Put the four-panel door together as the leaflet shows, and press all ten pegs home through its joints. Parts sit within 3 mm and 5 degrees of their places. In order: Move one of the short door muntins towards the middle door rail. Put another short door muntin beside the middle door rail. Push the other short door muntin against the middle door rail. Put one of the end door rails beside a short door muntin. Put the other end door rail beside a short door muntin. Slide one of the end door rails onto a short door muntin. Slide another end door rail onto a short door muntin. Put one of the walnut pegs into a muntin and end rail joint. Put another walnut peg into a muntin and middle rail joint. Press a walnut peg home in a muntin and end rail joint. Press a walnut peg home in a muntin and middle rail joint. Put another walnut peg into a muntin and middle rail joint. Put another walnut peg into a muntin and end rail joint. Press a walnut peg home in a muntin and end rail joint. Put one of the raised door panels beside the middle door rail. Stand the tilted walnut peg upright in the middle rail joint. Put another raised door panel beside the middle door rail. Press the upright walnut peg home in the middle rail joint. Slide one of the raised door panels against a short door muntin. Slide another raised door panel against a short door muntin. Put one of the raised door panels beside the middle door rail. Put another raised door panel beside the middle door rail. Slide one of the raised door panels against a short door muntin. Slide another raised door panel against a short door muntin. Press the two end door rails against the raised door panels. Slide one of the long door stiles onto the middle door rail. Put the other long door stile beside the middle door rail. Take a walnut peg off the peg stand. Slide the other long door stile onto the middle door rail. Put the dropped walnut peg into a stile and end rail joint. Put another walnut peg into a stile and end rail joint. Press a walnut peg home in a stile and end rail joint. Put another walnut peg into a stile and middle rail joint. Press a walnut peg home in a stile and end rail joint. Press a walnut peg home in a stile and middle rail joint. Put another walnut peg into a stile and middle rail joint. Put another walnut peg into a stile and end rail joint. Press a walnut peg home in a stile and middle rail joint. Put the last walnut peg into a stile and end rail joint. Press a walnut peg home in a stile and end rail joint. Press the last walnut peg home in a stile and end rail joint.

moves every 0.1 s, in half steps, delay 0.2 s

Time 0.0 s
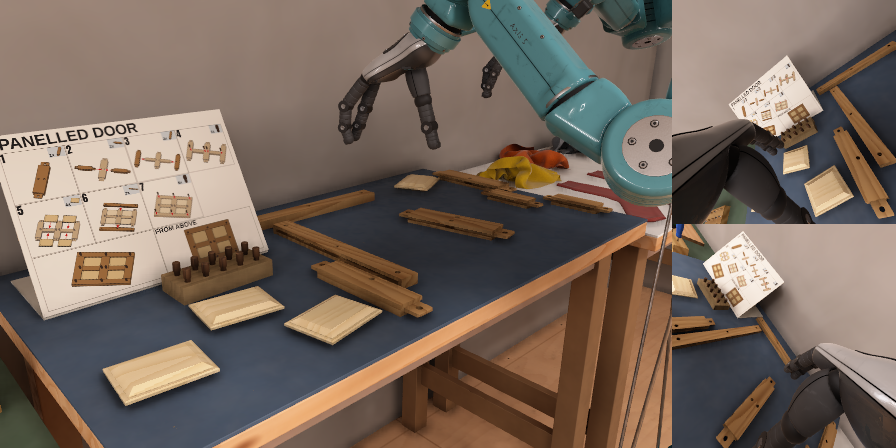C519 R583534531500600500413500549096t515488623i521606624m504606625e655504570 L518538449500600500587500451096t515512623i521394624m504394625e576533394

hold
R487490508 L493490505
R464474520 L481474510
R449466528 L468456518
R449466528 L456442523
R464476520 L458444523
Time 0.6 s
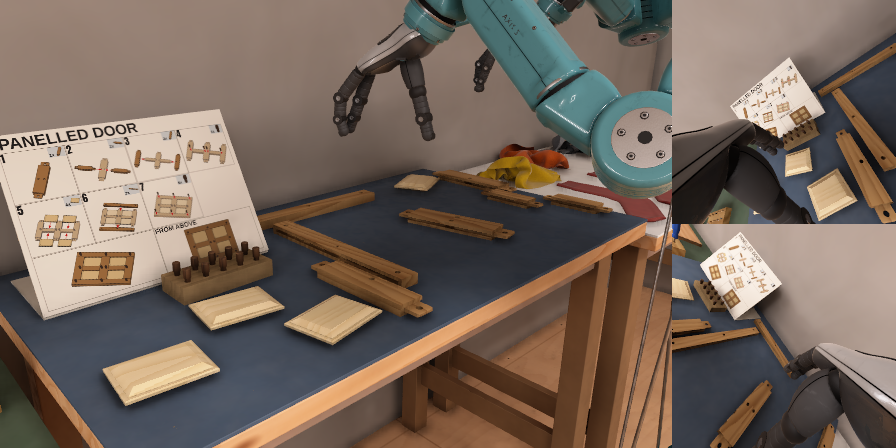C519 R579531534500600500413500549096t515488623i521606624m504606625e654503570 L515534451500600500587500451096t515512623i521394624m504394625e574531395

L468456520
R498498502 L483472512
hold
L498498500
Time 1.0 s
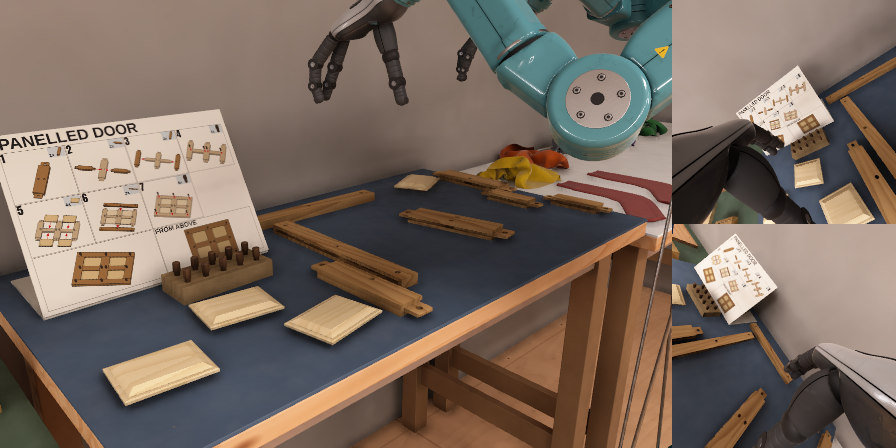C519 R572527538500600500413500549096t515488623i521606624m504606625e649500569 L508525455500600500587500451096t515512623i521394624m504394625e565523402

hold
hold
R500502500 L500502500
R500510500e500516498 L500510500e500510498
R500520500e497534494 L500522500e498522498
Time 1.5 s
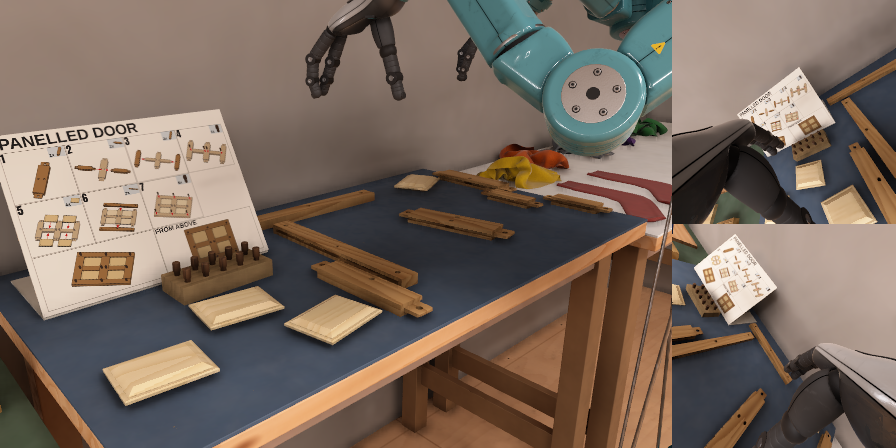C519 R572527538500600500413500549096t515488623i521606624m504606625e649500569 L507523456500600500587500451096t515512623i521394624m504394625e564522403

R500530500e497548494 L500532500e498532500
R500538500e497554494 L500538500e498538500
R500546500e497560494 L500546500e500544498
R500554500e499564492 L500554500e502548496
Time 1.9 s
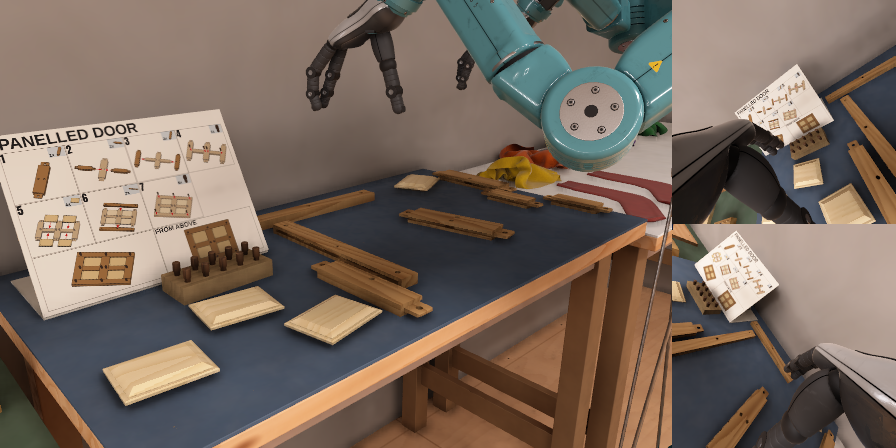C519 R573532538500600500413500549096t515488623i521606624m504606625e649506568 L507529456500600500587500451096t515512623i521394624m504394625e564526403

R500550500e497558494 L500548500e500546498
R500542500e496552496 L500542500e496542500
R498540500e494550499 L500540500e496542500
R500542500e494550499 L500542500e496544500
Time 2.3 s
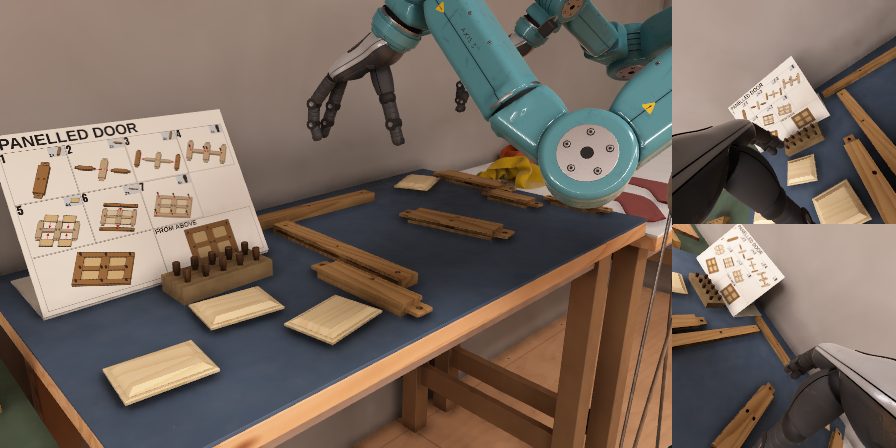C519 R573543538500600500413500549096t515488623i521606624m504606625e649519567 L507539456500600500587500451096t515512623i521394624m504394625e564536402

R500544500e496552498 L500544500e496544500
R500542500e494550499 L500542500e494542501
R500542500e494552499 L500542500e494544501
R500544500e494554499 L500544500e494546501
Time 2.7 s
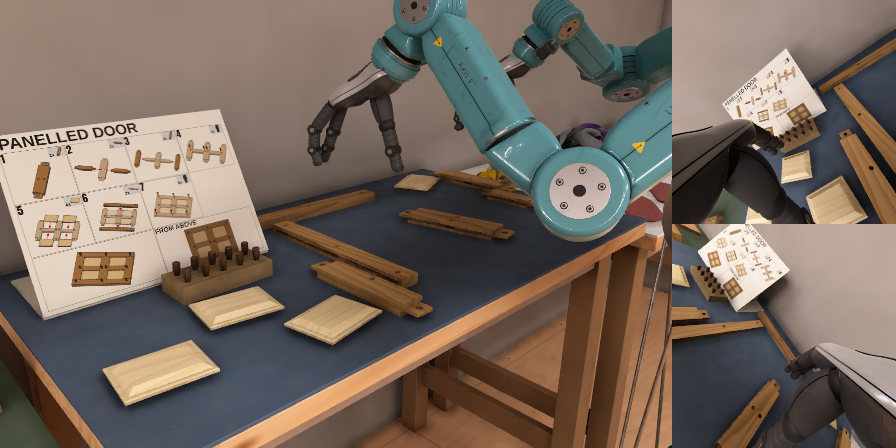C519 R572551538500600500413500549096t515488623i521606624m504606625e648530567 L507547456500600500587500451096t515512623i521394624m504394625e563546402

R500546500e494554499 L498546500e494546501
R500542500e492552499 L498542500e492544501
R500542500e492552499 L500540500e492544501
R500542500500500498500e492554499 L500542500e494546501
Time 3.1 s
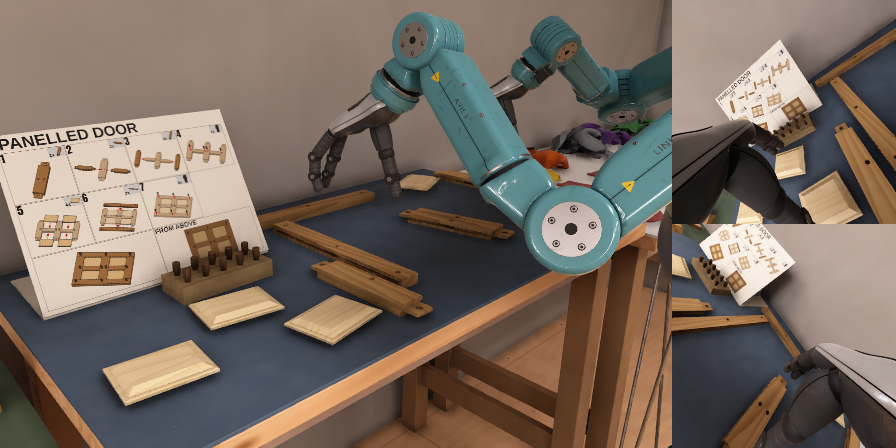C519 R572561538500600500413500549096t515488623i521606624m504606625e647542567 L507558456500600500587500451096t515512623i521394624m504394625e562556402

R500542500e492554499 L500544500500500498500e494546501
R498542500e492552499 L500542500e492544501
R500544500e494554499 L500542500e494546499
R500544500e494554499 L500544500e494546499
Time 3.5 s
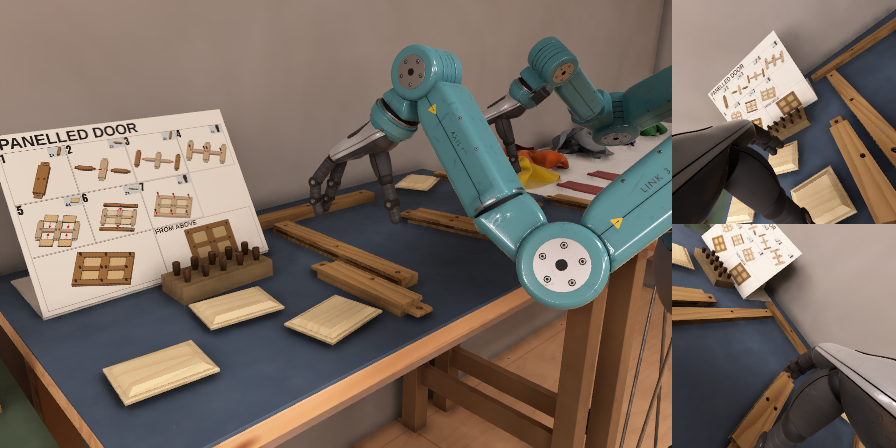C519 R572570538501600500413501549096t515488623i521606624m504606625e645553566 L507567456501600500587499451096t515512623i521394624m504394625e561566402

R500542500e494554499 L500542500e494546499
R500540500e494552499 L500540500e494544501
R500538500e492552499 L500538500e492544501
R500536500e490552497 L500536500e490544499
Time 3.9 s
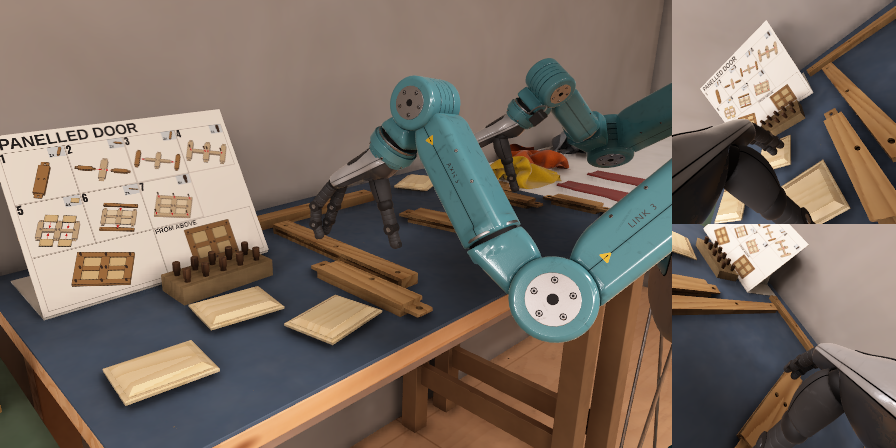C519 R572580538501600500413501549096t515488623i521606624m504606625e644565566 L507576456501600500587499451096t515512623i521394624m504394625e560576402

R500532498e488552497 L500530500e488540501
R500522498500500502500e485544496 L500522500500500502500e488534501
R500512500e491532495 L502514500e492520499
Re495516495 L502504500
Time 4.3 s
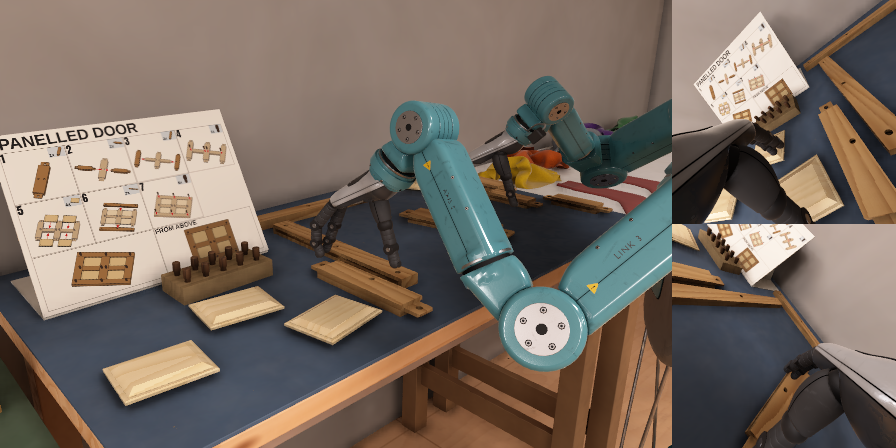C519 R572587537501600500413501549096t515488623i521606624m504606625e642576565 L507583456501600500587500451096t515512623i521394624m504394625e558585402

hold
hold
R500502500
hold
hold
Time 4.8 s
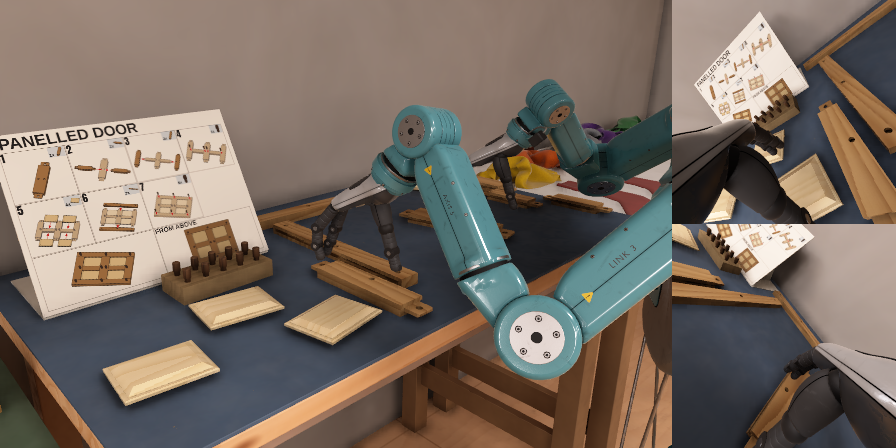C519 R572588538500600500413500549096t515488623i521606624m504606625e640580565 L507584456500600500587500451096t515512623i521394624m504394625e556587402

hold
Li501500500m501500500
Li502500500m502500500
hold
Li502500500
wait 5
Ri501500500m501500500
Ri502500500m502500500
hold
hold
Ri501500500
hold
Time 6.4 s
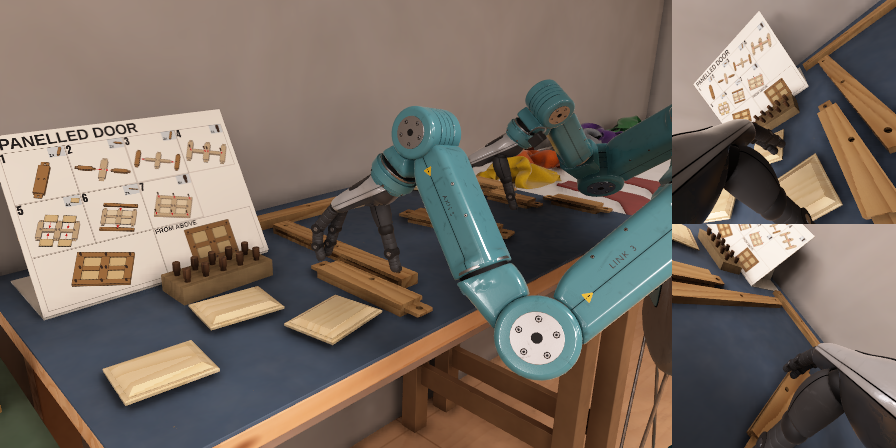C519 R572588538500600500413500549096t515488623i523605624m506606625e640580565 L507584456500600500587500451096t515512623i524395624m506394625e556587402

hold
R483500512500488500500t500503501i500493501m500496500
R465500524500474500500t500509501i500488501m500491500 L502500502t500498501i500506501m500503500
R444500539500456500500t500511501i500486501m500488500 L513500521500508500500t500492501i500511501m500508500
R427500551500444500500t500512500i500488500m500488500 L525502543500516500500t500488501i500514501m500512500
R416500560500434500500t500511500i500489500m500488500 L542502569500526500500t500487501i500512500m500512500
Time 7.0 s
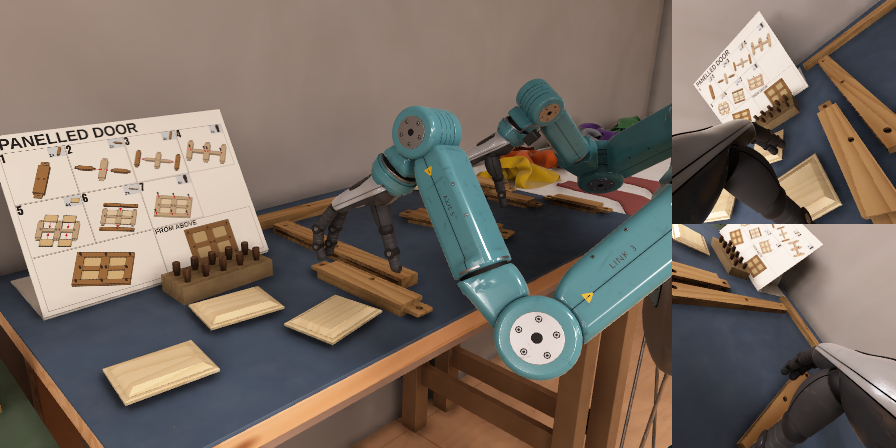C519 R567588541500600500407500537089t515494624i524596626m506600625e641579566 L507584456500600500587500450096t515511623i524398625m506395625e556587402

R417500562500428500500t500512500i500489500m500488500 L557504590500534500500i500511500m500512500
R440500555498428502500t500514500i500490500m500488500 L565504603500540500500t500495499i500511500m500512500
R473498547498428504500i500495500m500490500 L567504609500542500500t500497498i500511500m500512500
R518498534498428504500t500504500i500497500m500495500 L569504611500542500500t500493499i500504500m500511500e503490558
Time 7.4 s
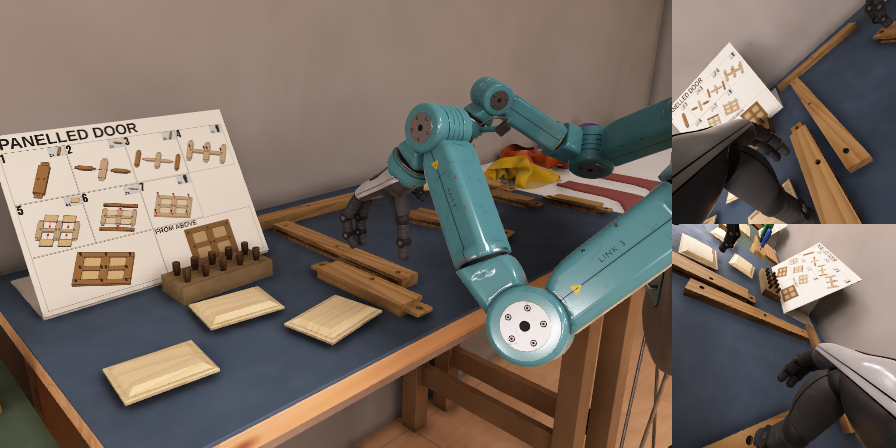C519 R552588552502600500400502495064t515506624i524583626m506587625e638571570 L516585470500600500577500436071t515497626i524413626m506409625e557588409

R561500523500428502500t500503500m500497500 L569502611502542500500t500490500i500504500m500505500e492478547
R600500510500432500500i500497500 L569502609502542498500t500494500i500501500m501500500e476462535
R623500500500438500500t500501500i500499500 L569504609502542498500i500504500m500502500e470454538
R634500494500444500500t500502500i500498500m500498500 L569504611502542500500i500501500m500502500e471446544
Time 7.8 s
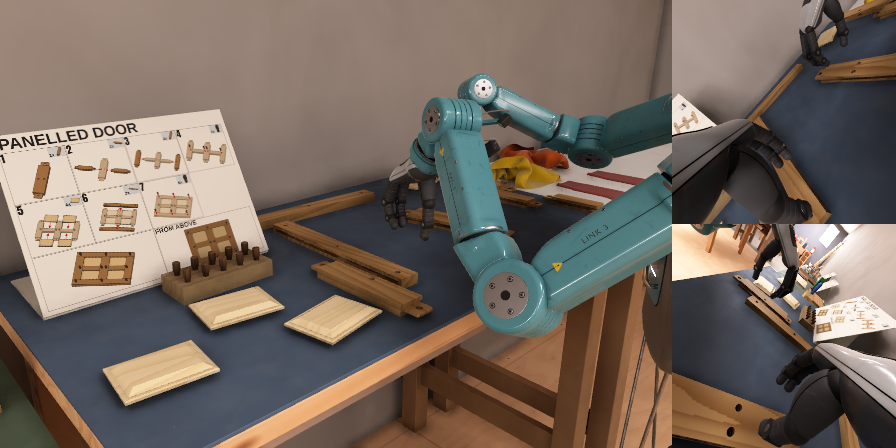C519 R558588560500600500420500440047t515516624i524577626m506578625e639567573 L532585496499600500550500413052t515489624i524422626m506422625e556585421

R636502492500446498500t500501500i500501500m501500500 L569504611502542500500t500496500e480448555
R628502491500448498500 L567504609502542498500i500501500m500501500e502458570
R614502493500454496500i500501500 L567504609502542498500t500498500i500499500
R588500494500464496500 L569504611502542500500t500498500i500501500m500501500e528462587
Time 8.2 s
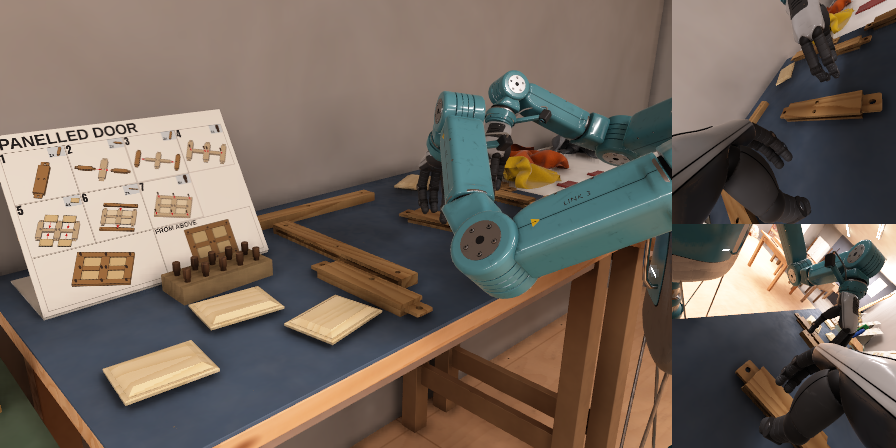C519 R585588558499600500451500413044t515517624i524576626m506577625e657567579 L547586520499600499521499402048t515486624i524424626m506423625e551574432

R562500495500474498500 L569504611502542500500i500499500m501500500e522440584
R532502498 L563502605502540500500e521424578
L555502594502536500500m500499500e531424573
L543502571504528498500e533440561
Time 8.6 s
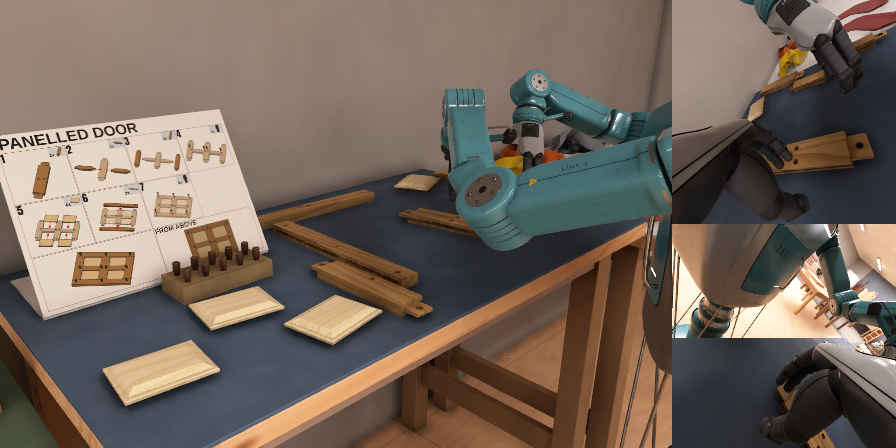C519 R602587557499600500473500404045t515517624i524577626m507577625e670565581 L562587543500600499489499401045t515484624i524424626m507424625e556564450

R500500500500500498500 L528500549504518498500e529458543
L513498527502508500500
hold
hold
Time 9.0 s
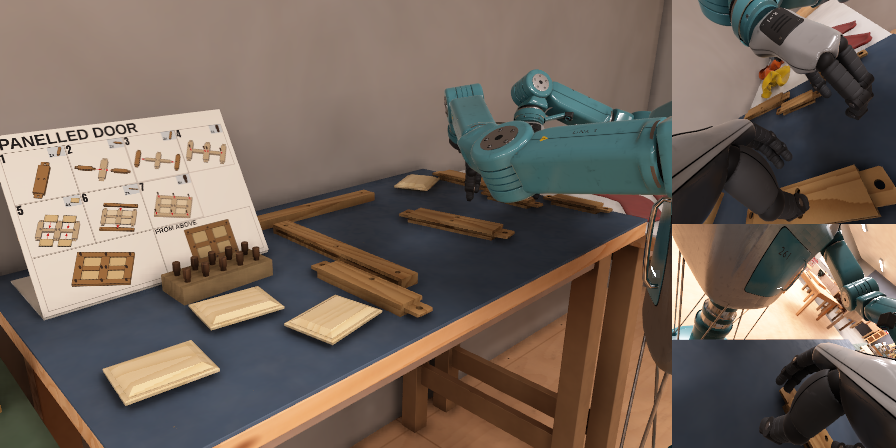C519 R602588557500600500473500404045t515517624i524577626m507577625e671565581 L571588557500600499471499404045t515484624i524423626m506423625e562551463

hold
B500500499
B503501493
B509503480
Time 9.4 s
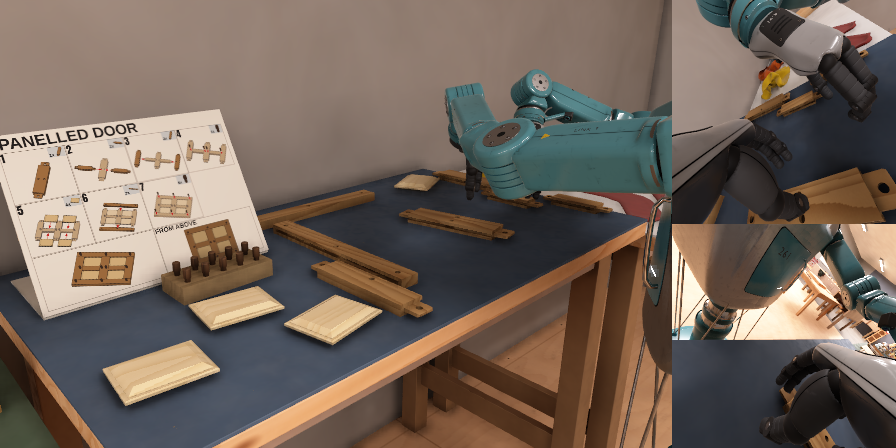C519 R602588557500600500473500404045t515517624i524577626m507577625e671565581 L571588557500600500471500404045t515484624i524423626m506423625e563550465

B516506466
B522508453
B527509443
B531509435
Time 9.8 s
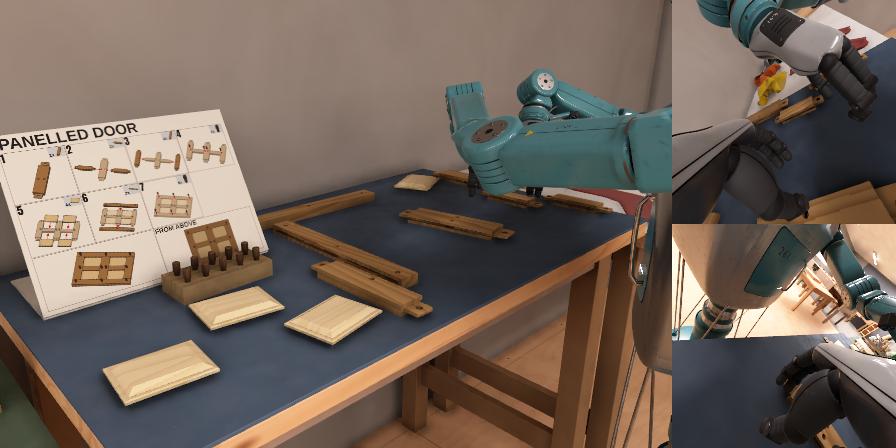C519 R605588561500600500468500405045t515517624i524577626m507577625e674565580 L573588563500600500466500406045t515484624i524423626m506423625e561550471

B533510431
B533510429
B533510429
B531509432
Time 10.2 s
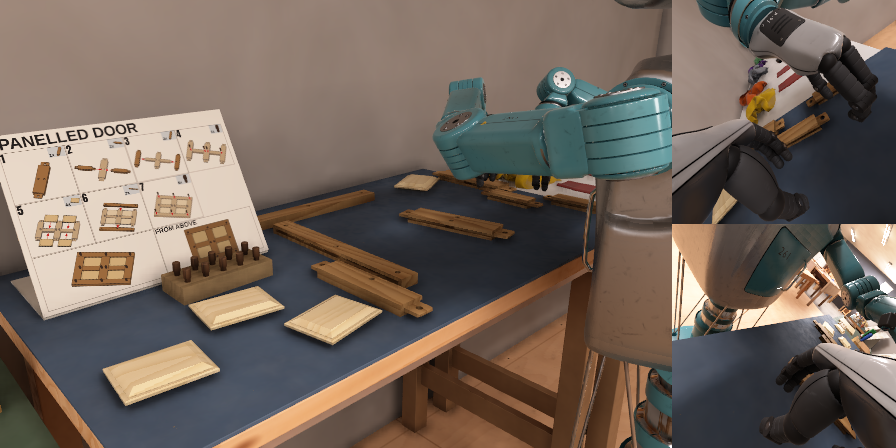C519 R615588574500600500448500415045t515517624i524577626m507577625e686565578 L585588583500600500446500416045t515484624i524423626m506423625e553550492

B528508439
B524508449
B518506461
B512504473
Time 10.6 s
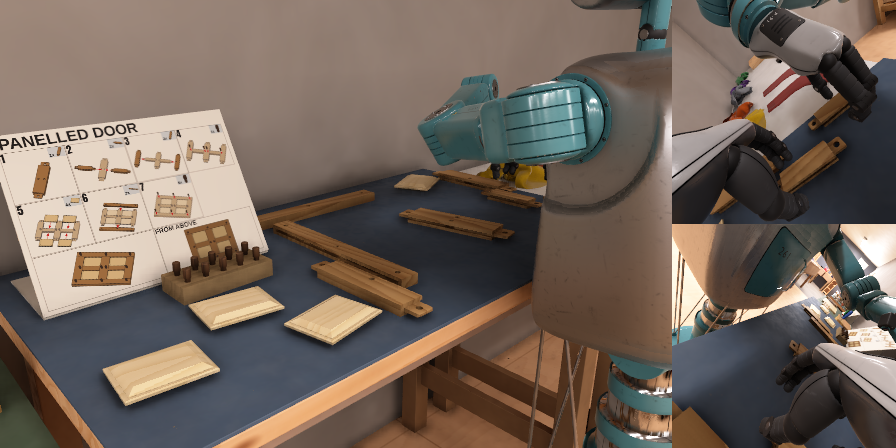C519 R626588582500600500433500426045t515517624i524577626m507577625e698565573 L598588597500600499432500427045t515484624i524423626m506423625e550550517

B506502487
hold
hold
hold
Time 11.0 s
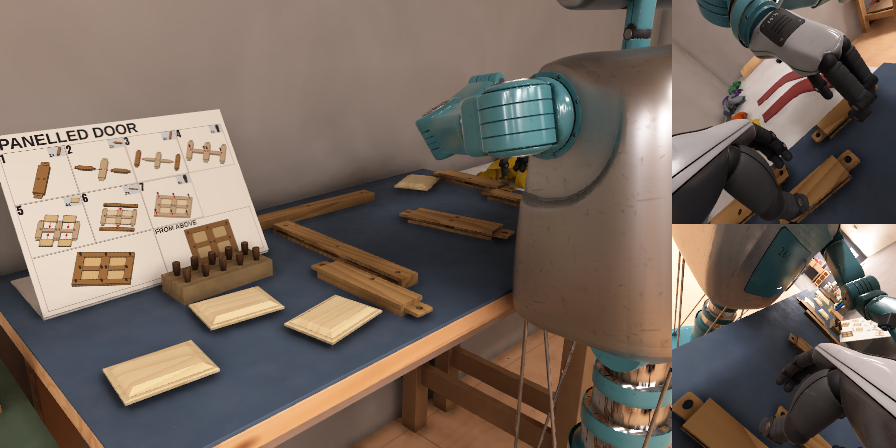C519 R632588586500600500427500432045t515517624i524577626m507577625e702565570 L605588603500600500425500433045t515484624i524423626m506423625e550550527

hold
hold
hold
R526514513
R549532524
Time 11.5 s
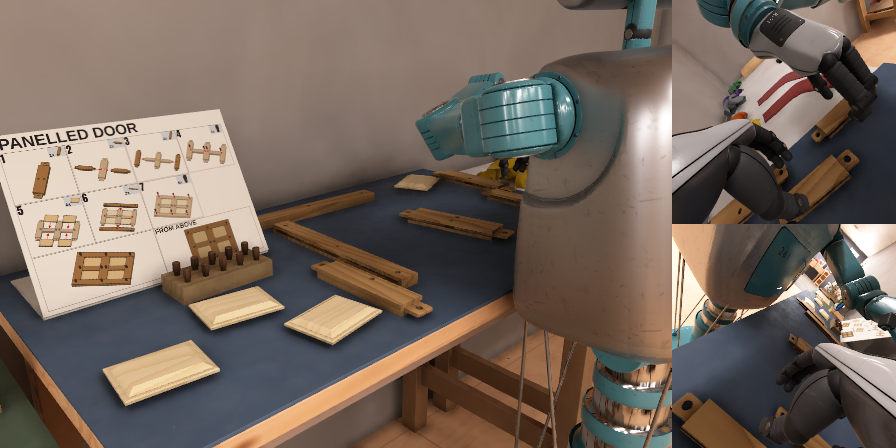C519 R632588586500600500427500432045t515517624i524577626m507577625e702565570 L605588602500600500426500433045t515484624i524423626m506423625e550550527

R549544524
R532548516
R515532508
hold
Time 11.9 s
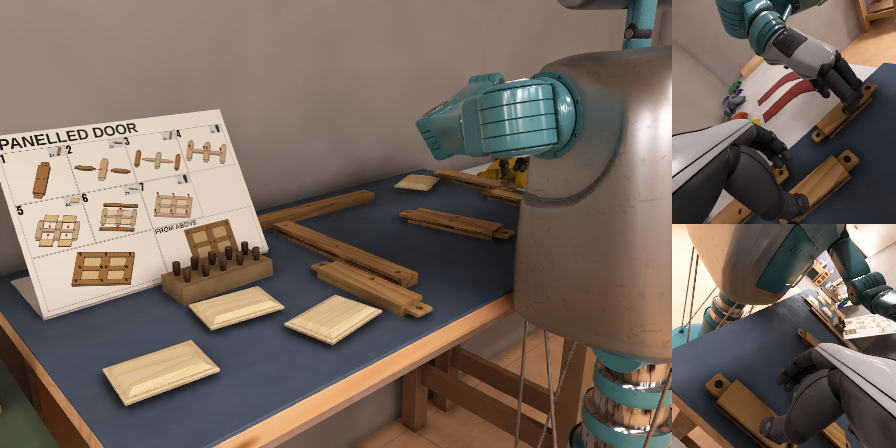C519 R640595590500600500427500432045t515517624i524577626m507577625e707565567 L605588602500600500425500433045t515484624i524423626m506423625e550550527

hold
hold
L502524502e500504500
R500502502 L504548502e502510498
R500516502500502500500 L504562502500502500500e504510498
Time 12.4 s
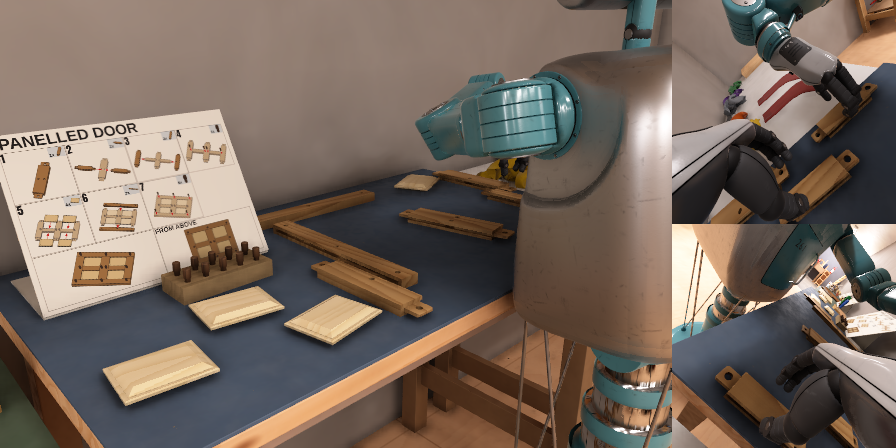C519 R641597590500600500427500432045t515517624i524577626m507577625e709565566 L605588602500600500426500433045t515484624i524423626m506423625e550550527

R500532502 L504564502e504508498
R500536502 L502556502e504508500
R500532502t500503500i500496500m500497500 L500544502t500497500i500504500m500503500e504506500
R500520500t500505500i500494500m500495500 L500524500t500495500i500506500m500505500
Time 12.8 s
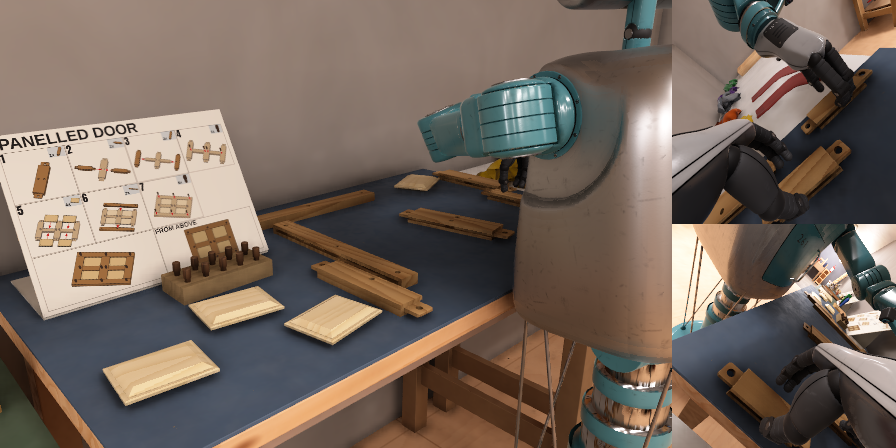C519 R641601591500600500426500432045t515517624i524577626m507577625e709566565 L606600603500600500425500434045t515484624i524423626m506423625e551552526

Rm500495500 L500508500i500506500m500505500
Rt500504500i500494500m500495500 Lt500495500i500506500m500505500
Rt500504500i500494500m500495500 Lt499496500i500506500m500505500
Rt500504500i500494500m500495500 Lt499496500i500506500m500505500
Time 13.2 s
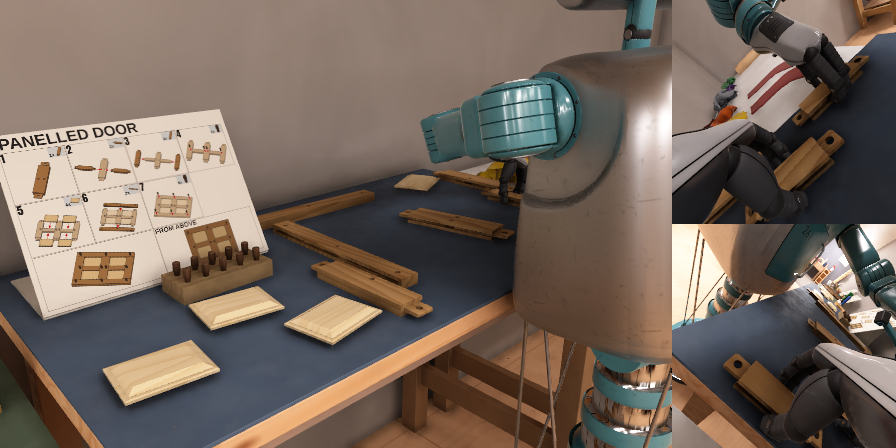C519 R642605591500600500426500432038t515520624i524573626m507574625e709568564 L606605603500600500425500434039t516481625i524427626m506426625e552553526

Rt500499500i500500499m500495500 Lt500501500i500501500m500505500
Rt500504499i500497499m499499499 Lt500496499i499503499m500501499
R500500500t501509498i499496499m499498499 Lt501491498i499504499m500502499
Rt501513497i499494499m499497498 Lt501486497i499506498m500503498
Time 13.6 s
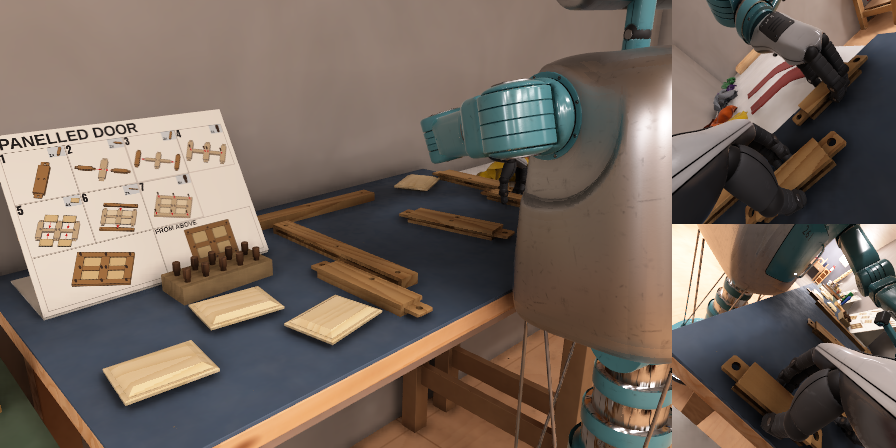C519 R641605591500600500426500432032t515522625i524568626m507569626e709568564 L606605603500600500425500434032t515479625i524432626m506431626e552553526

R500496500 L500494500
R500476500i500493498m500495498 L500470500i499507499m500504499e488474503
R500452500 L498444498500494500500m500505499e476458505
R500442500 L486440488500472500500t501489498e449456498
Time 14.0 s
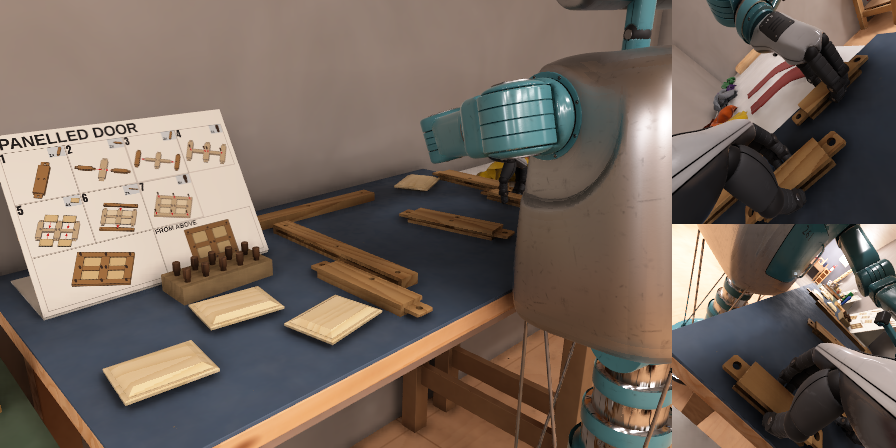C519 R641605591500600500426500432030t515523624i524568626m506569625e709568564 L606605603500600500425500434030t515477624i524432626m506431625e552553526

R500446500 L473454477500450500500
R500466500 L466476470500434500500e434476488
R500488500 L464492468500428498500e450490488
R500498500 L464498468500424498500
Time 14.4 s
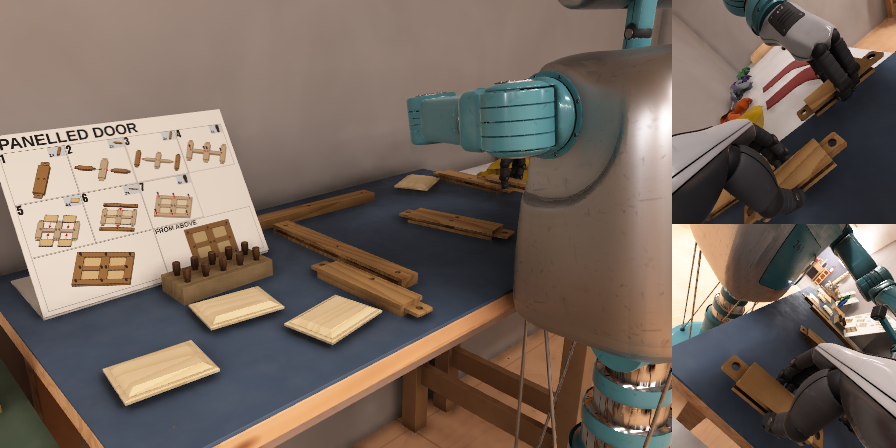C519 R642594591500600500426500432030t515523624i524568625m506569625e708564566 L603594600499600500439500421030t515477624i524432626m507432625e542544526

L464498466500424500500
L464500466498424500500
L464500468498424500500
L464500468500424500500e511498505
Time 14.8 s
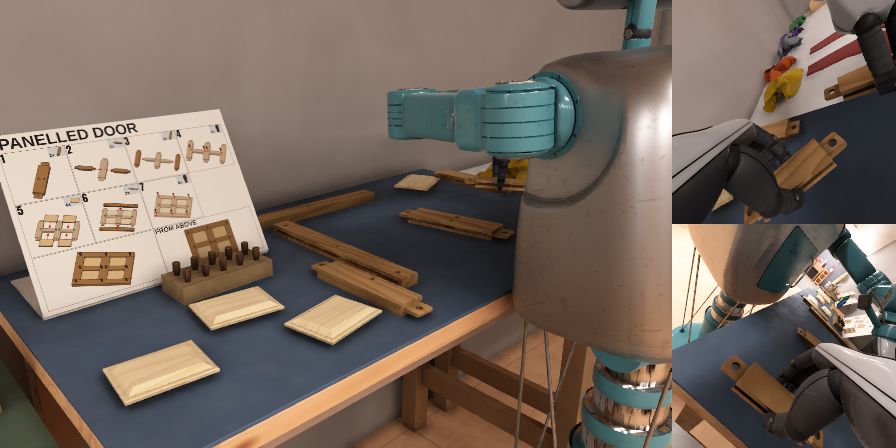C519 R641593591500600500426500432030t515523624i524568625m506569625e708564567 L595593593500600500489500401030t515477624i524432626m507432625e534542524

L466500466500424500500e517500506
L464502466498424500500e521504508
L466506468498428500500
L473528475498444500500
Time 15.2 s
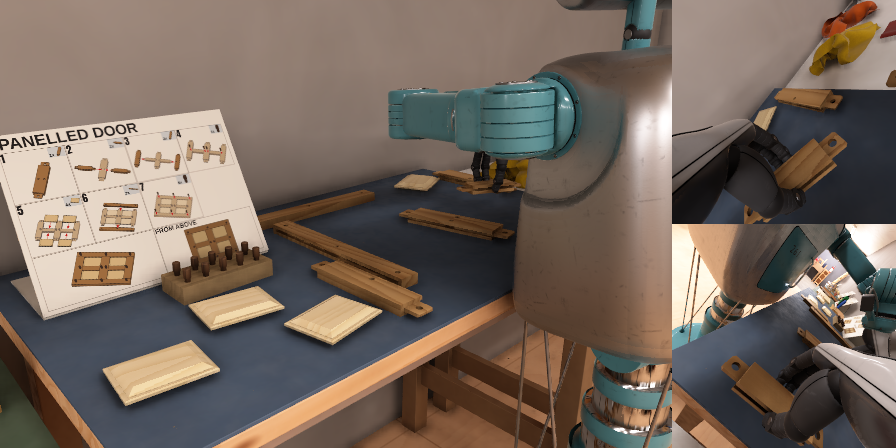C519 R641593591500600500426500432030t515523624i524568625m506569625e708564567 L588593587500600501537501407030t515477624i524432626m507432625e535542524

L484552484498462500500
L493558491498480500500
L498550496
L500530498
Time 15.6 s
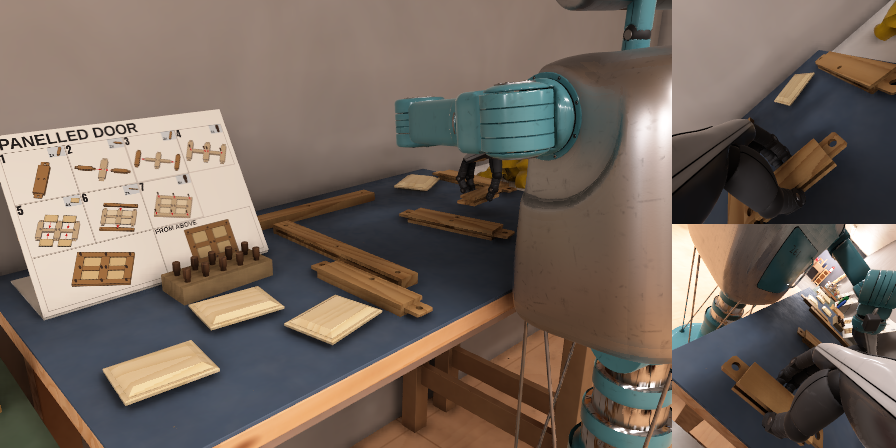C519 R641593591500600500426500432030t515523624i524568625m506569625e708564567 L581599581500600501576500435030t515477624i524432626m507432625e538547525

L502510500
hold
hold
L496502496498496500500
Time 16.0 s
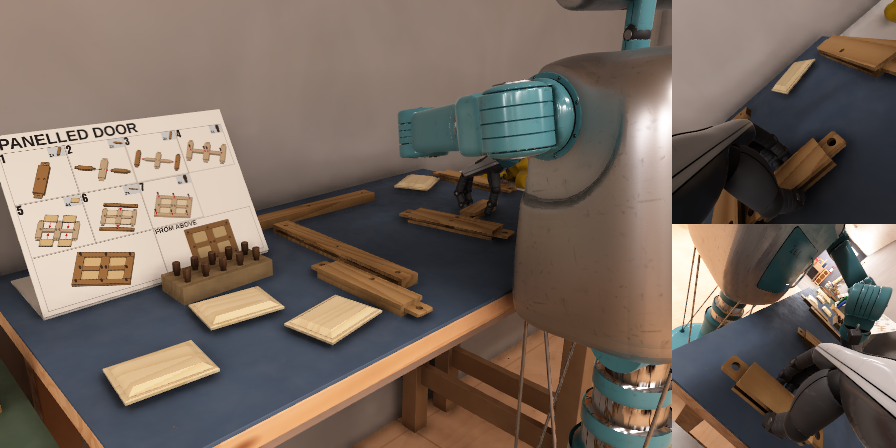C519 R641593591500600500426500432030t515523624i524568625m506569625e708564567 L580605581500600501578500438030t515477624i524432626m507432625e539551524

L489502493498494500500
L487502491
L488502487500498500500
R500500500 L486502484e483496494
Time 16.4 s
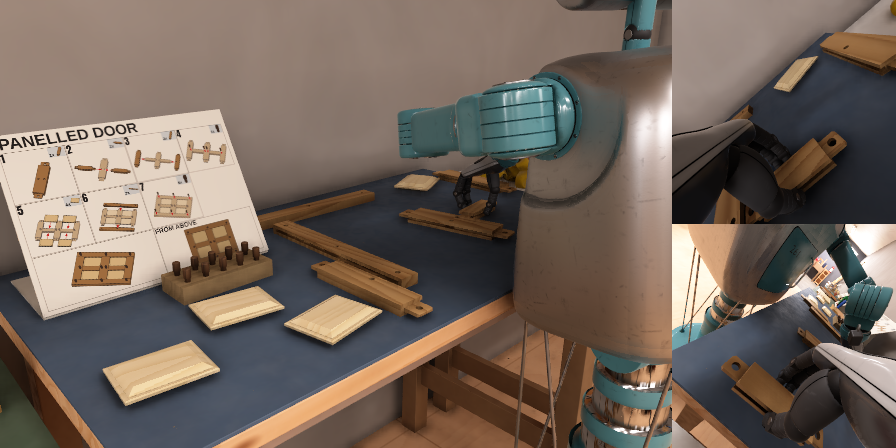C519 R642593591500600500426500432030t515523624i524568625m506569625e708564567 L579605580500600500580500440030t515477624i524433626m507432625e539551524

L486502482
L484502482
L486502482
L491502489
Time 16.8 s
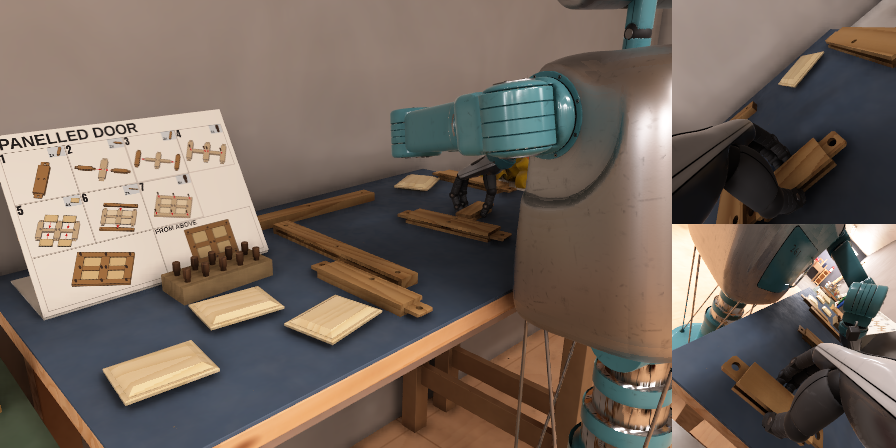C519 R642593591500600500426500432030t515523624i524568625m506569625e708564567 L577605577500600500580500440030t515477624i524432626m507432625e535551523

Lt502492499i500505499m499503499
Lt501497500i500502500m500501500
Lt500501500i500499500m500499500
Li499498500m500498500
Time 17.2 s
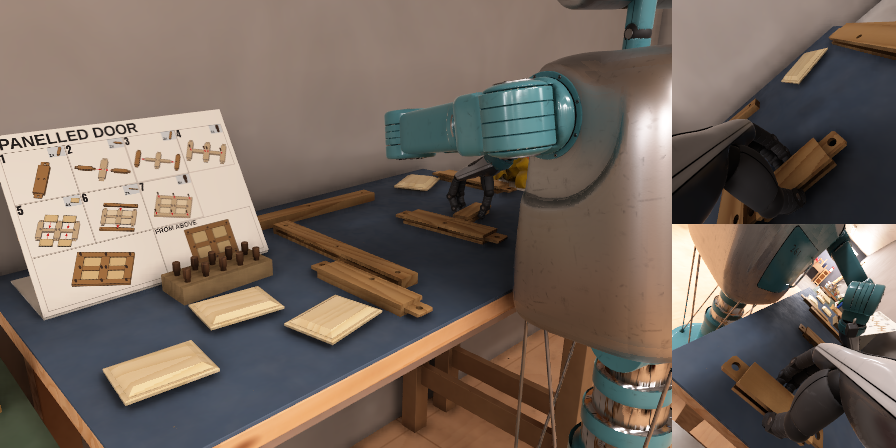C519 R642593591500600500426500432030t515523624i524568625m506569625e708564567 L575605575500600500580500440031t515478624i524433626m506432625e533551522

Lt500501500i500498500m500498500
Lt500502500i500498500m500497500
L500500500t500505500i500493500m500494500
Lt500506500i500489499m500494500
Lt500503500i500489499
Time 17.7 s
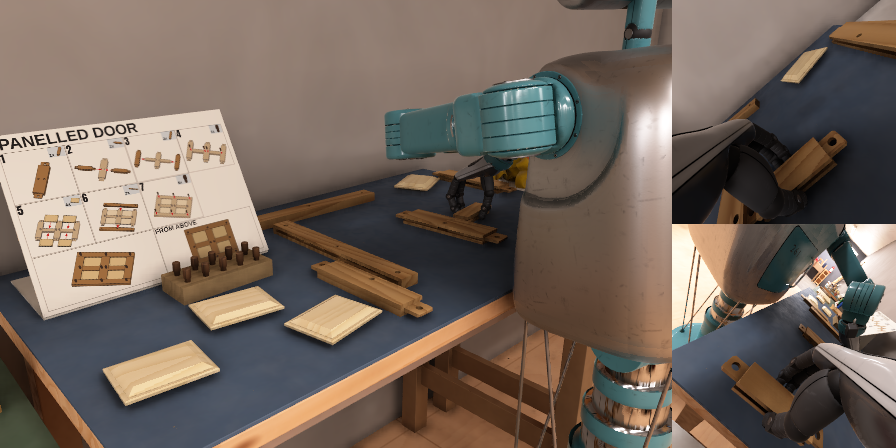C519 R642593591500600500426500432030t515523624i524568625m506569625e708564567 L575606574500600500580500440036t515480625i524430626m507429625e533551522

Li500495499
R496500498 L500496500t500499500i500501500
R471500495 L500472500i500503500
R442500489500502500500 L494448499t500502500i500499500m500496500e491458505
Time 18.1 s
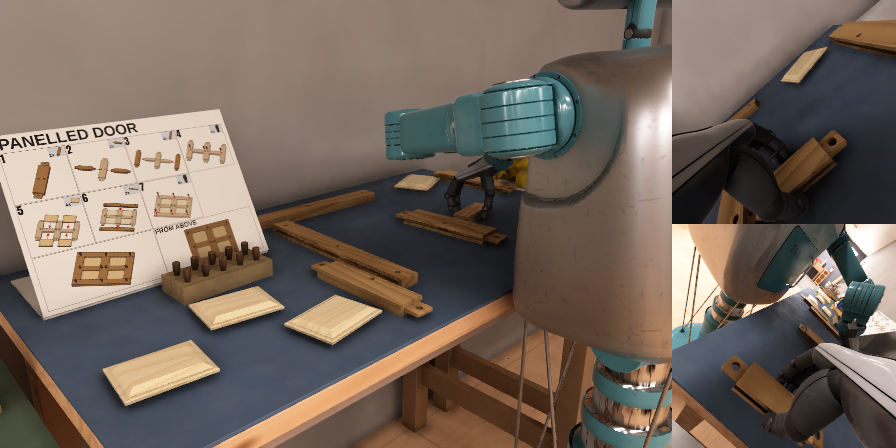C519 R641593591500600500426500432030t515523624i524568625m506569625e708564567 L575606574500600500580500440048t515484625i524420625m507423626e533551522

R409500483500504500500 L463440490500494500500t500506500i500495500m500493500e466428498
R386500475500504502500 L427444480500488500500e442418483
R374500473500506502500 L398462472500484500500e421442463
R371498469500510500500 L381480468500482500500e415456450
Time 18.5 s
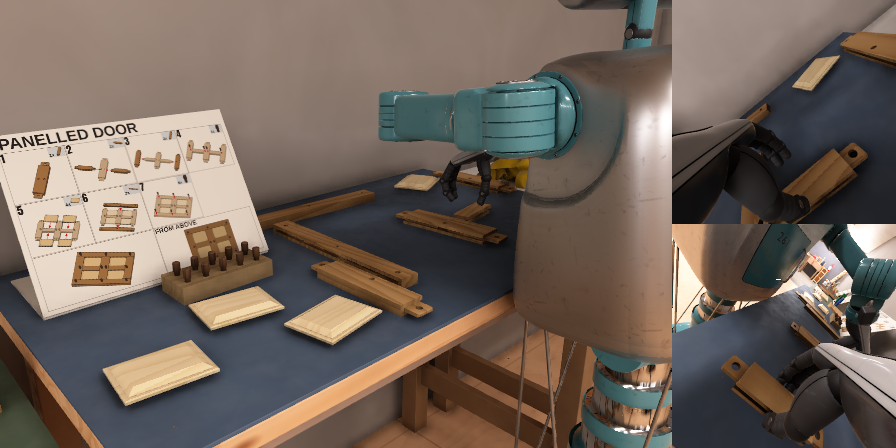C519 R627593588500600500425500434030t515523624i524568625m506569625e700567570 L570595573500600500582500442053t515487625i524418625m507419626e529543522

R373500463500516500500 L375490466498482500500e419462441
R376500456502522502500 L375488466498482500500e424472435
R381500448502534502500 L377488466498482500500e427484428
R386500437500544502500 L377490466500480500500e433490423
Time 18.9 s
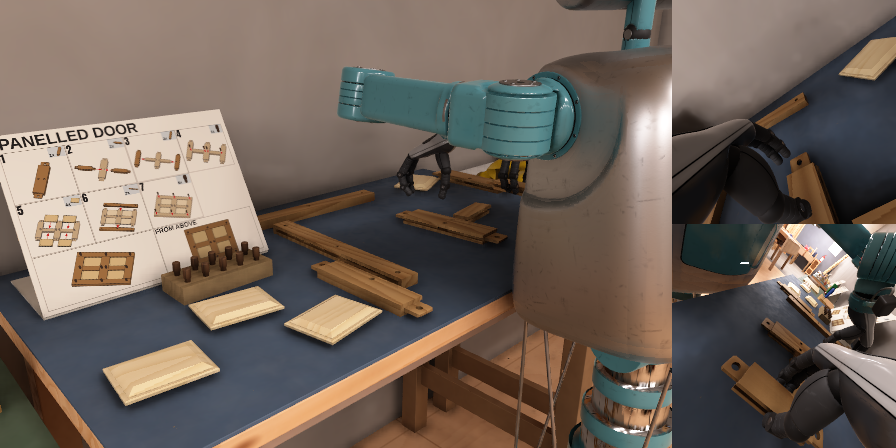C519 R600593581501600500419500441030t515523624i524568625m506569625e680573575 L545591566500600500588500453058t515489625i524417625m507417625e512532512

R395500428500556502500 L379490468500482500500e443494426
R404500421500564502500 L388490471500484500500e454494431
R411500416500570502500 L413492476500486502500
R417500415500572502500 L440494483500490502500
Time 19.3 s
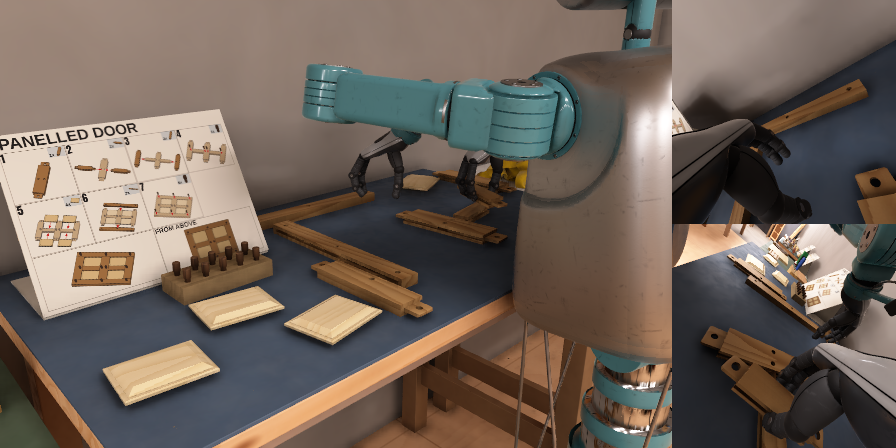C519 R578593569501600500406501466030t515523624i524568625m506569625e663577574 L522589560501600500593500464058t515489625i524417625m507417625e498529496

R419500415500572502500e401504467 L469498492
R422500417500572502500e394476476 L490500497
R424502420500568502500e392458476
R431508428500562502500e398452470
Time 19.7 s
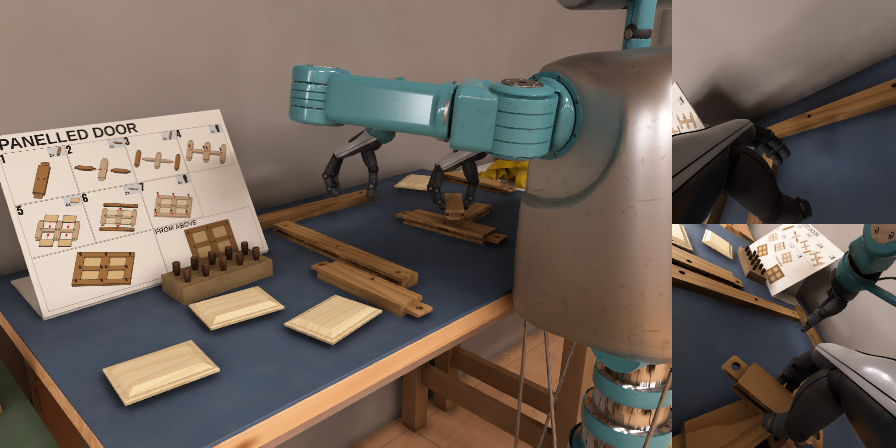C519 R558593549501600500403501524030t515523624i524568625m506569625e643580567 L507587556500600500596500471058t515489625i524417625m507417625e493529487

R452530449500544502500e431462478
R473550473500526502500e469478492
R491554491e495488505
R498546496498502500500e503490510
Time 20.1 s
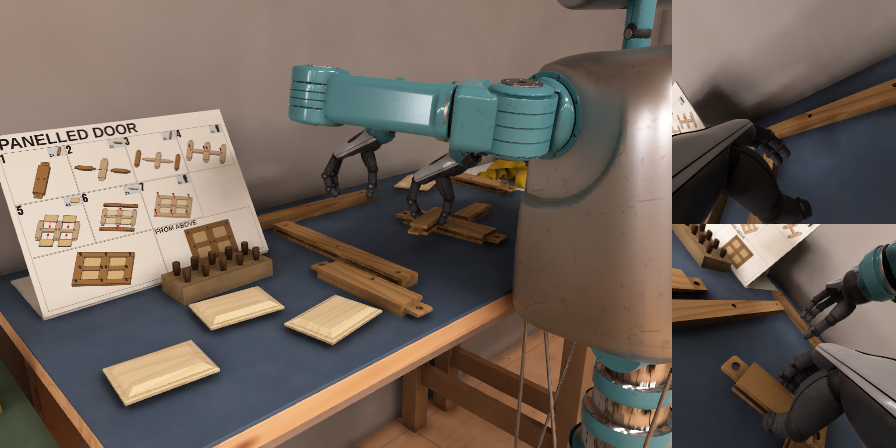C519 R545598536500600501419500559030t515523624i524568625m506569625e623571562 L507588556500600500596500471058t515489625i524417625m507417625e493529487

R500528500498500500500e505494507
hold
hold
hold
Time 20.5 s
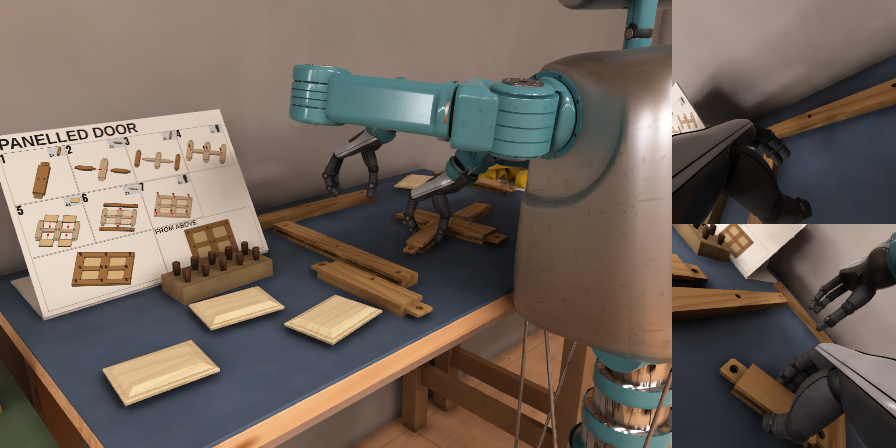C519 R544604535500600500421499561030t515522624i524567625m506568624e622569563 L508587556500600500596500471058t515489625i524417625m507417625e493529487

R498496498500502498500t503512498i498495499m501497500e493486505
R492486497500506498500e480468504
R475488491500512500500e467464494
R466498486500516500500e459470481
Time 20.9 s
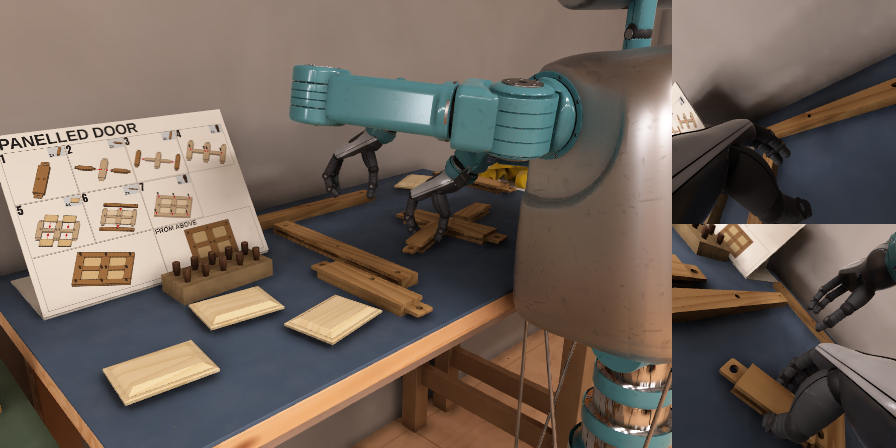C519 R544604535500600500422500562030t516523624i524568625m507568625e621568564 L508588556500600500596500471058t515489625i524417625m507417625e493529488

R475512491500512500500e474486481
R490520497t500508499i499495499m500497499
R500516500t500503500i500498500m500499500
Rt500499500i500501500m500501500
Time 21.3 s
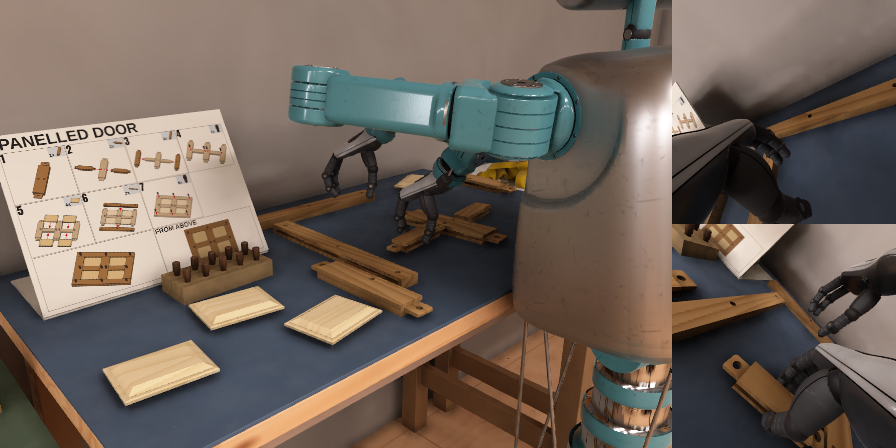C519 R539604533500600500427500569030t516523624i523568625m507568625e615562561 L507588556500600500596500471058t515489625i524417625m507417625e493529487

Rt500499500m500502500
Rt500498500i500502500m500502500
Rt500498500i500502500m500503500
Rt500494500i500507500m500507500
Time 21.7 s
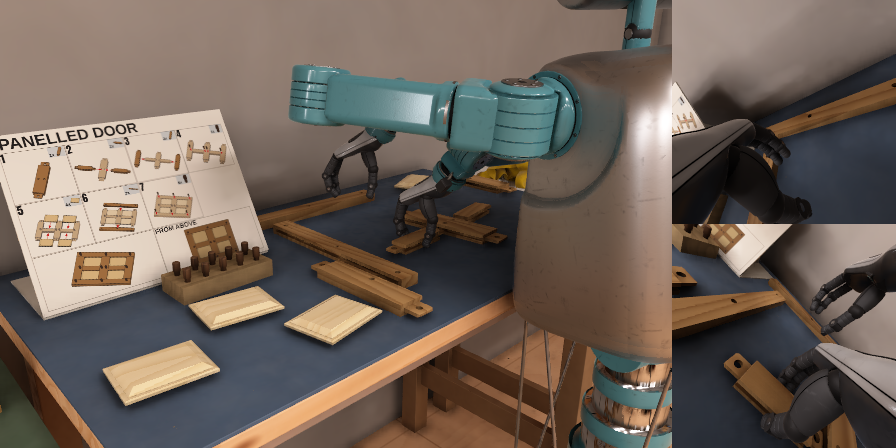C519 R538606533500600500428500569034t516521624i523570625m507570625e615563560 L508588556500600500596500471058t515489625i524417625m507417625e493529487

Rt499493500i500508500
Ri500508500m499504500
Rt499496500i501505500
Rt499499500
R500500500
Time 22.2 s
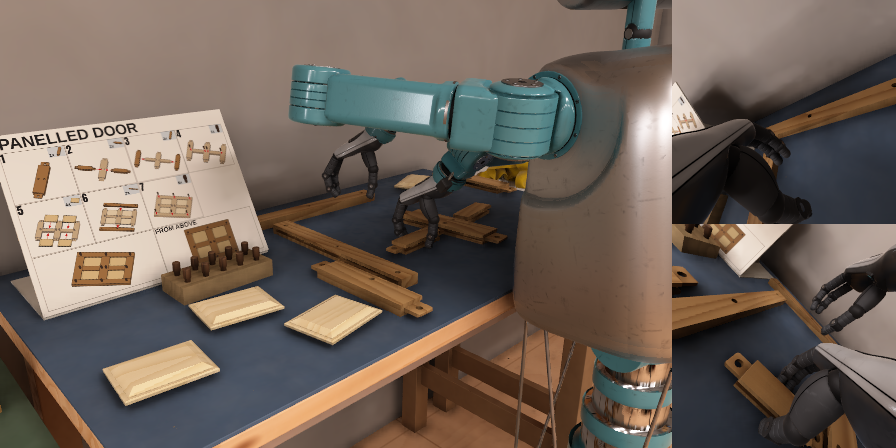C519 R539606533500600500428500569045t516516624i523576625m507576625e615563561 L508588556500600500596500471058t515489625i524417625m507417625e493529487

R500498500t500504500i500499500m500497500
Rt500506500i500495500m500495500
R498498500m500495500
Rt500505500i500495500m500495500
Rt500504500i500495500m500495500
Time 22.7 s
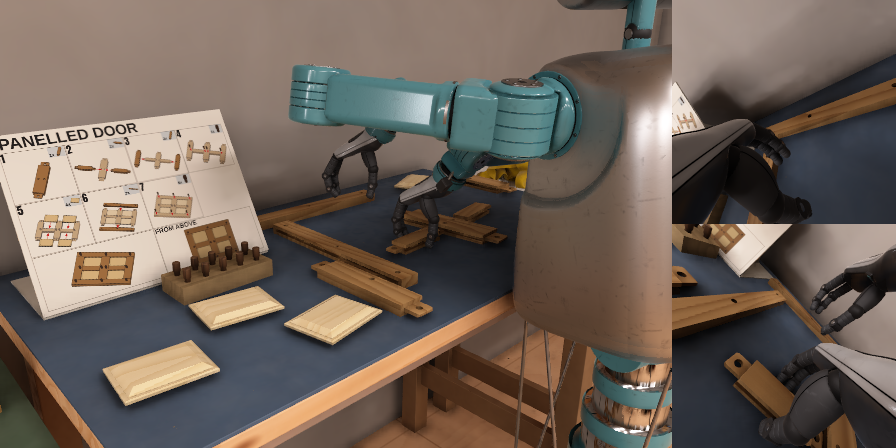C519 R539606533500600500428500569044t515517624i524578625m507574625e615563561 L508588556500600500596500471058t515489625i524417625m507417625e493529487

Rt500504500i500495500m500495500
Rt500501500i500495500m500495500
Rt500499500i500495500m500501500
Ri500495500m500501500
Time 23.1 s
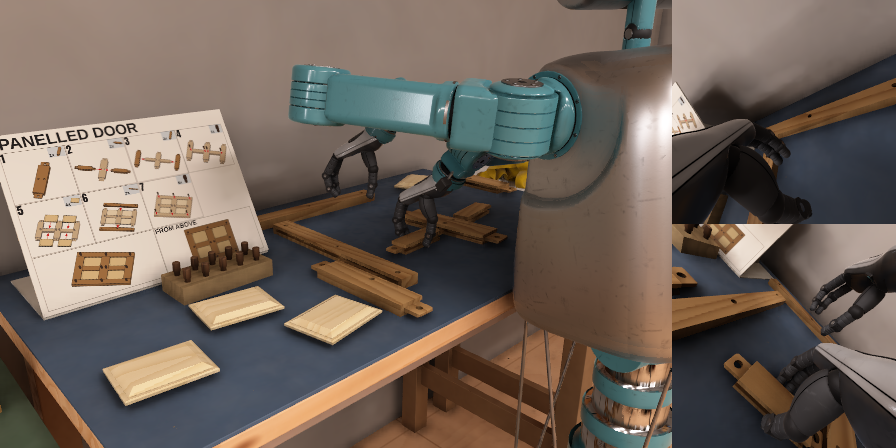C519 R538606533500600500428500569034t515521625i524571625m507569625e615563560 L508588556500600500596500471058t515489625i524417625m507417625e493529487

Ri500497500
Rt500506499i500499499m500496499
Rt501511498i499498499m500494498
Rt501514498i499496499m500493498
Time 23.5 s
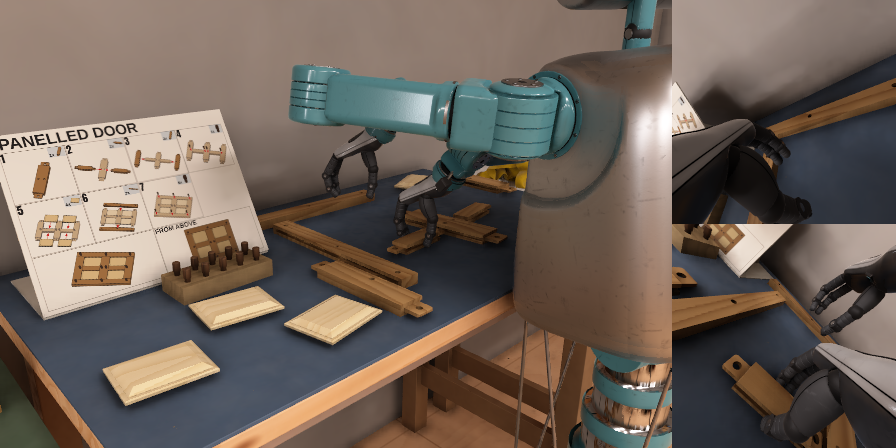C519 R538605533500600500428500569032t515520625i524568625m507568625e615562560 L508588556500600500596500471058t515489625i524417625m507417625e493529487

Rt501512498i499495499
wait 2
R503502506500498500500
R507502511500496500500
R510502515
R512502515
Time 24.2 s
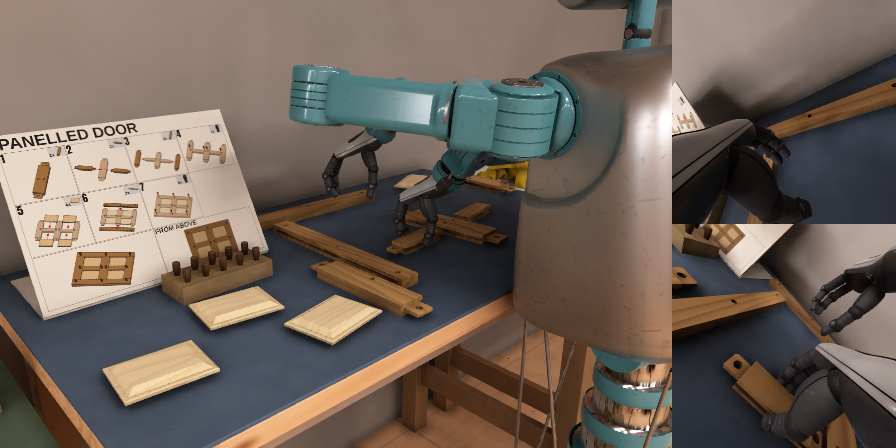C519 R538605533500600500427500569030t515522624i524568625m507567625e615563561 L508588556500600500596500471058t515489625i524417625m507417625e493529487

R514502516
R516502518
R518502518
R518502518
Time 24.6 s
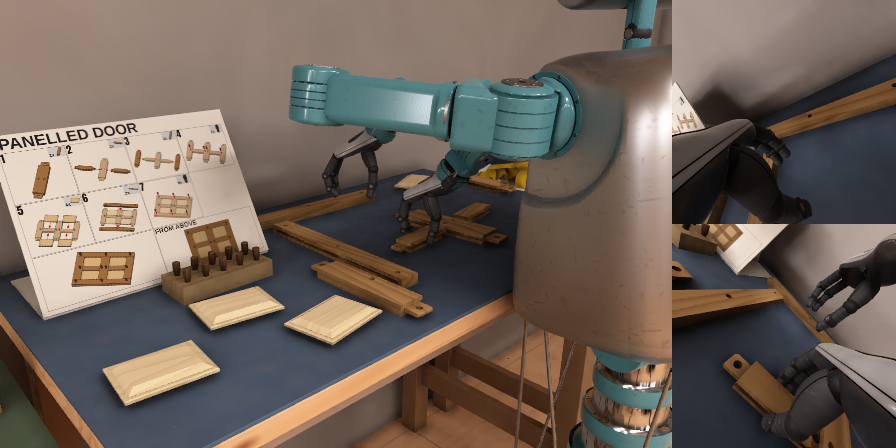C519 R541606536500600500426500568030t516522624i524568625m507567625e618563564 L508588556500600500596500471058t515489625i524417625m507417625e493529487

R521502522
R523502523
R525502527e527494523
R523502523
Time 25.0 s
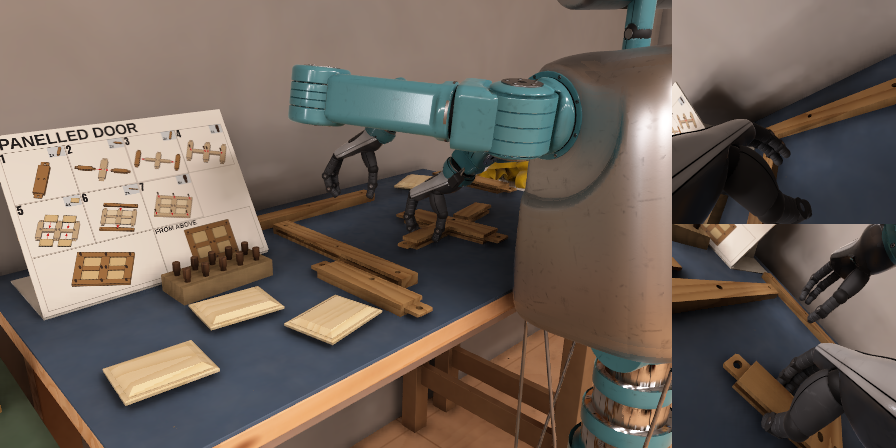C519 R545606540500600500426500568030t516522624i524568625m507567625e623563567 L508588556500600500596500471058t515489625i524417625m507417625e493529487

R514502516
Rt500508499i500496499m499496499
Rt500503500i500499500m500499500
Rt500499500i500501500m500501500
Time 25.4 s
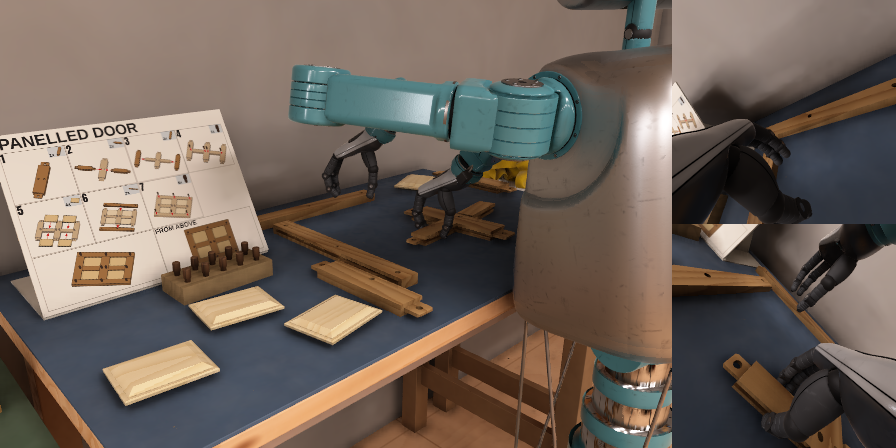C519 R549606545500600500426500568030t516522624i524568625m507567625e627563571 L508588556500600500596500471058t515489625i524417625m507417625e493529487

Rt500499500i500502500
Rt500498500i500502500m500502500
Rt500498500i500503500m500503500
Rt500495500i500506500m500508500
Rt499494500i500506500
Rt499494500
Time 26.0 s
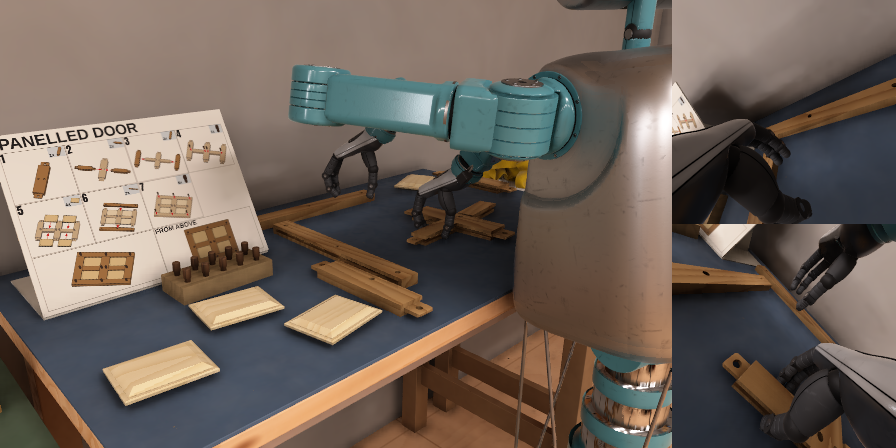C519 R549606545500600500426500568036t516520625i524571625m507571625e628563571 L508588556500600500596500471058t515489625i524417625m507417625e493529487

hold
R500496500t500497499
R500476500t500501500
R502452504t500503500
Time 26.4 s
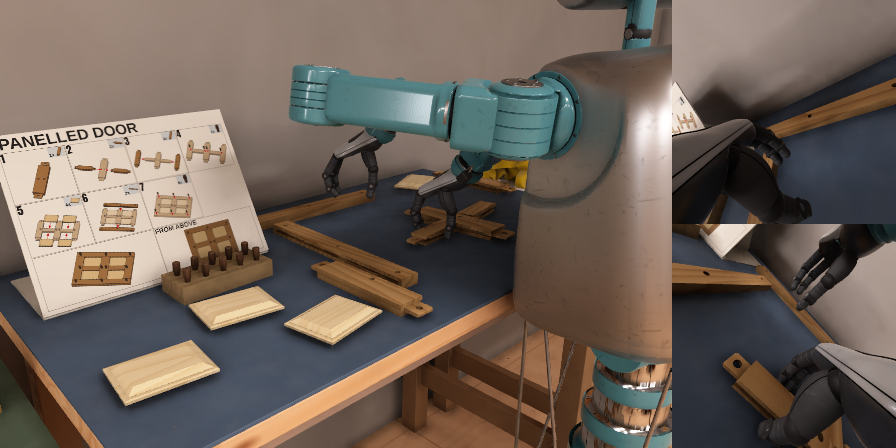C519 R549606545500600500426500568047t515514625i524576625m507577625e627563571 L508588556500600500596500471058t515489625i524417625m507417625e493529487

R521442522500498500500
R540446546
R561466569500496500500t500501500
R574486584500494500500t500501500e602484548
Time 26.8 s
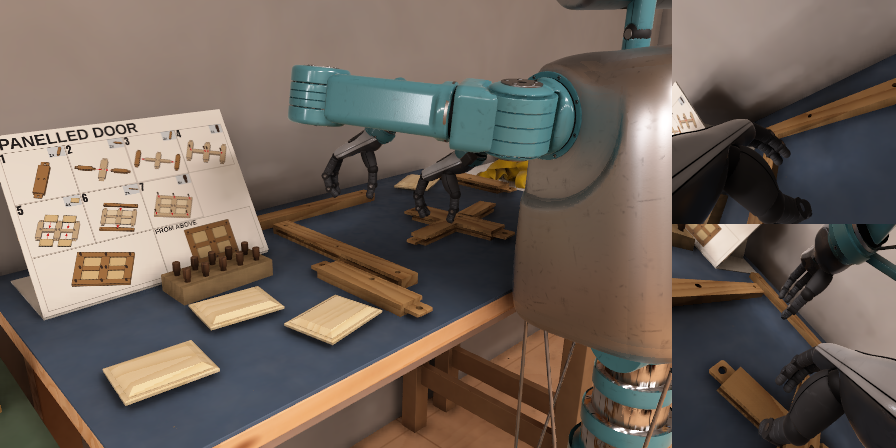C519 R552596548500600500426500567046t515516625i524576625m507577625e629559573 L507588556500600500596500471058t515489625i524417625m507417625e493529487

R579496589500494498500e614484543
R579498589500496498500e616486531
R576500584500496500500e613488519
R569504576500496500500
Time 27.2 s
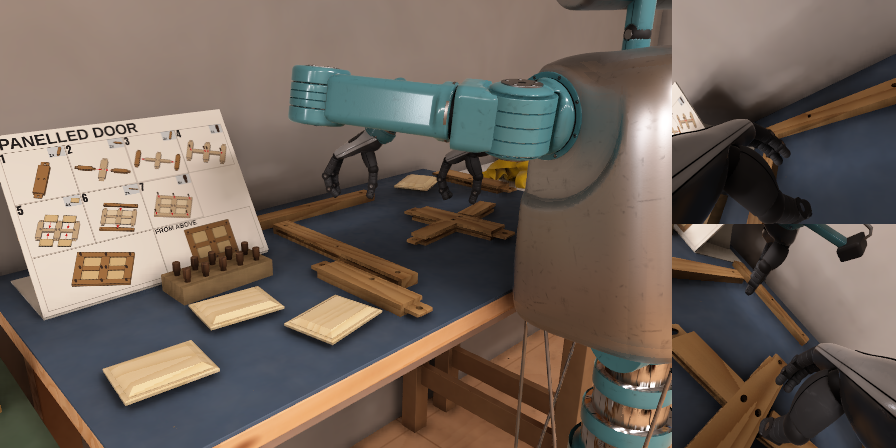C519 R568593566500600500423500564045t515516625i524576625m507577625e649555583 L508588556500600500596500471058t515489625i524417625m507417625e493529487

R546520551
R521532526 L500500500
R507524509
R502510504500500500500
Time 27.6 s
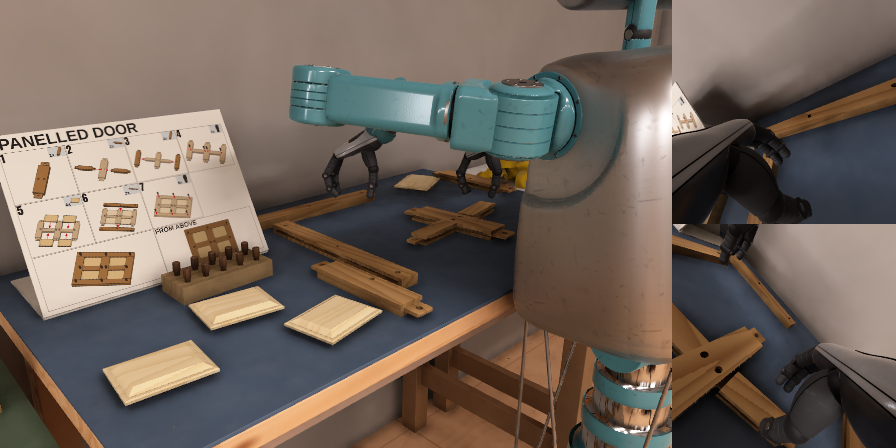C519 R580594579500600500422500562045t515517625i524576625m507577625e669554585 L508588556500600500596500471058t515489625i524417625m507417625e493529487

hold
hold
R489512489500498500500
R482528482500496500500
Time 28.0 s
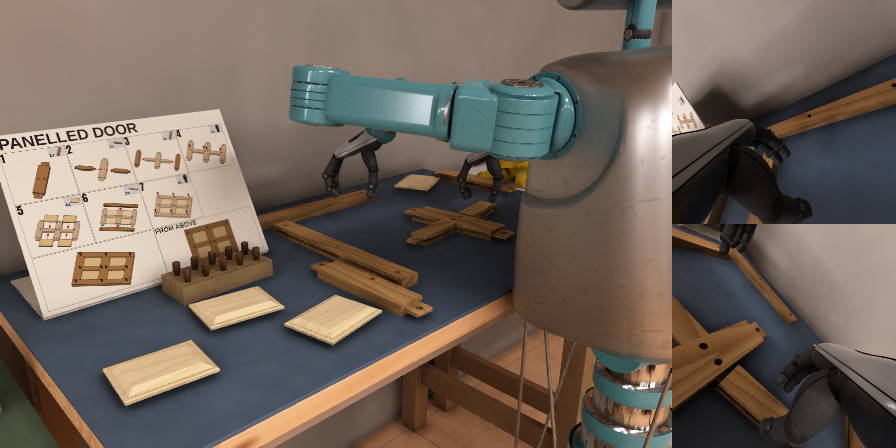C519 R581598580500600500422500562045t515517625i524576625m507577625e671556584 L508588556500600500596500471058t515489625i524417625m507417625e493529488

R486538486
R495538495t500503500i500497500m499497500
R500522500t500505500i500495500m499495500
R502508500t500505500i500495500m500495500
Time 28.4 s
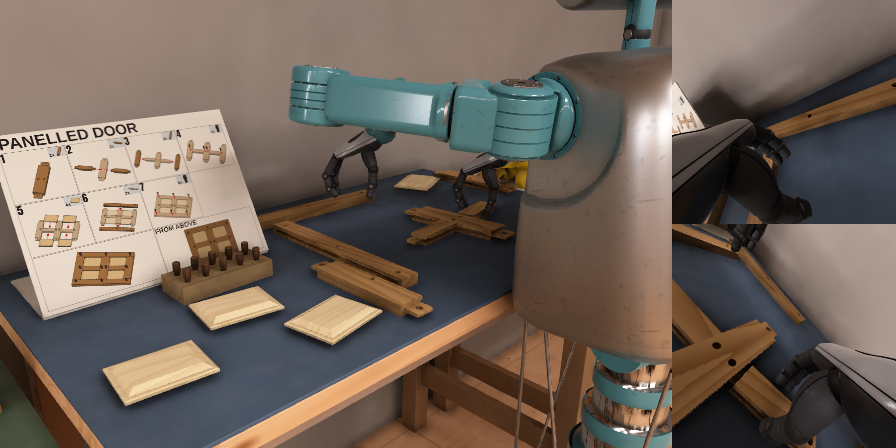C519 R578604577500600500421500561045t515517625i524576625m507577625e668559584 L508588556500600500596500471058t515489625i524417625m507417625e493529488

Rt500505500i500495500m500495500
Rt500505500i500495500m500495500
Rt500499500i500495500m500495500
Ri500499500m500495500
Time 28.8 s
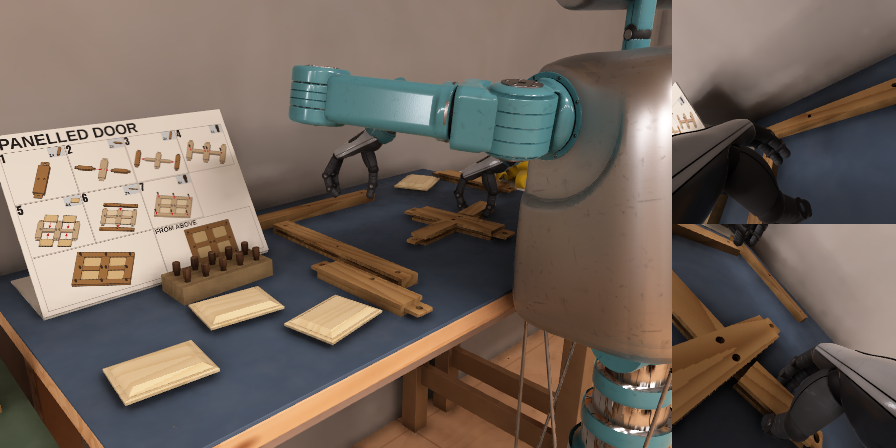C519 R578605577500600500421500561035t515521625i524571625m506571625e669560583 L508588556500600500596500471058t515489625i524417625m507417625e493529488

Rt500505499i499498499m500499499
Rt500511498i499498499m500499499
Rt500515497i499496499m500498498
Rt501512498m500496499
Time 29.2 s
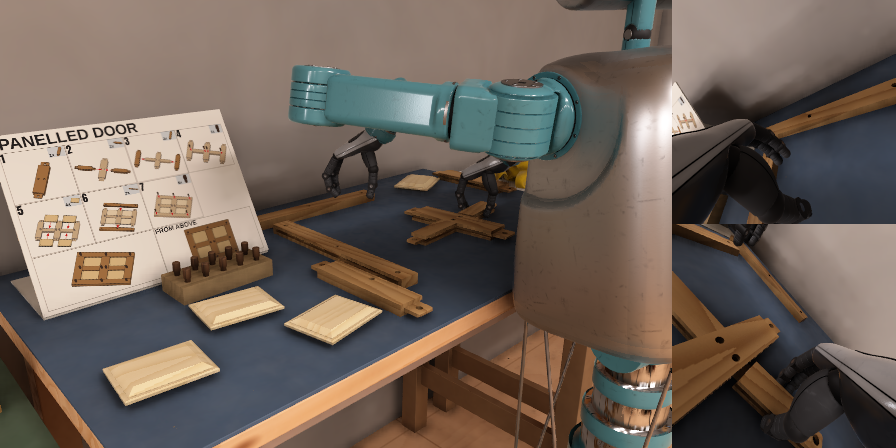C519 R578605577500600500421500561032t515521625i524568625m506568625e669560583 L508588556500600500596500471058t515489625i524417625m507417625e493529488

R504500496500510500500i500494499m500495498
R505500491500518500500
R499502488500514500500
R492502487
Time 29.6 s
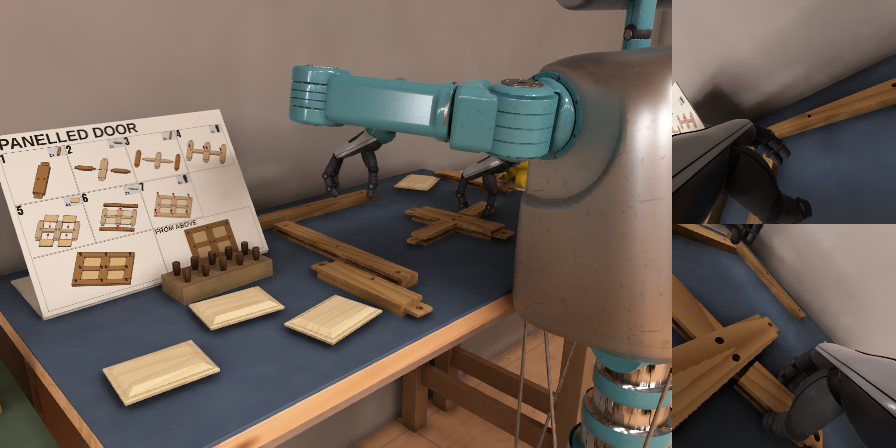C519 R579605577500600500424500565030t515524624i524569625m507569625e668561583 L508588556500600500596500471058t515489625i524417625m507417625e493529488

hold
R498500496t501508498i499496499m500496499
Rt500503500i500499500m500499500
Rt500499500i500501500m500501500
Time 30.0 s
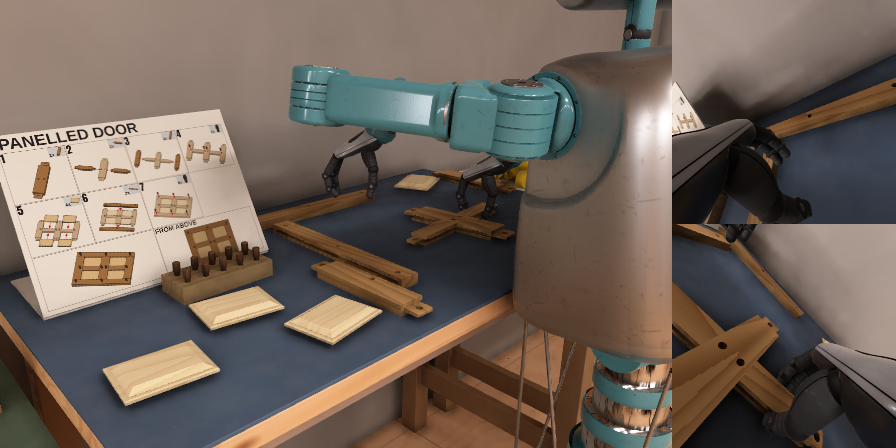C519 R578606575500600500426499568030t515523624i524569625m507569625e666562582 L508588556500600500596500471058t515489625i524417625m507417625e493529488

Rt500499500i500501500m500501500
Rt500498500i500502500m500502500
Rt500498500i500503500m500503500
Rt500495500i500507500m500506500
hold
Rm500504500
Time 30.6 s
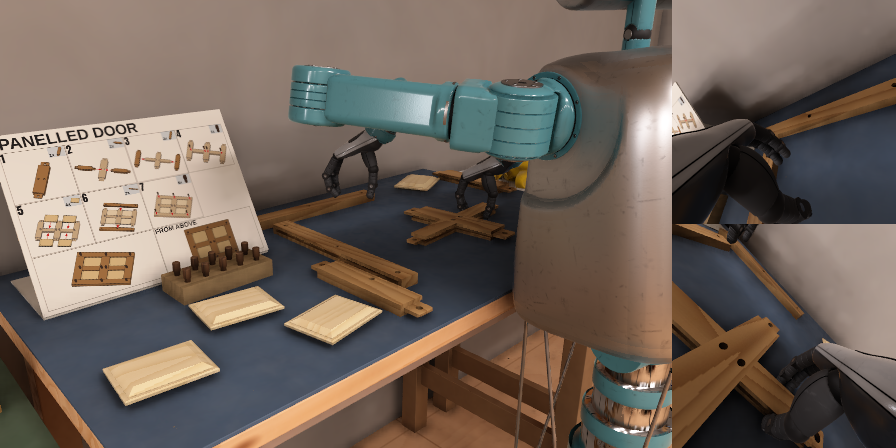C519 R578606575500600500426500568036t515520625i524572625m507572625e666562582 L508588556500600500596500471058t515489625i524417625m507417625e493529488

hold
R500496500
R500472500e497478506
R502442504t501498500i500502500m500502500
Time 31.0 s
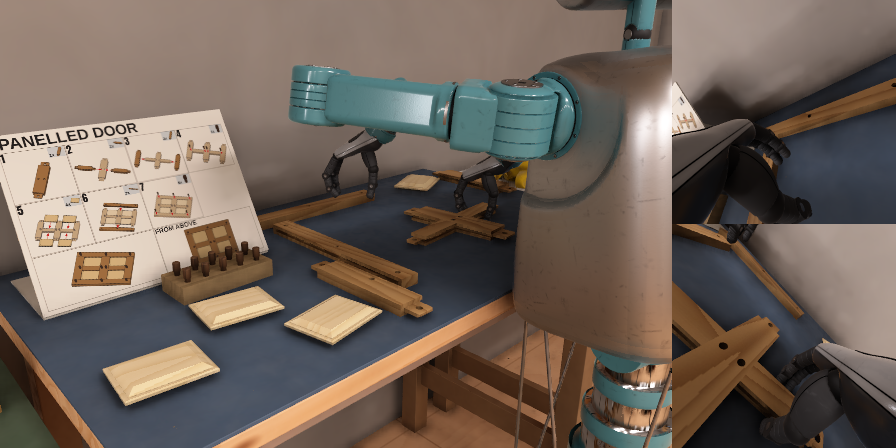C519 R578606575500600500426500568045t515517625i524577625m507577625e666562582 L508588556500600500596500471058t515489625i524417625m507417625e493529488

R512416513500496500500t501494500i500506500m500507500
R523406527500492498500
R544410551500486498500
R561422571498480500500t500498500
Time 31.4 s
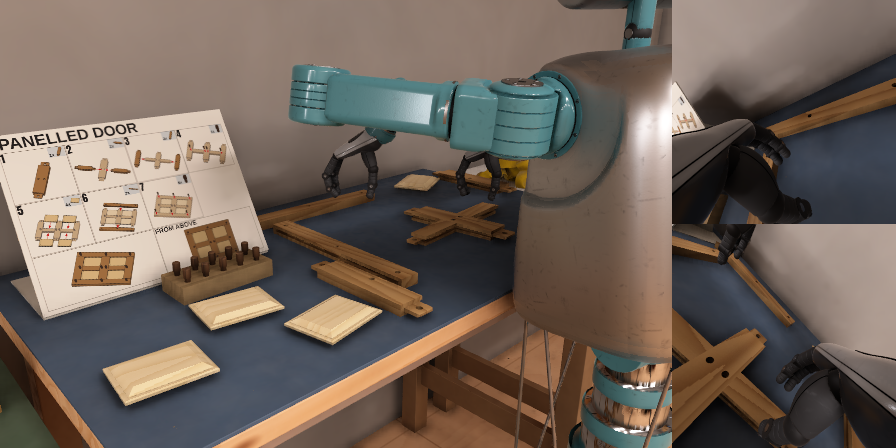C519 R579592576500600500425499566052t515513625i524581626m507581625e666556584 L508588556500600500596500471058t515489625i524417625m507417625e493529487

R575432586498476500500
R581438591500474500500
R587446590500476500500
R593454588500478500500
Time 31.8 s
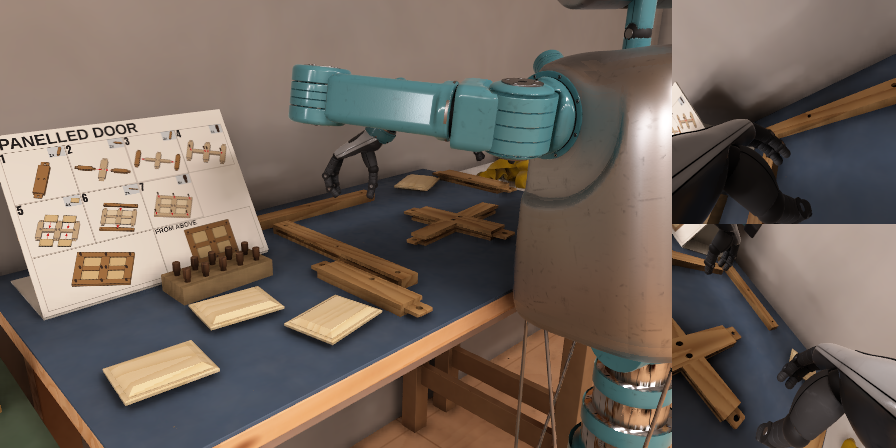C519 R591577590500600500417500556057t515511625i524583625m507584625e682545585 L508588556500600500596500471058t515489625i524417625m507417625e493529487

R600464583500480500500e569476472
R606476578502484500500e563480470
R611486573502488500500e557488469
R615496569500492498500e551492468
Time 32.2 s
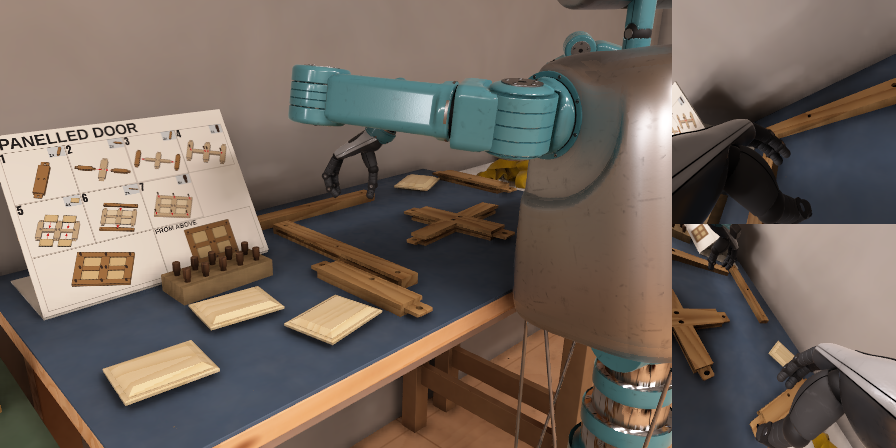C519 R614566610500600500408500540058t515510625i524583625m507584625e699540579 L508588556500600500596500471058t515489625i524417625m507417625e493529487

R620506562500496498500
R622512558
R619514554500498498500
R613512551
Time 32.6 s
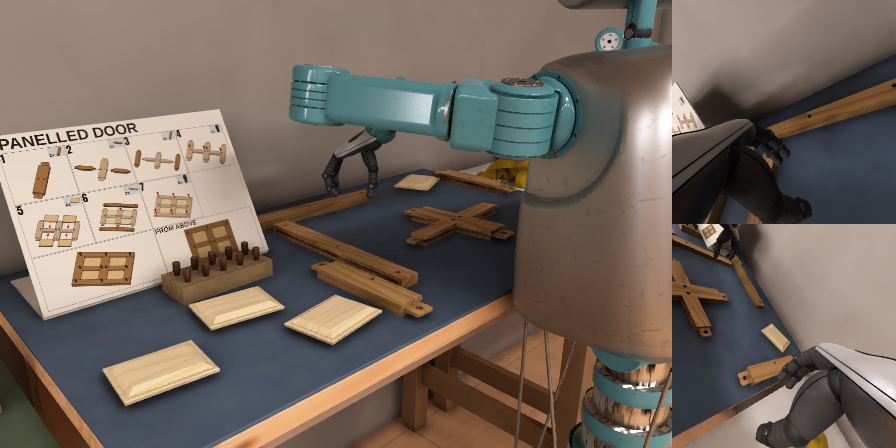C519 R639566625499600500407500535058t515510625i524583625m507584625e711538572 L508588556500600500596500471058t515489625i524417625m507417625e493529487

R589512540
R562508529
R532504514
hold
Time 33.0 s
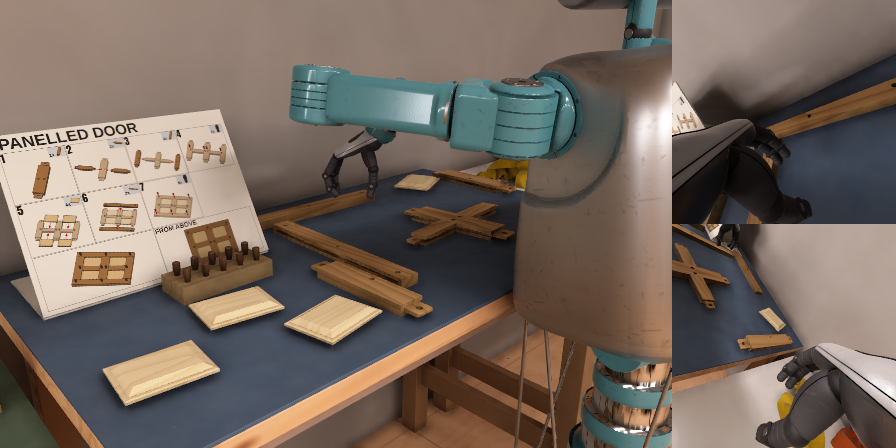C519 R660568634500600500406500535058t515510625i524583625m507584625e716537568 L508588556500600500596500471058t515489625i524417625m507417625e493529487

hold
hold
B499499503
B498496512
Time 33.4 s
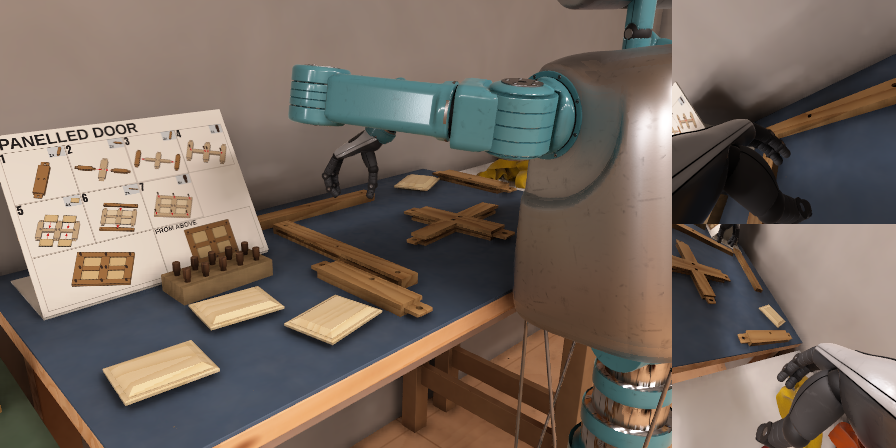C519 R663569636500600500406500535058t515510625i524583625m507584625e716537568 L508588556500600500596500471058t515489625i524417625m507417625e493529487

R500500500 B496492524
B494487536
B492483547
B490480557
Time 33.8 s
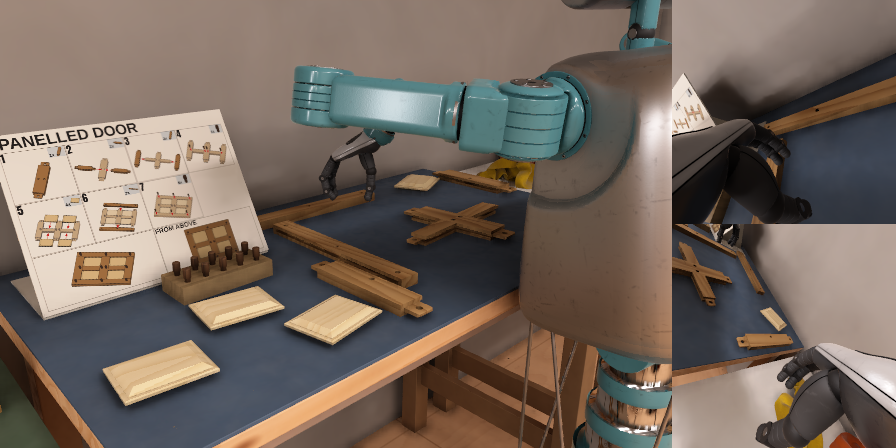C519 R657569638500600500405500530058t515510625i524583625m507584625e714537572 L506588550500600500597500476058t515489625i524417625m507417625e494529483

B489478564
B489476570
B488474573
B488474575
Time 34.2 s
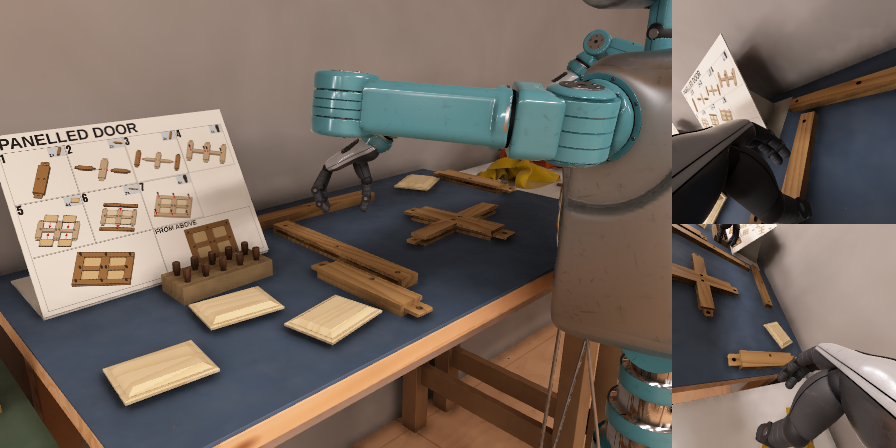C519 R639569642500600500401500515058t515510625i524583625m507584625e704537586 L503588532500600500600500491058t515489625i524417625m507417625e502529462

B488474574
B489475570
B490477565
B491480558
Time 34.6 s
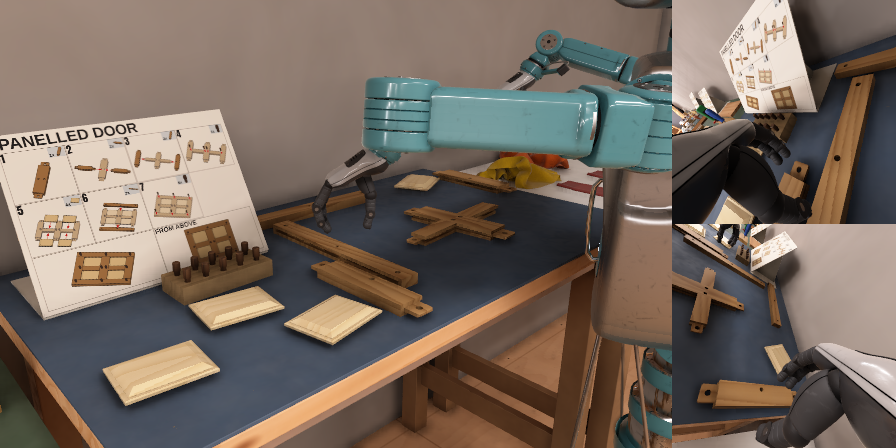C519 R611569642501600500400501492058t515510625i524583625m507584625e687537604 L503588505500600500599500514058t515489625i524417625m507417625e519529436

B492483550
B493487539
B495491527
B497495515
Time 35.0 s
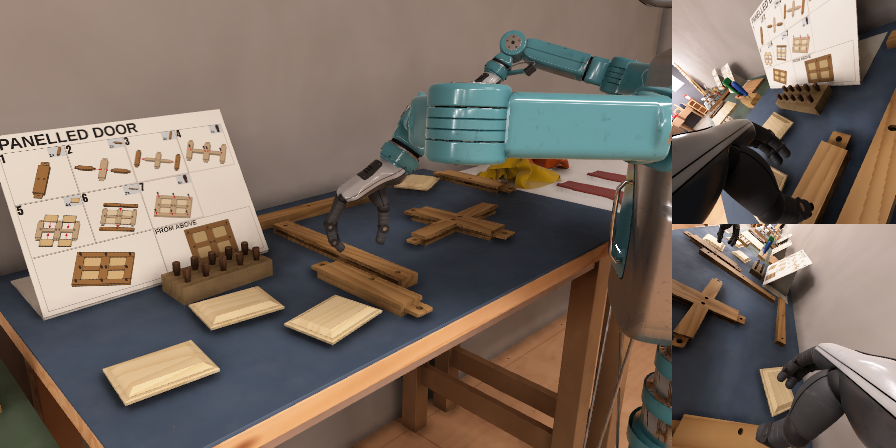C519 R589569638501600500403501474058t515510625i524583625m507584625e671537614 L508588484500600500595500532058t515489625i524417625m507417625e536529419

hold
hold
hold
hold
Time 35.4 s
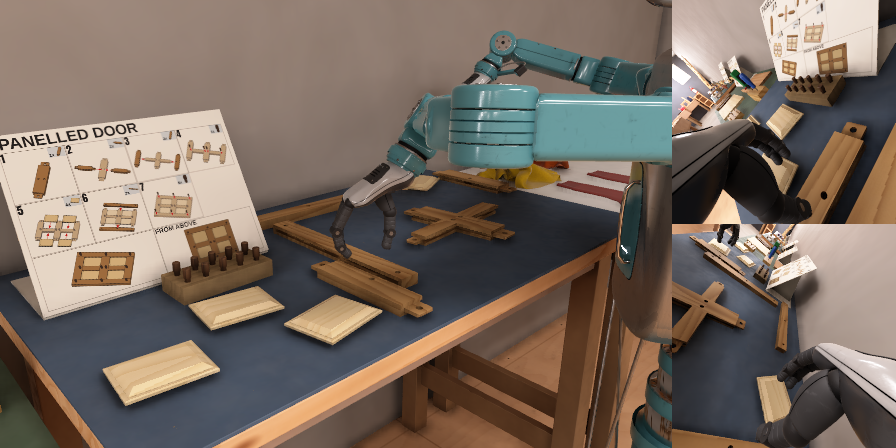C519 R582569636501600500405501469058t515510625i524583625m507584625e666537617 L511588477500600500593500537058t515489625i524417625m507417625e542529414

R507518507500492500500 L500508502500488500500
R514540514500482500500 L502516504500474500500
R521564522500472500500 L503524508500462500500
R525580527500464500500 L503528508500456500500
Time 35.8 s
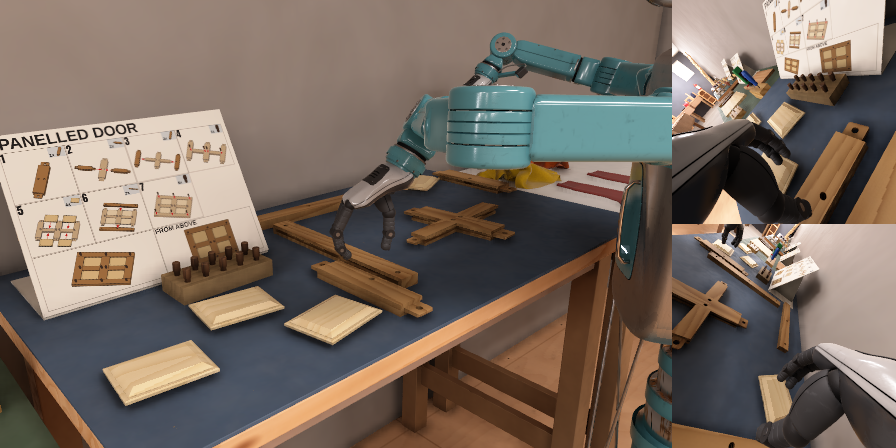C519 R583570637500600500406500467058t515510625i524583625m507584625e666538617 L510588477500600500592500540058t515489625i524417625m507417625e542529415

R528586529500462500500 L503536506500466500500
R527584527500464500500 L500538504500482500500
R518570518500476500500 L500524500500492500500
R509552509500488500500
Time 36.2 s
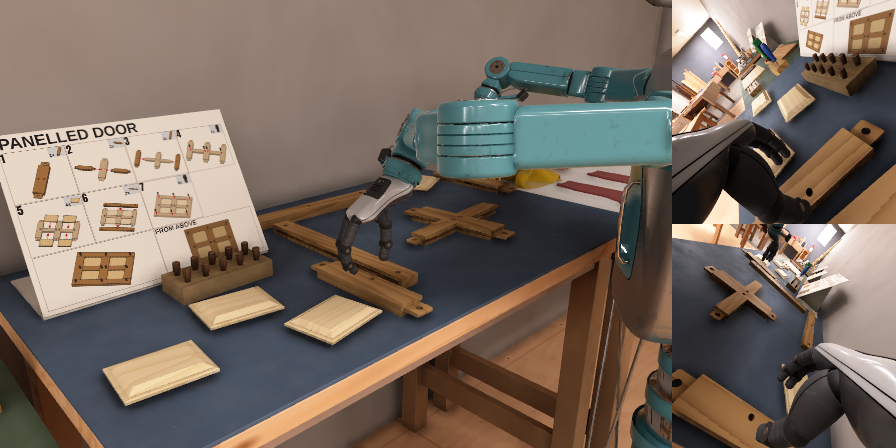C519 R589588643500600500418500442058t515510625i524583625m507584625e662542616 L511595479500600500576500565058t515489625i524417625m507417625e540534423

R504528504 L500500500
R500510502502498500500
hold
hold
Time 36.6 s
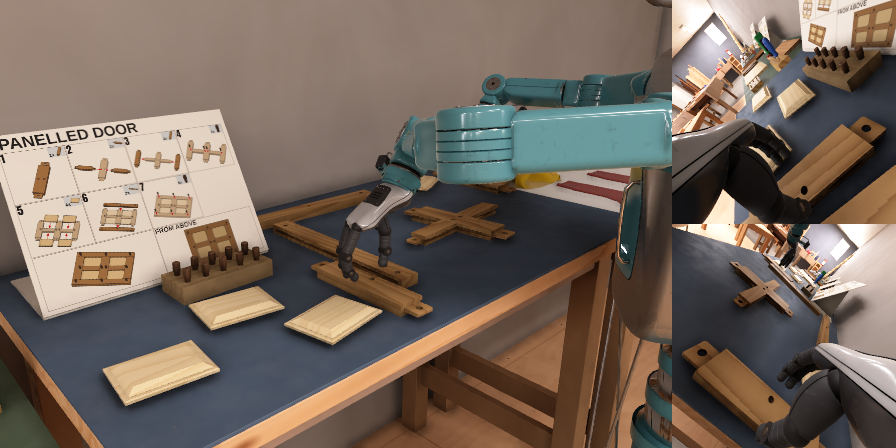C519 R591598645500600500424500435058t515510625i524583625m507584625e658547616 L511597479500600500575500566058t515489625i524417625m507417625e540536425

R500516498 L498516498
R500532500500502500500 L498532498e500508504
R500538500 L498540498
R500532500t500503500i500497500m500497500 L498534500500502500500t500496500i500503500m500503500
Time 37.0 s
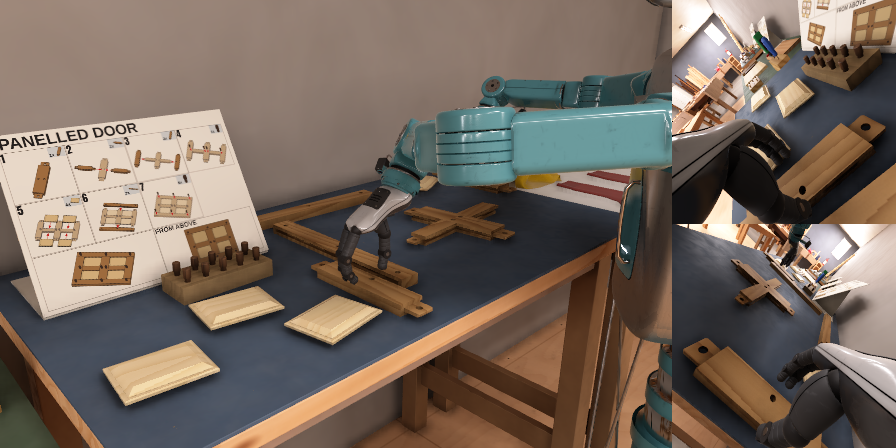C519 R591600645500600500424500435058t515510625i524583625m507584625e658547616 L511600479500600500575500566058t515489625i524417625m507417625e540537425

R500518500t500505500i500495500m500495500 L500520500t500494500i500505500m500505500
Lt500494500m500505500
Rt500505500i500495500m500495500 Lt500500499i500505500m500505500
Rt500504500i500495500m500495500 Lt500502500i500505500m500505500
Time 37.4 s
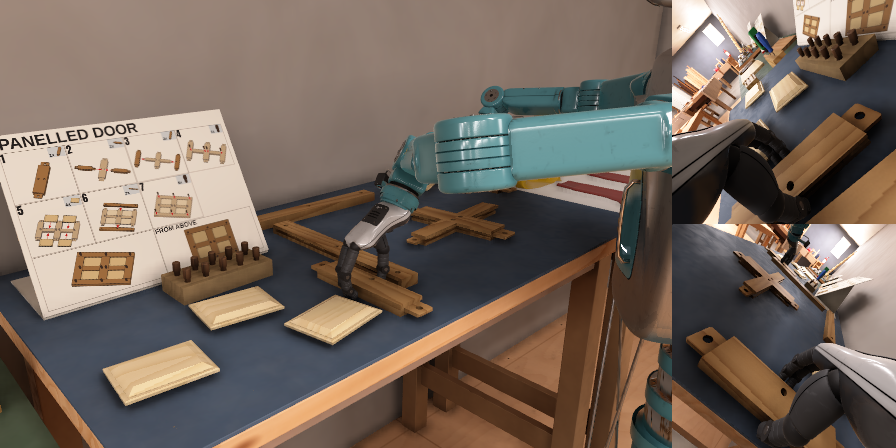C519 R591605645500600500423500436051t515513625i524580626m507580625e657549615 L511605479500600500575500566051t515486625i524420625m507420626e540539426

Rt500499500i500495500m500495500 Li500505500m500506500
Rt500501500i499499500m499500500 Li500502500m500499500
Rt500506499i499498499m500499499 Lt500495500m500501499
Rt500511498i499497499m500498499 Lt501490499i500502500m500502499
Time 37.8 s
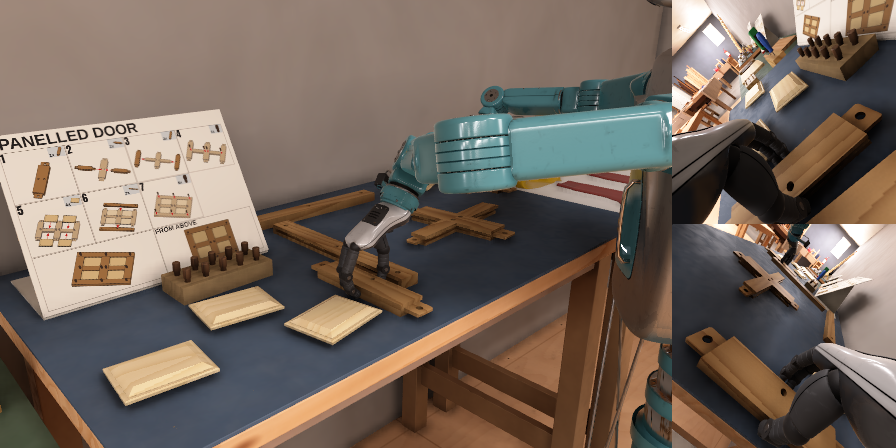C519 R591605645500600500423500436047t515514625i524576626m507576625e657549615 L511605479500600500575500566048t515488624i524424625m507425626e541539425

Rt500512498i500496499m500496499 Lt501487498i500504499m500505498
R500494500i500495500m500495499 L500496500t501489499
R500468498t501510499i500494499m500494499 L500470500t500489499i499506499m499507499
R501442490 L503444508
R511442454500496500500i499494499 L517442540500496500500e497462541
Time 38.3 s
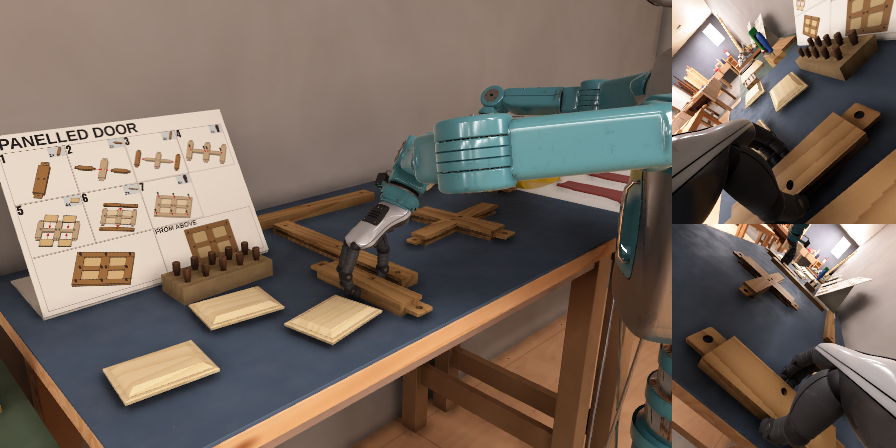C519 R591604645500600500423500436045t515516624i524576625m507577625e657549615 L511605479500600500575500566045t515485624i524424625m507424625e540539425

R518456415500494500500e579464503 L531454577500494500500e500450583
R525478386500492500500 L543472606498494500500e510446618
R529492370498490500500 L546488619500492500500e523462628
R530500362498490500500 L549498623500492500500e534496631
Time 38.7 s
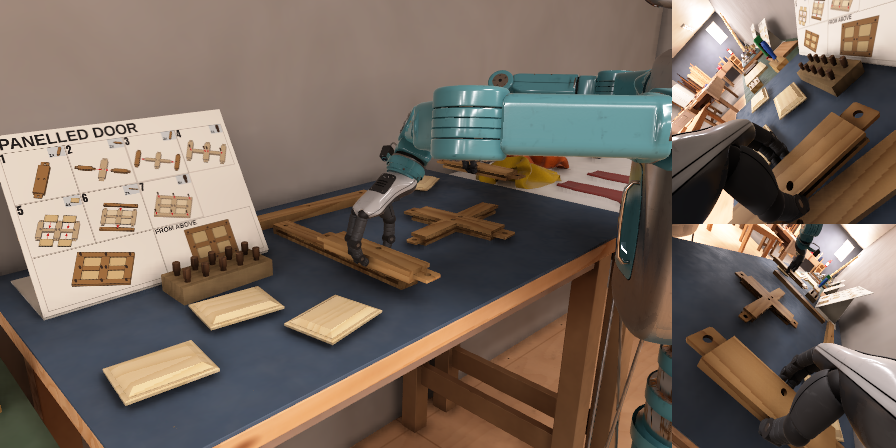C519 R592594635500600501425501434045t515516624i524575625m507576625e667544616 L514595487500600500574500567045t515485624i523425625m506425625e540532433

R528504366496490500500 L547504621500492500500e543518622
R522526395496492500500 L537526592e539540592
R514548432498494500500 L523548558502498500500e527560555
R506554467 L511554525e513564523
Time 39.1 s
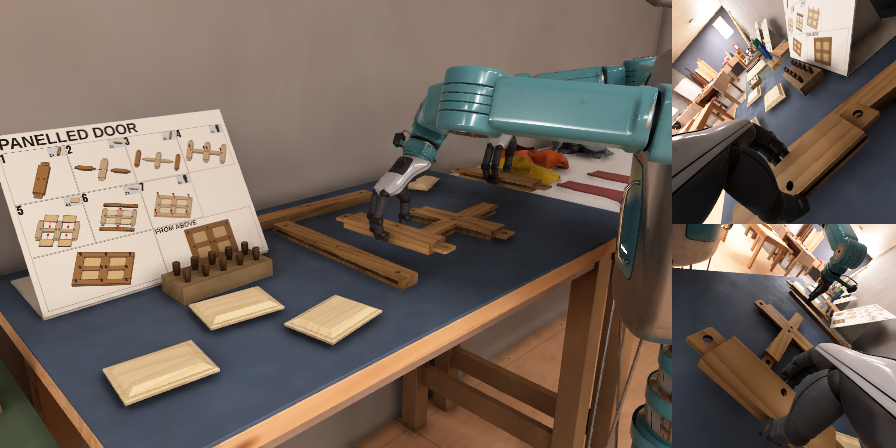C519 R598594607500600501430501429045t515516624i524576625m507576625e682536614 L524594513500600499570500572045t515485624i523425625m506425625e547529461

R503550488 L503550508e507554505
R500530498 L498530500500500502500e504530500
R500512500
hold
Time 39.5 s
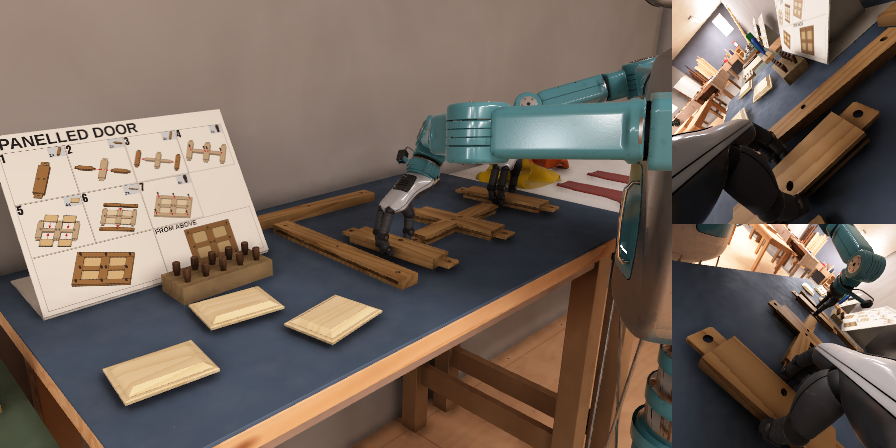C519 R600605598500600500432500427045t515516624i524576625m507576625e683537614 L527605521501600500569500572045t515485624i523425625m506425625e551541469

hold
L500500500
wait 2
L498500500502502500500
R498502500500502500500t500506500i500497500m499497500 L496502500t500494499i500503499m500503499e497510494
Rt500501500i500499500m500499500 Lt500499500i500501500m500501500
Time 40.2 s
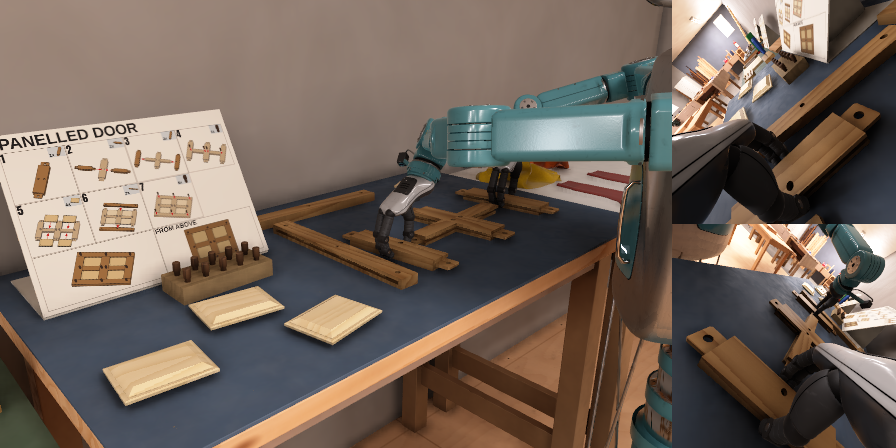C519 R600605598500600500432500427045t515516624i524575625m507576625e682537614 L527605521500600500569500572045t515485624i523425625m506425625e551542469

Rt500499500i500501500m500501500 Lt500501500i500499500m500499500
Rt500499500i500502500m500502500 Lt500501500i500498500m500498500
Rt500498500i500503500m500503500 Lt500502500i500497500m500497500
Rt500498500i500503500m500503500 Lt500502500i500497500m500497500
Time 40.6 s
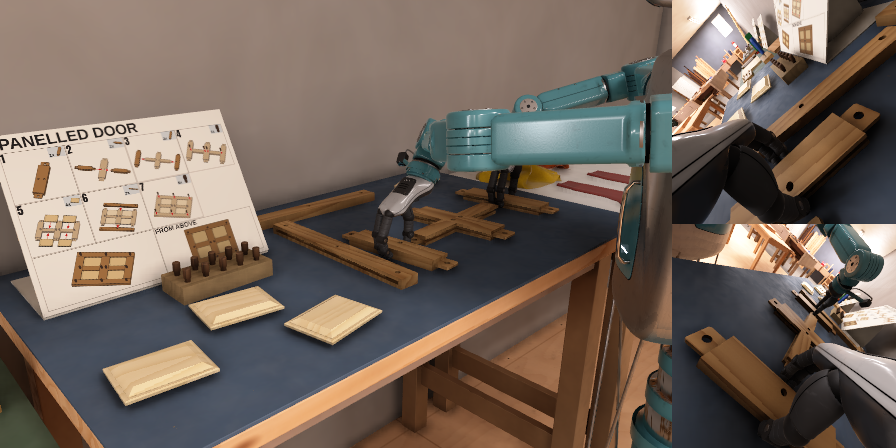C519 R600606598500600500431500427047t515514624i524576625m507576625e682537614 L527606521500600500570500572047t515487624i523424625m506425626e551544468

Rt500496500i500505500m500506500 L500500498t500505500i500494500m500493500
Rt500497500i500505500 Lt500503500
Lt500501500
Rm500504500
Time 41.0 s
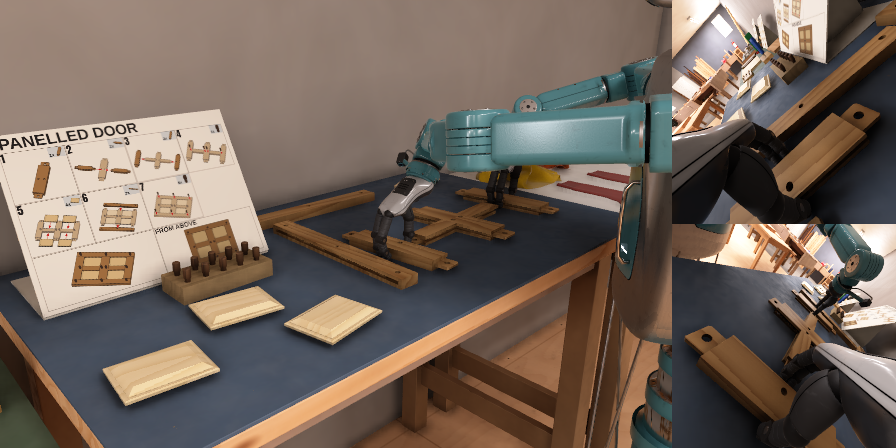C519 R600606598500600500431500427053t515512624i524580625m507580625e682537614 L527606521500600500570500572053t515489624i523421625m506421625e551544468

R502498500495500505500 L500498500504500496500
R504492502484500514500 L498492498514498486500
R504490504476500521500 L500488498523498477500
R502490502477500523500t500501500m500499500 L500486500525498477500
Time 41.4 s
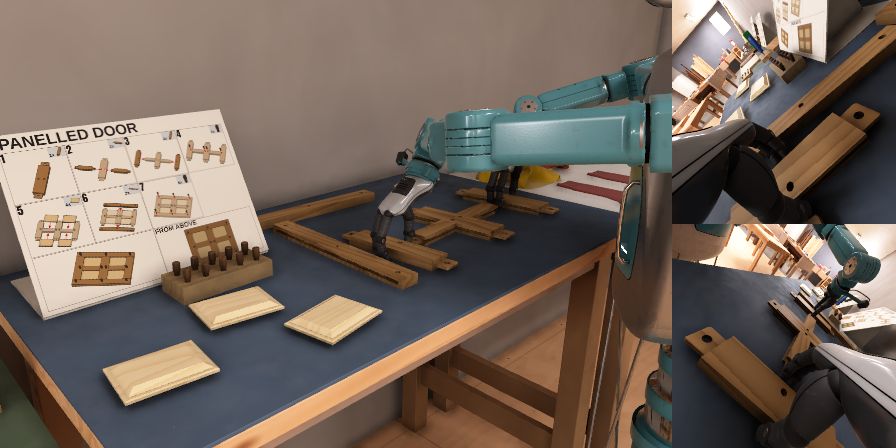C519 R600605598497600497431496427059t515510624i524583625m507584625e683537614 L527605521503600503569496572058t515491624i523417625m506417625e551544467

R494492497482500518500 L507490505518498482500
R484496488491500509500 L516496514509500491500
R479500478 L521500522
R479500478 L521500522
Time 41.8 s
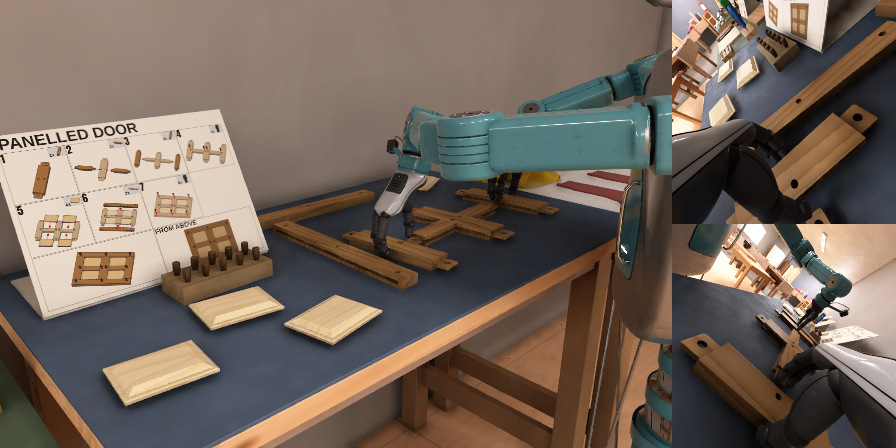C519 R600603598484597483433477429059t515510624i524583625m507584625e685535613 L528603521516597517566477571058t515490624i523417625m506417625e547544460

R482498480 L518500520
R484498482 L516500518
R484500482 L516500518
R484500480 L518500518
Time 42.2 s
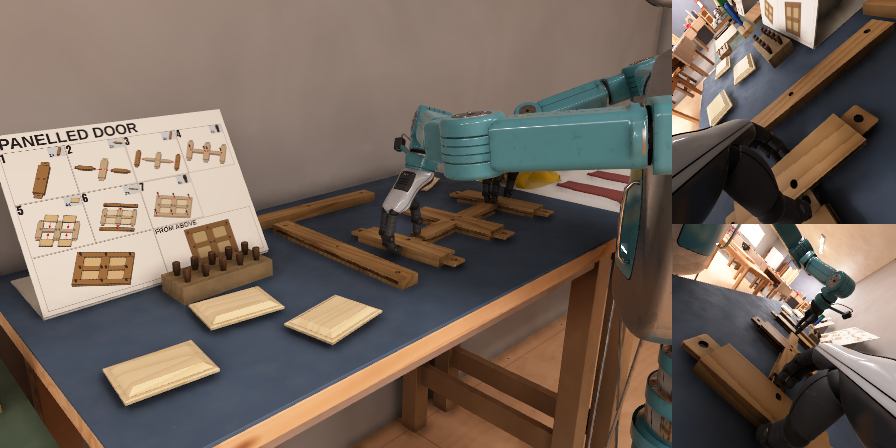C519 R595603593483597482433475430058t515510624i524583625m507584625e683537614 L533603526517597518566475570059t515490624i523417625m506416625e548544463

R484500482 L518500518
R486500486 L514500514
R491500489 L509500511
R495500493 L507500507m501501500
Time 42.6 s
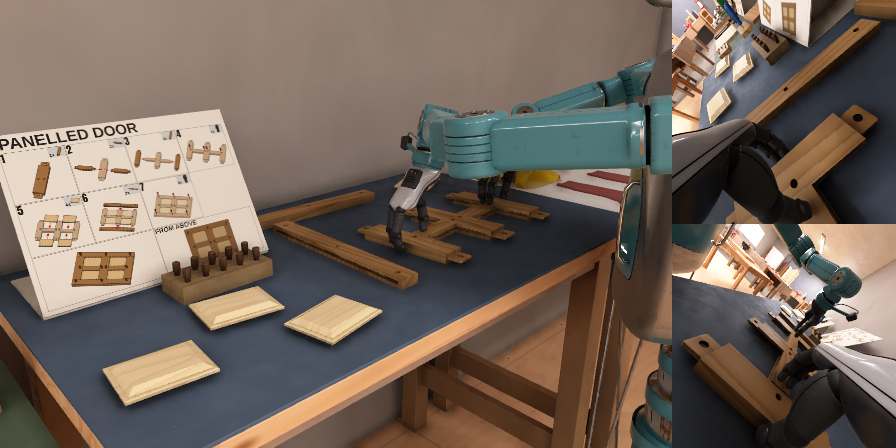C519 R592603589483597482433475430058t515510624i524583625m507584625e681539614 L536603530517597518566475570059t515490624i523417625m506416625e551545467

Rt500504500 Lm501503500
Rt500506500 Li500504500
R502500502t500507500 L500500500m500505499
R507496507t500508500 L495496495i501505500
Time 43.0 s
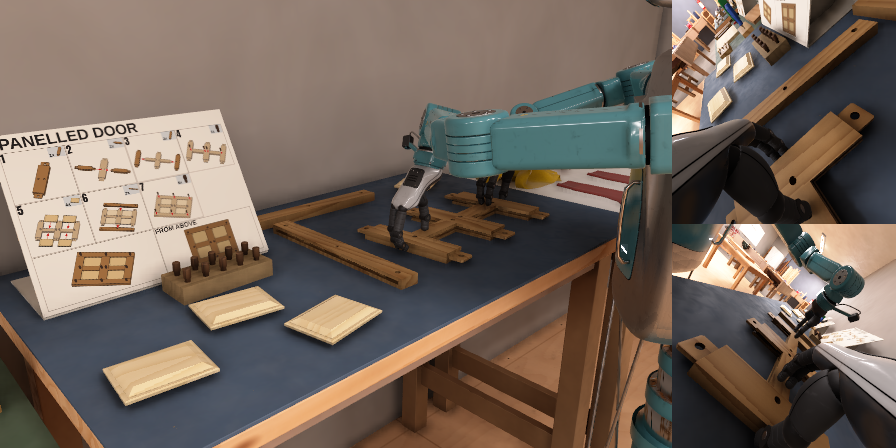C519 R591603588483597482433475430062t515506624i524583625m507584625e680540614 L537603531517597518566476571062t515490624i524414625m507414626e551545468

R509482509t500508500 L493482493m500505499e493482491
R507458505 L495456495i500504501m500504500e491466493
R490444487500498500500 L492442481498508500500m500502500e484450480
R461448458502490500500t500499500 L484448450494522503500i499499500m500499500e472440449
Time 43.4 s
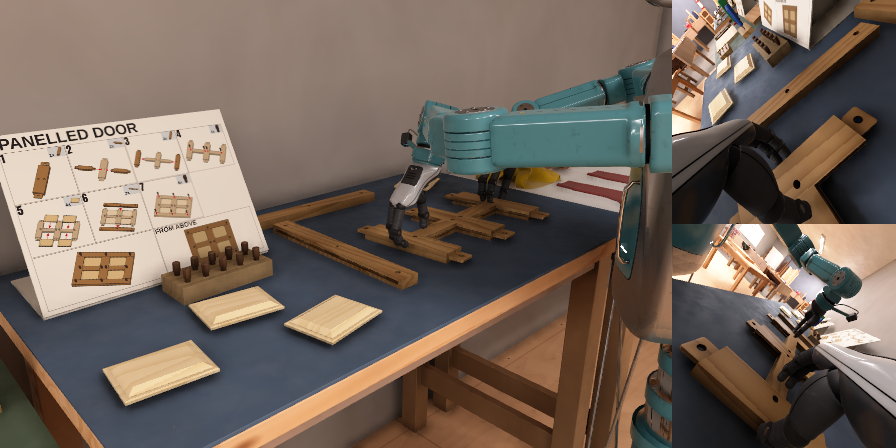C519 R592601589483597482433475430057t515511624i524583625m507584625e681539614 L536601530517597518566475570058t515490624i524417625m507417625e550543467

R433464429504484498500t500504500i500495500m500495500 L472462415491538507500t500495500i500505499m500504500e464440416
R417480413504482498500t500509500i500489500m500490500 L467480391489548509500t500490500i500510499m500510500e463454390
R413492408504482500500t500511500i500488500m500488500 L466492381487554510500t500488500i500512500m500511500e469470375
R410496406506480501500t500510500i500488500m500488500e376542492 L467496377487556510500t500489500i500511500m500511500e480478365
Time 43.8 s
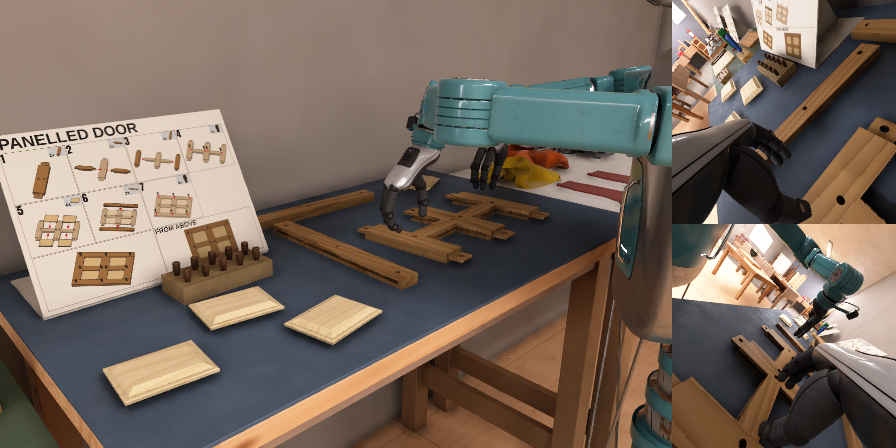C519 R582591579485597482439477424051t515515624i524581625m507581625e675542615 L532590516516598511580481556052t515488624i524421625m507421625e545532456

R412496404506480501500t500499500i500499500m500498500e373530481 L467494377489556511500t500489500i500504500m500504500e493480358
R416496399506482501500t500503499i500498499m500498499e373524469 L467494377491554513500t500495500i500504500m500504500e509486352
R421496397506484499500t500502500i500496500m500496500e378518460 L467496377494554515500t500496500m500503500e528492344
R425496394506488501500i500496500m500495500e385510451 L467496375496554515500i500501500m500501500e547500337
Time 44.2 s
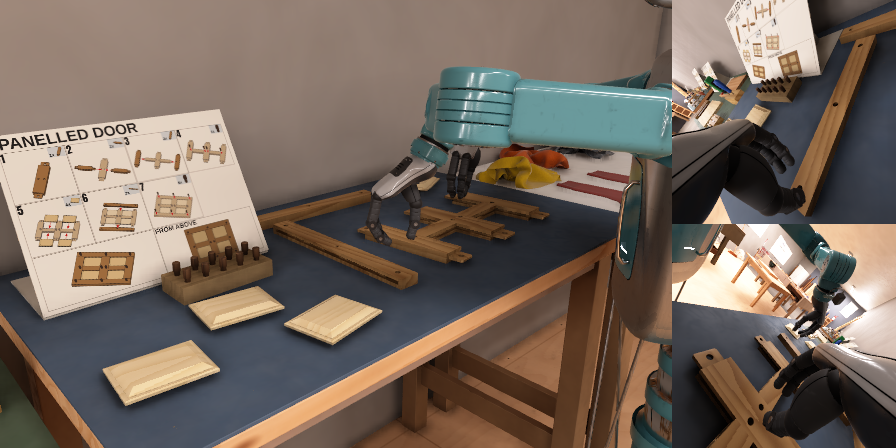C519 R563590558488598484451480415032t515523624i524570625m507571625e648551614 L524589490508600497598492520027t515475625i524433625m507432625e540526428

R429496392506490501500t500503501i500497501e393504444 L470496379496552515500t501494498i500503499m500503499
R436496389504492502500t500501500i499500500m500499500e400498435 L473496390498548514500t500499500i500501500m499500500
R442496386504494502500t500506499i499497500m500498500e407496428 L477496410499540512500t500496499i500502500m500502500
R446496384504496504500t500502500i500499500m499500500e414492424 L482498434499528508500t500494499i499503500m500503500
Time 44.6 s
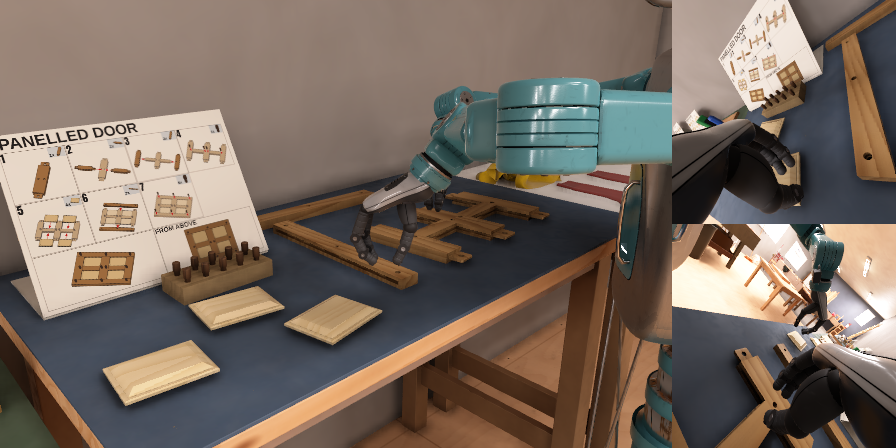C519 R548589535490599488459484410024t515527625i524567626m507566625e623554603 L517588464495600494598504481020t515471624i524435625m507435625e550526394

R450498381504496504500t500505499i500497499m500498499e420490417 L489500457498516504500t500501500i500499500m500500501
R451496379504498502500t500499500i501500500m500499500 L494498481500508502500
R456496380504500502500 Lt500504501i500498500
R458496384504500502500m500500501
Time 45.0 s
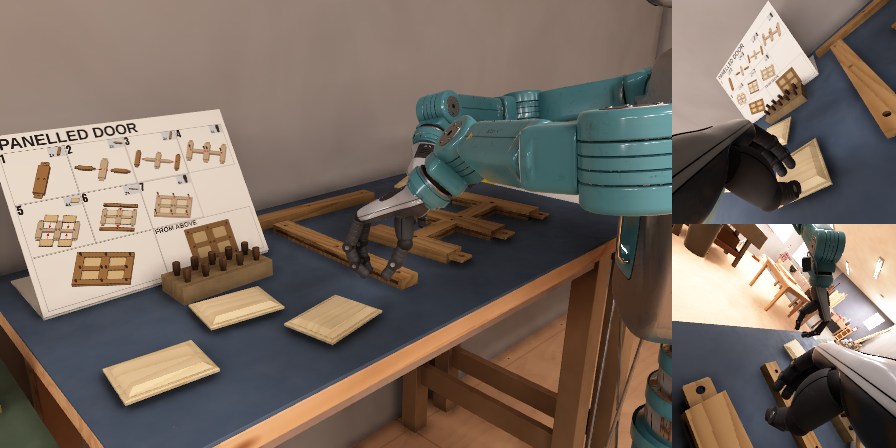C519 R536588510489599491463488408018t515531624i523564625m506565625e604552586 L513588451488599495592509463017t515468623i523436625m506436625e563529376

R464498400504500502500
R471498423e471480427
R482500452e483480456
R492500481500500502500
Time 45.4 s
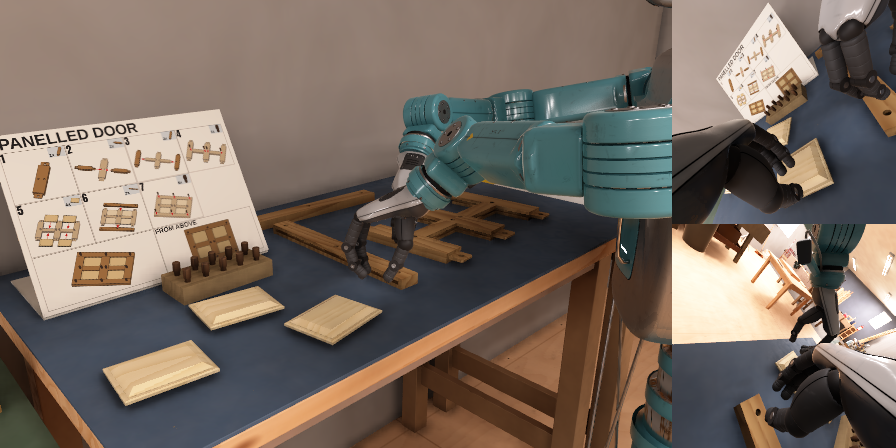C519 R528588489489599494463491408020t515529624i524565625m506565625e591549564 L513587451488599495592509462021t515471624i523435625m506435626e564530375

hold
hold
hold
B501502498
B504508493
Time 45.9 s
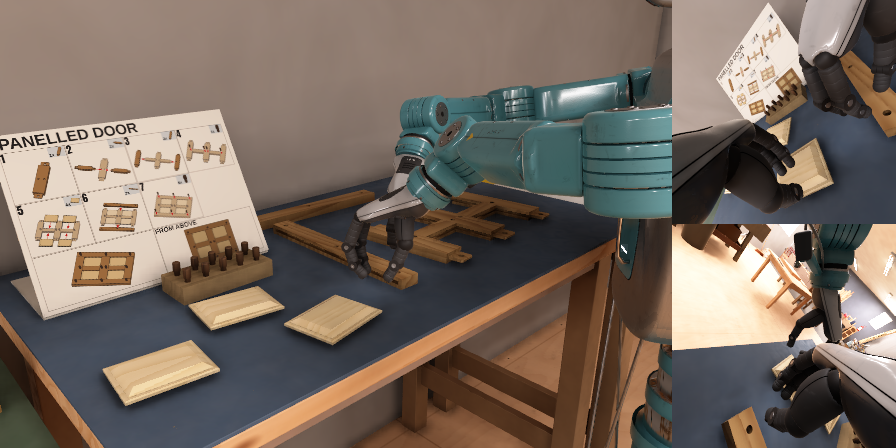C519 R526588483489599495463491408020t515529624i524565625m506565626e589546558 L513587451488599495592509462021t515471624i523435625m506435626e564530375

B509517486
B514526479
B518535472
B522542466
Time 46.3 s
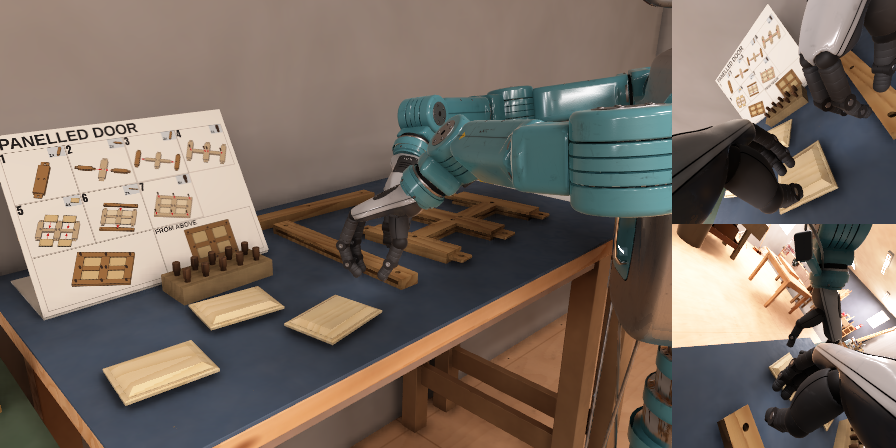C519 R524587483488599495462491408020t515529624i524565625m506565625e588546557 L511587452488599495592509461021t515471624i523435625m506435626e559530374

B526548460
L498502500 B528552456
B530556454
B531557453
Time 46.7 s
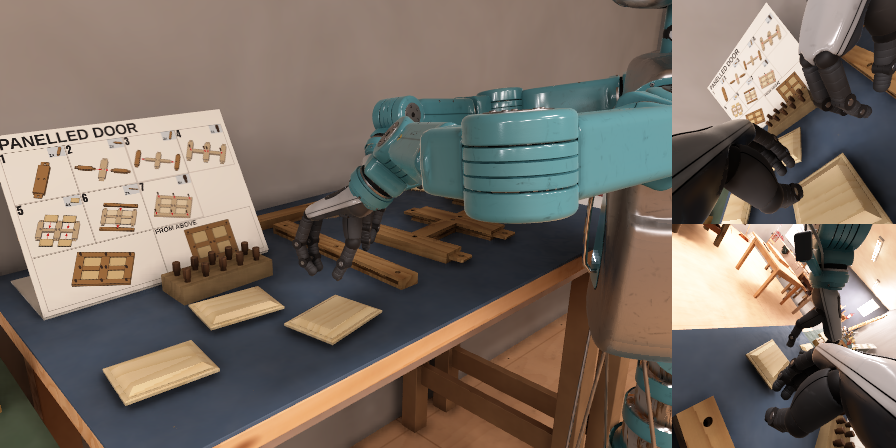C519 R509587484488599497452491413020t515529624i524565625m506565625e580546551 L492587454488599496587509451021t515471624i523435625m506435626e533530372

B532557452
B531556453
B529553455
B526549459
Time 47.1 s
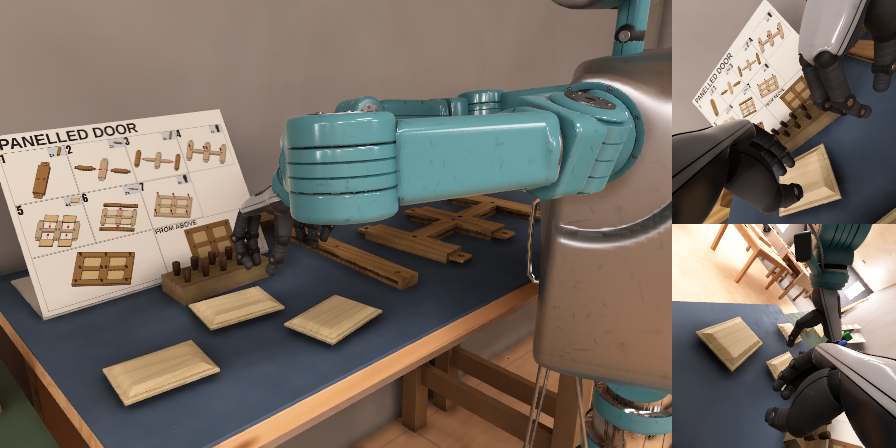C519 R491588487488599498441491420020t515529624i524565625m506565626e569546544 L470588460488599498580509441021t515471624i523435625m506435626e496530374

B523543464
B520537470
B515529476
B510520483
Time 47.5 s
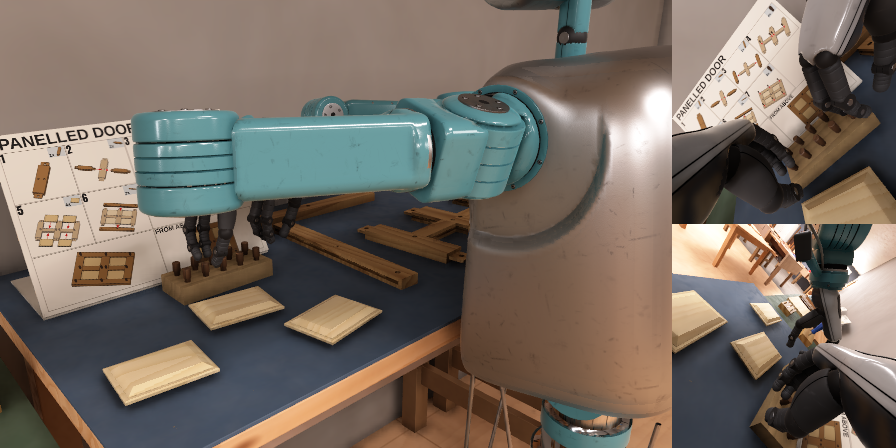C519 R471588494488599500430491429020t515529624i524565625m506565625e558546540 L447588470488599500570509429021t515471624i523435625m506435626e464530380

B506511491
hold
hold
hold
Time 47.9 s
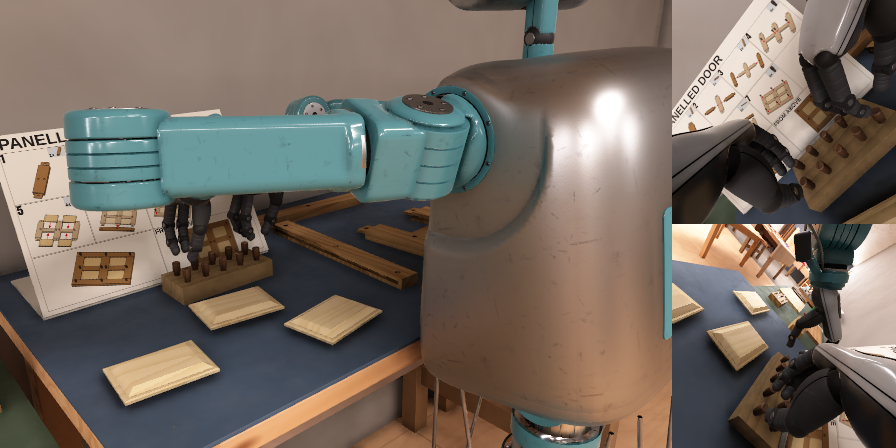C519 R464588498488599501426491433020t515529624i524565625m506565625e553546538 L438588474488599501566509426021t515471624i523435625m506435626e450530384

hold
hold
hold
hold
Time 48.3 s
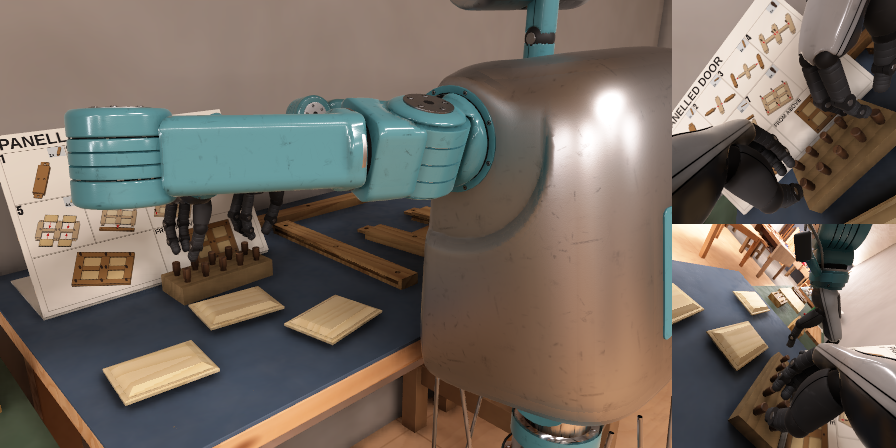C519 R464588498487599501426491433020t515529624i524565625m506565626e553546538 L439587475487599501566509426021t515471624i523435625m506435626e451530384

R498518500e500500500 L498518500
R496536502500502500500e500502500 L494538501
R498544502e502510498 L496544500
R500538500t500502500i500497500m500497500e502514498 L500538500t500497500i500501500m500504499
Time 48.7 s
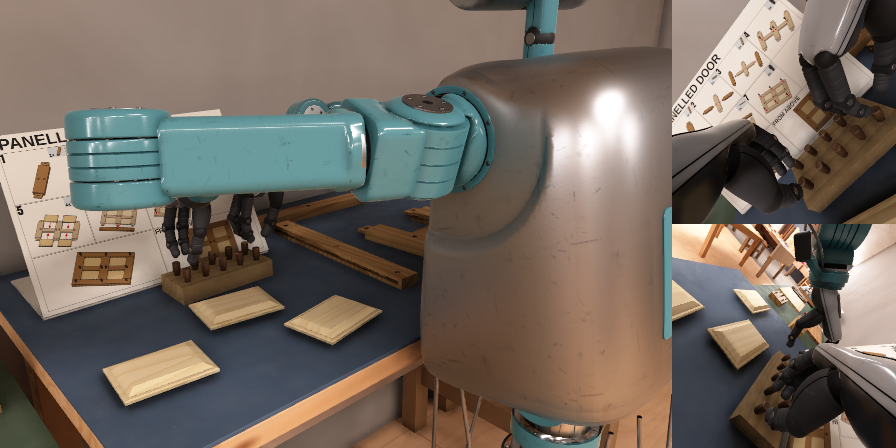C519 R464590498488599501426491433020t515529624i524565625m506565625e553546538 L438590475487599501566509426021t515471624i523435625m506435626e450530384

R500522500t500504500i500495500m500495500 L502522500t500495500i500504500m500506499
R500508500m500494500
Rt500504500i500495500m500494500 Lt500496500i500504500m500504500
Rt500503500i500495500m500494500 L500500500t500496500i500504500m500504500
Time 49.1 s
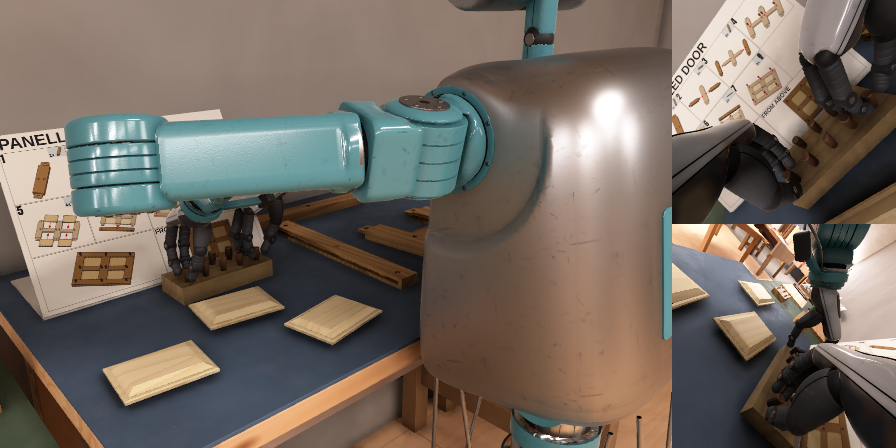C519 R463597498488599501426491434015t515531624i524561625m506561626e553549538 L438597475487599501566509426015t515468624i523437625m506439625e450532385

Rt500503501i500495500m500494500 Lt500496500i500504500m500504500
Rt500503501i499494500m500494500 Lt500496500i500504500m500504500
Rt500501499i499499499m500499499 Lt500499500i501500500m500499500
Rt501505498i499498499m500498498 Lt500496498i500501499m500501499
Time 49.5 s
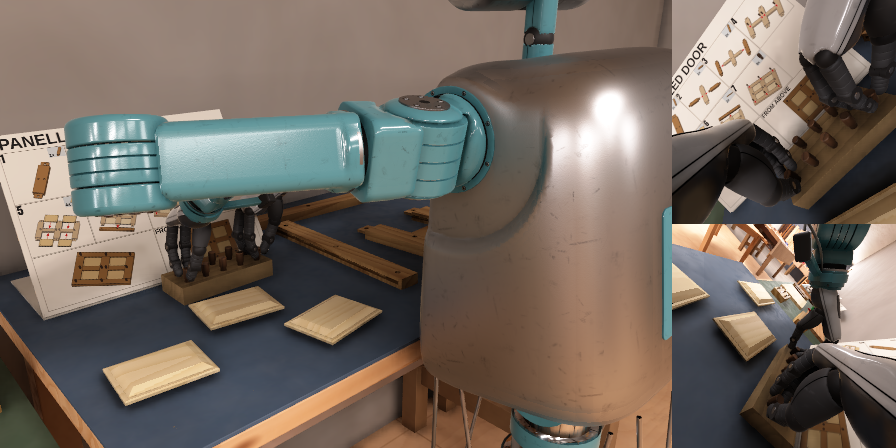C519 R463597498487599501426491434007t515534625i525557626m507555626e553549538 L438597475487599501566509426007t515465625i524441625m506443625e450532385

Rt501510496i499497498m499497497 Lt501492497i499503499m500503498
R500496500t501511497i499495499m499496498 L500496500t501490497i499504499m500505498
R500470500i499494498m500495498 L500470500
R507446505t500508498i499494498m500496499 L504442502i499505498
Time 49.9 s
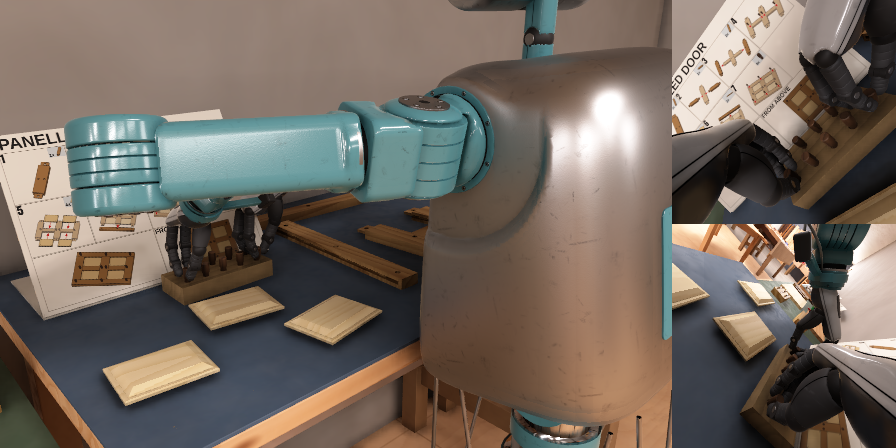C519 R463597498488599501426491434005t516535624i524556625m506554625e553549538 L438597475487599501566509426006t515463624i524441625m506443625e450532385

R541448525500496500500t500505498i499495498m500498499 L524424513500502500500i499506498
R578464547500492500500t500506498 L550424530500504500500m500504498
R602482562500490500500e590498578 L582450549500504500500e483464564
R613498569500488500500t500508498i498495498m500498499e603504574 L606482560500506500500e479466599
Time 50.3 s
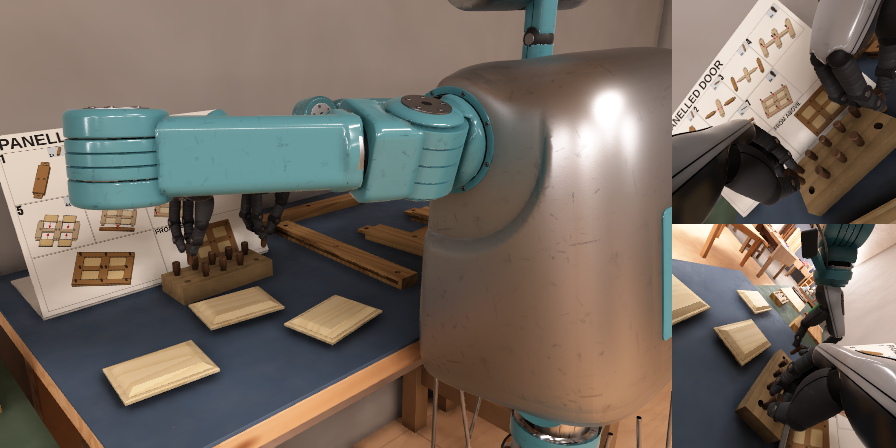C519 R469587501487599501427491432004t515536624i524556626m506553625e556545542 L441584476487599501566509425004t516462624i524442625m506444625e450529385

R617506571498488498500t501509497i498494498m500497499e610510565 L616500565498506500500e484472623
R617508569498488498500e613512553 L619506567498506500500e494478638
R617506569500488498500t501510497e614510541 L619506569500508500500e507482644
R617506569500488498500i499493498e616506531 L621504568500508498500e522488648
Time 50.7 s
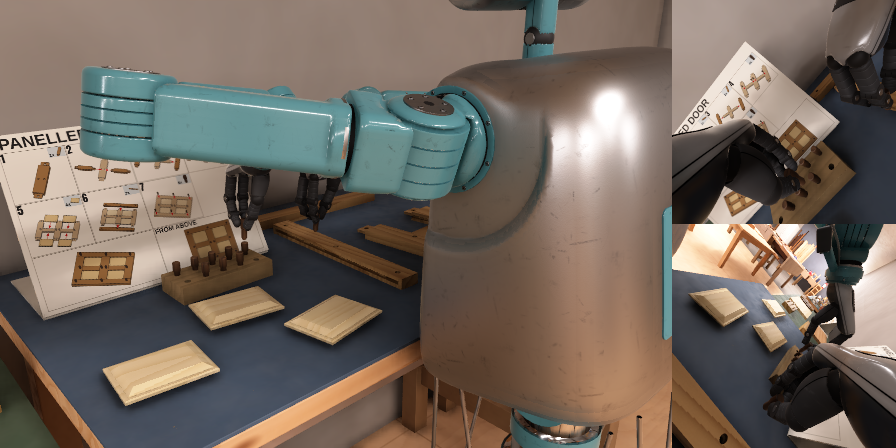C519 R493586516486599500432490427004t515536624i524556626m506553625e577545558 L464580489487599501563509422004t516462624i524442625m507444624e446523404

R617506571500488498500 L619504567500506498500e539492646
R617508571500488498500 L619506567500506500500e553494641
R617506571500488498500 L619504567502508500500e566502631
R617506569500488498500 L621504566502508500500e577508622
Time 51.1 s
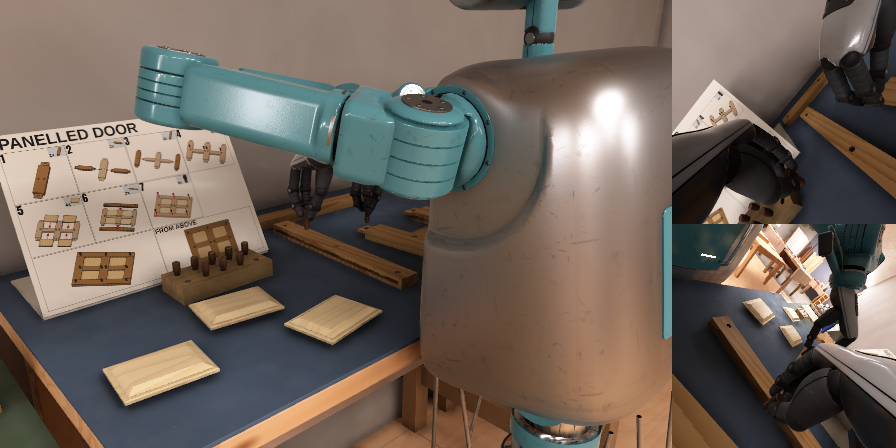C519 R514587529486599499438491422003t515536624i524556626m506553625e603547565 L486581502488599501559509420004t516462624i524442625m507445624e451520435

R617506569500488498500 L619506567500508500500e583508609
R615506569500488498500 L619504567500508500500e594508598
R613506569500488498500 L619504567502506500500e593534586
R604510564498490498500 L614508563502506498500t501491497i498507498m500502500e591566574
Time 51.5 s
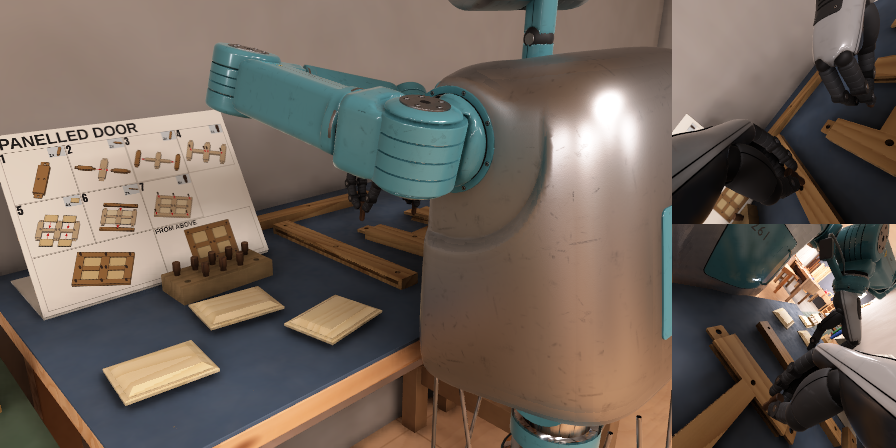C519 R539588544487599498445491417003t515536624i525556626m506553625e626546564 L511582516487599502555509417003t516462624i524442625m506445624e467521462

R574524544498492498500 L586528548500506498500e572574550
R541536523 L554548532e550574528
R515528508 L526554515e523570509
R504512504502500498500 L506548503502502500500e506560499
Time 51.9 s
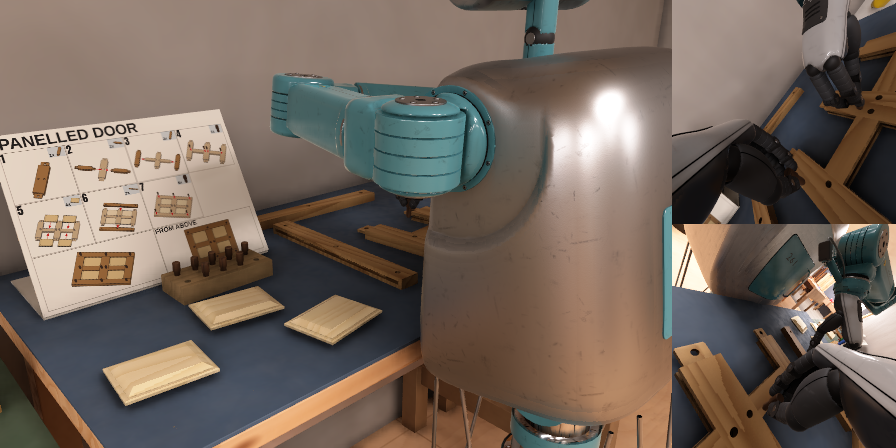C519 R561592557487599496451490413003t515536624i525556626m506553625e642543559 L536586530488599502551508415003t516462624i524441626m506445625e486531478

L498528500e500534496
hold
R500500500
hold
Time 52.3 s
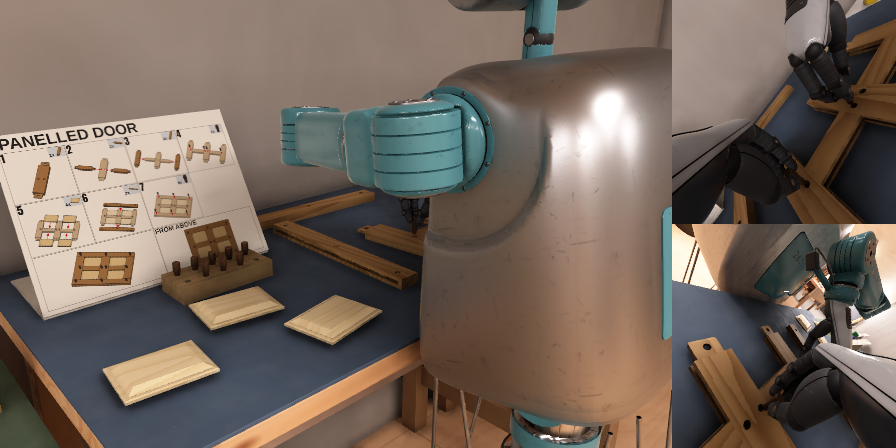C519 R562594557488599497451491413003t515536624i525556626m506553625e643544559 L538594531488599503551509414003t516462624i524441626m506446625e489543479

hold
R500504498 L502504500e502510500
R500508498 L504508500e504518498
R500510498 L502510498e504522498
R500512500 L500510498e504522498
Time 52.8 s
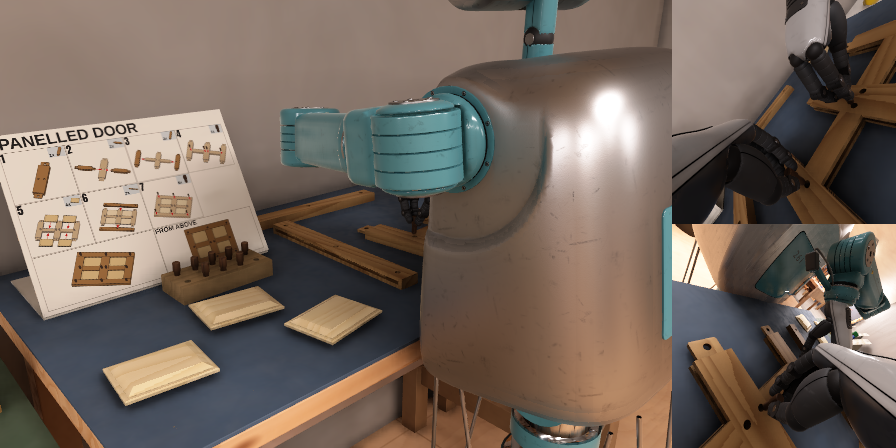C519 R562595557488599497451491413003t515536624i525556626m506553625e642544559 L538595531488599503550509414003t516462624i524441626m506446625e489544479

R500514500t500509497i498492497 L498512498
R498514502 L498514500
R498516500 L500516498
R498516500t501507498i498495498m500498499 L500516498t500494498i499506498m500501500e502520496
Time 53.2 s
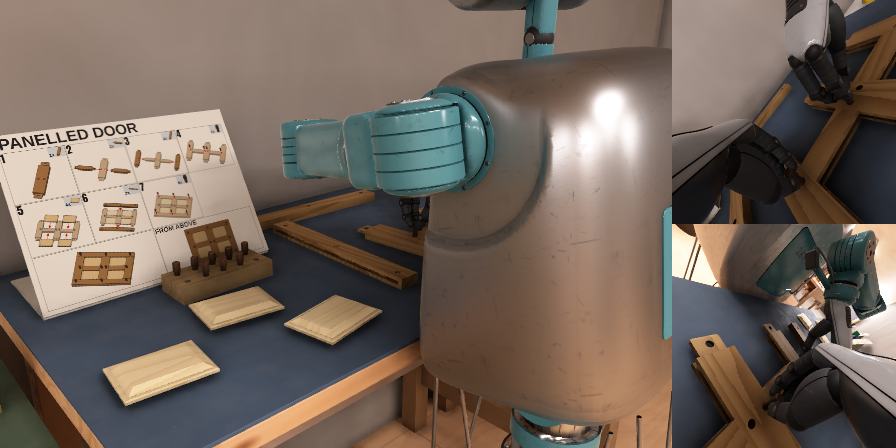C519 R562597557488599497451491413003t515536624i525556626m506553625e642545559 L538597531488599503551509414003t516462624i524441626m506446624e489548478

R500510500t500502500i499498500m500499500 L500510500t500498499i500502499e502518496
Rt500499500i500501500m500501500 Lt500501500i500499500m500499500
Rt500499500i500501500 L500502500t500501500i500498500m500498500
Rt500498500i500502500m500502500 Lt500502500i499498500m500497500
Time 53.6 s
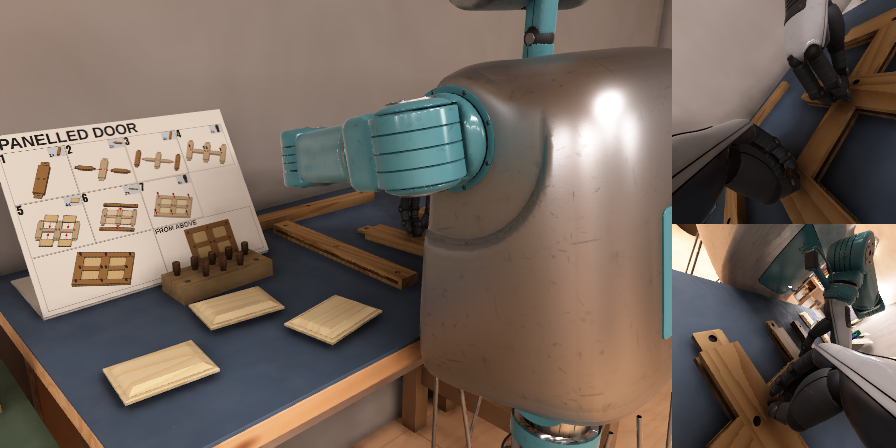C519 R561600557488599497451491413004t515536624i524556626m506553625e642546559 L538600531488599503551509414003t516462624i524441626m506446625e490551477

Rt500498500i500503500m500503500 Lt500502500i499498500m500497500
Rt501494500i500507500m500508500 Lt500506500i499495500m500492500
Rt501494500i500507499m500510500 Lt500506500m500490500
Rt501496500 L500500500i500497500m500492501
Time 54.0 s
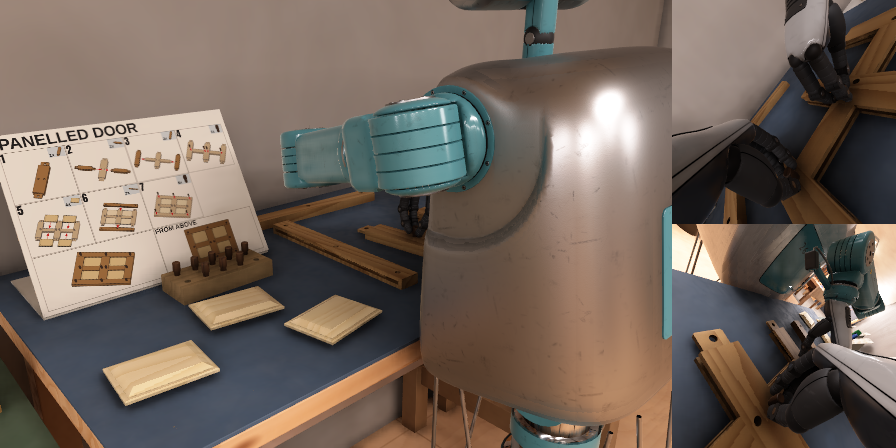C519 R561600557488599497451491413008t514534624i524558626m506555625e642546559 L538600531488599503551509414007t516464624i524439626m506444624e490552477

Rt500499500m500504500 Lm500497501
R500496500 L500496500t500502501i500501500
R500478500i499500500 L500478500m500501500
R498462498 L498462502t500501500
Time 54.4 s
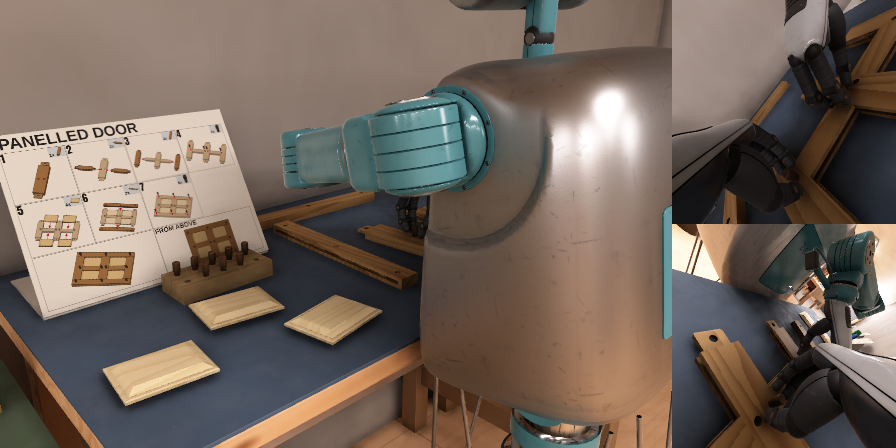C519 R562600557488599497451491413021t515528624i524565625m506565625e642546559 L538600531488599503550509414020t515470624i523434626m506434625e490552477

R490468485 L490468517
R485486472 L481486530
R487502479 L487502524
R495512493 L495512509
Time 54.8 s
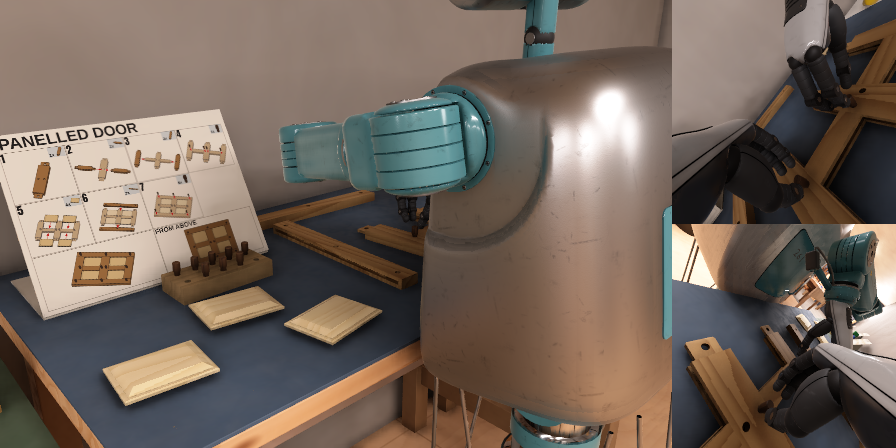C519 R561594556488599497451491413021t515528624i524565625m506565625e642544559 L537594532488599503550509414021t515471624i523435626m506435625e489549477

R500516498 L500518502
R500518500 L500518500
R500522500 L498522500t500501501
R500524500t501500501 L496524500
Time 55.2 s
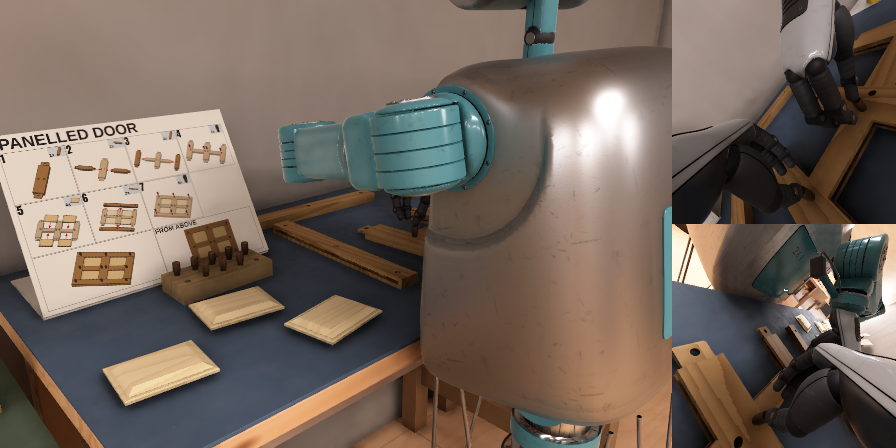C519 R559595553488599497451491413021t515529624i523565625m506565625e641545559 L536595535488599503550509414020t515471624i523435626m506435625e489549477

L496522500t501503502
R500520502 L496520500t501504502
R500510502t502499501 L494510503t501505502
R500500500 L494496503t501506502
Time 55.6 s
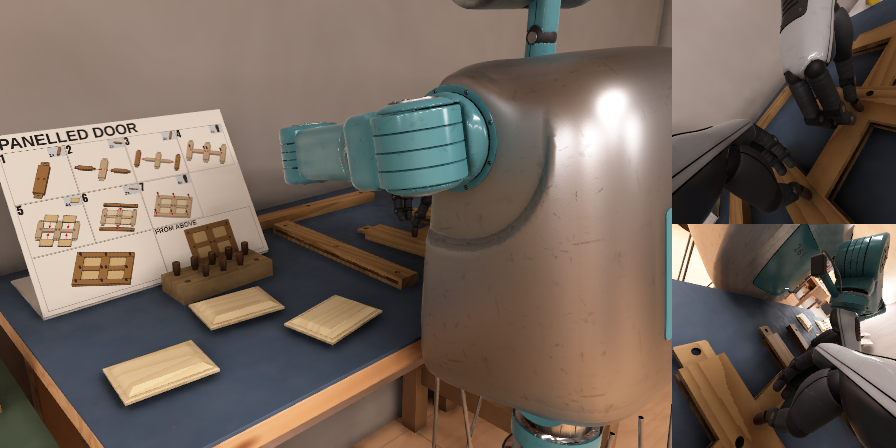C519 R559595553488599498451493413020t514529624i523565625m506565625e641545559 L536596535489599504550509414018t514468623i523435626m506435625e489550477

R498498500t502498501 L496470500e498478504
R500494500 L491444495t501503500e490460503
R500472498 L459442477500498502500t500499499e458444487
R492448497t499500500 L418460457500494502500t500498499e423454461
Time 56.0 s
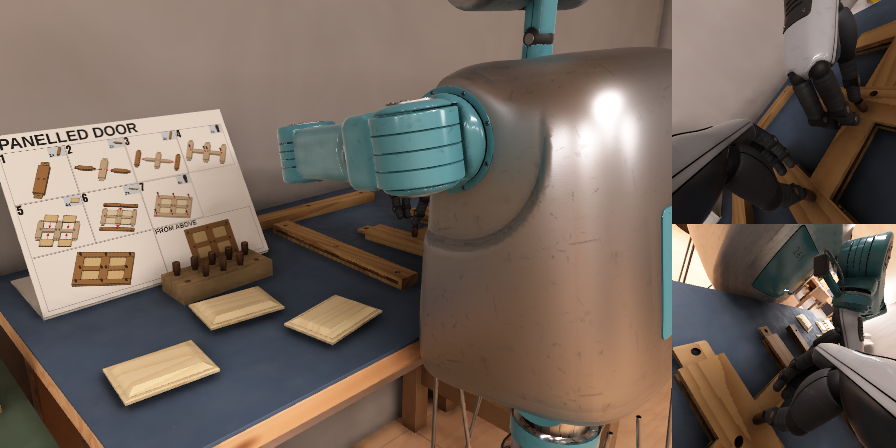C519 R559595553488599497451492413021t515529625i523565625m506565625e641545559 L535593535489599503551508414023t515473625i523435626m506435625e489548478

R457446481500504500500 L391480444500494500500e404476437
R421460463500508500500t499501499 L382494439500494500500e400494419
R395478450498510500500 L378500438500494500500e404498407
R385492445498510500500 L378500438498492500500e413498397
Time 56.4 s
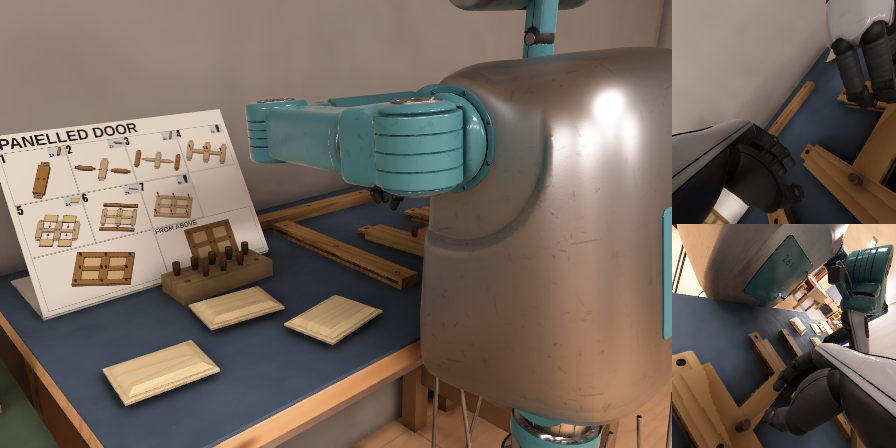C519 R558588552488599497451491413022t516528625i523565625m506565625e639543560 L524584529487599503553509415022t515472625i523435626m506435625e475540470

R381500444500510500500 L380500438498492500500e422496388
R380500442500512502500 L380500438498492500500e434494383
R380500442500512502500e389500501 L380500438500494500500e445496374
R381500444500512502500e386494493 L380500438500494500500e458504368
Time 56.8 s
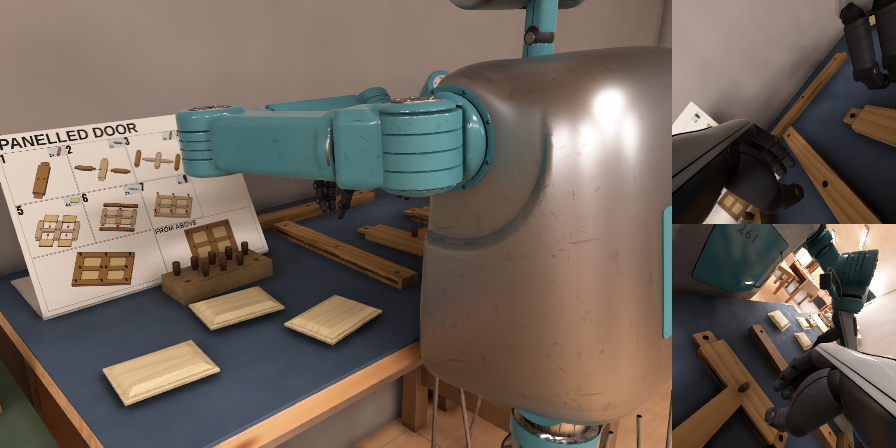C519 R532584540488599497444491418021t515529624i523565625m506565625e619545565 L495584514488599503557509418022t515472625i523435626m506435625e456539448

R381500444500512502500 L380500436498494500500
R381500444500512502500 L380502436498492500500
R381500444502512502500 L378500438500492500500
R379500444502512502500e387490451 L380500438500494500500
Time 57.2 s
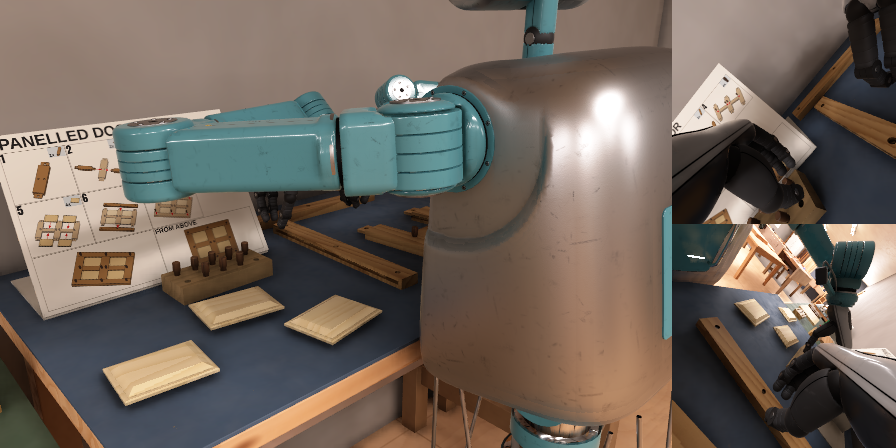C519 R506584528488599498437491423021t515529624i523565625m506565625e594545564 L469584500488599502561509421022t515472625i523435626m506435625e446539420

R379500444500512502500e388486441 L382500439500494500500
R381502444500512502500e393488430 L391504444500494502500
R383502445500510502500e400490417 L423520461
R391506450500510502500e409480412 L459534479500496500500
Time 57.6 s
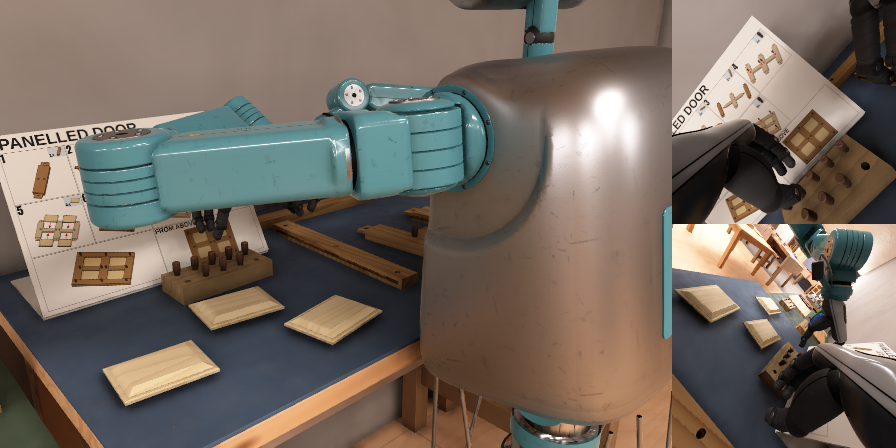C519 R481583515488599499431491428021t515529624i523565625m506565625e569543553 L443584487488599501564509424022t515472625i523435626m506435625e447538396

R426520467502508502500e440490433 L485526492
R460534485e469508459
R486528498500502502500
hold
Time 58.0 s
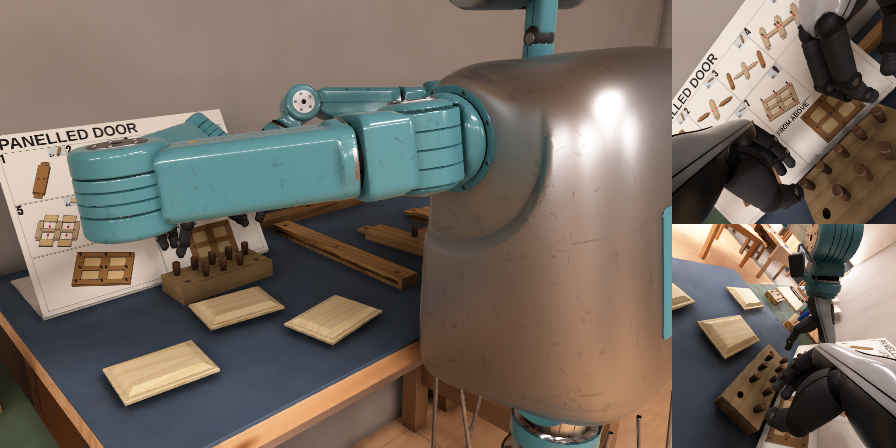C519 R459585505488599500426492433021t515529624i523565625m506565625e551540536 L432589481488599501566509426022t515472625i523435626m506435625e449539389

L500500500
hold
R500504500 L500504500
R500518502 L500518500
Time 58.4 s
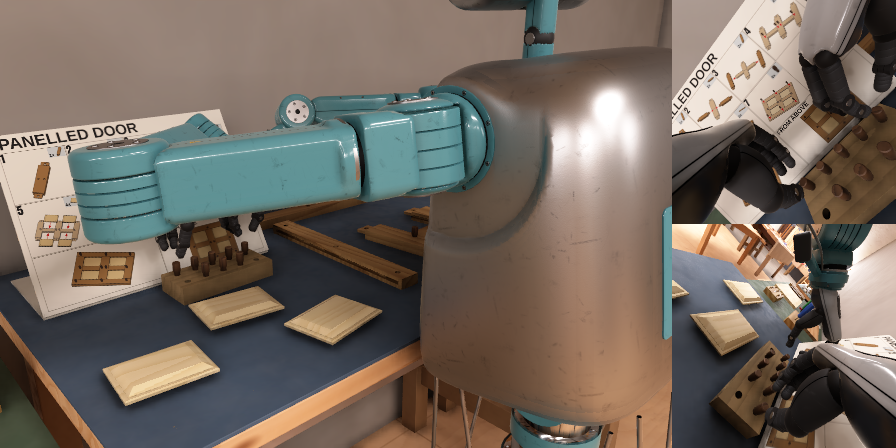C519 R457589505488599501426491434021t515529624i523565625m506565625e549542534 L432589481487599501566509426022t515472625i523435626m506435625e449539389

R500532504500500502500 L500532500500502500500
R500538502 L500538500
R500532500t500502500i500498500m500497500 L500534500t500497500i500504500m500503500
R502520500t500504500i500496500m500495500 L500520500t500495500i500506500m500505500
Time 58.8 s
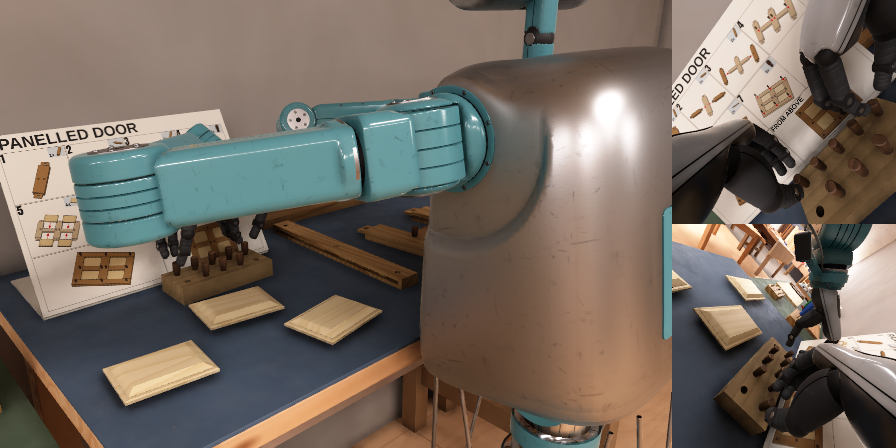C519 R457593505487599501426491434021t515529624i523565625m506565625e550544534 L432593481488599501566509425022t515472625i523435626m506435625e449540389

Lt500495500i500506500m500505500
Rt500504500i500496500m500495500 Lt500495500i500506500m500505500
Rt500503500i500496500m500495500 Lt500495500i500506500m500505500
Rt500503500i500496500m500495500 Lt500495500i500507500m500505500
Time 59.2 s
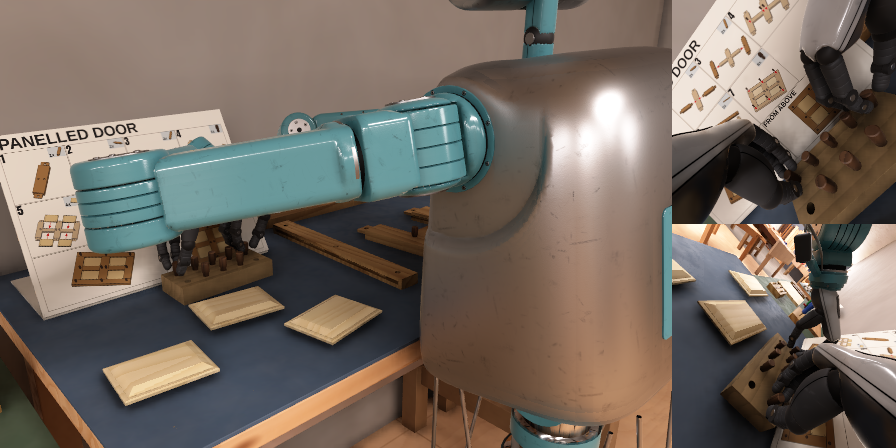C519 R458597505487599501426491434014t515532624i523562625m506561625e550547534 L432597481487599501566509425013t516468625i523440626m506439625e449541390

Rt500503500i500496500m500495500 Lt499500500m500505500
Rt500499500i500496500m500495500 Lt500496498i500503498m500501499
Rt500502499i500500499m500499499 Lt500491497i499504498m500502498
Rt500506498i500498499m500498498 Lt501486495i499504497m500503497
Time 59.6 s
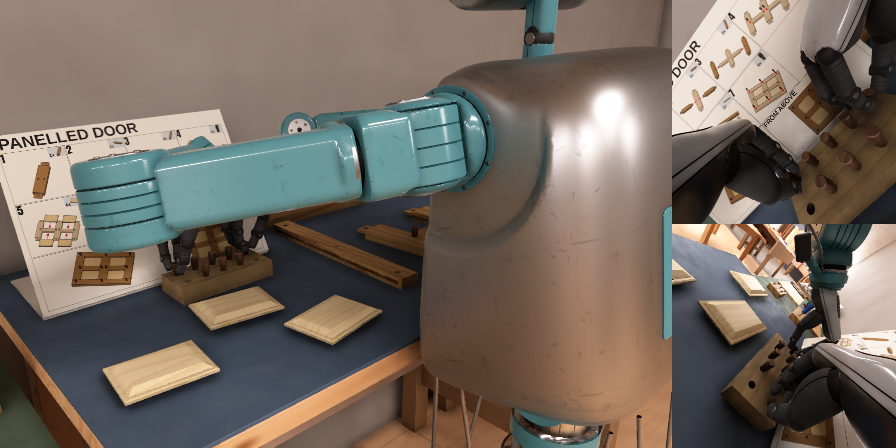C519 R458597505487599501426490434007t515535624i524558625m506556626e550547534 L432597482487599501566509425006t515466625i524446627m506444626e449541390

Rt501511497i499497499m500497498 Lt502488496
Ri499496499m500496498 Lt502489497i498505498m499505498
R500496500 L500494500
R500470500i499494498m500495498 L500470500
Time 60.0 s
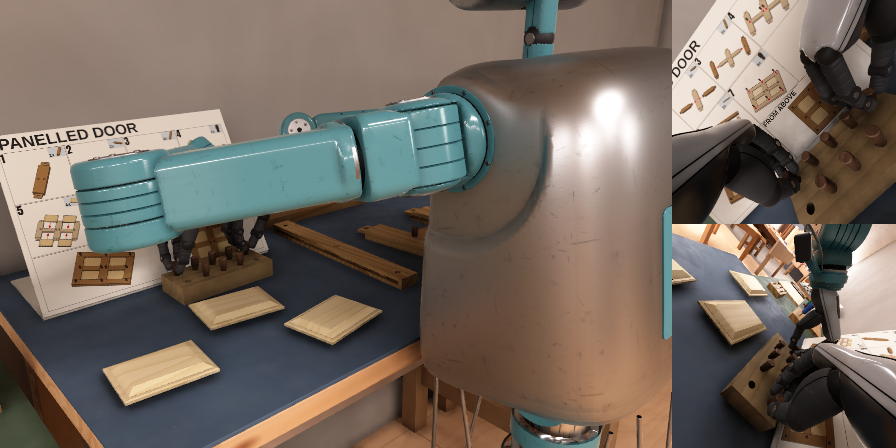C519 R458597505487599501426491434005t516536624i524558625m506555625e550547534 L432597481487599501566509425004t515463624i524446625m507443625e449541390

R509444505 L504444502
R543446525500496500500e536468552 L526426513e495474513
R582464549500492500500e570478582 L550426528500502500500e490474531
R610484563500490498500 L582454549500504500500e487486558
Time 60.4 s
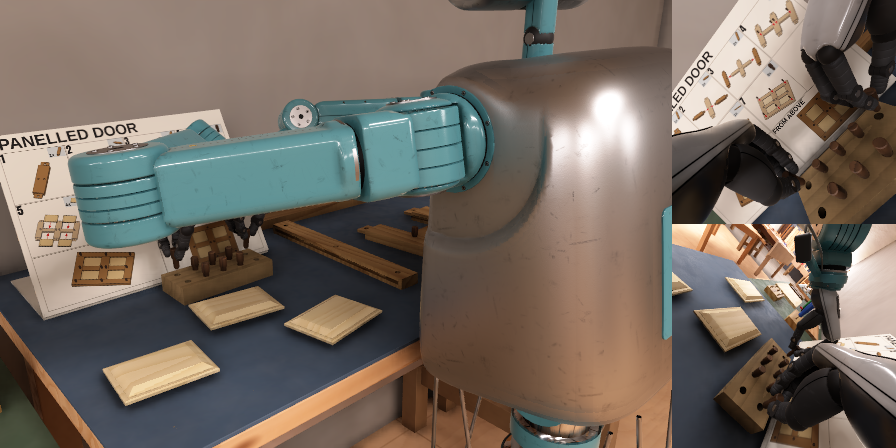C519 R458591505487599501426490434004t516536624i524557625m507555625e551544536 L432591482487599501566509425004t515463624i524446626m506443625e449540389

R619496569500490498500 L606486560500506500500e486500584
R623502568500490498500 L616506565500506500500e488508604
R623504570498488498500 L616512565498506500500e496510617
R623504570498488498500 L619510567498506500500e507510624
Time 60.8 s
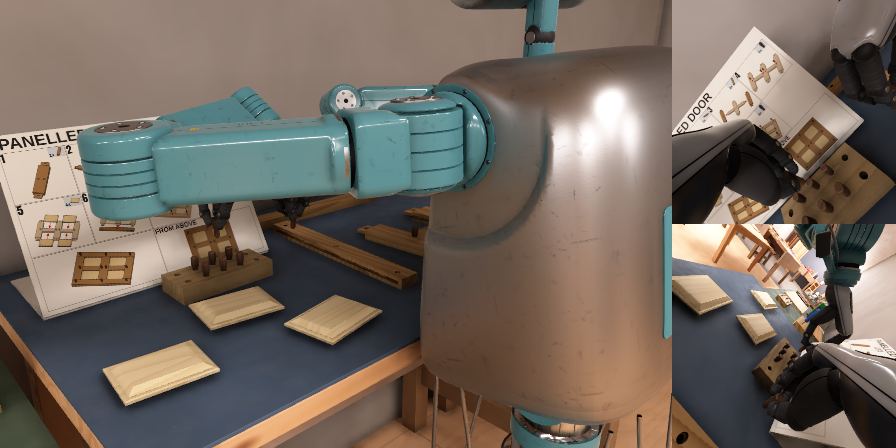C519 R479586517486599501430491429004t516536624i524557625m507555625e569541553 L448580491487599502564509424004t515463624i524446626m506443625e446536401

R623504570500488498500 L619508567500508500500e519510627
R623504568500488498500 L618510565500508500500e531512627
R623506568498488498500 L616512565500506500500e545512628
R623504570498488498500 L617510567500506498500t500491497m500506497e557510622
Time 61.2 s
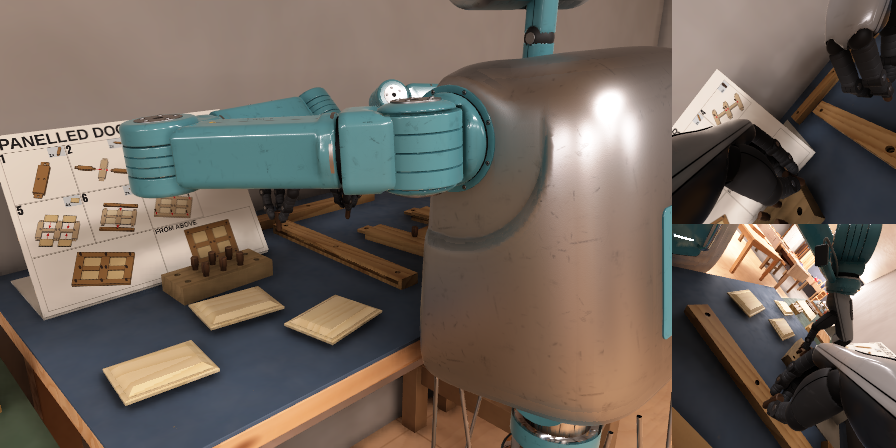C519 R508586534486599500437491423004t516536624i524557625m507555625e595543564 L477583506487599502559509420003t516463624i523446626m506443625e447539427

R623504570500488498500 L618510565500506498500e568510615
R621504568500488498500 L618510565500506500500e577508608
R621504568500488498500 L616510565502508500500
R619504569500488498500 L614510563502508500500
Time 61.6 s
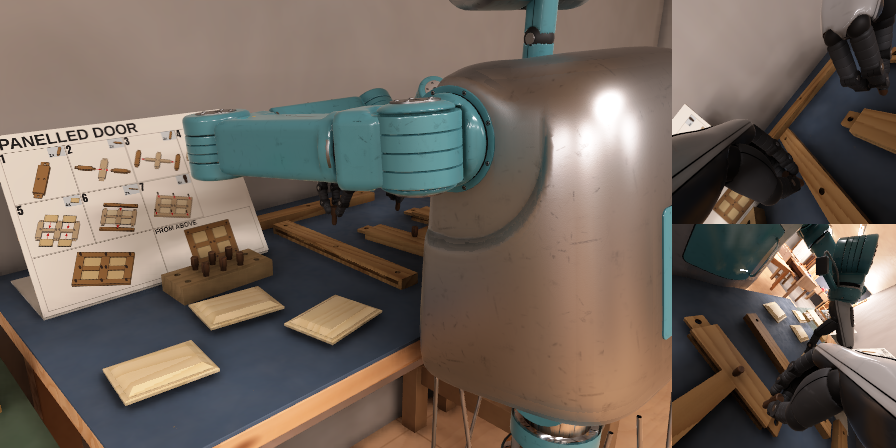C519 R531587547486599498442491419004t516536624i524557625m507555625e619544565 L499585519488599502557508418003t516463624i523446625m506443625e459541454

R612502565500490498500 L608508560502506500500
R591502552500492498500 L586506546500504500500e577500553
R565504535500494498500 L560504531500504500500e554496534
R532502518500496498500 L530502517
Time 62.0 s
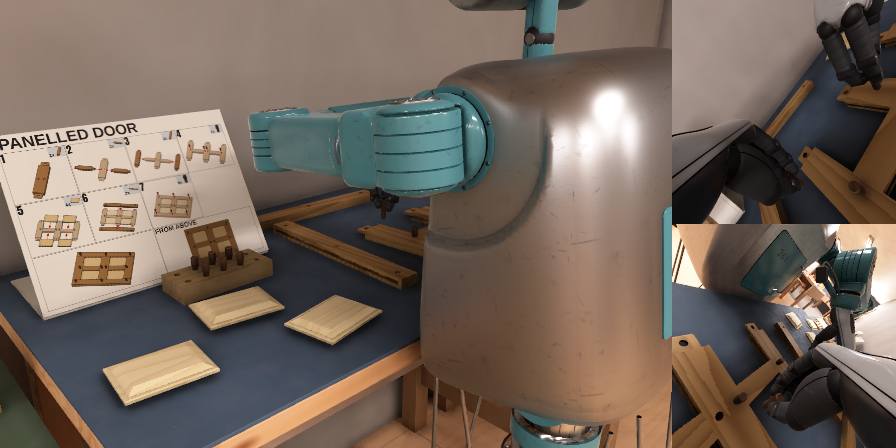C519 R558587562487599497450491414004t516536624i524557625m507555625e637542561 L526587534487599503552509415003t516463624i523447625m506443625e479543473

R511500507 Lt499493498
Lt499494498i500503499m501505498
hold
Lt499494498 B500499500
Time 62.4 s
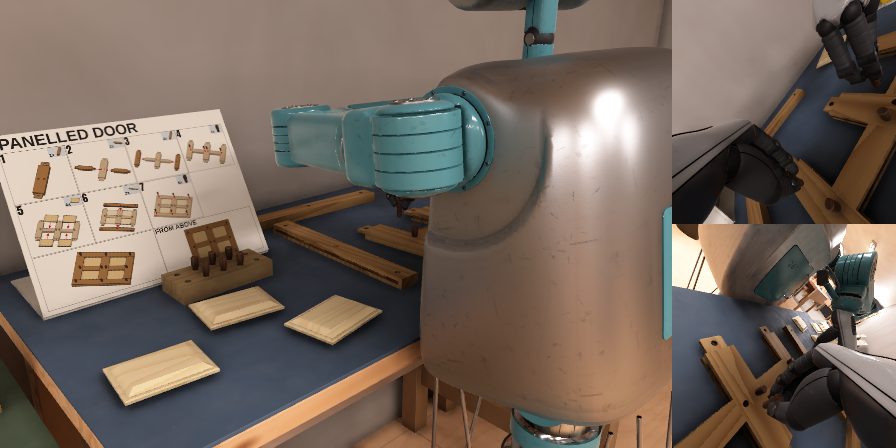C519 R565587565488599497452491413004t516536624i524557625m507555625e642541559 L531587537487599503551509415003t516463624i523447625m506443625e486543477

B500491500
B500476499
L502502504500500500500 B500461499
B499451499
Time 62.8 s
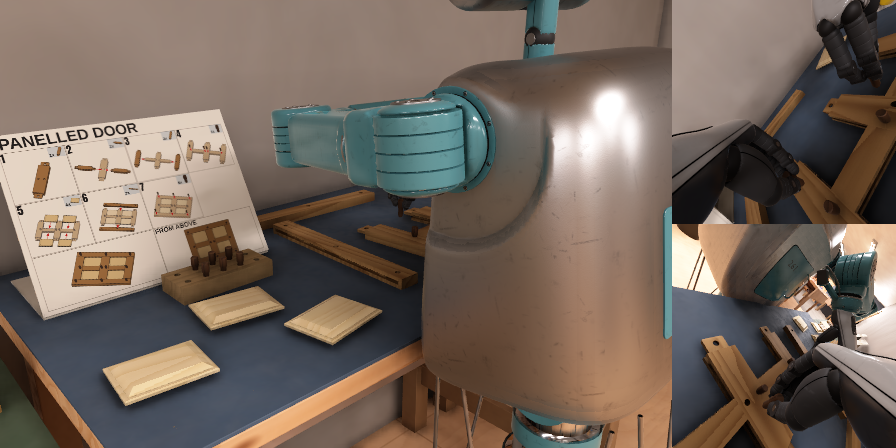C519 R566587567488599497452491413004t516536624i524557625m507555625e643541560 L533587538488599503551509415004t516464624i524447625m507443625e487543478

L502500502 B499447498
B500450498
B500460499
B500474500
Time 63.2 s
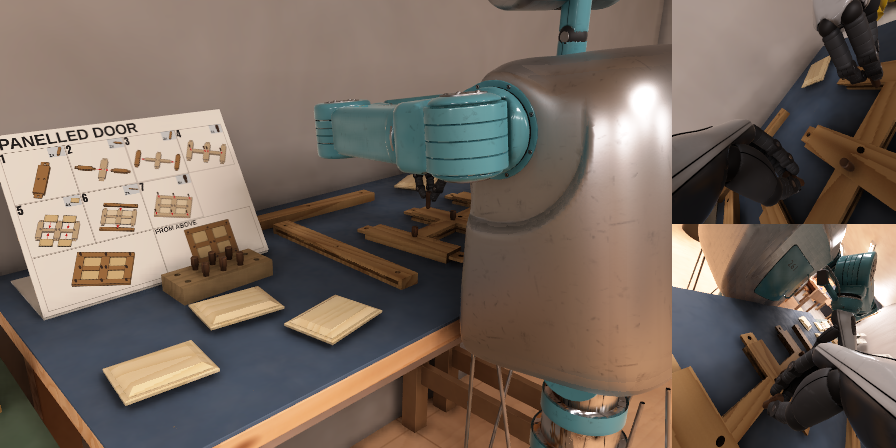C519 R584587581488599497451491413004t516536624i524557625m507555625e658541573 L550587553488599503551509414004t516464624i524447625m507443625e502543491

B500489500
hold
hold
hold
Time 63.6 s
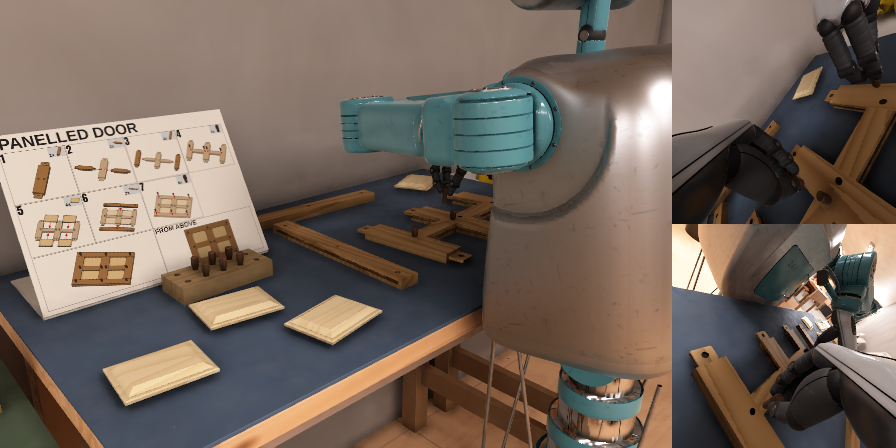C519 R591587588488599497451491413004t516536624i524557625m507555625e668541581 L558587560488599503551509414004t516464624i524447625m507443625e512543500

hold
hold
hold
R498526500 L519500504
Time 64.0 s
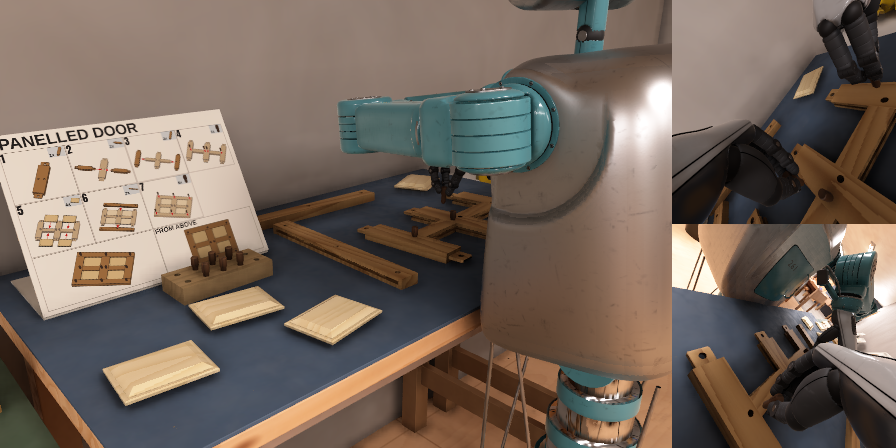C519 R591587588488599497451491413004t516536624i524557625m507555625e668541581 L557587559488599503551509414004t516464624i524447625m507443625e512543500

R498550500 L537500510
R500540500 L546512513
L542524511
L525532505
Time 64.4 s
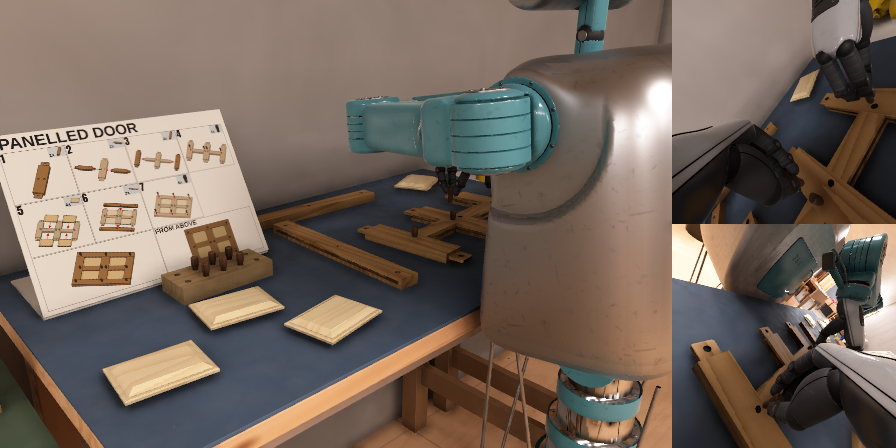C519 R591594588488599496451491413004t516536624i524557625m507555625e668543581 L562588561488599503551509414004t516464624i524447625m507443625e515543502

L508532503
L500520500
L500506500
R500500500
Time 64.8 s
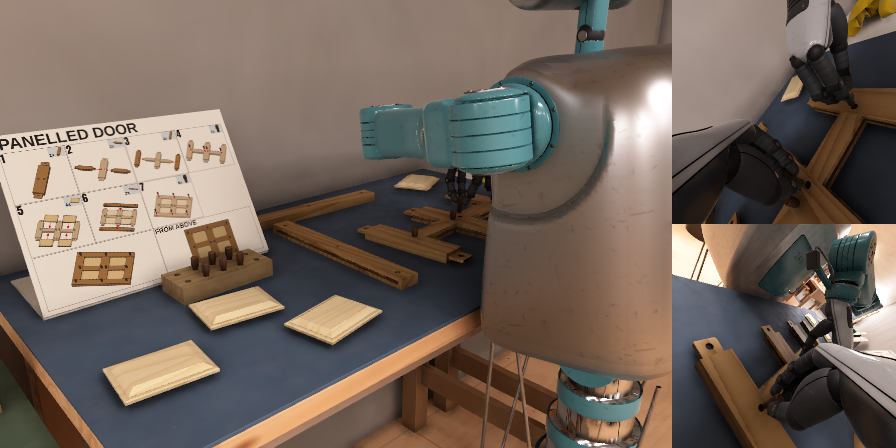C519 R590594588488599497451491413004t516536624i524557625m507555625e668544581 L567594562488599503551509414004t516464624i524447625m507443625e521546503

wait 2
R500504500 L502502496
R500508502 L503506494
R500510502 L502510496
R500512500 L500512500
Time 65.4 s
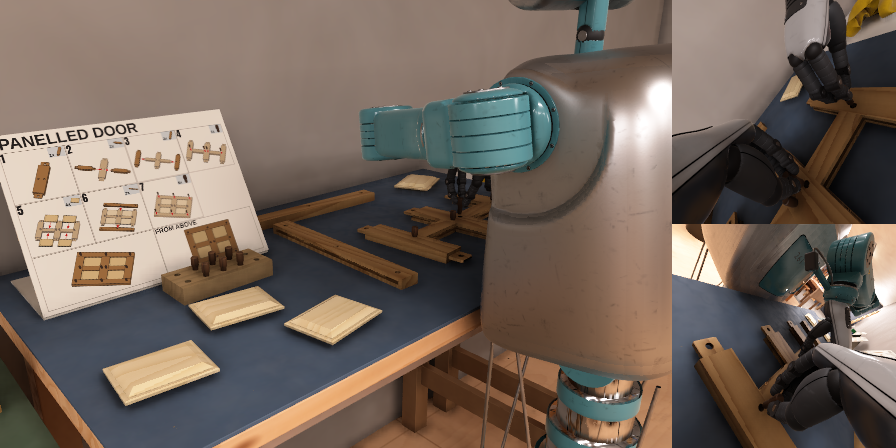C519 R590594588488599497451491413004t516536624i524557625m507555625e667544581 L567594562488599503551509414004t516464624i524447625m507443625e521547503

R500512500 L500512500
R498514500 L500516500t500492497i499502499m499506497
R498516500 L498522500e502524496
R498516500t500506498i499496498m499497498 L498520500t501493498m499505498e501528494
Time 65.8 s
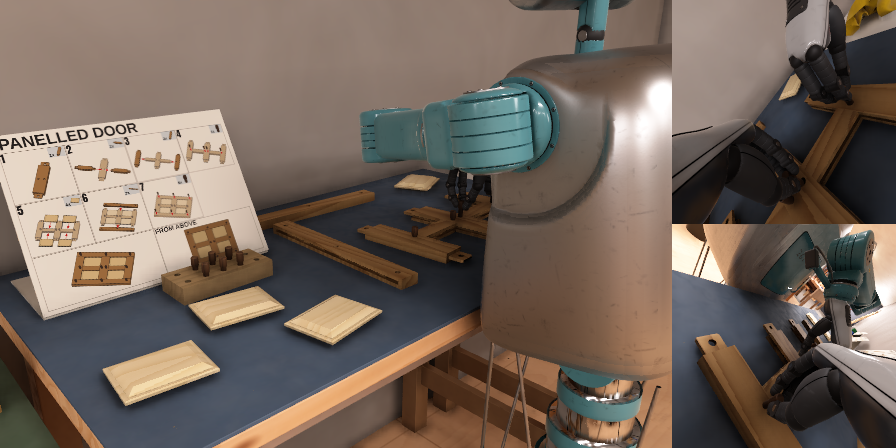C519 R590597588488599497451491413004t516536624i524557625m507555625e667544581 L567596561488599503551509414003t516464624i524447625m507443625e521548503

R500510500t500502500i500499500m500499500 L498512498t500498500i500501500m500501500
Rt500499500i500501500m500501500 L500504500t500503501i500499500m501498501
Rt500499500i500501500 Lt499503501i500498500m501497501
R500502500t500498500i500502500m500502500 Lt500504500i500498500m501497500
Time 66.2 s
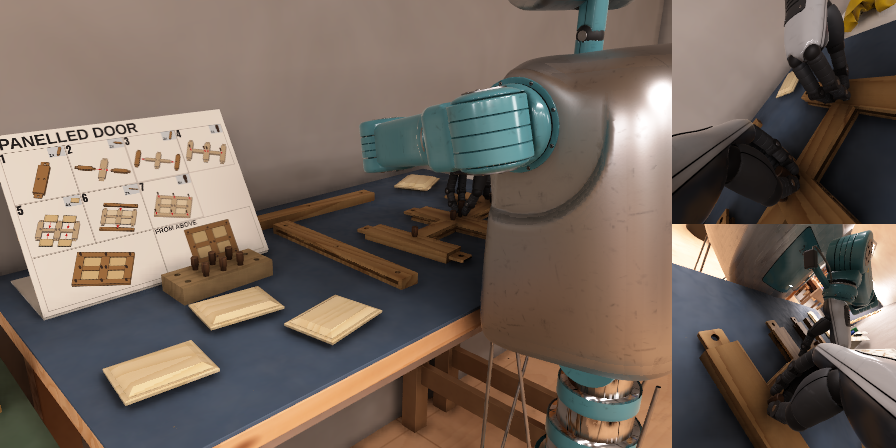C519 R590600588488599497451491413005t516536624i524557625m506555625e667545581 L567599561488599503551509414001t516462624i524447625m506445624e521552502

Rt500498500i500503500m500503500 Lt500504500i500497500m500496500
Rt500494500i500506500m500508500 Lt500506500i500493500m500494500
Rm500508500 Li500491500m500494500
hold
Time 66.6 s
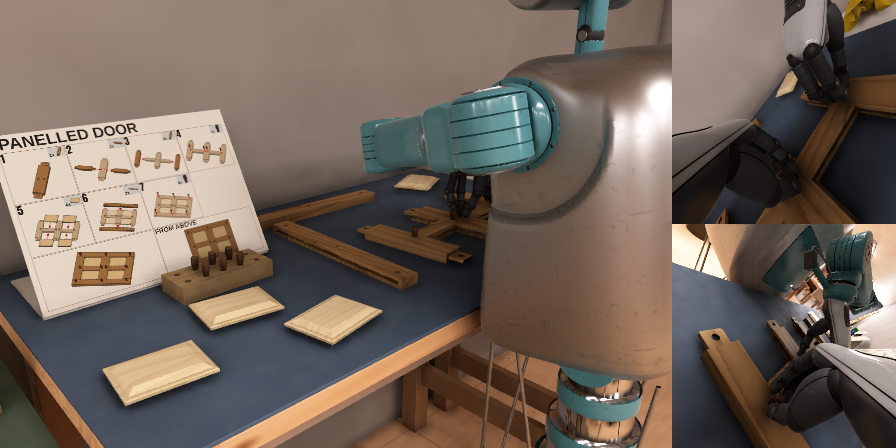C519 R590600588488599497451491413008t516534624i524559625m507556625e667545581 L567600561488599503551509414007t515465624i524445625m507441625e521552502

hold
R500496500 L500496500t500501500i500498500
R500478500t499500500 L500478500
R498462498 L498462502
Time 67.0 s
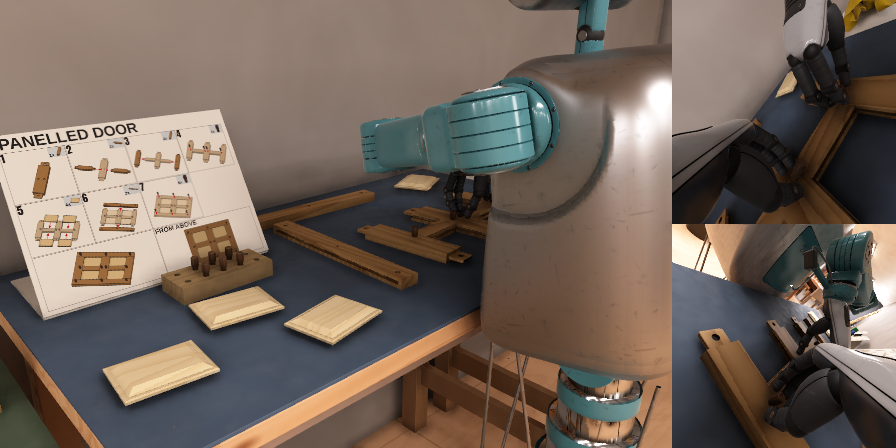C519 R590600588488599497451491413021t516529624i524565625m507565625e667545581 L567600561488599503551509414020t515470624i524436625m507435625e521552502

R490468483 L490468517
R484486470 L482486532
R489502477 L485502524
R495512493 L495510509
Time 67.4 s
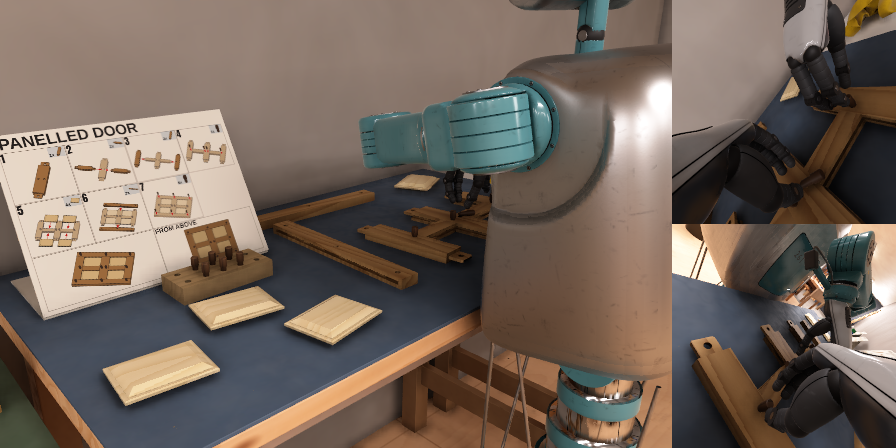C519 R589594587488599497451491413021t515529624i524565625m507565625e667544581 L566594562488599503551509414021t515471624i524435625m507435625e521550503

R500516498 L500516502
R500518500 L500518500
R500522500 L498516500
R500524500t501499501 L498512502
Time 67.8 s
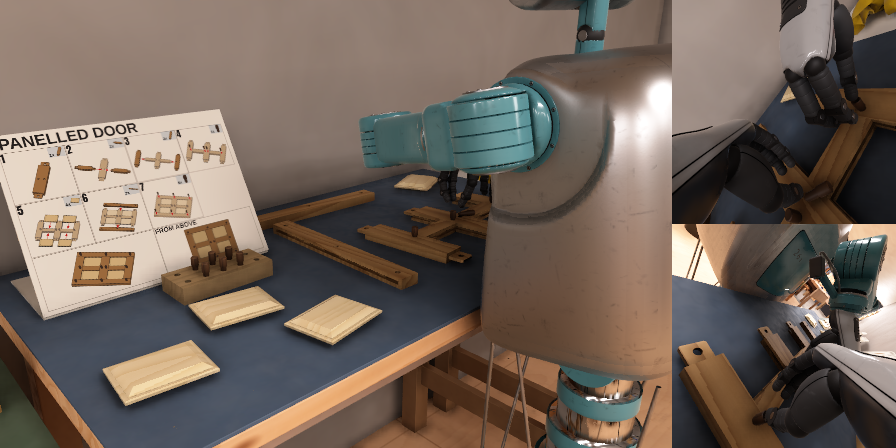C519 R588595584488599497451491413021t515529624i524565625m507565625e667544581 L565596566488599503551509414021t515471624i524435625m507435625e521550503

hold
R500520498 L500500502
R500510498t501497502 L500490502
R500496498 L500474500
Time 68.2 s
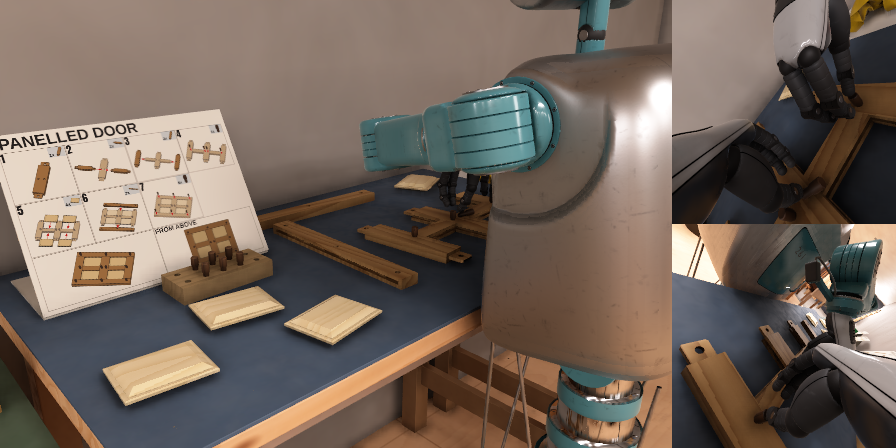C519 R588596584488599498451492413019t515531623i524565625m507565625e667544581 L564598566488599503551509414021t515471624i524435625m507435625e521551502

R500470500 L500452500
R497448506498504500500t501496500i500502500m500502500 L496434498500502500500t500503500i500497500m499497500e489450505
R481450528500522498500t500493499i500508500m500508500e493480505 L480422486500516500500t500509500i500491500m499492500e457426493
R464466557500542498500t500488499i500513500m500513500e485484508 L457420475500532500500t500514500i500486500m500486500e418414469
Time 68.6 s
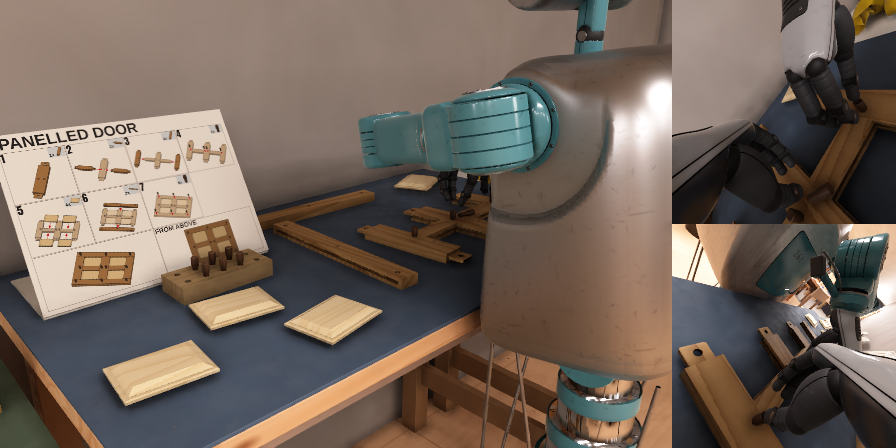C519 R588593584488599497451492413022t515528625i524565625m507565625e667544581 L564593566488599503551509414021t515471624i524435625m507435625e521549503

R451488578500556496500t500484499i500517500m500517500e475494511 L429448458498552498500t500517500i500483500m500483500e380442436
R444506591499564494500t500482500i500518500m500518500e467502512 L411482446498568496500t500518500i500482500m500482500e357482400
R441514596500570496500t500481500i500518500m500518500e459504515 L402498439498574496500t500519500i500482500m500482500
R441514596500570496500t500482500i500518500m500518500e457502513 L402500439498576496500t500518500i500483500m500482500
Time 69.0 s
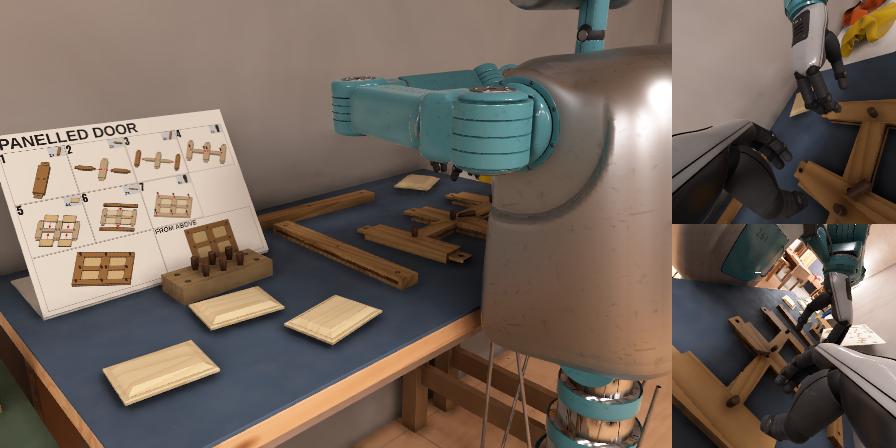C519 R583585592489599499434492426040t515520625i524574625m507574625e664541583 L558578562488599506535509407041t515481624i524425625m506425625e505534497

R445514595500570496500t500483499i499514500m500517500 L404502439496576498500t500517499i500488500m500484500
R445514593500568496500 L404504441496574498500
R444516591498566496500i500504499 L407504445496570498500i500495499
R446514591498564496500 L407502445496568498500e472506415
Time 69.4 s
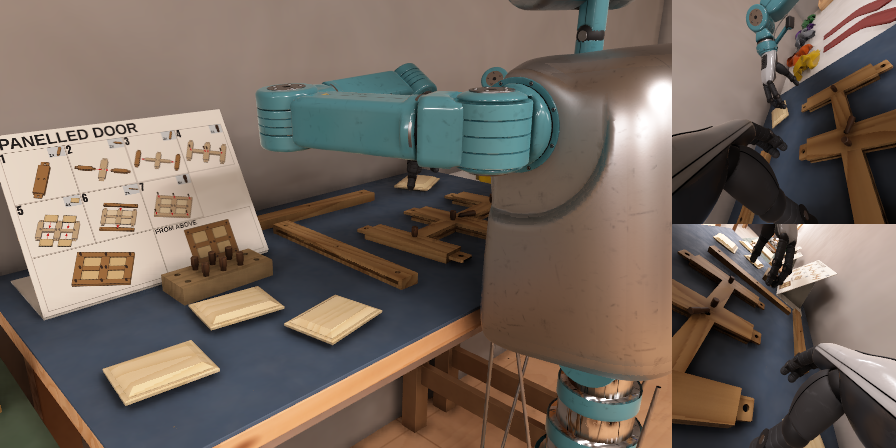C519 R571588612494600502406495467086t515497625i524598626m507597626e654542586 L538577549494599509482507402087t515504625i524402625m506402625e480535469

R450514586500562498500 L408502438496570498500e482512430
R453514580500558498500i500501500 L407504430498574496500e487520443
R465524559500542498500 L408508420496576498500e493522459
R480538533500524500500 L409512410496576500500e496516470
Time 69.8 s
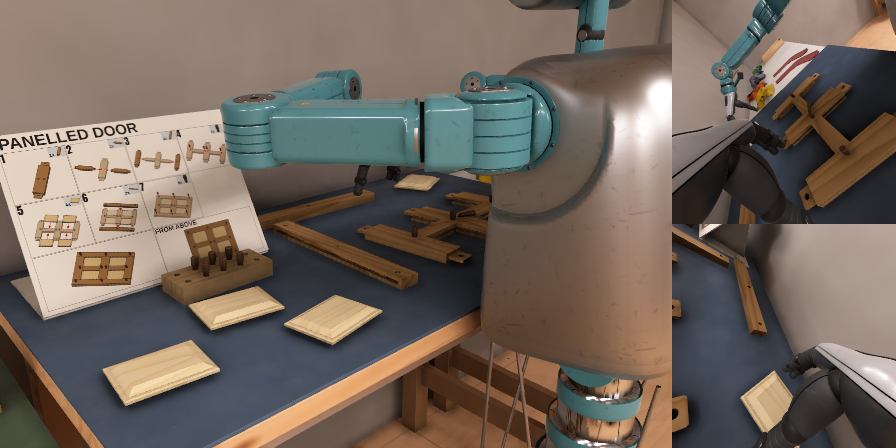C519 R560591632498600501401498515096t515489623i524604625m507605626e640542588 L519578537498600508436505423096t515511623i524395625m506395625e472536450

R494532515 L416514399496576500500e497508472
R498516504502504500500 L419516391496576500500e497504474
L418516387494576503500e499502474
L418518385494576503500e499500474
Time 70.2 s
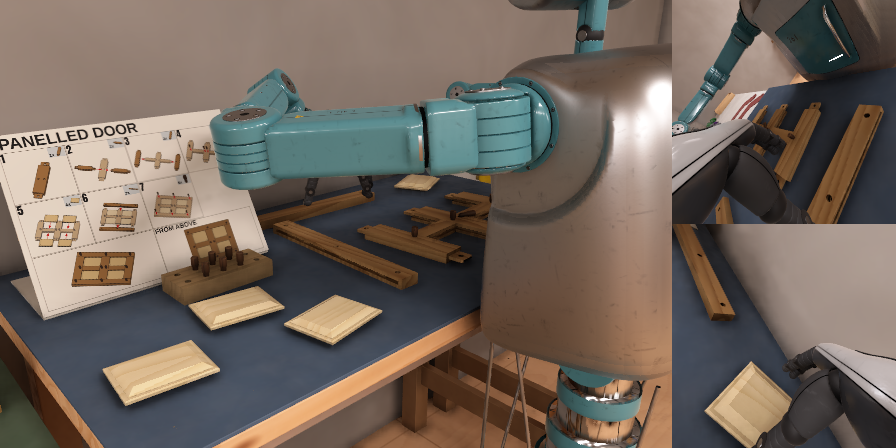C519 R554597642499600500408499540096t515489623i524605625m507605626e630544588 L498579516503600506403504475096t515512623i524395624m506395625e471540441

L420518385494576503500e498490470
L420518387496574504500e498472464
L420516385496574504500e499456458
L420518383496574504500e501446458
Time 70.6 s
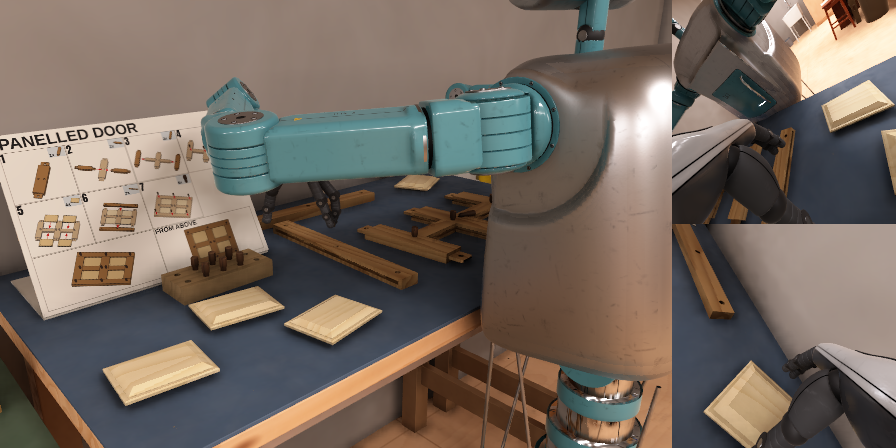C519 R553598642499600501409499541096t515489623i524605625m507605626e630544587 L481582492504600502405503530096t515512623i524395624m506395625e471539435

L429528396496568504500e505458455
L441542412496556502500e505484461
L463554444496536502500
L483560476498516502500
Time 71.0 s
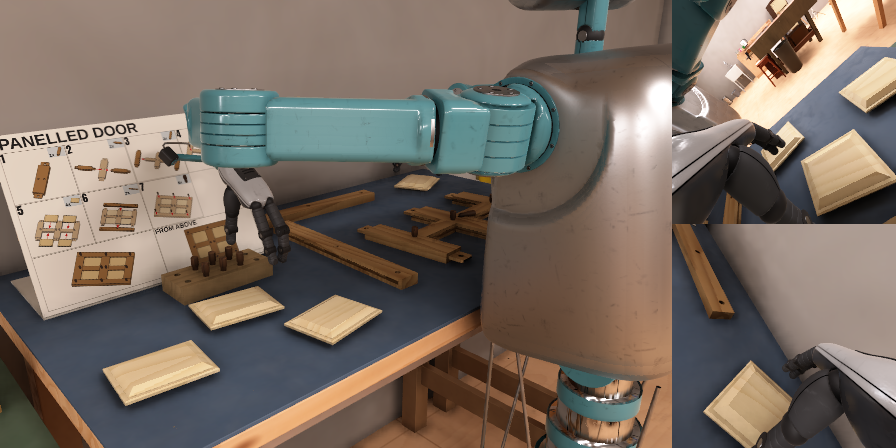C519 R553598642499600501409499541096t515489623i524605625m507605626e630544587 L464586469502600501432501573096t515512623i524395624m506395625e471530425

L495546493
L498520498
hold
hold
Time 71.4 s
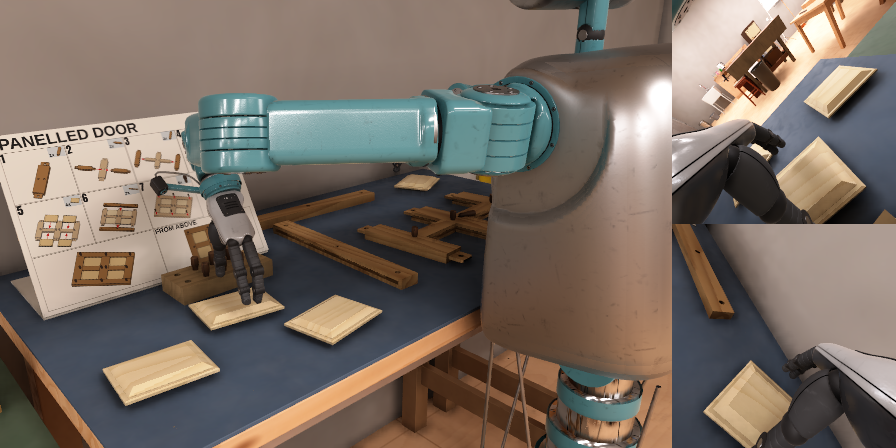C519 R553598642499600501409499541096t515489623i524605625m507605626e630544587 L459597462501600500445501584096t515512623i524395624m506395625e471532422

hold
hold
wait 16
R502518500
R502534500
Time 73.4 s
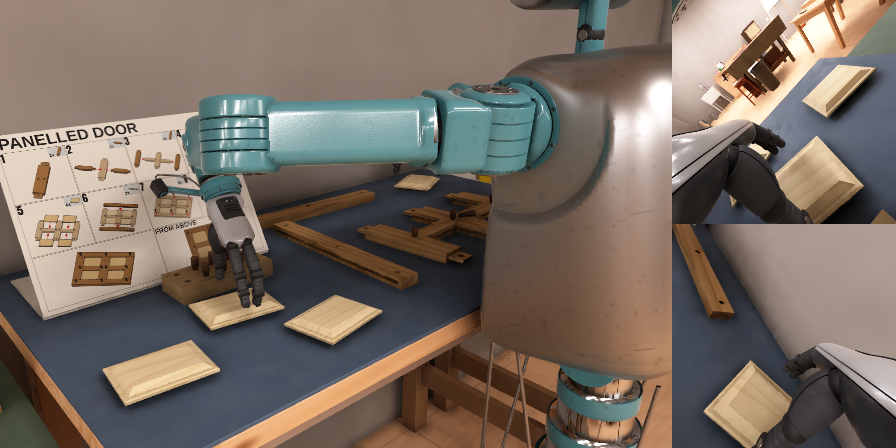C519 R553598642499600501409499541096t515489623i524605625m507605626e630544587 L459598462501600499445501584096t515512623i524395624m506395625e471532422

R500540500
R498532500t500506501i500497501m500498500
R500520500t500508501i500495501m500496500
Rt500508501
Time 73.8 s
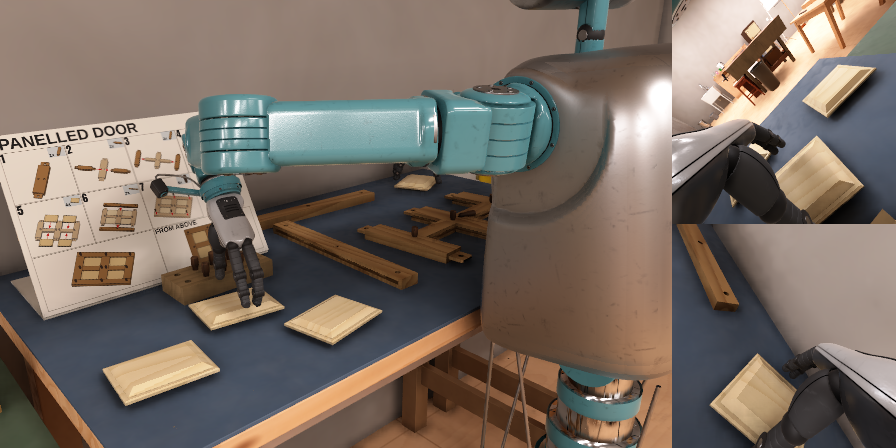C519 R553604642499600500409499541096t515489623i524605625m507605626e629546587 L459598462501600499445501584096t515512623i524395624m506395625e471532422

Rt500503500i500496500m500496500
Rt500499500i500501500m500496500
Rm500496500
Rm499500500
Rt500506501i500497500m500499500
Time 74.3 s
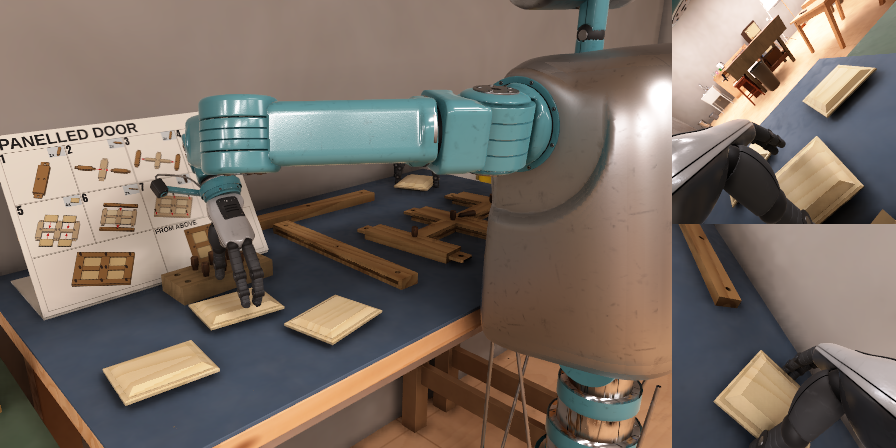C519 R553606642499600501409499541090t515495624i524600625m507600626e629548587 L459598462501600499445501584096t515512623i524395624m506395625e471532422

Rt500511502i500495501m500497500
Rt500514502i500494501m500495500
R500496500t500512501
R500472498m500495500
R495444495t500510501
R476438469500506500500e515462506
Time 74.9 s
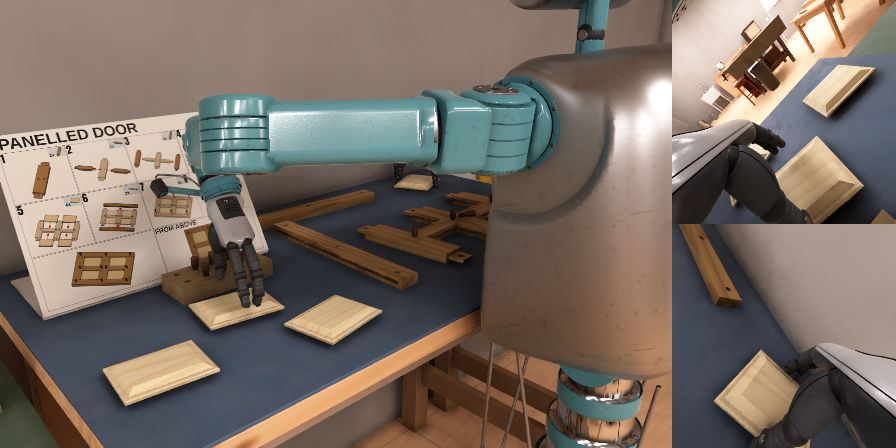C519 R553606642499600501409499541087t515497625i524600626m506600625e629548587 L459598462501600499445501584096t515512623i524395624m506395625e471532422

R458450434500514500500e519460506
R458472402500518500500
R474488380498520500500
R499498369498520500500
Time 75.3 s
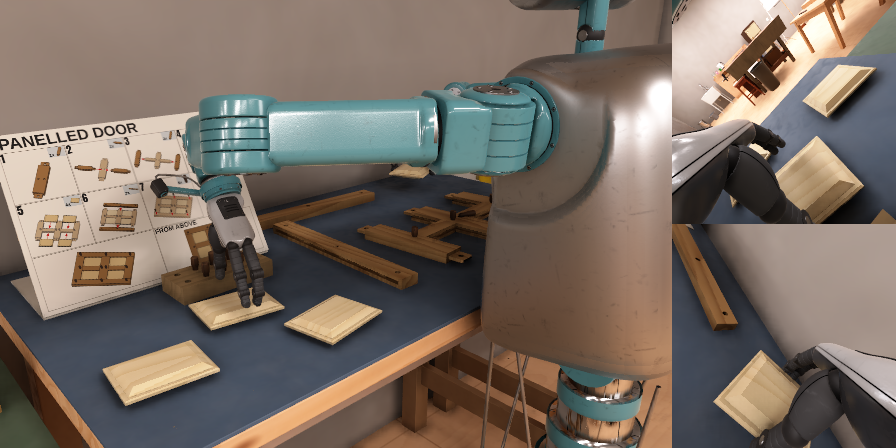C519 R549595635499600501411499545087t515497625i524600626m507599625e632541588 L459598462501600499445501584096t515512623i524395624m506395625e471532422

R515502373498518500500
R519522403498514500500
R517542438498508500500
R508552469e506516499 L500502500
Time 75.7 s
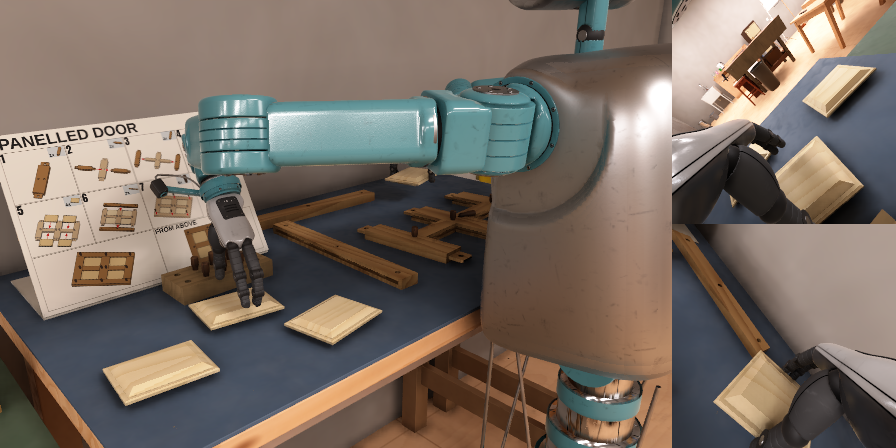C519 R547593609499600501418499557087t515497625i524600626m507599625e640538588 L459598462501600499445501583096t515512623i524395624m506395625e471532422

R503546490
R500526498
hold
R500500500
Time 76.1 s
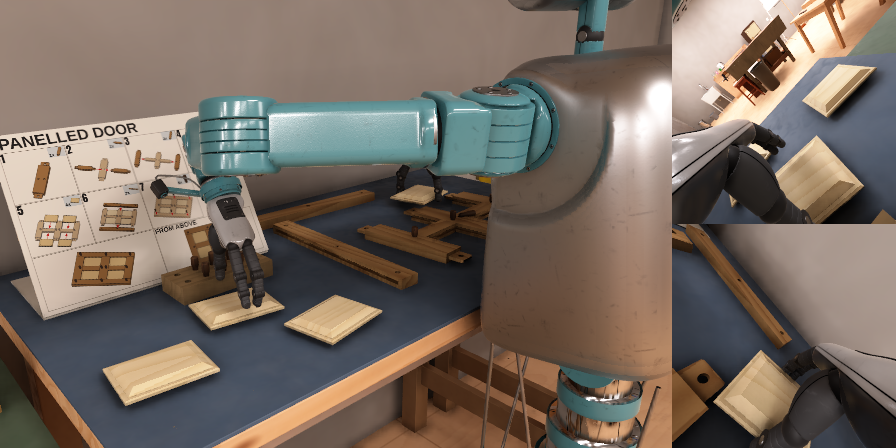C519 R549602601499600501420499560087t515497625i524600626m507599625e642542588 L459598462501600499445501583096t515512623i524395624m506395625e471533422

hold
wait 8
Rt502510501i499495501
hold
hold
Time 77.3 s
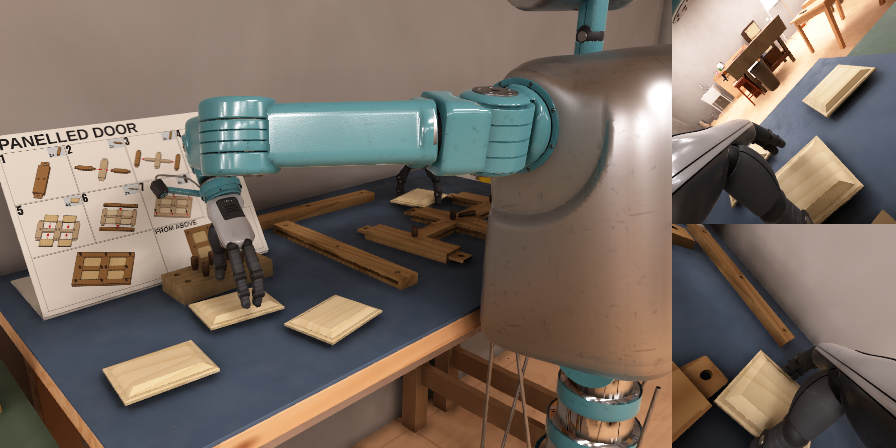C519 R549604601499600501420499560087t515497625i524600626m507599625e642542588 L459598462501600499445501584096t515512623i524395624m506395625e471533422

hold
hold
Rt499510501
hold
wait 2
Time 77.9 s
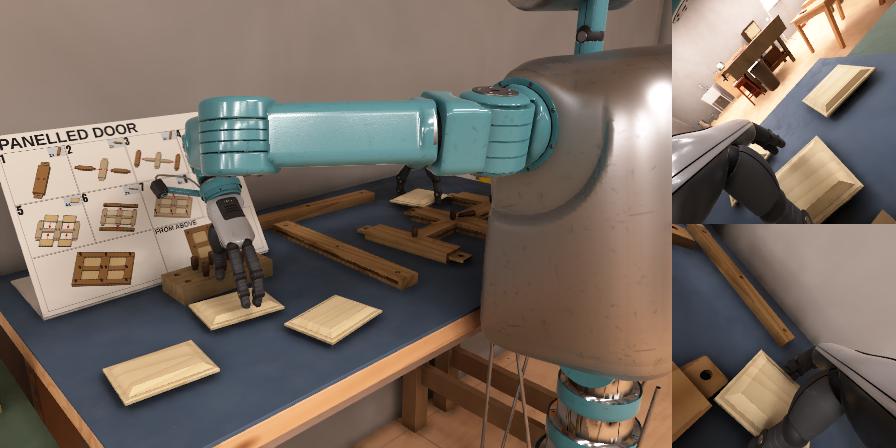C519 R549604601499600501420499560087t517497624i524600626m507599625e642542588 L459598462501600499445501584096t515512623i524395624m506395625e471533422

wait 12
Rt499510501i500495501m499495501
hold
hold
hold
hold
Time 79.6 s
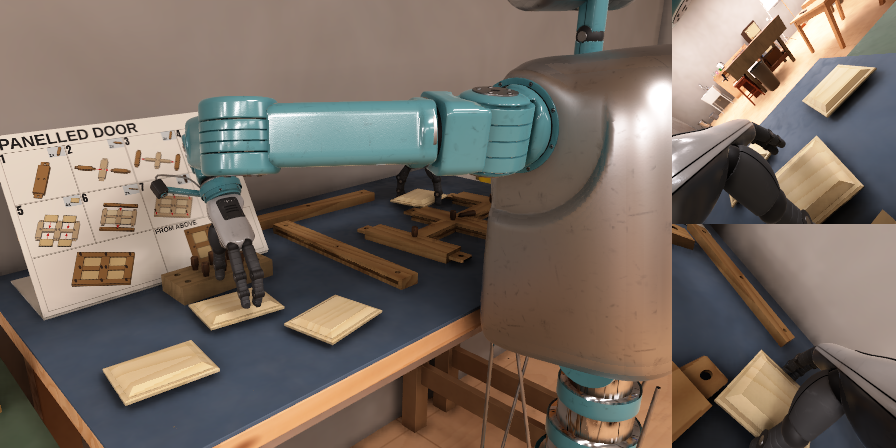C519 R549604601499600501420499560087t515497624i524600626m506599626e642542588 L459598462501600499445501584096t515512623i524395624m506395625e471533422

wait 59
Rt499510501i500494501m501495500
hold
hold
hold
hold
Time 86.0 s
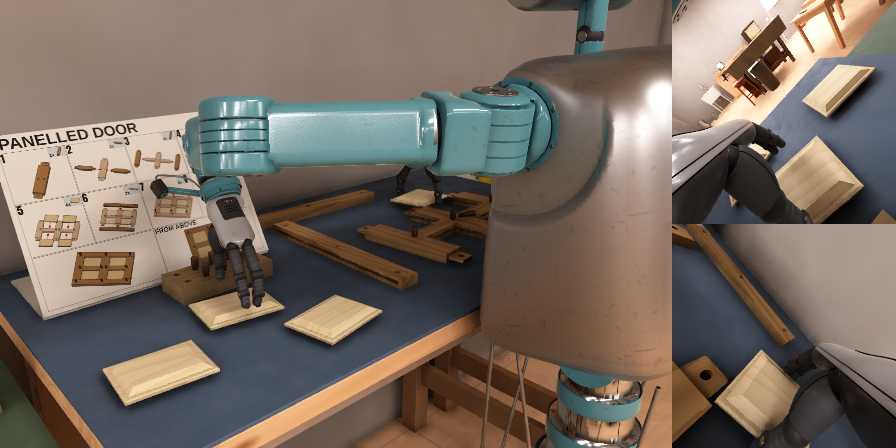C519 R549604601499600501420499560087t515497624i524599626m507599626e642542588 L459598462501600499445501584096t515512623i524395624m506395625e471533422

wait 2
R500500498500502500500
R500500498500504500500t501510501m499495500
R500504498
R500508498
R500508500
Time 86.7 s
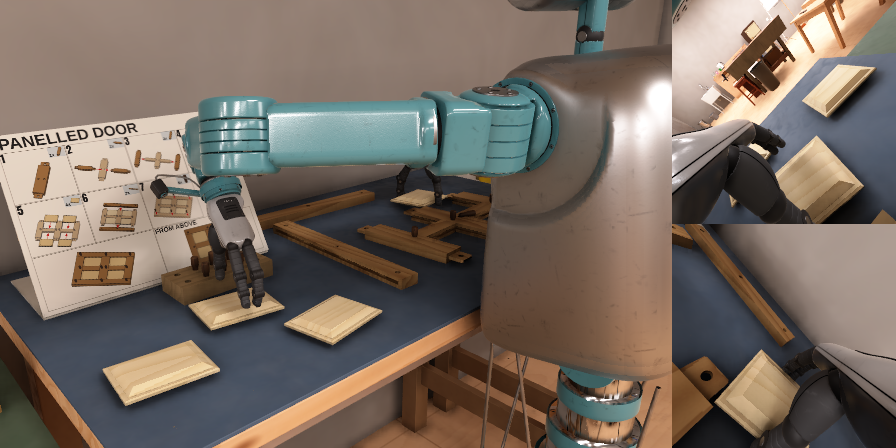C519 R549604601499600501421499561087t514497624i524599626m507599626e641543588 L459598462501600499445501584096t515512623i524395624m506395625e471533422

R500506500t501508501i500496501m500497500
Rt500503500i500499500m500499500
Rt500499500i500501500m500501500
Rt500499500i500501500m500501500
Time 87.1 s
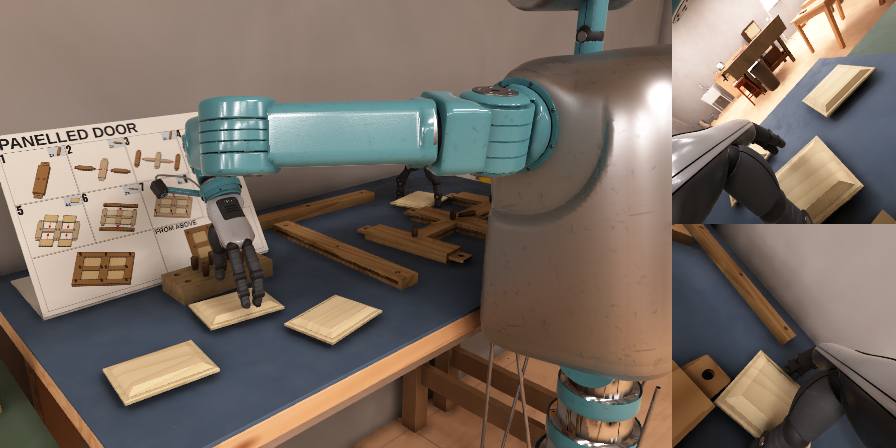C519 R549606601499600501421499561087t515496624i524599626m506599626e641543588 L459598462501600499445501584096t515512623i524395624m506395625e471533422

Rt500498500i500502500m500502500
Rt500498500m500503500
Rt500494499i500504499m500505500
hold
Rm500503500
hold
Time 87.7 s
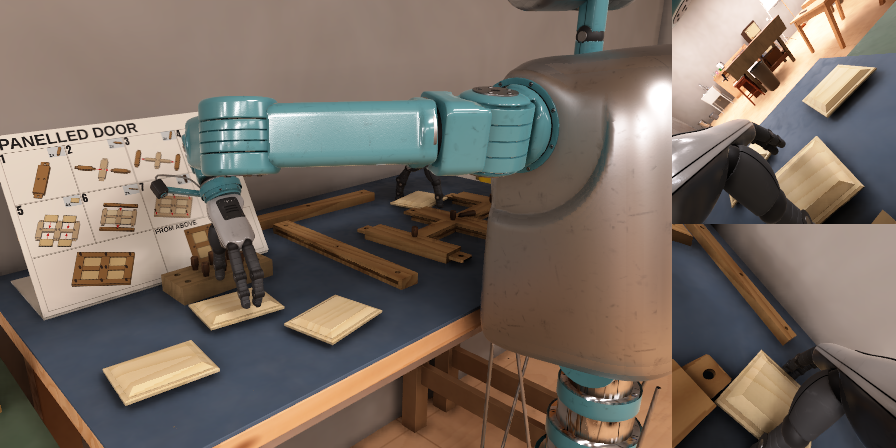C519 R549606600499600501421499561095t515492624i524602625m506603626e641543588 L459598462501600499445501584096t515512623i524395624m506395625e471533422

hold
Rt501500500
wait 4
R500496500
R500478500
R500458500
R500442500
R500434500
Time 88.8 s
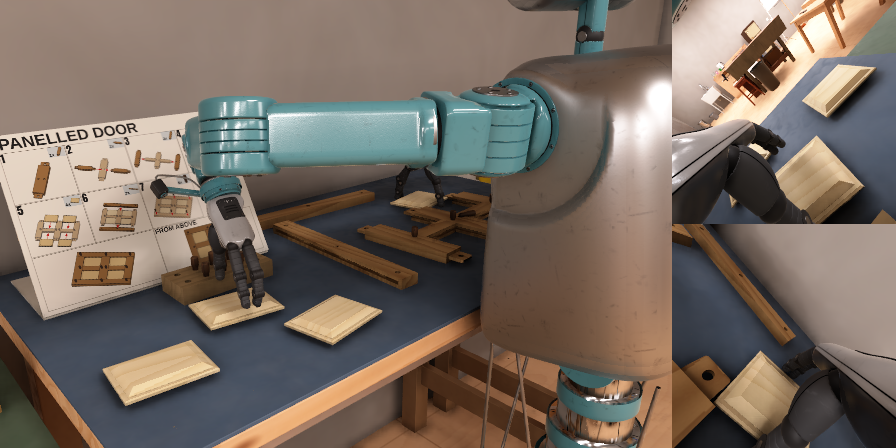C519 R549604600499600501421499561096t515489623i524605625m506606626e641543588 L459598462501600499445501584096t515512623i524395624m506395625e471533422

R500442500
R500456500
R500476500
hold
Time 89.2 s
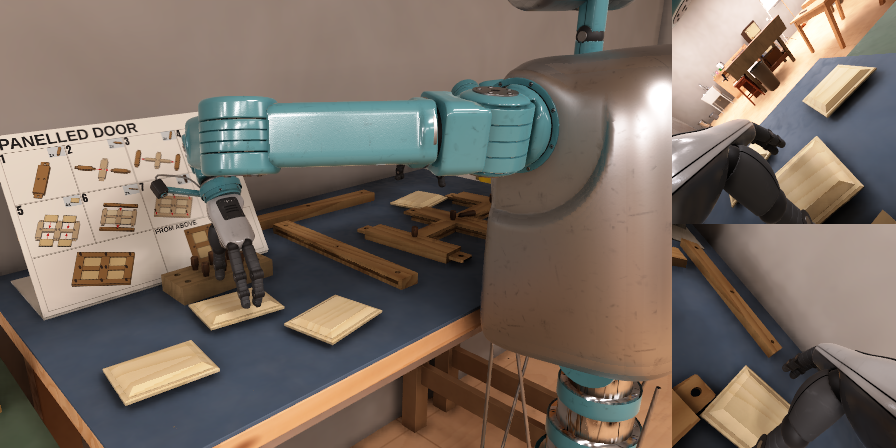C519 R549592600499600501421499561096t515489623i524605625m506606626e642538588 L459598462501600499445501584096t515512623i524395624m506395625e471533422

R500498500
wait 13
Ri499500500m500498500
Ri497500500m499482499
Rt500499500i494501499m498456486
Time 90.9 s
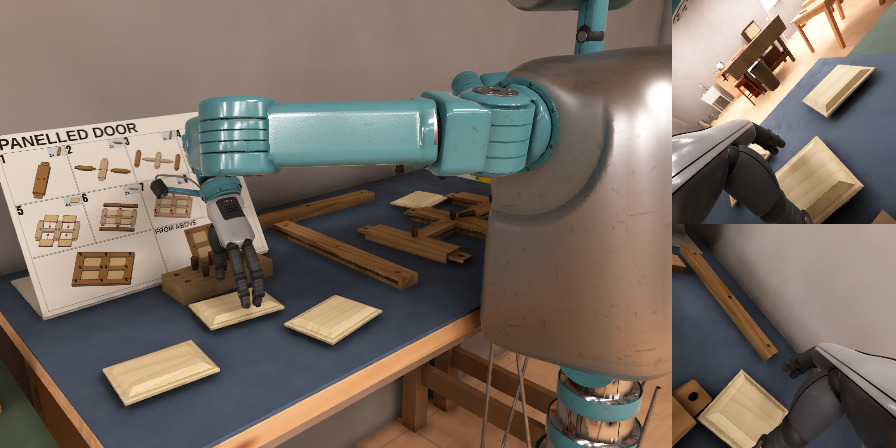C519 R549588600499600501421499561096t515489623i524605625m506606626e642537588 L459598462501600499445501584096t515512623i524395624m506395625e471533422

Ri493501499m499444462
Ri494501499m501459455
Rm501481467
hold
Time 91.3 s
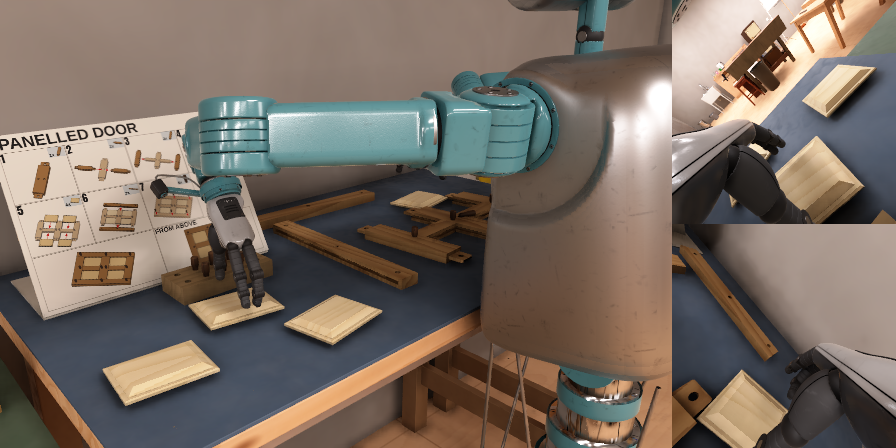C519 R549588600499600501421499561076t515488623i518606624m505553601e642537588 L459598462501600499445501584096t515512623i524395624m506395625e471533422

Rm501498493
hold
hold
hold
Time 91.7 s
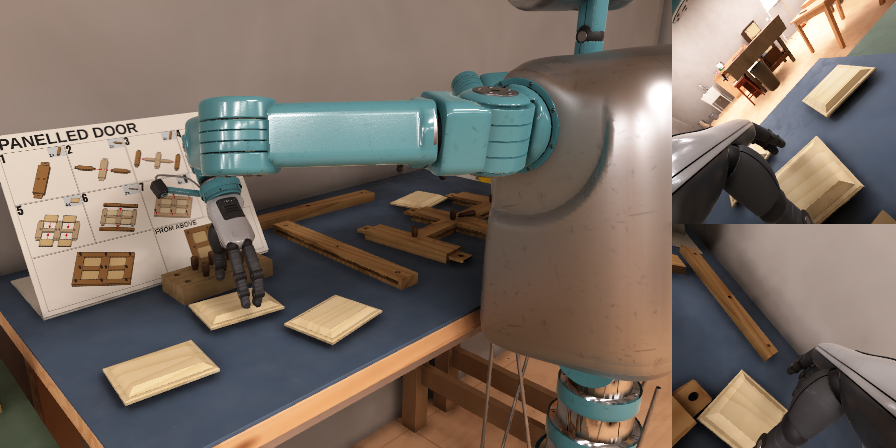C519 R549588600499600501421499561072t515488623i515606623m506543577e642537588 L459598462501600499445501584096t515512623i524395624m506395625e471533422

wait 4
R500500496491512507500t500506502i500493502
R497500492482524516500t500512501i500486502e514502498
R499500488473534527500t500515501i500483498
R498500484468542536500t500511498i500487494
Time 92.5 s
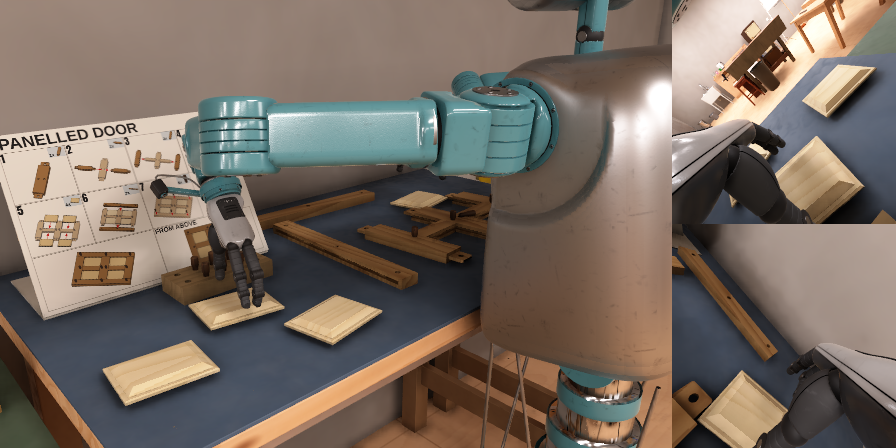C519 R549588600497600498423499564070t515489623i515605624m507543575e643537588 L459598462501600499445501584096t515512623i524395624m506395625e471533422

R500502482467546542500t500508494i500489487
R500502480471548544500t500510488i501489485
R499502478475548545500t500511484i501489489
R497502476479544547500t500510487i501490494
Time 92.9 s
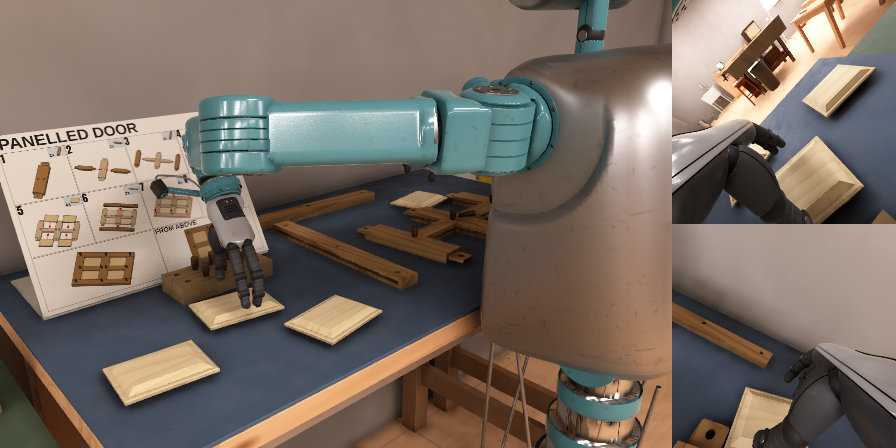C519 R548588596470594482445499584044t516505623i515585619m507543575e649541587 L459598462501600499445501584096t515512623i524395624m506395625e471533422

R498502482486536538500t501511493i501491499
R498502486491526527500t501510498i501495500
R499502492496514515500t501505499i501496500
R500502498499504506500
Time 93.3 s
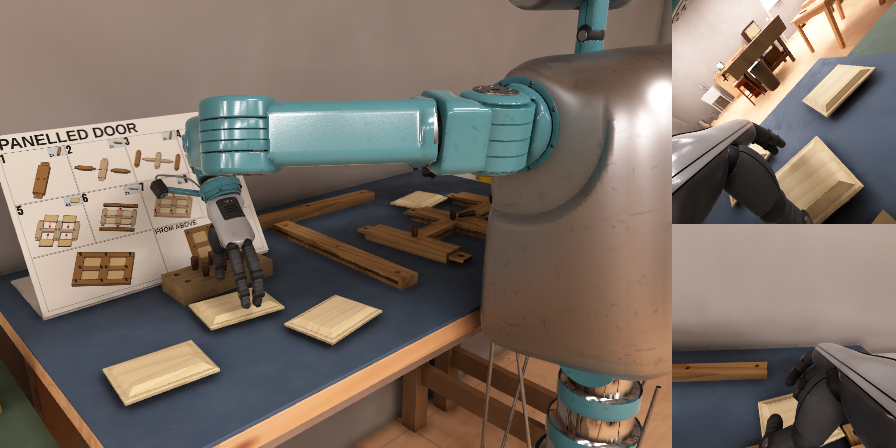C519 R546588592437576484474500597024t516518607i517571607m507543575e655549584 L459598462501600499445501584096t515512623i524395624m506395625e471533422

R500500500i500498500
Rt500501500
Rt500503500
Rt500504500 B495501500
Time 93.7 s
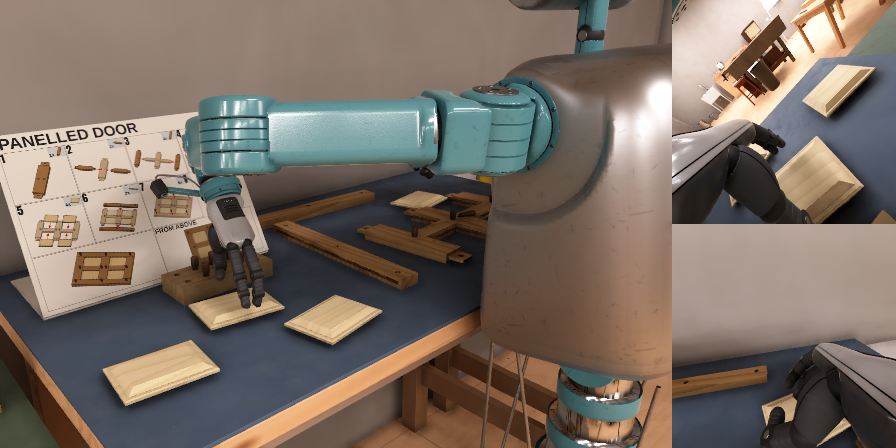C519 R546588591431571486480500598017t517523606i518567608m507543575e656551584 L459598462501600499445501583096t515512623i524395624m506395625e471533422

Rt500501499i500498499m500500499 B484501500
Rt500502500i500499500 B469500500
Rt500501500i500498500 B455500500
Rt500503499i500497499m500500498 B447501500
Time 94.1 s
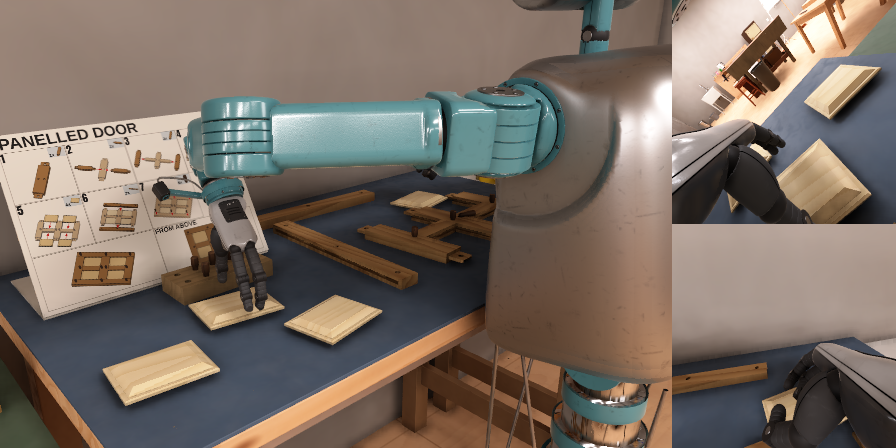C519 R548588588431571486480500598013t517526606i517566607m507543574e658551581 L462598458501600499445501584096t515512623i524395624m506395625e473533420

Rt501500500i500501500m500501500 B445501500
B449501500
Rt500499501 B457500500
B470500500
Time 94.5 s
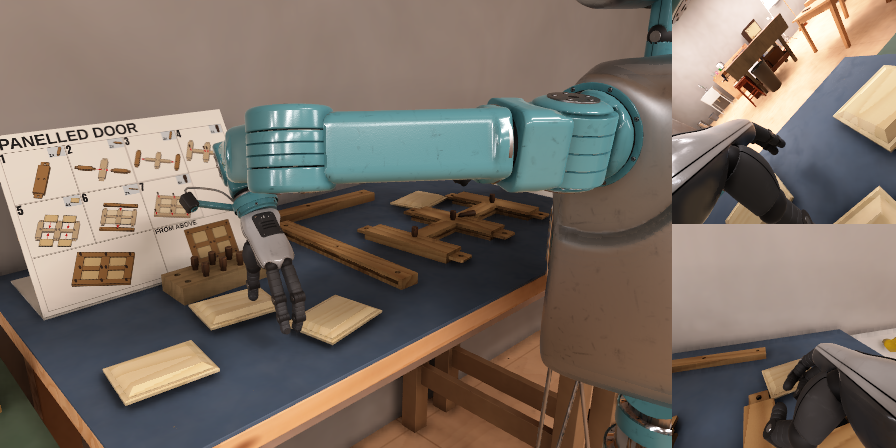C519 R564588570431571486480500598011t517528606i518565607m507543573e672551565 L477598440501600499445501583096t515512623i524395624m506395625e487533403

B486500500
hold
hold
hold
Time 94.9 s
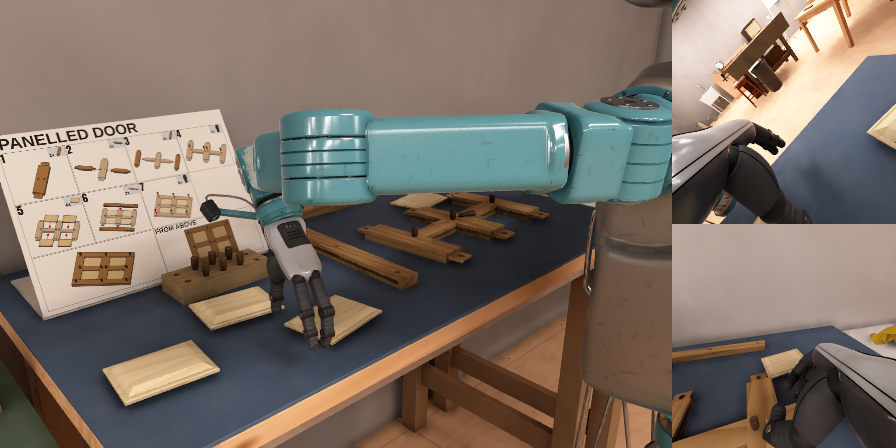C519 R572587561431571486480500598013t517527606i517566607m507544574e682551554 L485598432500600500445501584096t515512623i524395624m506395625e497533392

hold
hold
hold
hold
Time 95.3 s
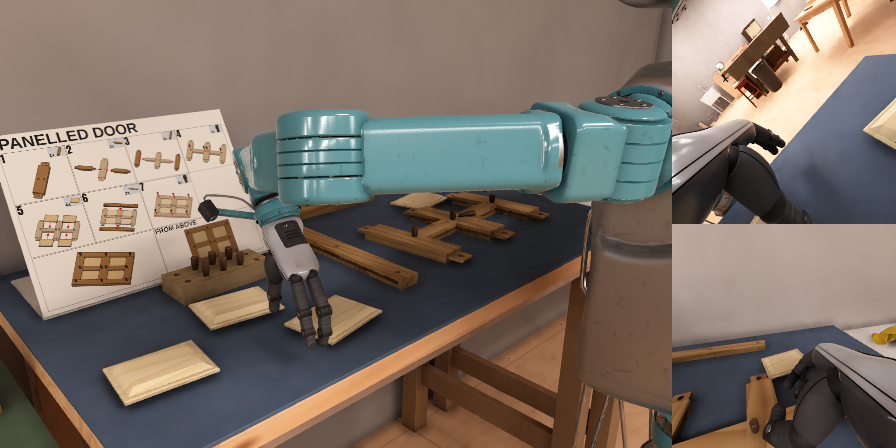C519 R571588562431571486480500598013t517527606i517566607m507544574e681551555 L484598432501600499445501584096t515512623i524395624m506395625e496533393

hold
hold
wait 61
R500504500
R500524498500502500500
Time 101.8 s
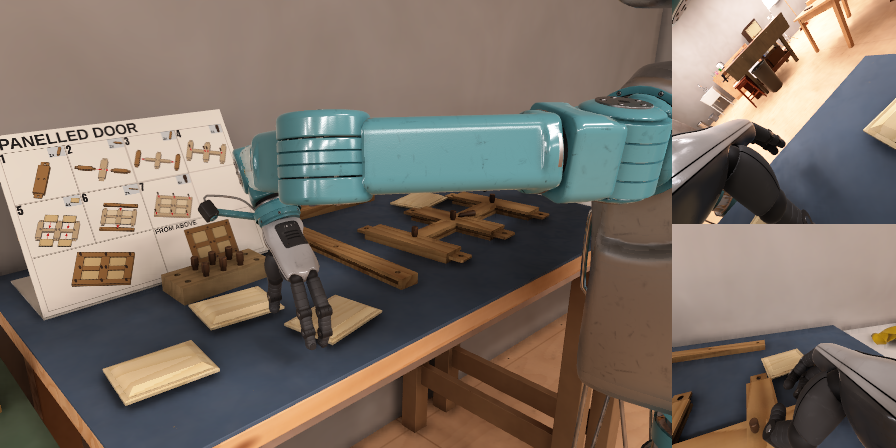C519 R571588562431571486480500598013t517527606i517566607m507544574e681551555 L484598432501600499445501584096t515512623i524395624m506395625e496533393

R500546498500504500500
R500560498500504500500
R502562498500504500500
R502556498
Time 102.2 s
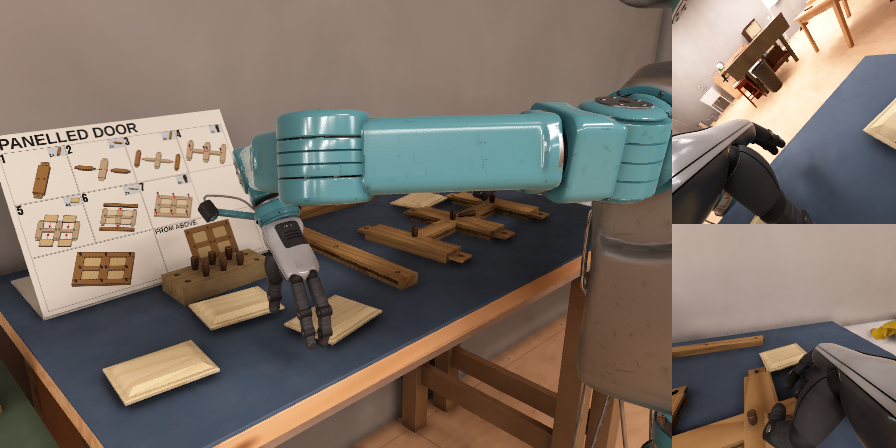C519 R571593562431571487482500598013t517527606i517566607m507544574e681554554 L484598432501600499445501584096t515512623i524395624m506395625e496533393

R500544500t500503500i500497500
R500526500t500505500i500495500
hold
Rt500503500i501495500
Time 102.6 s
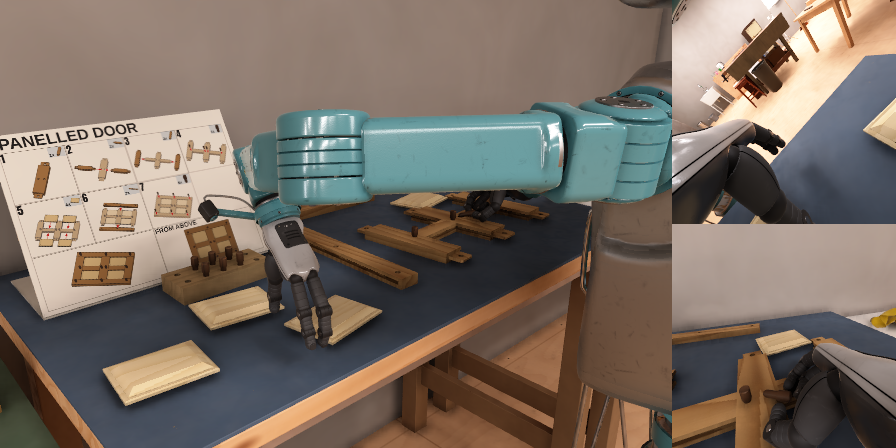C519 R571605561431571488483500599011t518529606i517565607m507544574e680560552 L484598432501600499445501584096t515512623i524395624m506395625e496533393

Ri501495500
R500504500t499502500
Rt499502500i500496500
Rt499499500i499500500
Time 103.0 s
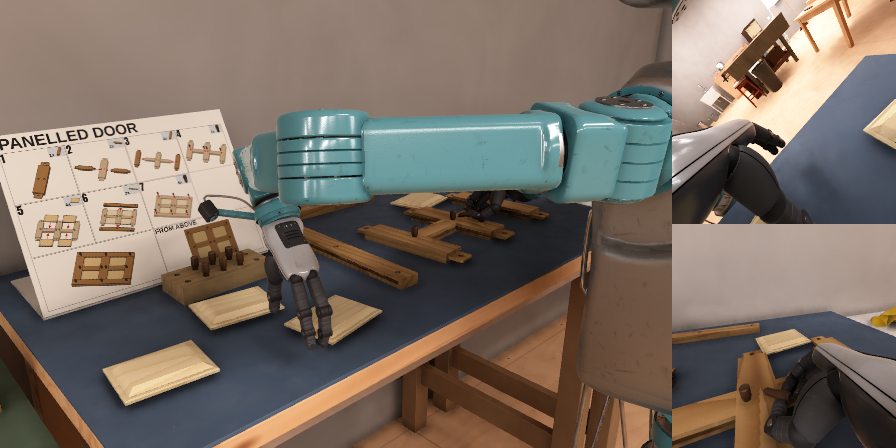C519 R571605561430571488483500599004t518532606i519559607m507544574e680560552 L484598432501600499445501583096t515512623i524395624m506395625e496533393

Rt500501499i500498499m500500499
Rt500503498i501497498m500500497
R500498500t500504498i501496498e498492504
R500472500m500500497e499478508
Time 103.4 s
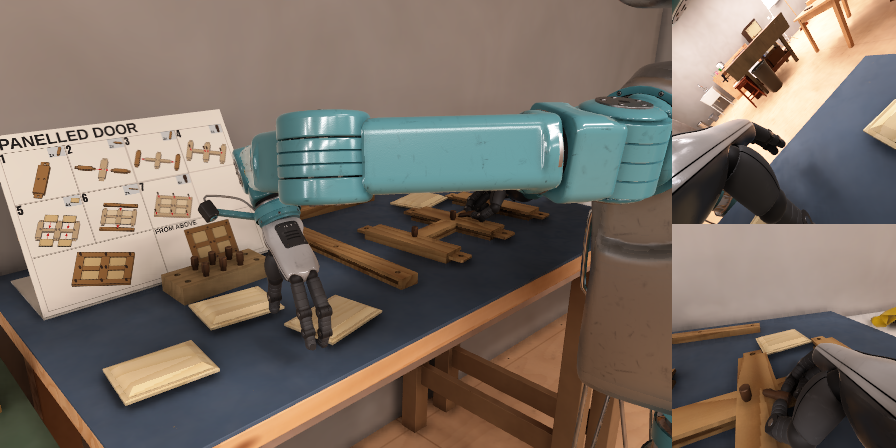C519 R571605561431571488483500599003t518532606i518558607m507544573e680560552 L484598432501600499445501584096t515512623i524395624m506395625e496533393

R498442500499500494500t500504499i500495499m500500497
R494440503505494471500t500501500i500497500m500500497
R490458503512486448500m500500497
R488476503516482434500i501497498m500500497
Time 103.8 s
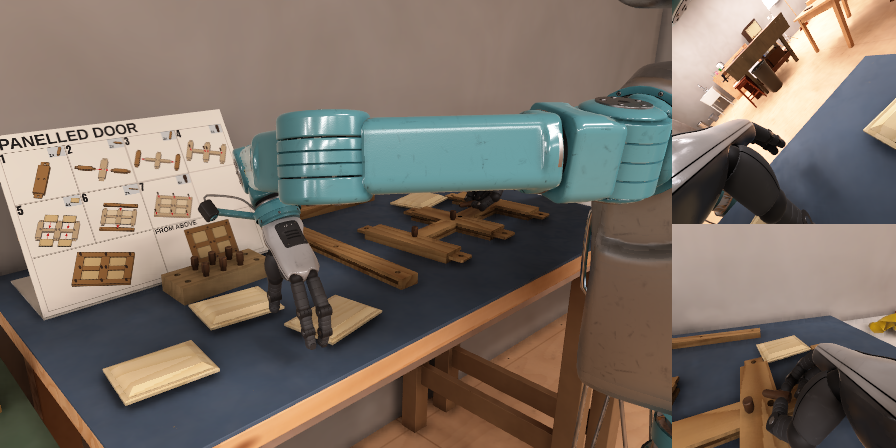C519 R571598561434574488483500599002t518534606i518557608m507544569e679556554 L484598432501600499445501584096t515512623i524395624m506395625e496533393

R488488501518482427500t500502499i501496498m500500497
R486494500520482427500t500503499m500500497e390454509
R486498500524482429500i501495497e387456497
R486500500526482430500t500504498m500501498e388464487
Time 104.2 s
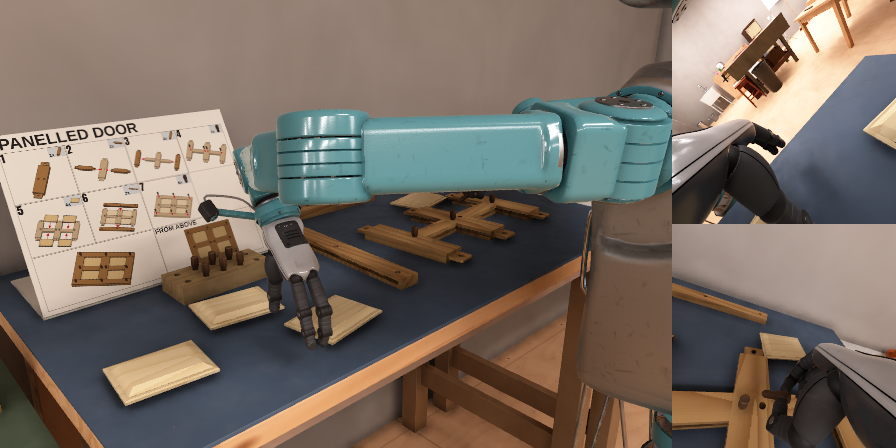C519 R570594562471595492472500596002t518534606i519557608m507544566e663547558 L484598432501600499445501584096t515512623i524395624m506395625e496533393

R486500498528482432500e391472477
R486502498532482434500t501506498i501494497e391478467
R488506497533482436500m500500499e401484459
R492518499526486451500
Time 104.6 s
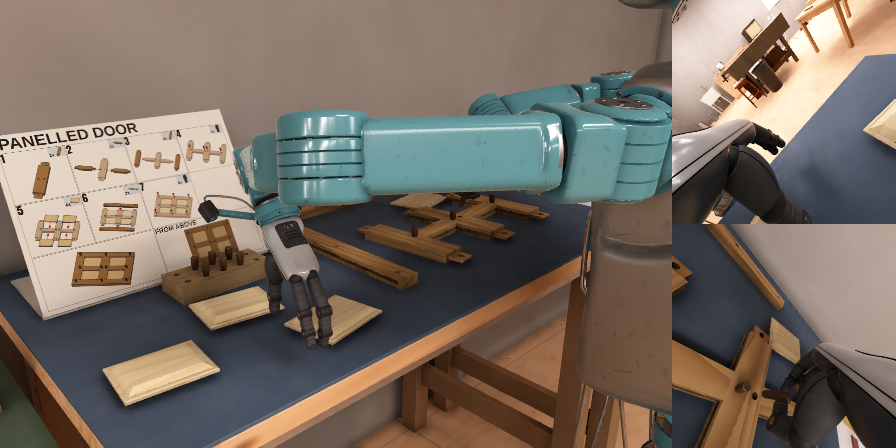C519 R569594563522597509459500591002t518534606i519557608m507545564e639539556 L484598432501600499445501584096t515512623i524395624m506395625e496533393

R494526499518490468500t500504498
R498522500510494483500t500502499i500496498
Ri500497499m500500502
Rm500499503
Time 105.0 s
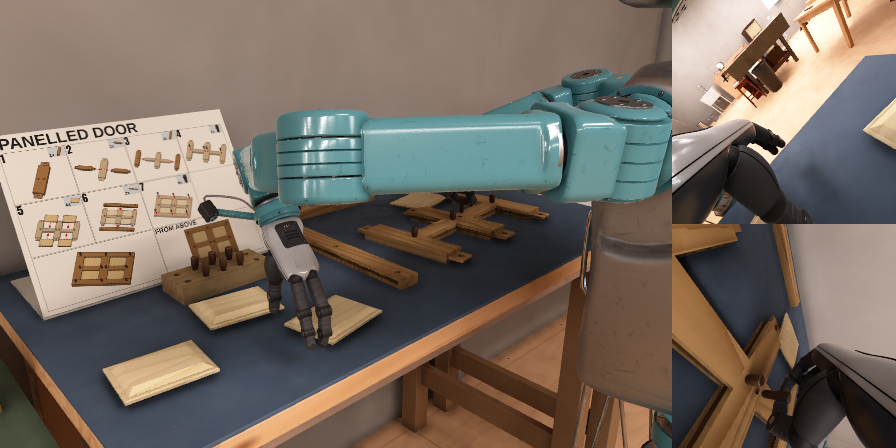C519 R569597563555578532450500586002t518534606i519557608m507545563e623538548 L484598432501600499445501584096t515512623i524395624m506395625e496532393

hold
Rm500499502
hold
hold
R500502500
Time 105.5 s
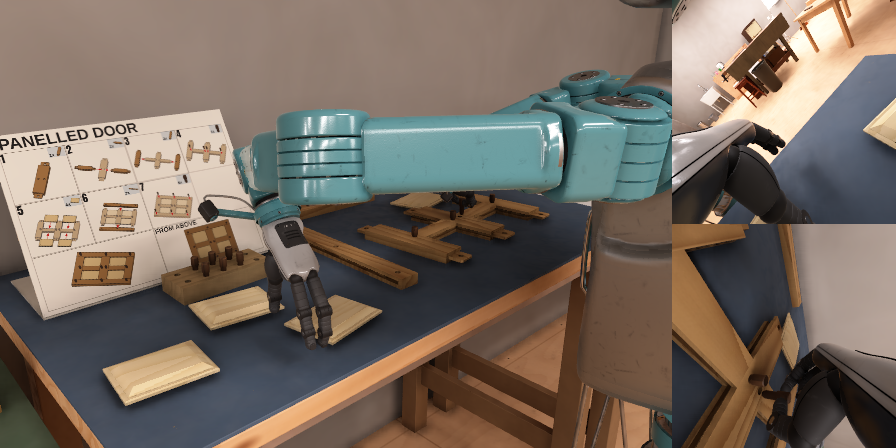C519 R569598563555577533449500586001t518534606i518557608m507544566e622539547 L484598432501600499445501584096t515512623i524395624m506395625e496532393

hold
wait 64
R496502500
R494504501
R496506500
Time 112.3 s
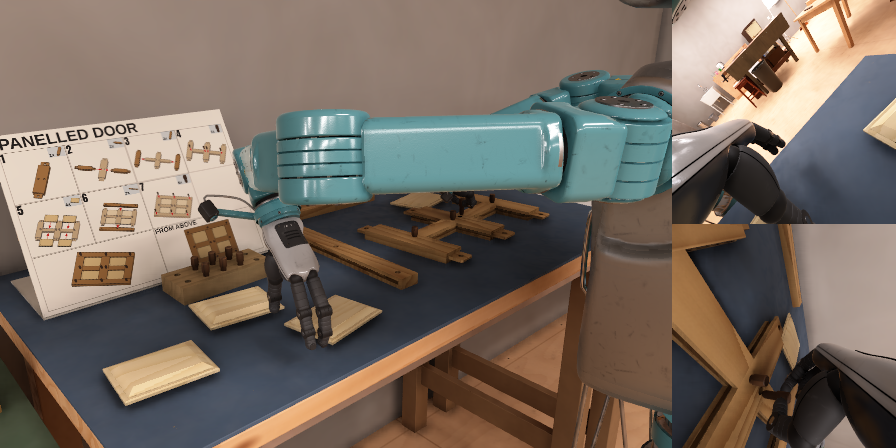C519 R569598563555577533449500586001t518534606i518557608m507544566e622539548 L484598432501600499445501584096t515512623i524395624m506395625e496532393

R498510500
R500512500
R500514500
R500516500
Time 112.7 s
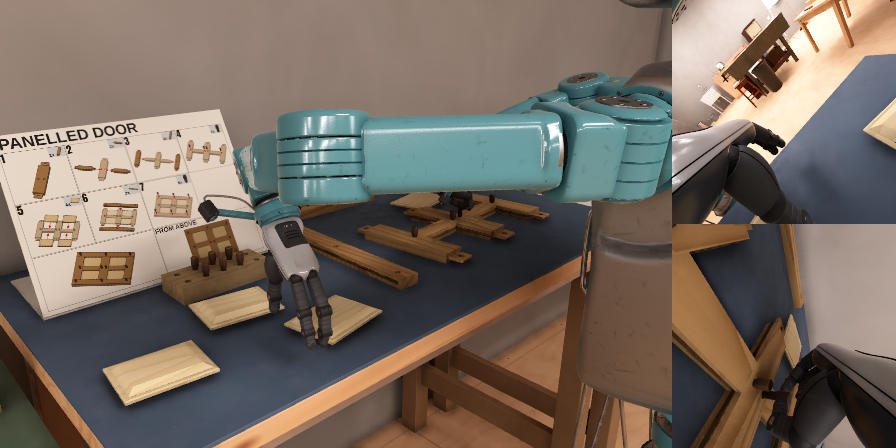C519 R568600563555577533449500586001t518534606i518557608m507544566e621540547 L484598432501600499445501584096t515512623i524395624m506395625e496532393

R500516500t500501500
R500510500i500499499
Rt500499500i500501500
Rt500499500i500502500
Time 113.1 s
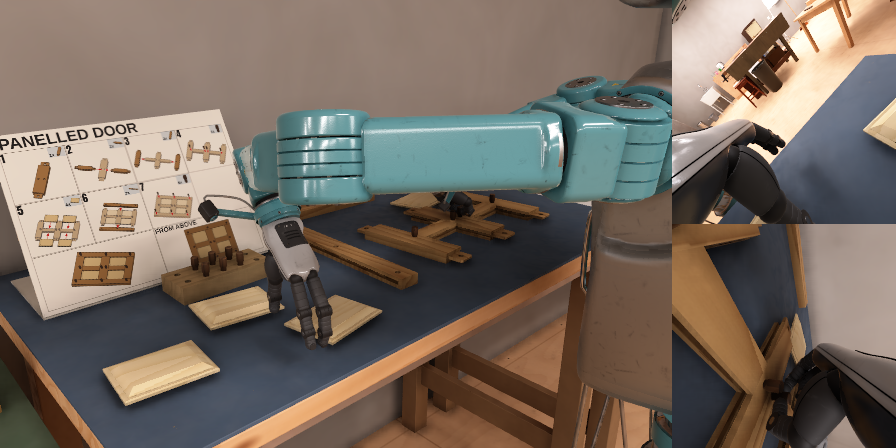C519 R568603563555577533449500586002t518534606i518557608m507544566e620542546 L484598432501600499445501584096t515512623i524395624m506395625e496532393

Rt500498500i500502500
Rt500497501i499502500
Rt500494501i499507500m500500501
Rt500495500m500500504
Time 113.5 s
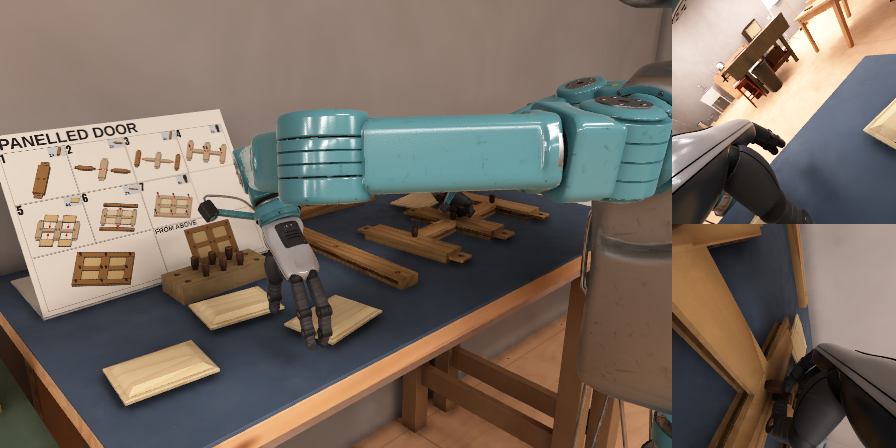C519 R568603563555577533449500586004t518532607i518560608m507544566e620542546 L484598432501600499445501584096t515512623i524395624m506395625e496532393

Rt500497499m500500506
Rm500500506
R500496500
R500474500i500500499
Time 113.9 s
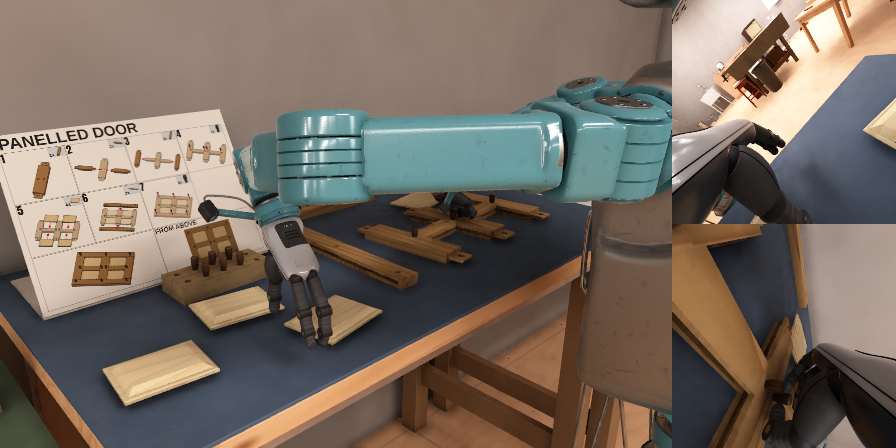C519 R568603563555577533449500586013t518527606i517566608m507543571e620542546 L484598432501600499445501584096t515512623i524395624m506395625e496532393

R500450500m500500501
R500442500
R500450500e502466504
R500468500
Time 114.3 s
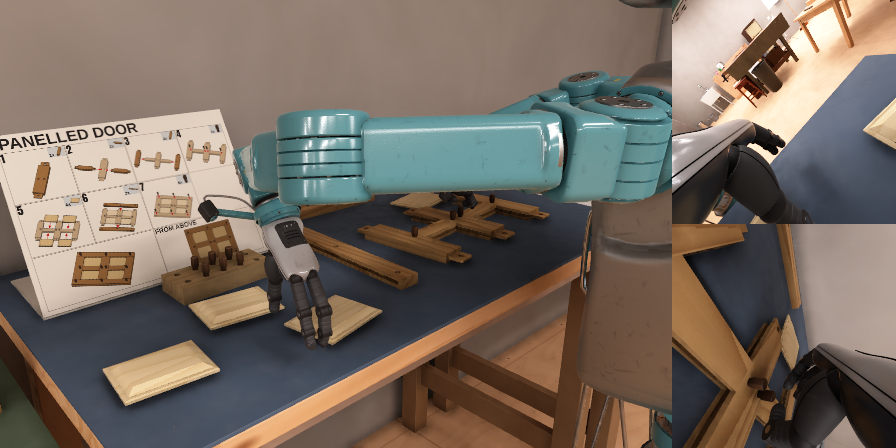C519 R568596563555577533449500586013t518527606i517566607m507543574e621540547 L484598432501600499445501584096t515512623i524395624m506395625e496532393

hold
hold
hold
hold
Rt500500501i500501502m499500501
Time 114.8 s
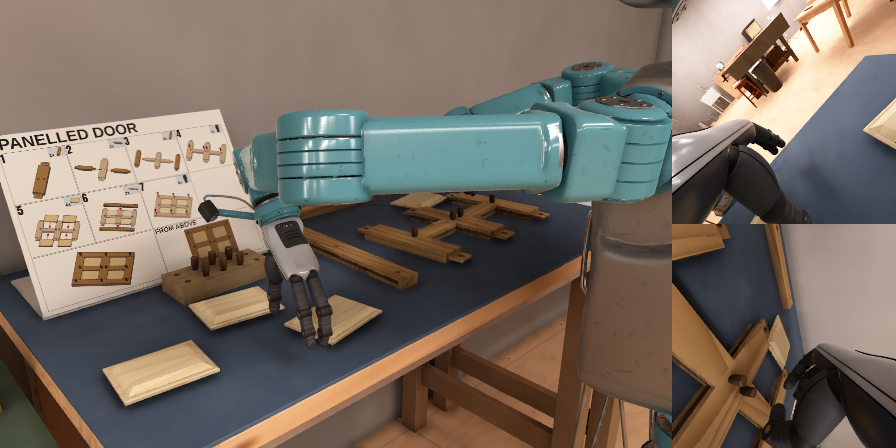C519 R568591563555577533449500586013t518527606i517566607m507543574e622535548 L484598432501600499445501584096t515512623i524395624m506395625e496533393

Rt500495508i499508510m499501510
Rt501482516i500522517m498507529
Rt501472517i504532515m498534547
Rt501469509i506529506m500555540
Rt498478502i506514500m500553522
Rt497489499i504506498m503534504
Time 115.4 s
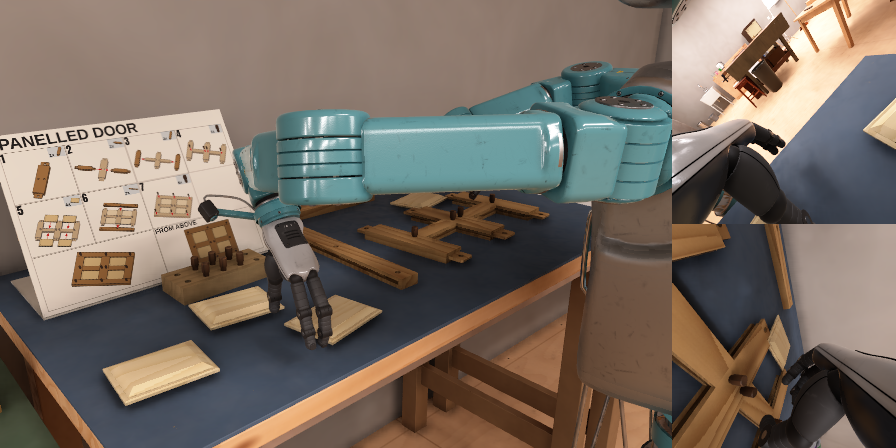C519 R568591563555577533449500586043t519511622i517589625m505550604e622535548 L484598432501600499445501584096t515512623i524395624m506395625e496533393

Rt497494499m502515500
Rm501506499
hold
hold
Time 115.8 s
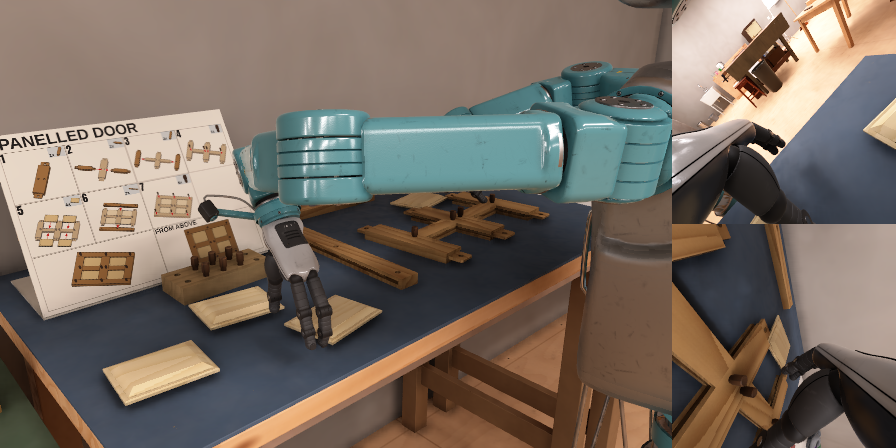C519 R568591563555577533449500586096t516489624i523601626m506604626e622535548 L484598432501600499445501584096t515512623i524395624m506395625e496533393

hold
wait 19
B504504493
B511513478
B519524460
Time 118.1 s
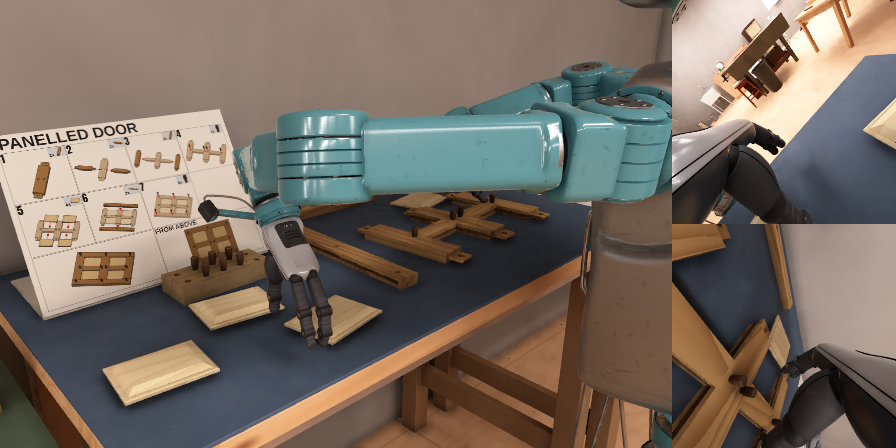C519 R568591563555577533449500586096t516487623i523601626m506607625e622535548 L484598432501600499445501584096t515512623i524395624m506395625e496533393

B524531448
B526532445
B523529451
B517521465
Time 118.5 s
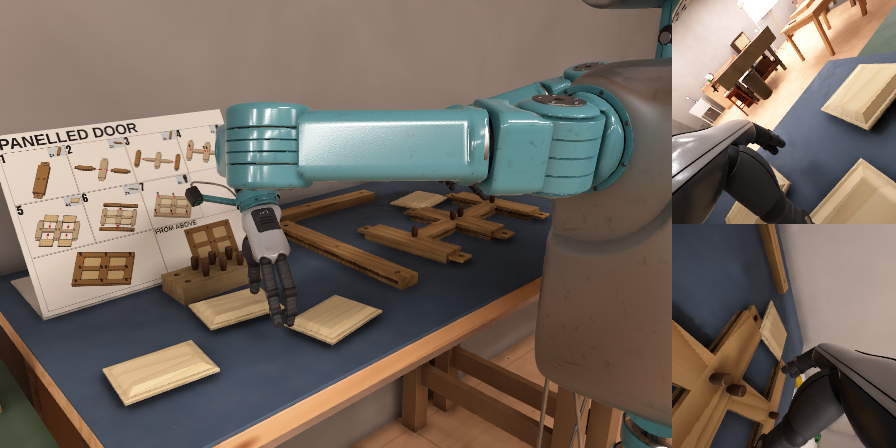C519 R571591570559577525461500592096t516487623i523601626m506607625e623535548 L472598451501600499456501590096t515512623i524395624m506395625e482533407

B508510483
hold
hold
hold
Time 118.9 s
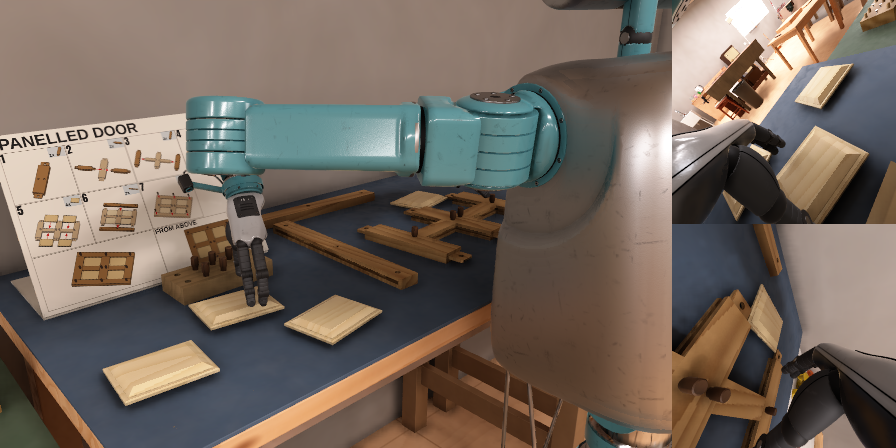C519 R574591574561577520469500595096t516487623i523601626m506607625e624535547 L464598465501600499465501593096t515512623i524395624m506395625e468533424

hold
hold
hold
hold
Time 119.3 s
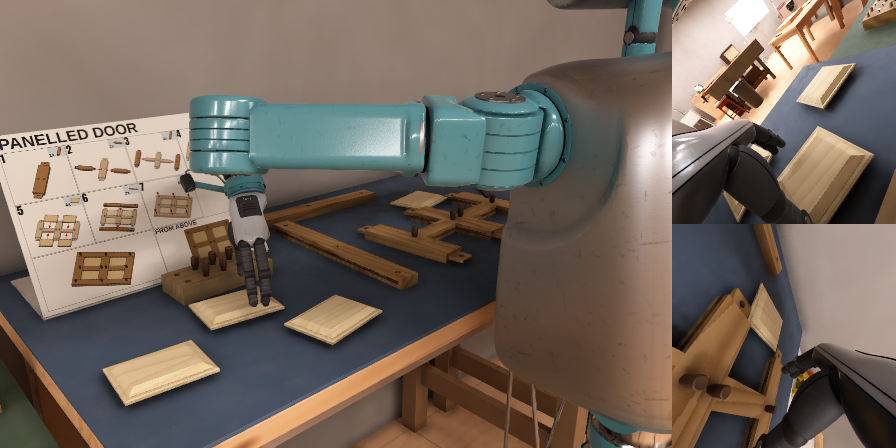C519 R575591574561577520469500595096t516487623i523601626m506607625e624535547 L465598464501600499464501593096t515512623i524395624m506395625e468533423

hold
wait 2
R493496493497496512500t500505501i500502499m500499500 L496484498500496500500
R486490486495490527500t500512502i500496500m500493500 L491470495500490500500
R481484478491484543500t500517501i500491499m500488500 L481476490500478500500
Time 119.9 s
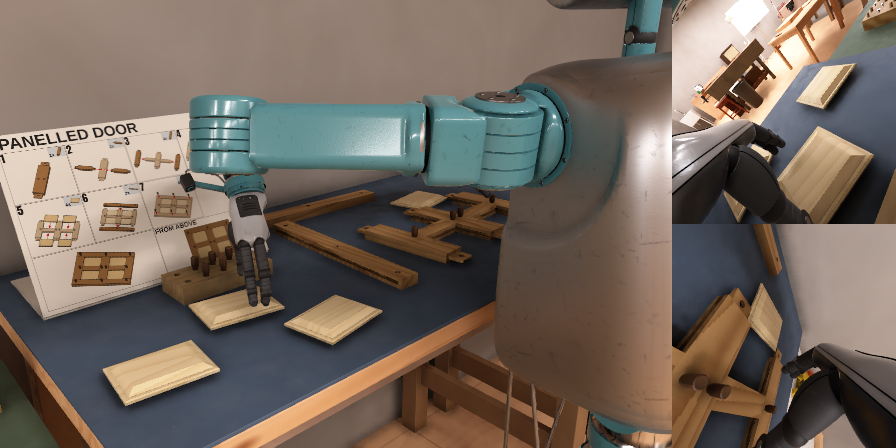C519 R574591574560578520468500595096t516488623i523601626m506607625e624535547 L465598464501600499464501593096t515512623i524395624m506395625e468533423

R475480475486478554500t499514500i501494499m500488500 L472494487500468500500
R473480473483476556500t499511500i501496498m500488500 L477516489500474500500
R475484473482478552500t500511500i500495499m500488500e578512509 L487528493500486500500
R482506482486484538500t500514500i500489500m500488500e555516504 L496522498
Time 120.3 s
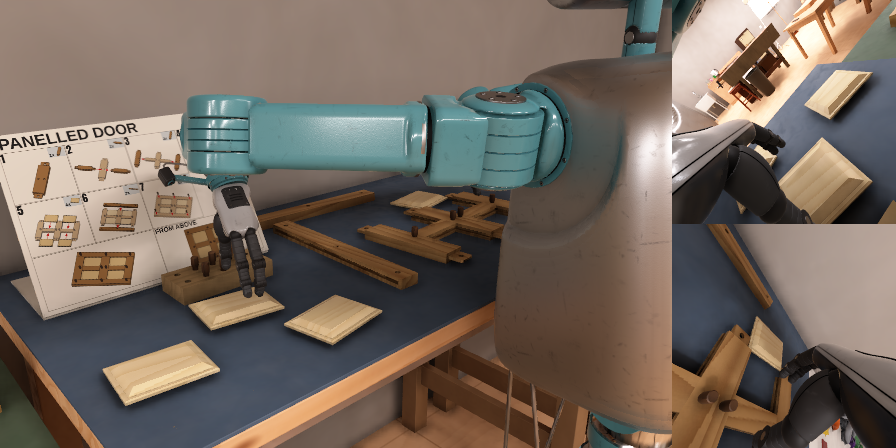C519 R568588569528594519457494590073t515505624i524592626m506595625e635535550 L460594462501600499448501586096t515512623i524395624m506395625e468532421

R489528491490490521500t500513500i500488500m500488500 L498508500
R496526496t500510500i500488500m500488500
Rt500509500i500488500m500488500
Rt500508500i500488500m500488500
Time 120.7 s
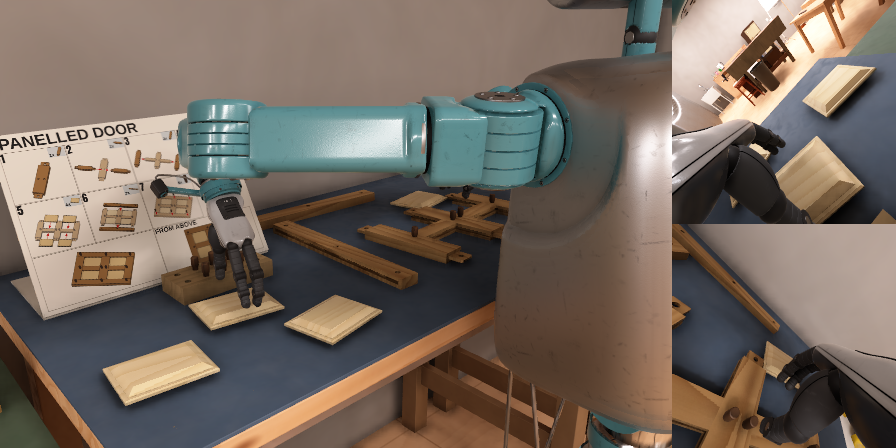C519 R564589566504599513450491586049t515518624i524582626m506582625e647539551 L459598462501600499445501584096t515512623i524395624m506395625e468533421

Rt500499500i500497500m500499500
Rt500504499i500497499m500498499
Rt500501500i500497500m500498500
Rt500501500i500498500m500499500
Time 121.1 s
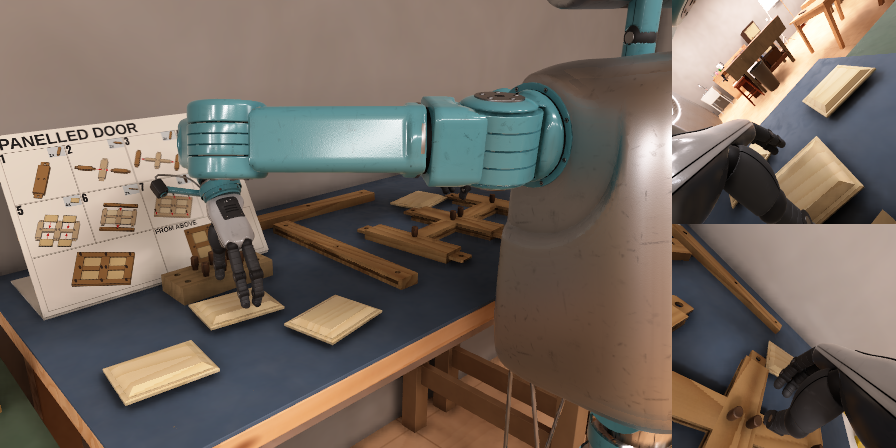C519 R564590565503599512449491586030t515525625i524570626m506570625e647539551 L459598461501600499445501584096t515512623i524395624m506395625e468533421

Rt500504499i500497500m500498500
Rt500501500m500498500
R502500500t500501500i500499500m500499500
Rt500504499i500498499m500498499
Rt500501500i500498500m500498500
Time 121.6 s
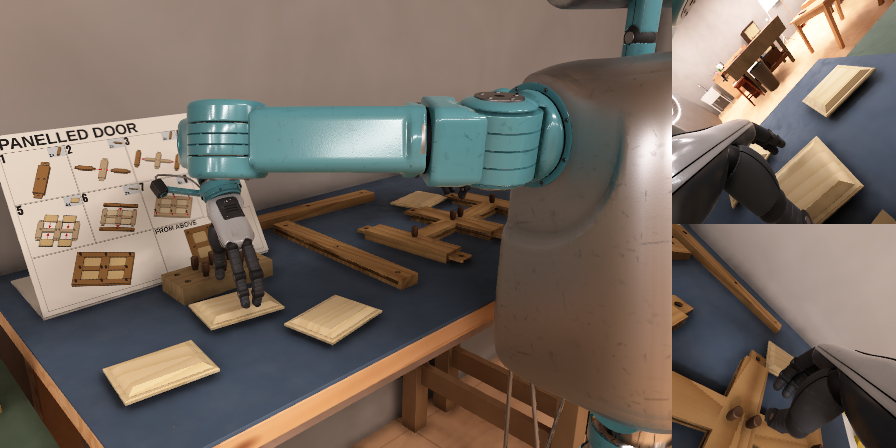C519 R564590565503599512449491586023t515529624i524567625m506567625e647539551 L459598461501600499445501584096t515512623i524395624m506395625e468533421

Rt500501500i500499500m500499500
Rt500504499i500498500m500498500
Rt500498500i500501500m500501500
Rt500502500i500499500m500499500
Rt500497501i500501500m500501500
Rt500502500i500499500m500499500
Rt500498501i500500501m500500501
hold
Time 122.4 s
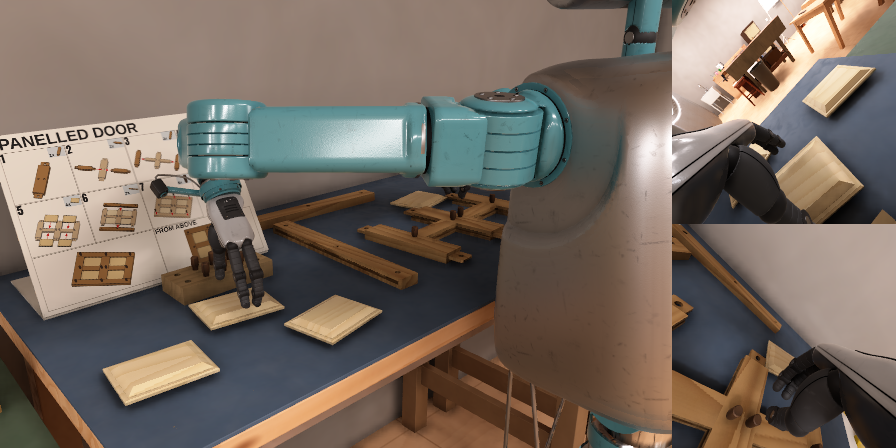C519 R564590565503599512449491586020t515530624i524565626m506565625e648539551 L459598461501600499445501584096t515512623i524395624m506395625e468533421

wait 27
L500516500498498500500
L500534500
L500538500
L500532502t500493501i500505501m500503500
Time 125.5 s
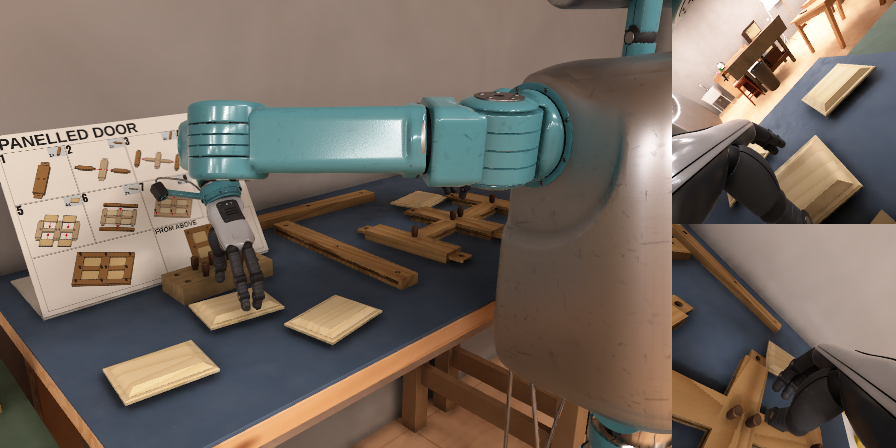C519 R564590565503599512449491586021t515529625i524565626m506565626e648539551 L459600461501600498445502583096t515512623i524395624m506395625e468534421

L500520500t500490501i500508501m500505500
L500508500m500505500
Lt500498500i500505500m500505500
Li500499500m500505500
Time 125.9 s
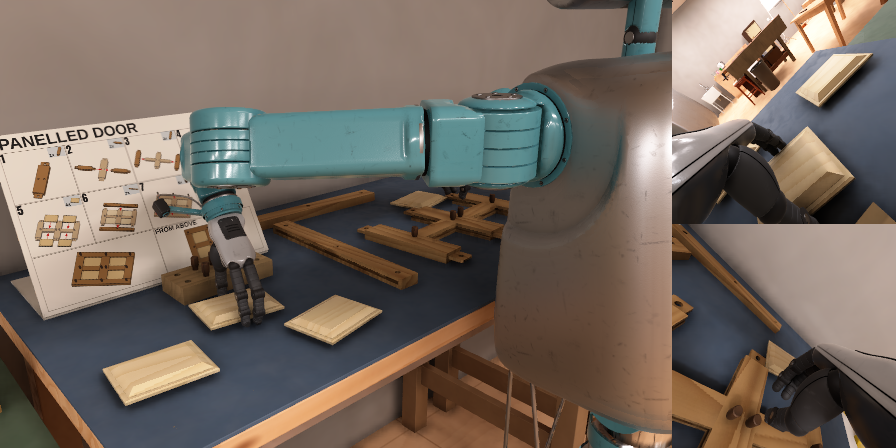C519 R564590565503599512449491586021t515529625i524565626m506565626e648539551 L459606462501600498445502583092t515506624i524400625m506397625e468536423

Lm500501500
Lt500492501i500503501
Lt500487502i499506501m500502500
R500502500 L500494500t500485501i499508501m500505500
R500512502 L500470500t500486501
R498522502500500502500 L500442502
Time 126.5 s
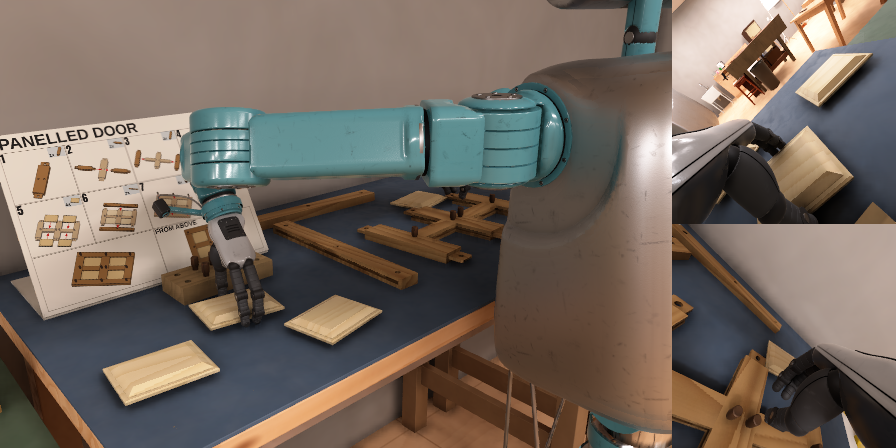C519 R564590565503599512449491586021t515529625i524565626m506565626e648539551 L459606462501600499445502583088t515504624i524401625m506400625e468536423

R498524500 L505416507500496500500e501468488
R500520498 L512404515500488500500t501488501e500456502
R502516500 L528408535500472500500e504452514
R502518500 L543422557500456500500
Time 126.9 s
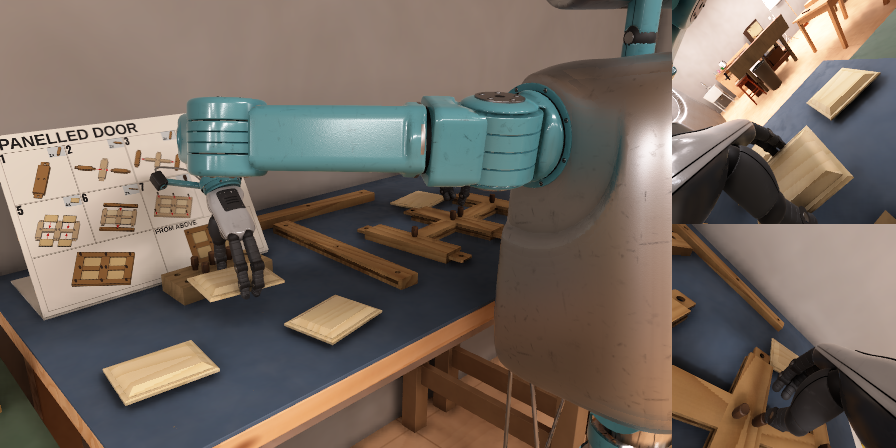C519 R564595566503599512449491586021t515529625i524565626m506565626e648542551 L460592463501600499443501582087t515502624i524401625m506400625e468533421

R502522502 L558452580500442500500
R502524502i500500499 L565482593500432498500
L570496596500428498500
R504520502t501497500 L570500596500426498500e505494526
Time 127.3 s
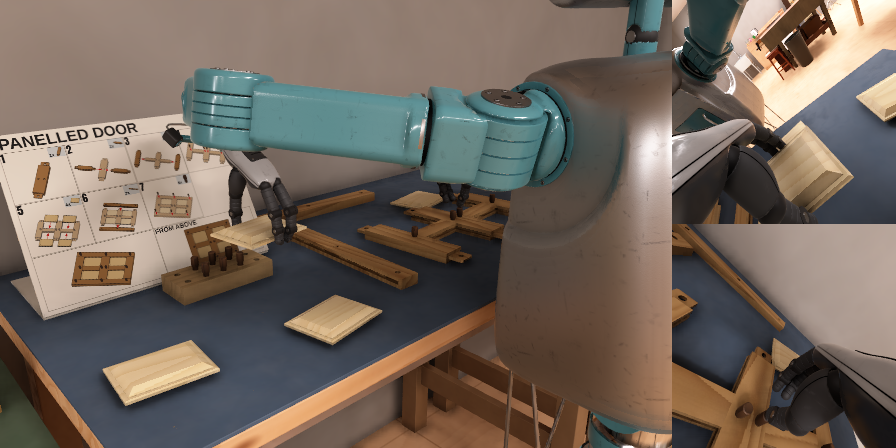C519 R564595565502599512449490586019t515530624i524565626m506565626e648542551 L470578476500600499418500557087t515503624i524401625m506400625e469525426

R504510504 L572502598500426500500
R504494504 L570500598502428500500
R502470502t501497501 L572500598502428500500
R497446506502498500500t500495501i500504501m500503500e500468502 L572500594504426500500e506488517
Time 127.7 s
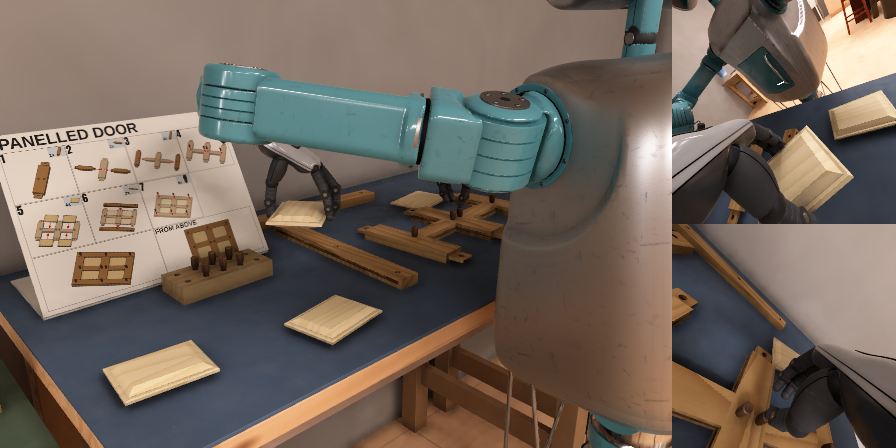C519 R564595565502599512449491586019t515530624i524565625m506565626e648543551 L483578493500600499401501513087t515503624i524401625m506400625e470525433

R482454538498488500500t500491500i500509500m500509499e502468502 L575500586504426500500e506480515
R469476576492476501500t500487500i500514500m500514499e500482500 L576500578504426500500e508476513
R458502604490468503500t500484500i500517500m500517500e488500499 L580502565502428500500t499488501i500507501e510466513
R453518612490464503500t500482500i500518500m500518500 L582500549502430500500e518444516
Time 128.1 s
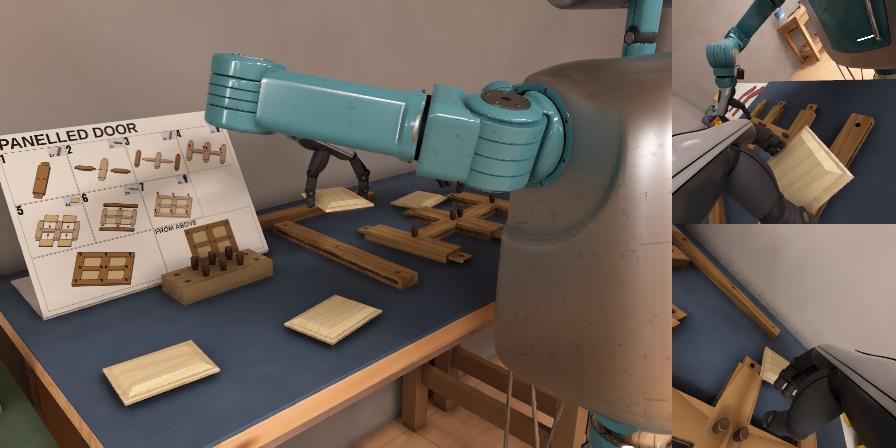C519 R562587571502599511444492583033t515522624i524570625m506570625e648538551 L501578515501600499411500454087t515503624i524401625m506400625e472522437

R459524597492468503500t500482500i500518500m500518500 L578498529504438500500e526428517
R467520578494476503500t500481500i500518500m500518500 L568498516504446500500e539412522
R474518566494480503500t500484499i500515499m500516500 L563500507504452500500
R483518542498486502500i500508499 L557498501502460500500
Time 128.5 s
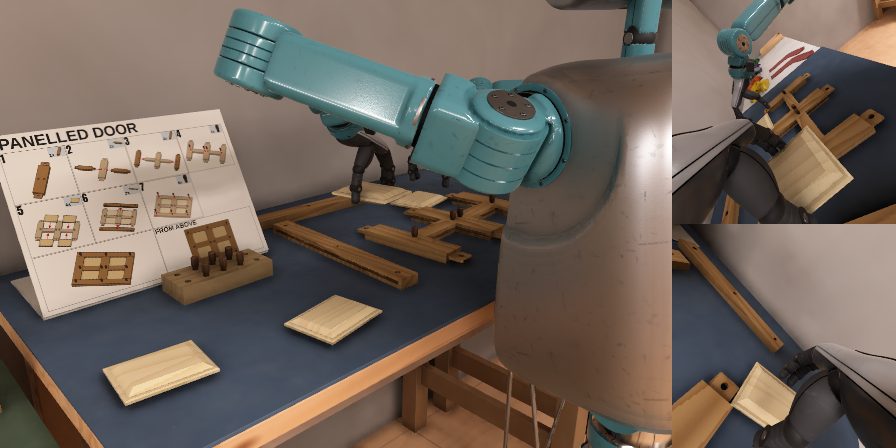C519 R553591592500600503427498568076t515501625i524593626m506593625e641539551 L517578524500600500443500418087t514503624i524401625m506400625e476511442

R492524519500494500500i500503499 L548498494500466500500e574414531
R495522509500498500500 L543500491500470498500e553448524
R495520507500498500500 L543502493500470498500t501488502m500506501e520488518
R497518506 L550500494500464500500e501518524
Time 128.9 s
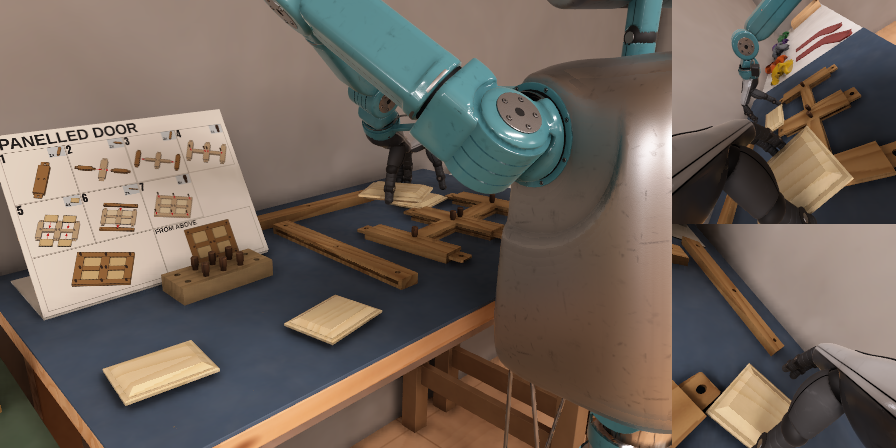C519 R550595600499600501421499562096t515489623i524604625m506605625e632542549 L528578524499600501469501405087t514503624i524401625m506400625e490491449

R498512504 L570500494500448500500e509528545
R500504500 L592496491502434500500
L603496488502428500500
L603498488502426500500e604506594
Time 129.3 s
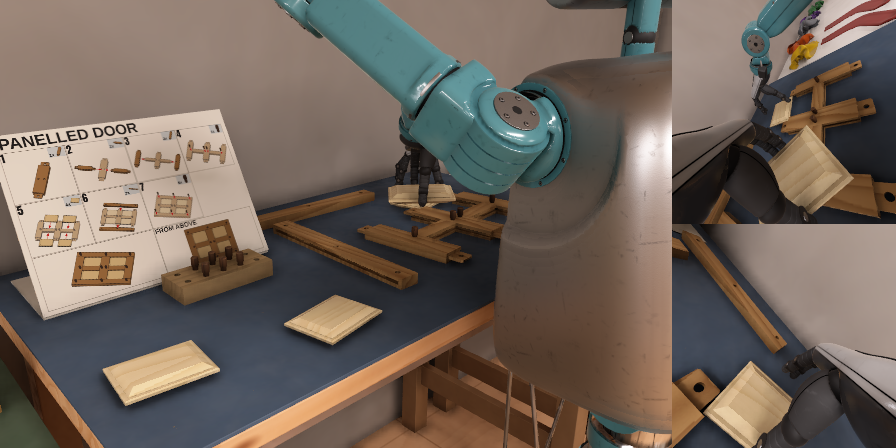C519 R549598601499600501421499561096t515489623i524603625m506606625e630544548 L541579523500600500501500400087t514503624i524401625m506401626e493492455

L601502488500426498500
L597510487500430498500e616532581
L589528487500436500500e602568579
L573550489500446502500t502487501m499505500e579602573
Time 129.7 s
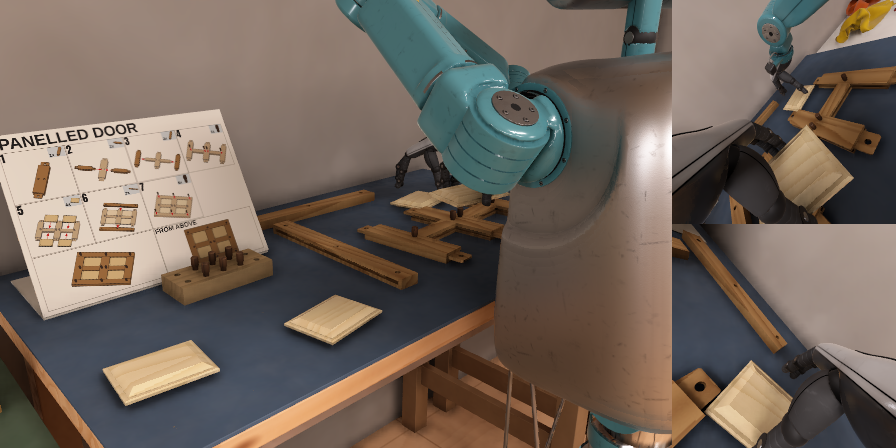C519 R549598600499600501421499561096t515489623i524603625m506606625e630544549 L561578521500600501547501411087t514503625i524401625m506401626e514493474

Re500502500 L548566494500464500500e551606554
L528570497500480500500e526598535
L512566497500490500500e509594523
L504560500e493584513
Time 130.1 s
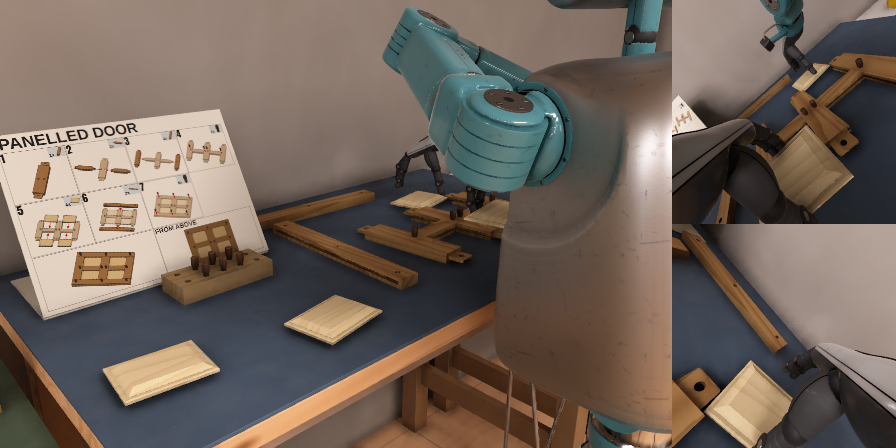C519 R549598601499600501421499561096t515489623i524603625m506606625e630544548 L577588518499600501577501436087t516503624i524401625m506401626e531511489

L500554500e493572507
L500542500e494556503
L500522500t499488501i500508502m500505500
hold
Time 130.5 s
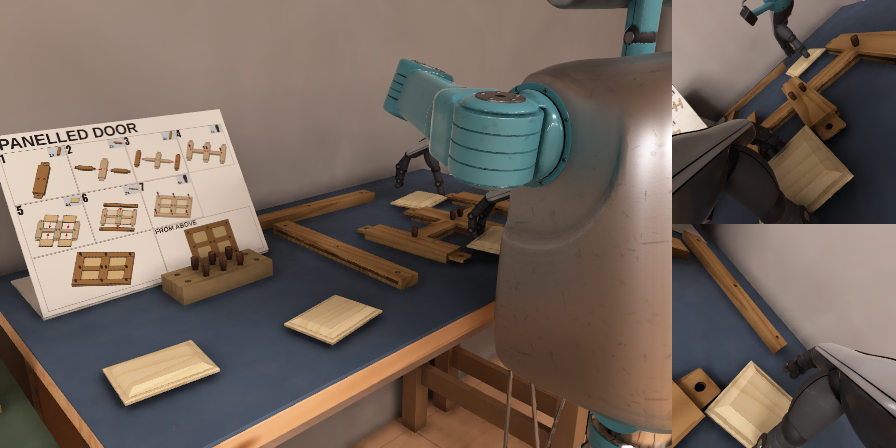C519 R549598600499600501421499561096t515489623i524603625m506606625e630544548 L578602518499600500580501440087t516503624i524401625m506401626e532529492

L500500500
hold
R500504500500498500500
R500520502
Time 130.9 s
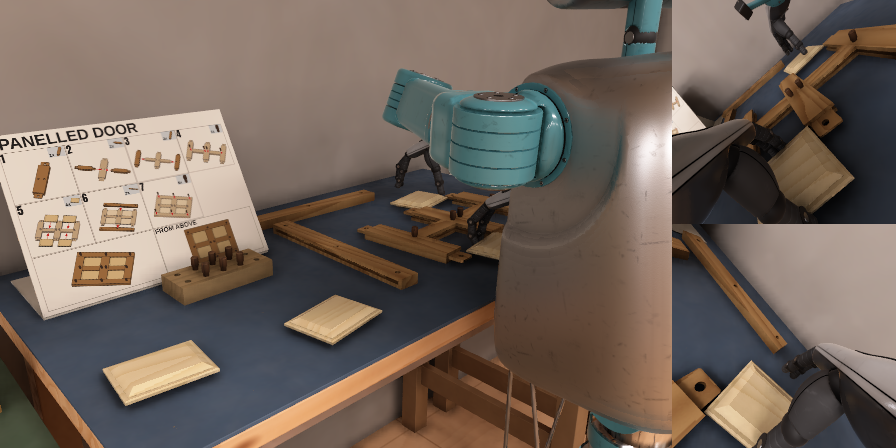C519 R549598600499600501421499561096t515489623i524603625m506606625e630544548 L578604518499600501580501440087t515503624i524401625m506401625e532533492

R500534502
R498538500
R500532500
R500518500
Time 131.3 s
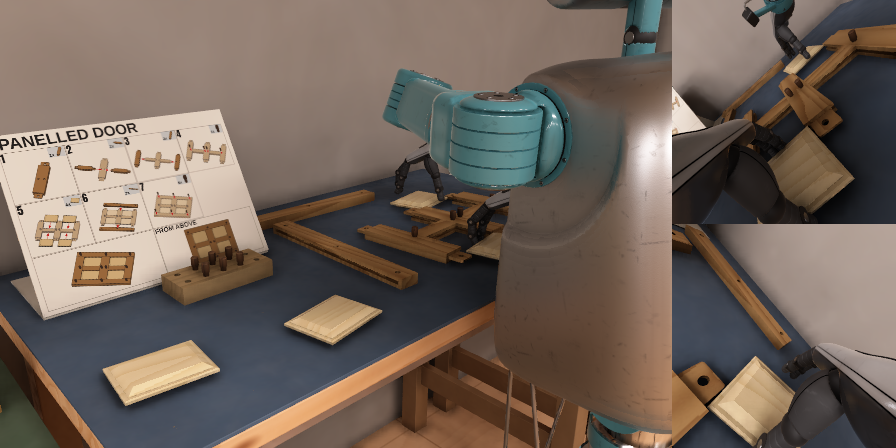C519 R549601601499600501420499560096t515489623i524603625m506606625e630546548 L578604518499600501580501440087t515503624i524401626m506401625e532533492

hold
hold
Rt500508501i500497500m500496500
Rt500509501i500496500m500495500
Rt500508501i500497500m500495500
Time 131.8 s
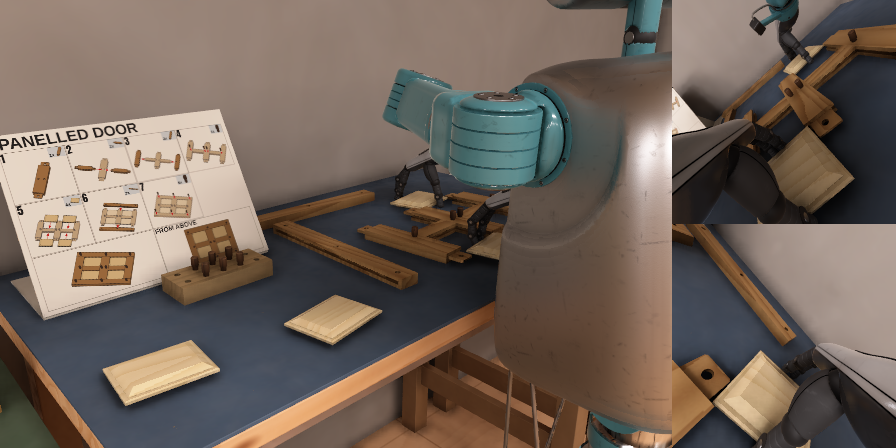C519 R549606601499600501420499561096t515489623i524603625m506606625e629548547 L578604518499600501580501440087t515503624i524401626m506401625e532533492

Rt500501501i500505499m500495500
Rt500501501m500495500
Rm500495500
Rt500501500m501500500
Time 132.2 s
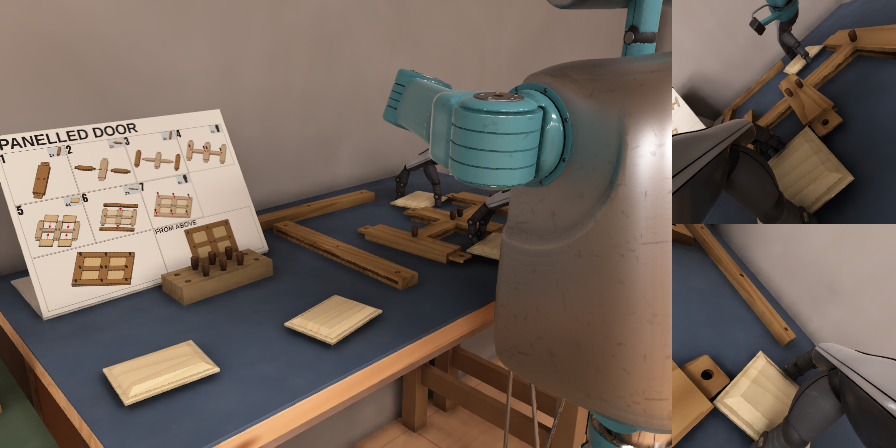C519 R549606601499600501420499561091t515493624i524600626m506599625e629548547 L578604518499600501580501440087t515503624i524401626m506401625e532533492

Rt500505501i500501500m500498500
Rt500509502i500498501m500496501
Rt500512502i500496501m500494500
R500492500t500510502
R500468500m500493500
R500450500i500499500
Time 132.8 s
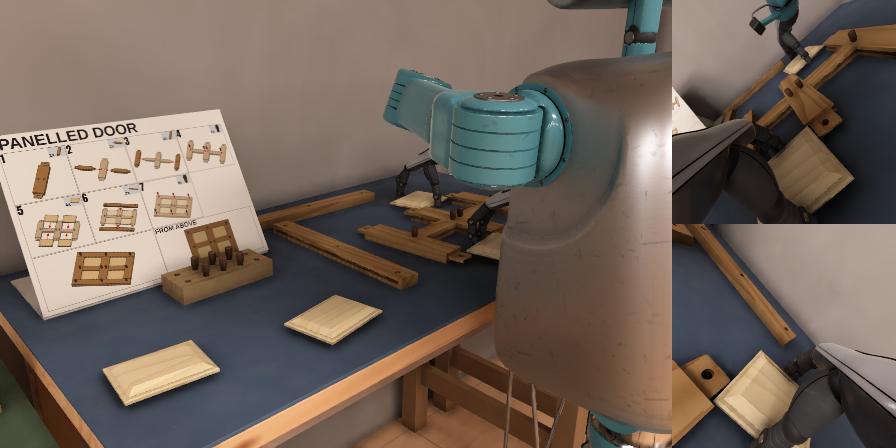C519 R549606601499600501420499561089t516495625i524601626m506598625e629548547 L578604518499600501580501440087t515503624i524401626m506401625e532533492

R502466498t500510501i500501500 L500498498
R502496498
R500524500
R500534500
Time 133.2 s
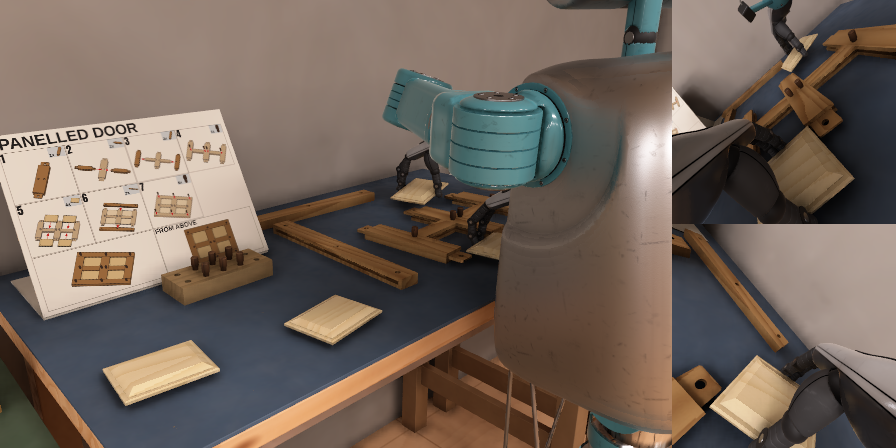C519 R549599601499600501420499561088t516495625i524598627m506598625e630545548 L578604518499600501580501440087t515503624i524401626m506401625e531533492

R500522498
hold
hold
R500500502500498500500 L502500500500498500500e500510500
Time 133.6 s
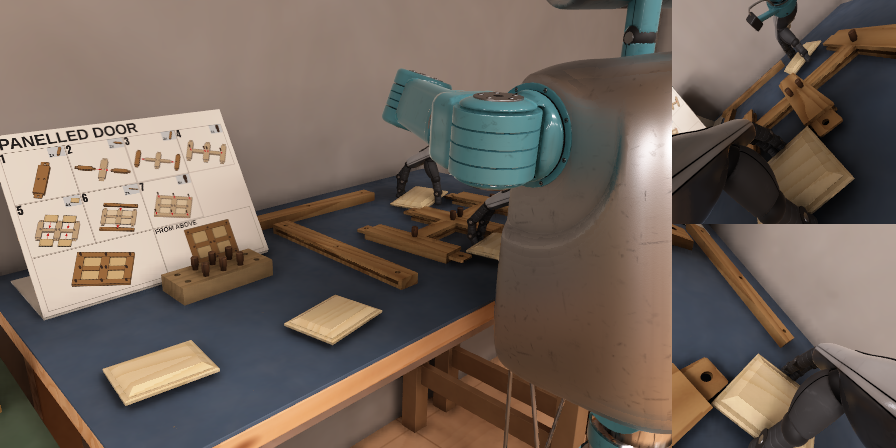C519 R549604601499600501420499561088t516496625i524600626m506598625e630548548 L578604518499600501580501440087t515503624i524401626m506401625e531533492

R500500504 L502502500500496500500e500518500
R500504502t498508501i500498500 L502506500e500522500
R500508500e500498500 L500508500e498522498
R500508500 L500506500e496522498
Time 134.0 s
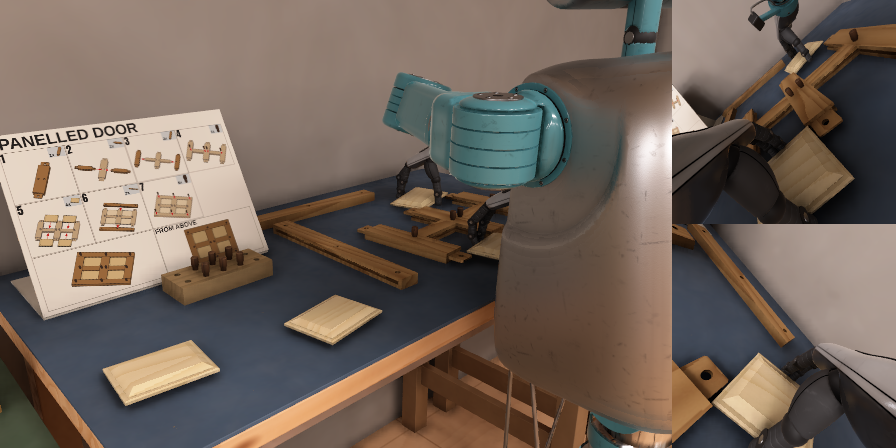C519 R549604601499600501420499560088t516496625i524600626m506598625e629548548 L579604518499600500580501441087t515503624i524401626m506401625e531535492

L500504500e496518498
R505504495t500510502i500501500 L496502504e492516497
R511502491 L491500509e487514495
R513502488 L489500509t502487501i499507501m501505500e487514495
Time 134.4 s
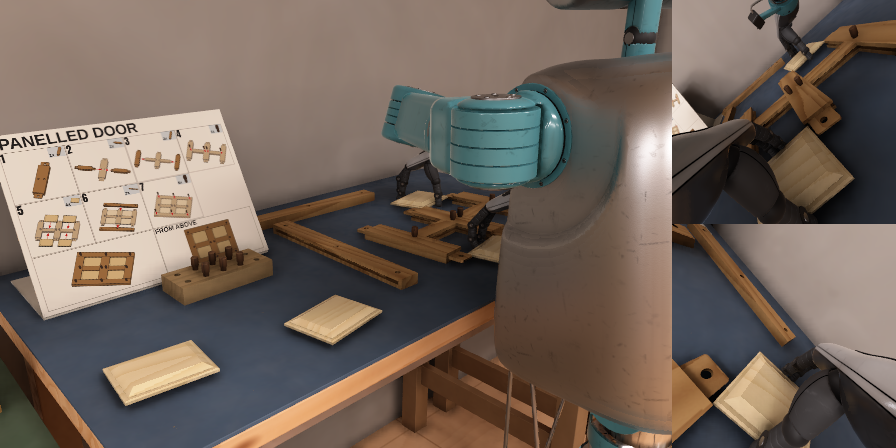C519 R549605601499600501420499560088t515495624i523598627m506598625e629548548 L579606518499600501581501441087t515503624i524401626m506401625e531539492

R509502489 L489500509e490512497
R505502491 L495500507e492516497
R503502494 L499500506500502500500e494516497
R505500495500506500500 L496500504500508500500e489512495
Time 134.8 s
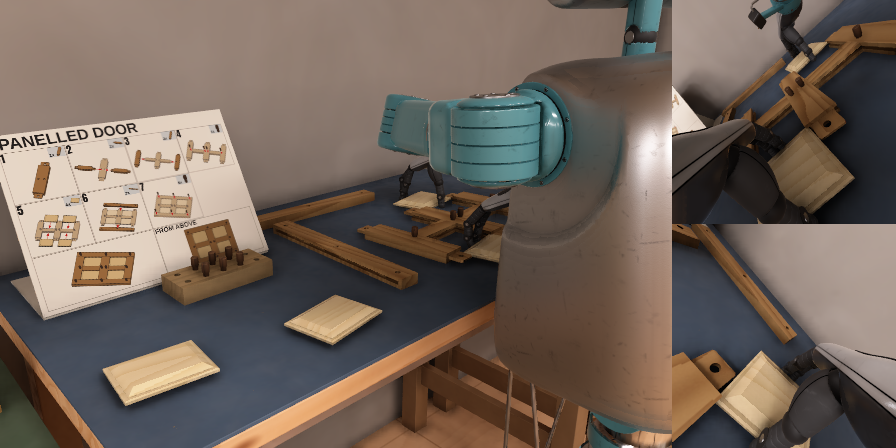C519 R551605599499600501420498560088t515497625i523601626m506599625e633548549 L577606520499600501581501441087t515503624i524401625m507401625e528542491

R509502495500510500500 L491500505500510500500e483510494
R515502492500510500500 L487500508500510500500e479508494
R519500488498508500500 L481500512500508500500t499488501e475510493
R522500485498508498500 L478500515500508500500e473514489
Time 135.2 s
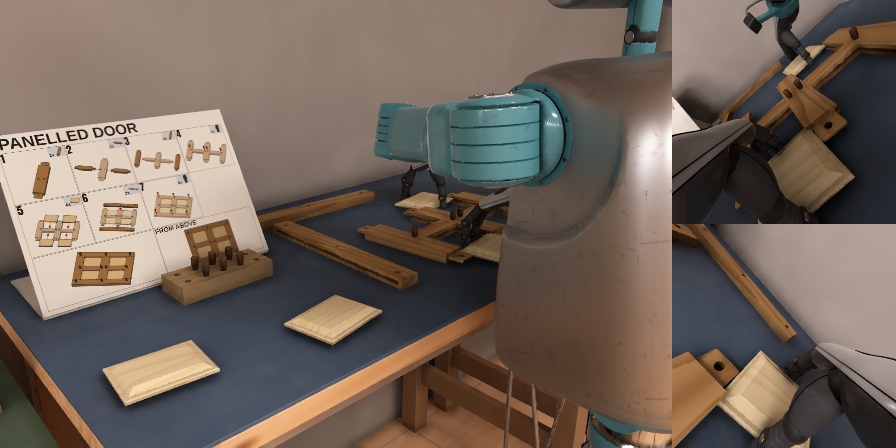C519 R552605598499600501422498563088t515497625i524601626m506599625e636547549 L576606521499600501578501437087t516503624i524401625m507401625e526545490

R524502483500508498500t500506501m500494500 L476500515500508500500t500491501i500506501m500504500e472518487
R515502488t500502500i500499500m500498500 L485500510t500497500i500502500m500501500e483514492
Rt500499500i500501500m500501500 L495500505t501500500i500499500m500499500
R502502500498500500500t500499500m500501500 Lt501501500i500498500m500498500
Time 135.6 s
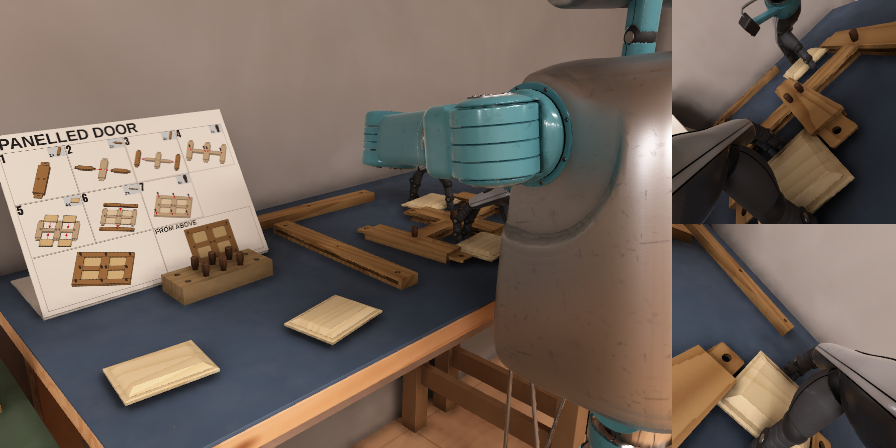C519 R557605595499600501426498568088t515497625i524601626m506599625e642547550 L571606524499600501574501433087t515503624i524401625m507401625e521548488

Rt500499500i500502499m500502500 Lt501502500i500498500m500498500
Rt500498500m500503500 Lt500502500i500498500m500497500
Rm500503500 Lt500506499i500495499m500495500
Ri500502499
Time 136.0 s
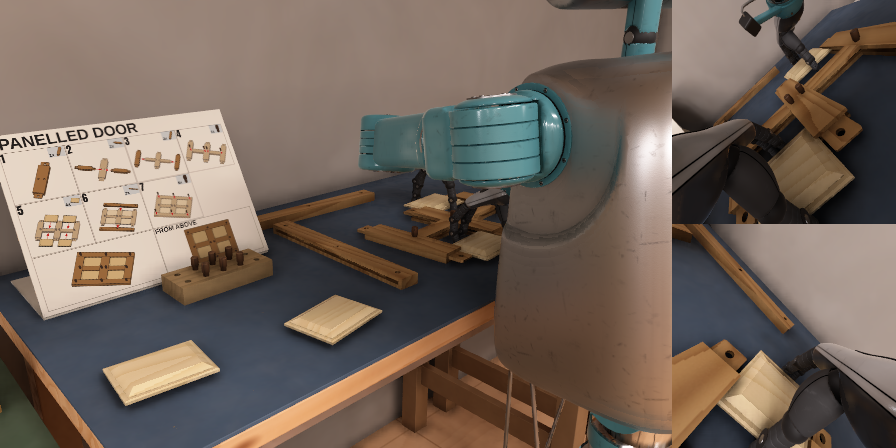C519 R558606594499600501427498568091t515495625i524601626m506601625e643547550 L570606524499600501574501432091t516506624i524399625m507399625e520549488

Ri500503499 Lt500504500i500498500
Ri500504499
hold
hold
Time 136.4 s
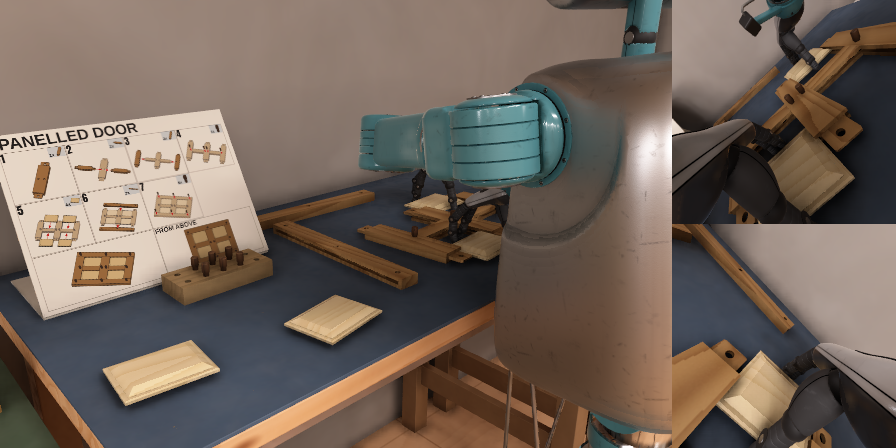C519 R558606594499600501427498568094t515493624i523600626m506603625e643547550 L570606524499600501574501432096t516511623i524394624m507395625e520549488

Rt500498499m500502500
Rt500497499i500501499
Rt500497499
Rt500497499
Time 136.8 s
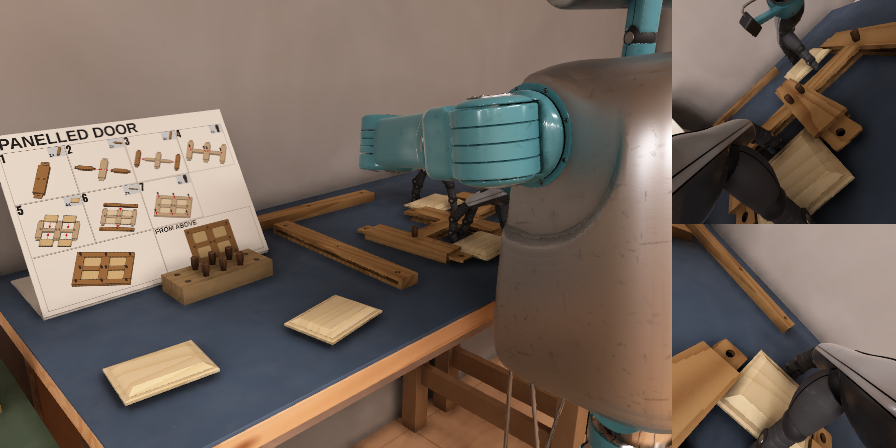C519 R558606594499600501427499568096t515493624i523604625m506604625e643547550 L570606524499600501574501432096t516512623i524396625m507394625e520549488

hold
Ri501504499
Ri501505498
hold
Ri500502499
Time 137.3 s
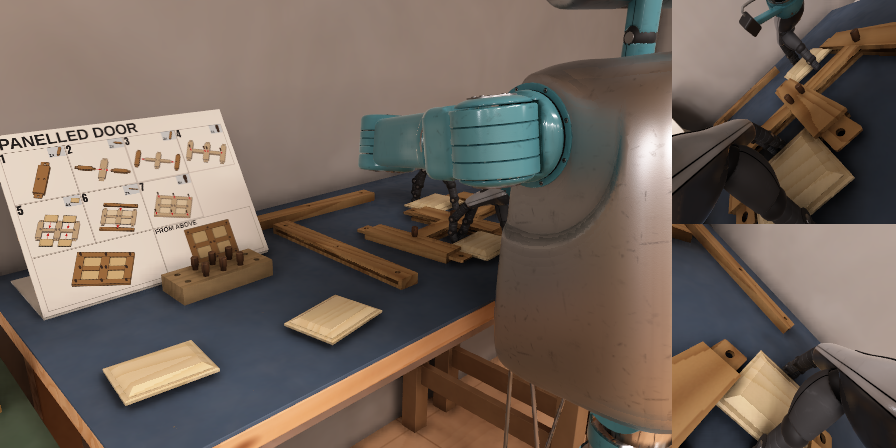C519 R558606594499600501427499568096t515489623i523601626m506605625e643547550 L570606524499600501574501432096t516512623i524396625m507394625e520549488

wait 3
Ri500505498
hold
Ri501506498
Ri501504499
hold
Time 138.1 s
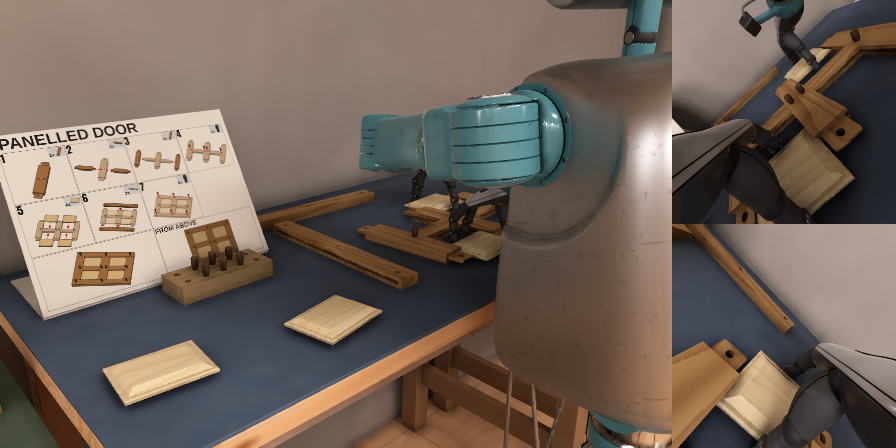C519 R558606594499600501427499568096t515489623i523602626m506605625e643547550 L570606524499600501574501432096t516512623i524396625m507394625e520549488

Ri500501500
hold
hold
hold
hold
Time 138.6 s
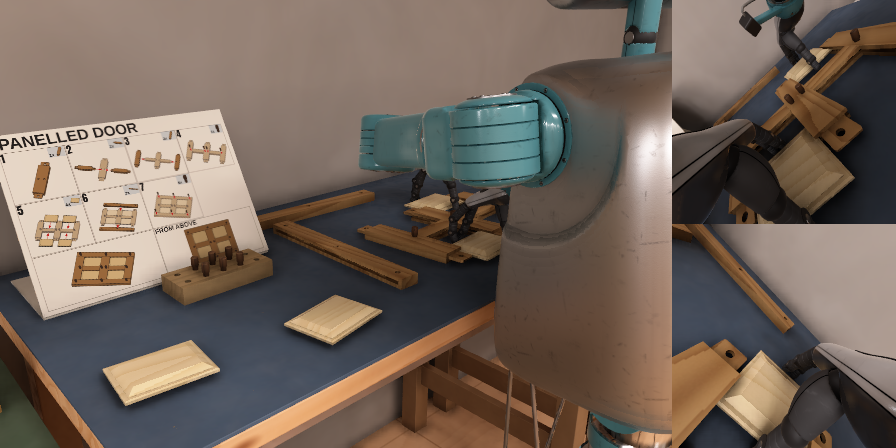C519 R558606594499600501427499568096t515489623i524604625m506605625e643547550 L570606524499600501574501432096t516512623i524396625m507394625e520549488

R500498498500500498500 L498500502502500500500
R505494493493500493500 L493494507507502505500e498506498
R511488487486502486500 L484488514511502511500e500514496
R518484482479502478500 L480484516516500518500e506520497
R521482477477500477500 L476484521521500524500e508508501
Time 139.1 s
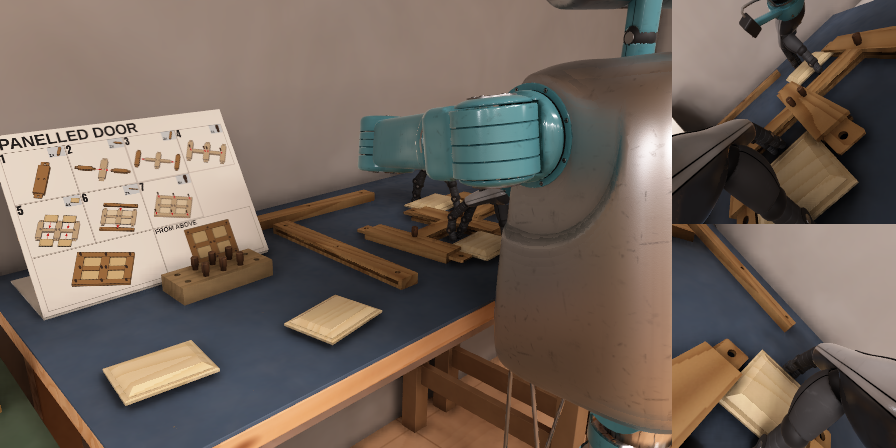C519 R558605594501600499427502568096t515489623i524604625m506605625e642546550 L570605525498600503573504432096t516512623i524396625m507394625e520549488

R529490472484498484500 L471490528514500516500e498504498
R534496468 L466496532507500507500e483508492
R531500472 L469500528
R520500482 L480500518t499499500
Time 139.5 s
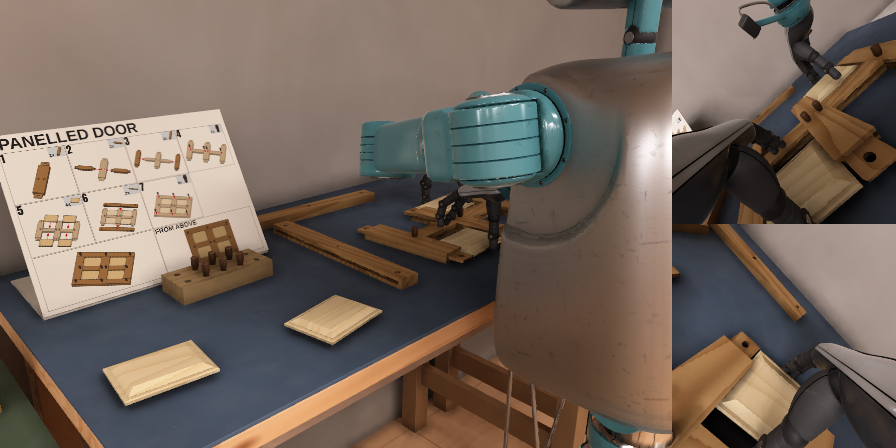C519 R564602587515598485428521566096t515489623i524604625m506605625e640542550 L563602531484598515571522433096t515512623i524396625m507394625e520551487

R507496493 L493496509
R498494502i500502499 L502488498e500484504
L504466496e499472506
R498498502i500502499 L495448495e488464503
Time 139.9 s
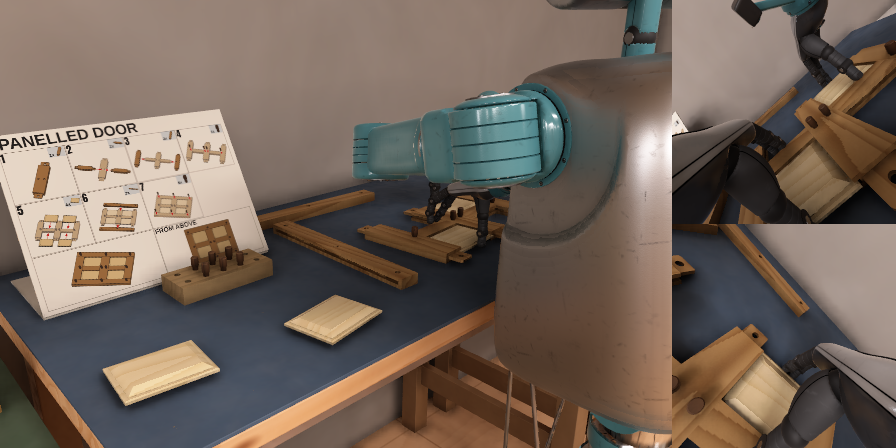C519 R568602584516598485429522567096t515489623i524604625m506605625e646542551 L559602535484597515571522433096t515512623i524396625m507394625e517552486

Ri500502499 L461446480498502498500t501500500e454442489
R498494500 L427456462496504496500e420418471
R498470498 L399474447495506495500e399414447
R495446493 L388490441493506495500e388428425
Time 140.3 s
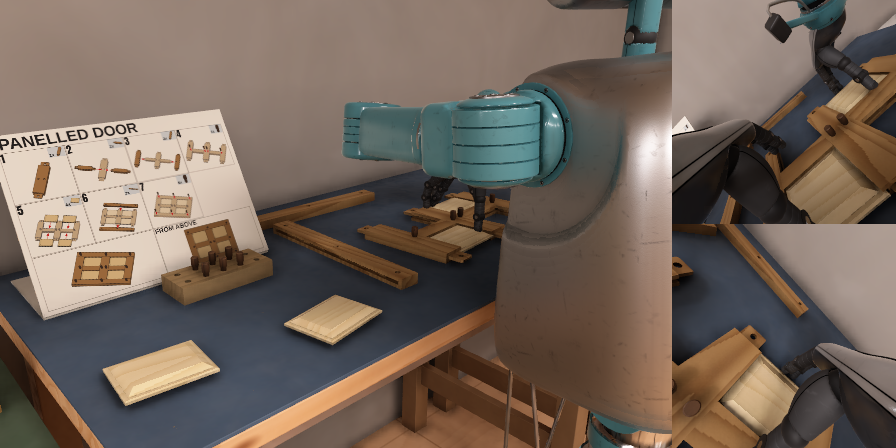C519 R568601585516598485428522566096t515489623i524602626m506605625e646542551 L557593532484598515571522433096t515511623i524396625m507394625e513543486

R475444461502500504500 L384496437491506493500e390454404
R453456423507498505500 L384496439491506495500e394476388
R438476399507496507500 L384498439493506495500e402488371
R431488389507496507500 L384496439493506495500e414500355
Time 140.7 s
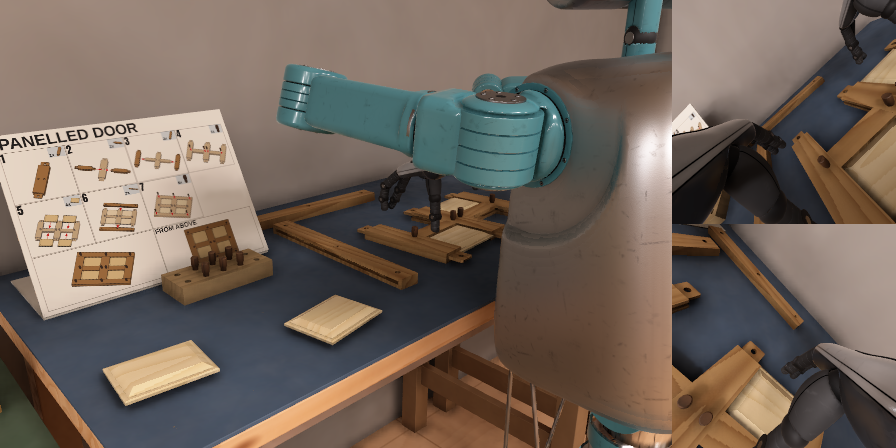C519 R565592581514598486428520567096t515489623i523601626m506605625e646538551 L534589520489599512568516429096t516511623i524396625m507394625e490528471

R430496385507496507500e449496494 L384498439493506495500e431506341
R428496386507494509500e441494491 L382496439493506495500e452506334
R430496383507494509500 L384496437493506495500e473508336
R430496385507496509500 L384498439494506497500e490512344
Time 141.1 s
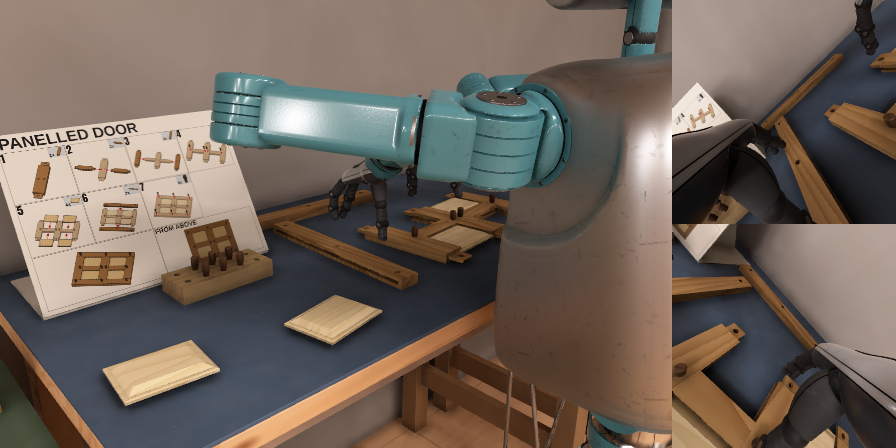C519 R549589556509599493425511565096t515489623i523601626m506605625e638536551 L506588506494600507565509424096t516511623i524396625m507394625e472528440

R431496389507496509500 L387496443496506496500e505514358
R435498397507496509500 L395498446494506497500
R450496417505496507500 L416498456496506496500
R465498442 L442498469498504498500
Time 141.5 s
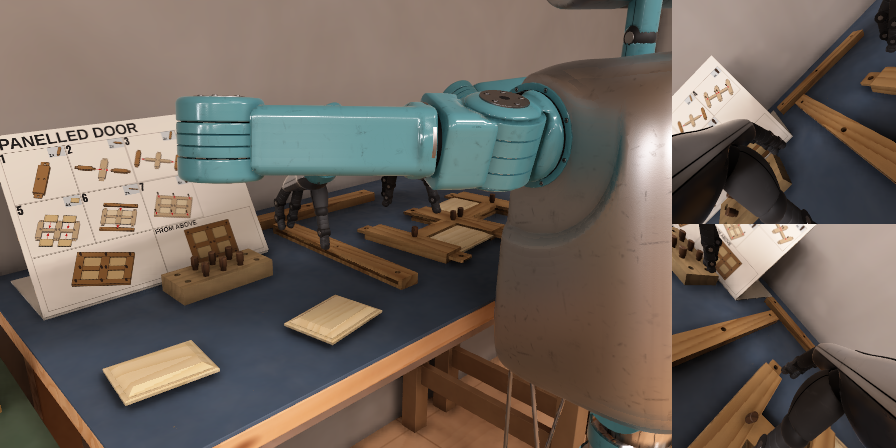C519 R534588532502600499422502563096t515489623i523601626m506605625e622535547 L482588493498600503561504421096t516511623i524396625m507394625e469530407

R483500472500498502500 L472498485
R495500491 L492500497
hold
L500500500
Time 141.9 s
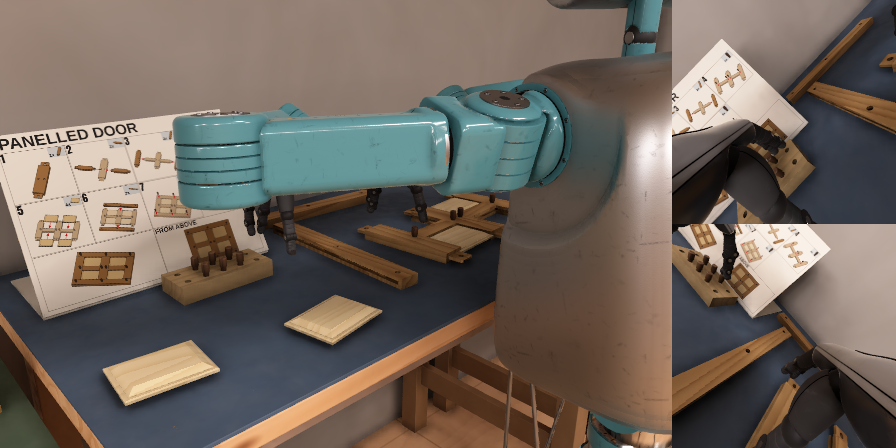C519 R527587521499600501421499562096t515489623i523601626m506605625e612536542 L472588487499600502559502419096t516511623i524396625m507394625e472533395

hold
B496504500
B490512500
B482522500
B476531501
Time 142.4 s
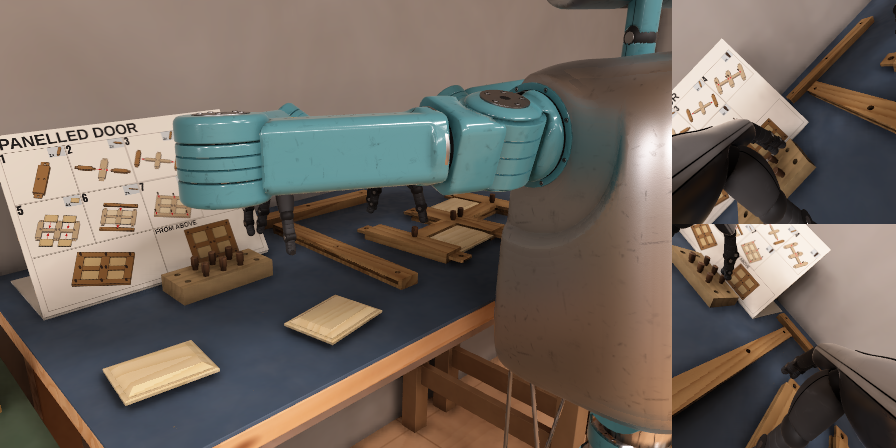C519 R527587521499600500421499562096t515489623i523601626m506605625e612536541 L472588487499600501559502419096t516511623i524396625m507394625e471533394

B470538501
B466543500
B463547500
B461549500
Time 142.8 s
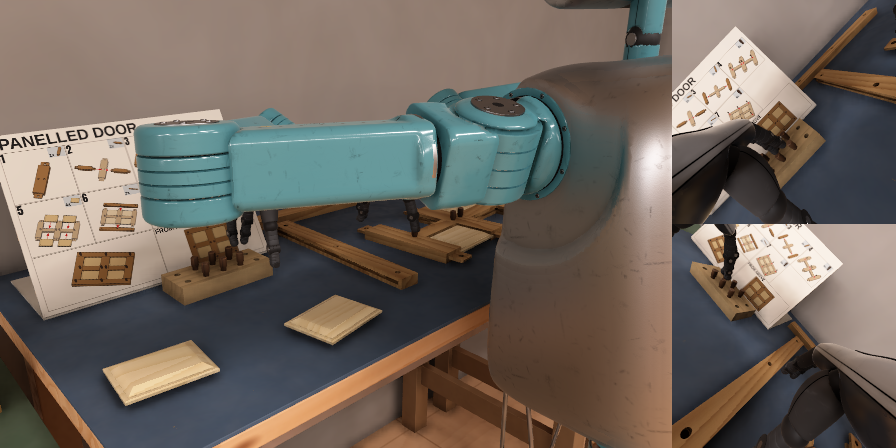C519 R521587506499600500421499561096t515489623i523601626m506605625e605536526 L465588471499600501559502419096t516511623i524396625m507394625e465533379

B460550500
B461549500
B463546500
B466542500
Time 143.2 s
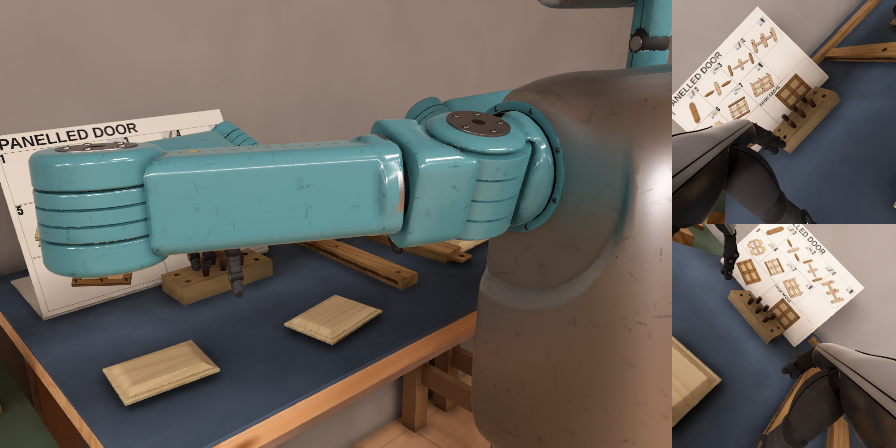C519 R510587480499600500421499562096t515489623i523601626m506605625e595536500 L454588446499600501559502419096t516511623i524396625m507394625e455533353

B471537501
B477530501
B483522500
B489513500
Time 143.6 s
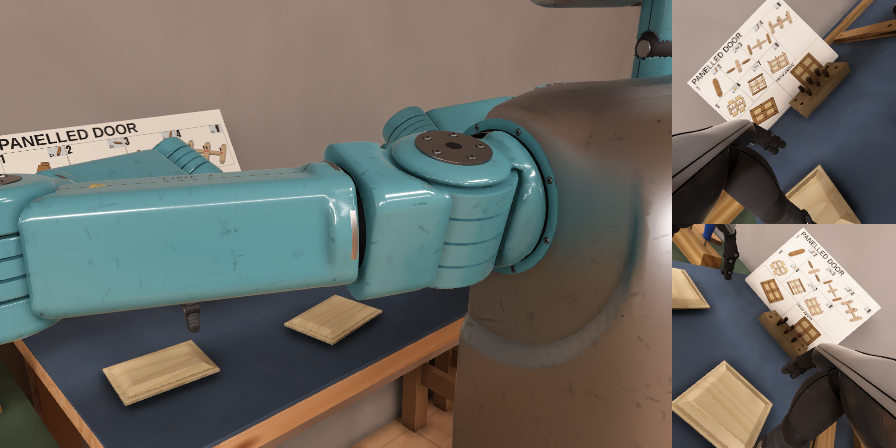C519 R501587457499600501421499561096t515489623i523601626m506605625e585536478 L445587423499600502559502420096t516511623i524396625m507394625e445533330

hold
hold
hold
hold
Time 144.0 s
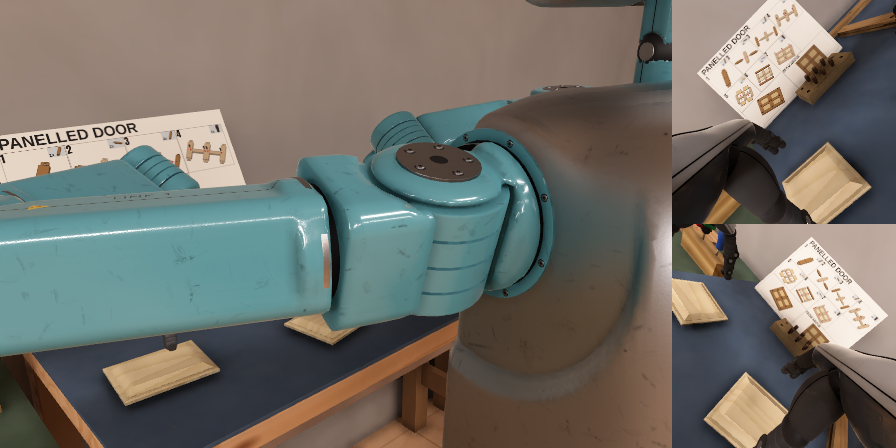C519 R497587449499600501421499561096t515489623i523601626m506605625e582536470 L442588415499600502559502420096t516511623i524396625m507394625e442533322

hold
R500500500
hold
hold
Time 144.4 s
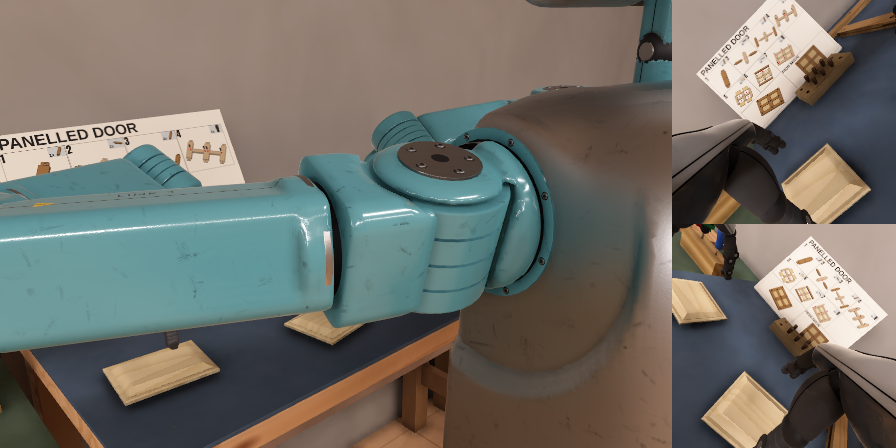C519 R497587450499600500421499561096t515489623i523601626m506605625e582536470 L442588415499600502559502420096t516511623i524396625m507394625e442533323

R500504500 L500504500
R500524504 L500524504
R501548506 L499548508
R499562506500502500500 L497562508498502500500
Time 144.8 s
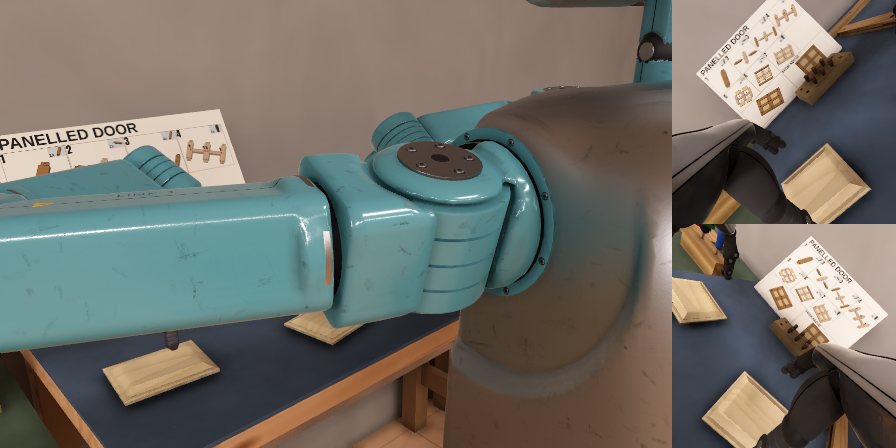C519 R497588450499600501421499561096t515489623i523601626m506605625e582537470 L442588415499600502559502420096t516511623i524396625m507394625e442533323

R499564506 L499564506
R500556502 L500556504
R502544502t500508501i500500499m500497500e500520496 L500544502t500493501i500502500m500503500
R500524500t500510501i500498499m500494500 L500526500t500491501i500504500m500505500
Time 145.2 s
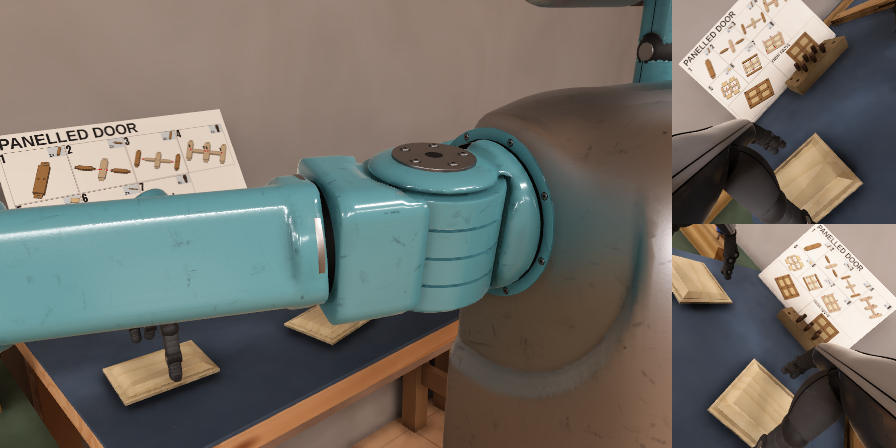C519 R497601451499600501422499562096t515489623i523601626m506605625e582544470 L442601417499600500559501419096t516511623i524396625m507394625e441534327

R500508500t500509501i500499499 Lt499491501i500504500m500505500
Rt500502501i500504499m500494501 Lt499498500i500496499m500505500
Rm500494500 Lm500505500
Rt500506501i500497501m500498500 Lm500505500
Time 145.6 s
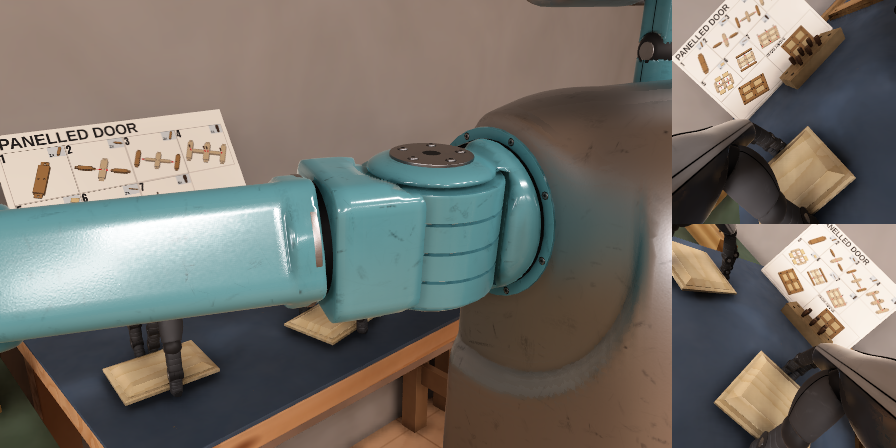C519 R498606451499600501422499562089t515496624i523600625m506600625e582546469 L442606417499600501559501419090t515505624i524400626m507399625e441535328

Rt500512501i500492501m500497500 Lt500494501i500499500m500501500
Rt500516501i500491501m500496500 Lt500490502i500503501m500503501
Ri500495500 Lt500486502i500505502m500505501
Rt500514501i500495500m500495500
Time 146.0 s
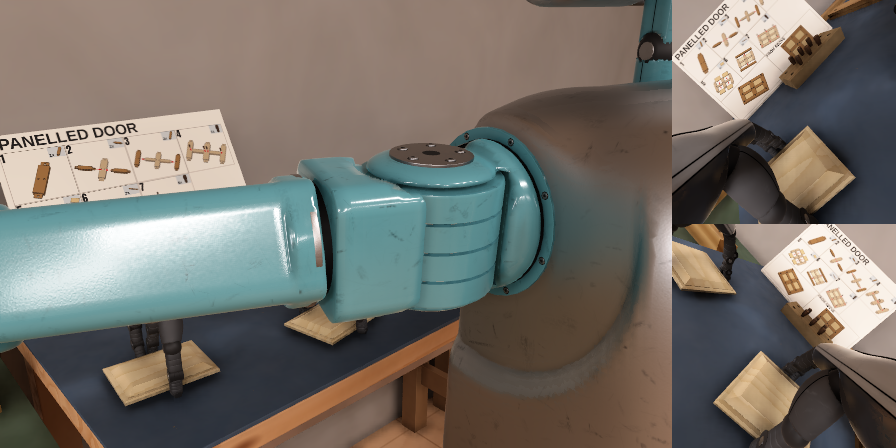C519 R497605451499600501422499562088t515496624i523599626m506599625e582546469 L442606417499600501559501419090t515504624i524397625m507401625e441535328

R500498500i500495500 L500496500m500507500
R500476500i500495500 L500476500
R506450499 L498452504
R532432494500498500500 L495438527502492500500
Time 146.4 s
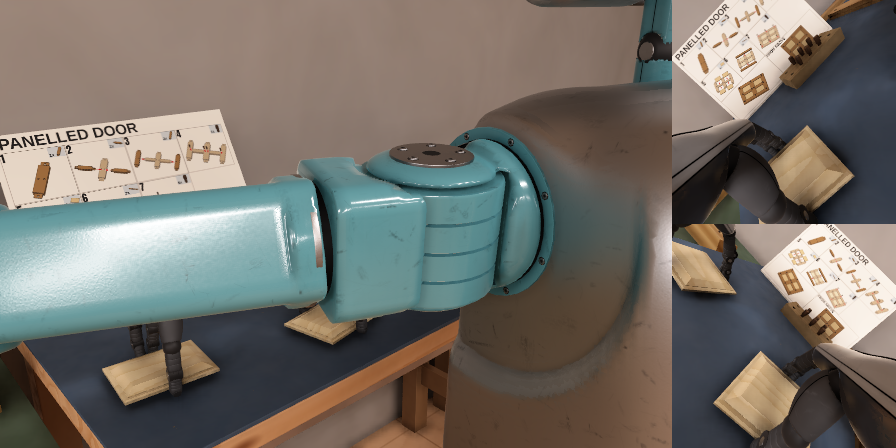C519 R498605451499600500422499562087t515496624i524599626m506599625e582546469 L442605417499600501559501419087t515502625i524399626m507400625e441535328

R561432491500496500500i500499499e543458527 L488436556500484500500
R590450491500496500500t500505500i500500498m500497500e564464533 L484450586500478500500e487470596
R599470488500496498500t500497499i501512497e572476530 L482468603500474500500
R564486492t500499499i501509497m500495500 L488484570500482500500
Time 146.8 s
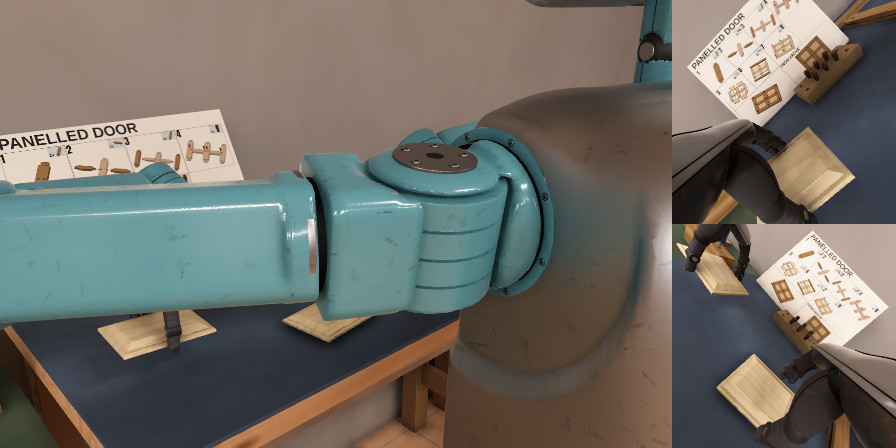C519 R506591450498600501420498561067t515510625i523590628m506594625e587540473 L440593425499600501565501424087t515502625i524399626m507400625e440533332

R522496495t500501499i501503498m500495500
Ri500497499m500495500
Rt500504500i500496500m500495500
Rt500504500i500495500m500495500
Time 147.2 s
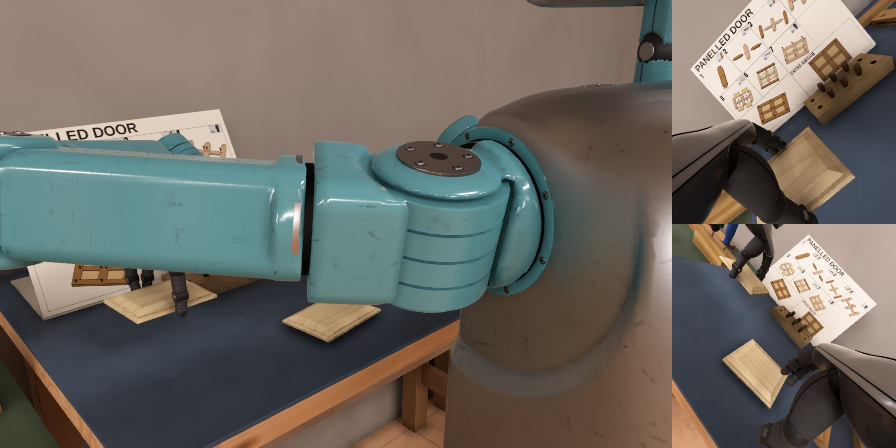C519 R517589448499600501420499560067t515510624i524597626m506589625e597537477 L438590437500600501572501431087t515502625i524399626m507400625e439529349

Ri500495500m500495500
Rt500503500i500496500m500495500
Rt500503500i500495500m500495500
Rt500503500i500495500m500495500
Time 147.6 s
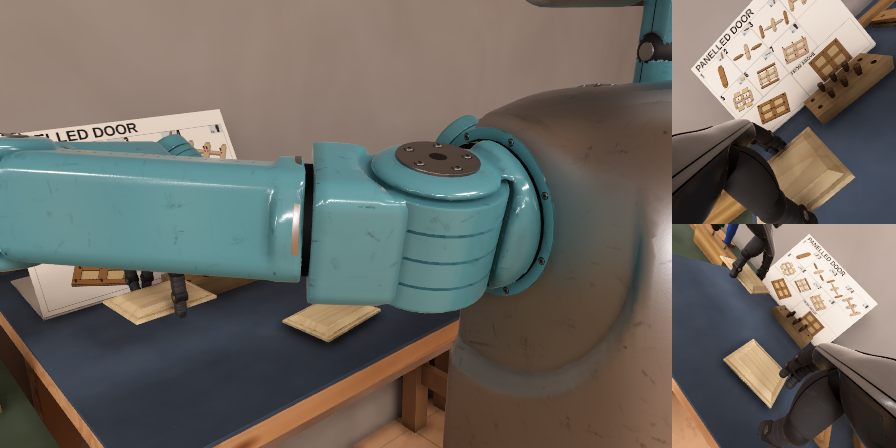C519 R517589448499600501420499560059t515514624i524592625m506584625e597537477 L438590437499600501572501431087t515502625i524399626m507400625e439529348

Rt500503500i500495500m500495500
Rt500503500i500495500m500495500
Rt500503500i500495500m500495500
Rt500503500i500495500m500495500
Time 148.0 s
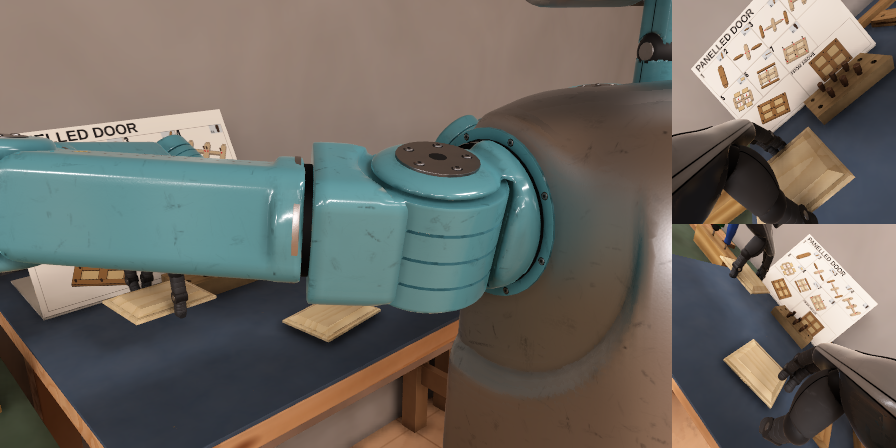C519 R517589448499600501420499560049t515517624i524585625m506577625e597537477 L438590437499600501572501431087t515502625i524399626m507400625e439529348

Rt500503500i500495500m500495500
Rt500503500i500495500m500495500
Rt500503500i500495500m500495500
Rt500503500i500495500m500495500
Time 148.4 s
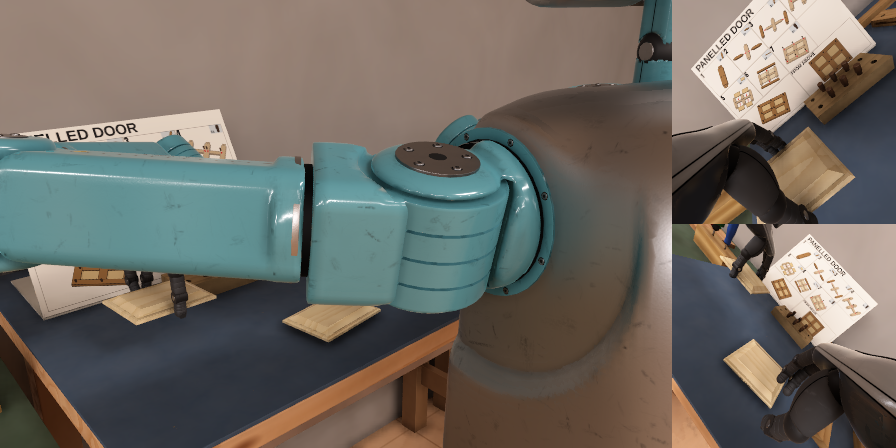C519 R517589448499600501420499560039t515521624i524579625m506571625e597537477 L438590437499600501572501431087t515502625i524399626m507400625e439529348

Rt500503500i500495500m500495500
Rt500504500i500495500m500495500
Ri500495500m500495500
Rt500504500i500495500m500495500
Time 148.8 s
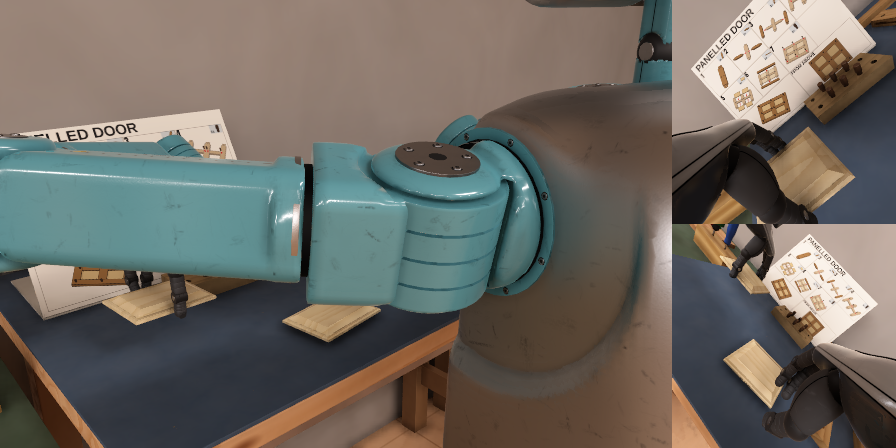C519 R517589448499600501420499560030t515524624i524573625m506565625e597537477 L438590437499600501572501431087t515502625i524399626m507400625e439529348

Rt500504500i500495500m500495500
Rt500504500i500495500m500495500
Rt500504500i500495500m500495500
Rt500504500i500495500m500495500
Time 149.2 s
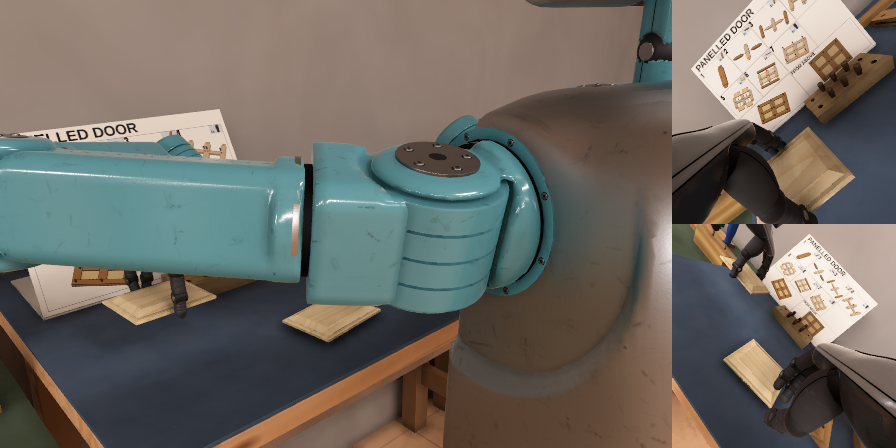C519 R517589448499600501420499560019t516528624i524567625m506559625e597537477 L438590437499600501572501431087t515502625i524399626m507400625e439529348

Rt499504500i500495500m500495500
Rt499504500i500495500m500496500
Rt500505500i500494500
Rt500505500i500494500
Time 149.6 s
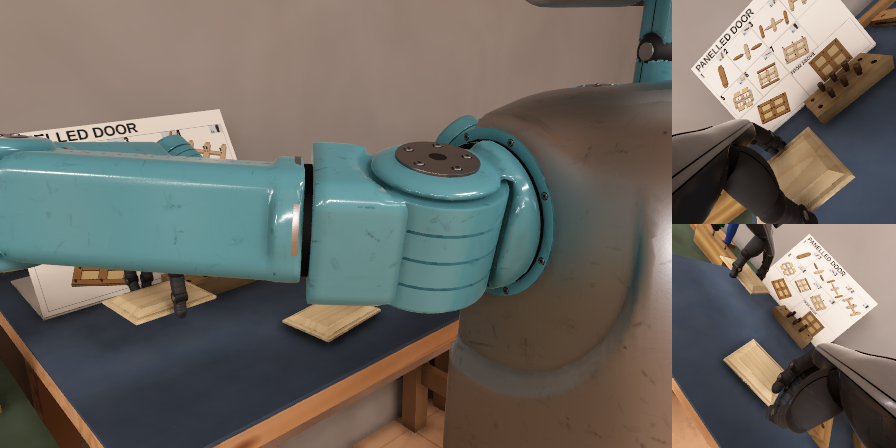C519 R517589448499600501420499560010t516532624i524562626m506553625e597537477 L438590437499600501572501431087t515502625i524399626m507400625e439529348

R498500500t500501500i500500499m500506500
R478504505500502500500t500493500i500507500m500513500
R453510512500504500500t500486500i500514500m500518500
R425516517500508500500t500483500i500517500m500519500
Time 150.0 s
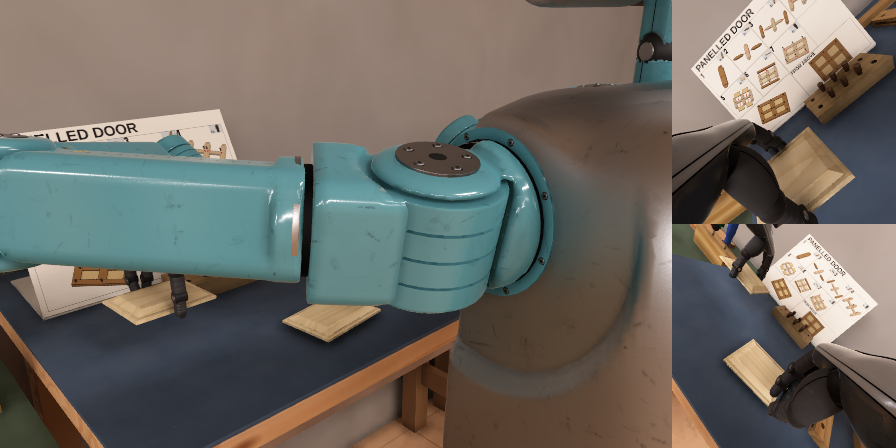C519 R517589448499600501420499560003t515537624i524556625m506554625e597537477 L438590437499600501572501431087t515502625i524399626m507400625e439529348

R408522523500510500500t500481500i500518500m500519500
R423530517500508502500t500481500i500518500m500518500
R457540509t500481500i500518500m500518500
R484532504t500481500i500518500m500518500
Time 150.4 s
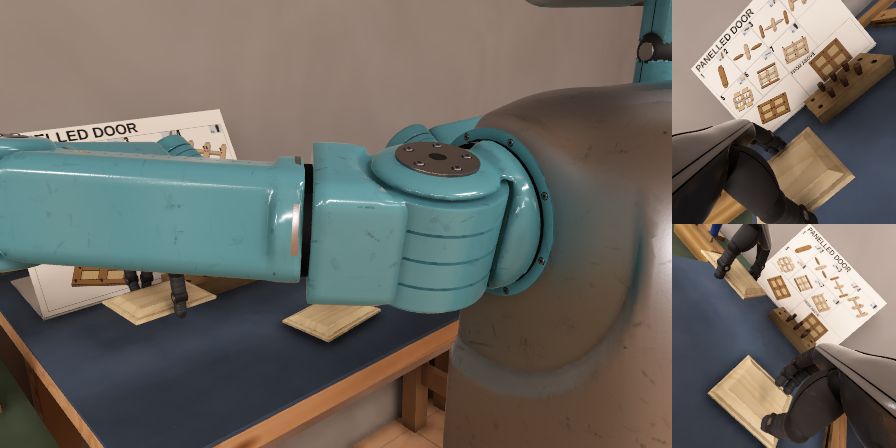C519 R503592452500600500423500564039t515520625i524574625m506574625e586539472 L438590437499600501572501431087t515502625i524399626m507400625e439529348

R496514502t500484500i500516500m500518500
Rt500486499i500514499m500514500 L500498500
hold
hold
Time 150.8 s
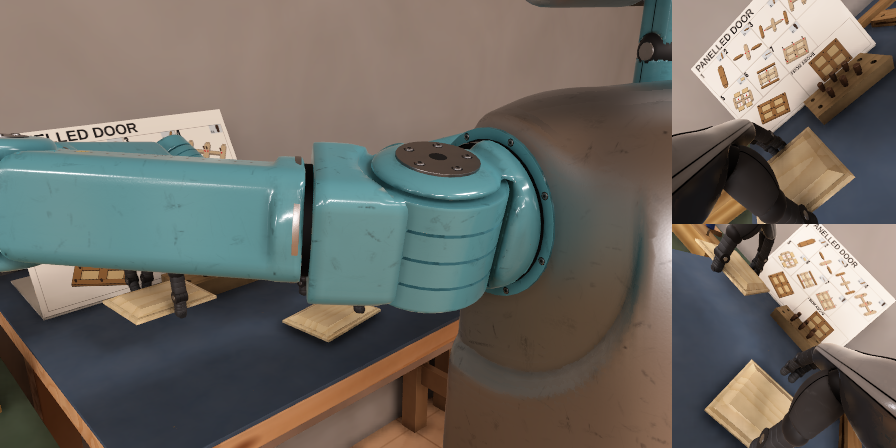C519 R497598453499600500424499565085t515497625i524597626m506597626e582543470 L438590437499600501572501431087t515502625i524399626m507400625e439529348

hold
R500502500500502500500e498494500
R500516498
R500530498
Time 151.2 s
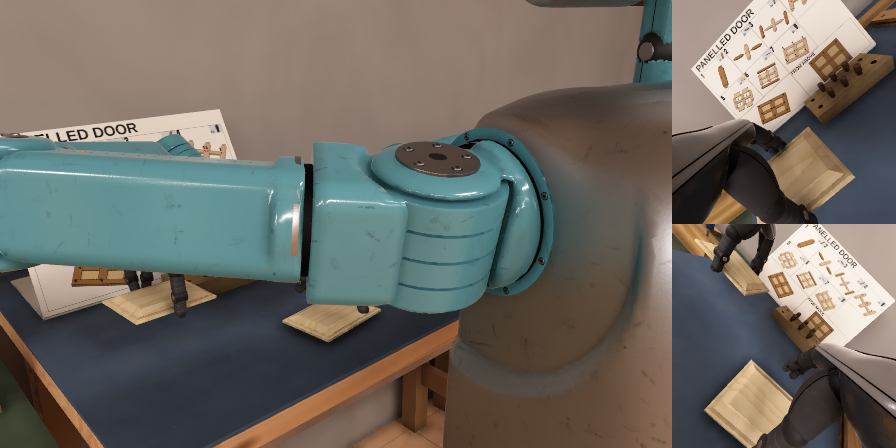C519 R497598453499600501424499565096t515489623i524605625m506605626e582543470 L438590437499600501572501431087t515502625i524399626m507400625e439529348

R500536498
R500532500t500507502i500497501m500498500
R500520500t500509502i500495501m500496500
Rt500508501
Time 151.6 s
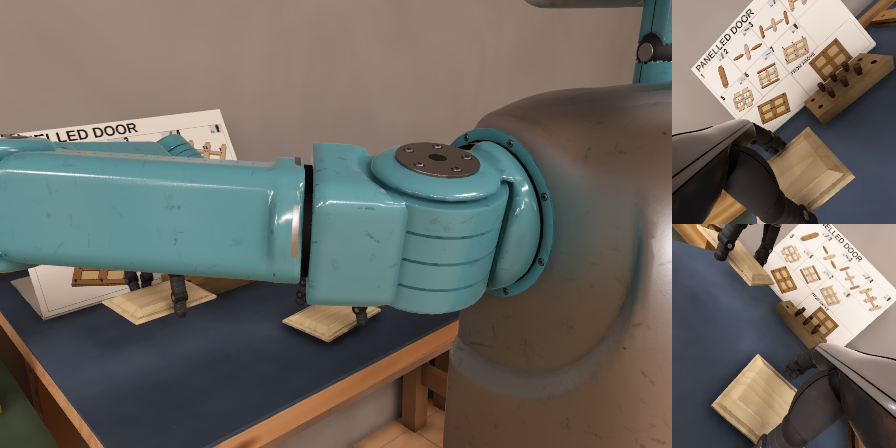C519 R497604453499600501425499566096t515489623i524605625m506605626e582545469 L438590437499600501572501431087t515502625i524399626m507400625e439529348

Ri500496500m500496500 Lt500490501i499503501m500508501
Rt500498500i500501500m500496500
Rm500496500
Rt500505501i500498501m501500500
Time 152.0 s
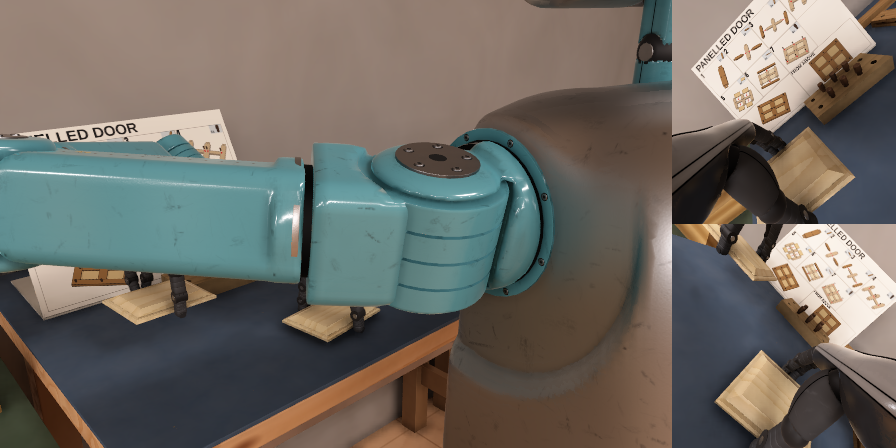C519 R497606453499600501424499566090t515496624i524601625m506601626e582547469 L438590437499600501572501431087t515502625i524399626m507400625e439529348

Rt500510501i500495501m500498500
Rt500514501i500493501m500496500
Rt500511501m500494500
R500496500
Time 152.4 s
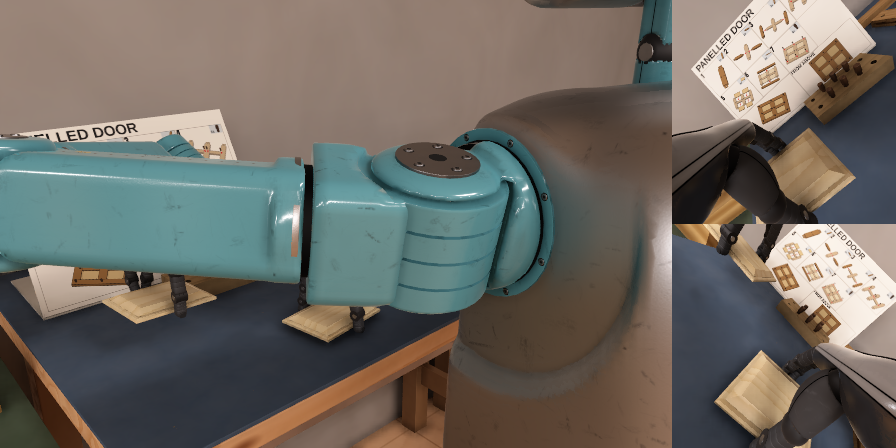C519 R497606453499600501424499566089t515496625i524600626m507600625e582547469 L438590437499600501572501431087t515502625i523399626m507400626e439529348

R500472500
R506446499
R534434494500498500500e524456519
R567434488500494500500
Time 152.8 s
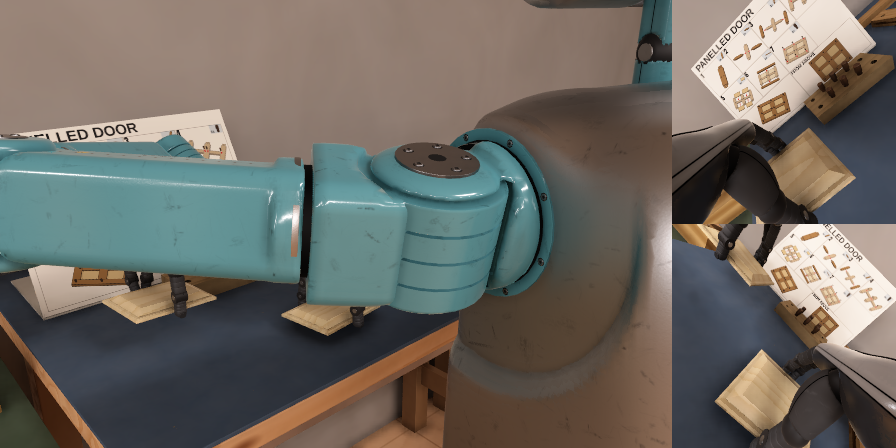C519 R497602453499600501424499565087t515497625i524599626m507600625e582546469 L438590437499600501572501431087t515502625i523399626m507400626e439529348

R593448483500490500500
R602466480500490498500
R586480482500492498500
R561486487500494498500
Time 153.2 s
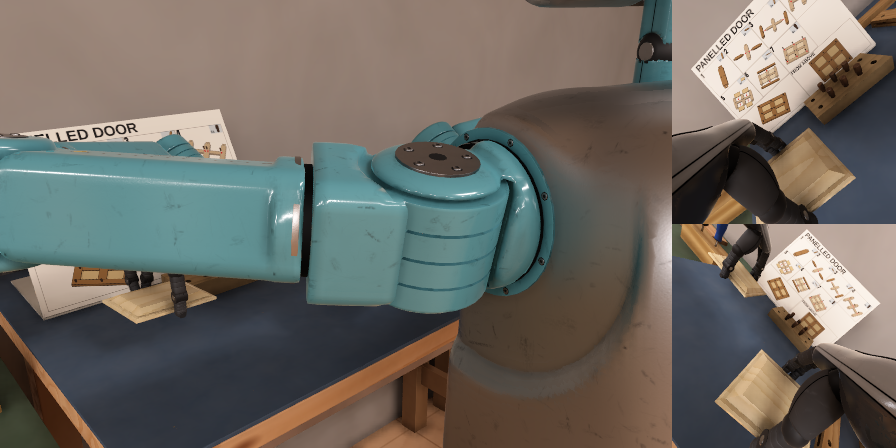C519 R512590450498600501421498562087t515497625i524599626m507599625e591538475 L438590437499600501572501431087t515502625i523399626m507400626e439529348

R532492494
hold
R502500500
hold
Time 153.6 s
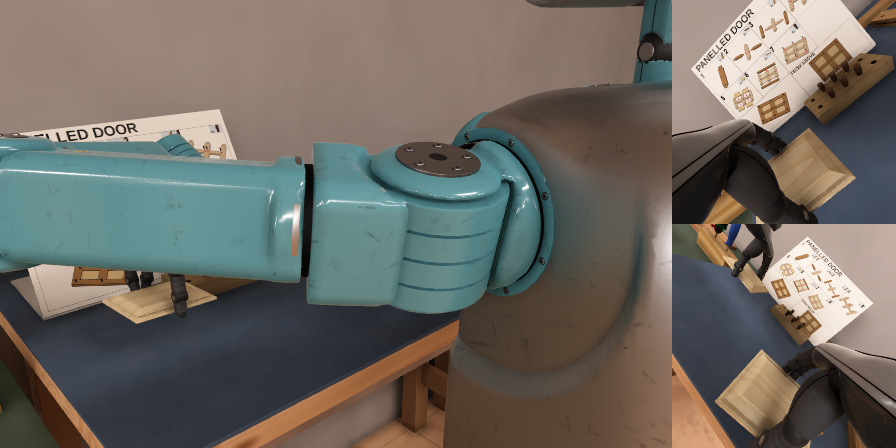C519 R523587448499600501419498559087t515497625i524599626m507599625e602537478 L438590437499600501572501431087t515502625i523399626m507400626e439529348

hold
B503496499
B507489496
B512481493
Rt501510501i499495501 B517474489
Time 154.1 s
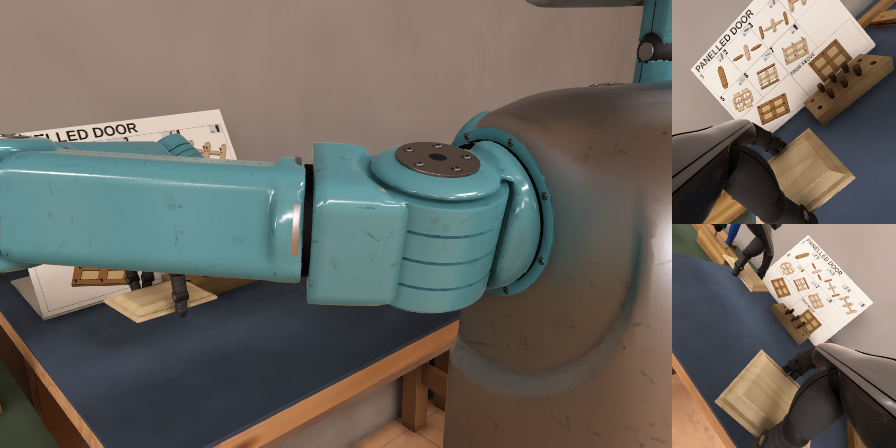C519 R523587448499600501419499559087t515497625i524599626m507599625e602537479 L438590437499600501572501431087t515502625i523399626m507400626e439529349

B522467487
B526460485
B530455483
B532451481
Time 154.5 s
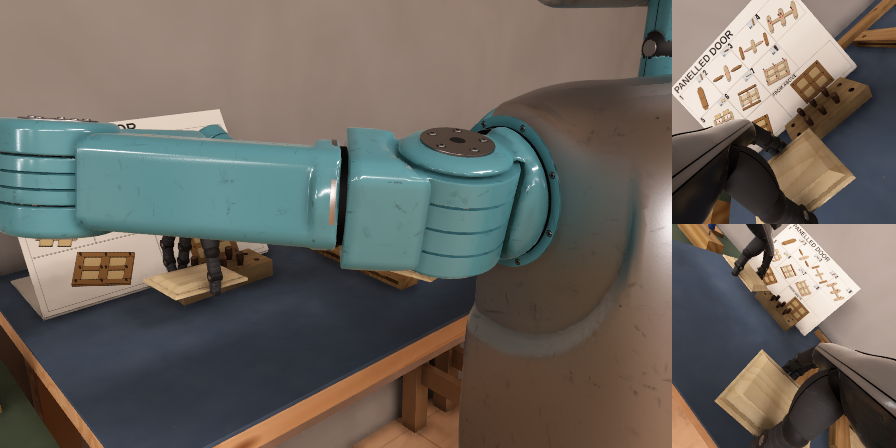C519 R532588461499600501421499561087t515497625i524599626m507599625e612537489 L447590453500600501570501429087t515502625i523399626m507400626e445529365

B534447480
B535445479
B536444478
B537443478
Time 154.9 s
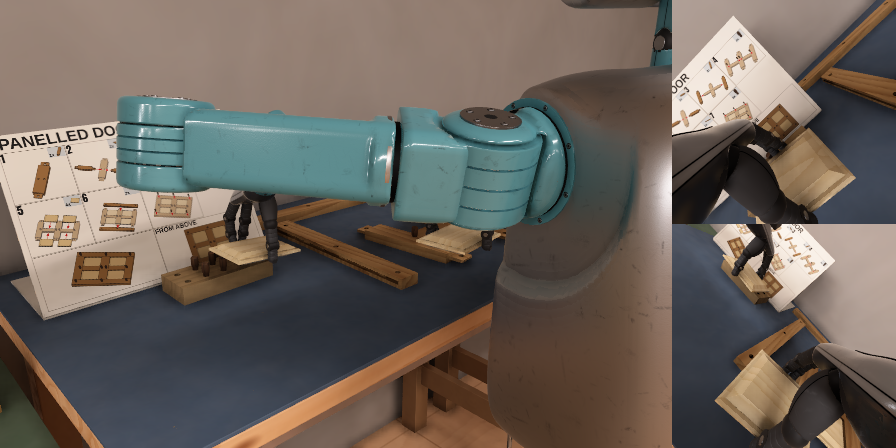C519 R553588490499600501425499566087t516497625i524599626m507599625e632537510 L468590487500600501565501424087t515502625i523399626m507400626e458529395

B536444479
B535446479
Lt499490501i501503501m499508500 B533449480
B530453482
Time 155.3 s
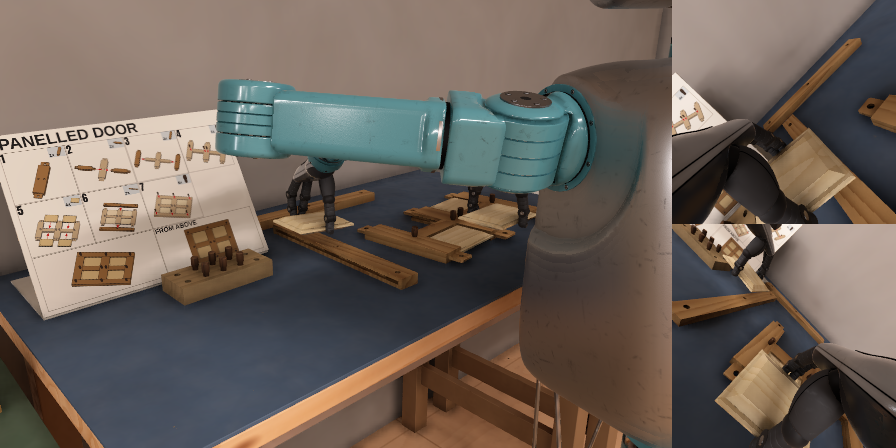C519 R577588518499600501430499571087t516497625i524599626m507599625e656537532 L491590521499600501560501420087t515502625i523399626m507400626e475529429

B527458484
B524464486
B520470489
B515477491
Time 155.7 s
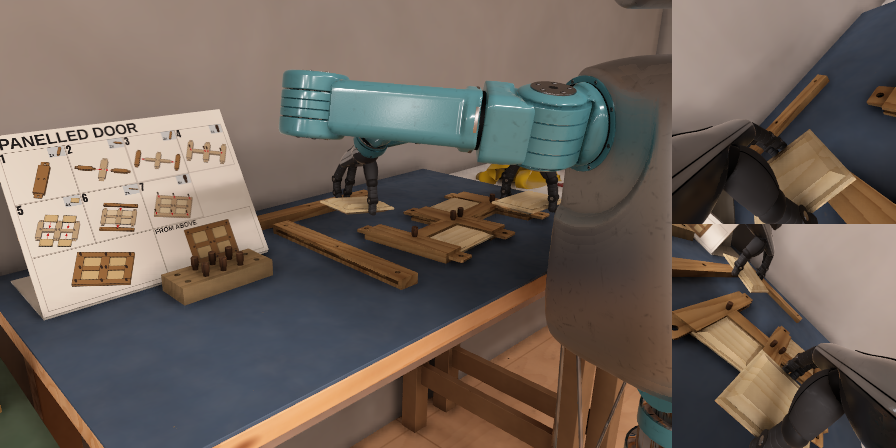C519 R597588539499600501434499575087t516497625i524599626m507599625e678537549 L512590546499600501556501417087t515502625i524399626m506400626e492529457

B510485494
B505493497
hold
hold
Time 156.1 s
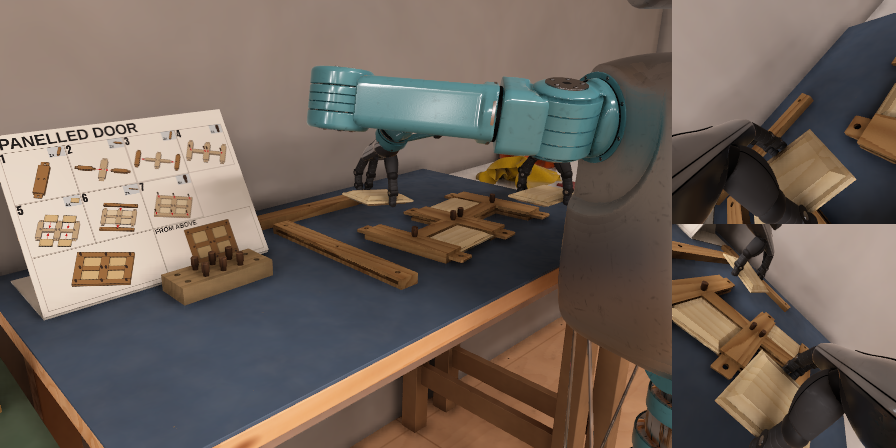C519 R607588548499600501436499577087t516497625i524599626m507599625e690537558 L521590557499600501554501416087t515502625i524399626m506400626e500529471

hold
hold
hold
hold
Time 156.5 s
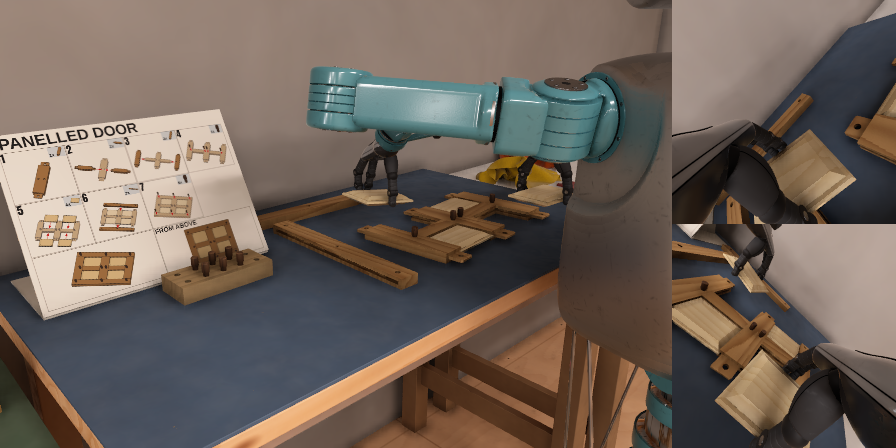C519 R606588547499600501436499577087t516497625i524599626m507599625e690537558 L521590557500600501553501416087t515502625i524399626m506400626e501529471

R500502500 L500500502
R500524500500498500500 L502504518500494500500
R498548500 L502508538500488500500
R498558500500498500500t499510501i501495501m499495501 L503518556500484500500
R498556498 L502528564500480500500i499503501m501508500
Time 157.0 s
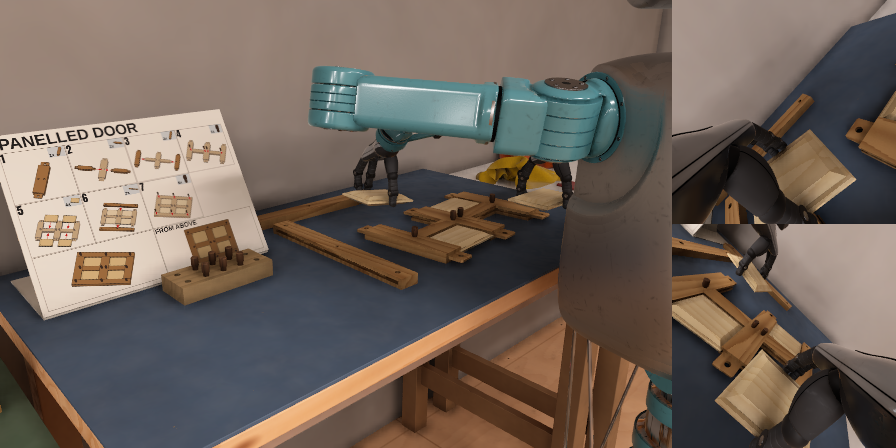C519 R606590547500600501435499576087t516497625i524599626m507599625e690538558 L521590558500600501555501416087t515502625i524399626m506400626e501529473

R500548498 L501538546500484502500
R500538500e502518498 L503546524
R500520500 L501544508
L498536502
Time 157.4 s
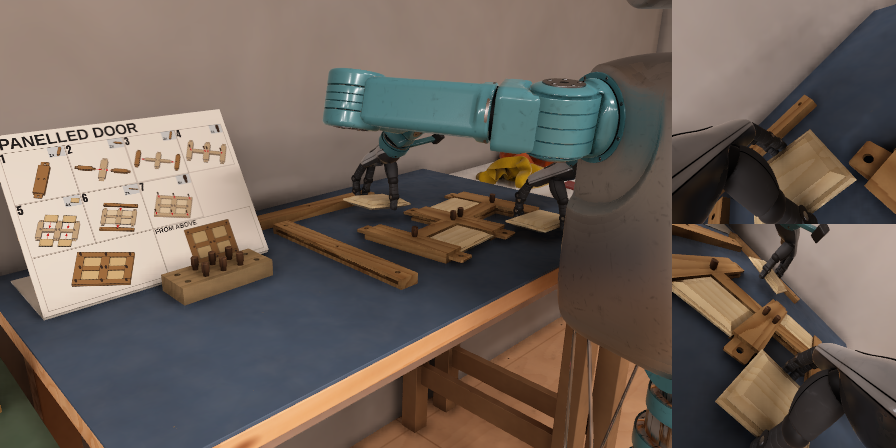C519 R606603548500600501434499576087t515497624i525599626m506599626e690546557 L522598571499600500565501424087t515502625i524400626m507400626e506531486

L500520500
hold
hold
L500500498
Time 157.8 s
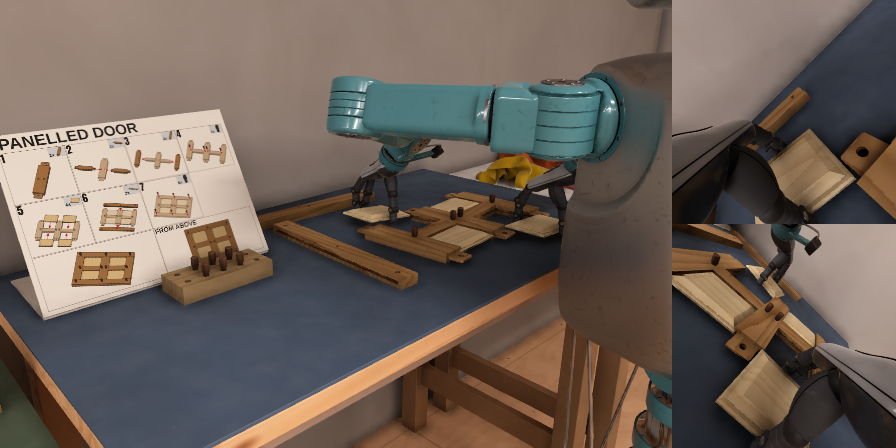C519 R606604548500600501434499576087t515497624i525599626m506599626e690547557 L522604571499600501565501424087t515502625i524400626m507400626e508534488

hold
hold
Rt501510501i499495501
R500500498
hold
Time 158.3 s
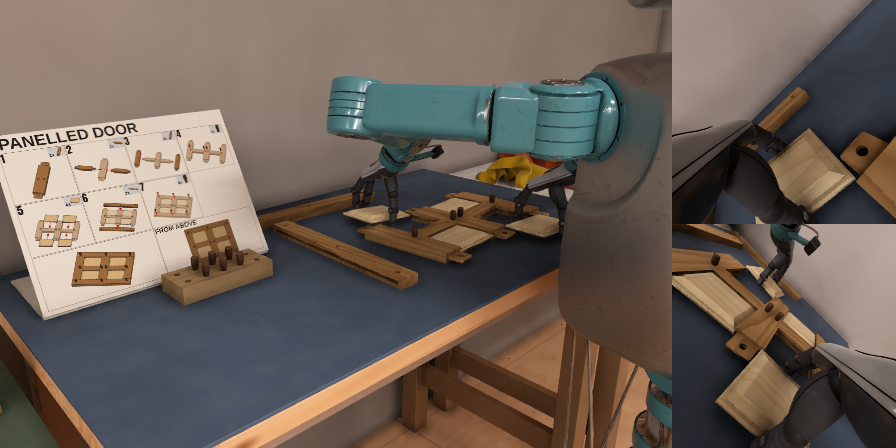C519 R606604548500600501434499576087t515497624i525599626m506599626e690547557 L522604571499600501565501424087t515502625i524400626m507400626e507535488

hold
hold
L502500500500498500500
R502500500 L504500500
R502504500 L504504500500498500500e502494504
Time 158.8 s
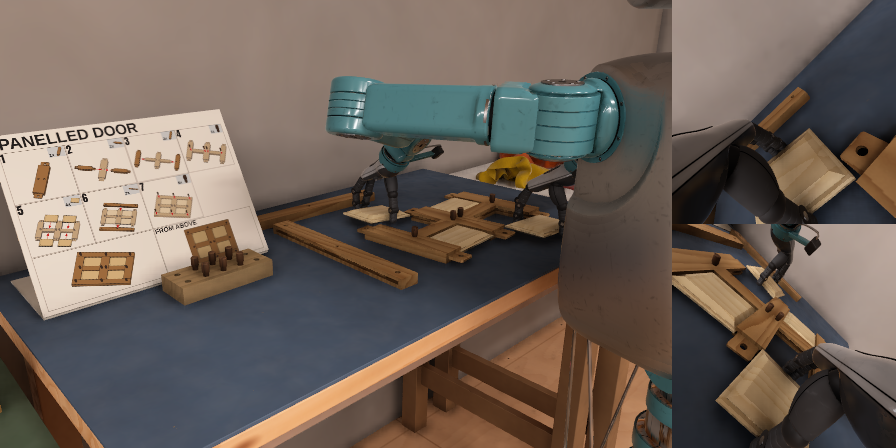C519 R606604547500600501435499576087t515497624i524599626m506599626e690547557 L522604571499600501565501424087t515502625i524400626m507400626e507535488

R502508500 L502506500
R500506500 L500506500
R498504500
R495500505 L504500496
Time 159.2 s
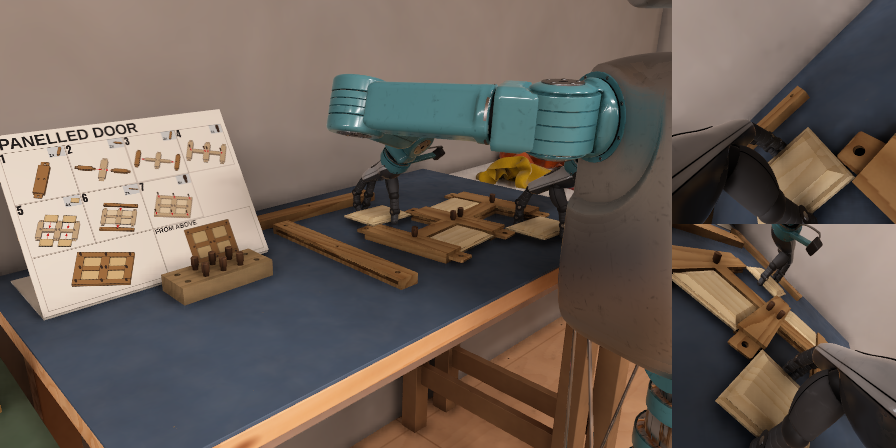C519 R606606547500600501434499576087t515497624i524599626m506599626e690547557 L522605571499600501566501425087t515502625i524399626m507400626e508534489

R493500509 L509500491t501490501m500507500
R489500509 L511500491
R489500509 L509500491
R493500505500498500500 L507500495
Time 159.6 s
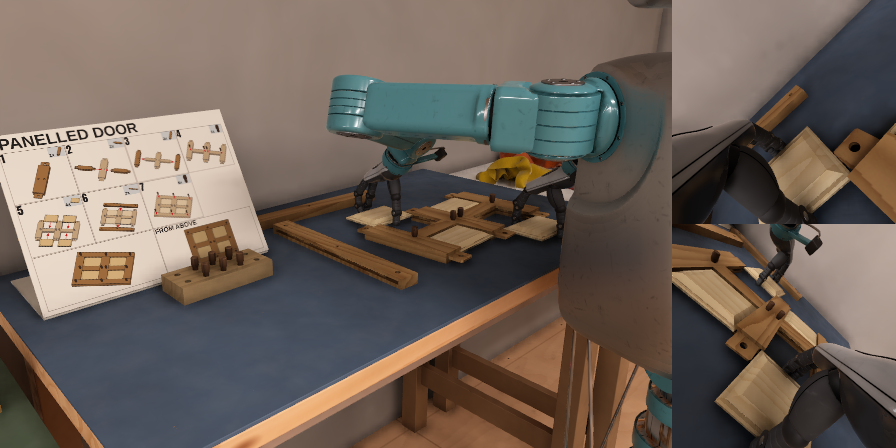C519 R605606548500600501435499576087t515497624i524599626m506599626e690548557 L523605570499600501566501425087t515502625i524399626m507400626e508534489

R494500501 L508500497500498500500
R494500503500494500500 L508500497500494500500
R495500509500490500500 L507500493500490498500
R492500515500490500500 L511500487500490498500
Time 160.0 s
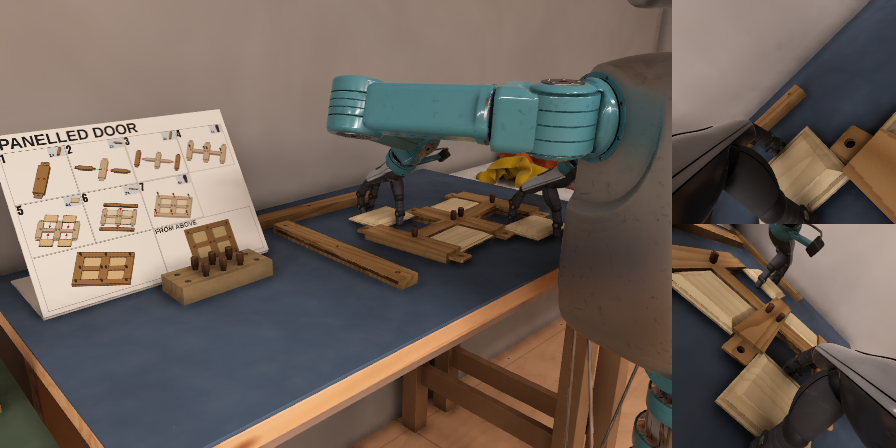C519 R603606549500600501434499575087t515497624i524599626m506599626e688548557 L525605569499600501567502426087t516502625i523399626m506400626e508534488

R488498518500492500500 L514500480498492500500
R484500520500492500500 L518500478498494500500
R482500522498492502500t500508501i500496501m500496500 L519500478500494500500t499493501i500503501m500506501
R488500514t500503500i500499500m500499500 L512500484500496500500t499498500i500501500m500502500
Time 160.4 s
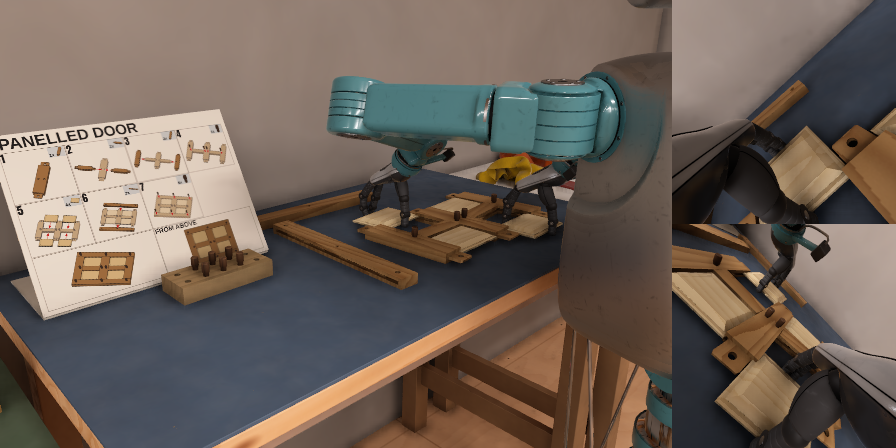C519 R601606553500600501429499570087t515497624i524599626m506599626e689547557 L527605566499600501572502431087t516502625i523399626m506400625e508535489

R497500506500498500500t500499500i500501500m500501500 Lt500501500i500499500m500499500
R500500500t500499500i500501500m500501500 Lt500501500
R500500500t500498500i500502500m500502500 Lt500501500i500498499m500498500
Rt500498500i500502500m500503500 Lt500502500m500497500
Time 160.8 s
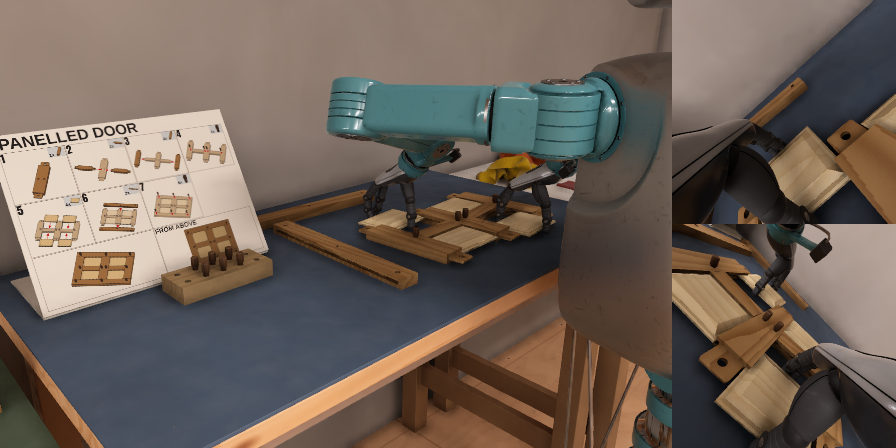C519 R599606555499600501426499568090t515495624i524601625m506600626e688547557 L529605563499600501574502433090t516504624i523399626m506399626e508535488

Rt500494499i500504499m500504500 Lt500504500m500496500
Rm500504500 Lt500503500
Li500497499m500499500
Li500496499
hold
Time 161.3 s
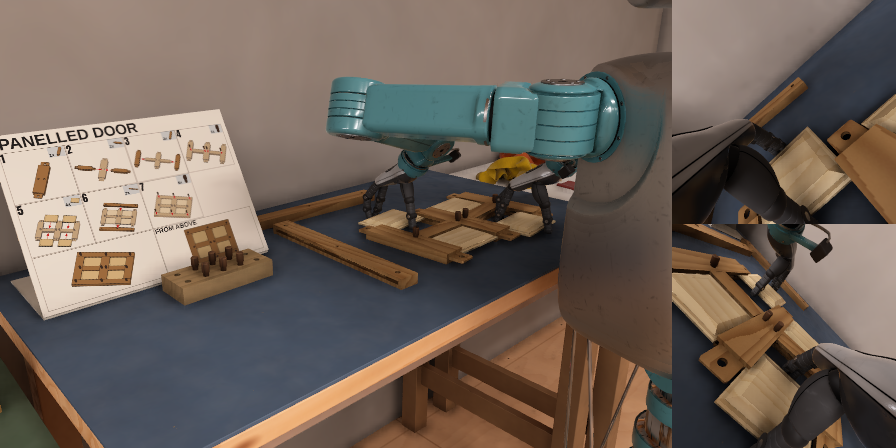C519 R599606555499600501426499568096t515490623i524604625m506604626e688547557 L529605563499600501574501432095t516508624i523400626m507395626e508535488

Li500496499
Lt500503499
Rm501500499
hold
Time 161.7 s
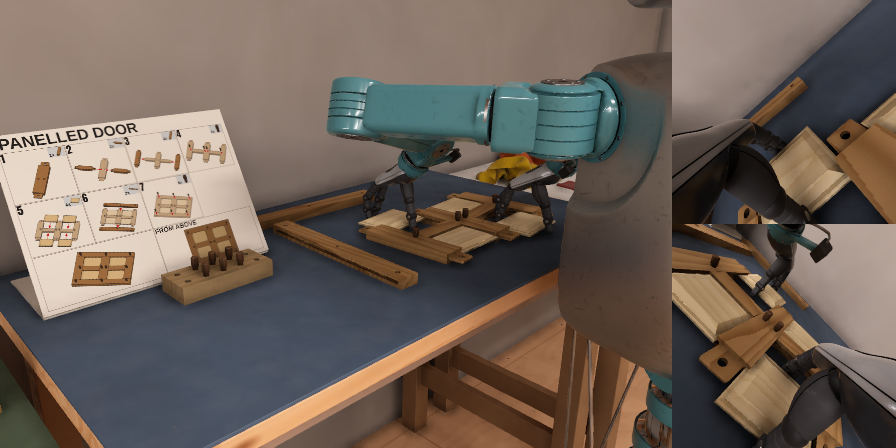C519 R599606555499600501426499568096t515489623i524604625m506605626e688547557 L529605563499600501574501432096t516508624i523396625m507395626e508535488

hold
Li501499500
Lm500499500
hold
Lt499500500
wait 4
R498500502 L500500498498500498500
R493494507505500505500 L505494493493500491500
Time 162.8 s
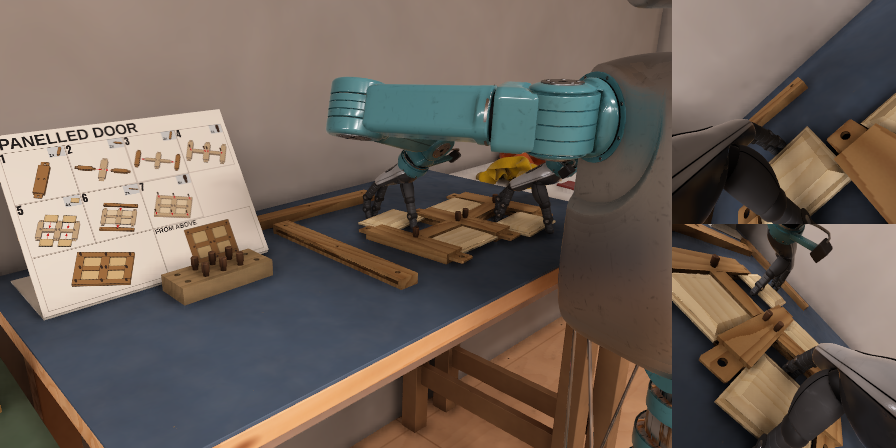C519 R599606555499600501426499568096t515489623i524604625m507605625e688547557 L529605563499600501574501432096t515511623i524395625m507394626e508535488

R486486514512500513500e502498502 L513488488486500484500
R480482518518500520500 L518484484479500478500e498482496
R478484521521500524500 L524486479477500477500
R471490526514500516500 L531490472486500486500
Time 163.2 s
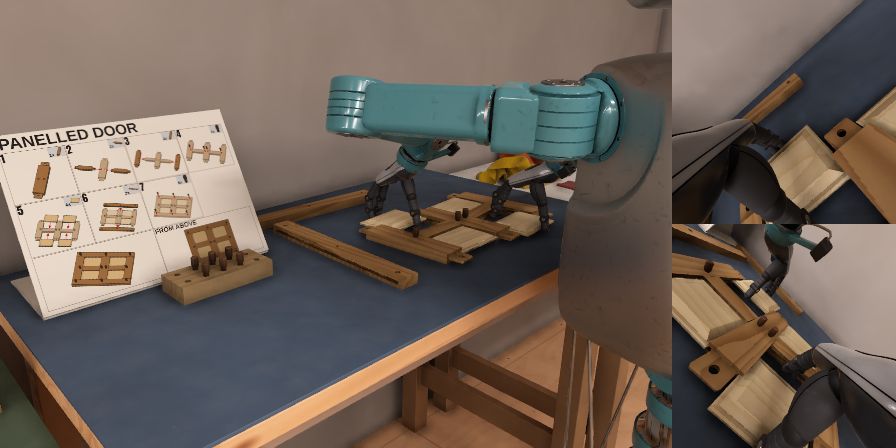C519 R597604557493600506427490567096t515488623i524604625m507605625e688547557 L531604561507600494573490433096t515511623i524395624m507394626e507534488

R466496532 L534496468495500495500i499501500m500501500
R469500528 L527498475
R478500519 L518500482
R491494507t500502501 L509498493
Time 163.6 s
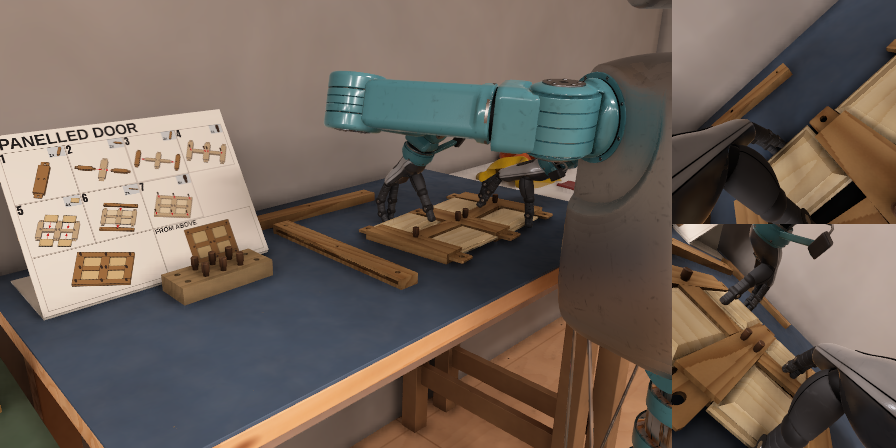C519 R591602563484598514428478566096t515488623i524604625m507605625e687549557 L537602556516598486572478434096t515511623i524395624m507394626e507532487

R502488500 L498488502
R506468497t501503501 L495464505
R507448505500504500500e505464505 L494440503500502500500
R524444531498514496500t501500500e515454506 L478422505500516502500i501500500
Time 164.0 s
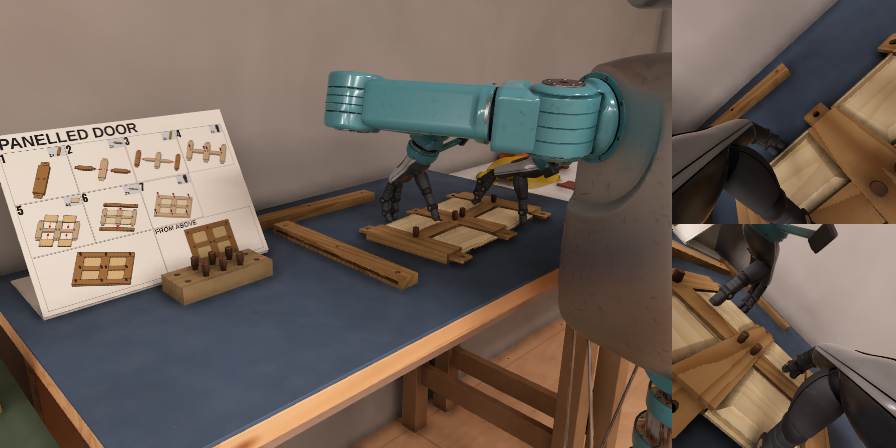C519 R589600565484598514428478566096t515488623i524604625m507605625e685548557 L539600554516598486572478434096t515511623i523395624m507395625e507532486

R546454563493524493500t500505501i500498501m500496501e527462505 L453420510502532504500t500494501i501506501m500502500
R565472587491532491500t499511501i500492501m500491501e537470504 L423448515504550504500t500488501i500512501m500508500
R574488598489538491500t499515501i500489500m500487500e536478502 L401480518506566503500t500485501i500514501m500511500
R577492604487540491500t499512500i500490500m500489500e532484500 L394498510508574503500t500488500i500512500m500511500
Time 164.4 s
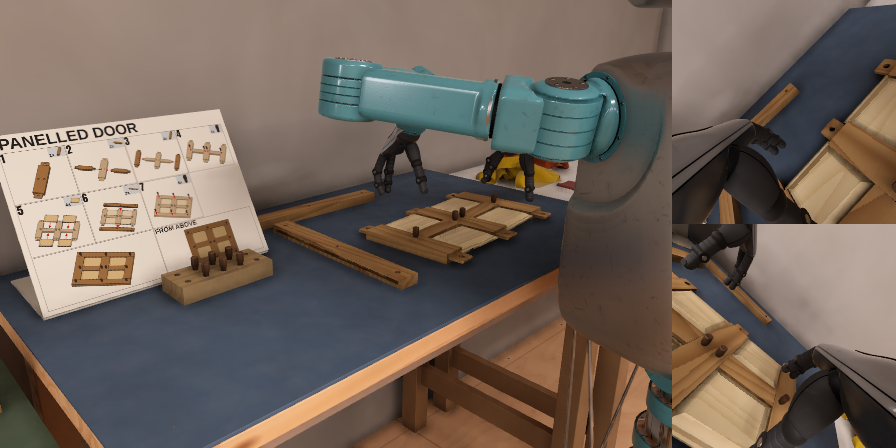C519 R594590572487598514434481573096t516490624i524603625m507605625e689540558 L534586555513598485564480426096t515510624i524397625m507395625e505526481

R577492604487540493500t500510499i500491499m500489499e524486499 L401502500510574503500t500489500i500511500m500512500
R574494598489538493500t500511500i500489500m500488500e518488498 L417502478510574503500t500488500i500511500m500512500
R565496587489534495500t500506500i500489500m500488500e508492499 L433504458510574503500t500494500i500505500m500512500
R550496567492526497500t500505500i500495500m500495500 L450506431512574501500t500496500i500505500m500505500
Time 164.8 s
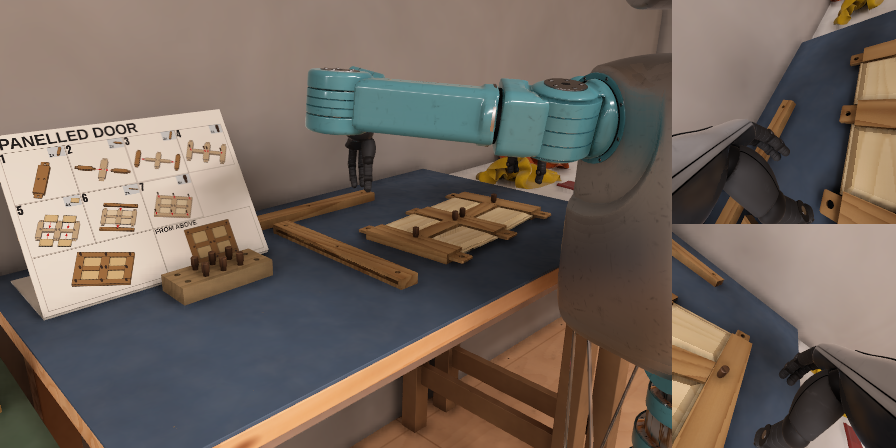C519 R612588595497600506460494592066t515508624i524589626m507589625e696536558 L511584557503599486513486402064t515492625i524415625m507410626e500529469

R536498546494518497500t500503500i500495500m500496500 L463506412510576499500t500497500m500505500
R519498524i500499500m500499500 L479506392510576497500t500498500m500501500
Rt500501500i500498500m500498500 L490510382507574495500t500499500m500502500
Rt500501500i500499500 L495526390505566495500t500499500i500501500m500502500
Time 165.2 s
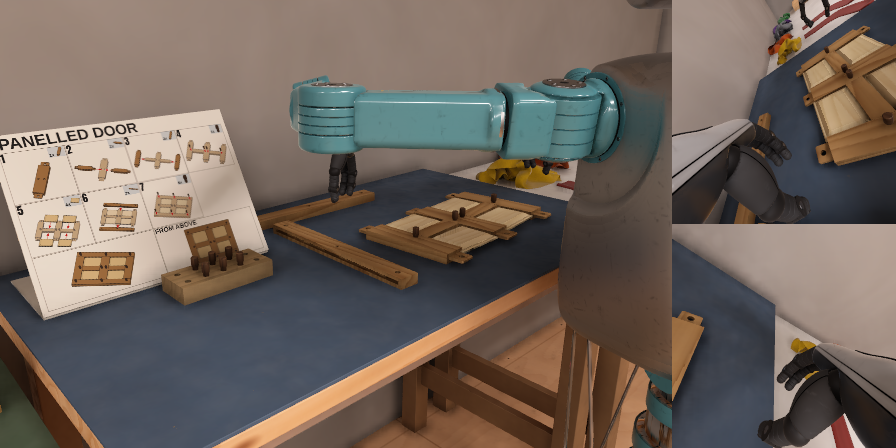C519 R622588607500600500476500597052t515513624i524581626m507581625e697535558 L501585544498600494466493406052t515486625i524421626m507419626e498532454

Rt500506499i500496499m500497499 L497542410504552496500
Rt500501500i500499500m500499500 L498554448502532498500
L500556482
L502538498
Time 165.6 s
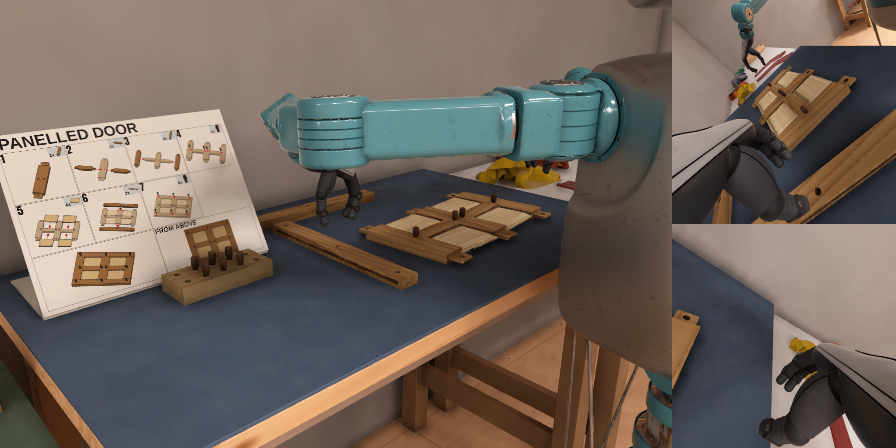C519 R623587608500600500477500597047t515516624i524578625m507578625e697535558 L499589522500600500427500431048t515485625i524422626m506421626e499534440

Li500499500
Rt500499500
L500500500
R498500498500504500500t500497500i500503500m500503500 L502498502t500503500i500498500m500498500
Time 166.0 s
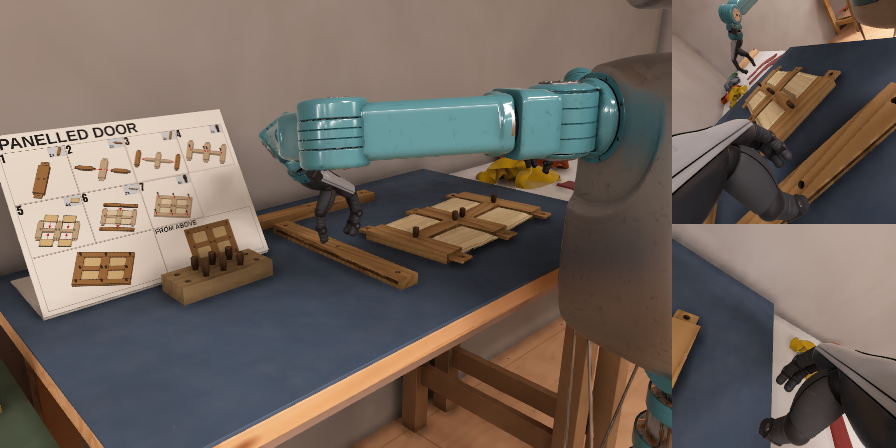C519 R623588608500600500477500597047t515516624i524578626m507578625e697535558 L499597519500600501424500436048t515485625i524422626m506422626e498535440

R497500490498514500500t500495500i500505500m500505500 L515482504500502498500t500505500i500495500m500495500
R493500479494528499500m500505500 L533468510504504496500
R490500467490546499500 L565470523507506491500
R487500457488560499500 L595480533509506487500
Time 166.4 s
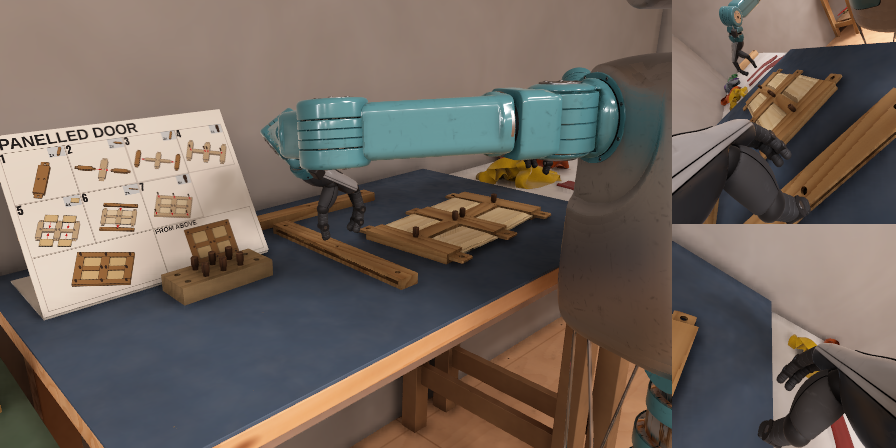C519 R622588607500600499484501599053t515513624i524581626m507581625e696535558 L501595520501600501423501436054t515488625i524419626m507419626e498535440

R486500453486566502500e446494500 L611486539510508485500
R488500451486568502500e445496496 L614486541512510484500
R490500449486570504500e449504496 L611486539512510484500
R488500449487568506500e455506495 L605486536510508485500e498496536
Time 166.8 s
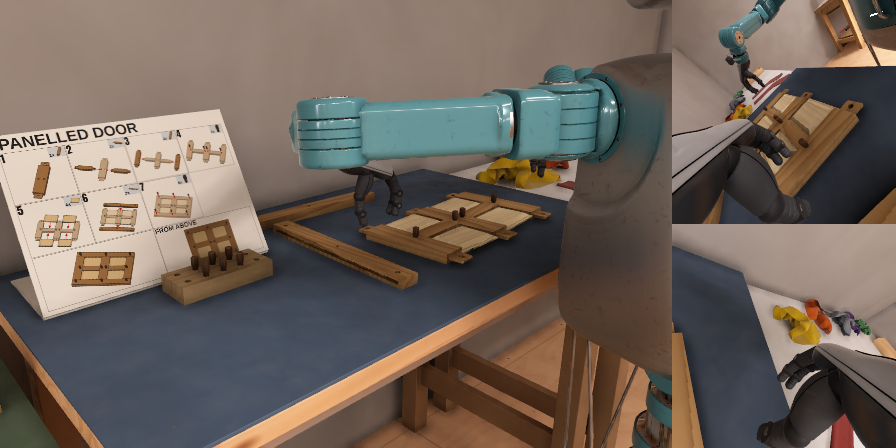C519 R620588599497600491521510597057t515511624i524583626m507583625e687535558 L519591526509599506421511440057t515489625i524417626m507417626e498535442

R488502451489566507500e463492496 L582490529507506489500
R489500455491562507500e471474495 L555492520505504493500
R494500462493548507500e479472496 L527498509504502496500
R495498474495534505500e488480497
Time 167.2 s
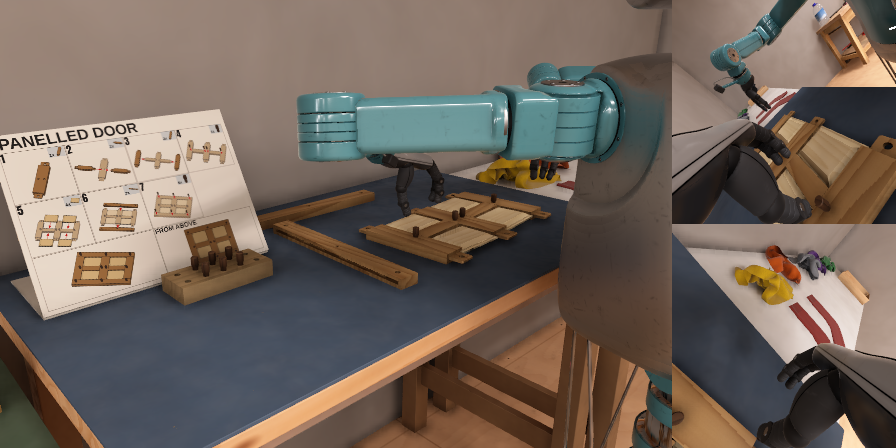C519 R617588587485598486569521570057t515511624i524583626m507583625e677535557 L542588535519597512419523446057t515489625i524417626m507417626e498535449

R498500486496518502500e494488499 L500500500
hold
R498500500500500500500
R500500500
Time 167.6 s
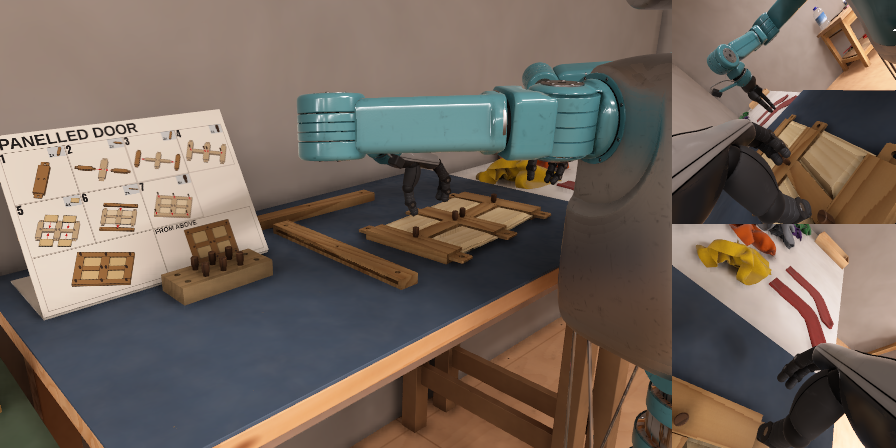C519 R615588582479597486581525552057t515511624i524583626m507583625e675530557 L544588536520597513419524447057t515489625i524417626m507417626e498535451

B500500501
B504496511
B510488527
B516481544
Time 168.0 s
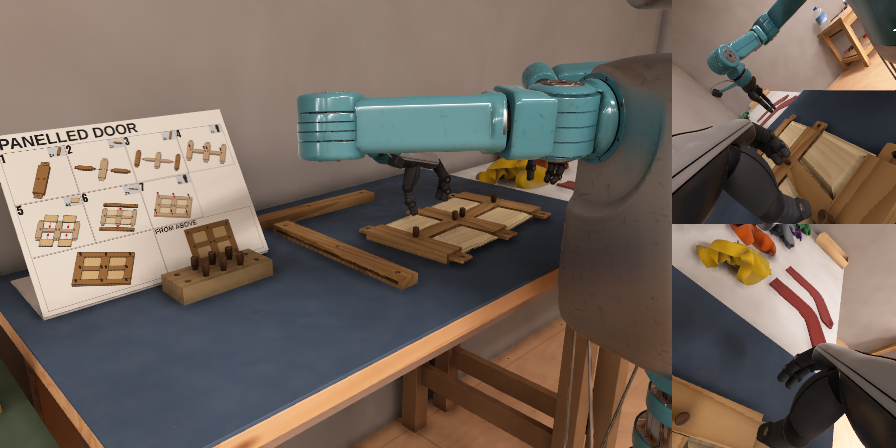C519 R615587582479597486581525553057t515511624i524583626m507583625e674530557 L544587535520597514419524447057t515489625i524417626m507417626e498535450

B521477555
B522476557
B519478551
B514483539
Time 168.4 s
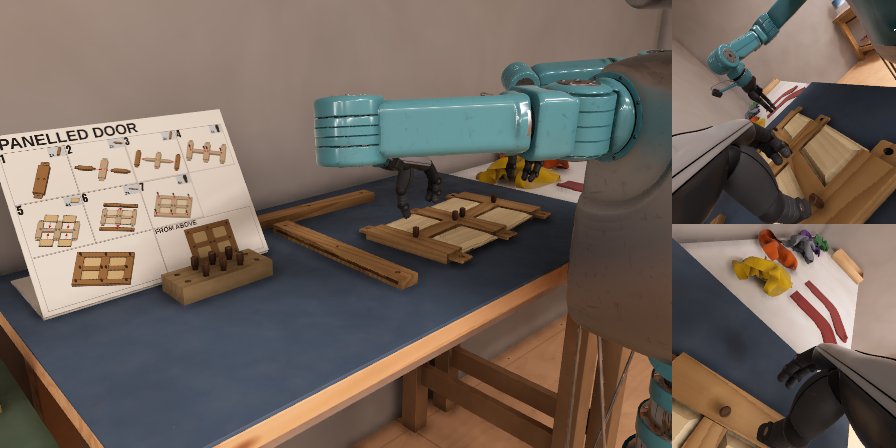C519 R605587586481597484574525562057t515511624i524583626m507583625e666530569 L539587532518597516426524438057t515489625i524417626m507417626e504535442

B508491521
hold
hold
hold
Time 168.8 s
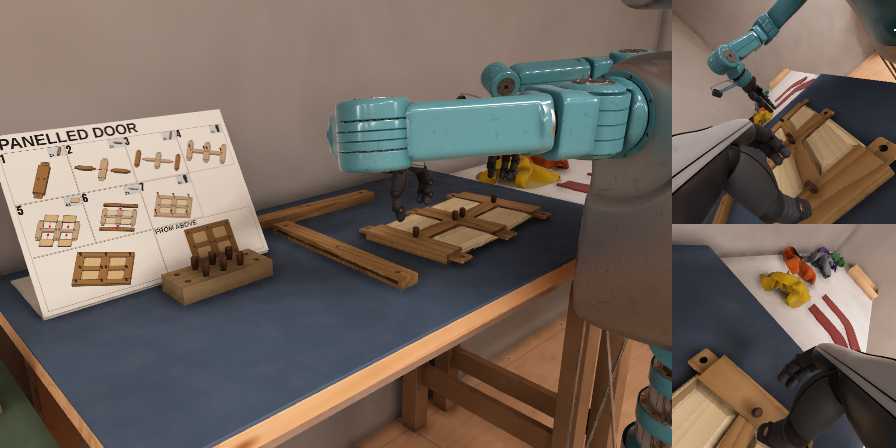C519 R593588590483597482566525571057t515511624i524583626m507583625e657530580 L535587528516597518434524429057t515489625i524417626m507417626e511535434

hold
hold
hold
R500504500 L500504500
R500522500 L500522500
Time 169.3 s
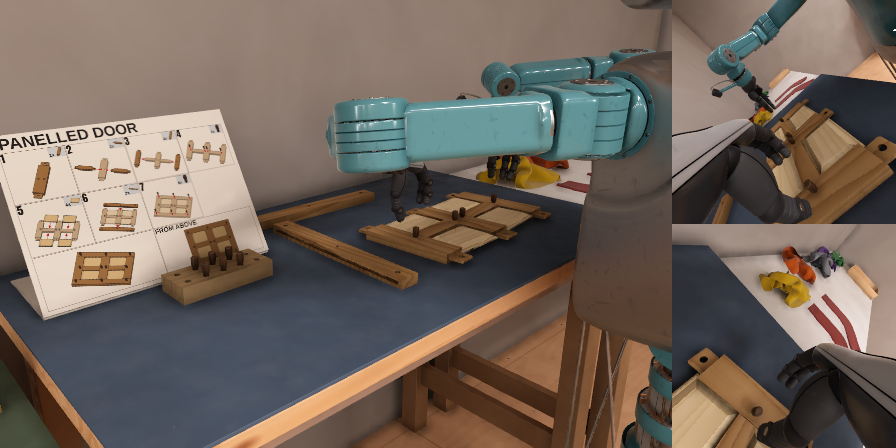C519 R593587590483597482566525571057t515511624i524583626m507583625e657530580 L535588528517597518434524429057t515489625i524417626m507417626e510535434

R500544500 L500542500
R500556500 L500552500
R498556500 L500554502
R495544495 L502548504
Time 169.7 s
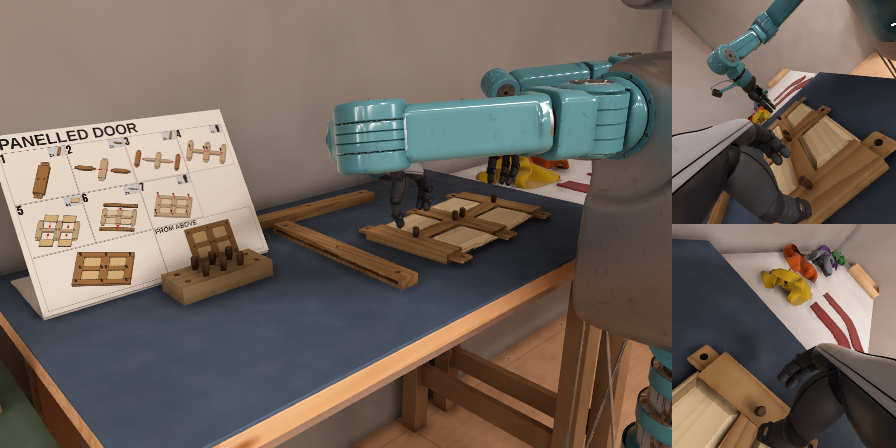C519 R594591590483597482566525571057t515511624i524583626m507583625e657533580 L535591528517597518434524429057t515489625i524417626m507417626e510536435

R491532491 L507538507
R492518485 L511520509
R496506482 L515506508
L513500505
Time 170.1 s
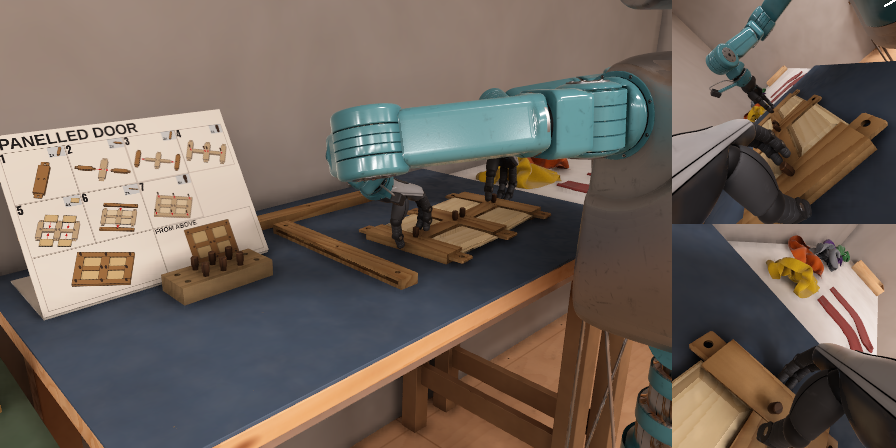C519 R592602589483597482566525571057t515511624i524583626m507583625e655538579 L536602529517597518434524429057t515489625i524417626m507417626e510538438

L506500503
Ri500497500m499497500 Lt501495500
Ri500496500m499496500 L500500500t502494500
R502496502 L495496495t502493500
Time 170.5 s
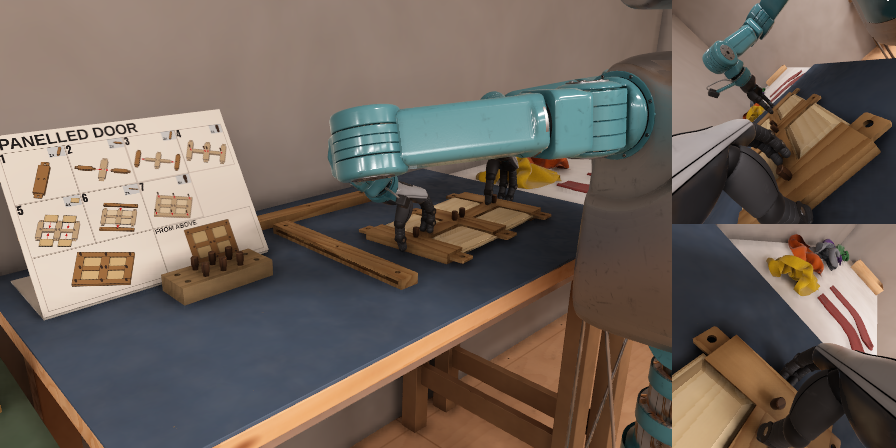C519 R592603587483597482567524571060t515511624i524586626m507586625e655539579 L538603530516597518434524429062t514494624i524417626m507417626e509539439

R509488507i500495500m500495500 L491488489t502493500
R507464507 L493468491t502493500
R503444510500496500500m500498500e509464505 L491448495t501497500
R504444534504478498500i500501500m500501500e509456505 L461448493495504505500t499501500
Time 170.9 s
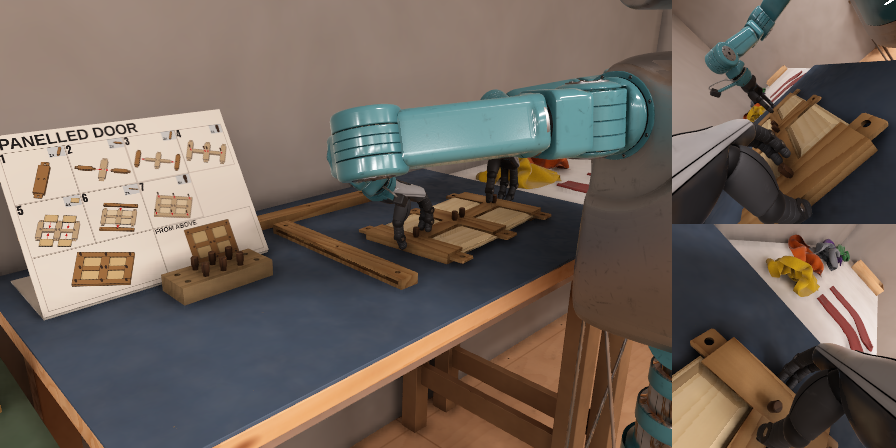C519 R593601588483597482566525571056t515511624i524582626m506582625e656538579 L537601529517597518434524429057t516488624i524417626m507417626e510539438

R506456564509458493500t500503500i500497500m500497500 L424460485489508509500t499498500i500503500m500503500
R506472588513444492500t500502500i500499500m500499500 L397480478486510514500i500505500m500505500
R508486600515436492500t501506500i499497500m500497500 L384498473484510516500t499500500i500501500m500501500
R510492604515432494500t500503500i500499500 L384506473484510518500t500496500i500501500m500502500e494490531
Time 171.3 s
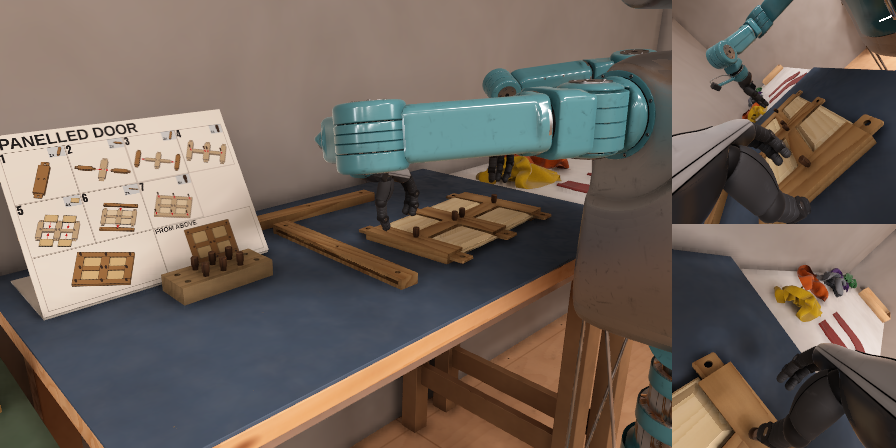C519 R594591595488598483555521581055t515511624i524581626m506581625e658531580 L528592526514598514431520430055t516487624i524417626m506417626e510536436

R510492602516430498500t500504500i500497500m500498500 L394510476484510516500t500499500i500502500m500502500e494490537
R511494595516434500500t500501500i500499500m500499500 L428522484489506511500t500497500e496498531
R510496585516442502500 L463536492495504507500t500501500
R508496564512456503500t500499500 L486528498
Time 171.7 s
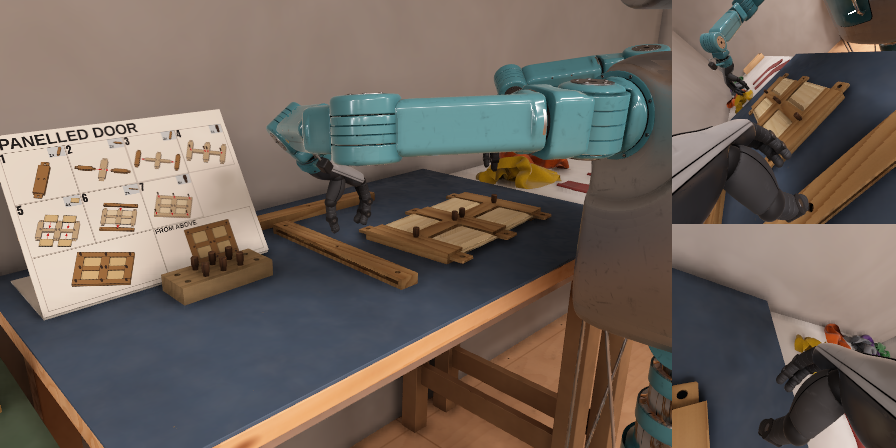C519 R597588620500600492504508600047t515516624i524578626m506578625e666529583 L502593520502600502424503435048t515484624i524421626m506421626e509534442

R505496544508472503500 L496510498498500502500
R503498522504486502500
L500500500
hold
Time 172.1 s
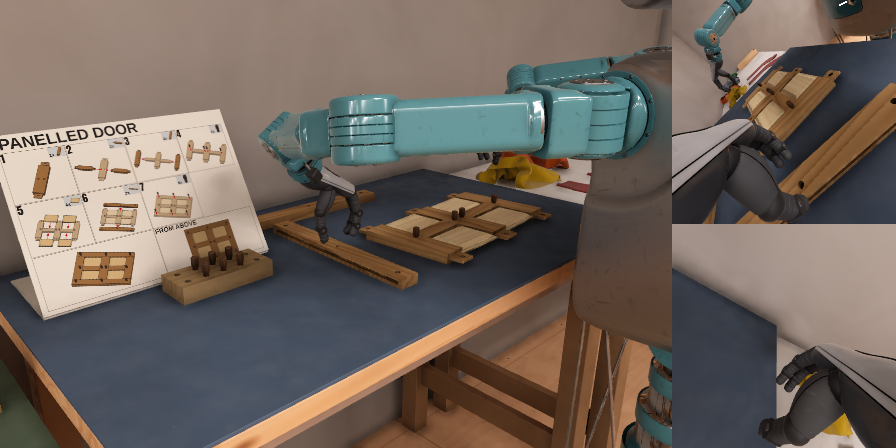C519 R598587632500600500476500597047t515515624i524578626m506578625e673530585 L499597519500600500423500436048t515485624i524422626m506422626e509535445

hold
L500518500
L500534502
L500540502
L500534500t500498500i500503500m500503500
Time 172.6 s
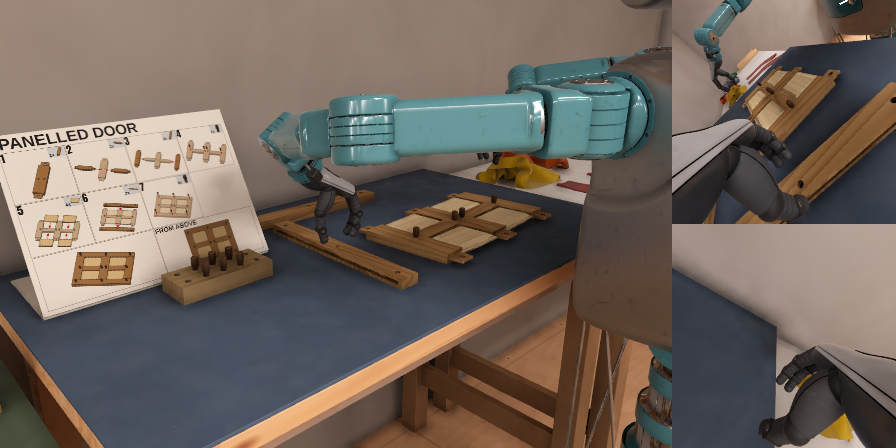C519 R598587632500600500475500597048t515515624i524578626m506578625e674530585 L499599519500600500423500436048t515485624i524422626m506422626e509536445

L500520498t500495500i500505500m500506500
R500500500 Li500505500
Lt500496500i500506500m500506500
Lt500496500i500506500m500501500
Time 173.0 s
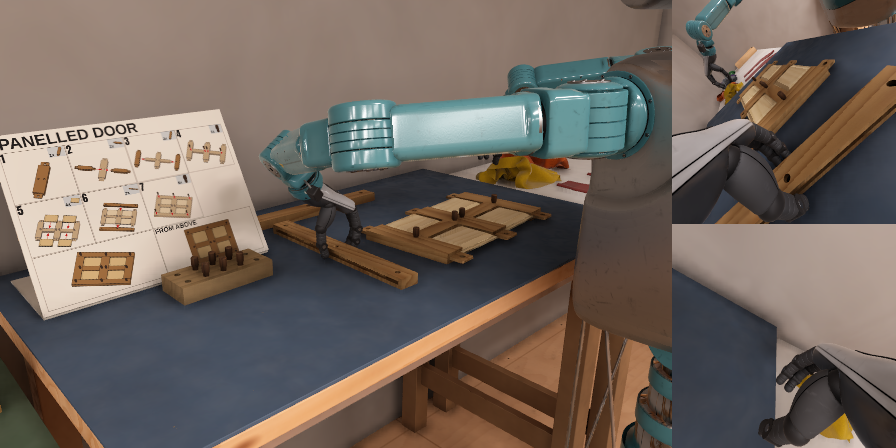C519 R598587632500600500475500597048t515515624i524578626m506578625e674530585 L499605520500600500423500436045t515484624i524423626m506423626e508538446

Lt499500500i500501500
Lt500496499i500501499m500502499
Lt501492499i499504499m500505499
L498494500t501490498i499506499m500506498
L500468502
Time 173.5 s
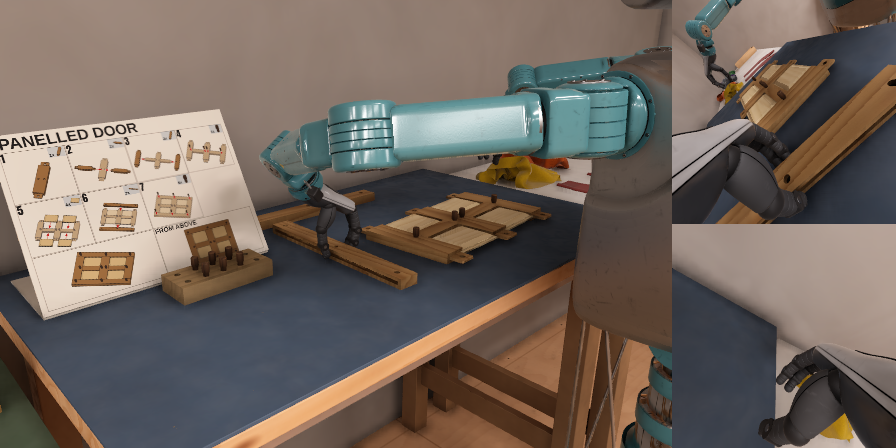C519 R598587633500600500475500597048t515515624i524578626m506578625e674530585 L499606520500600500423500436037t515480624i524428625m506428626e509538446

L499438506500496500500t501489498i500506499m500506498
L497416525500486500500
L494414553500474500500e498472518
L489442592500456500500e497476547
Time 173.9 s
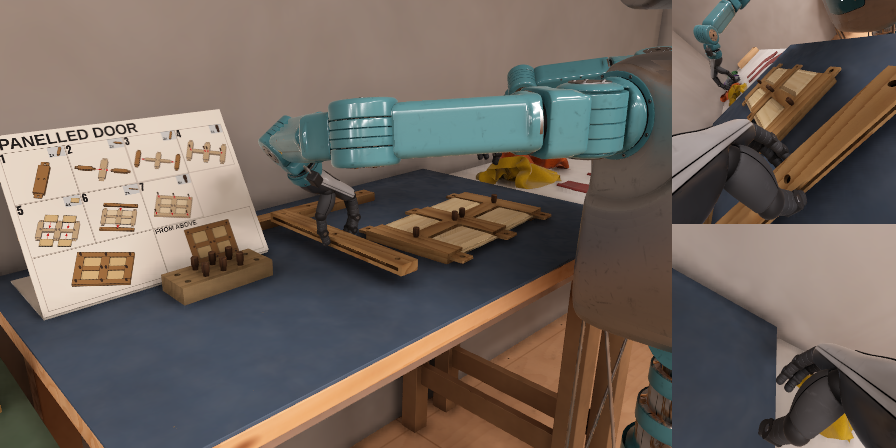C519 R598587632500600500475500597048t515515624i524578626m506578625e674530585 L499599520500600500424500435035t515479624i524429626m507429625e509536445

L482476623500438500500e498484571
L486496637500428500500e503484580
L494500638502426500500
L513498627502426502500
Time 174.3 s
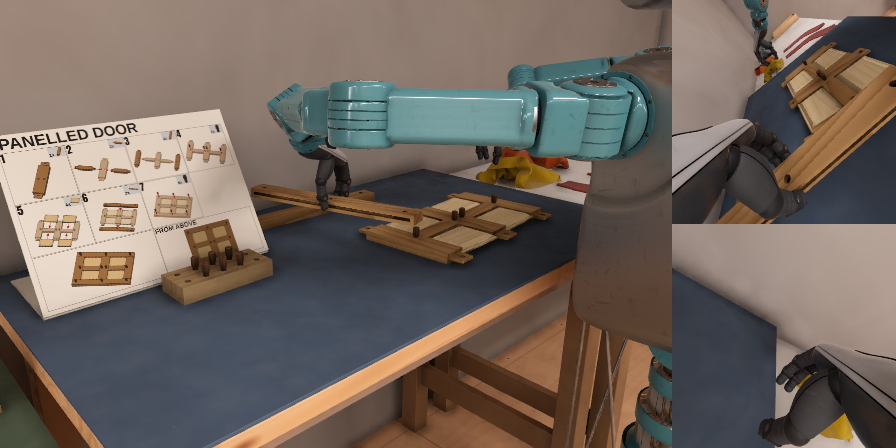C519 R598588632500600500475500597048t515515624i524578626m506578625e674530585 L496587542500600499454499411035t515479624i524429626m507429625e508532454

L534500615502428502500
L555498594502434502500
L569498572502440502500
L578500561500442502500e532466567
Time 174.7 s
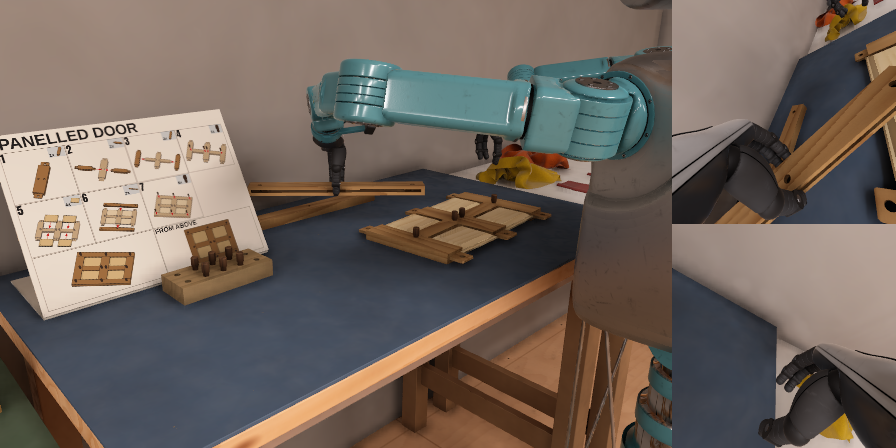C519 R598587633500600500475500597048t515515624i524578626m506578625e674530585 L500587567501600499505499400035t515479624i524429626m507429625e511527472

L592500560500438500500e537486574
L602502558502436500500
L597520551502442502500
L581540541502452502500
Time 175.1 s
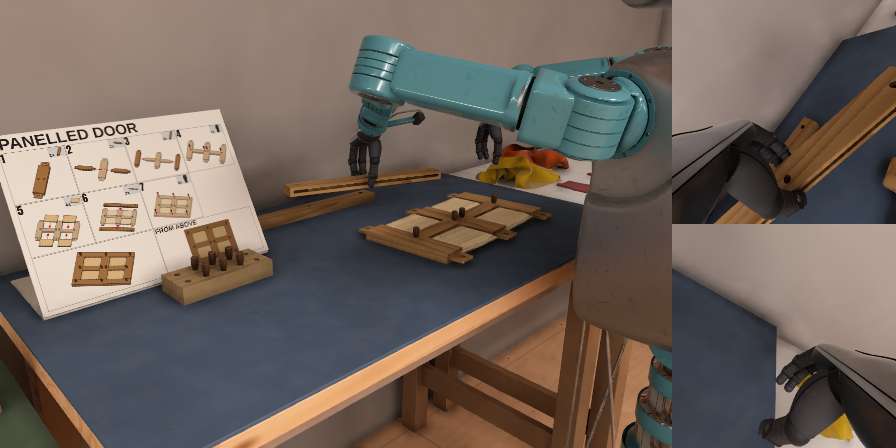C519 R598588632500600500475500597048t515515624i524578626m506578625e674530585 L518587581501600499548499412035t515479624i524429626m507429625e518520487

L551558524502468500500
L524564513500484500500
L508560503e515530520
L504550500e507524511
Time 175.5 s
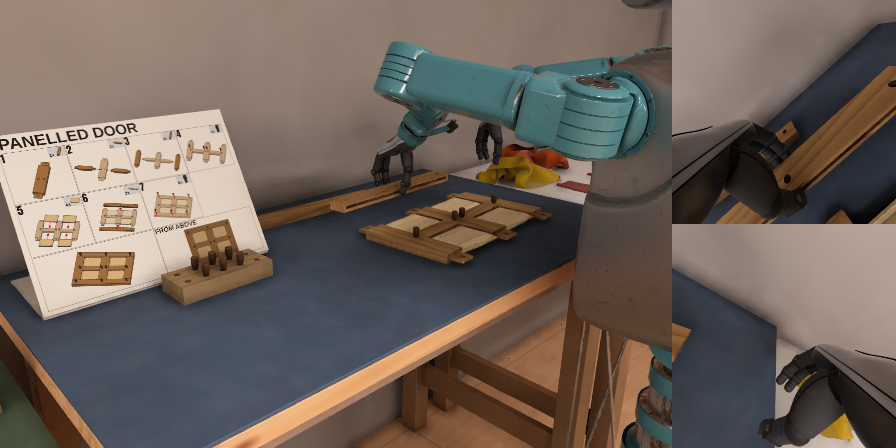C519 R598587633500600500475500597048t515515624i524578626m506578625e674530585 L532596588500600500572500430035t516479624i524429626m507429625e528524503

L500530500e502514504
hold
hold
hold
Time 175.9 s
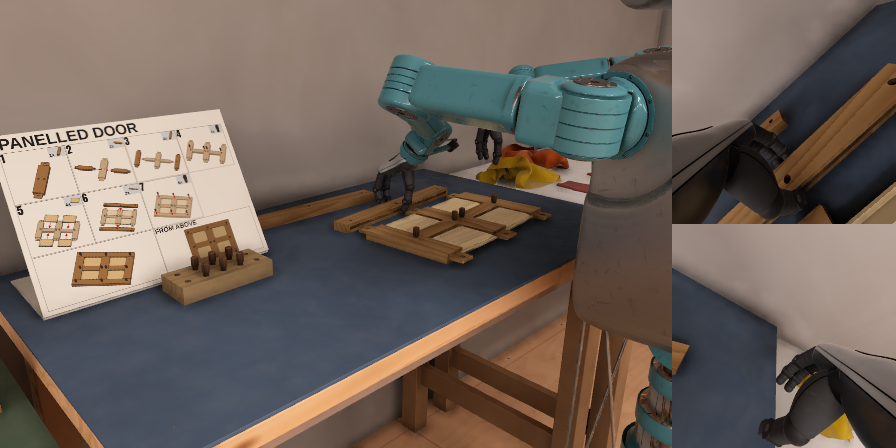C519 R598587633500600500475500597048t515515624i524578626m506578625e674530585 L533606589500600500572500431035t516479624i524429626m507429625e531529507

hold
L500500502t501492499i499504499m499504499
Lt500497500i500502500m500501500
Lt500501500i500499500m500499500
Lt500501500i500498500m500499500
Lt500502500i500498500m500498500
Lt500502500i500497500m500497500
Lt500505500i500494500m500494500
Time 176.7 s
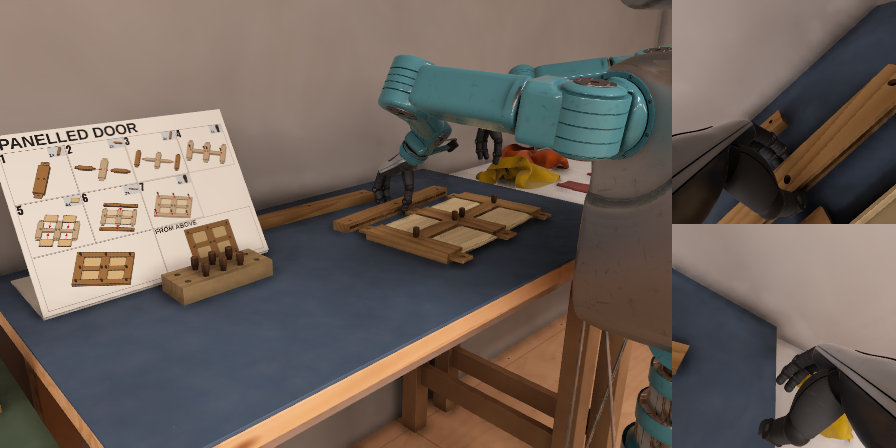C519 R598587632500600500475500597048t515515624i524578626m506578625e674530585 L533606589500600500572500431037t515481624i524428626m507428626e531529507

Lt500503500
hold
hold
L498500500500500498500
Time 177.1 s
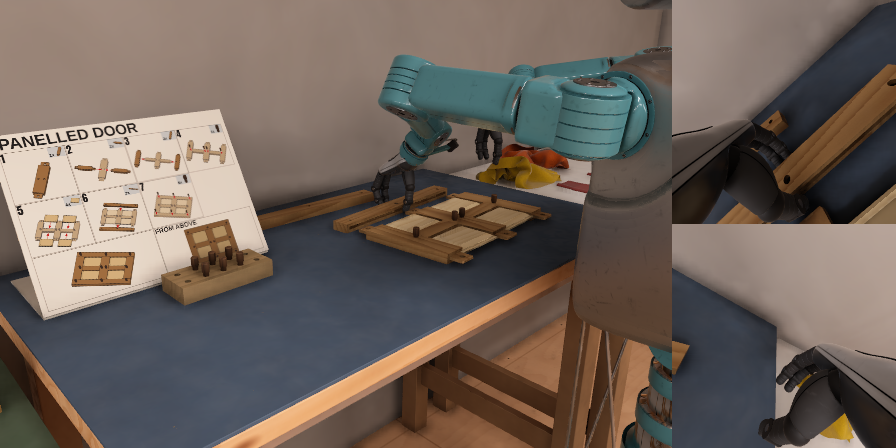C519 R598587632500600500475500597048t515515624i524578626m506578625e674530585 L533606589500600500572500431047t515484624i524422626m507423626e531529507

L496496500491500489500
L496490502479498478500
L496486504475500473500
L500488502475500473500
L509492491484500482500
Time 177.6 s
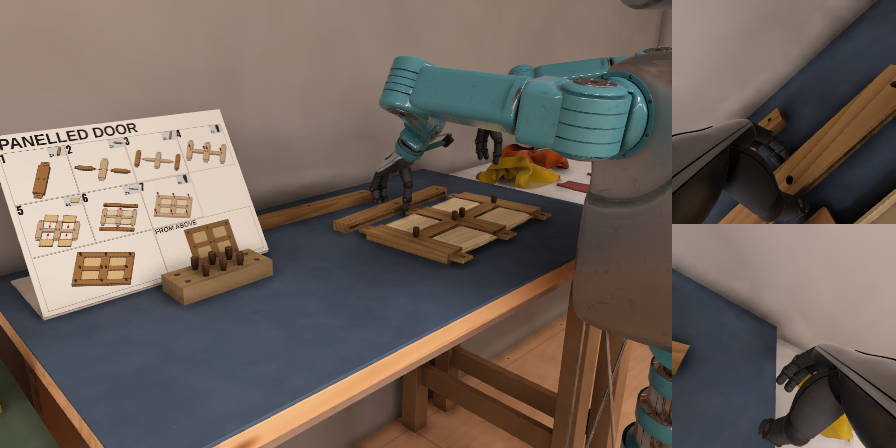C519 R598587632500600500475500597048t515515624i524578626m506578625e674530585 L533605589505600495572493432048t515485624i524421626m507421626e532530507

L520496482
L521500477
L520500480500500500500
L516500484
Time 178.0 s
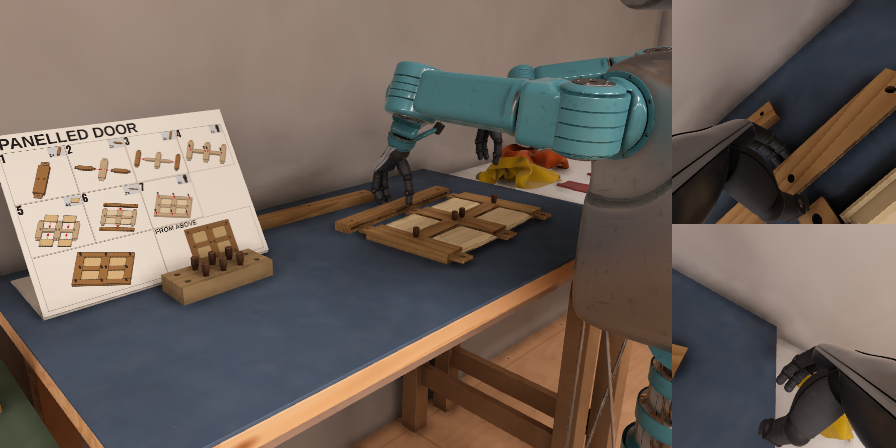C519 R598587633500600500475500597048t515515624i524578626m506578625e674530585 L535603587521596481570471434048t515485624i524421626m507421626e533531509

L514500486
L514500486e495488495
L516500484i500501500
L518500484
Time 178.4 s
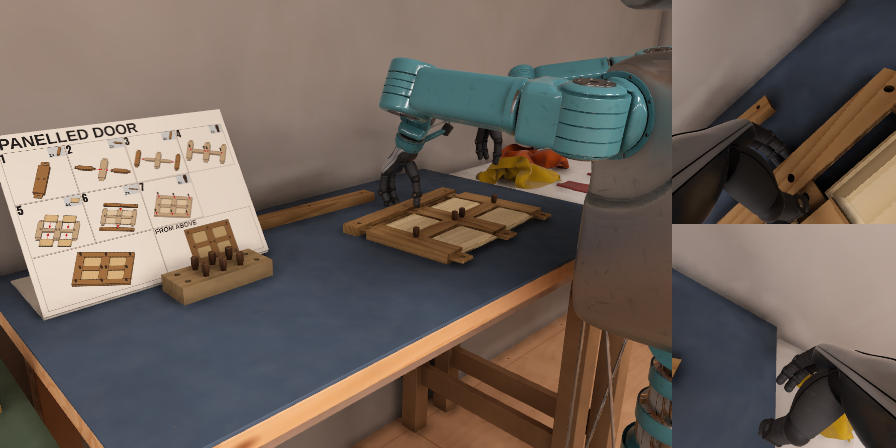C519 R598587633500600500475500597048t515515624i524578626m506578625e674530585 L539603583521596481570472434048t515485624i524421626m507421626e531529507

L516500482
L514500484
L513500488
L509500493i499501500
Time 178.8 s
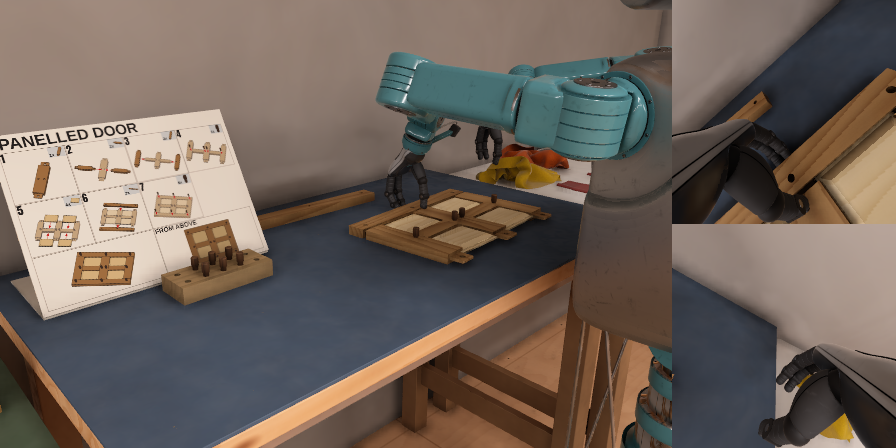C519 R598587632500600500475500597048t515515624i524578626m506578625e674530585 L542603580521596481570472434049t515485624i524421626m507421626e529527505

L504500498m500502499
L498496504
L493490509i500503499m499503499
L493468507i500503499m499503500
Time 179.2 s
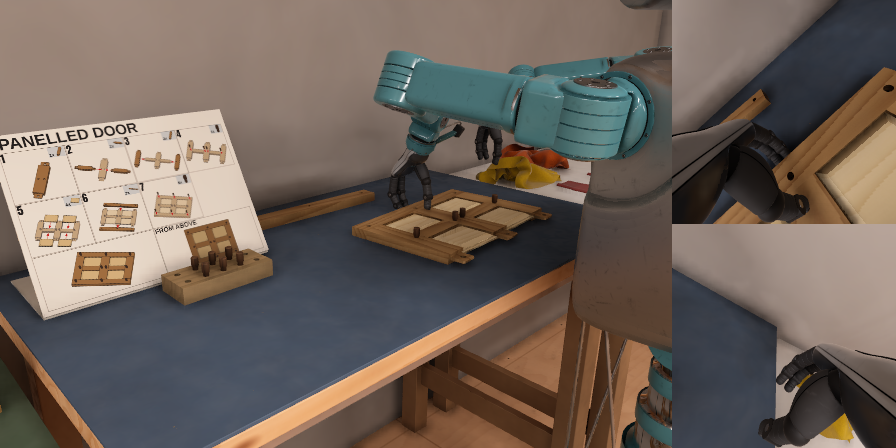C519 R598587633500600500475500597048t515515624i524578626m506578625e674530585 L544603578521596481570472434050t515485624i524420626m507419626e529527504

L490446497i500501500m500501500
L467444474503500506500i500499500e478460466
L440454449507500511500t500497500i500502500m500502500
L417472431508502515500t500492500i500508500m500508500
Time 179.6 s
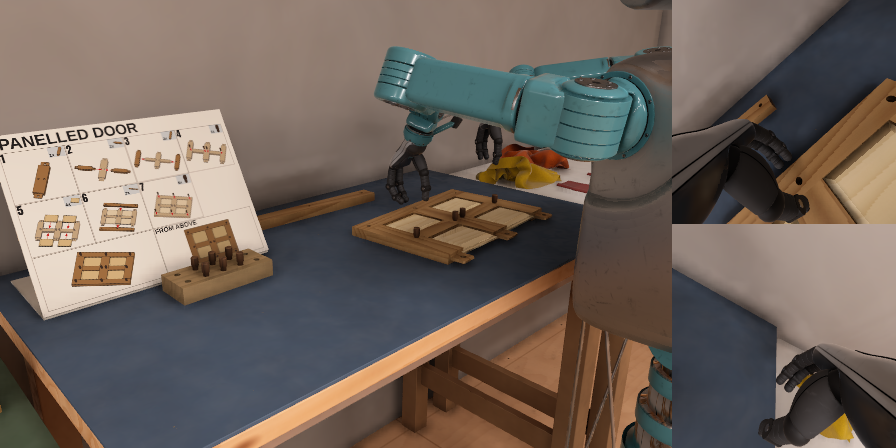C519 R598587633500600500475500597048t515515624i524578626m506578625e674530585 L543598579521596481570471434047t515485624i524423625m506423625e528524503

L406486422508502517500t500488500i500511500m500511500
L402494419510500517500t500492500i500508500m500507500e452492401
L402496419510500517500t500496499i500501500m500501500
L404494417508500519500t499500500i500501500m500501500
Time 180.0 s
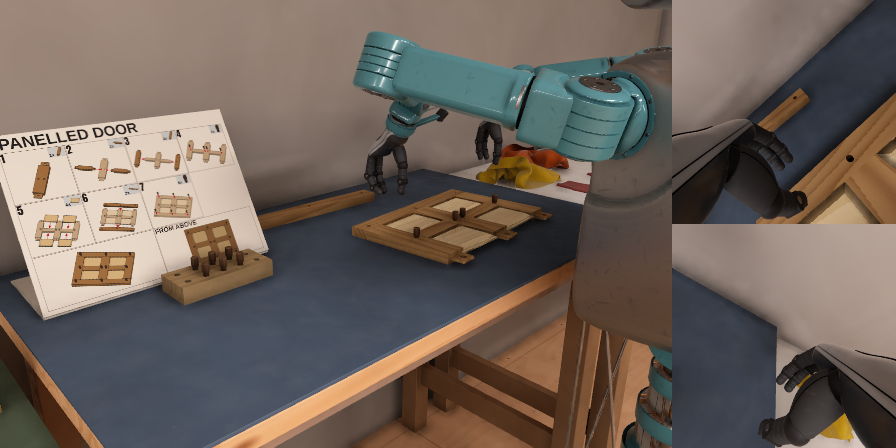C519 R598587632500600500475500597048t515515624i524578626m506578625e674530585 L526589566510599486572483432034t515478624i524429625m506429625e518519487

L404496419508500519500t500501500i500499500m500500501
L406496422508500517500t500497500i500502500m500502500
L415496427508500515500t500499500
L433496443507500511500t500498500i500501500
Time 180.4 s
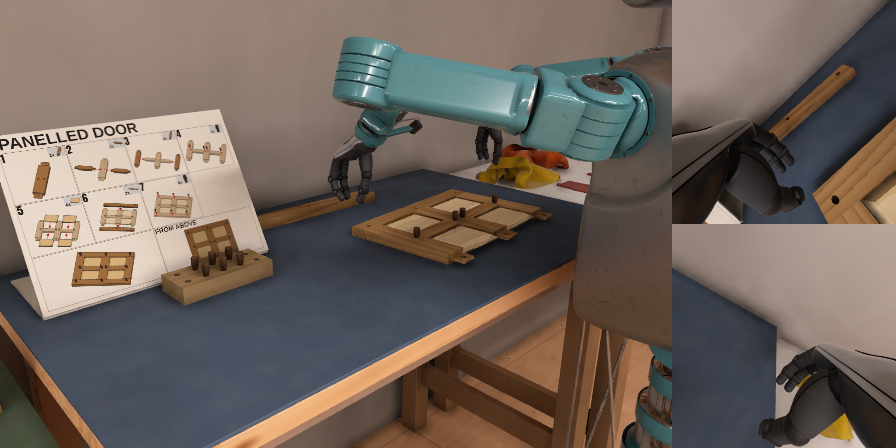C519 R598587633500600500475500597048t515515624i524578626m506578625e674530585 L504588549497600494573498431028t515475624i524432625m506432625e510520464

L453498461505500509500t500495499i500502500m500503499
L476500481t500501500i500499500m501500500
Lt500497500i500502500m500502500
Lt500500501
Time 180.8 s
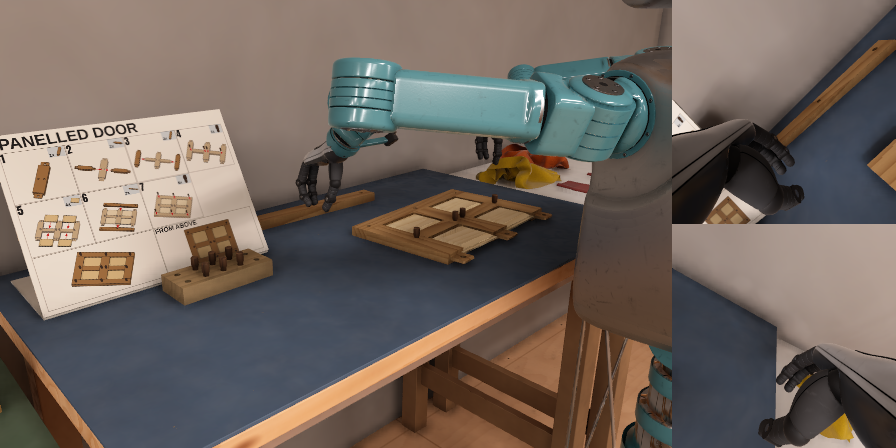C519 R598587632500600500475500597048t515515624i524578626m506578625e674530585 L489587536488599500572509431024t515472624i524433625m506434625e509525448

L500500500t500498500i500501500m500501500
Lt500501500i500501500 B500501501
Lt500501500 B502507508
Lt500501500 B505519521
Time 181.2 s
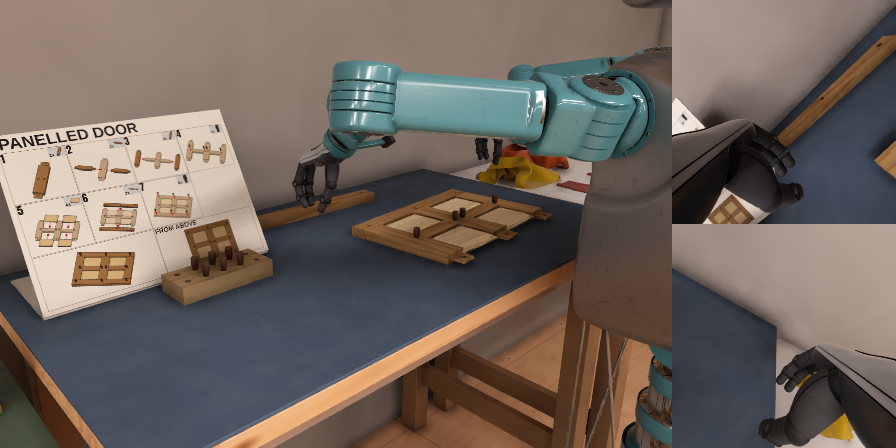C519 R598587632500600500475500597048t515515624i524578626m506578625e674530585 L488588535487599500572509432020t515470624i524435625m507435625e509526447

B509532536
B511543549
B513552558
B514557563
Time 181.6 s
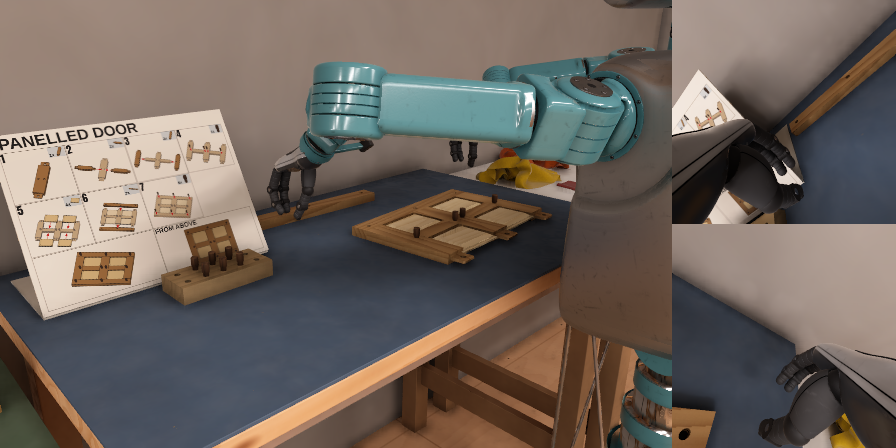C519 R581587628500600500469500595048t515515624i524578626m506578625e659530585 L477587524487599499576509436021t515471624i524435625m507435625e503525437

B514558566
B514556564
B513552559
B511544550
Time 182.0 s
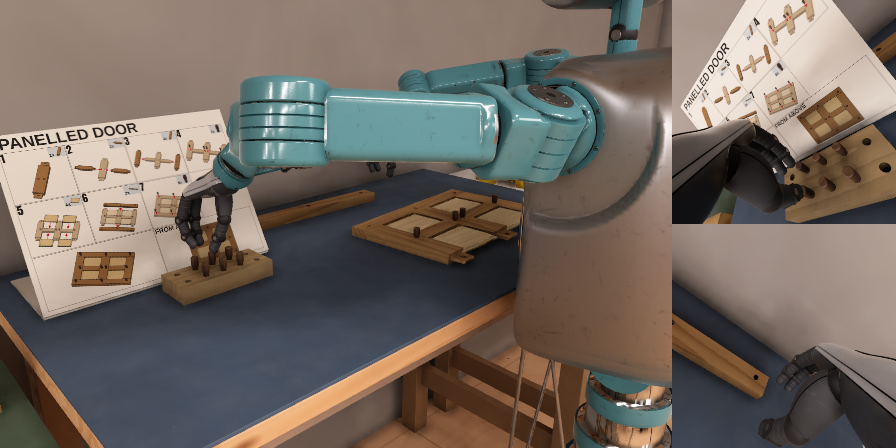C519 R526588604501600500452500587048t515515624i524578626m506578625e612530577 L444588483488599497587509452021t515471624i524435625m507435625e487526402

B508533538
B505521524
B502508510
hold
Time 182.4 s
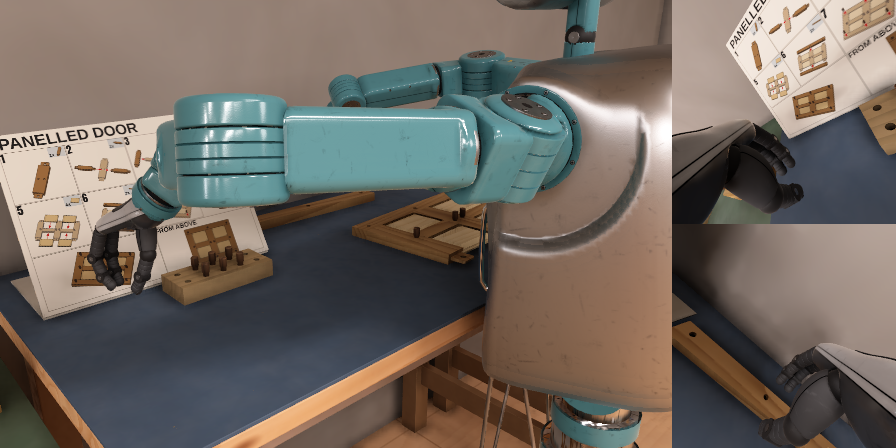C519 R484587576501600500438500578048t515515624i524578626m506578625e575530565 L423588442489599495594509467021t515471624i524435625m507435625e479526372

hold
hold
hold
hold
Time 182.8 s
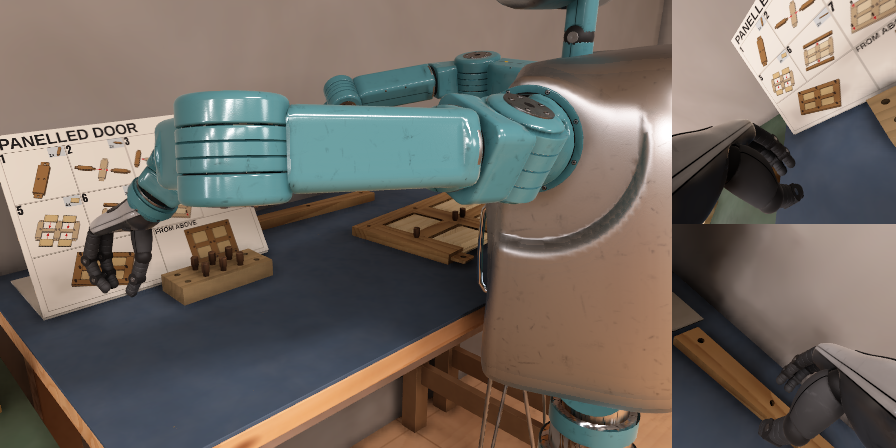C519 R483587575500600500437500578048t515515624i524578626m506578625e571530563 L423587441489599495594509468021t515471624i524435625m507435625e478526369

hold
R499516526
R498534549500498500500
R499548546
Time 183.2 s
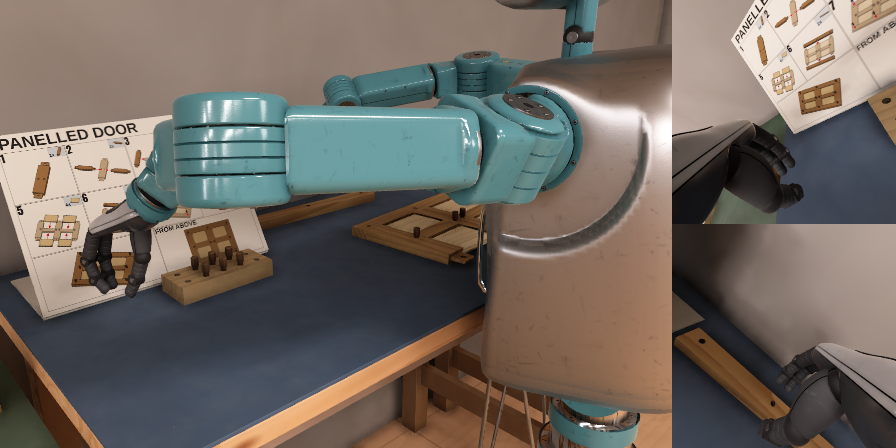C519 R483588576500600500437500578048t515515624i524578626m506578625e571530563 L423587441489599495594509468021t515471624i524435625m507435625e478526369

R500548532
R500530514
R500510504
R500500500
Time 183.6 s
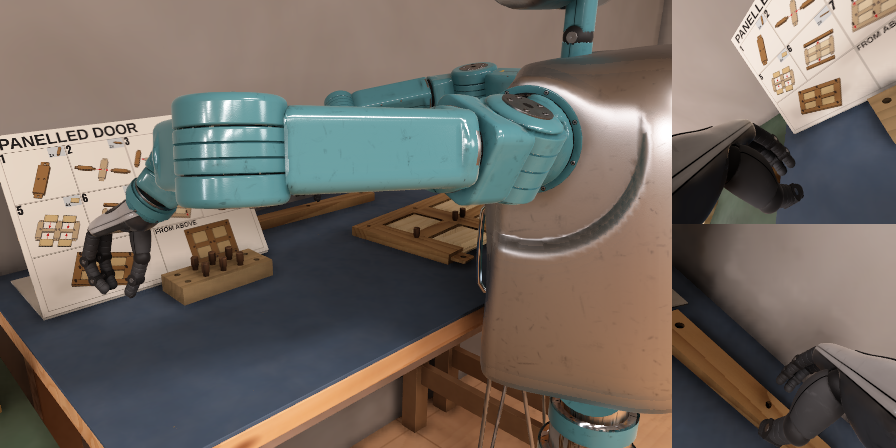C519 R482597584501600500436501577048t515515624i524578626m506578625e571535563 L423588441489599495594509468021t515471624i524435625m507435625e478526369

hold
R500504500
R500518500
R500532500500498502500
R500538500
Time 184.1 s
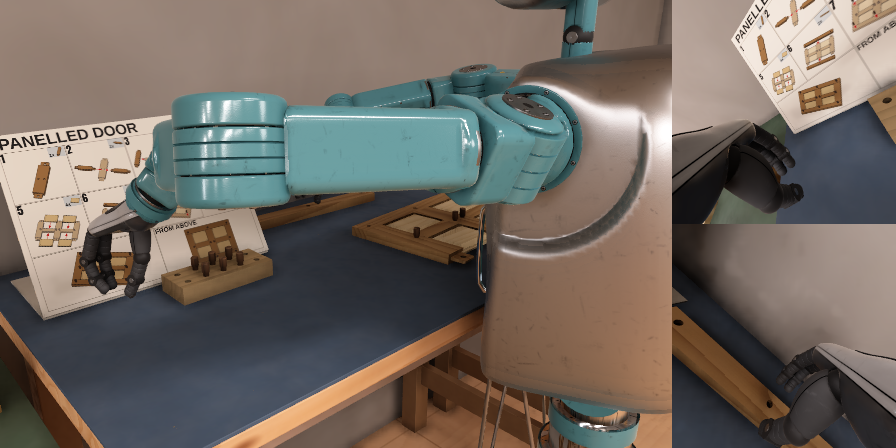C519 R482598584500600500436500577048t515515624i524578626m506578625e571536563 L423588441489599495594509468021t515471624i524435625m507435625e478526369

R502532500t500503500i500497500m500497500
R500518500t500505500i500495500m500495500
Rt500505500i500495500m500495500
R500500500t500505500i500495500m500495500
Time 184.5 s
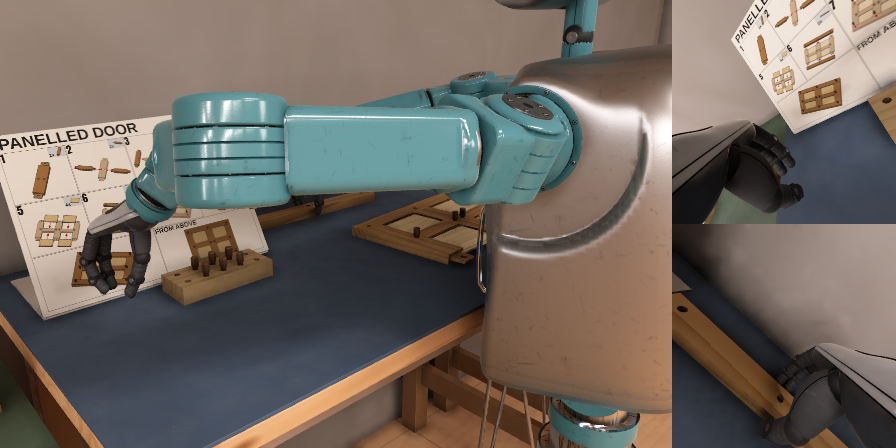C519 R483605584500600500436500577047t515515624i524577626m506578625e571540563 L423588441489599495594509468021t515471624i524435625m507435625e478526369

Rt500504500i500494500m500495500
R500500500t500501500i500499500m501500500
Rt500503499i500498499m500499499
Rt500508499i500497499m500497499
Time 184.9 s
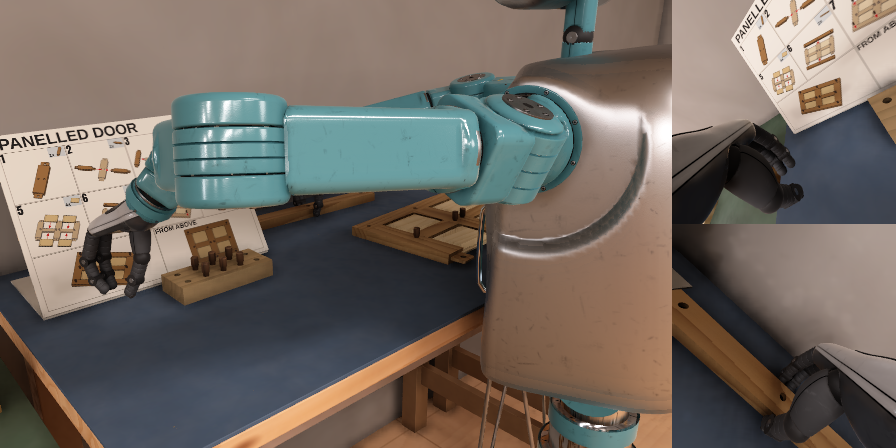C519 R483605584499600500436500577037t515520625i524573626m506573625e570541562 L423588441489599495594509468021t515471624i524435625m507435625e478526369

R500496500t501511498i499495499m500495499
R500470500e502478504
R506444497500498500500t501511498i499493499m500494498e511462511
R532434478500486500500
R561442455500472500500
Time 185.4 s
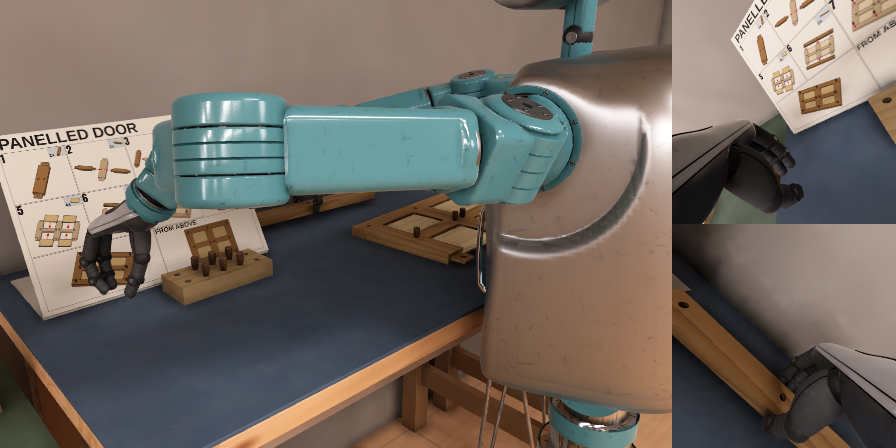C519 R483603584500600500436500577035t515521624i523571625m507572625e571539563 L423588441489599494594509468021t515471624i524435625m507435625e478526369

R576458427500464500500i500494499
R573474401500464498500e574476533
R561486382498468498500e542482517
R547490372498474498500e517490506
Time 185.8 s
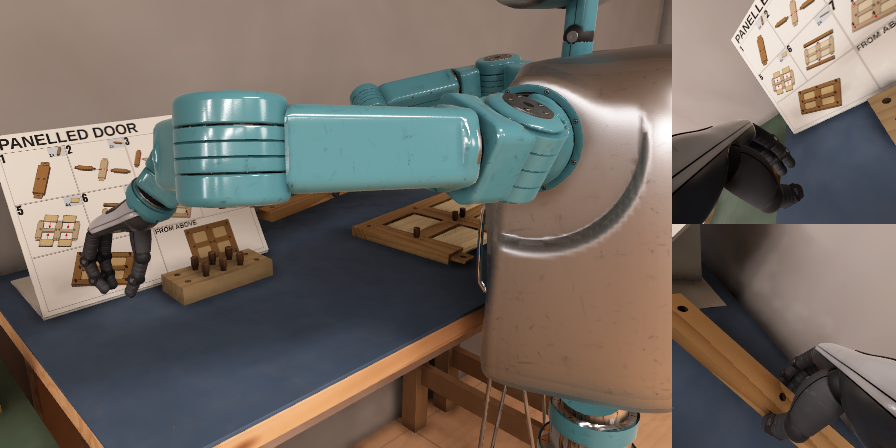C519 R495591572499600501421499562035t515521624i524571626m507571625e584532571 L423588441489599495594509468021t515471624i524435625m507435625e478525369

R537492367498478498500e494492497
R530494365498482498500e470492487
R524494364500484498500e455494481
R522496364500484498500e442496473
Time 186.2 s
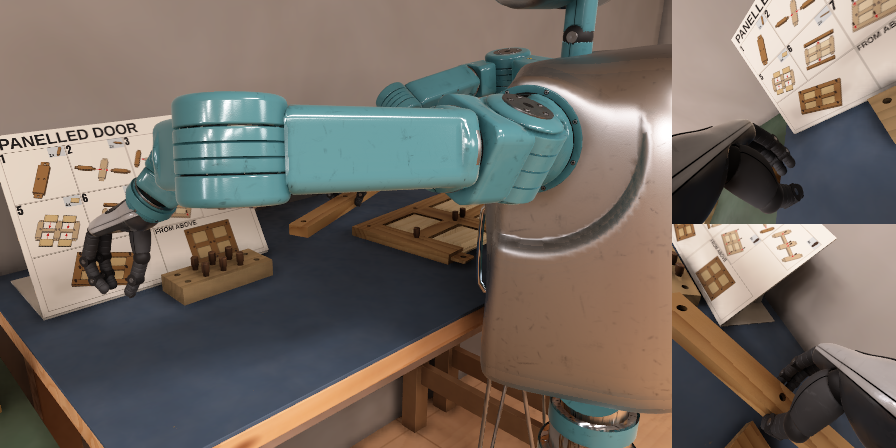C519 R505589545499600500411499546035t515521624i524571626m507571625e589529573 L423587441489599495594509468021t515471624i524435625m507435625e478525369

R521494369498484500500e440494469
R522494379498486498500e437494463
R517494403500488498500
R512496432500492500500
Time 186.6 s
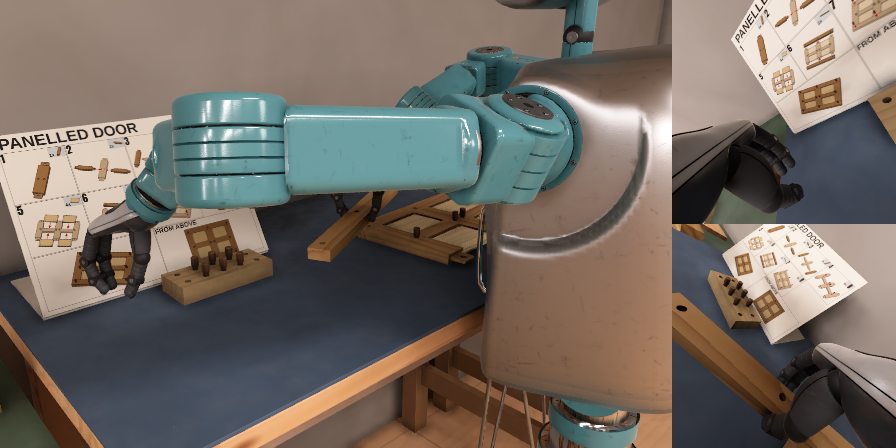C519 R509588520499600500407499537035t515521624i524571626m507571625e578528568 L423588441489599494594509468021t515471624i524435625m507435625e478525369

R508498465
hold
hold
hold
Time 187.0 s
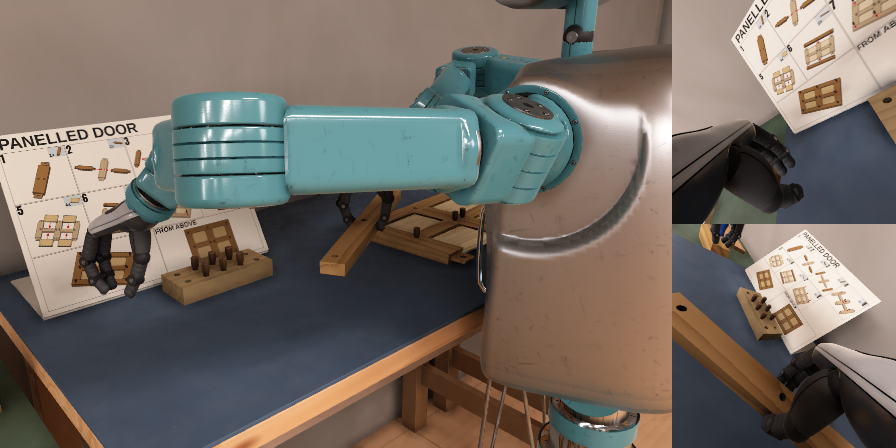C519 R512587505500600500405499532035t515521624i524571626m507571625e569527562 L423588441489599495594509468021t515471624i524435625m507435625e478525369

hold
hold
hold
hold
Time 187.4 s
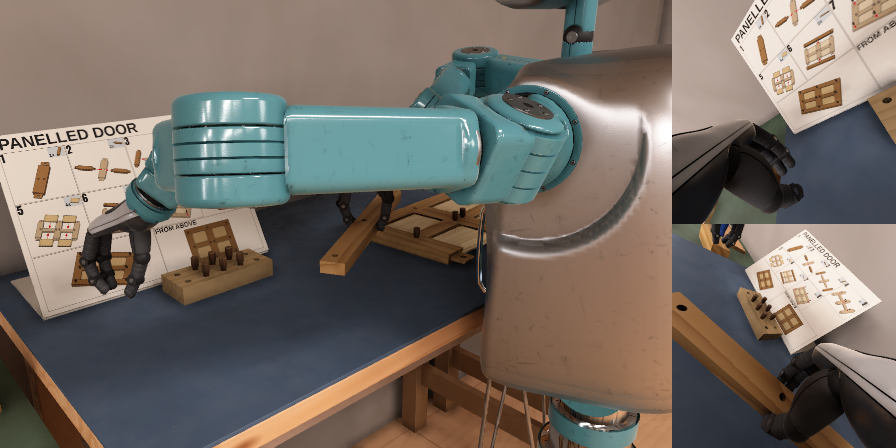C519 R512587505500600500405500532035t515521624i524571626m507571625e569527562 L423588441489599495594509468021t515471624i524435625m507435625e478525369

B497497496
B490491485
B481483469
B471476454
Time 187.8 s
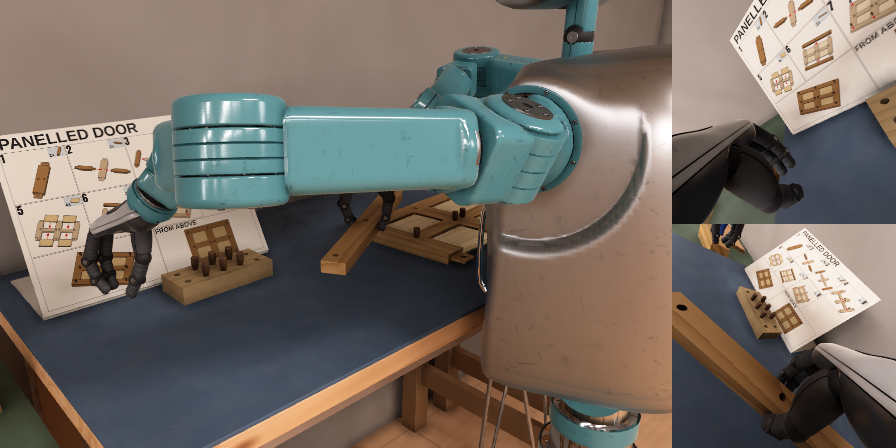C519 R513588506500600500405500533035t515521624i524571626m507571625e571528562 L423588443489599495594509467021t515471624i524435625m507435625e479525369

R504498504 B463470443
B458466436
B456464432
B456465433
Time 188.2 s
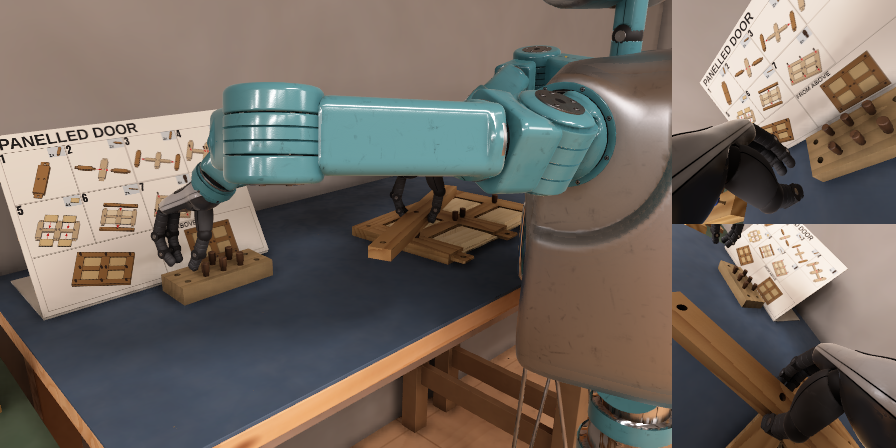C519 R542588518500600500411500546035t515521624i524571626m507571625e602528565 L443588469488599496588509453021t515471624i524435625m507435625e485525386

B459467437
B465472446
B473478458
R496500498 B483486473
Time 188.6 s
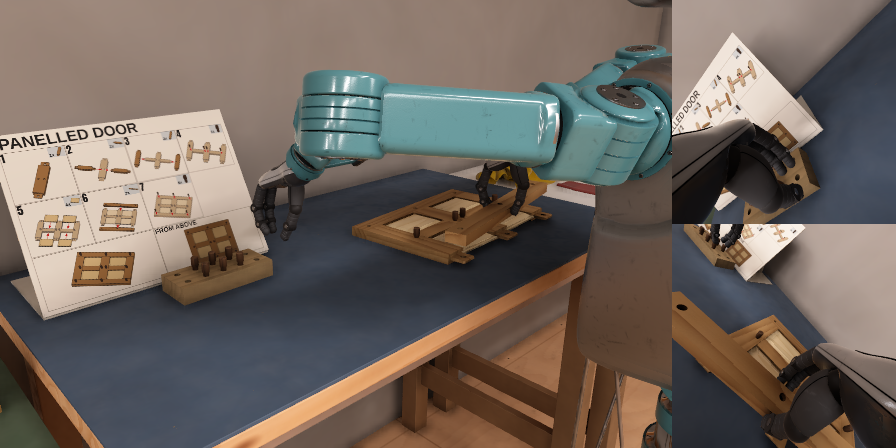C519 R579588527499600500421500561035t515521624i524571626m507571625e652528561 L473587496487599498578509438021t515471624i524435625m507435625e501525410

B493494488
hold
hold
hold
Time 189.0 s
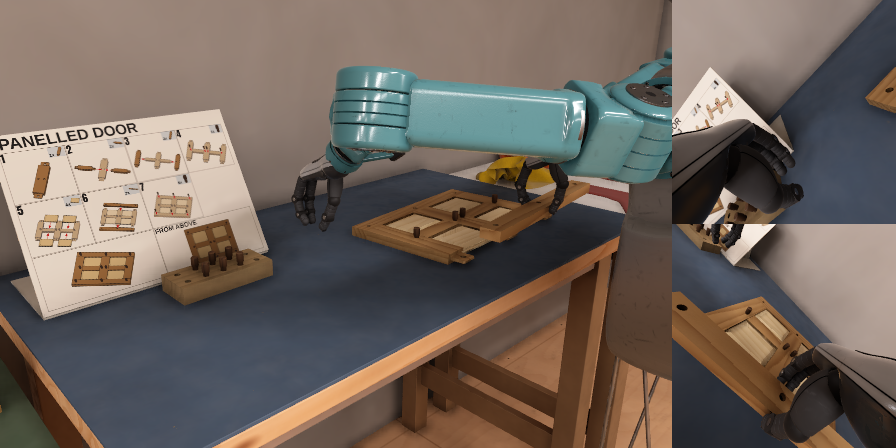C519 R598587528499600500427499568035t515521624i524571626m507571625e673528556 L489587507487599500572509431021t515471624i524435625m507435625e509525419

hold
hold
hold
R500526500 L475494513
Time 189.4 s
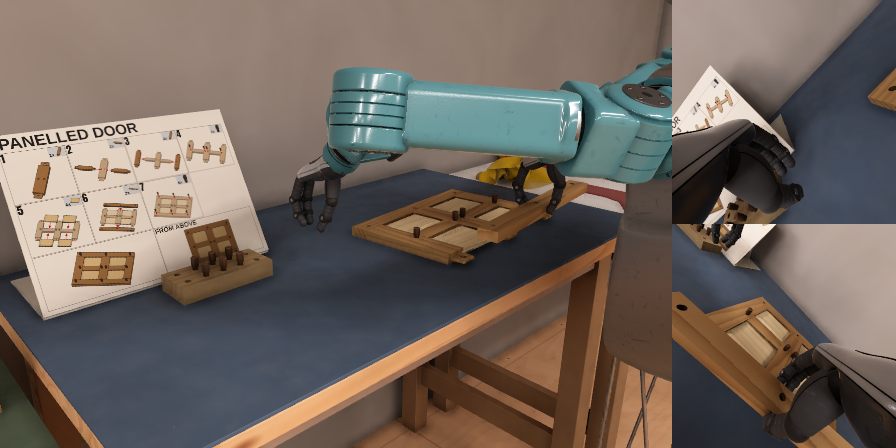C519 R596588528500600500427500568035t515521624i524571626m507571625e672528556 L488587507487599500572509431021t515471624i524435625m507435625e509525419

R500552502 L447484528500502500500
R500564502 L417476544500504500500
R500560502 L397472548500506500500
R500550500t502511498m499496499e494528497 L387470533500516500500
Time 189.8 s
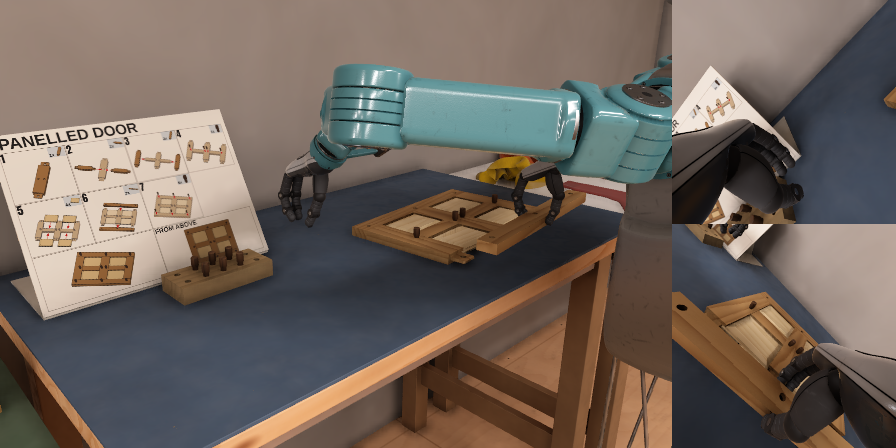C519 R596595528500600500427500568035t515521624i524571626m507571625e672531556 L481585511488599500571509431021t515471624i524435625m507435625e509525421

R500540500e494518497 L387468513500528502500
R500524498e498512498 L409474477502542502500
L439484441502552502500
L460498420502554502500
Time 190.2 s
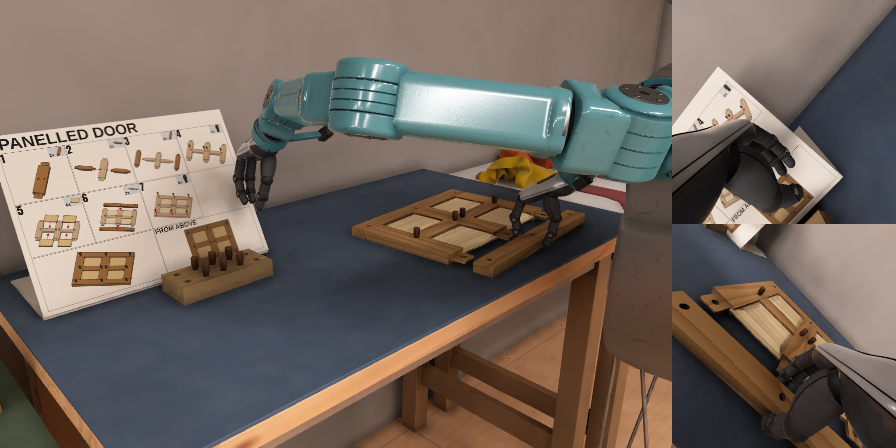C519 R597605529500600500427500568035t516521624i524571626m506571625e671538556 L458579517488599501560508420021t515471624i524435625m507435625e509524432

L480520418500552502500
L492540432500542502500
L498552462500524500500
L501550488
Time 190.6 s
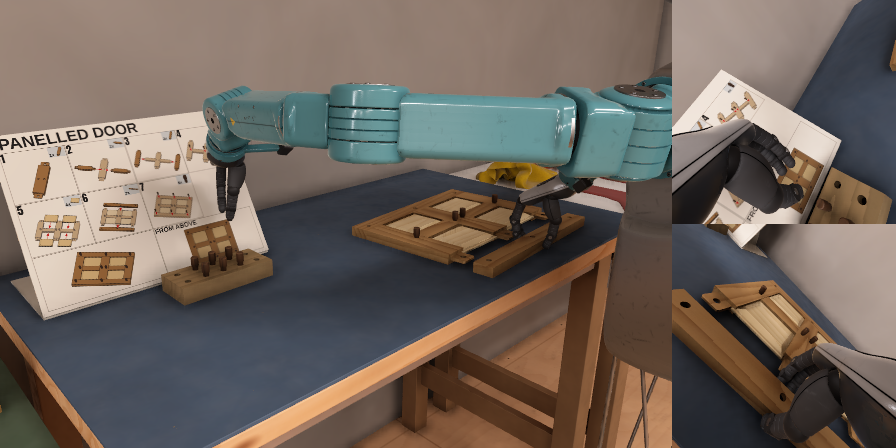C519 R596605528500600500427500568035t516521624i524571626m506571625e671539556 L451581501489599506526509404021t515471624i524435625m507435625e509529423

L500528500
hold
hold
L502518502
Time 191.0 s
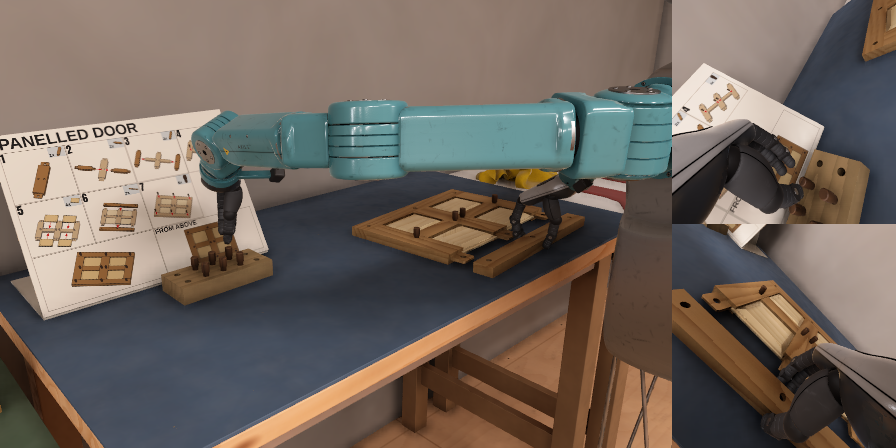C519 R596605528500600500427500568035t516521624i524571626m506571625e671539556 L451589498490599507520509402021t515471624i524435625m507435625e509534422

L502534504500500502500
R498500502500498498500 L500538504
R498502502500496498500t500508498i499495499m500497499 L500532502t500498500i500502500m500502500
Rt500503500i500498500m500499500 L500520500t500495500i500504500m500504500
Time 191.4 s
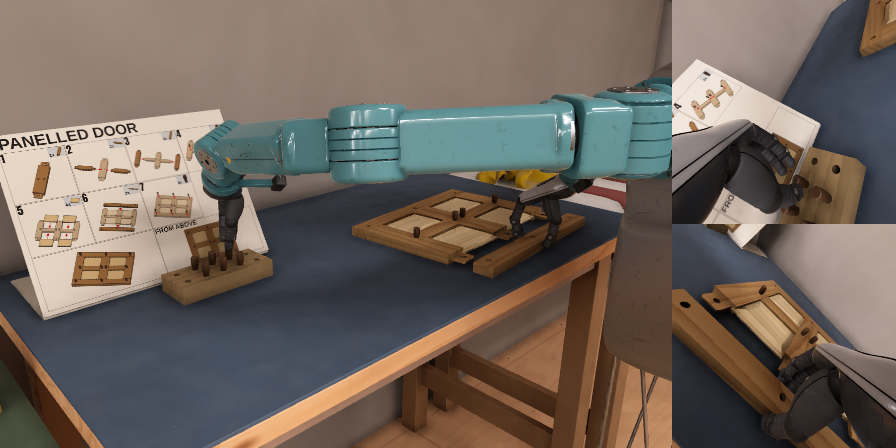C519 R596605528500600500427500568035t516521624i524571626m506571625e671539556 L451593499489599507520509402021t515471624i524435625m507435625e509535422

Rt500499500i500501500m500501500 Li500504500m500504500
Rt500499500i500502500m500502500 Lt500496500i500504500m500504500
Rt500499500i500502500m500503500 Lt500496500i500504500m500505500
Rt500498500i500503500m500503500 Lt500496500i500505500
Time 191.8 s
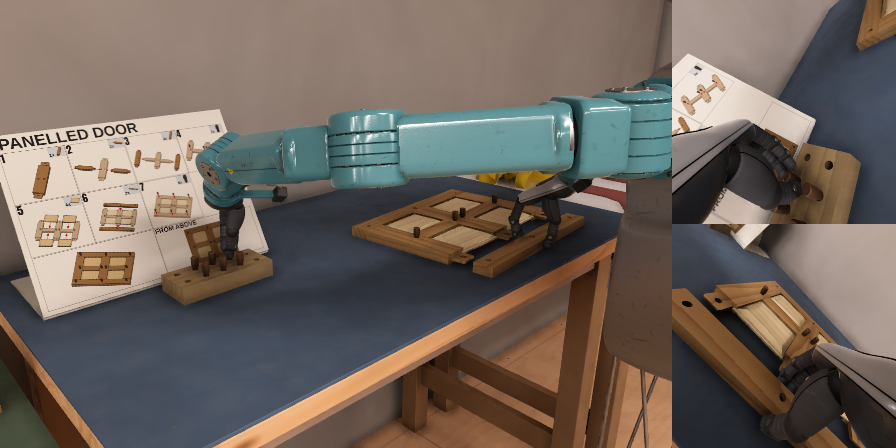C519 R596605529500600500426500567036t516520625i524571626m506571625e671538556 L451597499489599507520509402014t515468624i524439625m507438625e509537423

Rt500495500i500506500m500505500 Lt500496500i500505500m500505500
Rt499496500m500505500 Lt500501500i500505500m499500500
Rt499498500i500503500m500505500 Lt500497499i500501499m499501499
Rm501504501 Lt501492497i499501498m499503498
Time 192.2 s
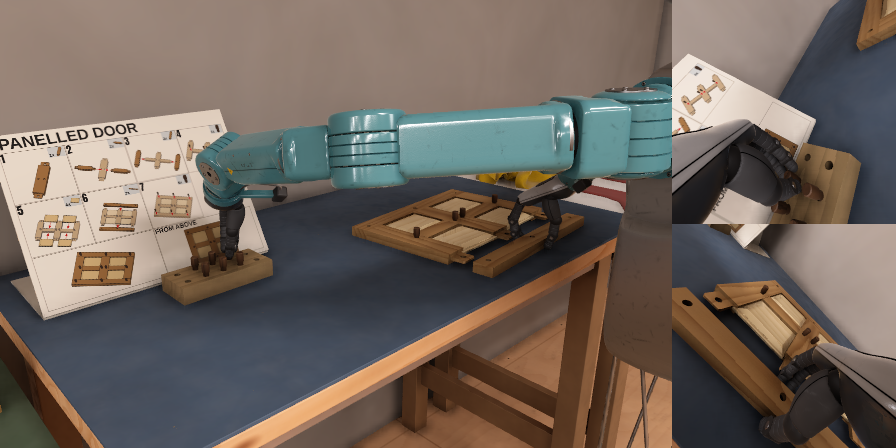C519 R596606529501600500426500567042t516517625i524575626m506574625e671538556 L451597499489599507520509402007t515465625i524443626m507443625e509537423

Rm501504501 Lt501489496i499502498m500504498
Lt501492498i499502499m500503499
R498500500502500502500 L500496500t500494499
R500496500509500511500m500504500 L500470502
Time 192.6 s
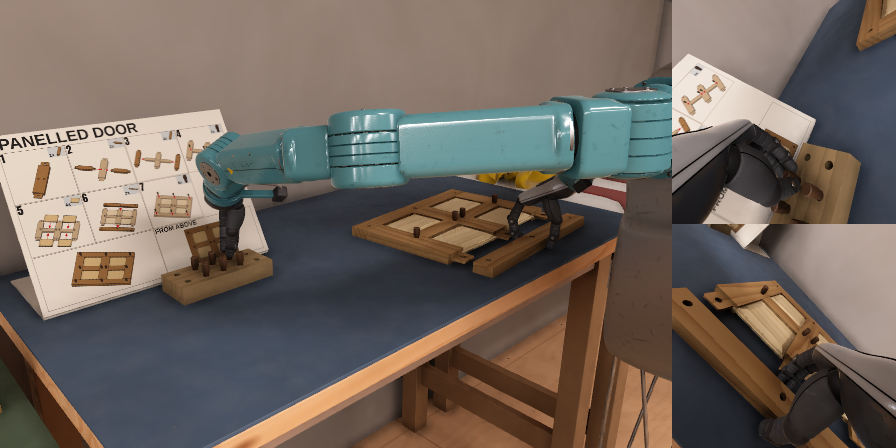C519 R596606529500600500426500567048t515515625i524578626m506577625e671538556 L451597499489599507520509402005t516463624i524443625m506443625e509537423

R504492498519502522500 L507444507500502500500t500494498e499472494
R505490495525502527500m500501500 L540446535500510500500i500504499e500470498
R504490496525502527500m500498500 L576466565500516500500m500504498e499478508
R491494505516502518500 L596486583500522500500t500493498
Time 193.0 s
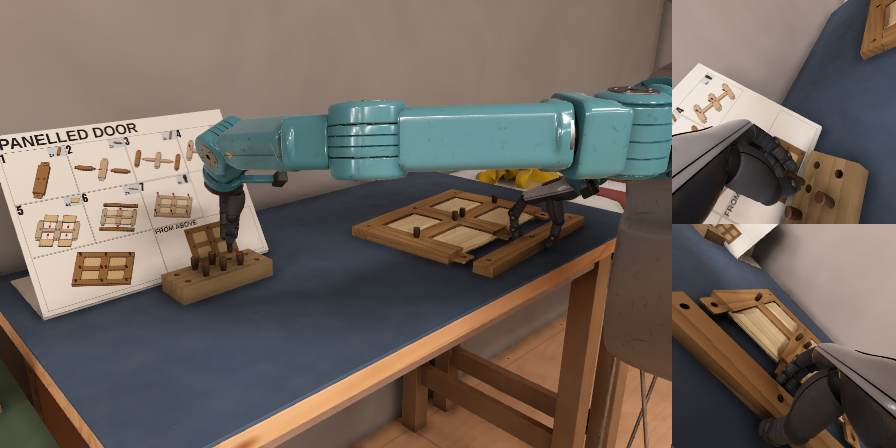C519 R596605529492599507427489567049t515515625i524578626m507581625e672540556 L451591499489599507520509402005t516463624i523443625m506443625e509534422

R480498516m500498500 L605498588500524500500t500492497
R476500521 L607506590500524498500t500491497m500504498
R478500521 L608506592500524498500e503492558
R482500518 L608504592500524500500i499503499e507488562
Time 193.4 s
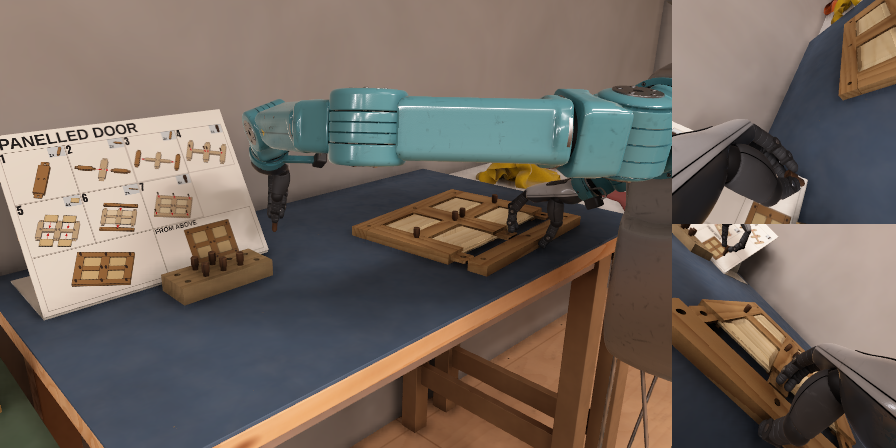C519 R594603531479596520430471566049t515514625i524578626m507579625e671543555 L473586518490599509503509400004t515463624i524444625m506443625e508531425

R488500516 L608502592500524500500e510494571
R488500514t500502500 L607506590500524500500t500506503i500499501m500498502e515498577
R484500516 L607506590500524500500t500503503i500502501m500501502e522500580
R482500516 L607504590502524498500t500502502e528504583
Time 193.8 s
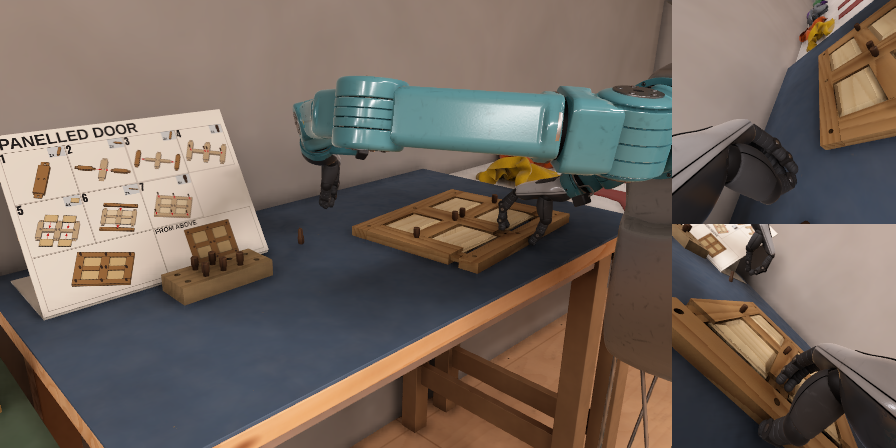C519 R590603534480596520430472566049t515514625i524578626m507579625e670543555 L497587538492599510485508401000t515456622i524446624m506446623e510529439

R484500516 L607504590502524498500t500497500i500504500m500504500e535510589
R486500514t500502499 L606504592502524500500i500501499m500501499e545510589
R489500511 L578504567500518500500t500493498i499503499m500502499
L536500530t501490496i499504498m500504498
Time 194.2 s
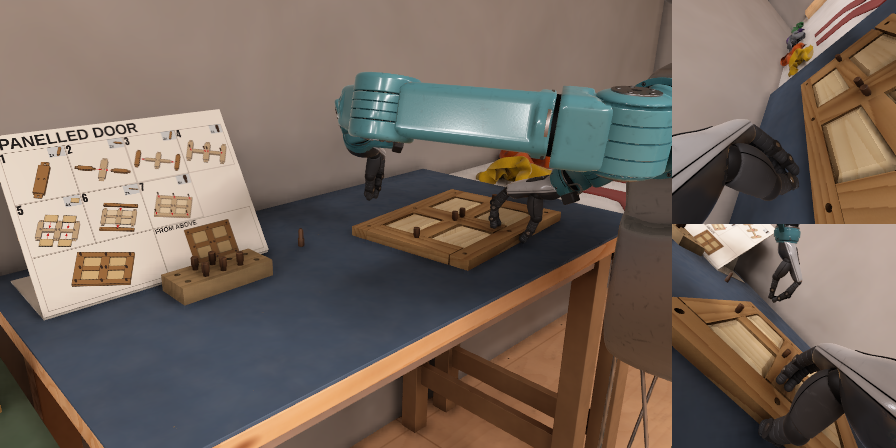C519 R586603538480596520430472566048t515515625i524578626m507579625e670542555 L520588557495599511468509406000t515459624i524448625m506448625e516530457

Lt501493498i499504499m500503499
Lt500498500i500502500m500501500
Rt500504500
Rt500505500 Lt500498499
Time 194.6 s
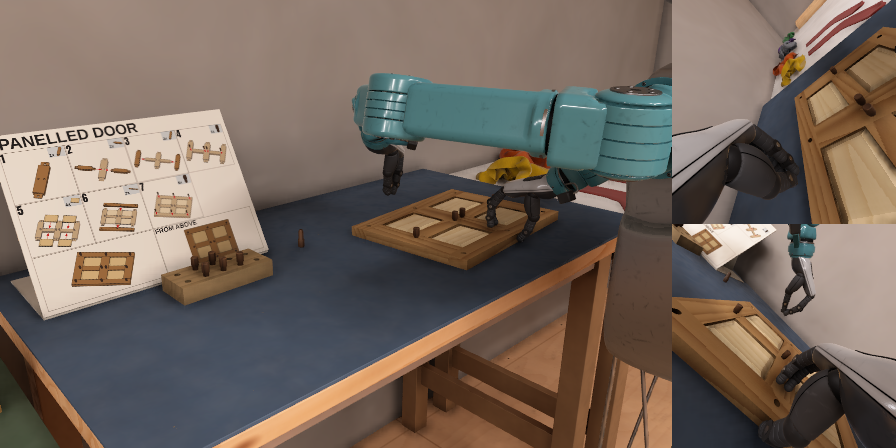C519 R586603539480596520430472566050t515513624i524578626m507579625e669542555 L527589563495599511462509408000t515456623i524448625m506448625e521531466

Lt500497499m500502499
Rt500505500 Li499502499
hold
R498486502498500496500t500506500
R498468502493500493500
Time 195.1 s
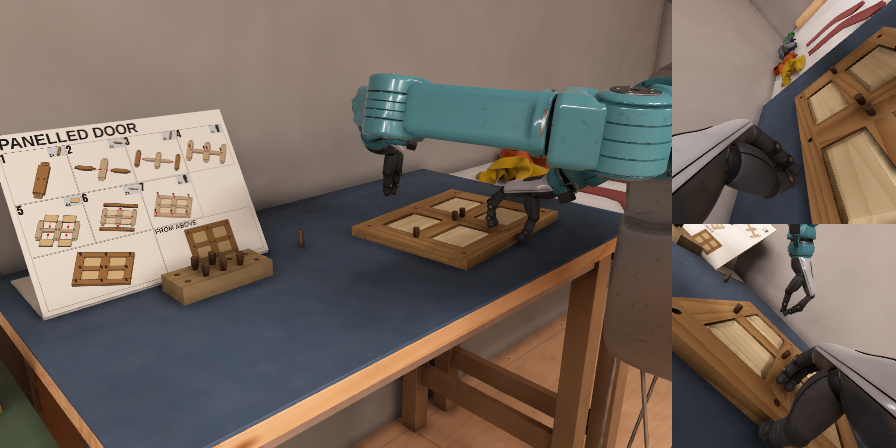C519 R586603539480596520430472566050t515514624i524578626m507579625e669542555 L527589563495599512463509408000t515457624i524449626m506448625e521531466

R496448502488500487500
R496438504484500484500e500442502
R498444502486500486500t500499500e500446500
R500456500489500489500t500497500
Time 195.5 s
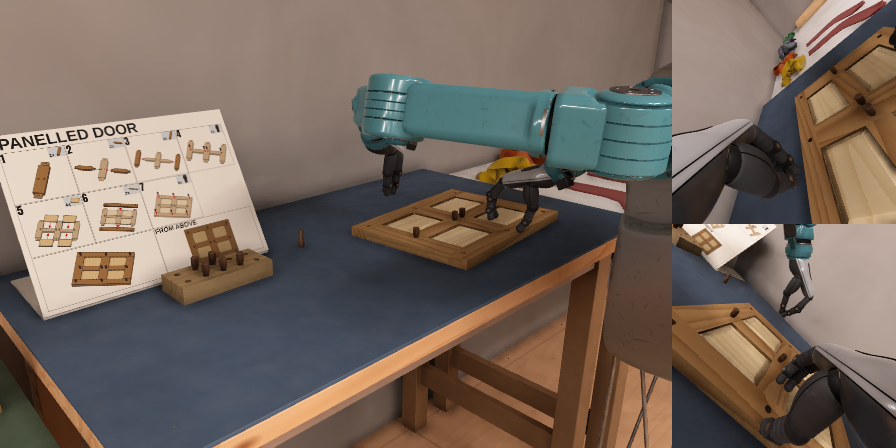C519 R585597539485598515429479567045t515518624i524578626m507579625e670537555 L527589563495599512463509408000t515457624i524449625m507448625e521531466

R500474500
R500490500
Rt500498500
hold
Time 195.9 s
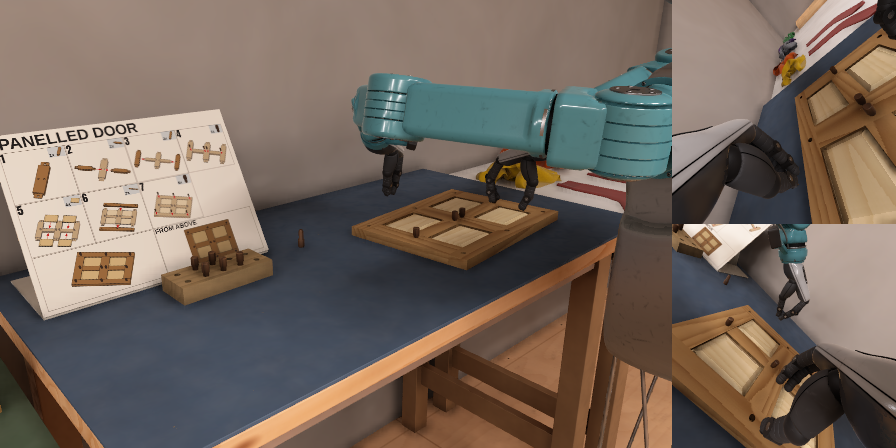C519 R586588539493599507427490568046t515517624i524578626m507579625e670528555 L527589563495599512463509408000t515457624i524449625m507448625e521531466

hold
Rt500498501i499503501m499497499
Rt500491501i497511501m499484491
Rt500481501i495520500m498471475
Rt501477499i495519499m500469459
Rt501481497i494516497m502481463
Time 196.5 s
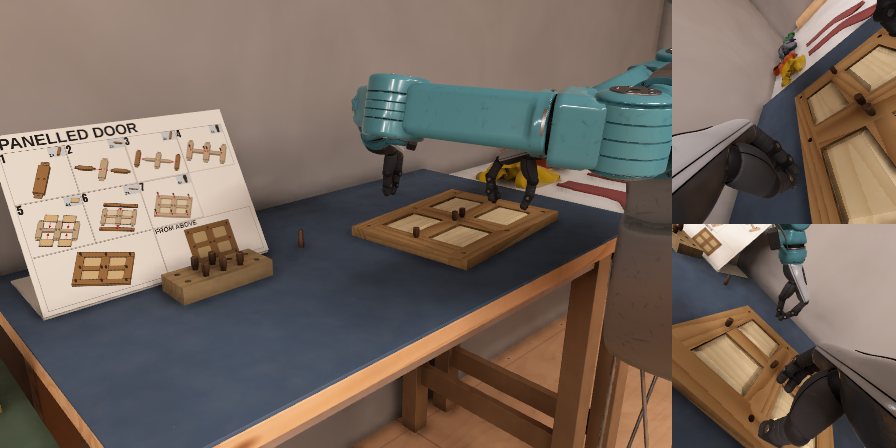C519 R585587539493599507427490568050t515513625i523582627m506574623e670528555 L527589563495599512463509408000t515457624i524449625m507448625e521531466

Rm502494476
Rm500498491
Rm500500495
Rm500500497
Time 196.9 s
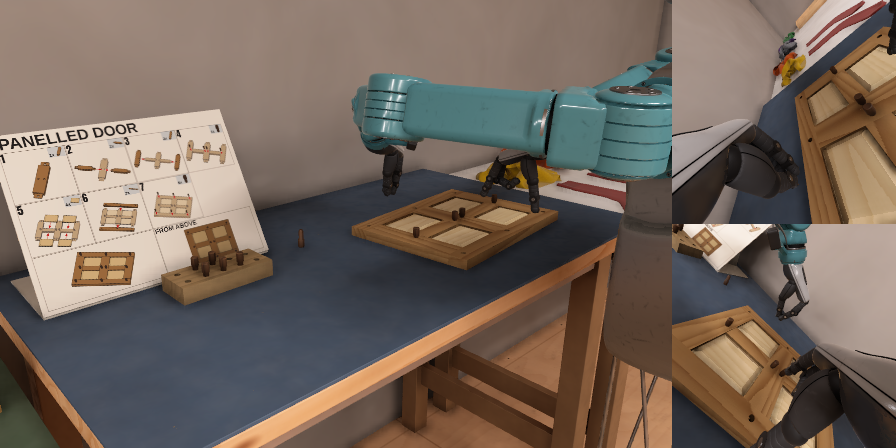C519 R585587539493599507427490568069t515489623i516604624m506544580e670528555 L527589563495599512463509408000t515457624i524449625m507448625e521531466

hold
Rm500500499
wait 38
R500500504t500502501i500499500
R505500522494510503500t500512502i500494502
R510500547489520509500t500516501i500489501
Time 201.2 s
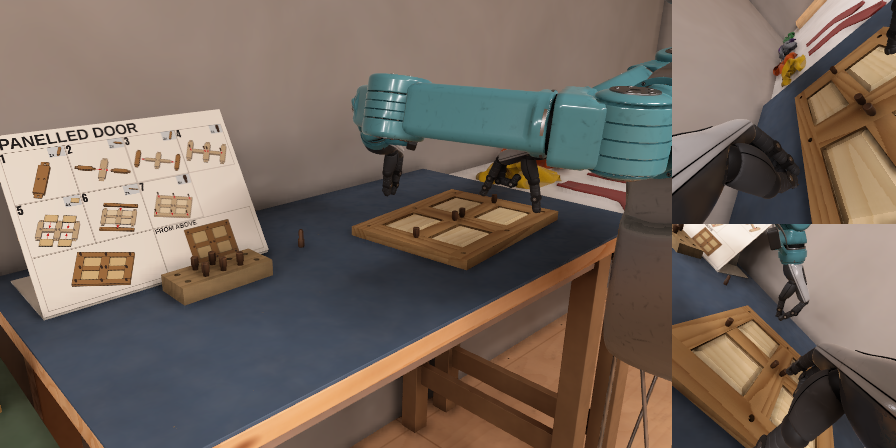C519 R585587539493599507427490568071t515488623i515605624m506543575e670528555 L527589563495599512463509408000t515457624i524449625m507448625e521531466

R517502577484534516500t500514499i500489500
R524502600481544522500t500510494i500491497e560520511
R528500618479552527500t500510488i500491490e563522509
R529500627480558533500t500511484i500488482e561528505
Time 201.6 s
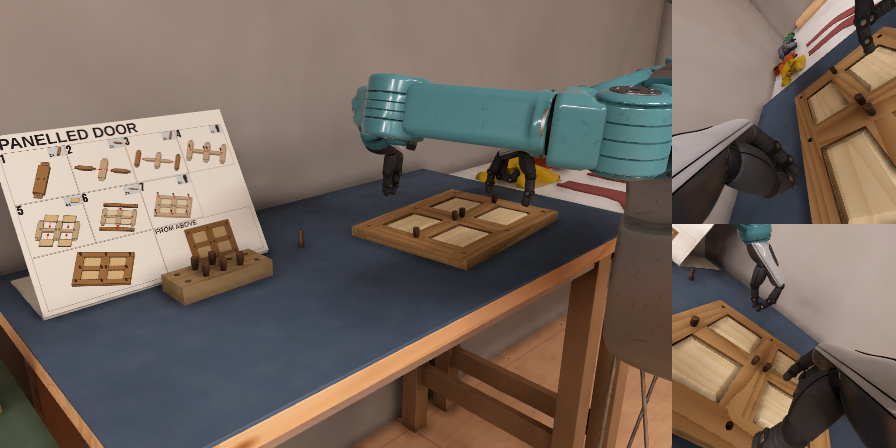C519 R587588548487599501439491578051t516502624i516593626m506543575e676531557 L527589563495599512463509408000t515457624i524449625m507448625e521531466

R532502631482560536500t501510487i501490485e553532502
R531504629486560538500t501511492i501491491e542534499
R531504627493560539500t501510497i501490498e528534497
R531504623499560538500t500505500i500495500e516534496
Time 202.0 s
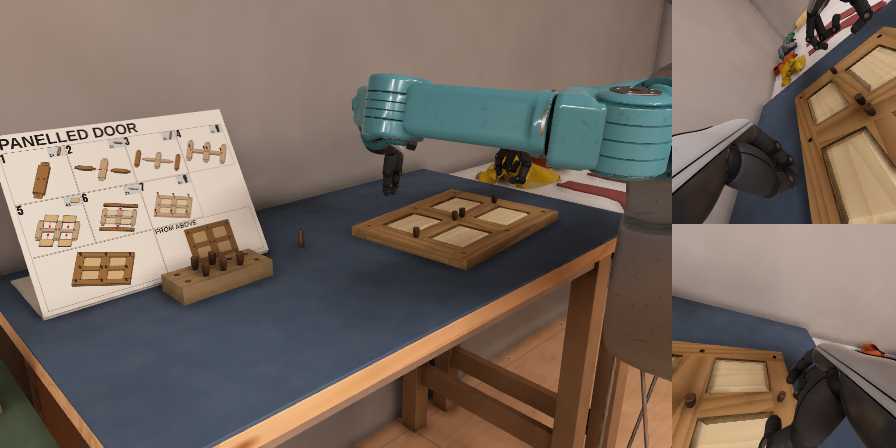C519 R593588574464593496477495597030t516515609i516578610m506543575e689536558 L527589563495599512463509408000t515457624i524449625m507448625e521531466

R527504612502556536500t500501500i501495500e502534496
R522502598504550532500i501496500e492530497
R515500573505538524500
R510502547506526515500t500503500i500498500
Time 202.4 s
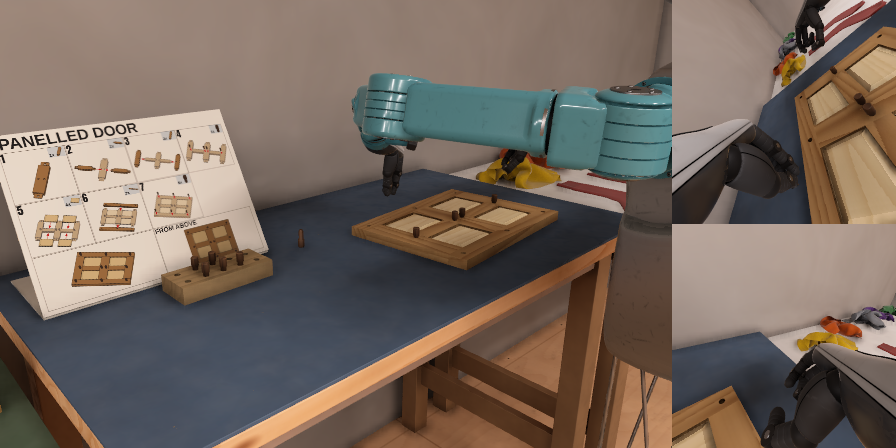C519 R598588601441580514521499598018t517523607i517570608m506543575e693544557 L527589563495599512463509408000t515457624i524449625m507448625e521531466

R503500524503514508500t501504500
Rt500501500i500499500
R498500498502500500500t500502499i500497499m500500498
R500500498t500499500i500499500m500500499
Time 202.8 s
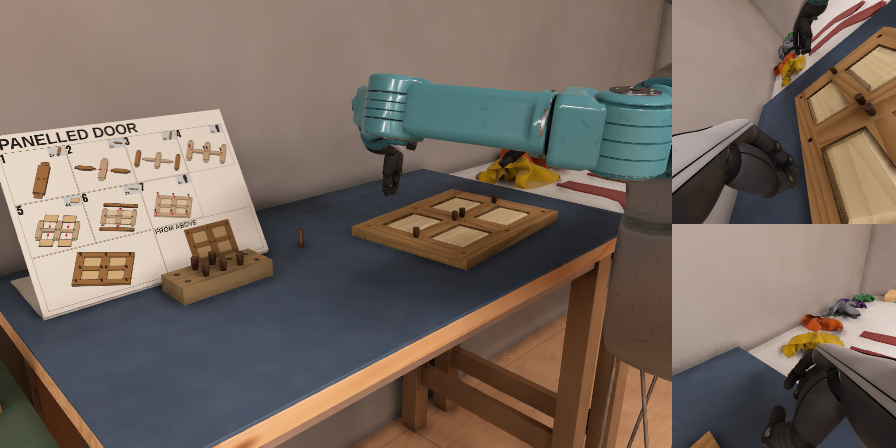C519 R601588614436571529541501591015t517525606i517567608m506543575e691547557 L527589563495599512463509408000t515457624i524449625m507448625e521531466

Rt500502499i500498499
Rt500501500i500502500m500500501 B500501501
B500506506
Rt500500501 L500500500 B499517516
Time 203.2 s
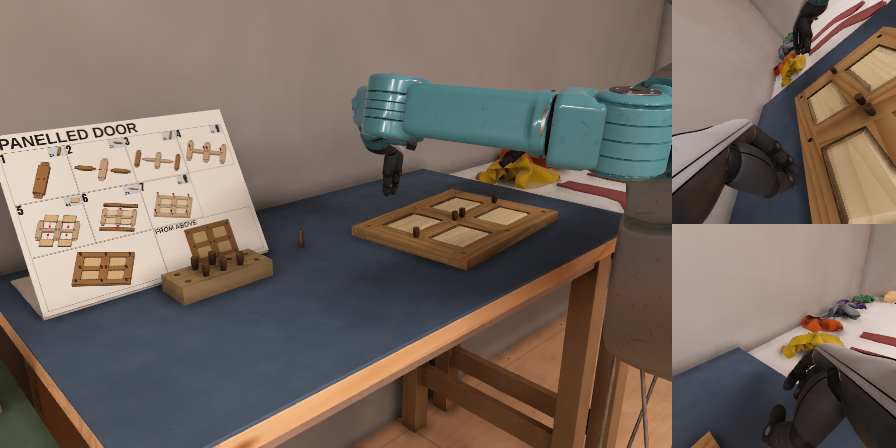C519 R601588614436571529541500591013t517526606i518565607m506543573e691547557 L527589563495599512463509408000t515457624i524449625m507448625e521531466

B499530527
B498541537
B498550545
B497557552
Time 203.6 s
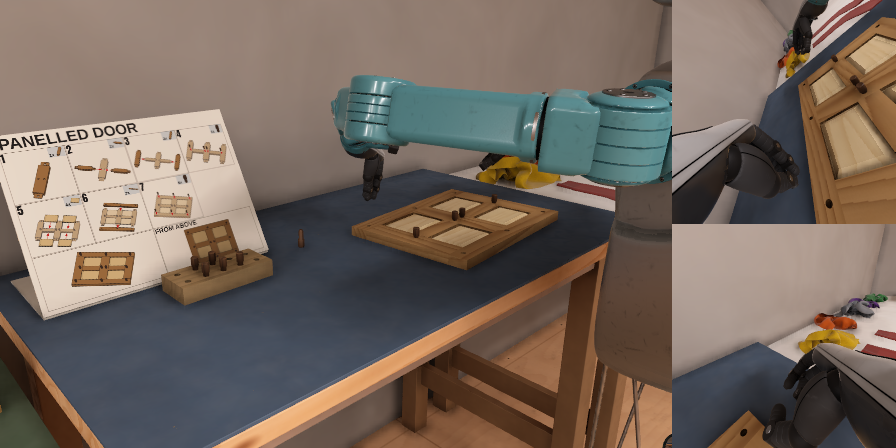C519 R582588606434571525536500593013t517527606i518567607m506543574e679547555 L512588551494599511468509406000t515457624i524449625m507448625e514531457

B496561556
B495562558
B496562557
B496559554
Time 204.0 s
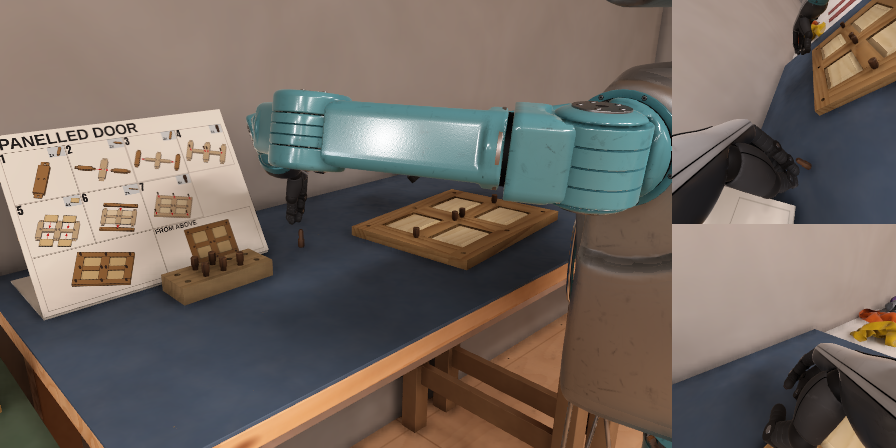C519 R534588578431571514520500598013t517527607i518567607m506543574e640547545 L473589513493599510484509402000t515457624i524449625m507448625e492531422

B497553549
B497545542
B498535532
B499524522
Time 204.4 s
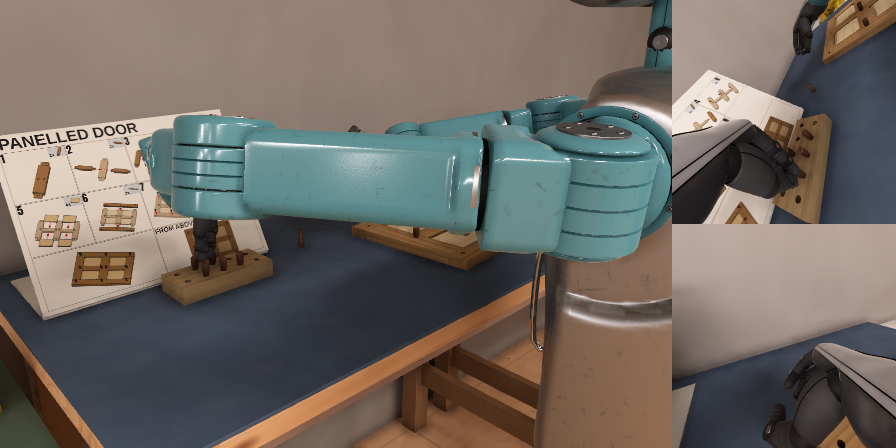C519 R491588544430571503504500600013t517527607i518567607m506543574e600547528 L442589470492599509500509400000t515457624i524449625m507448625e475531382

B500511511
hold
hold
hold
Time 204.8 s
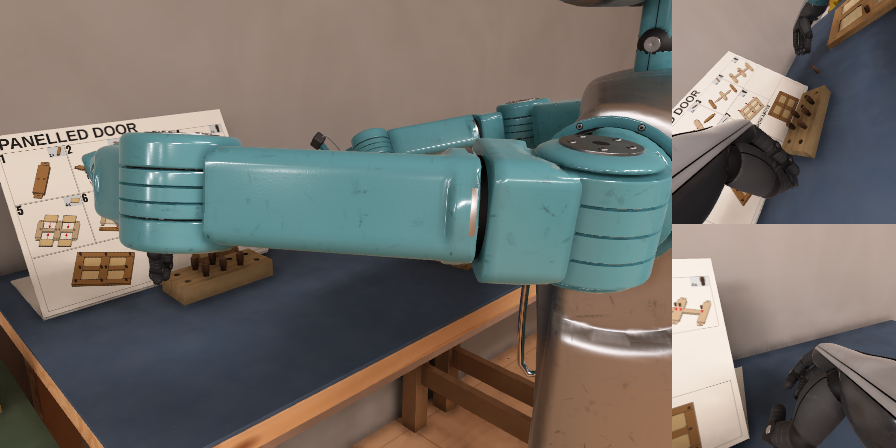C519 R478588530430571499498499600013t517527607i518567607m506543574e584547518 L433589453491599509506509401000t515457624i524449625m507448625e470531363

hold
hold
hold
R500504500
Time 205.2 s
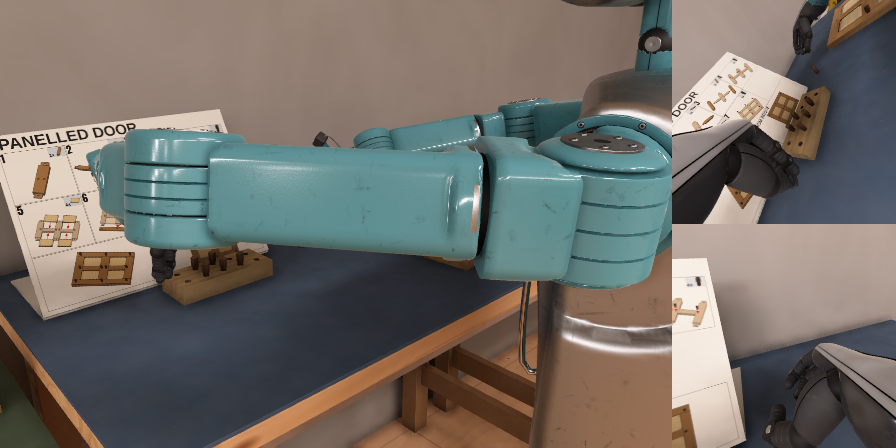C519 R479588531430571499498500600013t517527607i518567607m506543574e584547518 L434589454491599508506509401000t515457624i524449625m507448625e470531364

R500526502
R502550502
R502562504
R502562504500502500500
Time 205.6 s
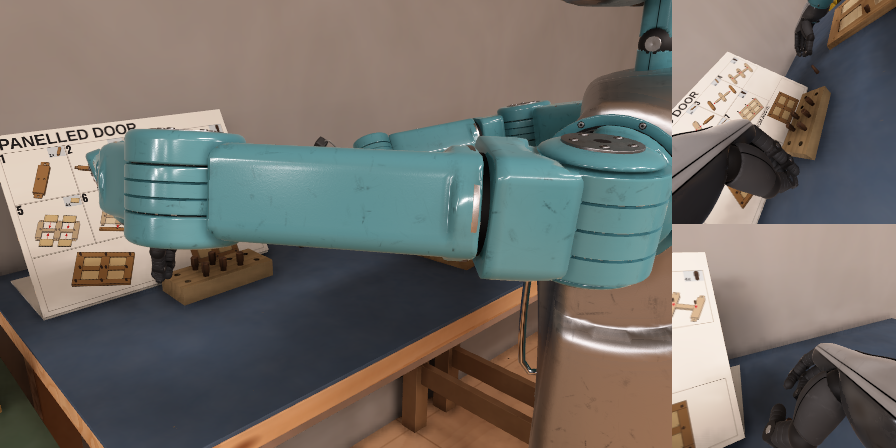C519 R479590531430571499498500600013t517527607i518567607m506543574e584548518 L434589454491599508506509401000t515457624i524449625m507448625e470531364

R502554502e495522491
R500544500e495516493
R500538500e495516493
R500536500t501503500i500498501
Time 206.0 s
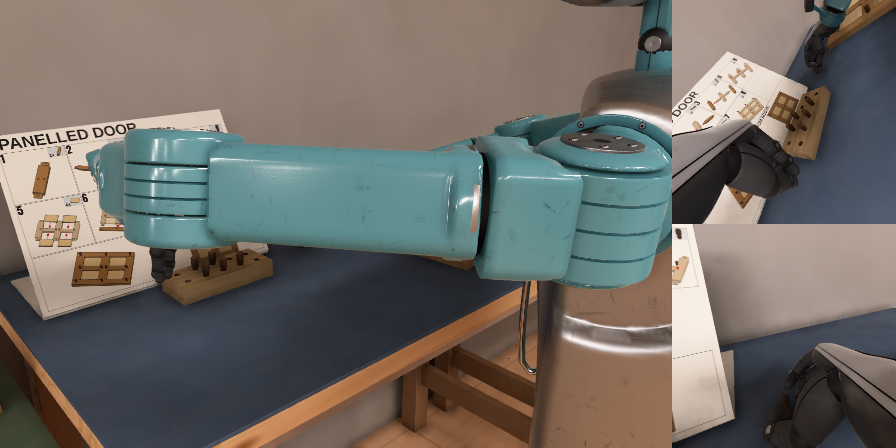C519 R479604532430571500499500600013t517527607i518567607m506543574e583555516 L434589454491599508506509401000t515457624i524449625m507448625e470531364

R500522500t500505500i500496501
Ri500495500
Rt500503500i500494500
Ri501494500
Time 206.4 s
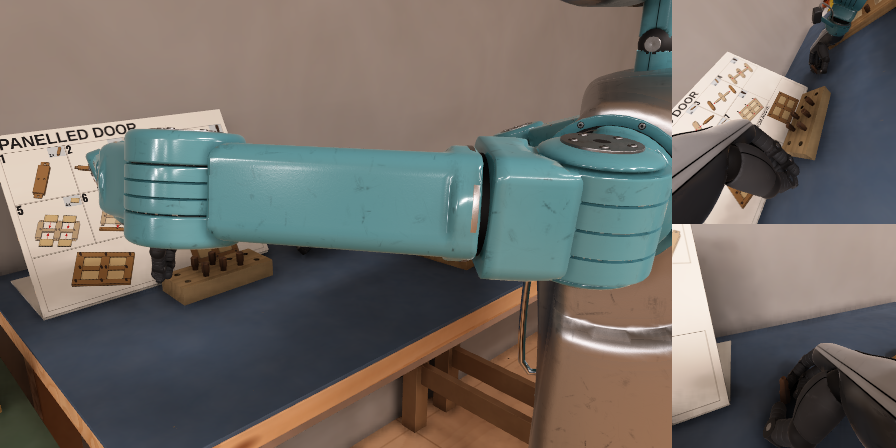C519 R479610532430571500499500600010t517529607i518565608m506543574e583558514 L434589454491599508506509401000t515457624i524449625m507448625e470531364

Rt501501500i501495500
Rt500502500i501494500
Ri500497500
Rt500501498i500498498
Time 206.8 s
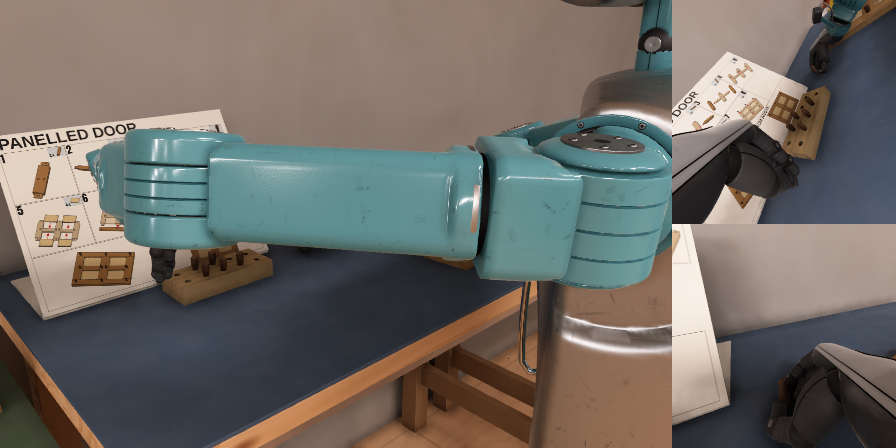C519 R479610532430571500499500600003t518532607i519558608m506543574e583558514 L434589454491599508506509401000t515457624i524449625m507448625e470531364

Rt500503498i500497497m500500497
R500496500t501505497i501495496
R500478500t501504498m500500497
R502460498500498496500t500505498i501494498m500500497
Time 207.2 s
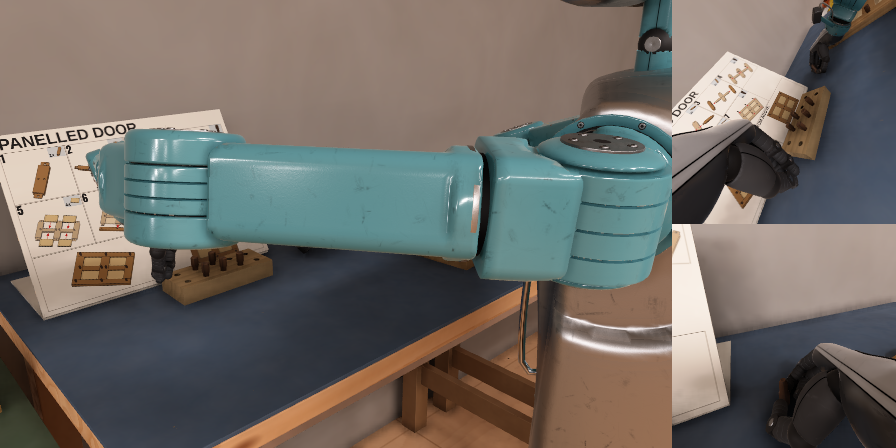C519 R479610532430571500499500600002t518533606i518557608m506543574e583558514 L434589454491599508506509401000t515457624i524449625m507448625e470531364

R509458491500492480500m500500497
R516468482501486460500m500500497
R523476475505482443500i501494497m500500497e472440501
R525482469506478435500e461442491
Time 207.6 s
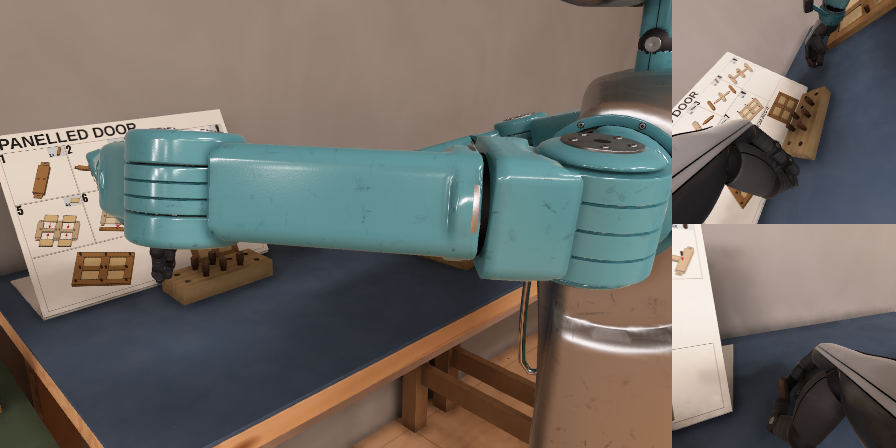C519 R481602530437578497496500600001t518534606i518557608m506543569e583554516 L434589454491599508506509401000t515457624i524449625m507448625e470531364

R527486469508478433500m500500497e455452481
R526490467512478434500e446460472
R526496467516478434500m500500497
R526504467518478433500
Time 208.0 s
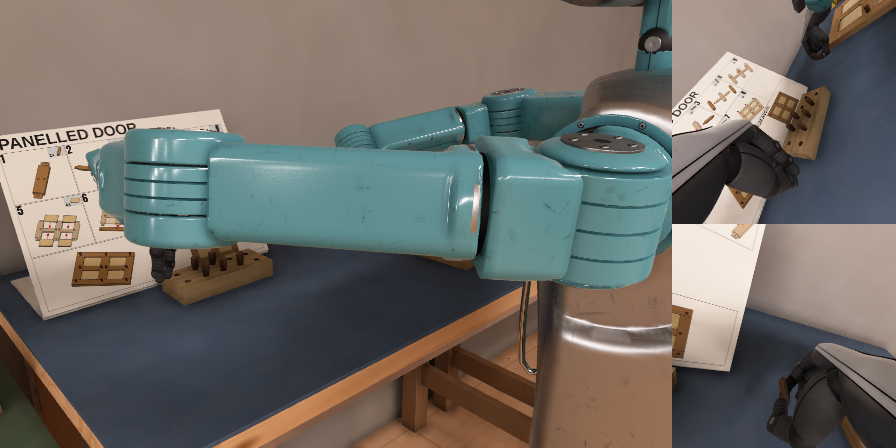C519 R488600524479598496480500598001t518534606i518557608m507544566e576542515 L434589454491599508506509401000t515457624i524449625m507448625e470531364

R526512465521478435500
R526516465523478437500m500501499
R528520464525478439500
R526522465527478442500
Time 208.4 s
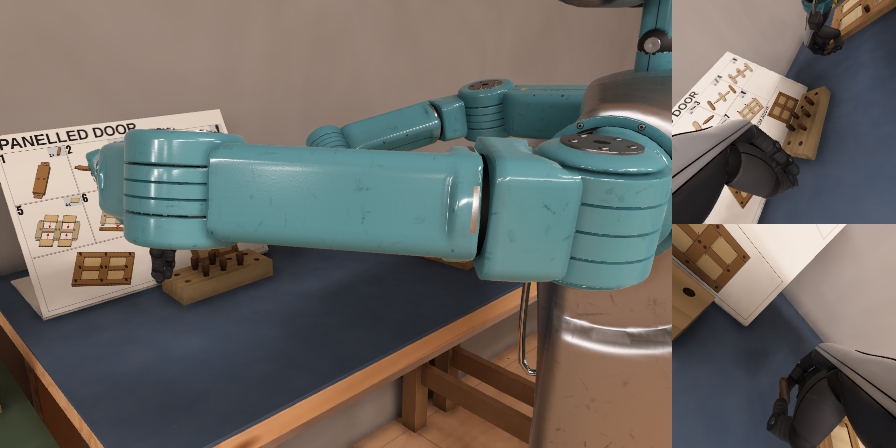C519 R495601518521597508466500594001t518534606i518557608m507544563e563538506 L434589454491599508506509401000t515457624i524449625m507448625e470531364

R523524471525482453500
R518526478518488466500
R511528489510494481500e484516470
R504526496t501503498i501495497
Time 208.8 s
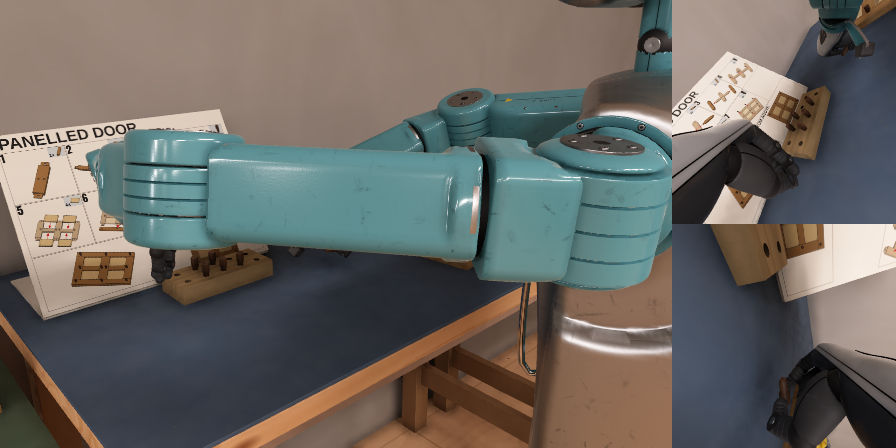C519 R502605511557575532451500587001t518534606i518557608m507544563e553542494 L434589454491599508506509401000t515457624i524449625m507448625e470531364

R500516498t500501499i500498499
R500508500t500499500i500501500
Rt500498500
Rt500497500i500502500
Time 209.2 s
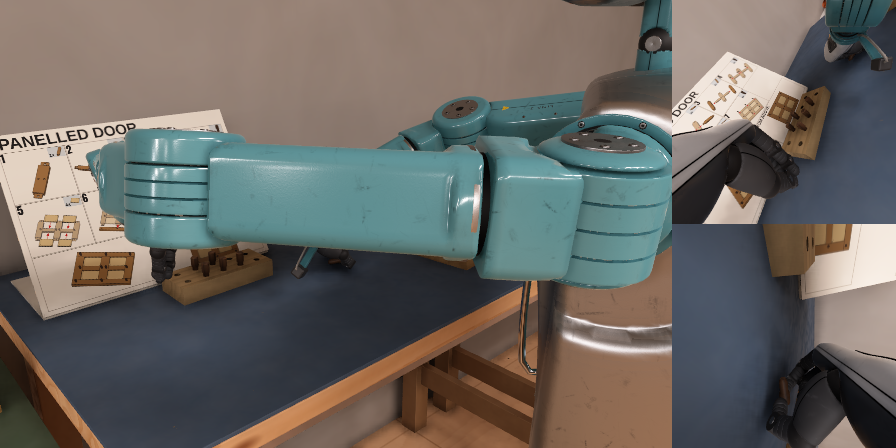C519 R503609510561571535450500586002t518534606i518557608m507544563e551545489 L434589454491599508506509401000t515457624i524449625m507448625e470531364

Rt500497500i500503500
Rt500494501i499508500m500500502
Rt499492501i498511500m500499506
Rt499492501i498511500
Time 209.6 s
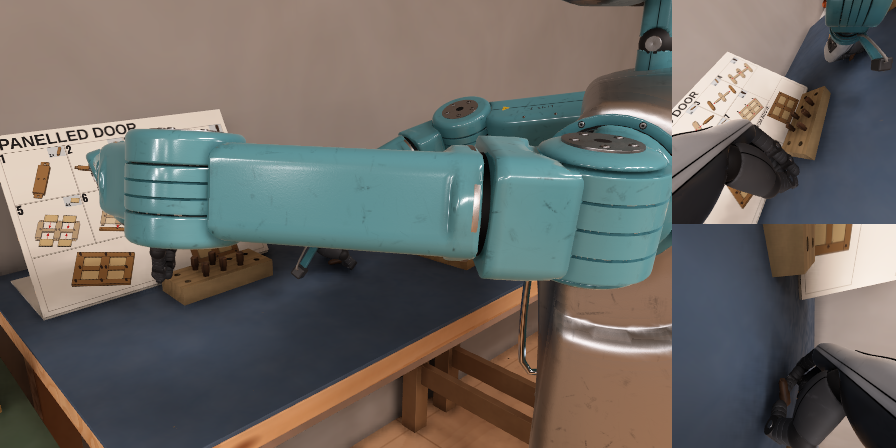C519 R503609510561571535450500586006t518531606i518559607m507544563e551545489 L434589454491599508506509401000t515457624i524449625m507448625e470531364

Ri499507500m500500506
Rt501500500i500502500m500500507
Rt501502500i501498500m500500505
Rt501504499i501496499m499500500
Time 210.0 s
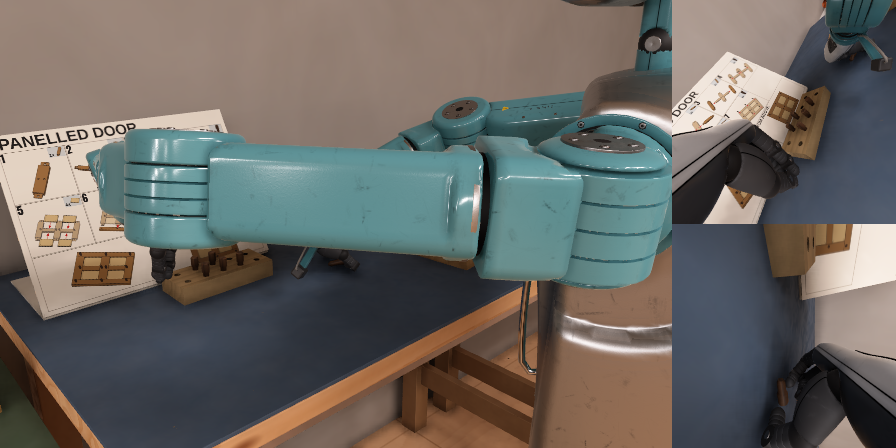C519 R503609510561571535450500586018t516523607i517570607m507543569e551545489 L434589454491599508506509401000t515457624i524449625m507448625e470531364

Ri501495499m500500497
Rt500503499i500496499
R500500500498500504500m500500497
R500496502487500524500t500502500i500498500m500500497
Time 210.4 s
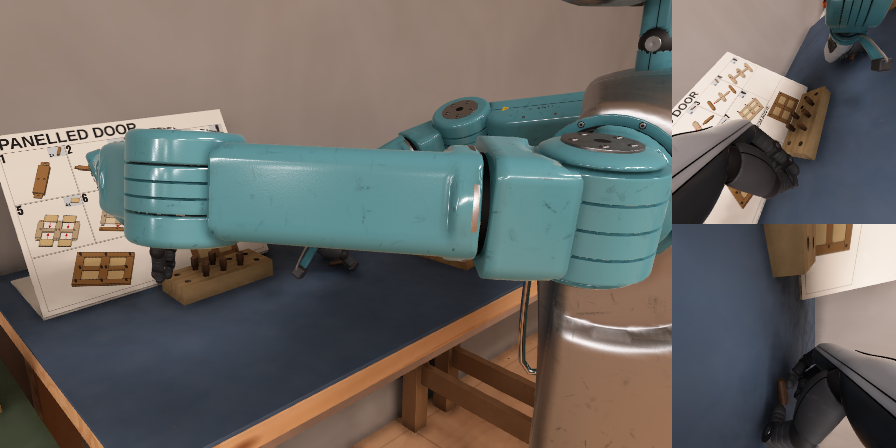C519 R503609510561571535450500586013t517526606i518566607m506544571e551545489 L434589454491599508506509401000t515457624i524449625m507448625e470531364

R502490502473500547500t500503500i500498500m500500497
R504490502465502559500t501499501i500502501m500500505
R504496502463502561500e587488588
R502500500465502563500t500498501m500500506
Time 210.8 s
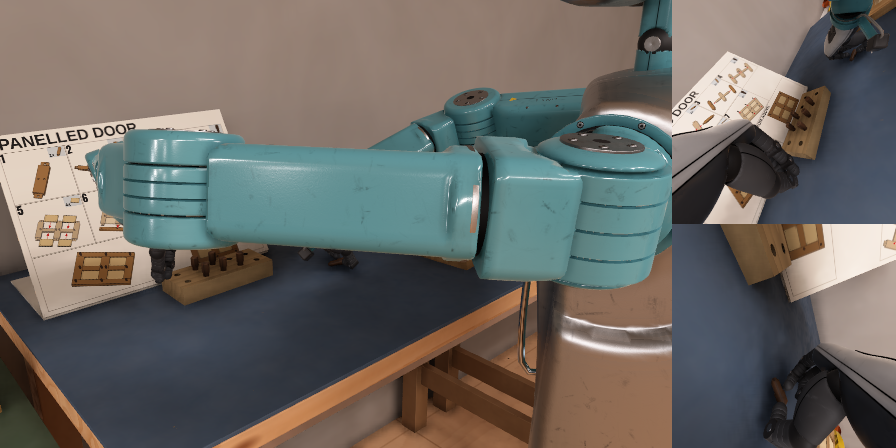C519 R502609510542587525449500586009t517529606i518564606m506544568e557542498 L434589454491599508506509401000t515457624i524449625m507448625e470531364

R502500500472502550500
R502500500485502524500
hold
hold
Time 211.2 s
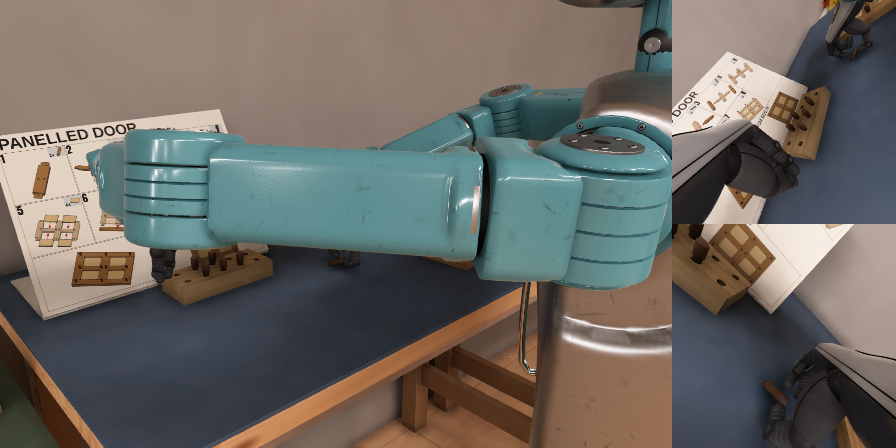C519 R502609509506600504451500587012t517527607i518567607m506543574e575542514 L434588454491599508506509401000t515457624i524449625m507448625e470531363

R500502500500500500500
hold
hold
R500502500485500526500
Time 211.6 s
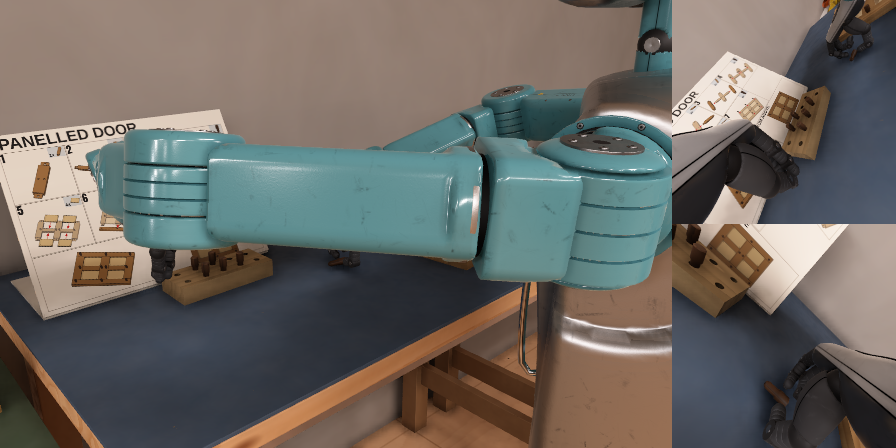C519 R502609509505600503451500587012t517527607i518567607m506543574e576542515 L434589454491599508506509401000t515457624i524449625m507448625e470531363

R502502502470500554500
R506502503462500567500
R504502500462500567500
R502504500462500567500e600546514
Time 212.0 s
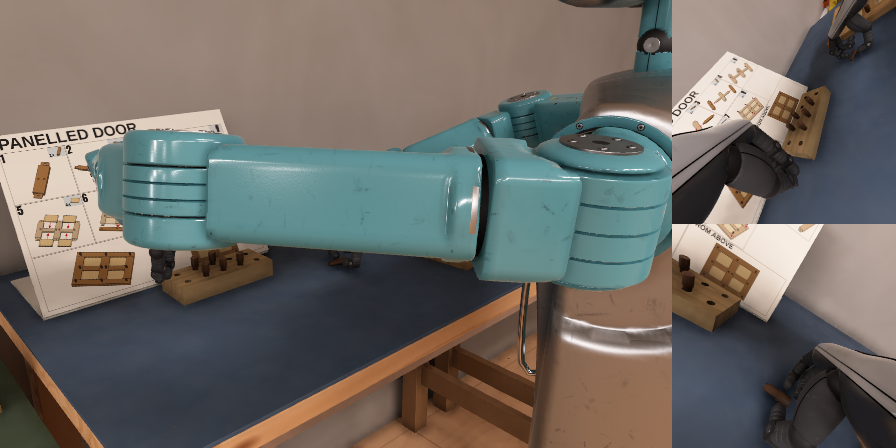C519 R501610509486599493451500587012t517527607i518567607m506543574e585545519 L434589454491599508506509401000t515457624i524449625m507448625e470531363

R502506500465498563500
R504508500476498539500
R502508500t501503500i500498501
R500504500498500504500t500505500i500496501
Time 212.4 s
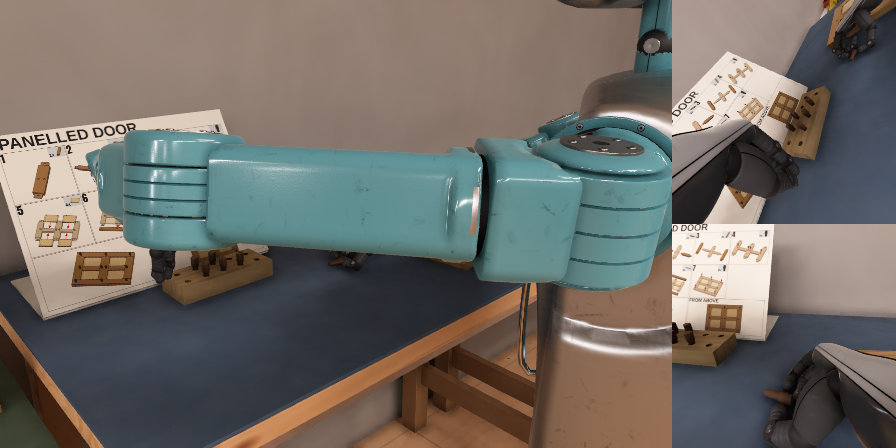C519 R500610508442574466450500587012t517527607i518567607m506543574e606555523 L434589454491599508506509401000t515457624i524449625m507448625e470531363

R500502500t500505500i500495500
Ri500495500
Ri500495500
Rt500501500i501495500
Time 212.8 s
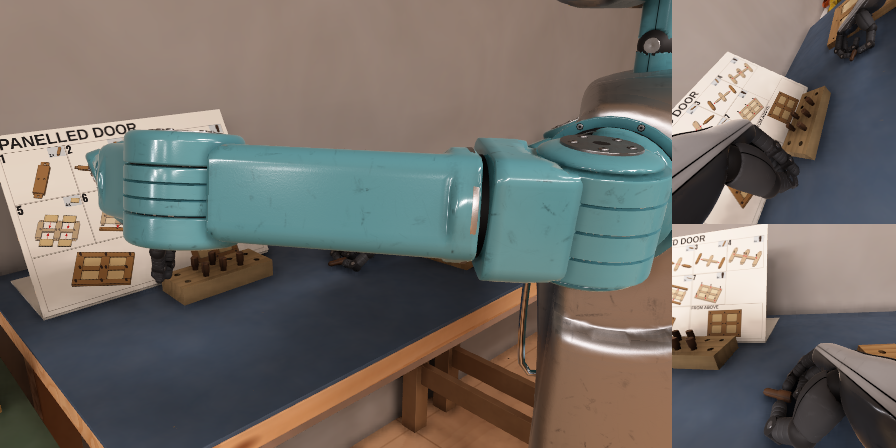C519 R500610508439571465450500587006t518532607i518563608m506543574e609557522 L434589454491599508506509401000t515457624i524449625m507448625e470531363

Rt500502500i501495500
Rt500503500i501495500
Rt500500499i500499499m500500499
Rt500502498i500497498m500500498
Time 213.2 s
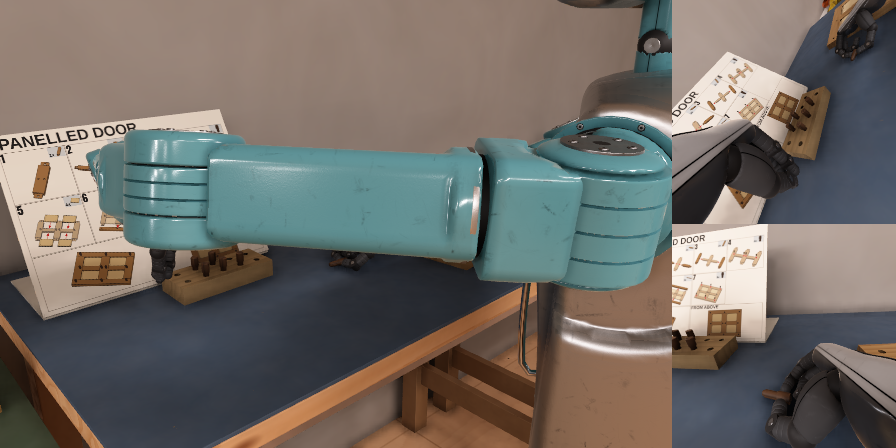C519 R500610508439571465450500587002t518533607i519558608m506543574e609557522 L434589454491599508506509401000t515457624i524449625m507448625e470531363

Rt500504497i500496496m500500497
Rt500503498i500497498m500500497
R500496500t500502499i500498499m500500497
R500472500t500501500m500500497
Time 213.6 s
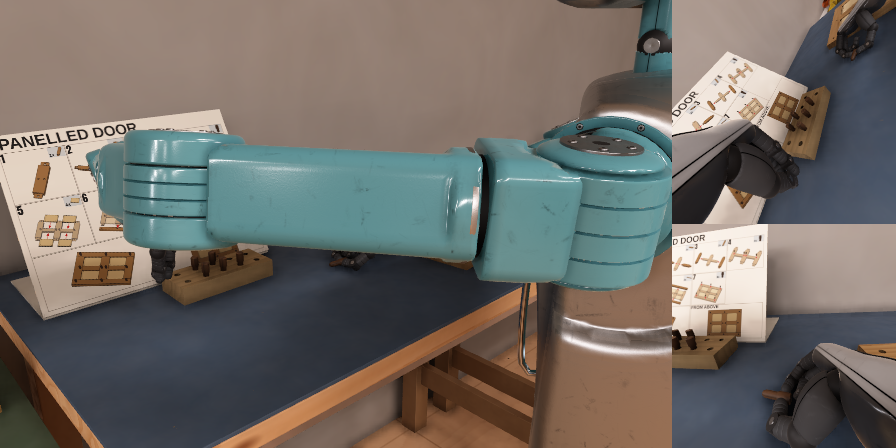C519 R500610508439571465450500587001t518534606i519557607m506543572e609557522 L434589454491599508506509401000t515457624i524449625m507448625e470531363

R500442504502500498500m500500497
R504420518508500485500m500500497e494436515
R510418531519500470500e482418514
R516444546527500453500t500502499i501496499m500501498e467422508
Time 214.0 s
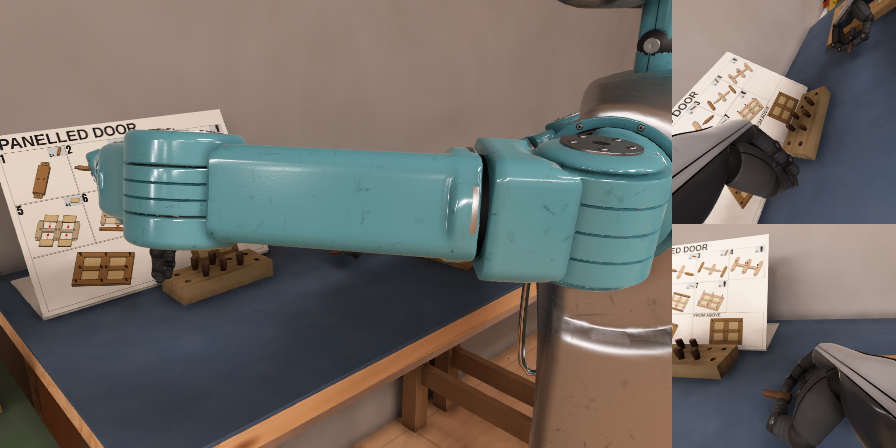C519 R500602508440573466450500587002t518534606i518558608m506543568e609554523 L434589454491599508506509401000t515457624i524449625m507448625e470531363

R521478556533500440500t500503499e450436500
R521492560537500435500t500503498i501495498m500501498e439446493
R519496562537500435500t500504498m500500497e430456486
R519496562537500435500i501495497m500500497e423464479
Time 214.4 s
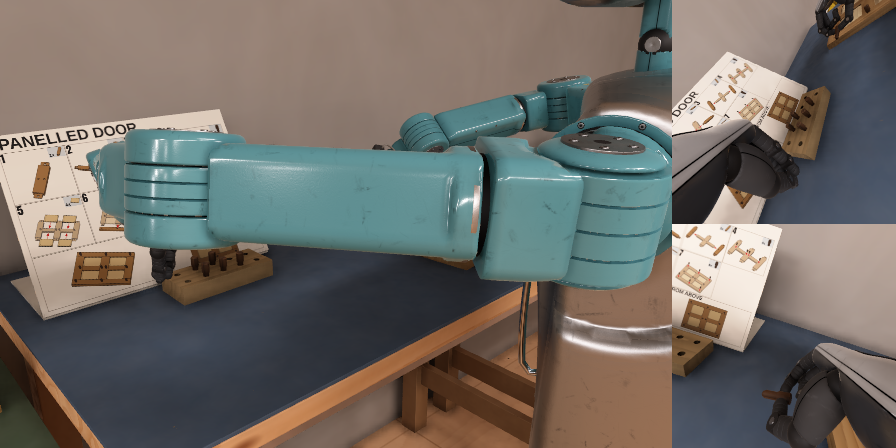C519 R505593519471594484450500587002t518534606i519557608m506544566e603539525 L434589454491599508506509401000t515457624i524449625m507448625e470531364

R519498562539500435500t501505498e422472473
R519500562539500435500t501506497i501494497e420480467
R521504562537500435500t501506498e421490463
R519504560537500437500
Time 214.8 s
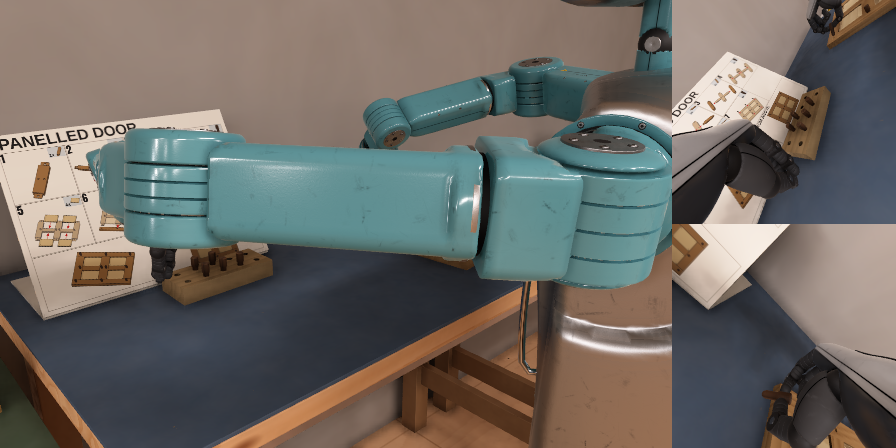C519 R511593534518598510450500587001t518534606i519557608m507544563e588531521 L434589454491599508506509401000t515457624i524449625m507448625e470531364

R519508556536500443500
R513524539526500461500
R507536521514500478500
R501528508507498491500t501505498i501495498
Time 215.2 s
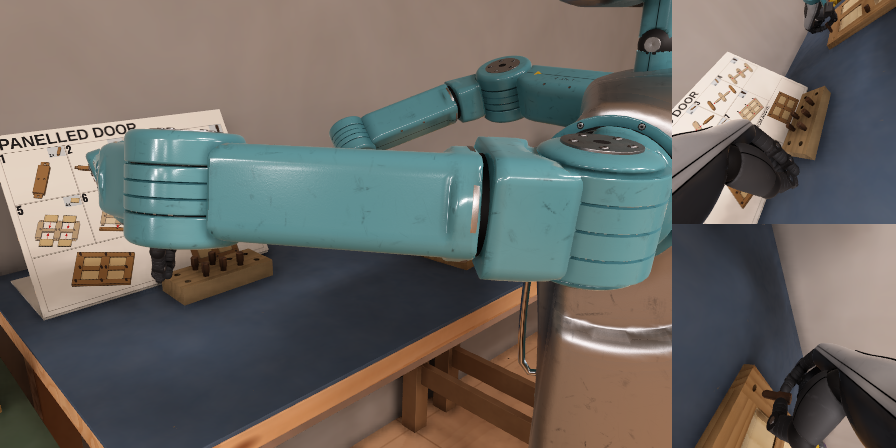C519 R517593547557576532451500587001t518534606i519557608m507544563e573531513 L434589454491599508506509401000t515457624i524449625m507448625e470531364

R500512502t500503499i500496499
Rt500502499i500497499m500500502
hold
Rm500500503
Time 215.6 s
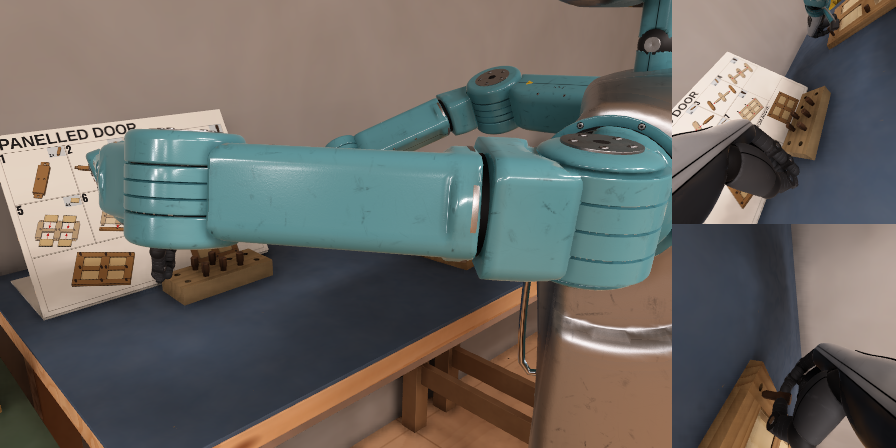C519 R518597548561571535450500587001t518534606i519557608m507544563e569535510 L434589454491599508506509401000t515457624i524449625m507448625e470531364

hold
hold
R498502500
hold
hold
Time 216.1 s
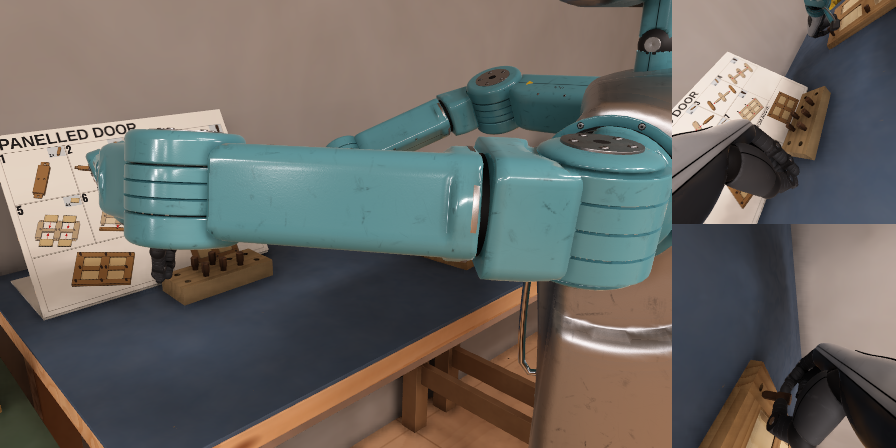C519 R518598549561571535450500587002t518534607i518557608m507544566e569535510 L434589454491599508506509401000t515457624i524449625m507448625e470531364

hold
R496500504
R493500511
R495502509
R498504502
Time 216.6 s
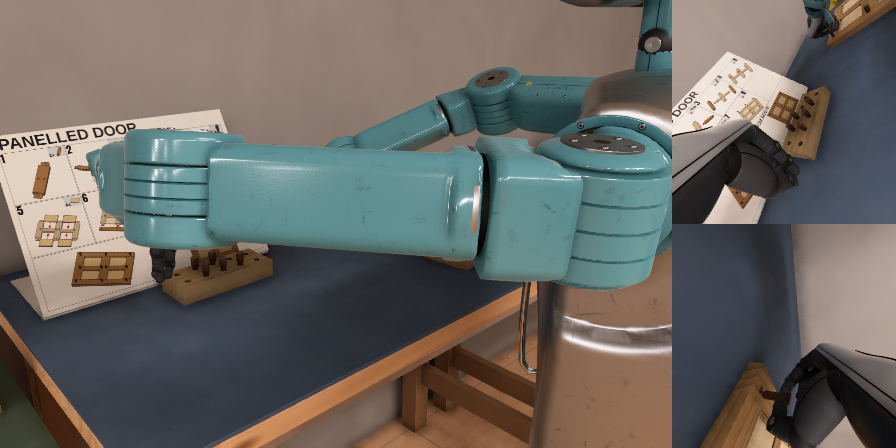C519 R517598549561571535450500587002t518534607i518557608m507544566e568535510 L434589454491599508506509401000t515457624i524449625m507448625e470531364

R500508500
R500512500
R500514500
R500514498
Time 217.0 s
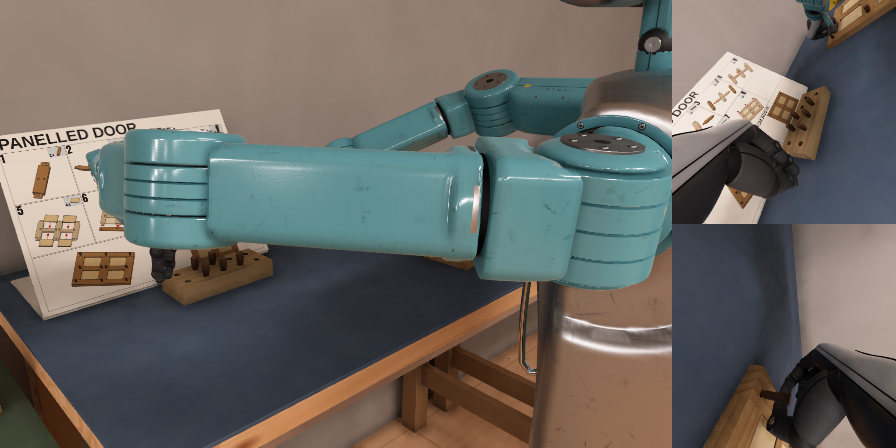C519 R517599550561571535450500587002t518534607i518557608m507544566e568536509 L434589454491599508506509401000t515457624i524449625m507448625e470531364

R500516498
R500516500t500502499
R500510500t500501500i500499500
Rt500499500i500501500
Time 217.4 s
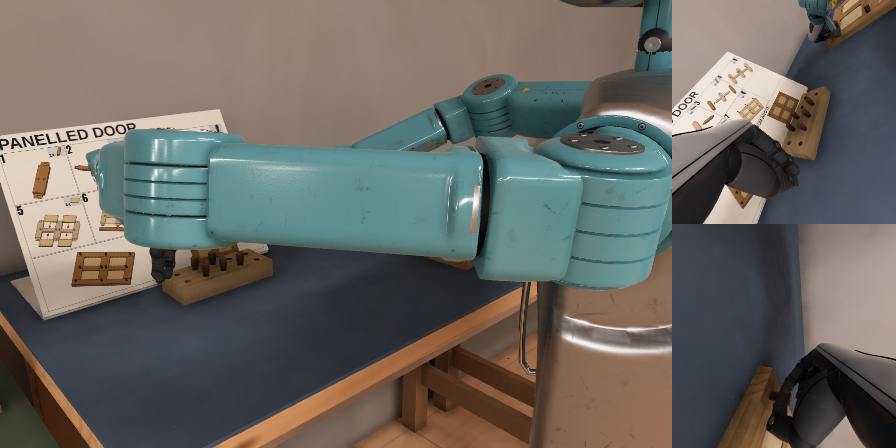C519 R517602550561571535450500587002t518534607i518557608m507544566e567538509 L434589454491599508506509401000t515457624i524449625m507448625e470531364

Rt500498500
Rt500498500i500502500
Rt500497501i500503500
Rt500495500i499507500m500500501
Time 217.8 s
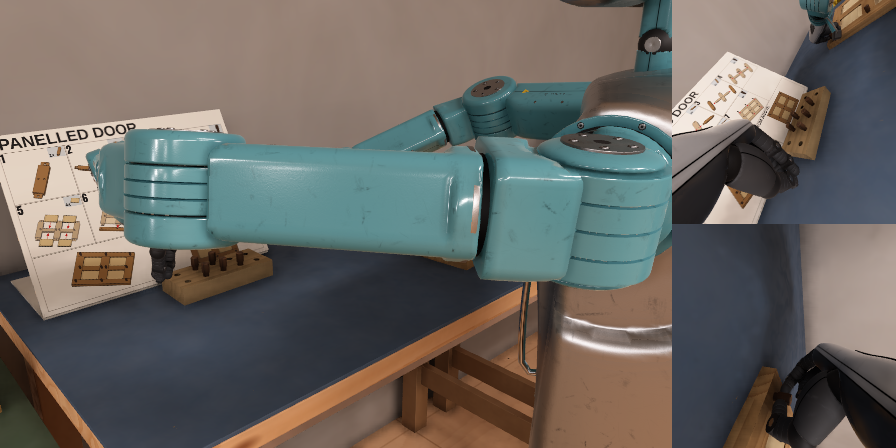C519 R517603550561571535450500587004t518532607i518558609m507544566e567539509 L434589454491599508506509401000t515457624i524449625m507448625e470531364

Rt500495500i499508499m500499504
Rt500497499i499505499m500499505
Rm500500505
R500496500m500500504
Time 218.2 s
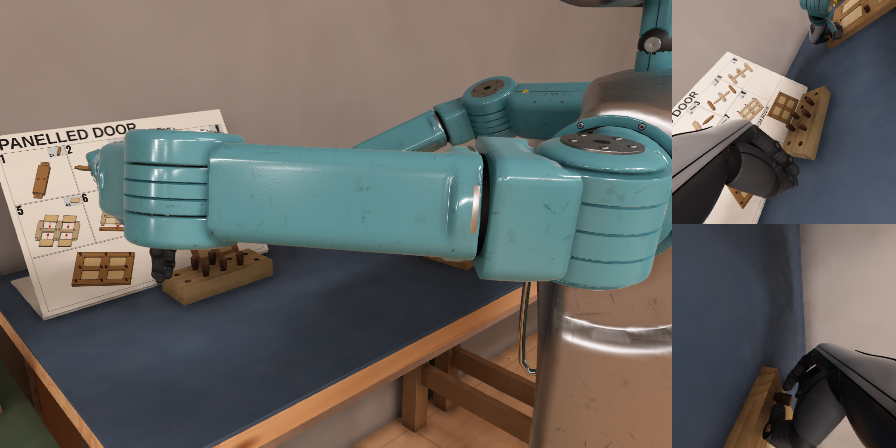C519 R517603550561571535450500587011t518528607i518564609m507544567e567539509 L434589454491599508506509401000t515457624i524449625m507448625e470531364

R500474500t500501500
R500450500m500500502e507464507
R500442500
R502448500
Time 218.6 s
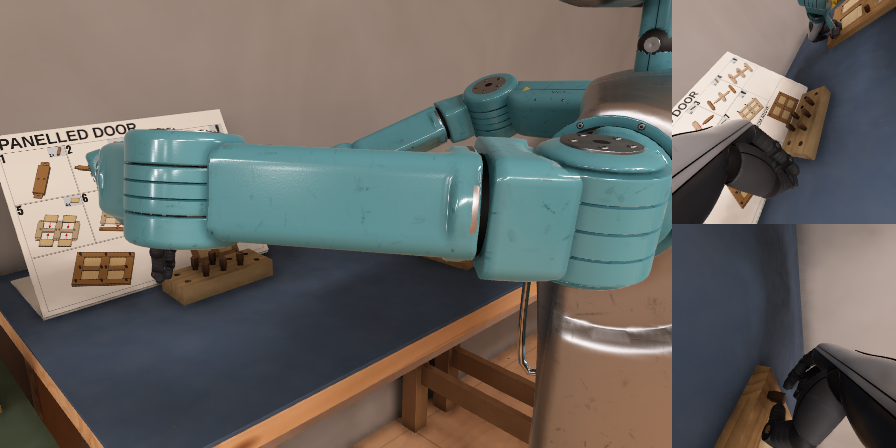C519 R517599550561571535450500587013t518527606i517566608m507543573e567538509 L434589454491599508506509401000t515457624i524449625m507448625e470531364

R502468500
R500488500
hold
hold
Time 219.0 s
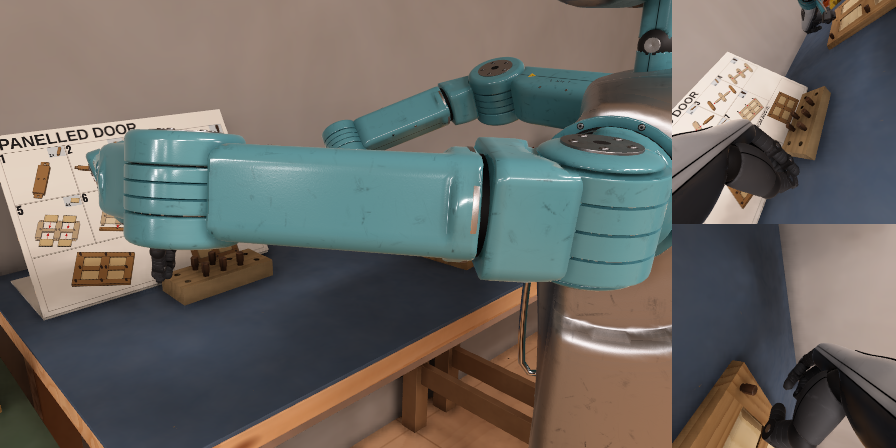C519 R517591550561571535450500587012t518527606i517566608m507544574e569531511 L434589454491599508506509401000t515457624i524449625m507448625e470531364

hold
Rt500497504i500504506m499500504
Rt500487514i500516515m499505523
Rt500474518i502529517m498528544
Rt499467512i505531509m499552544
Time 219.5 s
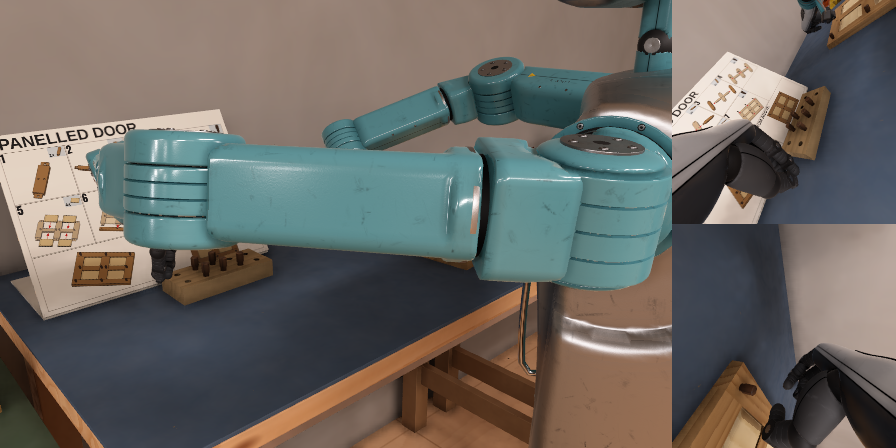C519 R517590550561571535450500587015t518526609i517569612m506543576e569531511 L434589454491599508506509401000t515457624i524449625m507448625e470531364

Rt500474504i505522502m498553528
Rt498486499i505510499m503534508
Rt498493498i503505499m502518500
Rt498497499i502501500
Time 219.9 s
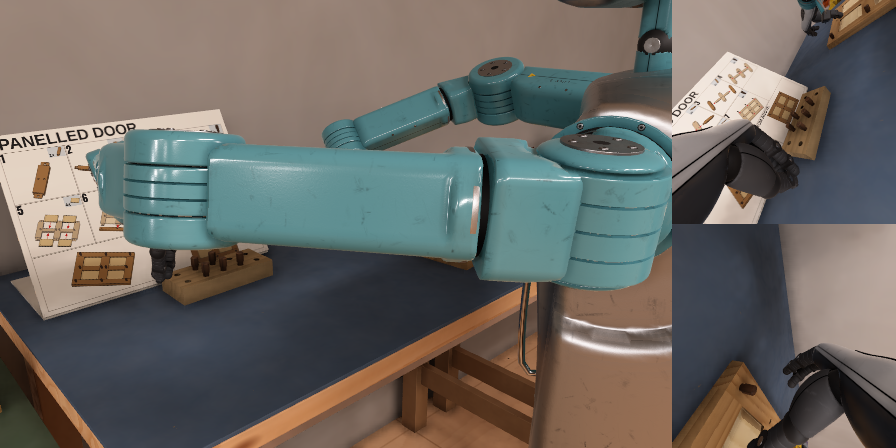C519 R517591550561571535450500587085t517494624i521601625m504588625e569531511 L434589454491599508506509401000t515457624i524449625m507448625e470531364

hold
hold
hold
hold
hold
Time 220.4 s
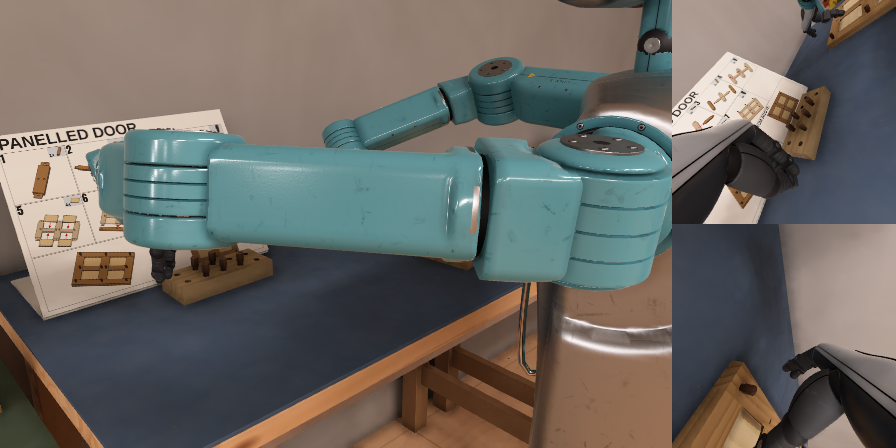C519 R517591550561571535450500587096t515488623i524605625m506606625e569531511 L434589454491599508506509401000t515457624i524449625m507448625e470531364

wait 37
R498500502493500513500t500509501i500496501m500494500 L508496519500486500500m500501500
R496498504489500527500t500515501i500490501m500489500 L517492540500472500500t500503500i500496500m500496500
R497496508484498538500t500515501i500488501m500487501 L525488561500458500500t500510500i502489501m500490500
R497496508481498545500t500513500i500489499m500487500 L529486571500448500500t500513500i502488500m500488500
R495496507478498551500t500513500i500490499m500488500 L531484579500442500500t500511500i500490500
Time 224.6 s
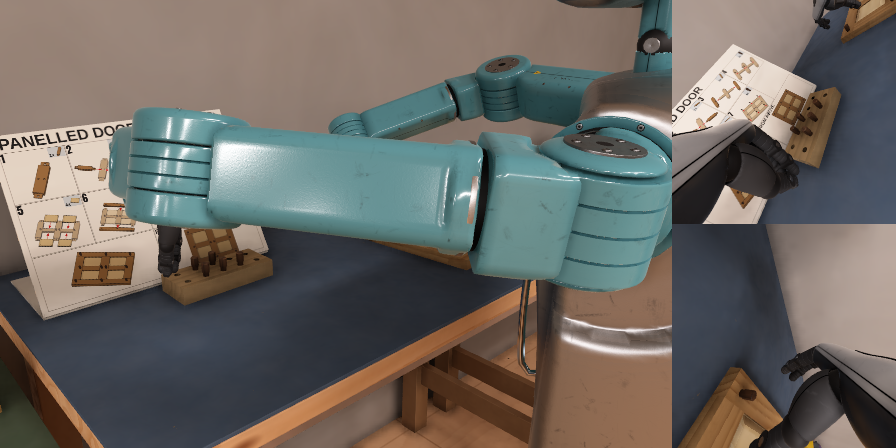C519 R516591550551580531450498587084t515498624i524598626m506598625e572530513 L436588460490599507519509402000t515458624i524447625m507447625e470528366

R495498509476496555500t500514500i500489500m500488500e583500537 L534482587500438502500e546470603
R497498508480496549500t500514500i500487500m500488500 L529496573500448502500e540506586
R497498506484496536500t500511500i500487500m500488500 L517522544500466502500m500499500e525530555
R496500502490498521500t500509500i500488500m501488500 L506528517502484500500e507532527
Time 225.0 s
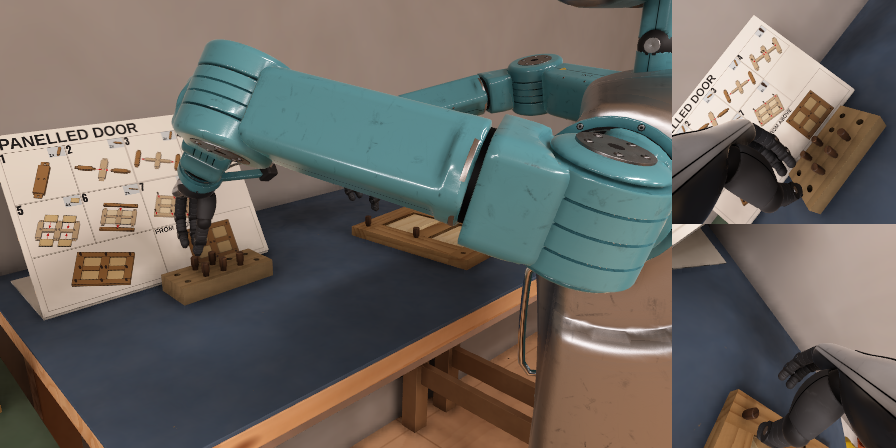C519 R514591551517597518450493586054t515514624i524584625m506583625e588530521 L443584477488599502557509419019t515470624i524436625m507436625e478519385

Rt500508500i500488500m501488500 L501516506e503512506
Rt500499500i500499500m500499500 Le500502502
Rt500505499i500497500m500498499 L500498500500500502500
Rt500503500i500496500m500497500 L500500500
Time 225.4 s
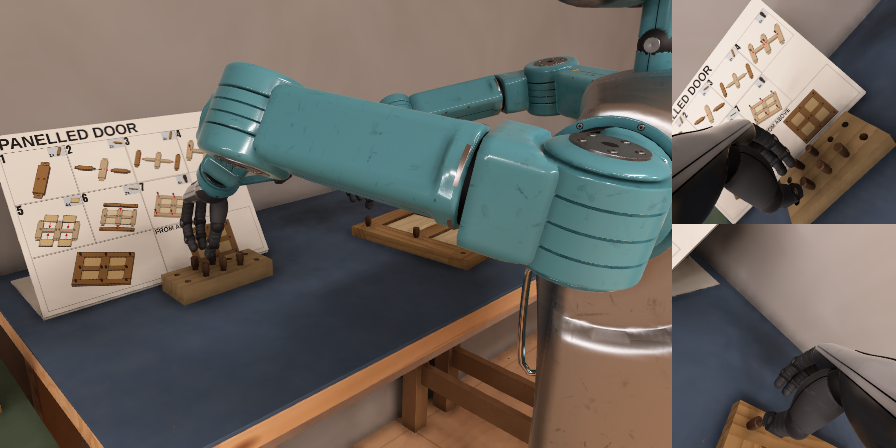C519 R512591552503599512450491586028t515525624i524569625m507568625e596531524 L444589480488599501566509425021t515471624i524435625m507435625e481524392

Ri500495500
Rt500499500i500499500m500500501
Rt500505499i500498499m500498499
Rt500499500i499500500m500499500 L502512500
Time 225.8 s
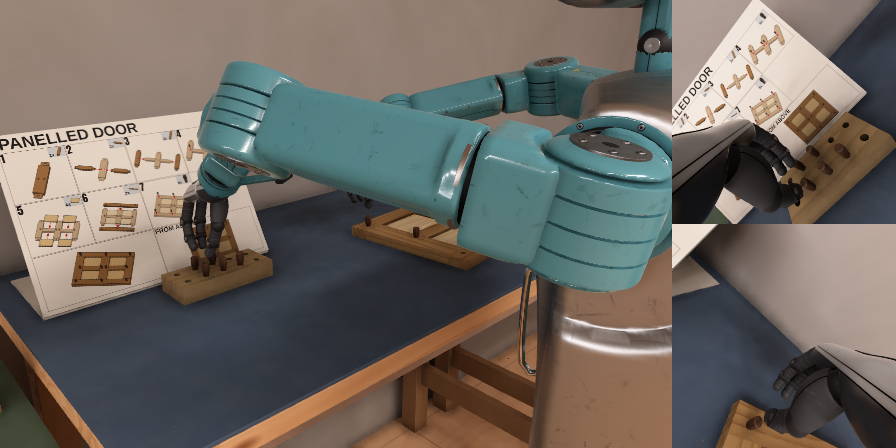C519 R513591552503599512450491586023t515528624i524566625m507566625e596531524 L444589480487599501566510426021t515471624i524435625m507435625e481523392

Rt500504499i500498499m500497499 L502528500498500498500
Rt500506499i500497500m500496499 L502538500e498532504
Rt501509498i500495499m499496498 L500538500i500501500e496538500
L498526500t500495500i500505500m500505500e498526500
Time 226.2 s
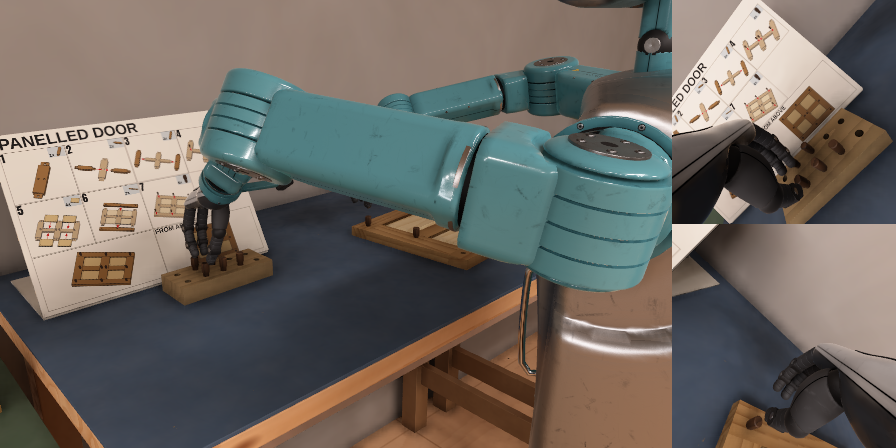C519 R513591552504599512450491586020t515530624i524565625m507564625e596531524 L444592480488599500566508425021t515471624i524435625m507435625e481525393

Rt499495502i500502501m500503502 L498512500e500508502
Rm500504502 L500502500i500505500
Rt499493502 Lt500496500i500505500m500505500
Rm500501500 Lt500496500i500505500m500505500
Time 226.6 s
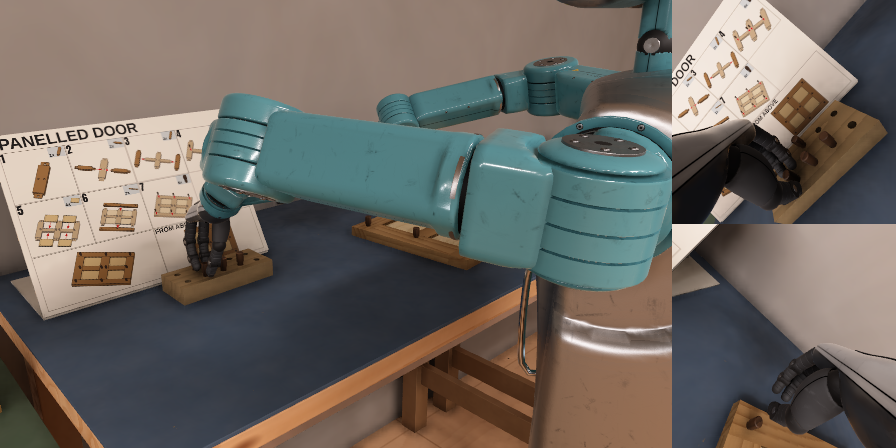C519 R512591552504599512450491586010t516536623i523561624m506562624e596531524 L444597480488599500566508425014t515468624i524439626m507439625e480530393

Li500506500m500505500
Lt500500499i500503500m500501500
Lt500496499i499502499m500501499
Lt501491497i499503498m499503498
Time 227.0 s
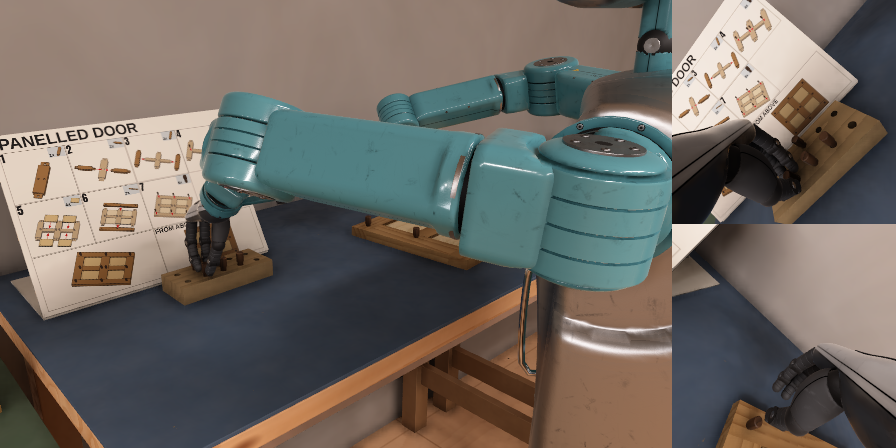C519 R513591552504599512450491586020t515529625i524564626m506565625e596531524 L444597480488599500566508425006t515465625i524444626m507443626e480530393

Lt501488497i499504498m499504498
L500482500t501490497
L502454500i499505498m500505498
R500506500 L527444489500508500500i498506498
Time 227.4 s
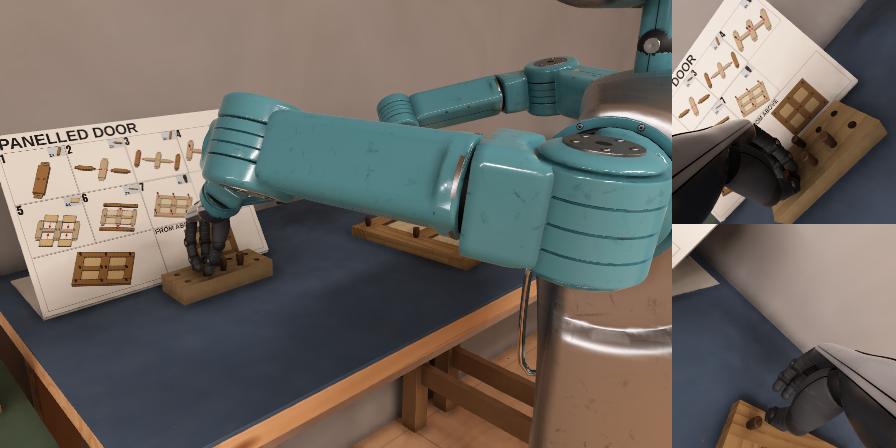C519 R513591552504599512450491586020t515529625i524564626m506565625e596531524 L444597480488599500566508425004t515463624i524444625m506443625e480530393

R502518500500498500500 L567454472500520500500
R502524500 L598474458500530500500e476452436
R502520500 L617492452500534500500e481462440
R500518500 L625502449500538498500e483476444
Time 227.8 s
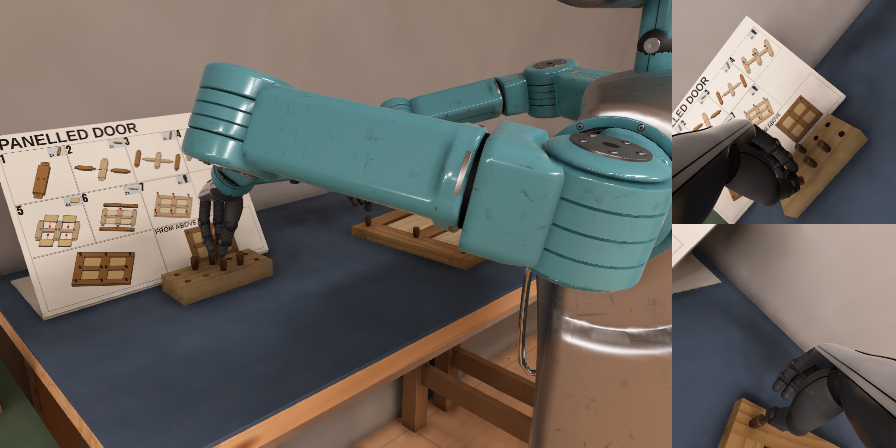C519 R513593552504599512449491586020t515529625i524564626m506565625e596532524 L454587477487599502559509419004t515463624i524445625m506444625e478523387

R500518500 L625504447500538498500e488480453
R502520500 L625506447498538498500
R502522502498500500500 L625508449498538498500
R502524504t501497500 L621506451498538498500e496498480
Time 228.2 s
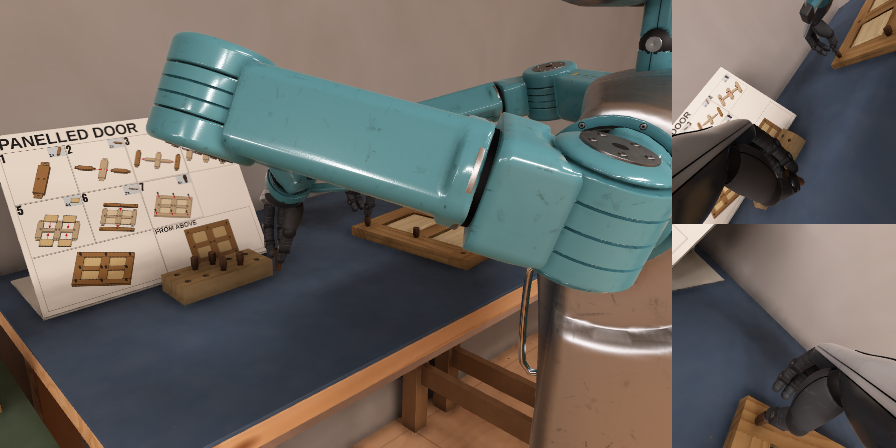C519 R512595551503599513449491585019t514531624i524564626m506565625e596533524 L480586466488599506535510407004t515463624i524445625m506444625e474516375

L613506454500536498500e499494488
R504514504t502496501 L594504463500528498500
R504502504 L569504474498520498500
R502480504t502496502 L541504485498514498500
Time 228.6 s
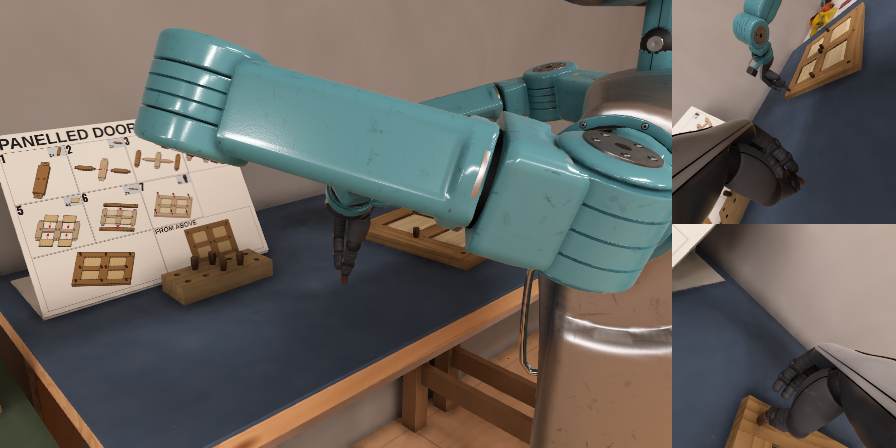C519 R512596551502599511449491585019t514531623i524564626m506565625e596533524 L505587455490599509509510401004t515463624i524445625m506444625e473515370

R500452500502500500500
R479440478502494500500t501500500
R454452449500484500500t499502500 L500500498
R429470426500474500500t499502499e454484485
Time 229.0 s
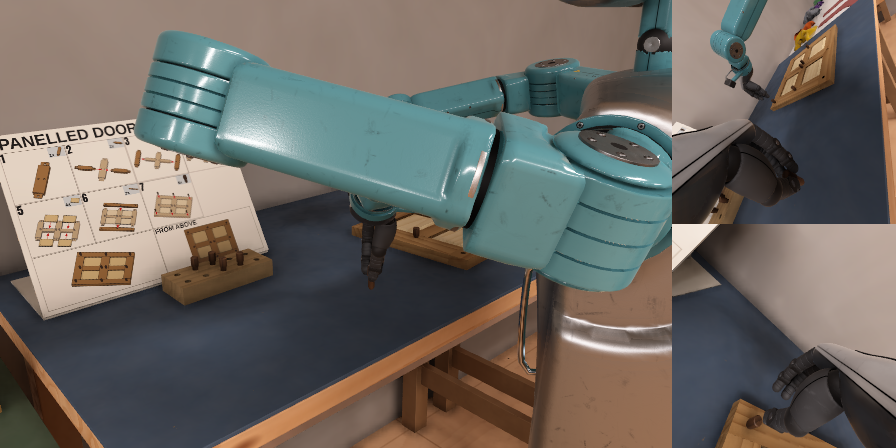C519 R513589551503599512449491585023t516527625i524564626m506565625e597531524 L512588453491599509501509400004t515463624i524445625m506444625e473516371

R417488411500470500500e443486479
R412496406500468500500e430494472
R412498404500468500500e432500468
R412502404500468500500e433506464
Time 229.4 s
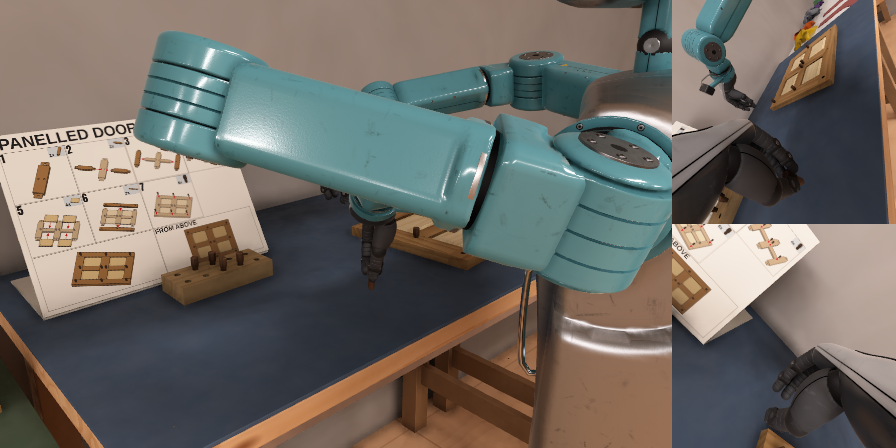C519 R497584535501599512433491574021t515529624i524564626m506565625e588528521 L512588452491599509501509400004t515463624i524445625m506444625e473516370

R412500404500466502500e431504458
R412500404500466502500e430506452
R412500406500468500500e429508444
R415502407500468500500e430512438
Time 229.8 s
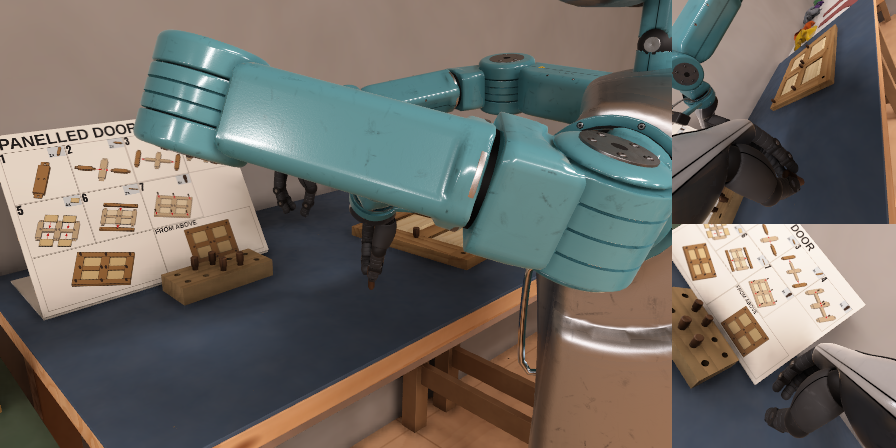C519 R478584514498599512417491555021t515529624i524564626m506565625e572528513 L512588452491599509501509400004t515463624i524445625m506444625e473516370

R417500413500470502500e438512435
R438510433500478502500
R465532462500486502500
R484532486
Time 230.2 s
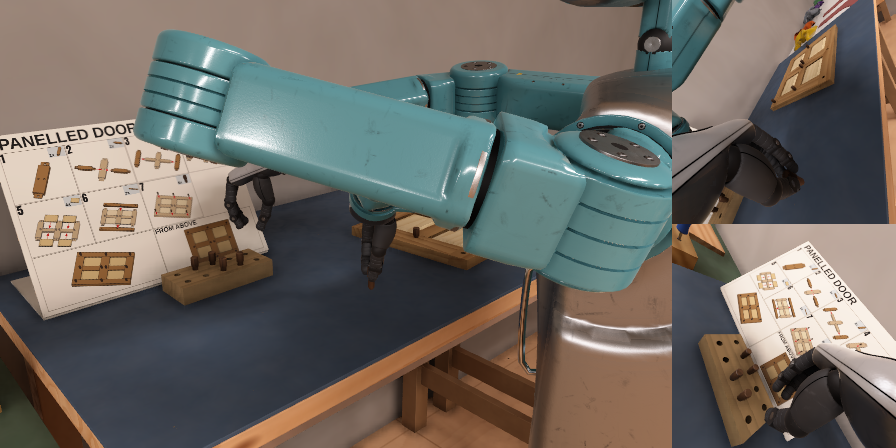C519 R462584497496599512408492537021t515529624i524564626m506565625e557530499 L512588452491599509501509400004t515463624i524445625m506444625e473515370

hold
R500502500
R502500500500500500500
Lt500491497i499505498
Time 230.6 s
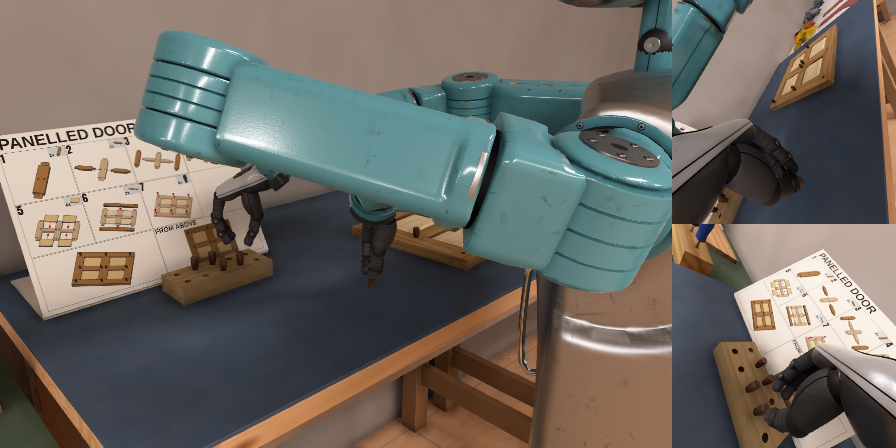C519 R457589492494599511406491531021t515529624i524564626m506565625e553534495 L512588452491599509501509400004t515463624i524445625m506444625e473516370

R500510502
R500526502
R502538502
R500538500i500499500
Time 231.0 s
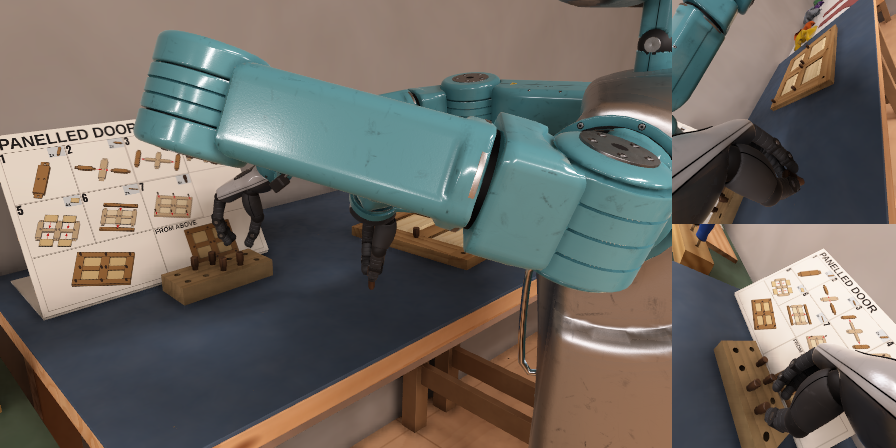C519 R457589492494599511406491531021t515529624i524564626m506565625e554534495 L512588452491599509501509400004t515463624i524445625m506444625e473516370

R500524500t500504500i500495500m500495500
hold
R500502500i500494500m500495500
Rt500504500i500494500m500495500
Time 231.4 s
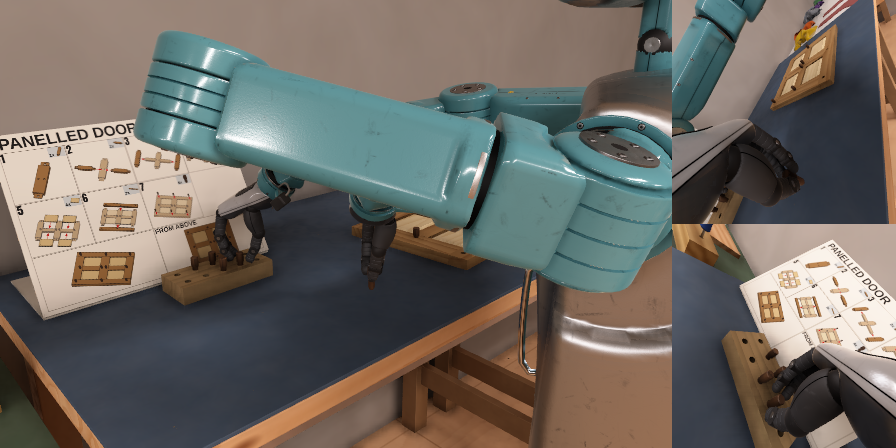C519 R457597492494599511406491531017t515530624i524562626m506563625e553538494 L512588452491599509501509400004t515463624i524445625m506444625e473516370

Ri500494500m500495500
Rt500503500i500494500m500495500
Rt500499500i500494499m500497500
Rt500504499i499498499m500499499
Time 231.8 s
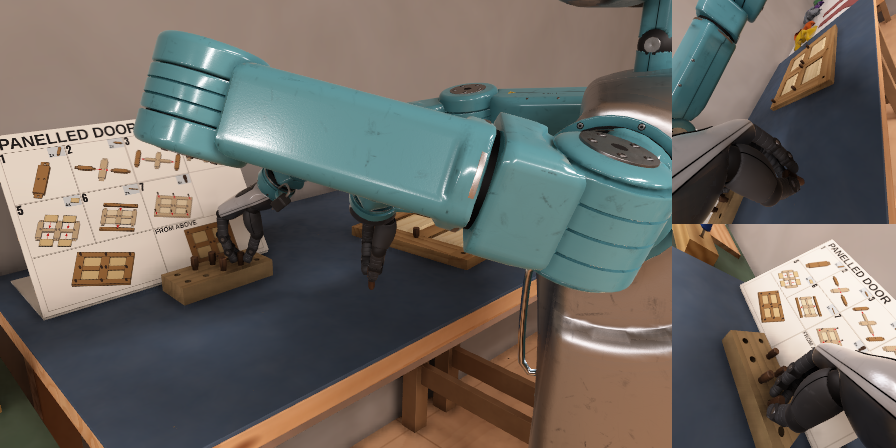C519 R457597492494599511406491531007t515534624i524555626m506557626e553539494 L512588452491599509501509400004t515463624i524445625m506444625e473516370

Rt501508497i499498498m500498498
Rt501511497m500498498
R500480502t501507498 L515500510
R502450502500498500500i499496499m500496499 L541500523
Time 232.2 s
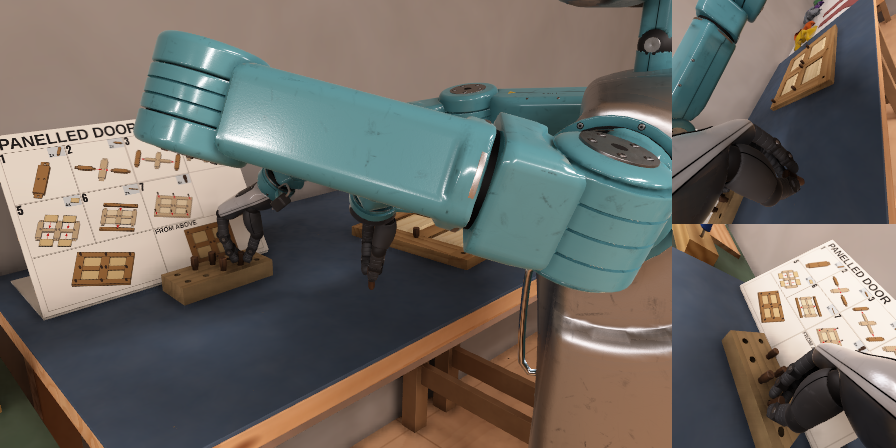C519 R457597492494599511406491531005t515535624i524554625m506556625e553539494 L512588452491599509501509400004t515463624i524445625m506444625e473516370

R523442523500484500500e529462539 L571500542e528502579
R553458554500464498500i499495499 L595500557e545504607
R576478584500450498500t500507498m500496498 L608500566e558504614
R587494592498442500500t500508498i499495498m500495498 L608500566e569506609
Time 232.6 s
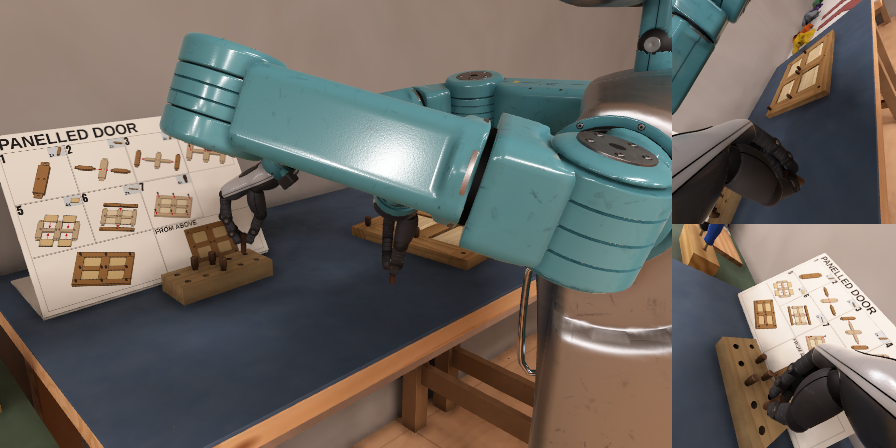C519 R460588495493599511403491523005t516535624i524554626m506556626e556534498 L523588459491599509501509400004t515463624i524445625m506444625e476516380

R594500594498440500500t500509497 L608498562e568528597
R602504595498442500500 L608500562e567566589
R608506594498450500500t501510497 L597500557e561588573
R613504587500458500500m499495497 L574500546e550582550
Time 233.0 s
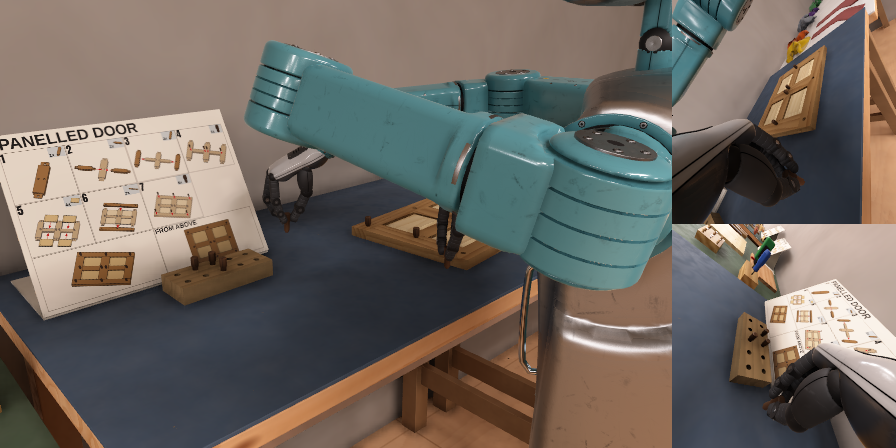C519 R479586514490599508402491482004t515535624i524553625m507556625e576534515 L546588472491599508501508400004t515463624i524445625m506444625e490519403

R620504578500466500500 L547500527e536556530
R625504570500476498500 L519500510e518526512
R629506565500484498500 L504500502
R630506561
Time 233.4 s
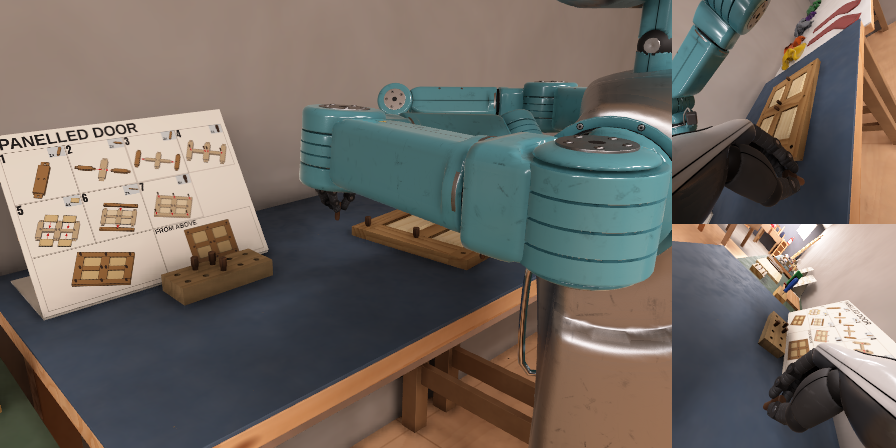C519 R500586530487599505410491457004t515536624i524553625m506556625e595540523 L560588481491599508501508400004t515463624i524445625m506444625e501534415

R630506557498496498500
R627504555498496498500
R614504547
R587504536500498498500
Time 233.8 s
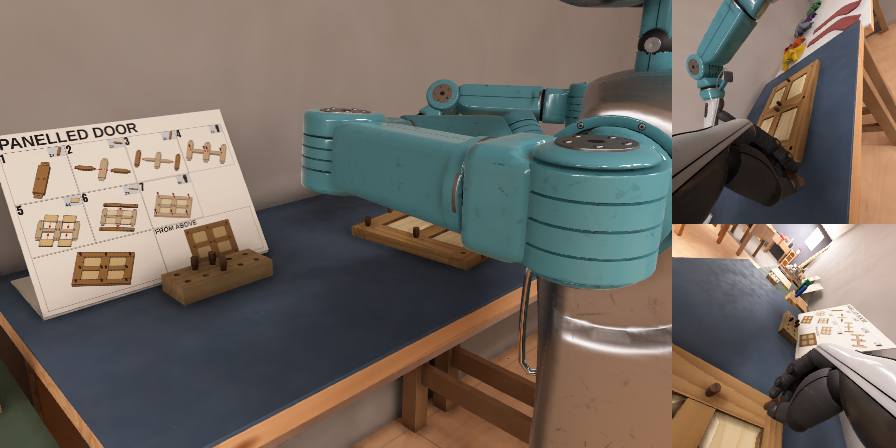C519 R530587544487599504414491450003t516536624i524553625m506556625e617541526 L560588481491599509501509400004t515463624i524445625m506444625e501535415

R555502524
R523500511
R506500503
hold
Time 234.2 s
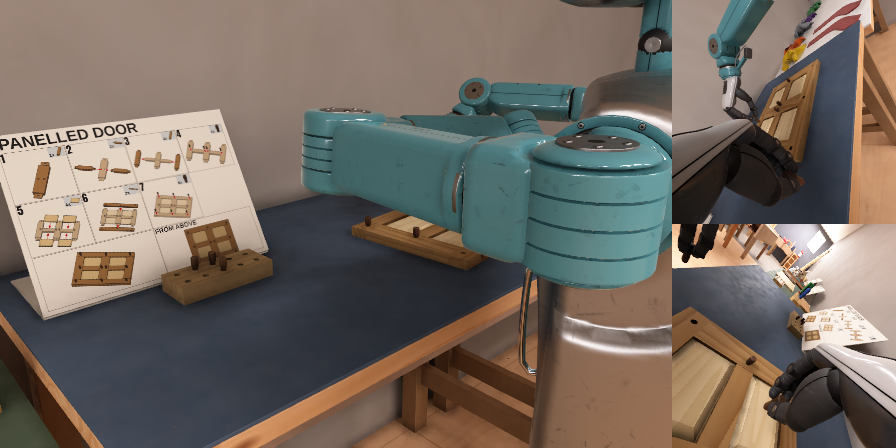C519 R546588551487599503414491449003t516536624i524553625m506556625e629541525 L560588481491599509501509400004t515463624i524445625m506444625e501535415

hold
B502498500
B510489500
B521478499
B530469499
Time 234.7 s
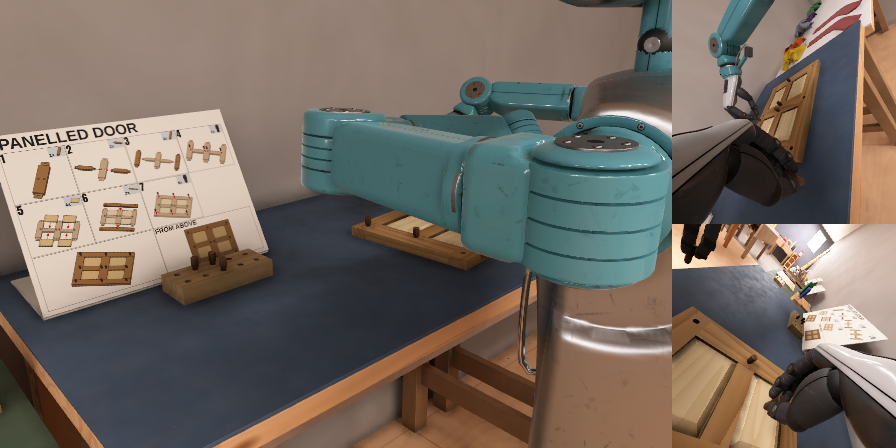C519 R547587552488599503414491449003t516536624i524553625m506556625e630540525 L560587481491599509501509400004t515463624i524445625m506444625e501535415

B534465499
B532467500
B524474500
B513486500
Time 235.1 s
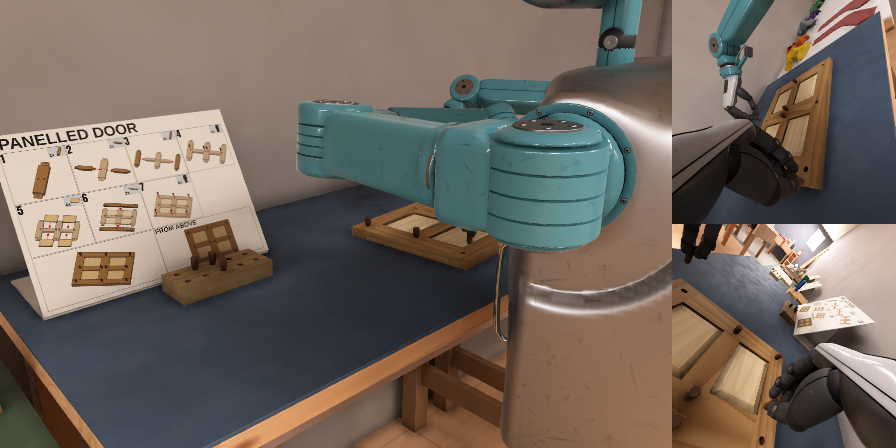C519 R545588569488599503414491450003t516536624i524553625m506556625e628540542 L558588498491599509501509400004t515463624i524445625m506444625e499535432

hold
hold
hold
hold
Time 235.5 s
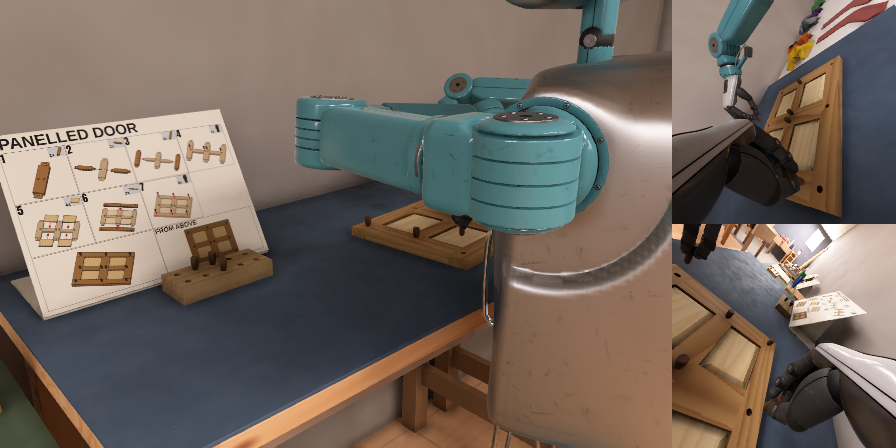C519 R543588578488599503414491449003t516536624i524553625m506556625e626540552 L557588508491599509501509400004t515463624i524445625m506444625e497535443

hold
L500500500
hold
hold
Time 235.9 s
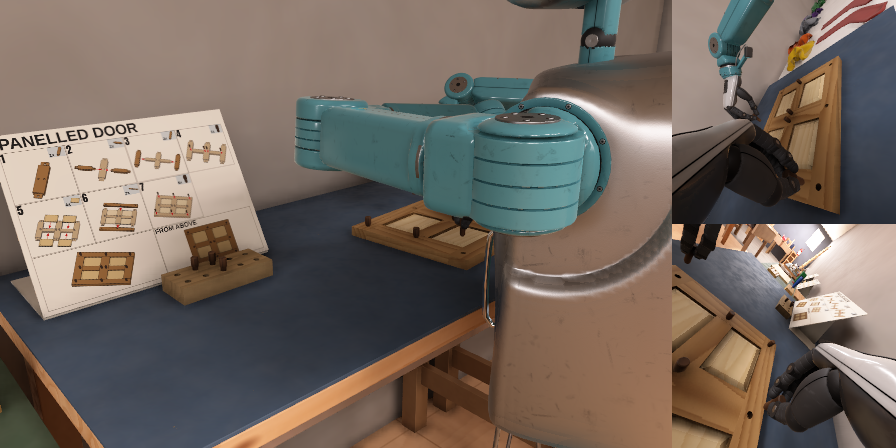C519 R544588578488599503414491450003t516536624i524553625m506556625e626540551 L557588508491599509501509400004t515463624i524445625m506444625e497535442

R502526502 L502526502e502538500
R504548504 L502548504e506570497
R502540504 L502540504e506554497
hold
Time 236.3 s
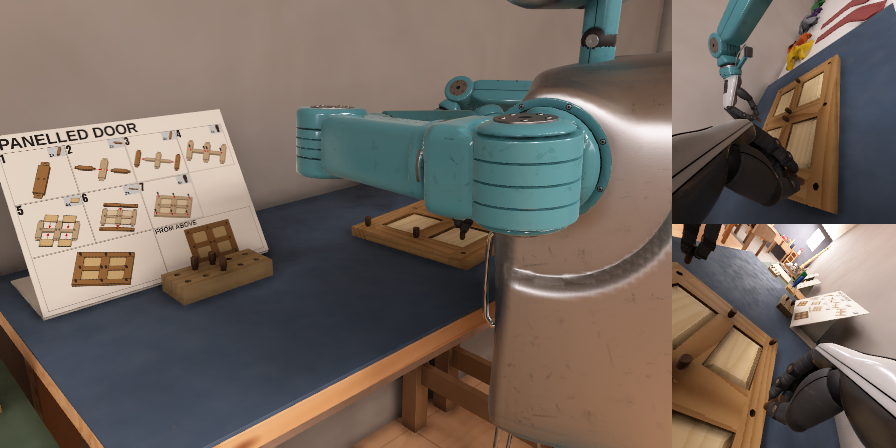C519 R544591578488599503414491450003t516536624i524553625m506556625e626541551 L557591508491599509501509400004t515463624i524445625m506444625e498538442

hold
hold
hold
hold
hold
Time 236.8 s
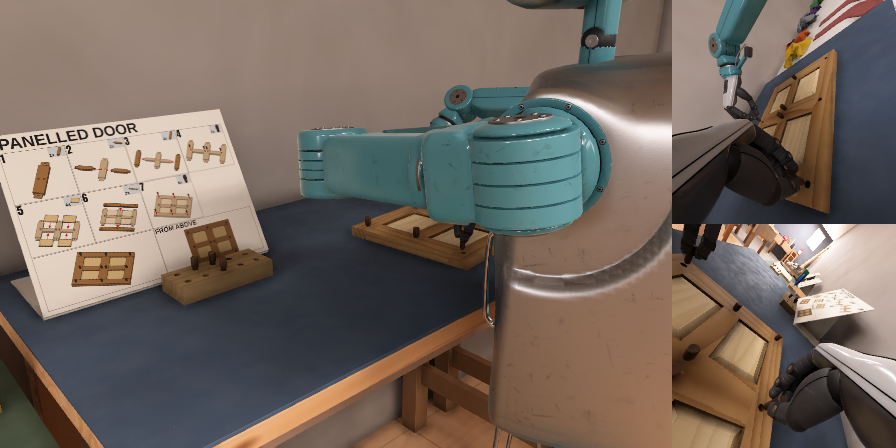C519 R544594579488599503414491449003t516536624i524553625m506556625e626543551 L557594508491599509501509400004t515463624i524445625m506444625e498545442

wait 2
R502504498 L502504498e502510498
R502508496 L504508496e502520498
R502510496 L504512496e502526496
R500512500 L500512498e504526496
R500512500 L500512500e504524496
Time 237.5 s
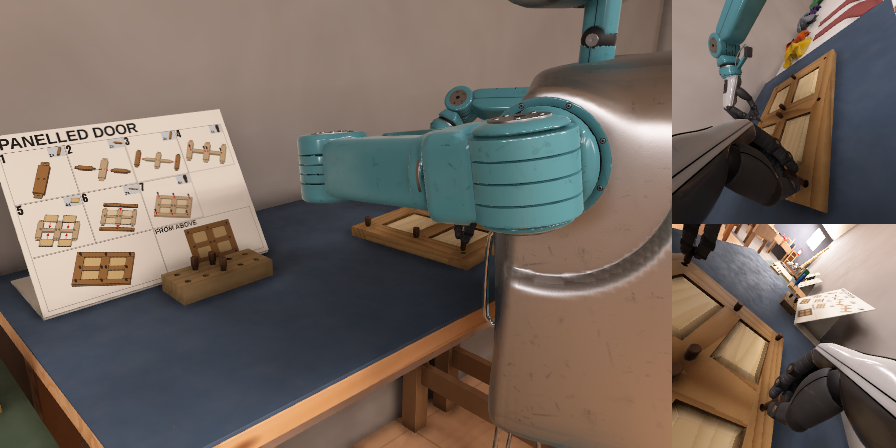C519 R544595578488599503414491450003t516536624i524553625m506556625e626543551 L558595508491599509501509400004t515463624i524445625m506444625e499547441

R500514500 L500514500e504526496
R500516500 L498516500e503526494
R500516500t500507498i499497499m500496498 L498516500t499494498i499504499m500504498e503524494
R500510500t500502500i500499500m500499500 L500510500t500498499i500501499m500501499e504516496
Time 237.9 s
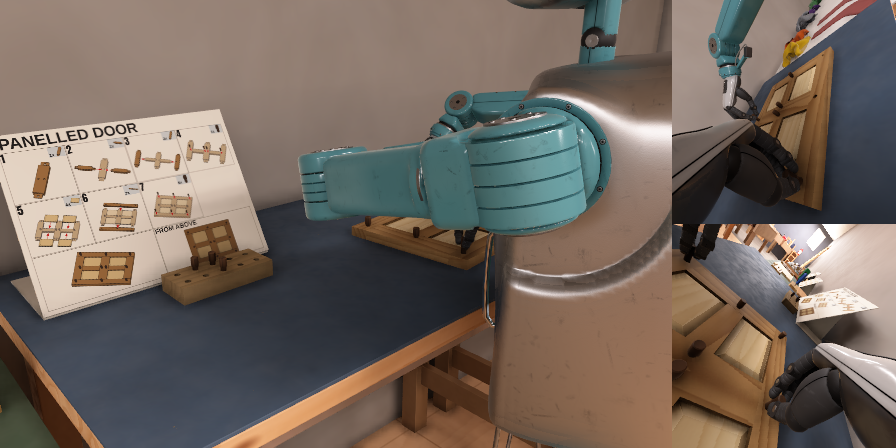C519 R544597578488599503414491449003t516536624i524553625m506556625e626543551 L558598508491599509501509400004t515463624i524445625m506444625e499552440

Rt500499500i500501500m500501500 Lt500501500i500499500m500499500
Rt500499500i500501500m500501500 L500502500t500501500m500499500
Rt500498500i500502500m500502500 Lt500502500i500498500m500498500
Rt500498500i500503500m500502500 Lt500502500i500497500m500497500
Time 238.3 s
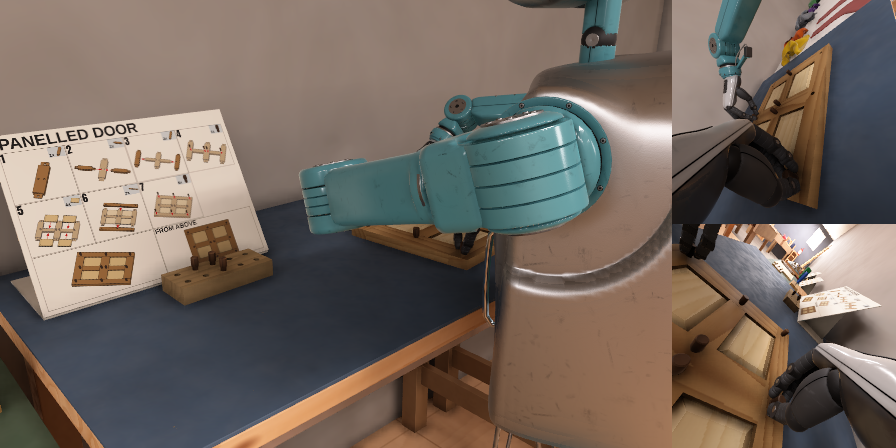C519 R544600578488599503414491450005t515535624i524554626m506557625e626544551 L558600508491599509501509400006t515464624i524444625m506443625e500556439

Rt500494500i500508500m500507500 Lt500506500i500493500m500493500
Ri500510500 Li499493500
Rt500497500i500507500
hold
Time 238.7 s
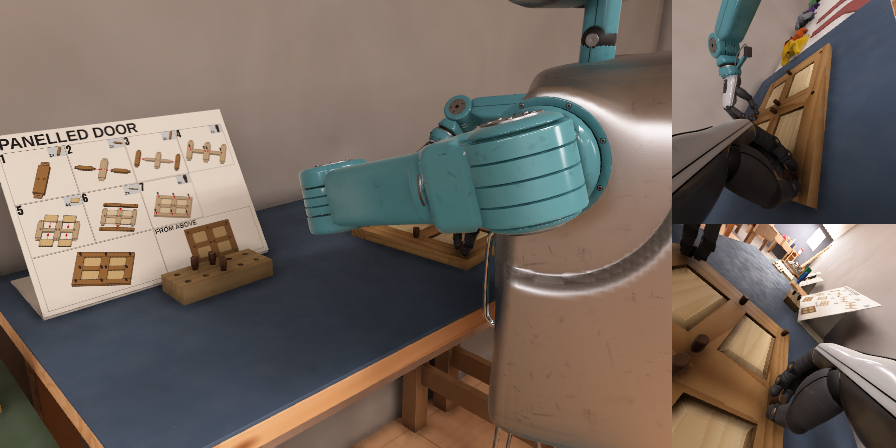C519 R544600578488599503414491449011t515532624i524557625m506560625e626544551 L558600508491599509501509400012t515467624i524440625m506439625e500556439

R500496500 L500496500
R500478500 L500478500e500500502
R498460498 L500460502e503494506
R483466492 L500466518
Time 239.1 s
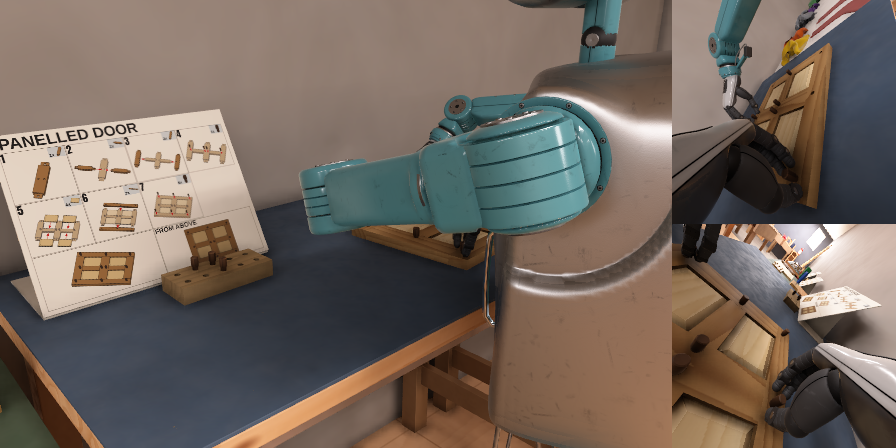C519 R544600578488599503414491450020t515529624i524564625m506565625e626544551 L558600508491599509501509400020t515471624i523435625m506435625e500556439

R470484485 L498484532
R477502489 L497502527
R492512497 L499512510
R500516500 L500516502
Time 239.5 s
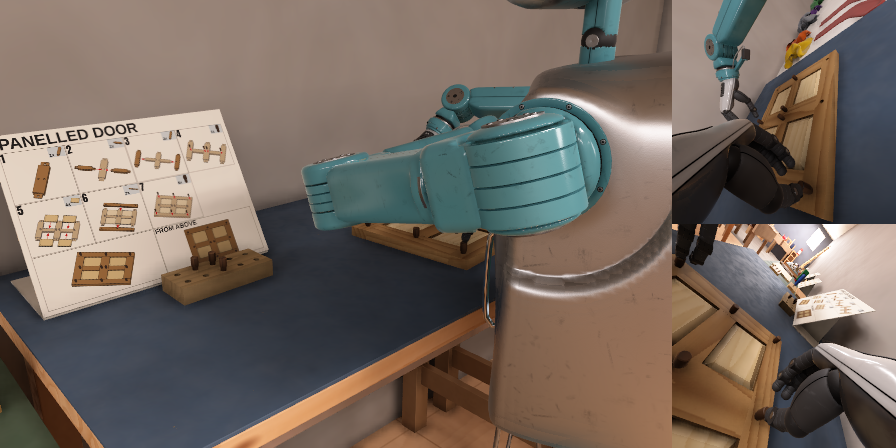C519 R542594577488599503414491450020t515529624i524564625m506565625e625543551 L558594510491599509501509400021t515471624i523435625m506435625e501554441

R500516500 L500518500
R500520500 L498522500t501501501
R500522500t500499501 L498524502
L496522502
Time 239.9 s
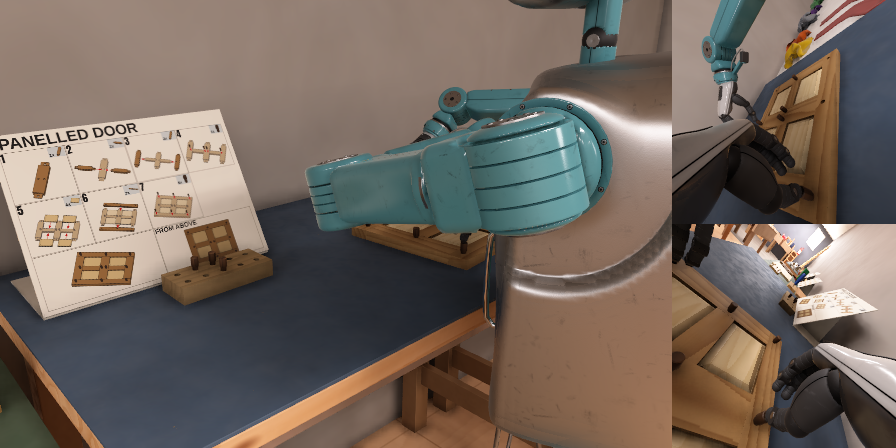C519 R540595576488599504414491450020t515529624i524564625m506565625e624543551 L558595512491599509501509400020t514470623i523435625m506435625e502555441

R498518502 L494520503t503503501
R498508502t501499501 L494510503t504504502
R498494502 L494494503t505505502
R500468500t501499501 L496470502
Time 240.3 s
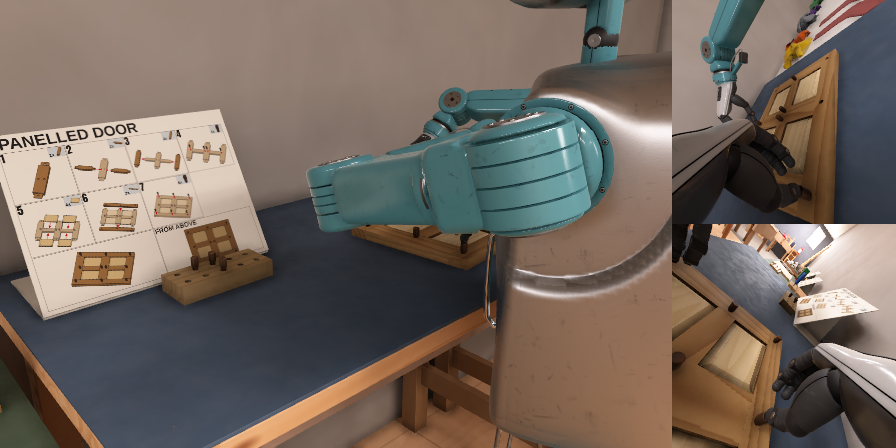C519 R540595576488599504414491450020t514530624i524564625m506565625e624543551 L558596512491599509501509400019t513469623i523435625m506435625e502555441

R493444495t501499500 L493446495502498502500
R464444472500502500500t500500499 L466444472502488502500t499499499e469460490
R428458450500506500500 L430462452500478500500t498498499e440448469
R401478433500508500500 L404482437500472498500e426456450
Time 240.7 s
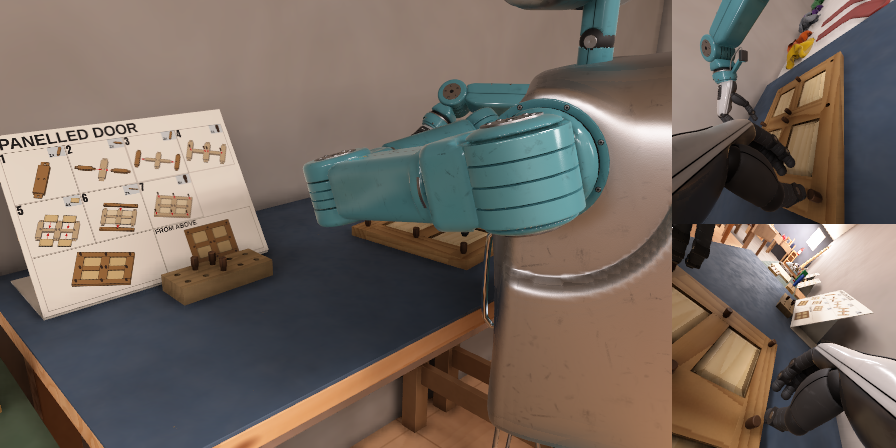C519 R539589576488599503414491450021t515528625i524564625m506565625e624542552 L557589512491599509501509400023t517473625i523435625m506435625e501553442

R393492426500508500500e436496506 L395496428500468500500e426478436
R392500422500510500500e428496501 L391504426498464500500e431498428
R392500422500510502500e421498497 L391506426498464500500e438504423
R394500420500510502500e416498492 L390506424498466500500e442504416
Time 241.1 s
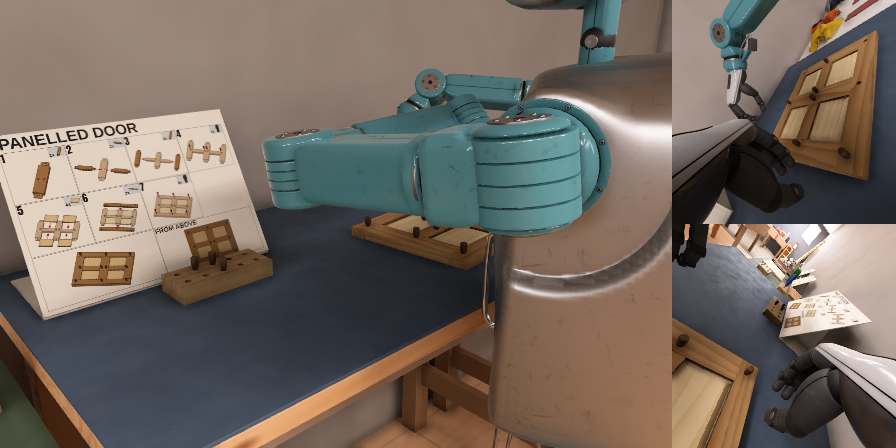C519 R524584565489599504412492453021t515528624i524564625m506565625e613540553 L542584502490599508517510402021t516472624i523435625m506435625e487545432

R396500418500510502500e412496486 L390506424498466500500e447502410
R399500413500510502500e411494480 L390504424498464500500e453500407
R403502409500510500500e410494472 L391504426498464500500e460500402
R408500406500510500500e409492466 L391506426498466500500e468500399
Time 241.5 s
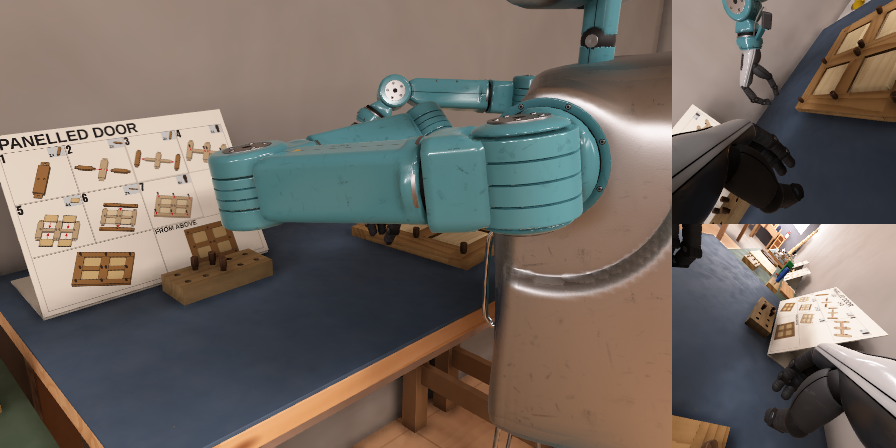C519 R501584548489599505409492460021t515528624i524564625m506565625e595539551 L518585486488599505541509409021t516472624i523435625m506435625e474545414

R412500402500510502500e413490460 L391504426500466500500e476496396
R417500397500510502500e414492454 L393504426500466502500e484494397
R421500393500510502500e415492444 L393504426498466502500e490494400
R425500390500510502500e416492435 L393504426498466500500e499494403
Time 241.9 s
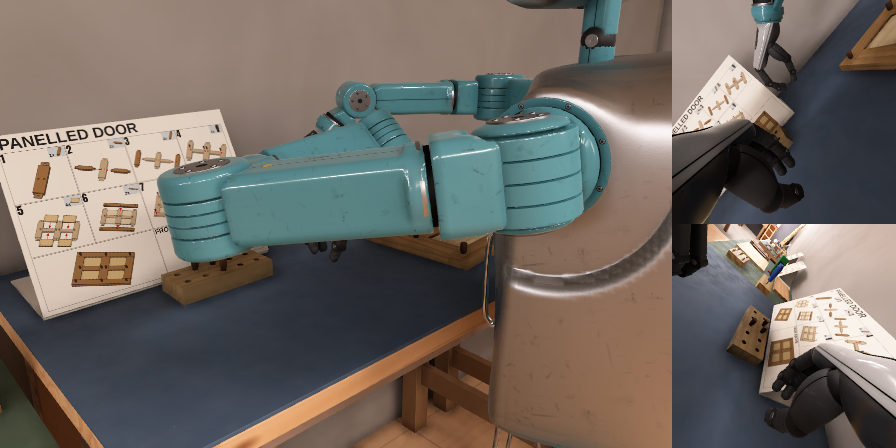C519 R478584525489599506406492468021t515528624i524564625m506565625e576538544 L492586468488599501566509425021t516472624i523435625m506435625e467545392

R427500390500510500500e419492427 L393504426500466500500e505492409
R429500394500510500500e422494419 L397504430500468500500e511498420
R436504401500510502500 L406504437500470500500
R456520431 L426502450500476502500
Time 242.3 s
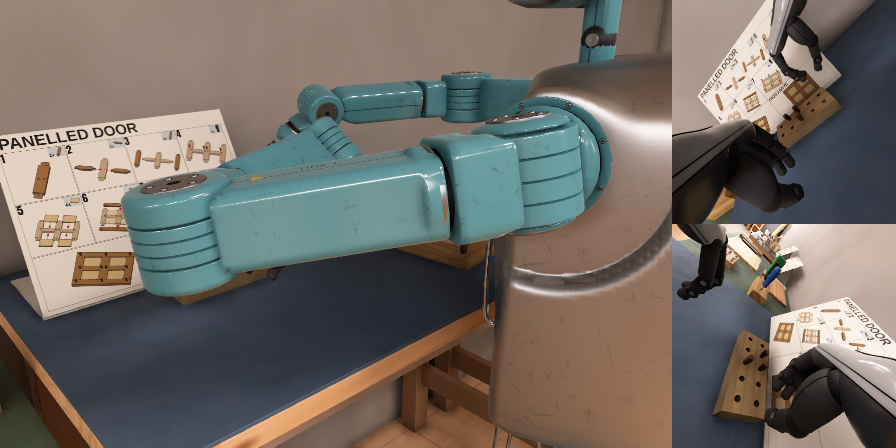C519 R463584505489599506404491474021t515528624i524564625m506565625e557536530 L471587454488599498581509441021t516472624i523435625m506435625e466544371

R478534464500504500500 L450502466498484502500
R491528491500502500500 L474502483498492500500
hold
hold
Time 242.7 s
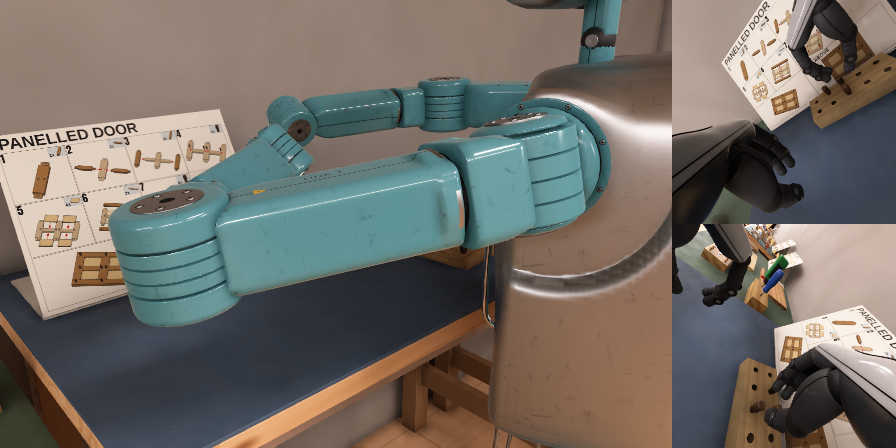C519 R451587486490599507402492480021t515528624i524564625m506565625e546538516 L452588440488599495591509459021t516472624i523435625m506435625e468544360

R502500500 L502498500500500502500
hold
hold
R498518500
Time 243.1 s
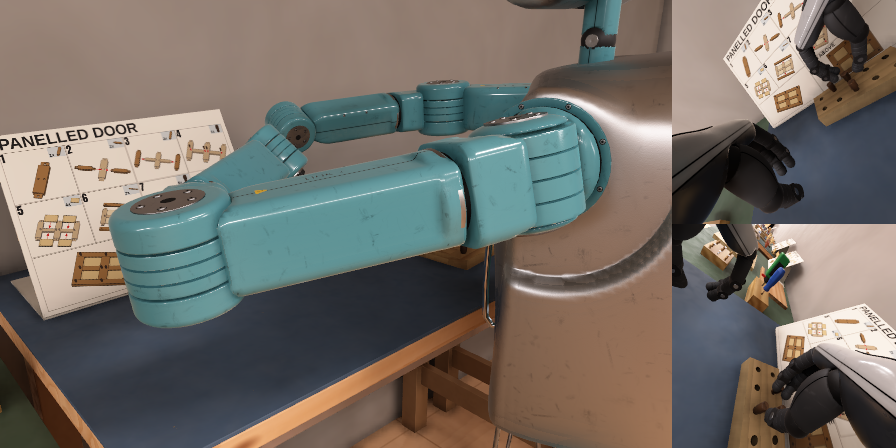C519 R451589486490599507402491480021t515528624i524564625m506565625e546538516 L451588440488599495591509460021t516472624i523435625m506435625e469543359

R498534500
R500538500
R500532502t500502500i499497500m500497500
R500520500t500504500i499495500m500495500
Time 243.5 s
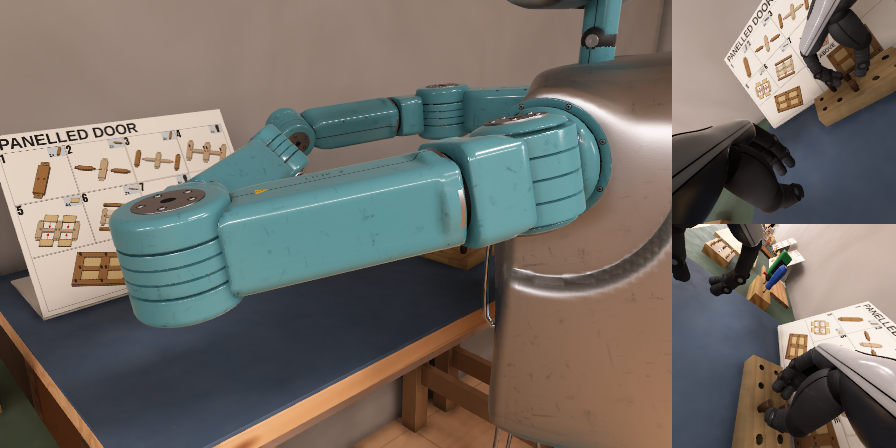C519 R451592486490599507402491480021t515528624i524564625m506565625e546540515 L451587440488599495591509460021t516472624i523435625m506435625e469543359

R500508500500500502500i500495500m500495500
Rt500504500i500495500m500495500
R500500500t500503500i500495500m500495500
Rt500503500i500495500m500495500
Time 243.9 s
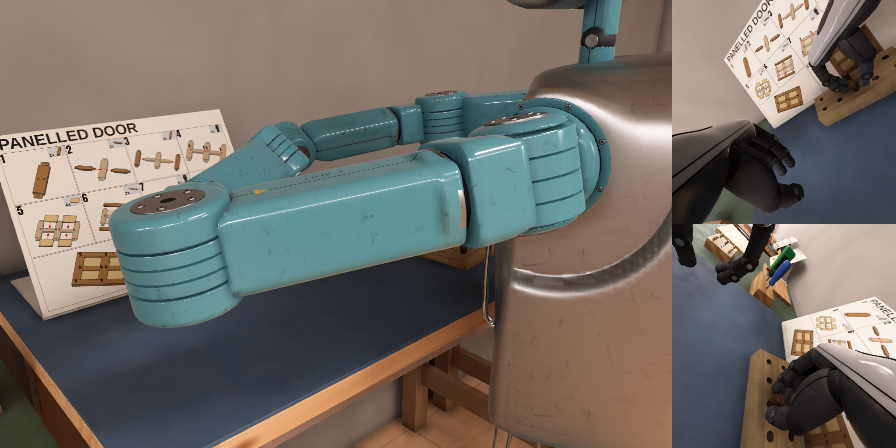C519 R451597486490599507402491480015t515531624i524561625m506562625e546543515 L451587440488599495591509460021t516472624i523435625m506435625e469543359

Rt500503501i500494500m500495500
Rt500499501i500494500m500497500
Rt500503499i499498499m500499499
Rt500508497i499498498m500497498
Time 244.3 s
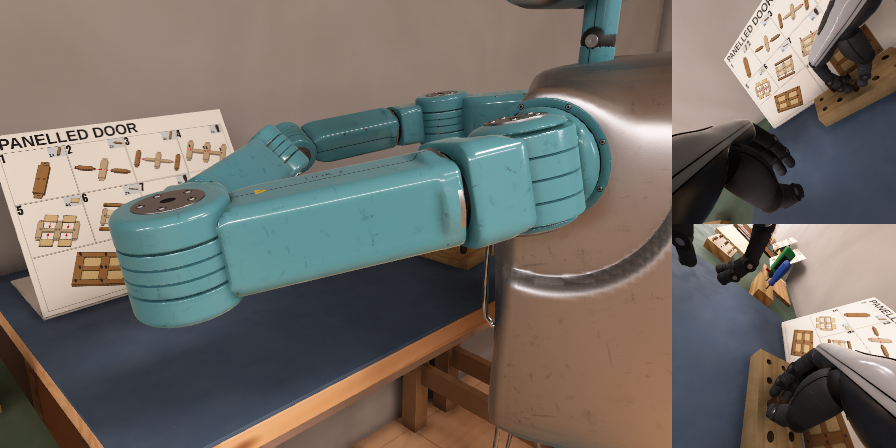C519 R451597486489599507403491480007t515534624i524556626m506556626e546543515 L451587440488599495591509460021t516472624i523435625m506435625e469543359

R500496502t501512495i499498497m500496497
R500472502t501507498i499498499m500498499
R506448503500498500500i499497499m500497498e506466513
R539446520500486500500t500505499 L500500500
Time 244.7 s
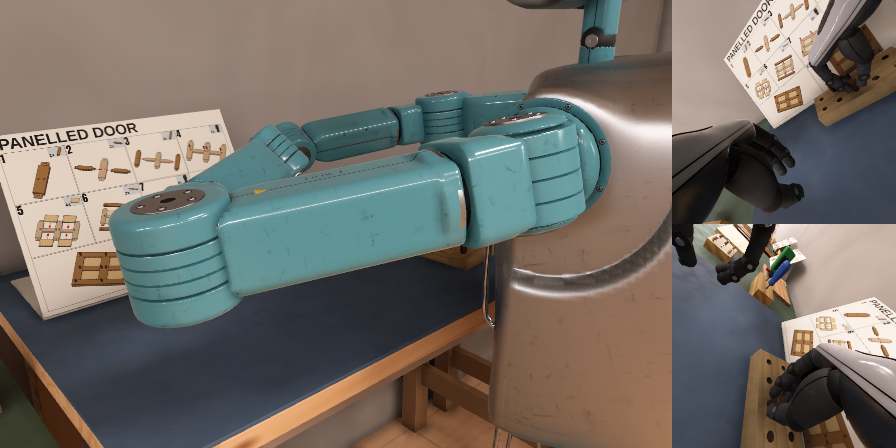C519 R451596486489599507403491480005t516535624i524555625m506555625e546543515 L451587440488599495591509460021t516472624i523435625m506435625e469543359

R573460542500474500500
R600480559500464498500t500507498
R612494563500458498500t500508498i499496499 L500500502
R616504565498456498500t500509497i499495498m500496498e603512585
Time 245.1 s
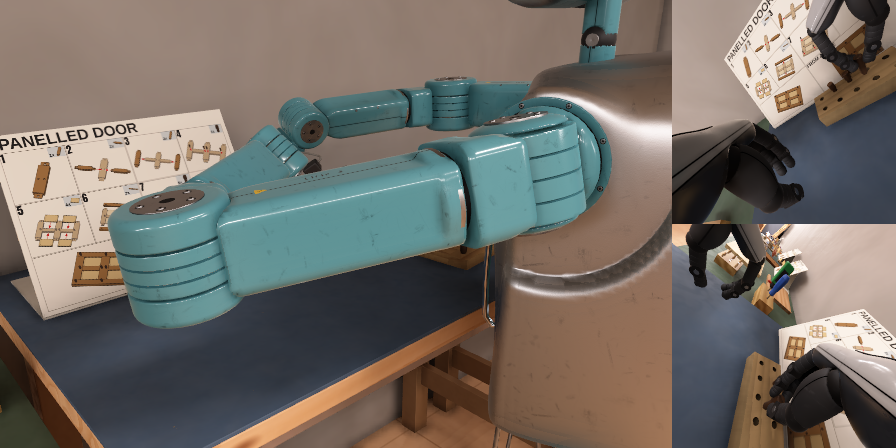C519 R458587491488599506405490470005t516535624i524555625m506555625e553538525 L451588440488599495591509460021t516472624i523435625m506435625e469543359

R616504565498458498500e605512570
R616502565500460498500e605514556
R616502565500462498500e604514544
R616504565500466498500e605514536
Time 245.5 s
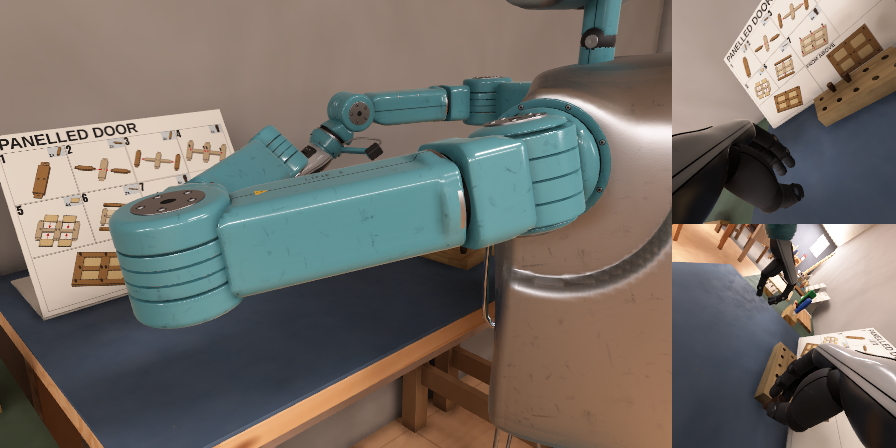C519 R479586502487599503416490446004t516535624i524555625m507555625e574540543 L451588440488599495591509460021t516472624i523435625m506435625e469544359

R617504567500472498500e606510528
R617504567500478498500e607504520
R618504565498482498500e610496511
R618504565498488498500
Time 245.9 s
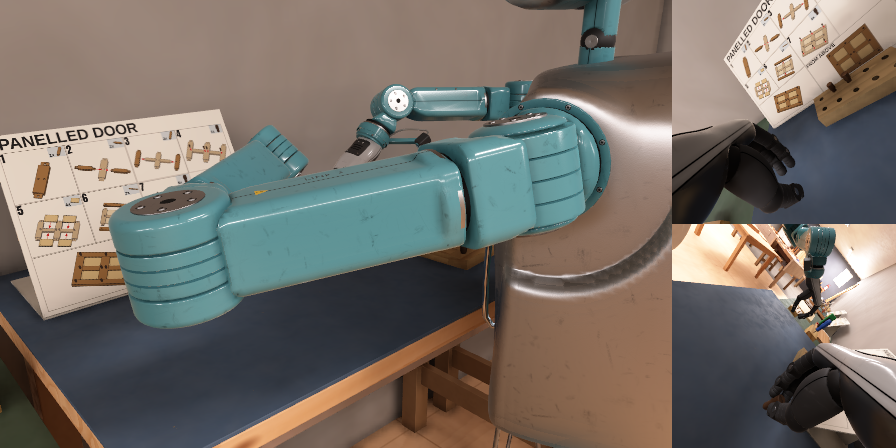C519 R504586516486599500433491427004t516535624i524555625m507555625e597542551 L451588440488599495591509460021t516472624i523435625m506435625e469544359

R616504565500492498500
R616504565
R616504565500496498500
R614504563
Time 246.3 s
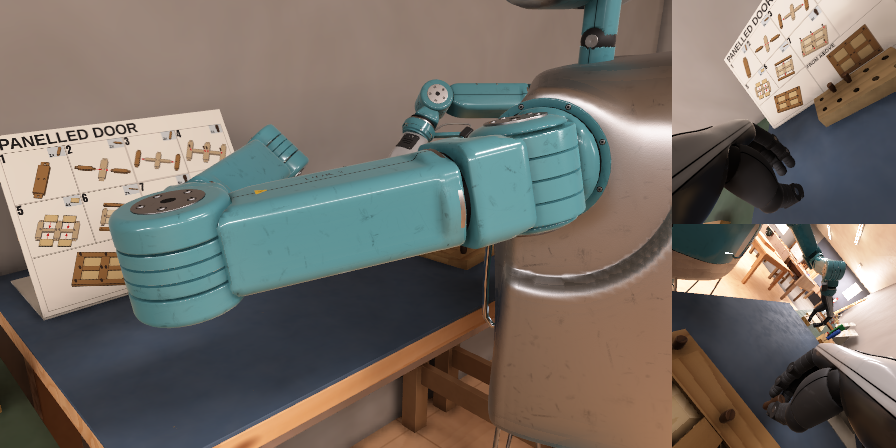C519 R529587530486599498441490420004t516535624i524555625m507555625e621541552 L451587440488599495591509460021t516472624i523435625m506435625e469544359

R606504560500498498500
R584502548
R558502533500498498500
R530502517
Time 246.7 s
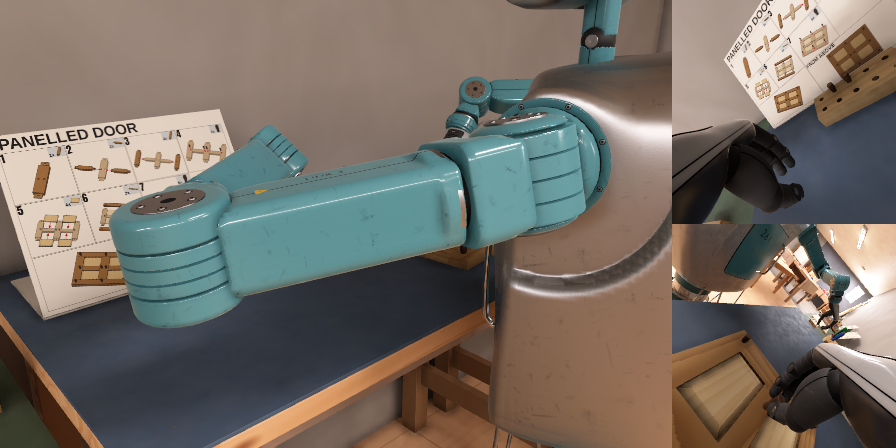C519 R556587545487599498443490418004t516535624i524555625m507555625e640538547 L451588440488599495591509460021t516472624i523435625m506435625e469544359

R511500507
R502500502
hold
B500501499
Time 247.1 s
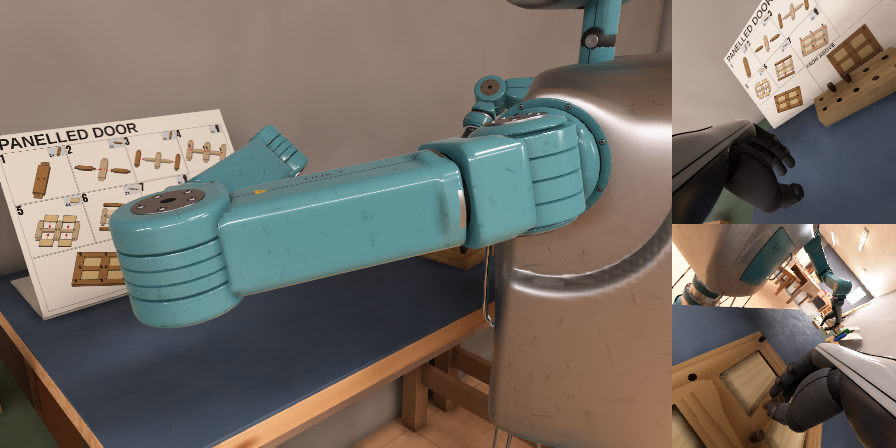C519 R564587549487599497444491418004t516535624i524555625m507555625e645536545 L451588440488599495591509460021t516472624i523435625m506435625e469544359

B502505492
B506512478
B510520462
B514527449
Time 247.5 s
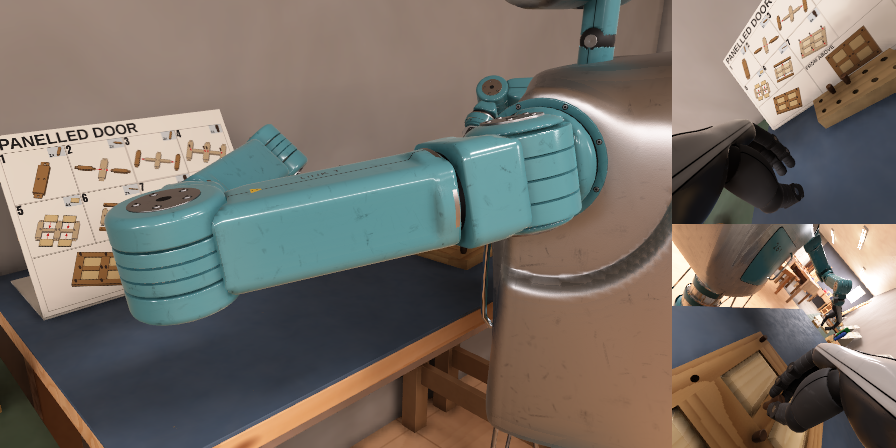C519 R565587549487599498442491419004t516535624i524555625m507555625e646536544 L451587442488599495591509459021t516472624i523435625m506435625e467544360

B517532440
B519535434
B520536432
B519535433
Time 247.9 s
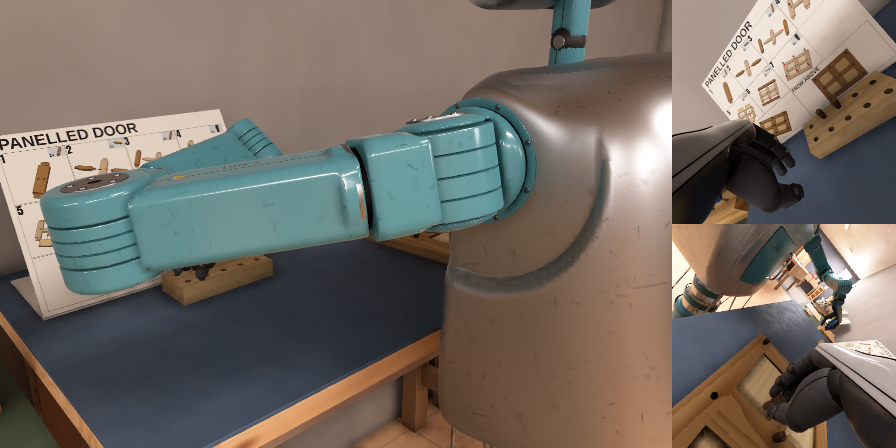C519 R574587545487599500430491429004t516535624i524555625m507555625e652536530 L444587459487599497583509444021t516472624i523435625m506435625e449544374

B517532439
B514527449
B511520462
B507512476
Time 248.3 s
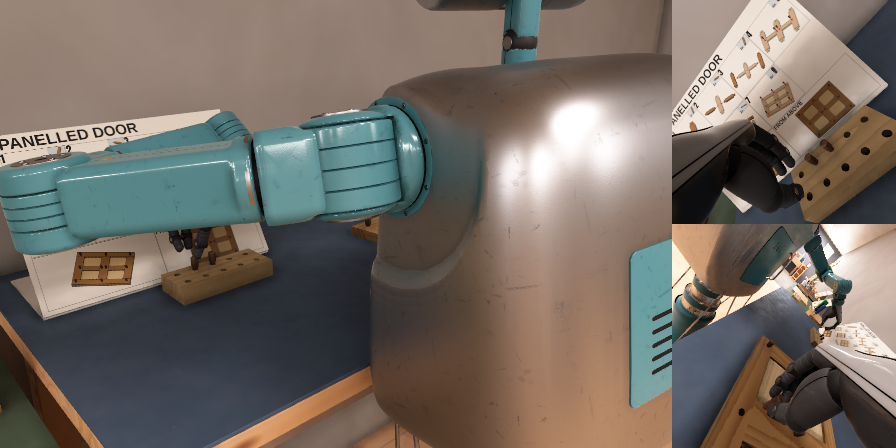C519 R583587540487599502418491443004t516535624i524555625m507555625e658536508 L439588478487599500572509431021t516472624i523435625m506435625e427544397

hold
hold
hold
hold
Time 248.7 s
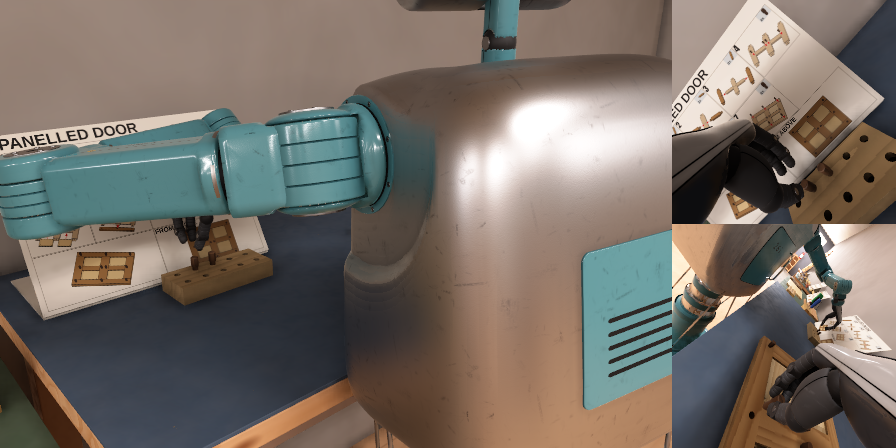C519 R587587538488599503414491450004t516535624i524555625m507555625e659536499 L438588487487599501566509425021t516472624i523435625m506435625e420544407

hold
hold
R500502500
R498514502
R496526502
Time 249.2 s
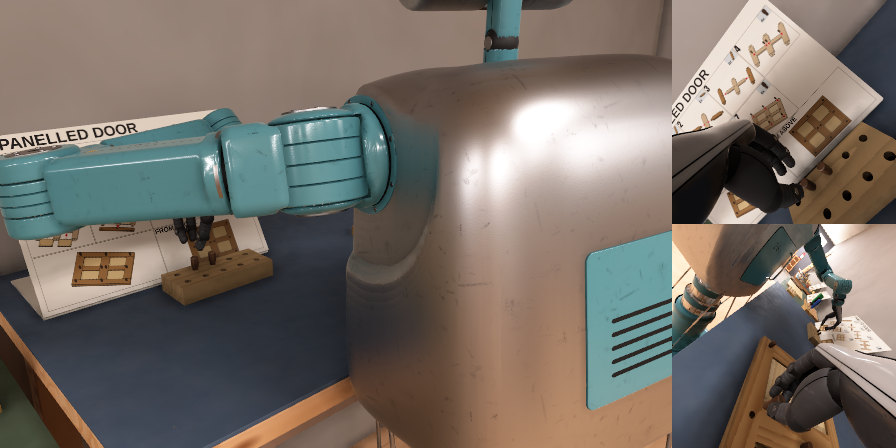C519 R587587538488599503414491449004t516535624i524555625m507555625e659536500 L439588487487599501566509425021t516472624i523435625m506435625e420544407

R496532502
R498530502
R498518502
hold
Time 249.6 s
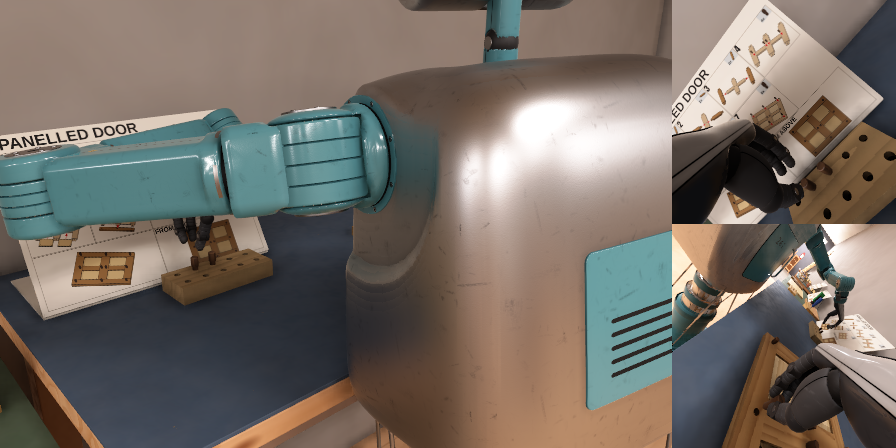C519 R586592538488599503414491449004t516535624i524555625m507555625e658537501 L439588487487599501566509425021t516472624i523435625m506435625e420544407

hold
hold
R502504500
R502508502
R502510502
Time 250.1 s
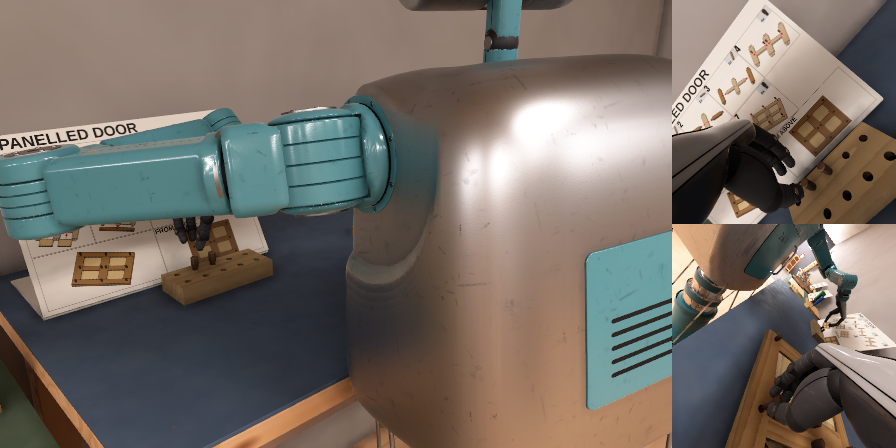C519 R586594539488599503414491449004t516535624i524555625m507555625e658538501 L439588487487599501566509425021t516472624i523435625m506435625e420544407

R500512500 L500504500
R500512498 L498518500
R500514500t501509497i499496499m499497499 L498536500
R500516500 L498542500
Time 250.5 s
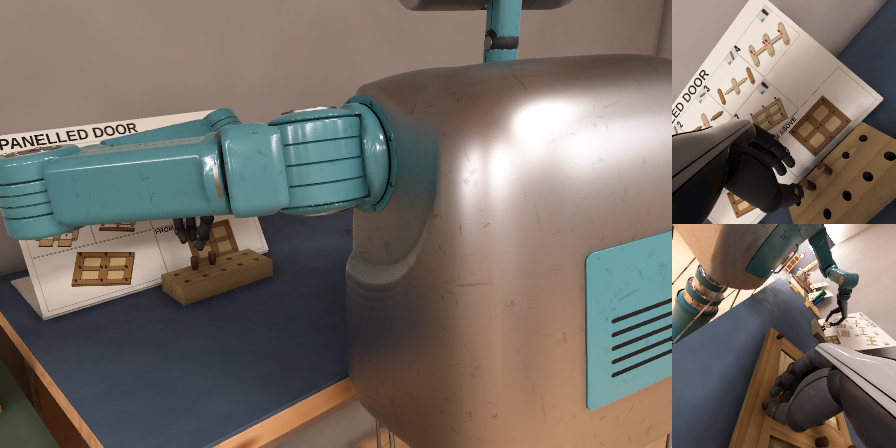C519 R586596539488599503414491449004t516535624i524555625m507555625e657538501 L439588487487599501566509425021t516472624i523435625m506435625e420544407

R500516500t501507498i499497499 L500538500t499497500i500502500m500502500
R500510500t500502499i500498499m500499499 L500524500t499495500i500504500m500505500
Rt500499500i500500499m501500499 Li500504500
Rt500498501i500501500m501501500 Lt500495500i500505500m500505500
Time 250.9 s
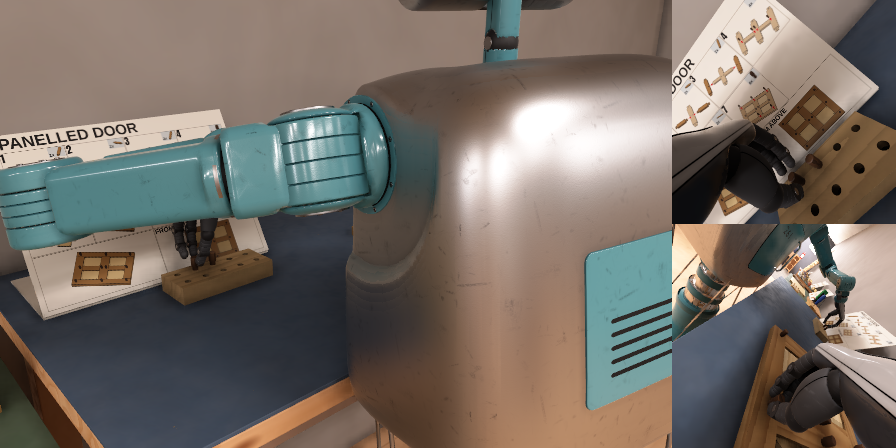C519 R586600539488599503414491449004t516536624i524555626m506556625e657539501 L438596487487599501566509425021t515471624i523435625m506435625e420547406

Rt500498500i500502500m501502500 Lt500495500i500505500m500505500
Rt500497500i500502500m500503500 Li500505500m500505500
Rt500494500i500507500m500508500 Lt500495500i500505500m500505500
Rt500495500i499508500m500508500 Lt500498499i500501499m500501499
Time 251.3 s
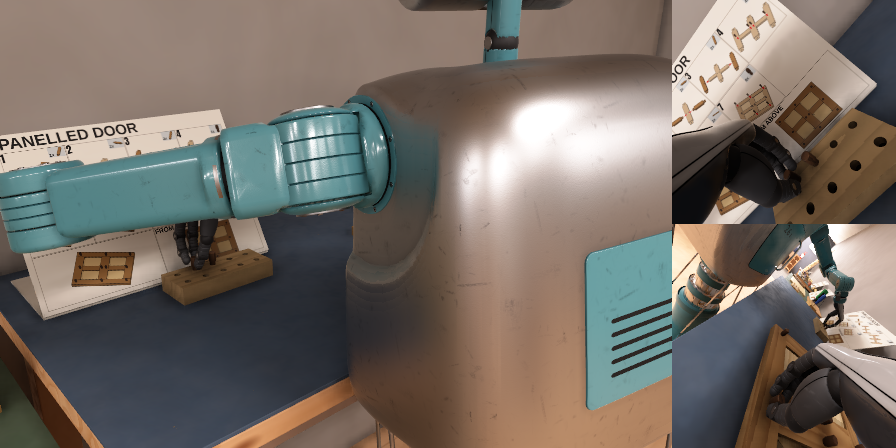C519 R586600539488599503414491449007t516534624i524556625m507557625e657539501 L438597487487599501566509425010t515466624i524440625m506441625e420548406

Rt500498500m500505500 Lt501493498i499502499m500501499
Lt501489496i499503498m500503498
R500496500 L500496500i499505498m500504498
R500478500t499500500 L500478500t501490497i499506498m500505498
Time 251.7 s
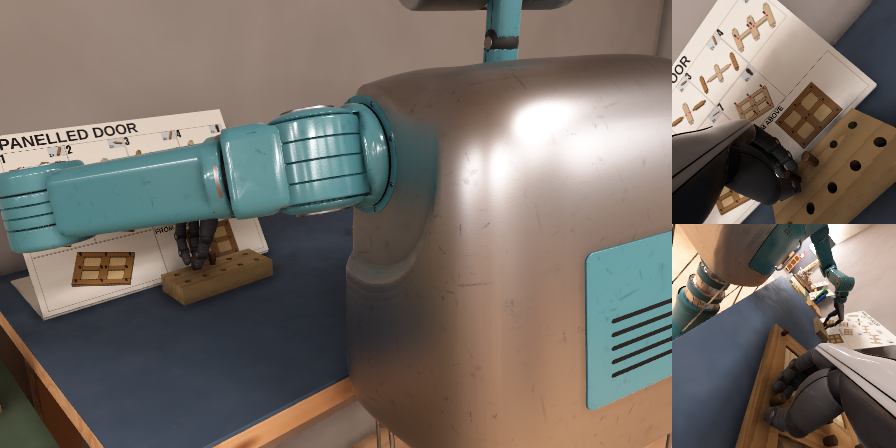C519 R586600539488599503414491449021t516529624i524564625m507565625e657539501 L438597487487599501566509425006t515464625i524443625m506443625e420548406

R498460498 L496456498
R485466490 L471450491500506500500
R472486485 L442458485500514500500
R477502489 L421480479500520500500
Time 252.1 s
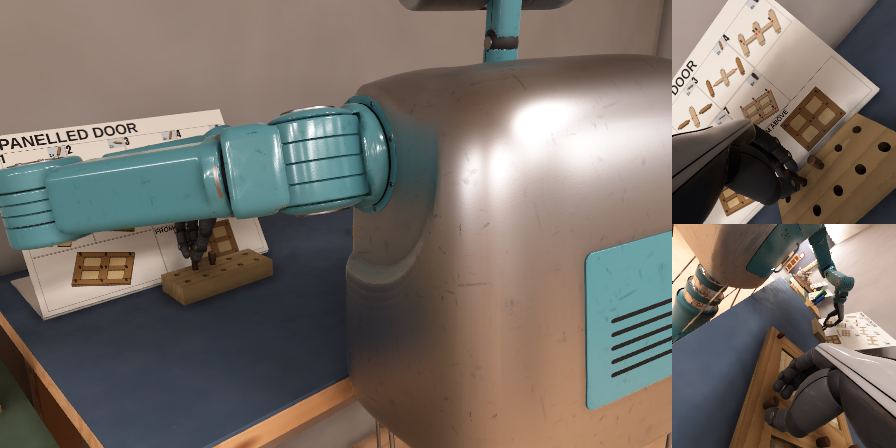C519 R586596539488599503414491449021t515529624i523565625m507565625e658538501 L438592487487599501566509425005t515463624i524443625m507443625e420546406

R491512495 L415498476500522500500
R500516498 L431504480500518500500
R500518500 L452504486502512500500
R500520500t501499501 L475504493500506500500
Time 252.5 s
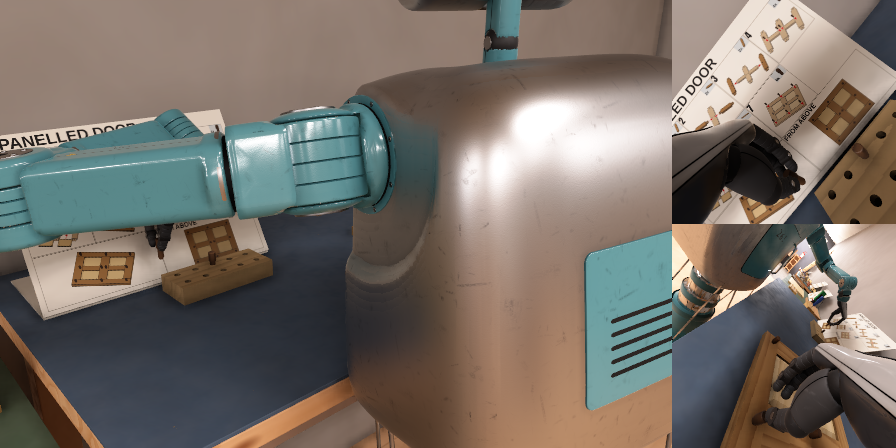C519 R582595536488599503414491449021t515529624i523565625m507565625e657539502 L423587483487599502555509417005t515463624i524443625m507444625e419541392

R500522500 L492502499500502500500
hold
hold
R498508498t501497501
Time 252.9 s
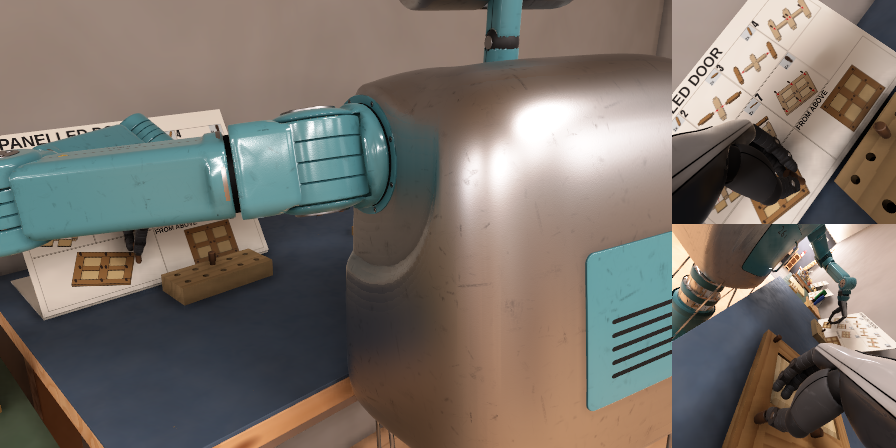C519 R582595537488599504414492450019t515530624i523565625m507565625e657539502 L417587481488599503550509414005t515463624i524443625m507444625e419540386

R498494498t501496502
R498468498
R492444497
R456444485t500501499
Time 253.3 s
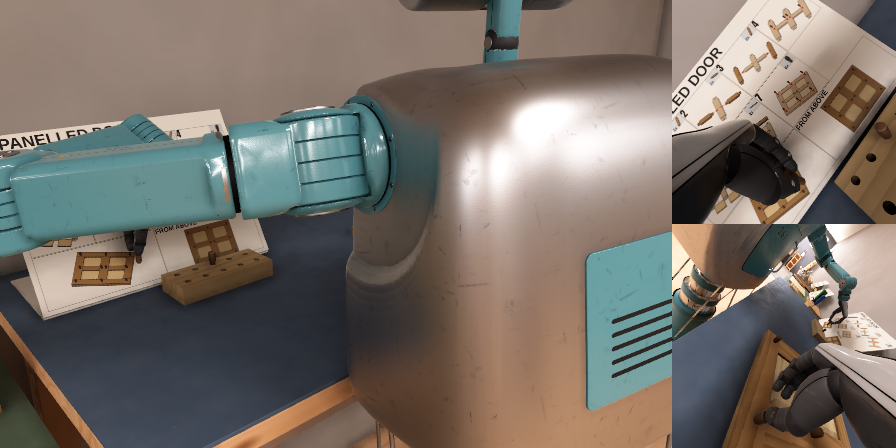C519 R582595536488599503414492449021t515529624i523565625m507565625e657539502 L417588481487599503551509414005t515463624i524443625m507444625e419541386

R414460474
R387478465e451510548
R374492460500502500500e438512556
R372498459 Le500496502
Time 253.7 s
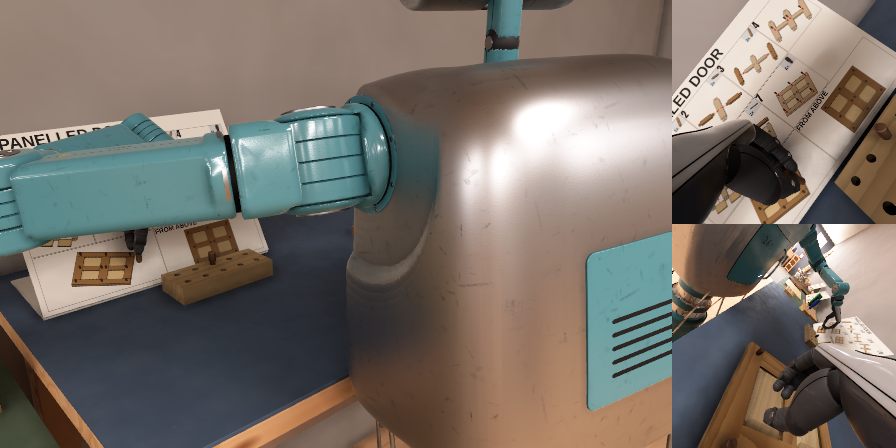C519 R573585533488599503414491449022t516528625i523565625m507565625e654539505 L417587481487599503551509414005t515463624i524443625m507444625e419541386

R370500459
R371500461500502502500
R372502459
R372500459500504502500
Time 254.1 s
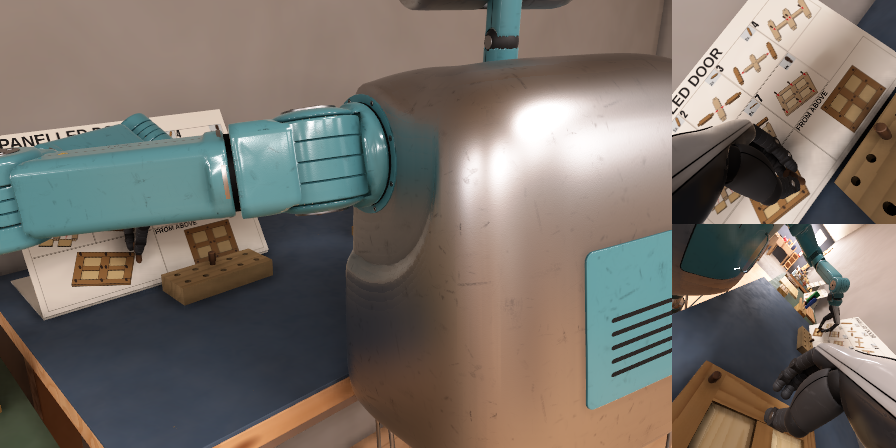C519 R546584525489599503414492450021t516528624i523565625m507565625e638541517 L417587481487599503551509414005t515463624i524443625m507444625e419540386

R370500459500506502500e385500534
R371500461500508502500
R371500461500510502500
R371500461500514502500
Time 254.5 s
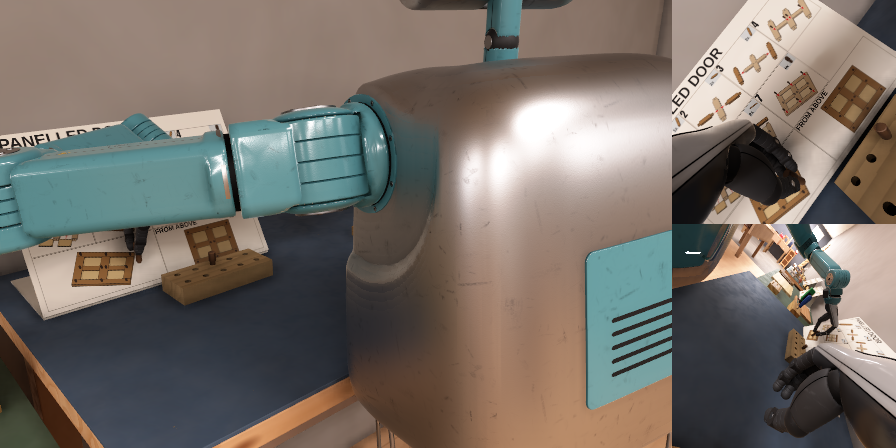C519 R518584516488599503412491452021t516528624i523565625m507565625e614543526 L417588481487599503551509414005t515463624i524443625m507444625e419540387

R370500459502514502500e376490490
R370502459502516502500e377488480
R371500461500518502500e377490468
R371502461500518502500e378492456
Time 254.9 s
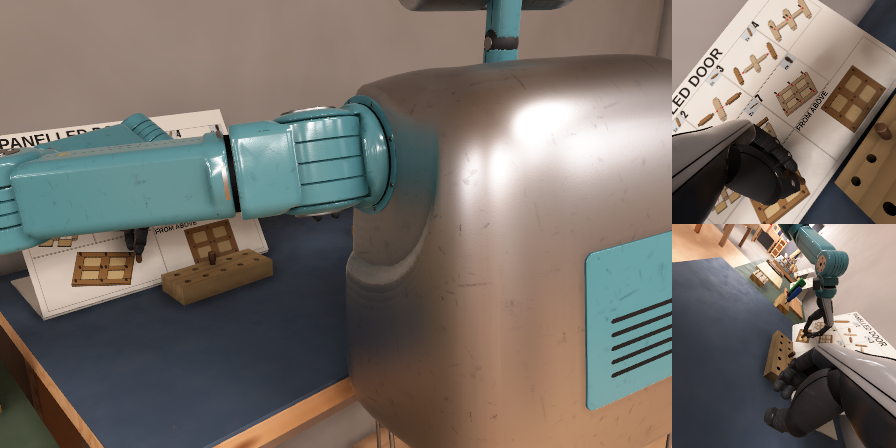C519 R491583507489599504409491460022t516528624i523565625m507565625e588542527 L417587481487599503551509414005t515463624i524443625m507444625e419540386

R371500461502518502500e378492442
R374502460502516502500e383494429
R385504465500516502500e398494423
R421520477500512502500
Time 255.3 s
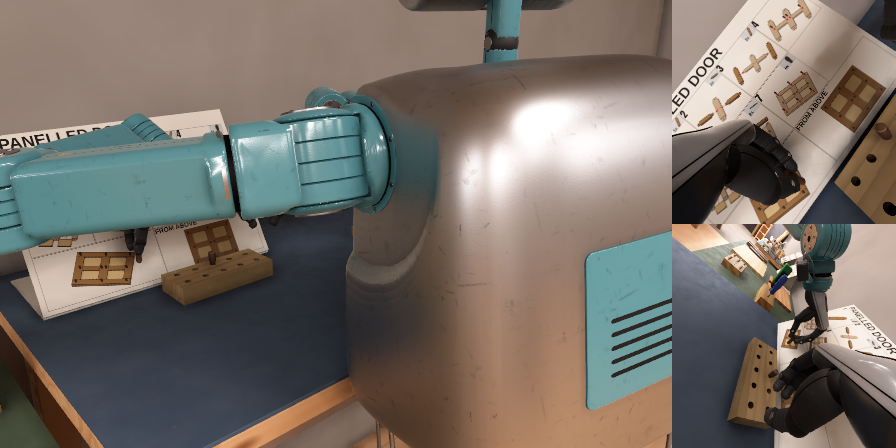C519 R466583500489599505405491470022t516528624i523565625m507565625e561540518 L417588481487599503551509414005t515463624i524443625m507444625e419540387

R456534489
R484528500
R496512502502502502500
hold
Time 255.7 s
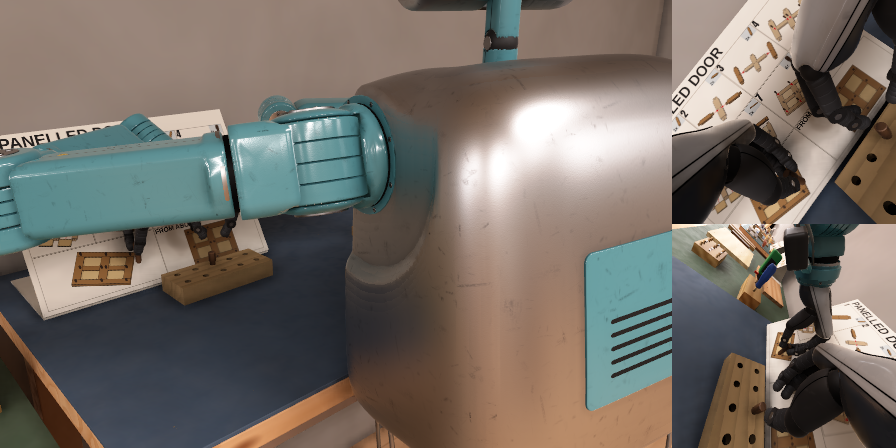C519 R445587493490599506403491479022t516528624i523565625m507565625e545541505 L416588481487599503551509414005t515463624i524443625m507444625e419540386

hold
R498518502
R498534500
R500540500
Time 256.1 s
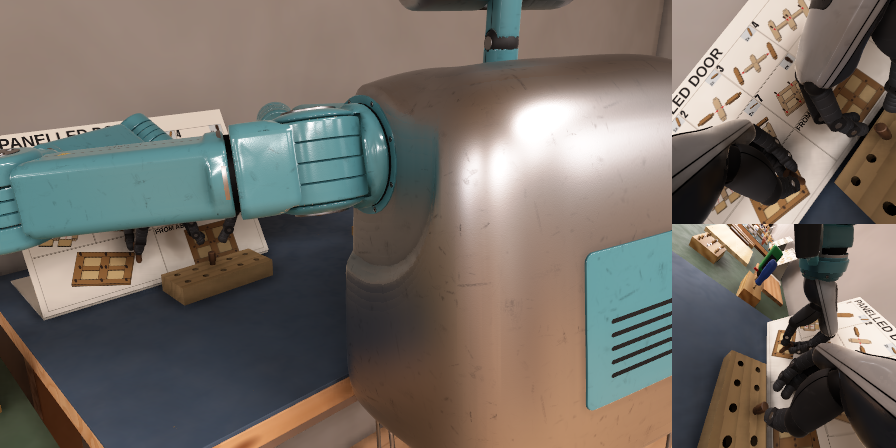C519 R445588493489599507402491480022t516528624i523565625m507565625e544542504 L417587481487599503551509414005t515463624i524443625m507444625e419540386

R500534500t499502500i500497500m500498500
R500520500t499505500i500495500m500496500
hold
R500500500t500504500i500495500m500496500
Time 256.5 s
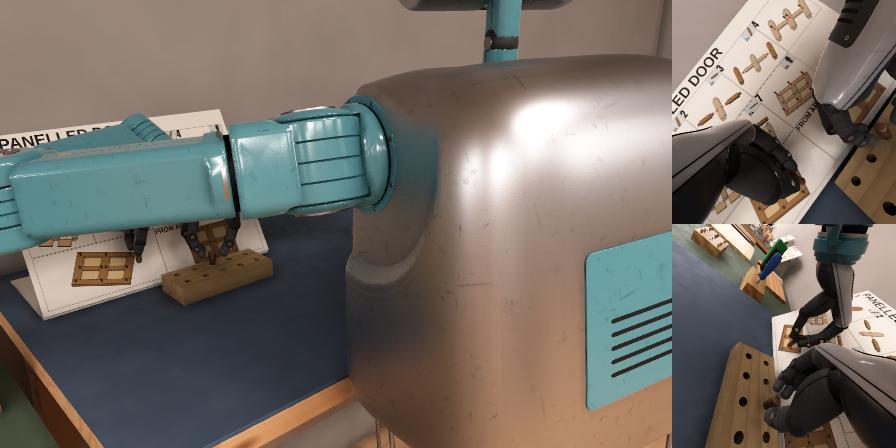C519 R445595493489599507402491480021t516528624i523565625m507565625e544546503 L417588481487599503551509414005t515463624i524443625m507444625e419540386

Rt500504500i500495500m500496500
Rt500504500i500495500m500496500
Rt500504500i500494500m500496500
Rt500499500i500497500m500495500
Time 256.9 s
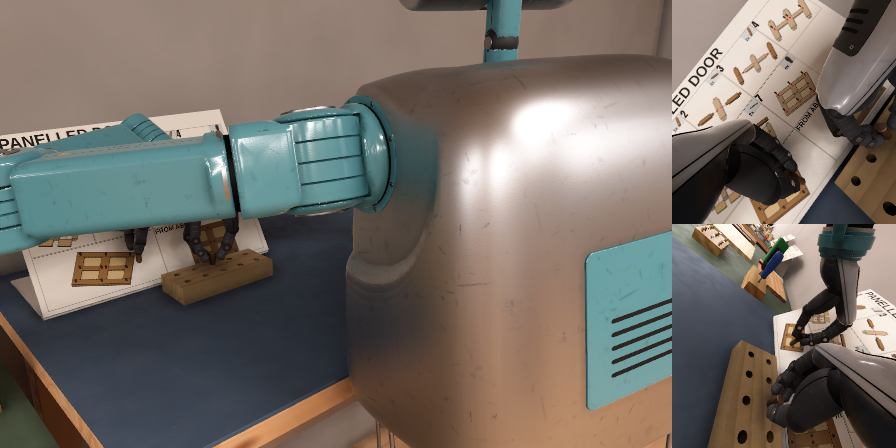C519 R445597493489599507402491480010t515534624i524559626m507560625e544546503 L417587481487599503551509414005t515463624i524443625m507444625e419540386

Rt501504499i500498499m499499500
Rt501509497i499498498m499498498
R500498500t501513496i499497498m499498498
R500476500i499496498m500497498
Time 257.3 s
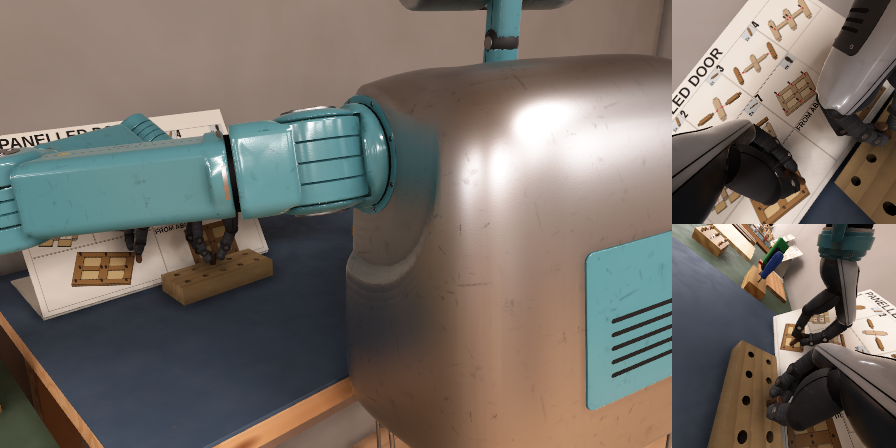C519 R444597493489599507402491480007t515534625i524555626m507556626e544546503 L417587481487599503551509414005t515463624i524443625m507444625e419540386

R506452499i499494498m500495498
R538448498500504500500t501509497
R574458495500508500500e564466563
R604478494500510498500
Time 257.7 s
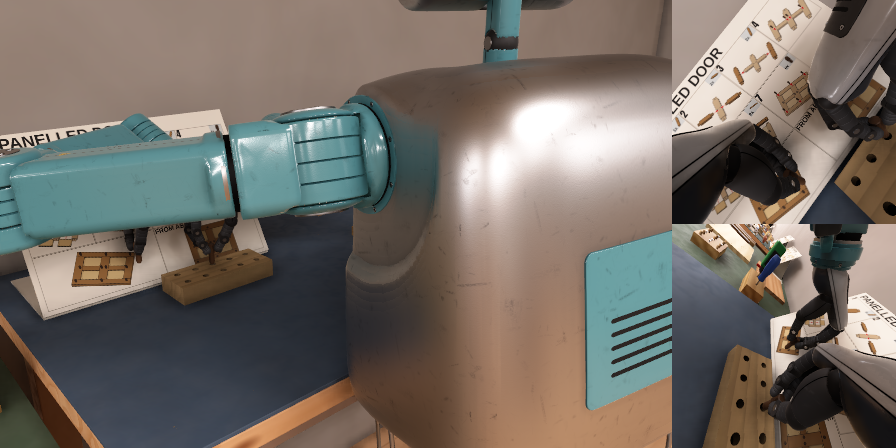C519 R445593493489599507402491480004t515537624i524556625m506558625e545544504 L417588481487599503551509414005t515463624i524443625m507444625e419540386

R620496490498512498500
R625506487498514498500
R625508487498514498500
R620506490500512498500
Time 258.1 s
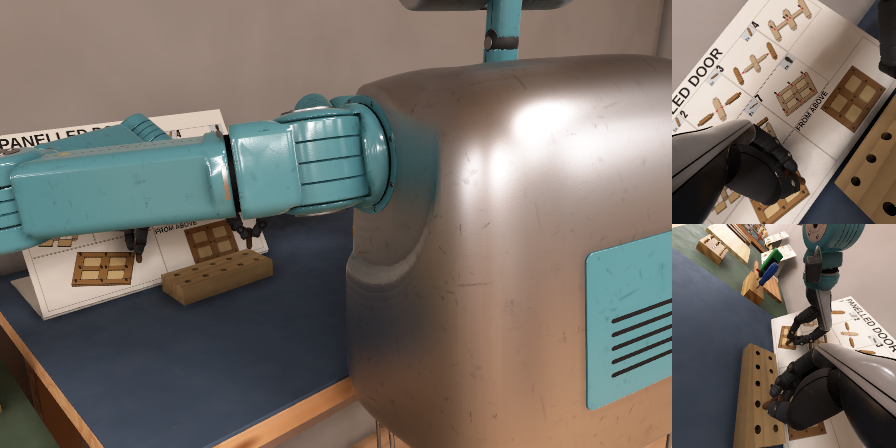C519 R465586492489599508401490487004t515537624i524555625m506557625e561539518 L417588481488599503550509414005t515463624i524443625m507444625e419540386

R610506491500512498500
R588506492500508498500e564500517
R562504493500506498500e546496511
R532502496
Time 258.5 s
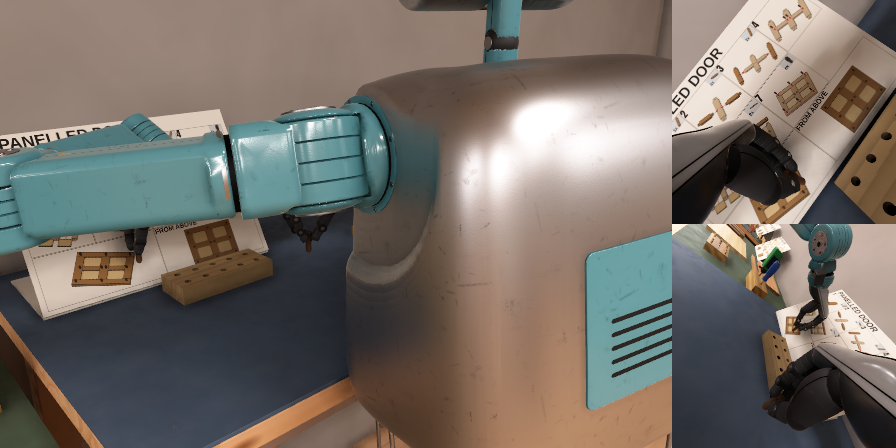C519 R487587490490599509401490495004t515537624i524555625m506557625e581541526 L417587481488599503550509414005t515463624i524443625m507444625e419540386

R510502499
hold
hold
L500500500 B500499500
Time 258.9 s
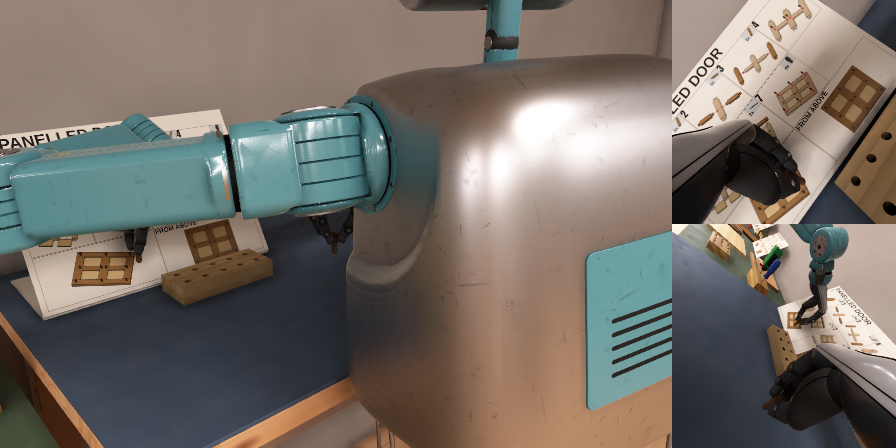C519 R498587488490599509400490499004t515537624i524555625m506557625e587541527 L417587481487599503551509414005t515463624i524443625m507444625e419540386

B500496500
B501489500
B502481500
B503474501
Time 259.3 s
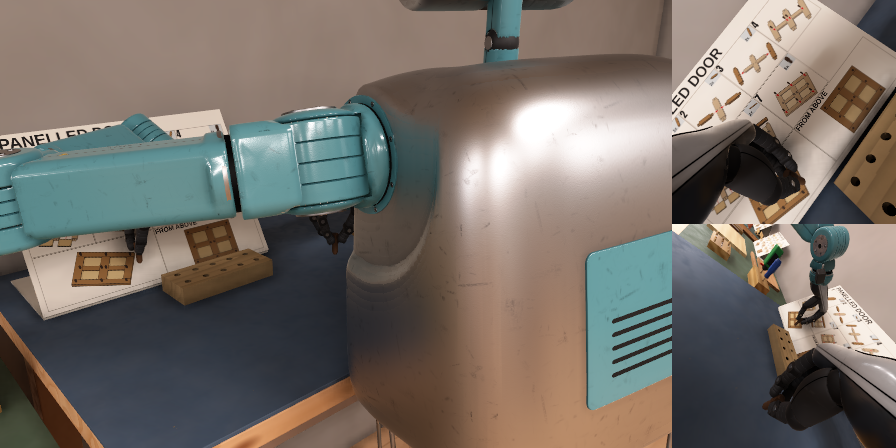C519 R499587489491599509400491499004t515537624i524555625m506557625e587541527 L417588481488599503551509414005t515463624i524443625m507444625e420540387

B504467501
B504460500
B505453500
B505448500
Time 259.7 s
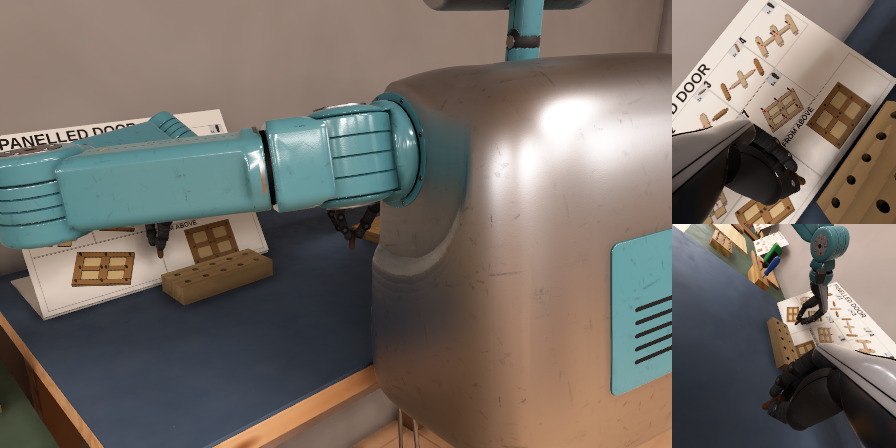C519 R507587495491599509400491499004t515537624i524555625m506557625e596541534 L426588487488599503551509414005t515463624i524443625m507444625e429540393

B506444501
B506440501
B507436500
B507433500
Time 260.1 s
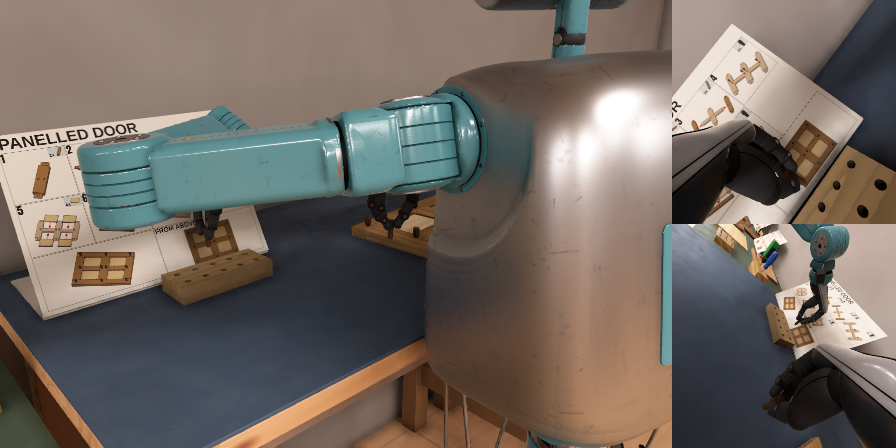C519 R526587508491599509400491499004t515537624i524555625m506557625e615541547 L445588500487599503551509414005t515463624i524443625m507444625e447540406

Rt500509498 B507431501
B507431501
B507431500
B507432500
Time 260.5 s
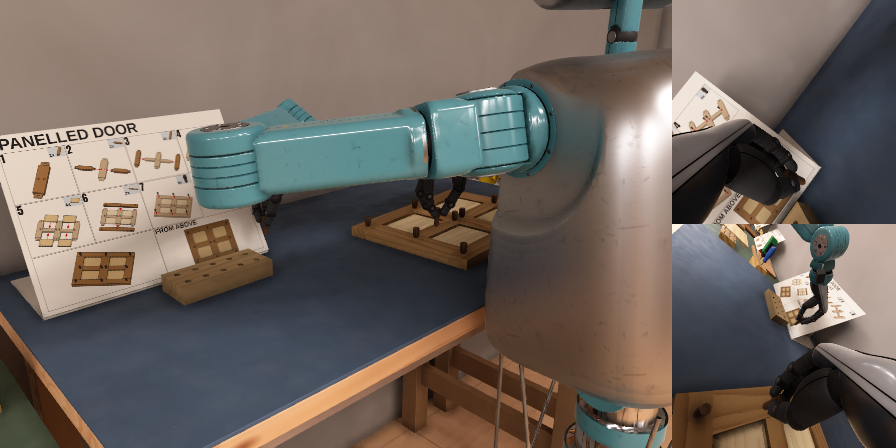C519 R551587525491599509400491499004t515537624i524555625m506557625e639541564 L469588517487599503551509414005t515463624i524443625m507444625e472540423

B508433501
B507436501
B506439500
B506443500
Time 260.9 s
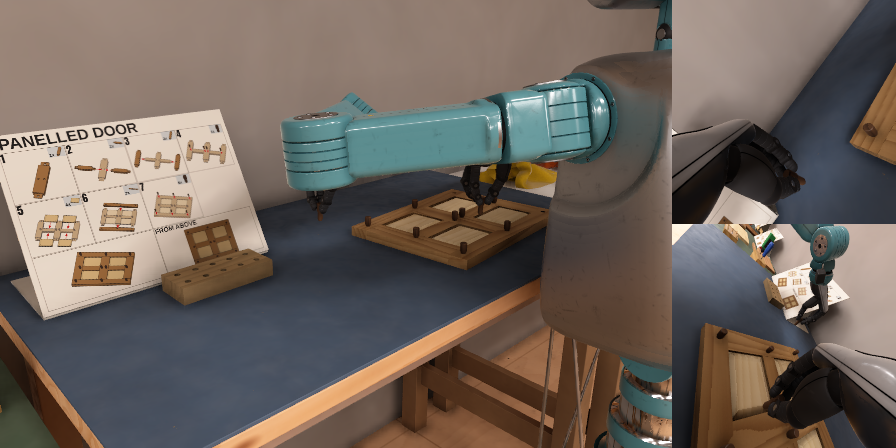C519 R576587542491599509400491499004t515537625i524555625m506557625e664541582 L494587535487599503551509414005t515463624i524443625m507444625e497540440

B506448501
B505453501
B504459500
B503466500
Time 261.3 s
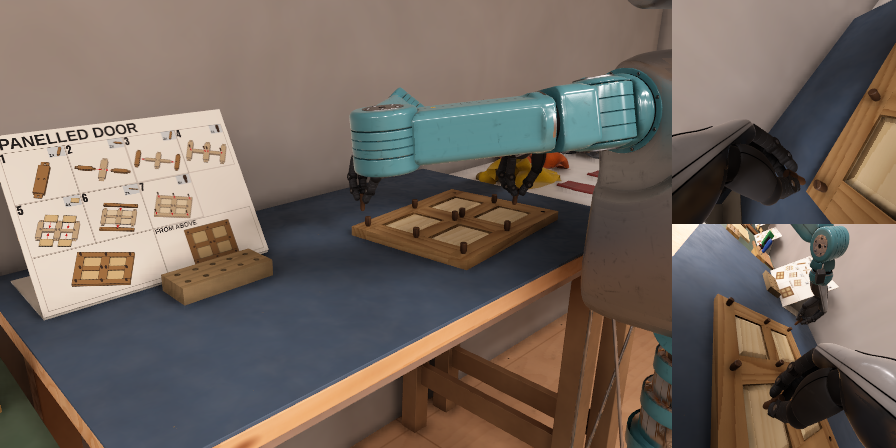C519 R597587557491599509400491498004t515537625i524555625m506557625e684541597 L515587549487599503551509415005t515463624i524443625m507444625e518540455

B503473500
B502481500
B501488500
hold
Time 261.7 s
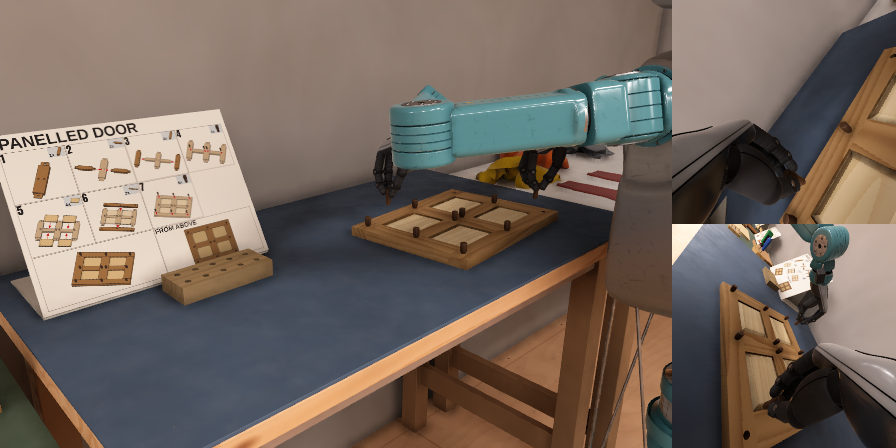C519 R610587566491599509400491498004t515537625i524555625m506557625e697541606 L528587558487599503551509415005t515463624i524443625m507444625e531540464

hold
hold
hold
hold
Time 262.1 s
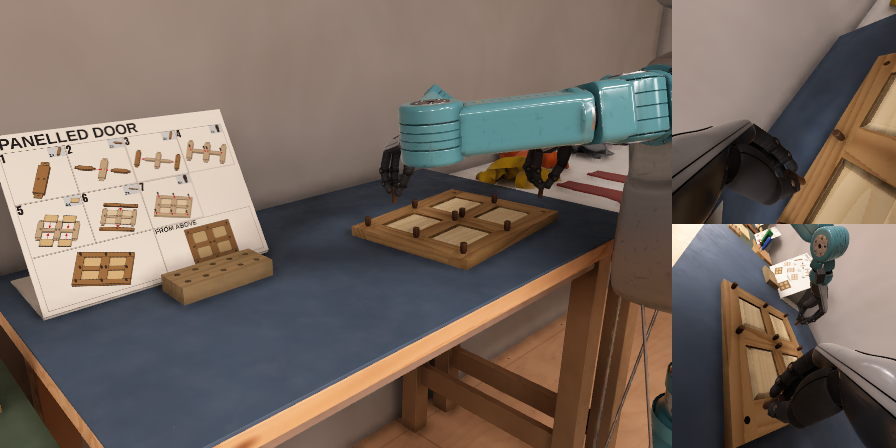C519 R612587568491599509400491498004t515537625i524555625m506557625e700541607 L530587560487599503551509415005t515463624i524443625m507444625e533540465

R506514501 L518500520
R512526503 L539502544t502490497i499504499m499505498
R514532502 L561504571
R512530503 L575504588
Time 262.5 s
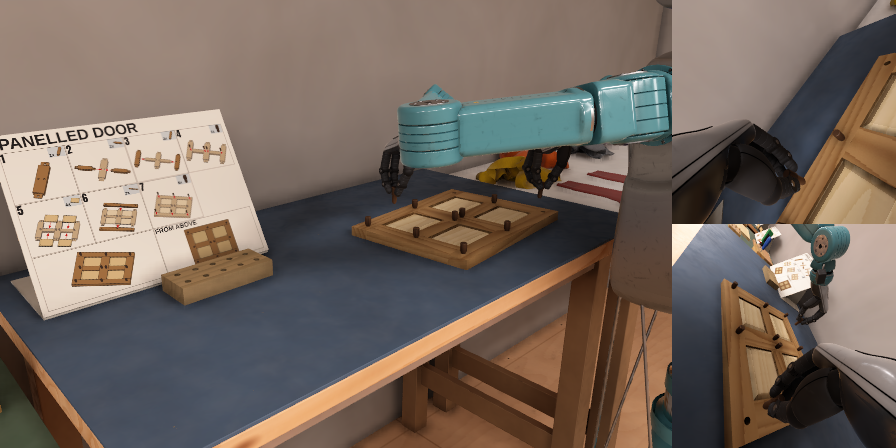C519 R612588568491599509400491498004t515537625i524555625m506557625e700541607 L530588560487599503551509415005t515463624i524443625m507444625e533541467

R508520501500502500500 L584504595e516516619
L586502597i499506498e529512623
R500502500 L586502597e538510620
L586504597500502500500e550510615
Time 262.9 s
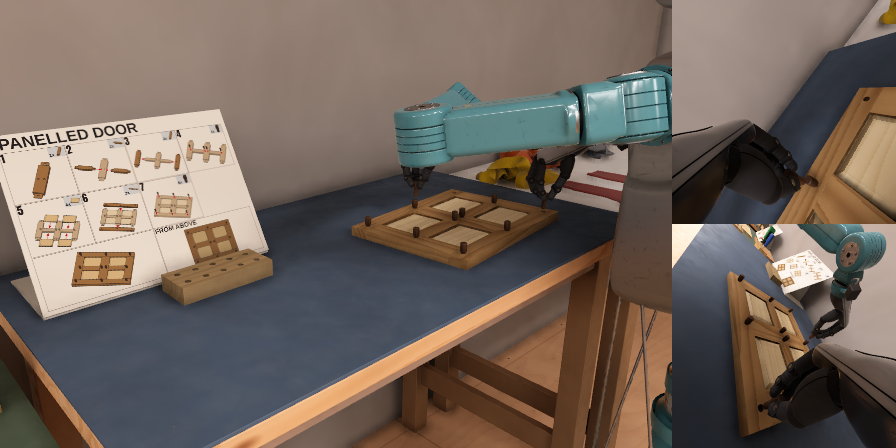C519 R615594568491599509400491499004t515537625i524555625m506557625e703545607 L546588579488599503551509415004t516462624i524442626m506445625e535545489

L584504595e557508606
L577508588e561506593
Rt500510496i499496499 L553522558
L528534529
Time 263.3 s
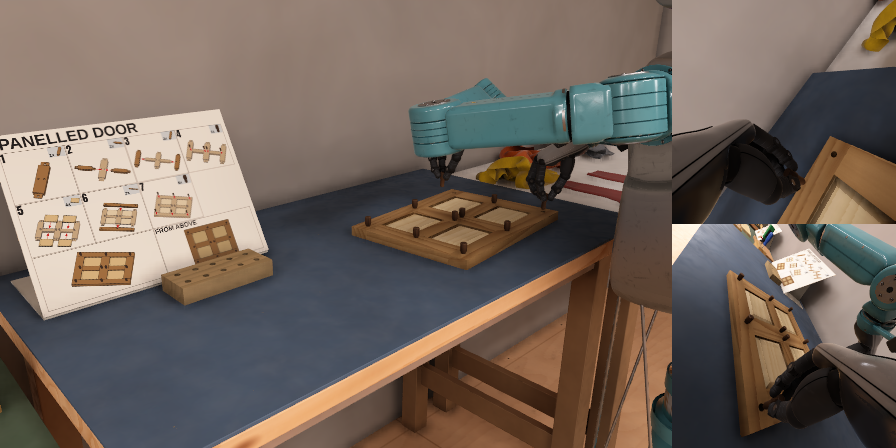C519 R615594569491599509400491499004t515537625i524555625m506557625e703546607 L565589600488599503551508414004t516462624i524442626m506445625e545547514

L507528509
hold
L500500500
Lt500491497m500503499
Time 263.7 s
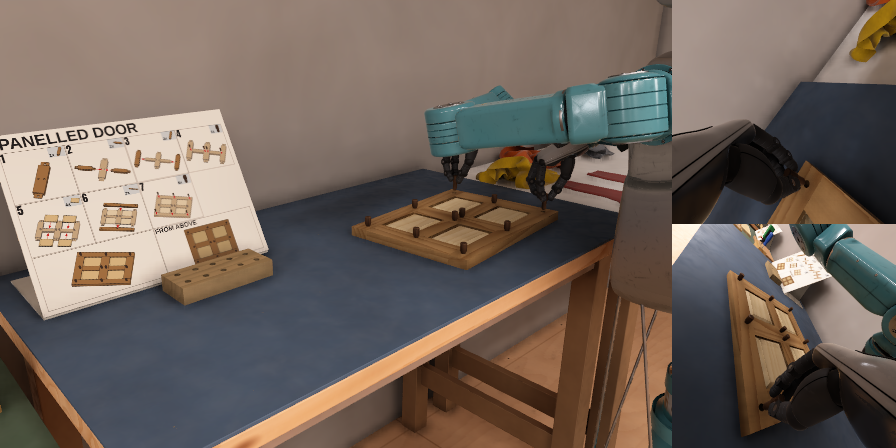C519 R615595568491599509400491499004t515537624i524555625m506557625e703546607 L573594608488599502551508414004t516462624i524442626m506445625e552549523

hold
R500502498 L500504500
R498506496 L500506498
R498508496 L500510498
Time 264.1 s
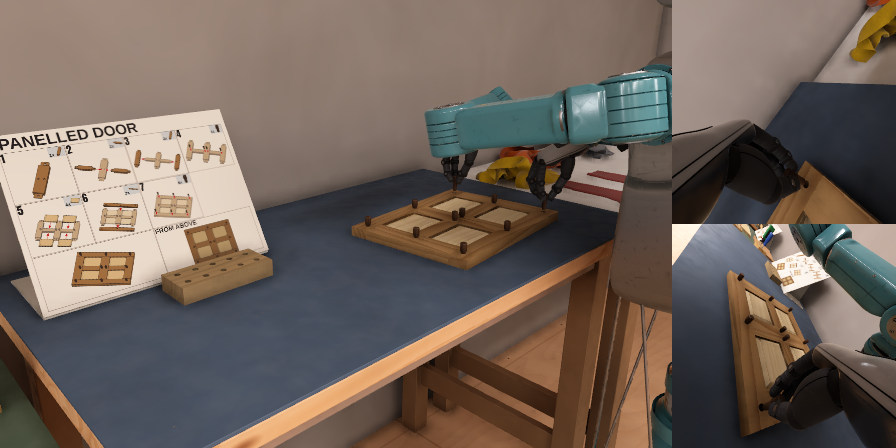C519 R615594568491599509400491499004t514537624i524555625m506557625e703545607 L572594608488599503551509414004t516462624i524442626m506445625e552549522

R500510500 L500512498
R502512502 L500512500
R502514502 L500514500
R500516500 L500516498
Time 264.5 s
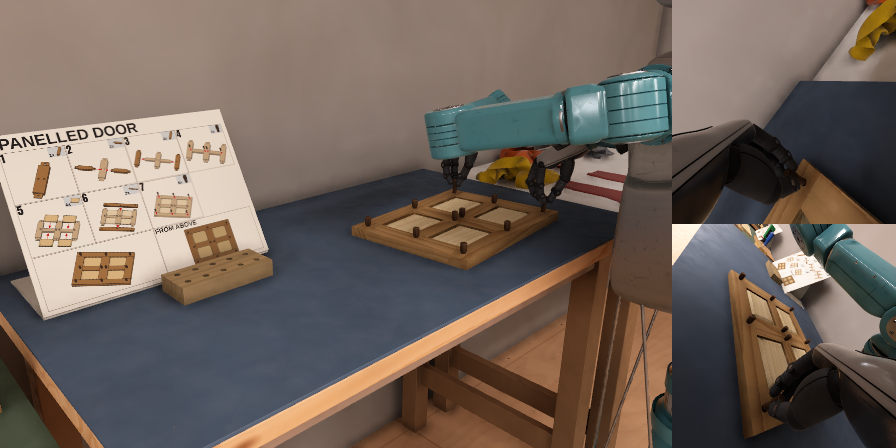C519 R614596568491599509400491499004t514537624i524555625m506557625e703547607 L572596608488599503551509414004t516462624i524442626m506445625e552550522

R500516500t501507498i499497499m500496498 L500516498t500493498i499505499m500502499
R500510500t500502499i500499499m500499499 L500510500t500498499i500502499m500501499
Rt500499500i500501500m500501500 Lt500501500i500499500m500499500
Rt500499500i500501500m500501500 L500502500t500501500m500499500
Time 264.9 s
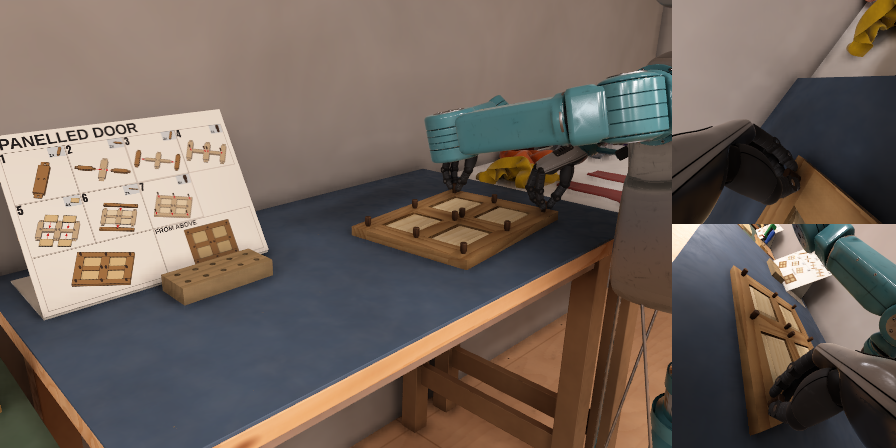C519 R615599568491599509400491499004t514537624i524555625m506557625e703549607 L572599608488599503551509414004t516462624i524442626m506445625e552552522

Rt500498500i500502500m500502500 Lt500502500i500498500m500498500
Rt500498500i500503500m500503500 Lt500502500i500497500m500497500
Rt500494500i500508500m500506500 Lt500506500i500494500m500493500
Ri500508500 Lt500506500m500492500
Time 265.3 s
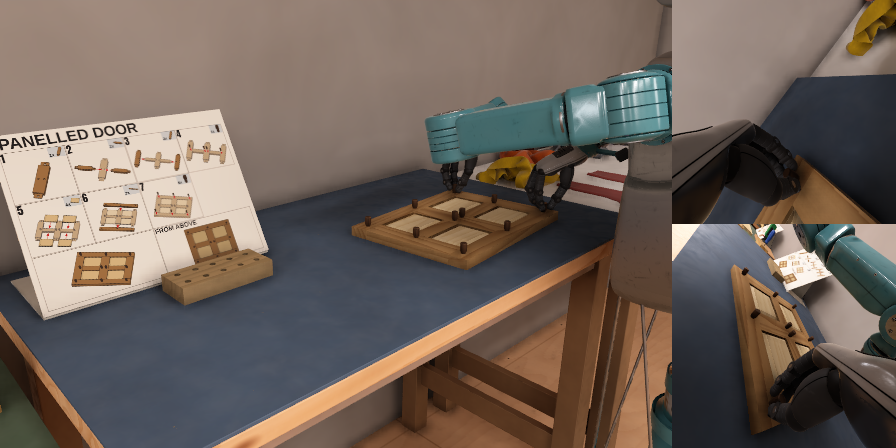C519 R615600568491599509400491499008t514535624i524556625m506559625e703549607 L572600608488599503551509414007t515464624i524440626m506443625e552552522

Rt501496500 Lm500495500
Ri500502500
R500498500 L500496500i499500499
R500478500 L500478500t500501500
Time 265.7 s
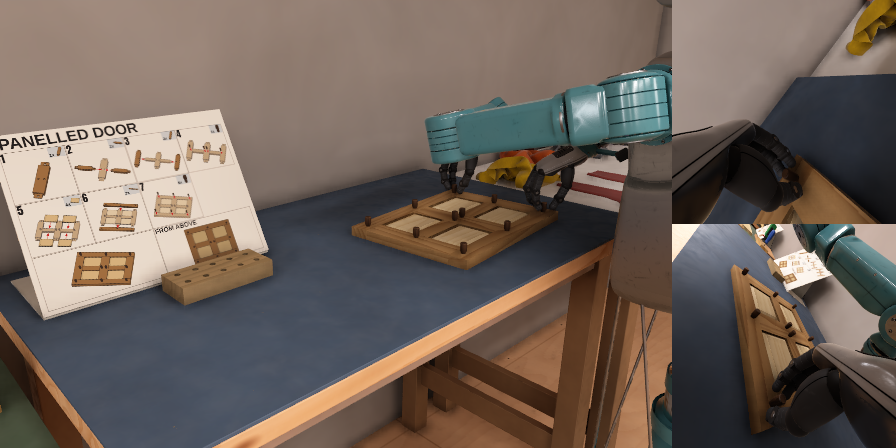C519 R615600568491599509400491499020t514530624i524564625m506565625e703549607 L572600608488599503551509414020t515470624i524435626m506436625e552552522

R496460500 L498462502
R480468500 L490466517
R468488500 L483484530
R474502501e478494499 L487502524e507492511
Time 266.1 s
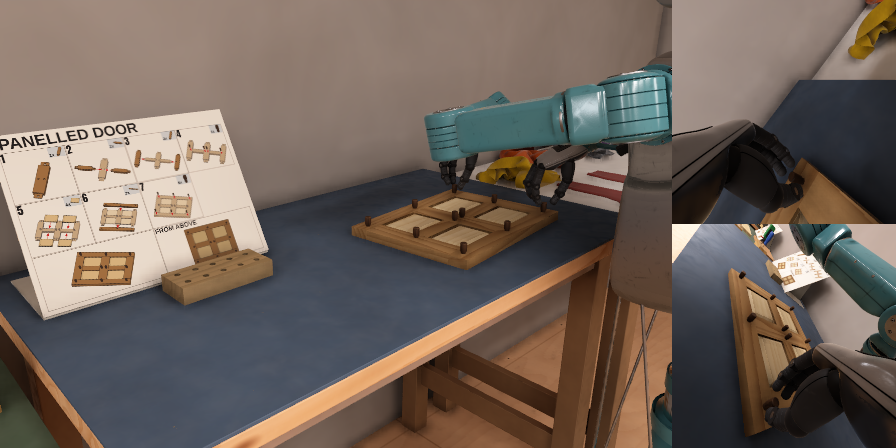C519 R614595568491599509400491499020t515529624i524565625m506565625e703547607 L572596608488599503551509414020t515471624i523435625m506435625e552551522

R490510501 L495512509
R500516500 L500516500
R502518500 L500518500
R500520502 L498522500
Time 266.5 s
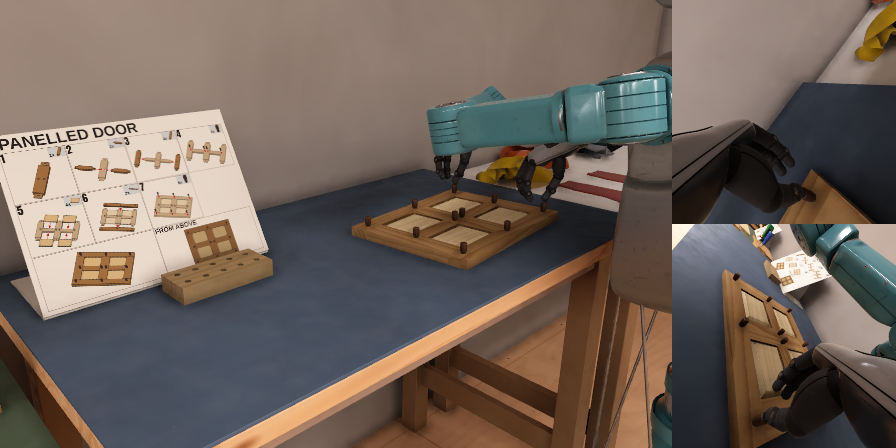C519 R610595568491599509400491499020t515529624i524565625m506565625e698545607 L570595612488599503551509414021t515471624i523435625m506435625e553549524

R498522502t500498501 L498524500t500502501
hold
R500518504t501497501 L496520500t501503501
R501508506t501497501 L494510501
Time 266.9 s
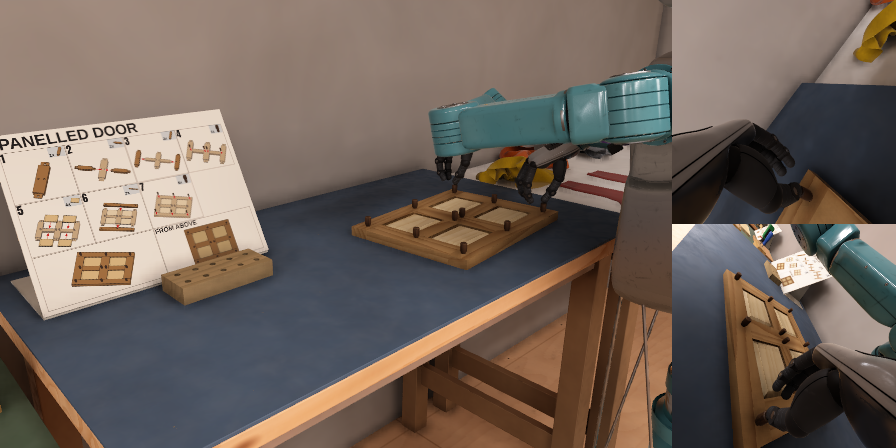C519 R610596568490599509400491499019t515531623i524565625m506565625e698546606 L570596612488599504550509414019t514469623i523435625m506435625e554550524

R501492506t502496502 L494496499t502504502
R500464502 L496472498t502504502
R504432498498500500500t501495501i500504500m500503500 L500446496t501507501i500497500m501496500
R521406487493498495500t500492499i500509500m500509500e509432507 L497426476500500496500t500509499i500491500m501490500
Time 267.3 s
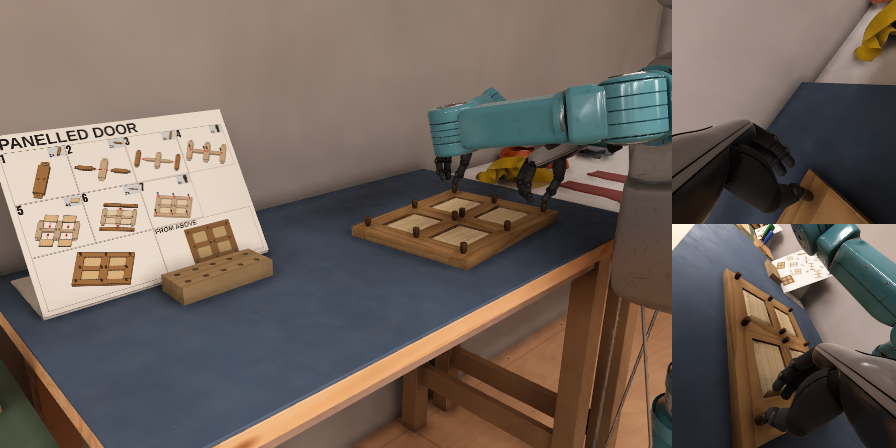C519 R610595568491599509400492499021t515529624i524565625m506565625e698546607 L570595612488599503551508414020t515471624i523435625m506435625e553549524

R536398482489498489500t499488499i500514500m500514500 L490418453499500492500t499513499i500486500m500485500
R538412479488500487500t499485499i500516500m500516500 L484422433497500488500t499514499i500484500m500484500e456460451
R532438482491500489500 L483432425494500487500
R517468490493500493500 L484450435496500486500
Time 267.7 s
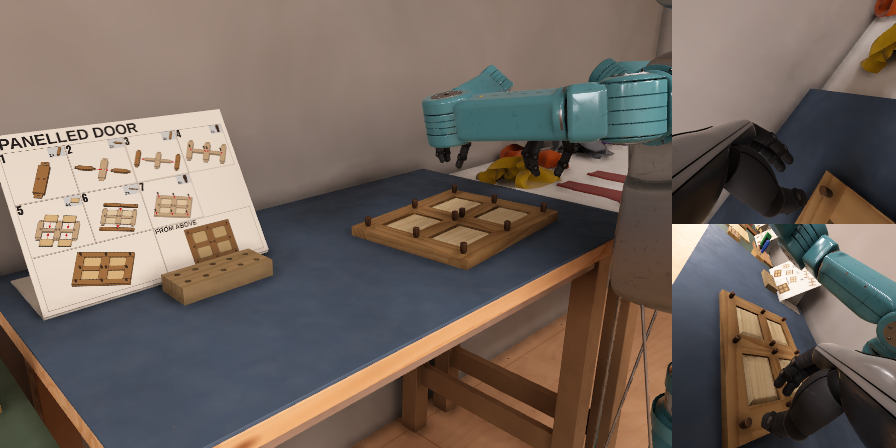C519 R614577566495600505400495499037t515521625i524573625m507573625e700534608 L569581607491600503551507414038t515480625i523427625m507427625e549544521

R506490497 L489466455497500490500
R500500500 L493482477
hold
hold
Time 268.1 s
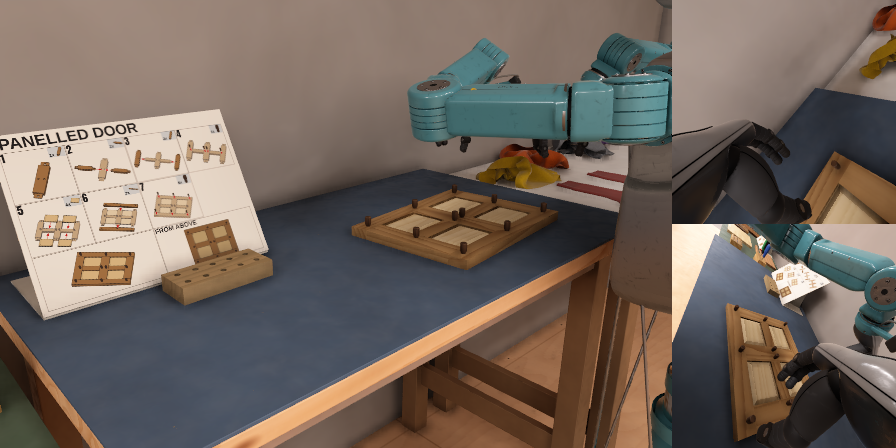C519 R618569563500600500400500499059t515510624i524584625m507584625e701528608 L566570594499600501551501414059t515490624i523416625m507416625e542538511

hold
hold
hold
hold
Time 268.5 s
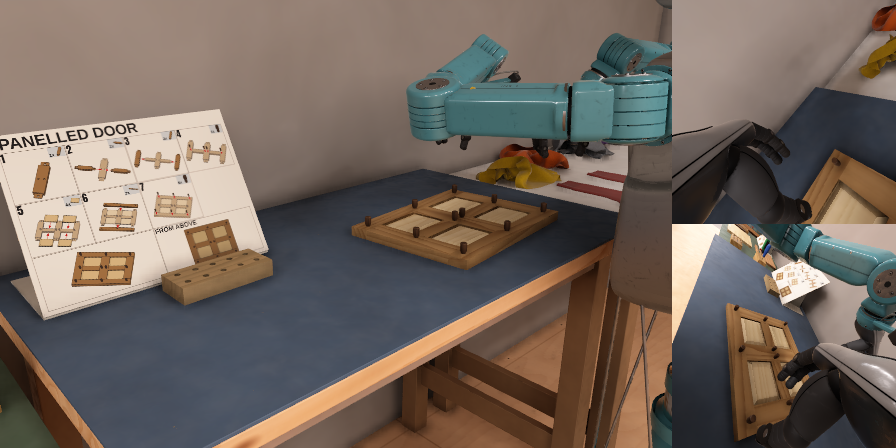C519 R618569563500600500400500499060t515509624i524584625m507584625e701528608 L566569593500600500551500414059t515490624i523416625m507416625e542538510

hold
hold
hold
hold
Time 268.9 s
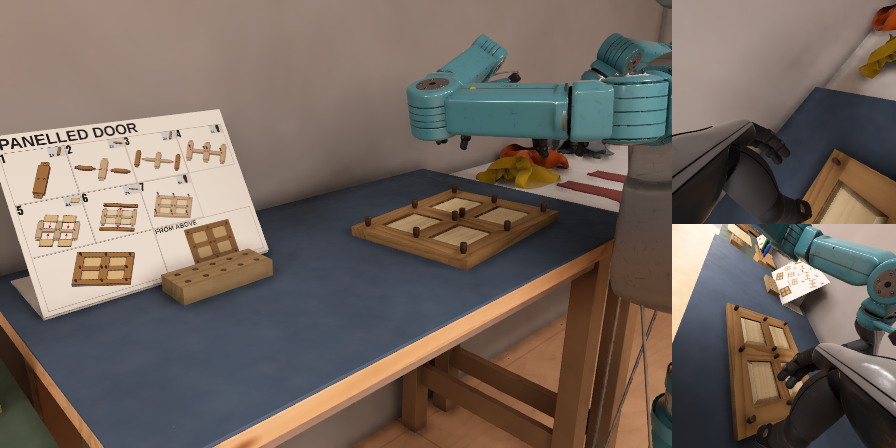C519 R618569563500600500400500499060t515509624i524584625m507584625e701528608 L566569593500600500551500414059t515490624i523416625m507416625e542538510

done
